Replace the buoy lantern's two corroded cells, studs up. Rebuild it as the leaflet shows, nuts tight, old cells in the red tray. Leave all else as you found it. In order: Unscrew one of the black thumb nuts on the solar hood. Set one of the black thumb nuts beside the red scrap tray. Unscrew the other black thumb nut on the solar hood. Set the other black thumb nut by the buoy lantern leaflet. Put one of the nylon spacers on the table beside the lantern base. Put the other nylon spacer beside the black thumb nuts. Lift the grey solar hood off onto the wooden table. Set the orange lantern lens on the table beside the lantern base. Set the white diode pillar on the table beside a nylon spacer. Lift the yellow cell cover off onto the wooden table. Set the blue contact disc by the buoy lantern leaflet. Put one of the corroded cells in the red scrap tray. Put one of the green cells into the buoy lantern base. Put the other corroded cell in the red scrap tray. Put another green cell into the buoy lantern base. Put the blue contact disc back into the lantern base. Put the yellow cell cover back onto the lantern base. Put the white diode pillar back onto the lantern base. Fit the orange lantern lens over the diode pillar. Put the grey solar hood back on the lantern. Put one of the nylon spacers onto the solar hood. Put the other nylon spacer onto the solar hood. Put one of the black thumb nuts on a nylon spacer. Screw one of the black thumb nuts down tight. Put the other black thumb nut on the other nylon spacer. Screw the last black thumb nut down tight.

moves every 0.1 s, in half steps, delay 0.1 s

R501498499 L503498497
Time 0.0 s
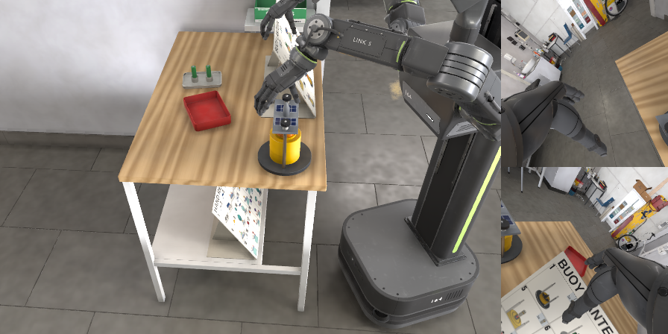C544 R520678592500600500404500474081t513490603i518589604m503590605r489590602l476588586e607630635 L512665479500600500596500527081t513510603i518411604m503410605r489410602l476412586e595621439

hold
Li501500500r500509501l500502501
R504498499 Lm501500500r500536496l502520506
L503500500i502500500m502500500r502554473l505545497
Lr502546457l506552474
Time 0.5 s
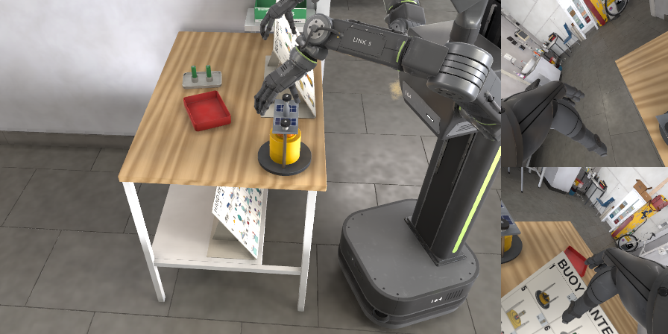C544 R520678592500600500404500474081t513490603i518589604m503590605r489590602l476588586e607630635 L512665479500600500596500527081t513510603i519411604m504410605r489432602l477423590e595621439

Lr502522461l504535460
Lr501504479
Ll500501486
Lr500500498l501500498
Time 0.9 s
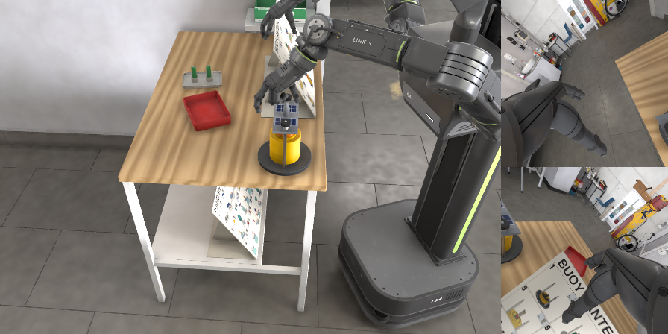C544 R520678592500600500404500474081t513490603i518589604m503590605r489590602l476588586e607630635 L512665479500600500596500527081t513511603i520411604m505410605r491467560l482468555e595621439

R501494499 L503492497r500500496l500500498
R501480499e497482500 L503480497r500499497e499482501
R501462499e497464500 L503462497r500500498e499464501
R504442499e499448499 L504444499e499450501
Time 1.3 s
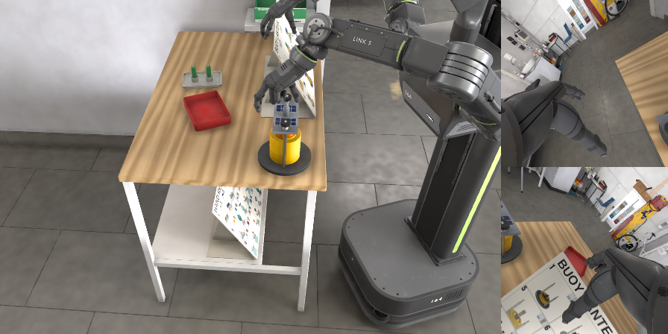C544 R520678592500600500404500474081t513490603i518589604m503590605r489590602l476588586e607629635 L512664479500600500596500527081t513511603i520411604m505410605r492466556l482468551e595621439

R504434499e499444499 L504436499e499446501
R504434499e499444499 L501434499e499446501
R501440499e497446500 L501440499e499446501
R501446499e497446500 L501446499e499448501
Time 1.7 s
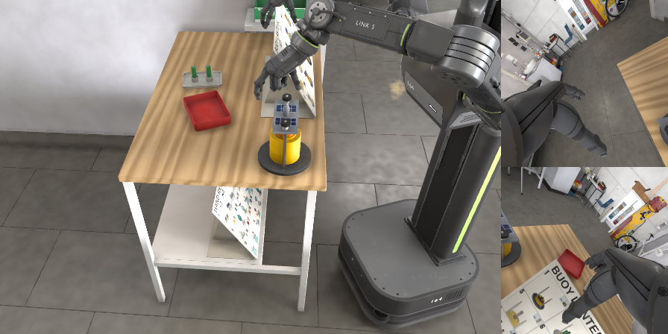C544 R520666592500600500404500474081t513490603i518589604m503590605r489590602l476588586e608618635 L512653479500600500596500527081t513511603i520411604m505410605r492467556l482468550e595610439

R501454499e496448501 L503456500e499450499
R503470497e497460500 L504470499e499460499
hold
hold
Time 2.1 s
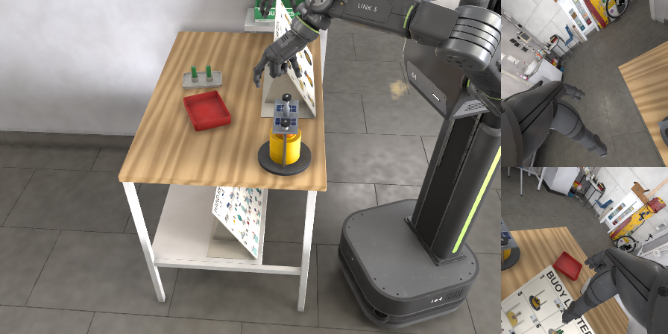C544 R520660592500600500404500474081t513490603i518589604m503590605r489590602l476588586e607611635 L512647479500600500596500527081t513511603i520411604m505410605r492467556l482468550e595602439

hold
hold
B500501499
B500505494
L503498497 B499512487
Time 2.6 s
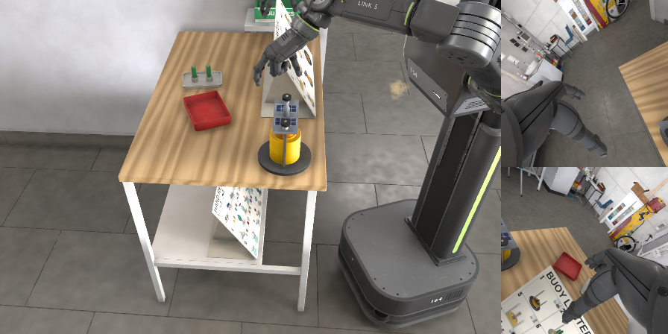C544 R520660592500600500403500474081t513490603i518589604m503590605r489590602l476588586e608611635 L512646479500600500596500526081t513511603i520411604m505410605r492467556l482468550e595602438

B499519479
B499526472
B498532464
B498539457
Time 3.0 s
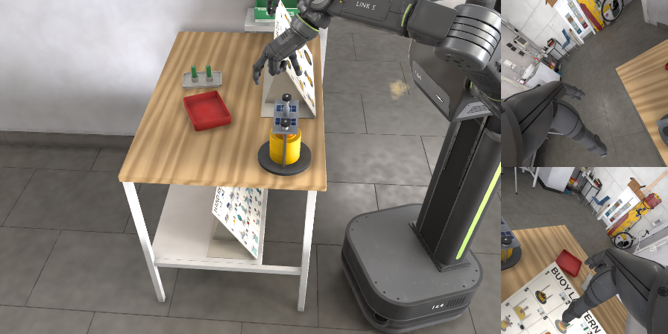C544 R526659592500600500402500479081t513490603i518589604m503590605r489590602l476588586e616611630 L511646480500600500598500521081t513511603i520411604m505410605r492467556l482468550e593602434

B499545451
B499550445
B499555439
B499559434
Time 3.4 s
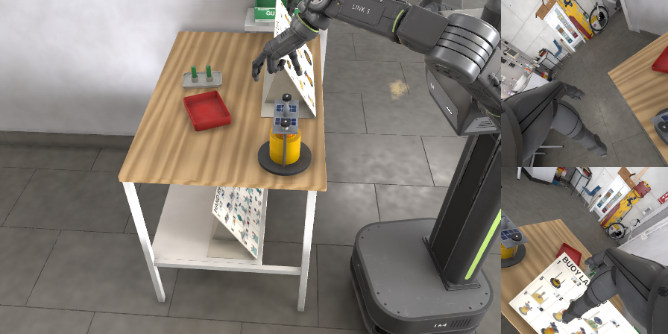C544 R545659590500600500400500496081t513490603i518589604m503590605r489590602l476588586e643611609 L511646482500600500600500504081t513511603i520411604m505410605r492467556l482468550e582602422

B499563430
B499567427
B500569424
B500571422
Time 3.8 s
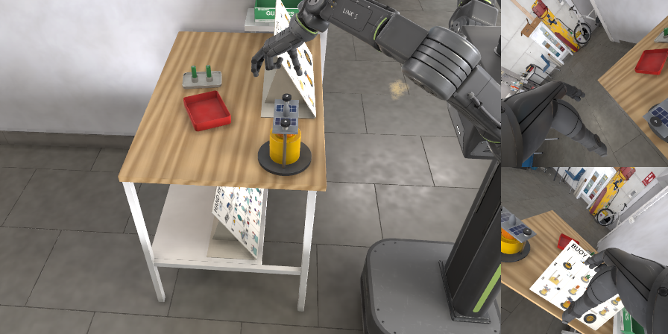C544 R564659584500600500401500515081t513490603i518589604m503590605r489590602l476588586e662611589 L512646484500600500599500485081t513511603i520411604m505410605r492467556l482468550e572602414

B500572420
B500573419
B500573420
B499572421
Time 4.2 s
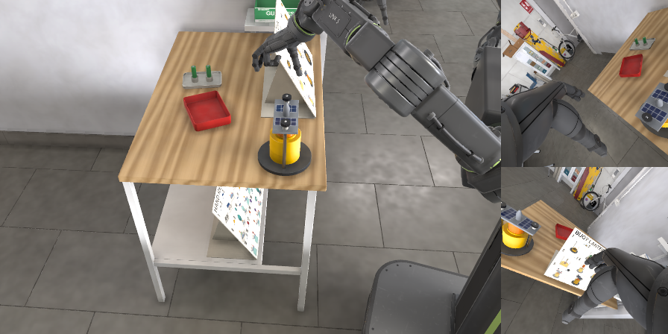C544 R587659572500600500407500538081t513490603i518589604m503590605r489590602l476588586e683611553 L512646487500600500593500462081t513511603i520411604m505410605r492467556l482468550e554602404

B499570422
B500568425
B500565428
B499561432
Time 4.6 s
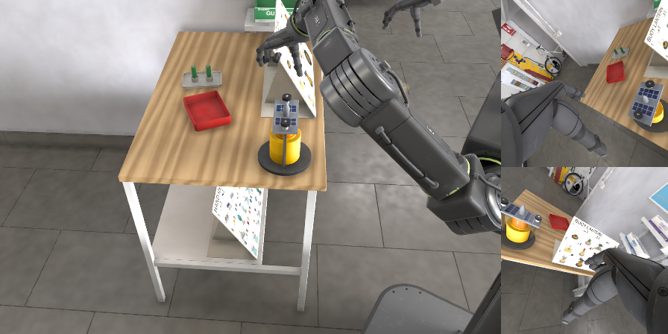C544 R607659554500600500419500558081t513490603i518589604m503590605r489590602l476588586e695611514 L514646489500600500581500442081t513511603i520411604m505410605r492467556l482468550e535602399

B499557437
B499553442
B499548447
B499542454
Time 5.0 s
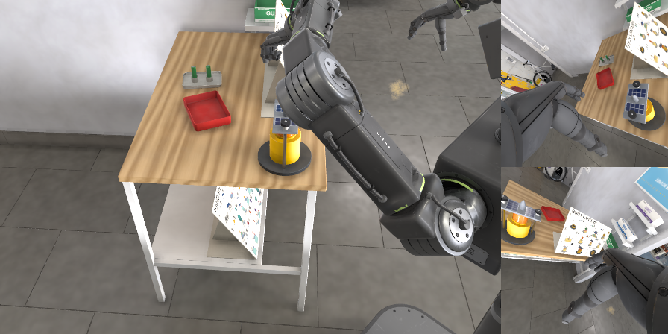C544 R620659535500600500433500574081t513490603i518589604m503590605r489590602l476588586e698611473 L515646491500600500567500426081t513511603i520411604m505410605r492467556l482468550e516602399

B499535461
R503500500 B498529467
B498523475
B499516483
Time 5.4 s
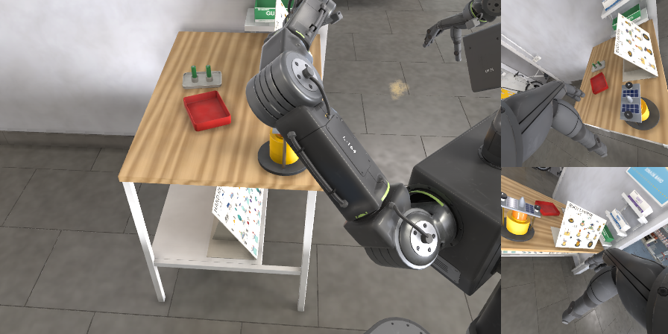C544 R624659525500600500441500581081t513490603i518589604m503590605r489590602l476588586e697611458 L516646492500600500559500419081t513511603i520411604m505410605r492467556l482468550e509602400

B500508490
hold
hold
hold
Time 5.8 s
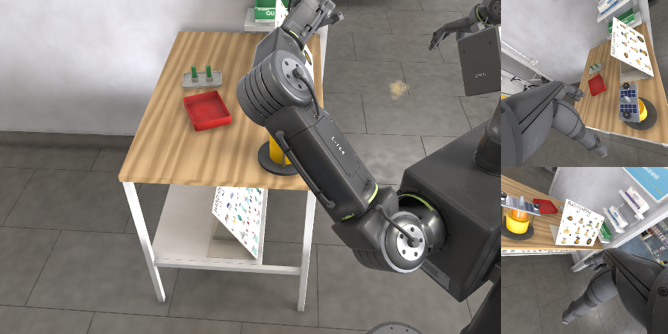C544 R626659521500600500444500583081t513490603i518589604m503590605r489590602l476588586e696611452 L517646493500600500556500417081t513511603i520411604m505410605r492467556l482468550e506602401

hold
hold
hold
hold
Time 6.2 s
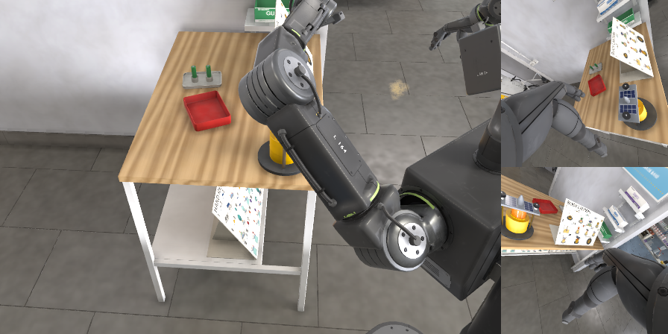C544 R626659521500600500444500583081t513490603i518589604m503590605r489590602l476588586e696611452 L517646493500600500556500417081t513511603i520411604m505410605r492467556l482468550e506602401

hold
hold
hold
hold
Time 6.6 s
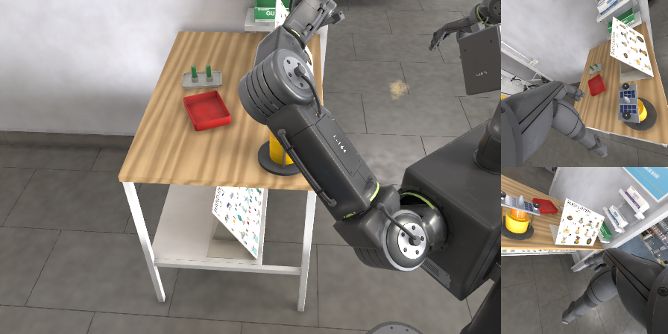C544 R626659522500600500444500583081t513490603i518589604m503590605r489590602l476588586e696611452 L517646493500600500556500417081t513511603i520411604m505410605r492467556l482468550e506602401

B500501499
B500504495
B500509489
B499515483
B499521478
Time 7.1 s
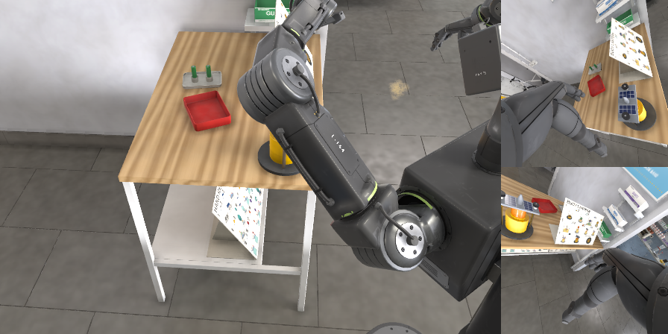C544 R627660520500600500445500584081t513490603i518589604m503590605r489590602l476588586e695611450 L518646494500600500555500416081t513511603i520411604m505410605r492467556l482468550e505602401

B499526472
B499531465
B499535460
B499540455
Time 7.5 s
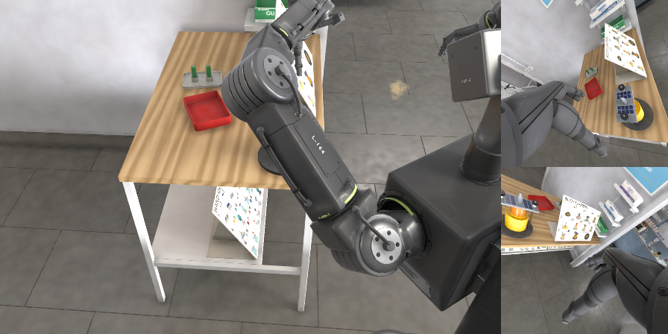C544 R630659511500600500453500588081t513490603i518589604m503590605r489590602l476588586e692611436 L518646494500600500548500412081t513511603i520411604m505410605r492467556l482468550e498602403

B500545450
B500549445
B500553441
B500556436
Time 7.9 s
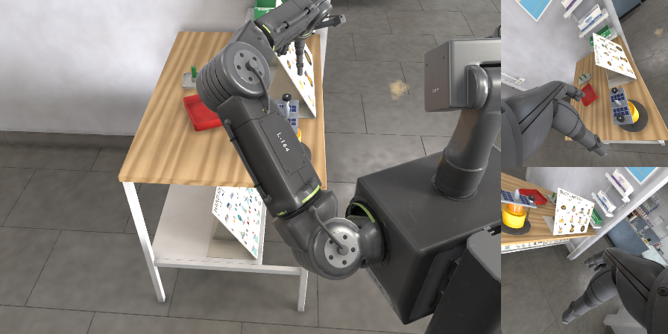C544 R633659496500600500466500594081t513490603i518589604m503590605r489590602l476588586e683611412 L520646495500600500534500406081t513511603i520411604m505410605r492467556l482468550e486602408

B500560432
B500563429
B500566426
B500568424
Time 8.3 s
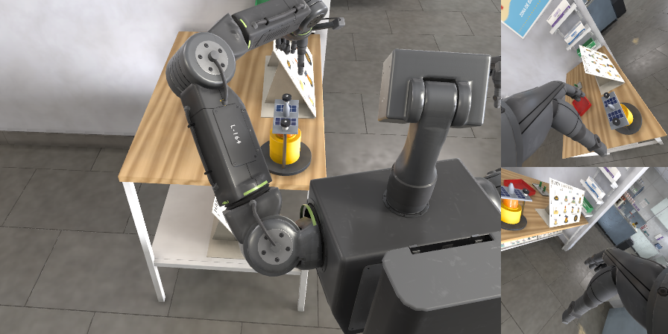C544 R634659474500600500486500599081t513490603i518589604m503590605r489590602l476588586e666611382 L523646496500600500514500401081t513511603i520411604m505410605r492467556l482468550e473602418

B501570421
B501572419
B501573417
B501574417
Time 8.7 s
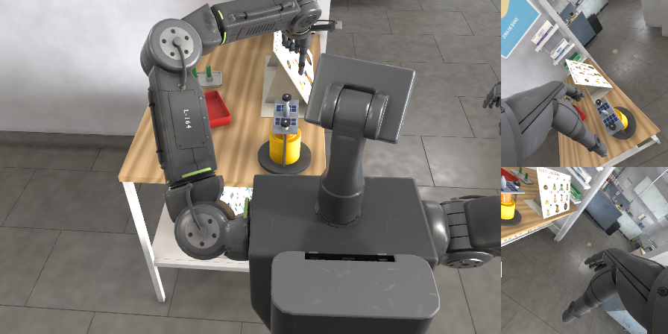C544 R629659449500600500509500600081t513490603i518589604m503590605r489590602l476588586e639611352 L526646496500600500491500400081t513511603i520411604m505410605r492467556l482468550e459602433

B502575416
B502575416
B501574416
B501573417
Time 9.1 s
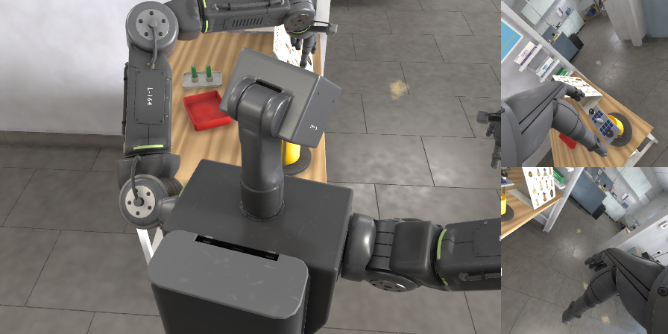C544 R617659424500600500534500594081t513490603i518589604m503590605r489590602l476588586e602611328 L530646496500600500466500406081t513511603i520411604m505410605r492467556l482468550e449602451

B501573418
B501572420
B501570422
B501567424
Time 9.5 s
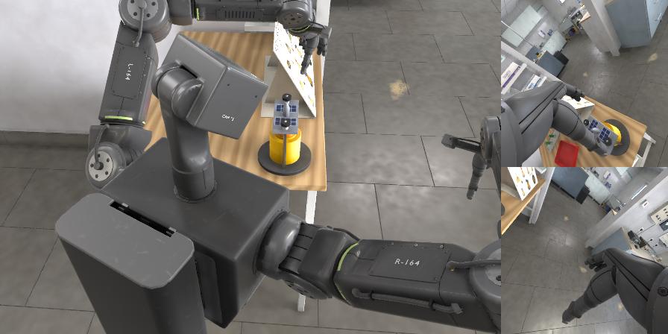C544 R601659404500600500556500583081t513490603i518589604m503590605r489590602l476588586e562611314 L534646495500600500444500417081t513511603i520411604m505410605r492467556l482468550e444602471

B500564427
B500562431
B500559434
B500555438
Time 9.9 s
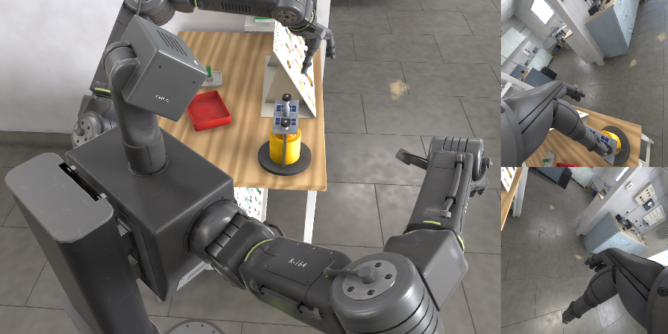C544 R582659390500600500573500568081t513490603i518589604m503590605r489590602l476588586e524611311 L536646493500600500427500432081t513511603i520411604m505410605r492467556l482468550e444602490

B500551442
B500547447
B499543452
B499538457
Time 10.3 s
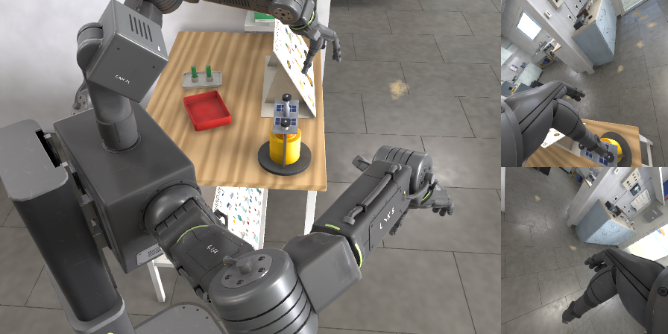C544 R564659382500600500584500554081t513490603i518589604m503590605r489590602l476588586e494611314 L538646492500600500416500446081t513511603i520411604m505410605r492467556l482468550e447602505

B499534462
B499529467
B499523473
B500518480
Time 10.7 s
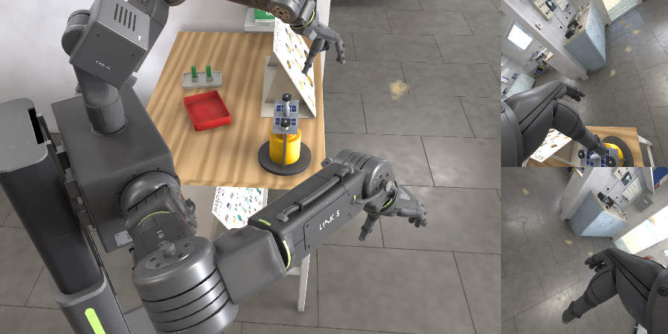C544 R552659378500600500590500544081t513490603i518589604m503590605r489590602l476588586e474611319 L539646490500600500410500456081t513511603i520411604m505410605r492467556l482468550e450602514

B500513486
B500508491
hold
hold
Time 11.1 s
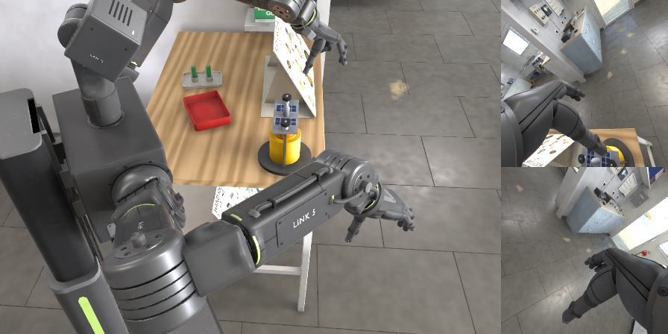C544 R548659377500600500592500540081t513490603i518589604m503590605r489590602l476588586e467611321 L540646490500600500408500460081t513511603i520411604m505410605r492467556l482468550e451602518

hold
L487518509500518500500t500496501i500507501m500504500
L476538519500538500500t500491501i500512501m500510500
L466556528500560500500t500489501i500514501m500512500
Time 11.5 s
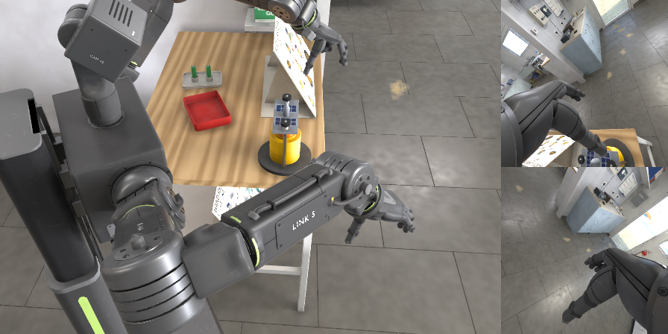C544 R548660376500600500592500539081t513490603i518589604m503590605r489590602l476588586e467611321 L539648490500600500406500465081t513509604i520415605m505412605r492467556l482468550e450604521

L464560529500572500500t500487500i500512500m500512500
L466558528500580500500t500488500i500511500m500512500e469568582
L469554525499584499500t500488500i500511500m500512500e475574574
L469552522497584500500t500493500i500505500m500511500e479578564
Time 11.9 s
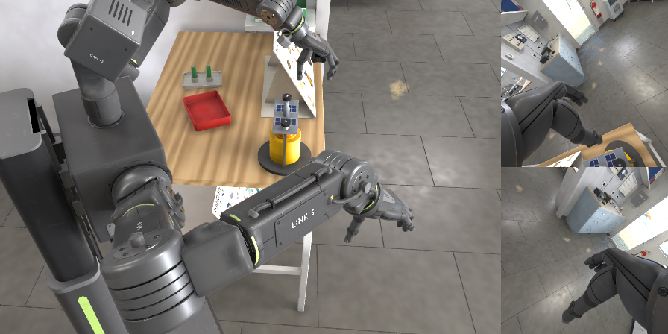C544 R548659377500600500592500540081t513490603i518589604m503590605r489590602l476588586e467611321 L535657494500600501400500500055t513495604i520429605m505426605r492467556l482468550e446612532

L472550523497584500500t500495500i500504500m500505500e489580553
L472550523499584501500t500496500m500503500
L472548523500586500500t499500500i500501500
L473548521500586500500t500492499i500505499m500505499r500500499l500500499
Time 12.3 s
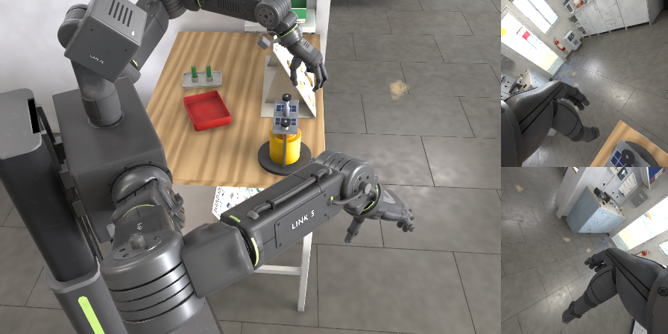C544 R548659377500600500592500540081t513490603i518589604m503590605r489590602l476588586e467611321 L530665498500600500412500547040t513488604i520436606m505435605r492467556l482468550e443624542

L473548521499586499500t500499500i500501500m500501500
L473548521499584501500t501492499i500504499m500504499e525558504
L473550521499584501500t500501500i500498500m500498500l501500500e527548497
L475552520500584500500e532538490
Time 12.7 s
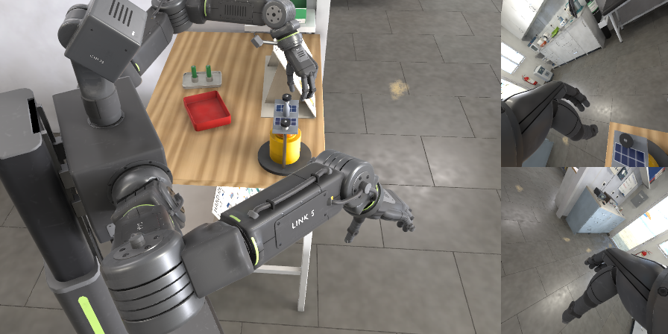C544 R548659377500600500592500539081t513490603i518589604m503590605r489590602l476588586e467611321 L526674501500600500445500583033t513484604i520438605m505438605r492467555l482468550e445636545

L473556518500586500500e536526484
L473564518500586500500e538508477
L473570518499582501500e542476465
L479570516500566500500e540468464
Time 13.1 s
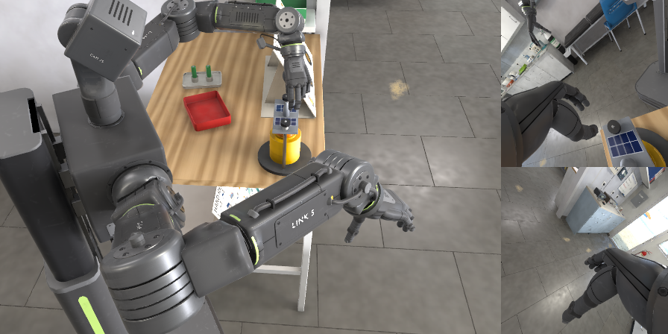C544 R548659377500600500592500539081t513490603i518589604m503590605r489590602l476588586e467611321 L521685505500600500497500600035t513484604i520437605m505436605r492467555l482468550e452640542

L487564512500546500500e531476469
L491544508
L496522504500512500500
hold
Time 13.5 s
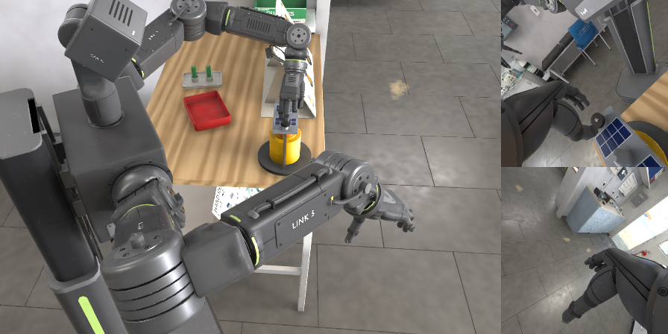C544 R548659377500600500592500539081t513490603i518589604m503590605r489590602l476588586e467611321 L519695507500600500523501597035t513484604i520437605m505436605r492467555l482468550e456638538

hold
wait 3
L496500501
hold
L496498501
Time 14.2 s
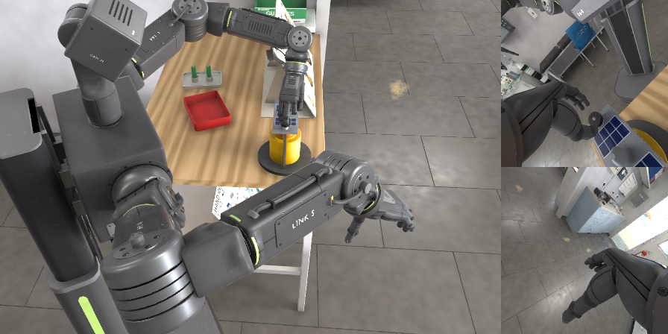C544 R548659377500600500592500539081t513490603i518589604m503590605r489590602l476588586e467611321 L519695507500600500524500597035t513484604i520437605m505436605r492467555l482468550e456638538

hold
hold
L497512500t500496500i500504500m500504500
L499526501
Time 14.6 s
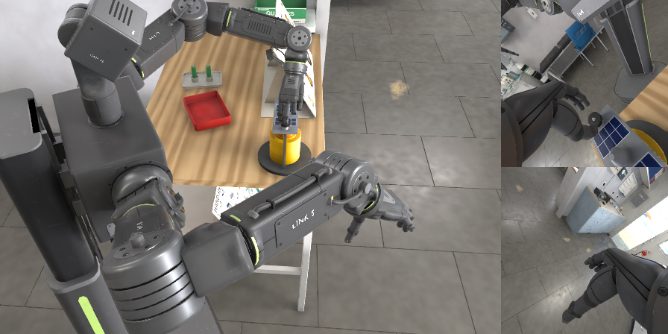C544 R548659377500600500592500539081t513490603i518589604m503590605r489590602l476588586e467611321 L519695507500600500524500597035t513484604i520437605m505436605r492467555l482468550e456638538

L499532501t500496500i500504500m500504500
L499528501t500496500i500504500m500504500
Li500504500m500504500
L497508500t500497500i500504500m500504500
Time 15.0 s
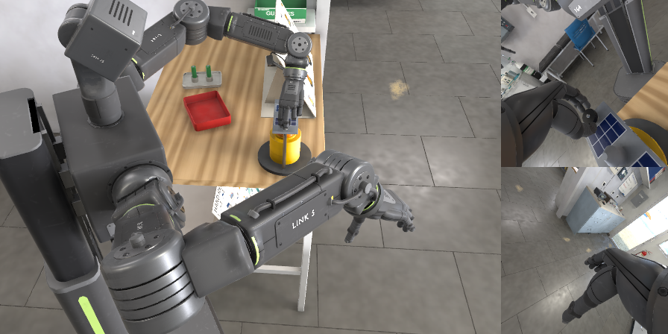C544 R548659377500600500592500539081t513490603i518589604m503590605r489590602l476588586e467611321 L519700507499600500524501597024t513479604i520443605m505442605r492467555l482468550e457641538

Lt500502500i500504500m500504500
Lt500501500i500499500m500499500
Lt500495499i500501499m500501499
Lt501489498i499504499m500503499r500500498l500500498
Lt501486497i499506499m500506498
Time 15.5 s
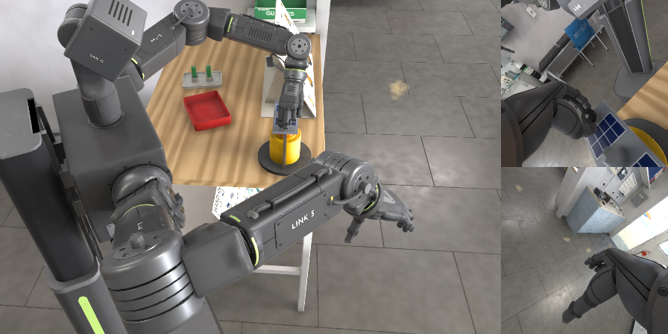C544 R548659377500600500592500539081t513490603i518589604m503590605r489590602l476588586e467611321 L519701507500600500524500597024t513480604i520444605m505444605r492467555l482468550e457641538

Lt501488497i499506499r500500497l501500498
L497498500501496499500t502482495i499509498m500509497l501500498
L497498500501490499500t503478492i499511496m499510496r500500498
L497498500500480500500t503476492i498512496m499512496r500500498l500500498e488494508
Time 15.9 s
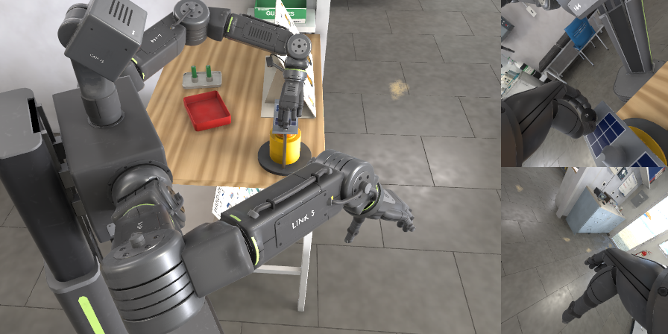C544 R548659377500600500592500539081t513490603i518589604m503590605r489590602l476588586e467611321 L519701507500600500522500598020t512477604i520445605m505445604r492467552l483467547e456640539

L497498500500470500500t503476491i498512496r500500498l500500498
L497500500500446500500r500500498
L497500500500416500500r500500498l500499498e437506543
L497498500499392499500
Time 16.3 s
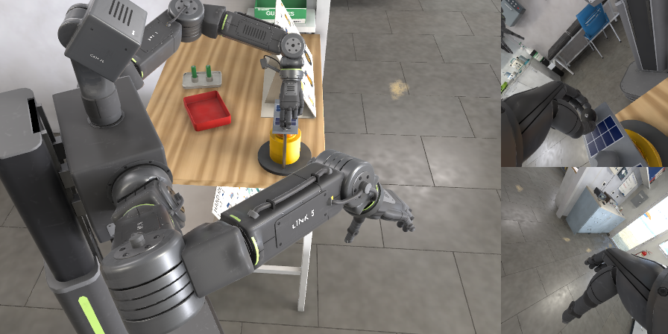C544 R548659377500600500592500540081t513490603i518589604m503590605r489590602l476588586e467611321 L519701507499600501501499600019t512477604i520445605m504446605r492467550l482467545e453639541

L497498500499380499500
L496498501499376499500i498512496r500499499l500499499e429462526
L497498500499376499500e447446510
L497498500497382497500
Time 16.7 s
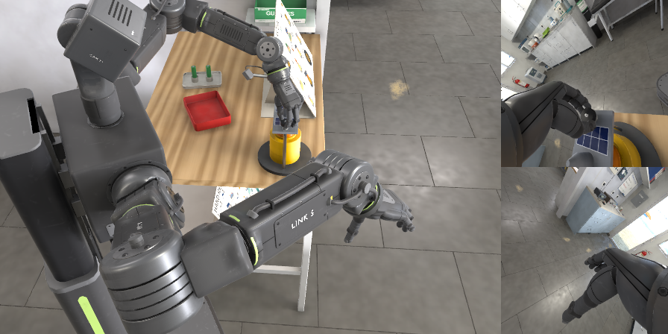C544 R547659377500600500592500539081t513490603i518589604m503590605r489590602l476588586e467611321 L519701507499600501431498572019t513476604i520445605m504445605r492466548l482466543e439634548

L497498500499392496500e489420475
L496500498499402499500i498513496m500512495r499499499l500499499e501450480
L496500498499398499500e506506500
L497500500500388497500e518546511
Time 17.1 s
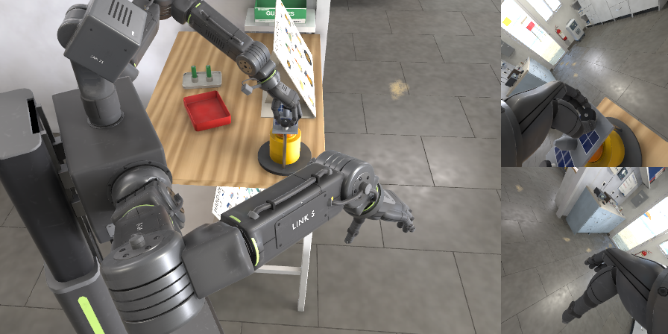C544 R548659377500600500592500539081t513490603i518589604m503590605r489590602l476588586e467611321 L519701507499600500404499527019t513476604i520445605m504445605r492466548l482465543e437625545

L499498501502378496500
L500498503502372496500t503478492r500499500
L499498501500372497500e581490449
L499498501501372499500e591456421
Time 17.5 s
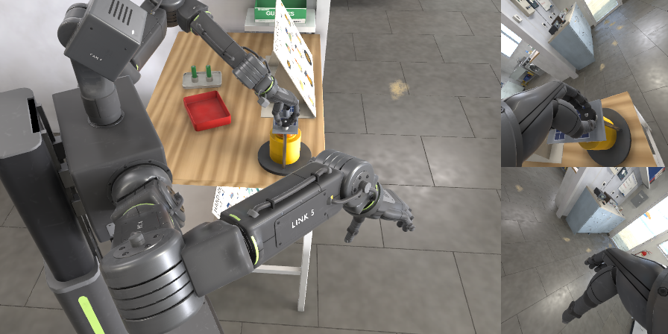C544 R548659377500600500592500539081t513490603i518589604m503590605r489590602l476588586e467611321 L519701507499600499409499459019t513476604i520445605m504445605r491465547l482465542e442630545

L499500501503372500500e595426391
L496498501504372502500e592414366
L496498501504372502500e585420352
L497498503503372500500e572452368
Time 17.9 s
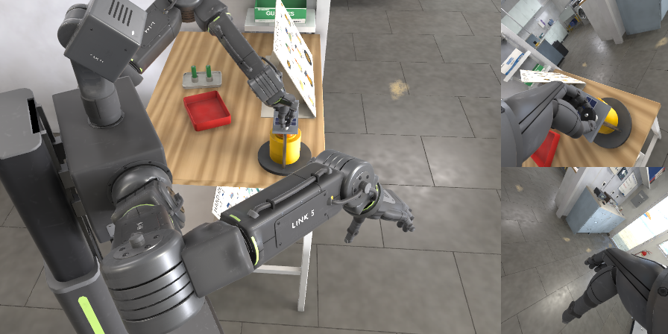C544 R548659377500600500592500539081t513490603i518589604m503590605r489590602l476588586e467611322 L519701507500600499459499409019t512476604i520445605m504445605r491464547l482465542e456621530

L497496503503400500500
L496498501501442499500
L496498501500476500500
hold
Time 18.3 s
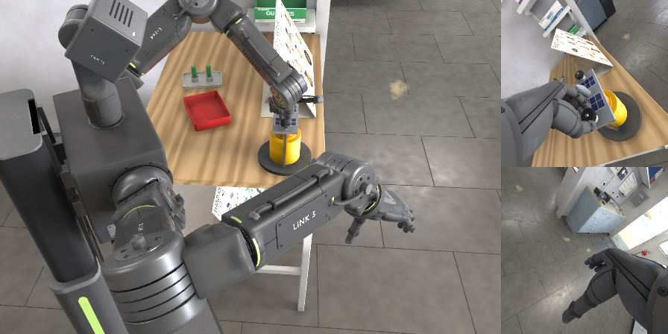C544 R548659377500600500592500539081t513490603i518589604m503590605r489590602l476588586e467611322 L519701507500600500511500401019t513477604i520445605m504446605r491464547l482465542e466615513

hold
hold
L497498500500506500500t501484495i499508498m500507497
L496498501500518500500t500496499i500502499m500502499
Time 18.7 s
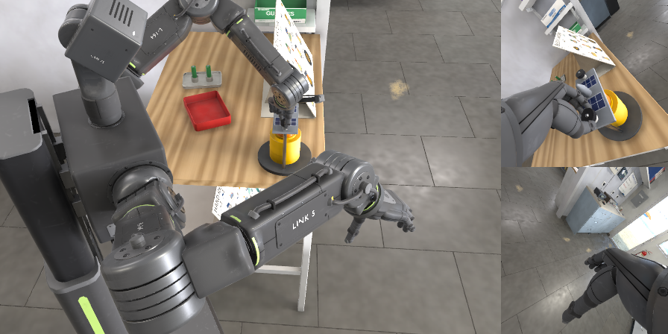C544 R548659377500600500592500539081t513490603i518589604m503590605r489590602l476588586e467611321 L519701507500600500512500401019t513477604i520445605m504446605r491464547l482465542e466615513

L496498501500552500500t500501500i500499500m500499500
L497498503500588500500t500502500i500499500m500499500e461476532
L497500500500616500500t499502500i500498500m500498500e446486562
L496500498499628501500t499502500i500497500m500497500e429522604
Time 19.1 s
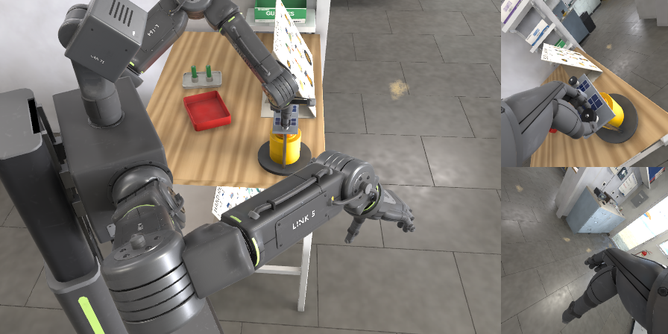C544 R548659377500600500592500540081t513490603i518589604m503590605r489590602l476588586e467611321 L519701507500600500480500402023t514480604i520444605m504444605r491464547l482465542e463613516

L496500498499632501500t499502500i500497500m500496500e414568638
L497500500499634499500m500498500e404602648
L497498503500632497500m500499500e401610629
L497496505499632496500
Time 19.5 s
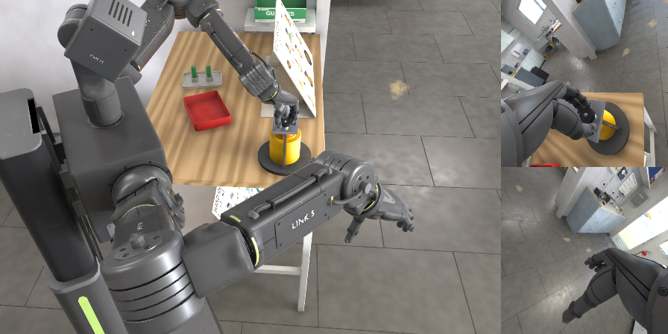C544 R548659377500600500592500540081t513490603i518589604m503590605r489590602l476588586e467611321 L519701506498600499417498444028t513482604i520441605m504441605r491464547l482465542e450620535

L496498504500630497500r500500501l500501502e420568566
L497498503497628497500
L500498503497626497500m501500500r500500503l501502502e464548529
L503496503496622496500m501500500l501501502e483566523
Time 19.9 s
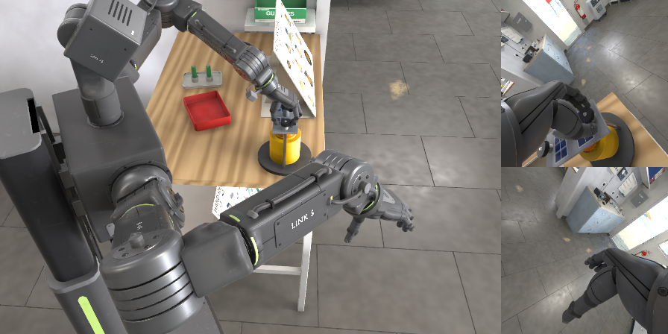C544 R547659377500600500592500540081t513490603i518589604m503590605r489590602l476588586e467611321 L518701506497600501401497515029t513482604i520441605m504440605r491464548l481466544e437632548

L503496503496624496500l500500501
L500496503497628497500r500500502l500500501
L499496501496632498500l500501502
L499498499494632500500l501502503e577540469
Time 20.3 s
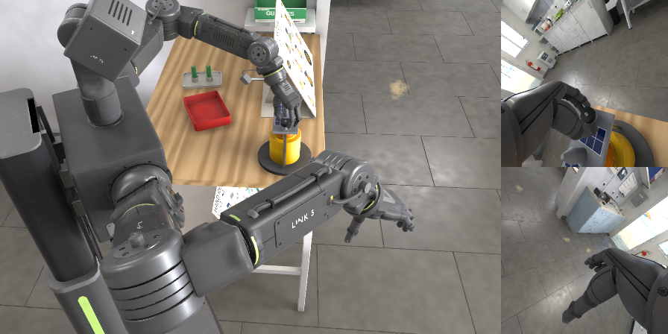C544 R548659377500600500592500539081t513490603i518589604m503590605r489590602l476588586e467611321 L519701507499600502436497577029t513482604i520440605m505440605r491465551l482466546e437643551

L499498496494622500500r500500502l501501502
L499498496494608500500e580510455
L496498496497596500500l500500501e575476449
L496498498499572501500r500500501e562452450
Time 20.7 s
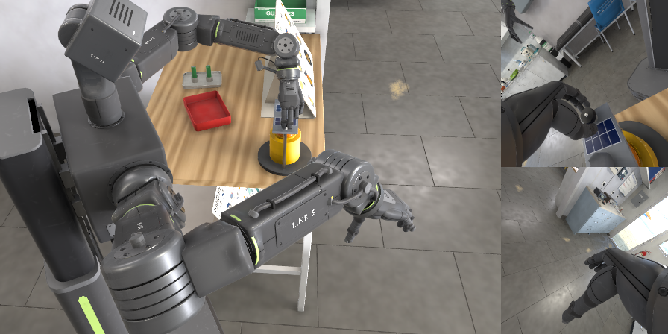C544 R548659377500600500592500539081t513490603i518589604m503590605r489590602l476588586e467611321 L519701507500600500500500600029t513482604i520440605m505440605r492465553l482468548e448649546

L499496501i500499500l500500501
hold
Lr500501501l500499501
hold
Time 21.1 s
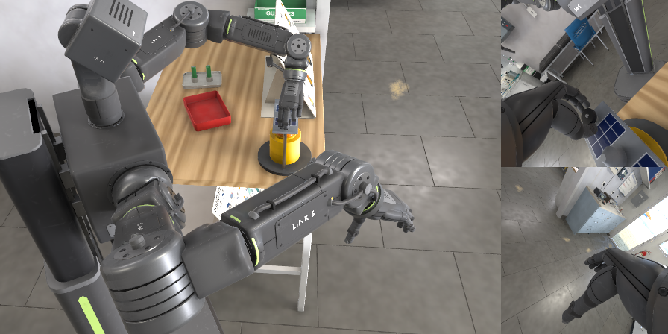C544 R548659377500600500592500539081t513490603i518589604m503590605r489590602l476588586e467611321 L519701507500600499524501597029t513482604i520440605m505440605r492465554l482468549e456643539

hold
Lt500497500i500503500m500503500r500501501
L499498501501498499500t500495500i500505500m500505500
L499498501501494499500
L499498501500484500500t500496500i500505500m500505500
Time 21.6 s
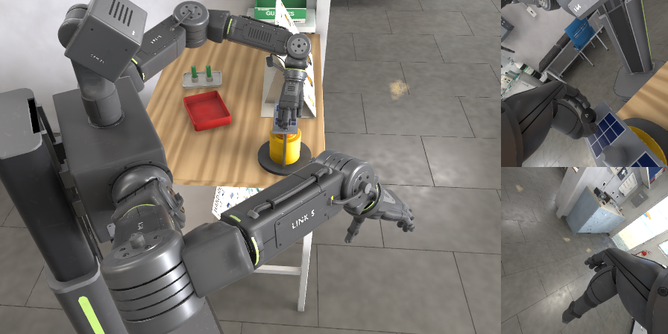C544 R548659377500600500592500539081t513490603i518589604m503590605r489590602l476588586e467611321 L519701507500600500524500597025t513480604i520442605m505442605r492466555l482467550e456643539

L497500500500450500500t500499500i500501500m500501500
L497500500500412500500t500494498i500503499m500503498
L497500503500384500500t501488497i499505499m500505498r500500498l501500498
L496498501499372499500t502485496i499507498m500507497
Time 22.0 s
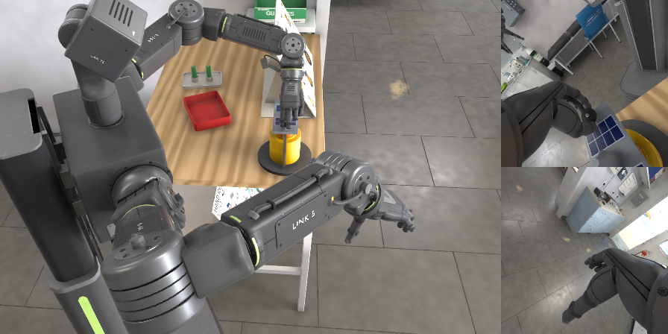C544 R548659377500600500592500540081t513490603i518589604m503590605r489590602l476588586e467611321 L519701507500600501500499600022t512479605i520444605m505444605r492466555l482467550e451642543

L496498501499368499500r500500497
L497498500499370496500i498509497m500508497l501500498
L497498500497380497500r500500498e470408484
L497496500496394496500r500500498l500500498e490408468
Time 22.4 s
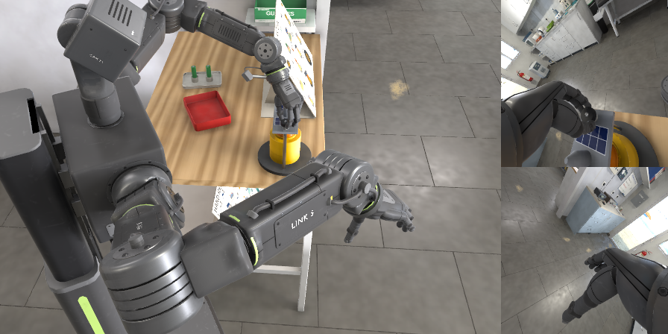C544 R547659377500600500592500539081t513490603i518589604m503590605r489590602l476588586e467611321 L519701507498600502432498573020t512476604i521444605m505444605r492466553l483467548e439634548

L496498498497404497500r500500498l500500498e502436472
L496498498499402499500e508488491
L499498499499394499500t502486496i499508498r500500498l500500498e512536511
L499496501500382497500e529560512
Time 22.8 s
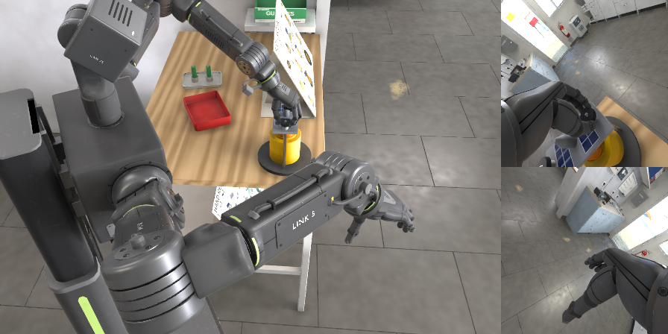C544 R548659377500600500592500539081t513490603i518589604m503590605r489590602l476588586e467611321 L519701507498600500401498515019t511476604i520444605m505444605r492467550l482467545e438625545

L500496503502372496500
L499496501502368496500t504487496r500499498l500499499e577508460
L500498500503368497500e592460423
L499498499501368499500e597424389
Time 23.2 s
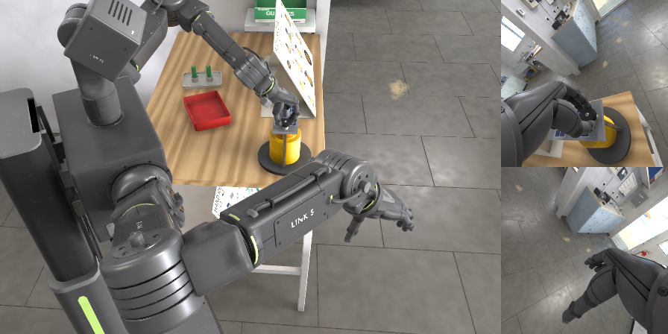C544 R547659377500600500592500539081t513490603i518589604m503590605r489590602l476588586e467611321 L519701507499600499411499454020t513477604i520444605m505445605r492466549l482467544e445629543

L497498500503366500500e596410361
L497496503503366500500e586420348
L499496501504368502500t503485496m500506498r500499499l500499499e575456368
L499494501503400500500
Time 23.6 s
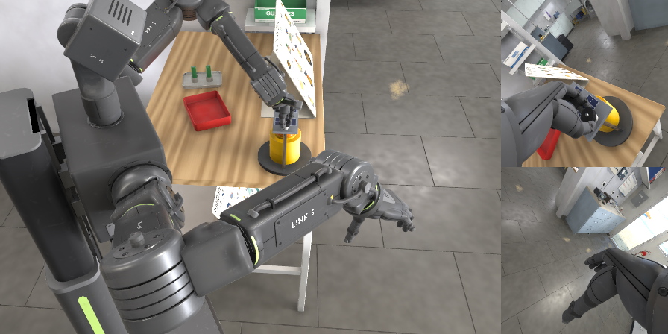C544 R548659377500600500592500539081t513490603i518589604m503590605r489590602l476588586e467611322 L519701507500600499467499405020t513477604i520445605m505445605r492466548l482466543e460616524

L499496501503442500500
hold
hold
L497498500t505484495i499505498r499499500
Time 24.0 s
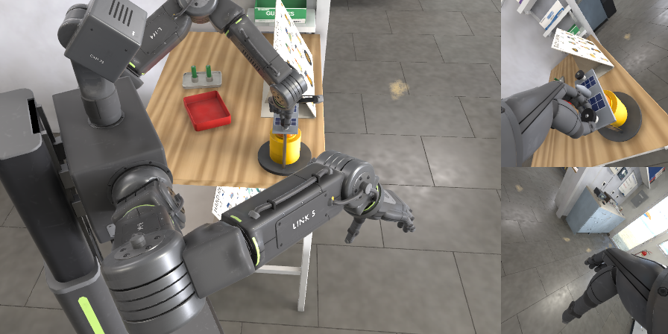C544 R548659377500600500592500539081t513490603i518589604m503590605r489590602l476588586e467611322 L519701507500600500510500401020t512478604i520446605m505446605r492465547l482465542e466615513

hold
L499500501500500500500
hold
hold
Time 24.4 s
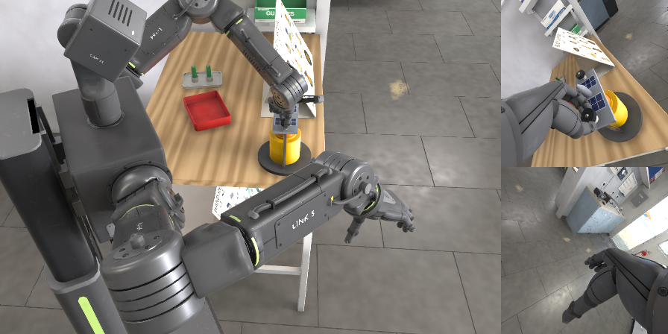C544 R548659377500600500592500539081t513490603i518589604m503590605r489590602l476588586e467611321 L519701507501600501511501401020t512478604i520446605m505446605r491464547l482465542e466615513

L499498501
Lt504489497i499504499m500504498
L499498501499504501500t501497500i500501500m500501500
L499496501499518501500t500501500i500499500m500499500
L499496501499554501500t500501500i500498500m500498500
L497498500499592501500t500501500i500497500m500498500e458478537
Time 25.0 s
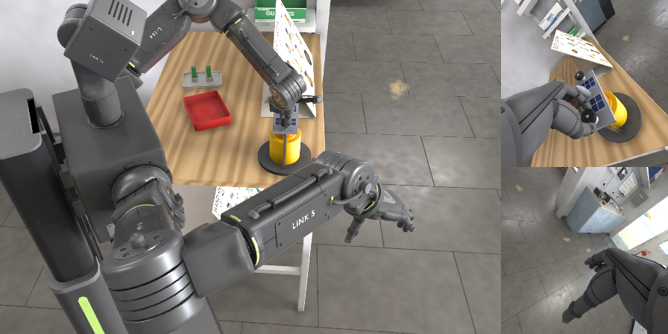C544 R548659377500600500592500539081t513490603i518589604m503590605r489590602l476588586e467611322 L519700507501600501505501400023t512480604i520445605m505445605r491464547l482465542e466615513

L496500498500618503500t501501500i500497500m500497500e441490569
L493500498500628503500e427526608
L493500498499632501500t500501499e413572640
L496500498497632500500t500500499m500498500r500500501l500500501e404608648
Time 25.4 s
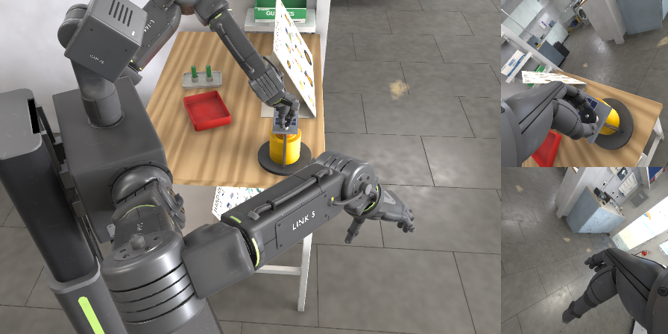C544 R548659377500600500592500540081t513490603i518589604m503590605r489590602l476588586e467611321 L519701507499600500435499424027t513482604i520442605m505441605r491464547l482465542e454616529

L497498503499632499500t499500500i500499500r501503503l500501502e401610626
L497498505500630497500t500500501r500502505l501502505
L496498504500630497500i500499501r500500504e421562562
L496498504499628499500r500500503l500501502
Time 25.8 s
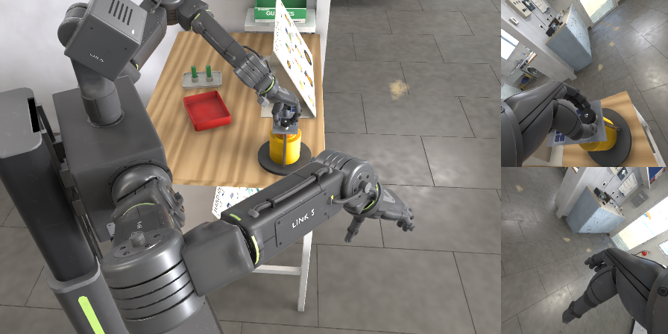C544 R548659377500600500592500540081t513490603i518589604m503590605r489590602l476588586e467611321 L519701507498600501401498490029t512482605i520441605m505440605r492466551l482467546e439631547

L499498501497622497500i500499500l500500501e464550529
L501496504496618496500r500500502l500500501e483566523
L503496503497620497500r500500502
L500498503496626498500l500500501
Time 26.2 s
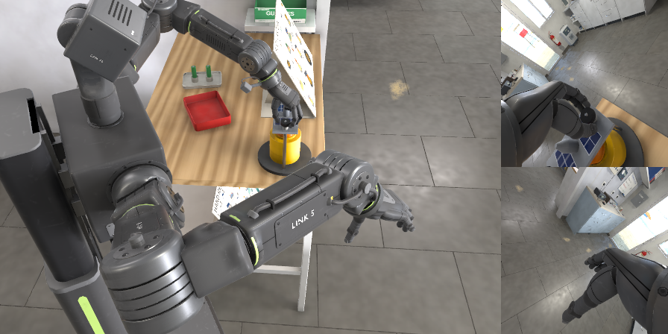C544 R548659377500600500592500539081t513490603i518589604m503590605r489590602l476588586e467611321 L519701507499600502413498549029t512482605i520440605m505440605r492466553l482467548e435637550

L499498499494630500500r500500502l500500501
L497498497494632500500l500500501e571542471
L497496497494622500500r500500501l501500501
L497496497496608501500l501500501e576510456
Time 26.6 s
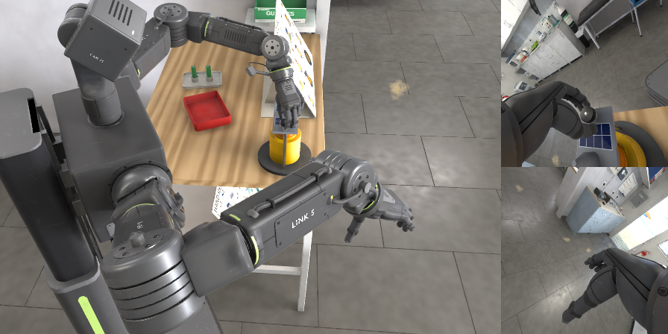C544 R548659377500600500592500539081t513490603i518589604m503590605r489590602l476588586e467611321 L519701507500600501477499597030t512482605i520440605m505440605r492466555l482467549e445648547

L499498496496594501500e579482448
L497498497499572501500l500500501e565456450
hold
hold
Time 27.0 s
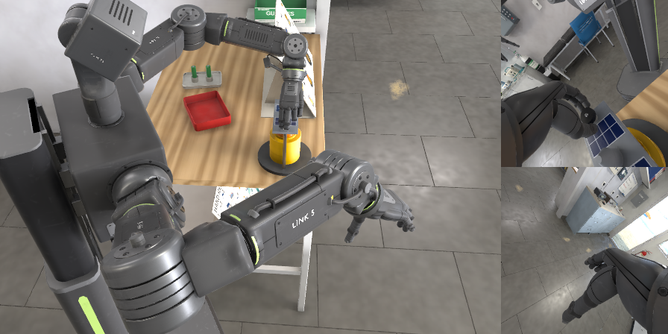C544 R548659377500600500592500539081t513490603i518589604m503590605r489590602l476588586e467611321 L519701507500600500520500598030t512482605i520440605m505440605r492466555l482467550e454646541

hold
hold
hold
Lt500495499i500502500m500503500
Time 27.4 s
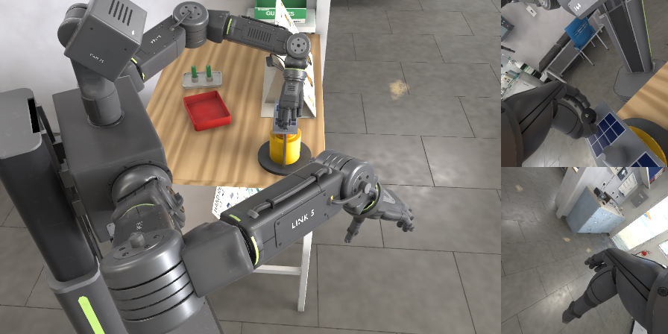C544 R548659377500600500592500539081t513490603i518589604m503590605r489590602l476588586e467611321 L519700507500600500523500597030t512482605i520440605m505440605r492466555l482467550e456643539

L499500501500498500500t500493499i500504500m500505500
L499500501500494500500
L497500503500484500500t500501500i500504500m500505500
L496498501500450500500t500499500i499500500m500501500e465488524
L496500501501412499500t501493498i499502499m500504498r500500499l500500499
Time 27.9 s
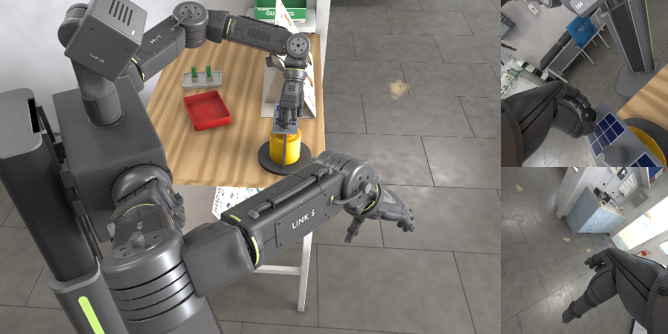C544 R548659377500600500592500539081t513490603i518589604m503590605r489590602l476588586e467611321 L519701507500600500518500598023t512479604i520443605m506443606r492466555l482467550e454643541

L497500503501384499500t502486497i499504499m499506498r500500497l500500498
L497498503499372499500t502485496i500506499m499508497l501500498
L497496500497368497500l501500498
L497496500497370497500i499508498m500509497r500500498l501499498e443434508
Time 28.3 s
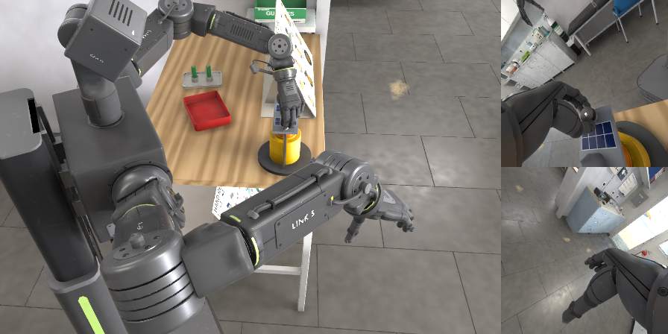C544 R547659377500600500592500540081t513490603i518589604m503590605r489590602l476588586e467611321 L519701507499600502464498593020t512476604i520442605m505443605r492466553l482467548e444639546

L499496499497380497500r500500498
L497496497496394496500m500508497r500500498l500500498e490412471
L496498498497404497500e503440473
L496498498499400499500r500500498l500500498e507494493
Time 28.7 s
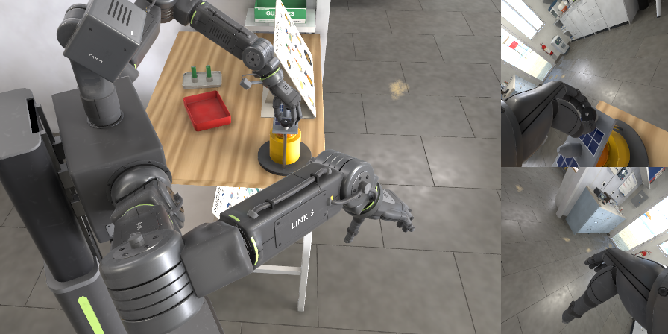C544 R548659377500600500592500539081t513490603i518589604m503590605r489590602l476588586e467611322 L519701507499600501409499541020t513476604i520443605m505445605r492466551l482467546e438623544

L499498499500390497500e515536508
L500496500502378496500
L500494503500370494500r500499498l500499498
L501496501502368496500e579494453
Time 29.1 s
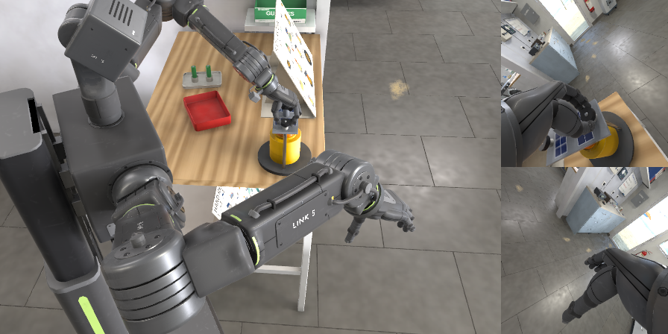C544 R548659377500600500592500539081t513490603i518589604m503590605r489590602l476588586e467611321 L519701507498600500401498488020t512476604i520443605m505444605r492466549l482466544e439627545

L500496500501368499500e590472427
L500498500503368500500e596442395
L499498501503366500500t502486496i499505499m500506498r499499499l500499500e594426368
L497496503503366500500e586428353
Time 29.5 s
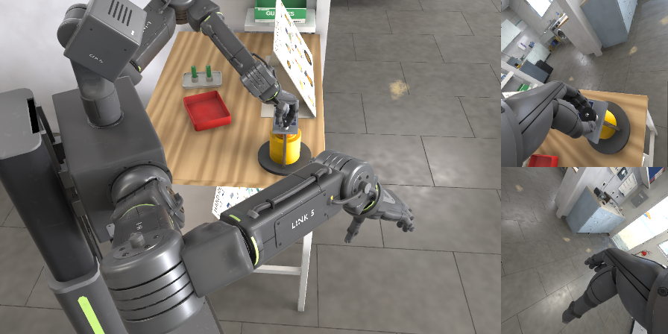C544 R548659377500600500592500539081t513490603i518589604m503590605r489590602l476588586e467611322 L519701507499600498436498423020t512477604i520445605m505445605r492465548l482465543e453623535

L497494503504370499500e573460375
L499494501503404500500
L499496501
hold
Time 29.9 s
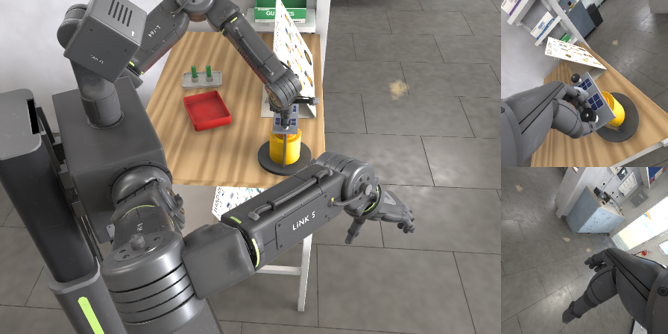C544 R548660376500600500592500539081t513490603i518589604m503590605r489590602l476588586e467611322 L519701507501600500506500400020t511477604i520445605m505445605r491464547l482465543e466615514

hold
hold
Lt505485496r500499500
L499500501500500500500
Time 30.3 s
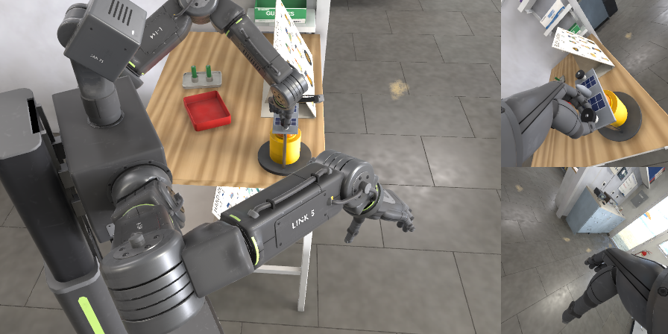C544 R548659377500600500592500539081t513490603i518589604m503590605r489590602l476588586e467611321 L519701507500600500511500401020t511478604i520445605m505445605r491464547l482465543e466615514

hold
hold
hold
L499498501499504501500t503490497i500503499m500504498
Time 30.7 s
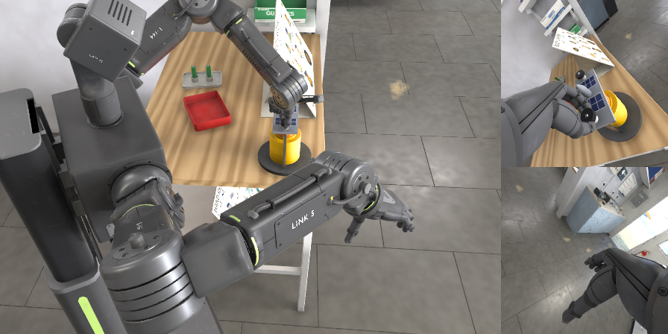C544 R547659377500600500592500539081t513490603i518589604m503590605r489590602l476588586e467611322 L519701507501600500511500401020t511478604i520445605m505445605r491464547l482465543e466615513

L497496503500514503500t501498500i500501500m500501500
L497496503500550503500t500501500i500499500m500499500
L497498503499588501500t500501500i500498500m500498500e461478535
L494500500499616501500t500501500i500497500m500497500e443488565
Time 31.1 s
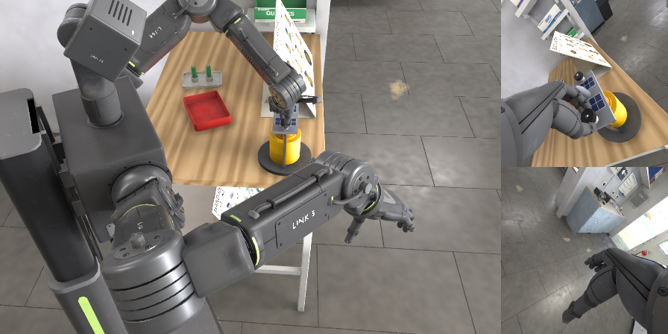C544 R548659377500600500592500540081t513490603i518589604m503590605r489590602l476588586e467611322 L520700507500600500495501400023t511481605i520445605m505444605r491464547l482465543e463613516

L493500498499628501500t500501500i500496500m500497500e428524605
L495500497499632501500i500498500e415568635
L496498498499632499500m500498500e404598642
L496498501499632499500i500499500m500498500r500500503l500500502e400606625
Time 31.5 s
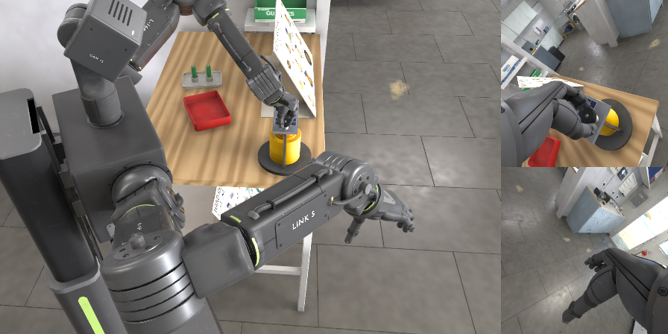C544 R547659377500600500592500540081t513490603i518589604m503590605r489590602l476588586e467611321 L519701507499600500430499429028t511482605i520441605m505441605r491464547l482465543e450620535

L496496504500632497500t501500500r500502505l501502504
L496498504500632497500r500503504l501502505e423566564
L497498503499632499500r500502504l500501503e441552545
L500498503497628497500r500500503l500500502
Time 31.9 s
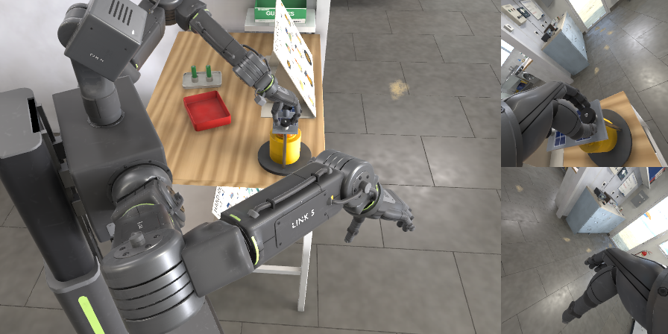C544 R548659377500600500592500540081t513490603i518589604m503590605r489590602l476588586e467611321 L519701507498600500401498488029t512482605i520441605m505440605r491465551l482466546e439630546

L501496504497624497500e483568523
L501496504496624496500r500500502l500500501
L500496503496628498500l500500501
L499496501496632498500
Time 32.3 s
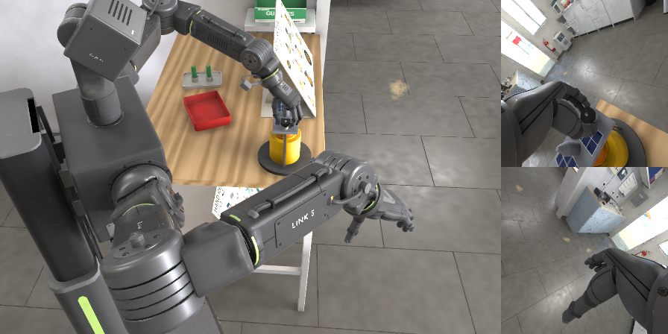C544 R548659377500600500592500539081t513490603i518589604m503590605r489590602l476588586e467611321 L519701507498600502423497564029t512482605i520440605m505440605r491466554l482466549e437643551

L499496499494634500500r500500501e572542470
L499496496494622500500l500501501
L499496496494608500500e582506454
L496498496496594501500e577474448
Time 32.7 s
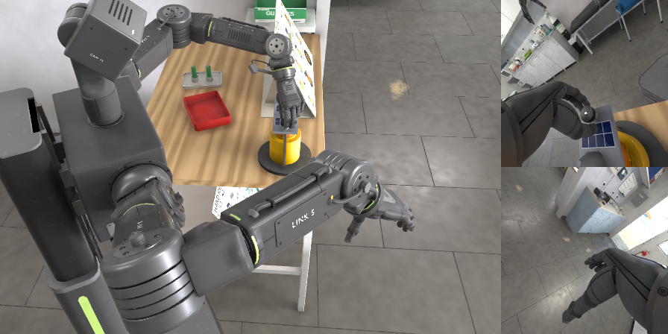C544 R548659377500600500592500539081t513490603i518589604m503590605r489590602l476588586e467611321 L519701508500600501478499598030t512482605i520440605m505440605r491466555l482466549e446649547

L496498498499568501500l501500500e558456454
L497496500
hold
hold
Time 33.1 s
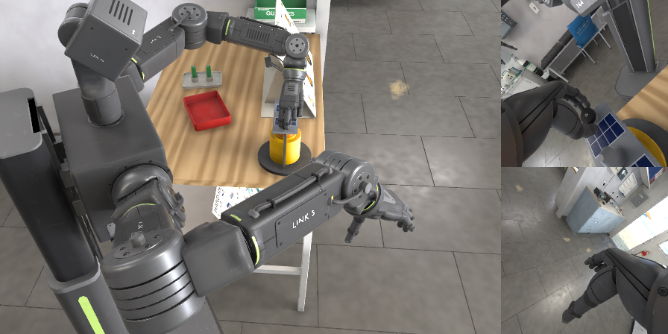C544 R548659377500600500592500539081t513490603i518589604m503590605r489590602l476588586e467611321 L519701507500600500522500598029t512482605i520440605m505440605r491466556l482467550e455644540

hold
hold
Lt500495500i500503500m500505500
L500498500500498500500i500504500
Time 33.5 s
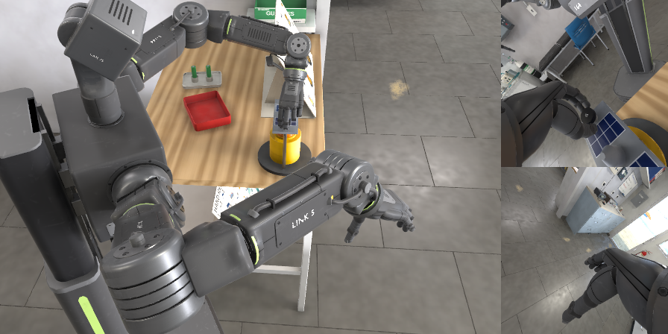C544 R548659377500600500592500539081t513490603i518589604m503590605r489590602l476588586e467611321 L519700507500600500523500597029t512482605i520440605m505440605r491466556l482467550e456643540

L500498500500494500500t500495500m500505500
L497498500499482499500i500504500m500501500
L497500500501448499500t500495499i500501500m500503499e463488525
L497500503501412499500t501489497i499503499m500505498r500500498l500500498
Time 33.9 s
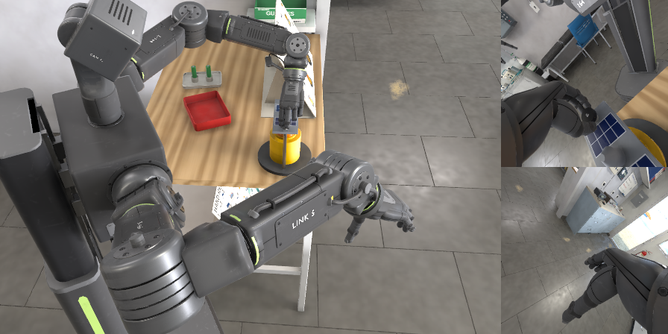C544 R548659377500600500592500539081t513490603i518589604m503590605r489590602l476588586e467611321 L519700507500600500517500599023t512479605i520443605m505443606r491466556l482467550e455643540

L497500503500386500500t502484495i499505498m500508497e420466542
L496498501499374499500i499506498r500500497e417466539
L497498500497368497500i499508498m500508497l501500498
L496496498497370497500r500500498e443442511
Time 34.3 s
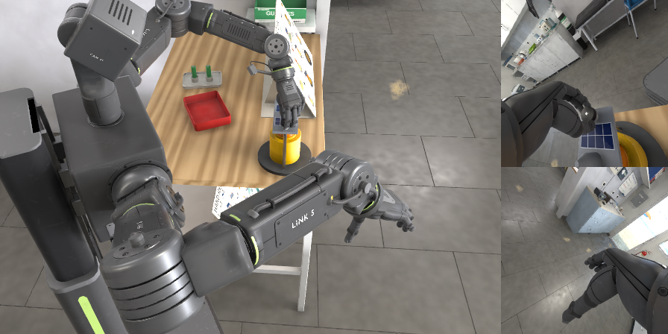C544 R547659377500600500592500539081t513490603i518589604m503590605r489590602l476588586e467611321 L519701507499600502454498589020t512476604i520443605m505444605r492466553l482467548e444639546

L496496498497380497500r500500498l501500498
L497496497497394497500t503487496r500500498l500500498e490418474
L496498496499400499500e501446477
L496498496499398499500t503486496r500500498l500500498e507498496
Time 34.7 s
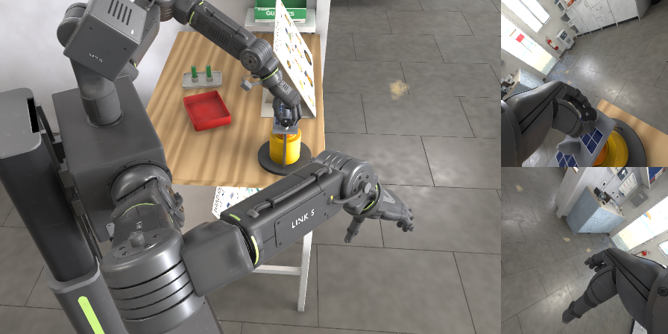C544 R548659377500600500592500539081t513490603i518589604m503590605r489590602l476588586e467611321 L519701507499600500408499540020t512476604i520443605m505445605r492466551l482467546e437627546

L499496499500388497500e518540508
L500496500502378496500
L501496501503372495500t505486496r500499498l500499499
L500496500504368496500e584486447
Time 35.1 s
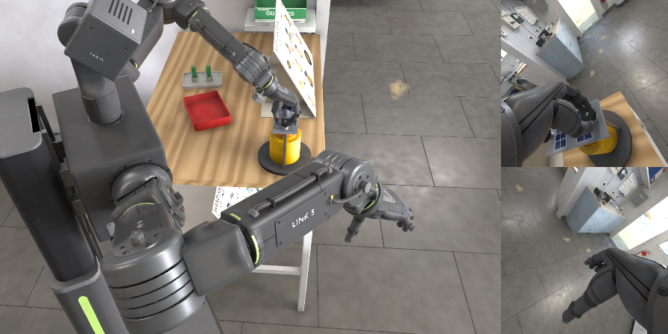C544 R548659377500600500592500539081t513490603i518589604m503590605r489590602l476588586e467611321 L519701507498600499403498476020t512476604i520444605m505444605r492466549l482467544e439628546

L501496499503368497500e594454416
L501496499504368499500e598426385
L500498500503368500500e594416359
L500496503506366500500e584432357
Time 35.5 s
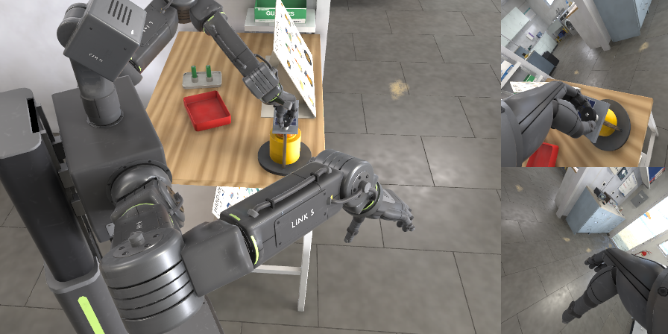C544 R547659377500600500592500539081t513490603i518589604m503590605r489590602l476588586e467611322 L519701507499600498446498416020t512477604i520444605m505445605r492466548l482466543e453623535

L500494503504374499500e570468383
L501494501504410499500
L500496503503450500500
hold
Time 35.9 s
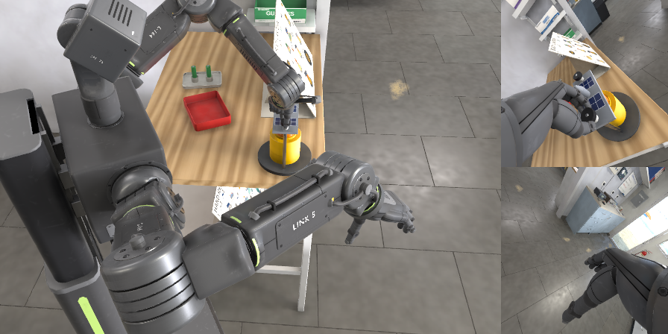C544 R548659377500600500592500539081t513490603i518589604m503590605r489590602l476588586e467611322 L519700507501600500507500400020t511477604i520445605m505445605r492466548l482466543e465615515

hold
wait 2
L499500501500500500500
hold
Lt506484496i499505499m500506498r500499499l500499499
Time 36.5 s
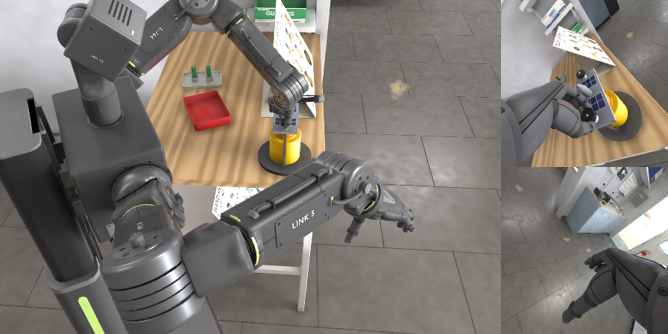C544 R548659377500600500592500539081t513490603i518589604m503590605r489590602l476588586e467611321 L519701507500600500512500401020t511477604i520445605m505445605r492466548l482466543e466616514

L499498501
L499498501500502500500t503490498i499503499m500504499
L500496503500508500500t500499500i500501500m500501500r500501501l500501501
L500496503501526501500t499501500i500500499m500499500r500501501l500501501
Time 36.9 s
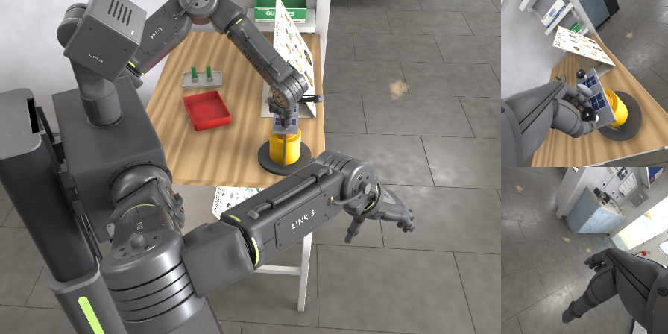C544 R548659377500600500592500539081t513490603i518589604m503590605r489590602l476588586e467611321 L519700507501600500512500401020t512477604i520444605m505445605r492465547l482465543e466616514

L500498503501564501500t499502500i500499500m500499500
L500498503501598501500t500501500i500498500m500498500e455476540
L496500501499622501500t500501499i500497500m500497499e438488569
L494498500499630501500t500501499i500499500e423526606
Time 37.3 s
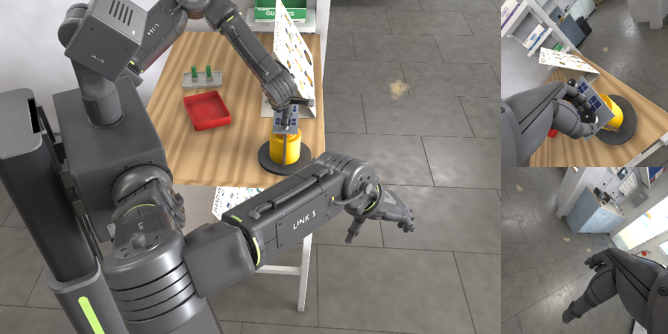C544 R548659377500600500592500539081t513490603i518589604m503590605r489590602l476588586e467611321 L520700507500600500474500403025t512481605i520443605m505443605r492466548l482466543e463614517

L495498497499632501500e412570635
L497498500499632499500m500499500r500500501e402600639
L497498503500632497500i500499500r500501502l500500501e401602618
L497498505500632497500t501500501l501502502
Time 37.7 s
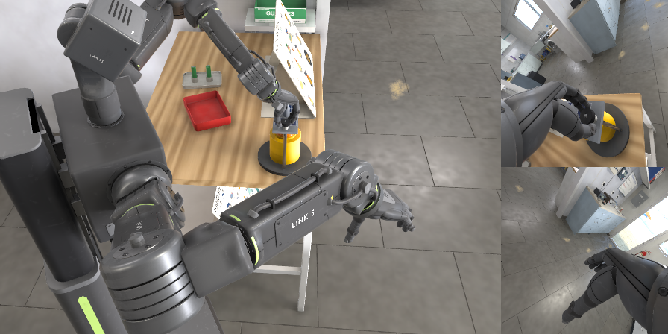C544 R548659377500600500592500540081t513490603i518589604m503590605r489590602l476588586e467611321 L519700506498600499410498457028t512482604i520442605m505441605r492466549l482466544e445625541

L496498504500630497500r500500504l501501504
L498498504500628497500i500499501r500500503e448542538
L501496504499622496500m500499501r500500503l500500502e469562531
L501496504497618497500l500500501e490584525
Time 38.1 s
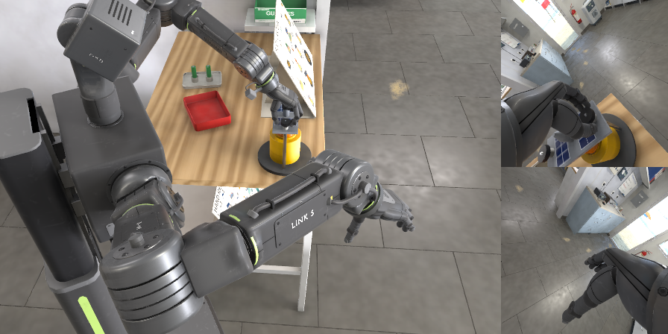C544 R547659377500600500592500539081t513490603i518589604m503590605r489590602l476588586e467611321 L519700507498600502404498529029t513482605i520440606m505440605r492467553l482467547e436634549

L501498504496622498500r500500502l500500501
L500498503496628498500
L497498500494632500500l500500501
L497498497494632500500r500500501l500500502e575540467
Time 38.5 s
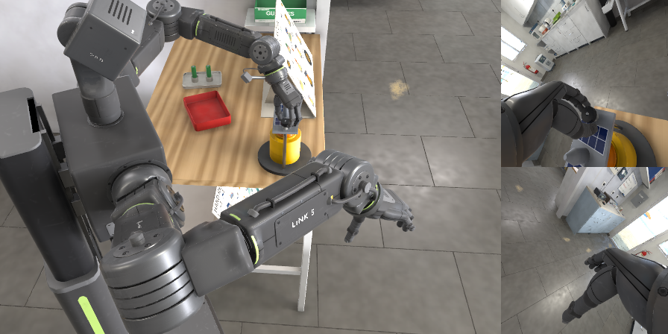C544 R548659377500600500592500539081t513490603i518589604m503590605r489590602l476588586e467611321 L519700508499600502439498579029t513482605i520440606m505439606r492467554l482467548e437644551

L497498497494620500500e583518458
L497498497497604500500e579496453
L497498497499592501500e578460443
L499498499499566501500e562452450
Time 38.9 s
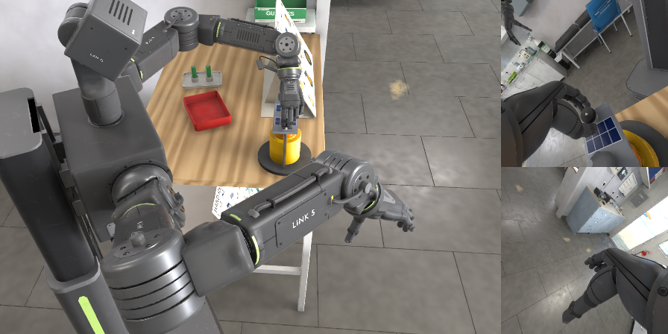C544 R548659377500600500592500539081t513490603i518589604m503590605r489590602l476588586e467611321 L519701507500600500509500600029t513482605i520440606m505439606r492467555l482467550e452647543

L500494500500536500500
L499496501
hold
hold
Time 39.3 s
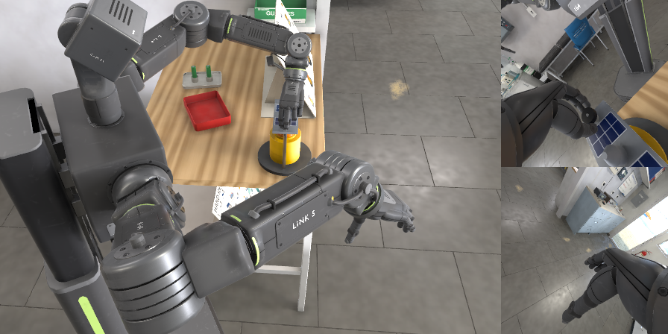C544 R548659377500600500592500539081t513490603i518589604m503590605r489590602l476588586e467611321 L520700507500600500524500597029t513482605i520440606m505440606r492467555l482467550e456643539

hold
Lt500494500i500506500m500505500
L496498498500498500500i500507500m500506500
L496498498500494500500t500494500i500507500m500506500
L496498501500482500500t500499499i500501499m500506499
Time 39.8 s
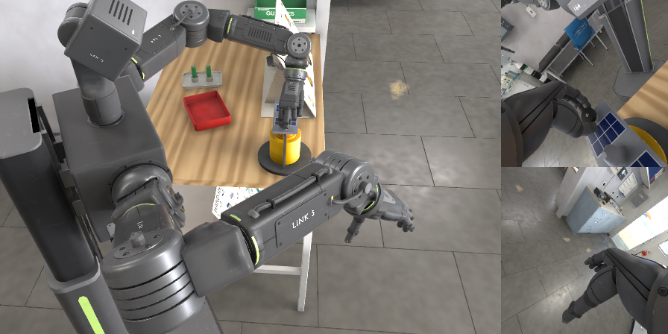C544 R548659377500600500592500539081t513490603i518589604m503590605r489590602l476588586e467611321 L519700507500600500524500597023t513479605i520443606m505443606r492467555l482467550e456642539

L497500503500448500500t501494499i499504499m500502499e465488524
L497500503500412500500t501488497i499507498m500504498r500499499l500500499
L496498501500384500500t502483495i499510497m500506497r500500497l501500498e417482548
L496498501499372499500t502483495i499510497m500507497
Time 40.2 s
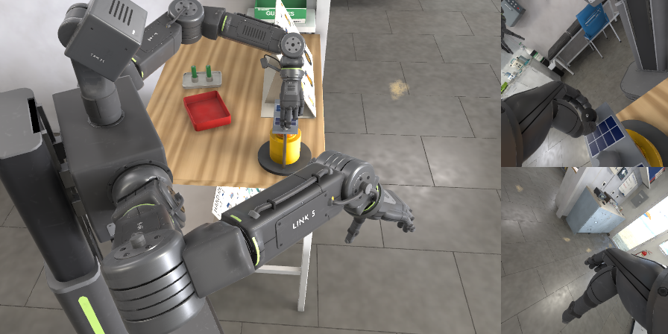C544 R548659377500600500592500540081t513490603i518589604m503590605r489590602l476588586e467611321 L519700507500600501500499600021t512478605i520444606m505444606r492466555l482467550e451641543

L496498501499370499500i498510497m500508497l501500498
L496498501497372497500t504485496r500500498l500500498e443450514
L497496500497382497500r500500498l500500498
L497496500497392497500r500500498l500500498e484424479
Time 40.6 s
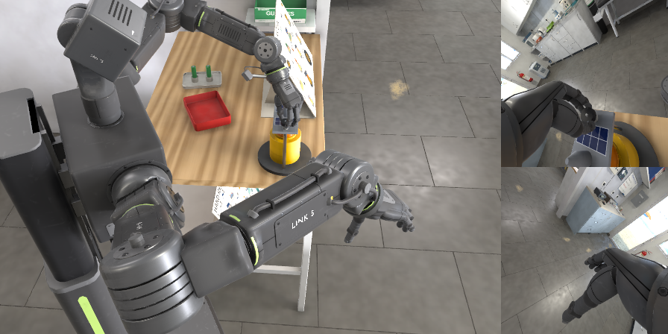C544 R547659377500600500592500539081t513490603i518589604m503590605r489590602l476588586e467611321 L519700507498600502432498573019t512476604i521445606m506444605r492467552l483467547e439634548

L494498500499396499500r500500498l500500498e498448480
L496500498499392499500e506500497
L497498500500382497500i498511497r499499498l500499498e521530503
L499496501500374494500
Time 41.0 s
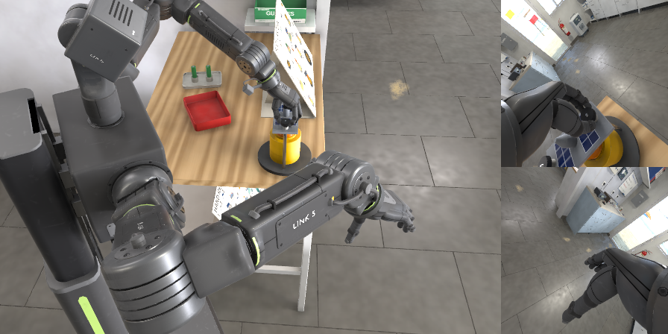C544 R548659377500600500592500539081t513490603i518589604m503590605r489590602l476588586e467611321 L519700507497600500401497512019t512476604i521445606m506444605r492467549l482467545e438628546

L499496501503368495500
L500498500503368495500e585480442
L499498499503368497500m499508497r500499499l500499499e596448412
L497498500503368500500e597422381
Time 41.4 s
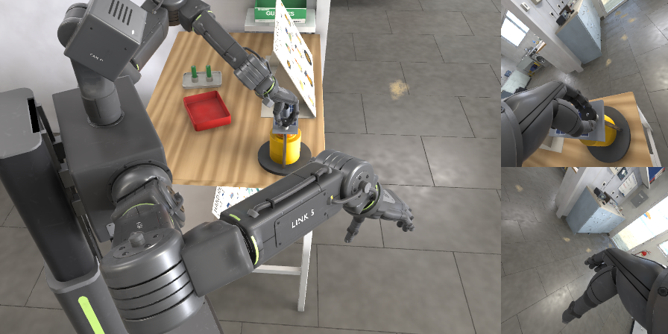C544 R548659377500600500592500539081t513490603i518589604m503590605r489590602l476588586e467611321 L519700507499600499414499449019t513477605i521445606m506445605r491466548l482466544e446628542

L497498500503366500500e593416358
L497496503503366500500e584438360
L499496501504376499500e569472388
L499496501503414500500
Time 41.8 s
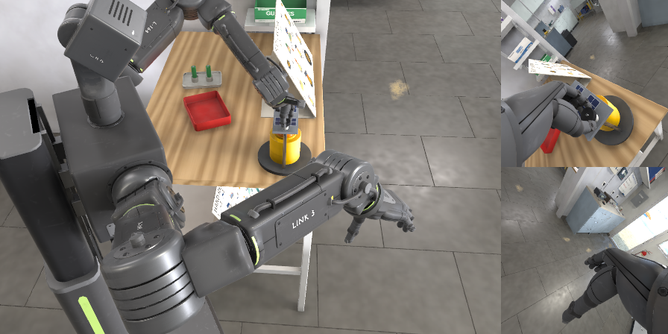C544 R548659377500600500592500539081t513490603i518589604m503590605r489590602l476588586e467611322 L519700507500600499483499402019t513477605i520445606m505445605r492465547l482465543e463615518

L497496500503454500500
hold
hold
hold
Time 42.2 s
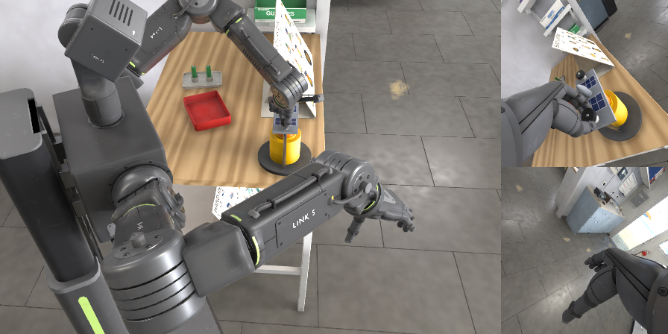C544 R548659377500600500592500539081t513490603i518589604m503590605r489590602l476588586e467611322 L519700507500600500511500401019t512477605i520445606m505445605r492465547l482465543e466615514

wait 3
L497496503
hold
hold
L496496501500504500500t502488497i499507498m500504498r500499500
L496496501500516500500t501497499i500502499m500501499
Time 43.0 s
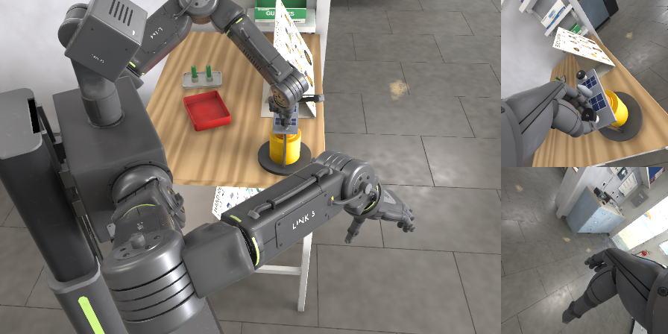C544 R548659377500600500592500539081t513490603i518589604m503590605r489590602l476588586e467611321 L519700507500600500511500401019t512478605i520446606m505445605r492465547l482465543e466615514

L497496503500550500500t500501500i500499500m500499500r500501500
L497496503500588500500t500501500i500499500m500499500r500501500e460476533
L496498501500616500500t499501500i500498500m500498500
L494500500499628501500t499501500i500497500m500497500e428512594
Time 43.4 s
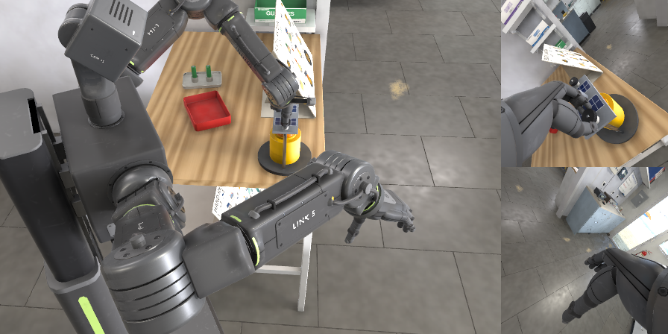C544 R548659377500600500592500540081t513490603i518589604m503590605r489590602l476588586e467611321 L519700507500600500479500402023t514480605i521444606m505444605r492465547l482465543e463613517

L495500497499632501500t498503499i500494500m500496500r500500501l500500501e416558631
L496500498497632500500t499502499i499496499r500501503l500501503e406598646
L499498501499632499500e402612631
L497498505499632496500t500499500r500501505l501502504
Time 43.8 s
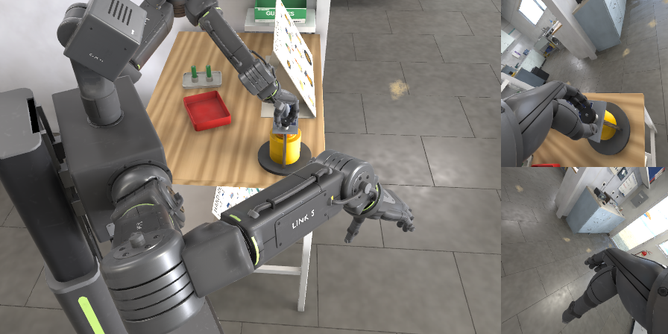C544 R548659377500600500592500540081t513490603i518589604m503590605r489590602l476588586e467611321 L519700506498600500412498452030t512483604i520440605m505440605r492466550l482466545e446624540

L497498505499630496500r500500504l500500503
L496498504497628497500
L499496501497624497500m501500500r500499503l500500501e463550531
L501496501497622497500i500501501r500500502l501501502e486580526
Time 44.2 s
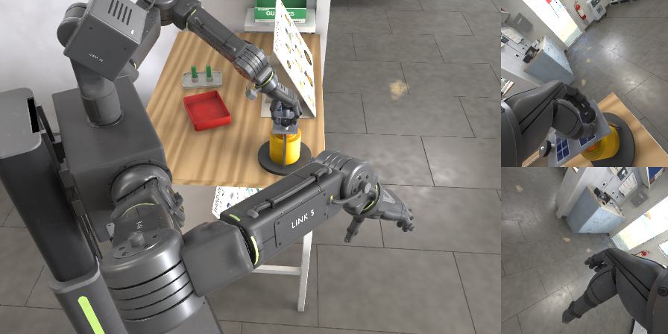C544 R547659377500600500592500540081t513490603i518589604m503590605r489590602l476588586e467611321 L518700507498600501401497516029t512482604i520439605m505440605r492466554l482466548e437630548

L501498501497622497500
L500498503496628498500l500500501
L500498500496632498500
L499498496494632500500e575542470
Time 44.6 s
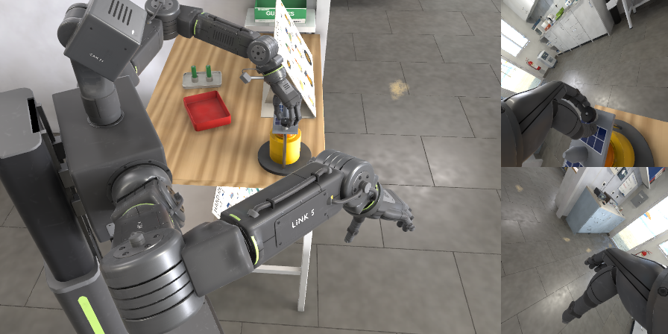C544 R548659377500600500592500539081t513490603i518589604m503590605r489590602l476588586e467611321 L519700508499600502436497576029t512481604i520439606m506440605r492466555l482467550e436643551

L499498496494622500500i500501499
L497496497494608500500e579512456
L497498497497598500500e578472446
L497498497500572500500e561452451
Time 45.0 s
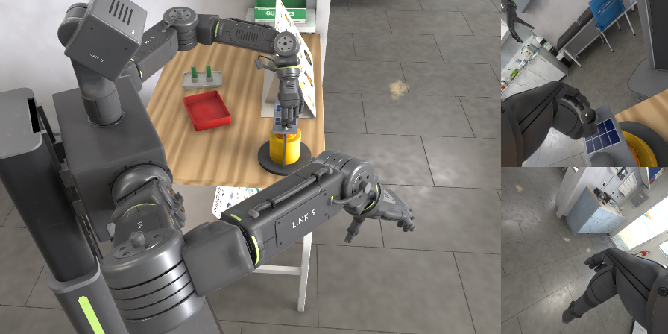C544 R548659377500600500592500539081t513490603i518589604m503590605r489590602l476588586e467611321 L519700507500600500506500600028t512481604i520440605m506440605r492466555l482467550e451648544

L499498501
hold
L497498503500504500500
hold
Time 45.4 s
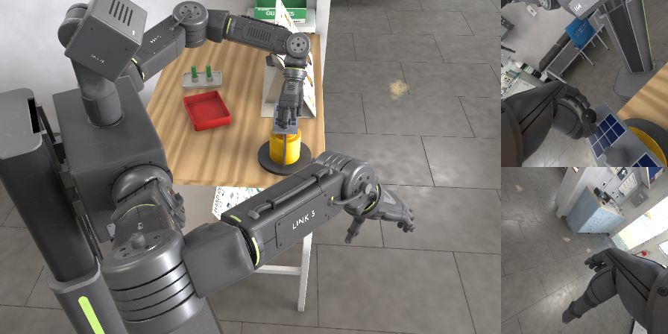C544 R548659377500600500592500539081t513490603i518589604m503590605r489590602l476588586e467611321 L519700507500600500523500597029t512481604i520440605m506440605r492466555l482467550e456643540

hold
Lt500496500i500502500m500504500
L500502500500496500500t500495500i500503500m500505500
L500502500500492500500i500503500
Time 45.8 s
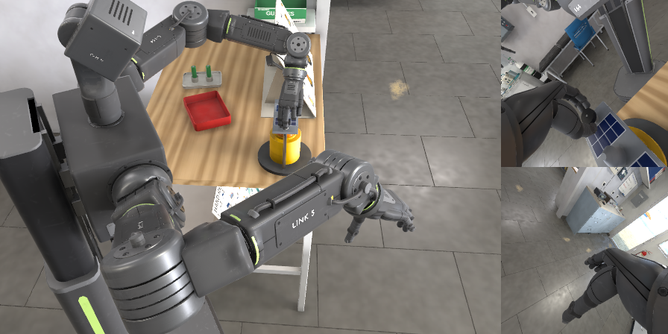C544 R548659377500600500592500539081t513490603i518589604m503590605r489590602l476588586e467611321 L519700507500600500524500597026t512480604i520441605m506442605r492466555l482467550e456643540

L499500501500482500500t500501500i500504500
L497500500501450499500t500501500m499500500e466484522
L497500500501412499500t500498499i500499500m499501499
L497498503500384500500t501492498i500501499m499504498r500500499
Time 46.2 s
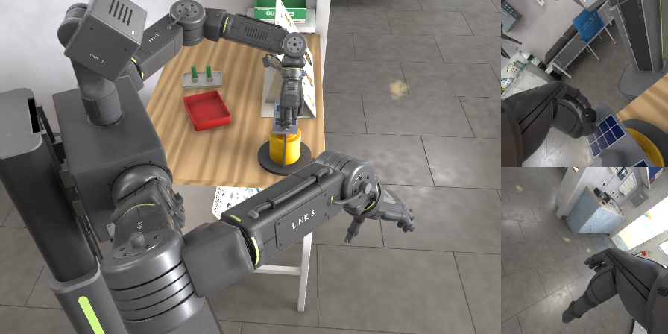C544 R548659377500600500592500539081t513490603i518589604m503590605r489590602l476588586e467611321 L519700507500600501507499600024t512480605i520444605m505443606r492466555l482467550e454642541

L497496503499372499500t501486497i499504499m500507498r500500497l501500498
L496496501499368499500t502485496i499507498m500508498
L497494500497370497500e443434508
L497494497496382496500i499508498m500508497r500500498l500500498
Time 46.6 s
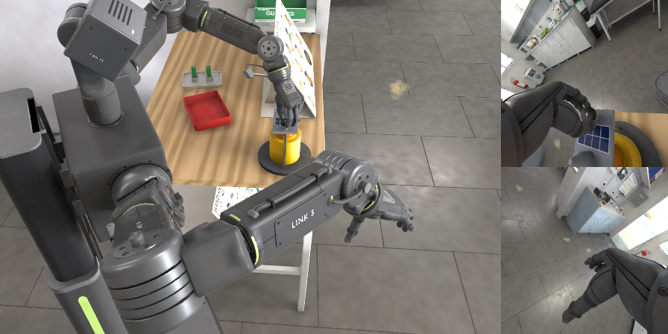C544 R547659377500600500592500539081t513490603i518589604m503590605r489590602l476588586e467611321 L519700507498600502431497572020t513476604i520442605m505444605r492466553l482467548e439633548

L497494497496396496500t501488497r500500498e490416471
L495496497497404497500r500500498l500500498e502436472
L495496497499402499500e505484490
L497494497500394497500r500500498l501499498e512532508
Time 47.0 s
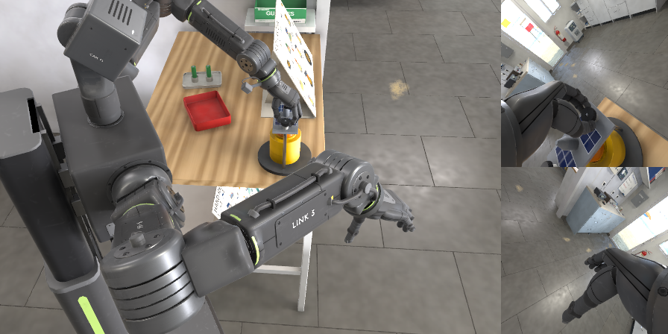C544 R548659377500600500592500539081t513490603i518589604m503590605r489590602l476588586e467611321 L519700507499600500404499528020t512476604i520443605m505444605r492467551l482467546e437623544

L500494500502382496500e531558510
L501492501502372496500
L500492500502368496500t504487496r500499498l500500498e577506460
L500494500501368499500e592458423
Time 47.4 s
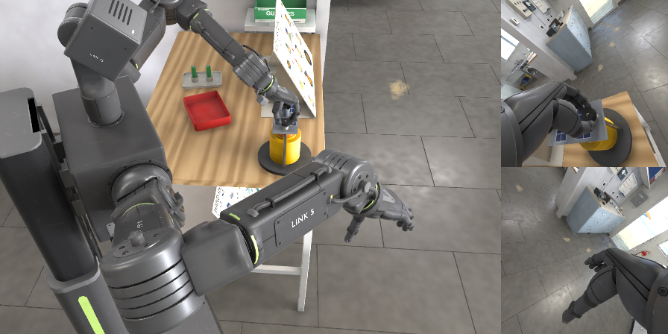C544 R547659377500600500592500539081t513490603i518589604m503590605r489590602l476588586e467611321 L519700507499600499411499454020t512477604i520444605m506445605r492466549l483466544e445629543

L499494499501368499500e595422388
L499494501503368500500e593408361
L499492501504366499500i499506499r499499499l500499500e585418346
L499490501504368499500e574454367
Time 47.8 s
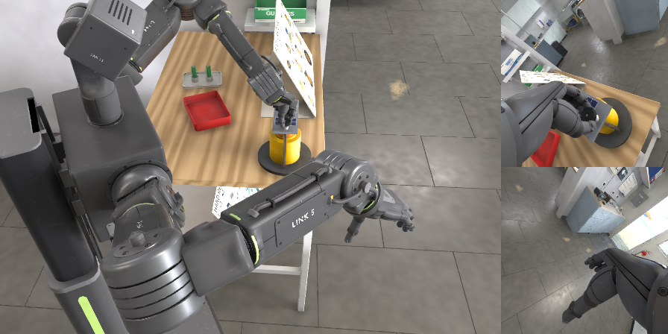C544 R548659377500600500592500539081t513490603i518589604m503590605r489590602l476588586e467611322 L519700507500600499468499405020t513477604i520444605m505445605r492466547l482466543e459616523

L499492501503400500500e550486412
L499494501501442501500
hold
hold
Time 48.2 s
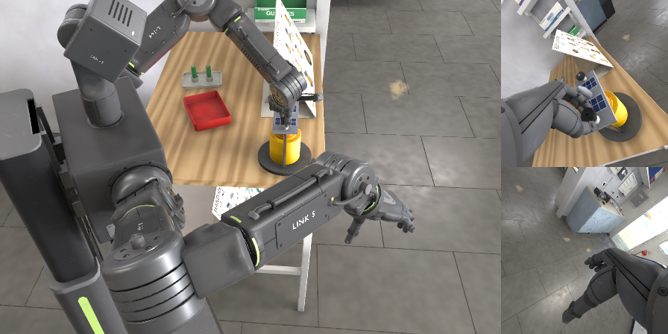C544 R548659377500600500592500539081t513490603i518589604m503590605r489590602l476588586e467611322 L519699507500600500511500401020t512478604i520445605m505446605r491465547l482465543e465614513

L497498500
Li499505498m500505498r500499500
L497492500
L497470500
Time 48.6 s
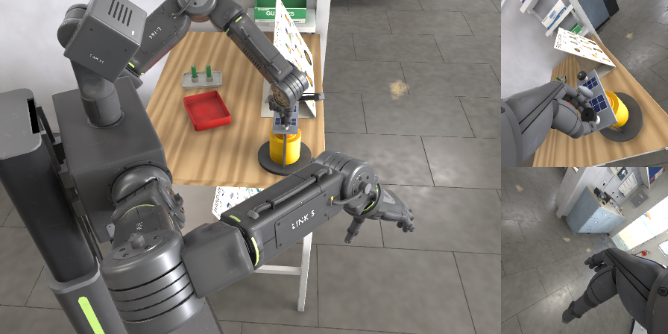C544 R548659377500600500592500539081t513490603i518589604m503590605r489590602l476588586e467611322 L519699507500600500512500401020t512478604i520445605m505446605r491465547l482465543e466614512

L494452503e482474498
L488446511499504501500e473466503
L475462523499508501500
L457492542500516500500e457472527
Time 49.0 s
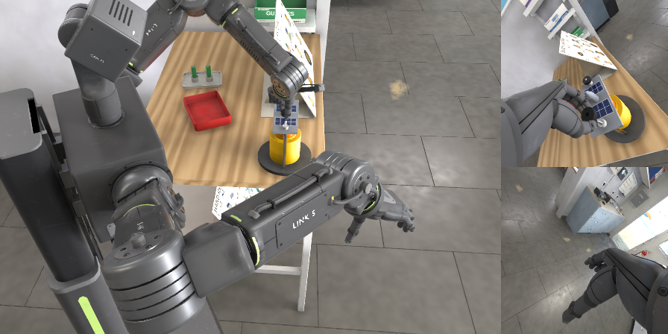C544 R548659377500600500592500539081t513490603i518589604m503590605r489590602l476588586e467611321 L519692508500600500510500401020t514477604i520444605m505445605r491464547l482465543e463610512

L440524559500524500500e451480541
L428550570500532500500e447492558
L421564574499540501500e440520586
L420574572499546501500e430552614
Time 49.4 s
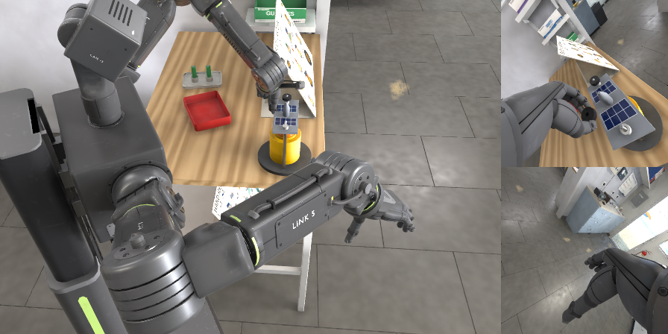C544 R548659377500600500592500540081t513490603i518589604m503590605r489590602l476588586e467611321 L509696518501600500496500400020t514477604i520444605m505445605r491464547l482465543e455606519

L421578571499548501500e415582633
L422580572500550500500t500486496e396606636
L425580572500552500500e376622625
L425582572501552499500e357630607
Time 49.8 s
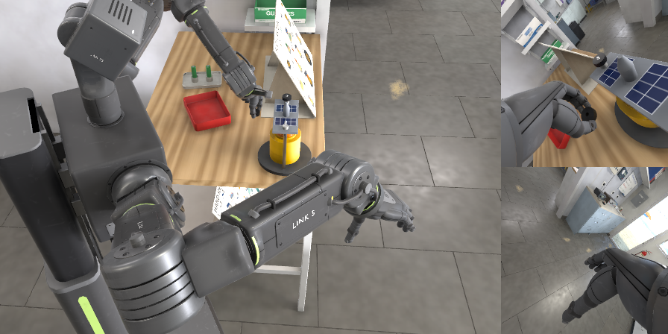C544 R548659377500600500592500540081t513490603i518589604m503590605r489590602l476588586e467611321 L496709530499600500468499405020t514477604i520443605m505445605r491464547l482465543e441617539

L424582571501552499500e341632583
L424584571501550499500e338626556
L427586568500546497500e342616531
L431590567501542499500e361602512
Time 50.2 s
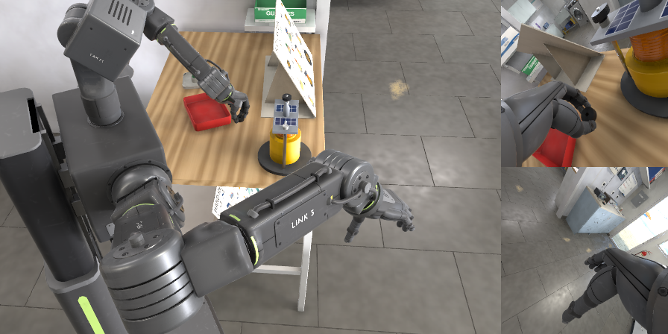C544 R547659377500600500592500540081t513490603i518589604m503590605r489590602l476588586e467611321 L483725543500600499438499421020t513477604i520443605m505445605r491464547l482465543e410644556

L439590560501536499500e391582498
Re503502500 L452586548501528499500e430560493
L469576531500520500500e466542492
L482560516e493526498
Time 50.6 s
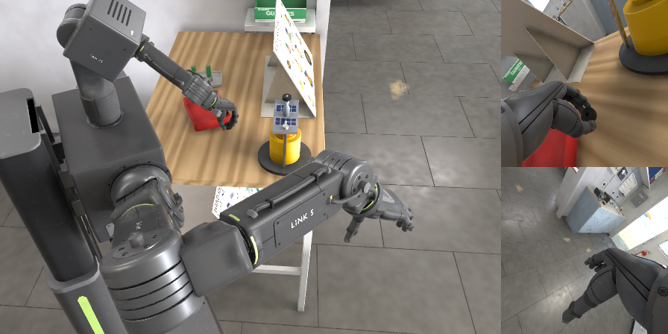C544 R547659377500600500592500539081t513490603i518589604m503590605r489590602l476588586e467611321 L475738551500600500426500433020t513477604i520443605m505445605r491464547l482465543e397654556

L493542507e506516500
L497524500
hold
L499502499t499486496
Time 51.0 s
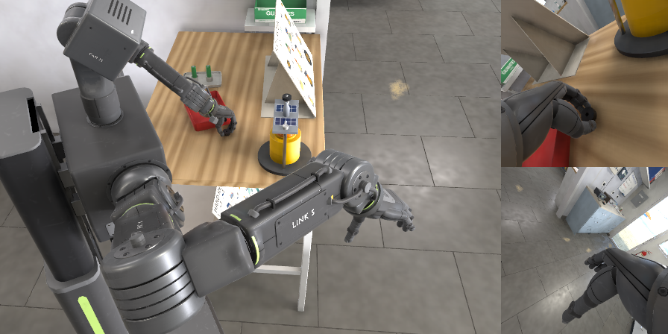C544 R548659377500600500592500539081t513490603i518589604m503590605r489590602l476588586e467611321 L474746553499600500424499435020t513477604i520443605m505445605r491464547l482465543e397658556

hold
hold
hold
hold
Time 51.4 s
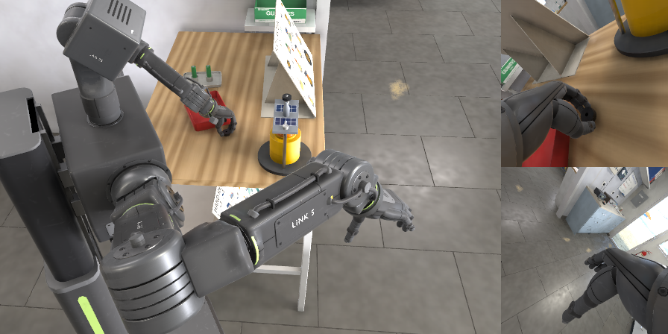C544 R547659377500600500592500539081t513490603i518589604m503590605r489590602l476588586e467611321 L474746553500600500424500435020t511477604i520444605m505445605r491464547l482465543e397658556

L501500499
hold
Lt502487497
hold
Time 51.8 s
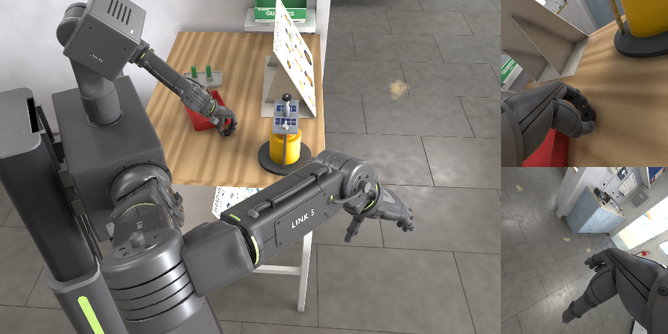C544 R547659377500600500592500539081t513490603i518589604m503590605r489590602l476588586e467611321 L474746552500600500424500435020t511477604i520444605m505445605r491464547l482465543e397658556

hold
Lt501492498i500503499m500504499
L499500499501498499500t500499500i500501500m500501500
Lt500501500i500499500m500499500
L499498499500500500500t500501500i500498500m500498500e493506498
L499476499t500502500i500498500m500498500e478506496
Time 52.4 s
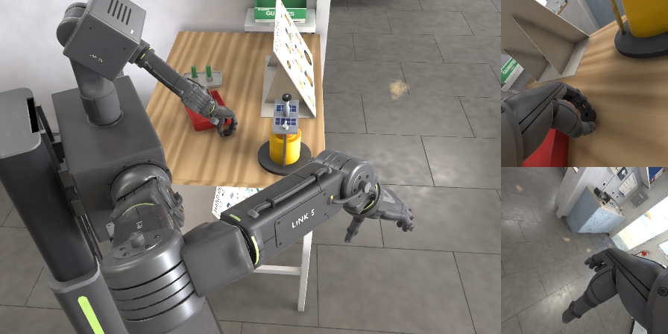C544 R548659377500600500592500539081t513490603i518589604m503590605r489590602l476588586e467611321 L474746552500600500424500435023t511478604i520442605m505443605r491464547l482465543e397658556

L500450500500504500500t500502500i500497500m500497500
L509420498500520500500t500506500i500495500m500495500r500500501l500500501
L519404494500540500500t501505500i500496500m500495500r500503503l500501503
L533400489500560500500r500502505
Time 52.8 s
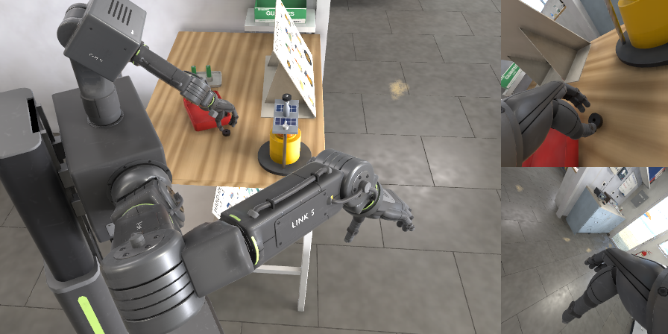C544 R547659377500600500592500539081t513490603i518589604m503590605r489590602l476588586e467611321 L475735552499600500418500442032t511483604i520438605m505438605r491465548l482465544e390657555

L545406484499572499500t501502500r500501503l501502505
L555416483499578499500m500499500r500500502l500500503
L558424483499582499500r500500502
L559432482500582497500l500500501
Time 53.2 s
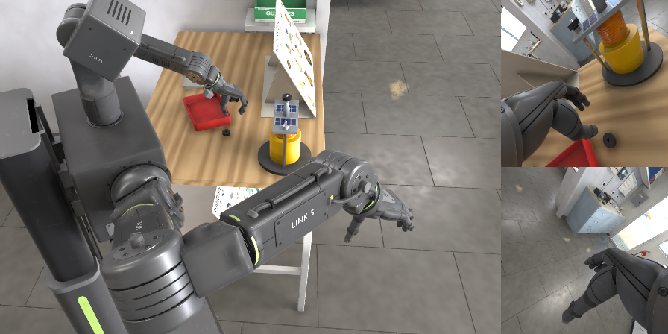C544 R547659377500600500592500539081t513490603i518589604m503590605r489590602l476588586e467611321 L482722550499600500403499476035t512484604i520437605m505437605r492466552l482467548e388656554

L559436482500582497500r500500502l501501502
L559440482499582499500r500500502
L558444481499582499500
L559446479499582499500r500500502
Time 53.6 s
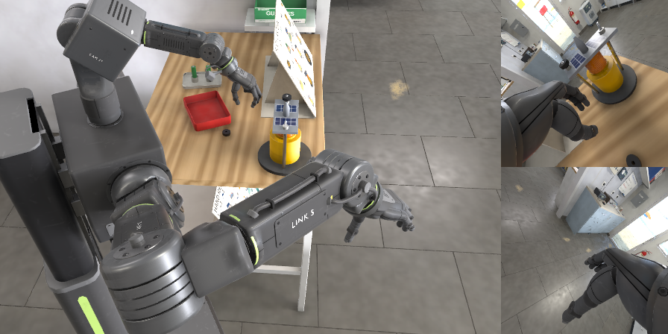C544 R547659377500600500592500539081t513490603i518589604m503590605r489590602l476588586e467611321 L492712547499600500403499523035t512485604i520437605m505436605r492466554l482467550e396653556

L559446479499582499500r500500501e596476502
L562444479499582499500
L565444477499582499500
L572444476499582499500
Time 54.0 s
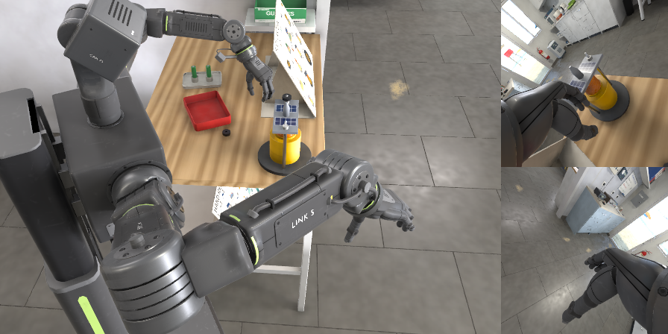C544 R547659377500600500592500539081t513490603i518589604m503590605r489590602l476588586e467611321 L503703544499600500424500565035t512485604i520437605m505436605r492467555l482467550e412650557

L576444474499580499500e638482468
L579450472500574500500e644480454
L578464470500564500500e642466440
L559492476501546499500e612472445
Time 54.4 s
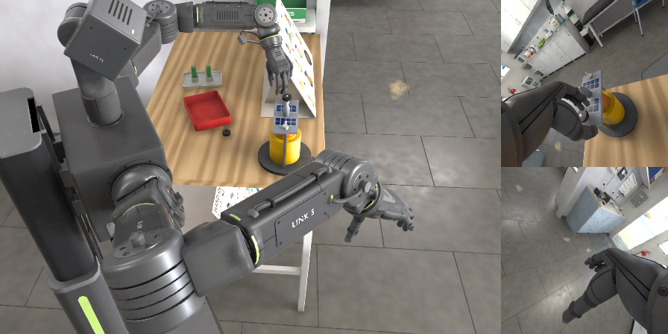C544 R548659377500600500592500539081t513490603i518589604m503590605r489590602l476588586e467611321 L516694540499600499461501592035t512485604i520437605m505436605r492467555l482467550e434647552

L539514487501530499500e573484456
L516520497e538498477
hold
hold
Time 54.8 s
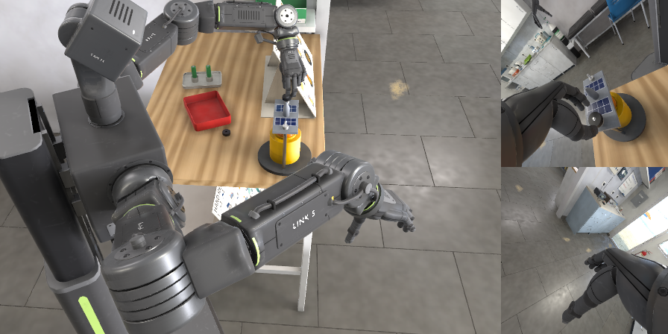C544 R548659377500600500592500539081t513490603i518589604m503590605r489590602l476588586e467611321 L523696537499600499477501597035t512485604i520437605m505436605r492467555l482467550e449643545

hold
hold
L496512498t500497500i500502500m500503500
L496524498t500495500i500504500m500505500
L494530500m500505500
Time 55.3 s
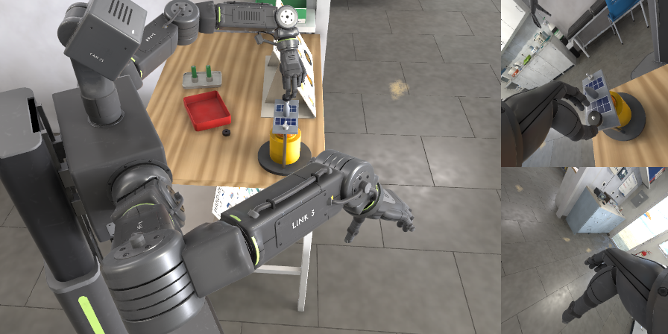C544 R548659377500600500592500539081t513490603i518589604m503590605r489590602l476588586e467611321 L523696538499600500477500597035t512484604i520437605m505437605r492467555l482467550e449644544

L497526500t500496500i500504500m500505500
L497516500t500496500i500504500m500505500
Lt500496500m500505500
Lt500501500i500504500m500505500
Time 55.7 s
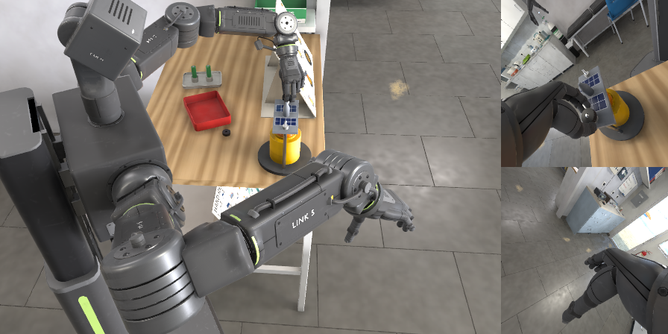C544 R548659377500600500592500539081t513490603i518589604m503590605r489590602l476588586e467611321 L522701538499600500477500597024t512479604i520442605m505443605r492467555l482467550e449646545

Li500504501m500500499
Lm500499500
Lt501495499i499500500m500502499
Lt501490498i499502498m500505499r500499499l500500499
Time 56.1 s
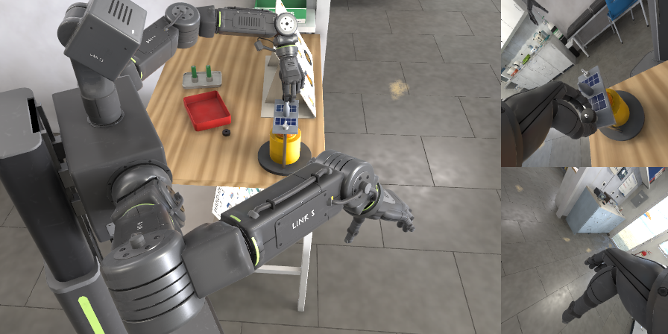C544 R548659377500600500592500539081t513490603i518589604m503590605r489590602l476588586e467611321 L522701537499600500477500597023t512481605i521445606m505444605r492467555l482467550e449646545

Lr500500497l500500498
Lt501491498i499504498m500505498
Lt501491498i499504499m500506498r500500498l501500498
Lr500500498l501500498
Lr500500498
Lr500500498l500500498
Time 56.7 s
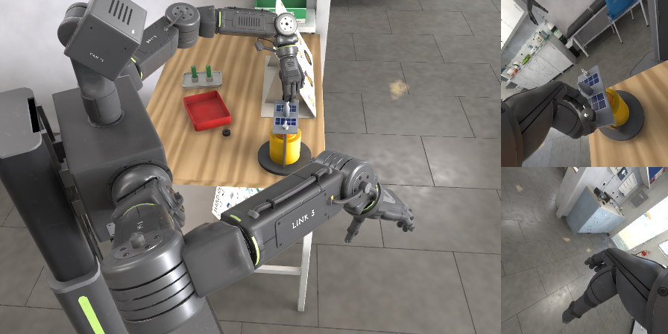C544 R548659377500600500592500539081t513490603i518589604m503590605r489590602l476588586e467611321 L522701538499600500477500597021t512478604i520445605m506445605r492466552l483467547e449646545

hold
Lr500500498l500500498
hold
L497498500
Lr500499498l500499499
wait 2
L497498500500494500500t501486497i500506499m499508497r500499499l500499499
L496498498499486499500t501483495i499507498m499510496
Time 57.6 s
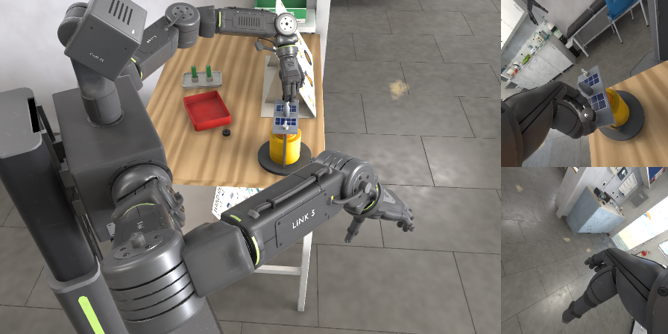C544 R548659377500600500592500539081t513490603i518589604m503590605r489590602l476588586e467611321 L522701538499600500477500597020t512478604i520445605m505445605r492466548l482466544e449646545

L496498498499474499500t501482495
L497498500500460500500i499507498m500510496r499499499e464486516
L497498500500428500500
L497498500501398499500t503482495
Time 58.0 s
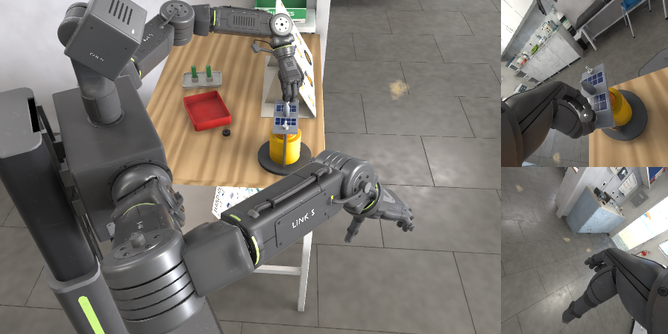C544 R548659377500600500592500540081t513490603i518589604m503590605r489590602l476588586e467611321 L522701537499600500461500592019t511478604i520446605m505446605r492465547l482465543e445645547

L496498501501378499500t504480494i499508498m499512496r500499500e412468531
L496498501500370497500t504477492i498509497m499513494
L497498500499376496500t504476491i498511497m499515494e453440502
L496498498497386494500e478436490
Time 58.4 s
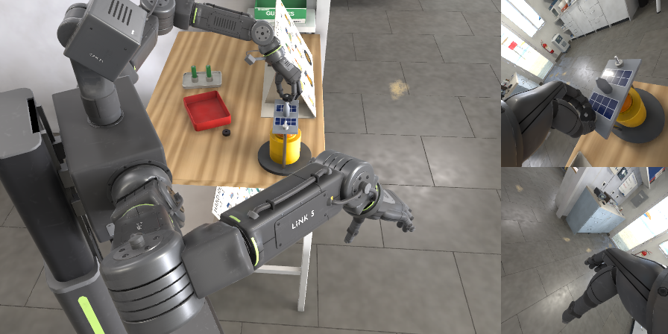C544 R547659377500600500592500539081t513490603i518589604m503590605r489590602l476588586e467611321 L522701538498600501411498546019t512477604i521445605m505445605r491464547l482465543e433639551

L496498498497392497500e493456490
L497498497499390499500e504490496
L499498499500384497500e517522501
L497498500503376497500
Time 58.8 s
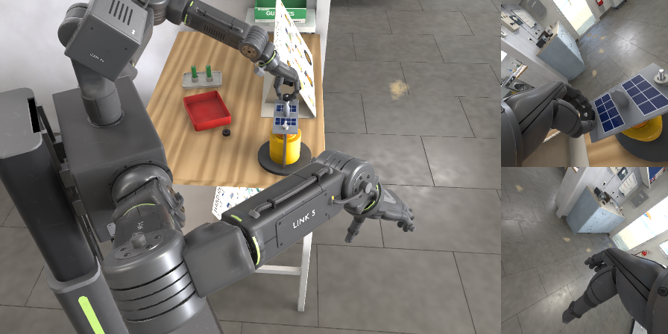C544 R548659377500600500592500539081t513490603i518589604m503590605r489590602l476588586e467611321 L522701537498600499401498484018t511476604i521445605m504445606r492464547l482465543e430631550

L499498501503370497500
L500498500503366497500e586488461
L499498499503364497500e602470441
L499498499503364500500e614448414
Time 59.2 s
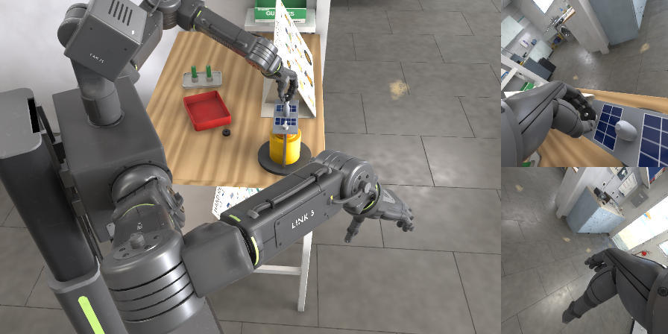C544 R548659377500600500592500539081t513490603i518589604m503590605r489590602l476588586e467611321 L522701537500600499438499421018t512476604i521445605m504445606r492464547l482465543e438633548

L497498500504374502500e610442401
L497496500504412502500e579456421
hold
L497498500503482500500
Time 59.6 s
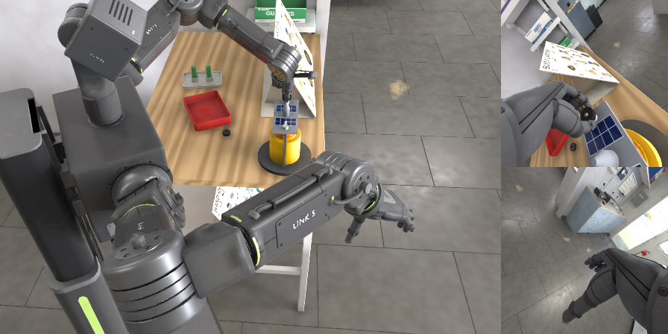C544 R548660377500600500592500539081t513490603i518589604m503590605r489590602l476588586e467611321 L522701537500600500498500400018t512476604i521445605m504445606r492464547l482465543e454625535

hold
L496498501500498500500t501485495i498508497m500512494
Lt501485496m500511495
L497498500500504500500t500493498i499504499m500506498
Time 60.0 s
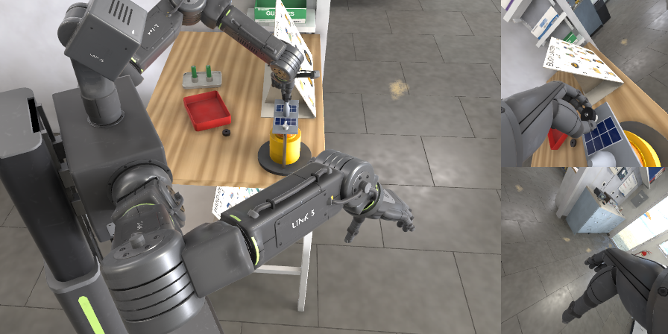C544 R548659377500600500592500539081t513490603i518589604m503590605r489590602l476588586e467611321 L522701537500600501502501400019t512477604i521445605m504446605r492464547l482465543e456624532

L497498500500508500500t500499500i501500500m500500501
L497498500500534500500t500500499i500499501m500499501
L497498500500570500500t500501500i500498500m500498500
L497500500499600501500t500501500i500498500m500498499e429512558
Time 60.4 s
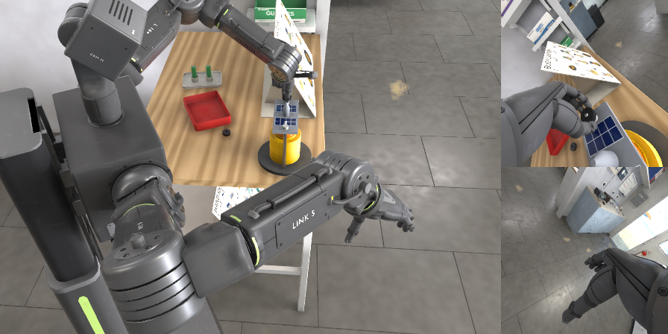C544 R548659377500600500592500539081t513490603i518589604m503590605r489590602l476588586e467611321 L522701537500600501485501401022t513479604i521443606m504444606r492464547l482465543e453623535

L497500500499616501500t500503500i500497499m500496499e406546581
L497500500499622499500t500504500i500496500m500496500e396578588
L497498503500624497500t500503500i500497500m500496500
L496498504500624497500t500501500m500498500e406566557
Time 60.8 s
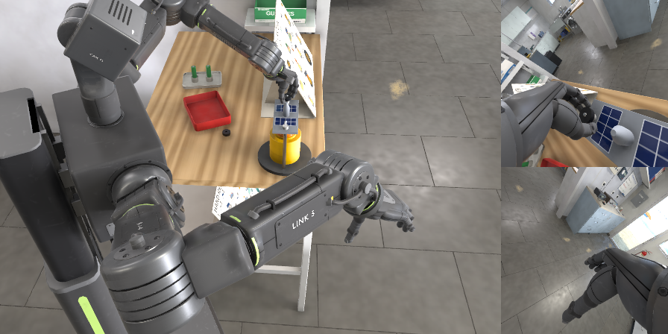C544 R548659377500600500592500540081t513490603i518589604m503590605r489590602l476588586e467611321 L522701537499600500432499427029t513481604i521440605m504440606r492464547l482465543e442629545

L497496503500624497500r500500501l500501502
L496498501499624499500i499501500m501501500r500500503l500501504
L498498504497624497500r500501504
L500496503497624497500r500502506
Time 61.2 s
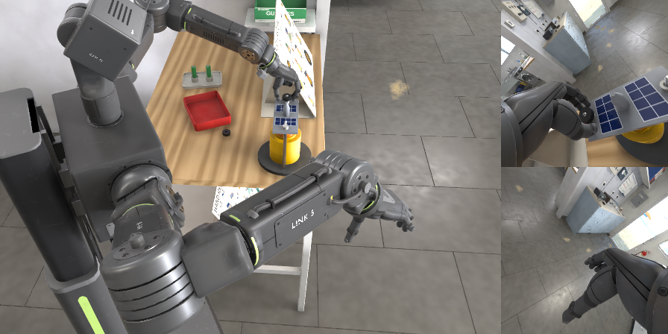C544 R547659377500600500592500539081t513490603i518589604m503590605r489590602l476588586e467611321 L522701537498600500400498490030t513482604i521439605m504439606r492464549l482466545e429638552

L501496504497624497500
L501496501497624497500l500500501
L501498499495624497500r500500502l500500501
L500498497495624497500l500500501e587534471
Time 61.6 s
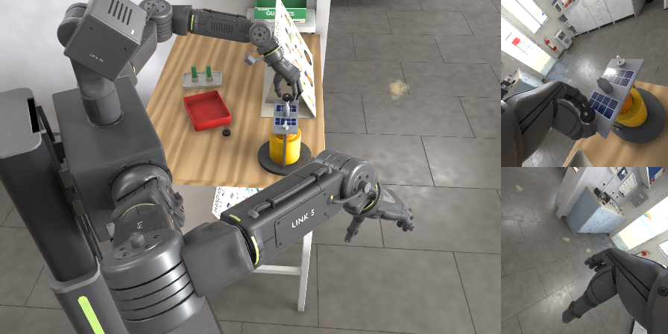C544 R548659377500600500592500539081t513490603i518589604m503590605r489590602l476588586e467611321 L522701538499600501424498565030t513482604i520440605m505439606r492466554l481466548e433648553

L499500496496624498500r500500501l500500501e603516456
L499498496497600500500l501500501e595496453
L499496496497562500500
Ll501500501
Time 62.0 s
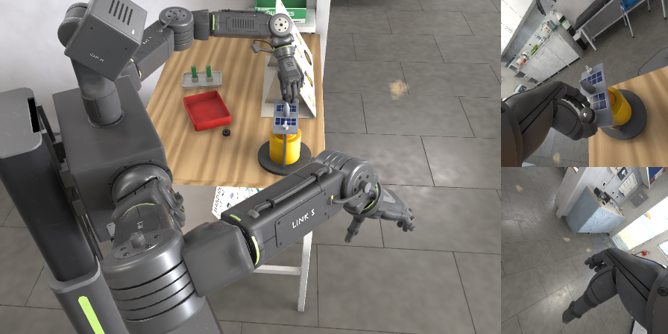C544 R548659377500600500592500539081t513490603i518589604m503590605r489590602l476588586e467611321 L522701538500600500470500596030t513482604i520440605m505439606r492466555l482466549e445650548

hold
hold
Ll500501501
Lt500498501i500504500m500504500
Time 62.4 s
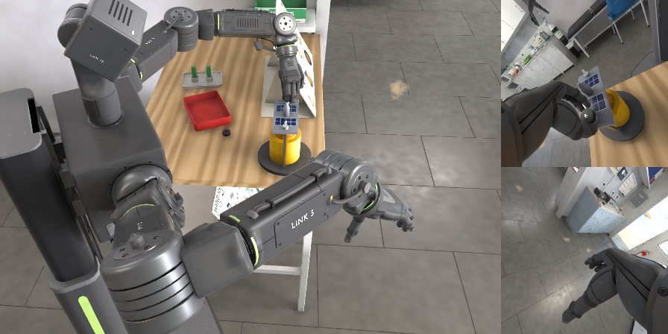C544 R547659377500600500592500539081t513490603i518589604m503590605r489590602l476588586e467611321 L522701537500600499477501597030t513482604i520440605m505439606r492466555l482466549e448649546

L497498500501498499500t500496501i500505500m500506500
L497498500501496499500t500495500i500506500
L497498500500492500500t500494500i500506500m500506500
L497498500500482500500t500499499i500506499m500501499
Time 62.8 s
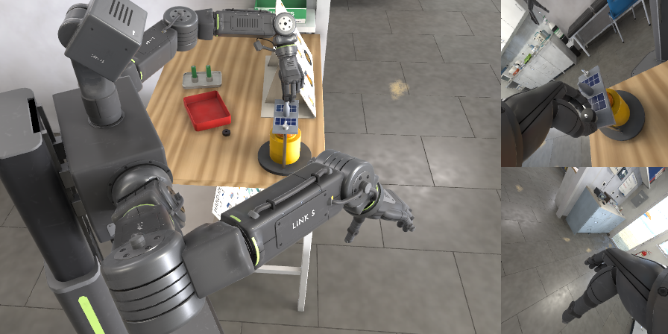C544 R548659377500600500592500539081t513490603i518589604m503590605r489590602l476588586e467611321 L522701537500600500476500597023t513480605i520444606m505444606r492466555l482467550e448649546

L499498501500448500500t500494498i499503499m500504498
L499498501500414500500t501488497i499504498m500506497r500500498l500500498e426482534
L497498503500390500500t502482495i498506498m500508497l501500498
L496498501500380497500i499508498r500500497e419454527
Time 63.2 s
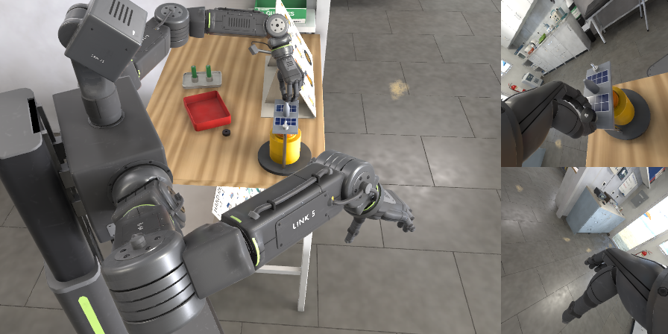C544 R548659377500600500592500540081t513490603i518589604m503590605r489590602l476588586e467611321 L522701538499600500446499584021t512478604i520445605m505445605r492466554l482467549e442648549

L497498500500376497500t502485496l501500498
L496498498499376496500m500509497r500500498e452446506
L496498498497380497500i498509497r500500498l500500498e469462501
L497498497499384496500r500500498l500500498e487486501
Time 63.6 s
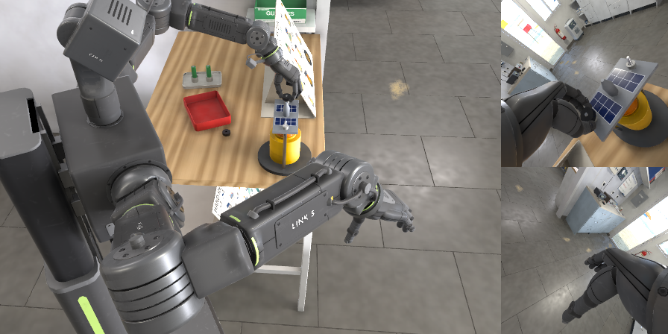C544 R548659377500600500592500539081t513490603i518589604m503590605r489590602l476588586e467611321 L522701538498600501404498528019t513477604i521445606m505444606r492466552l483467547e430639552

L499498499499384496500
L499496499502380496500r500500498l500499498
L497496500502376496500e557480476
L497496500503376497500
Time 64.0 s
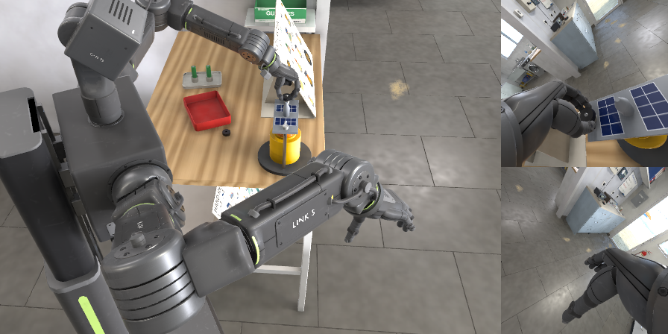C544 R548659377500600500592500539081t513490603i518589604m503590605r489590602l476588586e467611321 L522701538499600499411499454019t512477604i521445605m506444606r492466549l482467544e432636551

L497496500503376497500t504486496r500499498l500499499e586472455
L499498499503376500500e600458438
L499498499503374500500e608438414
L497496500503378500500e608432398
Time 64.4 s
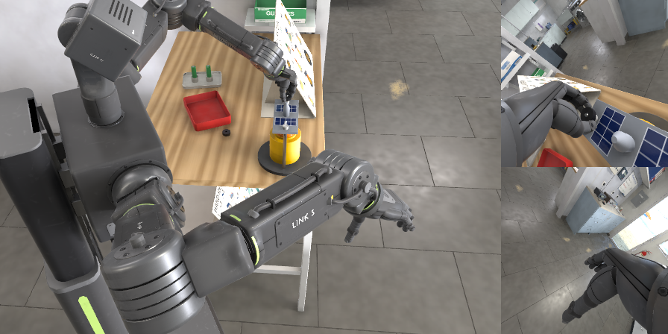C544 R548659377500600500592500539081t513490603i518589604m503590605r489590602l476588586e467611321 L522701538500600499455499411019t513477604i521445605m506445606r492465548l482466544e442632546

L497496500503410500500e580450415
L497496500503450500500
Lt502486496r499499499l500499499
hold
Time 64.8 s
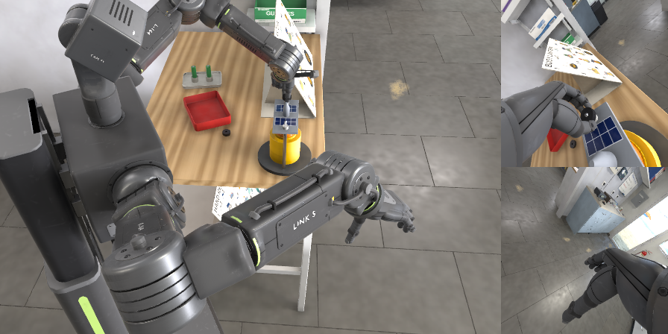C544 R548660377500600500592500540081t513490603i518589604m503590605r489590602l476588586e467611321 L522701537500600500501500400019t513477604i521445605m506445606r492465548l482466543e456623533

Lt502488497i498507498m499508497
Lt501490498m499506498r500499500
Lt501494499i499504499m500503499
L497496500500506500500t500499500i500501500m501500500r500501500
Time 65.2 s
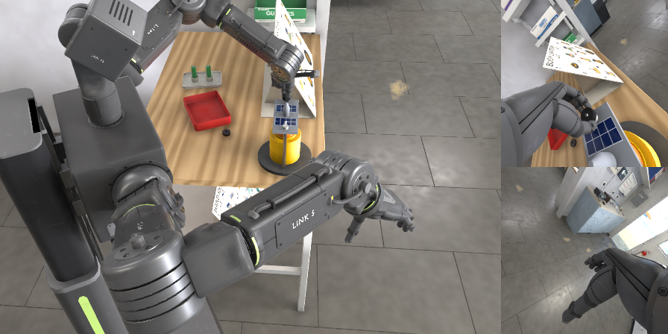C544 R548659377500600500592500539081t513490603i518589604m503590605r489590602l476588586e467611321 L522701538500600500502500400020t513478605i520445605m505445606r491464547l482465543e456623532

L497496500500526500500t500501500i501499500m501499500r500501500
L497498500500562500500t500501500i500499500m500499500
L497500500500596500500t500502500i500498500m500498500e433514560
L496500498500616500500t500502500i500497500m500498500e407550586
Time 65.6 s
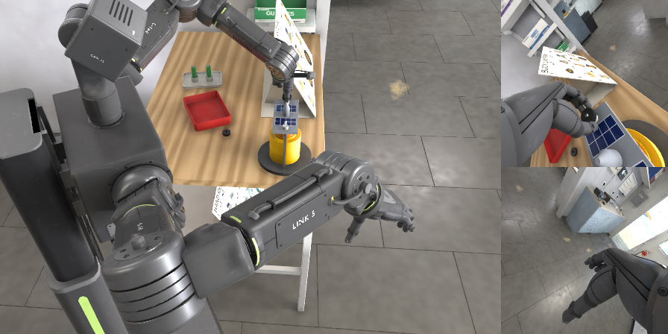C544 R548659377500600500592500540081t513490603i518589604m503590605r489590602l476588586e467611321 L522701538500600500481500402024t514480605i521443606m505443606r491465547l482465542e454622534

L496500498499622499500t500503500i500497500m500497500e393584596
L497500503499624499500t500502499m500498499e395592583
L497498505500624497500m500498499
L497498505500624497500m500499500
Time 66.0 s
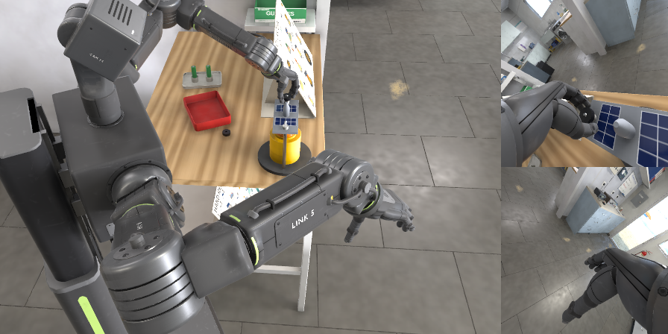C544 R547659377500600500592500540081t513490603i518589604m503590605r489590602l476588586e467611321 L522701537499600499422499437029t514482604i521440606m505440606r491465547l482465542e438632548

L496498501500624497500r500501503l501502502
L499498501497624497500t499500501m500501500l501503503
L500496503497624497500r500501506l500501504
L501496504497624497500i499500500l500501503
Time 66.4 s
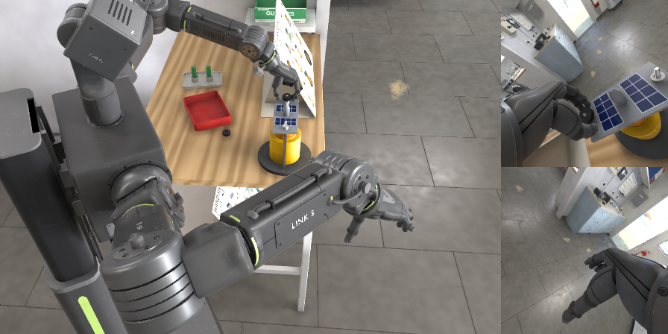C544 R547659377500600500592500539081t513490603i518589604m503590605r489590602l476588586e467611321 L522701537498600500400498504030t513482604i521440606m505439606r492466550l482467545e428639553

L501496501497624497500t500499500
L500498500496624496500r500500503l500500501e560546486
L500498497495624497500r500500502l500500501e581534473
L499498496496626498500l500500501e602518457
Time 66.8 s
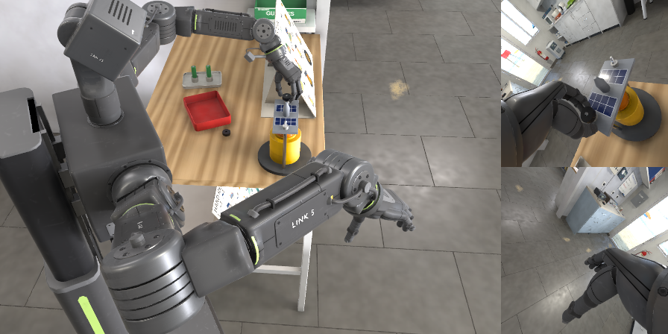C544 R548659377500600500592500539081t513490603i518589604m503590605r489590602l476588586e467611321 L522701538499600501427498569029t513481605i520440606m505440605r492466554l482467547e433647553

L499498496497608500500r500500501l500500501e599504452
L499498496497570500500l501500501
Ll501500501
Ll501500501
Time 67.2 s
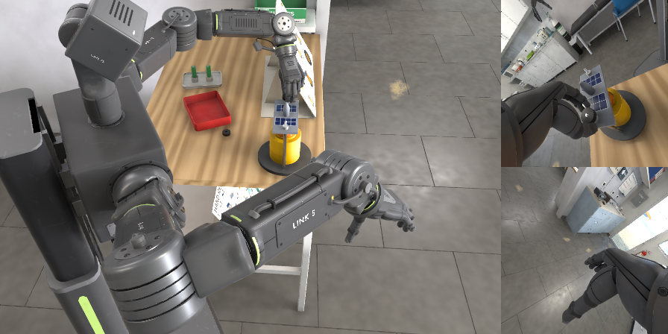C544 R548659377500600500592500539081t513490603i518589604m503590605r489590602l476588586e467611321 L523701538500600499475501597029t513481605i520440606m505440605r492466555l482467549e447649546

Ll500500501
Ll500500501
Lt500497500i500503500m500503500
L497498500501498499500t500495500i500506500m500505500
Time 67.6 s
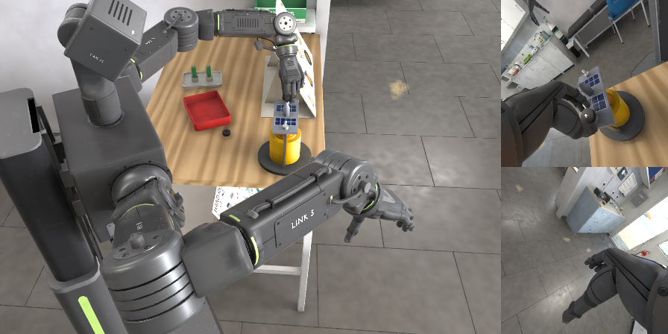C544 R547659377500600500592500539081t513490603i518589604m503590605r489590602l476588586e467611321 L522701538500600499477501597029t513481605i520440606m505440605r492466556l482467550e448649546

L497498500501496499500t500495500m500505500
L497498500500494500500t499500500i500506500m500505500
L497498500500486500500t500499500i500502500m500501500
L497500500500456500500t501493498i500504498m500503498r500500499
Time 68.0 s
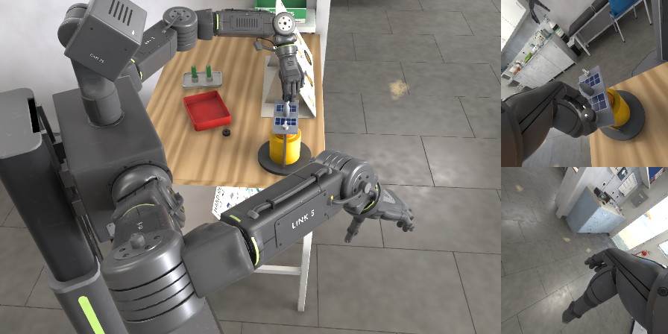C544 R548659377500600500592500539081t513490603i518589604m503590605r489590602l476588586e467611321 L522701537500600500473500596023t512480605i520445606m505444606r492466556l482467550e447649546

L497500503500420500500t502486497i499506498m500505498r500500498l500500498e430482533
L497498503500394500500t502482495i499508497m500507497r500500497l501500498
L496498501500380497500e416458529
L497498500500376497500i498509497r500500498l501500498
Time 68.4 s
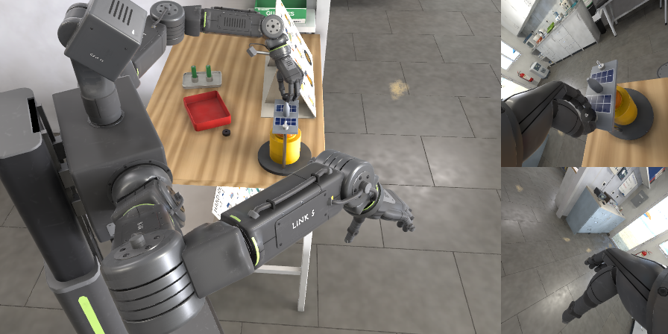C544 R548659377500600500592500539081t513490603i518589604m503590605r489590602l476588586e467611321 L522701538499600501435499576020t512477604i520444606m506444605r492466553l482467548e439647550

L496498498499376496500t502486496i498510497m499508497r500500498e450446507
L496498498499380496500r500500498l500500498e469456501
L497498497499386496500e482478500
L499496499499384496500r500500498l500500498
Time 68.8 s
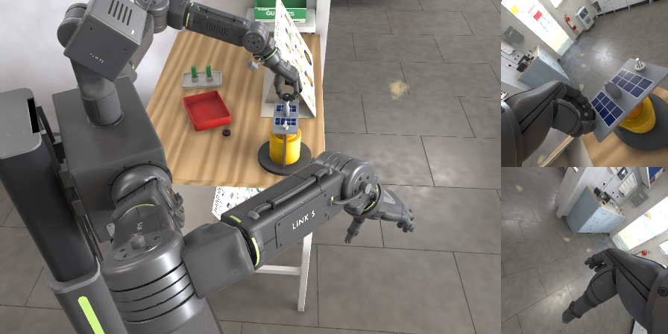C544 R548659377500600500592500539081t513490603i518589604m503590605r489590602l476588586e467611321 L522701538498600501401498515020t513477604i520444605m505444605r492467551l483467546e429638552

L499496499499380496500
L499496501502376496500
L499496501503376497500r500499498l500499499
L500496500503376497500e586474458
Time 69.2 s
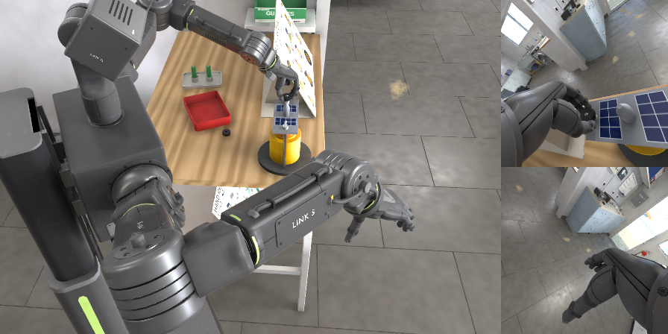C544 R548659377500600500592500539081t513490603i518589604m503590605r489590602l476588586e467611321 L522701538499600499419499442020t513477604i520444605m505445605r492467549l482467544e434635550

L499498499503376500500e598460442
L499498499503376500500e607438418
L497498500504376502500e610432398
L497496500504402502500r500499499l500499499e586444410
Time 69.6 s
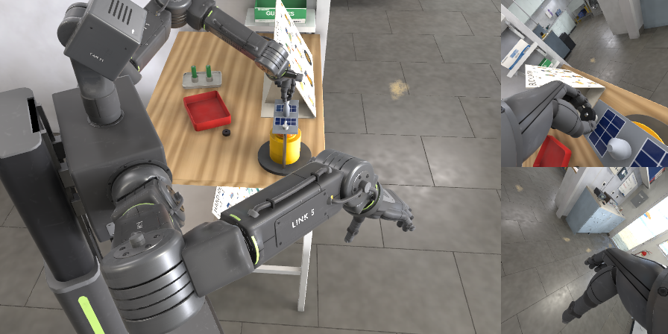C544 R548659377500600500592500539081t513490603i518589604m503590605r489590602l476588586e467611321 L522701537500600498468499405020t513477604i520445605m505445605r492466548l482466544e446630543

hold
L497496500503476500500
hold
hold
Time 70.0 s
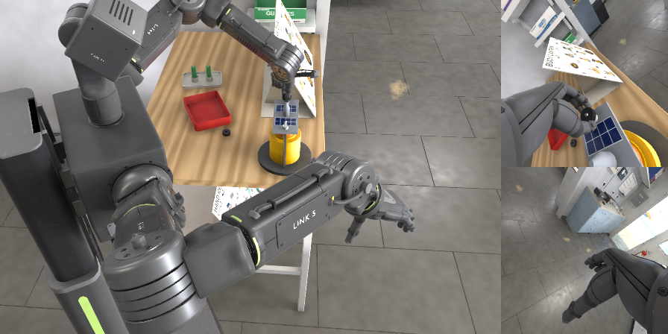C544 R548659377500600500592500539081t513490603i518589604m503590605r489590602l476588586e467611321 L522701537500600500501500400020t513477604i520445605m505445605r492465547l482465543e456623532

Lr499499499
Lt501490498i499506499m500504499r500499500
L497496500500506500500t500498500i500501500m500501500r501500500
L497496500500520500500t500501500i500499500m500499500r500501500
L497498503500556500500t500502500i500499500m500499500
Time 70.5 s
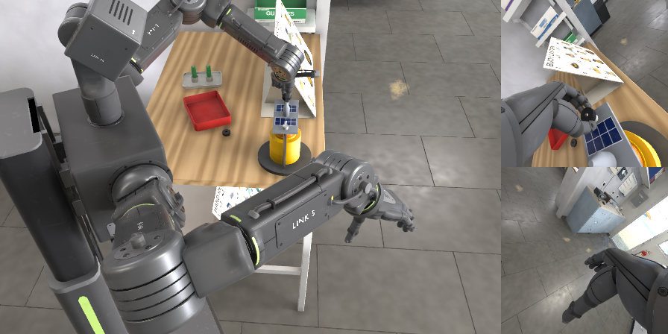C544 R548659377500600500592500539081t513490603i518589604m503590605r489590602l476588586e467611321 L522701537500600500501500400021t513477605i520444606m505444605r492464547l482465543e456623532

L497500500500590500500t500502500i500498500m500498500e436506552
L497500500499612499500t500502500i500498500m500497500e411540580
L496500498499620499500t500502500i500497500e394576595
L496498501499622499500m500498499e392594589
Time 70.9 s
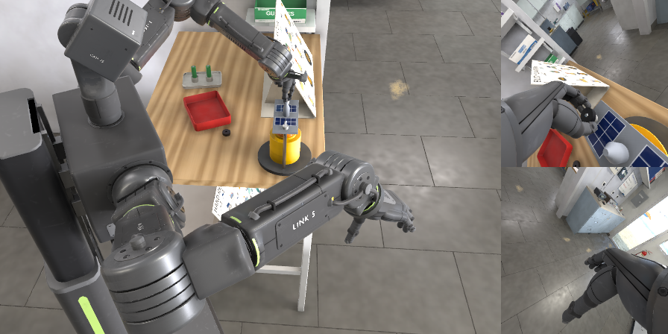C544 R548659377500600500592500540081t513490603i518589604m503590605r489590602l476588586e467611321 L522701537499600500460500408025t513480605i521442606m505442606r492465547l482465543e448624539

L497498505500624497500
L497498505500624497500
L497498503500624497500r500500502l500501503
L499498501499624499500r500501505
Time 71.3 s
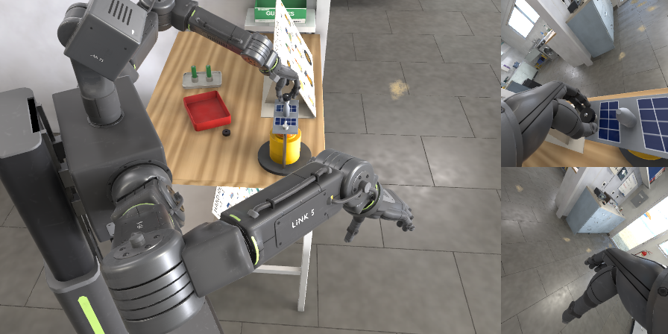C544 R547659377500600500592500540081t513490603i518589604m503590605r489590602l476588586e467611321 L522701537499600500406499465029t513481605i520440606m505440605r492465547l482465543e430638552

L500496503497624497500r500501504l501502503
L500496503497624497500l501501504
L500496503496624496500m501500501r500500502
L500498500496626496500l500500503
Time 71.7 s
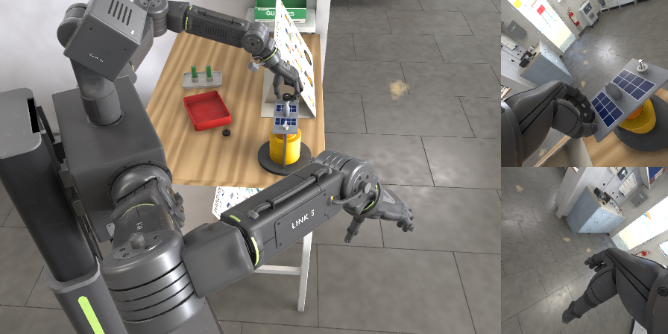C544 R548659377500600500592500539081t513490603i518589604m503590605r489590602l476588586e467611321 L522701538498600501404498527029t513481605i520440606m505440605r492466551l482467547e428643553

L500498497495626497500r500500502e579534475
L500498497496626498500r500500502
L499498496496614498500t499500500l500500501e602504452
L499498496497576500500r500500502
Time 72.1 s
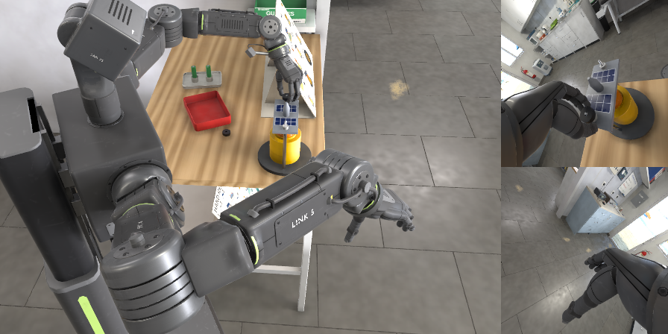C544 R548659377500600500592500539081t513490603i518589604m503590605r489590602l476588586e467611321 L522701538499600501446499584029t513481605i520440606m506440606r492466554l482467549e439649550

L497496497500538500500
hold
hold
hold
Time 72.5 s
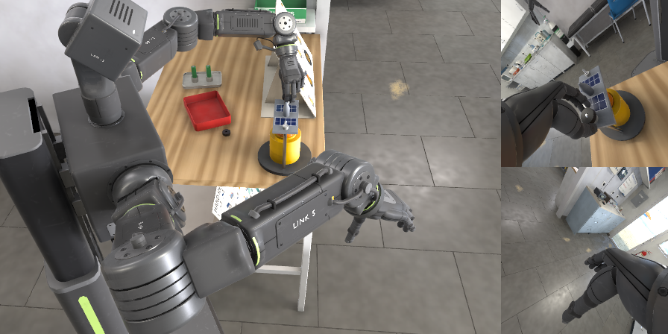C544 R548659377500600500592500539081t513490603i518589604m503590605r489590602l476588586e467611321 L522701538500600500476500597029t512482605i520440606m506440606r492466556l482467550e448649546

L500500500t500498500i499503500m500502500
L499500499500498500500t500494500i499506500m500506500
L499500499500494500500i500506500
L497498500500484500500t500497500i500506500m500506500
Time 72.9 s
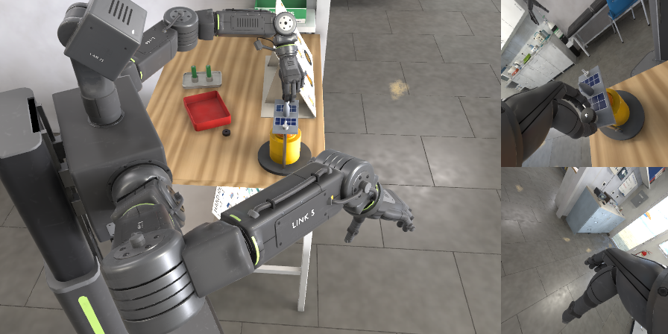C544 R548659377500600500592500539081t513490603i518589604m503590605r489590602l476588586e467611321 L522701538500600500476500597025t512480605i520442606m506442606r492466556l482467550e448649546

L497498500500452500500t500496499i500502499m500502499e459484520
L497500500500416500500t501490497i499505498m499504497r500500499l500500499
L497500500499390499500t502484496i499506498m499507497r500500497l501500498
L497498500500380497500t503483495i499508498m499508497e418460528
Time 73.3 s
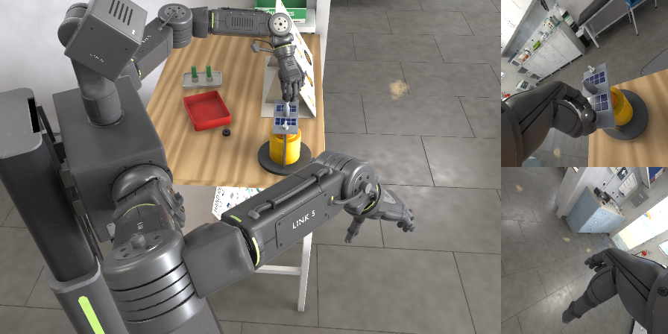C544 R548659377500600500592500540081t513490603i518589604m503590605r489590602l476588586e467611321 L522701538499600501455499589021t511479605i520445605m506444606r492466556l482467550e442647549

L497496500499378496500l501500498
L499498499499378496500r500500498l500500498e452444506
L497498497499380496500t503486496i498509497r500500498e470456500
L497498497499384496500r500500498l500500498e487484501
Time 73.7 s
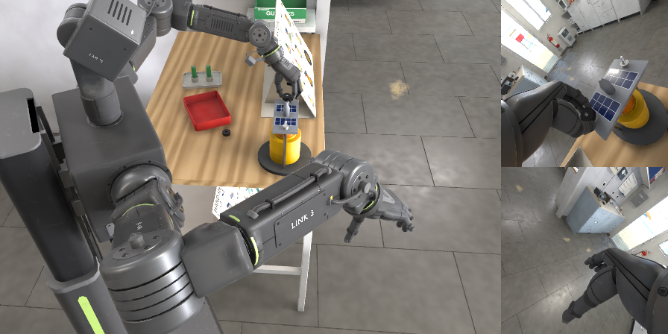C544 R547659377500600500592500539081t513490603i518589604m503590605r489590602l476588586e467611321 L522701538499600501408498538019t512477604i521445606m505445605r492467553l483467548e430639552

L497498497499384496500e503504500
L499496499499380496500r500500498l500499498
L500496500500376497500
L500496500503376497500e572484470
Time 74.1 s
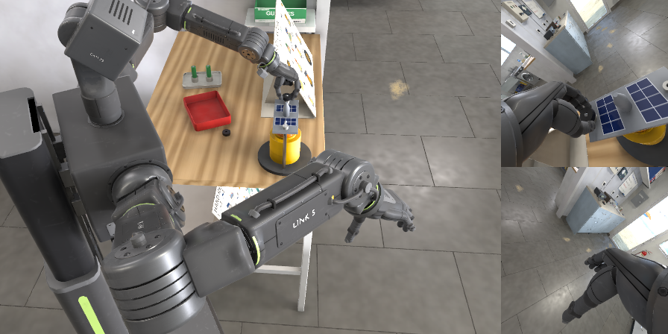C544 R548659377500600500592500539081t513490603i518589604m503590605r489590602l476588586e467611321 L522701538499600499404499472019t512476604i520445605m505444605r492467550l482467546e429638552

L499496499503376497500r500499498l500499498e587472457
L499498499503376500500e600450438
L499498499501376501500e609434415
L499496499501378501500e609426397
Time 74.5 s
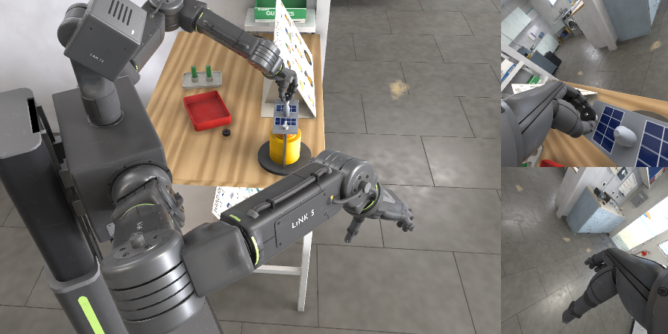C544 R548659377500600500592500539081t513490603i518589604m503590605r489590602l476588586e467611321 L522701537500600499453499412019t512477604i520445605m505445605r492466548l482465543e446630543

L497496500503406500500r499499499e583444413
hold
L497496500503478500500
L497496500501492501500
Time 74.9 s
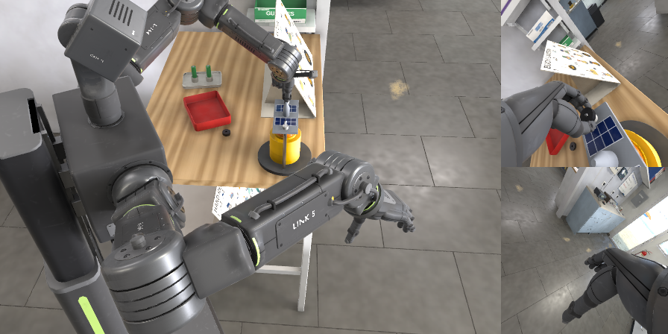C544 R548659377500600500592500539081t513490603i518589604m503590605r489590602l476588586e467611321 L522701537501600500500500400019t512477604i520445605m505445605r491465547l482465543e456623532

hold
hold
hold
hold
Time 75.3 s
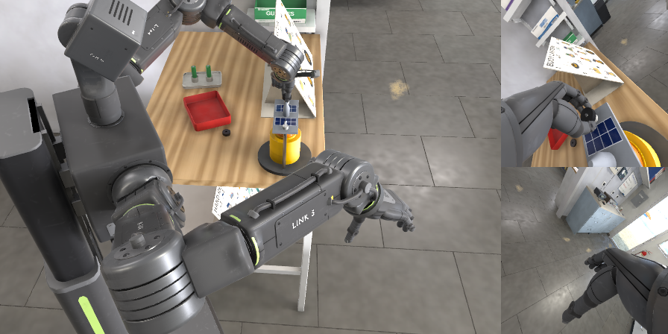C544 R548659377500600500592500539081t513490603i518589604m503590605r489590602l476588586e467611321 L522701537500600500502500400019t512477604i520445605m505445605r491465547l482465543e457623532

hold
hold
L497496500
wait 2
L497496500500506500500t502491498i499506499m500505499r500499500
L497496500500516500500t500498500i500501500m500501500r500499500
L499496501500548500500t500501500i500499500m500499500r500501500
L497498500500582500500t500501500i500499500m500499500r500501500
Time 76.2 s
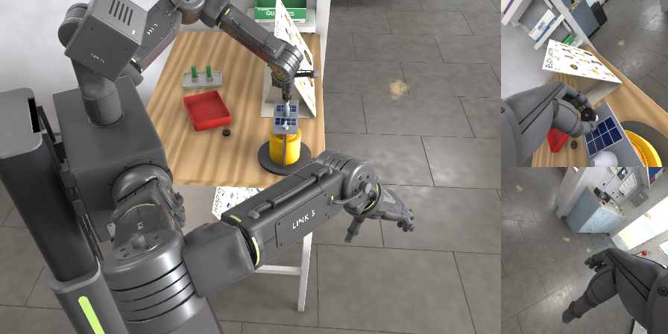C544 R548659377500600500592500539081t513490603i518589604m503590605r489590602l476588586e467611321 L522701537500600500496500400021t512478605i521444606m505444606r491464547l482465543e456623532

L499498499500610500500t500502499i500498499m500498499e415534576
L496500498497620500500t500502500i500497500m500497500e399572594
L496498501499624499500e393582588
L496498504499624499500t500502500i500498500m500498499e403578568
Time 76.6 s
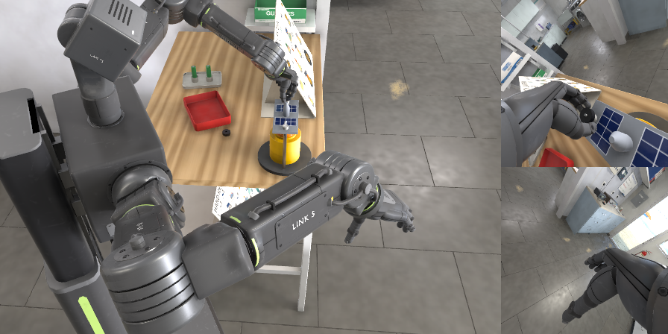C544 R547659377500600500592500540081t513490603i518589604m503590605r489590602l476588586e467611321 L522701537499600500433499426027t512481605i520441605m505440606r491465547l482465543e440631546

L497498503500624497500r500500501l500500501
L497498503500624497500r500501503l500501503
L497498503499624496500m501500500r500499504
L498498504497624497500r500501505l501501504
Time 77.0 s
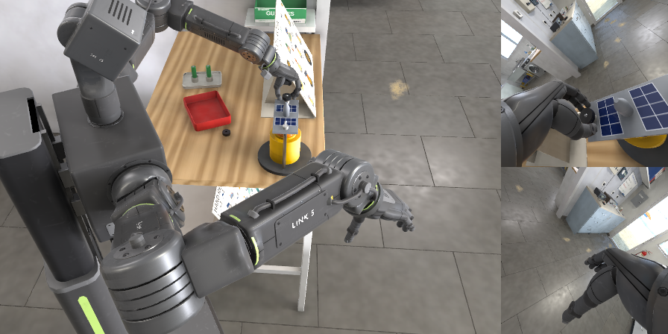C544 R548659377500600500592500539081t513490603i518589604m503590605r489590602l476588586e467611321 L522701537498600500402498480029t512482604i521440605m504439605r491466549l482466545e430637552

L500498503497624497500l500500503
L501496501497624497500i499500500r500501504
L500498500497626497500r500500502
L500498497495624497500l500500501e573536477
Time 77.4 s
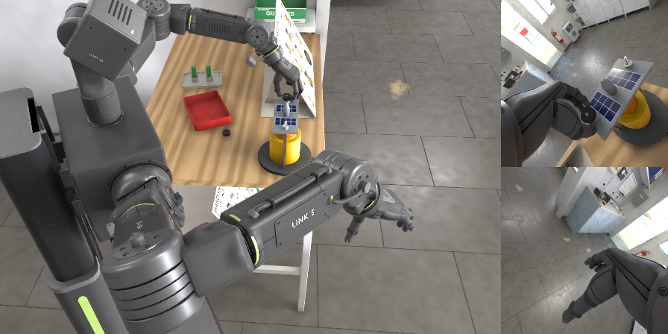C544 R548659377500600500592500539081t513490603i518589604m503590605r489590602l476588586e467611321 L522701538498600502413498549029t512482604i520440605m505440605r491467554l481466548e429645553

L499498496496616498500r500500501
L499498496496608498500e594510458
L499498496497586500500e585492457
L497498497497554500500l501500501
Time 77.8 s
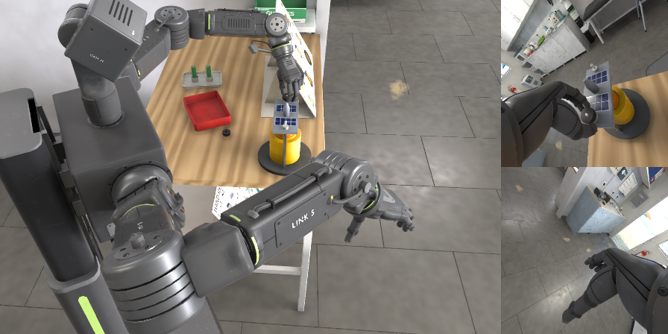C544 R548659377500600500592500539081t513490603i518589604m503590605r489590602l476588586e467611321 L522701538500600500462500592029t512482604i520440605m506440605r492467555l481466549e442650549

hold
L497496500
Ll500501500
hold
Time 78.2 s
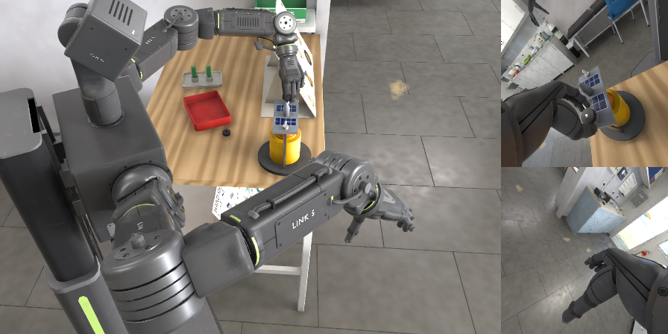C544 R548659377500600500592500539081t513490603i518589604m503590605r489590602l476588586e467611321 L522700538500600499477501597029t512482604i520440605m506440605r492467555l482466550e448648546

Lt500498500i500501500m500502500l500501500
L499500499t500496500i500504500m500504500
L497500497500498500500t500496500m500504500
L497500497500494500500t500496500i500504500m500504500
L497500497500486500500t500501500i500504500m500504500
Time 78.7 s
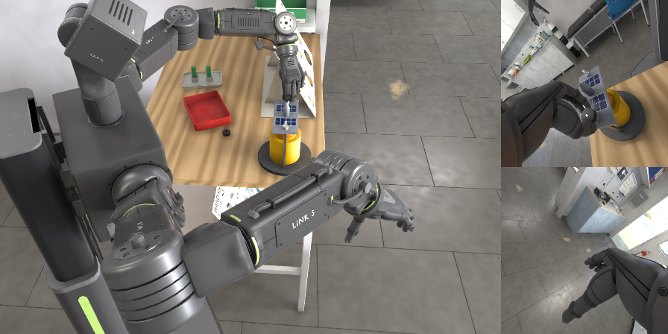C544 R548659377500600500592500539081t513490603i518589604m503590605r489590602l476588586e467611321 L522700537500600499477501597024t512480604i520443605m505443605r492467555l482467550e449648545

L497500500500456500500i500504500m500504500
L497500500500420500500t501499500i501500500m499500500e430480533
L496500501500392500500t502491498i500501499m500501499
L496498501500380500500t502485497i499503499m500504498r500500498l500499498
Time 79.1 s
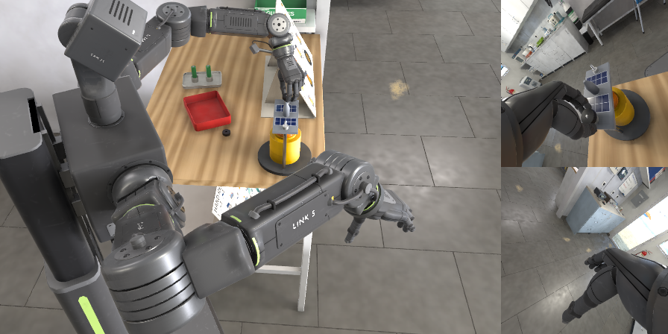C544 R548659377500600500592500539081t513490603i518589604m503590605r489590602l476588586e467611321 L523701537499600500450499586023t512481605i520445605m505445605r492467555l482467550e443647548

L497498500500376497500t502484496i499507498m500507497l501500498
L499496499499376496500t502487497i499508498m500508497r500500497
L497496497499380496500i499509497m499509497l501500498e470444497
L497496497499384496500r500500498e486468496
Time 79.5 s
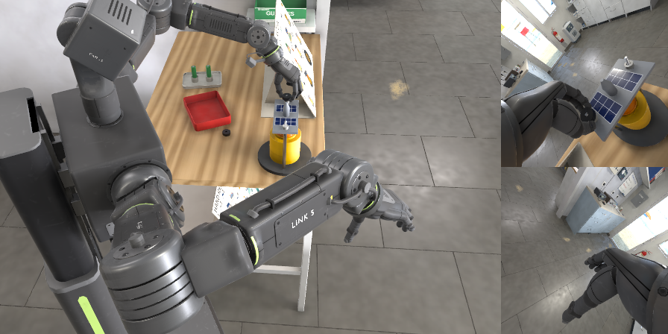C544 R547659377500600500592500539081t513490603i518589604m503590605r489590602l476588586e467611321 L522701538499600501403498524020t512477604i521445605m505445605r492467553l482467547e429636552

L497498497499384496500i498508498r500500498l500500498e503506500
L499496499502380496500r500500498l500500498e520518498
L499496499502376496500
L499496499502376496500r500500498l500499498e569490473
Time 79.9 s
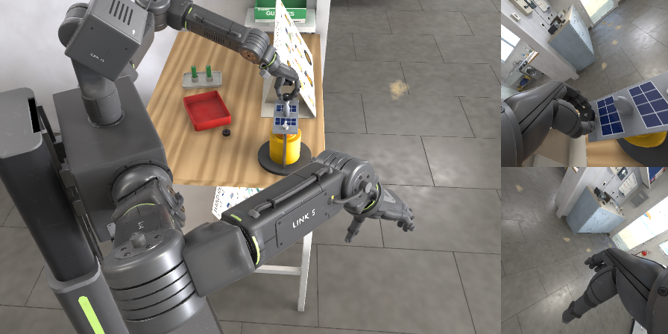C544 R548659377500600500592500539081t513490603i518589604m503590605r489590602l476588586e467611321 L522701537499600499406499466019t511477604i520445605m504444605r492467551l482467545e430637552

L499496499503376497500
L499496499503376500500e598458442
L499498499503374500500r500499499l500499499e607434418
L499496499501376501500e611422396
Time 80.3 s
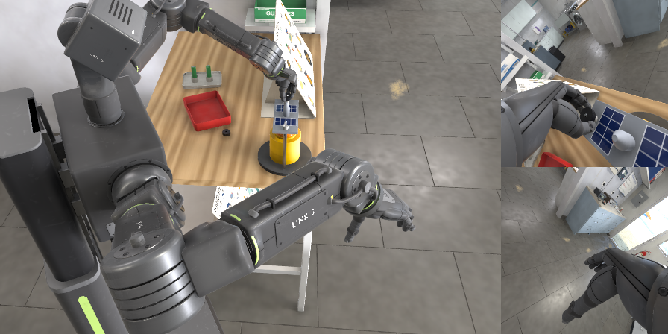C544 R548659377500600500592500539081t513490603i518589604m503590605r489590602l476588586e467611321 L522701537500600499452499412019t512477604i520445605m504445605r492467549l482466544e441634547

L497494500504402502500e587440409
L497494500504442502500
Lr500499499
hold
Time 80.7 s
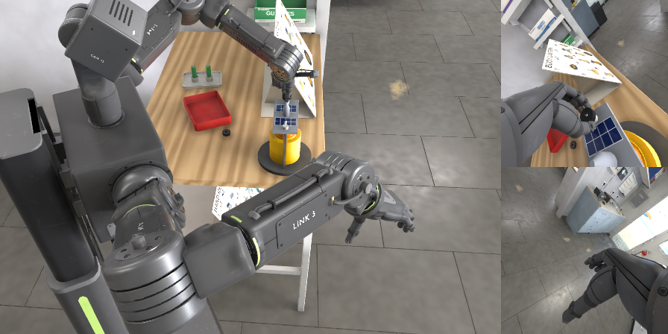C544 R548660377500600500592500539081t513490603i518589604m503590605r489590602l476588586e467611321 L522701537500600500500500400019t512477604i520445605m504445605r492466548l482465543e455624533

Lt502488497m500507497
Lt501492498i499506498m501505498r500499499
Lt501494499i499504499m500503499
L497496497500504500500t500499500i500501500m500501500r499500500
L499496499500520500500t500501500i500499500m499500500r500501501
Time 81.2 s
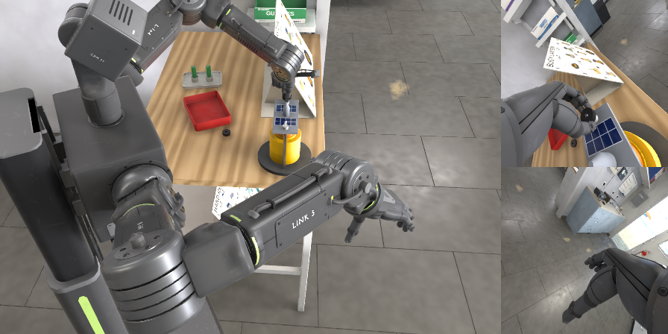C544 R548659377500600500592500539081t513490603i518589604m503590605r489590602l476588586e467611321 L522701538500600501502501400021t512478604i520445605m505445605r492465547l482465543e456624532

L497498500500556500500t500501500i500499500m500499500
L497498500500590500500t500502500i500498500m500499500
L496500498497612500500t500503500i500498500m500498500e414530575
L497500497497622500500t500503500i500497500m500497499e400570589
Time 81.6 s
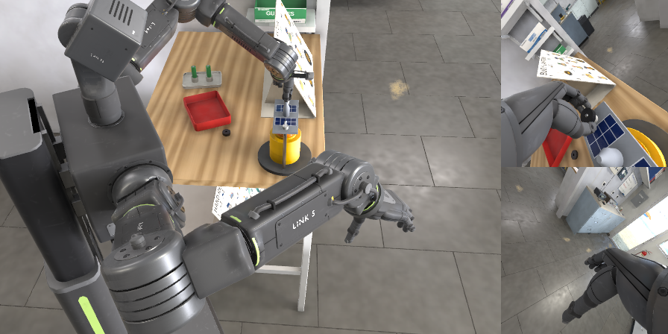C544 R548659377500600500592500540081t513490603i518589604m503590605r489590602l476588586e467611321 L523700537500600501468500405024t512480605i520443606m504443606r492466548l482465543e448624539

L497500500499624499500t500502500e396582585
L497498503500624497500
L496498504500624497500e418558546
L496498501500624497500r500500503l500501503
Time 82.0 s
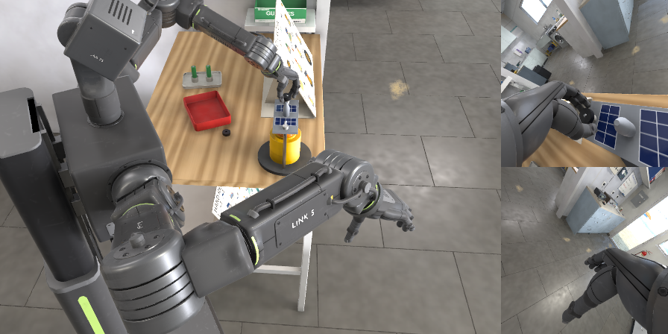C544 R548659377500600500592500540081t513490603i518589604m503590605r489590602l476588586e467611321 L523701537499600500419499442029t512482604i520440606m504440605r492466548l482465543e436633549

L497498503499624496500m501500500r500501503
L498496504497622497500t501500500r500500506l500501505
L501496504497622497500
L501496501497624497500l501501503
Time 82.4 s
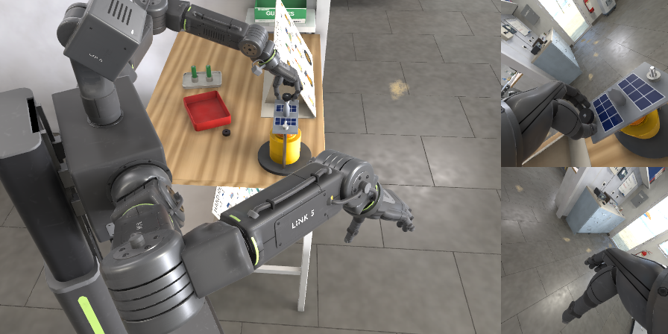C544 R547659377500600500592500539081t513490603i518589604m503590605r489590602l476588586e467611321 L522701537498600501400498510029t512482604i520440606m505440605r492466551l482466546e428640553

L500498500497626497500r500500502l500500501
L500498497496626498500l500500501e579538475
L500498497496626498500l500500501
L499498496496614498500e602502452
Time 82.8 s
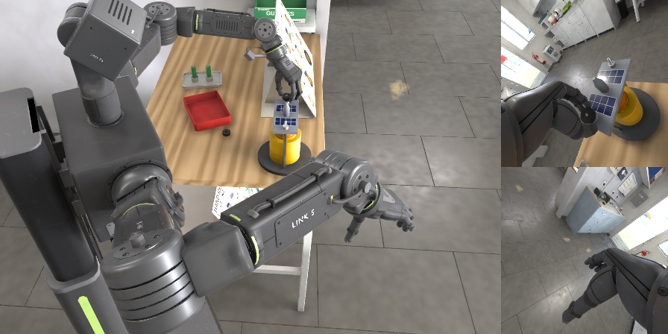C544 R548659377500600500592500539081t513490603i518589604m503590605r489590602l476588586e467611321 L522701538499600501431498573029t513482604i520440606m505440605r492466555l482467549e435649552

L499498496497576500500
L497496497497538500500
hold
L497496500500504500500
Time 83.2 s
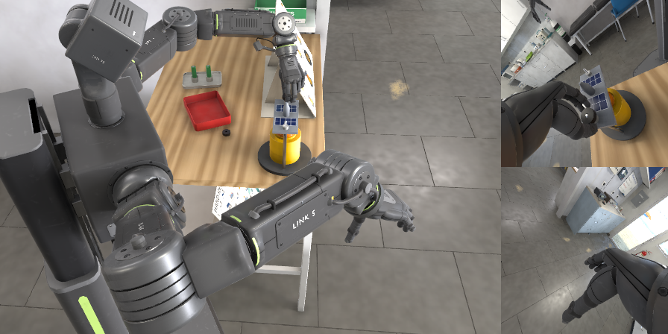C544 R548659377500600500592500540081t513490603i518589604m503590605r489590602l476588586e467612321 L523701537500600499475501597029t513482604i520440606m505440605r492466555l482467550e448649546

hold
hold
hold
L497500500
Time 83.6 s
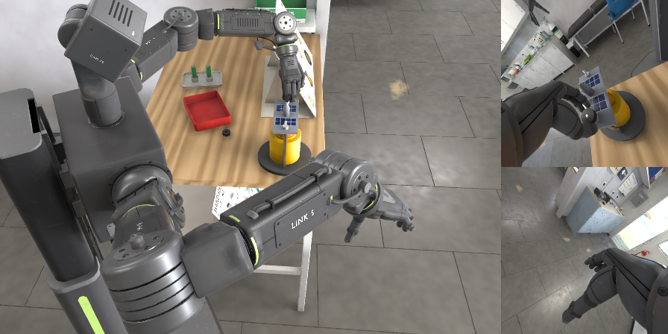C544 R548659377500600500592500539081t513490603i518589604m503590605r489590602l476588586e467612321 L522700537500600499477501597029t513482604i520440606m505440605r492466555l482467550e448649546

hold
L496502498
hold
hold
L497500500
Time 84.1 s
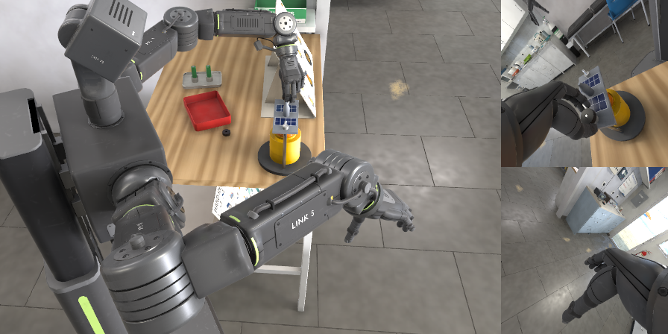C544 R548659377500600500592500539081t513490603i518589604m503590605r489590602l476588586e467612321 L522701537500600499477501597029t513482604i520440606m505440605r492466555l482467550e448649546

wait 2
L497496503500498500500t500496500i500505500m500503501
L497496503500496500500t500495500i500506500m500504501
L497496503500494500500t500495500i500506500m500505500
L497496500500484500500t499500500i500507500m500506500
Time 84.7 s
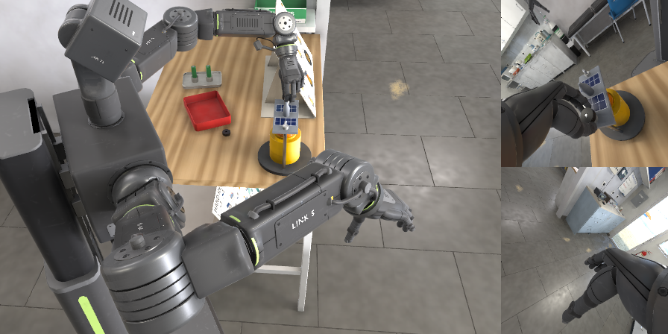C544 R548659377500600500592500539081t513490603i518589604m503590605r489590602l476588586e467612321 L522701538500600499475501597023t513479605i520444606m505443606r492466555l482467550e448649546

L497498500500452500500t500499499i500503499m500502499
L497498500500416500500t501493498i499505498m500504498r500500499e430476533
L496498501500392500500t502485496i498506497m500505497r500500497l500500498
L496498501499380499500t502483495i498508497m499507497l501500498
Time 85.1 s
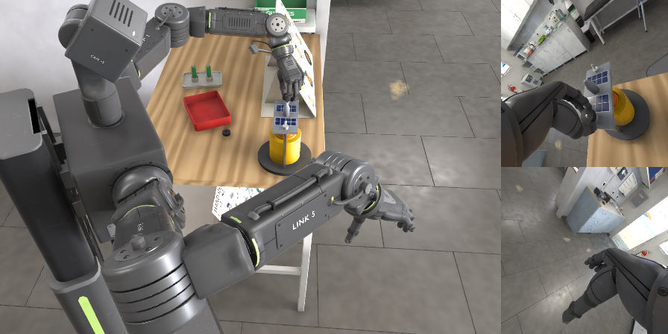C544 R548659377500600500592500539081t513490603i518589604m503590605r489590602l476588586e467612321 L522701538499600500447499585021t512479604i521445606m505444605r492466555l482467550e442648549

L497498500500376497500t502485496
L497496500499376496500i498510497m500508497r500500498l501500498
L499496499499380496500t502487497r500500498e470454500
L499496499499386496500r500500498l500500498e484480501
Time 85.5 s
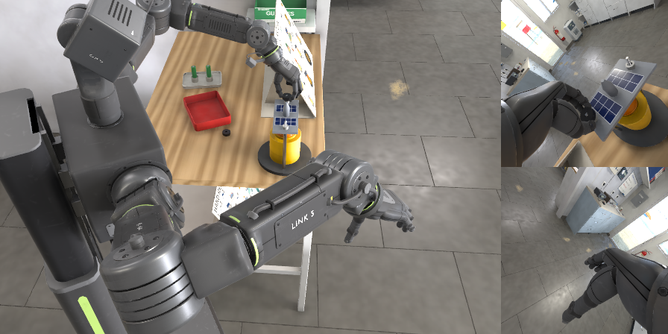C544 R548659377500600500592500539081t513490603i518589604m503590605r489590602l476588586e467611321 L522701538498600501402498522020t513477604i520445605m505444605r492466552l483467547e429637552

L499498499499384496500r500500498l500500498e501506501
L497496500502380496500
L499496501502376496500r500500498l500500498
L499496501503376497500e572484470
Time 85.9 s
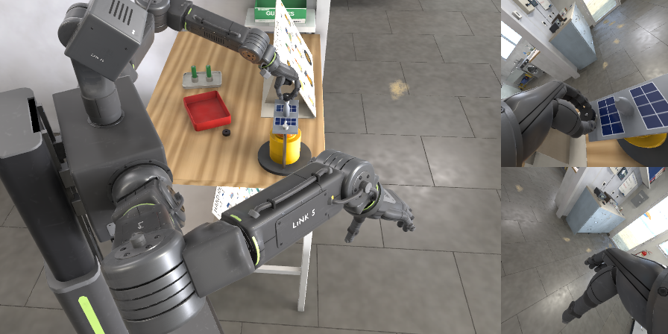C544 R548659377500600500592500539081t513490603i518589604m503590605r489590602l476588586e467611321 L522701538499600499407498464020t512477604i520445605m506444605r492466550l482467545e429638552

L497496500503376497500e586474458
L499498499503376500500r499499499l500499499e598452439
L497498500503374500500e608434417
L497496500503378500500e608424398
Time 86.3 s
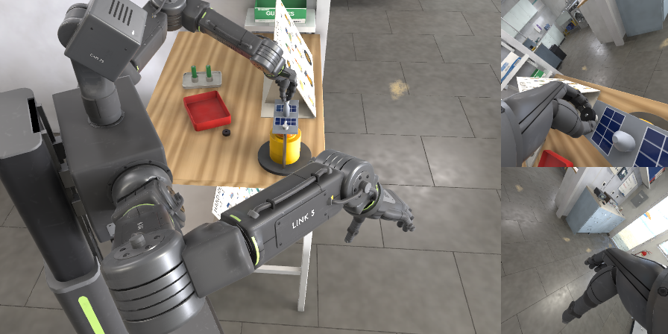C544 R548659377500600500592500539081t513490603i518589604m503590605r489590602l476588586e467611321 L522701538500600499453499412020t512477604i520445605m506444605r492466548l482466544e442634546

L497494500503406500500e581442414
L497494500503446500500m499507498r500499499l500499499
L496496501503478500500
Lt503488497i499508498
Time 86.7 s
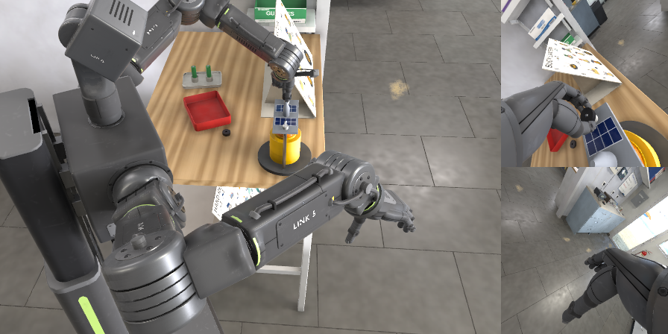C544 R548659377500600500592500539081t513490603i518589604m503590605r489590602l476588586e467611321 L522700537500600500501500400020t512477604i520445605m505444605r491465547l482465543e456624533

Lm500506498r500499499
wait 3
L497496500
hold
hold
L497496503500504500500t501493498i499505499m500504499
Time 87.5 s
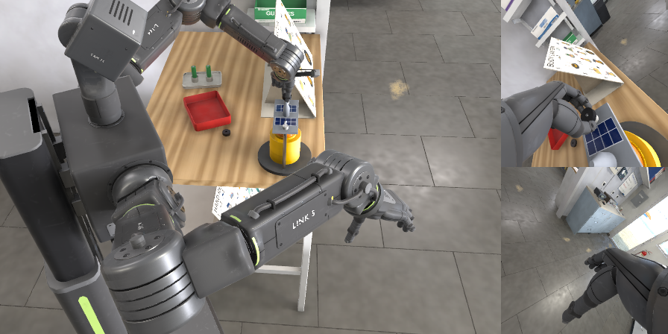C544 R548659377500600500592500539081t513490603i518589604m503590605r489590602l476588586e467611321 L522700538500600500502500400020t513477604i521445606m505444605r492464547l482465543e456623532

L497496503500514500500t500499500i500501500m500501500
L497496503500548500500t500501500i500499500m500499500
L497496500500584500500t500501500i500498500m500498500
L496498498500610500500t500501500i500497500m500497500e417524569
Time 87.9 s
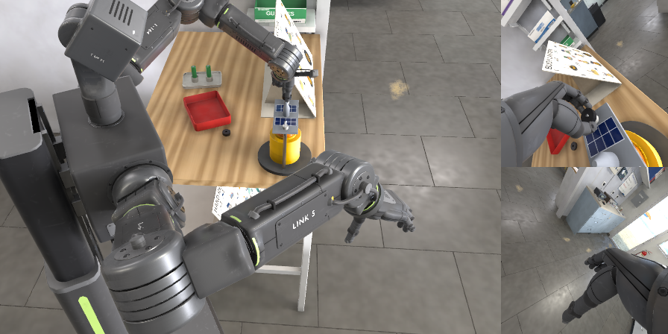C544 R548659377500600500592500540081t513490603i518589604m503590605r489590602l476588586e467611321 L522700538500600500486500401023t513480605i521445606m505444606r492464547l482465543e452623536

L496500498500620500500t499502500i500497500m500497500e403564587
L496500501499624499500i500497500m500497500e393584588
L496498504499624499500i500497500r500500501l500500501
L496498504500624497500
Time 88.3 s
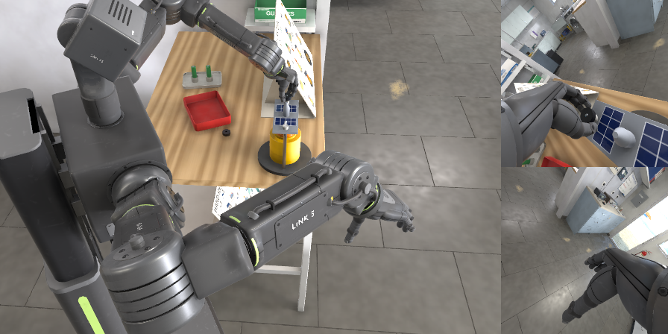C544 R547659377500600500592500540081t513490603i518589604m503590605r489590602l476588586e467611321 L522700537499600500433499426027t513481605i521442606m505441606r492464547l482465543e440630546

L497496500500624497500i499499500r500502505l500502504
L497498500500624497500r500501503l500501503
L500498503497624497500r500501506l501502505
L501498504497624497500
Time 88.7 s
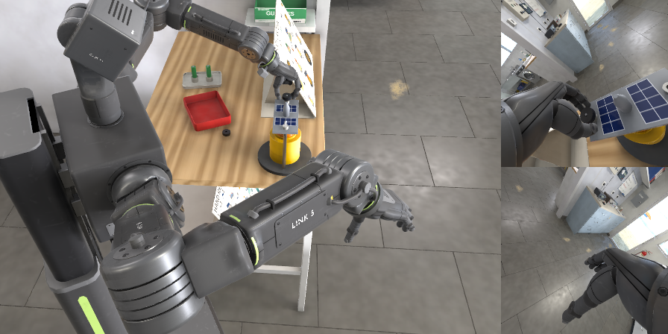C544 R547659377500600500592500540081t513490603i518589604m503590605r489590602l476588586e467611321 L522700537498600501400498497030t513482605i520440606m505440606r492466550l481466546e428639553

L503496503496624496500r500501504l501501503
L500496500496626496500r500500502
L500496497496626498500l500500501e576540477
L499498496496626498500r500500501e594526464
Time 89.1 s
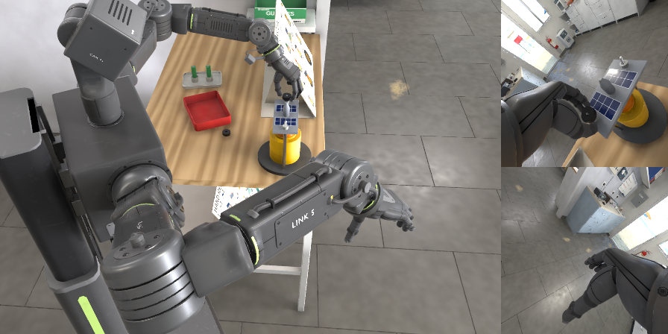C544 R548659377500600500592500539081t513490603i518589604m503590605r489590602l476588586e467611321 L522700538499600501417498556030t513482605i520440606m505440606r492466555l482467549e431646553

L499498496496618498500e607504452
L499498496497584500500
L499496496499546499500
L497496497500518500500
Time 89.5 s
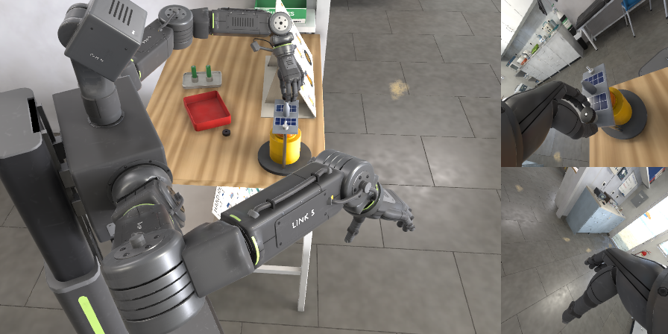C544 R548659377500600500592500539081t513490603i518589604m503590605r489590602l476588586e467611321 L522700538500600500469500595030t513482605i520440606m505440606r492466555l482467550e446648547

hold
hold
hold
L497502500500498500500t500494500i500507500m500506500
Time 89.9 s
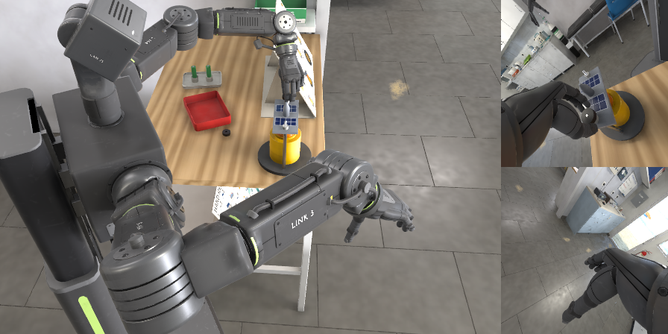C544 R547659377500600500592500539081t513490603i518589604m503590605r489590602l476588586e467611321 L522700538500600500477501597030t513482605i520440606m505440606r492466555l482467550e448648546

L497502500500496500500
L497502500500492500500t500494500i500507500m500506500
L497500500500484500500t500499499i500503499m500502499
L497500500500452500500t501493498i499505498m500504498r500500499e458488522
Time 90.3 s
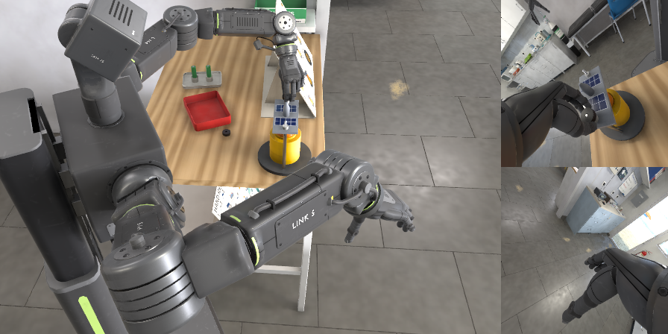C544 R548659377500600500592500539081t513490603i518589604m503590605r489590602l476588586e467611321 L522700538500600499474500597022t512479605i520444606m505444606r492466555l482467550e447648546

L497500500500418500500t502487496i499507497m500506497r500500498l500500498
L496498501500392500500t502483495i498509497m500507497l501500498e413466535
L496496501500380497500r500500497
L496496501500376497500t502485496l501499498
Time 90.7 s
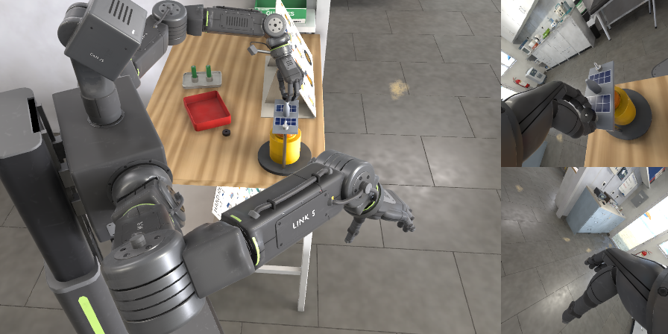C544 R548659377500600500592500539081t513490603i518589604m503590605r489590602l476588586e467611321 L522701538499600501441499581020t512478604i520445605m505445605r492466554l482467548e438645550

L497496500499376496500m500508497r500500498e450442504
L496496498499380496500r500500498l500500498e473450497
L497496497499384496500e487476498
L499494499499384496500r500500498l500500498e506496497
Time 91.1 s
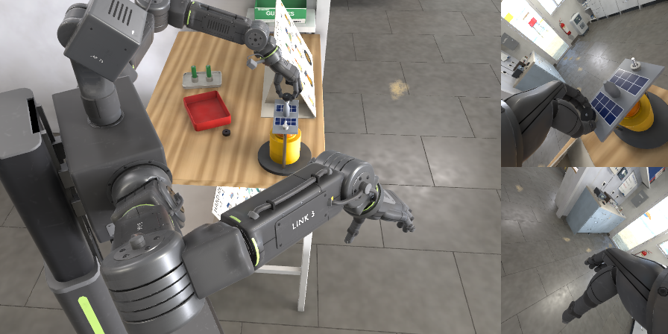C544 R548659377500600500592500539081t513490603i518589604m503590605r489590602l476588586e467611321 L522700538498600501402498522020t513477604i520444605m506444605r492466552l483467546e429636552

L499494499499380496500
L499494501502376496500r500500498l500499498
L499494501503374497500
L499492501503374497500e583472458
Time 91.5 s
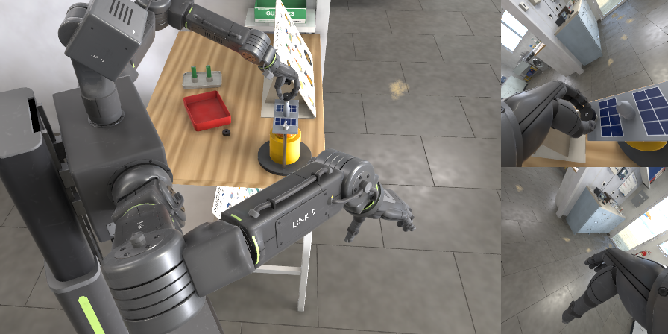C544 R548659377500600500592500539081t513490603i518589604m503590605r489590602l476588586e467611321 L522700538499600499415499448020t513477604i520444605m506444605r492466549l482466544e435635550

L499494499503376497500r500499499l500499499e598456439
L499494499503376500500e607436415
L497494500504378502500e609430397
L499492501504406502500e583446413
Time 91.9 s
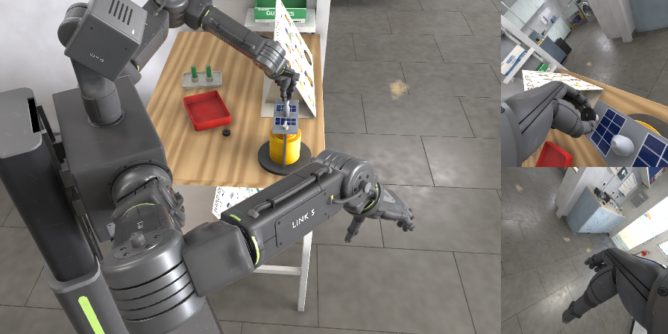C544 R548659377500600500592500539081t513490603i518589604m503590605r489590602l476588586e467611321 L522700537500600498470498405020t514477604i520444605m506445605r492466548l482465543e450626538

Lm499507498r499499499e548468443
L497494500503478500500
hold
hold
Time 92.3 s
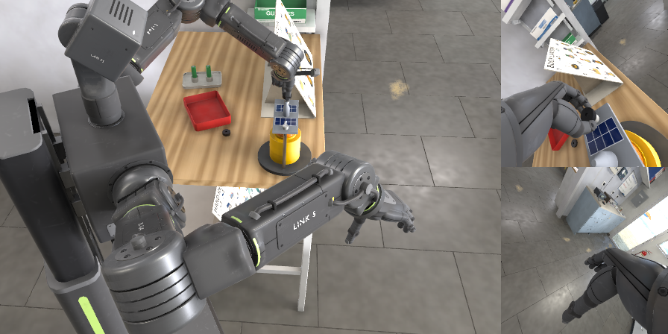C544 R548660377500600500592500539081t513490603i518589604m503590605r489590602l476588586e467611321 L522700537500600500501500400020t514477604i520445605m505445605r491465547l482465543e456622532

hold
hold
hold
hold
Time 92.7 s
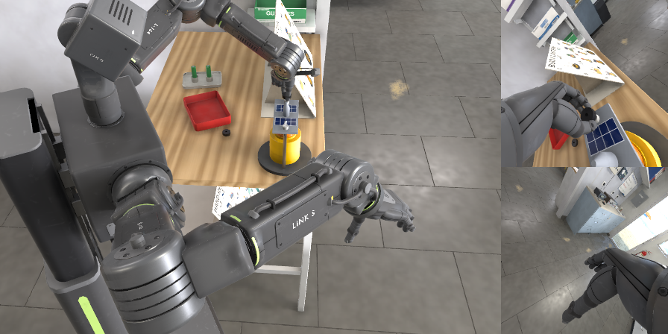C544 R548659377500600500592500539081t513490603i518589604m503590605r489590602l476588586e467611321 L522700537500600500502500400020t514477604i520445605m504445605r491465547l482465543e456622531

L499500501
Lt499486496r500499499
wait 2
L497476500e498482491
L496454501e491464484
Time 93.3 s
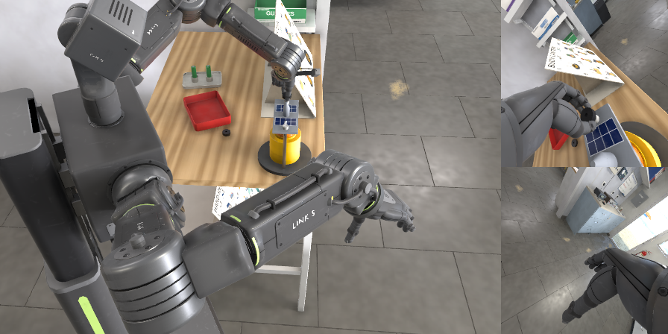C544 R548659377500600500592500539081t513490603i518589604m503590605r489590602l476588586e467611321 L522700538500600500502500400020t512477604i520445605m504445605r491464547l482465543e456621531

L487448509
L478462520500502500500
L461502540500506500500
L447542555500510500500
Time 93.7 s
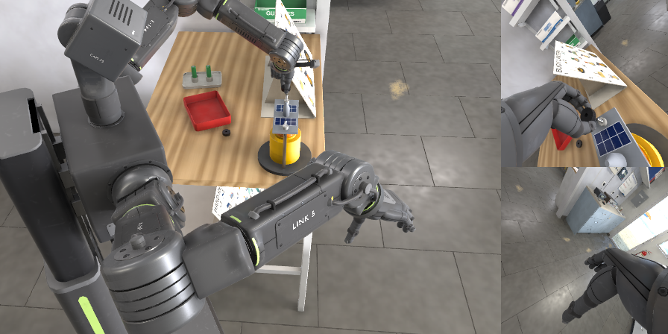C544 R548659377500600500592500539081t513490603i518589604m503590605r489590602l476588586e467611321 L520692539500600501501501400020t512477604i520445605m504445605r491464547l482465543e452617531

L437574564500514500500
L432592568500516500500e447554566
L433600566500518500500e438578574
L433604566500518500500e428598578
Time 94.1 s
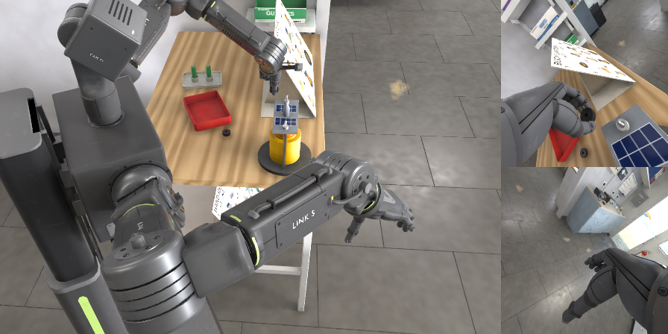C544 R548659377500600500592500540081t513490603i518589604m503590605r489590602l476588586e467611321 L512702549500600501495501400020t512477604i520445605m504445605r491464547l482465543e446621539

L434606564499518499500e424608571
L436606563499518499500e422610559
L439610560501518499500e425608545
L443610556501516499500e433606533
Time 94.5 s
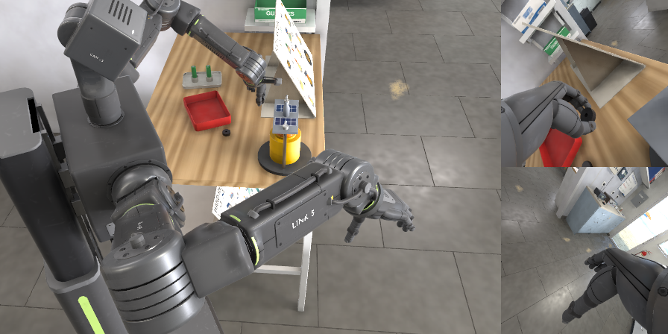C544 R548659377500600500592500540081t513490603i518589604m503590605r489590602l476588586e467611321 L500723561500600500482500402020t512477604i520445605m504445605r491464547l482465543e430642553

L453604547501512499500e449592521
Re501498501 L464592535501508499500e465578509
L479574519e481562503
L491554508e499544499
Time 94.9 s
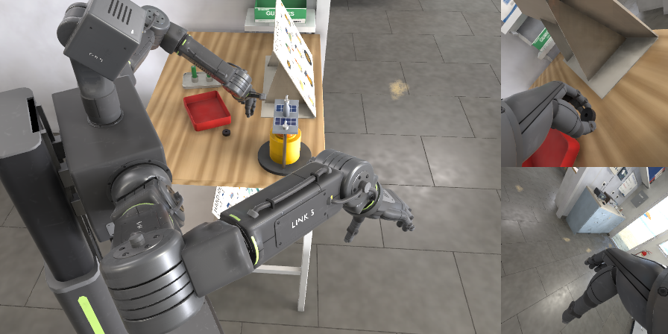C544 R547659377500600500592500539081t513490603i518589604m503590605r489590602l476588586e467611321 L493738568500600500476500403020t512477604i520445605m504445605r491464547l482465543e424654555

L497532503e506524497
L499516499
hold
L499500499
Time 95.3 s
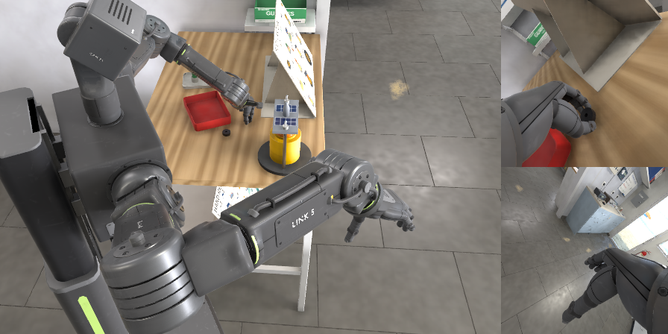C544 R548659377500600500592500539081t513490603i518589604m503590605r489590602l476588586e467611321 L492745569500600501475501403020t512477604i520445605m504445605r491464547l482465543e424659555

hold
hold
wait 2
L500498500
hold
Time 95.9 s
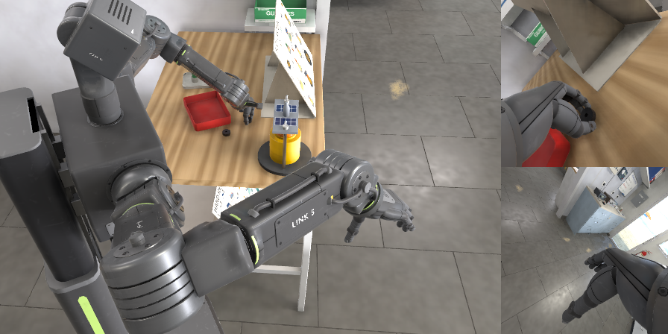C544 R548659377500600500592500539081t513490603i518589604m503590605r489590602l476588586e467611321 L492746569500600501475501403020t512477604i520445605m504445605r491464547l482465543e424659555

hold
L499498499t501493498i500505499m500504498
Lt499500500i500501500m500501500
Lt500501500i500499500m500499500
L499494499t500501500i499498500m500498500
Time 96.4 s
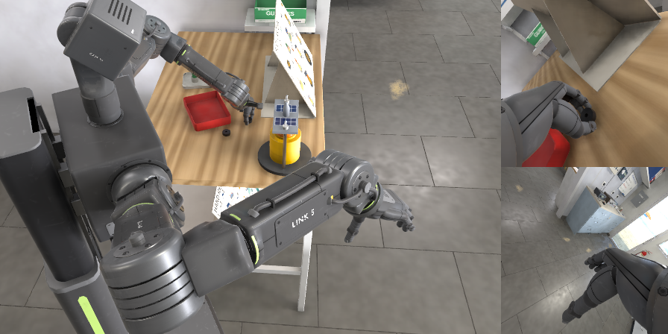C544 R548659377500600500592500539081t513490603i518589604m503590605r489590602l476588586e467611321 L492746569500600501475501403021t512478604i520445605m504445605r491464547l482465543e424659555

L499474499t500501500i500497500m500497500
L500448497500504500500t500502500i500497500m500497500
L505420493500518500500t500503500i500497500m500497500
L512402487499534499500t500502500r500500501l500501502
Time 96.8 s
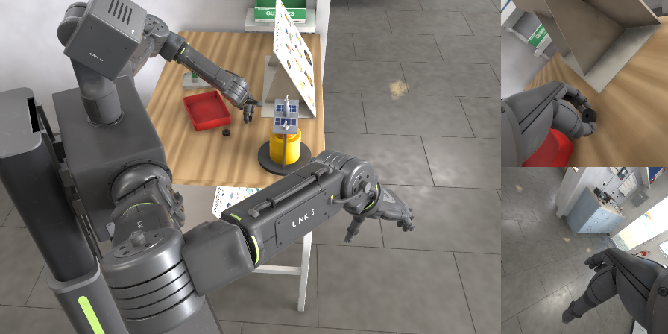C544 R548659377500600500592500539081t513490603i518589604m503590605r489590602l476588586e467611321 L493740569500600501474501403026t512481604i520441606m504441606r491464547l482465543e421657556

L524392473499554501500r500502505l500502505
L535392461499568501500t501500500m501499500r500501504l500501504e462460502
L541400453500576500500r500502506
L544410450500580500500l501500501
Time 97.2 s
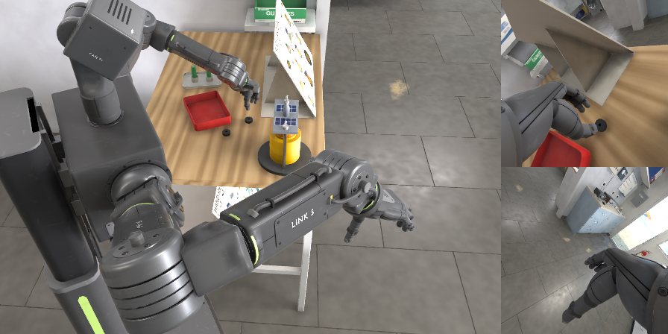C544 R547659377500600500592500539081t513490603i518589604m503590605r489590602l476588586e467611321 L497723564500600500446500416030t512482604i520440606m505440606r491465551l482467547e414650557

L545416449500580500500r500501504l500500501
L548422449499582499500r500500502l500500501
L550424448499582499500l500500501
L553426445497582500500l500500501e523470496
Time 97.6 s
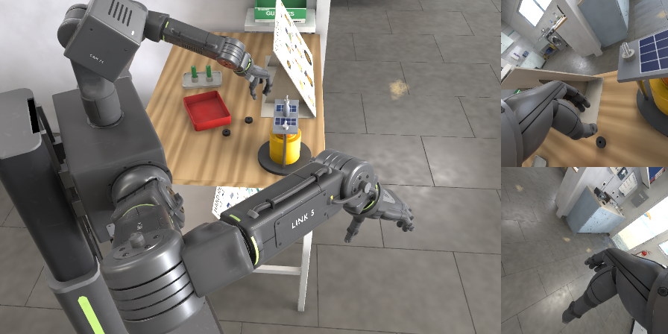C544 R547659377500600500592500539081t513490603i518589604m503590605r489590602l476588586e467611321 L505709555500600500414500450030t513482604i520440606m505439606r492466555l481467548e412647556

L556424439497580500500e537468494
L560424435499578499500l501500501e553466490
L562432434499570499500
L559448437499560499500
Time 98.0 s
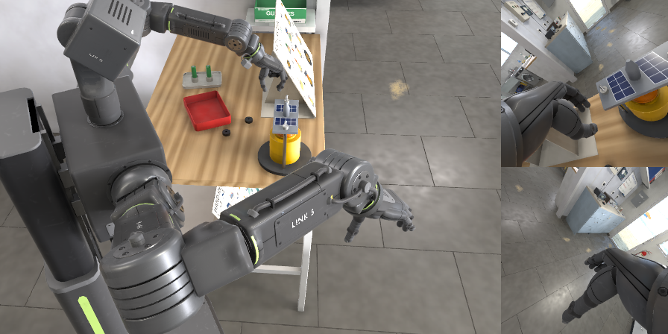C544 R548659377500600500592500539081t513490603i518589604m503590605r489590602l476588586e467611321 L513698547499600500401499488030t513482604i520440606m505439606r492466555l482467549e417642556

L542484451500542500500l500500501
L526514469500526500500
L511522485
hold
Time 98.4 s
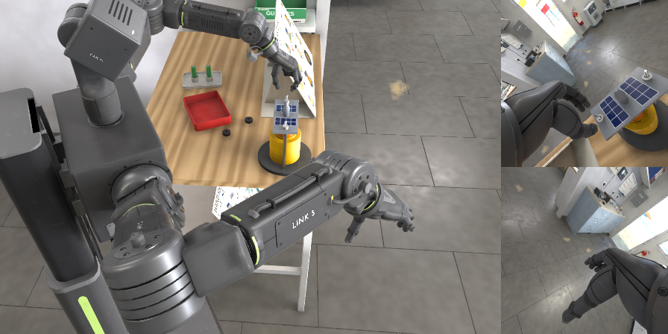C544 R548659377500600500592500539081t513490603i518589604m503590605r489590602l476588586e467611321 L522694538499600500401499517030t513482604i520440606m505439606r492466555l482467550e426641554

hold
L499500499
hold
hold
L497520500t500495500i500506500m500506500
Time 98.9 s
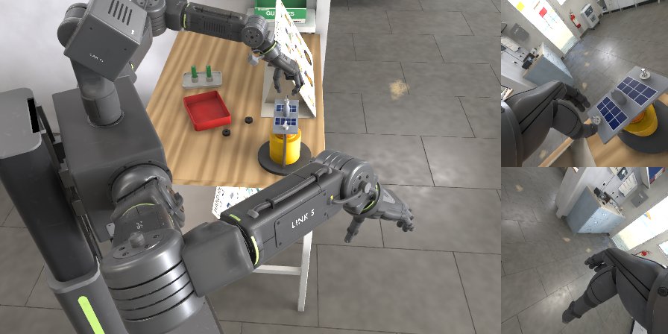C544 R548659377500600500592500539081t513490603i518589604m503590605r489590602l476588586e467611321 L522696537499600500402499518030t513482604i520440606m505439606r492466555l482467550e427641554

L497538500
L497548500t500495500i500506500m500506500
L497542500t500496500i500506500m500506500
L497528500t500496500i500506500m500506500
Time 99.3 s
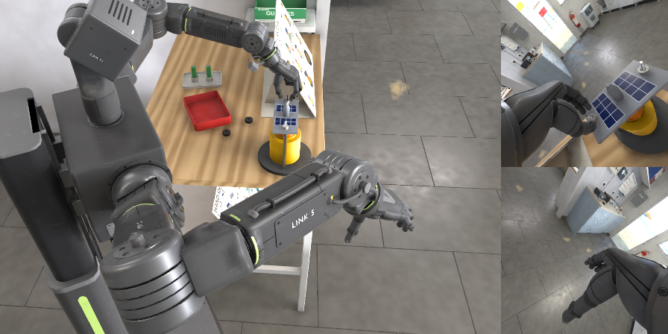C544 R548659377500600500592500539081t513490603i518589604m503590605r489590602l476588586e467611321 L522701537499600500402499518019t513477604i520446606m505445606r492466555l482467550e427643554

Lt500496500i500506500m500506500
Lt500496500i500506500m500506500
Lt499500500i500507500m500501500
Lt500496499i500503499m500502499
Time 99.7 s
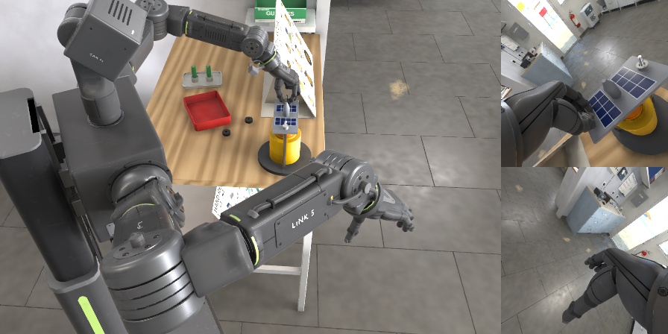C544 R548659377500600500592500539081t513490603i518589604m503590605r489590602l476588586e467611321 L522704537500600500402500518011t513474605i520451606m506451606r492466555l482467550e428645554

Lt501491497i499503497m500504497r500500499l500500499
Lt502486496i498504497m499507497r500500497l501500498
hold
L497488500t500493498i499504499m500504498l501500498
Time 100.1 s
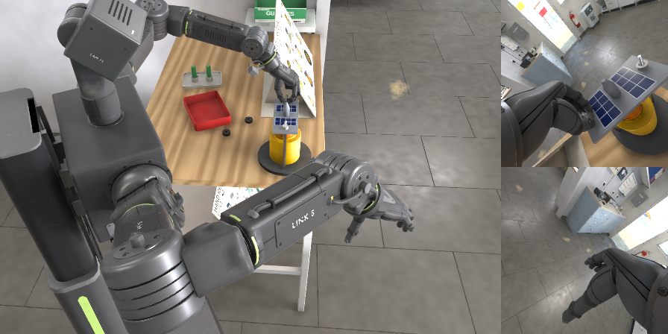C544 R548659377500600500592500539081t513490603i518589604m503590605r489590602l476588586e467611321 L522704537500600500402500518008t513473604i520452605m505451605r492466554l482467549e428645554

L497468500r500500498l500500498
L497446500m500505498r500500498e496480498
L497432500m500504498r500500498l500500498e495472497
L490434504
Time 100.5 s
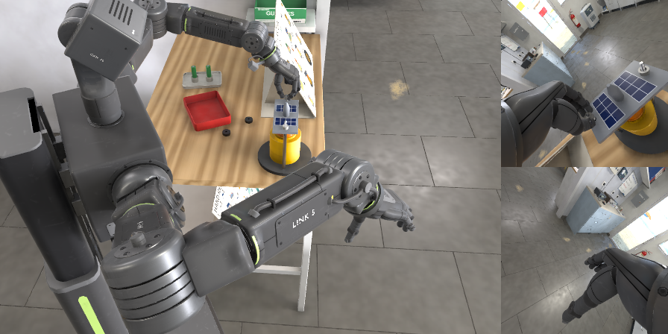C544 R548659377500600500592500539081t513490603i518589604m503590605r489590602l476588586e467611321 L522697537499600500402499518009t513473604i520452606m505451605r492467551l482467546e427642554

L477446510500498500500r500499498l500499498
L458474522500494500500
L436508533500490500500
L424542541500486500500
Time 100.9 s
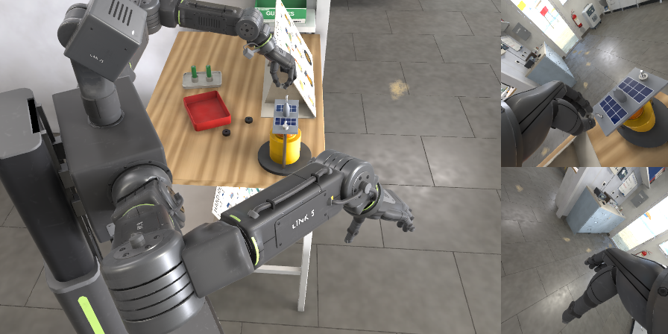C544 R548659377500600500592500540081t513490603i518589604m503590605r489590602l476588586e467611321 L518691540500600500401500516009t513473604i520452605m506451605r492466549l482466545e423640554

L423574540499482501500
L434596535499480501500r500499499l500500499
L450612526500478500500e469532504
L467622517500478500500e491528502
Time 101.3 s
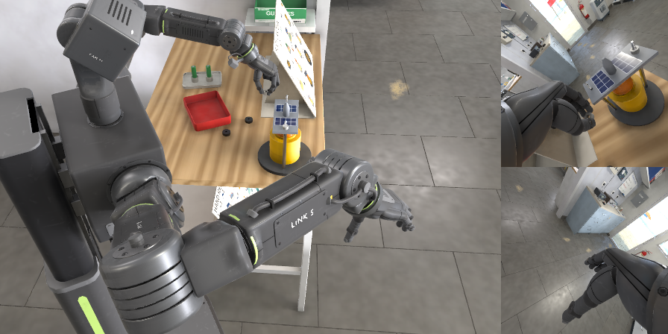C544 R547659377500600500592500539081t513490603i518589604m503590605r489590602l476588586e467611321 L505706547500600500400500504009t513473604i520452605m506451605r492465548l482466544e410647557

L477628510500478500500
L484628503500480500500
L490628501500480500500
L494620500500484500500
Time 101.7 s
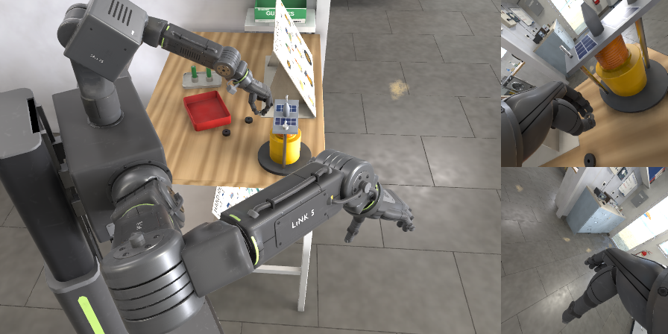C544 R548659377500600500592500539081t513490603i518589604m503590605r489590602l476588586e467611321 L503725548499600499400499493009t513473604i520452605m506451605r492465548l482466543e411651557

L496604498501488499500
L497582500501492499500
L499562499
L499540499
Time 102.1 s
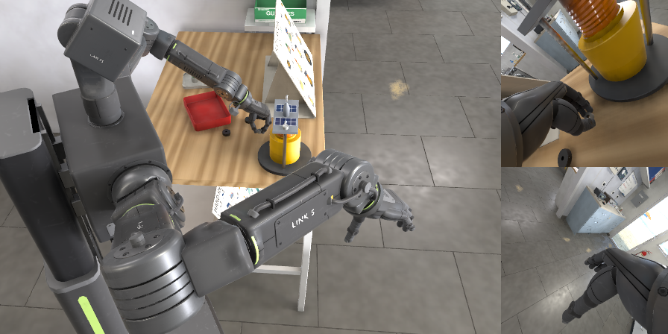C544 R548659377500600500592500539081t513490603i518589604m503590605r489590602l476588586e467611321 L502743548499600500401499486009t513473604i520452605m506451605r492465548l482466543e417659556

hold
hold
hold
hold
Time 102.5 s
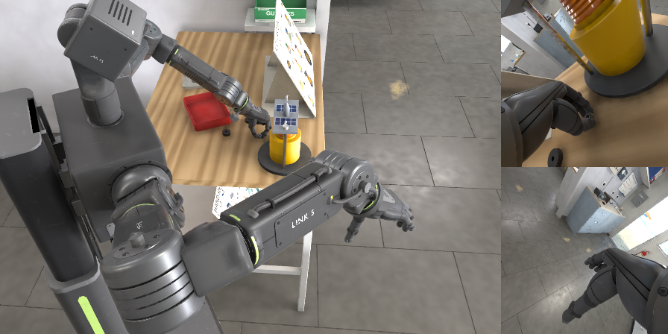C544 R548659377500600500592500539081t513490603i518589604m503590605r489590602l476588586e467611321 L502746548499600500401499486009t513473604i520452605m506451605r492465548l482466543e417661556

L500500500499498499500t499496499i500502499m500502499
Lt500501500i500501500m500501500
Li500499500m500499500
L497494500500500500500t500501500i500498500m500498500
L497476500t500502500i500497500m500497500e499484501
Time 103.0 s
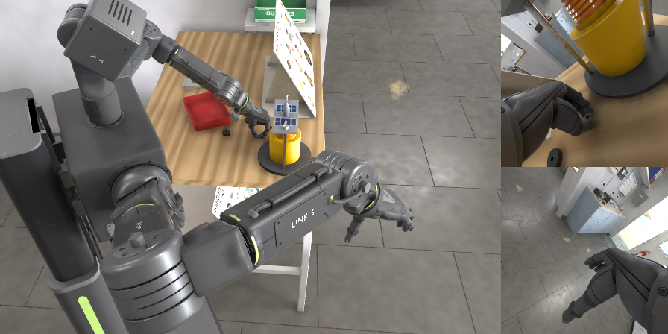C544 R547659377500600500592500539081t513490603i518589604m503590605r489590602l476588586e467611321 L502746548500600499401500485011t513475605i520452605m506451605r492465548l482466543e417661556

L497450500500502500500t500503500i500496500m500497500
L500418503500504500500t500507500i500490500m500492500r500501502l500501502
L500396508500506500500t500505500r500501504l501502503
L502380514500508500500t500502500r500501503l501501504
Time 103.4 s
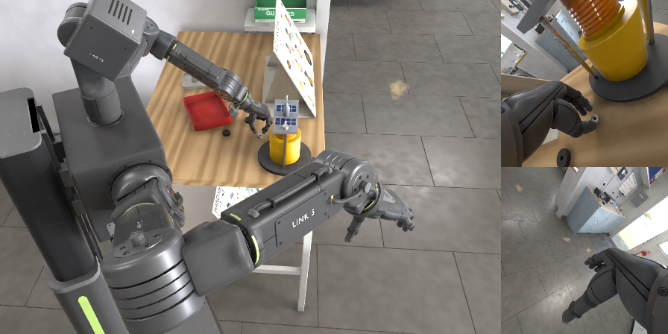C544 R548659377500600500592500539081t513490603i518589604m503590605r489590602l476588586e467611321 L502737549500600499401500486022t513479605i520445605m506445605r492465549l482466544e414655557

L505372517500512500500
L508368512500514500500r500500502l500500502
L513368502500516500500e485460498
L517376477500516500500l500500501
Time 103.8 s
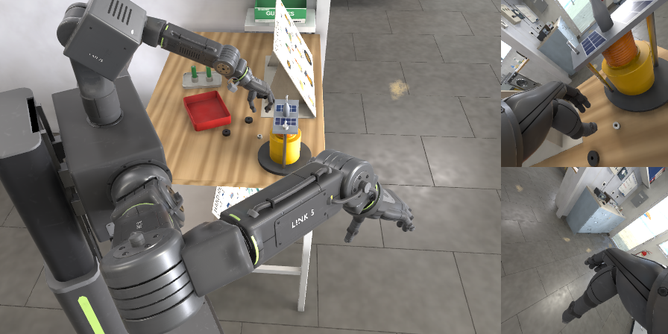C544 R547659377500600500592500539081t513490603i518589604m503590605r489590602l476588586e467611321 L503716551500600500400500493027t513480605i520441605m506441605r492466552l482467548e409649557

L524386452500516500500r500500502l500500502
L528402424500516500500
L532418404500516500500
L534436389500516500500r500500501e553458490
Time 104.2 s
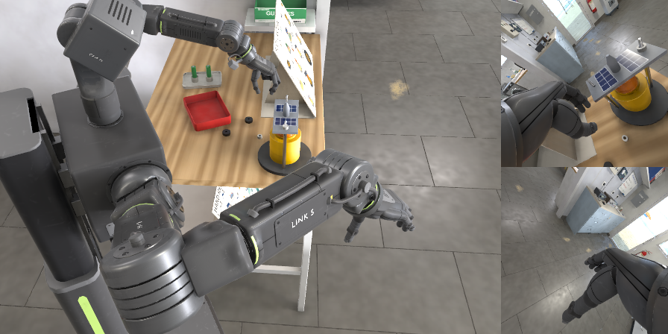C544 R547659377500600500592500539081t513490603i518589604m503590605r489590602l476588586e467611321 L507699545500600500400500501027t513480605i520441605m506441605r492466554l482467550e410645556

L536448382500516500500
L535458377500516500500
L535470377499514501500
L532492386497512500500
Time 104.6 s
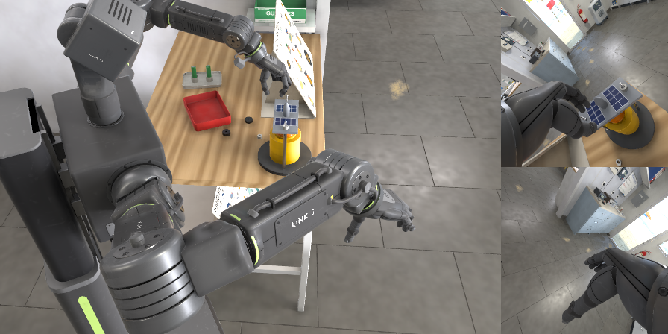C544 R548659377500600500592500539081t513490603i518589604m503590605r489590602l476588586e467611321 L514689523500600500401500511027t513480605i520441605m506441605r492466555l482467550e423636553

L527516401499510499500
L518538433e555500483
L508548461499504499500e535506491
L502540485
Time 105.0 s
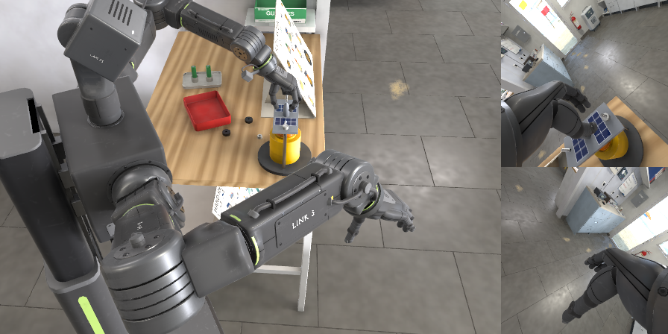C544 R548659377500600500592500539081t513490603i518589604m503590605r489590602l476588586e467611321 L519692508500600500401500516027t513480605i520441605m506441605r492466555l482467550e433635551

hold
hold
hold
hold
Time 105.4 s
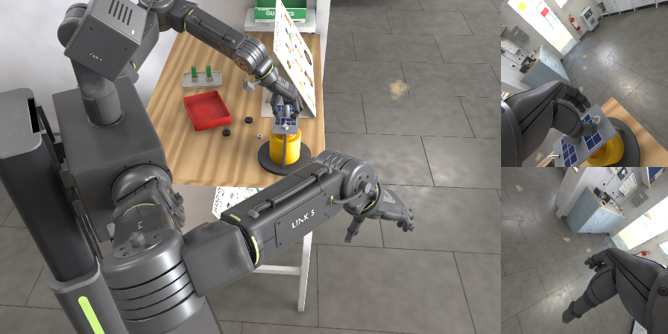C544 R548659377500600500592500539081t513490603i518589604m503590605r489590602l476588586e467611321 L519696507500600499401500517027t513480605i520441605m506441605r492466555l482467550e434636551

L497518500t499497500i500503500m500503500
L499536501t499495500i500505500m500505500
L497546500i500505500
L499540501t500495500i500506500m500505500
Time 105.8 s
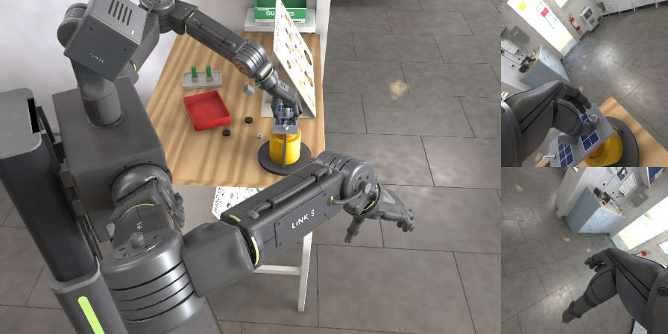C544 R548659377500600500592500539081t513490603i518589604m503590605r489590602l476588586e467611321 L519699507500600499401500517020t512477605i520444605m506445605r492466555l482467550e434637551

L497526500t500495500i500506500m500505500
L497512500i500506500m500505500
Lt500495500i500506500m500505500
Lt500498499i499502499m500501499
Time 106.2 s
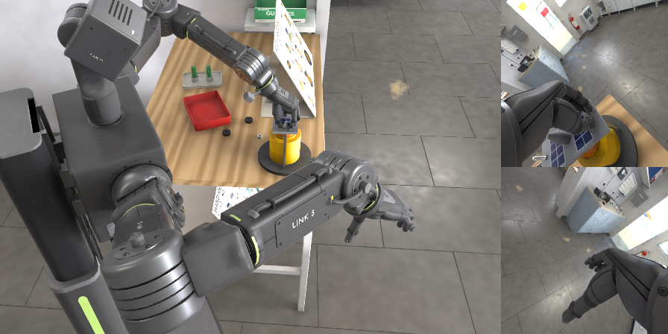C544 R548659377500600500592500539081t513490603i518589604m503590605r489590602l476588586e467611321 L519704507500600499401500517011t512473605i521450606m506449606r492466555l482467550e435640551

Lt501493498i499503499m499502499l500500499
Lt502489496i498504498m499504497r500500497l501500498
Lt502487496i499506498m499505498
Lm500506498l501500498
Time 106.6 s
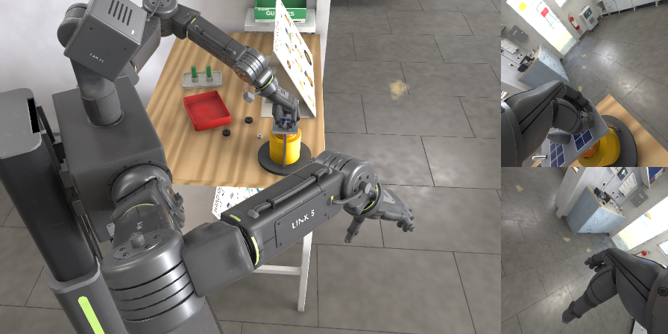C544 R548659377500600500592500539081t513490603i518589604m503590605r489590602l476588586e467611321 L519704507500600499401500517008t513471604i520450606m505450605r492466553l482467548e435640551

Lr500500498l501500498
Lt500489497i499507498r500500498
Lr500500498l500500498
hold
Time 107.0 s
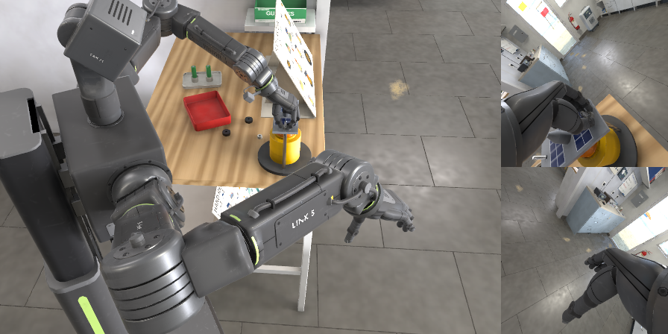C544 R548659377500600500592500539081t513490603i518589604m503590605r489590602l476588586e467611321 L519704507500600499401500517008t513471604i521451606m505451605r492466551l483467547e435640551

L499502501t500489496r500500498l500500498
hold
hold
L497478500t500490497i498505498m500504498r499499498l500499499
L497452500t499494498i498503499m500503499
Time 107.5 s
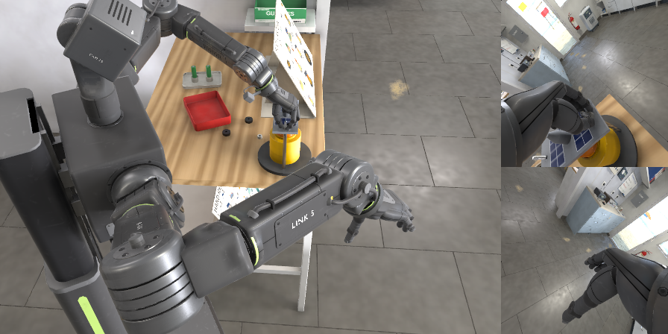C544 R547659377500600500592500539081t513490603i518589604m503590605r489590602l476588586e467611321 L519704507500600499401500517008t513471604i521451606m505451605r492466549l483467544e435640551

L497432503
L494426505r500499500l500499500e485468498
L483442523t500493498e467476505
L469464546
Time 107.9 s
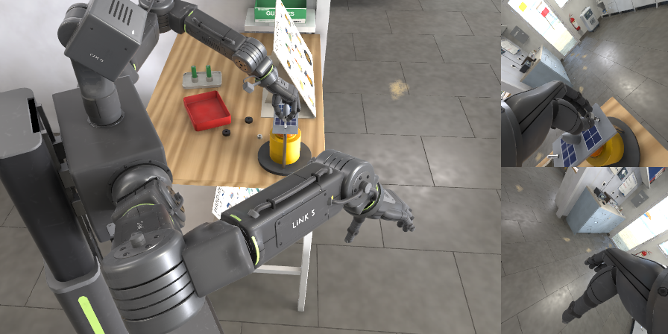C544 R548659377500600500592500539081t513490603i518589604m503590605r489590602l476588586e467611321 L519693507500600500401501517009t512472604i520451606m505450605r492465548l482466544e432635551

L452496575
L438520596
L429540607
L429550609
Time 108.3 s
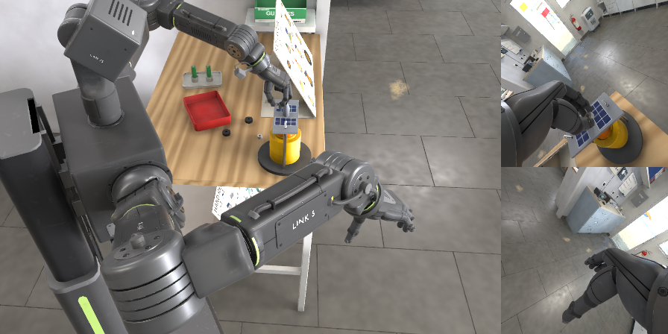C544 R548659377500600500592500540081t513490603i518589604m503590605r489590602l476588586e467611321 L511693520501600499401501517009t512472604i520451606m505450605r492465548l482465544e417640555

L430560608
L432568604
L435578598e432536499
L440588592
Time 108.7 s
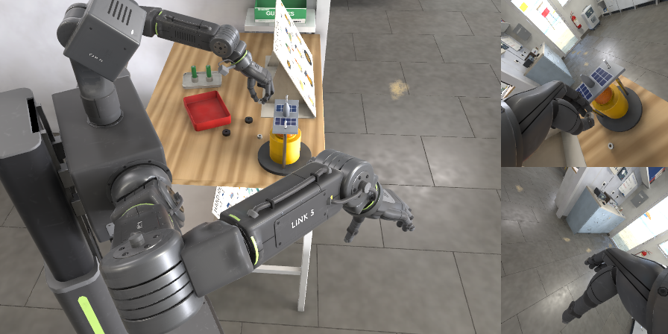C544 R547659377500600500592500540081t513490603i518589604m503590605r489590602l476588586e467611321 L501702536501600499401501517009t512472604i520451606m505450605r492465548l482465544e406647556

L447600582
L454610571
L461620556
L471626542
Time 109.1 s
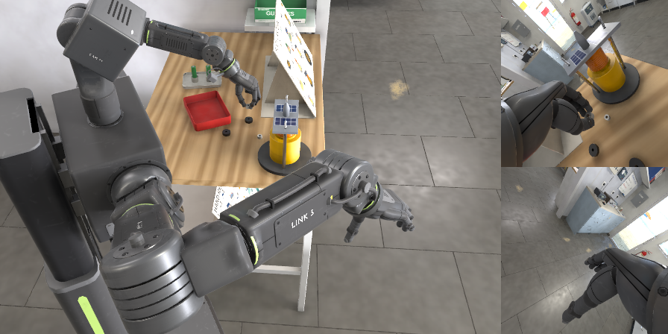C544 R547659377500600500592500539081t513490603i518589604m503590605r489590602l476588586e467611321 L492718550500600499401501517009t512472604i520451606m505450605r492465548l482465544e398652556

L480620526
L489606515
L494582505
L497558503
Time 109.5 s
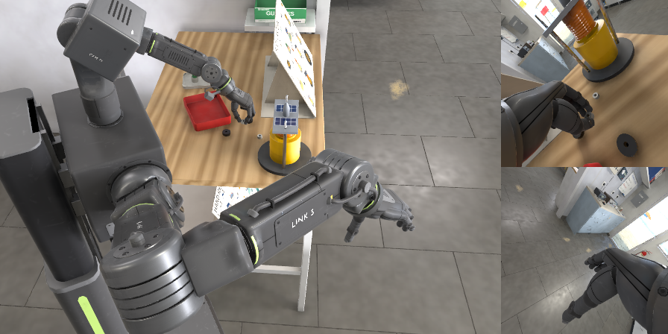C544 R548659377500600500592500539081t513490603i518589604m503590605r489590602l476588586e467611321 L488738556500600499401500517009t512472604i520451606m505450605r492465548l482465544e402657556

L497532500
L499514499501502499500
hold
hold
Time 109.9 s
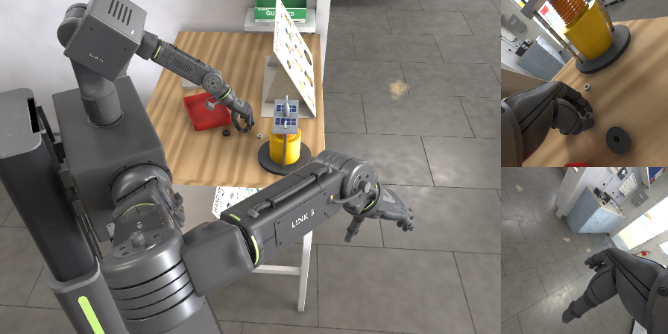C544 R547659377500600500592500539081t513490603i518589604m503590605r489590602l476588586e467611321 L488746557500600499401500517009t512472604i520451606m505450605r492465548l482465544e405659557

hold
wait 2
L500500500500498500500t500495499i500503499m500502499
Lt500498500i500501500m500501500
Lt500501500i500499500m500499500
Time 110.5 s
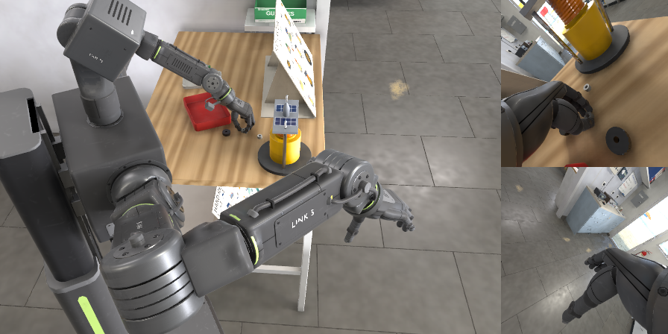C544 R547659377500600500592500539081t513490603i518589604m503590605r489590602l476588586e467611321 L488746556501600500402501517009t512472604i520451606m505450605r492465548l482465544e405659557

L497496500500500500500t500501500i500498500m500498500
L497476500t500502500i500498500m500498500
L499450499t500502500i500497500m500497500
L503420495t500505500i499493500m500494500r500500501l500500501
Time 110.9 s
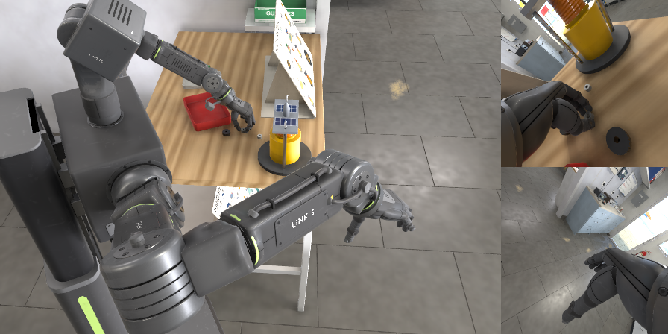C544 R548659377500600500592500539081t513490603i518589604m503590605r489590602l476588586e467611321 L488745557500600500401501517012t512474605i520449606m505448605r492465548l482465544e405659557

L508400488t500510500i500489500m500490500
L518386478t501508500r500501505l501502503
L529382469l501502503
L539384457e510470499
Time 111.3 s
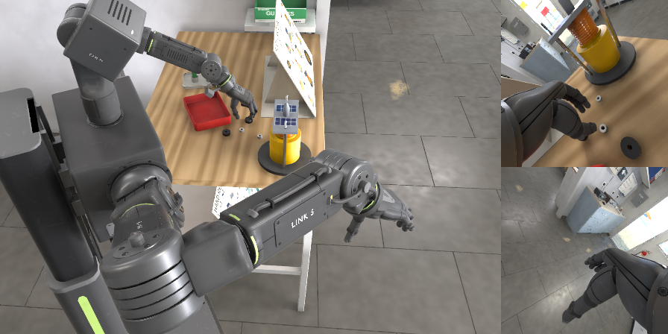C544 R547659377500600500592500539081t513490603i518589604m503590605r489590602l476588586e467611321 L489730555501600500401501517030t512482605i520439606m505440605r492465550l482466545e399656556

L548388449
L556394439r500500502l500500501
L559402434i500501500l500500502
L565408429
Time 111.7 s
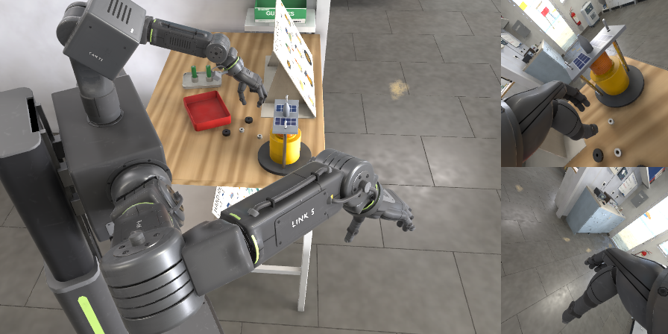C544 R548659377500600500592500539081t513490603i518589604m503590605r489590602l476588586e467610321 L497711547501600500401501517033t513483605i520437606m505438605r492466553l482467548e402651556

L568414426r500500501e574456496
L571416423500500500500l500500501
L571422423
L568436426
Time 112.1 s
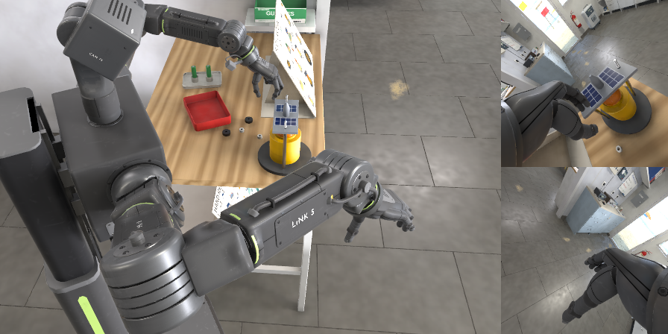C544 R548659377500600500592500539081t513490603i518589604m503590605r489590602l476588586e467611321 L509697535500600500401500517033t513483605i520438606m505438605r492466555l482468549e413644556

L560456433500500500500
L542490451
L524518470
L511524488
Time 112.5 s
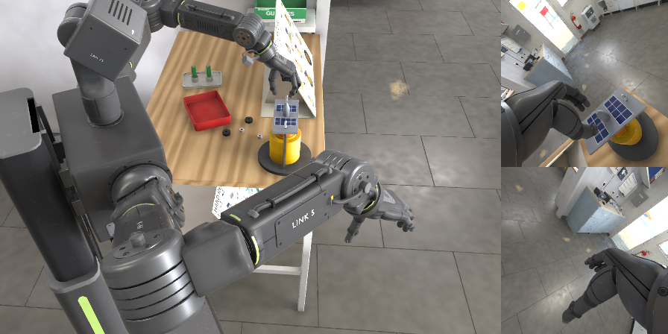C544 R548659377500600500592500539081t513490603i518589604m503590605r489590602l476588586e467611321 L520689523499600500401499517033t513483605i520438606m505438605r492466555l482468550e427638553

L503516495
Le506496497
hold
hold
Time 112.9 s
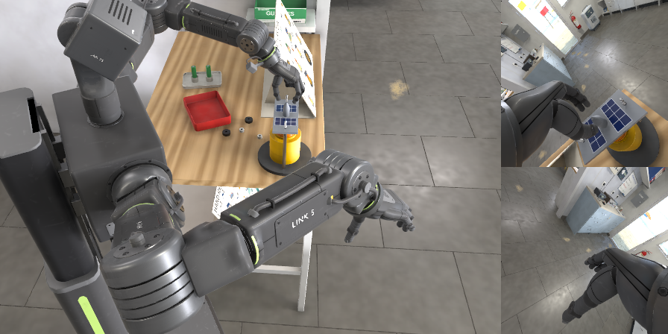C544 R548659377500600500592500539081t513490603i518589604m503590605r489590602l476588586e467611321 L521692522500600500401500517033t513483605i520438606m505438605r492466555l482468550e429639553

hold
hold
L497522503t500495500i500507500m500505500
L497544503
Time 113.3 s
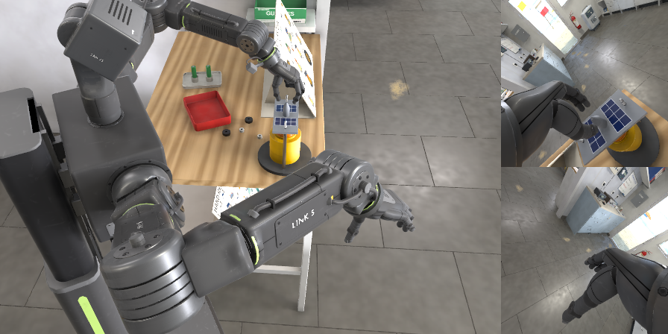C544 R548659377500600500592500539081t513490603i518589604m503590605r489590602l476588586e467611321 L521692522500600500401500517033t513483605i520438606m505438605r492466555l482468550e429638553

L497556503t500495500i500507500m500505500
L496552501t500495500i500507500m500506500
L497534500t500496500i500507500m500505500
Lt500496500i500507500m500506500
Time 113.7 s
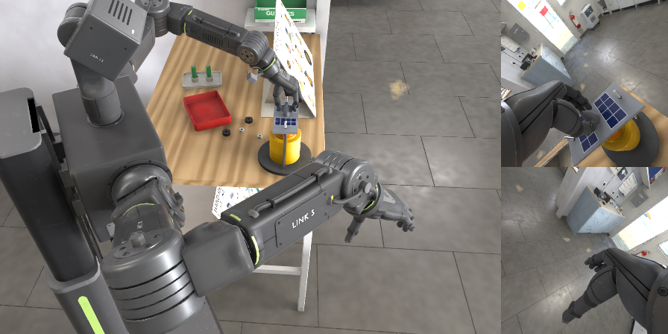C544 R548659377500600500592500539081t513490603i518589604m503590605r489590602l476588586e467611321 L521701522500600500401500517018t513477605i520447606m505445606r492466555l482468550e429641553

Lt499500500i500502499m500506500
Lm500506500
Lt500495499i499506498m500502499
Lt501489497i499508498m500502498r500500499l500499499
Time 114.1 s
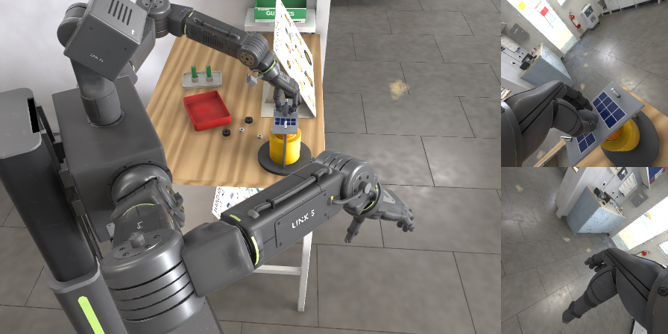C544 R548659377500600500592500539081t513490603i518589604m503590605r489590602l476588586e467611321 L521702522500600500401500517015t512478605i520449606m505450606r492466555l482468550e430642553

Lt502485496i498509498m500504497r500500497l501500498
Lt502488497i498507498
L497488500t501492498i498506498m500503499l501500498
L497466500r500500498l500500498
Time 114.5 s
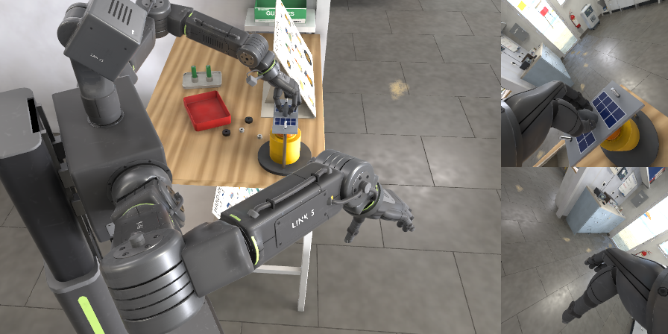C544 R548659377500600500592500539081t513490603i518589604m503590605r489590602l476588586e467611321 L521701522500600500401500517013t512476605i520450606m506449605r492466553l483467548e430642553

L497442500t501493498r500500498l500500498
L497428500r500500498l500500498e492470497
L494424500500502500500t502492498i499506498r500500498
L493426501500504500500t502491498r500499498l500499499
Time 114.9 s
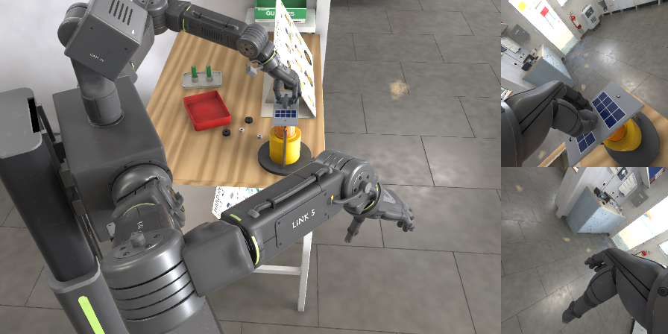C544 R548659377500600500592500539081t513490603i518589604m503590605r489590602l476588586e467611321 L521693522500600500401500517014t512476605i520450606m506449605r492466551l482467546e428640553

L477442502500510500500l500499499
L450472504500518500500
L422506506500530500500r499499499l500499499
L398536508500544500500
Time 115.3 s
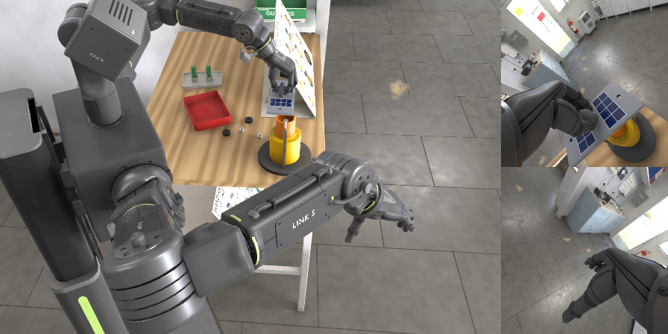C544 R548659377500600500592500540081t513490603i518589604m503590605r489590602l476588586e467611321 L514685523500600500403500526014t513476605i520451606m506449605r492465549l482466544e421638554

L388556509499556501500
L383568511499566501500
L385574509500572503500
L386576508499576501500
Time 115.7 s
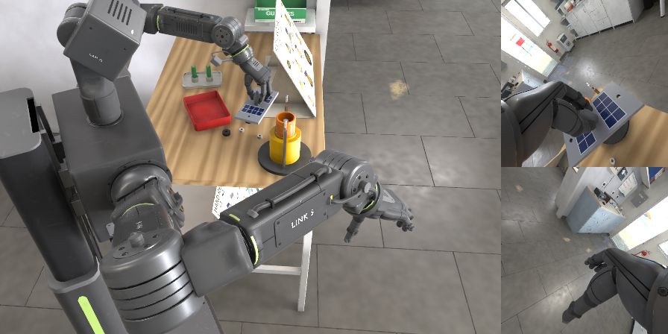C544 R547659377500600500592500540081t513490603i518589604m503590605r489590602l476588586e467611321 L496696525500600500418500558014t513476605i520451606m506449605r491465548l482465544e406647556

L386576508499580501500
L386576508499582501500
L386576508500582500500
L388576507500582500500
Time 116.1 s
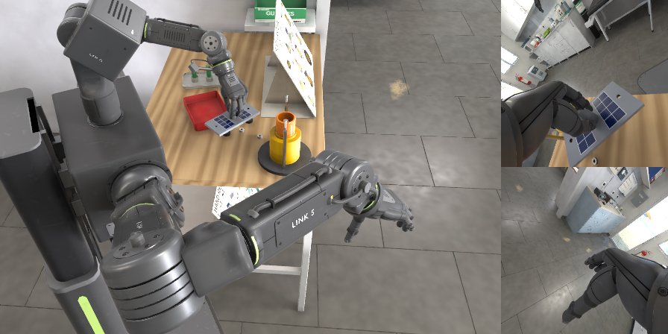C544 R547659377500600500592500540081t513490603i518589604m503590605r489590602l476588586e467611321 L479707526500600500447500585014t513476605i520451606m506449605r491465548l482465544e398652556

L389578508499578501500
L389580508500576503500
L390584510500572503500
L393590507500566503500
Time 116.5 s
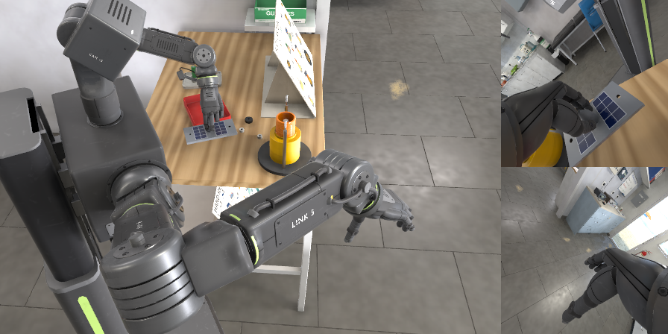C544 R547659377500600500592500540081t513490603i518589604m503590605r489590602l476588586e467611321 L461720527501600500490500599014t513476605i520451606m506449605r491465548l482465544e391655555

L406590506500556503500
L428586503501544501500
L453576502501530501500
L476560500e524504508
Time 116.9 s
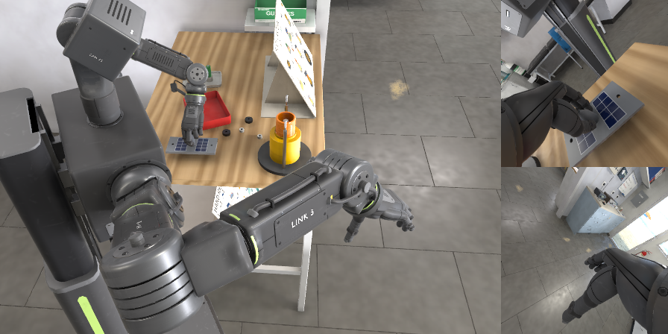C544 R547659377500600500592500539081t513490603i518589604m503590605r489590602l476588586e467611321 L447735529500600500521500598014t513476605i520450606m506449605r491465548l482465544e389657554

L489540499
L497520500
L497508500
hold
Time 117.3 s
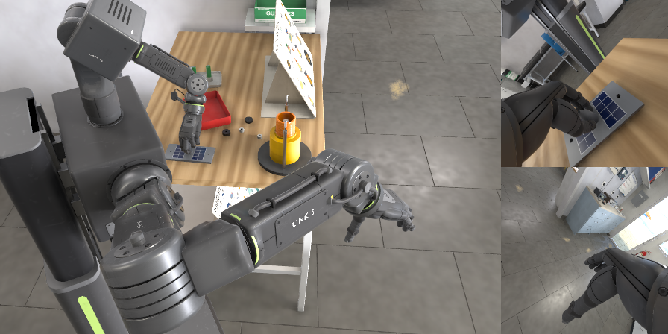C544 R548659377500600500592500539081t513490603i518589604m503590605r489590602l476588586e467611321 L445742529500600500525500597014t513476605i520450606m506449605r491465548l482465544e392658555

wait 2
L497500500500498500500t501495499i500503499m500501499
Lt500501500i500501500m500501500
Li500499500m500499500
L499496499t500502500i499498500m500498500
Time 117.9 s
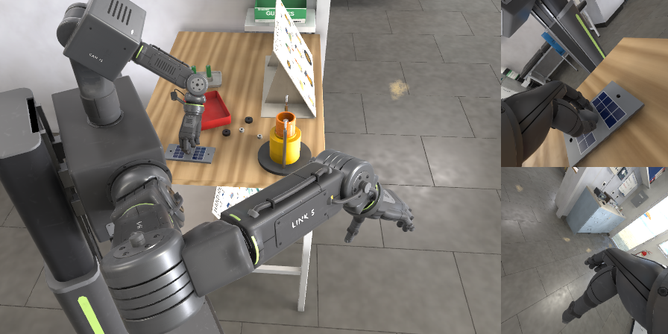C544 R548659377500600500592500539081t513490603i518589604m503590605r489590602l476588586e467611321 L445742529500600500524500597015t513477605i521450606m506449605r491465548l482465544e392658555

L500476500500502500500t500502500i499497500m500497500
L500452500t500503500i500497500m500497500
L500432500t500507500i500489500m500491500r500501502l500501502
L503422497500498500500t500512500i500485499m500487500r500502503l500502503
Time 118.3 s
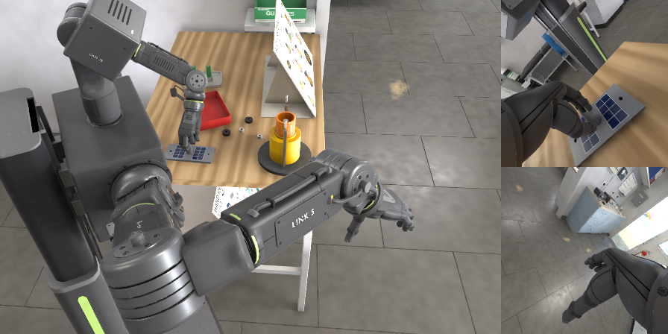C544 R548659377500600500592500539081t513490603i518589604m503590605r489590602l476588586e467611321 L445737529500600500525500597021t512480605i520447606m506446605r491465548l482466544e391658555

L521418497500484500500t500516500i500482499m500483500r501502503l501502503
L548418494500470500500t500518500i500482499m500482500r501502503l501501503
L578424492500454500500t500514500i500485500m500485500r500500502
L601430490500440500500t500507500r500500502
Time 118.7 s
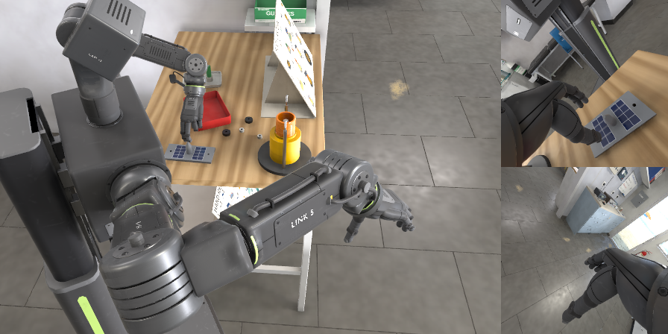C544 R547659377500600500592500539081t513490603i518589604m503590605r489590602l476588586e467611321 L450724528500600501515499599059t512498605i520426605m506426606r492467552l482468548e387656554

L612438491499430499500l500500501
L617444489499422499500r500500502l500500501
L614450489499420499500l500500501
Re500500500 L613454488499418499500e544480507
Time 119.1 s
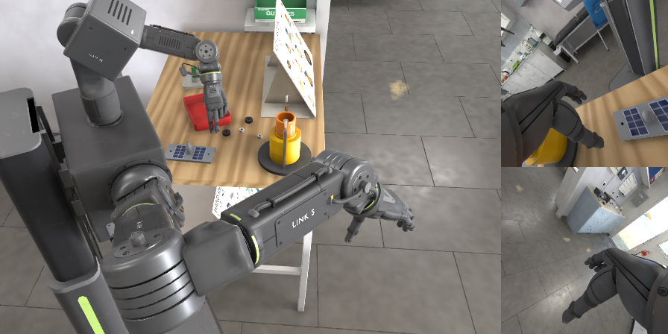C544 R548659377500600500592500539081t513490603i518589604m503590605r489590602l476588586e467611321 L468714527499600501475499597070t512502605i520419606m506420605r492467554l482468549e393654555

L611458489500418497500r500499501e544476507
L611458489499418496500
L613458488499418496500
L615458488499420496500
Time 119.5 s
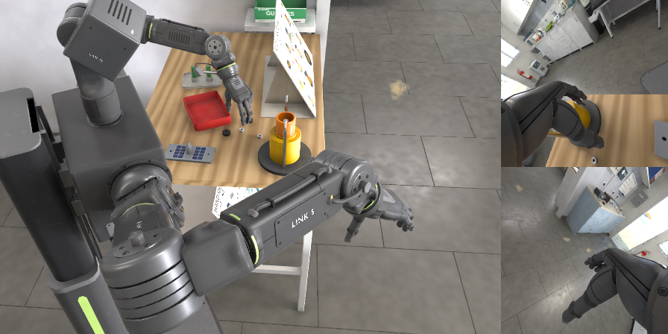C544 R548659377500600500592500539081t513490603i518589604m503590605r489590602l476588586e467611322 L487707525498600500434499575070t512502605i520419606m506420605r492466555l482468550e401651556

L621460488502422496500
L625464487502424496500e601458490
L621476485502434496500e606458483
L610490488502446496500e602466479
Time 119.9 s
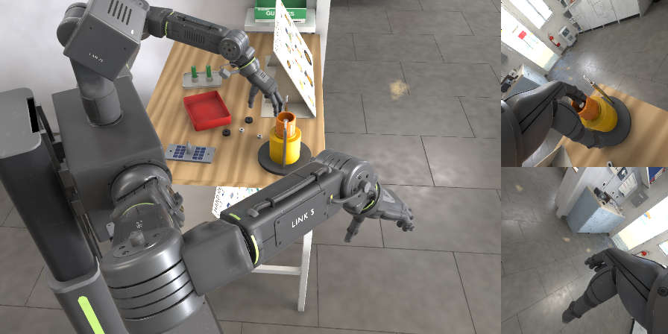C544 R548659377500600500592500539081t513490603i518589604m503590605r489590602l476588586e467611322 L507701523498600500408498539070t512502605i520419606m506420605r492466556l482468550e415646556

L578514492500462497500e578484482
L547530496500476497500
L520530498
hold
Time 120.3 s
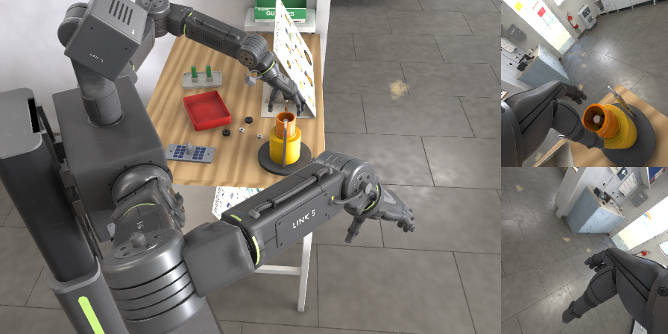C544 R548659377500600500592500539081t513490603i518589604m503590605r489590602l476588586e467611321 L520703522499600500402499518070t512502605i520419606m506420605r492466556l482468550e429642553

L500506500
hold
hold
hold
L499518501t500497500i500504500m500505500
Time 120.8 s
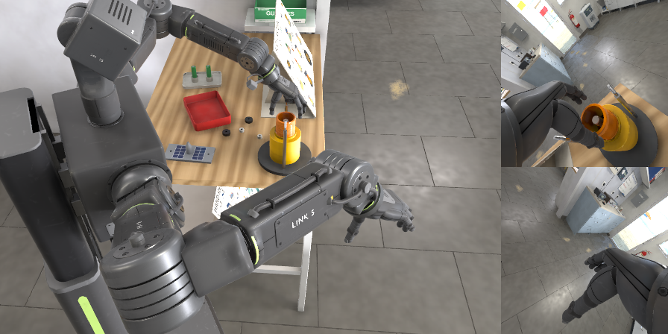C544 R548659377500600500592500539081t513490603i518589604m503590605r489590602l476588586e467611321 L521705522500600500401500517070t512502605i520419606m506420605r492466556l482468550e430643553

L499534501
L499542501i500504500
L499538499t500498500i500504500m500505500
L497524500t500498500i500504500m500505500
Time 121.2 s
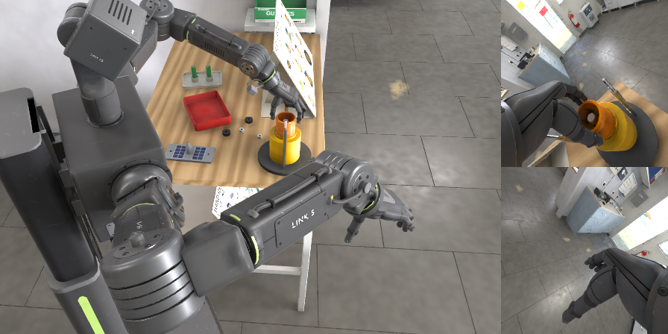C544 R548659377500600500592500539081t513490603i518589604m503590605r489590602l476588586e467611321 L521710522499600500401499517062t512499605i520423605m506425605r492466556l482468550e431644553

L497512500i500504500m500505500
Lt500498500i500504500m500505500
Lt500498500i500504500m500505500
Li500504500m499500500
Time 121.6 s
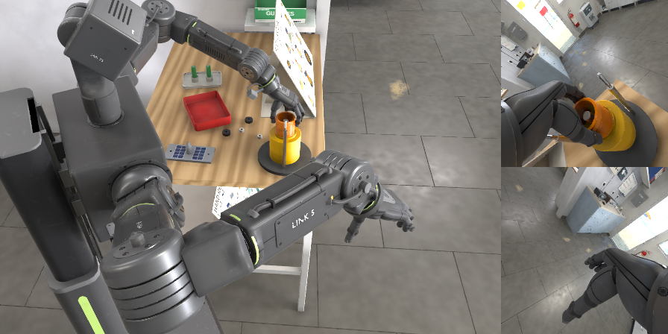C544 R548659377500600500592500539081t513490603i518589604m503590605r489590602l476588586e467611321 L521712522500600500401500517056t513497605i520428605m506430606r492466556l482468550e432646553

Lt500503500i500504500
Lt500502500i499500500m500501500
Lt500496500i500502500m500504499r500500499
Lt500490500i500504500m500506499r500500497l500499498
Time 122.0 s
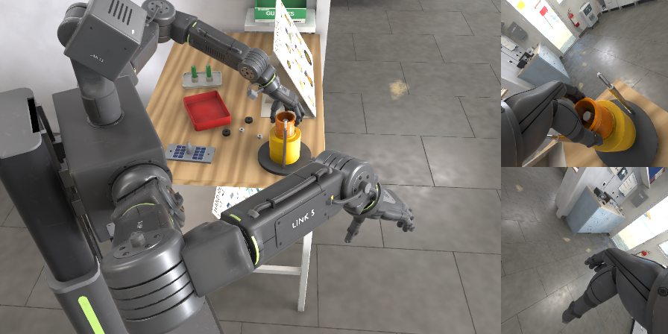C544 R548659377500600500592500539081t513490603i518589604m503590605r489590602l476588586e467611321 L521712522500600500401500517056t512499605i520430606m505430606r492466556l482468550e432646553

Lt501487500i500506500m500507499l501500498
Lt501489500
Lt501489500i499506500m500507499r500500498l501500498
Lr500500498
Lt500489500i499506499r500500498l500500498
Lr500500498l500500498
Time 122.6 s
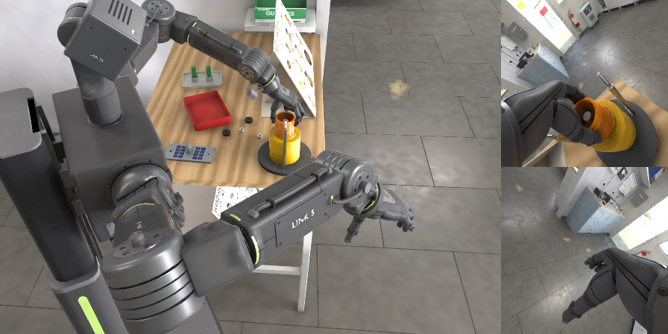C544 R548659377500600500592500539081t513490603i518589604m503590605r489590602l476588586e467611321 L521712522500600500401500517052t513496605i520431606m505432605r492466551l483467546e432646553

hold
L499494499r500500498l500499498
L499476499
L499454499
L497438500r499499498l500499499
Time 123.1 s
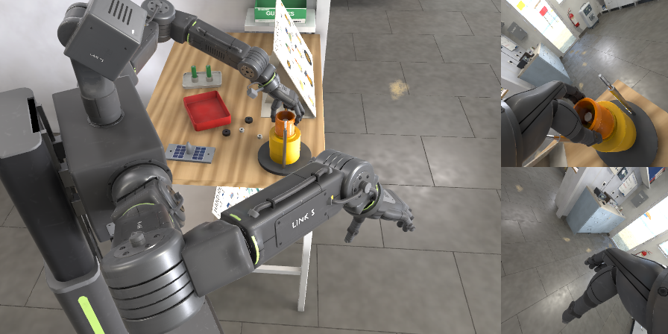C544 R548659377500600500592500539081t513490603i518589604m503590605r489590602l476588586e467611321 L521709522500600500401500517052t513496605i520432605m505432605r492466549l482466544e431645553

L497430500e490468498
L497428500
L496428504
L486436518500496500500
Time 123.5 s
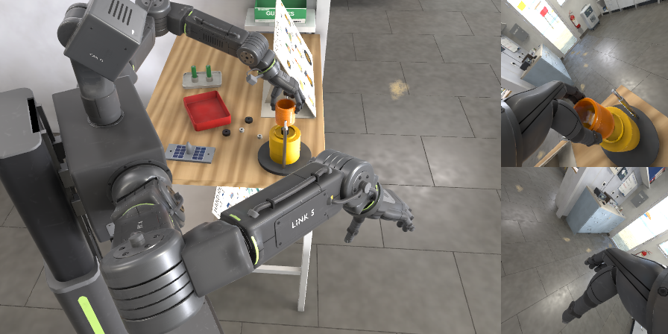C544 R548659377500600500592500539081t513490603i518589604m503590605r489590602l476588586e467611321 L521698522500600500401500517052t513496605i520432605m505432605r491465547l482465543e429640553

L471448537500494500500r500499499
L451472562500490500500
L439496584500488500500
L444528596500484500500
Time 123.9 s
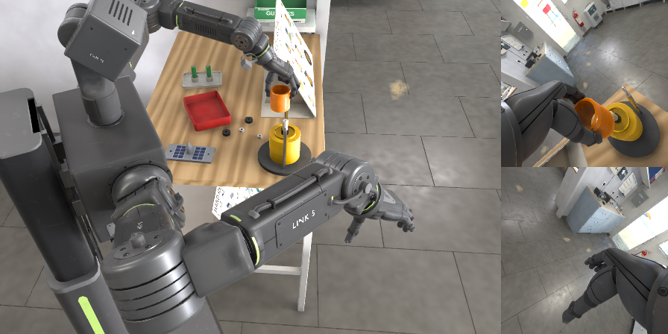C544 R548659377500600500592500540081t513490603i518589604m503590605r489590602l476588586e467611321 L515692531500600500401500512052t513496605i520432605m505432605r491465547l482465543e420641555

L459556598500482500500e447528510
L485580588500480500500e483524505
L507594577500478500500
L526604562501478501500
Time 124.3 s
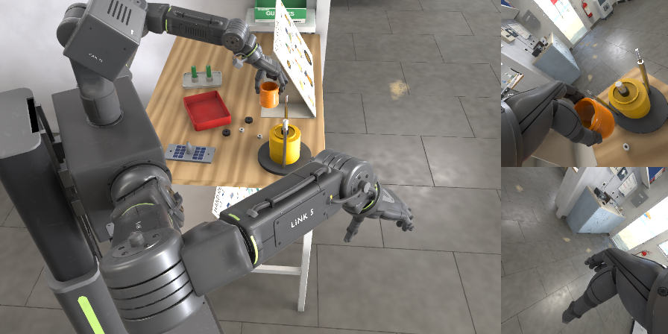C544 R547659377500600500592500539081t513490603i518589604m503590605r489590602l476588586e467611321 L511703546500600499400500501052t513496605i520432605m505432605r491465547l482465543e415645556

L538610552501480501500
L542614543501482499500
L538614536501482499500
L528606526501486499500e559536488
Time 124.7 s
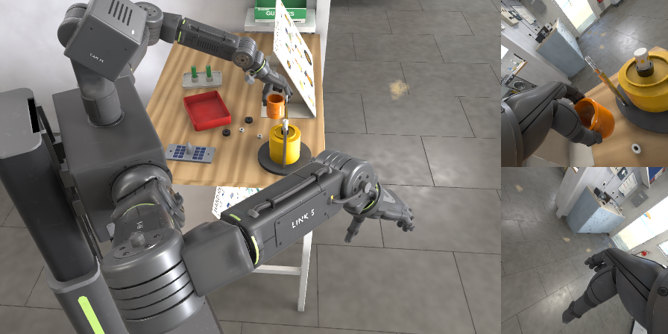C544 R548659377500600500592500539081t513490603i518589604m503590605r489590602l476588586e467611321 L516720554499600499400499491052t513496605i520432605m505432605r491465547l482465543e422649556

L517590517501490499500
L509570508
L504550502
L501530499
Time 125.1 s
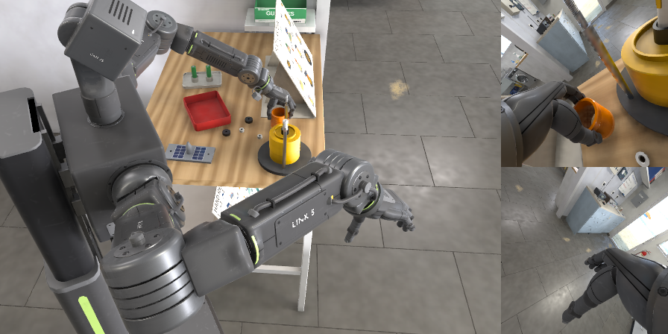C544 R548659377500600500592500539081t513490603i518589604m503590605r489590602l476588586e467611321 L520736557499600500401499486052t513496605i520432605m505432605r491465547l482465543e431656553

hold
hold
hold
hold
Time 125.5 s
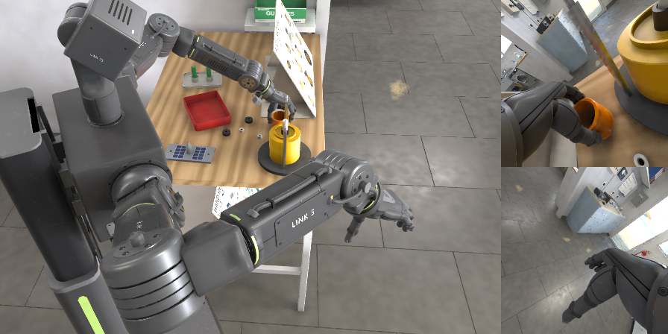C544 R548659377500600500592500539081t513490603i518589604m503590605r489590602l476588586e467611321 L520738557500600500401500486052t513496605i520432605m505432605r491465547l482465543e431657553

hold
hold
L499498499
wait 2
L499498499500498500500t500494500i500503500m500503499
Lt499500500i500501500m500501500
Lt500501500i500499500m500499500
L499494499t500501500i500498500m500498500
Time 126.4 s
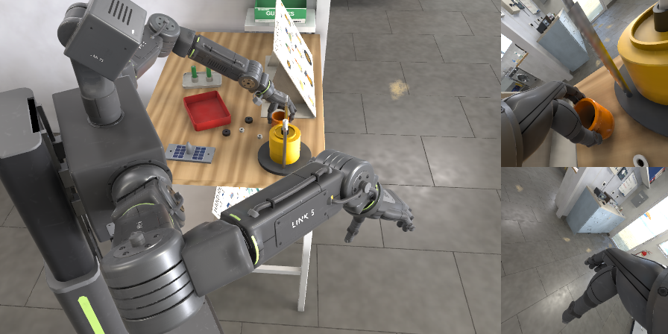C544 R548659377500600500592500539081t513490603i518589604m503590605r489590602l476588586e467611321 L520738557500600500401500485054t512498605i520431605m505432605r491465547l482465543e432657553

L499474499t500502500i500497500m500497500
L499450499501502499500
L497426497
L498412491500506500500t501500500i500495500m500495500r500500503l500500502e477460504
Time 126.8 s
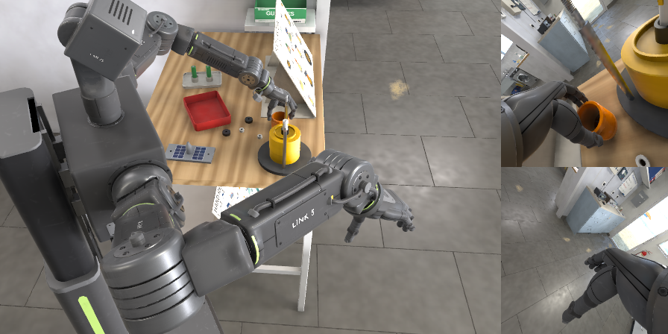C544 R548659377500600500592500539081t513490603i518589604m503590605r489590602l476588586e467611321 L520733557500600500401500485059t512500605i520429605m505429605r491465547l482465543e431656554

L497400473500512500500t500498500r500501503l500501503
L498396450500518500500t500497500r500501506l500501505
L499400423500524500500r500500504l500501504
L501408402499528501500r500500503
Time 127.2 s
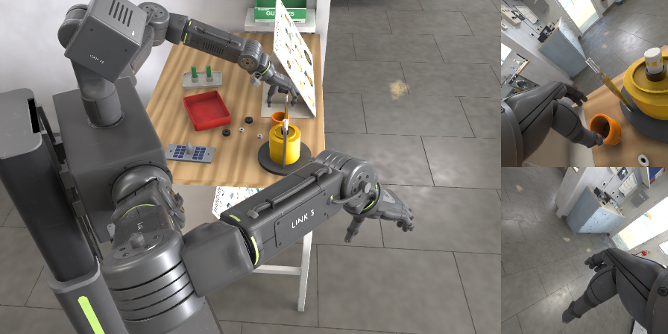C544 R547659377500600500592500540081t513490603i518589604m503590605r489590602l476588586e467611321 L520715550501600501400501494061t512498605i520424605m505424605r492466552l482467547e425648555

L500422390499530501500r500500502e504468496
L501436381499530501500l500500501e517468492
L499460385500526500500r500500502e522472491
L500484398500520500500
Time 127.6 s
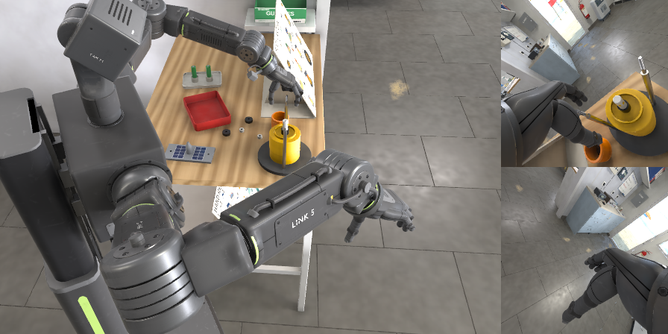C544 R548659377500600500592500539081t513490603i518589604m503590605r489590602l476588586e467611321 L520704534500600501400500509061t512497605i520424605m505424605r492466554l482467549e426644554

L498512429497514500500l501500501
L498532459497510500500r500501501
L498532483
hold
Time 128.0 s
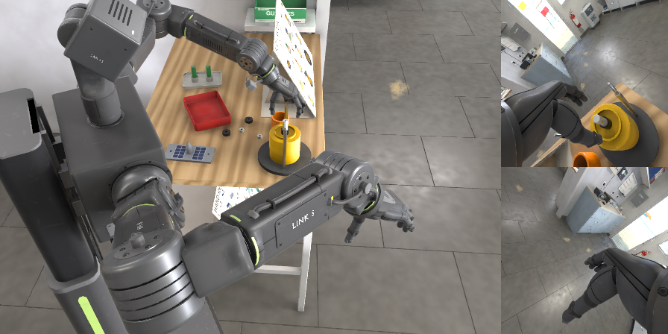C544 R548659377500600500592500539081t513490603i518589604m503590605r489590602l476588586e467611321 L521706522500600500401500517061t512497605i520424605m505424605r492466555l482467550e430642553

L497506497500500500500
hold
hold
hold
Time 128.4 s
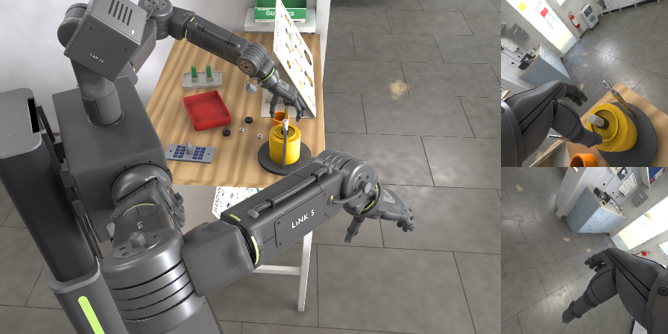C544 R548659377500600500592500539081t513490603i518589604m503590605r489590602l476588586e467611321 L521707522500600500402500517061t512497605i520424605m505424605r492466556l482467550e430643553

L496512501t500496500i500505500m500505500
L496526501
L496532501t500496500i500505500m500505500
L499528501t500496500i500505500m500505500
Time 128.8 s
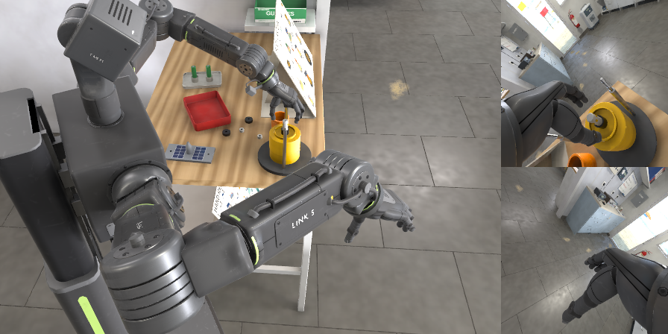C544 R548659377500600500592500539081t513490603i518589604m503590605r489590602l476588586e467611321 L520710522500600500401500517054t513494605i520428605m505428605r492466556l482467550e430644553

L499518501t500496500i500505500m500505500
Lt500496500i500505500m500505500
Lt500496500i500505500m500505500
L497500500500498500500t500496500i500505500m500505500
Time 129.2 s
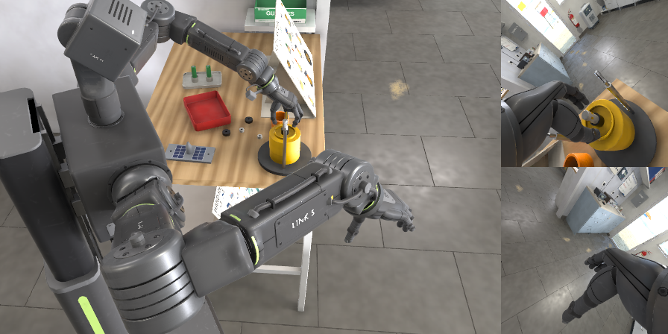C544 R548659377500600500592500539081t513490603i518589604m503590605r489590602l476588586e467611321 L520713522500600500402500517044t513490605i520434605m505434605r492466556l482467550e431646553

Lt500496500i500505500m500505500
L497500500500500500500t500496500i500505500m500505500
Lt500496500i500505500m500505500
L497498500500500500500t500495500i500505500m500505500
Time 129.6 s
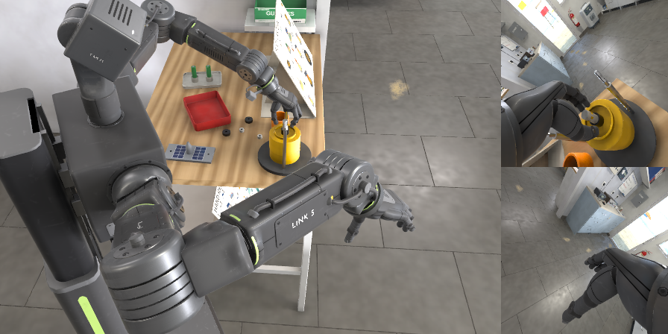C544 R548659377500600500592500539081t513490603i518589604m503590605r489590602l476588586e467611321 L520713522500600500401500517033t513486605i520440605m505440605r492466556l482467550e431646553

Lt500495500i500505500m500505500
Lt500495500i500505500m500505500
Lt500495500i500505500m500505500
Lt500494500i500505500m500505500
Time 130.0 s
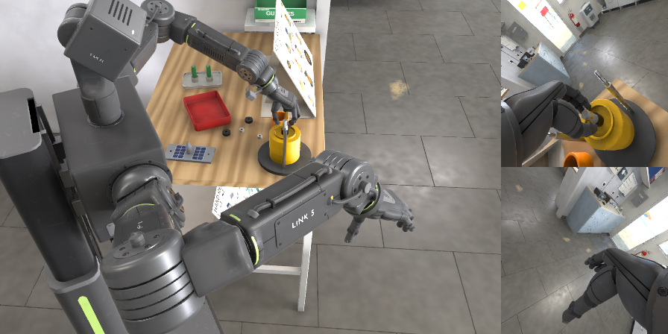C544 R548659377500600500592500539081t513490603i518589604m503590605r489590602l476588586e467611321 L520713522500600500401500517022t513480605i520446605m505446606r492466556l482467550e431646553

Lt500494500i500505500m500506500
Lt500495500i500505500m500506500
Lt500494500i500506500m500506500
Lt500499500m500501500
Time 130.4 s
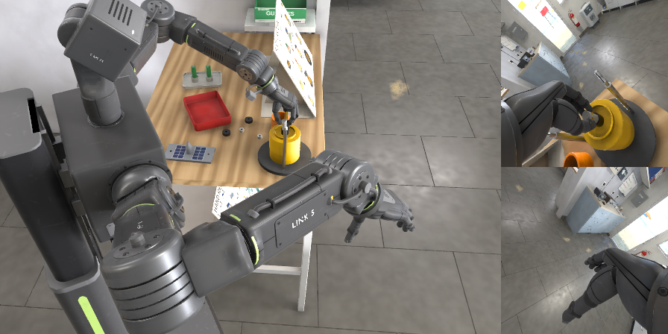C544 R548659377500600500592500539081t513490603i518589604m503590605r489590602l476588586e467611321 L520713522500600500401500517011t513475605i520451606m505452606r492466556l482467550e431646553

L499500499500502500500t500494498i499502499m500503498r500500499
Lt501489497i499504498m500505497r500500497l500500498
L497500500t501491497i499502498m500504497
Lt501493498m500503498
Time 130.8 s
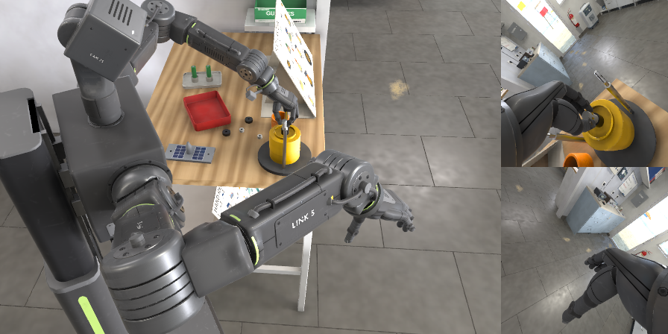C544 R548659377500600500592500539081t513490603i518589604m503590605r489590602l476588586e467611321 L520713522500600500402500517009t513474605i520452606m505452606r492466554l482467548e431646553

Li499503499m500504498r500500498l500500498
L497486500r500500498
L497464500
L497444500500498500500r500499498l500499498
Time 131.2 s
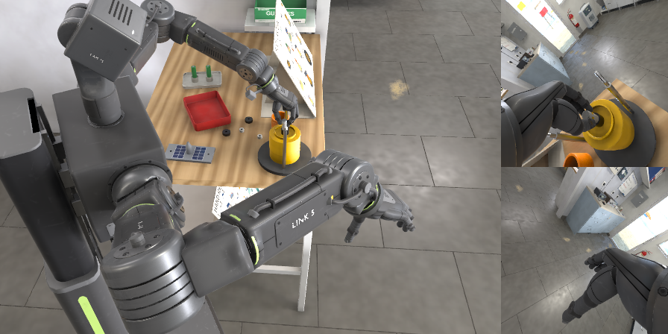C544 R548659377500600500592500539081t513490603i518589604m503590605r489590602l476588586e467611321 L520712522500600500402500518010t513474605i520451606m505452605r492467552l482467547e431646553

L494430503e484470501
L482434516500494500500e473470503
L463446536500488500500
L443476559500480500500
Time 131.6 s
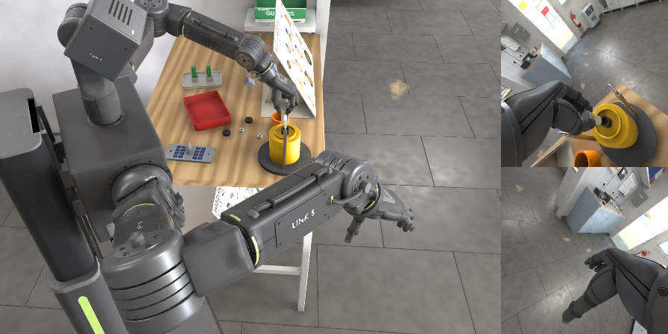C544 R548659377500600500592500539081t513490603i518589604m503590605r489590602l476588586e467611321 L519702524500600500401500515010t513474605i520451606m505452605r492466550l482466545e428642553

L429508580500474500500t500492498i499504498r500499499
L430538590500468500500l500500499
L440562594500464500500t500491497i499505498m500505498r500499498
L451580592500462500500t500493498i500503499m500503499
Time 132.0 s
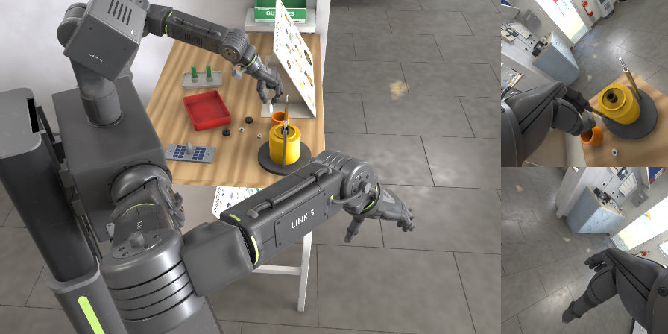C544 R547659377500600500592500540081t513490603i518589604m503590605r489590602l476588586e467611321 L507705539501600500400501497010t513474605i520452605m505452605r492465549l482466544e412646556

L461592588500460500500i500504499m500504498
L467598583501462501500t500492498i499504499
L472604576500466500500t500491498i499505499m499505498e503524500
L477602564501472499500r500499499l500499499
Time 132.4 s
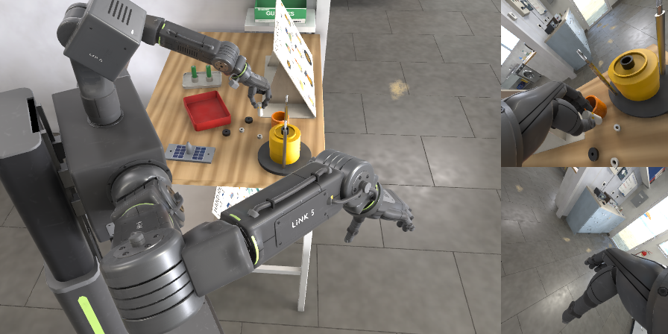C544 R548659377500600500592500539081t513490603i518589604m503590605r489590602l476588586e467611321 L501721553500600500403500475009t513474604i520452605m506452605r492465548l482466544e408651557

L483596547501478499500
L490580528501484499500
L495562512
L497540503
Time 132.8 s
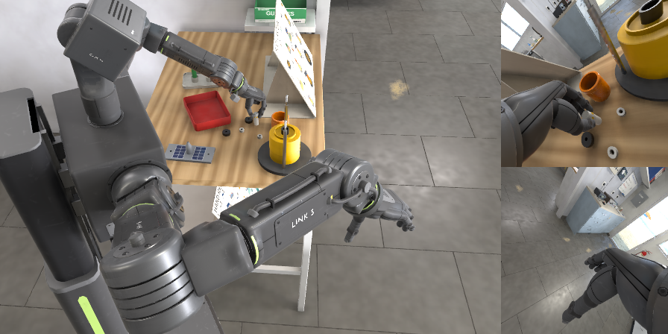C544 R548659377500600500592500539081t513490603i518589604m503590605r489590602l476588586e467611321 L499735559500600500406500466009t513474605i520452606m505452606r492464547l481465543e411654557

L499520499t501492498i499504498m500504498
Lt501494498i499503498
Lr500501501l501501501
Li499503499m500503499
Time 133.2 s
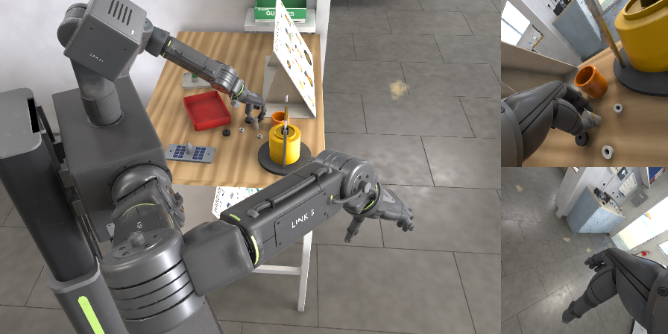C544 R547659377500600500592500539081t513490603i518589604m503590605r489590602l476588586e467611321 L499738559501600500406501465009t513474605i520452605m505452605r492464547l481465543e412656557

hold
Lt500495499i499503499m500502499
Lt500498500i500501500m500501500
L497500500500498500500t500501500i500500499m500500499
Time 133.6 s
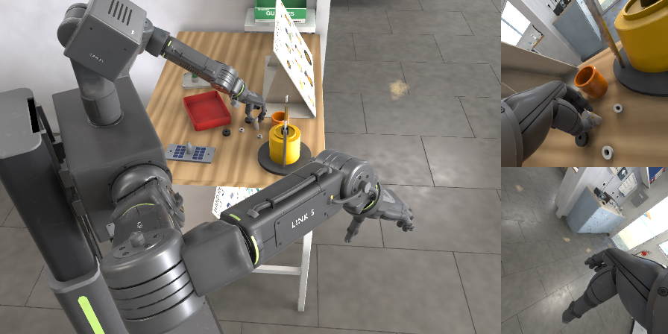C544 R548659377500600500592500539081t513490603i518589604m503590605r489590602l476588586e467611321 L499738559501600500406501465010t513474604i520451605m505452606r492465548l482466544e412657557

L497500500500500500500t500501500i500499500m500499500
L497496500t500502500i500498500m500498500
L499474499t500502500i500497500m500497500
L500450497500502500500t500505500i500493500m500492500r500500501
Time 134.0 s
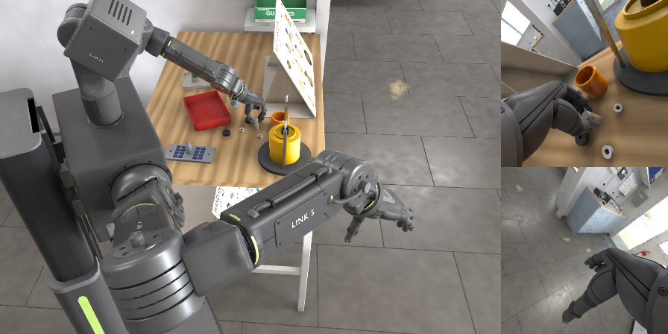C544 R548659377500600500592500539081t513490603i518589604m503590605r489590602l476588586e467611321 L499738559501600500406501465014t513476605i520449605m505450606r492465548l482466544e412656557

L498426489500504500500t500508500i500490500m500489500l500501503
L494414473500510500500t500506500i500491500r500502503
L492412443500518500500m500494500r500503503
L491418414500524503500r500502503e477478499
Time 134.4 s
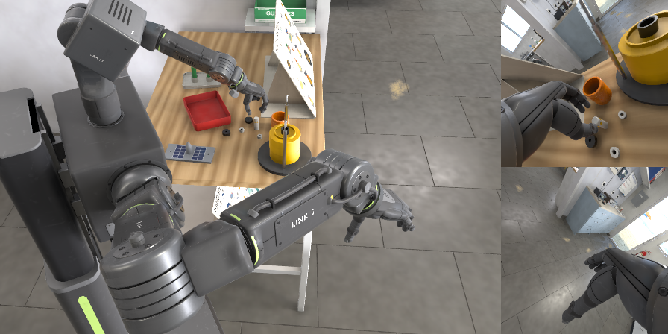C544 R547659377500600500592500539081t513490603i518589604m503590605r489590602l476588586e467611321 L499726557501600500405501468030t513483605i520440605m505440606r492466550l482467546e408654557

L489428392500532503500l500500501e483478499
L492436381499536501500r500500502l500500501e499478499
L504444378500538500500l500500501
L523450385499538501500l500500501
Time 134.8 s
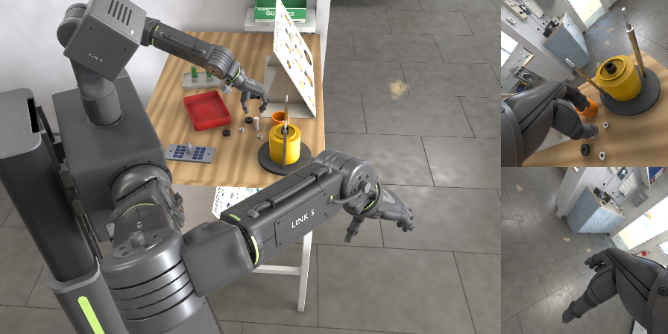C544 R547659377500600500592500539081t513490603i518589604m503590605r489590602l476588586e467611321 L498714540500600501401500485032t513484605i520439605m505438606r492467553l482467548e405650557

L555462405499538501500r500499501l500500501
L582476429499536501500l500500501
L600496456500530500500r500499502l500501502
L602512473500524500500
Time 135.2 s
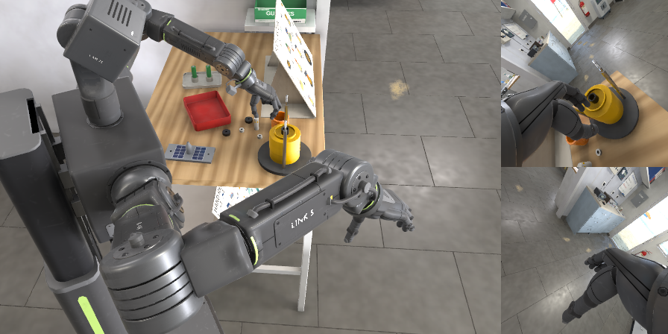C544 R548659377500600500592500539081t513490603i518589604m503590605r489590602l476588586e467611322 L507709525499600501400499506032t513484605i520439605m505438606r492467554l482467549e415646556

L576532486499518499500e583500482
L546542494
L520536498500506497500
hold
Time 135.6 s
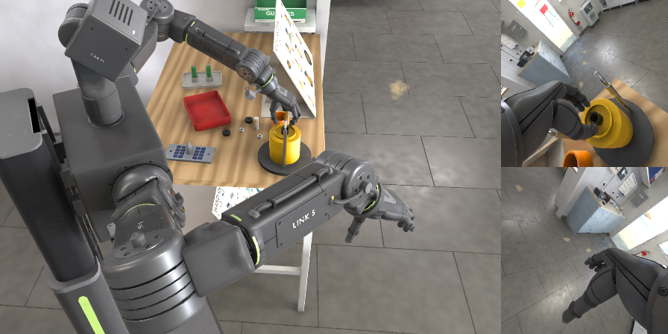C544 R548659377500600500592500539081t513490603i518589604m503590605r489590602l476588586e467611321 L520714522499600500401499516032t513484605i520439605m505438606r492466556l482468550e431645553

hold
hold
hold
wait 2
L497510503t500494500i500504501m500506500
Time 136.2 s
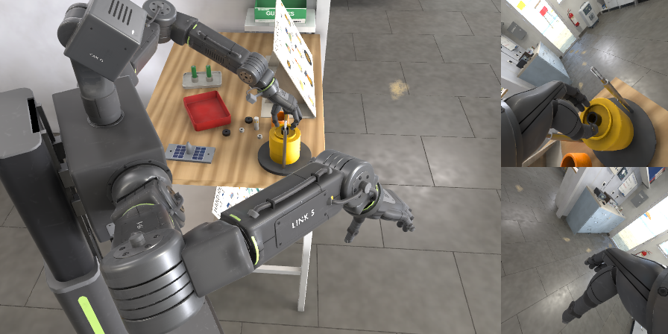C544 R548659377500600500592500539081t513490603i518589604m503590605r489590602l476588586e467611321 L520715522500600500401500517032t513484605i520439605m505438606r492466556l482468550e432646553

L497520503
L499526501i500505500
L497522500t500495500i500507500m500506500
L497516500t500496500i500507500m500506500
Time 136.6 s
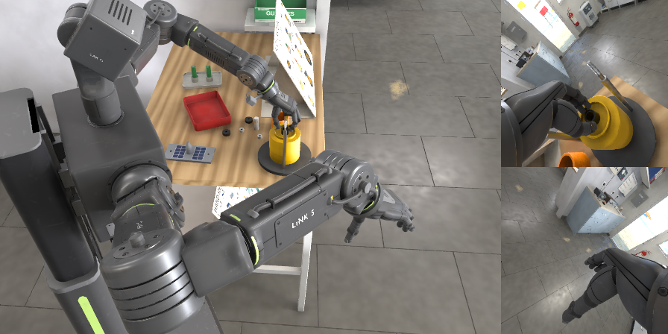C544 R548659377500600500592500539081t513490603i518589604m503590605r489590602l476588586e467611321 L520718522500600501401500517023t513478605i520442606m505444606r492466556l482468550e432647553

Lt500495500i500504500
Lt500494498i499503498m500503498r500500499
L497502500t501487496i498506497m500505497r500500498l501499498
Lt502482494i498509497m500508496r500500497
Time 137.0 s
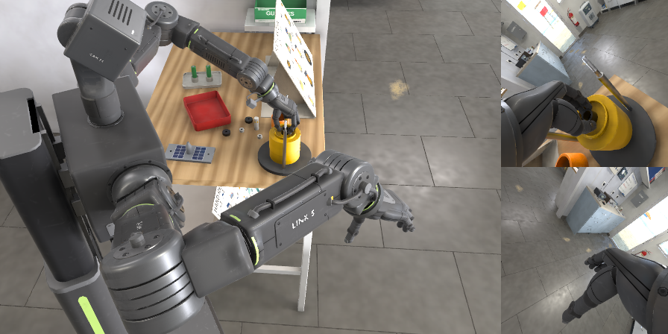C544 R548659377500600500592500539081t513490603i518589604m503590605r489590602l476588586e467611321 L520720522500600501401500517018t512477605i521446606m505446606r492466556l482468550e433648553

hold
L497488500m500509496r500500498l501500498
L499464501r500500498
L499440501t503483494i498509497r500500498l500500498
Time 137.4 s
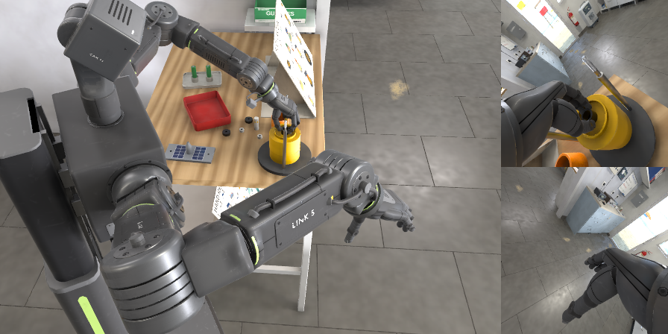C544 R548659377500600500592500539081t513490603i518589604m503590605r489590602l476588586e467611321 L520718522500600501401500517017t513476604i520446605m505446605r492466552l483467547e432648553

L497424500e489466499
L494420500m500508497r500500498l500500498
L492422500
L472440501500498500500
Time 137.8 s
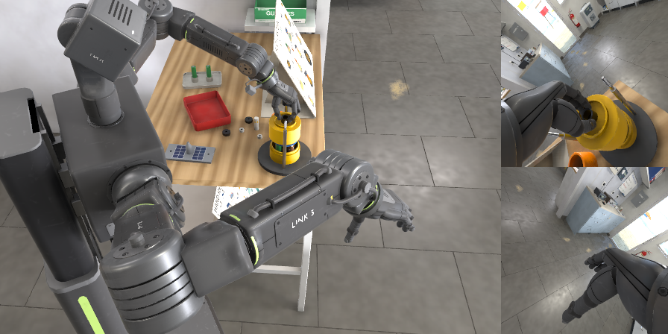C544 R548659377500600500592500539081t513490603i518589604m503590605r489590602l476588586e467611321 L520706523500600501401500517016t514475604i520446606m505447605r492466550l482467545e429642553

L442470507t500483495i499510497r499499498l500499498
L409502512499496501500
L386528519499494501500
L374542527499492501500
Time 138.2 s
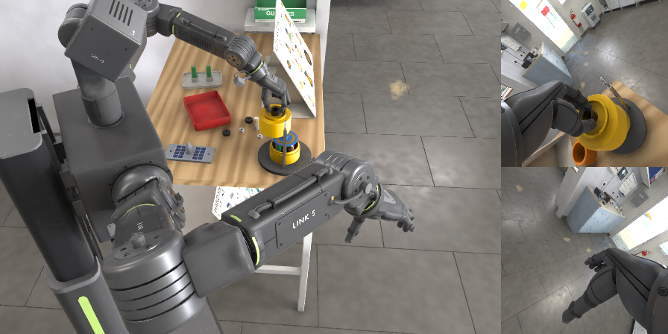C544 R548659377500600500592500540081t513490603i518589604m503590605r489590602l476588586e467611321 L508704524500600500401500515016t513475604i520446605m506446605r491466548l482466544e416644556

L371546533500492500500t501483494r500499499l500499499
L383558535500492500500
L405580529
L434598522500494503500
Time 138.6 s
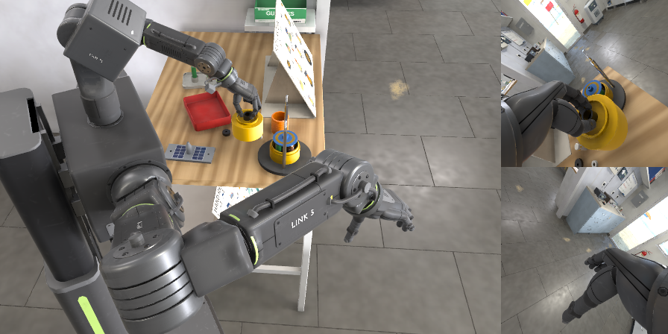C544 R547659377500600500592500540081t513490603i518589604m503590605r489590602l476588586e467611321 L490711529501600500401501511016t513475604i520446605m506446605r492465547l482465543e400650556

L460606512
L478594506
L490572501
L494546500
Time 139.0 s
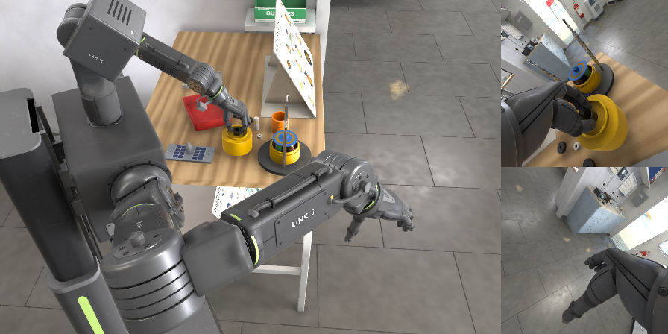C544 R548659377500600500592500539081t513490603i518589604m503590605r489590602l476588586e467611322 L483728532499600500400499508016t513475604i520446605m506446605r492465547l482465543e394655555

hold
L499508499
hold
hold
L497502500500498500500t501487496i499507498m499506498r500499500
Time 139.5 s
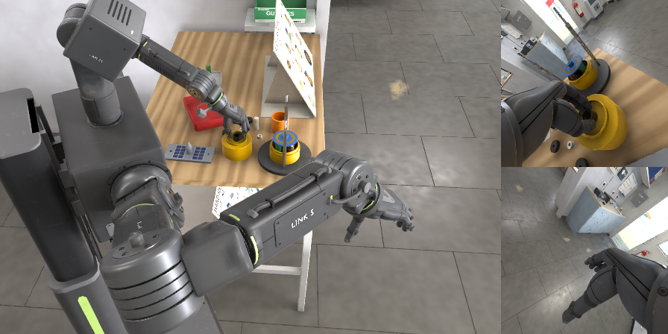C544 R547659377500600500592500539081t513490603i518589604m503590605r489590602l476588586e467611322 L483732532500600500400500508016t513475604i520446605m506447605r492465547l482465543e396656556

Lt500495499i500502499m500502499
Lt500501500i500499500m500499500r500501500
L499498501i500499500m501499500r500501500
L497478500t500502500i500498500m500498500
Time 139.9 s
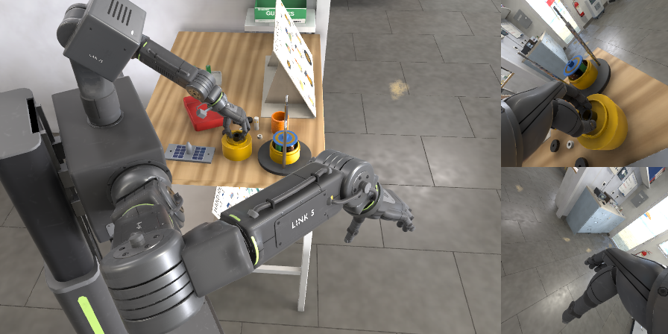C544 R548659377500600500592500539081t513490603i518589604m503590605r489590602l476588586e467611322 L483732532500600500400499508019t513477604i521445605m505445605r492465547l482465543e396656556

L500456500t500502500i500498500m500498500
L510434496500502500500t500504500i500496500m500496500
L525424491t500503500r500500501l500500501
L552424486500504500500i499497500r500501503l500501503
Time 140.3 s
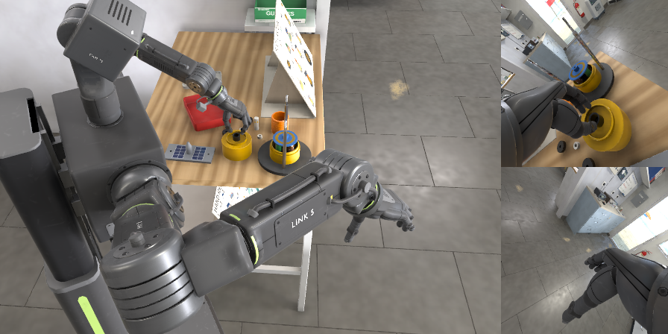C544 R547659377500600500592500539081t513490603i518589604m503590605r489590602l476588586e467611321 L484725532500600500400499508025t513480604i521442605m506442605r492465547l482465543e394655555

L578430479500506500500i499499500l500502505
L601442474500506500500r500501505l500501503
L611454471499506499500r500500504l501502503
L614466468500506497500l501501502
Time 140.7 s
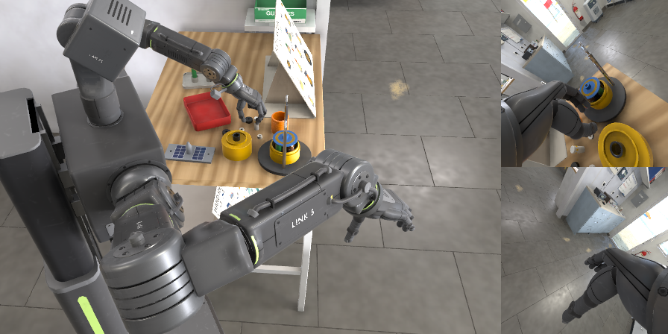C544 R548659377500600500592500539081t513490603i518589604m503590605r489590602l476588586e467611322 L497714528499600500401499511028t513481604i520440605m506441605r492466552l482466547e404652557

L614482468500506497500r500500503l501501502
L598510471500506497500
L579536477l500500501
L547554487500504497500l500500501
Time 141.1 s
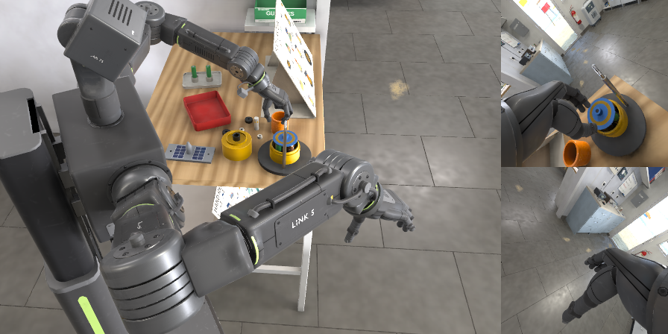C544 R548659377500600500592500539081t513490603i518589604m503590605r489590602l476588586e467611321 L516713523499600500401499514028t513481604i520440605m506441605r492467555l482468549e424649555

L524558494
L507544499
hold
L497508500
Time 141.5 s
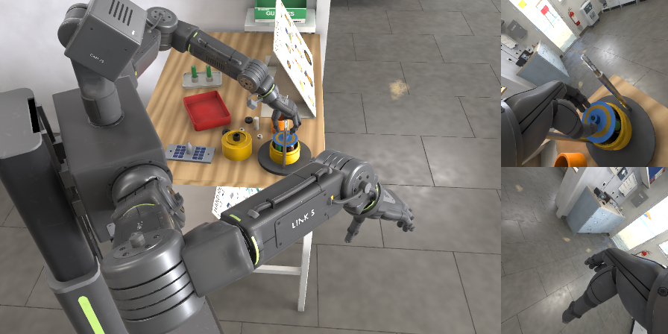C544 R548659377500600500592500539081t513490603i518589604m503590605r489590602l476588586e467611321 L521721522500600500401500516028t513481604i520440605m506441605r492466555l482468550e432652553

hold
hold
L497508500t500497500i500503500m500502500
L497516500t500495500i500506500m500505500
L497522500
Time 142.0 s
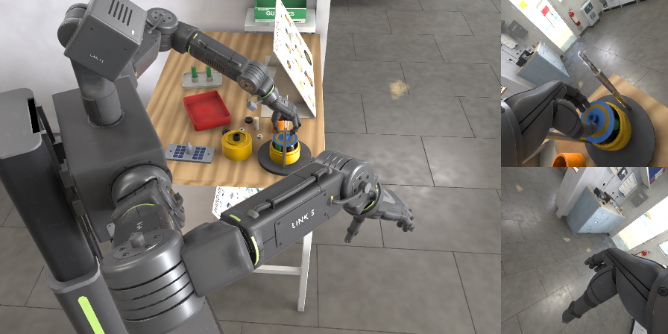C544 R548659377500600500592500539081t513490603i518589604m503590605r489590602l476588586e467611321 L521722522500600500401500516027t513481604i520441606m506441605r492466555l482468550e432653553

L499520501t499496500i500506500m500505500
Lt499496500i500506500m500505500
Lt500496500i500506500m500505500
Lt500496500i500506500m500505500
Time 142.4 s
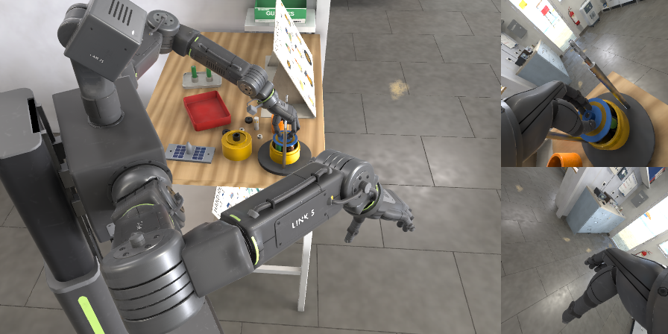C544 R548659377500600500592500539081t513490603i518589604m503590605r489590602l476588586e467611321 L521725522500600500401500516014t512475605i520449606m506448605r492466555l482468550e433655553

Lt500499500i500502499m500501500
Lt501495499i499504499m499502499
Lt501490497i498506498m499504498r500500498l500499498
Lt501487495i498507497m499505497l501500498
L497500500t501488496r500500497
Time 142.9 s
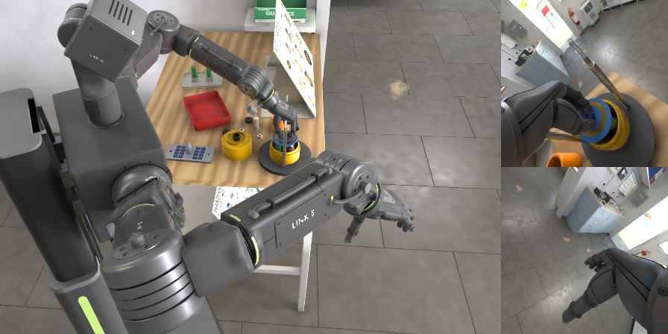C544 R548659377500600500592500539081t513490603i518589604m503590605r489590602l476588586e467611321 L521725522500600500401500516012t512474605i520450606m505449605r492466555l482467549e433655553

Lt501487496i499509497m500506498l501500498
L497496500r500500498
Re501500499 L497476500r500500498l500500498e500482500
L497452500
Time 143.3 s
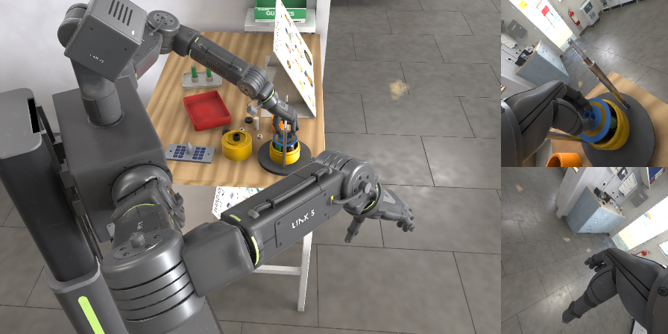C544 R548659377500600500592500539081t513490603i518589604m503590605r489590602l476588586e467611321 L521725522500600500401500516010t512473604i521450606m505450605r492467552l483467547e433655553

L490434501r500500498l500500498
L477432502
L445444504r500500498l500499498
L412462512
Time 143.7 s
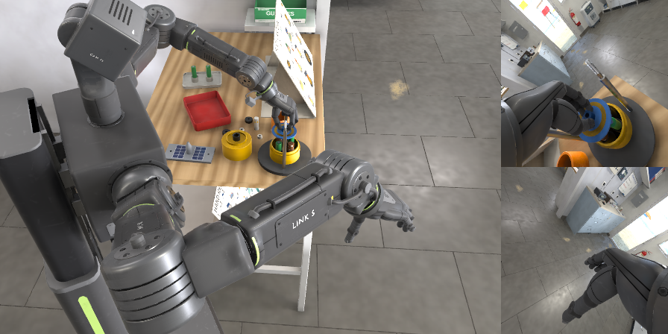C544 R548659377500600500592500539081t513490603i518589604m503590605r489590602l476588586e467611321 L519716522501600500401501516010t512473604i521451606m505450605r492467550l482467545e430650554

L393484531
L394504552r500499499l500499499
L410520583
L429530604
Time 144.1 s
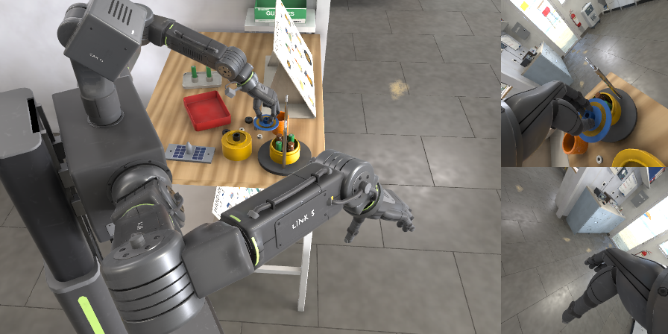C544 R547659377500600500592500540081t513490603i518589604m503590605r489590602l476588586e467611321 L504712527501600500401501516010t512473604i521451606m505450605r492467549l482466544e413650557

L449536620
L463538627t502488496r499499499l500499500
L472538630e483508499
L477538630501500501500e501506501
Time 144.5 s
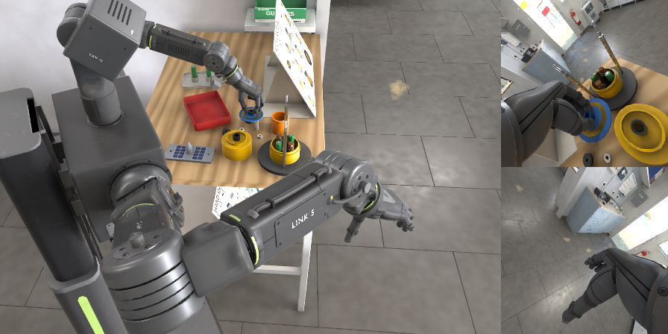C544 R547659377500600500592500539081t513490603i518589604m503590605r489590602l476588586e467611321 L495718545501600500401501516010t512473604i521451606m505450605r492466548l482465543e400654556

L481538632e515506502
L484538632e528512502
L484540632e541516504
L484544629501502499500
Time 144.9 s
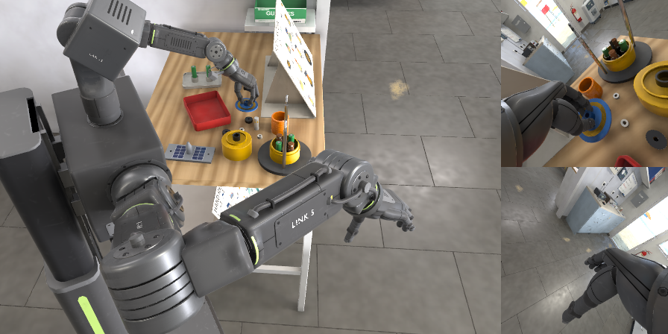C544 R547659377500600500592500539081t513490603i518589604m503590605r489590602l476588586e467611321 L491725568500600499401500516010t513473604i521451606m505450605r491465547l482465543e402655556

L486550628
L486556620
L490562597
L493566570
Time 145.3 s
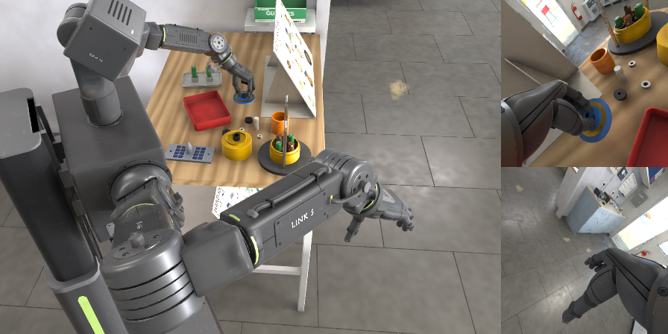C544 R547659377500600500592500539081t513490603i518589604m503590605r489590602l476588586e467611321 L489734592500600499401500517010t513473604i521451606m505450605r491465547l482465543e415663556

L495560539
L496550517e536552484
L497532503
hold
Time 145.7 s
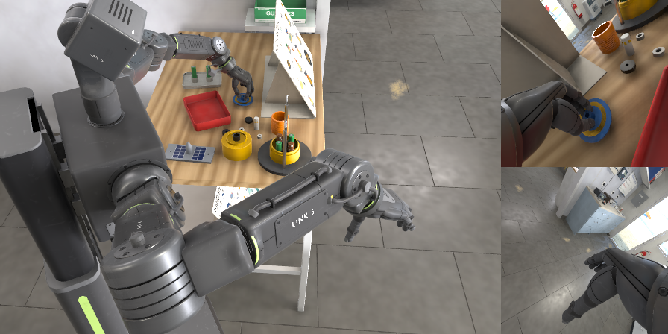C544 R548659377500600500592500539081t513490603i518589604m503590605r489590602l476588586e467611321 L488743599501600499401501517010t513473604i521451606m505450605r491465547l482465543e422670554

hold
hold
hold
L499500499500498500500t500494499i499504499m500503499
Lt500499500i500499500m500500501
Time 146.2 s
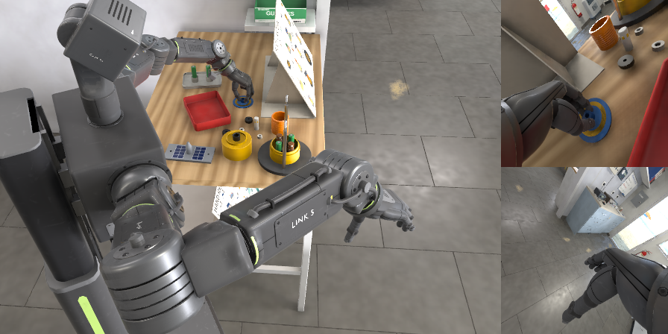C544 R547659377500600500592500539081t513490603i518589604m503590605r489590602l476588586e467611321 L488745599501600500401501517010t513473604i521451606m505450605r491465547l482465543e422672553

Lt500501500m500499500
L499496499t500501500i500498500m500498500
L499476499500502500500t500502500i500498500m500497500
L499452496t500503500i500497500m500497500
L503434479500496500500t500504500i500496500m500496500
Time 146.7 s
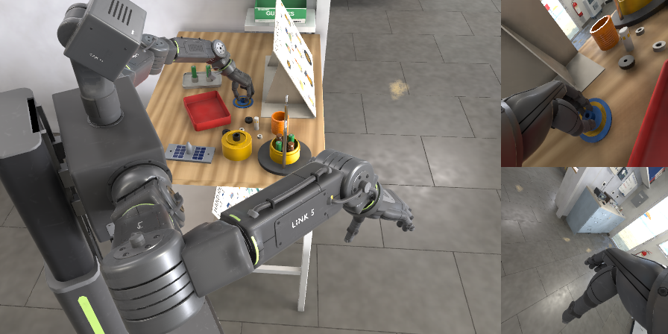C544 R548659377500600500592500539081t513490603i518589604m503590605r489590602l476588586e467611321 L488744599500600500401500516014t513475605i521448606m505448606r491465547l482465543e422672554

L503428455500488497500t500502500i499495500r500500501l500500501
L506434425500478497500r500501505l500502504
L507444397500472494500t500499500i499499500l500501503
L510454379499466493500r500501503l501502504
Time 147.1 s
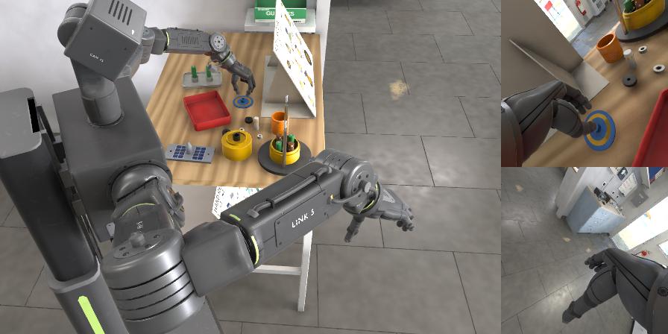C544 R547659377500600500592500539081t513490603i518589604m503590605r489590602l476588586e467611321 L489733591501600501400501508022t512478605i520443606m505444606r491466550l482466545e407661556

L512462369499464490500r500500502l500500502
L513466365498460489500r500500502
L513470362499458487500l500500501
L513472362499456487500r500500502l500500501
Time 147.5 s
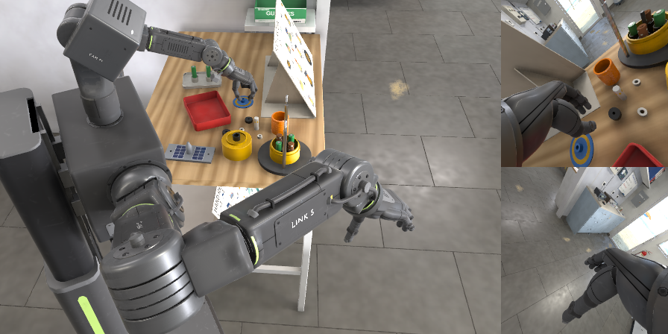C544 R547659377500600500592500539081t513490603i518589604m503590605r489590602l476588586e467611321 L490727573504600502401504490021t512477605i520444606m505444606r491466553l482466548e398657556

L516472365501454486500r500500502
L520472367502452487500l501500501
L526470370504452486500
L534472373505454488500
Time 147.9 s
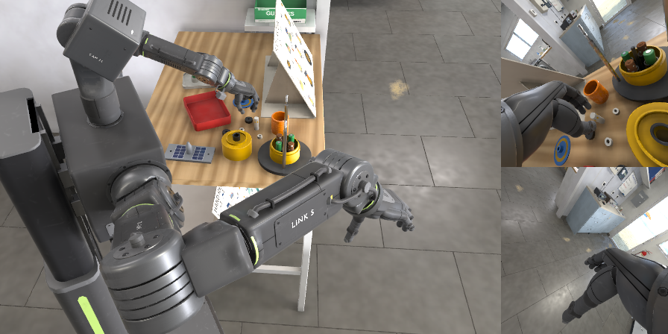C544 R547659377500600500592500539081t513490603i518589604m503590605r489590602l476588586e467611321 L493723550509600504407510465021t512477605i520444606m505444606r491466555l482466549e397658556

L543474381503456489500l500501501e625514501
L559478404505462490500
L573486432505468493500
L587500465504472496500
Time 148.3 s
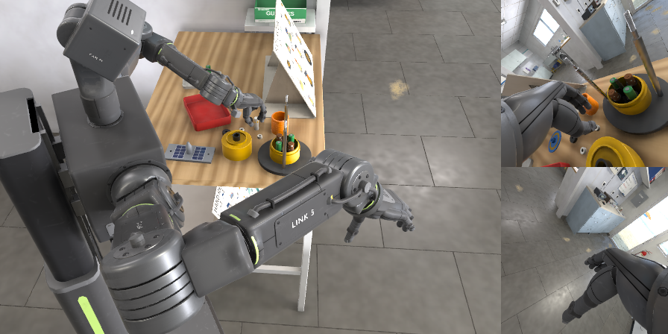C544 R548659377500600500592500539081t513490603i518589604m503590605r489590602l476588586e467611321 L500719530514599510420517443021t512477605i520444606m505444606r491466556l482467550e415660556

L588516488503478497500e608514471
L567532499502484496500e581508473
L538544504500490497500e554508479
L515536502501494499500e528510489
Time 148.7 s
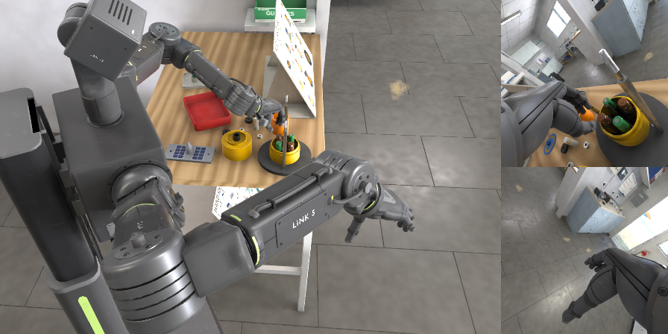C544 R548659377500600500592500539081t513490603i518589604m503590605r489590602l476588586e467611321 L514721526514598514429519432021t512477605i520444606m505444606r491466556l482468550e434663552

hold
hold
hold
hold
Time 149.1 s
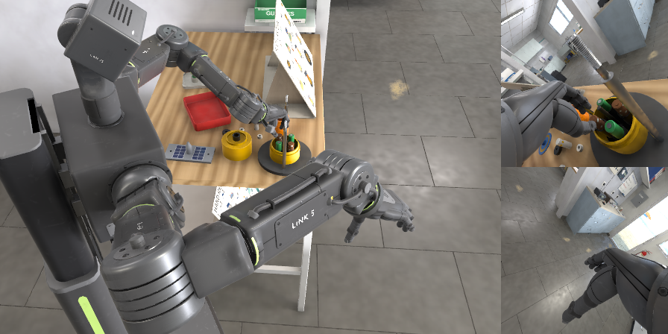C544 R548659377500600500592500539081t513490603i518589604m503590605r489590602l476588586e467611321 L517725527514598515431520430021t512477605i520444606m505444606r491466556l482468550e438664550

L497512500
L496522501
L496528501
L499524501
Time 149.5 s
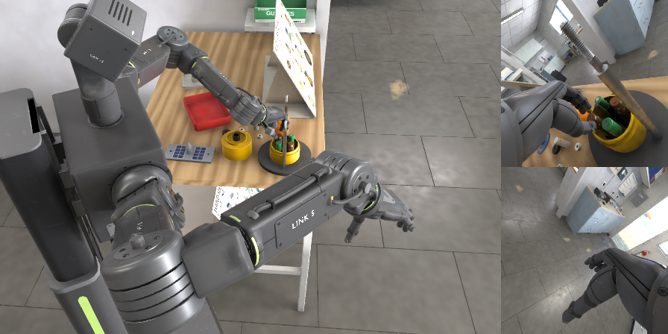C544 R548659377500600500592500539081t513490603i518589604m503590605r489590602l476588586e467611321 L516728527514598515431520430021t512477605i520444606m505444606r491466556l482468550e438665550

L499516501
hold
L497502500
hold
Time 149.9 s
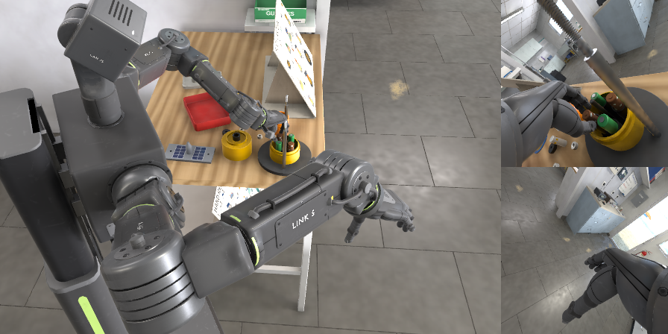C544 R548659377500600500592500539081t513490603i518589604m503590605r489590602l476588586e467611321 L516730527514598515431520431021t512477605i520444606m505444606r491466556l482468550e438667550

hold
Lt500495500i500507500m500506500
hold
Lt500495500i500508499m500506500
Lt500499500i500507499m500501499
Lt501494498i499504498m500503498
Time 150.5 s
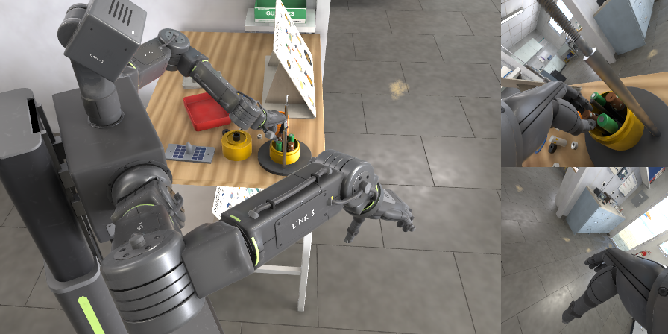C544 R548659377500600500592500539081t513490603i518589604m503590605r489590602l476588586e467611321 L516730527514598515431520431013t512475605i520449606m505449606r491466556l482468550e438667550

Lt501489497i499505498m500505498r500500498l501499498
hold
Lt501490497r500500497
Lm500504498l500500498
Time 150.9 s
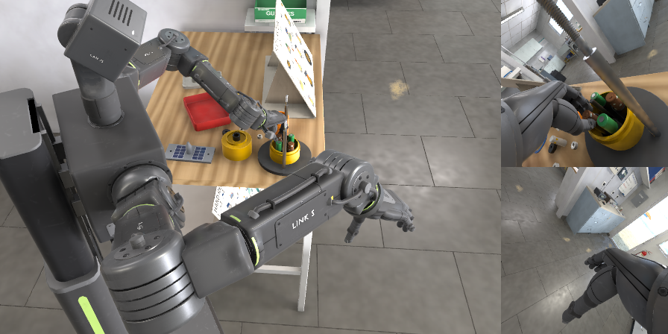C544 R548659377500600500592500539081t513490603i518589604m503590605r489590602l476588586e467611321 L516730527514598515431520431011t513474605i521451606m505449606r491466554l482467548e438667550

Lr500500498l500500498
Lr500500498
hold
Lr500500498l500500498
hold
L500494500
L500474500r500499498l500499498
L500448500e500464506
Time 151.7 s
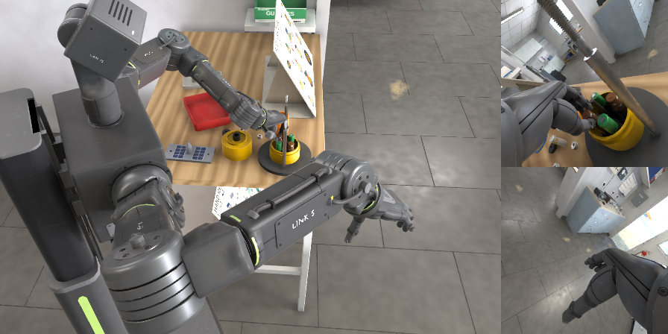C544 R548659377500600500592500539081t513490603i518589604m503590605r489590602l476588586e467611321 L516729527514598515431520431011t513474604i521451606m505449605r492466550l482466544e438666550

L497428500e501438507
L494420503e501420507
Re503500500 L484424512497500503500t501490497r500499499l500499500e485418511
L470434530493500507500t502488497i498506498m499505498e458432516
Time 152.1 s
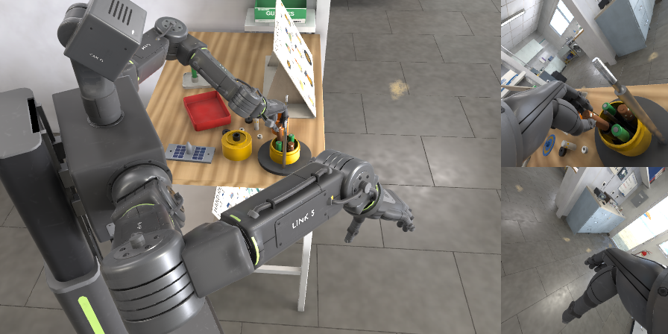C544 R548659377500600500592500539081t513490603i518589604m503590605r489590602l476588586e467611321 L516719527514598515431520431011t513474604i521451606m505449605r492465548l482466543e438658551

L445452555487500512500t502487496m499506498e422452524
L422470578482500519500r500499499e391474528
L407488594476500524500e377488524
L401502599472500528500
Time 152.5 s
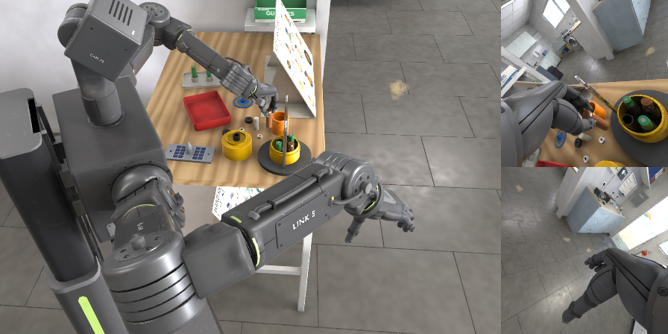C544 R548659377500600500592500540081t513490603i518589604m503590605r489590602l476588586e467611321 L507711536507600507430510430011t513473604i520450606m505450605r492464547l481465543e427649554

L400508601469500531500
L400514601467500532500
L400516601466500534500
L401518602467500532500
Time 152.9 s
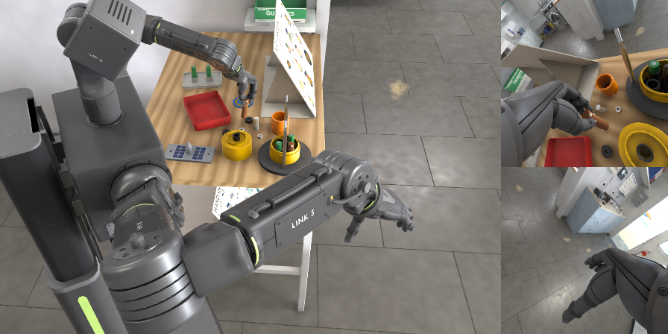C544 R547659377500600500592500540081t513490603i518589604m503590605r489590602l476588586e467611321 L487714555486598486431481431011t513473604i520450606m505450605r492464547l481465543e403651557

L401522602469500531500
L401526599470500530500
L404536594473500527500t500488496
L412546584477500523500
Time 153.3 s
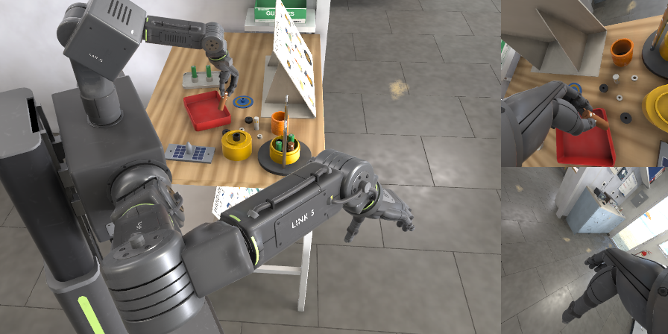C544 R547659377500600500592500539081t513490603i518589604m503590605r489590602l476588586e467611321 L472717569472591471435459435011t513473604i520450606m505450605r492464547l481465543e397652556

L436556563485500516500
L460558539491500511500
L481542517
hold
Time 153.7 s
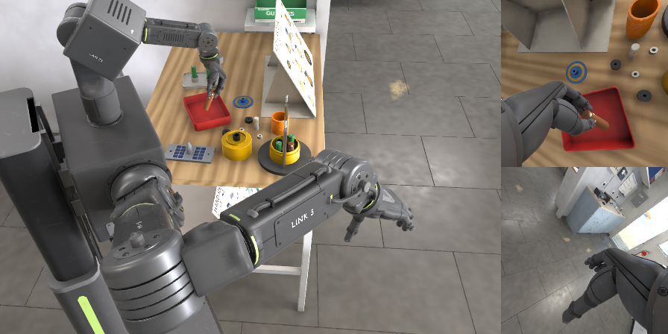C544 R547659377500600500592500539081t513490603i518589604m503590605r489590602l476588586e467611321 L462726579464585462440447440011t513473604i520450606m505450605r492464547l481465543e396654556

hold
hold
hold
hold
L499502499
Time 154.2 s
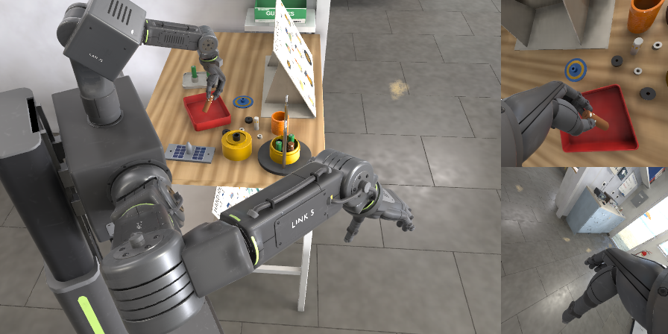C544 R547659377500600500592500539081t513490603i518589604m503590605r489590602l476588586e467611321 L462728580463585462440447440011t513473604i520450606m505450605r492464547l481465543e397655556

L500506497
L499510496
L500512494
L500512494
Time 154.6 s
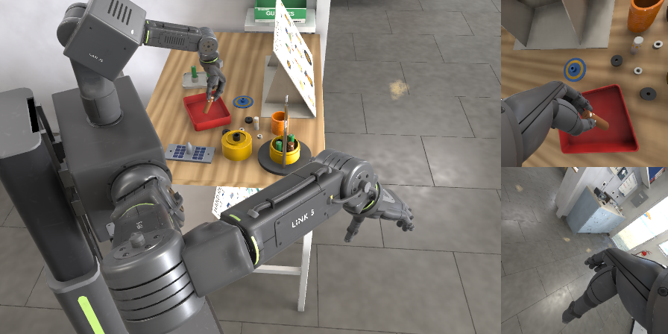C544 R547659377500600500592500539081t513490603i518589604m503590605r489590602l476588586e467611321 L462729580463585462440447440011t513473604i520450606m505450605r492464547l481465543e397655556

L500512497
L500512497
L500514497
L499514499
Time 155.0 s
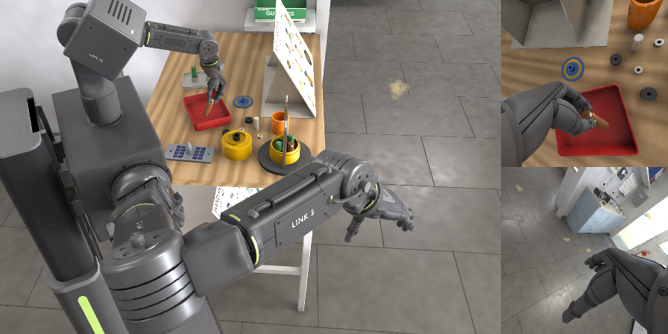C544 R547659377500600500592500539081t513490603i518589604m503590605r489590602l476588586e467611321 L462731579463585462440447440011t513473604i520450606m505450605r492464547l481465543e398655556

L499514499
L499512499
L499512499
L499512499
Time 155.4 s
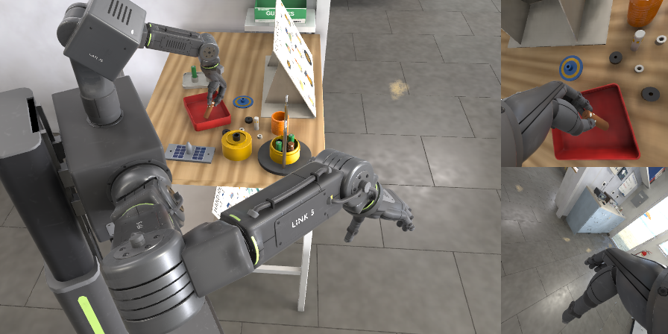C544 R547659377500600500592500539081t513490603i518589604m503590605r489590602l476588586e467611321 L462734579463585462440447440011t513473604i520450606m505450605r492464547l481465543e399656556

hold
hold
hold
Lt500490497i499505499m500505498
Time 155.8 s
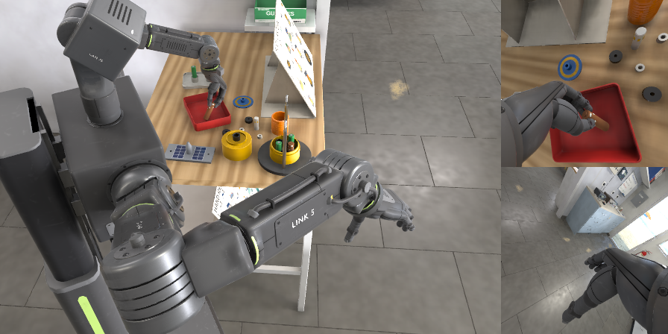C544 R547659377500600500592500539081t513490603i518589604m503590605r489590602l476588586e467611321 L462735579463585462440447440011t512473604i520450606m505449606r492464547l481465543e400656556

L499498499500498500500t500496499i500502499m500502499
Lt500501500i500499500m500499500
L499494499500500500500t500501500m500499500
L499474499t500502500i500498500m500498500
L499450499t500502500i500498500m500498500
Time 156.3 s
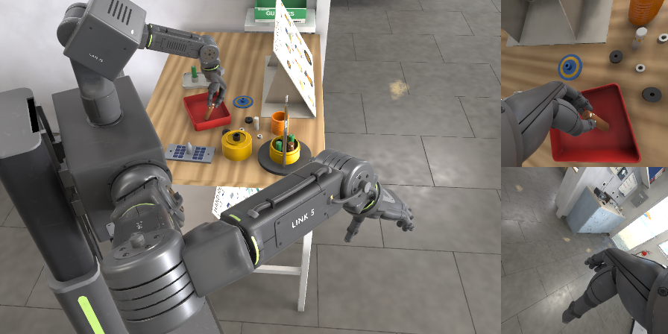C544 R547659377500600500592500539081t513490603i518589604m503590605r489590602l476588586e467611321 L462735579463585462440447440014t512475604i520449606m505448606r492464547l481465543e399656556

L497430500t500504500i500495500m500495500
L497420503501498499500t500507500i500491500m500492500r500500503l500500501
L489422518504490496500t500505500r500501504l501502503
L482430537510476493500r500502506l501502505
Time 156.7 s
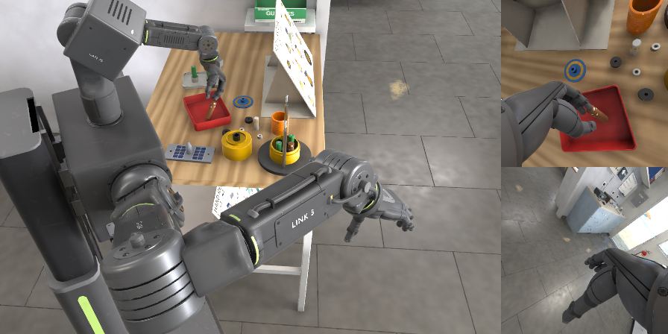C544 R547659377500600500592500539081t513490603i518589604m503590605r489590602l476588586e467611321 L462724579464585462440448439025t512480605i520443606m505442606r492464548l481465544e395654556

L471448566518458487500m501499500l500501503
L460466587526444484500r500500503l500500501
L456480598532434482500r500500502l500500501
L455490597536430484500
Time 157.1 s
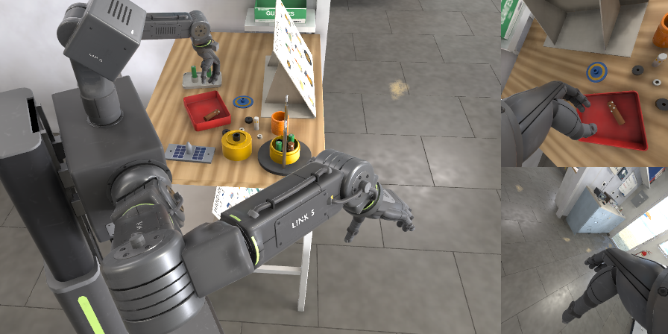C544 R547659377500600500592500539081t513490603i518589604m503590605r489590602l476588586e467611321 L459716589477590464451457424030t512482604i520439606m505439606r492466553l482466547e390654554

L457498592539428487500
L460502587541426492500r500501501l500500501
L461504586543426497500l500500501
L464506586543426500500l500500501
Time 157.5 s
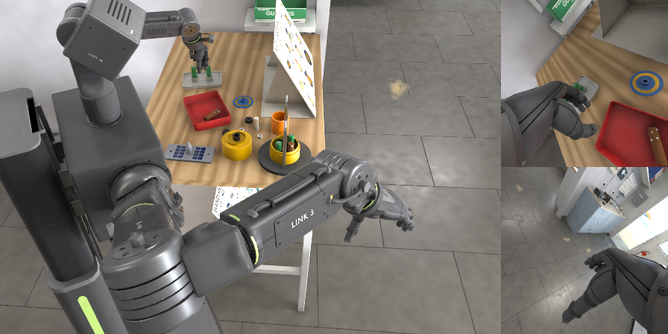C544 R547659377500600500592500539081t513490603i518589604m503590605r489590602l476588586e467611321 L452716605496598478485478404030t512482604i520439606m506440606r492466555l482467548e385655553

Re500500500 L464510589542428505500l500501501e550494514
L465516590541428509500
L463524597540430512500
L465536596536434516500
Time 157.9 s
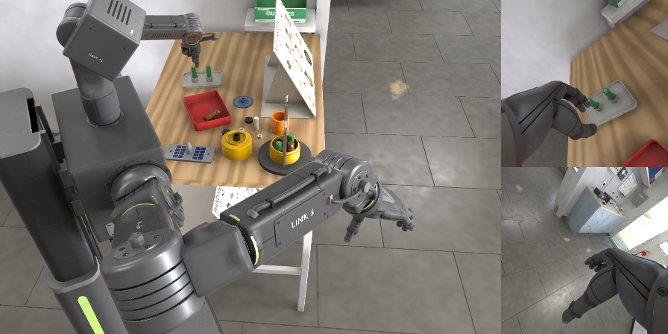C544 R547659377500600500592500539081t513490603i518589604m503590605r489590602l476588586e467611321 L445718623499600503532503405030t512482604i520439606m506440606r492467555l482467550e396654556

L473548572529450514500
L483552544519468510500
L492540518512484505500
hold
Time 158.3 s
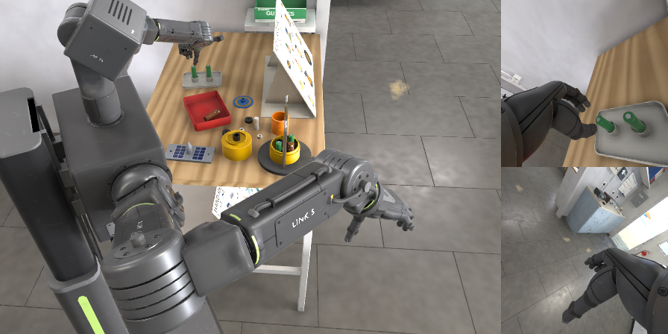C544 R548659377500600500592500539081t513490603i518589604m503590605r489590602l476588586e467611321 L441725635490598515555518418030t512482604i520439606m506440606r492467555l482468550e410657557

hold
L500500500501500501500
hold
hold
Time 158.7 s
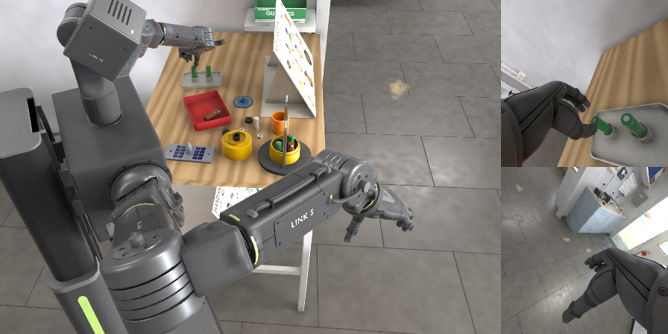C544 R547659377500600500592500539081t513490603i518589604m503590605r489590602l476588586e467611321 L441728635488598517557521420030t512482604i520439606m506440606r492467555l482468550e413659556

hold
L500502494
L502508493
L503514495
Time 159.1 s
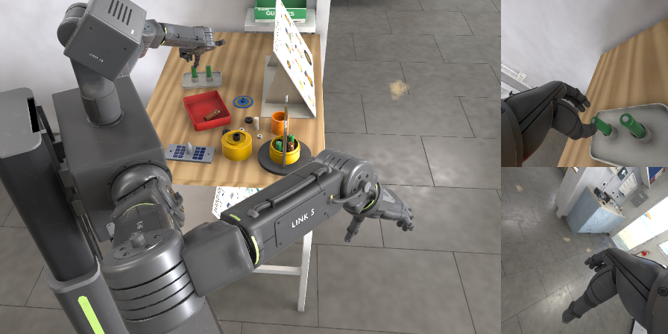C544 R547659377500600500592500539081t513490603i518589604m503590605r489590602l476588586e467611321 L441728636488598517557521420030t512482604i520439606m506440606r492467555l482468550e413659556

L503520495
L502522496
L500520497
L499514499
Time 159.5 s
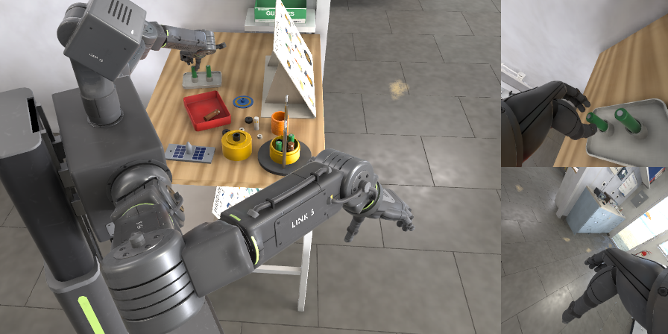C544 R547659377500600500592500539081t513490603i518589604m503590605r489590602l476588586e467611321 L442731635488598517557521420030t512482604i520439606m506440606r492467555l482468550e415661556

hold
hold
hold
hold
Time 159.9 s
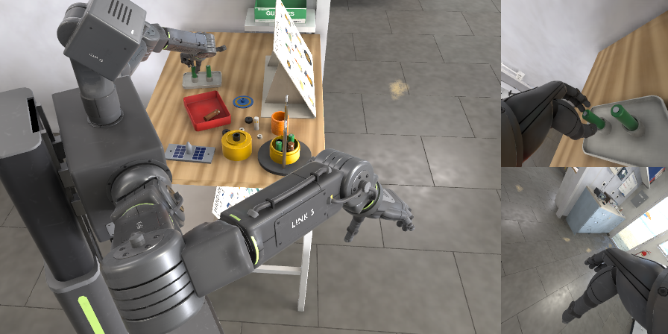C544 R547659377500600500592500539081t513490603i518589604m503590605r489590602l476588586e467611321 L442733635488598517557521420030t512482604i520439606m506440606r492467555l482468550e416662556

Lt501495500i500507500m500506500
L499498499500498500500
Li500507499m500506499
L499498499500500500500t500496500i500507499m500506499
Lt500496500i500506500m500506500
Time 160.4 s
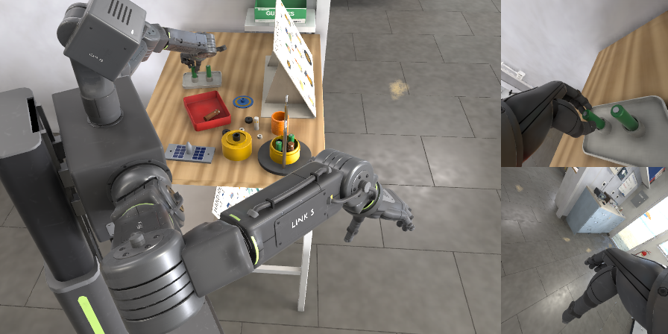C544 R547659377500600500592500539081t513490603i518589604m503590605r489590602l476588586e467611321 L442733635488598517557521421018t513477604i520446605m506446605r492467555l482468550e416662556

Lt500496500
Lt500501500
Lt500495499i499502499m500502499
Lt501490497i499503498m499503497r500500498l501499498
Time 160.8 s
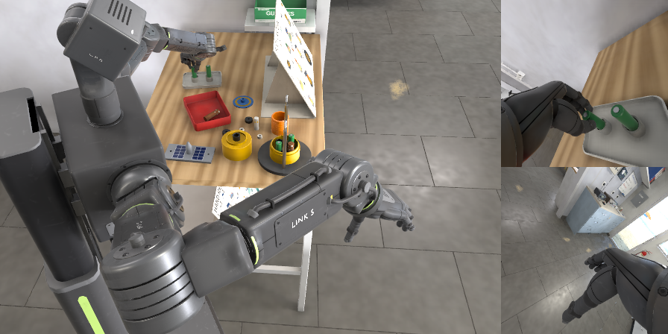C544 R547659377500600500592500539081t513490603i518589604m503590605r489590602l476588586e467611321 L442733635488598517557521420014t513476605i521450606m506450606r492467555l482468550e416662556

Lt501486496i499504498m499504497
L499484499r500500497
L499460499i499506498m500506498l500500498
L502436496500502500500r500500498
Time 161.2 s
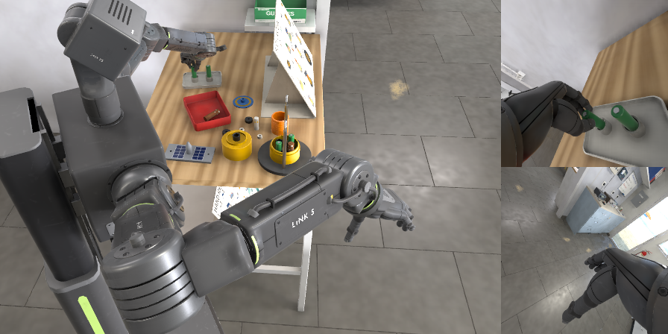C544 R548659377500600500592500539081t513490603i518589604m503590605r489590602l476588586e467611321 L442731635488598517557521420011t513474604i520450605m505449605r492467553l482467547e415661556

L506422489500504500500r500500498l500500498
L519424467500510500500r500500498l500499498
L539434438500516500500e450466502
L559448413500524500500r500500498l500499498e453472499
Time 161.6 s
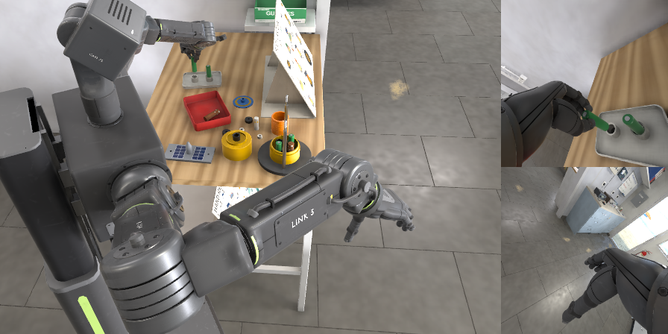C544 R547659377500600500592500539081t513490603i518589604m503590605r489590602l476588586e467611321 L444720632488598517554521418011t513474604i520451605m505450605r492467551l482466545e409657557

Re501494501 L572460395500530500500e466468498
Re500498503 L580470385500536500500e482460498
L580478380499540499500t500489497r500499499l500499499e495454497
L579484378497542500500e502452496
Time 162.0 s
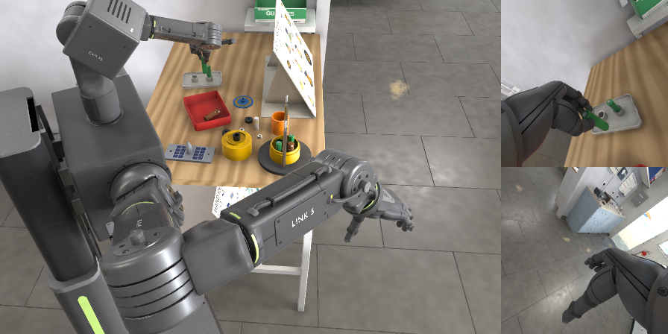C544 R547659377500600500592500539081t513490603i518589604m503590605r489590602l476588586e467610321 L456714615492598520538522410011t513474604i520451605m505450605r492467549l482465544e403651557

L577486380497546500500e509464498
L577488380499548501500r499499499e514470498
L577488380499550501500e520476498
L579488378497550500500e526482499
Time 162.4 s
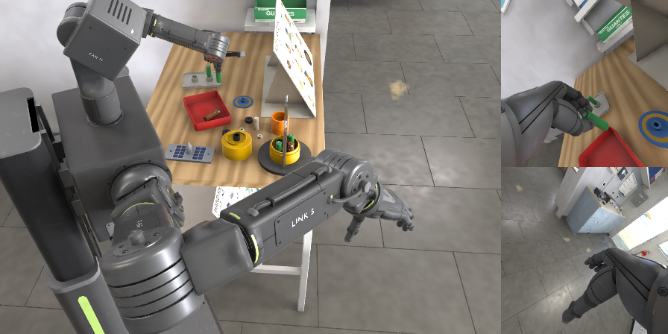C544 R547659377500600500592500539081t513490603i518589604m503590605r489590602l476588586e467610322 L471711593497598522510522403011t513474604i520451605m505450605r491465548l482465543e404644556

L580488380497552500500e524490500
L580488380497552500500
L580488380497552500500r500499499
L580488380499552499500
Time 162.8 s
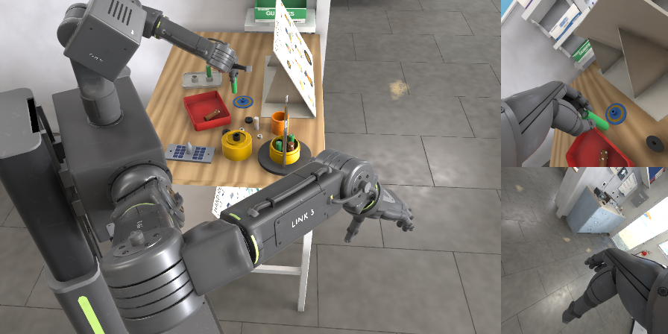C544 R547659377500600500592500539081t513490603i518589604m503590605r489590602l476588586e467611322 L485709573504598521481521404011t513474604i520451605m505450605r491465548l482464543e410642556

L580488380499552499500e564476491
L580488380500550500500e570472488
L580490380499548501500e579470483
L579496381497544500500e585476478
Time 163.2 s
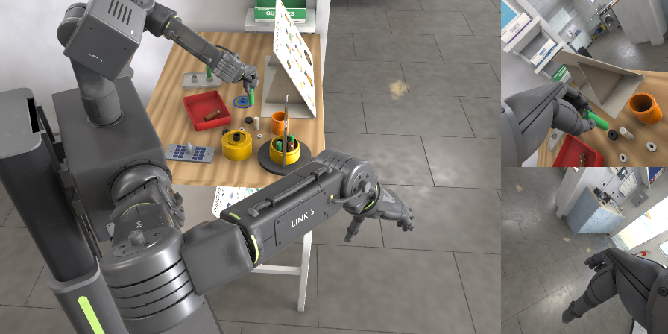C544 R548659377500600500592500539081t513490603i518589604m503590605r489590602l476588586e467611322 L499707553509598520455522413011t513474604i520451605m505450605r491464547l482464543e421638554

L580504380497542500500e594482473
L576518384499538499500e594490470
L570538392499534499500
L556554415499528499500
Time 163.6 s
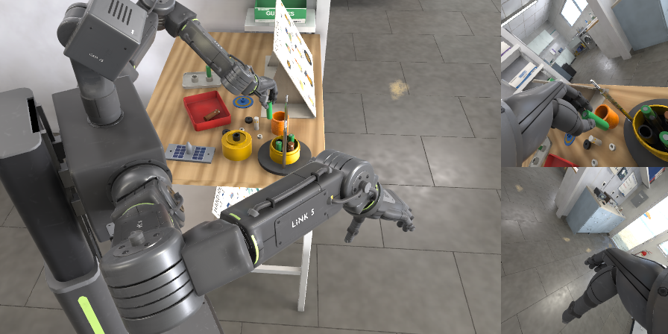C544 R548659377500600500592500539081t513490603i518589604m503590605r489590602l476588586e467610322 L510708537513598517439521424011t513474604i520451605m505450605r491464547l482464543e433635551

L536566444497520500500
L517560471
L505540488
hold
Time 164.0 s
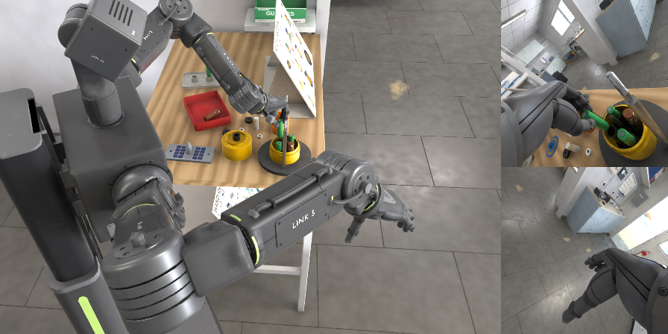C544 R548659377500600500592500539081t513490603i518589604m503590605r489590602l476588586e467611322 L517719527514598515431521431011t513474604i520451605m505450605r491464547l482464543e445641547

hold
hold
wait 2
L497500500498500504500
L497500500497500505500
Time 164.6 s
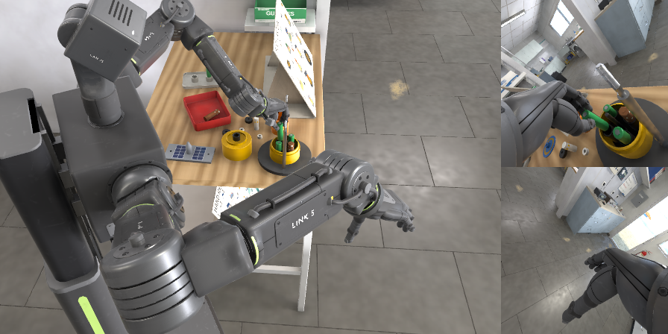C544 R548659377500600500592500539081t513490603i518589604m503590605r489590602l476588586e467611322 L517719527515598515431521431011t513474604i520451605m505450605r491464547l482464543e445641547

L499498499497502508500e504488496
L499500499495500507500
L497502500497500505500
L497506500
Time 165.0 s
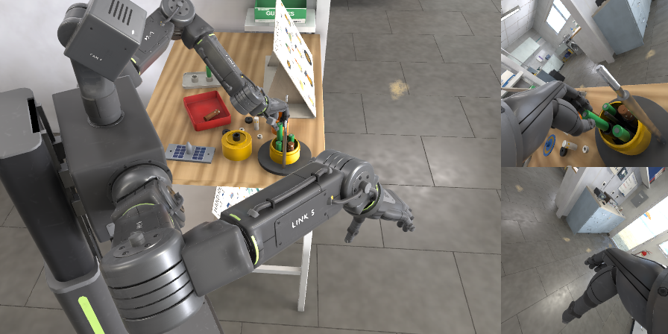C544 R548659377500600500592500539081t513490603i518589604m503590605r489590602l476588586e467611322 L517720527511599513430517431011t513474604i520451605m505450605r491464547l482464543e445640546

L499510501
L499512501
L499512501
L497512500
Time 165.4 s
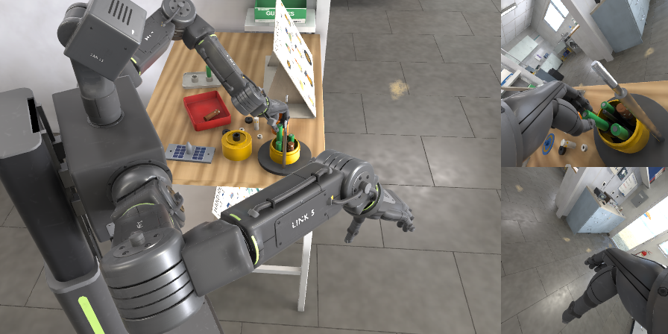C544 R548659377500600500592500539081t513490603i518589604m503590605r489590602l476588586e467611322 L517722527509599512430515431011t513474604i520451605m505450605r491464547l482464543e446641546

L497512500
L497512500
L497512500
L497512500
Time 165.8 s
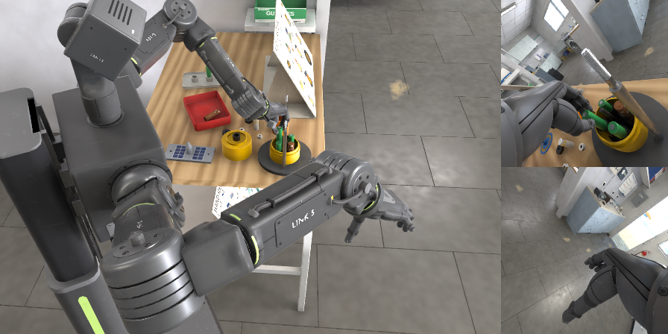C544 R548659377500600500592500539081t513490603i518589604m503590605r489590602l476588586e467611322 L517724527509599512430515431011t513474604i520451605m505450605r491464547l482464543e446642546

L497512500
L499512501
L500512500
L499512499
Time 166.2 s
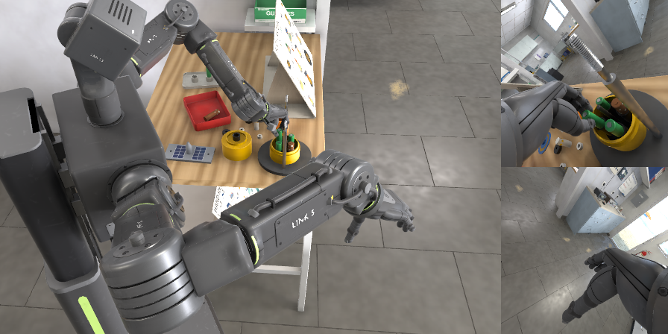C544 R548659377500600500592500539081t513490603i518589604m503590605r489590602l476588586e467611322 L517726527509599512430515431011t513474604i520451605m505450605r491464547l482464543e447644546

L497512500e501520501
L497512500e494526505
L499512501e494522505
L499512501e503516500
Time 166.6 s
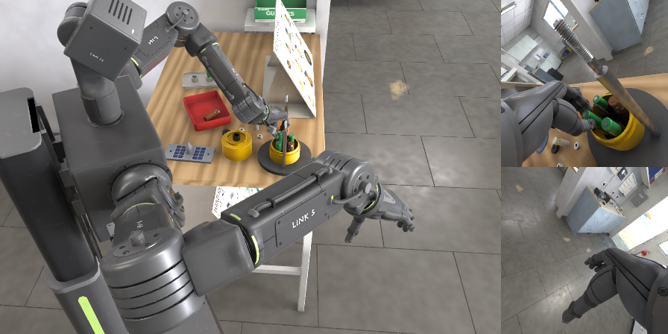C544 R548659377500600500592500539081t513490603i518589604m503590605r489590602l476588586e467610322 L517728527509599512430515431011t512474604i520451605m505450605r491464547l482464543e447646546

Re503496500 L499510501
L497512500
hold
hold
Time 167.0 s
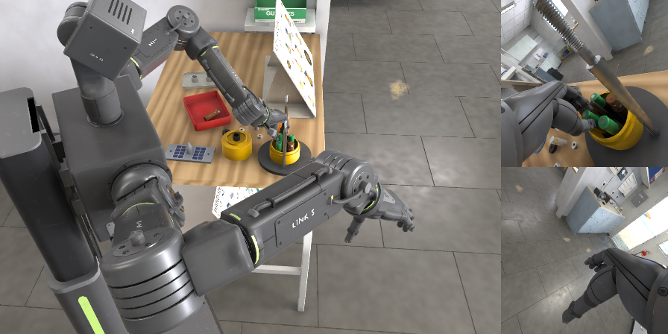C544 R548659377500600500592500539081t513490603i518589604m503590605r489590602l476588586e467611321 L517730527509599512430515431011t512474604i520451605m505450605r491464547l482464543e447649546

hold
Lt500491498i499504499m500505498
L497500500499498501500t500497499i500501499m500502499
Lt500501500i500499500m500499500
L499496501500500500500t500501500i500499500m500499500
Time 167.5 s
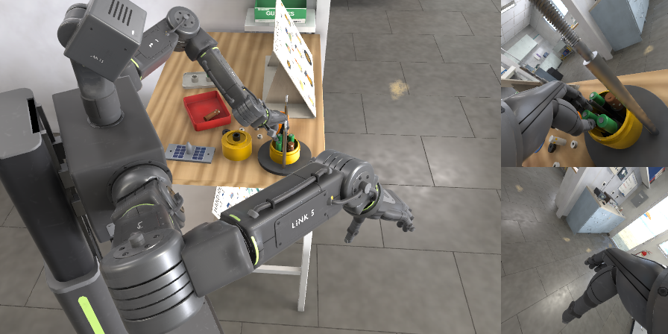C544 R548659377500600500592500539081t513490603i518589604m503590605r489590602l476588586e467611322 L517731527509599512430515430012t512474604i520450605m505449605r491464547l482464543e447649546

L499476501t500502500i500498500m500498500e496482501
L500452500500504500500t500503500i500497500m500498500e486468505
L500444497499512501500m500497500
L503452495496522504500t500501500i500497500r500500501l500501502e469478514
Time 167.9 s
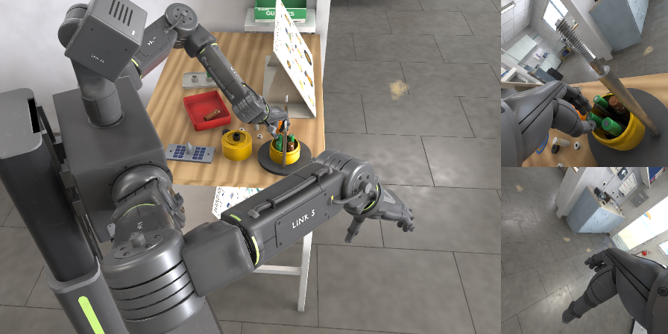C544 R548659377500600500592500540081t513490603i518589604m503590605r489590602l476588586e467611322 L517726527509599512429515431017t512477604i520448605m505447605r491464547l482464543e446647547

L506466492494534508500i500498500m500498500r500501503l500501503e465500518
L511478488492544509500i500498500r500503504l501502504e462514521
L514486485491554514500r500501505l500501502
L517490483489564515500l501502503
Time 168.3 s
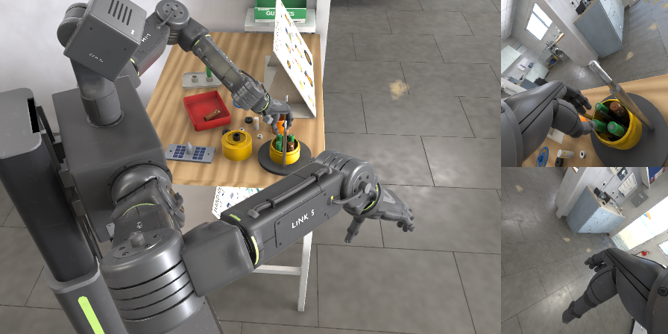C544 R548659377500600500592500539081t513490603i518589604m503590605r489590602l476588586e467611321 L518721525506600507416509446020t512478604i521445605m505445605r491466550l482466546e441645549

L518492478489572518500r500500503l500501503e491492502
L521496476492576518500i499500500l501501502e501494499
L521498476495574518500r500500502l500500501
L521500476496570517500l500500501
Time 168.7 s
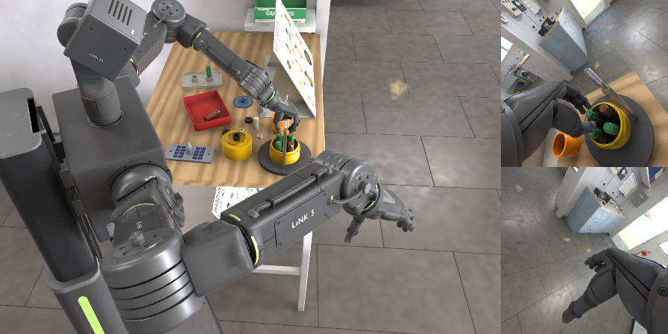C544 R548659377500600500592500539081t513490603i518589604m503590605r489590602l476588586e467611321 L521720521496600501401496484020t512478604i520445605m505445605r492467554l482468549e438645550

L520504480496558514500
L515510484499548511500r500500501
L509520489500536508500
L505528493500526506500
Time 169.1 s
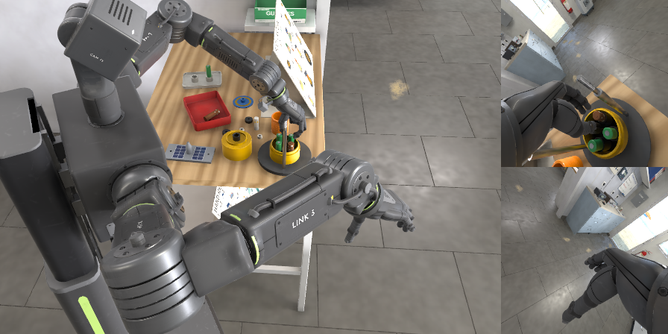C544 R548659377500600500592500539081t513490603i518589604m503590605r489590602l476588586e467611321 L524721518488599503402488517020t512478604i520445605m505445605r492466555l482468550e443644548

L500524494500516503500
L499514499
hold
L497500500500500500500
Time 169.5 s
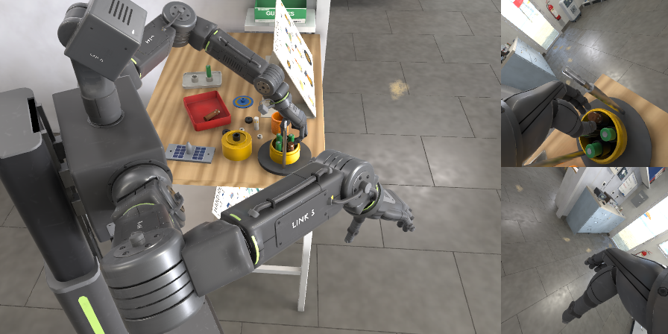C544 R548659377500600500592500539081t513490603i518589604m503590605r489590602l476588586e467611321 L525725517486599504405486526020t512478604i520445605m505445605r492466555l482468550e446646547

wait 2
L500512500
L500522500
L499528501
L499524501
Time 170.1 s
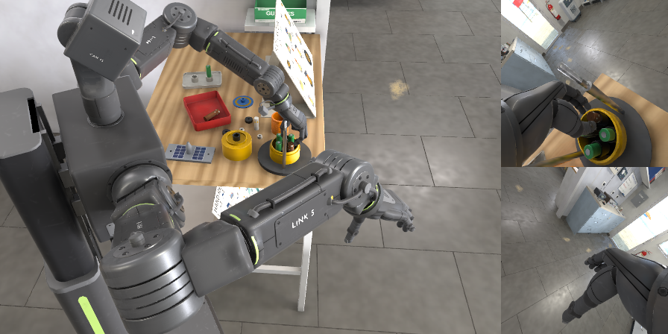C544 R548659377500600500592500539081t513490603i518589604m503590605r489590602l476588586e467611321 L525727517486599504405486526020t512478604i520445605m505445605r492466555l482468550e446647547

L497516500
hold
hold
hold
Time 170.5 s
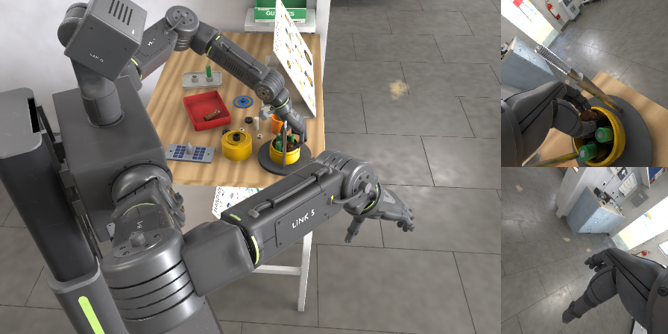C544 R548659377500600500592500539081t513490603i518589604m503590605r489590602l476588586e467611321 L525730517486599504405486526020t512478604i520445605m505445605r492466555l482468550e447649546

Lt500497500i500502500m500503500
Lt500495500i500504500m500505500
Lm500505500
Lt500495500i500504500m500505500
Lt501500500i500504500m500500499
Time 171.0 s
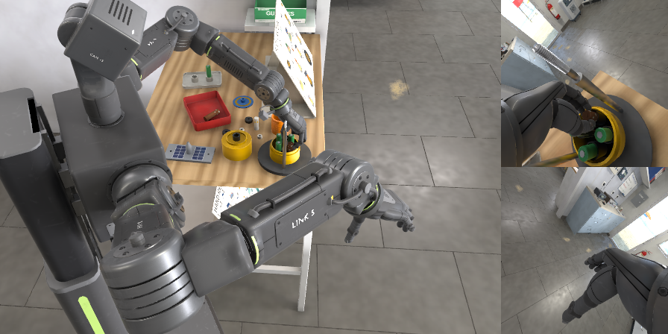C544 R548659377500600500592500539081t513490603i518589604m503590605r489590602l476588586e467611321 L525730517486599504405486526014t512475605i520448605m505448606r492466555l482468550e447649546

Lt501495499i500501500m500502499
Lt501491497i500502499m500504498r500500498l501499498
Lt501488496i499503498m500506498
Lt500491497m500505498r500500497
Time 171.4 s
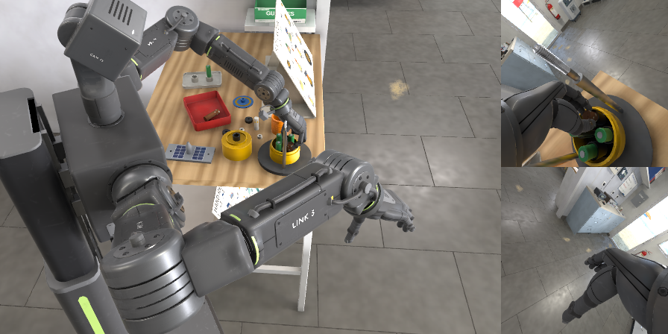C544 R548659377500600500592500539081t513490603i518589604m503590605r489590602l476588586e467611321 L525730517486599504405486526013t513474605i520448606m505448605r492466555l482467550e447649546

Lt500492498i499505499m500506498l501500498
Lr500500498
Lr500500498l500500498
hold
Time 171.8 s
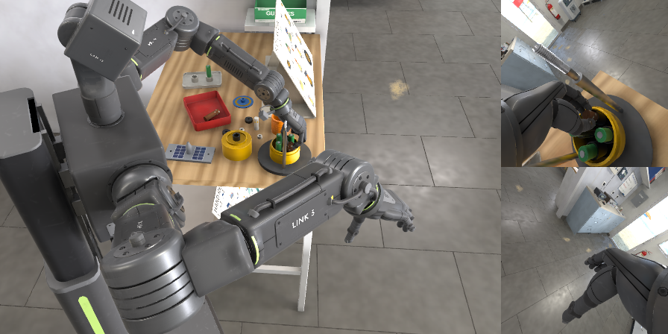C544 R548659377500600500592500539081t513490603i518589604m503590605r489590602l476588586e467611321 L525730517486599504405486526012t513473605i520449605m506449605r492466552l483467547e447649546

Lt500490497r500500498l500500498
Lr500500498
L497486500r500500498l500499498
L497462500t501489497r500499498e497478500
L497440500i499505498
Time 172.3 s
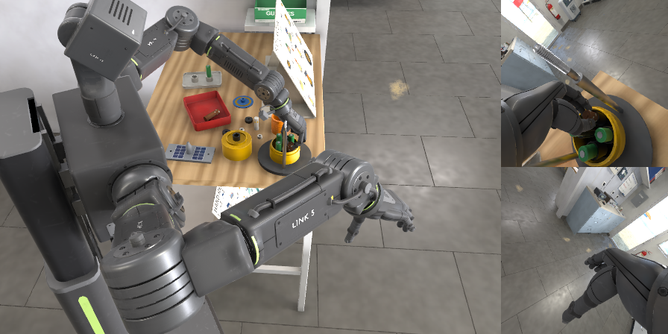C544 R548659377500600500592500539081t513490603i518589604m503590605r489590602l476588586e467611321 L525730517486599504405486526012t512473604i520449605m506449606r492467550l482466545e447649547

L497426500m499506497l500499499
L497416503t501488496m499507497r500499499
L493404507497498503500
L478402520494498505500e463466512
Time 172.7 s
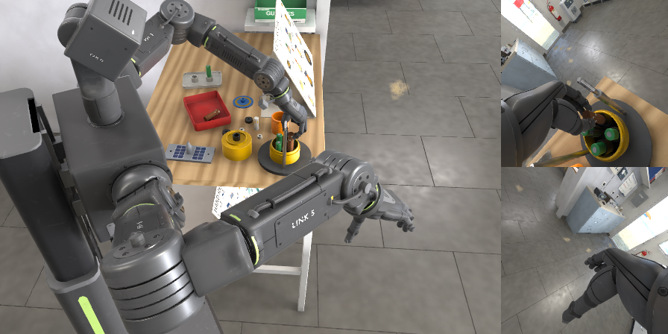C544 R548659377500600500592500539081t513490603i518589604m503590605r489590602l476588586e467611321 L525717517486599504404486526011t513473604i520449605m505449605r492465548l482465543e443642548

L457408539493498507500i499506498r500499499e442470519
L433426560488498508500e421484528
L414452577487496509500
L403478587484496509500
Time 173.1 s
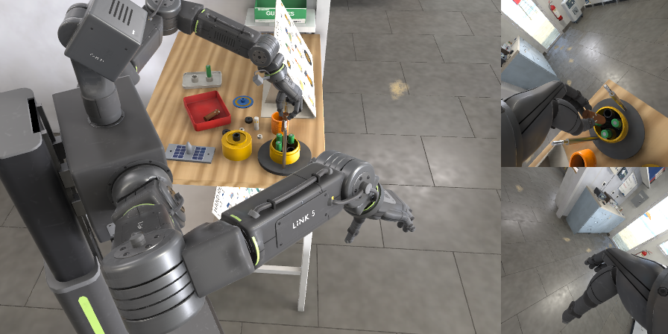C544 R548659377500600500592500540081t513490603i518589604m503590605r489590602l476588586e467611321 L519704522484599500405484525011t513472604i520448605m505449605r492464547l482465543e435638551

L397500592484496512500
L399514594482496513500
L399522594482494513500
L397526592481494512500
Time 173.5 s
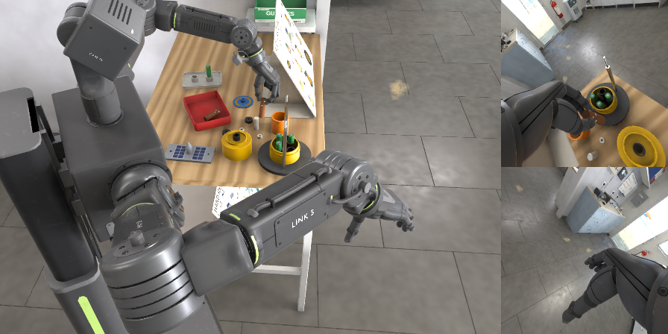C544 R547659377500600500592500540081t513490603i518589604m503590605r489590602l476588586e467611321 L503702537478597490405481525011t513472604i520448605m505449605r492464547l482465543e418643556

L397530592481494512500
L397530592481494512500e438524499
L397530592481494512500e446518497
L399528594481494512500
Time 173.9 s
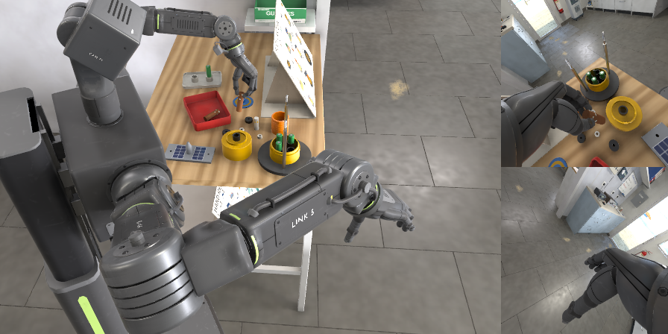C544 R547659377500600500592500540081t513490603i518589604m503590605r489590602l476588586e467611321 L484707554472593477405478523011t513472604i520448605m505449605r492464547l482465543e402649556

L397530592482496510500
L397534592482496510500
L399538591484496509500
L402544588487496509500
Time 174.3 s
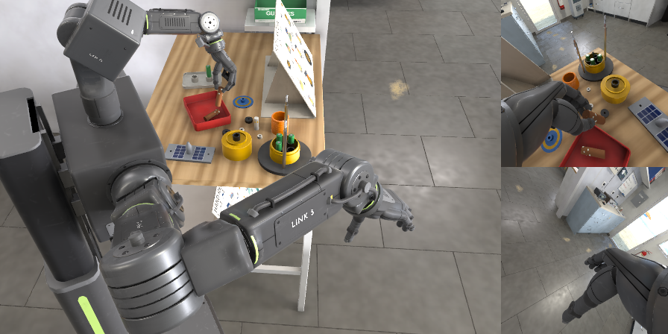C544 R547659377500600500592500540081t513490603i518589604m503590605r489590602l476588586e467611322 L467712569468589466406475523011t513472604i520448605m505449605r492464547l482465543e397652556

L406552581488496508500
L423560567491496508500
L447564545494498505500
L470554524
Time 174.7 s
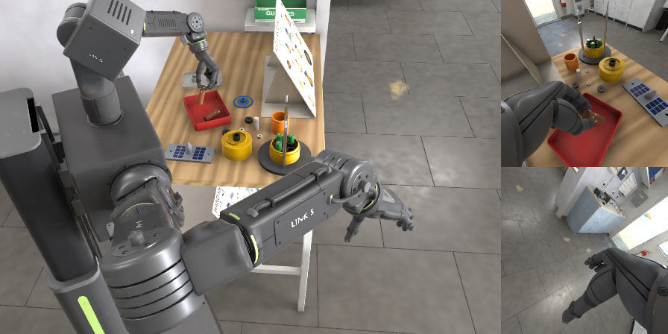C544 R547659377500600500592500539081t513490603i518589604m503590605r489590602l476588586e467611322 L453720582466584459406473523011t513472604i520448605m505449605r492464547l482465543e400655556

L487534509
Lt500489497
hold
hold
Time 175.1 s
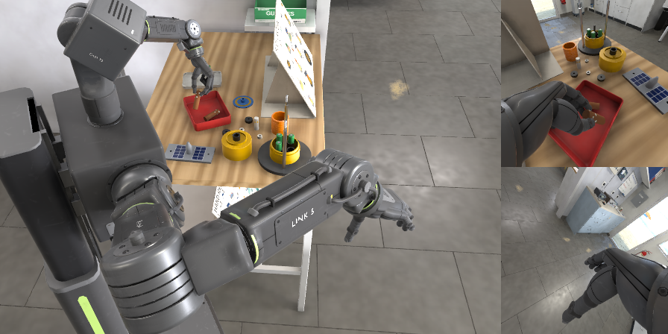C544 R548659377500600500592500539081t513490603i518589604m503590605r489590602l476588586e467611322 L451726584465584458407473523011t513472604i520448605m505449605r492464547l482465543e402657556

hold
L499500499
L499506499
L497510500
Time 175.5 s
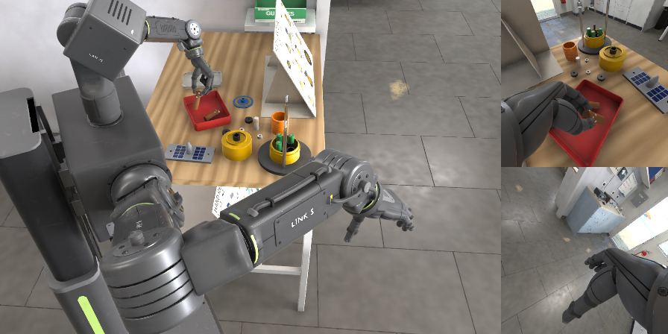C544 R547659377500600500592500539081t513490603i518589604m503590605r489590602l476588586e467611322 L451726584465584459407472523011t512473604i520449605m505449605r492464547l482465543e402657556

L497512500
L497512500
L499512499
L499512499
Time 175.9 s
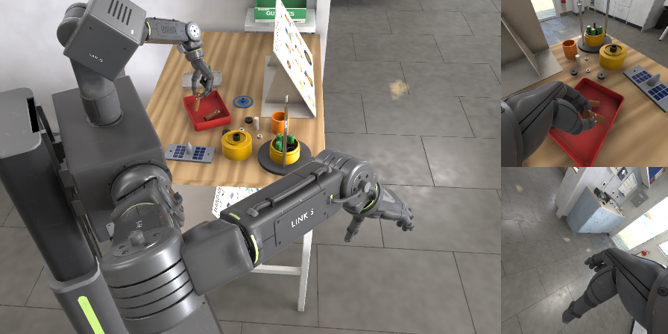C544 R547659377500600500592500539081t513490603i518589604m503590605r489590602l476588586e467611322 L450729584465584459407472523011t512473604i520449605m505449605r492464547l482465543e403658556

L499512499
L499514499
L499514499
L499514499
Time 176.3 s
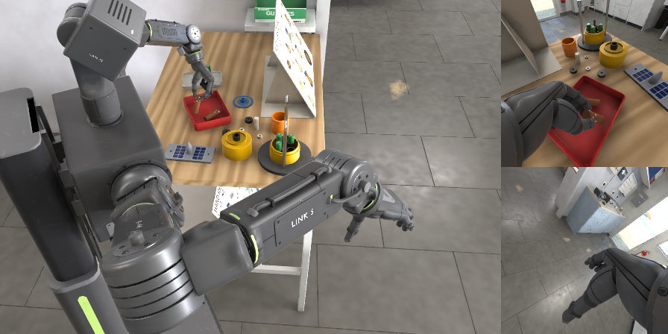C544 R547659377500600500592500539081t513490603i518589604m503590605r489590602l476588586e467611322 L450731584465584459407472523011t512473604i520449605m505449605r492464547l482465543e404659557

L499512499
L499510499
hold
hold
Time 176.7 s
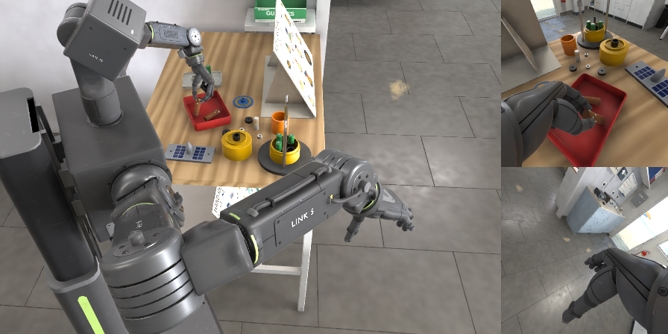C544 R547659377500600500592500539081t513490603i518589604m503590605r489590602l476588586e467611322 L450733584465584459407473523011t512473604i520449605m505449605r492464547l482465543e405660556

hold
hold
L499498499500498500500t500494499i499503499m500503499
Lt500501500i500500501m500501500
Li500499500m500499500
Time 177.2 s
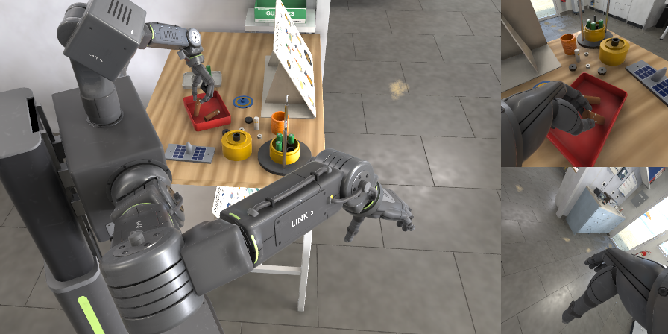C544 R547659377500600500592500539081t513490603i518589604m503590605r489590602l476588586e467611322 L450734584465584458407472523013t512474605i520448605m505449606r492464547l482465543e405660556

L499494499500502500500t500501500i500498500m500498500
L499476499t500501500i500497500m500497500
L499452499t500502500i500497500m500497500
L499434499t500507500i500493500m500493500r500500502l500501502
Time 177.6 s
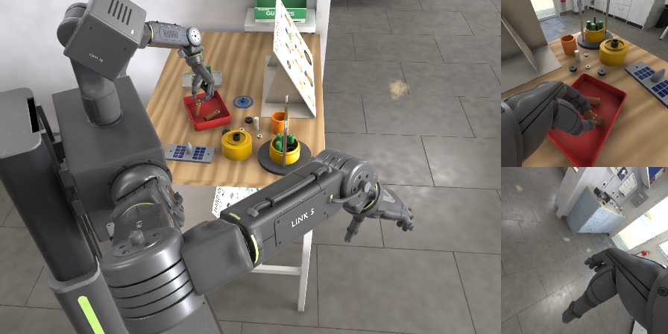C544 R548659377500600500592500539081t513490603i518589604m503590605r489590602l476588586e467611322 L450731584465584459407472524017t512475605i520445606m505446606r492464547l482465543e404659556

L499426499500498500500r500501503
L500426508501492499500t501505500r500502506l500502505e472476498
L499432523506482497500l500500503e475478499
L502446550512466495500r500500503l500500503e480482499
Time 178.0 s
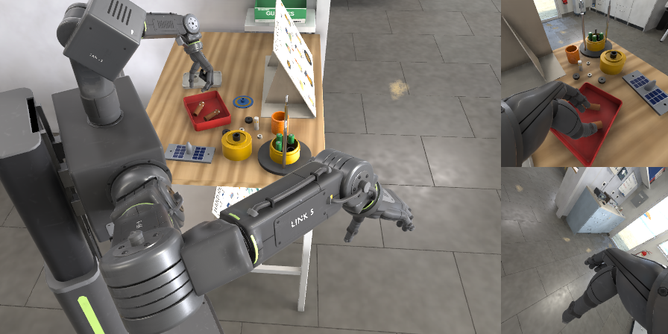C544 R547659377500600500592500539081t513490603i518589604m503590605r489590602l476588586e467611322 L450720585466584459406473521029t512481605i520440605m505440606r492466551l482467546e400656556

L503462575519450494500r500500503l501501503e486490499
L503480591524438494500e489496499
L503490594526432496500e486498496
L505498590528430499500e485500498
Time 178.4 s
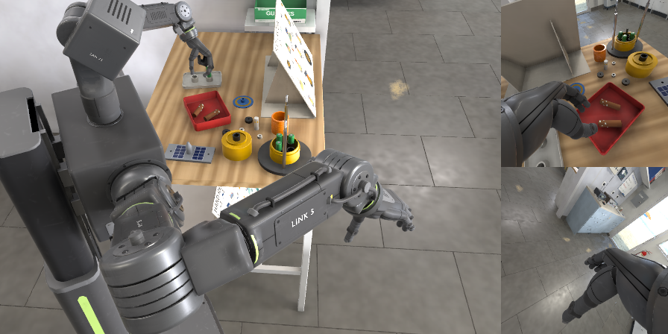C544 R547659377500600500592500539081t513490603i518589604m503590605r489590602l476588586e467610322 L452714599483590461404475485030t513482605i520439605m505440606r492466555l482468550e396654556

L505502587530428500500e485500498
L507506585531428505500e492500500
L507508585529428506500
L508514587529428509500
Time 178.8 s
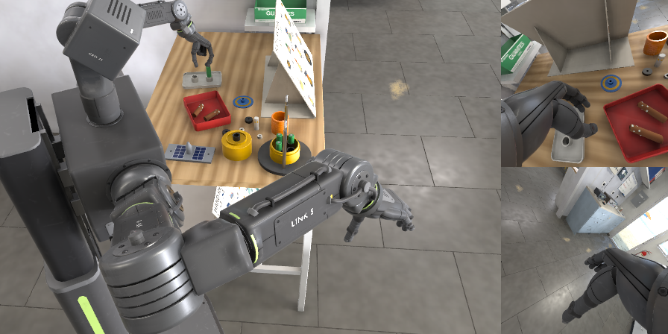C544 R547659377500600500592500539081t513490603i518589604m503590605r489590602l476588586e467611322 L453715614495595471420479444030t513482605i520439605m505440606r492466555l482468550e395653556

L509518588529428512500
L511530590526432514500
L509540588522438515500
L508552566516452512500
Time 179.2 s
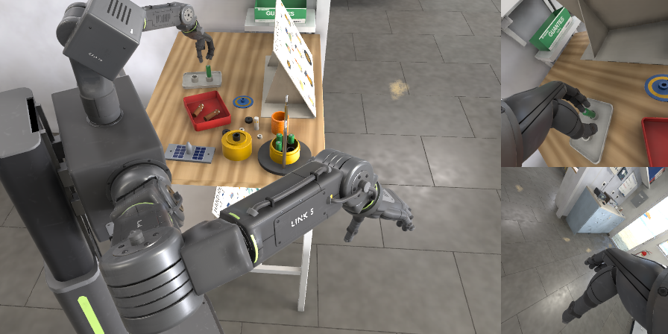C544 R547659377500600500592500539081t513490603i518589604m503590605r489590602l476588586e467611322 L455719628497598481446483418030t513482605i520439605m505440606r492466555l482468550e402653556

L506554540514468509500
L502542517
hold
hold
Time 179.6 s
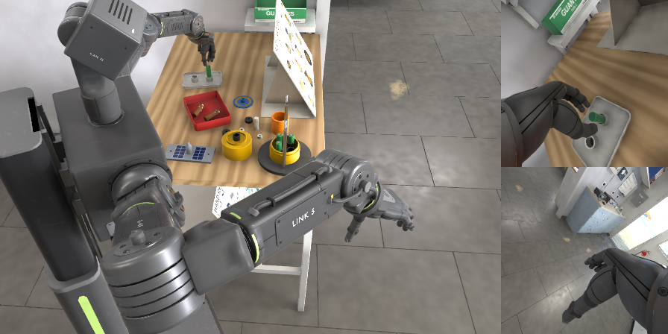C544 R548659377500600500592500539081t513490603i518589604m503590605r489590602l476588586e467611321 L455727635495599487462486408030t513482605i520439605m505440606r492466555l482468550e415659556

hold
hold
L501512499t500496500i500503500m500504500
L500522500t500494500i500505500m500506500
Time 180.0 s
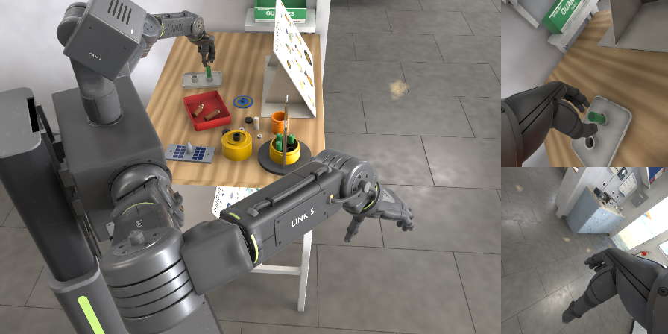C544 R547659377500600500592500539081t513490603i518589604m503590605r489590602l476588586e467611322 L455728635495599487462486408030t513482605i520439605m505440606r492466555l482468550e415659556

L500528500i500505500
L500526500t500495500i500505500m500506500
L499516499t500495500i500505500m500506500
Lt500495500i500505500m500506500
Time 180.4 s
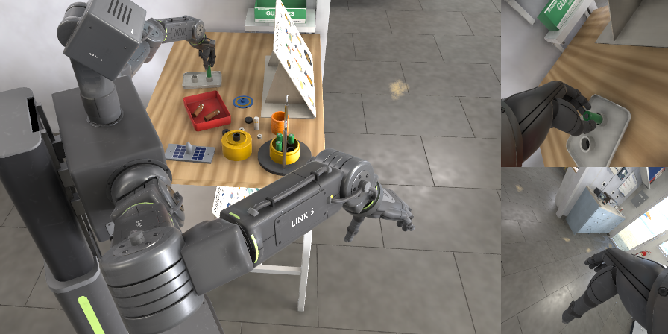C544 R548659377500600500592500539081t513490603i518589604m503590605r489590602l476588586e467611321 L456732636495599487462486408016t513475605i520446605m505447606r492466555l482468550e419663556

Lt500499500i500506500m500501500
Li500506500m500500499
Lt500495498i500501499m500504498
Lt501489497i500502499m500506498r500500499l500499499
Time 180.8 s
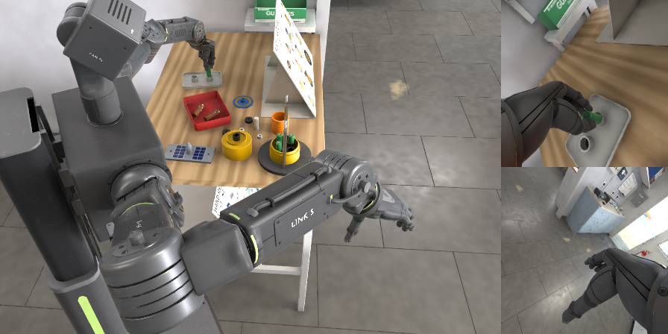C544 R547659377500600500592500539081t513490603i518589604m503590605r489590602l476588586e467611321 L456733636495599487462486408014t513476605i520450606m505448606r492466555l482468550e419663555

Lt501490498i500500499m500505499r500500497l500500498
Lt501490498i499503499
Lm500506498l500500498
Lt500490497i499505498r500500498l501500498
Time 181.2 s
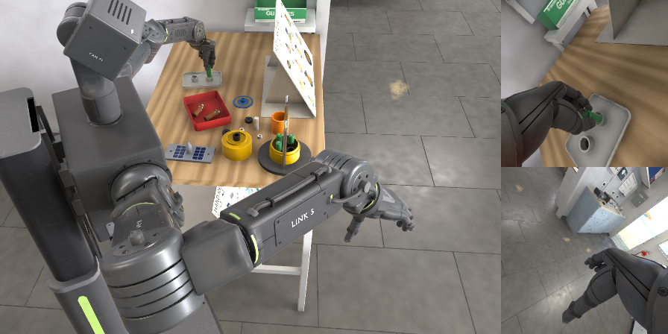C544 R547659377500600500592500539081t513490603i518589604m503590605r489590602l476588586e467611322 L456733636495599487462486408012t513473605i520449606m505449606r492466552l482467548e419663555

Lr500500498
Lr500500498l501499498
hold
Lt501490497i499503499m500506497r500500498l500500498
L500496497
L500474497
L500450497r499499499l500499499
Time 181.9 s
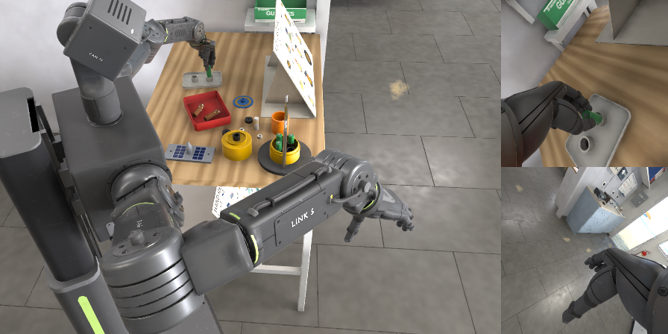C544 R547659377500600500592500539081t513490603i518589604m503590605r489590602l476588586e467611322 L456733636495599487462486408012t513473605i520449605m505449606r492466549l483467545e419663556

L499430493500502500500
L504424483500504500500
L517428456500510500500
L531434429500516500500t500489497i499505499m500507497r500499499l500499499
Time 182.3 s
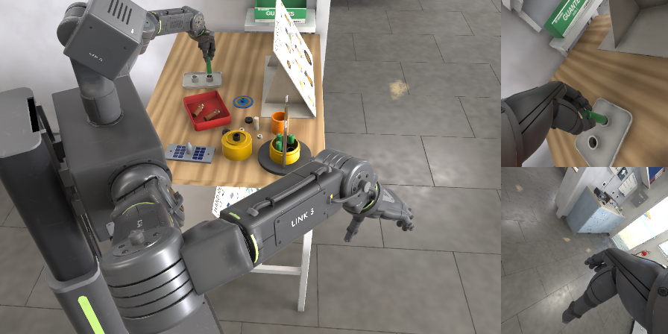C544 R547659377500600500592500539081t513490603i518589604m503590605r489590602l476588586e467611321 L457721633494599488460486409011t513473605i520449605m505449606r491465548l482466544e411654557

L544442405500522500500t500488497m500508497
L551448390499526499500t501487496i499506498
L555454381499532499500r500499499
L555458378499534499500m499509496
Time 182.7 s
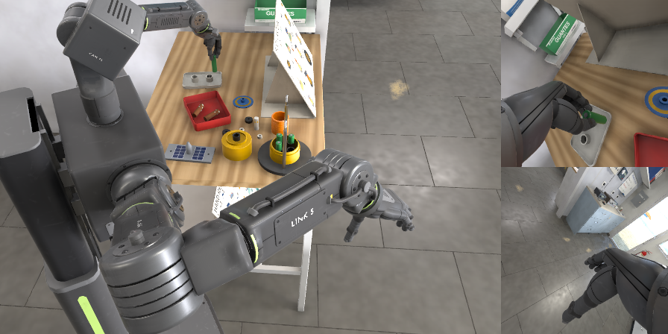C544 R547659377500600500592500539081t513490603i518589604m503590605r489590602l476588586e467611322 L464713619493599489450487414011t513473605i520449605m506449606r492465547l482465543e400651556

L556462377497538500500
L556466377497540500500
L556466377497542500500
L558466376497542500500
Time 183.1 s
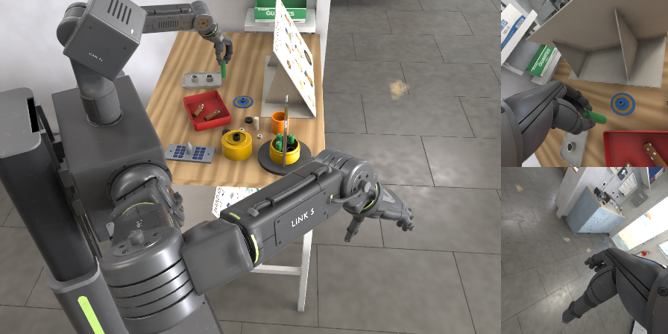C544 R547659377500600500592500539081t513490603i518589604m503590605r489590602l476588586e467611322 L474706597491599491431487429011t513473605i520449605m505449606r492464547l482465543e393651555

L559468377499544501500
L559472377499546501500
L562474377497546500500
L563476379497546500500e538476504
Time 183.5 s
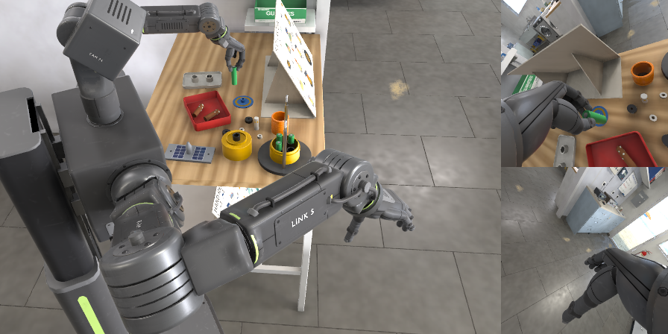C544 R547659377500600500592500539081t513490603i518589604m503590605r489590602l476588586e467611322 L483701579488599494417487446011t513473605i520449605m505449606r492464547l482465543e394650555

L566478379497546500500
L569480382499546501500
L572484382499546501500
L575488382497546500500
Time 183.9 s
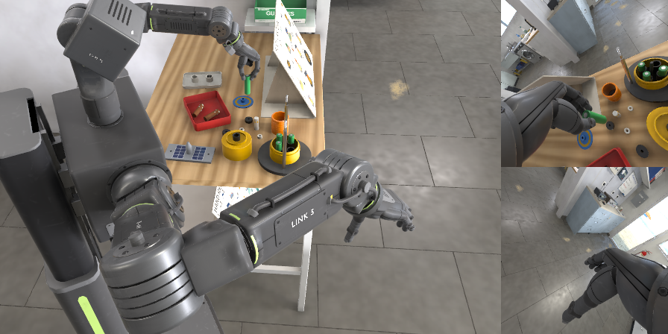C544 R547659377500600500592500539081t513490603i518589604m503590605r489590602l476588586e467611322 L495698559487599497406486470011t513473605i520449605m505449606r492464547l482465543e402646556

L576492384499544499500
L577496385499542499500
L579502387499540499500e597480486
L580512388497538500500e605482479
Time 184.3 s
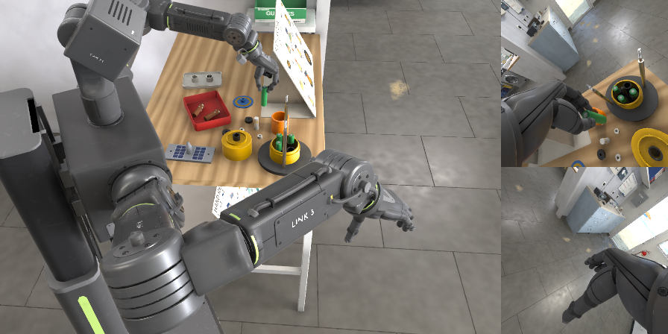C544 R548659377500600500592500539081t513490603i518589604m503590605r489590602l476588586e467611322 L508697540486599500401486494011t513473605i520449605m505449606r492464547l482465543e415642556

L577530394497536500500e603492475
L571550402497534500500e601506472
L558576418499530499500
L543594437499526499500
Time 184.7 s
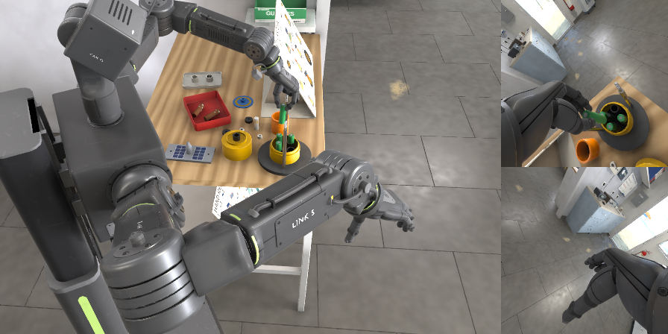C544 R548659377500600500592500539081t513490603i518589604m503590605r489590602l476588586e467611322 L520702523486599502402485515011t513473605i520449605m505449606r492464547l482465543e433640552

L526598460499518499500
L511584479499512499500
L502556493
hold
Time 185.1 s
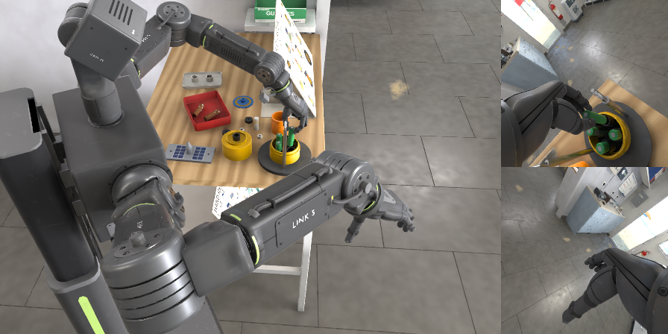C544 R548659377500600500592500539081t513490603i518589604m503590605r489590602l476588586e467611321 L525718517486599504404486525011t514473605i520449605m505449606r492464547l482465543e443648549

Lt499489497i499504499
L499502499t499491497i499503499m500508496
hold
hold
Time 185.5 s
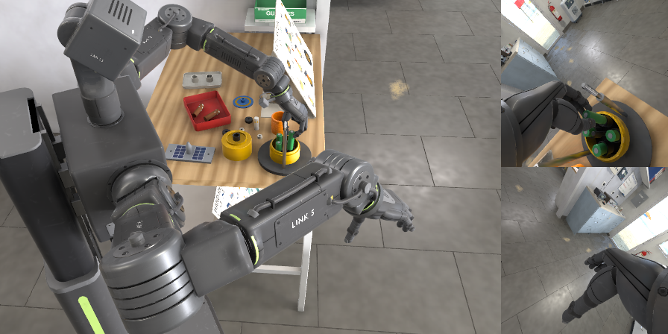C544 R548659377500600500592500539081t513490603i518589604m503590605r489590602l476588586e467611321 L525719517487599503404486526011t513473605i520449605m505449606r492464547l482465543e443649549

L497500500501500499500i500503499
L497500500503500495500
L496500501506500492500
L496498501506500492500
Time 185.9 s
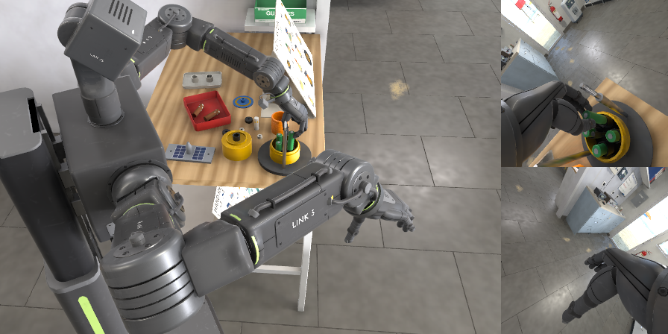C544 R548659377500600500592500539081t513490603i518589604m503590605r489590602l476588586e467611321 L525719517488599505404487526011t513474605i520450605m506450606r492464547l482465543e443649549

L497500500506500492500e496494501
L497504500
L497510500
L497510500
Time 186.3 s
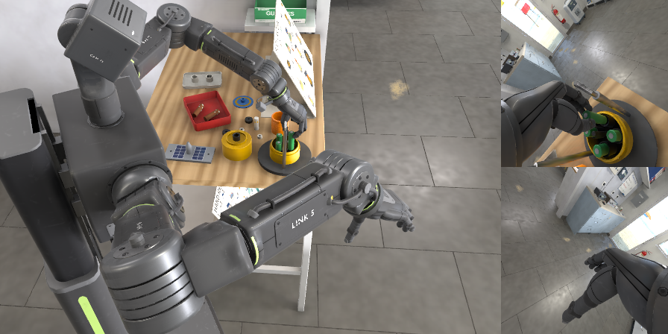C544 R548659377500600500592500540081t513490603i518589604m503590605r489590602l476588586e467611322 L525720517492599508404490525011t513474605i520450605m506450606r492464547l482465543e442648549

L497512500
L499512501
L499512501
L497512500
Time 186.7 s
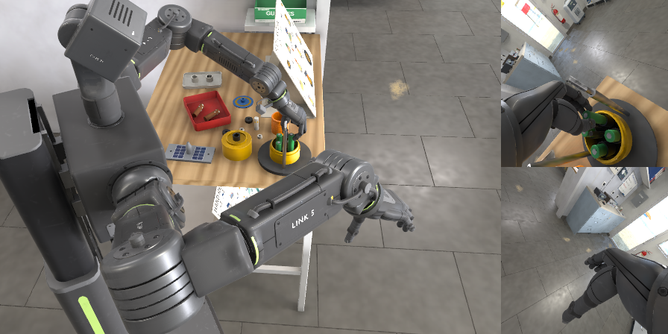C544 R548659377500600500592500539081t513490603i518589604m503590605r489590602l476588586e467611322 L525722517492599508404491525011t513474605i520450605m506450606r492464547l482465543e442649549

L497512500t501490497
L497512500
L497512500
L499512499
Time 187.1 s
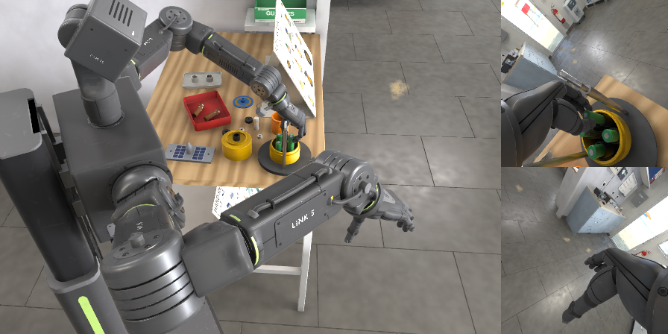C544 R548659377500600500592500539081t513490603i518589604m503590605r489590602l476588586e467611322 L525724517492599508404490525011t513474605i520450605m506450606r492464547l482465543e443650549

L499512499
L499512501
L499512501
L497512500
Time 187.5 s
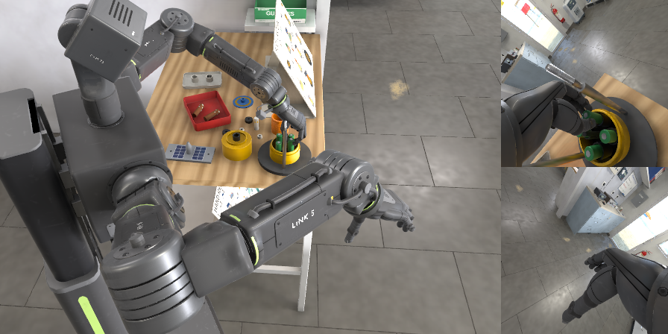C544 R548659377500600500592500539081t513490603i518589604m503590605r489590602l476588586e467611322 L525727517492599508404490525011t514474605i520449605m506450606r492464547l482465543e443651549

L497512500
L497512500
L497512500
L497512500
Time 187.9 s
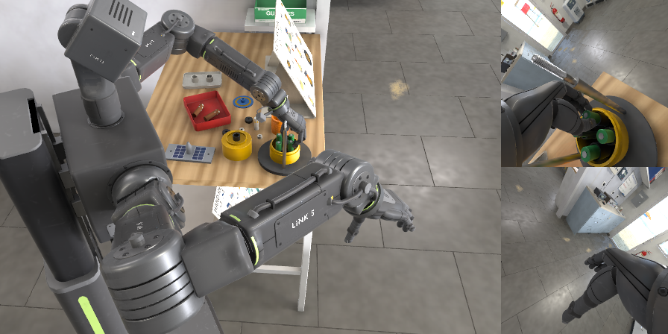C544 R548659377500600500592500539081t513490603i518589604m503590605r489590602l476588586e467611322 L525729517492599508404490525011t514474605i520449605m506450606r492464547l482465543e444653548

L497510500
hold
hold
hold
Lt500495499i500501500m500504499
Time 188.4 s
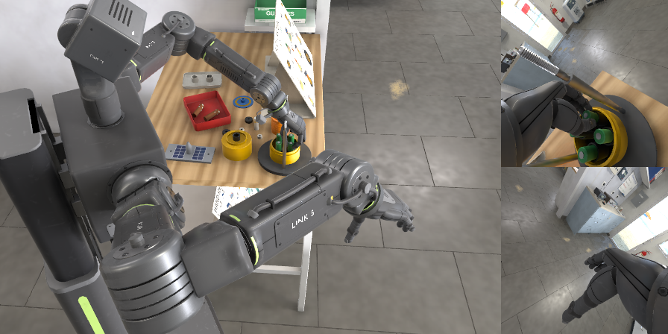C544 R548659377500600500592500539081t513490603i518589604m503590605r489590602l476588586e467611322 L525730517492599508404491525011t514474605i520450605m506450605r492464547l482465543e444654548

Lt500499500i500500501m500501500
Lt500501500i500499500m500499500
L499496501t500502500i500498500m500498500
L499474501t500502499i500497499m500497499e501480499
L496450501t500503500i500497500m500497500e490468504
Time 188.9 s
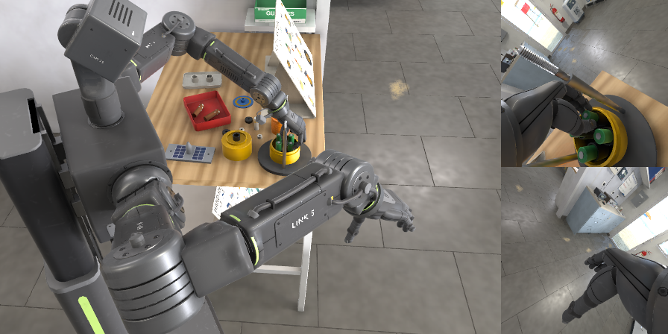C544 R548659377500600500592500539081t513490603i518589604m503590605r489590602l476588586e467611322 L525730517492599508404490525016t513476605i520448605m506448606r492464547l482465543e444653548

L480436505
L457436509t500501500i500498500m500497500r500501503l500501501
L424452520499500499500m500498500l500502505
L395470532497498500500t499499500r500502506l500501504
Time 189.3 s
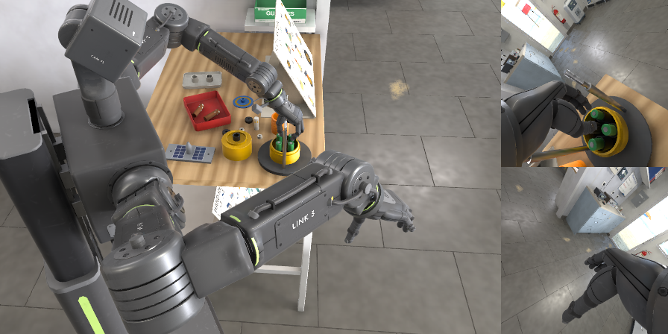C544 R548659377500600500592500540081t513490603i518589604m503590605r489590602l476588586e467611321 L521721518493599508404491525020t513478605i520445605m506445605r492465548l482466543e440648550

L382490554496498498500
L385502576496496498500r500500503l500500501
L405512598496496498500r500500502l500500501e380516516
L424518616496496498500r500500502
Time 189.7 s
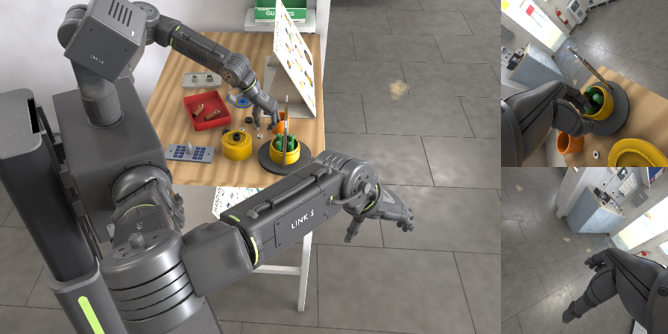C544 R547659377500600500592500540081t513490603i518589604m503590605r489590602l476588586e467611321 L501719530494600505403493523020t513477605i520445605m506444605r492466553l482467547e414650556

L443522629497496497500l500500501
L457524635497496497500l501501502
L468524638497496497500r500500501
L475524640497496497500l501500501
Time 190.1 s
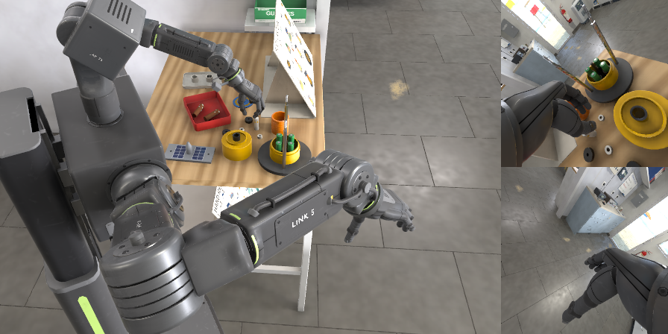C544 R548659377500600500592500539081t513490603i518589604m503590605r489590602l476588586e467610321 L493723552496600503402495521020t513477605i520445605m506444605r492466555l482467549e403653557

L479524642497496497500l500500501
L482524642499496496500
L482528639499496496500
L483534636499496496500e548522500
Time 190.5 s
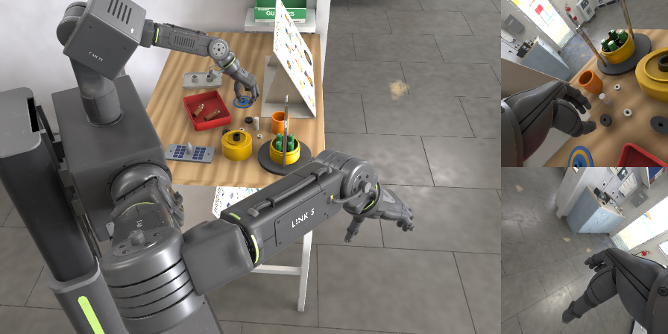C544 R548659377500600500592500539081t513490603i518589604m503590605r489590602l476588586e467610321 L491727573497600501402497519020t512477605i520445605m506444605r492466556l482467550e404655557

L484542632
L486550622500498497500
L491558589
L494560551501498499500
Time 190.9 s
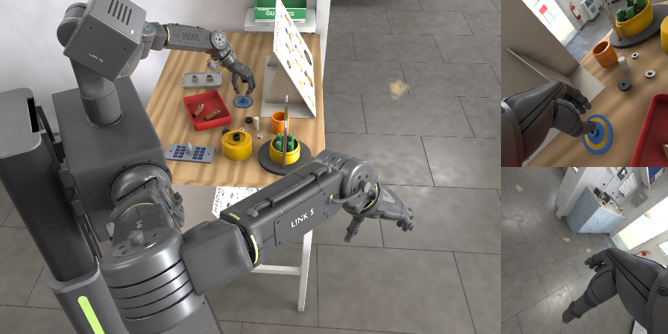C544 R548659377500600500592500539081t513490603i518589604m503590605r489590602l476588586e467611322 L488735596499600499402500518020t512477605i520445605m506444605r492466556l482467550e417663556

L497546521
L497524505
hold
hold
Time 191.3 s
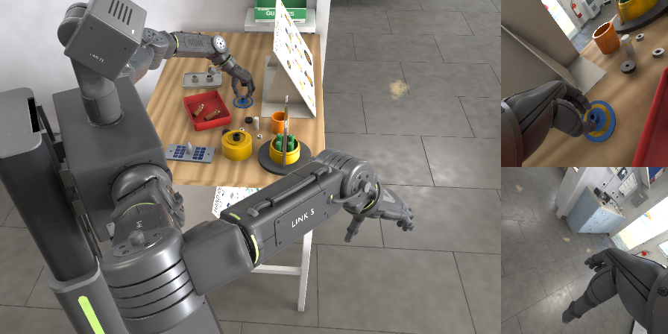C544 R547659377500600500592500539081t513490603i518589604m503590605r489590602l476588586e467611321 L488741599500600499401500517020t512477605i520445605m506444605r492466556l482467550e422668554

hold
L500508497
L500518497
L500522497e509526492
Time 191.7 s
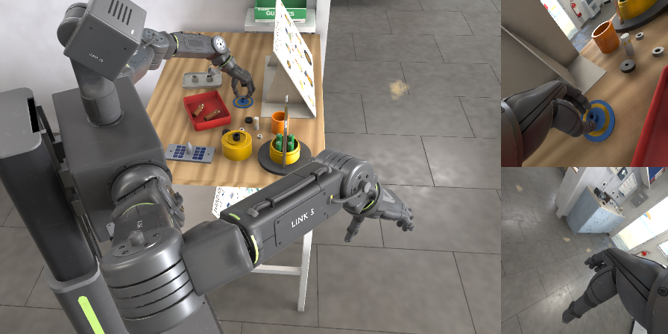C544 R547659377500600500592500539081t513490603i518589604m503590605r489590602l476588586e467611322 L488742599499600500401500517020t512477605i520445605m506444605r492466556l482467550e422669554

L499518499
L499512499
hold
hold
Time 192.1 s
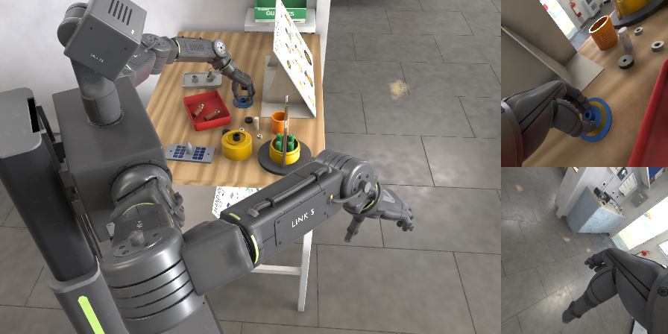C544 R547659377500600500592500539081t513490603i518589604m503590605r489590602l476588586e467611321 L488745599499600500401499517020t512477605i520445605m506444605r492466556l482467550e423672553

hold
Lt500496500i500502500m500503500
Lt500494500i500504500m500505500
Lm500505500
Lt500494500i500504500m500506500
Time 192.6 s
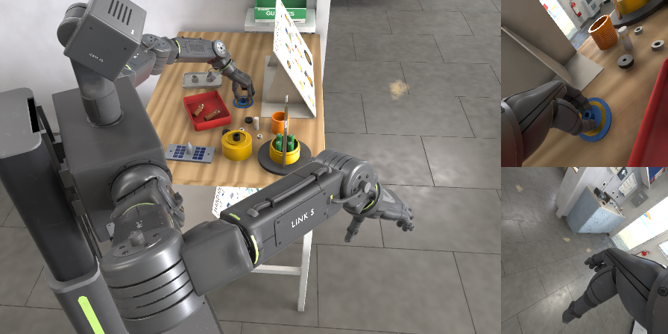C544 R547659377500600500592500539081t513490603i518589604m503590605r489590602l476588586e467611322 L488745599499600500401499517014t513474605i520447605m506447605r492466556l482467550e423672553

Lt500498499i499501500m500501499
Lt501494498i499502499m499503498r500500499l500500499
Lt501489496i499504498m499504497r500500498l501500498
Lt501486495i499505498m499506497
Lt501488496r500500497l501500498
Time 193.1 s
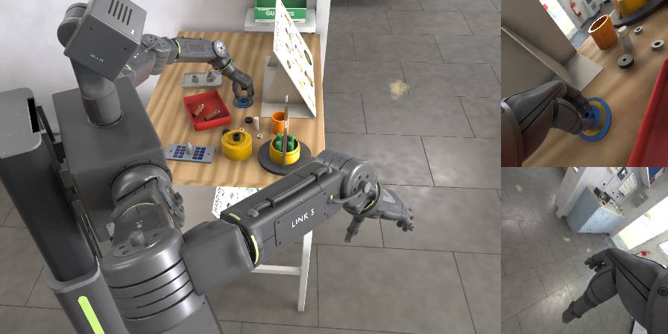C544 R547659377500600500592500539081t513490603i518589604m503590605r489590602l476588586e467611322 L488745599499600500401499517011t513472604i520448605m505449605r492466554l482467549e423672553

Lm500505498l501500498
Li499506499r500500498
Lr500500498l500500498
hold
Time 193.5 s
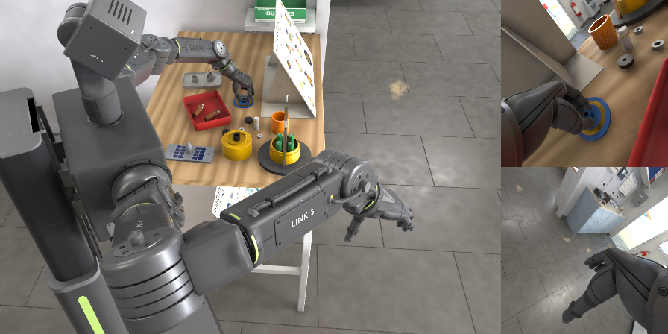C544 R547659377500600500592500539081t513490603i518589604m503590605r489590602l476588586e467611321 L488745599499600500401500517010t513471604i520448605m505449605r492466551l483467546e423672553

hold
L497474497t500489497r500500498l500500498
L499450493
L502430472
L503424444i499506498r500499498l500499499
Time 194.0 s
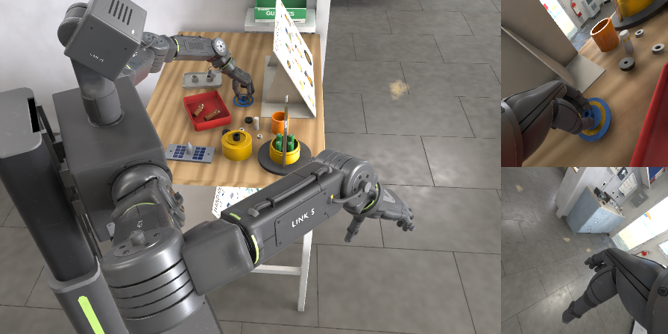C544 R548659377500600500592500539081t513490603i518589604m503590605r489590602l476588586e467611322 L488742599499600500401499517010t513471604i520448605m505449605r492466550l482467544e421670554

L508428413
L509438390
L513446376
L513454370
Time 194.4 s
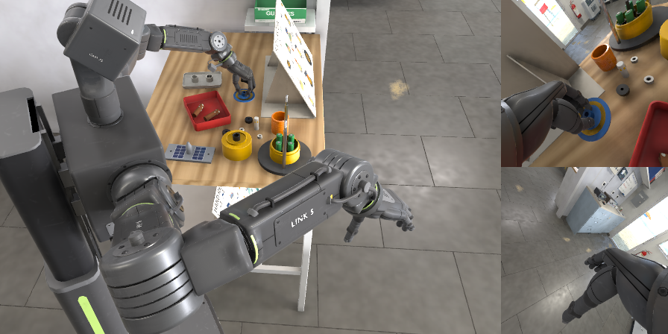C544 R547659377500600500592500539081t513490603i518589604m503590605r489590602l476588586e467611322 L489731587499600500401499517010t512471604i520448605m505449605r492465548l482466543e409661557

L513458368r499499499l500499499
L513462365
L513464365
L514464366
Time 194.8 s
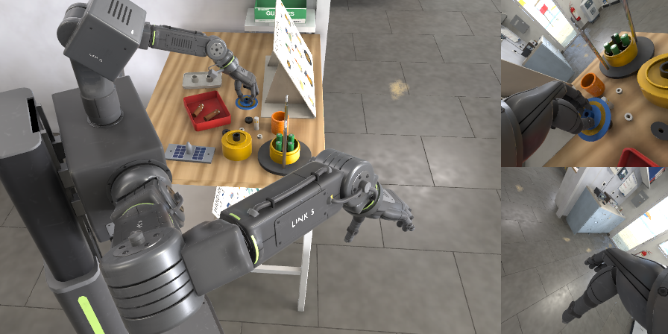C544 R547659377500600500592500539081t513490603i518589604m503590605r489590602l476588586e467611322 L492723563499600501401499517010t512471604i520449605m505449605r491465547l482465543e400656556

L519464368499502499500
L524466368
L535466372
L548468379
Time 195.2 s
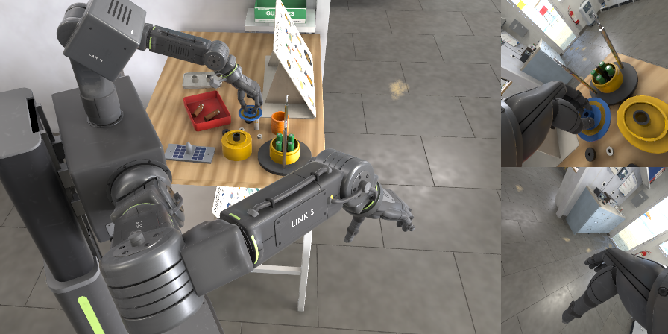C544 R547659377500600500592500539081t513490603i518589604m503590605r489590602l476588586e467611322 L495718544500600500402499517010t512471604i520449605m505449605r491465547l482465543e401656556

L569474400
L588484424e609492496
L600498450
L599514470
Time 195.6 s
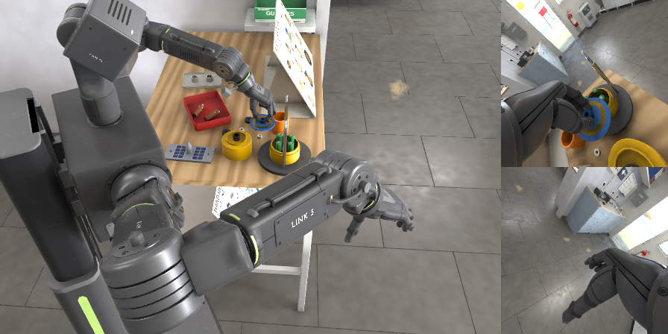C544 R547659377500600500592500539081t513490603i518589604m503590605r489590602l476588586e467611322 L505713526499600500402499518010t512471604i520449605m505449605r491465547l482465543e414655557

L575532484
L546544494
L518536500
hold
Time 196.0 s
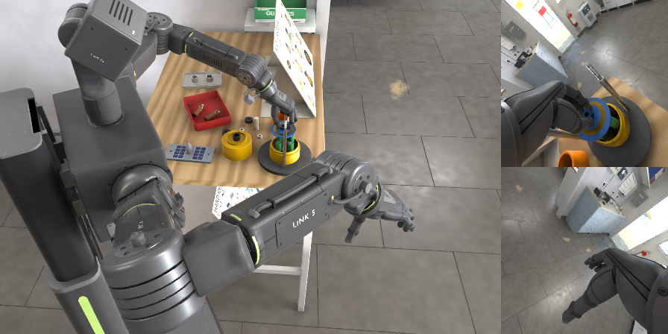C544 R548659377500600500592500539081t513490603i518589604m503590605r489590602l476588586e467611322 L519718522499600500402499518010t512471604i520449605m505449605r491465547l482465543e429656554

hold
Lt499489497m500505499r500499500
hold
hold
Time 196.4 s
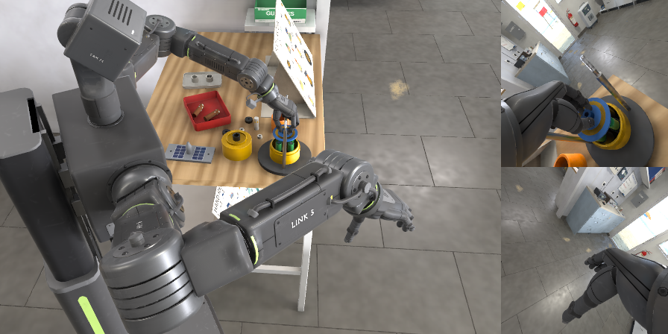C544 R548659377500600500592500539081t513490603i518589604m503590605r489590602l476588586e467611322 L520720522500600500402500518010t512471605i520449605m505449605r491464547l482465543e430658554

hold
hold
L499500501500500497500
L499502501499500496500t502490496m500506497
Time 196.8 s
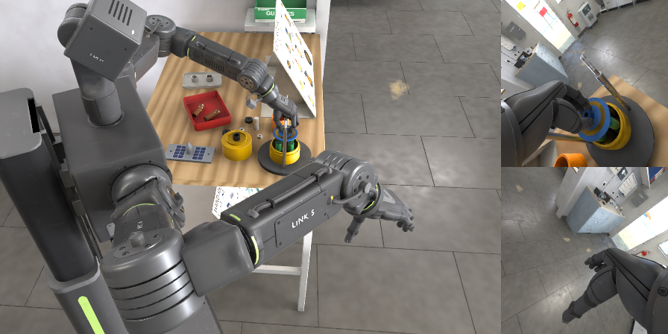C544 R548659377500600500592500539081t513490603i518589604m503590605r489590602l476588586e467611321 L520720522500600500402500518010t511471605i520449605m505448606r491464547l482465543e430658554

L499504501
L499508501
L499510501
L499510499
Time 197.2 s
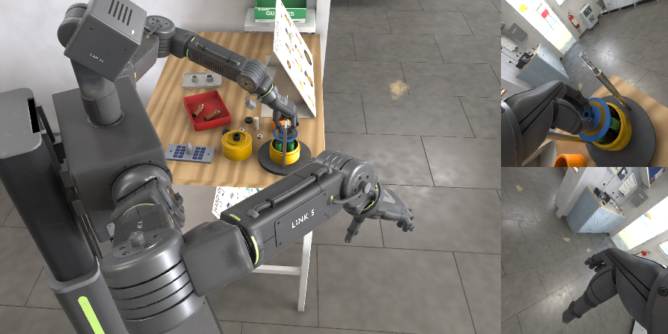C544 R548659377500600500592500539081t513490603i518589604m503590605r489590602l476588586e467611321 L520721522501600499402502518010t512471604i520449605m505449605r491464547l482465543e429658554

L499510499
L497510500
L497512500
L497512500
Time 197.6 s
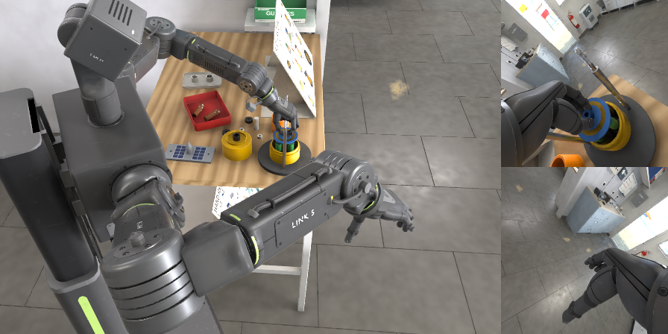C544 R548659377500600500592500539081t513490603i518589604m503590605r489590602l476588586e467611321 L520723522502600499402502518010t512472604i520449605m505449605r491464547l482465543e430659554

L499512499
L499512499
hold
hold
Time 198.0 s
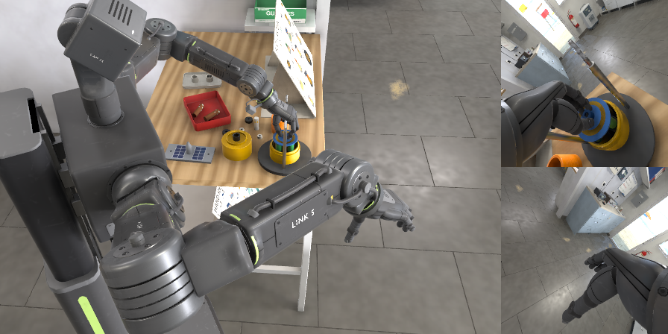C544 R548659377500600500592500539081t513490603i518589604m503590605r489590602l476588586e467611321 L520725522501600499402502518010t512472604i520449605m505449605r491464547l482465543e430660553

hold
L499500501500498500500t500495499i499503499m500502499
Lt500501500i500501500m500501500
Li500499500m500499500
L497496500t500502500i500498500m500498500
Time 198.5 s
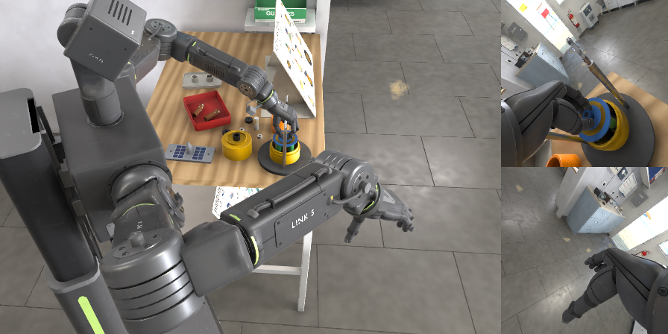C544 R548659377500600500592500539081t513490603i518589604m503590605r489590602l476588586e467611322 L520726522501600499401501517012t512473604i520448605m505449605r491464547l482465543e430660553

L497476500t500502500i500497500m500497500
L494452500t500503500i500497500m500497500
L478438506t500508500i500492500m500492500r500502502l500500502e475468509
L456440510500498500500t501508500r500502503l500501503
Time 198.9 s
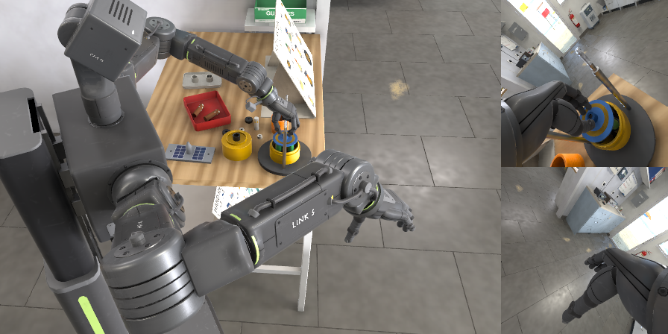C544 R548659377500600500592500539081t513490603i518589604m503590605r489590602l476588586e467611322 L520721522501600499401501517017t512475604i520445605m505445605r491464547l482465543e430659554

L422458518500494500500m500494500r500502506l501502505
L394480525500492503500l500501503
L375500531500492503500
L368518532500490503500t500501500r500500502l500500501
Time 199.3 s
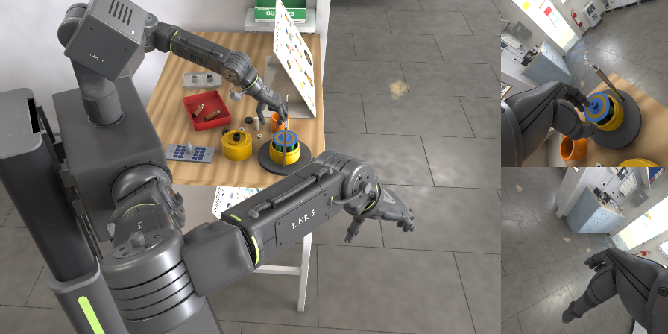C544 R548659377500600500592500540081t513490603i518589604m503590605r489590602l476588586e467611321 L505715526501600500401501513031t513482604i520439605m505438605r491466553l482467547e413656557

L374536530500492503500r500500502
L387550526500492503500l501500501
L417560518500494503500l501500501
L450562510r500500501l500500501
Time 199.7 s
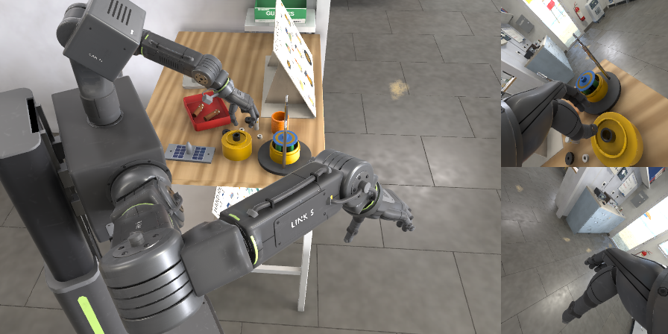C544 R547659377500600500592500540081t513490603i518589604m503590605r489590602l476588586e467611322 L487721531501600500400501509032t513483604i520439605m505438605r491466555l482467548e397657556

L477546504l500500501
Ll500500501
hold
hold
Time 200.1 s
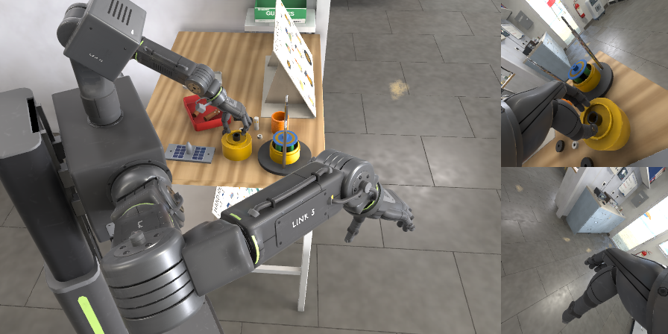C544 R548659377500600500592500539081t513490603i518589604m503590605r489590602l476588586e467611322 L483728532500600500400500508032t513483604i520439605m505438605r491466556l482467549e393658555

hold
L499510499t500495500i500505500m500505500l500500501
L499520499
L499526499i500505500m500505500
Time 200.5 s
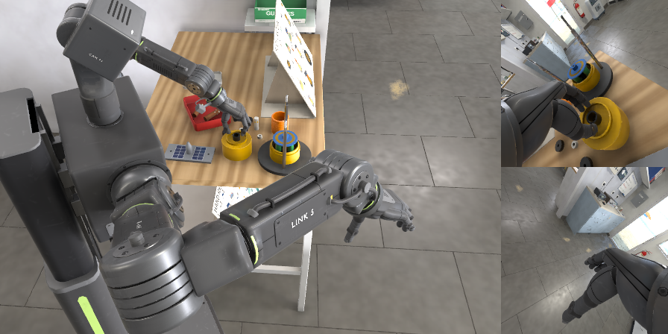C544 R547659377500600500592500539081t513490603i518589604m503590605r489590602l476588586e467611322 L483729532500600500400500508025t513480604i520442605m505442605r491466556l482467550e393658555

L497524497t500496500i500505500m500505500
Lt500497500i500505500m500505500
Lt500496500i500506500m500505500
Lt500500499i499501500m500501500
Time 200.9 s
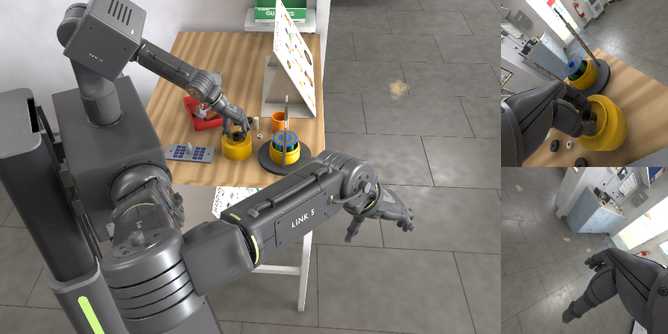C544 R548659377500600500592500539081t513490603i518589604m503590605r489590602l476588586e467611322 L483732531500600500400500508019t513477604i520446606m505446606r491466556l482467550e394659555

Lt501493498i499503499m500503498r500500499l501500499
Lt501486496i499506498m500506497r500500497l501500498
Lt502482495i499508497m500508496
Ll501500498
L500496500t502483495i498509497m500509497r500500498l501500498
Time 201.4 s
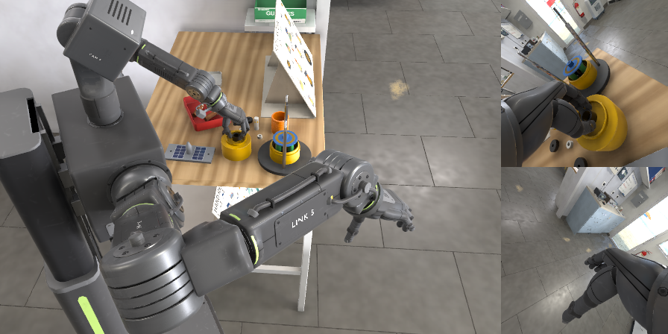C544 R547659377500600500592500539081t513490603i518589604m503590605r489590602l476588586e467611322 L483732531500600500400500508016t513476604i520447605m505446605r492466553l482467548e394659555

L500476500r500500498
L501450499r500500498l500500498
L509420495
L519400488500504500500r500500498l500500498
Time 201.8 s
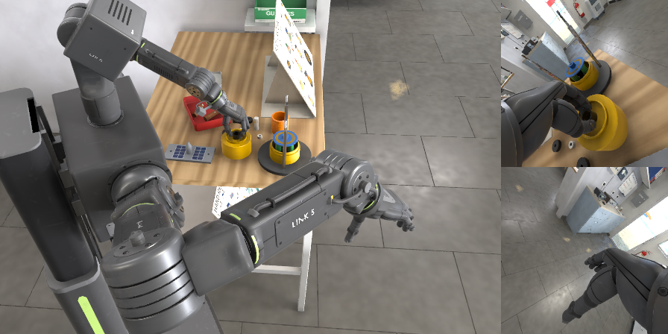C544 R548659377500600500592500539081t513490603i518589604m503590605r489590602l476588586e467611322 L483729531500600500400500508016t513476604i520447605m505447605r492466551l483467547e393658555

L538390479500506500500
L555390472500506500500e549476510
Re501494501 L575402470500508500500r500499498l500499498e577472511
L591416470500508500500
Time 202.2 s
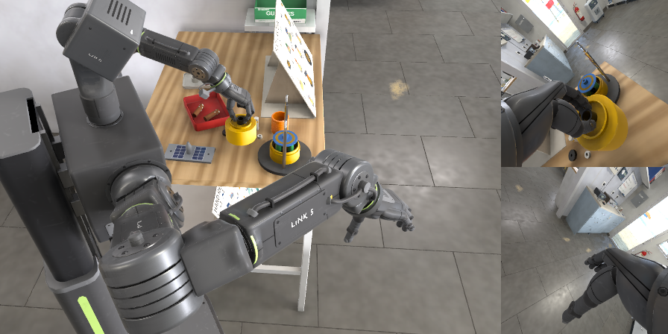C544 R547659377500600500592500539081t513490603i518589604m503590605r489590602l476588586e467611322 L488712529500600500401500510016t513476604i520447605m505447605r492467550l482467545e396656556

L606442472500508500500
L616464477500508500500
L616490480
L604512485500504497500t501483494i499508497r500499499l500499500e606498483
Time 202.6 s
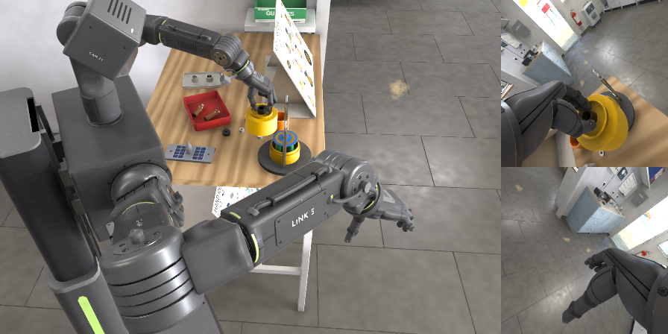C544 R548659377500600500592500539081t513490603i518589604m503590605r489590602l476588586e467610322 L506701524499600500401499515016t513476604i520447605m505447605r492466548l482466543e414652557

L574532490500504497500
L543542494
L517536498
hold
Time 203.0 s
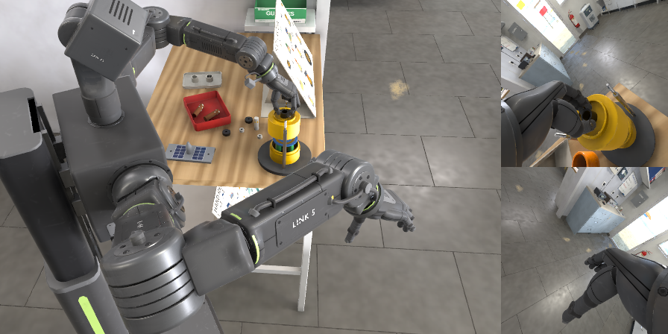C544 R548659377500600500592500540081t513490603i518589604m503590605r489590602l476588586e467610322 L520705522499600500402499517016t513476604i521447605m505447605r492465547l482465543e428652554

hold
hold
hold
hold
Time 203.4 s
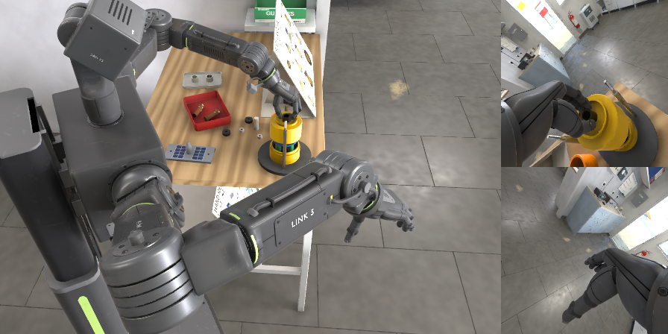C544 R548659377500600500592500539081t513490603i518589604m503590605r489590602l476588586e467610322 L521708522500600500402500517016t513476604i521447605m505447605r492465547l482465543e429653554

L497498500503500497500
L494500500507500496500
L494502500509500495500
L496506498
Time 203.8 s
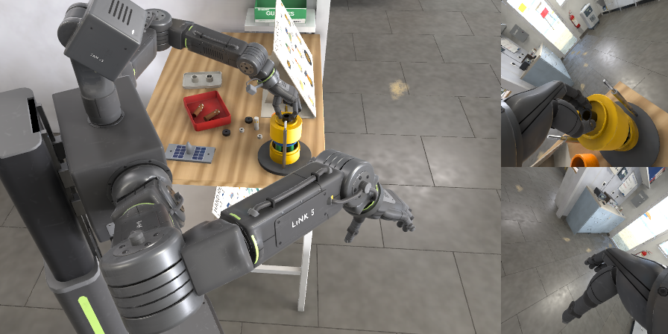C544 R548659377500600500592500539081t513490603i518589604m503590605r489590602l476588586e467610322 L521708522502600503402501517016t513476604i521447605m505447605r492465547l482465543e429653554

L496508498
L497510500
L497512500
L497512500
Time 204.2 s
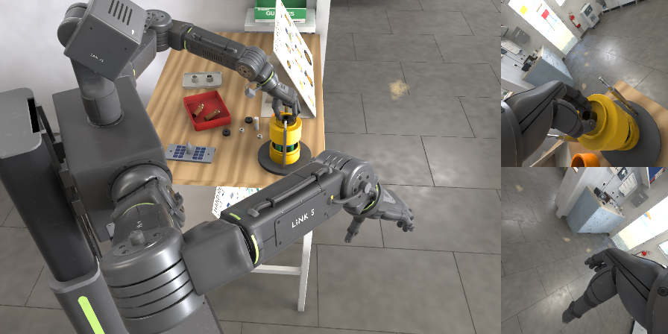C544 R548659377500600500592500539081t513490603i518589604m503590605r489590602l476588586e467610322 L521710522502600504402502517016t513476604i521447605m505447605r492465547l482465543e429654554

L499514499
L499514499
L499514499
L497512500
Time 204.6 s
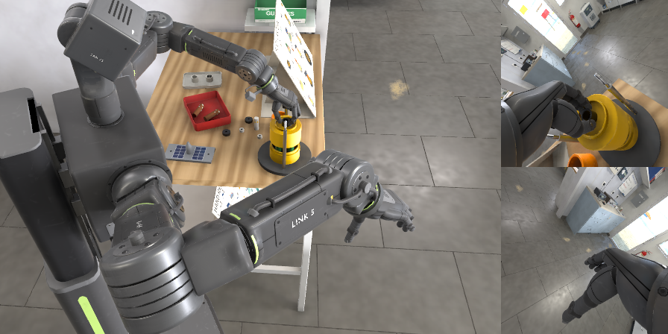C544 R548659377500600500592500539081t513490603i518589604m503590605r489590602l476588586e467610322 L521712522502600504402502517016t513476604i521447605m505447605r492465547l482465543e429655554

L499512501
L499512501
L497512500
L497514500
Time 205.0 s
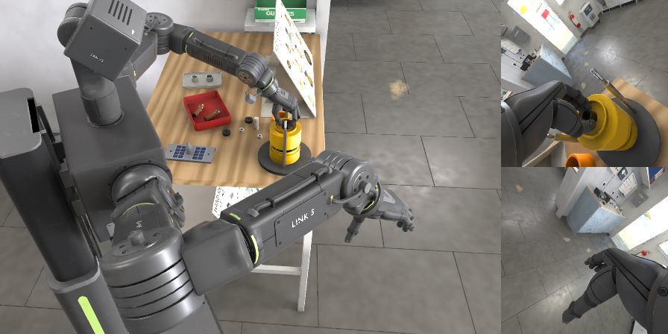C544 R548659377500600500592500539081t513490603i518589604m503590605r489590602l476588586e467610322 L521715522502600504402502517016t513476604i521447605m505447605r492465547l482465543e429656554

L497514500
L499514499
L499512499
L499512499
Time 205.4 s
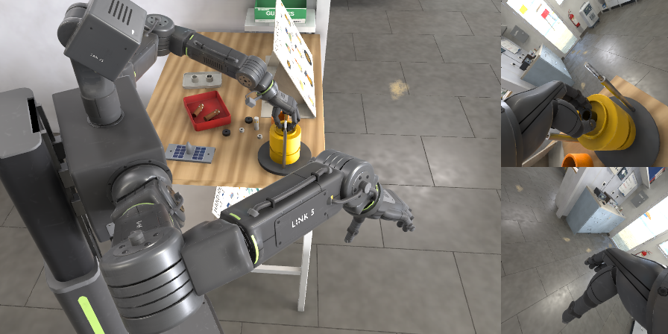C544 R548659377500600500592500539081t513490603i518589604m503590605r489590602l476588586e467610322 L521717522502600504402502517016t513476604i521447605m505447605r492465547l482465543e429657554

L497512500
L497514500
L497510500t500484495i498508498m500509496r499499500
hold
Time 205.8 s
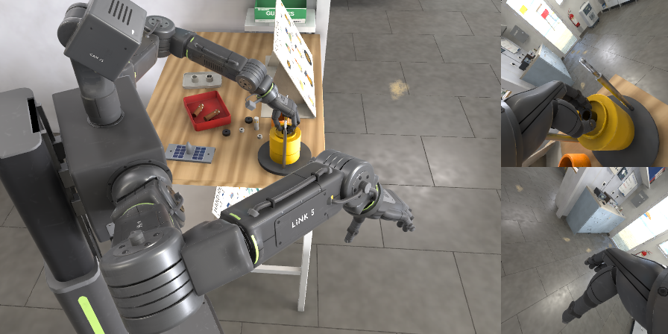C544 R548659377500600500592500539081t513490603i518589604m503590605r489590602l476588586e467610322 L521720522502600504402502518016t513476604i521447605m505447605r492465547l482465543e430658554

hold
L497502500500498500500t500487496i499506498m500507497
Lt500496499i500502499m500502499
Lt500501500i500499500m500499500
L499496501t500501500i500499500m500499500
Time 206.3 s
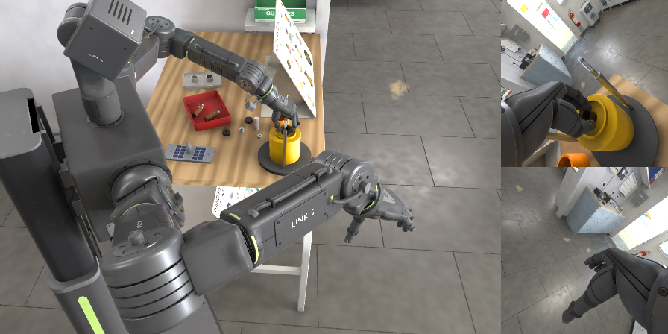C544 R548659377500600500592500539081t513490603i518589604m503590605r489590602l476588586e467610322 L520720522502600504401502517018t513477604i521446605m505446605r491464547l482465543e430659554

L499476501501502501500t500502500i500498500m500498500
L497454500t500502500i500498500m500498500e497474503
L483438499500498500500t500503500i500497500m500497500
L464438502500492500500t500502500i500497500m500497500r500500501l500500501
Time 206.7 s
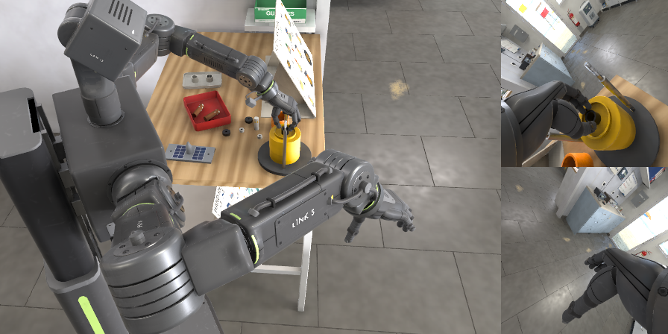C544 R548659377500600500592500540081t513490603i518589604m503590605r489590602l476588586e467611322 L520714522502600504401501517023t513479604i520444605m505443606r491464547l482465543e429656554

L430452509500484500500r500501504l500501503
L404472516499478501500r500501503
L395496535496472501500r500501505l501502504
L403514557496468501500l500500503
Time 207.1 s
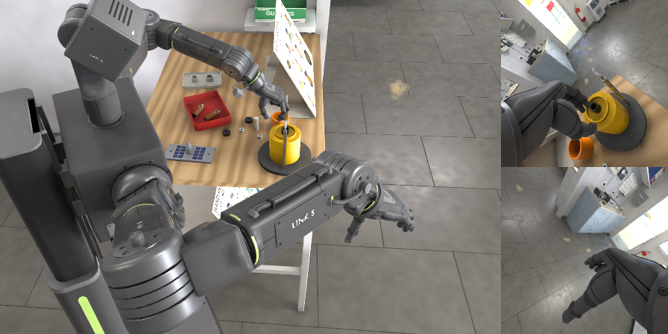C544 R548659377500600500592500540081t513490603i518589604m503590605r489590602l476588586e467611322 L509708524502600504400501508026t513480604i521442605m505441606r491465551l481466546e420654556

L430532584497464503500r500501504
L459544604497462503500i499500500l500500501
L484552617497462503500l501500501
L498558617497464503500e493504501
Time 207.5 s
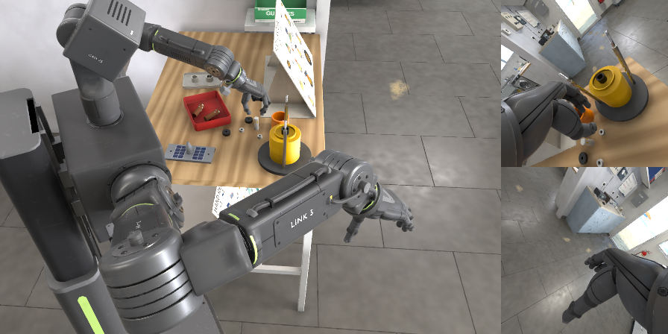C544 R547659377500600500592500539081t513490603i518589604m503590605r489590602l476588586e467611322 L498715541500600502401500485026t513480604i520442605m505441606r491466555l482466549e404656557

L505566611499466501500
L507574598500472500500l500501501
L503576570500478500500
L502570541
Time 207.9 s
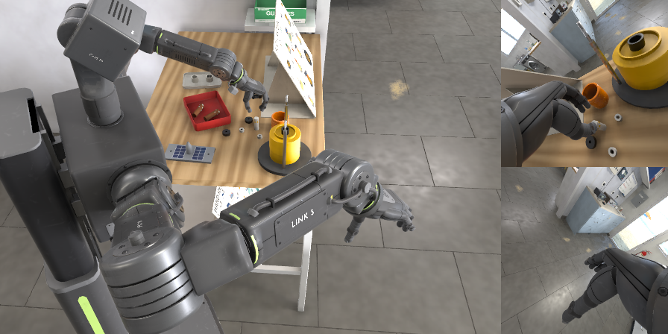C544 R548659377500600500592500539081t513490603i518589604m503590605r489590602l476588586e467611322 L499727557499600500405499468026t513480604i520442605m505441606r491466555l482467550e407658557

L501546516501494499500
L500524506
hold
L499500499
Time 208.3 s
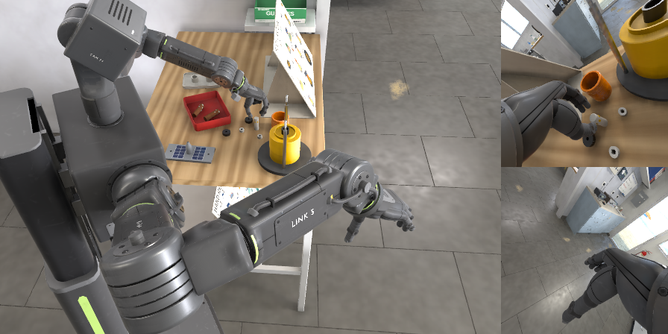C544 R548659377500600500592500539081t513490603i518589604m503590605r489590602l476588586e467611322 L499733560499600500406499465026t513480604i520442605m505441606r491466555l482467550e408660557

hold
hold
L497512497t500496501i500505500m500506500
L497524497
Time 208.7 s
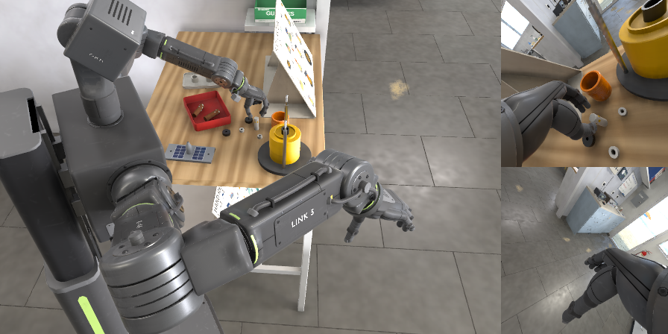C544 R548659377500600500592500539081t513490603i518589604m503590605r489590602l476588586e467611322 L499733560499600500406500465026t513480604i520442605m505441606r491466555l482467550e408660557

L497530497t500496500i500505500m500506500
L497526497t500495500i500505500m500506500
L499516499t500494500i500505500m500506500
Li500505500m500506500
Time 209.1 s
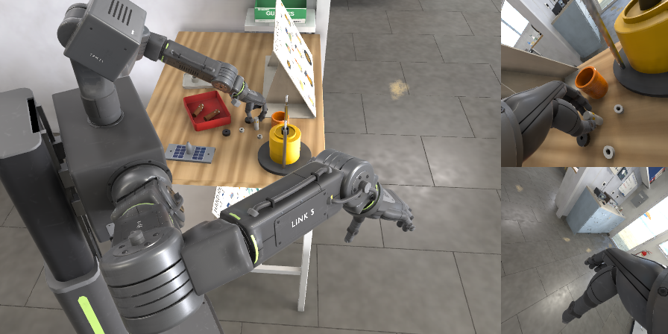C544 R548659377500600500592500539081t513490603i518589604m503590605r489590602l476588586e467611322 L499738559499600500406499465012t513474605i520449606m505450606r491466555l482467550e410662556

Lt500499500i500506500m500502500
Lt500496499i500502500m500502499
Lt501491497i499503499m500504498r500500499l501500499
Lt501488496i499503498m500505497r500500497l501500498
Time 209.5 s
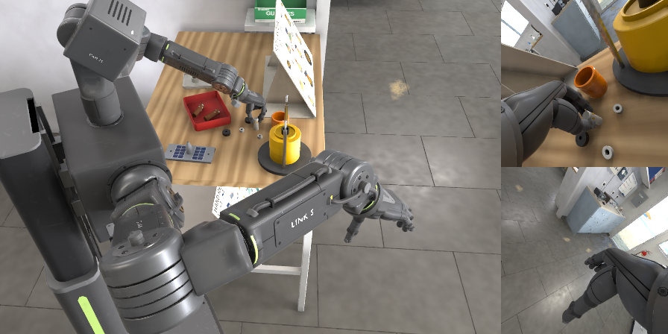C544 R547659377500600500592500539081t513490603i518589604m503590605r489590602l476588586e467611322 L499738559499600501406500465011t513474605i520451606m505451606r491466555l482467550e410662556

hold
Lt501490497i499505498m499505498l501500498
L499486499r500500498l501500498
L499462499t500491498r500500498
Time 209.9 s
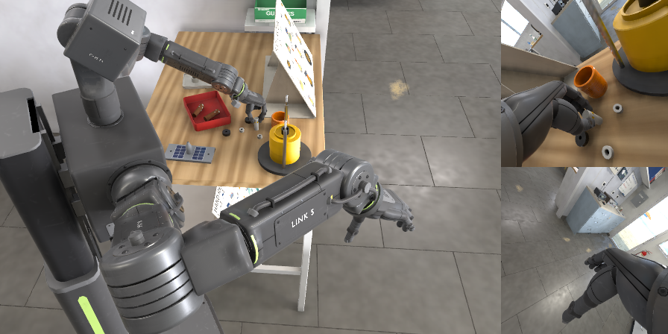C544 R548659377500600500592500539081t513490603i518589604m503590605r489590602l476588586e467611322 L499738559499600501406499465009t513473604i520450606m505451605r491466552l482467548e410662556

L503432489500504500500t500492498r500500498l500500498
L509410471500510500500r500499498
L517398450500518500500i500504499l500499499
L522396432500526500500t501491498l500499499
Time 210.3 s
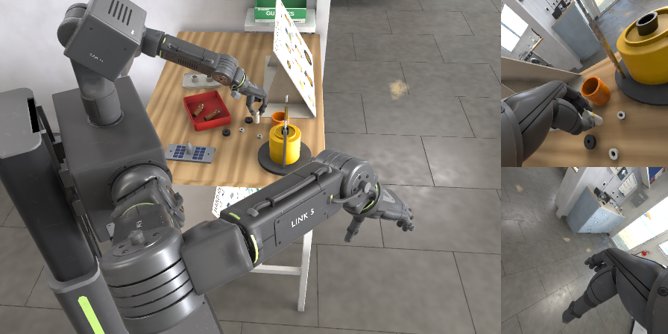C544 R547659377500600500592500539081t513490603i518589604m503590605r489590602l476588586e467611322 L501725555499600501405500470009t513473605i520451605m505452606r492466550l482467545e407658557

L528396421500532500500t501490497i499505498r500499499e515470502
L530398414500536500500t501489497i499506498m500506498r500499498l500499499e528470502
L535402410499538501500l500499499e538468498
L538406407499538501500t500489497l500499499e548466497
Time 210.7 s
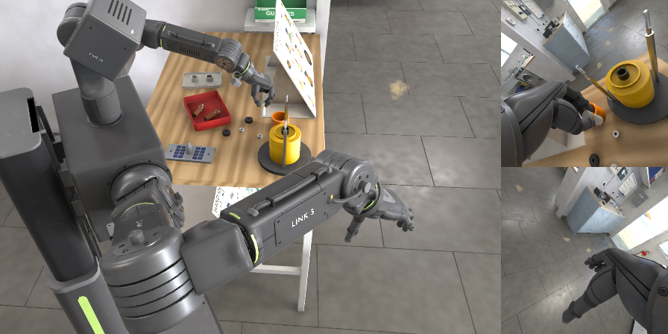C544 R548659377500600500592500539081t513490603i518589604m503590605r489590602l476588586e467610322 L506708542500600501401500489009t513473605i520451605m505452606r492465548l482466544e411654557

L543418408499536501500r500499499l500499499
L550434412499532499500
L555468427499528499500t500491498i499504499m500505498
L556512442499524499500t500492498m500504498
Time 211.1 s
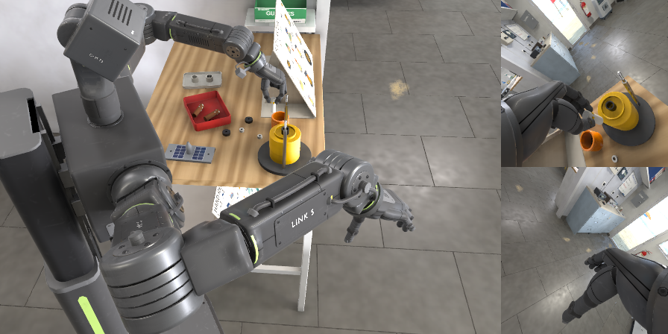C544 R548659377500600500592500539081t513490603i518589604m503590605r489590602l476588586e467611322 L513697528500600501400500506009t513473605i520451605m505452606r492464548l482465543e418650556

L546546461500518500500r500500501l501501501
L528564477500512500500
L510558491t501490497i499505498m500505497
L500536497t501489497
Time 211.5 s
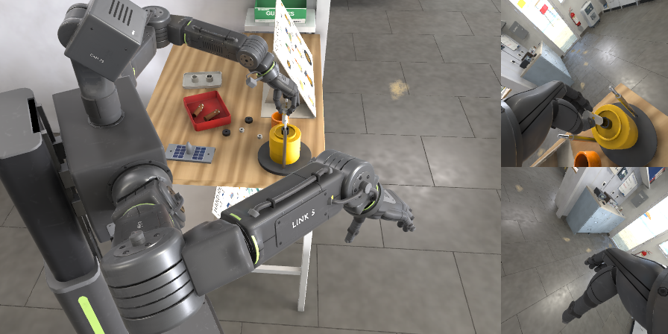C544 R548659377500600500592500539081t513490603i518589604m503590605r489590602l476588586e467611322 L521705522499600501401499517009t513473605i520451606m505452606r492464548l482466544e429652554

Lt501490497m500505498r500500499l500500499
Lt500492498i499504499
Lr500501500l500500501
Lt501492498m499505498l500500501
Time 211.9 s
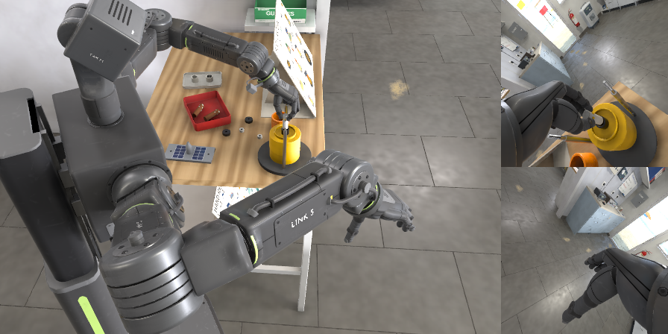C544 R547659377500600500592500539081t513490603i518589604m503590605r489590602l476588586e467611322 L521707522499600501401499517009t513473605i520451606m506451606r492464548l482466543e429653554

hold
L500500503500502500500
L500502503503502500500
L500504503
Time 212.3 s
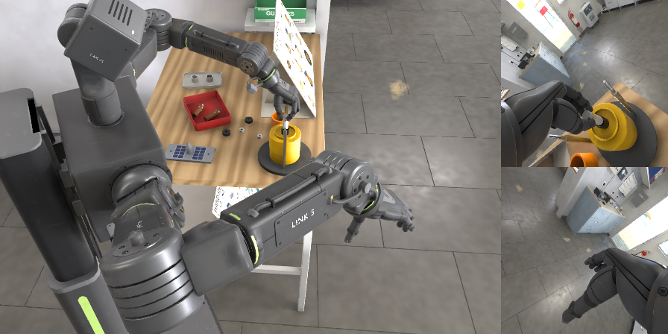C544 R548659377500600500592500539081t513490603i518589604m503590605r489590602l476588586e467611322 L521708522499600501402499517009t513473605i520451606m505452606r492465548l482466544e429653554

L499508501
L499510501
L500512500
L499512499
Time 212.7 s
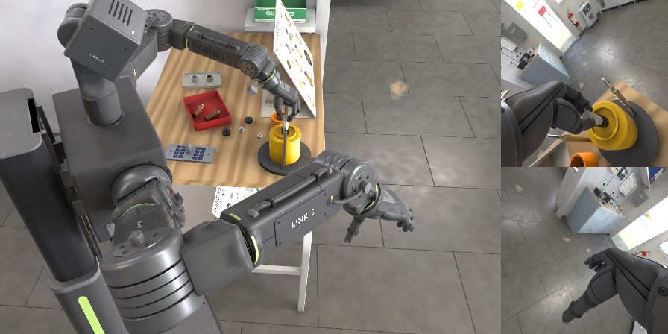C544 R548659377500600500592500539081t513490603i518589604m503590605r489590602l476588586e467611322 L521709522499600502402499518009t513473605i520451606m505452606r492465548l482466544e429654554

L499512499
L497512500
L497512500
L497512500
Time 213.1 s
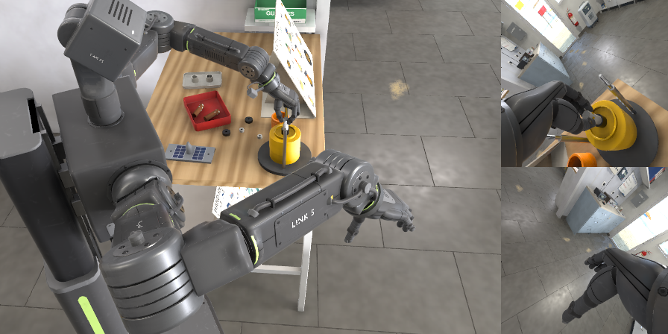C544 R548659377500600500592500539081t513490603i518589604m503590605r489590602l476588586e467611322 L521712522499600502402499518009t513473605i520451606m505452606r492465548l482466544e430655554

L497512500
hold
hold
hold
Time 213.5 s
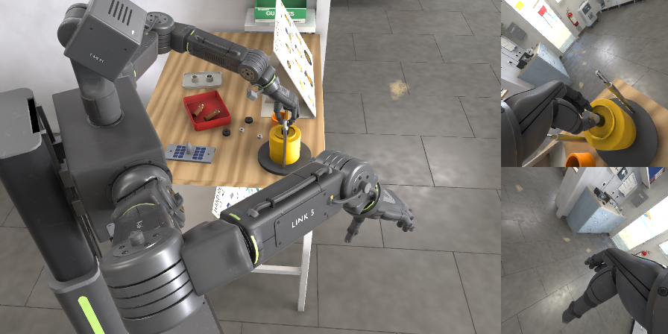C544 R548659377500600500592500539081t513490603i518589604m503590605r489590602l476588586e467611322 L521713522499600502402499518009t513473605i520451606m505452606r492465548l482466544e430655554

Lt500495499i499502499m500502499
Lt500501500i500501500m500501500
Li500499500m500499500
L500498500t500502500i500498500m500498500
L500476500t500502500i500497500m500497500
Re503500500 L499452501t500503500i500497500m500497500e499476501
L497430505500498500500t500507500i500492500m500491500r500500502l500500501
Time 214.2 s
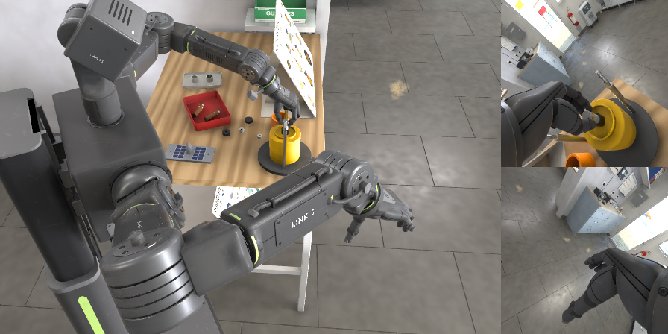C544 R548659377500600500592500539081t513490603i518589604m503590605r489590602l476588586e467611322 L521712522499600502402499518014t513476605i520449606m505450606r492465549l482466544e430655554

L495426515500496500500t500511499i500487499m500487499r500500503l500500502
L495448539499490501500t500515499i500484499m500483499r500501503l500500503
L495480566499486501500t500517500i500482500m500482500r500500502l501501504
L494520589499480501500t500517500i500482500m500482500r500500502
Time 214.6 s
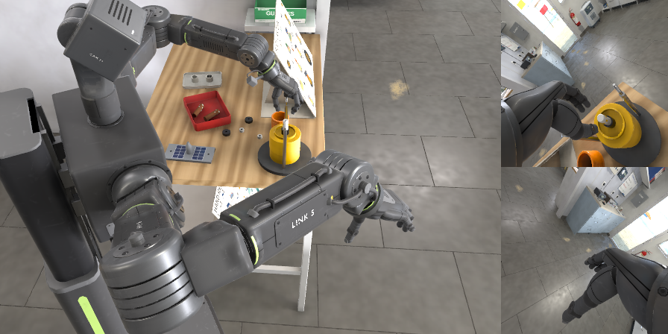C544 R548659377500600500592500539081t513490603i518589604m503590605r489590602l476588586e467611322 L521701526499600501401499514041t513488605i520434605m505435605r492466551l482466547e427651554

L493550600499476499500t500511500r500500502
L493572606499472499500
L493584603499472499500r500500502l500501501e489526502
L492594596499472499500e497526500
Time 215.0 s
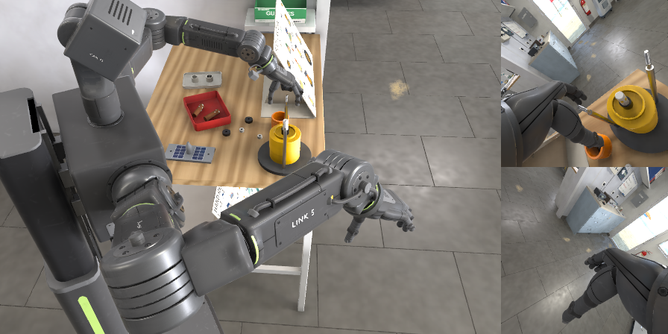C544 R548659377500600500592500539081t513490603i518589604m503590605r489590602l476588586e467611322 L520709543499600500400499500069t513501605i520419605m505420605r492466553l482467549e424655555

L491598583501476499500
L494592559501482499500r500501501
L495578534
L496552514501494499500
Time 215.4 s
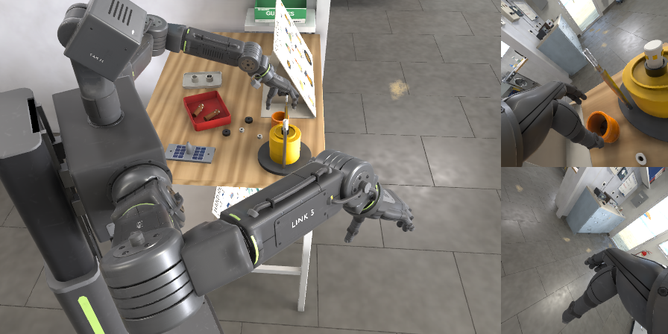C544 R548659377500600500592500539081t513490603i518589604m503590605r489590602l476588586e467611322 L519725556499600499401499488070t513502605i520419605m505420605r492466555l482468550e425660555

hold
hold
L499502499
hold
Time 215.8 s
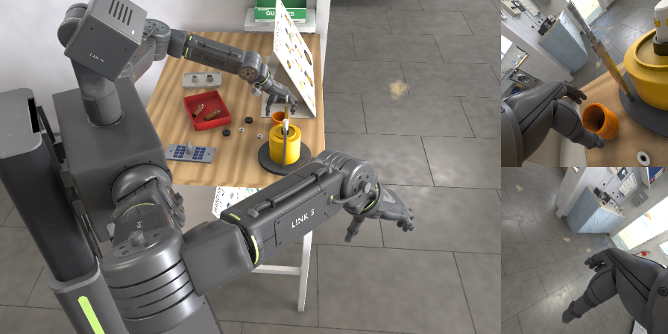C544 R548659377500600500592500539081t513490603i518589604m503590605r489590602l476588586e467611322 L519730557500600500401500486070t513502605i520419605m505420605r492467555l482468550e426661555

hold
L499516499t500496500i500506500m500505500
L499534499
L499542499t500496500i500506500m500505500
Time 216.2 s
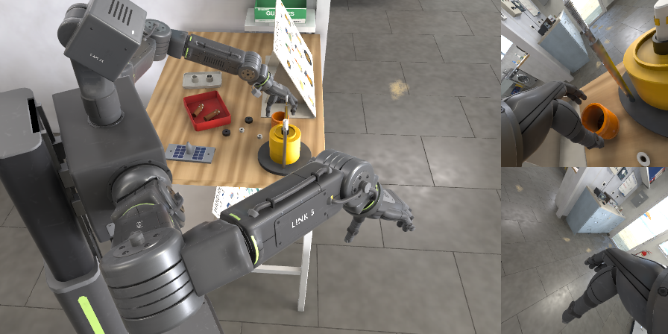C544 R548659377500600500592500539081t513490603i518589604m503590605r489590602l476588586e467611322 L519731557500600500401500486069t513501605i520420605m505420605r492467555l482468550e426661554

L499536499t500496500i500506500m500505500
L499524499t500496500i500506500m500505500
Lt500496500i500506500m500505500
Lt500496500i500502500m500505500
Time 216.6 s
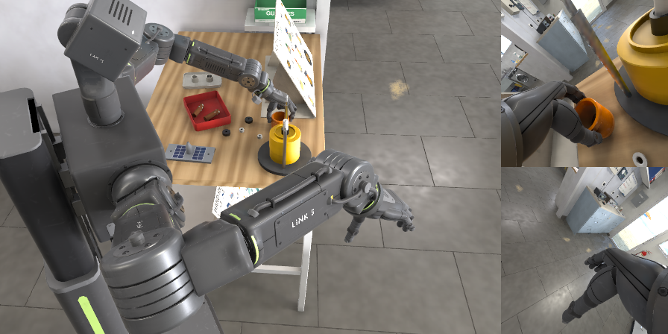C544 R548659377500600500592500539081t513490603i518589604m503590605r489590602l476588586e467611322 L519737557500600500401500486055t513496605i520429605m505428605r492467555l482468550e427664554

Lt500501500i499500500m500505500
Lt500497500i499502500m500501500
Lt500492500i499505500m500502499r500499498l500499499
Lt501485500i500507500m500504499r500500497l501500498
Lt501486500
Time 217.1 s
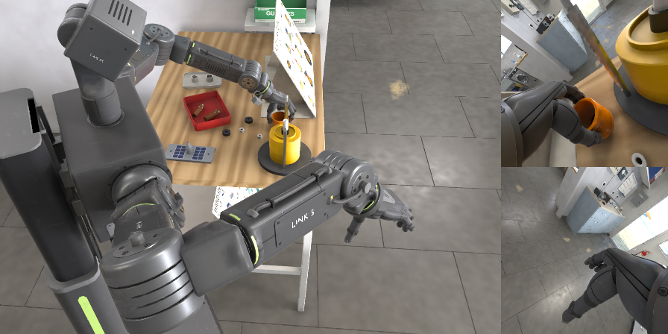C544 R548659377500600500592500539081t513490603i518589604m503590605r489590602l476588586e467611322 L519738557500600500401500486053t512496605i520430605m505430605r492466554l482467549e427664554

L499486499i500507500m500505500r500500498l501500498
L499462499r500500498l500500498
L497430497500502500500m500506499r500500498l500500498
L496402496500506500500r500500498l500500498e478458509
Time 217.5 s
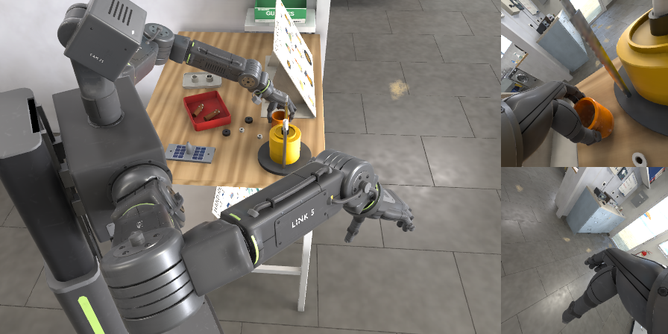C544 R548659377500600500592500539081t513490603i518589604m503590605r489590602l476588586e467611322 L519736557500600500401500486052t513494605i520430605m505430605r492466552l483467547e427664554

L491384490500510500500
L484374479500512500500r500500498l500499498
L472374466500514500500
L463380450499516501500
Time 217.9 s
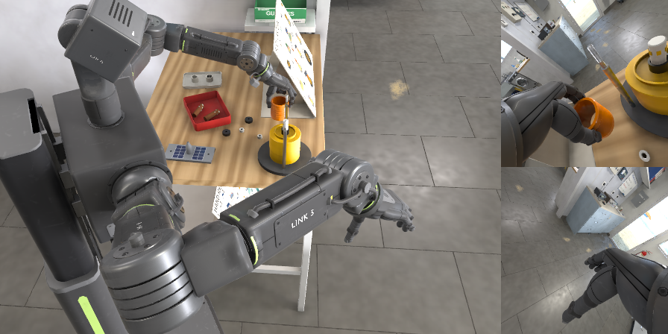C544 R548659377500600500592500539081t513490603i518589604m503590605r489590602l476588586e467611322 L518718555500600500401500490052t513495605i520430606m505430605r492467550l482467545e422657556

L451396434499518501500r499499499l500499499
L439416417499518501500
L433438404499518501500e449482503
L435452394499518501500t501487499r500499499l500499499e460482501
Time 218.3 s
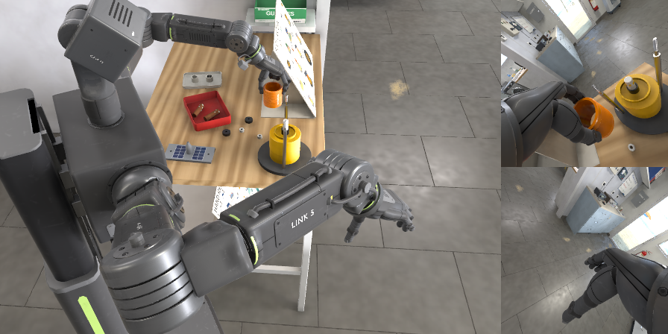C544 R548659377500600500592500540081t513490603i518589604m503590605r489590602l476588586e467611322 L511700545500600500400500499052t513495605i520430606m505430605r492466548l482466544e414652557

L456462397499518501500
L491472409499516501500
L534482430499514501500
L576494453499512501500
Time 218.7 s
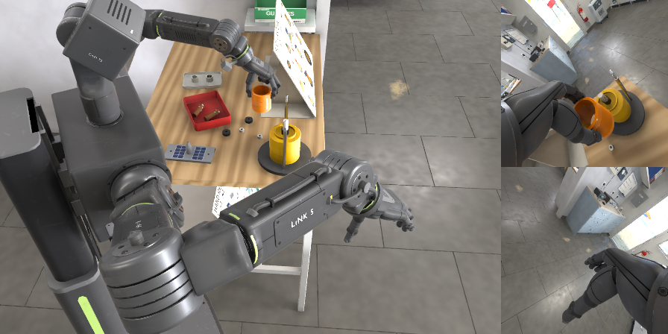C544 R547659377500600500592500539081t513490603i518589604m503590605r489590602l476588586e467610322 L504693529500600500400500509052t513495605i520430606m505430605r492465548l482465543e410649557

L592508471500512500500r500499499
L587526484499510499500
L561546491
L531562496e536520492
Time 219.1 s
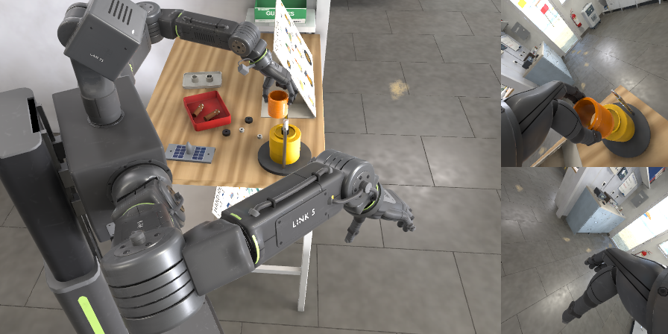C544 R548659377500600500592500539081t513490603i518589604m503590605r489590602l476588586e467610322 L517694523499600500401499516052t513495605i520430606m505430605r492464547l482465543e425649555

L510570499e516520497
L500570500501500499500
L497556500
L497534500
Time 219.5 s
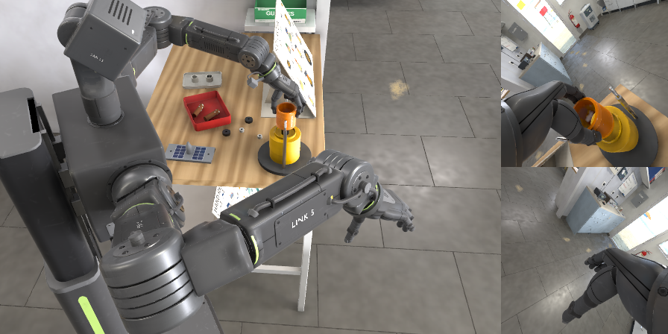C544 R547659377500600500592500539081t513490603i518589604m503590605r489590602l476588586e467611322 L521705522499600500402499517052t513495605i520430606m505430605r492464547l482465543e429652554

hold
hold
hold
hold
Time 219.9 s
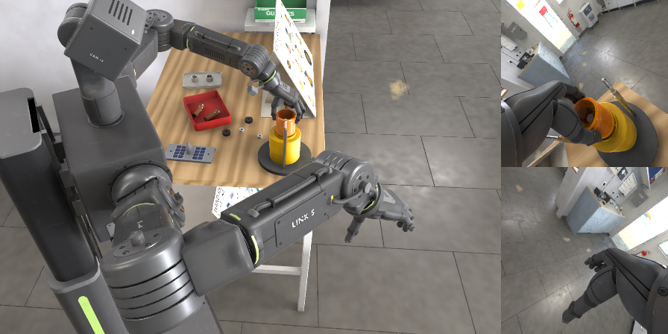C544 R548659377500600500592500539081t513490603i518589604m503590605r489590602l476588586e467611322 L521709522499600500402499517052t513495605i520430606m505430605r492464547l482465543e430654554

hold
L499500501499500499500
L497502503
L497506503
L497508500499500499500
L497508500
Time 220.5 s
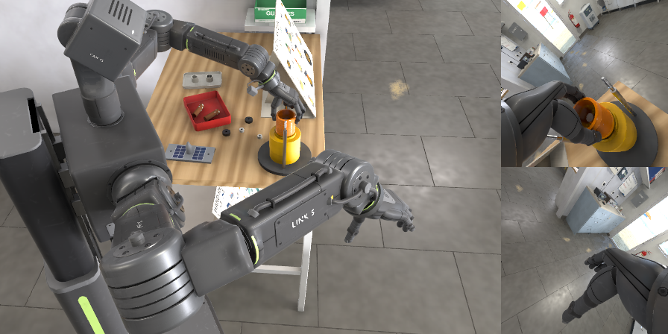C544 R548659377500600500592500539081t513490603i518589604m503590605r489590602l476588586e467611322 L521710522500600499402500517052t513495605i520430606m505430605r492464547l482465543e429654554

L497508500
L497510500
hold
hold
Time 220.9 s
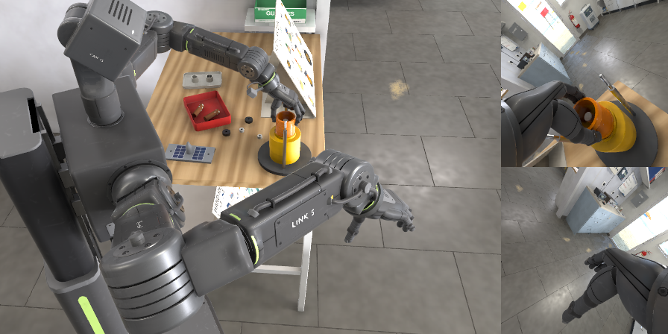C544 R548659377500600500592500539081t513490603i518589604m503590605r489590602l476588586e467611322 L521712522500600499402500517052t513495605i520430606m505430605r492464547l482465543e429655554

hold
Lt500491500i499506500m501504500
Lt500497500i500502500m500501500
L500500500t500501500i500499500m500499500
L500498500t500501500i500499500
L497478500t500502500i500498500m500498500
L497454500t500502500i500497500m500497500
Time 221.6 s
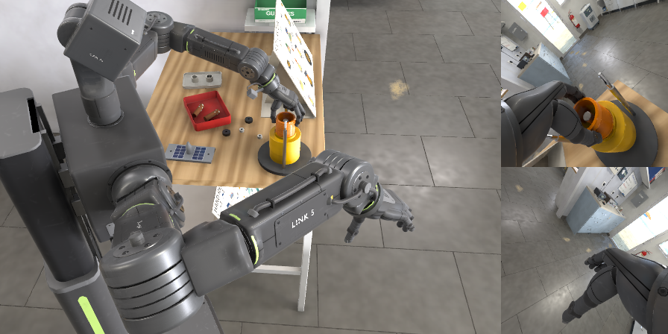C544 R548659377500600500592500539081t513490603i518589604m503590605r489590602l476588586e467611322 L521712522500600499402500517055t513497605i520429606m505429605r492464547l482465543e429655554

L494436500501504499500t500503500i500497500m500497500
L484432501500508500500t500501500i500497500m500496500r500500501l500501502
L460448503500518500500r500501503l500502503
L433470506500528500500t500499500i500498500r500502506l500502505
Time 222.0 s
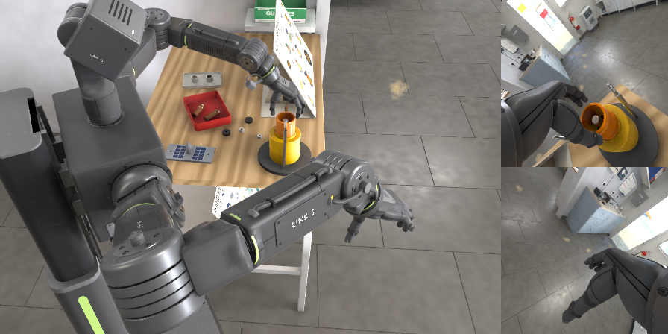C544 R548659377500600500592500539081t513490603i518589604m503590605r489590602l476588586e467611322 L520702522500600499402501520061t513499605i520425606m505425605r492464547l482465544e426652555

L403496509500544500500r500501504l500500503
L385514509500558500500l500500503
L378526510500568500500r500500502
L378534510499574501500
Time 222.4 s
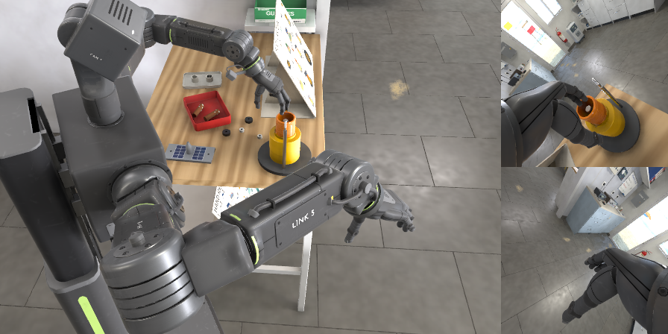C544 R548659377500600500592500540081t513490603i518589604m503590605r489590602l476588586e467611322 L507701524501600500408501540061t513498605i520424606m505424605r492466552l481466547e415653557

L383536511500578503500l501500501
L388538509499578501500r500500502
L392538508499580501500
L392538508499578501500l500500501
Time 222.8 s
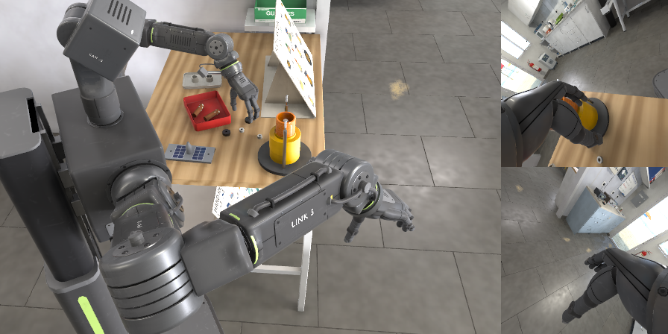C544 R547659377500600500592500539081t513490603i518589604m503590605r489590602l476588586e467611322 L487707525501600500434500575061t513498605i520424606m505424605r492466554l482467549e401655556

L389540508499580501500r500500501
L388542509501578501500l500501501
L385546509501578501500
L383552508500576503500
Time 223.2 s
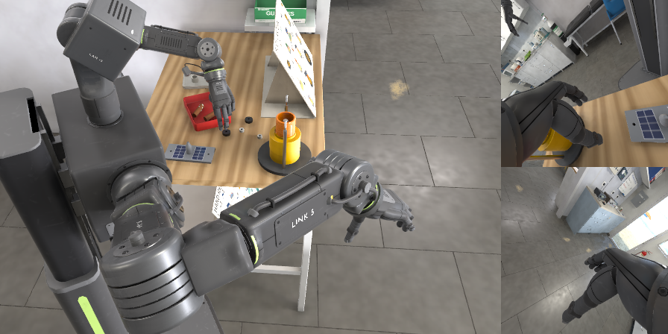C544 R547659377500600500592500540081t513490603i518589604m503590605r489590602l476588586e467611322 L469713527501600500473500596061t513498605i520424606m505424605r492466555l482467550e393656555

L386560508500570503500
L395568508500560503500
L423570507500544503500
L452566503499528501500
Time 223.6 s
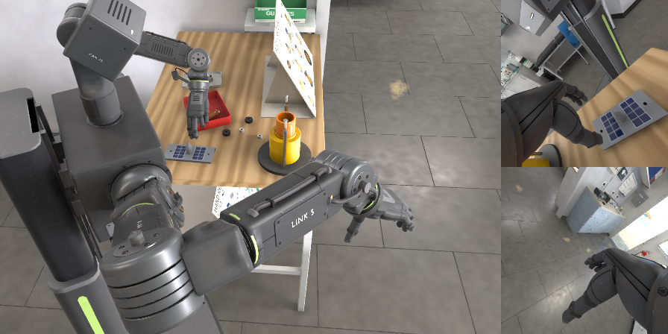C544 R547659377500600500592500539081t513490603i518589604m503590605r489590602l476588586e467611322 L451723529501600500513500599061t513498605i520424606m505424605r492466555l482467550e387657554

L477546502
hold
hold
hold
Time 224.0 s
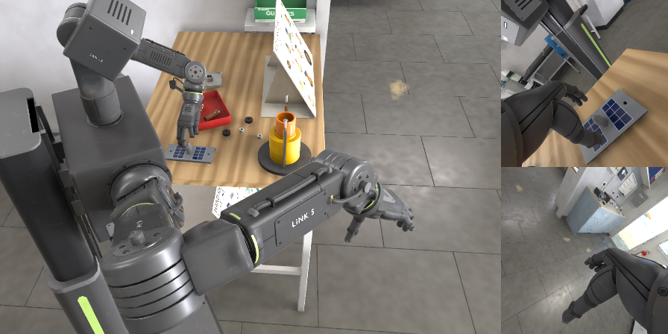C544 R548659377500600500592500539081t513490603i518589604m503590605r489590602l476588586e467611322 L445732529500600499525501597061t513498605i520424606m505424605r492466555l482467550e387658554

hold
hold
L499524499t500495500i500504500m500505500
L499546499
L497558497t500495500m500505500
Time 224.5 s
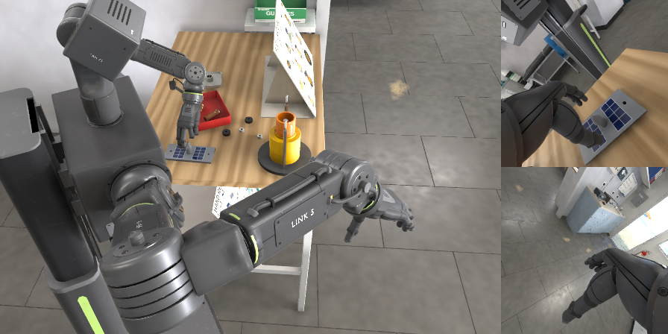C544 R547659377500600500592500539081t513490603i518589604m503590605r489590602l476588586e467611322 L445733529500600499525501597060t513497605i520424606m505425605r492466555l482467550e387658554

L499550499t500495500i500504500m500505500
L497532500t500496500i500504500m500505500
Lt500496500i500504500m500505500
L499504499t500496500i500504500m500505500
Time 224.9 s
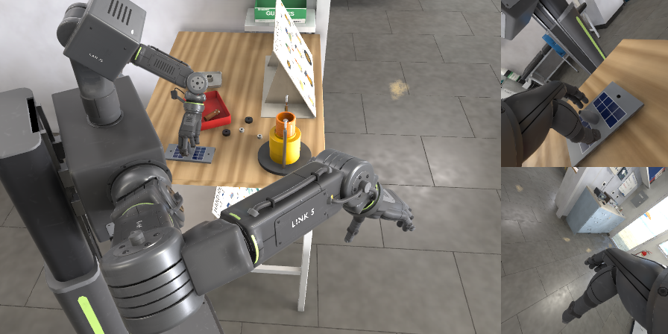C544 R548659377500600500592500539081t513490603i518589604m503590605r489590602l476588586e467611322 L445741529500600499525501597048t513491605i520430606m505431605r492466555l482467550e391661554

Lt500496500i500505500m500505500
Lt500496500i500505500m500505500
Lt500496500i500505500m500505500
Lt500496500i500506500m500505500
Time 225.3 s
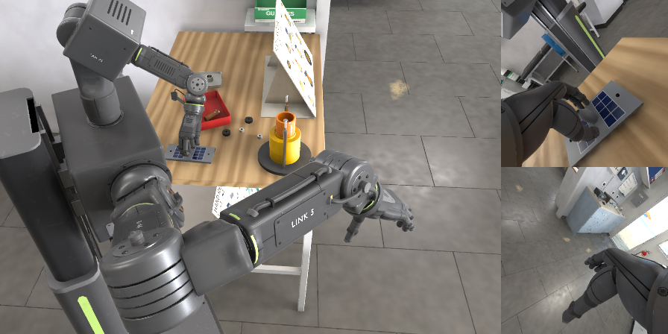C544 R547659377500600500592500539081t513490603i518589604m503590605r489590602l476588586e467611322 L445742529500600499525501597038t513487605i520435606m505437605r492466555l482467550e391661554

Lt500496500i500506500m500505500
Lt500496500i500506500m500505500
Lt500496500i500506500m500505500
Lt500495500i500506500m500505500
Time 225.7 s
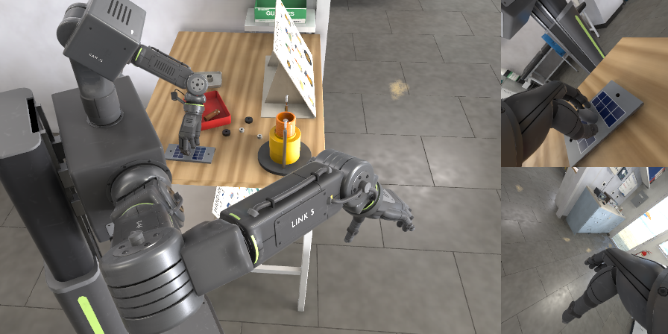C544 R547659377500600500592500539081t513490603i518589604m503590605r489590602l476588586e467611322 L445742529500600499525501597026t513482605i520443606m505444605r492466555l482467550e391661554

Lt500495500i500506500m500505500
Lt500495500i500507500m500505500
Lt500495500i500507500m500505500
Lt500499500i500504500m500501500
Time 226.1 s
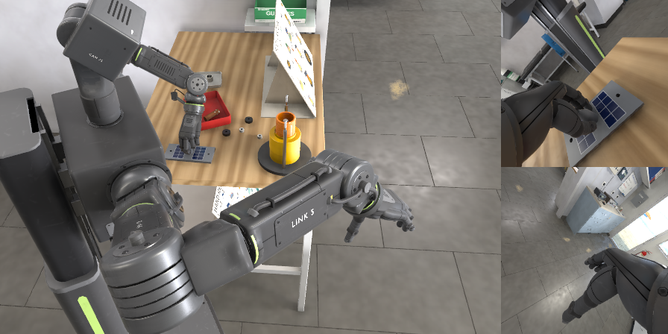C544 R547659377500600500592500539081t513490603i518589604m503590605r489590602l476588586e467611322 L445742529500600499525501597015t513477605i521449606m505449606r492466555l482467550e391661554

Lt500494498i499503498m500502498l500500499
Lt500489497i498504498m500504498r500500498l500500498
Lt501486496i498506497m500505497l501500498
L499486499t501492498i499504499m500503499r500500497l501500498
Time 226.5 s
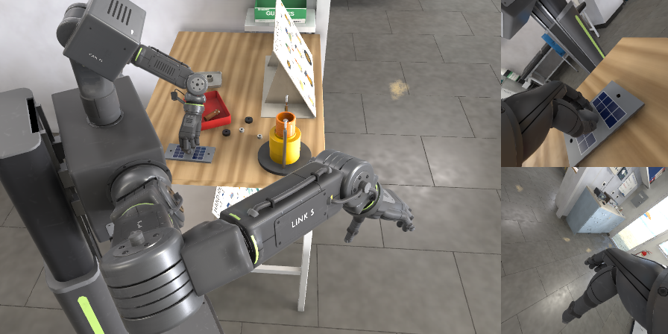C544 R547659377500600500592500539081t513490603i518589604m503590605r489590602l476588586e467611322 L445742529500600499525501597014t513477605i520450606m505450605r492466555l482467550e391661554

L499460499l501499498
L510428499500490500500t501494498m500502499r500500498l500500498
L527404497500476500500r500500498l500500498
L554394494500460500500t500493498i499505498r500500498l500500498
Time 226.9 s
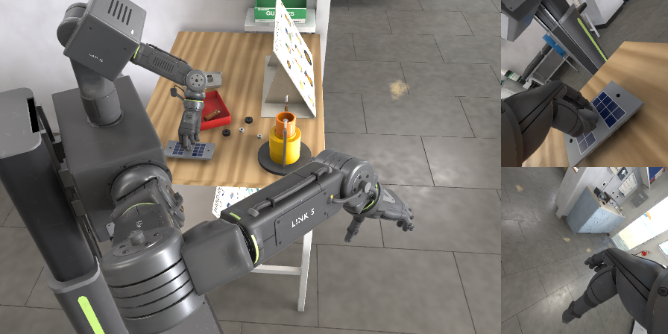C544 R548659377500600500592500539081t513490603i518589604m503590605r489590602l476588586e467611322 L445737529500600499524501597014t513476604i520450606m505450605r492466552l483467547e389659554

L578396492500446500500m500503498r500500498
L595402490500436500500r500500498
L608410489500428500500m500503499r500499498l500499499
L614418489500422500500t501492498
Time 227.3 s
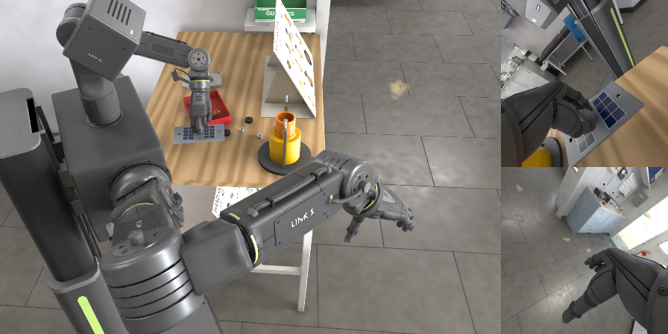C544 R548659377500600500592500539081t513490603i518589604m503590605r489590602l476588586e467611322 L459718528500600500492500600014t513476604i520450606m505450605r492466550l482467545e389657554

L618424488499418499500
L618428488499416499500
L618430488500416497500e553490511
L620430487500416497500e565486509
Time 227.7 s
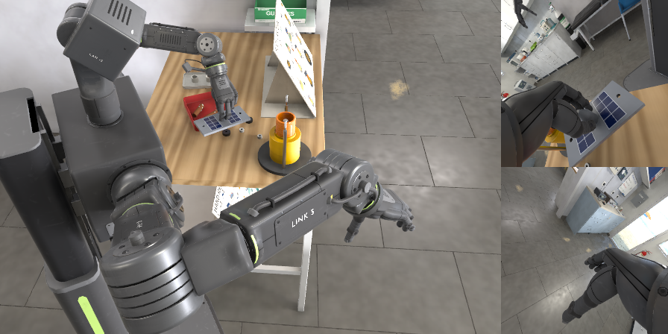C544 R547659377500600500592500539081t513490603i518589604m503590605r489590602l476588586e467611322 L479705526499600500447499585014t513476604i520450606m505450605r492465549l482466544e397656556

L623430487500416497500e576482507
L625430487500420497500e589480504
L627434489500424497500e601478498
L624444488502434496500e608476492
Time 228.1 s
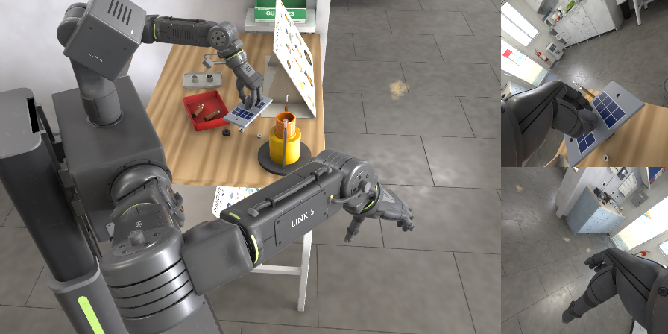C544 R548659377500600500592500539081t513490603i518589604m503590605r489590602l476588586e467611322 L497695525498600500417499556014t513476604i520450606m505450605r492465549l482466544e407654557

L618458488502444496500
L597482488502458496500t502493499r499499499l500499499
L566512492502472496500
L534526496
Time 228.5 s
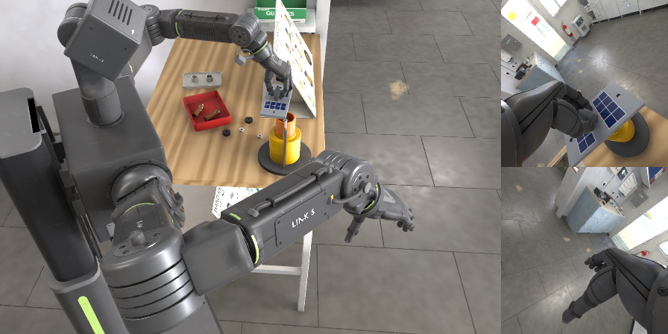C544 R548659377500600500592500539081t513490603i518589604m503590605r489590602l476588586e467610322 L517688523499600500403499525014t513476604i520450606m505450605r492465549l482466544e425650555

hold
hold
hold
hold
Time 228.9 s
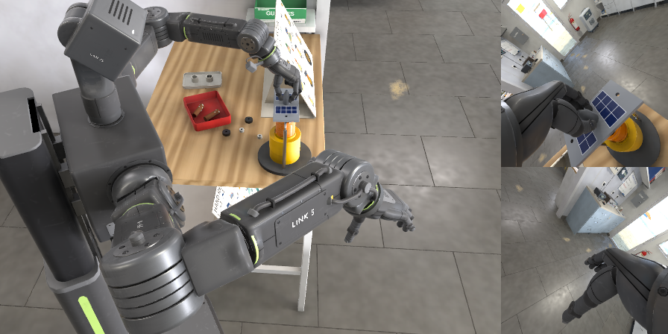C544 R547659377500600500592500539081t513490603i518589604m503590605r489590602l476588586e467611322 L521691522500600500402500519014t514477605i520450606m505450605r491464548l482465543e429652554

hold
L497500500
L497502500500502500500
L497504500500504500500
L497506500
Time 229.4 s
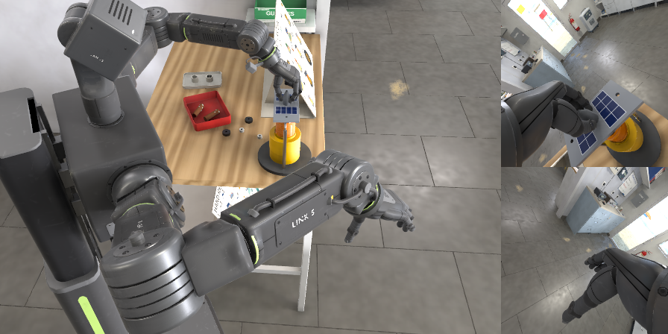C544 R548659377500600500592500539081t513490603i518589604m503590605r489590602l476588586e467611322 L521692522500600500402500520014t514477605i520450606m505450605r491464548l482465543e428652554

L497508500
L497510500
L497510500
L497510500
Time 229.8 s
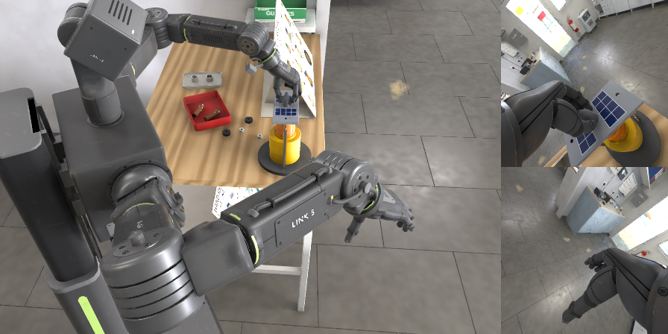C544 R548659377500600500592500539081t513490603i518589604m503590605r489590602l476588586e467611322 L521693522500600500402500521014t514477605i520450606m505450605r491464548l482465543e428652554

L499512499
L499512499
L499512499
L499512501t500492498
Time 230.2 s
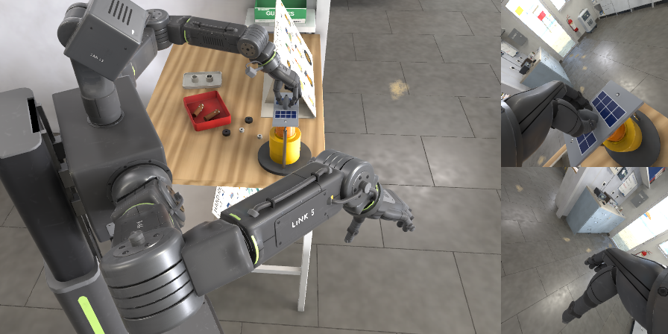C544 R548659377500600500592500539081t513490603i518589604m503590605r489590602l476588586e467611322 L521696522500600500402500521014t514477605i520450606m505450605r491464548l482465543e428654554

L499512501
L497512500
L497510500
L497510500
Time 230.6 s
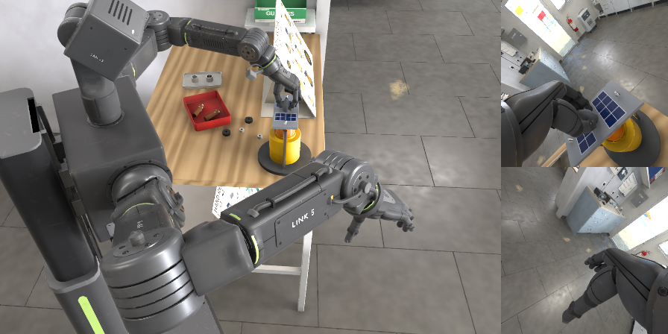C544 R548659377500600500592500539081t513490603i518589604m503590605r489590602l476588586e467611322 L521698522500600500402500521014t513477605i520450606m505450605r491464548l482465543e428654554

L497512500
L497512500
L499512499
L499512499
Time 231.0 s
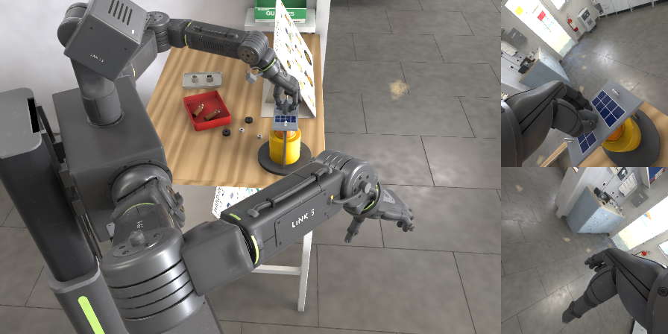C544 R548659377500600500592500539081t513490603i518589604m503590605r489590602l476588586e467611322 L521700522500600500402500521014t513477604i520450605m505450605r491464548l482465543e428655554

L499510499
hold
hold
hold
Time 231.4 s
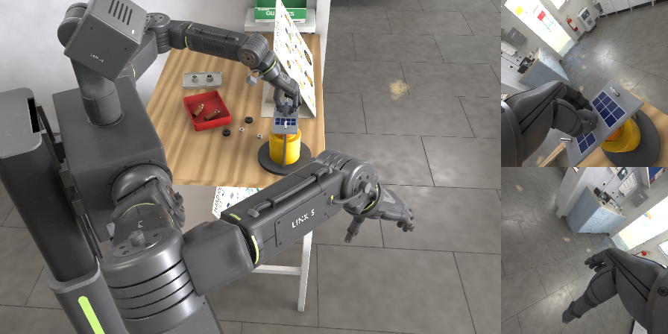C544 R548659377500600500592500539081t513490603i518589604m503590605r489590602l476588586e467611322 L521702522500600500402500521014t513476604i520450605m505450605r491464548l482465543e428656554

L497502500t500496499i500502499m500501499
L497502500500498500500t500501500i500501500m500501500
Li500499500m500499500
L497496500500500500500t500502500i500498500m500498500
L497476500500502500500t500502500i500497500m500497500
L497452500t500503500i500497500m500497500e501478501
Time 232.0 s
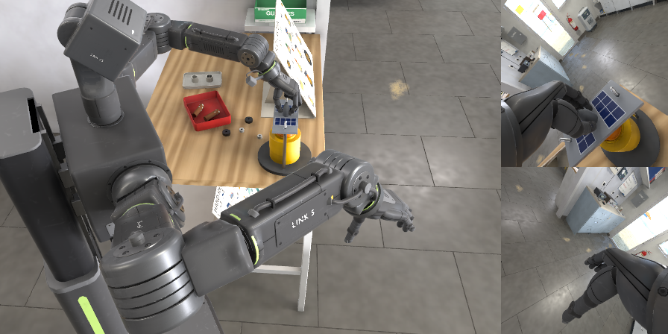C544 R548659377500600500592500539081t513490603i518589604m503590605r489590602l476588586e467611322 L521702522500600500402500520017t513478604i521448606m505448605r491464548l482465543e428656554

L497432500t500504500i500493500m500493500r500500501l500500501e501468499
L496426501t500502500r500500503l500502504
L485442513r500501503l500501503
L472464528t500499500i499498500r501503504
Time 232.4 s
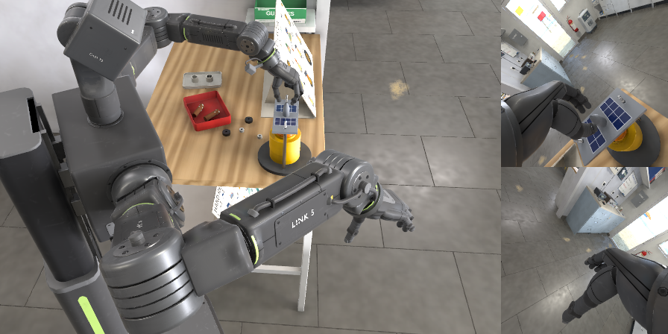C544 R548659377500600500592500539081t513490603i518589604m503590605r489590602l476588586e467611322 L520691523500600501402500521027t513481604i521441606m505441605r491465550l482466546e428651554

L452502548r500502503l501501503
L435534566500498500500r500501503
L427560574
L424574577l500500502
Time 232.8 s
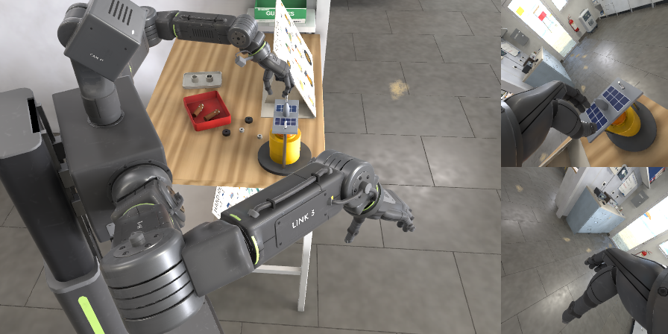C544 R548659377500600500592500540081t513490603i518589604m503590605r489590602l476588586e467611322 L511694532501600500402500520027t513480604i520441606m505441605r492467554l482467549e416653556

L425580575501498501500r500500501l500500501
L425586572
L430590568499496501500
L433596566r500499501
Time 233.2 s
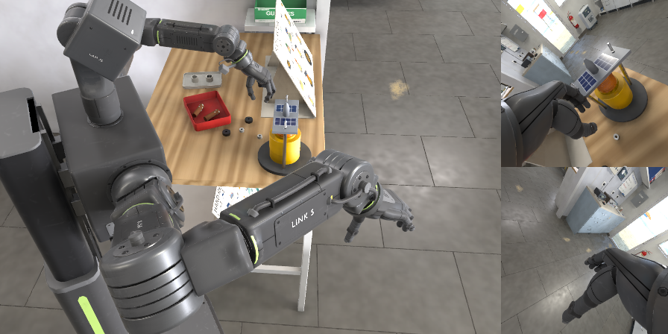C544 R547659377500600500592500540081t513490603i518589604m503590605r489590602l476588586e467611322 L501706543500600501402500520027t513480604i520441606m505441605r492467555l482467550e406656557

L440602559
L446610554500498500500
L457616542
L467616532503498500500
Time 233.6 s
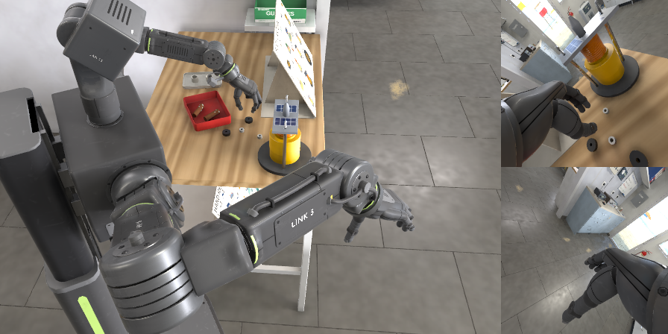C544 R547659377500600500592500539081t513490603i518589604m503590605r489590602l476588586e467611322 L491724553500600500402500518027t513480604i520441606m505441605r492466556l482467550e398659556

L479604519e520520501
L488584508
L494552503500498500500
hold
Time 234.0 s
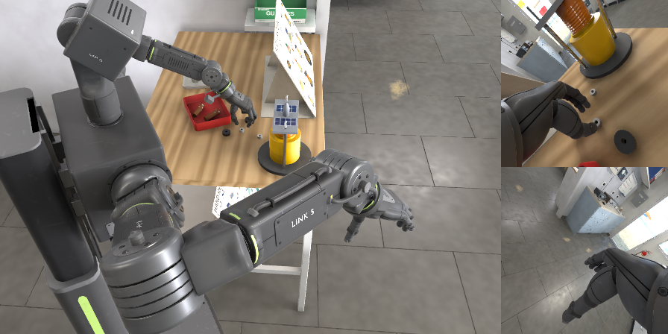C544 R548659377500600500592500539081t513490603i518589604m503590605r489590602l476588586e467611322 L488741557500600500402500518027t513480604i520441606m505441605r492466556l482467550e400662556

hold
hold
hold
L496502501
L491504502
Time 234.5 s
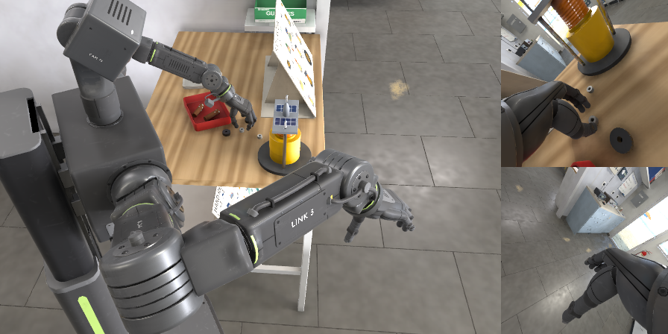C544 R547659377500600500592500539081t513490603i518589604m503590605r489590602l476588586e467611322 L488743557500600500401500517027t513480604i520441606m505441605r492466556l482467550e401663556

L491508502
L493512501
L496514501
L497514500
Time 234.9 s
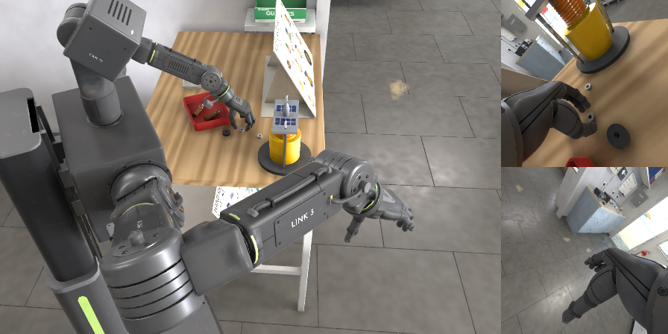C544 R547659377500600500592500539081t513490603i518589604m503590605r489590602l476588586e467611322 L487745557500600500401500517027t513480604i520441606m505441605r492466556l482467550e400664556

hold
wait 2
Lt500497500i500503500m500502500
Lt500495500i500506500m500505500
Lt500495500
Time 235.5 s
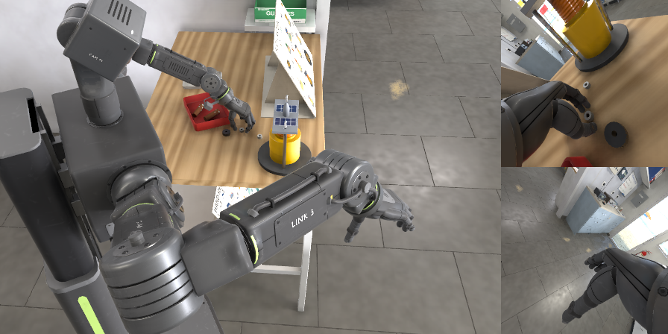C544 R547659377500600500592500539081t513490603i518589604m503590605r489590602l476588586e467611322 L486746557500600500401500517026t513480604i519441606m505441605r492466556l482467550e401664556

Lt500496500i500506500m500505500
Lt500496500i500506500m500505500
Lt500496500i500506500m500505500
Lt500496500i500507499m500505500
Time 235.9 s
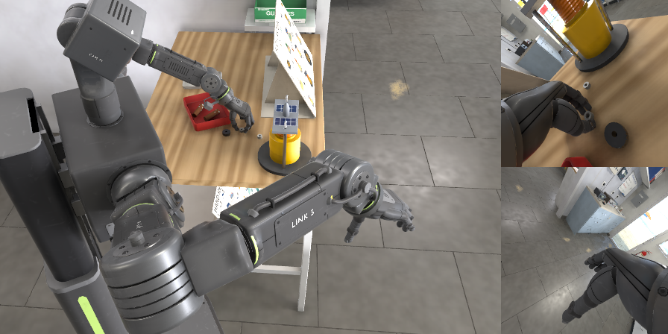C544 R548659377500600500592500539081t513490603i518589604m503590605r489590602l476588586e467611322 L487746557500600500401500517015t513475604i520447606m505447605r492466556l482467550e401664556

Li500507499m500505500
Lt500497499i500503499m500501499
Lt500492498i499503499m500502499r500500499l500500499
Lt501487496i499505498m500504498r500500497l501500498
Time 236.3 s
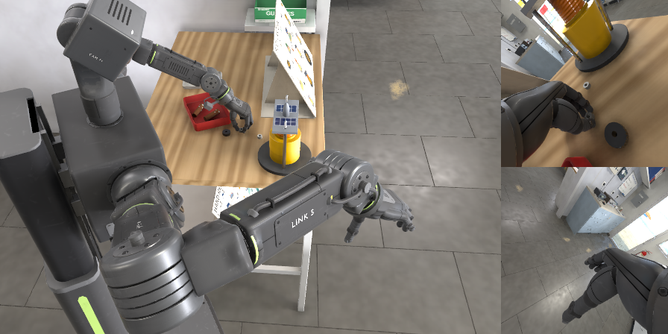C544 R548659377500600500592500539081t513490603i518589604m503590605r489590602l476588586e467611322 L486746557500600500401500517010t513474605i520452606m505451606r492466556l482467550e401664556

Lt501487496m500505498
L500500500t501487496i499507498m500506497l501500498
Lm499507497r500500498l501500498
L499500499500498500500r500500498
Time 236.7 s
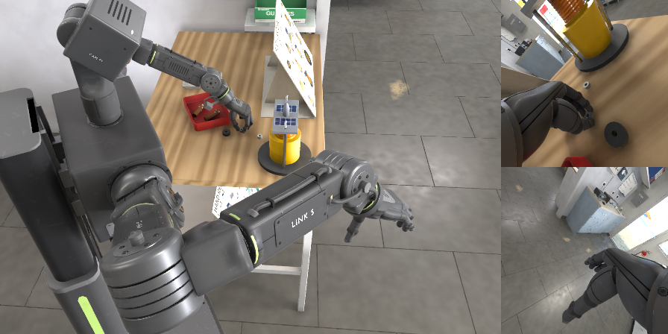C544 R547659377500600500592500539081t513490603i518589604m503590605r489590602l476588586e467611322 L486746557500600500401500517008t513471604i521452606m506451605r492466553l483467548e401664556

Lr500500498l500500498
L499500499500500500500
Lm500505498r500500498l500500498
hold
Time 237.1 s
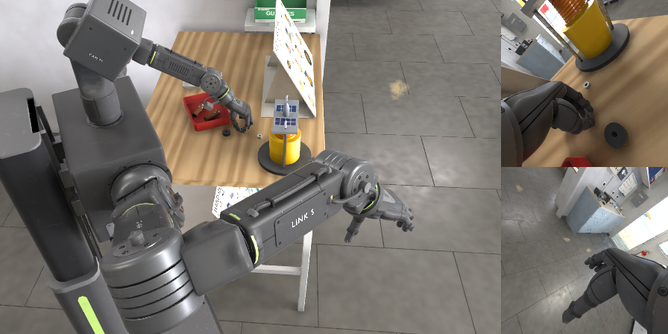C544 R547659377500600500592500539081t513490603i518589604m503590605r489590602l476588586e467611322 L487746557500600500401500516007t513472604i521452606m505451605r492466551l482467546e401664556

hold
L497476500r500499498l500499499
L499450499t501489497
L502416496t501490497i498506498m500505498
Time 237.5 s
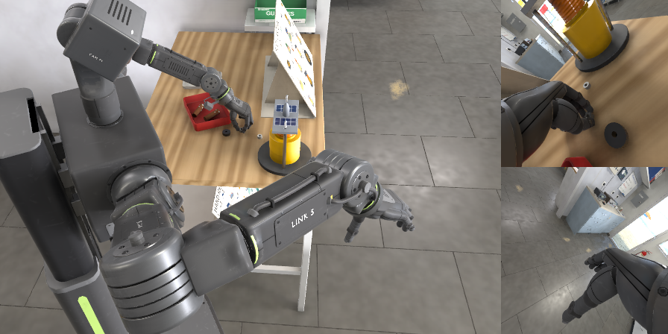C544 R548659377500600500592500539081t513490603i518589604m503590605r489590602l476588586e467611322 L486744557500600500401500517007t513471604i521452606m505451605r492466549l482467544e400663556

L505396490t501491497i498505498m500504498r500499499l500499499
L511384482
L517380471i499505498
L526382458500502500500t501491497r499499499
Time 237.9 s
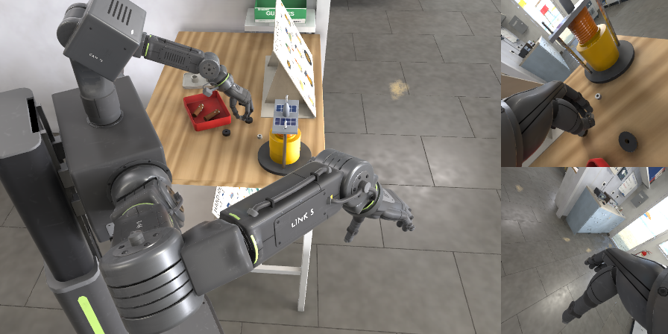C544 R547659377500600500592500539081t513490603i518589604m503590605r489590602l476588586e467611322 L488727555500600500401500517008t513472604i520452606m505451605r492465548l482466543e395659555

L536388444
L542398430
L550408421
L555420411t501492498r500500501e560484508
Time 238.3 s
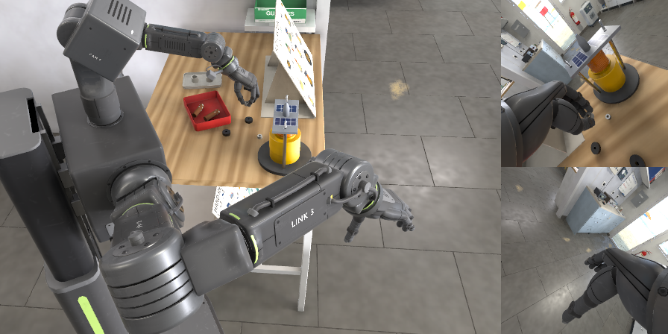C544 R547659377500600500592500539081t513490603i518589604m503590605r489590602l476588586e467611322 L493711547500600500401500517008t513472604i520452606m505451605r491464547l482465543e397657556

L558430405l500500501e576482507
L562438401e585482502
L562446399m500503499e592484498
L565452396e602484492
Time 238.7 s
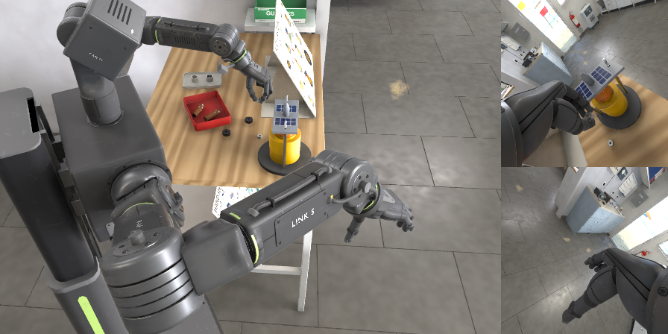C544 R548659377500600500592500539081t513490603i518589604m503590605r489590602l476588586e467611322 L503699532499600500402499517008t513472605i520452606m505451605r491464548l482465544e408654557

L564460394e601484487
L559474401
L552490414
L536512438
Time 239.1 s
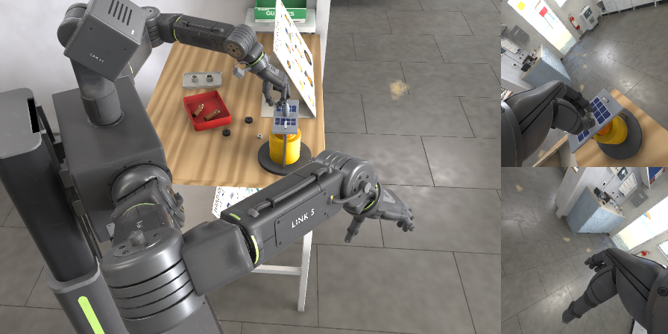C544 R548659377500600500592500539081t513490603i518589604m503590605r489590602l476588586e467611322 L514692515499600500402499517008t513472605i520452606m505451605r491464548l482465544e425652555

L520530463
L508528485
hold
hold
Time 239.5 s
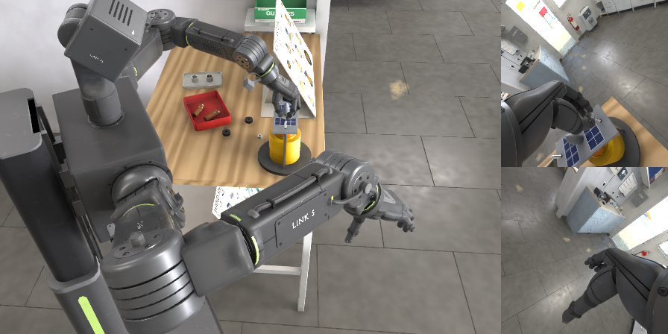C544 R548659377500600500592500539081t513490603i518589604m503590605r489590602l476588586e467611322 L519695507499600500402499517008t513472605i520452606m505451605r491464548l482465544e433653553

hold
L497500500
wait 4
L497500503
hold
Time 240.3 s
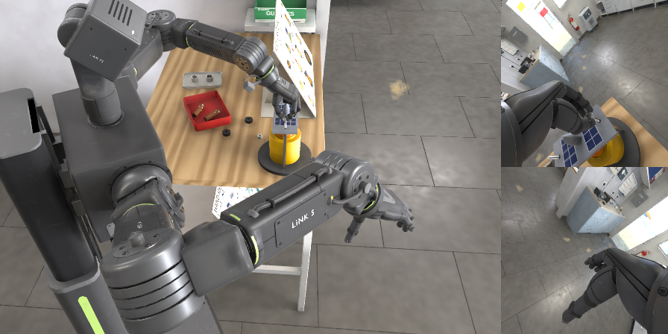C544 R548659377500600500592500539081t513490603i518589604m503590605r489590602l476588586e467611322 L519696507500600500402500517008t513472605i520452606m505451605r491464548l482465544e433653553

Lt500492498
hold
hold
L499498499501500499500
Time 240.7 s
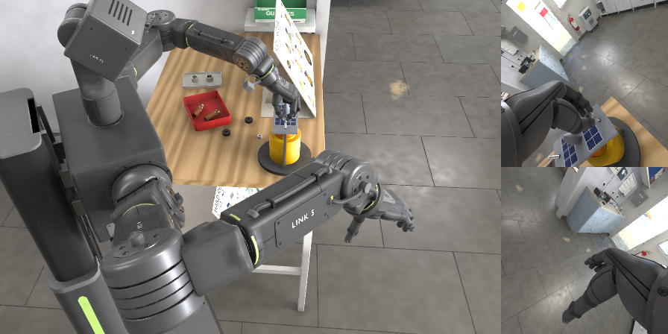C544 R548659377500600500592500539081t513490603i518589604m503590605r489590602l476588586e467611322 L519696507500600500402500517008t513472605i520452606m505451605r491464548l482465544e433653553

L497500497504500499500
L497502497506498497500
L499504499
L499504499
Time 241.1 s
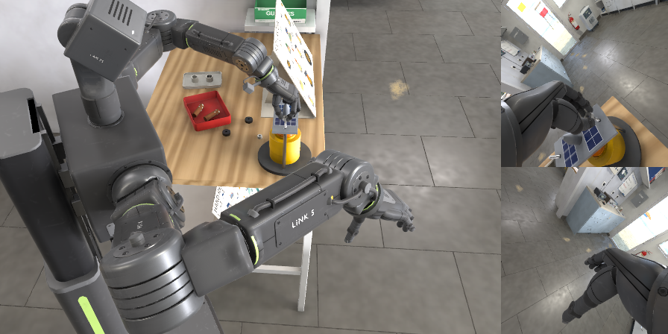C544 R548659377500600500592500539081t513490603i518589604m503590605r489590602l476588586e467611322 L519696507500600502401500517008t513472605i520452606m505451605r491464548l482465544e433653553

L497504500
L497504500
L497506500
hold
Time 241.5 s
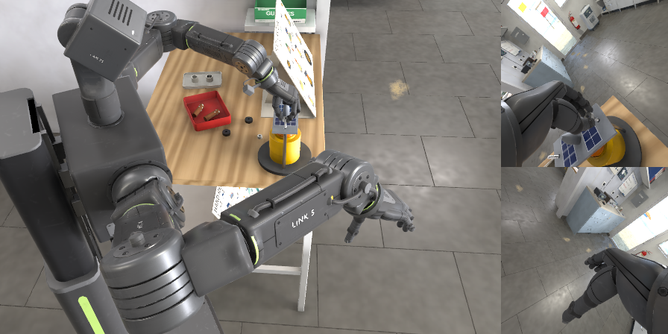C544 R548659377500600500592500539081t513490603i518589604m503590605r489590602l476588586e467611322 L519697507501600503401500517008t513472605i520452606m505451605r491464548l482465544e434654553

L497504500
L497506500
L499510501
L499512501
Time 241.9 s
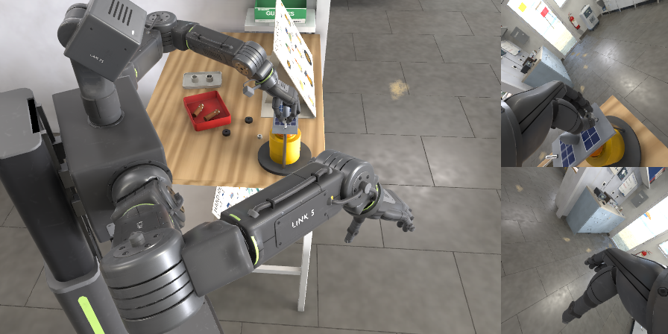C544 R548659377500600500592500539081t513490603i518589604m503590605r489590602l476588586e467611322 L519698507501600503401500517008t513472605i520452606m505451605r491464548l482465544e434654553

L497512500
L497512500
L497512500
L497512500
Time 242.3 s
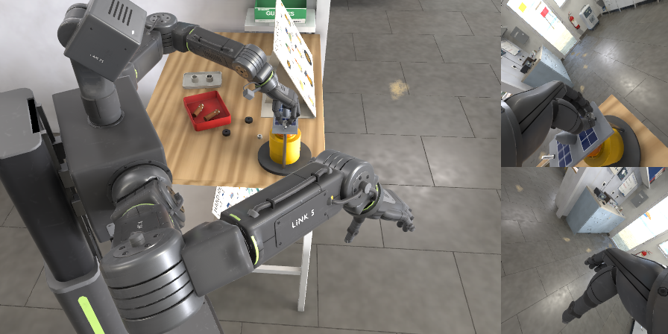C544 R548659377500600500592500539081t513490603i518589604m503590605r489590602l476588586e467611322 L519701507501600503401500517008t513472605i520452606m505451605r491464548l482465544e434655553

L497512500
L497512500
L497514500t500491497
hold
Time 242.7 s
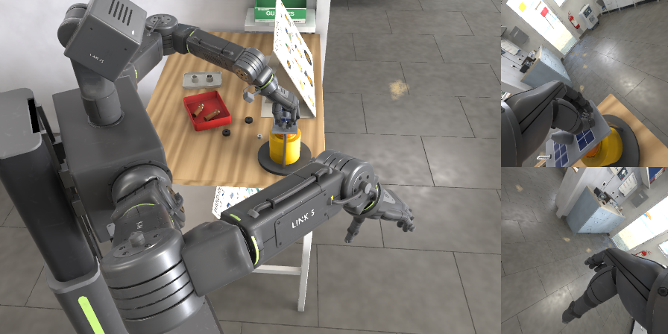C544 R548659377500600500592500539081t513490603i518589604m503590605r489590602l476588586e467611322 L519703507501600503401500517008t513472605i520452606m505451605r491464548l482465544e434656553

L497506500
hold
hold
Lt501494498i499503499
Lt500498500i500501500m500501500
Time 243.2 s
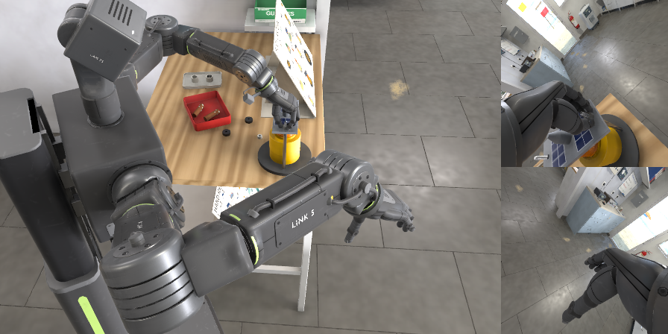C544 R548659377500600500592500539081t513490603i518589604m503590605r489590602l476588586e467611322 L519704507501600503401500517008t512472604i520452606m505451605r491464548l482465544e434657553

Lt500501500i500499500m500499500
L499496501t500501500i500498500
L499476501t500502500i500498500m500498500
L499450501t500502500i500497500m500497500e501474501
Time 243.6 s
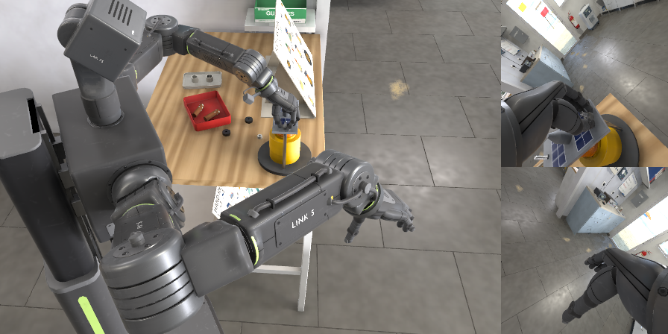C544 R548659377500600500592500539081t513490603i518589604m503590605r489590602l476588586e467611322 L519704507501600503401500517011t512473605i520451606m505449606r491464548l482465544e434657553

L494432503t500505500i500493500m500494500r500500501l500500501e496466501
L487430509t500507500i500491500m500492500r500501504l500501503
L467458527500496500500t500505500m500494500r500500503
L448490547499494501500r500502505l500500503
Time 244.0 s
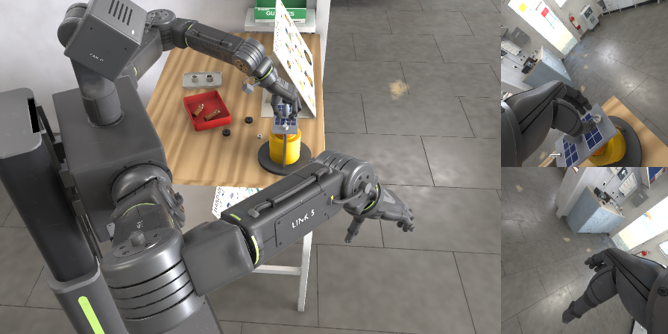C544 R548659377500600500592500539081t513490603i518589604m503590605r489590602l476588586e467611322 L518695507501600503401500516021t512478605i520445606m505444606r491465549l481466545e433652553

L428528567499488501500l501501503
L419554581499486501500
L420572588499482501500r500500502l501501502
L430582592499482501500
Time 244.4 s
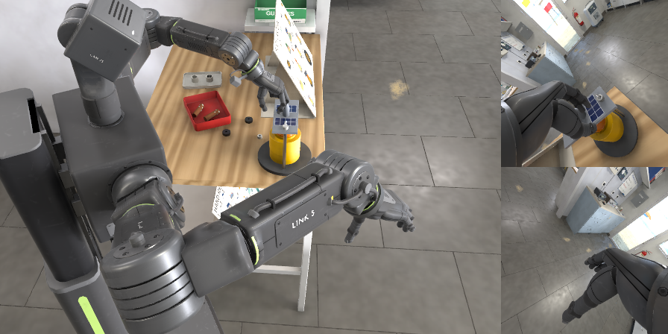C544 R548659377500600500592500540081t513490603i518589604m503590605r489590602l476588586e467611322 L507698519500600502400500510027t512480605i520441606m505441606r491467554l482467549e415655557

L451590595499480501500t501500500
L470596599499480501500
L493602597499480501500
L508606590500480500500e510518499
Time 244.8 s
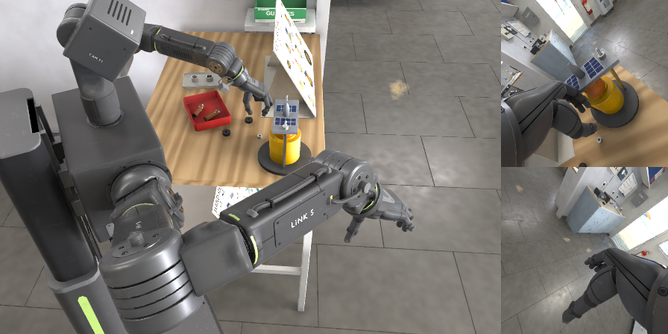C544 R547659377500600500592500539081t513490603i518589604m503590605r489590602l476588586e467611322 L499713535500600500400500498027t513481605i520441606m505441606r491466555l482467550e405659557

L513616574500482500500
L512620556501484499500
L508610536501488499500
L505592517
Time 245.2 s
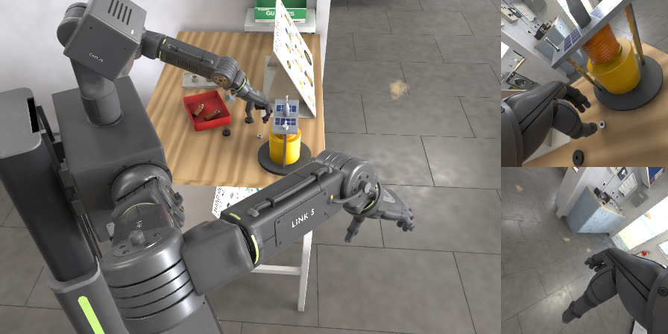C544 R548659377500600500592500539081t513490603i518589604m503590605r489590602l476588586e467611322 L501730546499600500401499489027t513481605i520441606m505441606r491466555l482467550e408662556

L501558504
hold
hold
hold
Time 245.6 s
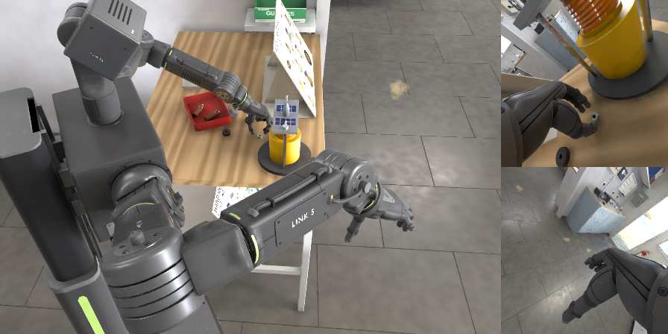C544 R548659377500600500592500539081t513490603i518589604m503590605r489590602l476588586e467611322 L501743549499600500401499486027t513481605i520441606m505441606r491466555l482467550e411666556

hold
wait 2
L501498499
hold
hold
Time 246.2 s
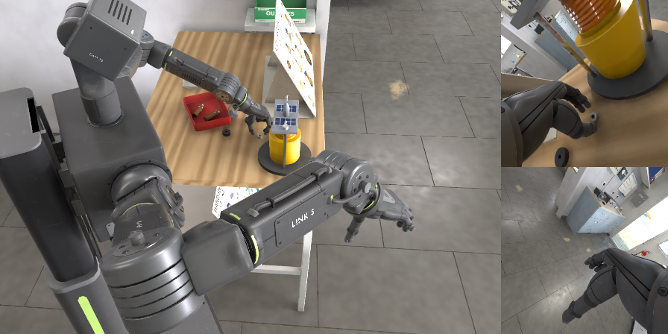C544 R548659377500600500592500539081t513490603i518589604m503590605r489590602l476588586e467611322 L502743548500600500401500486027t513481605i520441606m505441606r491466555l482467550e412667556

hold
hold
L497506497t500495500i500507500m500506500
L497514494
L497518494t500495500i500507500
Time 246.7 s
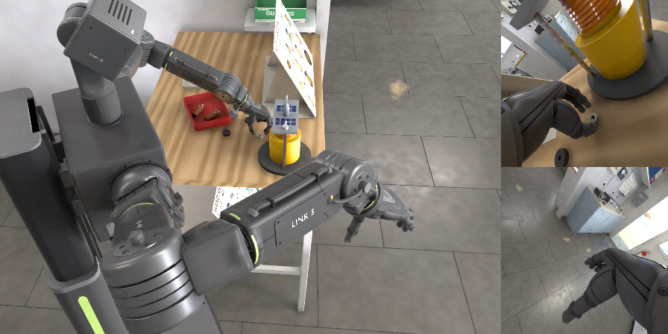C544 R548659377500600500592500539081t513490603i518589604m503590605r489590602l476588586e467611322 L502743548500600500401500486026t513480605i520442606m505442606r491466555l482467550e412667556

L497516497t500495500i500507500m500506500
L497512500t500495500i500507500m500506500
Lt500495500i500507500m500506500
Lt500499500i499508499m500502499
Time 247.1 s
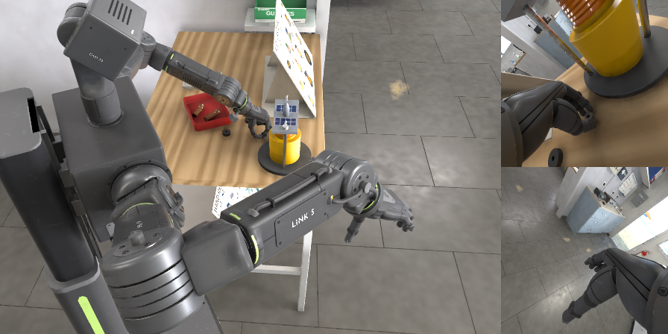C544 R548659377500600500592500539081t513490603i518589604m503590605r489590602l476588586e467611322 L502746548500600500401500486011t513474605i521451606m505449606r491466555l482467550e413668555

Lt500495498i499504498m500502498
Lt501490497i498504498m500504498r500500498l500500499
Lt501485495i498504497m500505497l501500498
Lt501487496r500500497
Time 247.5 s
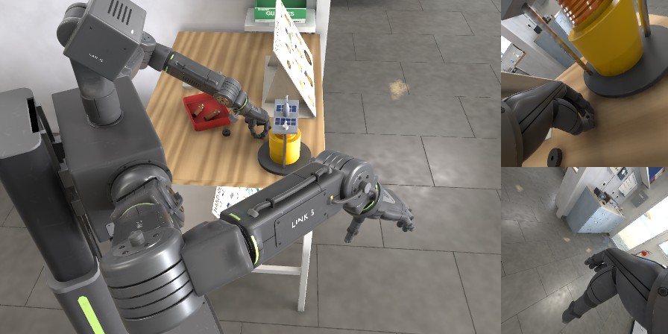C544 R548659377500600500592500539081t513490603i518589604m503590605r489590602l476588586e467611322 L502746548500600500401500486008t513473605i520454606m505451605r491466555l482467549e413668555

Li499506498m500506498l501500498
L499486499t501490497i499506498m500505498r500500498l501500498
L499462499t501491497r500500498
L500432500499502499500i499505498r500500498l500500498
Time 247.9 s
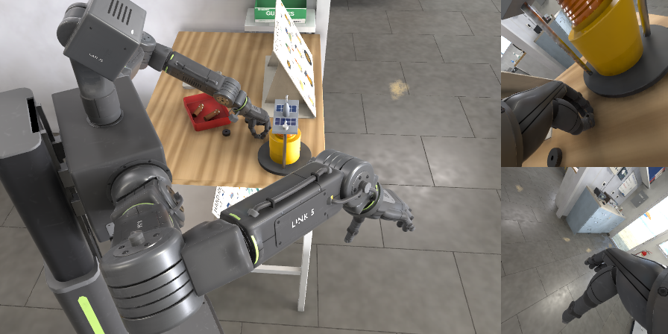C544 R548659377500600500592500539081t513490603i518589604m503590605r489590602l476588586e467611322 L502746548500600500401500486007t513472604i520453606m505451605r492466552l483467547e412668555

L499406501499506499500t500492497m500504498r500500498l500500498
L499386499500510500500t500492498r500500498
L500374497500516500500r500500498l500499499
L506370495499520501500i499504499m500503499r500499498l500499499
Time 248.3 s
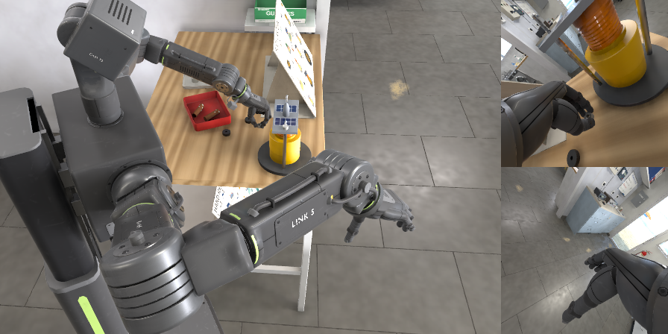C544 R547659377500600500592500539081t513490603i518589604m503590605r489590602l476588586e467611322 L502732548500600500401500489008t513472604i521453605m505451605r492467550l482467545e409663556

L510368493499522501500t501492498e493458504
L519370488499524501500
L531370483500524500500r500499499l500499500
L547384474500522500500
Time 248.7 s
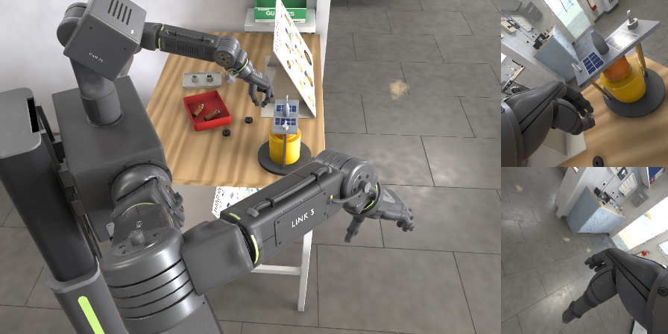C544 R547659377500600500592500539081t513490603i518589604m503590605r489590602l476588586e467610322 L504710547500600500400500500008t513472604i521453606m505451605r492466548l482466544e407657557

L567400464500522500500r500499500
L577428458500518500500
L580458458500514500500
L566490465500510500500
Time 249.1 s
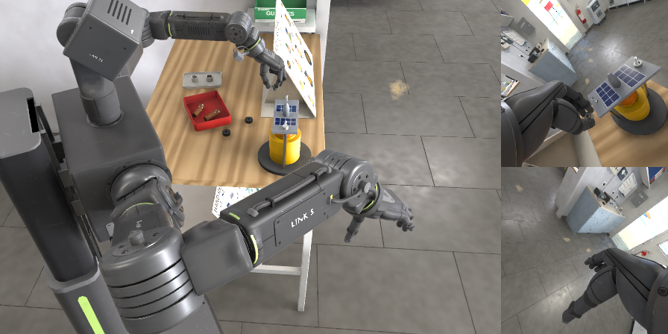C544 R547659377500600500592500539081t513490603i518589604m503590605r489590602l476588586e467610322 L513693542500600500401500513008t513472604i521453606m505451605r492465548l482465544e417652556

L541520477
L519532488501504499500
L506524495
hold
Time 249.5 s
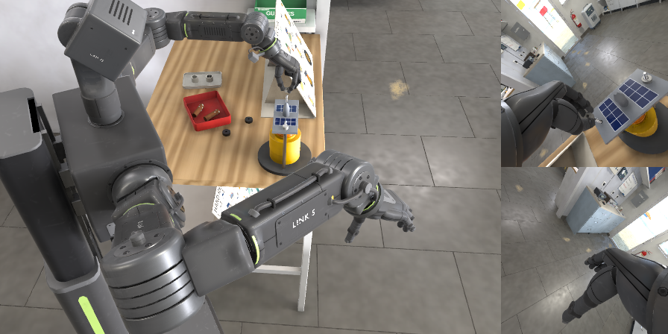C544 R548659377500600500592500539081t513490603i518589604m503590605r489590602l476588586e467611322 L522694537499600500402499518008t513472604i521453606m505451605r492465548l482465544e427653555

hold
hold
hold
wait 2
L496498501
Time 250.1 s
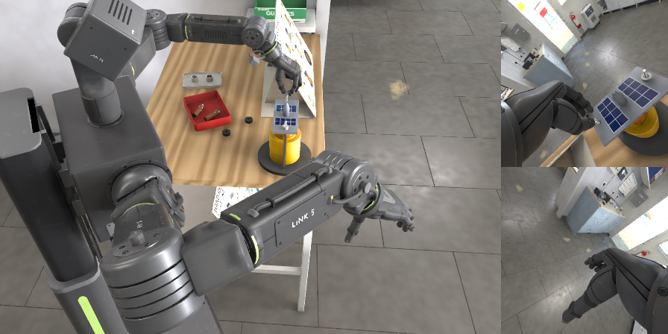C544 R548659377500600500592500539081t513490603i518589604m503590605r489590602l476588586e467611322 L523696537500600500402500518008t513472604i521453606m505451605r492465548l482465544e427654555

hold
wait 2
L497500500
L496500498501500499500
L494502500503500497500
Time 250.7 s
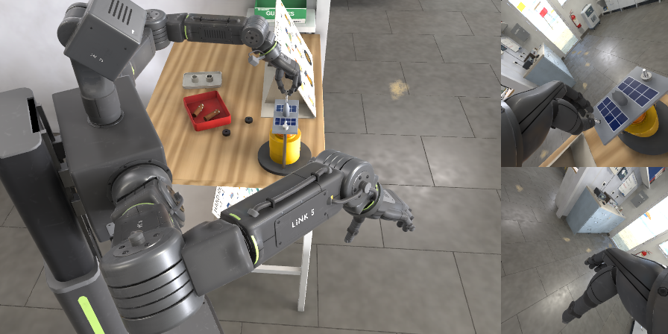C544 R548659377500600500592500539081t513490603i518589604m503590605r489590602l476588586e467611322 L523696537500600500402500518008t513472604i521453606m505451605r492465548l482465544e426654555

L494504500
L494504500
L497504500
L499504499
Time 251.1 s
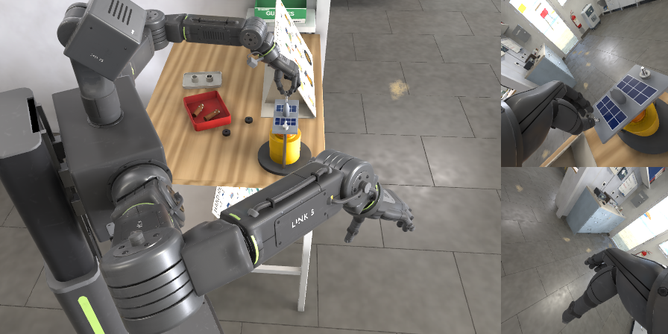C544 R548659377500600500592500539081t513490603i518589604m503590605r489590602l476588586e467611322 L522696537501600502402501518008t513472604i521453606m505451605r492465548l482465544e426654555

L499506499
hold
L497506500
L497506500
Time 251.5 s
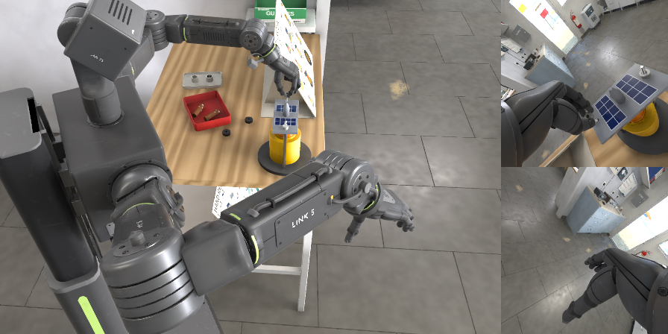C544 R548659377500600500592500539081t513490603i518589604m503590605r489590602l476588586e467611322 L522697537501600502402501518008t513472604i521453606m505451605r492465548l482465544e426654555

L497508500
L497510500
L497512500
L497514500e503498500
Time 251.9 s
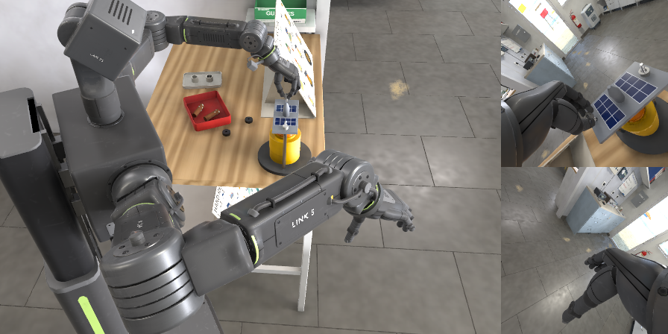C544 R548659377500600500592500539081t513490603i518589604m503590605r489590602l476588586e467611322 L522699537501600502402501518008t513472604i521453606m505450605r492465548l482465544e426655555

L499514499
L499512499
L499512499
L497512500
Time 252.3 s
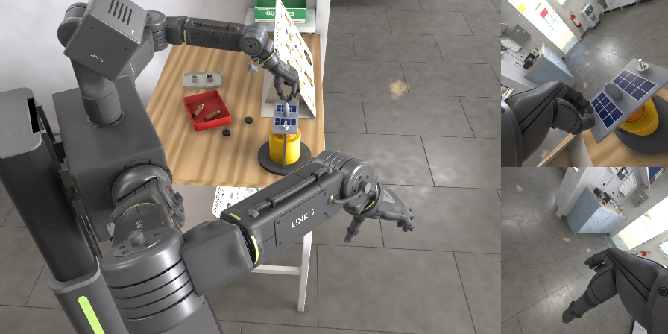C544 R548659377500600500592500539081t513490603i518589604m503590605r489590602l476588586e467611322 L522702537501600502402500518008t513472604i521453606m505450605r492465548l482465544e426655555

L497512500
L497512500
hold
L499504499
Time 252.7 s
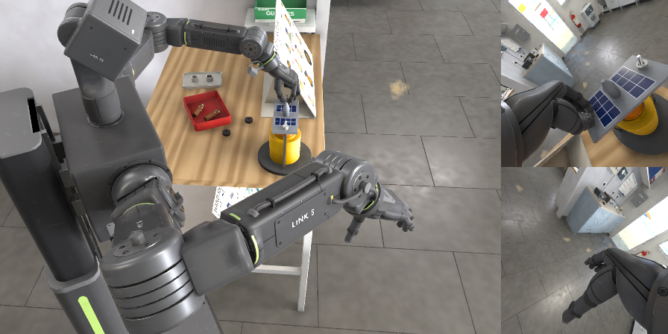C544 R548659377500600500592500539081t513490603i518589604m503590605r489590602l476588586e467611322 L522704537501600502402501518008t513472604i521453606m505450605r492465548l482465544e426656555

hold
L497498500
hold
Lt502493498
hold
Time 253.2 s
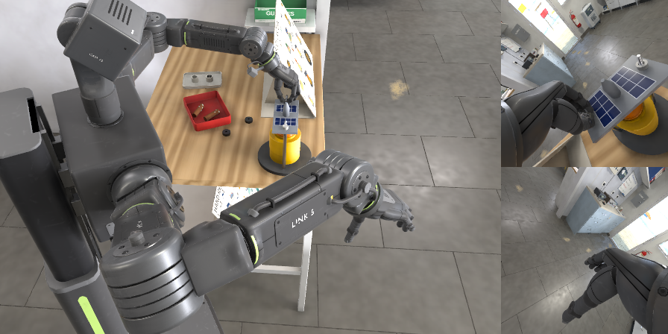C544 R548659377500600500592500539081t513490603i518589604m503590605r489590602l476588586e467611322 L522704537501600501402501518008t513472604i521453606m505450605r492465548l482465544e426656555

hold
hold
Lt501494498m500503499
Lt500497499i499502499m500501499
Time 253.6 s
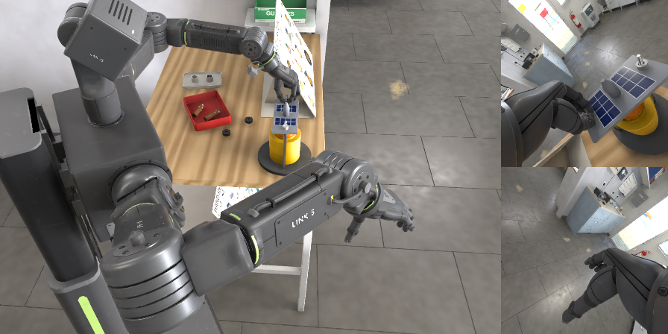C544 R548659377500600500592500539081t513490603i518589604m503590605r489590602l476588586e467611322 L522704537501600502402501518008t514472604i521453606m505450605r492465548l482465544e426656555

Lt500501500i500499500m500499500
L499496499t500501500i500499500m500499500
L499476499t500502500i500498500m500498500
L499452499t500502500i500498500m500498500
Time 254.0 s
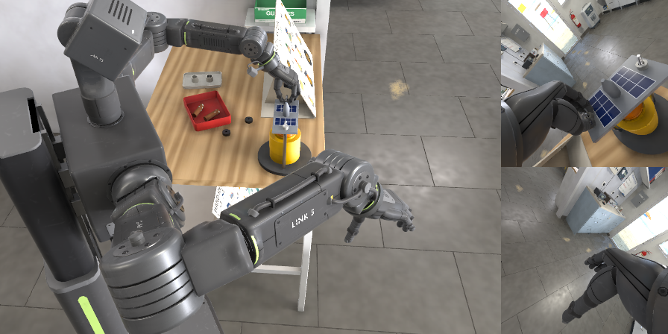C544 R548659377500600500592500539081t513490603i518589604m503590605r489590602l476588586e467611322 L522703537501600502402500518011t513474604i521451606m505449606r492465548l482465544e426655555

L496434501t500505500i500495500m500495500
L491434505500494500500t500510500i500488500m500491500r500500502l500501503
L478458520500484500500t500510500i499486499m500489500r500501503
L463490536500472500500t499507500i499490499
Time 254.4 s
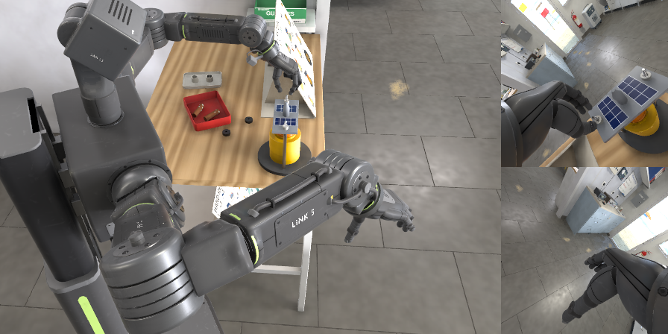C544 R548659377500600500592500539081t513490603i518589604m503590605r489590602l476588586e467611322 L521694538501600502401501516025t513480604i521444606m505442605r492465549l482466545e425653555

L449528554500454500500l500500502
L440552562500440500500r500500502
L438566563499430499500
L441570560499424499500l500500501
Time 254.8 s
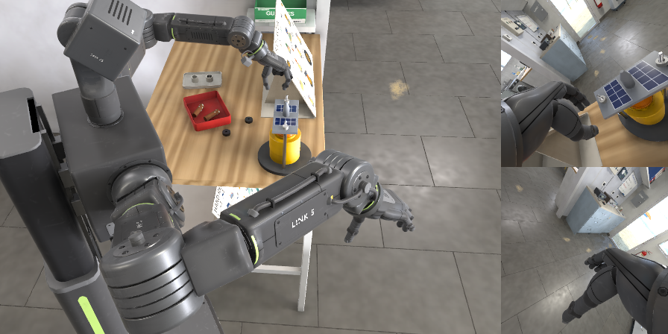C544 R547659377500600500592500540081t513490603i518589604m503590605r489590602l476588586e467611322 L513698547500600502401501489036t513485604i520436605m505436606r492466552l482466548e417653556

L446568556500422500500r500500502l500500501
L449568554500422500500e482512500
L449570551500422500500
L451572550500422500500r500501502l501501502
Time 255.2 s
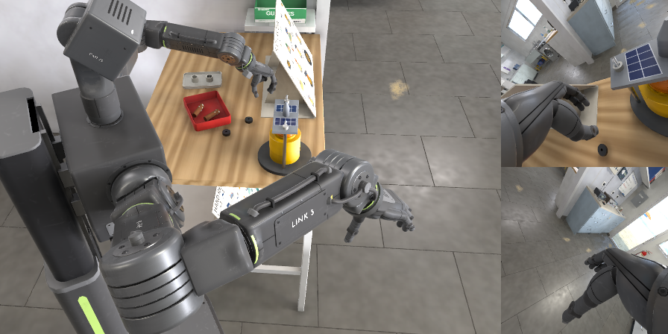C544 R548659377500600500592500539081t513490603i518589604m503590605r489590602l476588586e467611322 L504710556500600501415500447036t512485604i520436605m505436606r492466554l481466549e410657557

L452578548500422500500
L453584547500422500500l501501501
L458596543500426500500
L462604539500432500500
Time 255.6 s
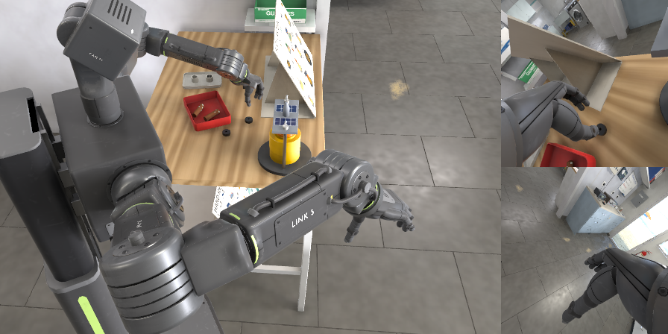C544 R547659377500600500592500539081t513490603i518589604m503590605r489590602l476588586e467610322 L496723565500600500447500415036t512485604i520436605m505436606r492467556l482467550e410660557

L473596527500450500500e537532494
L482582513501468499500
L491552505503484500500
hold
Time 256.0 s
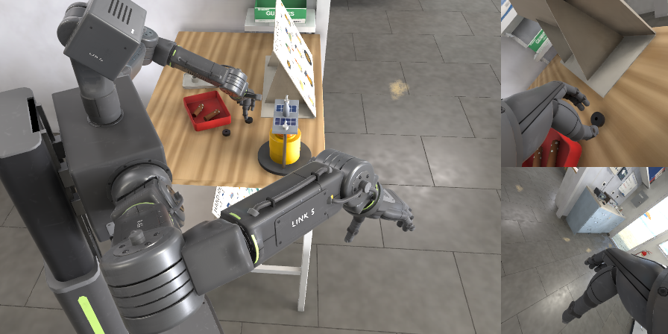C544 R548659377500600500592500539081t513490603i518589604m503590605r489590602l476588586e467610322 L492739569500600500472500404036t512485604i520436605m505436606r492467556l482467550e415665556

hold
hold
hold
L501510499t500497500i500502500m500503500
L504520496t500495500i500504500m500506500
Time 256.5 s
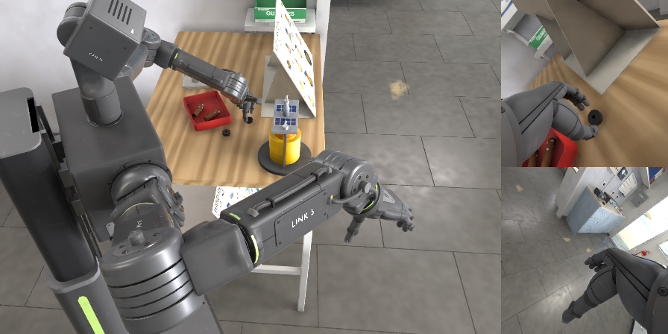C544 R547659377500600500592500539081t513490603i518589604m503590605r489590602l476588586e467610322 L492741569500600501474501403036t512485604i520436605m505436606r492467556l482467550e417667555

L503524497t500495500i500504500
L501520499t500495500i500504500m500506500
L500512500t500496500i500504500m500506500
L499506499t500496500i500504500m500506500
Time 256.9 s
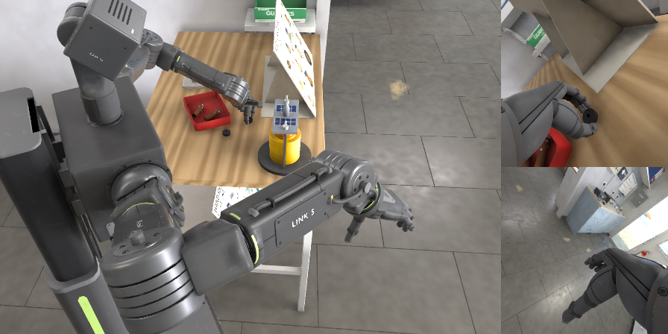C544 R548659377500600500592500539081t513490603i518589604m503590605r489590602l476588586e467610322 L493745569500600501474501403026t513480604i520440605m505442606r492467556l482467550e418668555

L499502499t500501500i500504500m500501499
Li500504500m500500499
Lt500498499i500499500m500502499
Lt501491498i500500499m500505499r500500499l500500499
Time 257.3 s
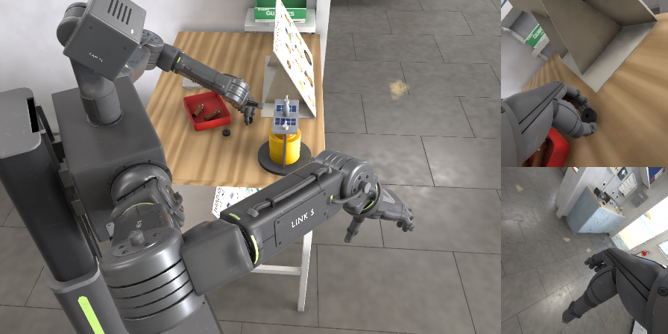C544 R547659377500600500592500539081t513490603i518589604m503590605r489590602l476588586e467610322 L493745569500600501474501403024t512481605i520445605m505444605r492467556l482467550e419669555

Lt501487497i499502499m500506498r500500497l500500498
Lt501491499m500505499
Ll501500498
Lt500491498i500504499m500506498r500500498l501500498
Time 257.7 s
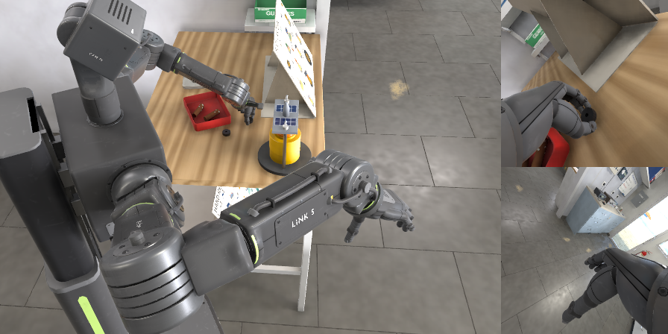C544 R548659377500600500592500539081t513490603i518589604m503590605r489590602l476588586e467610322 L493746569500600501474501403021t513478604i520444605m505445605r492467553l482467548e419669555

Lr500500498
Lt500490497r500500498l500500498
Lr500500498l500500498
Lm500506498r500500498
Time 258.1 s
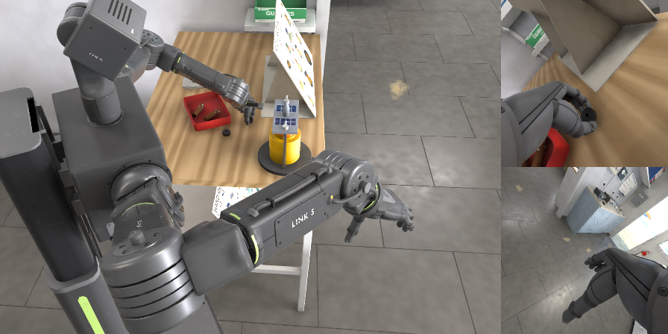C544 R548659377500600500592500539081t513490603i518589604m503590605r489590602l476588586e467610322 L493746569500600501474501403021t513478604i520444605m505445605r492467551l483467546e419669555

Lt500489498r500500498l500500498
Li499504499l500499498
L499494499t500489497m499507497r499499498
L499474499i499505499
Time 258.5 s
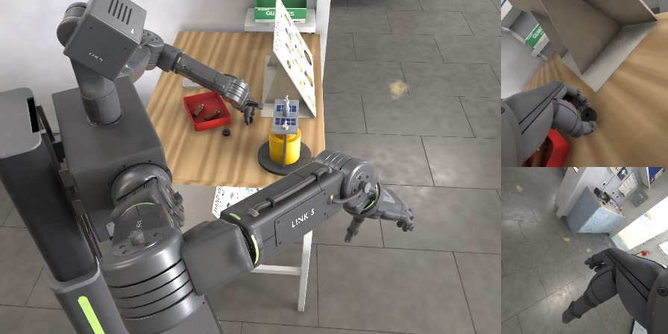C544 R548659377500600500592500539081t513490603i518589604m503590605r489590602l476588586e467610322 L493745569500600501474501403021t513478605i520444605m506445605r492467549l482467544e419669555

L500448497500498500500t500488497l500499499
L511420488500496500500r500499499
L523402474500492500500
L536396460497488500500t500487497i499505499m500507498r500499500l500499500e537444502
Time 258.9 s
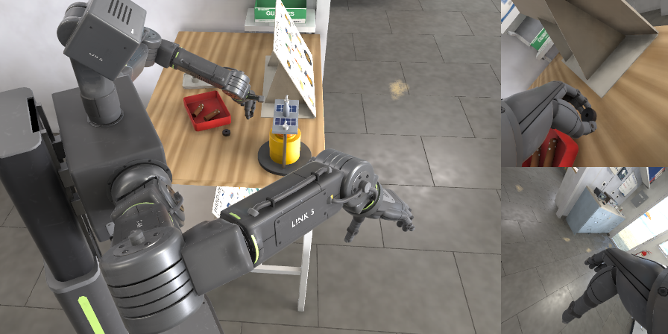C544 R547659377500600500592500539081t513490603i518589604m503590605r489590602l476588586e467610322 L495734567500600501476501403020t513478604i520444605m505446605r492466547l482466543e418665555

L545398449497486500500r500499500e565406498
L550398445500484500500e587372484
L553394442501482501500m500508497r500499499e594358470
L553392442501480501500e595358453
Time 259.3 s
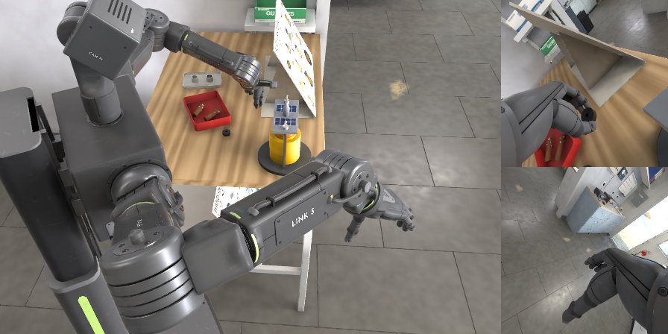C544 R548659377500600500592500539081t513490603i518589604m503590605r489590602l476588586e467610322 L502720559501600499483500402020t513478604i520444605m505445606r492465547l482465543e426654555

L556392439501478501500e593368439
L557394435501478501500e589378426
L560398433501480501500e584392417
L560410433500484500500e574410415
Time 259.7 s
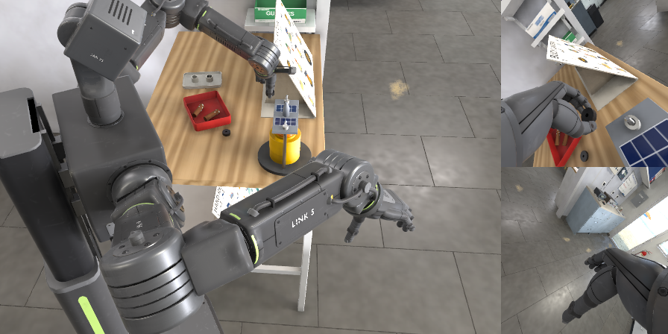C544 R548659377500600500592500539081t513490603i518589604m503590605r489590602l476588586e467610322 L513701547500600500496500400020t513478604i520444605m505446605r492464547l482465543e444627543

L556428437500488500500e567432419
L542466451500492500500e555456432
L527504470t499487497e545478449
L512520487500498500500e530492468
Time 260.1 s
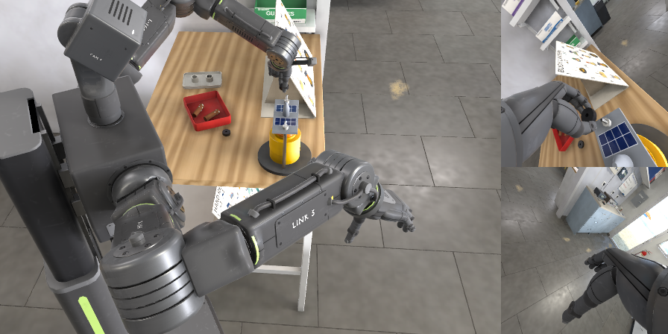C544 R548659377500600500592500539081t513490603i518589604m503590605r489590602l476588586e467610322 L521693539500600500502500400020t513478604i520444605m505446605r492464547l482465543e452619533

hold
hold
L497500500
hold
hold
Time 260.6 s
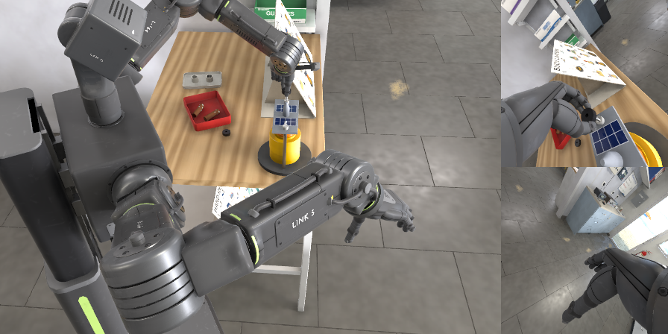C544 R548659377500600500592500539081t513490603i518589604m503590605r489590602l476588586e467611322 L522695537500600500502500400020t512478605i520444605m505446605r492464547l482465543e456617529

hold
L500500500501500504500
L501502501503500506500
L501504501
L499506501503500503500
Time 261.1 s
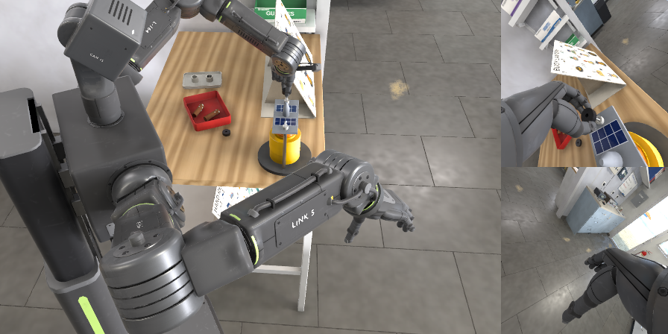C544 R548659377500600500592500539081t513490603i518589604m503590605r489590602l476588586e467611322 L522695537498600501502501400020t512478605i520444605m505446605r492464547l482465543e457618528

hold
L496504501
L499504501
L499506501
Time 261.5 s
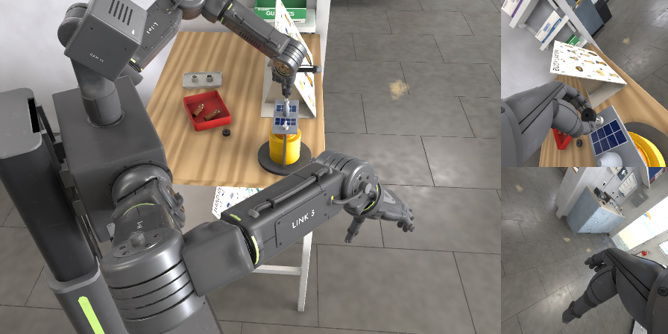C544 R548659377500600500592500539081t513490603i518589604m503590605r489590602l476588586e467611322 L522696537497600502502502400020t512478605i520444605m505446605r492464547l482465543e457618528

L499506501
L497506500
L497508500
L497510500
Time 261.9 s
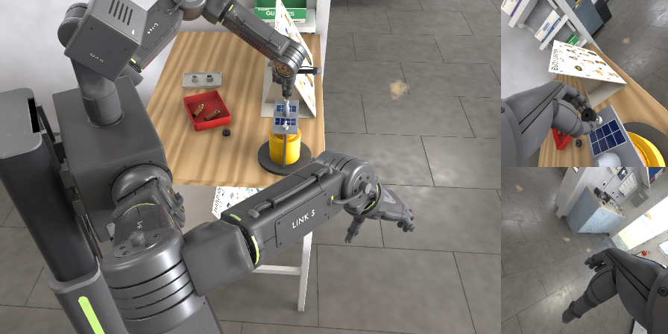C544 R548659377500600500592500539081t513490603i518589604m503590605r489590602l476588586e467611322 L522698538497600502502502400020t512478605i520444605m505446605r492464547l482465543e458619528

L497510500
L497510500
L497510500
L497510500
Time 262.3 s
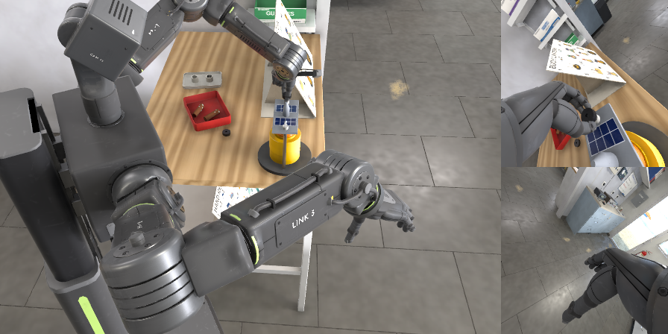C544 R548659377500600500592500539081t513490603i518589604m503590605r489590602l476588586e467611322 L522700537497600502502502400020t512478605i520444605m505445605r492464547l482465543e459620528

hold
L497502500
hold
hold
L497502500500518500500t500487496i500506498m500509496
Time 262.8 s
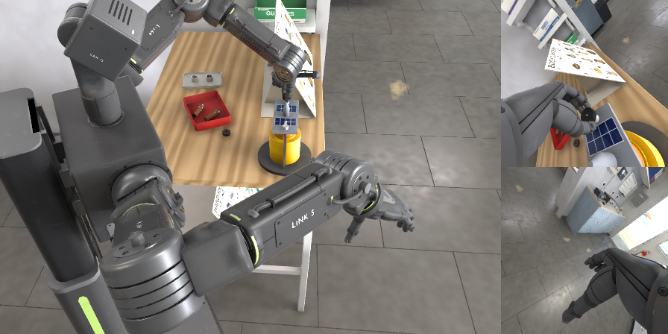C544 R548659377500600500592500539081t513490603i518589604m503590605r489590602l476588586e467611322 L522700537497600502502502400020t512477605i520444605m505445606r492464547l482465543e459621528

L497502500500542500500m500510496
L496502501500578500500e445504552
L497502500497608500500i499506499e414536587
L496502498497626500500e389572610
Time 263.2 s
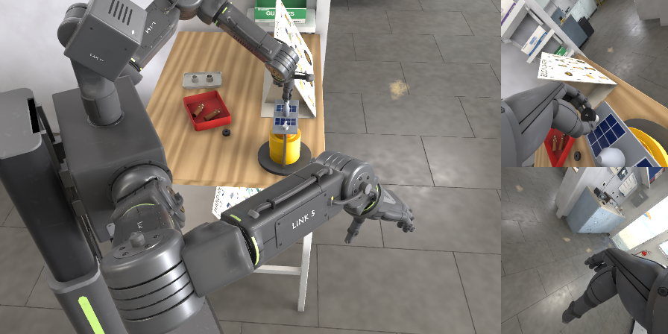C544 R548659377500600500592500540081t513490603i518589604m503590605r489590602l476588586e467611322 L522700538497600503474502403020t512477604i521445605m505446605r492464547l482465543e455620531

L496502498499634499500e378598609
L496500501500636497500e386592586
L496500501500636497500
L494502500500630497500
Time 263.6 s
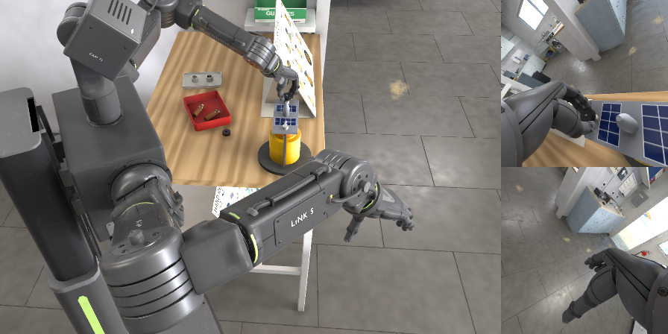C544 R547659377500600500592500540081t513490603i518589604m503590605r489590602l476588586e467611322 L522701537499600503415500448020t512477604i520445605m505445605r492464547l482465543e437632548

L496502501500624497500
L496502501499620496500e479534513
L497500503497618497500
L499500501497622497500
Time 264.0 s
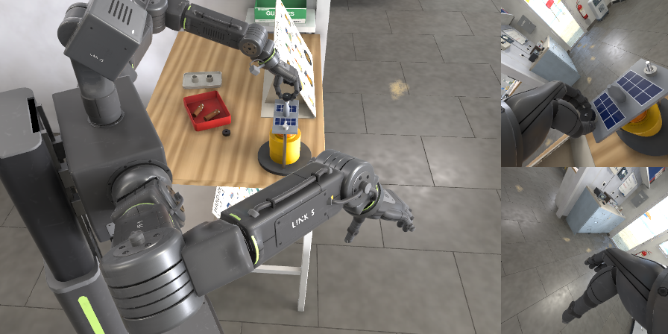C544 R548659377500600500592500539081t513490603i518589604m503590605r489590602l476588586e467611322 L522701538501600503403500525020t512477604i520445605m505445605r492464547l482465543e428640553

L499500501497628497500
L497502500497634497500e576550480
L497502500496636498500
L497500500496618498500
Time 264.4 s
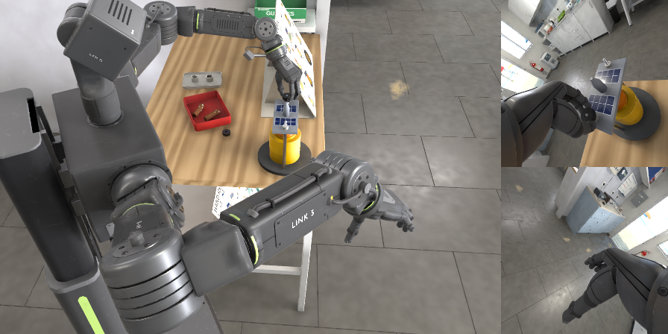C544 R548659377500600500592500539081t513490603i518589604m503590605r489590602l476588586e467610322 L522701538503600502438500579019t513477604i520444605m505445605r492464547l482465543e434647552

L496500498496576498500
hold
hold
L497500500500504500500
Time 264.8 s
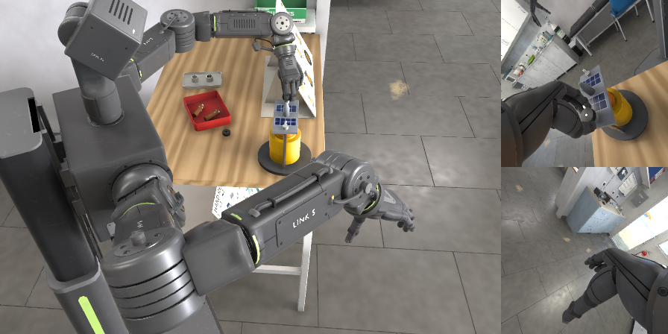C544 R548659377500600500592500540081t513490603i518589604m503590605r489590602l476588586e467610322 L522701538504600499476502597020t513478604i520445605m505446605r492464547l482465543e446651547

hold
hold
L497500500501496504500t501489498i499505499m500508497
L497500500502484509500t500496499i500502499m500503499e501488499
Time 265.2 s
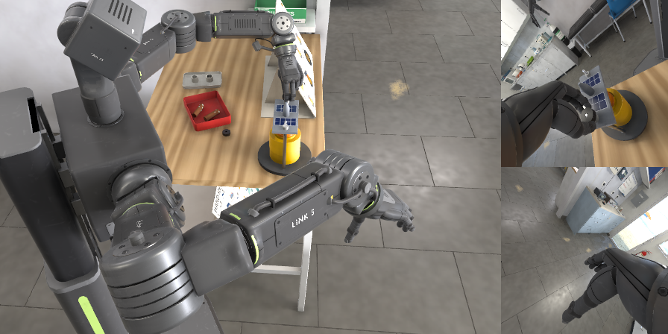C544 R548659377500600500592500539081t513490603i518589604m503590605r489590602l476588586e467610322 L522701538504600499477502597020t512478604i520445605m505446605r492464547l482465543e446651547

L497502500502452509500t500501500i500499500m500499500
L497502500501416504500i500498500
L496500501501392501500t500501500i500498500m500498500e414476536
L496500501499380499500t501502500i500497500m500498500
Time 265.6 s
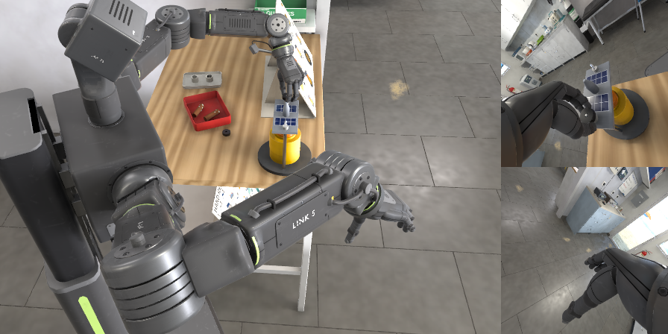C544 R548659377500600500592500540081t513490603i518589604m503590605r489590602l476588586e467611322 L522701538499600501448499586023t512480604i520444605m505444605r492464547l482465543e442649549

L497498500500376497500i500497500m500498500e428450519
L499496499499376496500
L499496496499378496500m500499499
L499496496499382496500e489466497
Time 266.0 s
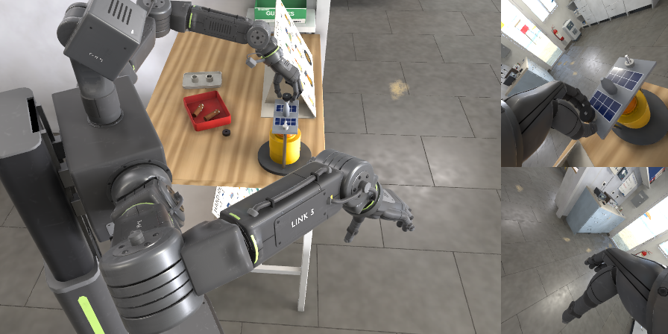C544 R547659377500600500592500539081t513490603i518589604m503590605r489590602l476588586e467610322 L522701538497600501405497531028t513481604i521440605m505441606r492464547l482465543e430642553

L499494496500382494500m500499500r500500501l500500501
L500494500502378496500l500501502
L503494500503376495500
L503496500502374496500r500500501
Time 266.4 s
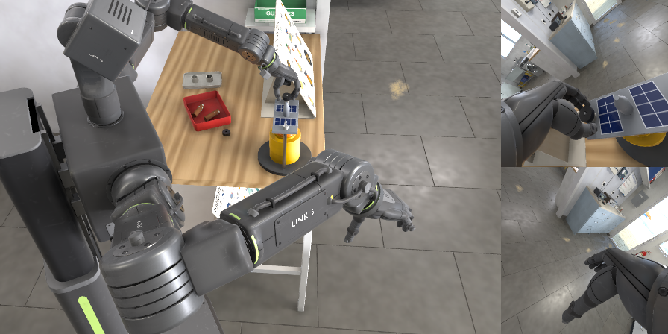C544 R547659377500600500592500539081t513490603i518589604m503590605r489590602l476588586e467611322 L522701538498600499407498463029t513481604i521440605m505440605r492464548l482465544e430637552

L501496499503374497500r500500502l500500501e586478458
L500496500504376499500r500500503l500500501e597458440
L499498499503376500500r500500503l501502503e607438418
L497496500504380502500r500502505l501502503e606432402
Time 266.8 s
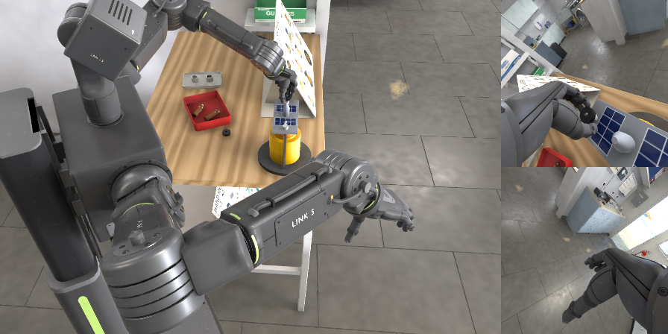C544 R548659377500600500592500539081t513490603i518589604m503590605r489590602l476588586e467610322 L522701538500600498455498411029t513482604i521440605m505440605r492464550l481466545e442633546

L497494500504410502500r500502503e580448418
Li499500500r500501503
L497494500503480500500r500500502l500500501
Ll500500501
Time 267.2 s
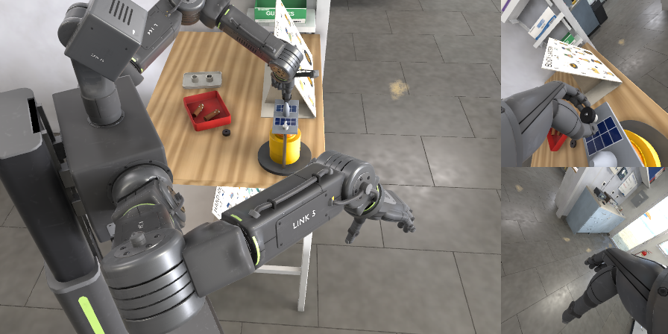C544 R548659377500600500592500539081t513490603i518589604m503590605r489590602l476588586e467610322 L522701537500600500501500400029t513482604i520440605m505440605r492466554l482468548e456624533

Ll500500501
Ll500500501
Lt500495500i500505500m500505500
L500498500500502500500
L500496503500506500500m500505500
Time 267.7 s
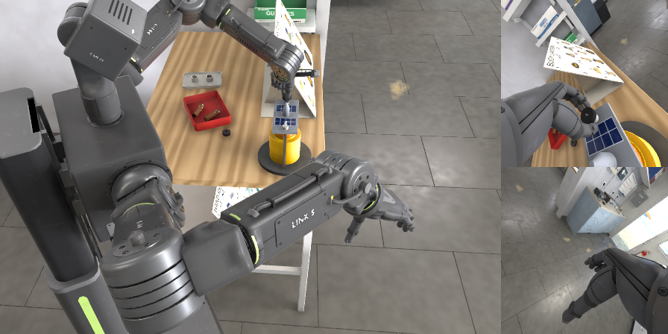C544 R548659377500600500592500539081t513490603i518589604m503590605r489590602l476588586e467610322 L522701537500600500502500400025t513480604i520442605m505442605r492466555l482468550e456624532

L499496501500510500500t500499500i500501500m500501500
L499498501499528499500t501494498i500502499m500503498
L499498501500562500500t501488497i500505499m500505498r500500497l501499498
L497500500500594500500t501484495i499506498m500507497
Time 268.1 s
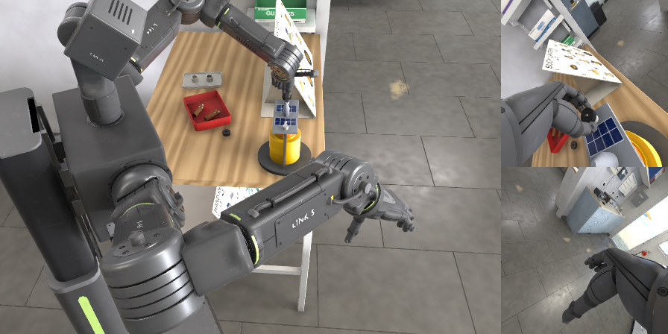C544 R548659377500600500592500539081t513490603i518589604m503590605r489590602l476588586e467610322 L522700538500600500496500400023t513479605i520444605m505444606r492466555l482468550e455623533

L497500500500614500500e411542577
L497500500499622499500i499506499m500507498r500500498l500500498e397576589
L499498501499624499500t500486496i499507498r500500498l500500498e395582581
L497498503499624499500m500508497r500500498
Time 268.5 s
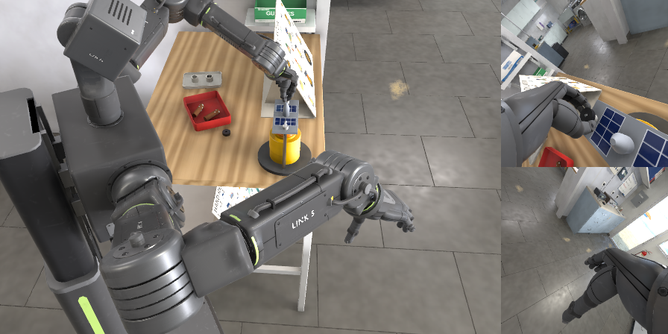C544 R547659377500600500592500540081t513490603i518589604m503590605r489590602l476588586e467610322 L522701537499600499434499425020t513477604i519444605m505444605r492466552l482467547e438632547

L497498503499624499500r500500498l500500498
L499498501499624499500
L499498501500624497500r500500498l500499498
L497498503499624496500
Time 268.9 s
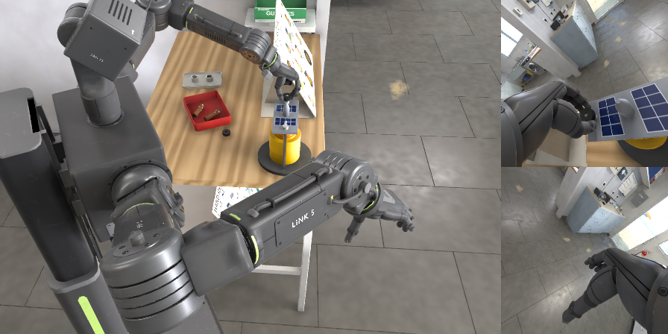C544 R548659377500600500592500539081t513490603i518589604m503590605r489590602l476588586e467611322 L522701537498600500402498479020t513477604i519445605m505444605r492466550l482467545e430637552

L499498501499624496500
L499498501497624497500r500499499l500499499
L499498501496624498500e562546485
L499498501496624498500e582528472
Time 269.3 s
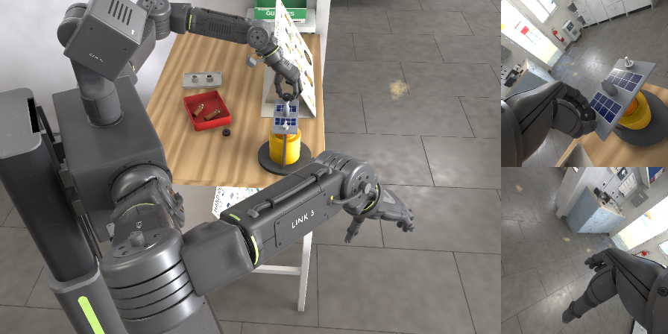C544 R548659377500600500592500539081t513490603i518589604m503590605r489590602l476588586e467611322 L522701538498600502412498548020t514477604i519444605m505445605r492466549l482466544e430645553

L500498500496622498500
L499498499496606498500t497487496r499499499e600502453
L499498499497572500500
hold
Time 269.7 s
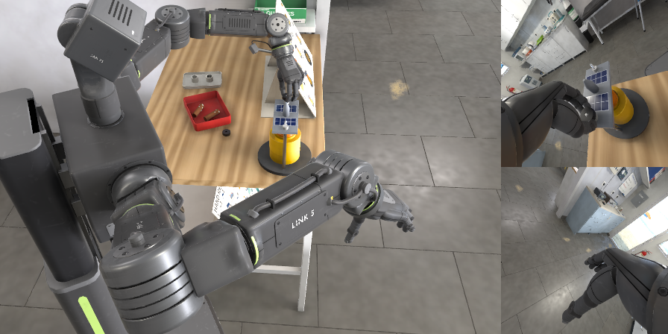C544 R548659377500600500592500539081t513490603i518589604m503590605r489590602l476588586e467611322 L522701538500600501462499593020t515477604i519444605m505444605r492465548l482465543e444649548

hold
hold
hold
L500498500500496500500t498488497i500506499m500507498
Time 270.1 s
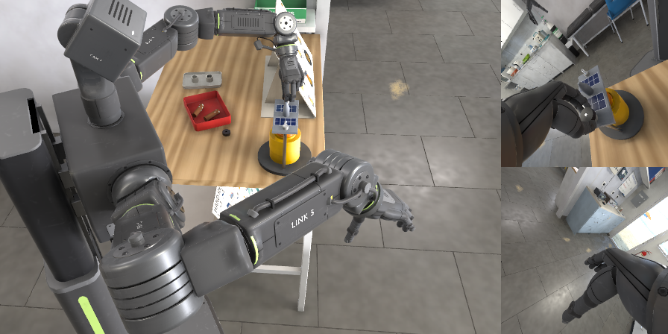C544 R547659377500600500592500540081t513490603i518589604m503590605r489590602l476588586e467611322 L522701538500600500477500597020t514477604i519444605m505444605r491464547l482465543e449648545

L499498499500484500500t499494499i500503499m500503499
L499498499500452500500t500501500i499500500m500499500
L499498501500416500500i499499500e429478534
L499498501500390500500t500501500i499498500m500498500
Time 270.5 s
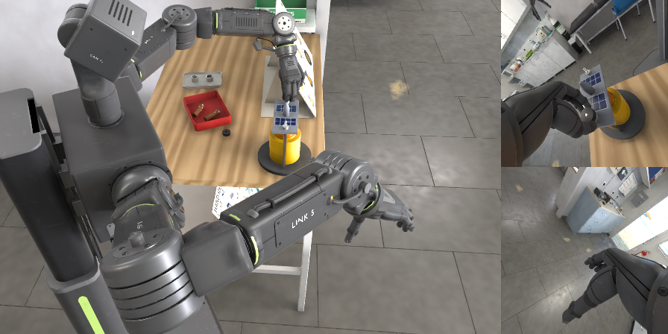C544 R548659377500600500592500540081t513490603i518589604m503590605r489590602l476588586e467611322 L522701538500600501468499595022t513478604i520444605m505444605r491464547l482465543e446648547

L497498500499380499500t500502500i500498500m500498500e418456528
L496498498497378497500i500499500m500498500
L495498497497380497500i500499500e447458510
L496496496499382496500e467462502
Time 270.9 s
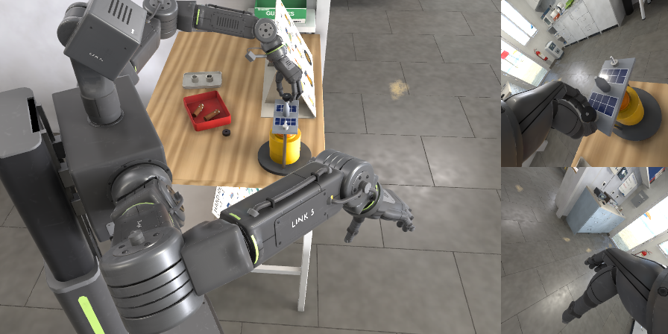C544 R547659377500600500592500539081t513490603i518589604m503590605r489590602l476588586e467610322 L522701538498600501412498548026t513480604i519441605m505441605r491464547l482465543e431639552

L499496496499382496500e484482501
L500496497499380496500
L501496499500378494500
L503494500502376496500
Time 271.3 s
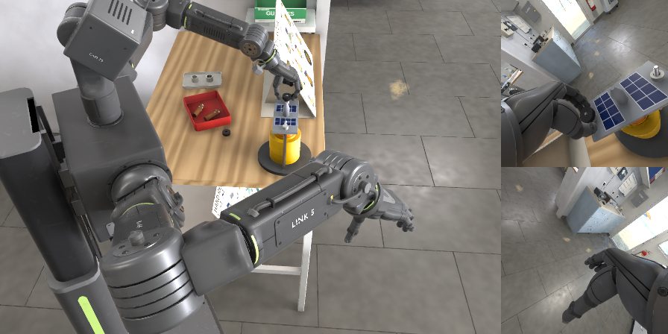C544 R548659377500600500592500539081t513490603i518589604m503590605r489590602l476588586e467610322 L522701538498600499402498482027t513481604i519440605m505441605r491464547l482465543e430636552

L501496501503374497500i500501500m500499500r500500501l500501501
L501496501501374499500r500501504l500500502e586480458
L500498500503374500500i501500500r500501503l500502504e598464442
L499498499504374502500t500501500r500502503l500501502e607442418
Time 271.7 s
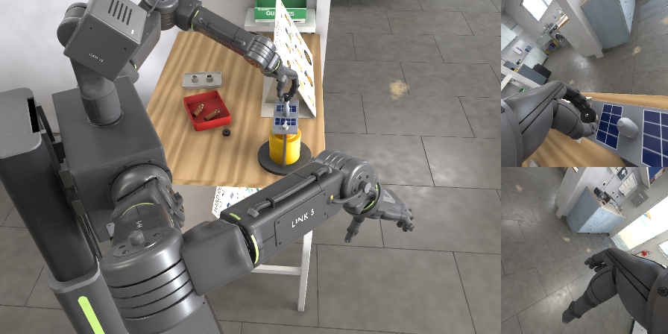C544 R548659377500600500592500539081t513490603i518589604m503590605r489590602l476588586e467610322 L522701538500600498431499427027t513481604i519441605m505440605r491465548l482465544e438634548

L496498498504378502500r500501504l500501502e608430398
L497496500504406502500i500499500e583446413
Lr500499503l501500501
L496494501501476501500r500500502l501500501
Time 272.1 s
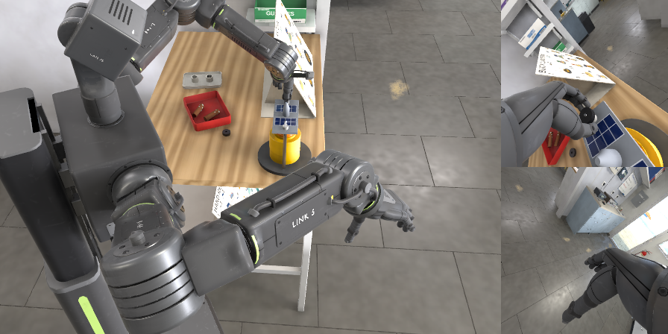C544 R548659377500600500592500539081t513490603i518589604m503590605r489590602l476588586e467610322 L523701537501600499492499400028t513481604i520441605m505440605r491467553l481467547e454624535

Ll500500501
Lr500500501l500500501
Ll500500501
Lt500496500i500504500m500504500l501501502
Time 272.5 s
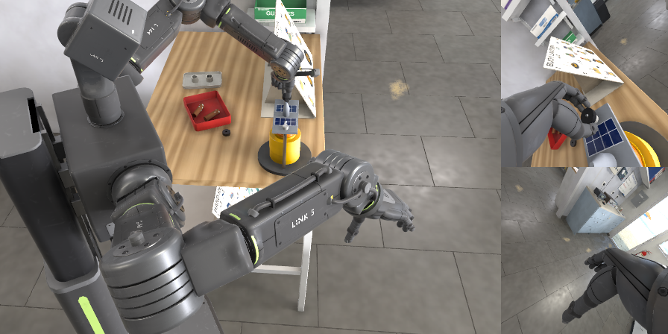C544 R548659377500600500592500539081t513490603i518589604m503590605r489590602l476588586e467610322 L522700538500600500502500400029t513481604i520440605m505440605r491466555l482467548e456623532

L497498500500502500500m500505500
L497498500500506500500t500496500i500505500
L496498501500508500500t500499500i500505500m500505500
L497500503500524500500t499501500i500503500m501500500
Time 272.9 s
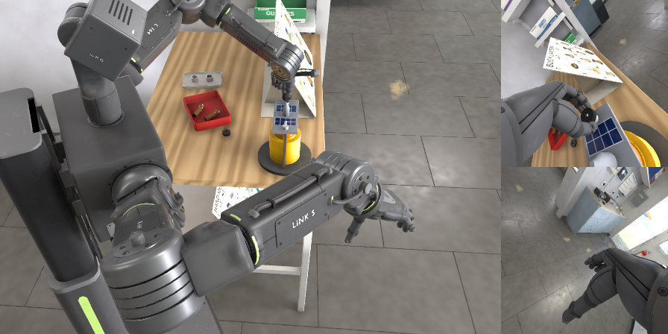C544 R548659377500600500592500539081t513490603i518589604m503590605r489590602l476588586e467610322 L522700538500600500500500400023t513479604i520444605m505443606r491466555l482468550e456623532

L499500501500558500500t500495499m500503499
L497500500500592500500t500488497i499503499m500504498r500500498l500499498e433508554
L497500497499614499500t501483495i499505498m499507497l501500498e409544581
L496500498499622499500r500500497e396580593
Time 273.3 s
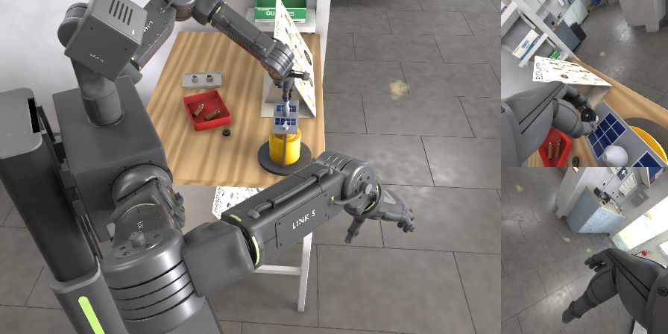C544 R548659377500600500592500540081t513490603i518589604m503590605r489590602l476588586e467610322 L522701538500600500466500406021t514478604i520445605m505444605r491466555l482467549e451623536

L497498500499624499500t500486496i499507498m500509497l501500498e396594585
L497498503500624497500i499508498r500500498
L497498503500624497500r500500498l500500498
L497498503500624497500r500500498l500500498
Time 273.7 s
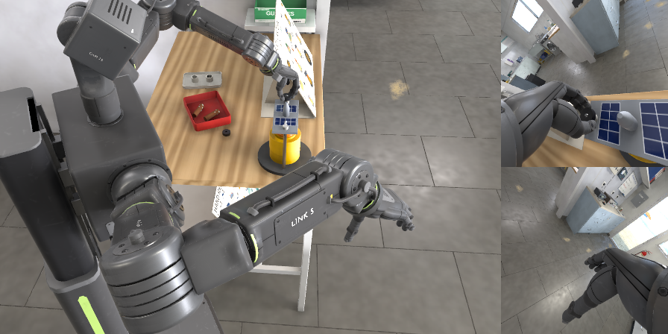C544 R547659377500600500592500540081t513490603i518589604m503590605r489590602l476588586e467610322 L522701537499600499412499452019t513477604i520445605m505444605r492466552l483467547e435635550

L499498501499624499500
L499498501499622499500r500500498l500500498
L499498501497622497500
L499498501497624497500
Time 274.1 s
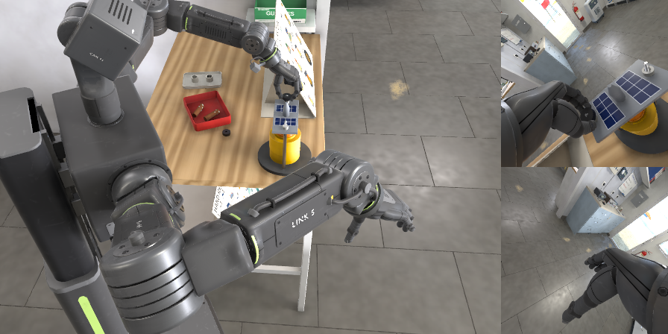C544 R548659377500600500592500539081t513490603i518589604m503590605r489590602l476588586e467610322 L522701538498600501402497521020t514477604i520445605m505444605r492466550l482467544e428641553

L499498501496626498500r500499498l500499499
L497498500496624498500e581530473
L499500499496616498500
L499500499496606498500e596502454
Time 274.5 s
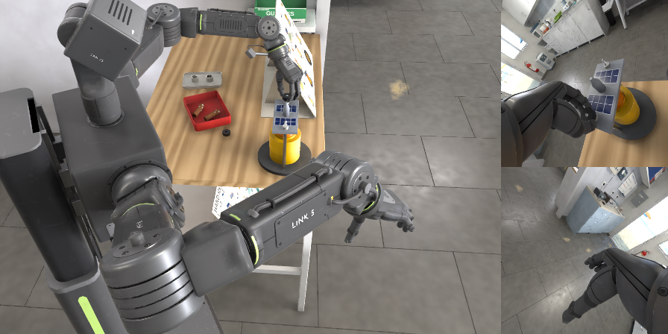C544 R548659377500600500592500539081t513490603i518589604m503590605r489590602l476588586e467610322 L522701538499600501440498580019t514476604i520444605m505444605r492466548l482466543e436649552

L499498499497576500500
Le548488473
hold
L497498500500506500500
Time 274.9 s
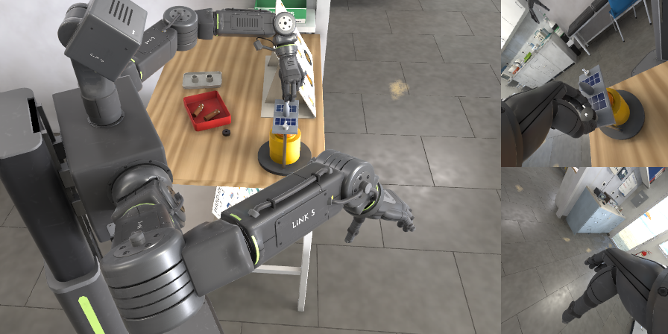C544 R548659377500600500592500540081t513490603i518589604m503590605r489590602l476588586e467611322 L522701538500600500476500597019t514477604i520445605m505445605r492466548l482466543e448649546

hold
Lt498486496m500508497r500499499l500499500
hold
L497498500500498500500t499492498i499505499m500505498
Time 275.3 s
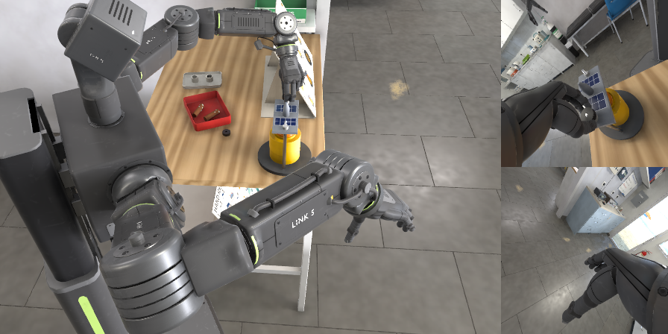C544 R548659377500600500592500539081t513490603i518589604m503590605r489590602l476588586e467611322 L522701538500600500478500597019t514477604i520445605m505445605r492465548l482466543e449648545

L497498500500494500500t500499500i500501500m500501500r500501500l500501500
L497498500500476500500t501501500i500499500m500499500r500501501
L497500500500440500500t501501500i500498500m500499500
L497500500500406500500t500501500i500497500m500498500e423478537
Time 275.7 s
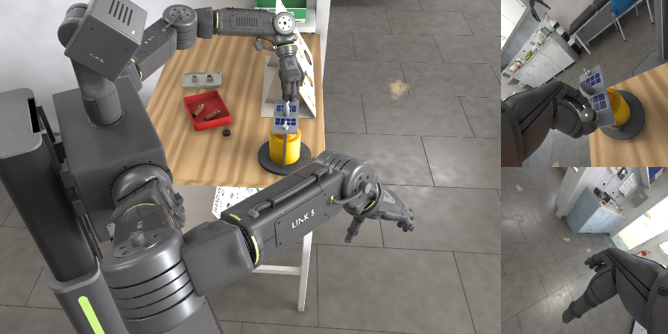C544 R548659377500600500592500539081t513490603i518589604m503590605r489590602l476588586e467611322 L522701538499600500470500595023t514479604i521444606m505443606r492466548l482466543e448648546

L497498500500386500500t500502500i500497500m500497500
L497496500500378497500e422452524
L496498498499378496500e435454515
L497496497499380496500i500499500m500499500r500500502l501500501e453458507
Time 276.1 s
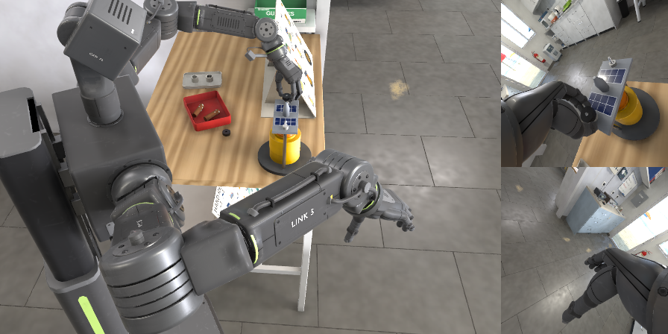C544 R547659377500600500592500539081t513490603i518589604m503590605r489590602l476588586e467610322 L522701538498600501419497558027t514480604i521441606m505441606r492466548l482466543e435643551

L497496494499382496500e470470503
L499496496499384496500l500500503e492486500
L500496497499380496500t499500500r500501502l500501502
L501496499502378496500r500502503l500501504
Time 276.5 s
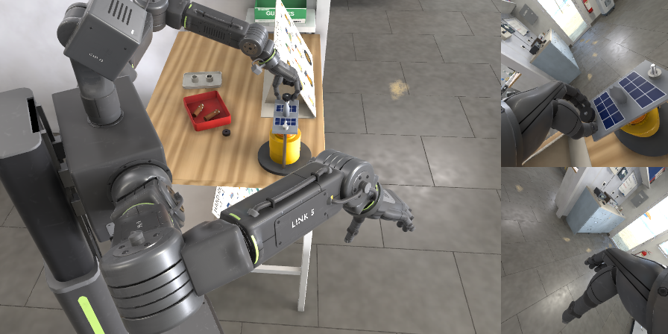C544 R548659377500600500592500539081t513490603i518589604m503590605r489590602l476588586e467610322 L522701538498600499400498494028t514481604i521440606m505440606r492466550l482467545e428637552

L503494500502376496500t499501500i499500500
L501496501503374497500r500500502l500500503e577482466
L501496501503374497500e589476455
L500498500503374500500r500500501e603458435
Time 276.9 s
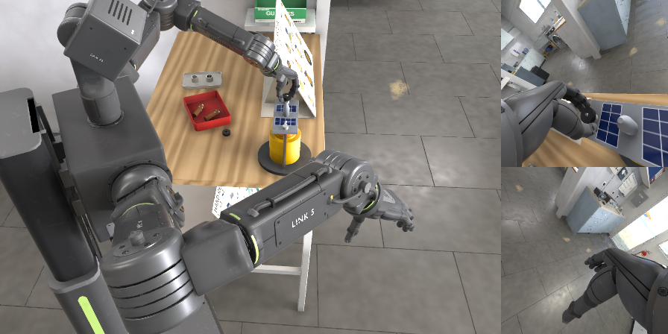C544 R548659377500600500592500539081t513490603i518589604m503590605r489590602l476588586e467610322 L522701538500600498429498430029t513481604i520440606m505440606r492467553l482468549e435635550

L497498500504374502500r500500501l500500501e607436412
L497498500504384502500r500500501e603432399
L497494500504418502500
Lr500499501
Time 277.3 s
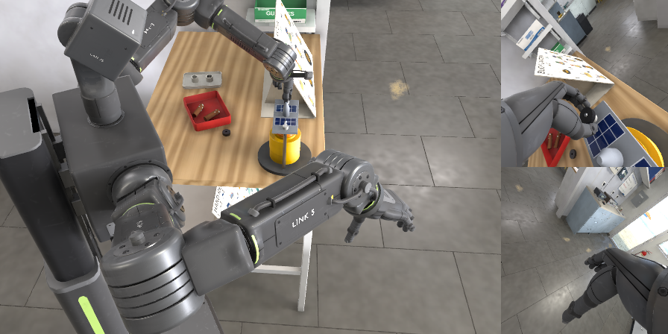C544 R548659377500600500592500539081t513490603i518589604m503590605r489590602l476588586e467610322 L522701538501600499490499400029t513482604i520440606m505440606r492467554l482467550e452626538

hold
hold
hold
Li500501500m500501500
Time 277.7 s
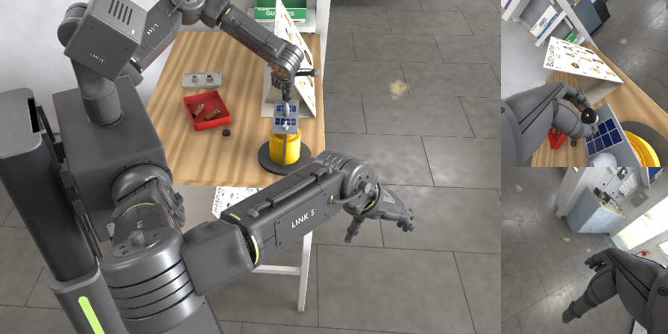C544 R548659377500600500592500539081t513490603i518589604m503590605r489590602l476588586e467610322 L522701538500600500502500400029t513482604i520440606m505440606r492466555l482467550e456624533

Lt500495500i500506500m500506500
L497498500500502500500
L496498501500506500500i500506500m500506500
L496498501500516500500t500499500i500502499m500502499
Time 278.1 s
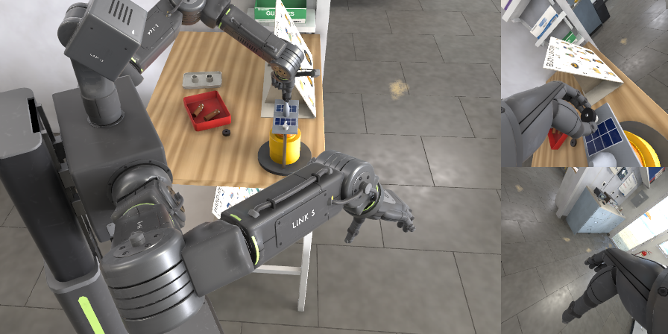C544 R548659377500600500592500539081t513490603i518589604m503590605r489590602l476588586e467610322 L522700538500600500501500400023t513479605i520444606m505444606r492466555l482467550e456624533

L499500501500548500500t500493499i500504499m500504498e471490518
L497500500500584500500t501487497i499506498m500506497r500500498l501500498e444498542
L496500498500610500500t501484495i499508498m500507497e417534575
L496500498499620499500i499507498r500500497e401574591
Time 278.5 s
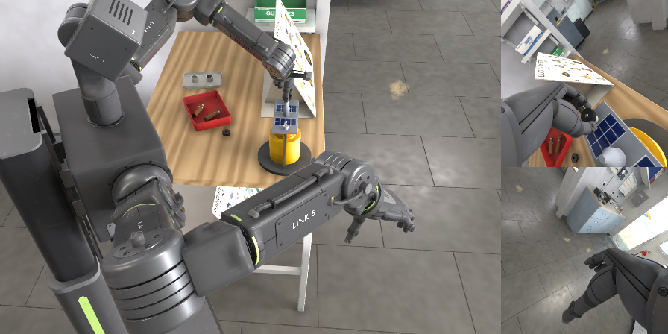C544 R548659377500600500592500540081t513490603i518589604m503590605r489590602l476588586e467611322 L522701537499600500463499407020t514477604i520445605m505445605r492466554l482467548e448624539

L499498501499622499500t500486496i499509498m500509497l501500498e398580584
L497498503499624499500r500500498e407574564
L499498501500624497500r500500498l500500498
L497500500500624497500
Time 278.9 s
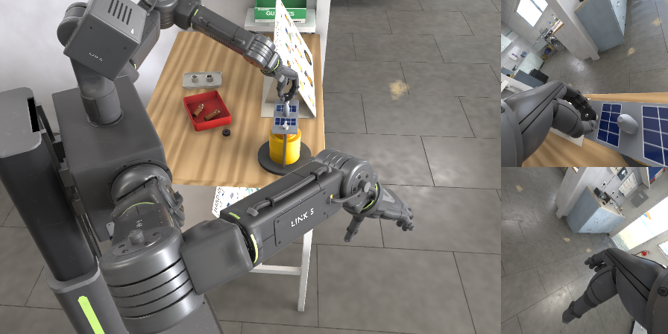C544 R547659377500600500592500540081t513490603i518589604m503590605r489590602l476588586e467611322 L522701538498600499415498447019t514477604i520445606m505445605r492466552l483467547e436633549

L497498500500624497500r499500498l500500498
L496498501499624499500
L499498501497624497500t500486496r500500498l500499498
L499498501497624497500
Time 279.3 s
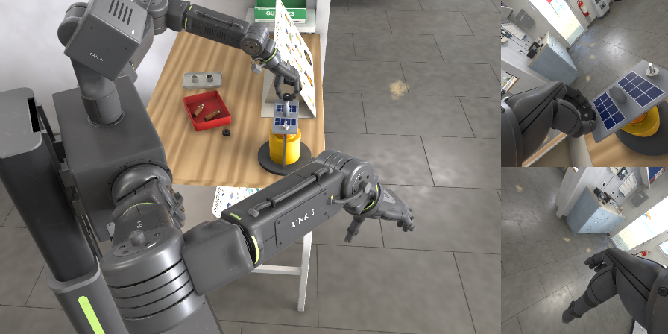C544 R548659377500600500592500539081t513490603i518589604m503590605r489590602l476588586e467610322 L522701538498600501401498515019t514477604i520445606m505445605r492467550l482467545e428640553

L499500501496624498500
L497500500496624498500r500499499l500499499e572542478
L497500500496620498500
L497500500496614498500e597510456
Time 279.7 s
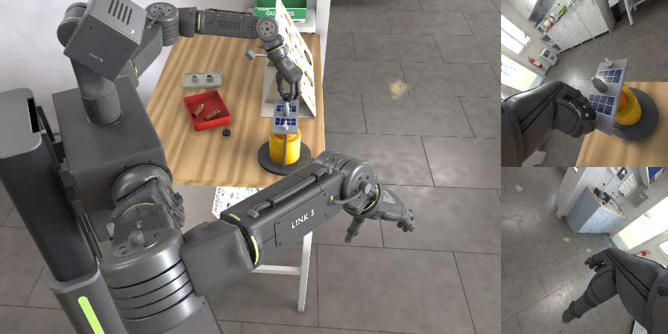C544 R548659377500600500592500539081t513490603i518589604m503590605r489590602l476588586e467610322 L522701538499600501442498581019t514477604i520445606m505445605r492466548l482466543e438649551

L497500500497586500500e583496458
L497498500497552500500t499486496i498509497r499499499l500499500
hold
hold
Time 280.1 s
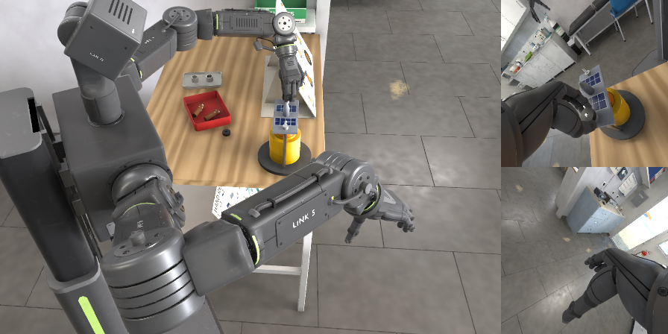C544 R548659377500600500592500540081t513490603i518589604m503590605r489590602l476588586e467610322 L522701538500600500476500597019t514477604i520445606m505445605r492465547l482465543e447649546

hold
hold
L497498500501494501500t499491497i499506498m500505498r500499500
L497498500500484500500t500498500i500501500m500501500r500499500
L497498500500452500500t500501500i500499500m500499500r500501500e458488522
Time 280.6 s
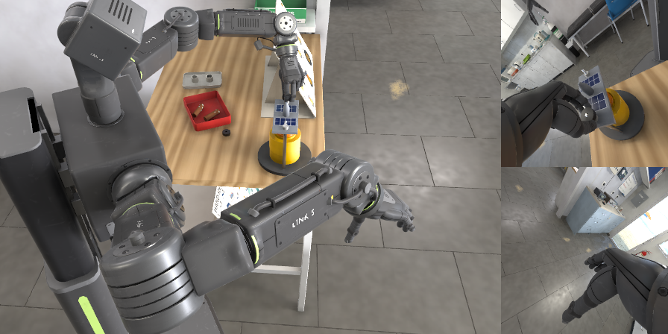C544 R548659377500600500592500539081t513490603i518589604m503590605r489590602l476588586e467610322 L522701538500600500477500597020t514477604i520445605m505445605r491465547l482465543e448649546

L499498501500416500500t500501500i500498500m500498500r500501500
L496498501500390500500t500501500i500498500m500498500e412468536
L497498500500380497500t500502500i500498500m500498500
L496498498500376497500i500497500m500497500
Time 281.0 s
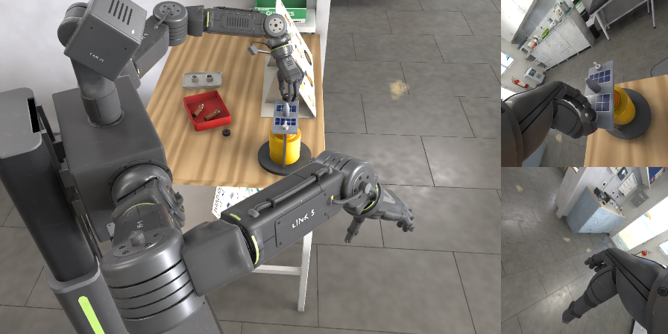C544 R548659377500600500592500540081t513490603i518589604m503590605r489590602l476588586e467611322 L522701538498600501434498575025t513479604i520442606m505442606r491465547l482465543e435644551

L497498497499376496500
L497496497499380496500i499498500m500499500e472450498
L499496496499384496500m500499500r500500502l500500501e486478499
L499496496499384496500i500500499r500501505l500502504e504500499
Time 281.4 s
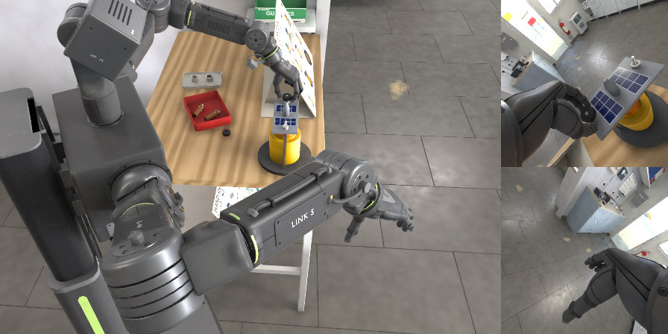C544 R547659377500600500592500539081t513490603i518589604m503590605r489590602l476588586e467611322 L522701538498600501403498522029t513481605i520439606m505440606r491465547l482465543e429637552

L501496499500380494500i500501500l500501503
L503494500502378496500t499500500l501502504
L503494500503376497500m500501499r500500502l501501503e568482471
L501496501503374497500r500500502e586474458
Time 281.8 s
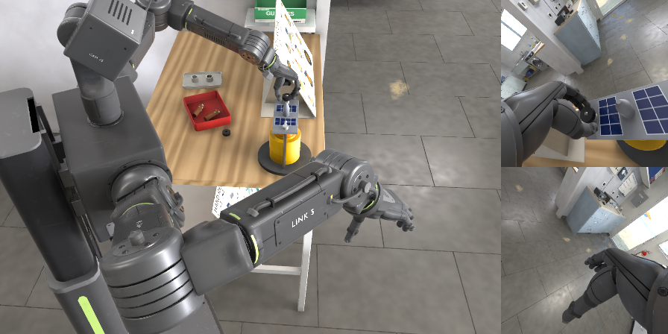C544 R548659377500600500592500539081t513490603i518589604m503590605r489590602l476588586e467611322 L522701538499600498410498456029t513481605i520440606m505439606r491466552l482466547e432636551

L500498500504374499500e598462442
L500498500504374502500r500500502l500500501e604442421
L497498500504378502500l500500501e607432401
L497494500504408502500e583446415
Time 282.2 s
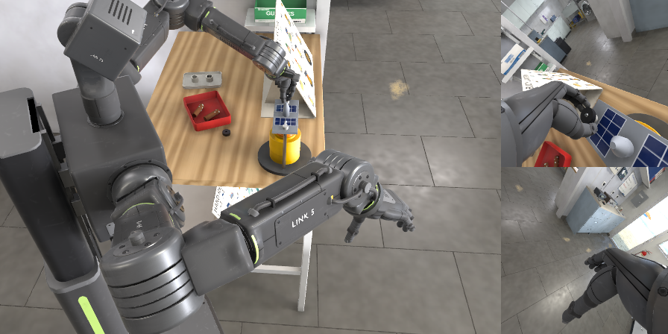C544 R548659377500600500592500539081t513490603i518589604m503590605r489590602l476588586e467610322 L522701538500600498470498405028t513481605i520440606m505440605r491466554l482467549e450628539

L497492500506446500500r500500501
L497494500503478500500
hold
hold
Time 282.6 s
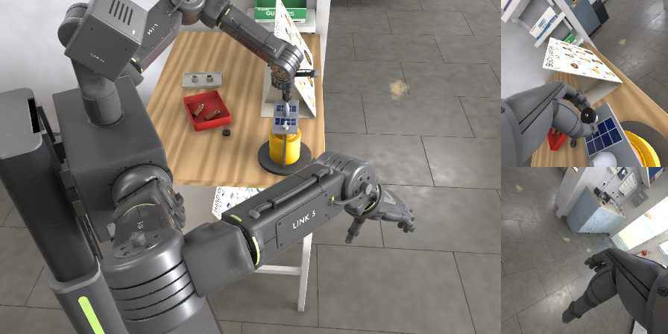C544 R548659377500600500592500539081t513490603i518589604m503590605r489590602l476588586e467610322 L522701537501600500502500400028t513481605i520440606m505440605r491466555l482467550e456624533

hold
Lt500495500i500506500m500504501
L499498501500502500500
L499498501500506500500t500495500i500507500m500505500
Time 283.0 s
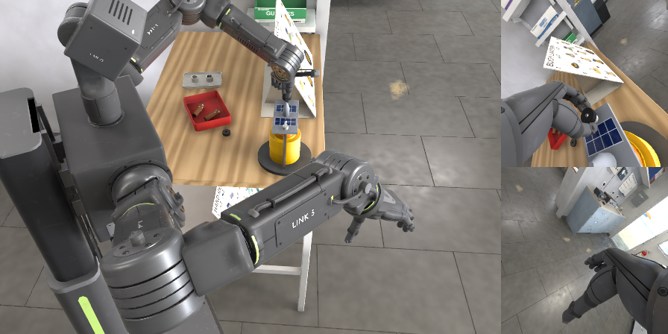C544 R548659377500600500592500539081t513490603i518589604m503590605r489590602l476588586e467610322 L522701538500600500502500400025t513480605i520442606m505442605r491466556l482467550e456624532

L499498501500516500500t500501500i500502500m500506500
L499500501500548500500t500497499i500504499m500502499
L497500500500584500500t501490498i499506498m500504498r500500499l500500499
L497500497499610501500t501483495i499508497m500505497r500500497l501500498e415532573
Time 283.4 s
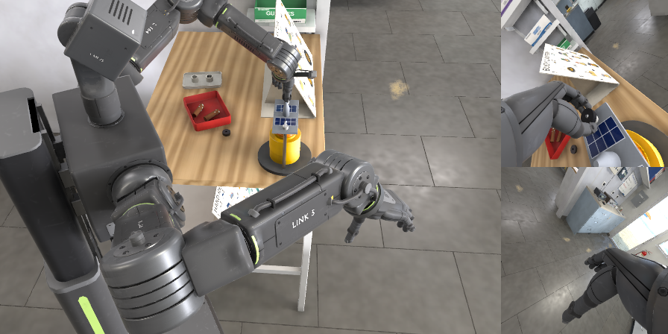C544 R548659377500600500592500540081t513490603i518589604m503590605r489590602l476588586e467610322 L523701538500600500479500402022t513480605i520445606m505445605r491466555l482467550e452623536

L497500497497620500500t501482495i499508497m500506497e399572591
L497498500499622499500i499509497l501499498
L497498503500624497500t501486496m499508497r500500498l501500498
L497498503500624497500r500500498e420554545
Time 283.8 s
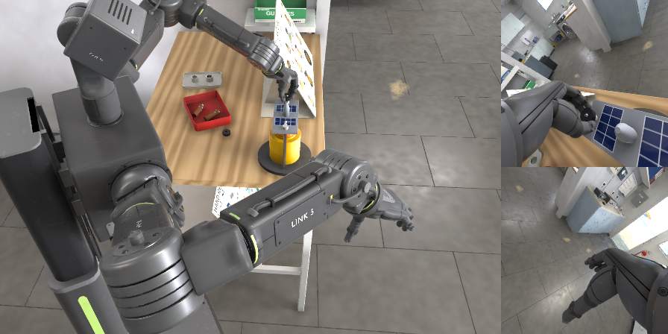C544 R547659377500600500592500540081t513490603i518589604m503590605r489590602l476588586e467611322 L522701538499600499421498439020t513477604i520445605m505445605r492466553l483467547e436633549

L497498500499624499500r500500498l500500498
L497498503499624499500
L499498501497624497500r500500498l500500498
L499498501499624496500
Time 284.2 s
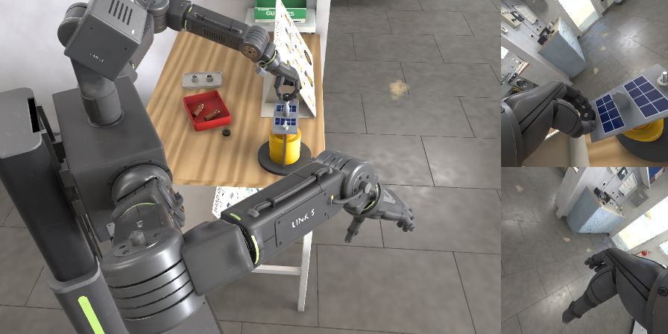C544 R548659377500600500592500539081t513490603i518589604m503590605r489590602l476588586e467611322 L522701538497600500400497507019t513477604i520445605m504445605r492466550l482467545e428640553

L499498501497624497500
L499498501497624497500m501507498r500499498l500499499
L499498501496624498500e573538477
L497498500496618498500
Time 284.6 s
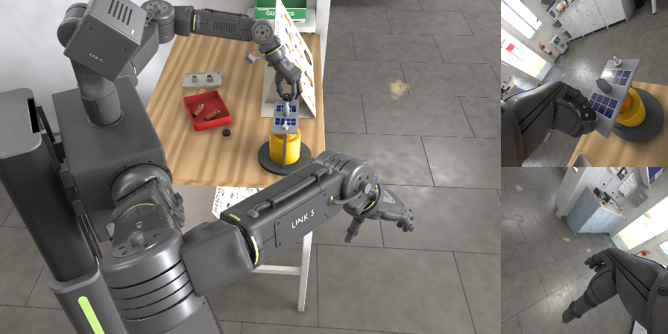C544 R548659377500600500592500539081t513490603i518589604m503590605r489590602l476588586e467611322 L522701538498600502423498564019t514477604i521445605m505445605r492466549l482466544e432647553

L499498499494612500500e599508454
L499498499497586500500e586496458
L499498499497552500500
Lt498486496i498510497r500499499l500499499
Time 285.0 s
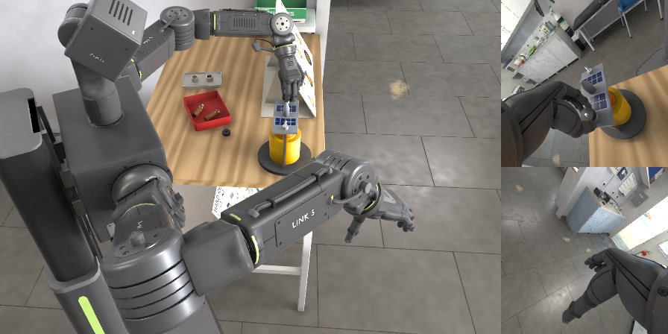C544 R548659377500600500592500539081t513490603i518589604m503590605r489590602l476588586e467610322 L522701538500600500474500597019t514477604i521445605m506445605r492466548l482466544e447649546

hold
L497498500
hold
Lt499490497i499507498m500505498r500499500
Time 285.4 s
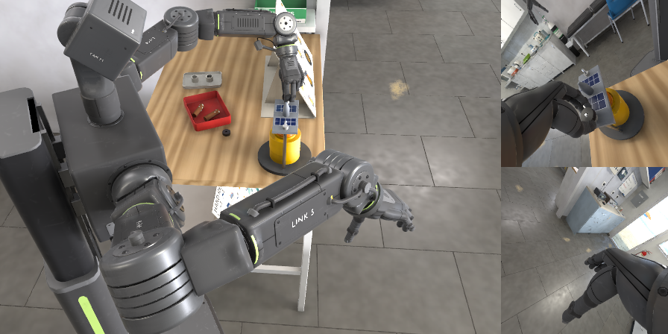C544 R548659377500600500592500539081t513490603i518589604m503590605r489590602l476588586e467610322 L522701538500600500477500597020t513477604i520445605m506445605r492465547l482465543e448649546

L497498500500496500500t500497500i500502500m500501500r500499500
L497498500500482500500t500501500i500499500m500499500r500501500
L497498500500448500500t500501500i500498500m500498500r500501500e456484523
L499500501500414500500t500501500i500498500m500498500
L497498500500390500500t500502500i500498500m500498500
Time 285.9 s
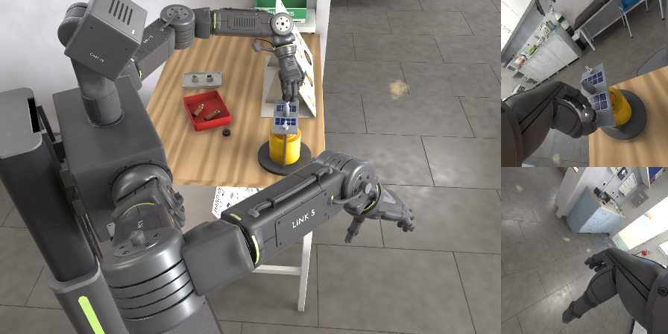C544 R548659377500600500592500540081t513490603i518589604m503590605r489590602l476588586e467610322 L523701538499600501461499592024t513479605i521443606m506443605r492465547l482465543e446648547

L497498500500380497500t500503500i500497500m500497500e418458528
L496496498500376497500t500502500m500498500
L497498497499376496500e452444506
L496498496499380496500r500501503l500501501e470456500
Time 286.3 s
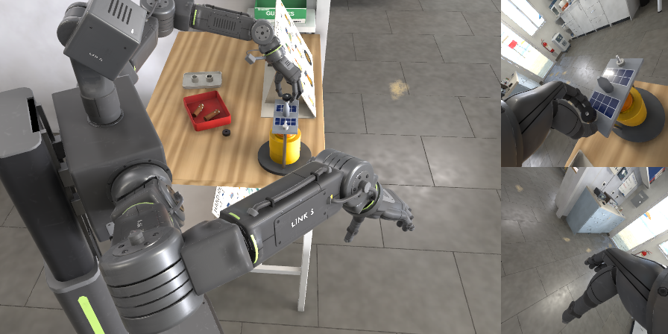C544 R547659377500600500592500539081t513490603i518589604m503590605r489590602l476588586e467610322 L522701538498600501411497546029t513481605i521440606m506440605r492465547l482465543e432641552

L497496494499386496500i499500500l500502504e487488501
L500496497499384496500r500501506l500501503
L503494500502380496500l500501502
L501494501502376496500l501501502
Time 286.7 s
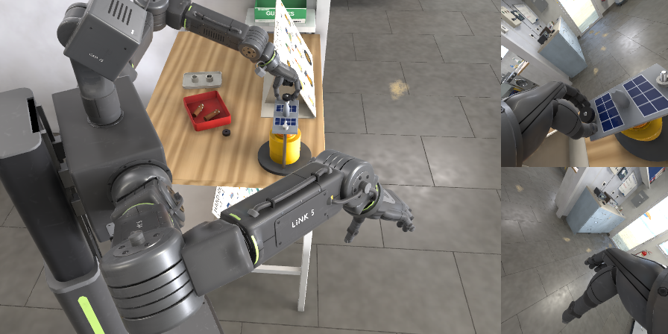C544 R547659377500600500592500539081t513490603i518589604m503590605r489590602l476588586e467610322 L522701538498600498404497471029t513482605i520440606m506440606r492467553l482467546e430636552

L501494501504374496500r500500502l501501503
L501496501503374497500l501501502e584480459
L500498500504376499500r500500502e598464442
L499498499503376500500l500500501e607442418
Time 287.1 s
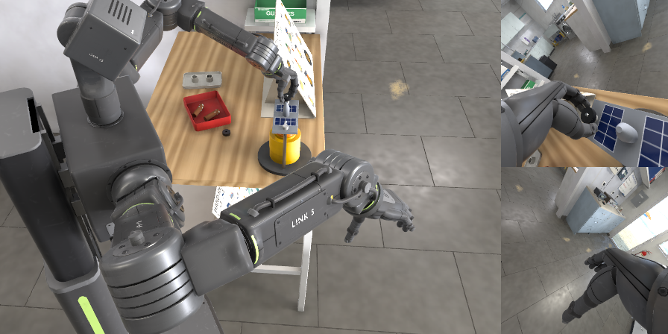C544 R548659377500600500592500539081t513490603i518589604m503590605r489590602l476588586e467610322 L522701538500600498440498420029t513482605i520440606m506440606r492467554l482468548e438634548

L497498500504380502500e607434401
L499494501504410502500e581448417
L499492501l500500501
L497494500503480500500
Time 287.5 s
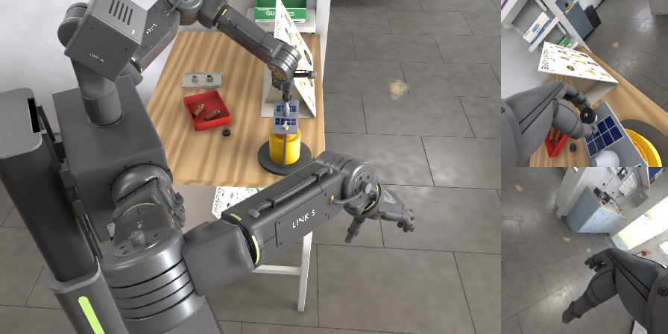C544 R548659377500600500592500539081t513490603i518589604m503590605r489590602l476588586e467610322 L523701537501600499499499400029t513482605i520440606m506440606r492467556l482468549e456624533

L496498501
Ll500499501
hold
Lt500495500i500506500m500506500
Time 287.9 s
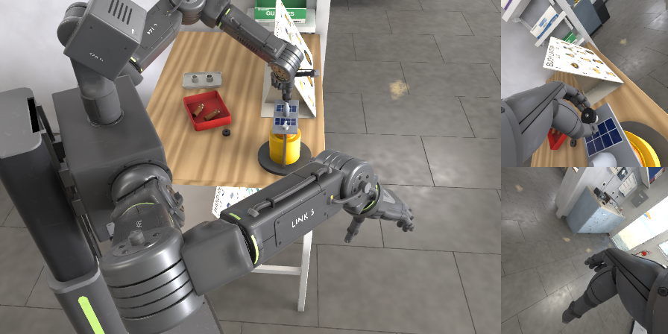C544 R548659377500600500592500539081t513490603i518589604m503590605r489590602l476588586e467610322 L522701538501600500502500400029t513482605i520440606m506440606r492467556l482467550e456624532

L499498501500502500500
L497498503500504500500t500495500i500506500m500506500
L497498503500508500500t499500500i500507500m500501500
L497500500500528500500t500494499i500503499m500503499l500500499
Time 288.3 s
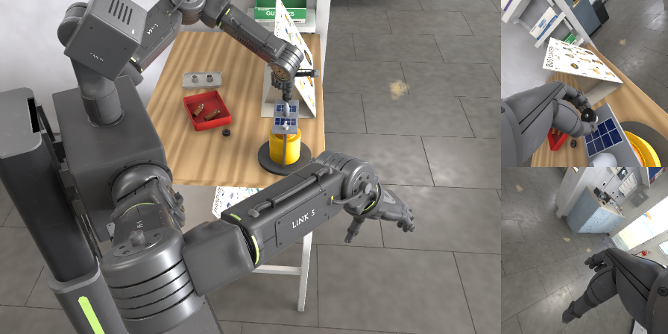C544 R548659377500600500592500539081t513490603i518589604m503590605r489590602l476588586e467610322 L522701538500600500500500400022t513479605i520445606m506444606r492467556l482467550e456623533

L497500500500562500500t501488497i499505498m499506497r500500498l500500498
L496502498499596501500t501487497e432516559
L496500498499614501500r500500497l501500498e408550583
L497500500499622499500t500486496i499507498m500507498l501500498e399580588
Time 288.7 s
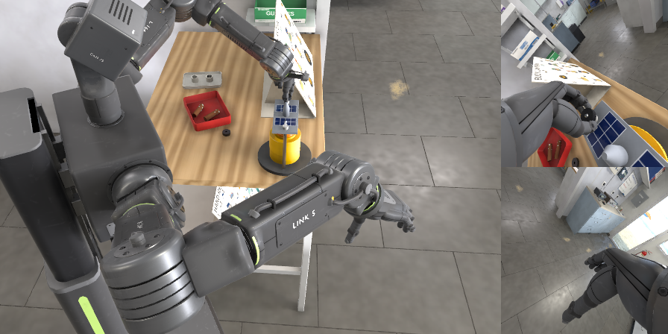C544 R548659377500600500592500540081t513490603i518589604m503590605r489590602l476588586e467610322 L522701537499600499456499410020t514477605i520445606m505444605r492467554l482467549e447626541

L497498503500622497500t499486496i499509497m500508497r500500498
L497498503500624497500t499485496i499510497m500509497r500500498l500500498
L496498501500624497500r500500498l500500498e426552540
L496500501499624499500i499509498r500500498
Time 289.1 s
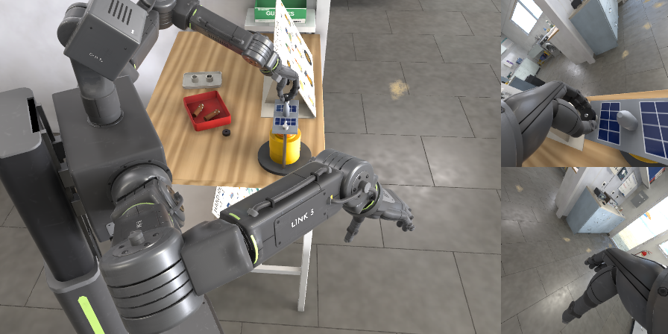C544 R547659377500600500592500540081t513490603i518589604m503590605r489590602l476588586e467611322 L522701537498600500412498453020t514477605i520445605m505445605r492467552l483467547e435634550

L497498503499624499500r500500498l500500498
L497498503497624497500
L498498504497624497500
L500498503497624497500r499499498l500499499
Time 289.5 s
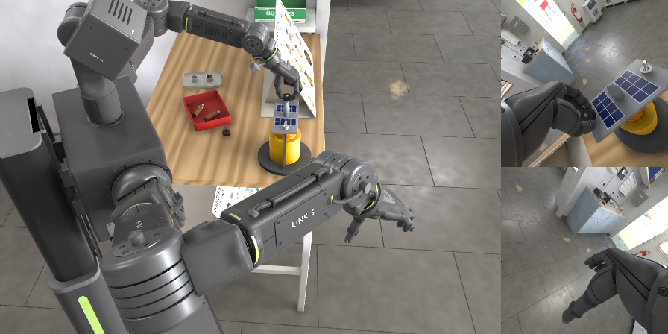C544 R548659377500600500592500539081t513490603i518589604m503590605r489590602l476588586e467610322 L522701538498600501403497523020t513477605i521445606m505444605r492467549l482467544e428641553

L499500501497624497500
L499500501496622498500e582530472
L497500500496618498500
L497500500496606498500e596500454
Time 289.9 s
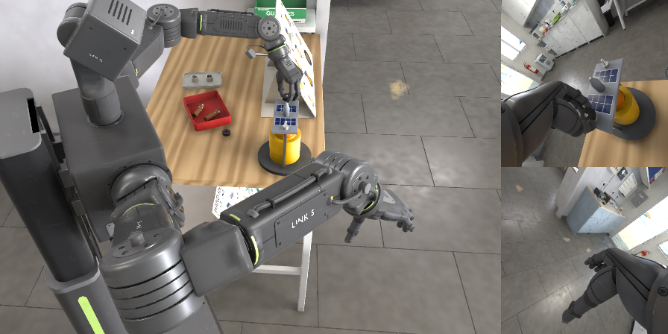C544 R548659377500600500592500539081t513490603i518589604m503590605r489590602l476588586e467611322 L522701538499600501448498585019t514476605i521445606m505444605r491466548l482466544e440650550

L497498500497572500500
Li498510497r500499499l500499499
L499498501500514500500
hold
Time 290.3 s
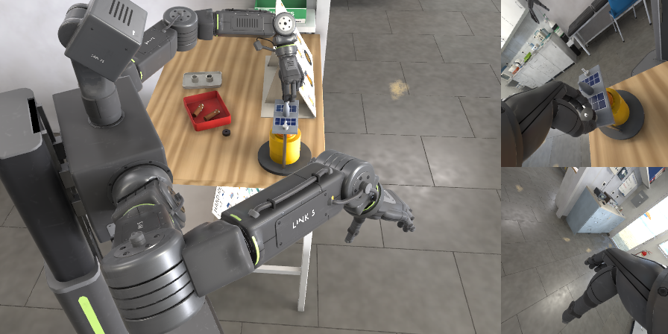C544 R548659377500600500592500540081t513490603i518589604m503590605r489590602l476588586e467611322 L522701538500600500476500597019t513477605i520445606m505444605r491465547l482465543e448649546

hold
Lt499486496r500499500
L497500500500494500500t499493498i499505499m500504499
L497498500500484500500t500501500i500499500m500499500r500501500
L499498501500452500500r500501500e458488522
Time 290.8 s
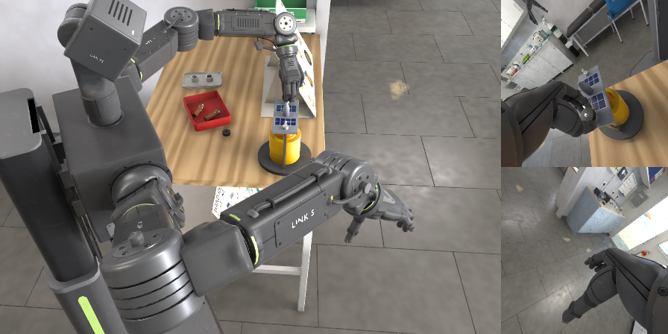C544 R548659377500600500592500539081t513490603i518589604m503590605r489590602l476588586e467611322 L522701538500600500476500597020t513477605i520445606m505444606r492464547l482465543e448649546

L499500501500416500500t500501500i500498500m500498500
L499500501500390500500t500502500i500498500m500498500e416466535
L496498498499380499500t500503500i500497500m500497500
L496498498499376496500t500504500i499497500m500497500
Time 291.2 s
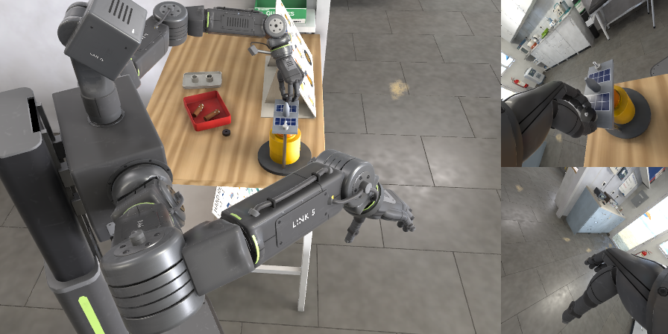C544 R548659377500600500592500539081t513490603i518589604m503590605r489590602l476588586e467610322 L522701538498600501441498581024t513479605i521442606m505442606r492465547l482465543e439646550

L497496497499376496500e447446507
L497496497499380496500e470454500
L497496494499386496500r500500502l500501503e486478499
L499496496499384496500t500499500m500501500r500501505e504500499
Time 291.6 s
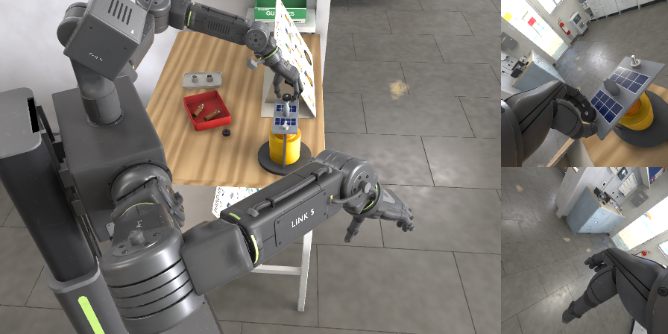C544 R547659377500600500592500539081t513490603i518589604m503590605r489590602l476588586e467610322 L522701538498600500401498514031t513482605i520439606m505439606r492465547l482465543e429637552

L501496499502380496500t500499500i500501500r500501504l501502505
L503494500502376496500l500500503
L503496500503376497500r500499503e568482471
L501496501503374497500r500499503l500500501e586476458
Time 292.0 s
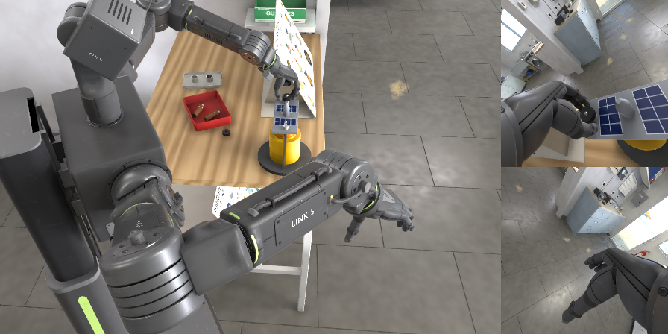C544 R547659377500600500592500539081t513490603i518589604m503590605r489590602l476588586e467610322 L522701538498600498410498456029t513482605i520439606m505440606r492467551l482467547e432637551

L500498500504374499500l500500501e598462442
L497498500503374500500r500500502e606442421
L497496500504378502500l500500501e607430401
L499494501504408502500e583446415
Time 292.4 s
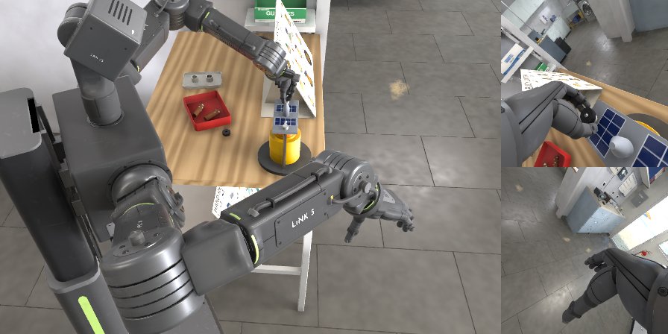C544 R548659377500600500592500539081t513490603i518589604m503590605r489590602l476588586e467610322 L522702538500600498462498408029t513482605i520440606m505440606r492466554l482466548e446631543

L499492501504446502500l501501502
Ll501501501
hold
hold
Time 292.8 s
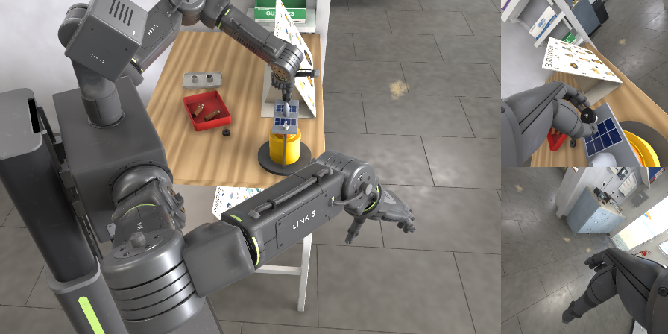C544 R548659377500600500592500539081t513490603i518589604m503590605r489590602l476588586e467611322 L522701538500600500502500400029t513482605i520440606m505440606r492466555l482467550e456624533

L497500500
Lt500495500i500507500m501505500
L496500498500502500500t500494500i500508500m501506500
L496500498500504500500i500508499m500506499
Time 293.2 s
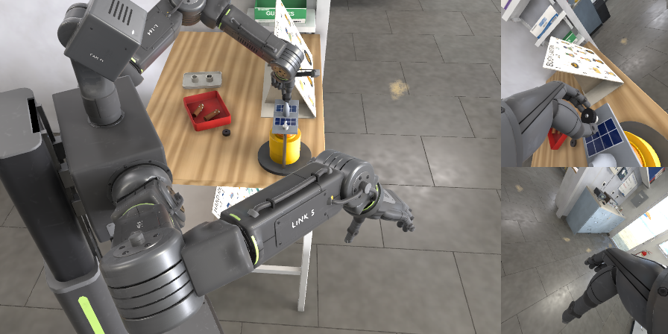C544 R548659377500600500592500539081t513490603i518589604m503590605r489590602l476588586e467611322 L522701538500600500502500400028t513481605i520441606m505441606r492466555l482467550e456624533

L497500500500508500500t500500499i500503499
L497500500500524500500t500494498i499506498m500503498
L497498500500560500500t500488497i499509498m500505498r500500498l500500498e463490525
L496498498500592500500t501483495i499511497m500507497e436502549
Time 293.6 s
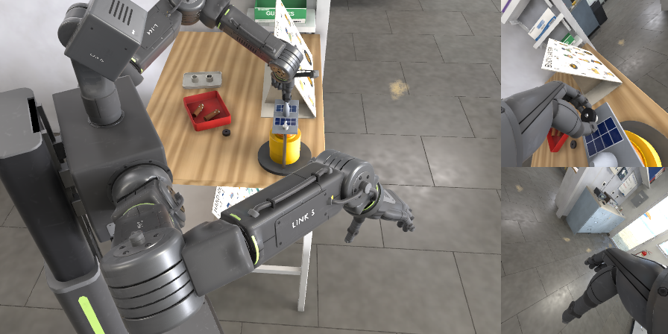C544 R548659377500600500592500539081t513490603i518589604m503590605r489590602l476588586e467611322 L522701538500600500497500400022t513479604i520445606m505445605r492466555l482467550e455624533

L496500498499614499500t501484496r500500497e412536576
L497500497499622499500i498510497l501500498e396574591
L497498500499624499500r500500498e398582581
L496498501499624499500m500508497r500500498l501500498
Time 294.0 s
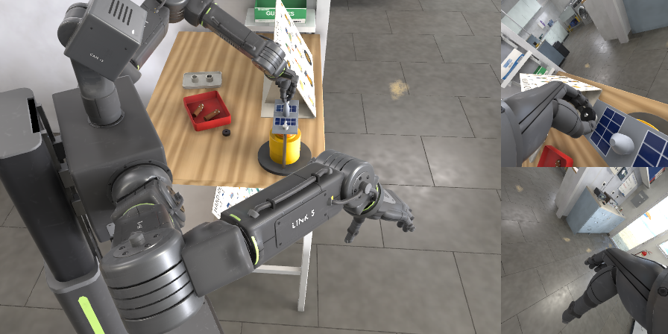C544 R548659377500600500592500540081t513490603i518589604m503590605r489590602l476588586e467610322 L522701537499600499442499418019t513477604i521445606m505444605r492466552l482467548e443628544

L496498501500622497500
L497498500500624497500r500500498l500500498
L497498500500624497500
L497498500499624499500r500500498l500500498
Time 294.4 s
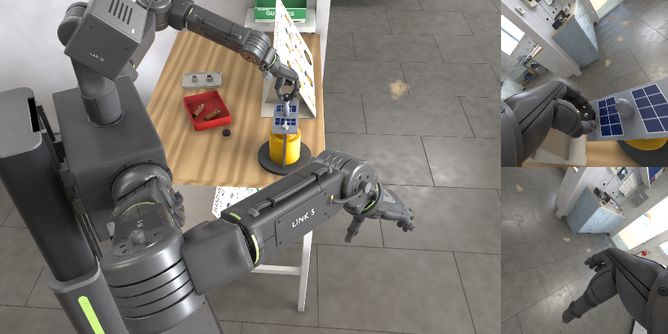C544 R548659377500600500592500539081t513490603i518589604m503590605r489590602l476588586e467610321 L522701537498600500401498486019t513477604i520445606m505444605r492466550l483467545e429638553

L499498501497622497500
L499498501497624497500
L497498500496624498500r499499499l500499499
L497500500496626498500e581536473
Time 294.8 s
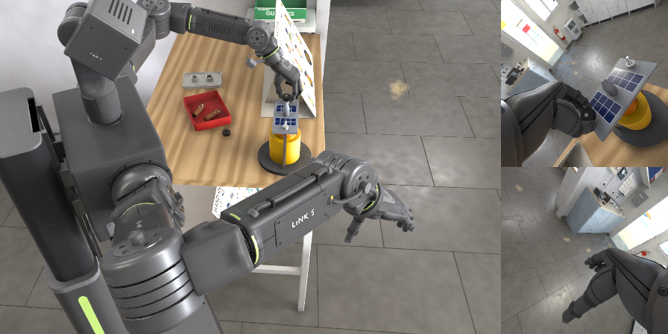C544 R548659377500600500592500539081t513490603i518589604m503590605r489590602l476588586e467610321 L522701538498600501411498546019t514477604i520445606m505445605r492466549l483467544e430645553

L497500500496626498500
L496498498496610498500e600502453
L497498497497574500500t499486496i498512496m500507498r500499499l500499500
hold
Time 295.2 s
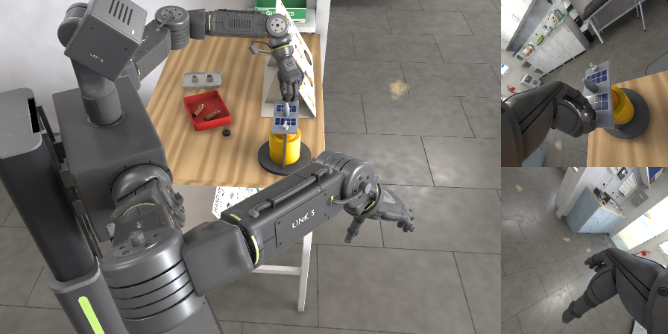C544 R548659377500600500592500539081t513490603i518589604m503590605r489590602l476588586e467611322 L522701538500600501462499593019t514477604i520445606m505445605r491465548l482466543e444649548

hold
hold
hold
L496498501500496500500t498487496i499509497m500505498
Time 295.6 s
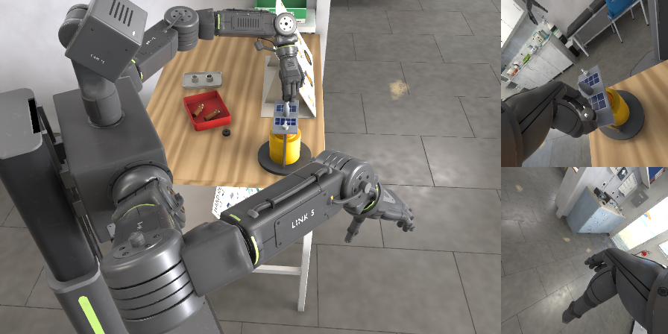C544 R548659377500600500592500540081t513490603i518589604m503590605r489590602l476588586e467611322 L522701538500600500477500597019t514478605i520446606m505446605r491465547l482465543e448649545

L496498501500484500500t499495499i500504499m500502499
L496498501500448500500t500501500i500499500m500499500
L496498501500412500500m500499500
L496498501500384500500t500502500i499498500m500498500e410468538
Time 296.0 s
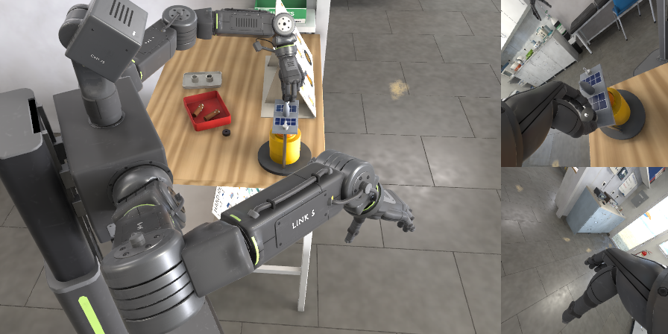C544 R548659377500600500592500539081t513490603i518589604m503590605r489590602l476588586e467611322 L522701538499600501468499595021t514479605i520445606m505445605r491465547l482465543e446648547

L497498500500372497500t501502500i499498500m500498500
L499498499499372496500t501504500i499497500m500497500e433438515
L499498499497376494500t500502500i500497500
L497496497497382494500t500501500e482430489
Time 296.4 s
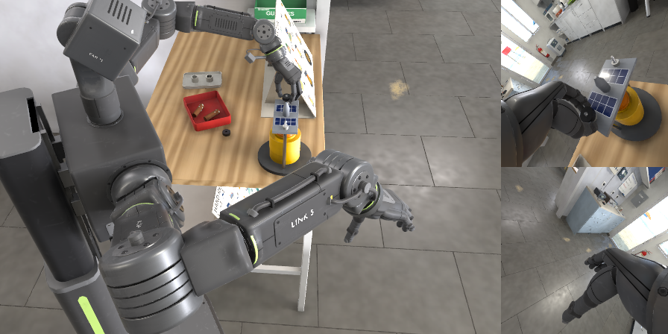C544 R547659377500600500592500539081t513490603i518589604m503590605r489590602l476588586e467610322 L522701538498600502415497552027t514481605i520441606m505441606r491465547l482465543e432641552

L496496496499386496500t499500500r500500501l500500501e495460491
L497496494499386496500r500502503l501502503e506500497
L500496497502380496500t499500500i500500499r500501505l500502504
L504496502502372496500l500501502
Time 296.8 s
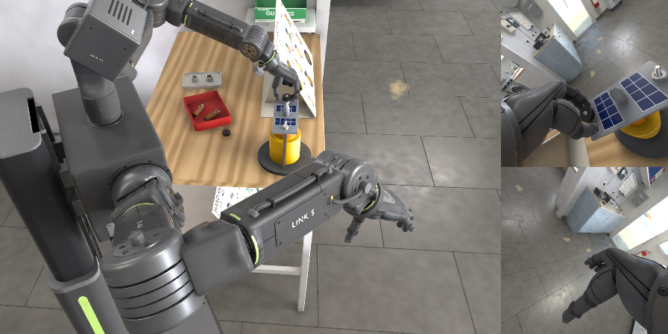C544 R548659377500600500592500539081t513490603i518589604m503590605r489590602l476588586e467610322 L521702537498600499401497488030t514482605i520439606m506439606r491465548l482466544e430634551

L504494502502368496500r500500503l500500501
L503494500504386496500l501500501e576484465
L499496499503426497500t499499500r500500502
Li500501500l500500501
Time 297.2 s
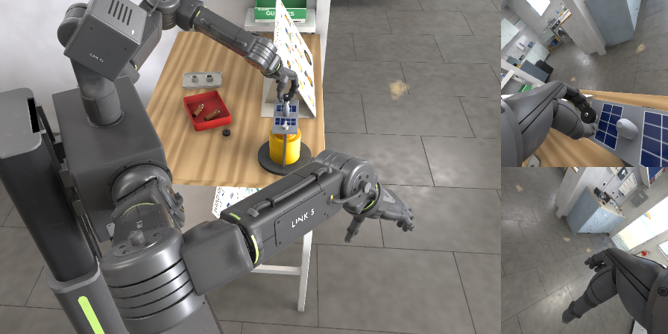C544 R548659377500600500592500539081t513490603i518589604m503590605r489590602l476588586e467611322 L522701538499600498434498425030t514482605i520439605m505439606r492466553l482467547e439633548

Lr500500502l500500501
Ll500500501
Ll500500501
Lt500498500i500501500m500503500l500500502
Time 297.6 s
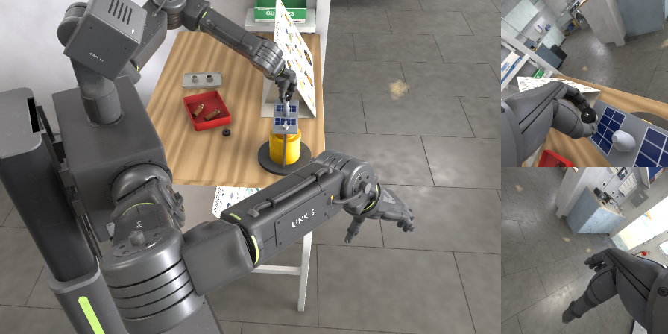C544 R548659377500600500592500539081t513490603i518589604m503590605r489590602l476588586e467610322 L522701538500600499446500416029t513481605i520440605m505439606r492466555l482467548e442632546

L500498500t500495500i500504500m500506500
L500498500500502500500t500495500
L500498500500506500500t500495500i500504500m500506500
L499498501500514500500t500500499i500505500m500501499
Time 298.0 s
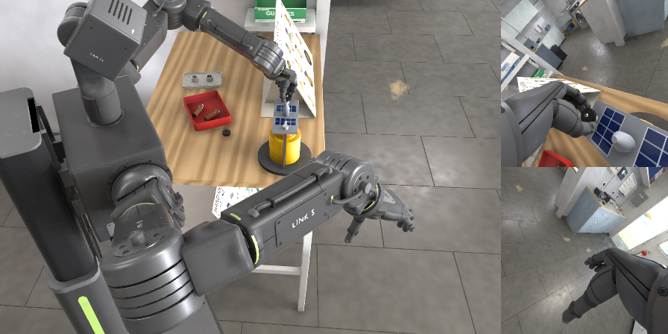C544 R548659377500600500592500539081t513490603i518589604m503590605r489590602l476588586e467610322 L522701538500600499446500416023t512479605i520443605m505443606r492466555l482467550e442632546

L497500500500536500500t500495499i500501500m500503499
L499500499500562500500t501489497i499503499m500505498r500500499l501500499
L497498500500582500500t501485496i499504498m500507497r500500497l501500498e446528530
L497498500501586499500i499505498
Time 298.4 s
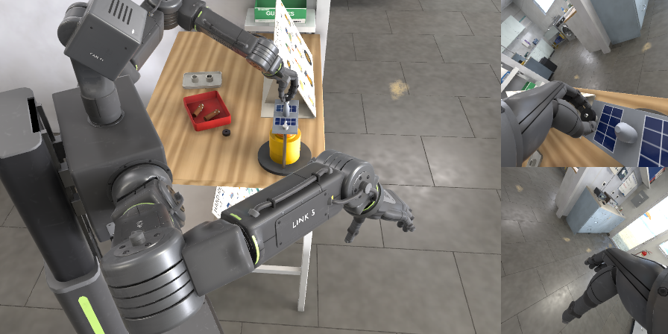C544 R548659377500600500592500540081t513490603i518589604m503590605r489590602l476588586e467610322 L522701538499600500427499431021t514478604i520444605m505445606r492466555l482467550e439633548

L499498501500566497500t499486496m500507497l501500498
Lt497487497i500506499r500500498l501500498
Lt496486496m500507498r500500498
Lt495485496i499507499r500500498l500500498
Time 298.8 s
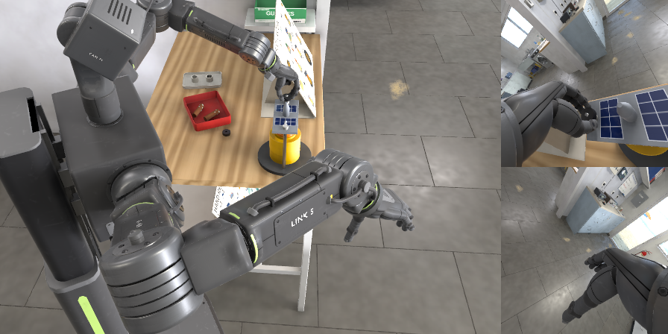C544 R547659377500600500592500540081t513490603i518589604m503590605r489590602l476588586e467610322 L522701538500600500408500460020t516477604i520445605m505446605r492466552l483467547e431637552

Li499506498r500500498l500500498
Lr500500498
L499498499500506500500t496479492i499509497m500509496r500500498l500500498
L499498499500518500500t496476491i499510497m500510496r500499498l500499499
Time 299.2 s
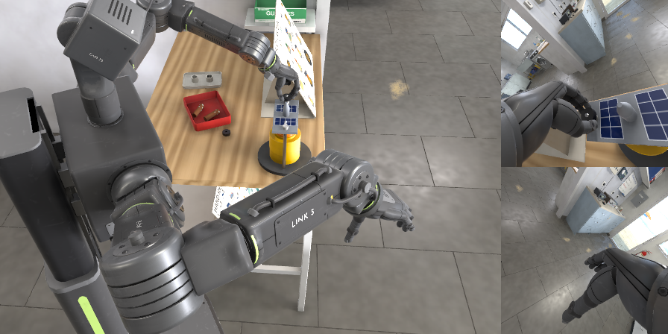C544 R548659377500600500592500539081t513490603i518589604m503590605r489590602l476588586e467610322 L522701538500600500408500460019t515478605i520445605m505446605r492466550l482467545e431637552

L499498499500530500500l500499499
L499498499500538500500l500499499
L499498499500544500500m500511495r500499499
L499498499500548500500l500499499
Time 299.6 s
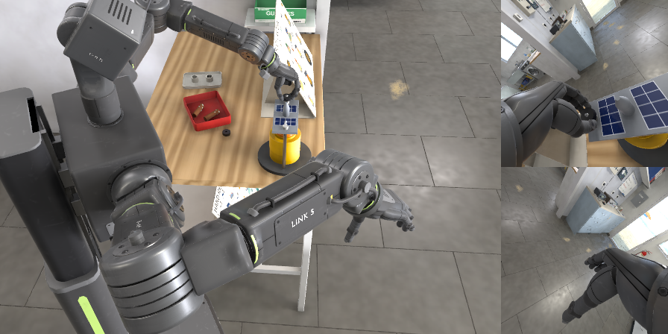C544 R547659377500600500592500539081t513490603i518589604m503590605r489590602l476588586e467610322 L522701538500600500403500476019t515477604i520445605m505446605r492465548l482466543e429638552

L499498499500548500500t496477491e494506503
L499498499500548500500
L499498499500548500500
L499498499499548499500
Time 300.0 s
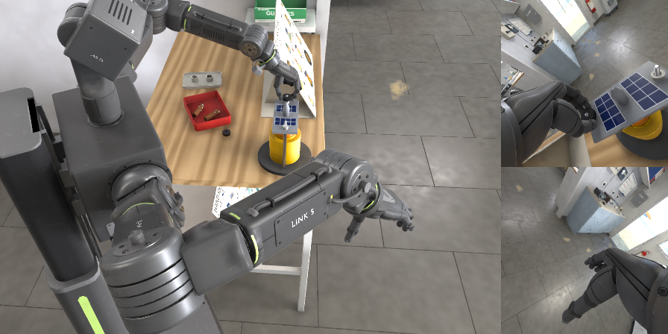C544 R548659377500600500592500540081t513490603i518589604m503590605r489590602l476588586e467611322 L522701538499600500400499503019t515477604i520445605m505446605r492465547l482465543e428639553

L499498499499550499500
L499498499500550500500t494477491r499499499
L499498499500546500500
L499498499500534500500t491477491m500510496
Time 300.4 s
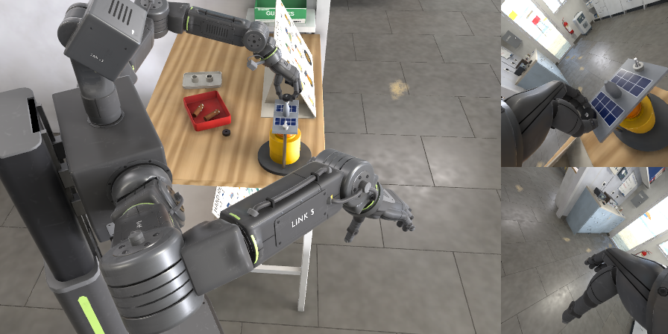C544 R548659377500600500592500539081t513490603i518589604m503590605r489590602l476588586e467611322 L522701538499600500406499534019t517477604i520445605m505446605r491464547l482465543e429644554

L499498499499526499500
L499498499500520500500
L499498501500518500500
L499498501501518499500t489477491e509500498
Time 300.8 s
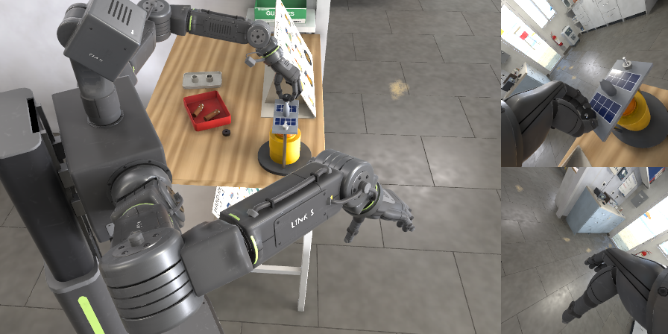C544 R547659377500600500592500539081t513490603i518589604m503590605r489590602l476588586e467611322 L522701538499600499410500544018t517476604i520445605m505446605r491464547l482465543e429646553

L499498501501516499500
L499498501501516499500
L499500501500518500500
L497500500500498500500
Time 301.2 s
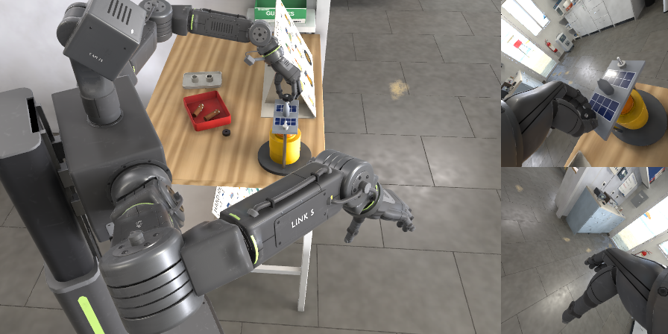C544 R547659377500600500592500539081t513490603i518589604m503590605r489590602l476588586e467610322 L522701537500600500415500553018t517476604i520446605m505446605r491464547l482465543e431646553

hold
hold
L499498501
L499498501500500500500
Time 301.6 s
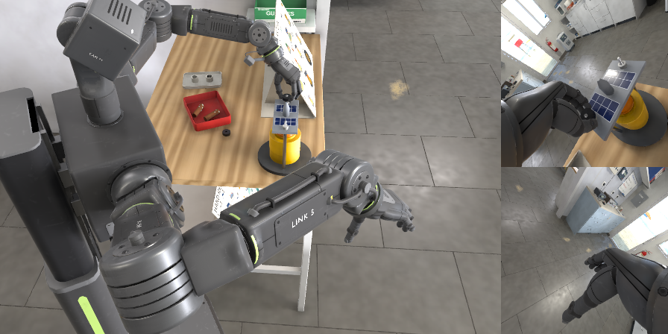C544 R547659377500600500592500539081t513490603i518589604m503590605r489590602l476588586e467610322 L522701537500600500413500550018t516476604i520446605m505445605r491464547l482465543e430646553

Lt495486495i499506498m500507497
L499498501500500500500t498496499i500501499m500502499
Lt500501500i500499500m500499500
Lt499501500i500499500m500498500
L499492499t498502500i500498500m500498500
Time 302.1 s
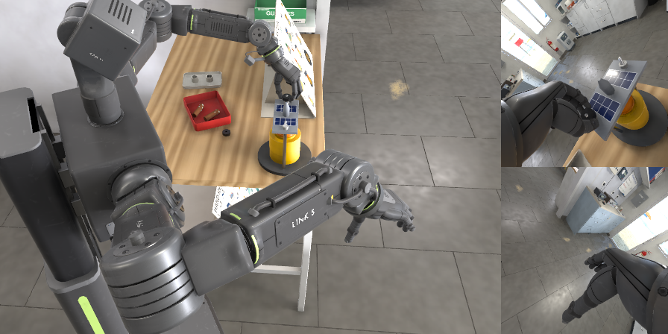C544 R548659377500600500592500539081t513490603i518589604m503590605r489590602l476588586e467610322 L522701538500600500413500550021t519478604i520444605m505444605r491464547l482465543e430646553

L497472500t498502500i500498500m500497500
L494452500t497507500i500493500m500493500r500500501l500500501
L484446503500496500500t496508500i500494500r500502505l501502502
L467458508500488500500t497505500r500501504l500502504
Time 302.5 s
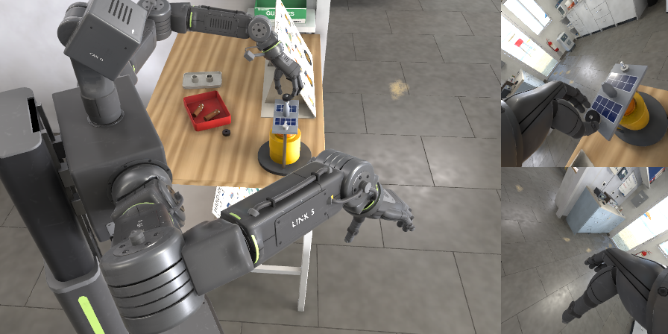C544 R548659377500600500592500539081t513490603i518589604m503590605r489590602l476588586e467610322 L522696538500600500413500550030t516482604i520440605m505439605r491464547l482465543e430645553

L442492517500474500500t497502500m501498500r500501506l500501503
L418526525500460500500l500500502
L403552530500446500500r500501504l500499503e394514514
L398568533500438500500e392520508
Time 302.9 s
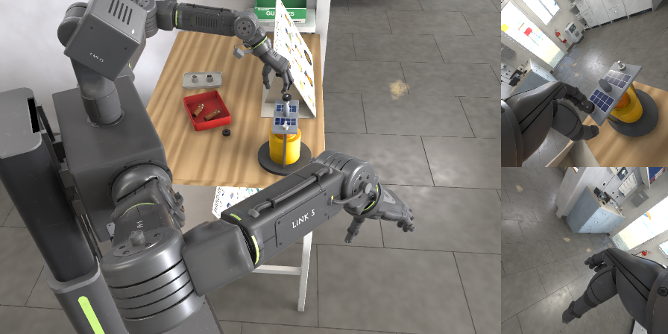C544 R548659377500600500592500540081t513490603i518589604m503590605r489590602l476588586e467610322 L512696541500600500406500535036t513486604i520437605m505436605r491466553l482467547e420644555

L398576530500430500500l500500501
L401580527500426500500l500500501
L405582526499424499500
L408584526499424499500l501500501
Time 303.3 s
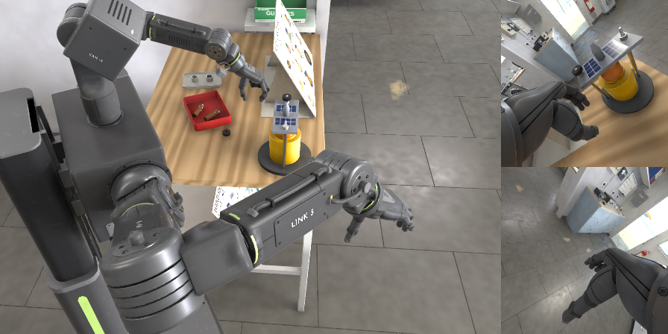C544 R547659377500600500592500540081t513490603i518589604m503590605r489590602l476588586e467611322 L495709546500600500400500495036t513486604i520437605m506436605r491466555l481466549e402648556

L412590525499426499500
L417594524500428500500
L427602520500436500500l500501500
L441602518501446499500
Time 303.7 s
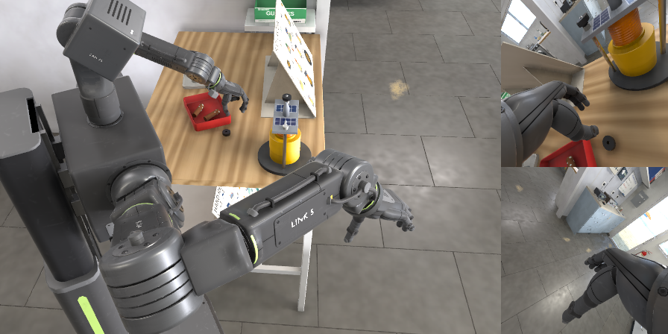C544 R547659377500600500592500539081t513490603i518589604m503590605r489590602l476588586e467611322 L481724551500600499411500454036t513486604i520437605m506436605r491466555l482466549e390655555

L461594511500462500500l500501501
L478574506500478500500
L490544501
L497520500
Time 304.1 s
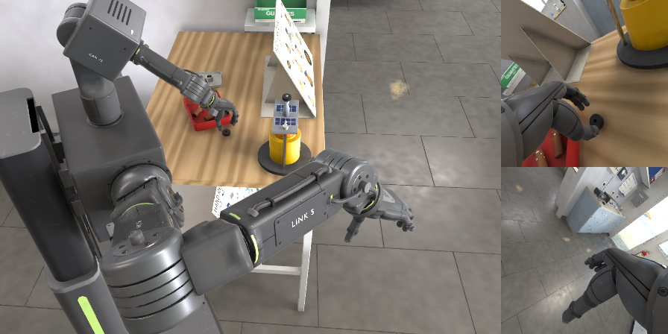C544 R548659377500600500592500539081t513490603i518589604m503590605r489590602l476588586e467611322 L474740553500600499423499436036t513485604i520437605m506436605r491466555l482467550e393657555

L499504499
L499500499
hold
Lt500499500m500502500
L497506500t500495500i500504501m500505500
L496518498m500505500
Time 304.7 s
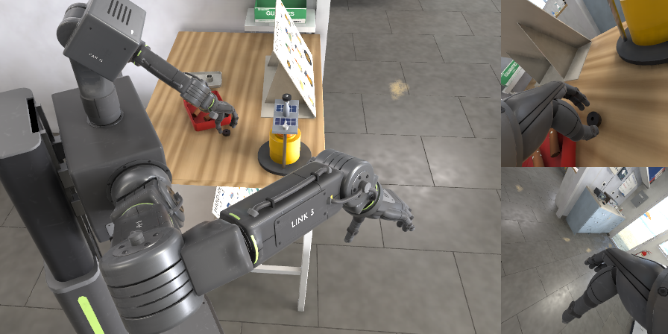C544 R547659377500600500592500539081t513490603i518589604m503590605r489590602l476588586e467611322 L474741553500600499423500436036t513485604i520437605m506436605r491466555l482467550e394658555

L496524498t500495500i500504500m500505500
L497524500t500496500i500506500m500505500e510512499
L499516499t500496500i500506500m500505500
Lt500496500i500505500m500505500
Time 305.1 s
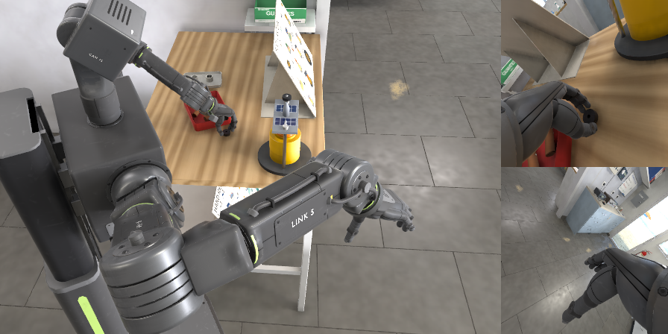C544 R548659377500600500592500539081t513490603i518589604m503590605r489590602l476588586e467610322 L474745553500600499423499436024t513480605i520443606m506443605r491466555l482467550e395659555

L499502499t500499500i500502500m500501500
Lt500494499i499503499m500503499l501500499
Lt501488497i499505498m499505498r500500498l501500498
Lt501485496i499507498m499506497
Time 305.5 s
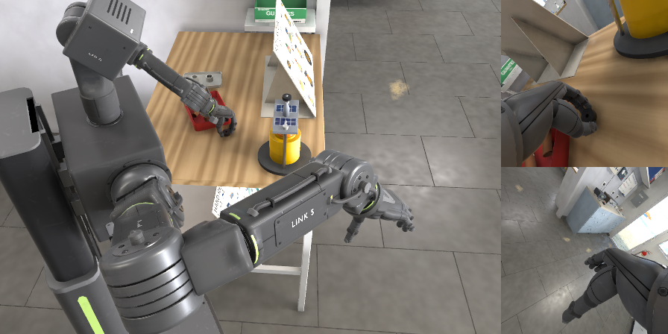C544 R547659377500600500592500539081t513490603i518589604m503590605r489590602l476588586e467610322 L474745552500600499423500436022t513479605i520445606m506445606r491466555l482467550e395659555

Li499506498r500500497l501500498
Lt501486496i499507498m500507497l501500498
L499492499500498500500m500507498r500500498
L500468500r500500498l500500498
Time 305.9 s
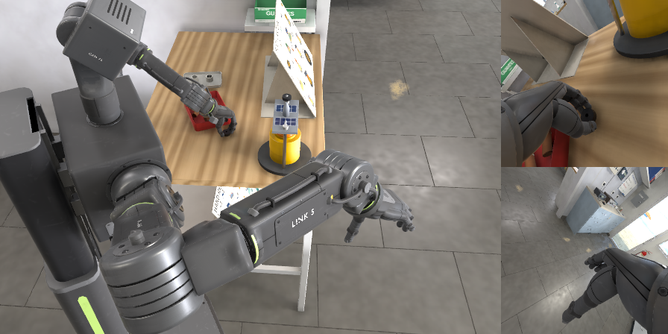C544 R548659377500600500592500539081t513490603i518589604m503590605r489590602l476588586e467610322 L474745552500600499423499436020t513478604i520445605m505445605r492467552l483467547e395659555

L505440493501494499500
L521414479501486499500r500500498l500500498
L536402460500474500500
L556400442500464500500r500499498l500499498
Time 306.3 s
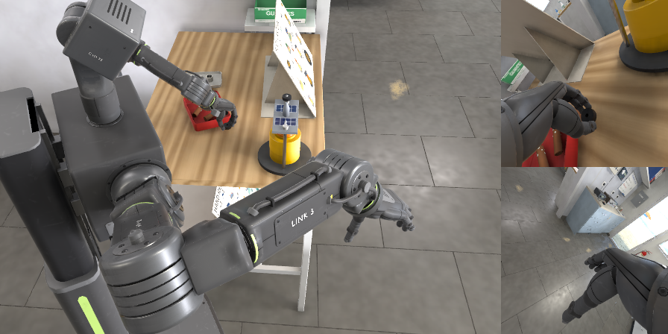C544 R547659377500600500592500539081t513490603i518589604m503590605r489590602l476588586e467610322 L476735551501600500427500432020t513478604i520445605m505445605r492467550l482467545e393658555

L563404433500456500500
Re501500501 L568414426499454501500e634450506
L566422427499454501500e659394489
L566422430501450501500i499508498r500499499l500499499e676342460
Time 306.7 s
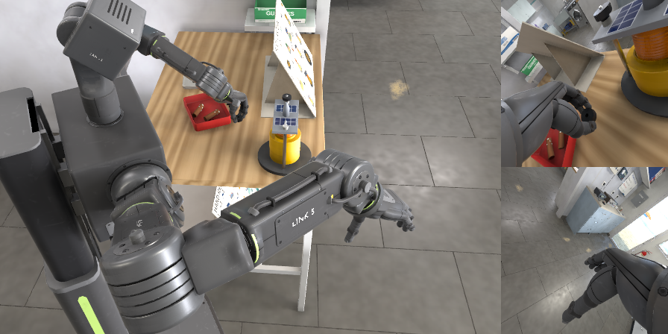C544 R548659377500600500592500539081t513490603i518589604m503590605r489590602l476588586e467610322 L487720539501600498445499416020t513478604i520445605m505445605r492466549l482466544e407655557

L569414433504444502500e681324424
L572410430504440502500e667332393
L576408426504438502500e647356374
L579412421501442501500i498507498r500499499e625384364
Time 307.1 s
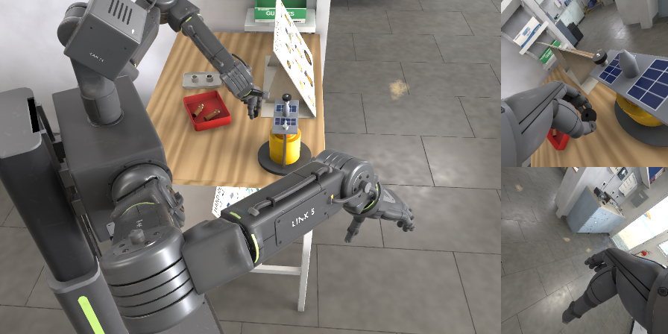C544 R548659377500600500592500539081t513490603i518589604m503590605r489590602l476588586e467610322 L500705526500600499478499402020t513478604i521446605m505445605r492465548l482465543e442623542

L581416417501446501500e607404356
L578430417500454500500e590428358
L572446422501462499500e575452368
L557478438499474499500e561482400
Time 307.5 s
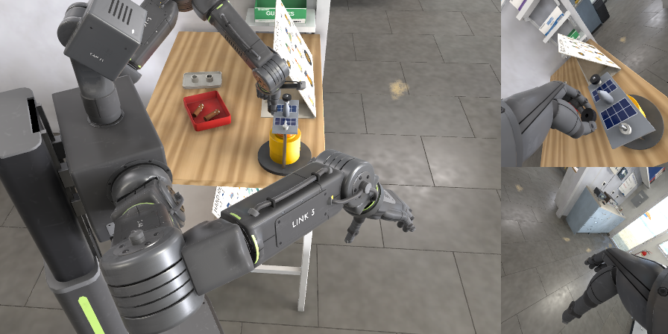C544 R548659377500600500592500539081t513490603i518589604m503590605r489590602l476588586e467610322 L514693512499600500507500400020t513478604i520445605m505445605r492464547l482465543e458610519

L536508460499484499500
L517524480499492499500
hold
hold
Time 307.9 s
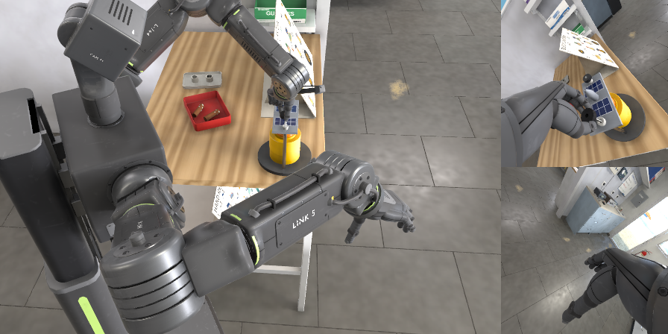C544 R548659377500600500592500539081t513490603i518589604m503590605r489590602l476588586e467610322 L519695507500600500514500401020t513478604i520445605m505446605r492464547l482465543e464610511

hold
hold
L499500501
L500500503503500503500
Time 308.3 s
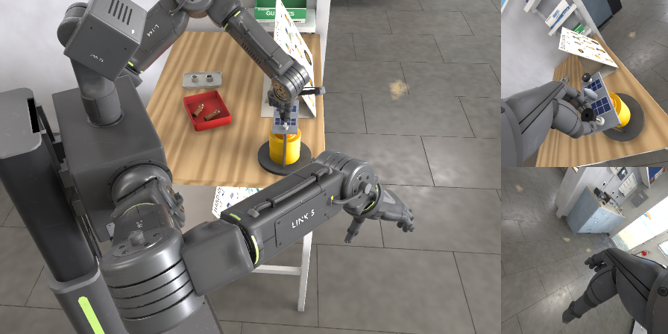C544 R548659377500600500592500539081t513490603i518589604m503590605r489590602l476588586e467610322 L519695507500600500514500401020t513478604i520445605m505446605r492464547l482465543e465611511

L500502503504500504500
L500504500
hold
L497504500
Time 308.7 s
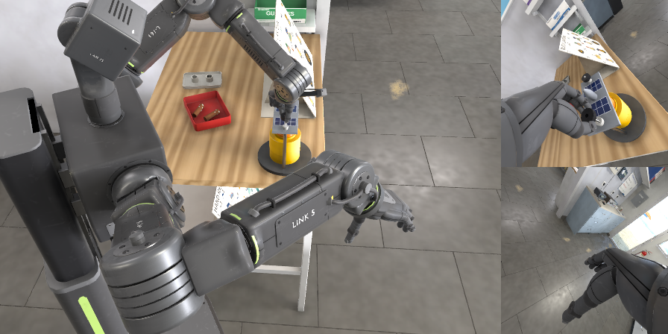C544 R548659377500600500592500539081t513490603i518589604m503590605r489590602l476588586e467610322 L519696507498600502514502401020t513478604i520445605m505446605r492464547l482465543e466612510

L496504501
L497506503
L499506501t500486496
L499506501
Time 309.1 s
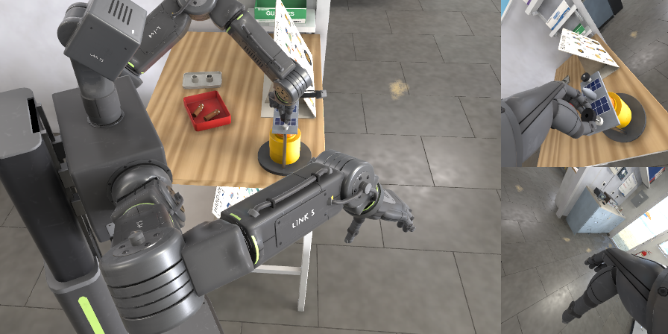C544 R548659377500600500592500539081t513490603i518589604m503590605r489590602l476588586e467610322 L519697507498600502514502401020t513478604i520445605m505446605r492464547l482465543e466612510

L497506500
L497508500
L496508501
L496510501e506504492
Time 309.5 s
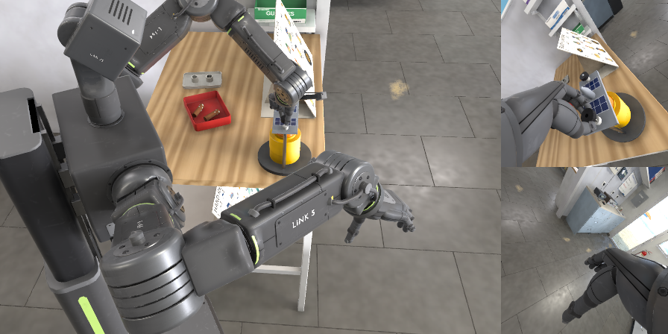C544 R548659377500600500592500539081t513490603i518589604m503590605r489590602l476588586e467610322 L519698507498600502514502401020t512478604i520445605m505445605r492464547l482465543e466613510

L496510501
L497510500
L499510501
hold
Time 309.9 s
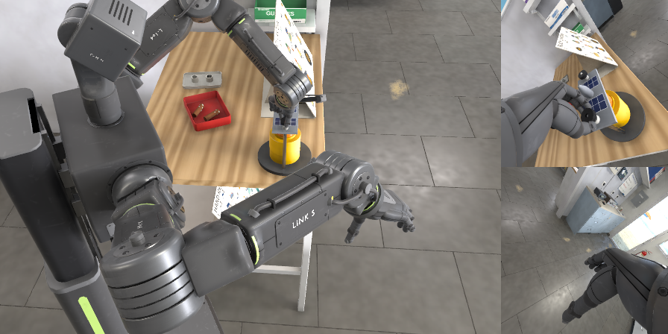C544 R548659377500600500592500539081t513490603i518589604m503590605r489590602l476588586e467610322 L519700507498600502514502401020t512478604i520445605m505445605r492464547l482465543e467613509

hold
hold
L496502501500520500500
L496502501500542500500
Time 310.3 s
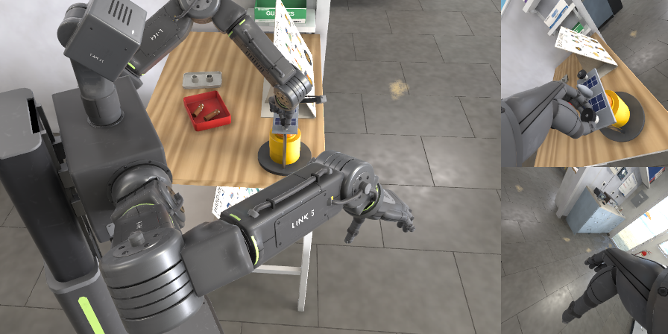C544 R548659377500600500592500539081t513490603i518589604m503590605r489590602l476588586e467610322 L519700507498600502514502401020t512478604i520445605m505445605r492464547l482465543e467613509

L496502501499576501500t500485496i499508498m500508497e468486539
L497502503499602501500e454490563
L496502501499620501500e438512599
L496502498500628500500m500507497e423546630
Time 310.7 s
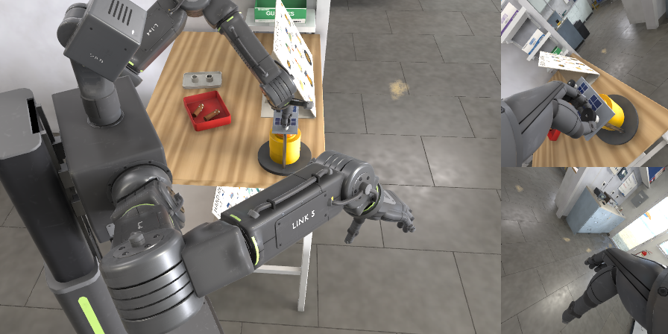C544 R548659377500600500592500540081t513490603i518589604m503590605r489590602l476588586e467610322 L519700507498600502470502405019t512478604i520446605m505446605r492464547l482465543e463611514

L496502498499630499500e411584649
L496502498499630499500e401610647
L496500501500630497500e400600619
L494502503500628497500e406586590
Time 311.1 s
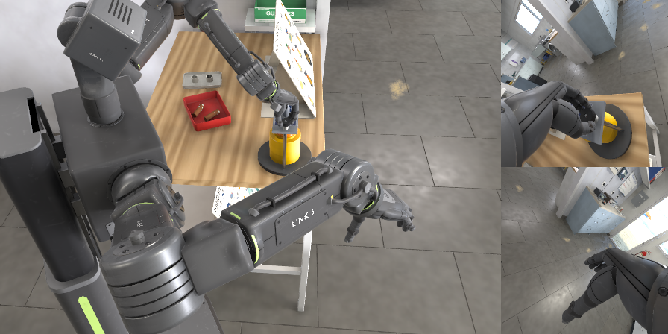C544 R548659377500600500592500540081t513490603i518589604m503590605r489590602l476588586e467610322 L519700506499600502409500459019t511477604i520446605m505445605r492464547l482465543e445626541

L494502503500626497500
L496502504499622499500
L497502503497618497500e465542526
L498500504497614497500t502487496i498509497m500510496e480574526
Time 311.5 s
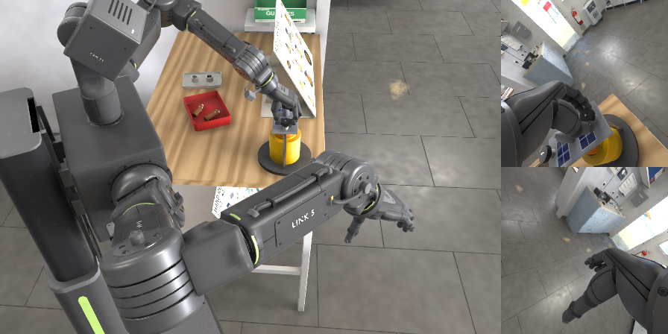C544 R548659377500600500592500539081t513490603i518589604m503590605r489590602l476588586e467610322 L519700507500600503404499528019t511477604i520445606m505444605r492464547l482465543e435633549

L498502504497616497500
L498502504497622497500
L497502503496628498500m500508497
L499502501496630498500
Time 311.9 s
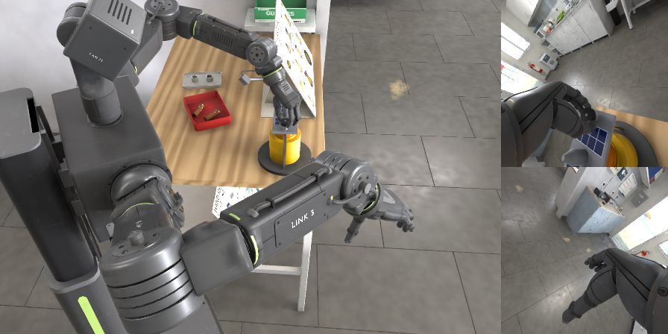C544 R548659377500600500592500539081t513490603i518589604m503590605r489590602l476588586e467610322 L519700507502600502444500583019t513477604i519445605m505445605r492464547l482465543e438646551

L499500501494622500500e581532462
L499500501494608500500e579510456
L497502500497596500500e576478450
L497502500500576500500e567450448
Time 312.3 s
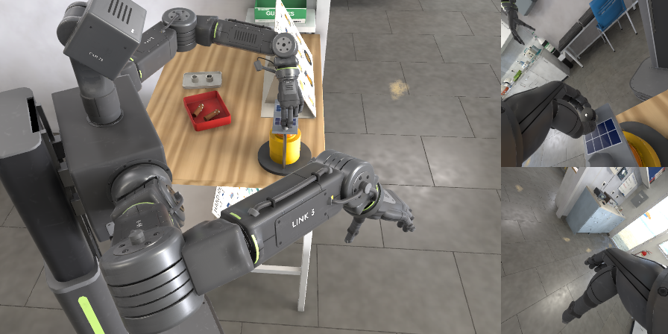C544 R548659377500600500592500539081t513490603i518589604m503590605r489590602l476588586e467610322 L519701507502600498505502600019t513477604i519445605m505445605r492464547l482465543e450649544

L499500501500548500500
hold
L497500503
hold
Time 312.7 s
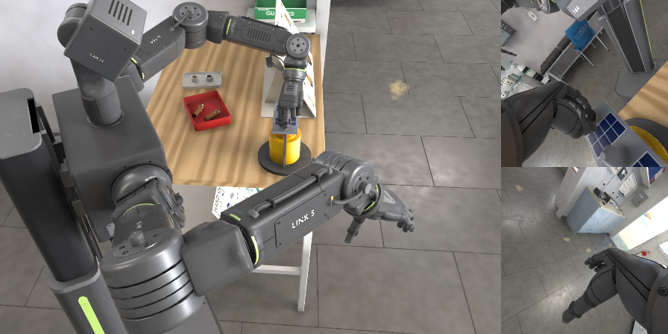C544 R548659377500600500592500540081t513490603i518589604m503590605r489590602l476588586e467610322 L519701507501600497526502597019t513478604i519446605m505446604r492464547l482465543e456644540

hold
L499500501504496502500t499492498i500505499m500504499
L499500501505484503500t500499500i500501500m500501500
L499500501505448503500t500501500i500499500m500499500e471480518
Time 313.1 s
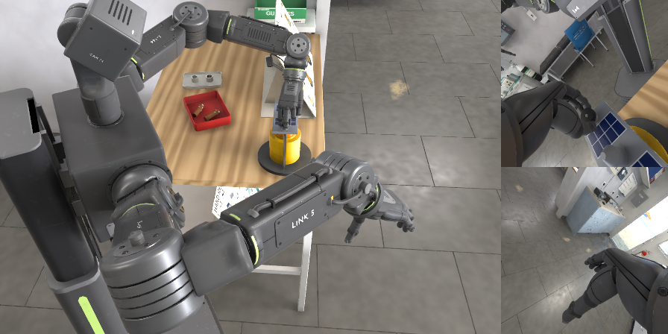C544 R548659377500600500592500539081t513490603i518589604m503590605r489590602l476588586e467610322 L519700507501600498525501597020t513478604i520445605m505445605r492464547l482465543e456643540

L497502503504410502500t500502500i499498500m500498500
L497500503501382499500t500502500i499498500m500498500e418482549
L496500501499372499500t500502500i499498500m500498500
L496498501497370497500t500501500
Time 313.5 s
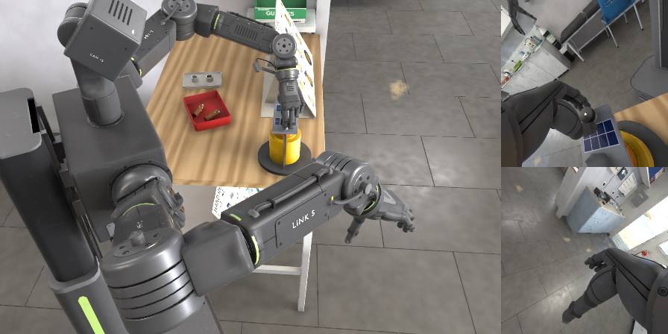C544 R548659377500600500592500540081t513490603i518589604m503590605r489590602l476588586e467610322 L519701507499600502475498597025t513480604i519442606m505442605r492464547l482465543e448640544

L497496500497372497500m500500499e440452516
L499494499496380496500i500501499
L499494496496390496500e485424481
L496496496497396497500i500502499e498450483
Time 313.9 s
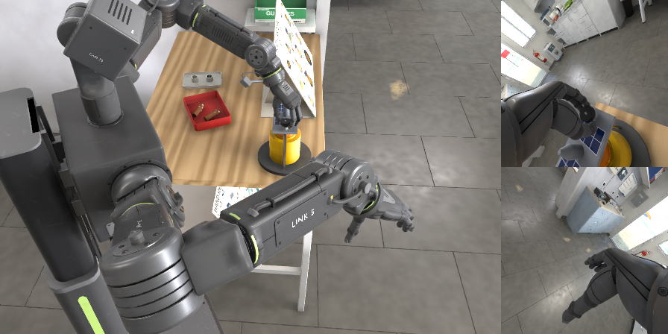C544 R548659377500600500592500539081t513490603i518589604m503590605r489590602l476588586e467610322 L519701507498600501417498555027t512481604i519441605m505442604r492464547l482465543e437632548

L496498496499392499500e507498496
L499496499500384497500e518530502
L503494503502374496500
L503494503503370495500m500502500
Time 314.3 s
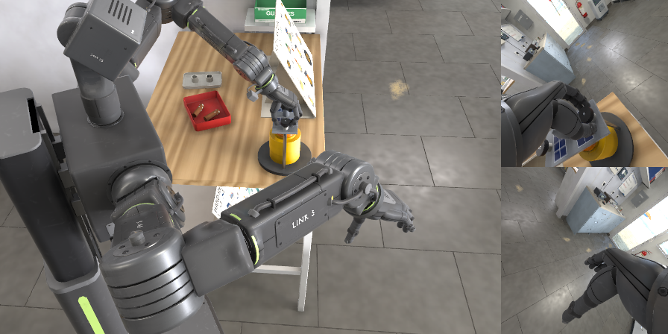C544 R548659377500600500592500539081t513490603i518589604m503590605r489590602l476588586e467610322 L519701507497600500401497486027t512481604i519441605m505441605r492464547l482465543e439630546

L501496501502366496500i500502500e584484447
L499498499503366497500e595454417
L499498499501366499500i500499500m500499500r500500501l500500501e598426388
L497496500503366500500e594416362
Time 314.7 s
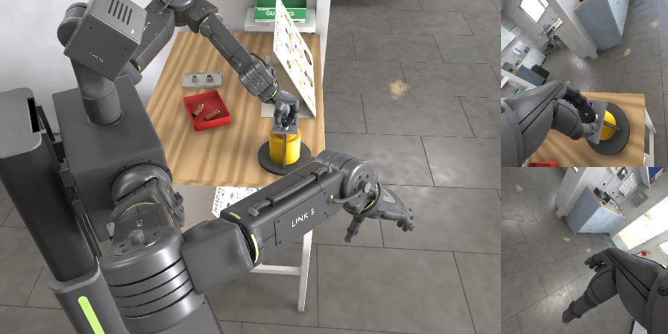C544 R548659377500600500592500539081t513490603i518589604m503590605r489590602l476588586e467610322 L519701507499600498438498421026t512481604i519442605m505442605r492464547l482465543e453624535

L497494503503364500500e584432360
L497494503503370500500r500500501l500500501e572462379
L497494500503408500500m500499500r500503503l501502503
L499496499503450500500r500502504
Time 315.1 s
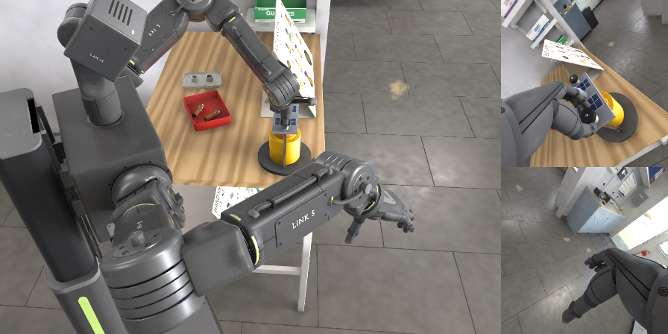C544 R548659377500600500592500539081t513490603i518589604m503590605r489590602l476588586e467610322 L519701507501600499500499400028t512481604i519441605m505441605r492464549l481465544e463616519

Lr500502503l501501503
Li501499501m500499501l500501502
Lr500500502
Ll500500501
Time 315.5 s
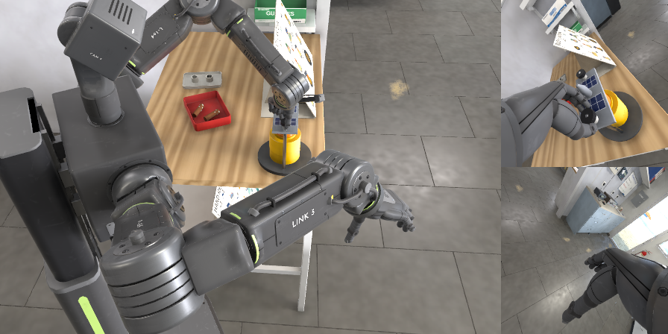C544 R548659377500600500592500539081t513490603i518589604m503590605r489590602l476588586e467610322 L519701507500600500514500401029t512481604i520440606m505440605r492467553l482468548e467616514

Lt500496500i500505500m500505500r500499503l500499502
L497498500500502500500i500506500
L497496500500504500500i500506500m500505500l500500502
L497496500500508500500t500501500i500506500m500505500
L496498501499532501500t500497499i499503499m500502499
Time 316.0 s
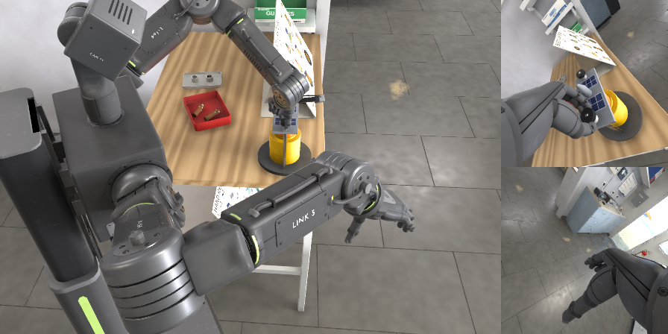C544 R548659377500600500592500539081t513490603i518589604m503590605r489590602l476588586e467610322 L519701507500600500513500401023t513479604i520444606m505443606r492466555l482467550e466615514

L497498500499572501500t501490498i499505498m500504498r500500498l500500498e469480525
L497498500500606500500t501484496i499507497m500506497l501500498
L496498498500624500500r500500497e435492574
L496498498497632500500t501484496i499508498m500506498l501499498e421534613
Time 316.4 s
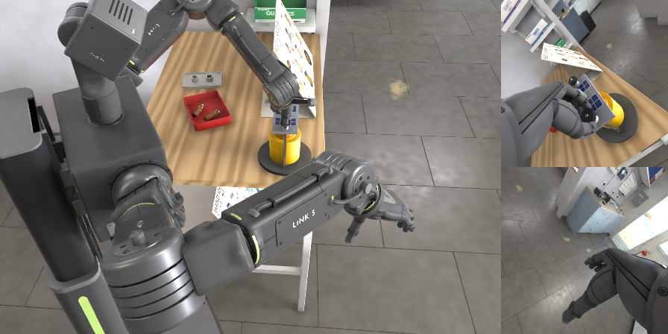C544 R548659377500600500592500540081t513490603i518589604m503590605r489590602l476588586e467610322 L519701507499600500480500402021t513479604i520445605m505445605r492466554l482467549e462613517

L496498498497634500500m500507498r500500498e410578639
L496498498499634499500t500486496m500508497r500500498l500500498e402610642
L496498501500632497500i498509497r500500498l500500498e403608616
L496498501500630497500
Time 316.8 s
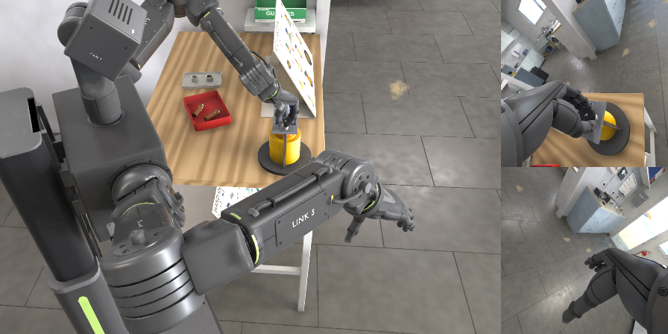C544 R548659377500600500592500540081t513490603i518589604m503590605r489590602l476588586e467610322 L519701506498600499417498444020t513477604i520445606m505444606r492466552l483467547e449622538

L496500501499630499500r500500498l500500498e430558554
L496498501497626497500
L497498503497622497500e475558526
L500498503497620497500i499509498r499499498l500499499
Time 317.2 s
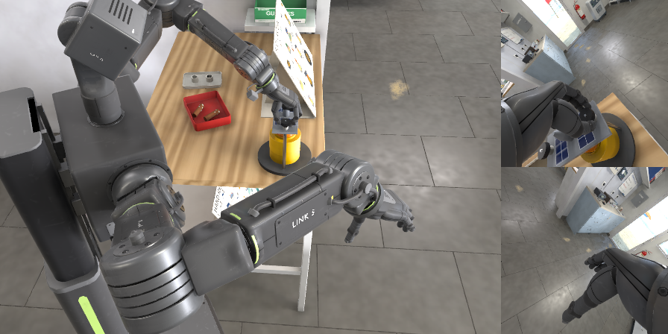C544 R548659377500600500592500539081t513490603i518589604m503590605r489590602l476588586e467610322 L519701506497600501401497516020t512476604i520445605m505444605r492466549l482467545e436633549

L500498503496622498500
L499498501496628498500
L499498501494632500500
L497498500494632500500e577540466
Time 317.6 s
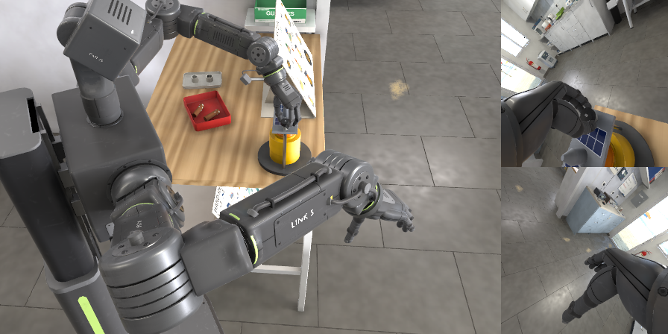C544 R547659377500600500592500539081t513490603i518589604m503590605r489590602l476588586e467610322 L519701507499600503435497576020t513477604i520445606m505444605r491465548l482466544e438644550

L497498500496618501500
L499498499496604501500e579494451
L497500497497588503500e575458443
L499498499499560501500t499487496r500499499l500499499e556448452
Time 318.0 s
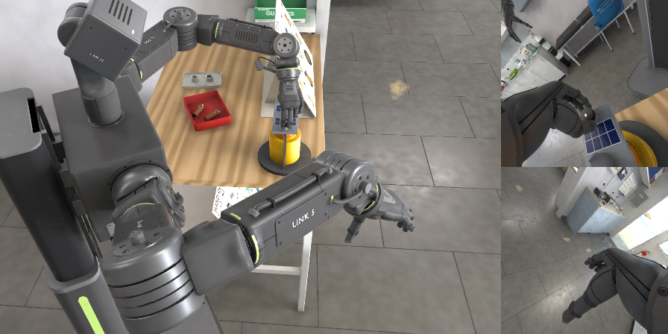C544 R548659377500600500592500539081t513490603i518589604m503590605r489590602l476588586e467610322 L519701507500600501499499600020t514477604i520445606m505444605r491465548l482466544e450649545

L497496500500532500500
hold
hold
L499498501t499490498i499505499m500504499
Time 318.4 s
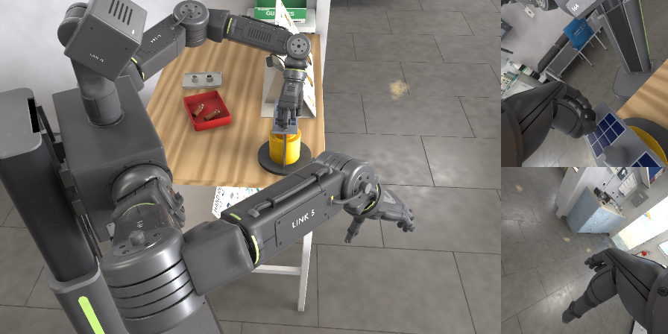C544 R548659377500600500592500539081t513490603i518589604m503590605r489590602l476588586e467610322 L519701507500600500526500597020t513478604i520446605m505445605r491464547l482465543e456642539

hold
hold
L497498500500496500500t499495499i499503499m500503499
L497498500500484500500t500500499i500501500m500501500
L497498500500448500500t500501500i500499500m500499500
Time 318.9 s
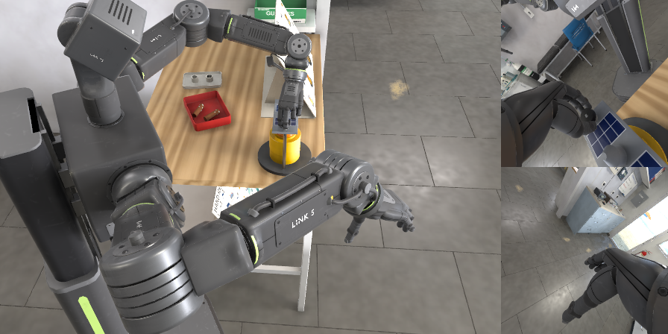C544 R548659377500600500592500539081t513490603i518589604m503590605r489590602l476588586e467610322 L519701507500600500525500597021t513478604i520445606m505445605r491464547l482465543e456642539

L497500500500410500500t500501500i500498500m500498500
L499500501500382500500t500502500i500498500m500498500
L496498501499372499500t500502500i500497500m500497500
L496496501497368497500
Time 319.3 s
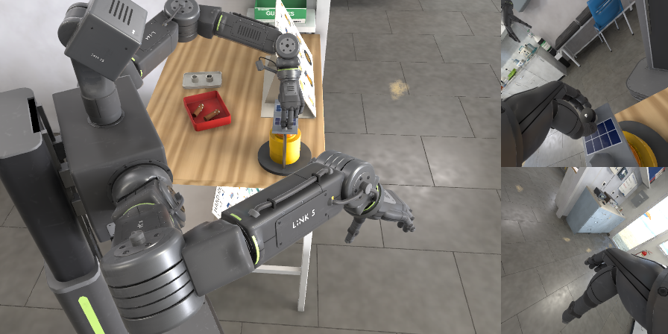C544 R548659377500600500592500540081t513490603i518589604m503590605r489590602l476588586e467610322 L519701507499600502475498597025t513481604i520443606m505442606r491464547l482465543e445639546

L497496500497372497500e440446514
L497496497497382497500e465430494
L499496496497392497500e486420478
L496496496497400497500e503442476
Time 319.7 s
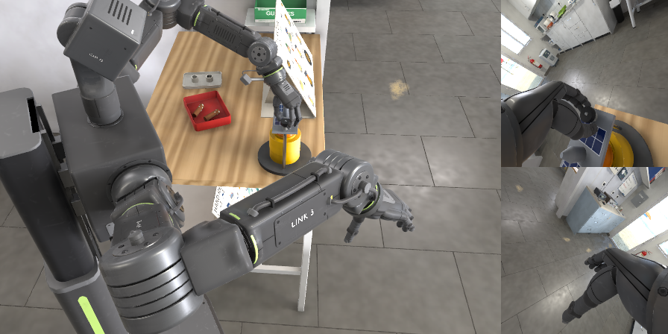C544 R547659377500600500592500539081t513490603i518589604m503590605r489590602l476588586e467610322 L519701507498600501417498555029t513482604i520441606m505440606r491464547l482465543e437628547

L496498496499396499500i500498500r500500503l500501503e509490492
L499498499500388497500i500499499r500501503e517528504
L501496501502376496500l500501502
L503494503503370495500m500501499r500500502l501502502
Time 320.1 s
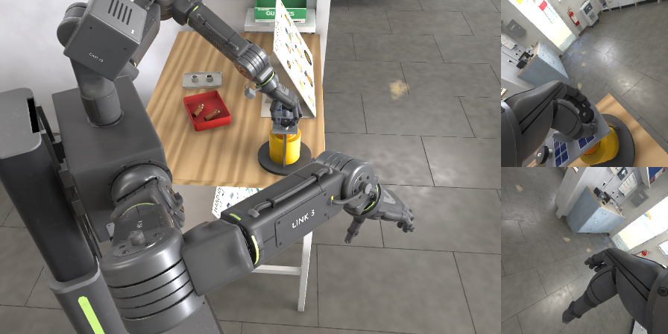C544 R548659377500600500592500539081t513490603i518589604m503590605r489590602l476588586e467610322 L518701506497600500400497506030t513482604i520440606m505439606r491465549l481466545e438627546

L501494501503366495500r500500502l501501502e582484445
L500496500503366497500l501501503e595456417
L499498499503366500500r500500502l500500503e598430385
L497498500504366502500e596418361
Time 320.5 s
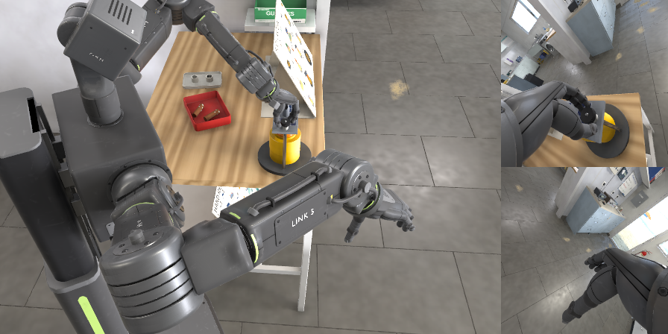C544 R548659377500600500592500539081t513490603i518589604m503590605r489590602l476588586e467610322 L519701507499600498423498436029t513482604i520440605m505440605r491465551l482467547e449626539

L497496503504364502500r500500502e587434355
L497494503506368500500l500500501e573468381
L497494500504404499500
L497498497503446500500r500500501
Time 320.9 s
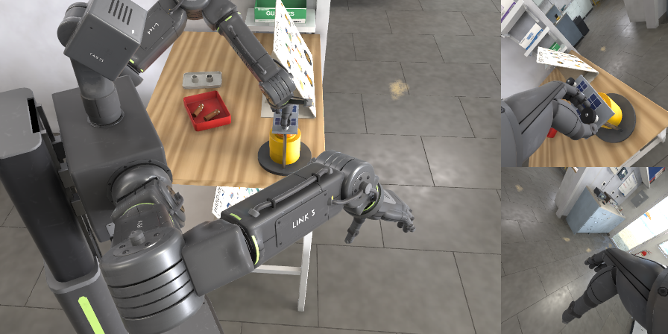C544 R548659377500600500592500539081t513490603i518589604m503590605r489590602l476588586e467610322 L519701507500600499499499400029t513482604i520440605m505440605r491465554l482467549e465615515

hold
L496498501
Lr500501501
hold
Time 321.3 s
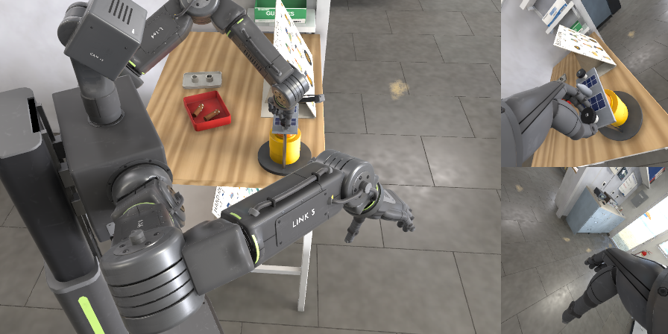C544 R548659377500600500592500539081t513490603i518589604m503590605r489590602l476588586e467610322 L519701507500600500514500401029t513482604i520440605m505440605r492465554l482467550e467615513

Lt500495500i500504500m500504500
L499500501500502500500
L500500503500504500500i500504500m500504500
L497498503500508500500t500496500i499504500m500504500
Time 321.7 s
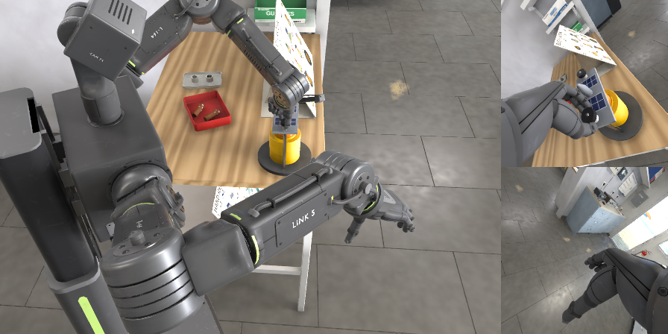C544 R548659377500600500592500539081t513490603i518589604m503590605r489590602l476588586e467610322 L519700507500600500514500401024t513479604i520442605m505443605r492466555l482467550e467615513

L497498503500530500500t500498500i499500500m500501500
L499498501500568500500t501492498i499502499m500503499r500500499l501500499e470480524
L499500501499602501500t501486496i499505499m500505498r500500497l501500498
L497500500499622501500t501484495i499506498e436498579
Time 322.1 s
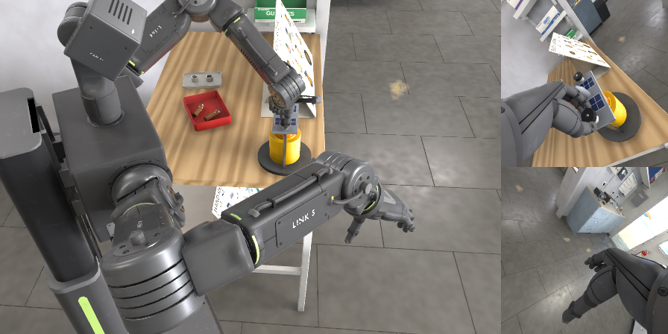C544 R548659377500600500592500539081t513490603i518589604m503590605r489590602l476588586e467610322 L519700507500600500490500401021t513478605i520444605m505445605r492466555l482467549e463613517

L496500498499630501500i500506499m500506498l501500498e423542620
L497500500499634499500t500485496m500507498r500500498l501500498e408582644
L497500500499634499500i499507498m500508497r500500498e400604640
L497498503497634497500r500500498l500500498e399594612
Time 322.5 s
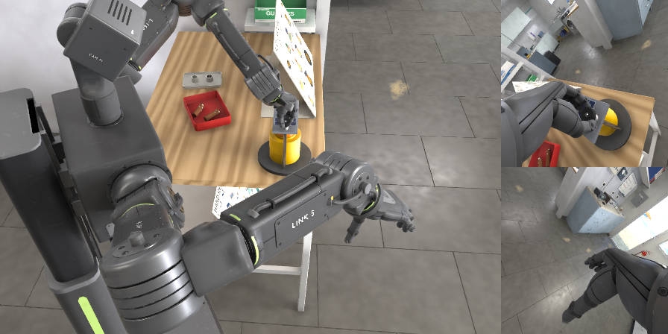C544 R548659377500600500592500540081t513490603i518589604m503590605r489590602l476588586e467610322 L519701506498600500432498427020t514476604i520444605m505444605r492466552l483467547e453618532

L497498503500632497500
L496500501499630499500r500500498l500500498e429558556
L496500501499628499500
L499498501497624497500e470562530
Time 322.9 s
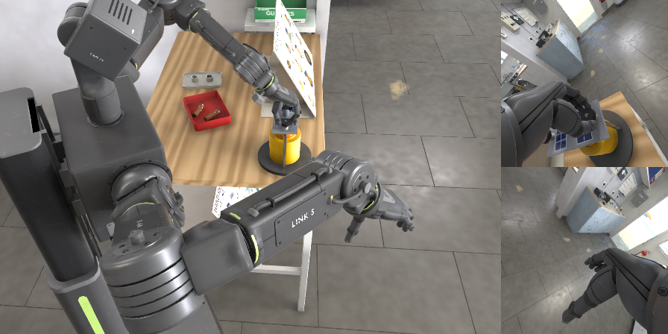C544 R548659377500600500592500539081t513490603i518589604m503590605r489590602l476588586e467610322 L519701507497600501400497505019t513476604i520444605m505444605r492466550l482467545e437632548

L500498503496620496500t500487496r500499498l500499499
L500500503496622498500
L499500501496628498500
L500500500496632498500
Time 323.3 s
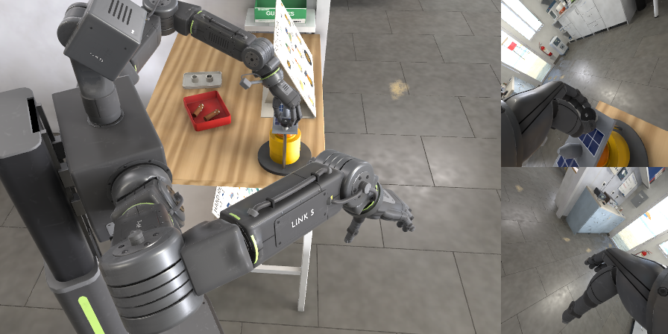C544 R547659377500600500592500539081t513490603i518589604m503590605r489590602l476588586e467610322 L519701507498600502427497568019t513476604i520444605m505444605r492466548l482466544e438644550

L499500499494632500500e577538466
L499498499496620501500
L499498499496606501500e579494451
L497500497497592503500e577460442
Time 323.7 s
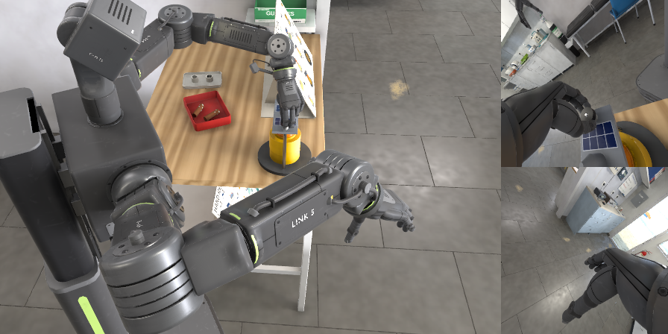C544 R548659377500600500592500539081t513490603i518589604m503590605r489590602l476588586e467610322 L519701507500600502483498599019t513476604i520444605m505444605r492465548l482466544e447648546

L496498498499564501500e556450452
L497498500
hold
hold
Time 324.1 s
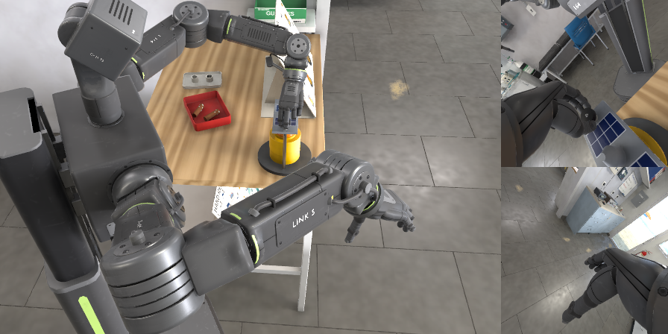C544 R548659377500600500592500539081t513490603i518589604m503590605r489590602l476588586e467610322 L519701507500600500525500597020t513477604i519445605m505445605r492465548l482466544e456642539

hold
hold
L497498500500496500500t499492498i500503499m500504499
L497498500500484500500t500499500i500501500m500501500
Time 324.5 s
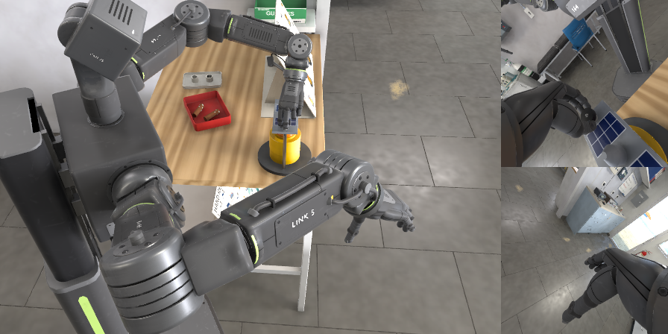C544 R548659377500600500592500539081t513490603i518589604m503590605r489590602l476588586e467610322 L519701507500600500526500597020t513477604i520445605m505445605r492465548l482466544e457642539

L497498500500448500500t500501500i500499500m500499500e465486524
L497500500500410500500t500501500i500498500m500498500
L497500503501382499500t500502500i500497500m500498500e418482549
L497498503499372499500m500498500
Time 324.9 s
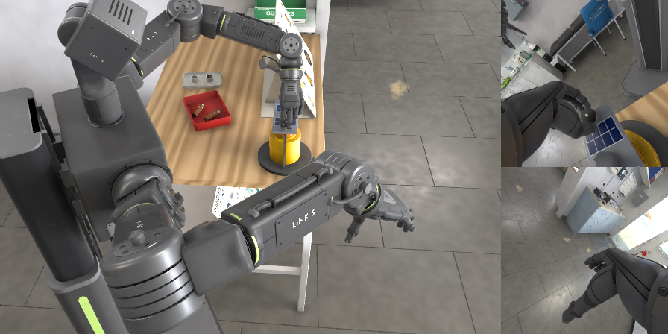C544 R548659377500600500592500540081t513490603i518589604m503590605r489590602l476588586e467610322 L519701507499600502484498599024t513480605i520443605m505443605r492465548l482466544e448639544

L496496501499368496500m500498500e422466532
L497496500497368497500e437450516
L497496497497378494500
L499496496496390496500i499500500e485428481
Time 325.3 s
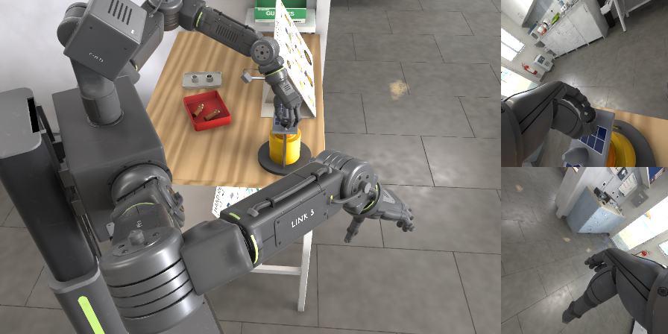C544 R547659377500600500592500539081t513490603i518589604m503590605r489590602l476588586e467610322 L519701507498600502420497560027t513481605i520441605m505441605r492465548l482466544e438631548

L496496496497396497500e498458486
L496498496499390499500m500501500e508512500
L501496499500378497500t500501500m500500499r500500502l500500501e522542507
L503494503500370494500m500501500
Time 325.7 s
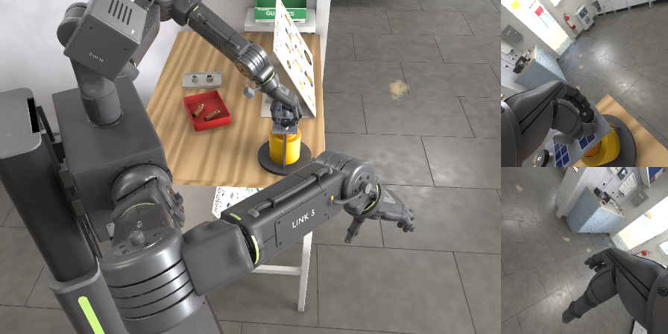C544 R548659377500600500592500539081t513490603i518589604m503590605r489590602l476588586e467610322 L518701506497600500401497511028t513481605i519441605m505440605r492465548l482466544e437627546

L503494503502366493500e568510468
L501496501502364496500i501501500l500500501e587474438
L500498500501364499500i501500500r500500502l501501502e599440406
L499498499503366500500m500499500l501502503e599418379
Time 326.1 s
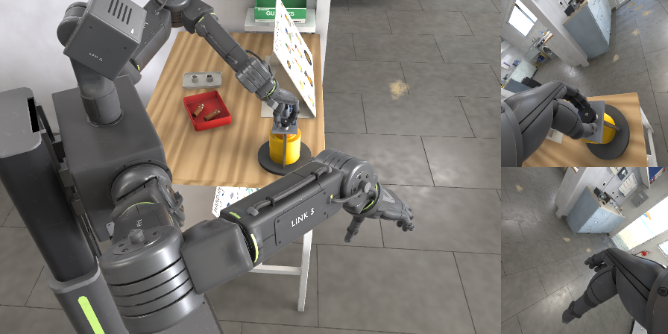C544 R547659377500600500592500539081t513490603i518589604m503590605r489590602l476588586e467610322 L519701507499600498421498439028t513481605i520441605m505441605r492466550l482466545e446630543

L497496500504366502500e593410355
L497494503504364502500r500500502l500500501e583430353
L497494503504376502500l500500501
L497494500503416500500l500500501
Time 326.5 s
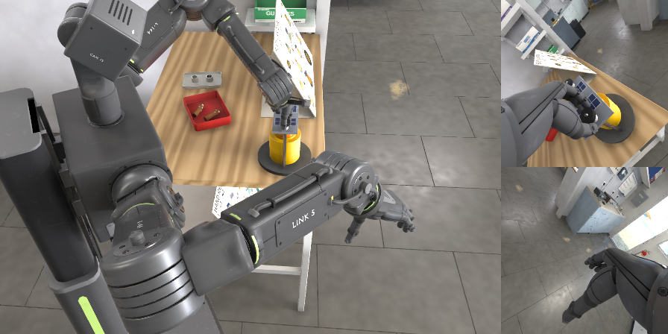C544 R548659377500600500592500539081t513490603i518589604m503590605r489590602l476588586e467610322 L519701507500600499495499400029t513481605i520441605m505440605r492466552l482468547e464615517

Lr500500502e524504467
L496498501501484501500i500499500l500500501
Ll500500501
Lr500500501
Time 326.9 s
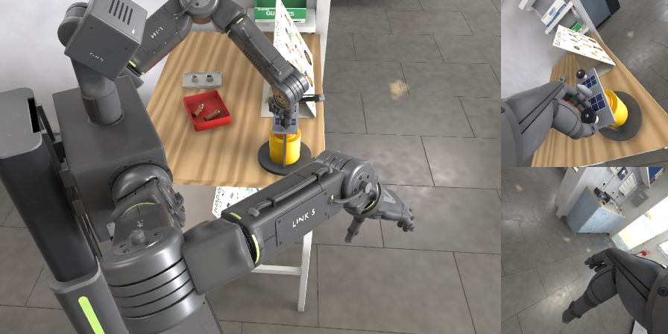C544 R548659377500600500592500539081t513490603i518589604m503590605r489590602l476588586e467610322 L519701507500600500514500401029t513481605i520440605m505440605r492466554l482468549e466615514

Lt500498500m500501500l500499501
L497500500500502500500t500494500i500504500m500505500
L497502500500504500500r500500501
L497500500500506500500t500498500m500505500
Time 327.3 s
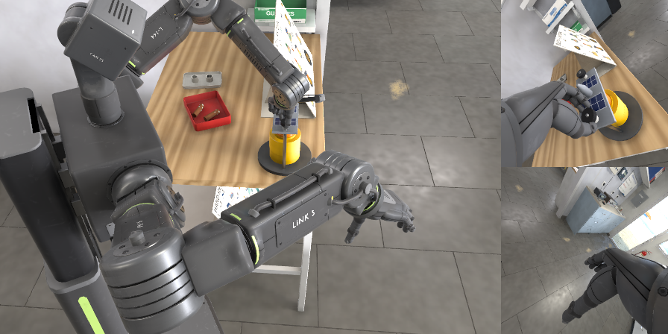C544 R548659377500600500592500539081t513490603i518589604m503590605r489590602l476588586e467610322 L519700507500600500513500401025t513479605i520441605m505442605r492466555l482467550e467615513

L496500501500510500500t500501500i500504501m501500500
L496500501500540500500i500504500
L497500503500578500500t500496499i499500500m500502499
L497500500499610501500t500489498i499502499m500505499r500500499l500500499
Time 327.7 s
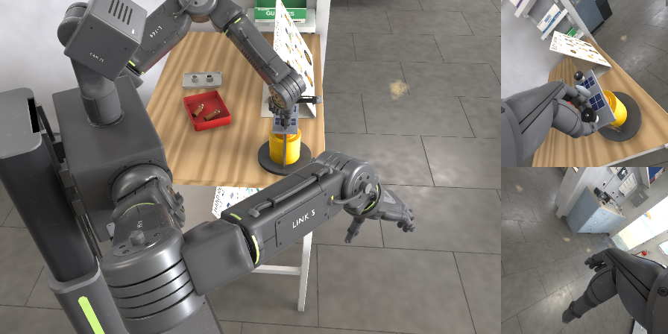C544 R548659377500600500592500540081t513490603i518589604m503590605r489590602l476588586e467610322 L519701507500600500493500400023t513480605i520444606m506443605r492466556l482467550e464614516

L496500498499626501500t501484495i499504498m499508497r500500497l500500498e433510593
L496500498497632500500t500483495i499506498l501500498e418552627
L496500498499634499500i499507498m500508497l501500498e404592645
L497498500499634499500t499487496i499508498m500509497r500500498l501499498e399606633
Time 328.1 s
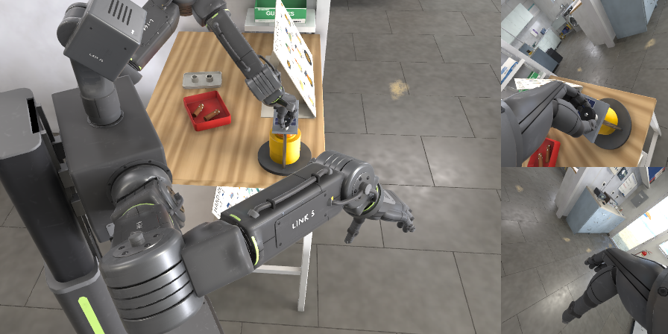C544 R548659377500600500592500540081t513490603i518589604m503590605r489590602l476588586e467610322 L519701506498600499434498425020t514476604i520443605m505444605r492466553l482467548e456615527

L497498503500634497500r500500498l500500498
L497498503500632497500r499500498l500500498e415562570
L496498501499630499500e434552549
L497498500497628497500r500500498l500500498
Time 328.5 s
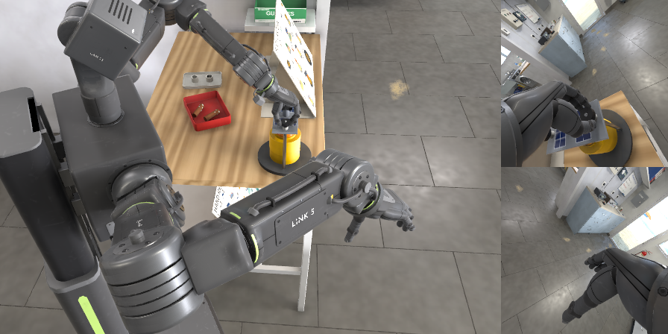C544 R548659377500600500592500539081t513490603i518589604m503590605r489590602l476588586e467610322 L519701507498600501400498492019t513476604i520444605m505444605r492466551l482467546e440629546

L499498501497624497500e476566527
L499498501496624496500
L499498501496626498500r500499498l500499499
L499498501496630498500
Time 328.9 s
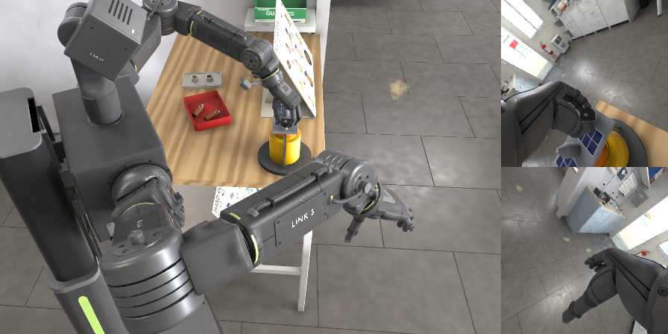C544 R547659377500600500592500539081t513490603i518589604m503590605r489590602l476588586e467610322 L519701507499600502426498567019t513476604i520444605m505444605r492466549l482467544e436642551

L499498499494634500500e572550473
L499498499494628500500e583528461
L499498499497614500500e585510454
L497498497497600500500r499499499l500499499e578486449
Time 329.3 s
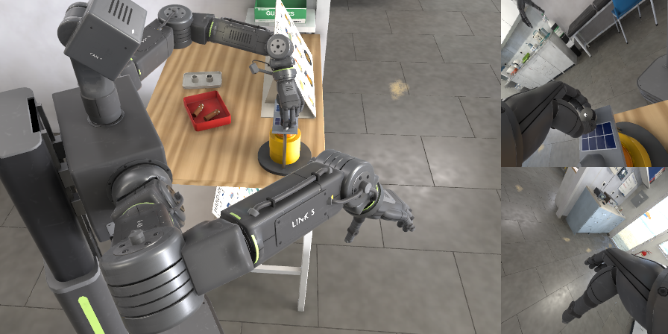C544 R548659377500600500592500539081t513490603i518589604m503590605r489590602l476588586e467610322 L519701507500600501482499598019t513477604i520444605m505444605r492465548l482466543e445648548

L497498497500580500500e570454446
L497498500500552500500
Lt499484496i499505499
hold
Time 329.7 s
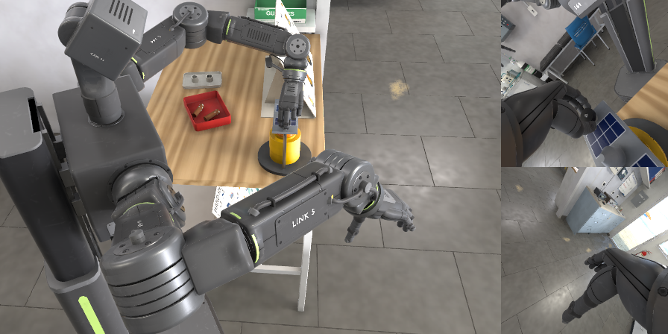C544 R548659377500600500592500539081t513490603i518589604m503590605r489590602l476588586e467610322 L519701507500600499524501597020t513478604i520446605m505446605r491464547l482465543e456644540

L497498500503502500500
L497498500
Lt499487496i500505498m500507497
L497498500500496500500t500494499i500502500m500503499
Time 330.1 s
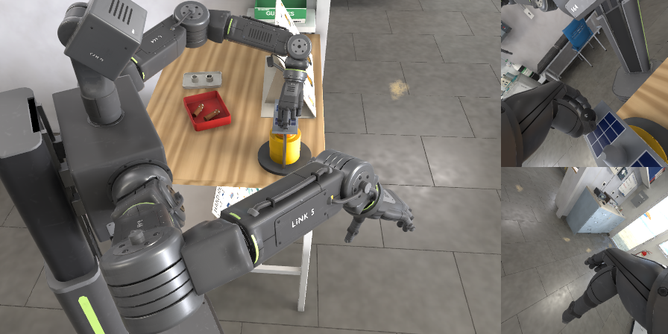C544 R548659377500600500592500539081t513490603i518589604m503590605r489590602l476588586e467610322 L519701507500600500526500596020t513477605i519445605m505445605r491464547l482465543e457643539

L497498500500488500500t500501500i500499500m500499500
L497498500500456500500t500501500e469486520
L497500500500418500500t500501500i500498500m500498500
L496500501500386500500t500502500i500497500m500498500e418482549
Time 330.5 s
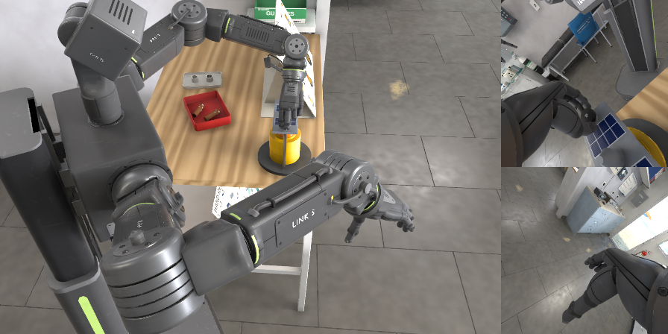C544 R548659377500600500592500539081t513490603i518589604m503590605r489590602l476588586e467610322 L519701507500600501512499599023t513480605i520444605m505444605r491464547l482465543e455642540

L496498501499372499500t501503500i500496500m500497500
L496496501499368499500i500498500
L497496500497370497500t500501500e435448518
L497496497497380497500m500499500r500501501l500500501e460434498
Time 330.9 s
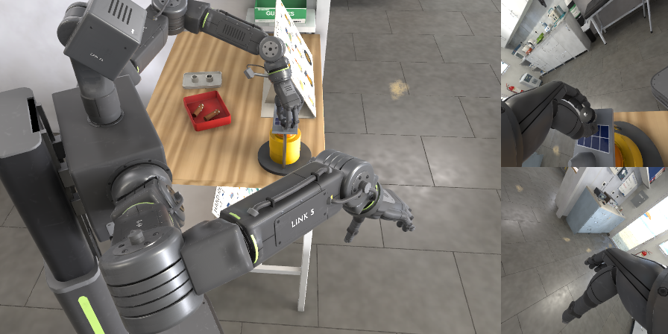C544 R547659377500600500592500539081t513490603i518589604m503590605r489590602l476588586e467610322 L519701507498600502436497577029t513482605i520440605m505441605r491464547l482465543e439635548

L497496497497390497500e484420479
L497496497497400497500e499434474
L496498496499398499500r500500501e506478489
L497498497500390497500r500500502l501501503e514524504
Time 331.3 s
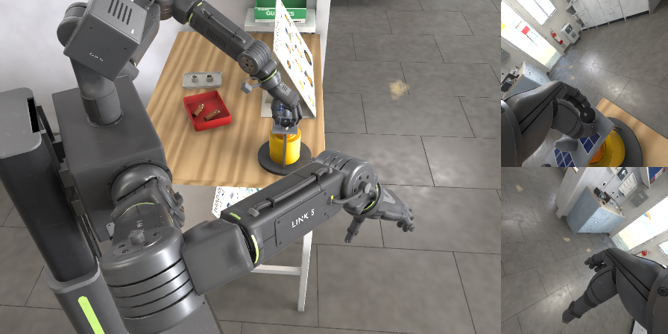C544 R548659377500600500592500539081t513490603i518589604m503590605r489590602l476588586e467610322 L519701507498600500405498532029t513482605i520441605m505440605r491465548l481465543e437626546

L503496500502378496500l500501502
L504494504503370495500l500500502
L503494503503366495500r500500502l500500501e579490451
L500496500503366497500e592466426
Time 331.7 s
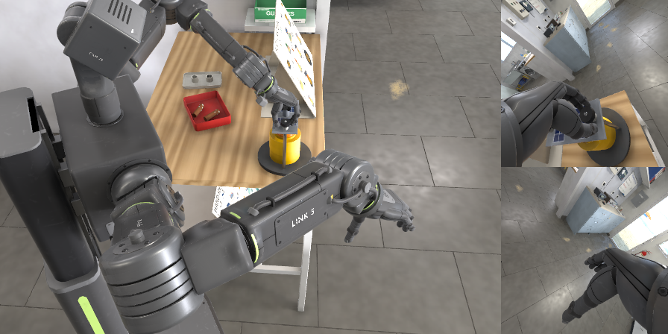C544 R548659377500600500592500539081t513490603i518589604m503590605r489590602l476588586e467610322 L519701507498600499407498464029t513482605i520440605m505440605r491465550l481465546e442628545

L499498499503366500500i500499500m501500500r500500503l500500501e598436394
L497498500503366500500r500500502l500500501e597422365
L497496503506364500500l501502503e588426352
L497494503506364500500r500500502e575462374
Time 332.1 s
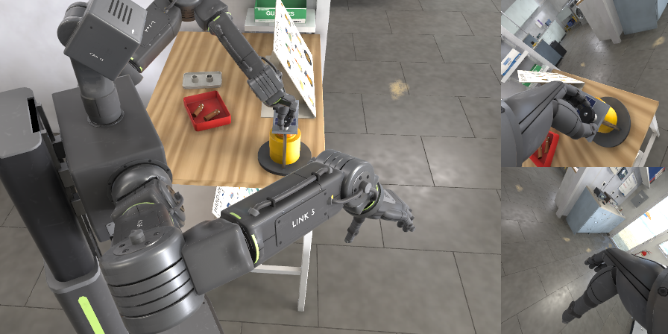C544 R548659377500600500592500539081t513490603i518589604m503590605r489590602l476588586e467610322 L519702507499600498458498409030t513482605i520440605m505440605r491465553l481466547e456620530

L497494500503394500500
L497496497503438500500l500500501
hold
Lr500501501
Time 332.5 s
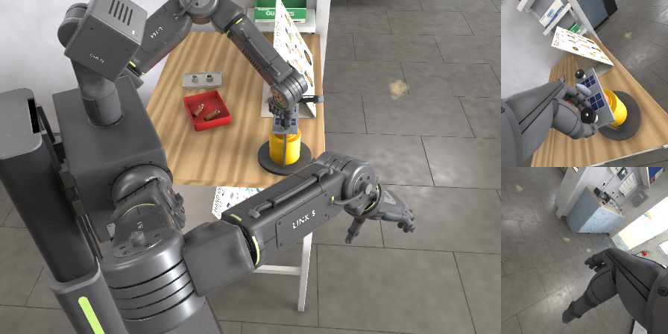C544 R548659377500600500592500539081t513490603i518589604m503590605r489590602l476588586e467610322 L519701507500600500512500401030t513482605i520440605m506440605r491465554l482467549e466615514

hold
hold
L499498501t500495500i500504500m500504500
L498498504500504500500t500494500i500505500m500505500
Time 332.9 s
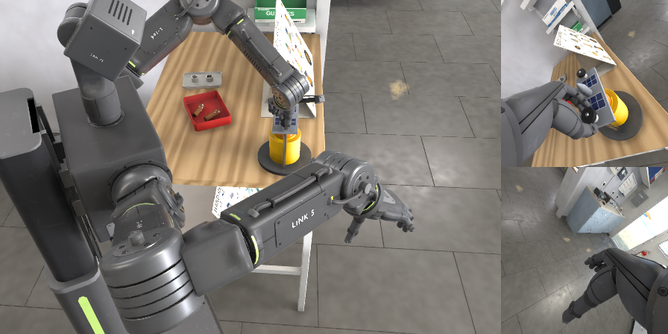C544 R548659377500600500592500539081t513490603i518589604m503590605r489590602l476588586e467610322 L519701506500600500514500401030t513482605i520440605m506440605r491466555l482467550e467616513

L498498504500508500500t500494500i500505500m500506500
L497498503499516499500i500505500m500501500
L499500501499550499500t500499500i500506500e479484516
L499500501499588501500t500493498i500502499m500504498
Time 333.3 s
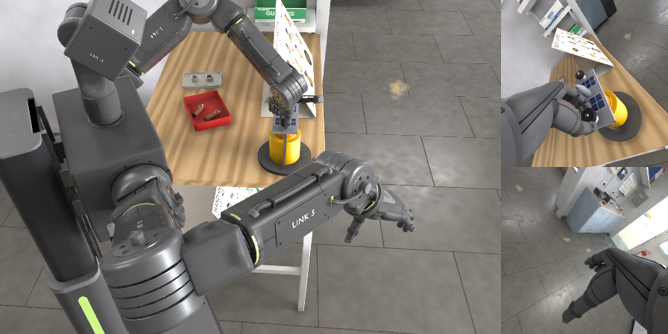C544 R548659377500600500592500539081t513490603i518589604m503590605r489590602l476588586e467610322 L519701507500600500507500400022t513479605i520444606m506444606r491466555l482467550e466615514

L497500500499618501500t500487496i499504498m499507497r500500498l501500498e444486561
L496500498499630501500t501481494i499506497m499508497e428522605
L496500498500634500500t500482495r500500497e415566635
L496498501499634499500t500484495i499507498l501500498e404596642
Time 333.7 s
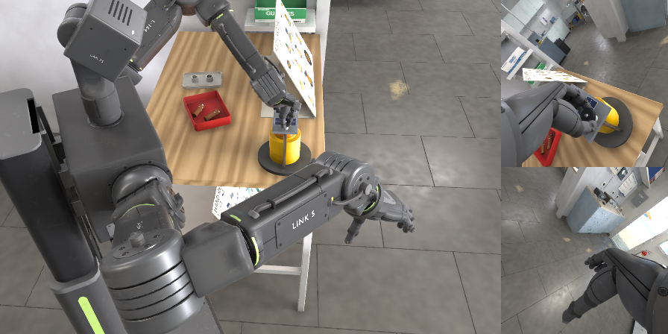C544 R548659377500600500592500540081t513490603i518589604m503590605r489590602l476588586e467610322 L519701506499600499445499416020t514477604i520445605m505445605r491466554l482467548e458613523

L496498501500632497500r500500498e400604625
L496498504500632497500r500500498l501500498
L497498503500632497500e419560565
L497498503499630499500t498486496m501509497r500500498l500500498e440546543
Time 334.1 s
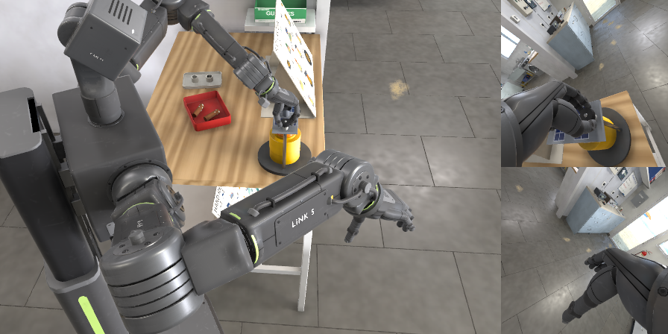C544 R548659377500600500592500540081t513490603i518589604m503590605r489590602l476588586e467610322 L519701506498600501401498488019t515476604i520445605m504444605r492467551l483467546e440630546

L497498503497626497500e461554532
L498498504497622497500r500500498e482568524
L500498503496624498500
L500498503496628498500
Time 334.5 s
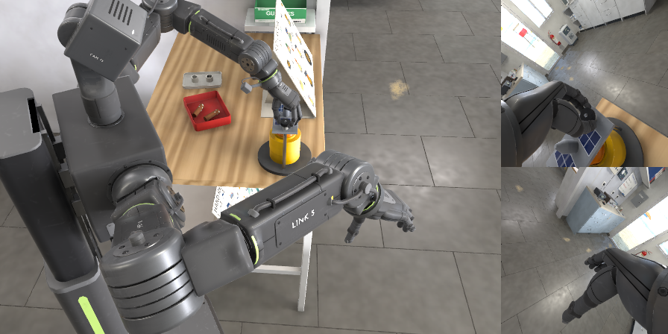C544 R548659377500600500592500539081t513490603i518589604m503590605r489590602l476588586e467610322 L519701507498600502417497556020t514477604i520445605m506444605r492467549l482467544e436640551

L499498501494632500500m499509497r500499499l500499499
L499498501494634500500e572542470
L497498500494624500500
L499498499496610501500e583506452
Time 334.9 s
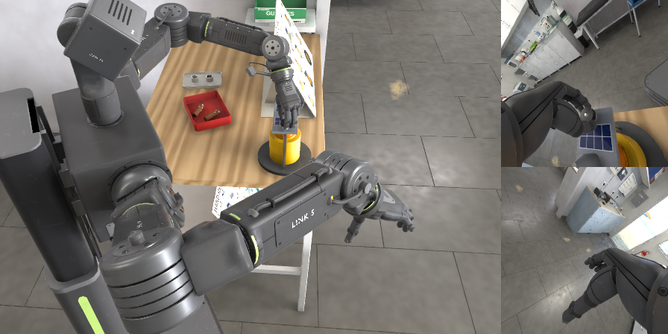C544 R548659377500600500592500539081t513490603i518589604m503590605r489590602l476588586e467610322 L519701507500600502470498595020t514476604i520444605m505444605r492466548l482466544e442647549

L497500497496598501500t498486496i499508498r500499499l500499499e580472445
L499498499499574501500e565450447
hold
hold
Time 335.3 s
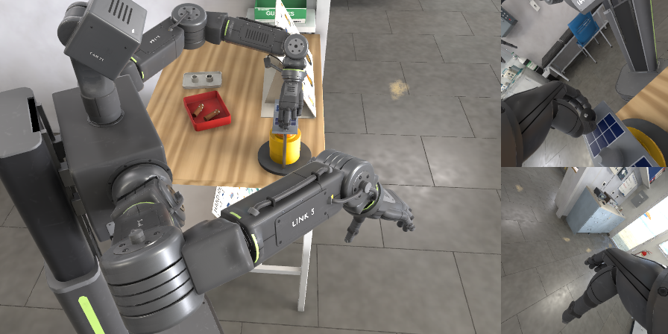C544 R548659377500600500592500539081t513490603i518589604m503590605r489590602l476588586e467610322 L519701507500600500524500597020t513477605i520445605m505445605r492465548l482465543e456643540

L497498500500506500500
Lm500507497r500499499
Lt498489497i499505499m500505498
hold
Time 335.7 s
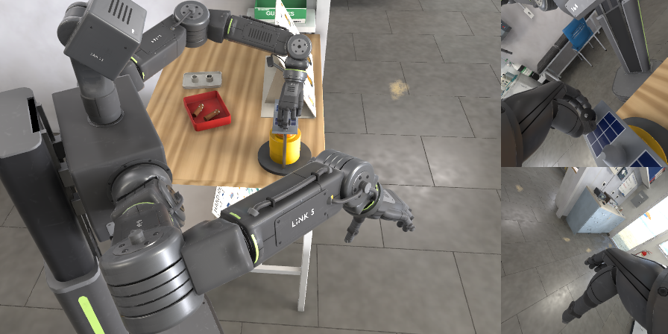C544 R548659377500600500592500539081t513490603i518589604m503590605r489590602l476588586e467610322 L519701507500600500526500597020t513477605i520445605m505445605r492464547l482465543e457642539

L497498500500498500500t499492498i499503499m500504499
L497498500500494500500t500498500i500501500m500501500
L500498500500482500500t500501500i500499500m500499500
L500498500500446500500t500501500i500499500m500499500e465488524
L499500501500406500500t500501500i500498500m500498500
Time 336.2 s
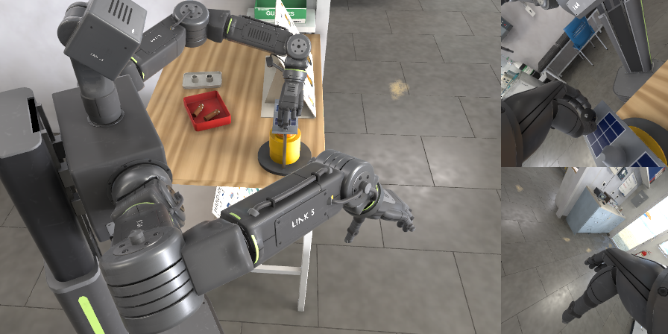C544 R548659377500600500592500539081t513490603i518589604m503590605r489590602l476588586e467610322 L519701507500600500520500598023t513479605i520444605m505444605r492464547l482465543e455642540

L496500501500380500500t500502500i500498500m500497500
L496498501499370499500i500497500
L496496501497370497500e422458530
L497496500499372496500e441452515
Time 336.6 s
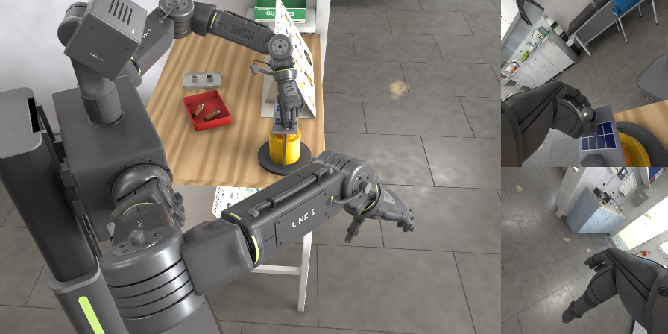C544 R548659377500600500592500540081t513490603i518589604m503590605r489590602l476588586e467610322 L519701507499600502464498593027t513481605i520441605m505441605r492464547l482465543e445638546

L497496497497382497500m500499500r500501504l500501503
L497496494497394497500e490424477
L496496496497400497500e501444477
L496498496499396499500r500500503e506494495
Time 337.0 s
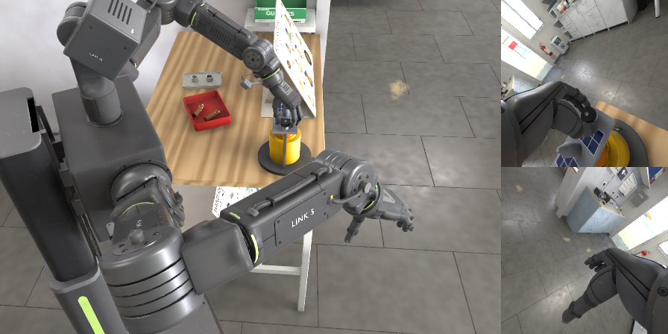C544 R548659377500600500592500539081t513490603i518589604m503590605r489590602l476588586e467610322 L519701507498600501412498547029t513482605i520440605m505440605r492465550l482466545e437628546

L499498499500386497500l500500501e518528502
L503496503502376496500t499500500r500500503l500500501
L503494503503368495500l500500501
L501494501503366495500l500500501e584482444
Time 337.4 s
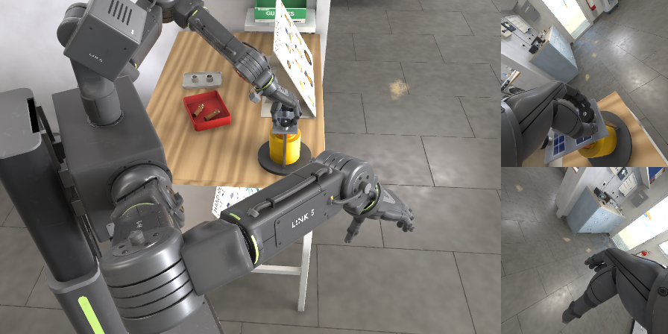C544 R548659377500600500592500540081t513490603i518589604m503590605r489590602l476588586e467610322 L519701507498600499403497477029t513482605i520440605m505440605r492465553l481466546e442628544

L499496499503366497500r500500501l500500501e595454415
L499498499503366500500l500500501e600428384
L499498501504366502500r500501502l501501503e596418358
L497496503504364502500e586436356
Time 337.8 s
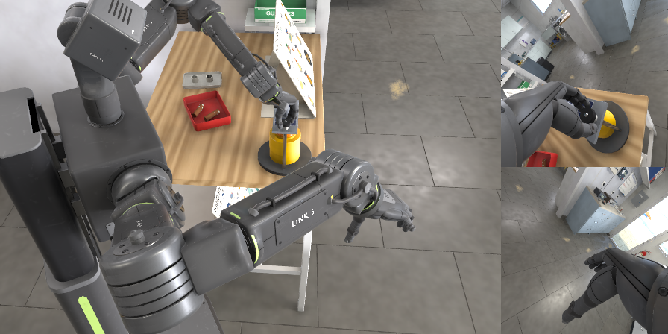C544 R548659377500600500592500539081t513490603i518589604m503590605r489590602l476588586e467610322 L519701506499600498439498421029t512482605i520440605m505440605r492465554l481466547e454622534

L497494503506370500500
L497494500503408500500e546498429
L497498500501450501500
hold
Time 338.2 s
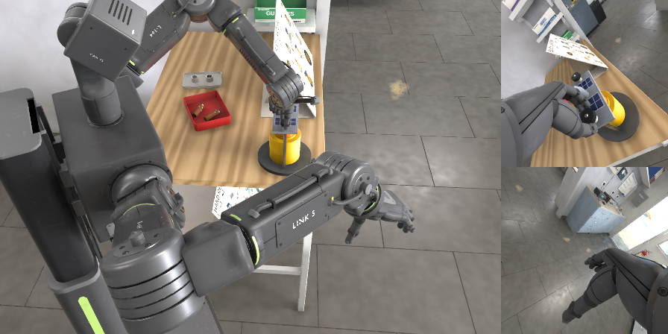C544 R548659377500600500592500539081t513490603i518589604m503590605r489590602l476588586e467610322 L519701507500600499510499400029t512482605i520440605m505440605r492466556l482467550e466615514

L496498501
hold
hold
Lt500493500i500505500m500505500
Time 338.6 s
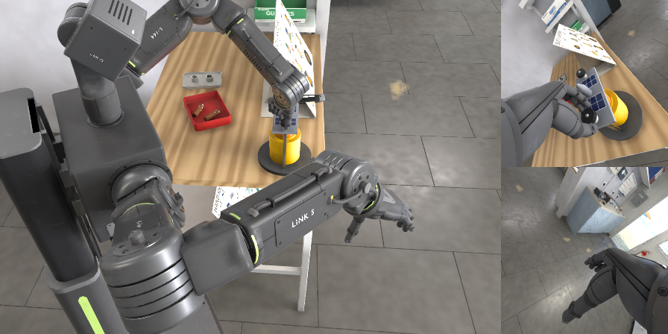C544 R548659377500600500592500539081t513490603i518589604m503590605r489590602l476588586e467610322 L519701507500600499514499401029t512482605i520440605m505440605r492466556l482467550e467615513

L497498500500504500500
L497498500500508500500i500505500m500505500
L497498500500516500500t500499500i500506500m500506500
L497500500500550500500t501494498i499503499m500502499r500500499
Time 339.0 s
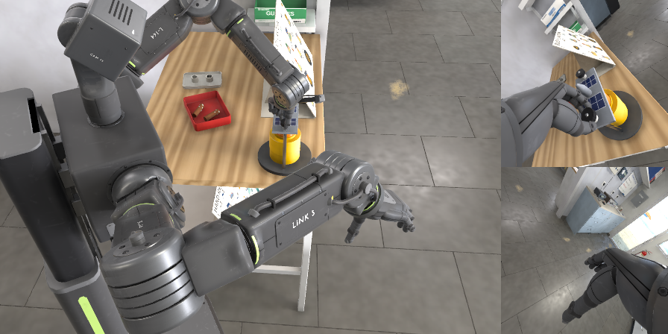C544 R548659377500600500592500539081t513490603i518589604m503590605r489590602l476588586e467610322 L519701507500600499512500401022t512478605i520443606m505443606r492466556l482467550e466615513

L497500500500586500500t501488496i499505498m500505497r500500498l500500499
L497500500500614500500t501481494i499507497m500506496r500500497l500500498
L496500498499624499500l501500498e431510591
L496500498499628499500t501483495i499507498r500500498l501500498e418552624
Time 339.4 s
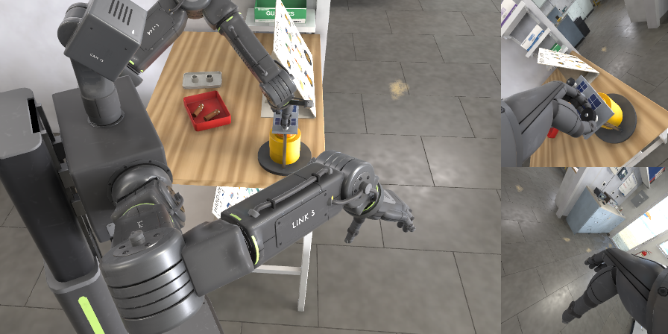C544 R548659377500600500592500540081t513490603i518589604m503590605r489590602l476588586e467610322 L519701507499600500472500404020t513477605i520445605m505445605r492466554l482467549e461613518

L497498500499628499500m500507498r500500498l501500498e407592642
L497498500499628499500t501485496i498508498r500500498e403610632
L497498503499628499500
L497498503499628499500t502485496r500500498l500500498
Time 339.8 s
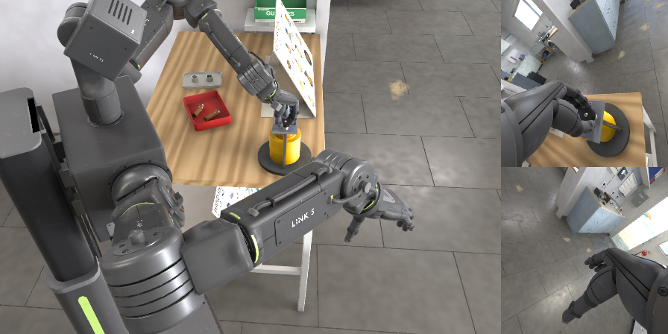C544 R548659377500600500592500540081t513490603i518589604m503590605r489590602l476588586e467610322 L519701506498600500410498457019t512476604i520444605m505443605r492466551l483467546e444628543

L499498501499628499500e438548545
L497498500497624497500
L500498500497622497500m500509497r499500498l500499499e476566527
L500498500497622497500
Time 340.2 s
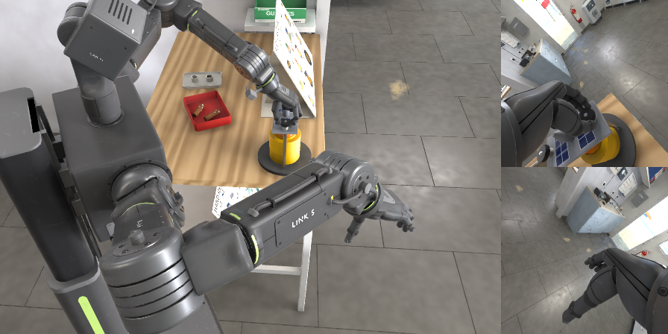C544 R548659377500600500592500539081t513490603i518589604m503590605r489590602l476588586e467610322 L519701507498600501404498529019t512476605i520444605m505443605r492466550l483467545e435635550

L500500500497624497500
L499500499497628497500
L499498499496628498500m501507497r500499499l500499499
L497498497496598498500
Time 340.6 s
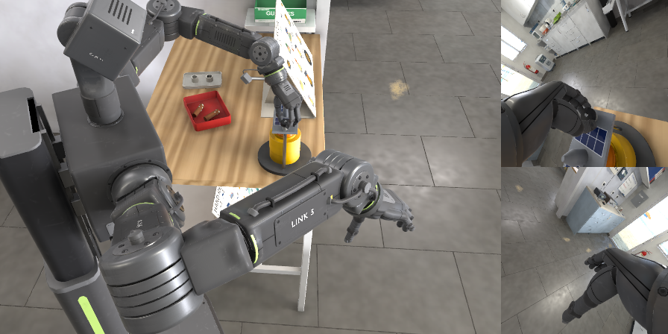C544 R548659377500600500592500539081t513490603i518589604m503590605r489590602l476588586e467610322 L519701507499600502438498579019t514476605i520444605m504445605r491466549l482466544e438645550

L497498497497558500500t498484495
hold
hold
Lm500506498r500499499
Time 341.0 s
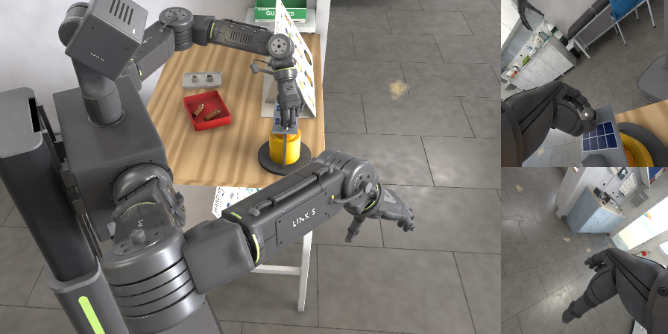C544 R548659377500600500592500539081t513490603i518589604m503590605r489590602l476588586e467610322 L519701507500600500477500597020t514477605i519444605m505445605r492466548l482465543e445650547

hold
L496498498500498500500t499490497i500504499m500504499
L496498498501494499500t500498500i500501500m500501500r500501500
L496498498503476500500t500501500i500499500m500499500e487488506
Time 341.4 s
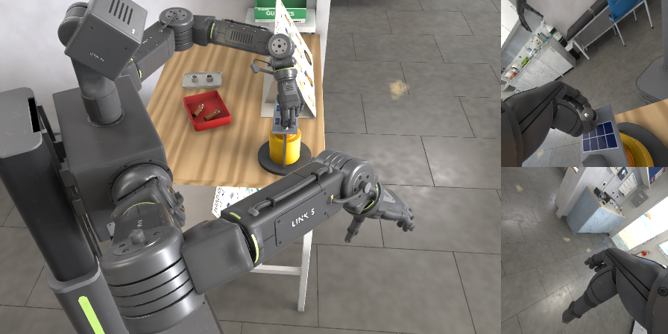C544 R548659377500600500592500539081t513490603i518589604m503590605r489590602l476588586e467610322 L519701507500600499477501597020t514477605i520444605m505444605r492465547l482465543e445650547

L496500498503438500500t500501500i500498500m500498500
L497500500501404501500t500501500i500497500m500497500e446462521
L497500500500382500500t500502500i500497500m500497500
L497498500499376499500t501503500i500497500m500497500
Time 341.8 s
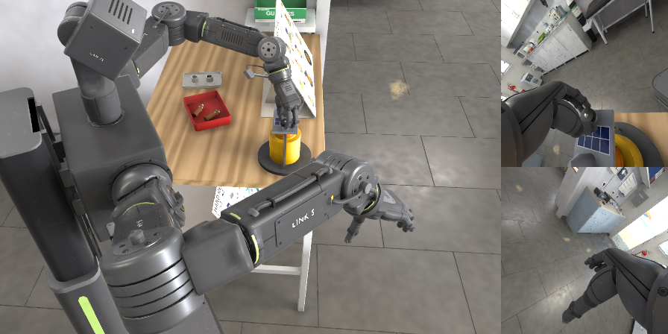C544 R548659377500600500592500539081t513490603i518589604m503590605r489590602l476588586e467610322 L519701507499600501443498582025t513480605i520442605m505442605r492466547l482465543e440647550

L497496497499378496500i500499500m500499500r500500501
L497496497499380496500t500502500r500500502l500500501e493462495
L499496496499378496500r500501503l500501503
L500496497500374494500r500500505l500501502
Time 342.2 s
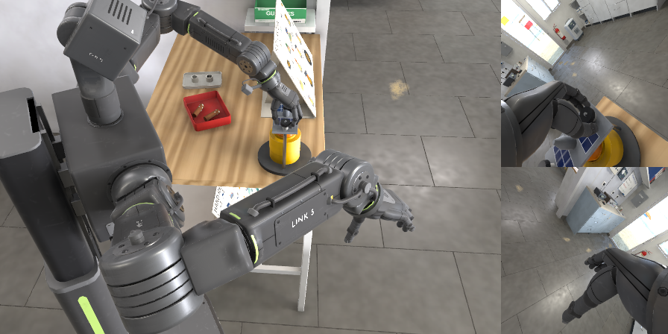C544 R548659377500600500592500539081t513490603i518589604m503590605r489590602l476588586e467610322 L519701507497600500403497526029t514482605i520440605m505440605r492466549l482465544e435638550

L503496500502372496500e558480469
L501494501502380496500l500500501
L500494500502416496500e554476465
L499496501503454497500t499499499r500500502l500500501
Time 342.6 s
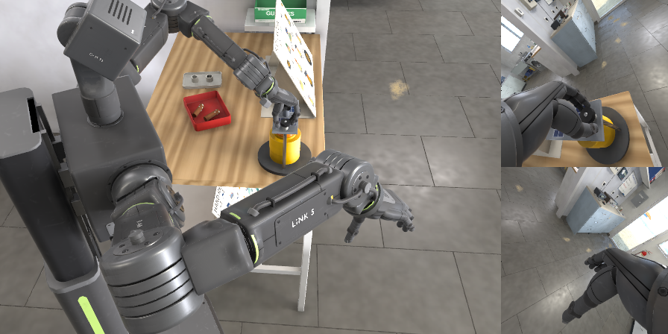C544 R548659377500600500592500539081t513490603i518589604m503590605r489590602l476588586e467610322 L519701507499600498410498457029t513482605i520440605m505440605r492466553l482466546e442635547

L499498501l500500501
Lm500499500l500500501
Lr500500501l500500501
Li500501500m500501500l501501503
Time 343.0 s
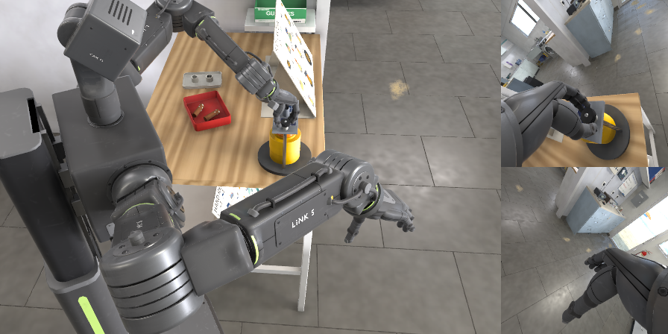C544 R548659377500600500592500539081t513490603i518589604m503590605r489590602l476588586e467610322 L519701507500600499416499445029t513481604i520440605m505440605r492466555l481466547e446633544

Lt500496500i500505500m500505500
L499500501500502500500
L499500501500504500500t500496500i500505500m500505500
L497500503500506500500t500501500i500501500m500501500
L496498501500508500500t501491498i499505499m500504498r500500499l500500499
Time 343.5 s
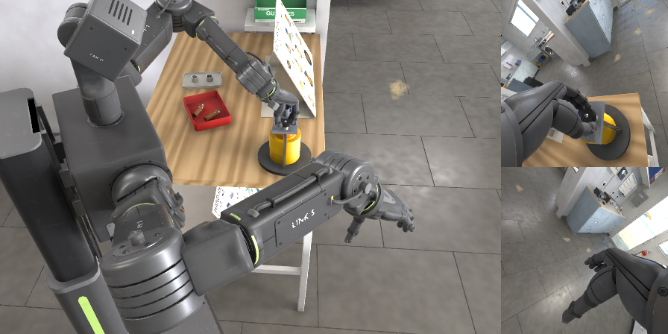C544 R548659377500600500592500539081t513490603i518589604m503590605r489590602l476588586e467610322 L519701507499600500415499447023t513479604i520444606m505444606r492466555l482467550e446633544

L497498500500510500500t502482494i499509497m500508496r500500497l500500498
L497500500501518499500t502476492i498512496m500511495
L497498500501530499500t502478493l501500498
L499498501500538500500t502478493i498512496m500511496r500500498l501499498
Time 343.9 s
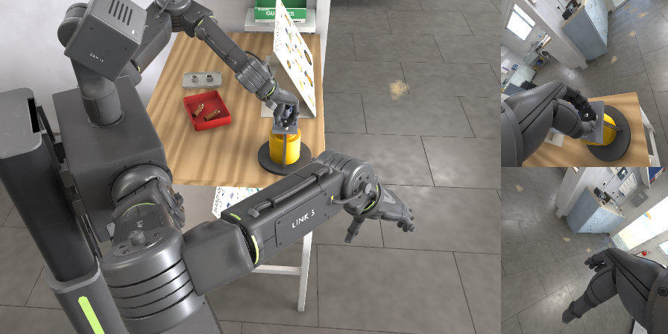C544 R548659377500600500592500539081t513490603i518589604m503590605r489590602l476588586e467610322 L519701507499600500412500453019t513477604i520445605m505445605r492466553l482467548e444634545

L499498501500544500500r500500498
L499498501499544499500t500478492r500500498l500500498
L497498500499546499500m500509496r500500498l500500498
L497498500499546499500
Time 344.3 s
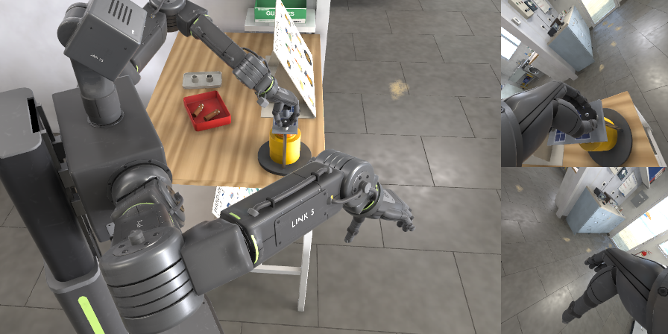C544 R548659377500600500592500540081t513490603i518589604m503590605r489590602l476588586e467610322 L519701507499600500403500476019t516477604i519445605m505446605r492466551l483467546e439635548

L499498499500546500500t498478492r500500498l500500498e481500509
L499498499500546500500
L499498499500546500500
L497500500500544500500t496478492r500499499l500499499
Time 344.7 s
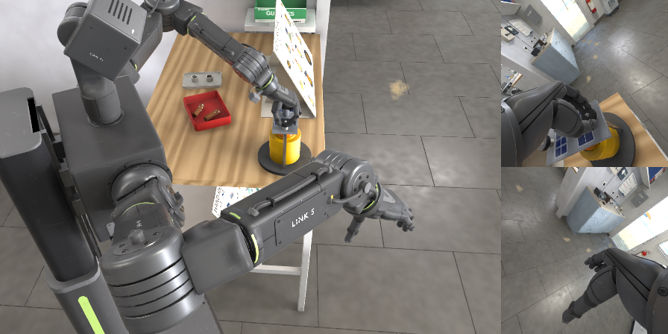C544 R548659377500600500592500539081t513490603i518589604m503590605r489590602l476588586e467610322 L519701507499600500400499500019t516477604i519445605m505446605r492466549l482467544e437636549

L496500498500544500500
L496500498500546500500
L496498498499546499500
L497498500499540499500t495479492m500509497r499499499l500499500e499506501
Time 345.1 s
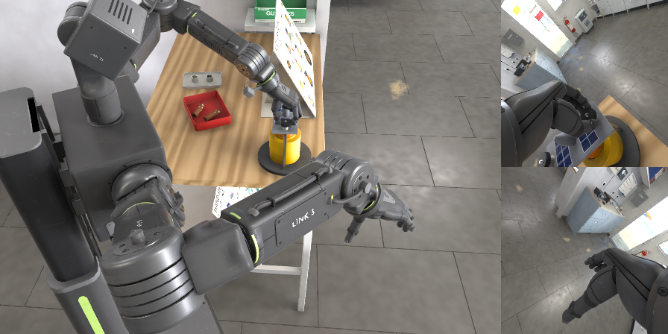C544 R548659377500600500592500539081t513490603i518589604m503590605r489590602l476588586e467610322 L519701507499600501403499525019t516477604i519445605m505446605r492465548l482466543e435636550

L499498499499530499500
L497498497500522500500
L497498497500518500500
L497498500500516500500t494479492r500499500
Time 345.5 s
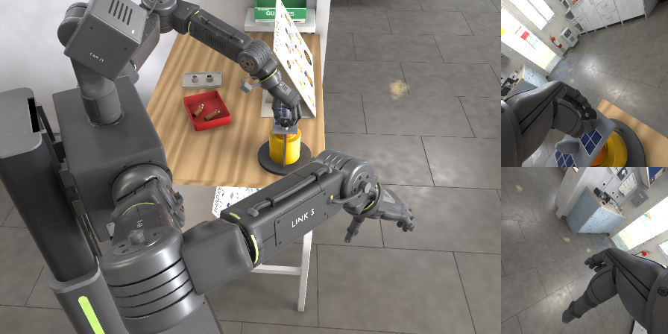C544 R548659377500600500592500540081t513490603i518589604m503590605r489590602l476588586e467610322 L519701507500600500410500543019t516477604i519445605m505446605r491465547l482465543e435637550

L496498498500516500500
L497498497500516500500
L497498497500516500500t492479492
L496498498500516500500
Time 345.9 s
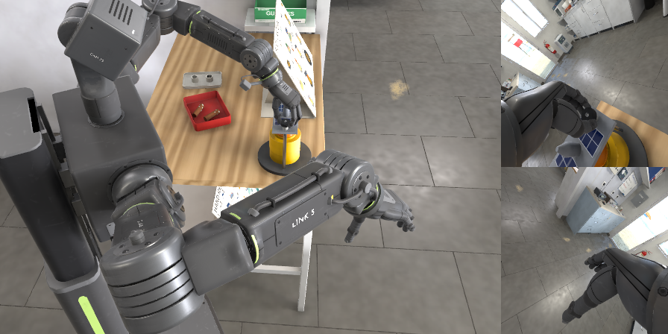C544 R548659377500600500592500539081t513490603i518589604m503590605r489590602l476588586e467610322 L519701507500600500414500551018t516477604i519445605m504446605r491464547l482465543e435639551

L496498498500518500500
L496500498500518500500
L496500498500518500500
L496498498500522500500
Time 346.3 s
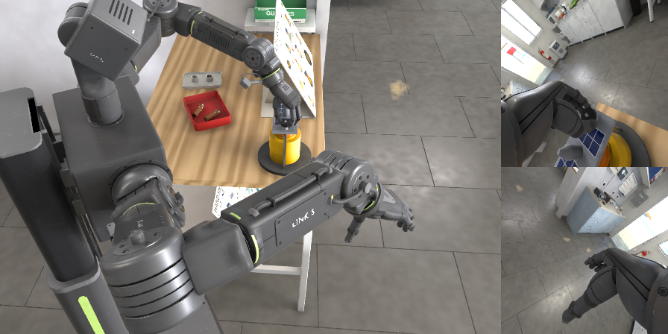C544 R548659377500600500592500539081t513490603i518589604m503590605r489590602l476588586e467610322 L519701507500600500419500559018t515476604i519444605m504446605r491464547l482465543e435641551

L497498500500498500500t491479492i500513496
hold
hold
hold
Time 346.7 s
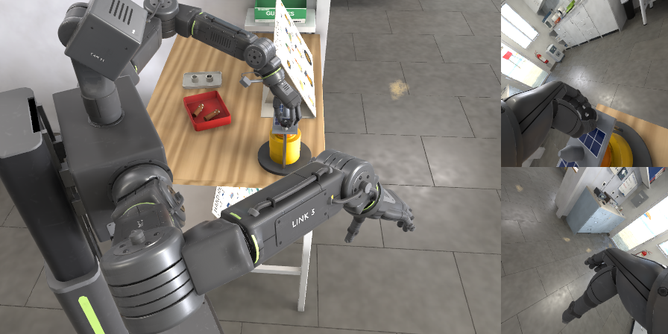C544 R548659377500600500592500539081t513490603i518589604m503590605r489590602l476588586e467610322 L519701507500600500420500560018t514477604i521445605m504446605r491464547l482465543e435641551

Li498511497
Lt495483494i498509497m500507497
Lt497493498i499503499m500503499
L497498500500500500500t500501500i500499500m500499500
Lt500501500m500499500
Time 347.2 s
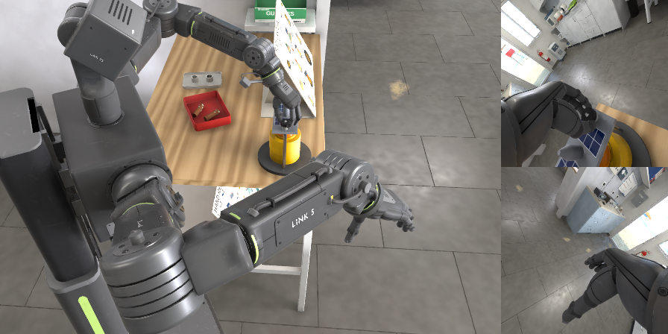C544 R548659377500600500592500539081t513490603i518589604m503590605r489590602l476588586e467610322 L519701507500600500419500559020t513477604i521444605m504445605r491464547l482465543e435641551

L497496500500502500500t499502500i500499500m500498500
L496480498t499502500i500498500m500498500
L496460498t499505500i500495500m500494500r500500501l500500501
L493440495500494500500t500510500i500490500m501488499r500502503l500502502
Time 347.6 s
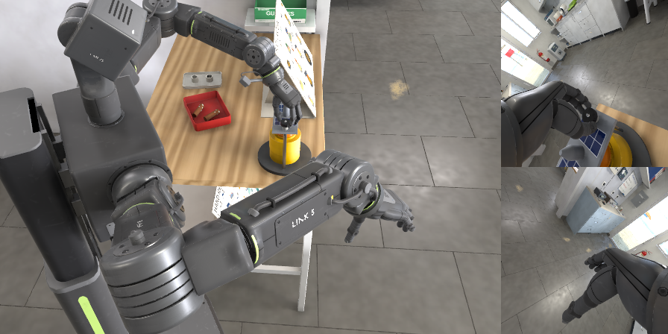C544 R548659377500600500592500539081t513490603i518589604m503590605r489590602l476588586e467610322 L519699507500600500420500560025t513480604i521442605m504443606r491464547l482465543e435641551

L488428492500484500500t500514500i499486500m501484499r500501503l501503503e482460498
L476422482500468500500m501488500r500502505l500501503
L463422474500454500500r500500503l500500502
L459430469500454500500r500500503l500500502
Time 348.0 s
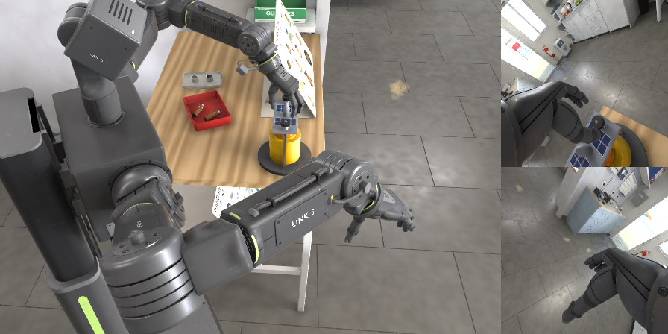C544 R548659377500600500592500539081t513490603i518589604m503590605r489590602l476588586e467610322 L517688505500600500413500550052t513493604i520428606m505427605r492466552l482467546e432635551

L465442473499462499500r500500502
L476462482500476500500
L486480491500488500500r500500502l501500501
Ll501500501
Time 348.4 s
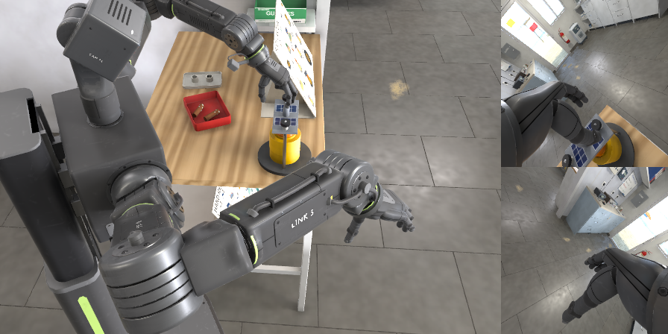C544 R547659377500600500592500539081t513490603i518589604m503590605r489590602l476588586e467610322 L512679501500600500405500531055t513494604i520427606m505427605r492466554l482467548e427628550

Lr500500501l500500501
L497500500l500500502
hold
hold
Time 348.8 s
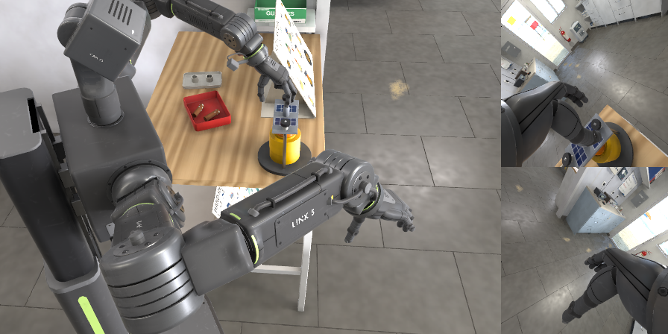C544 R548659377500600500592500539081t513490603i518589604m503590605r489590602l476588586e467610322 L511678501500600500405500530055t513494604i520427606m505427605r492466555l482467549e427627550

hold
hold
hold
hold
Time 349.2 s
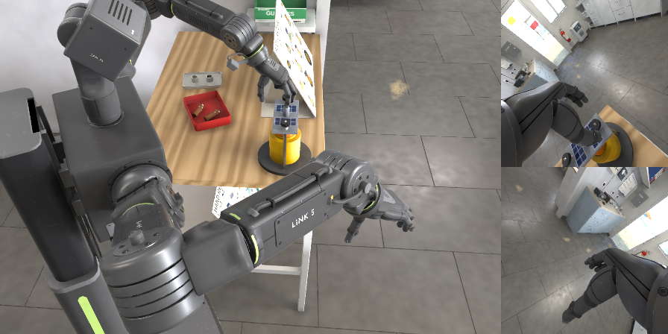C544 R548659377500600500592500539081t513490603i518589604m503590605r489590602l476588586e467610322 L511678501500600500405500530055t513494604i520427606m505427605r492466555l482467550e427627550

done
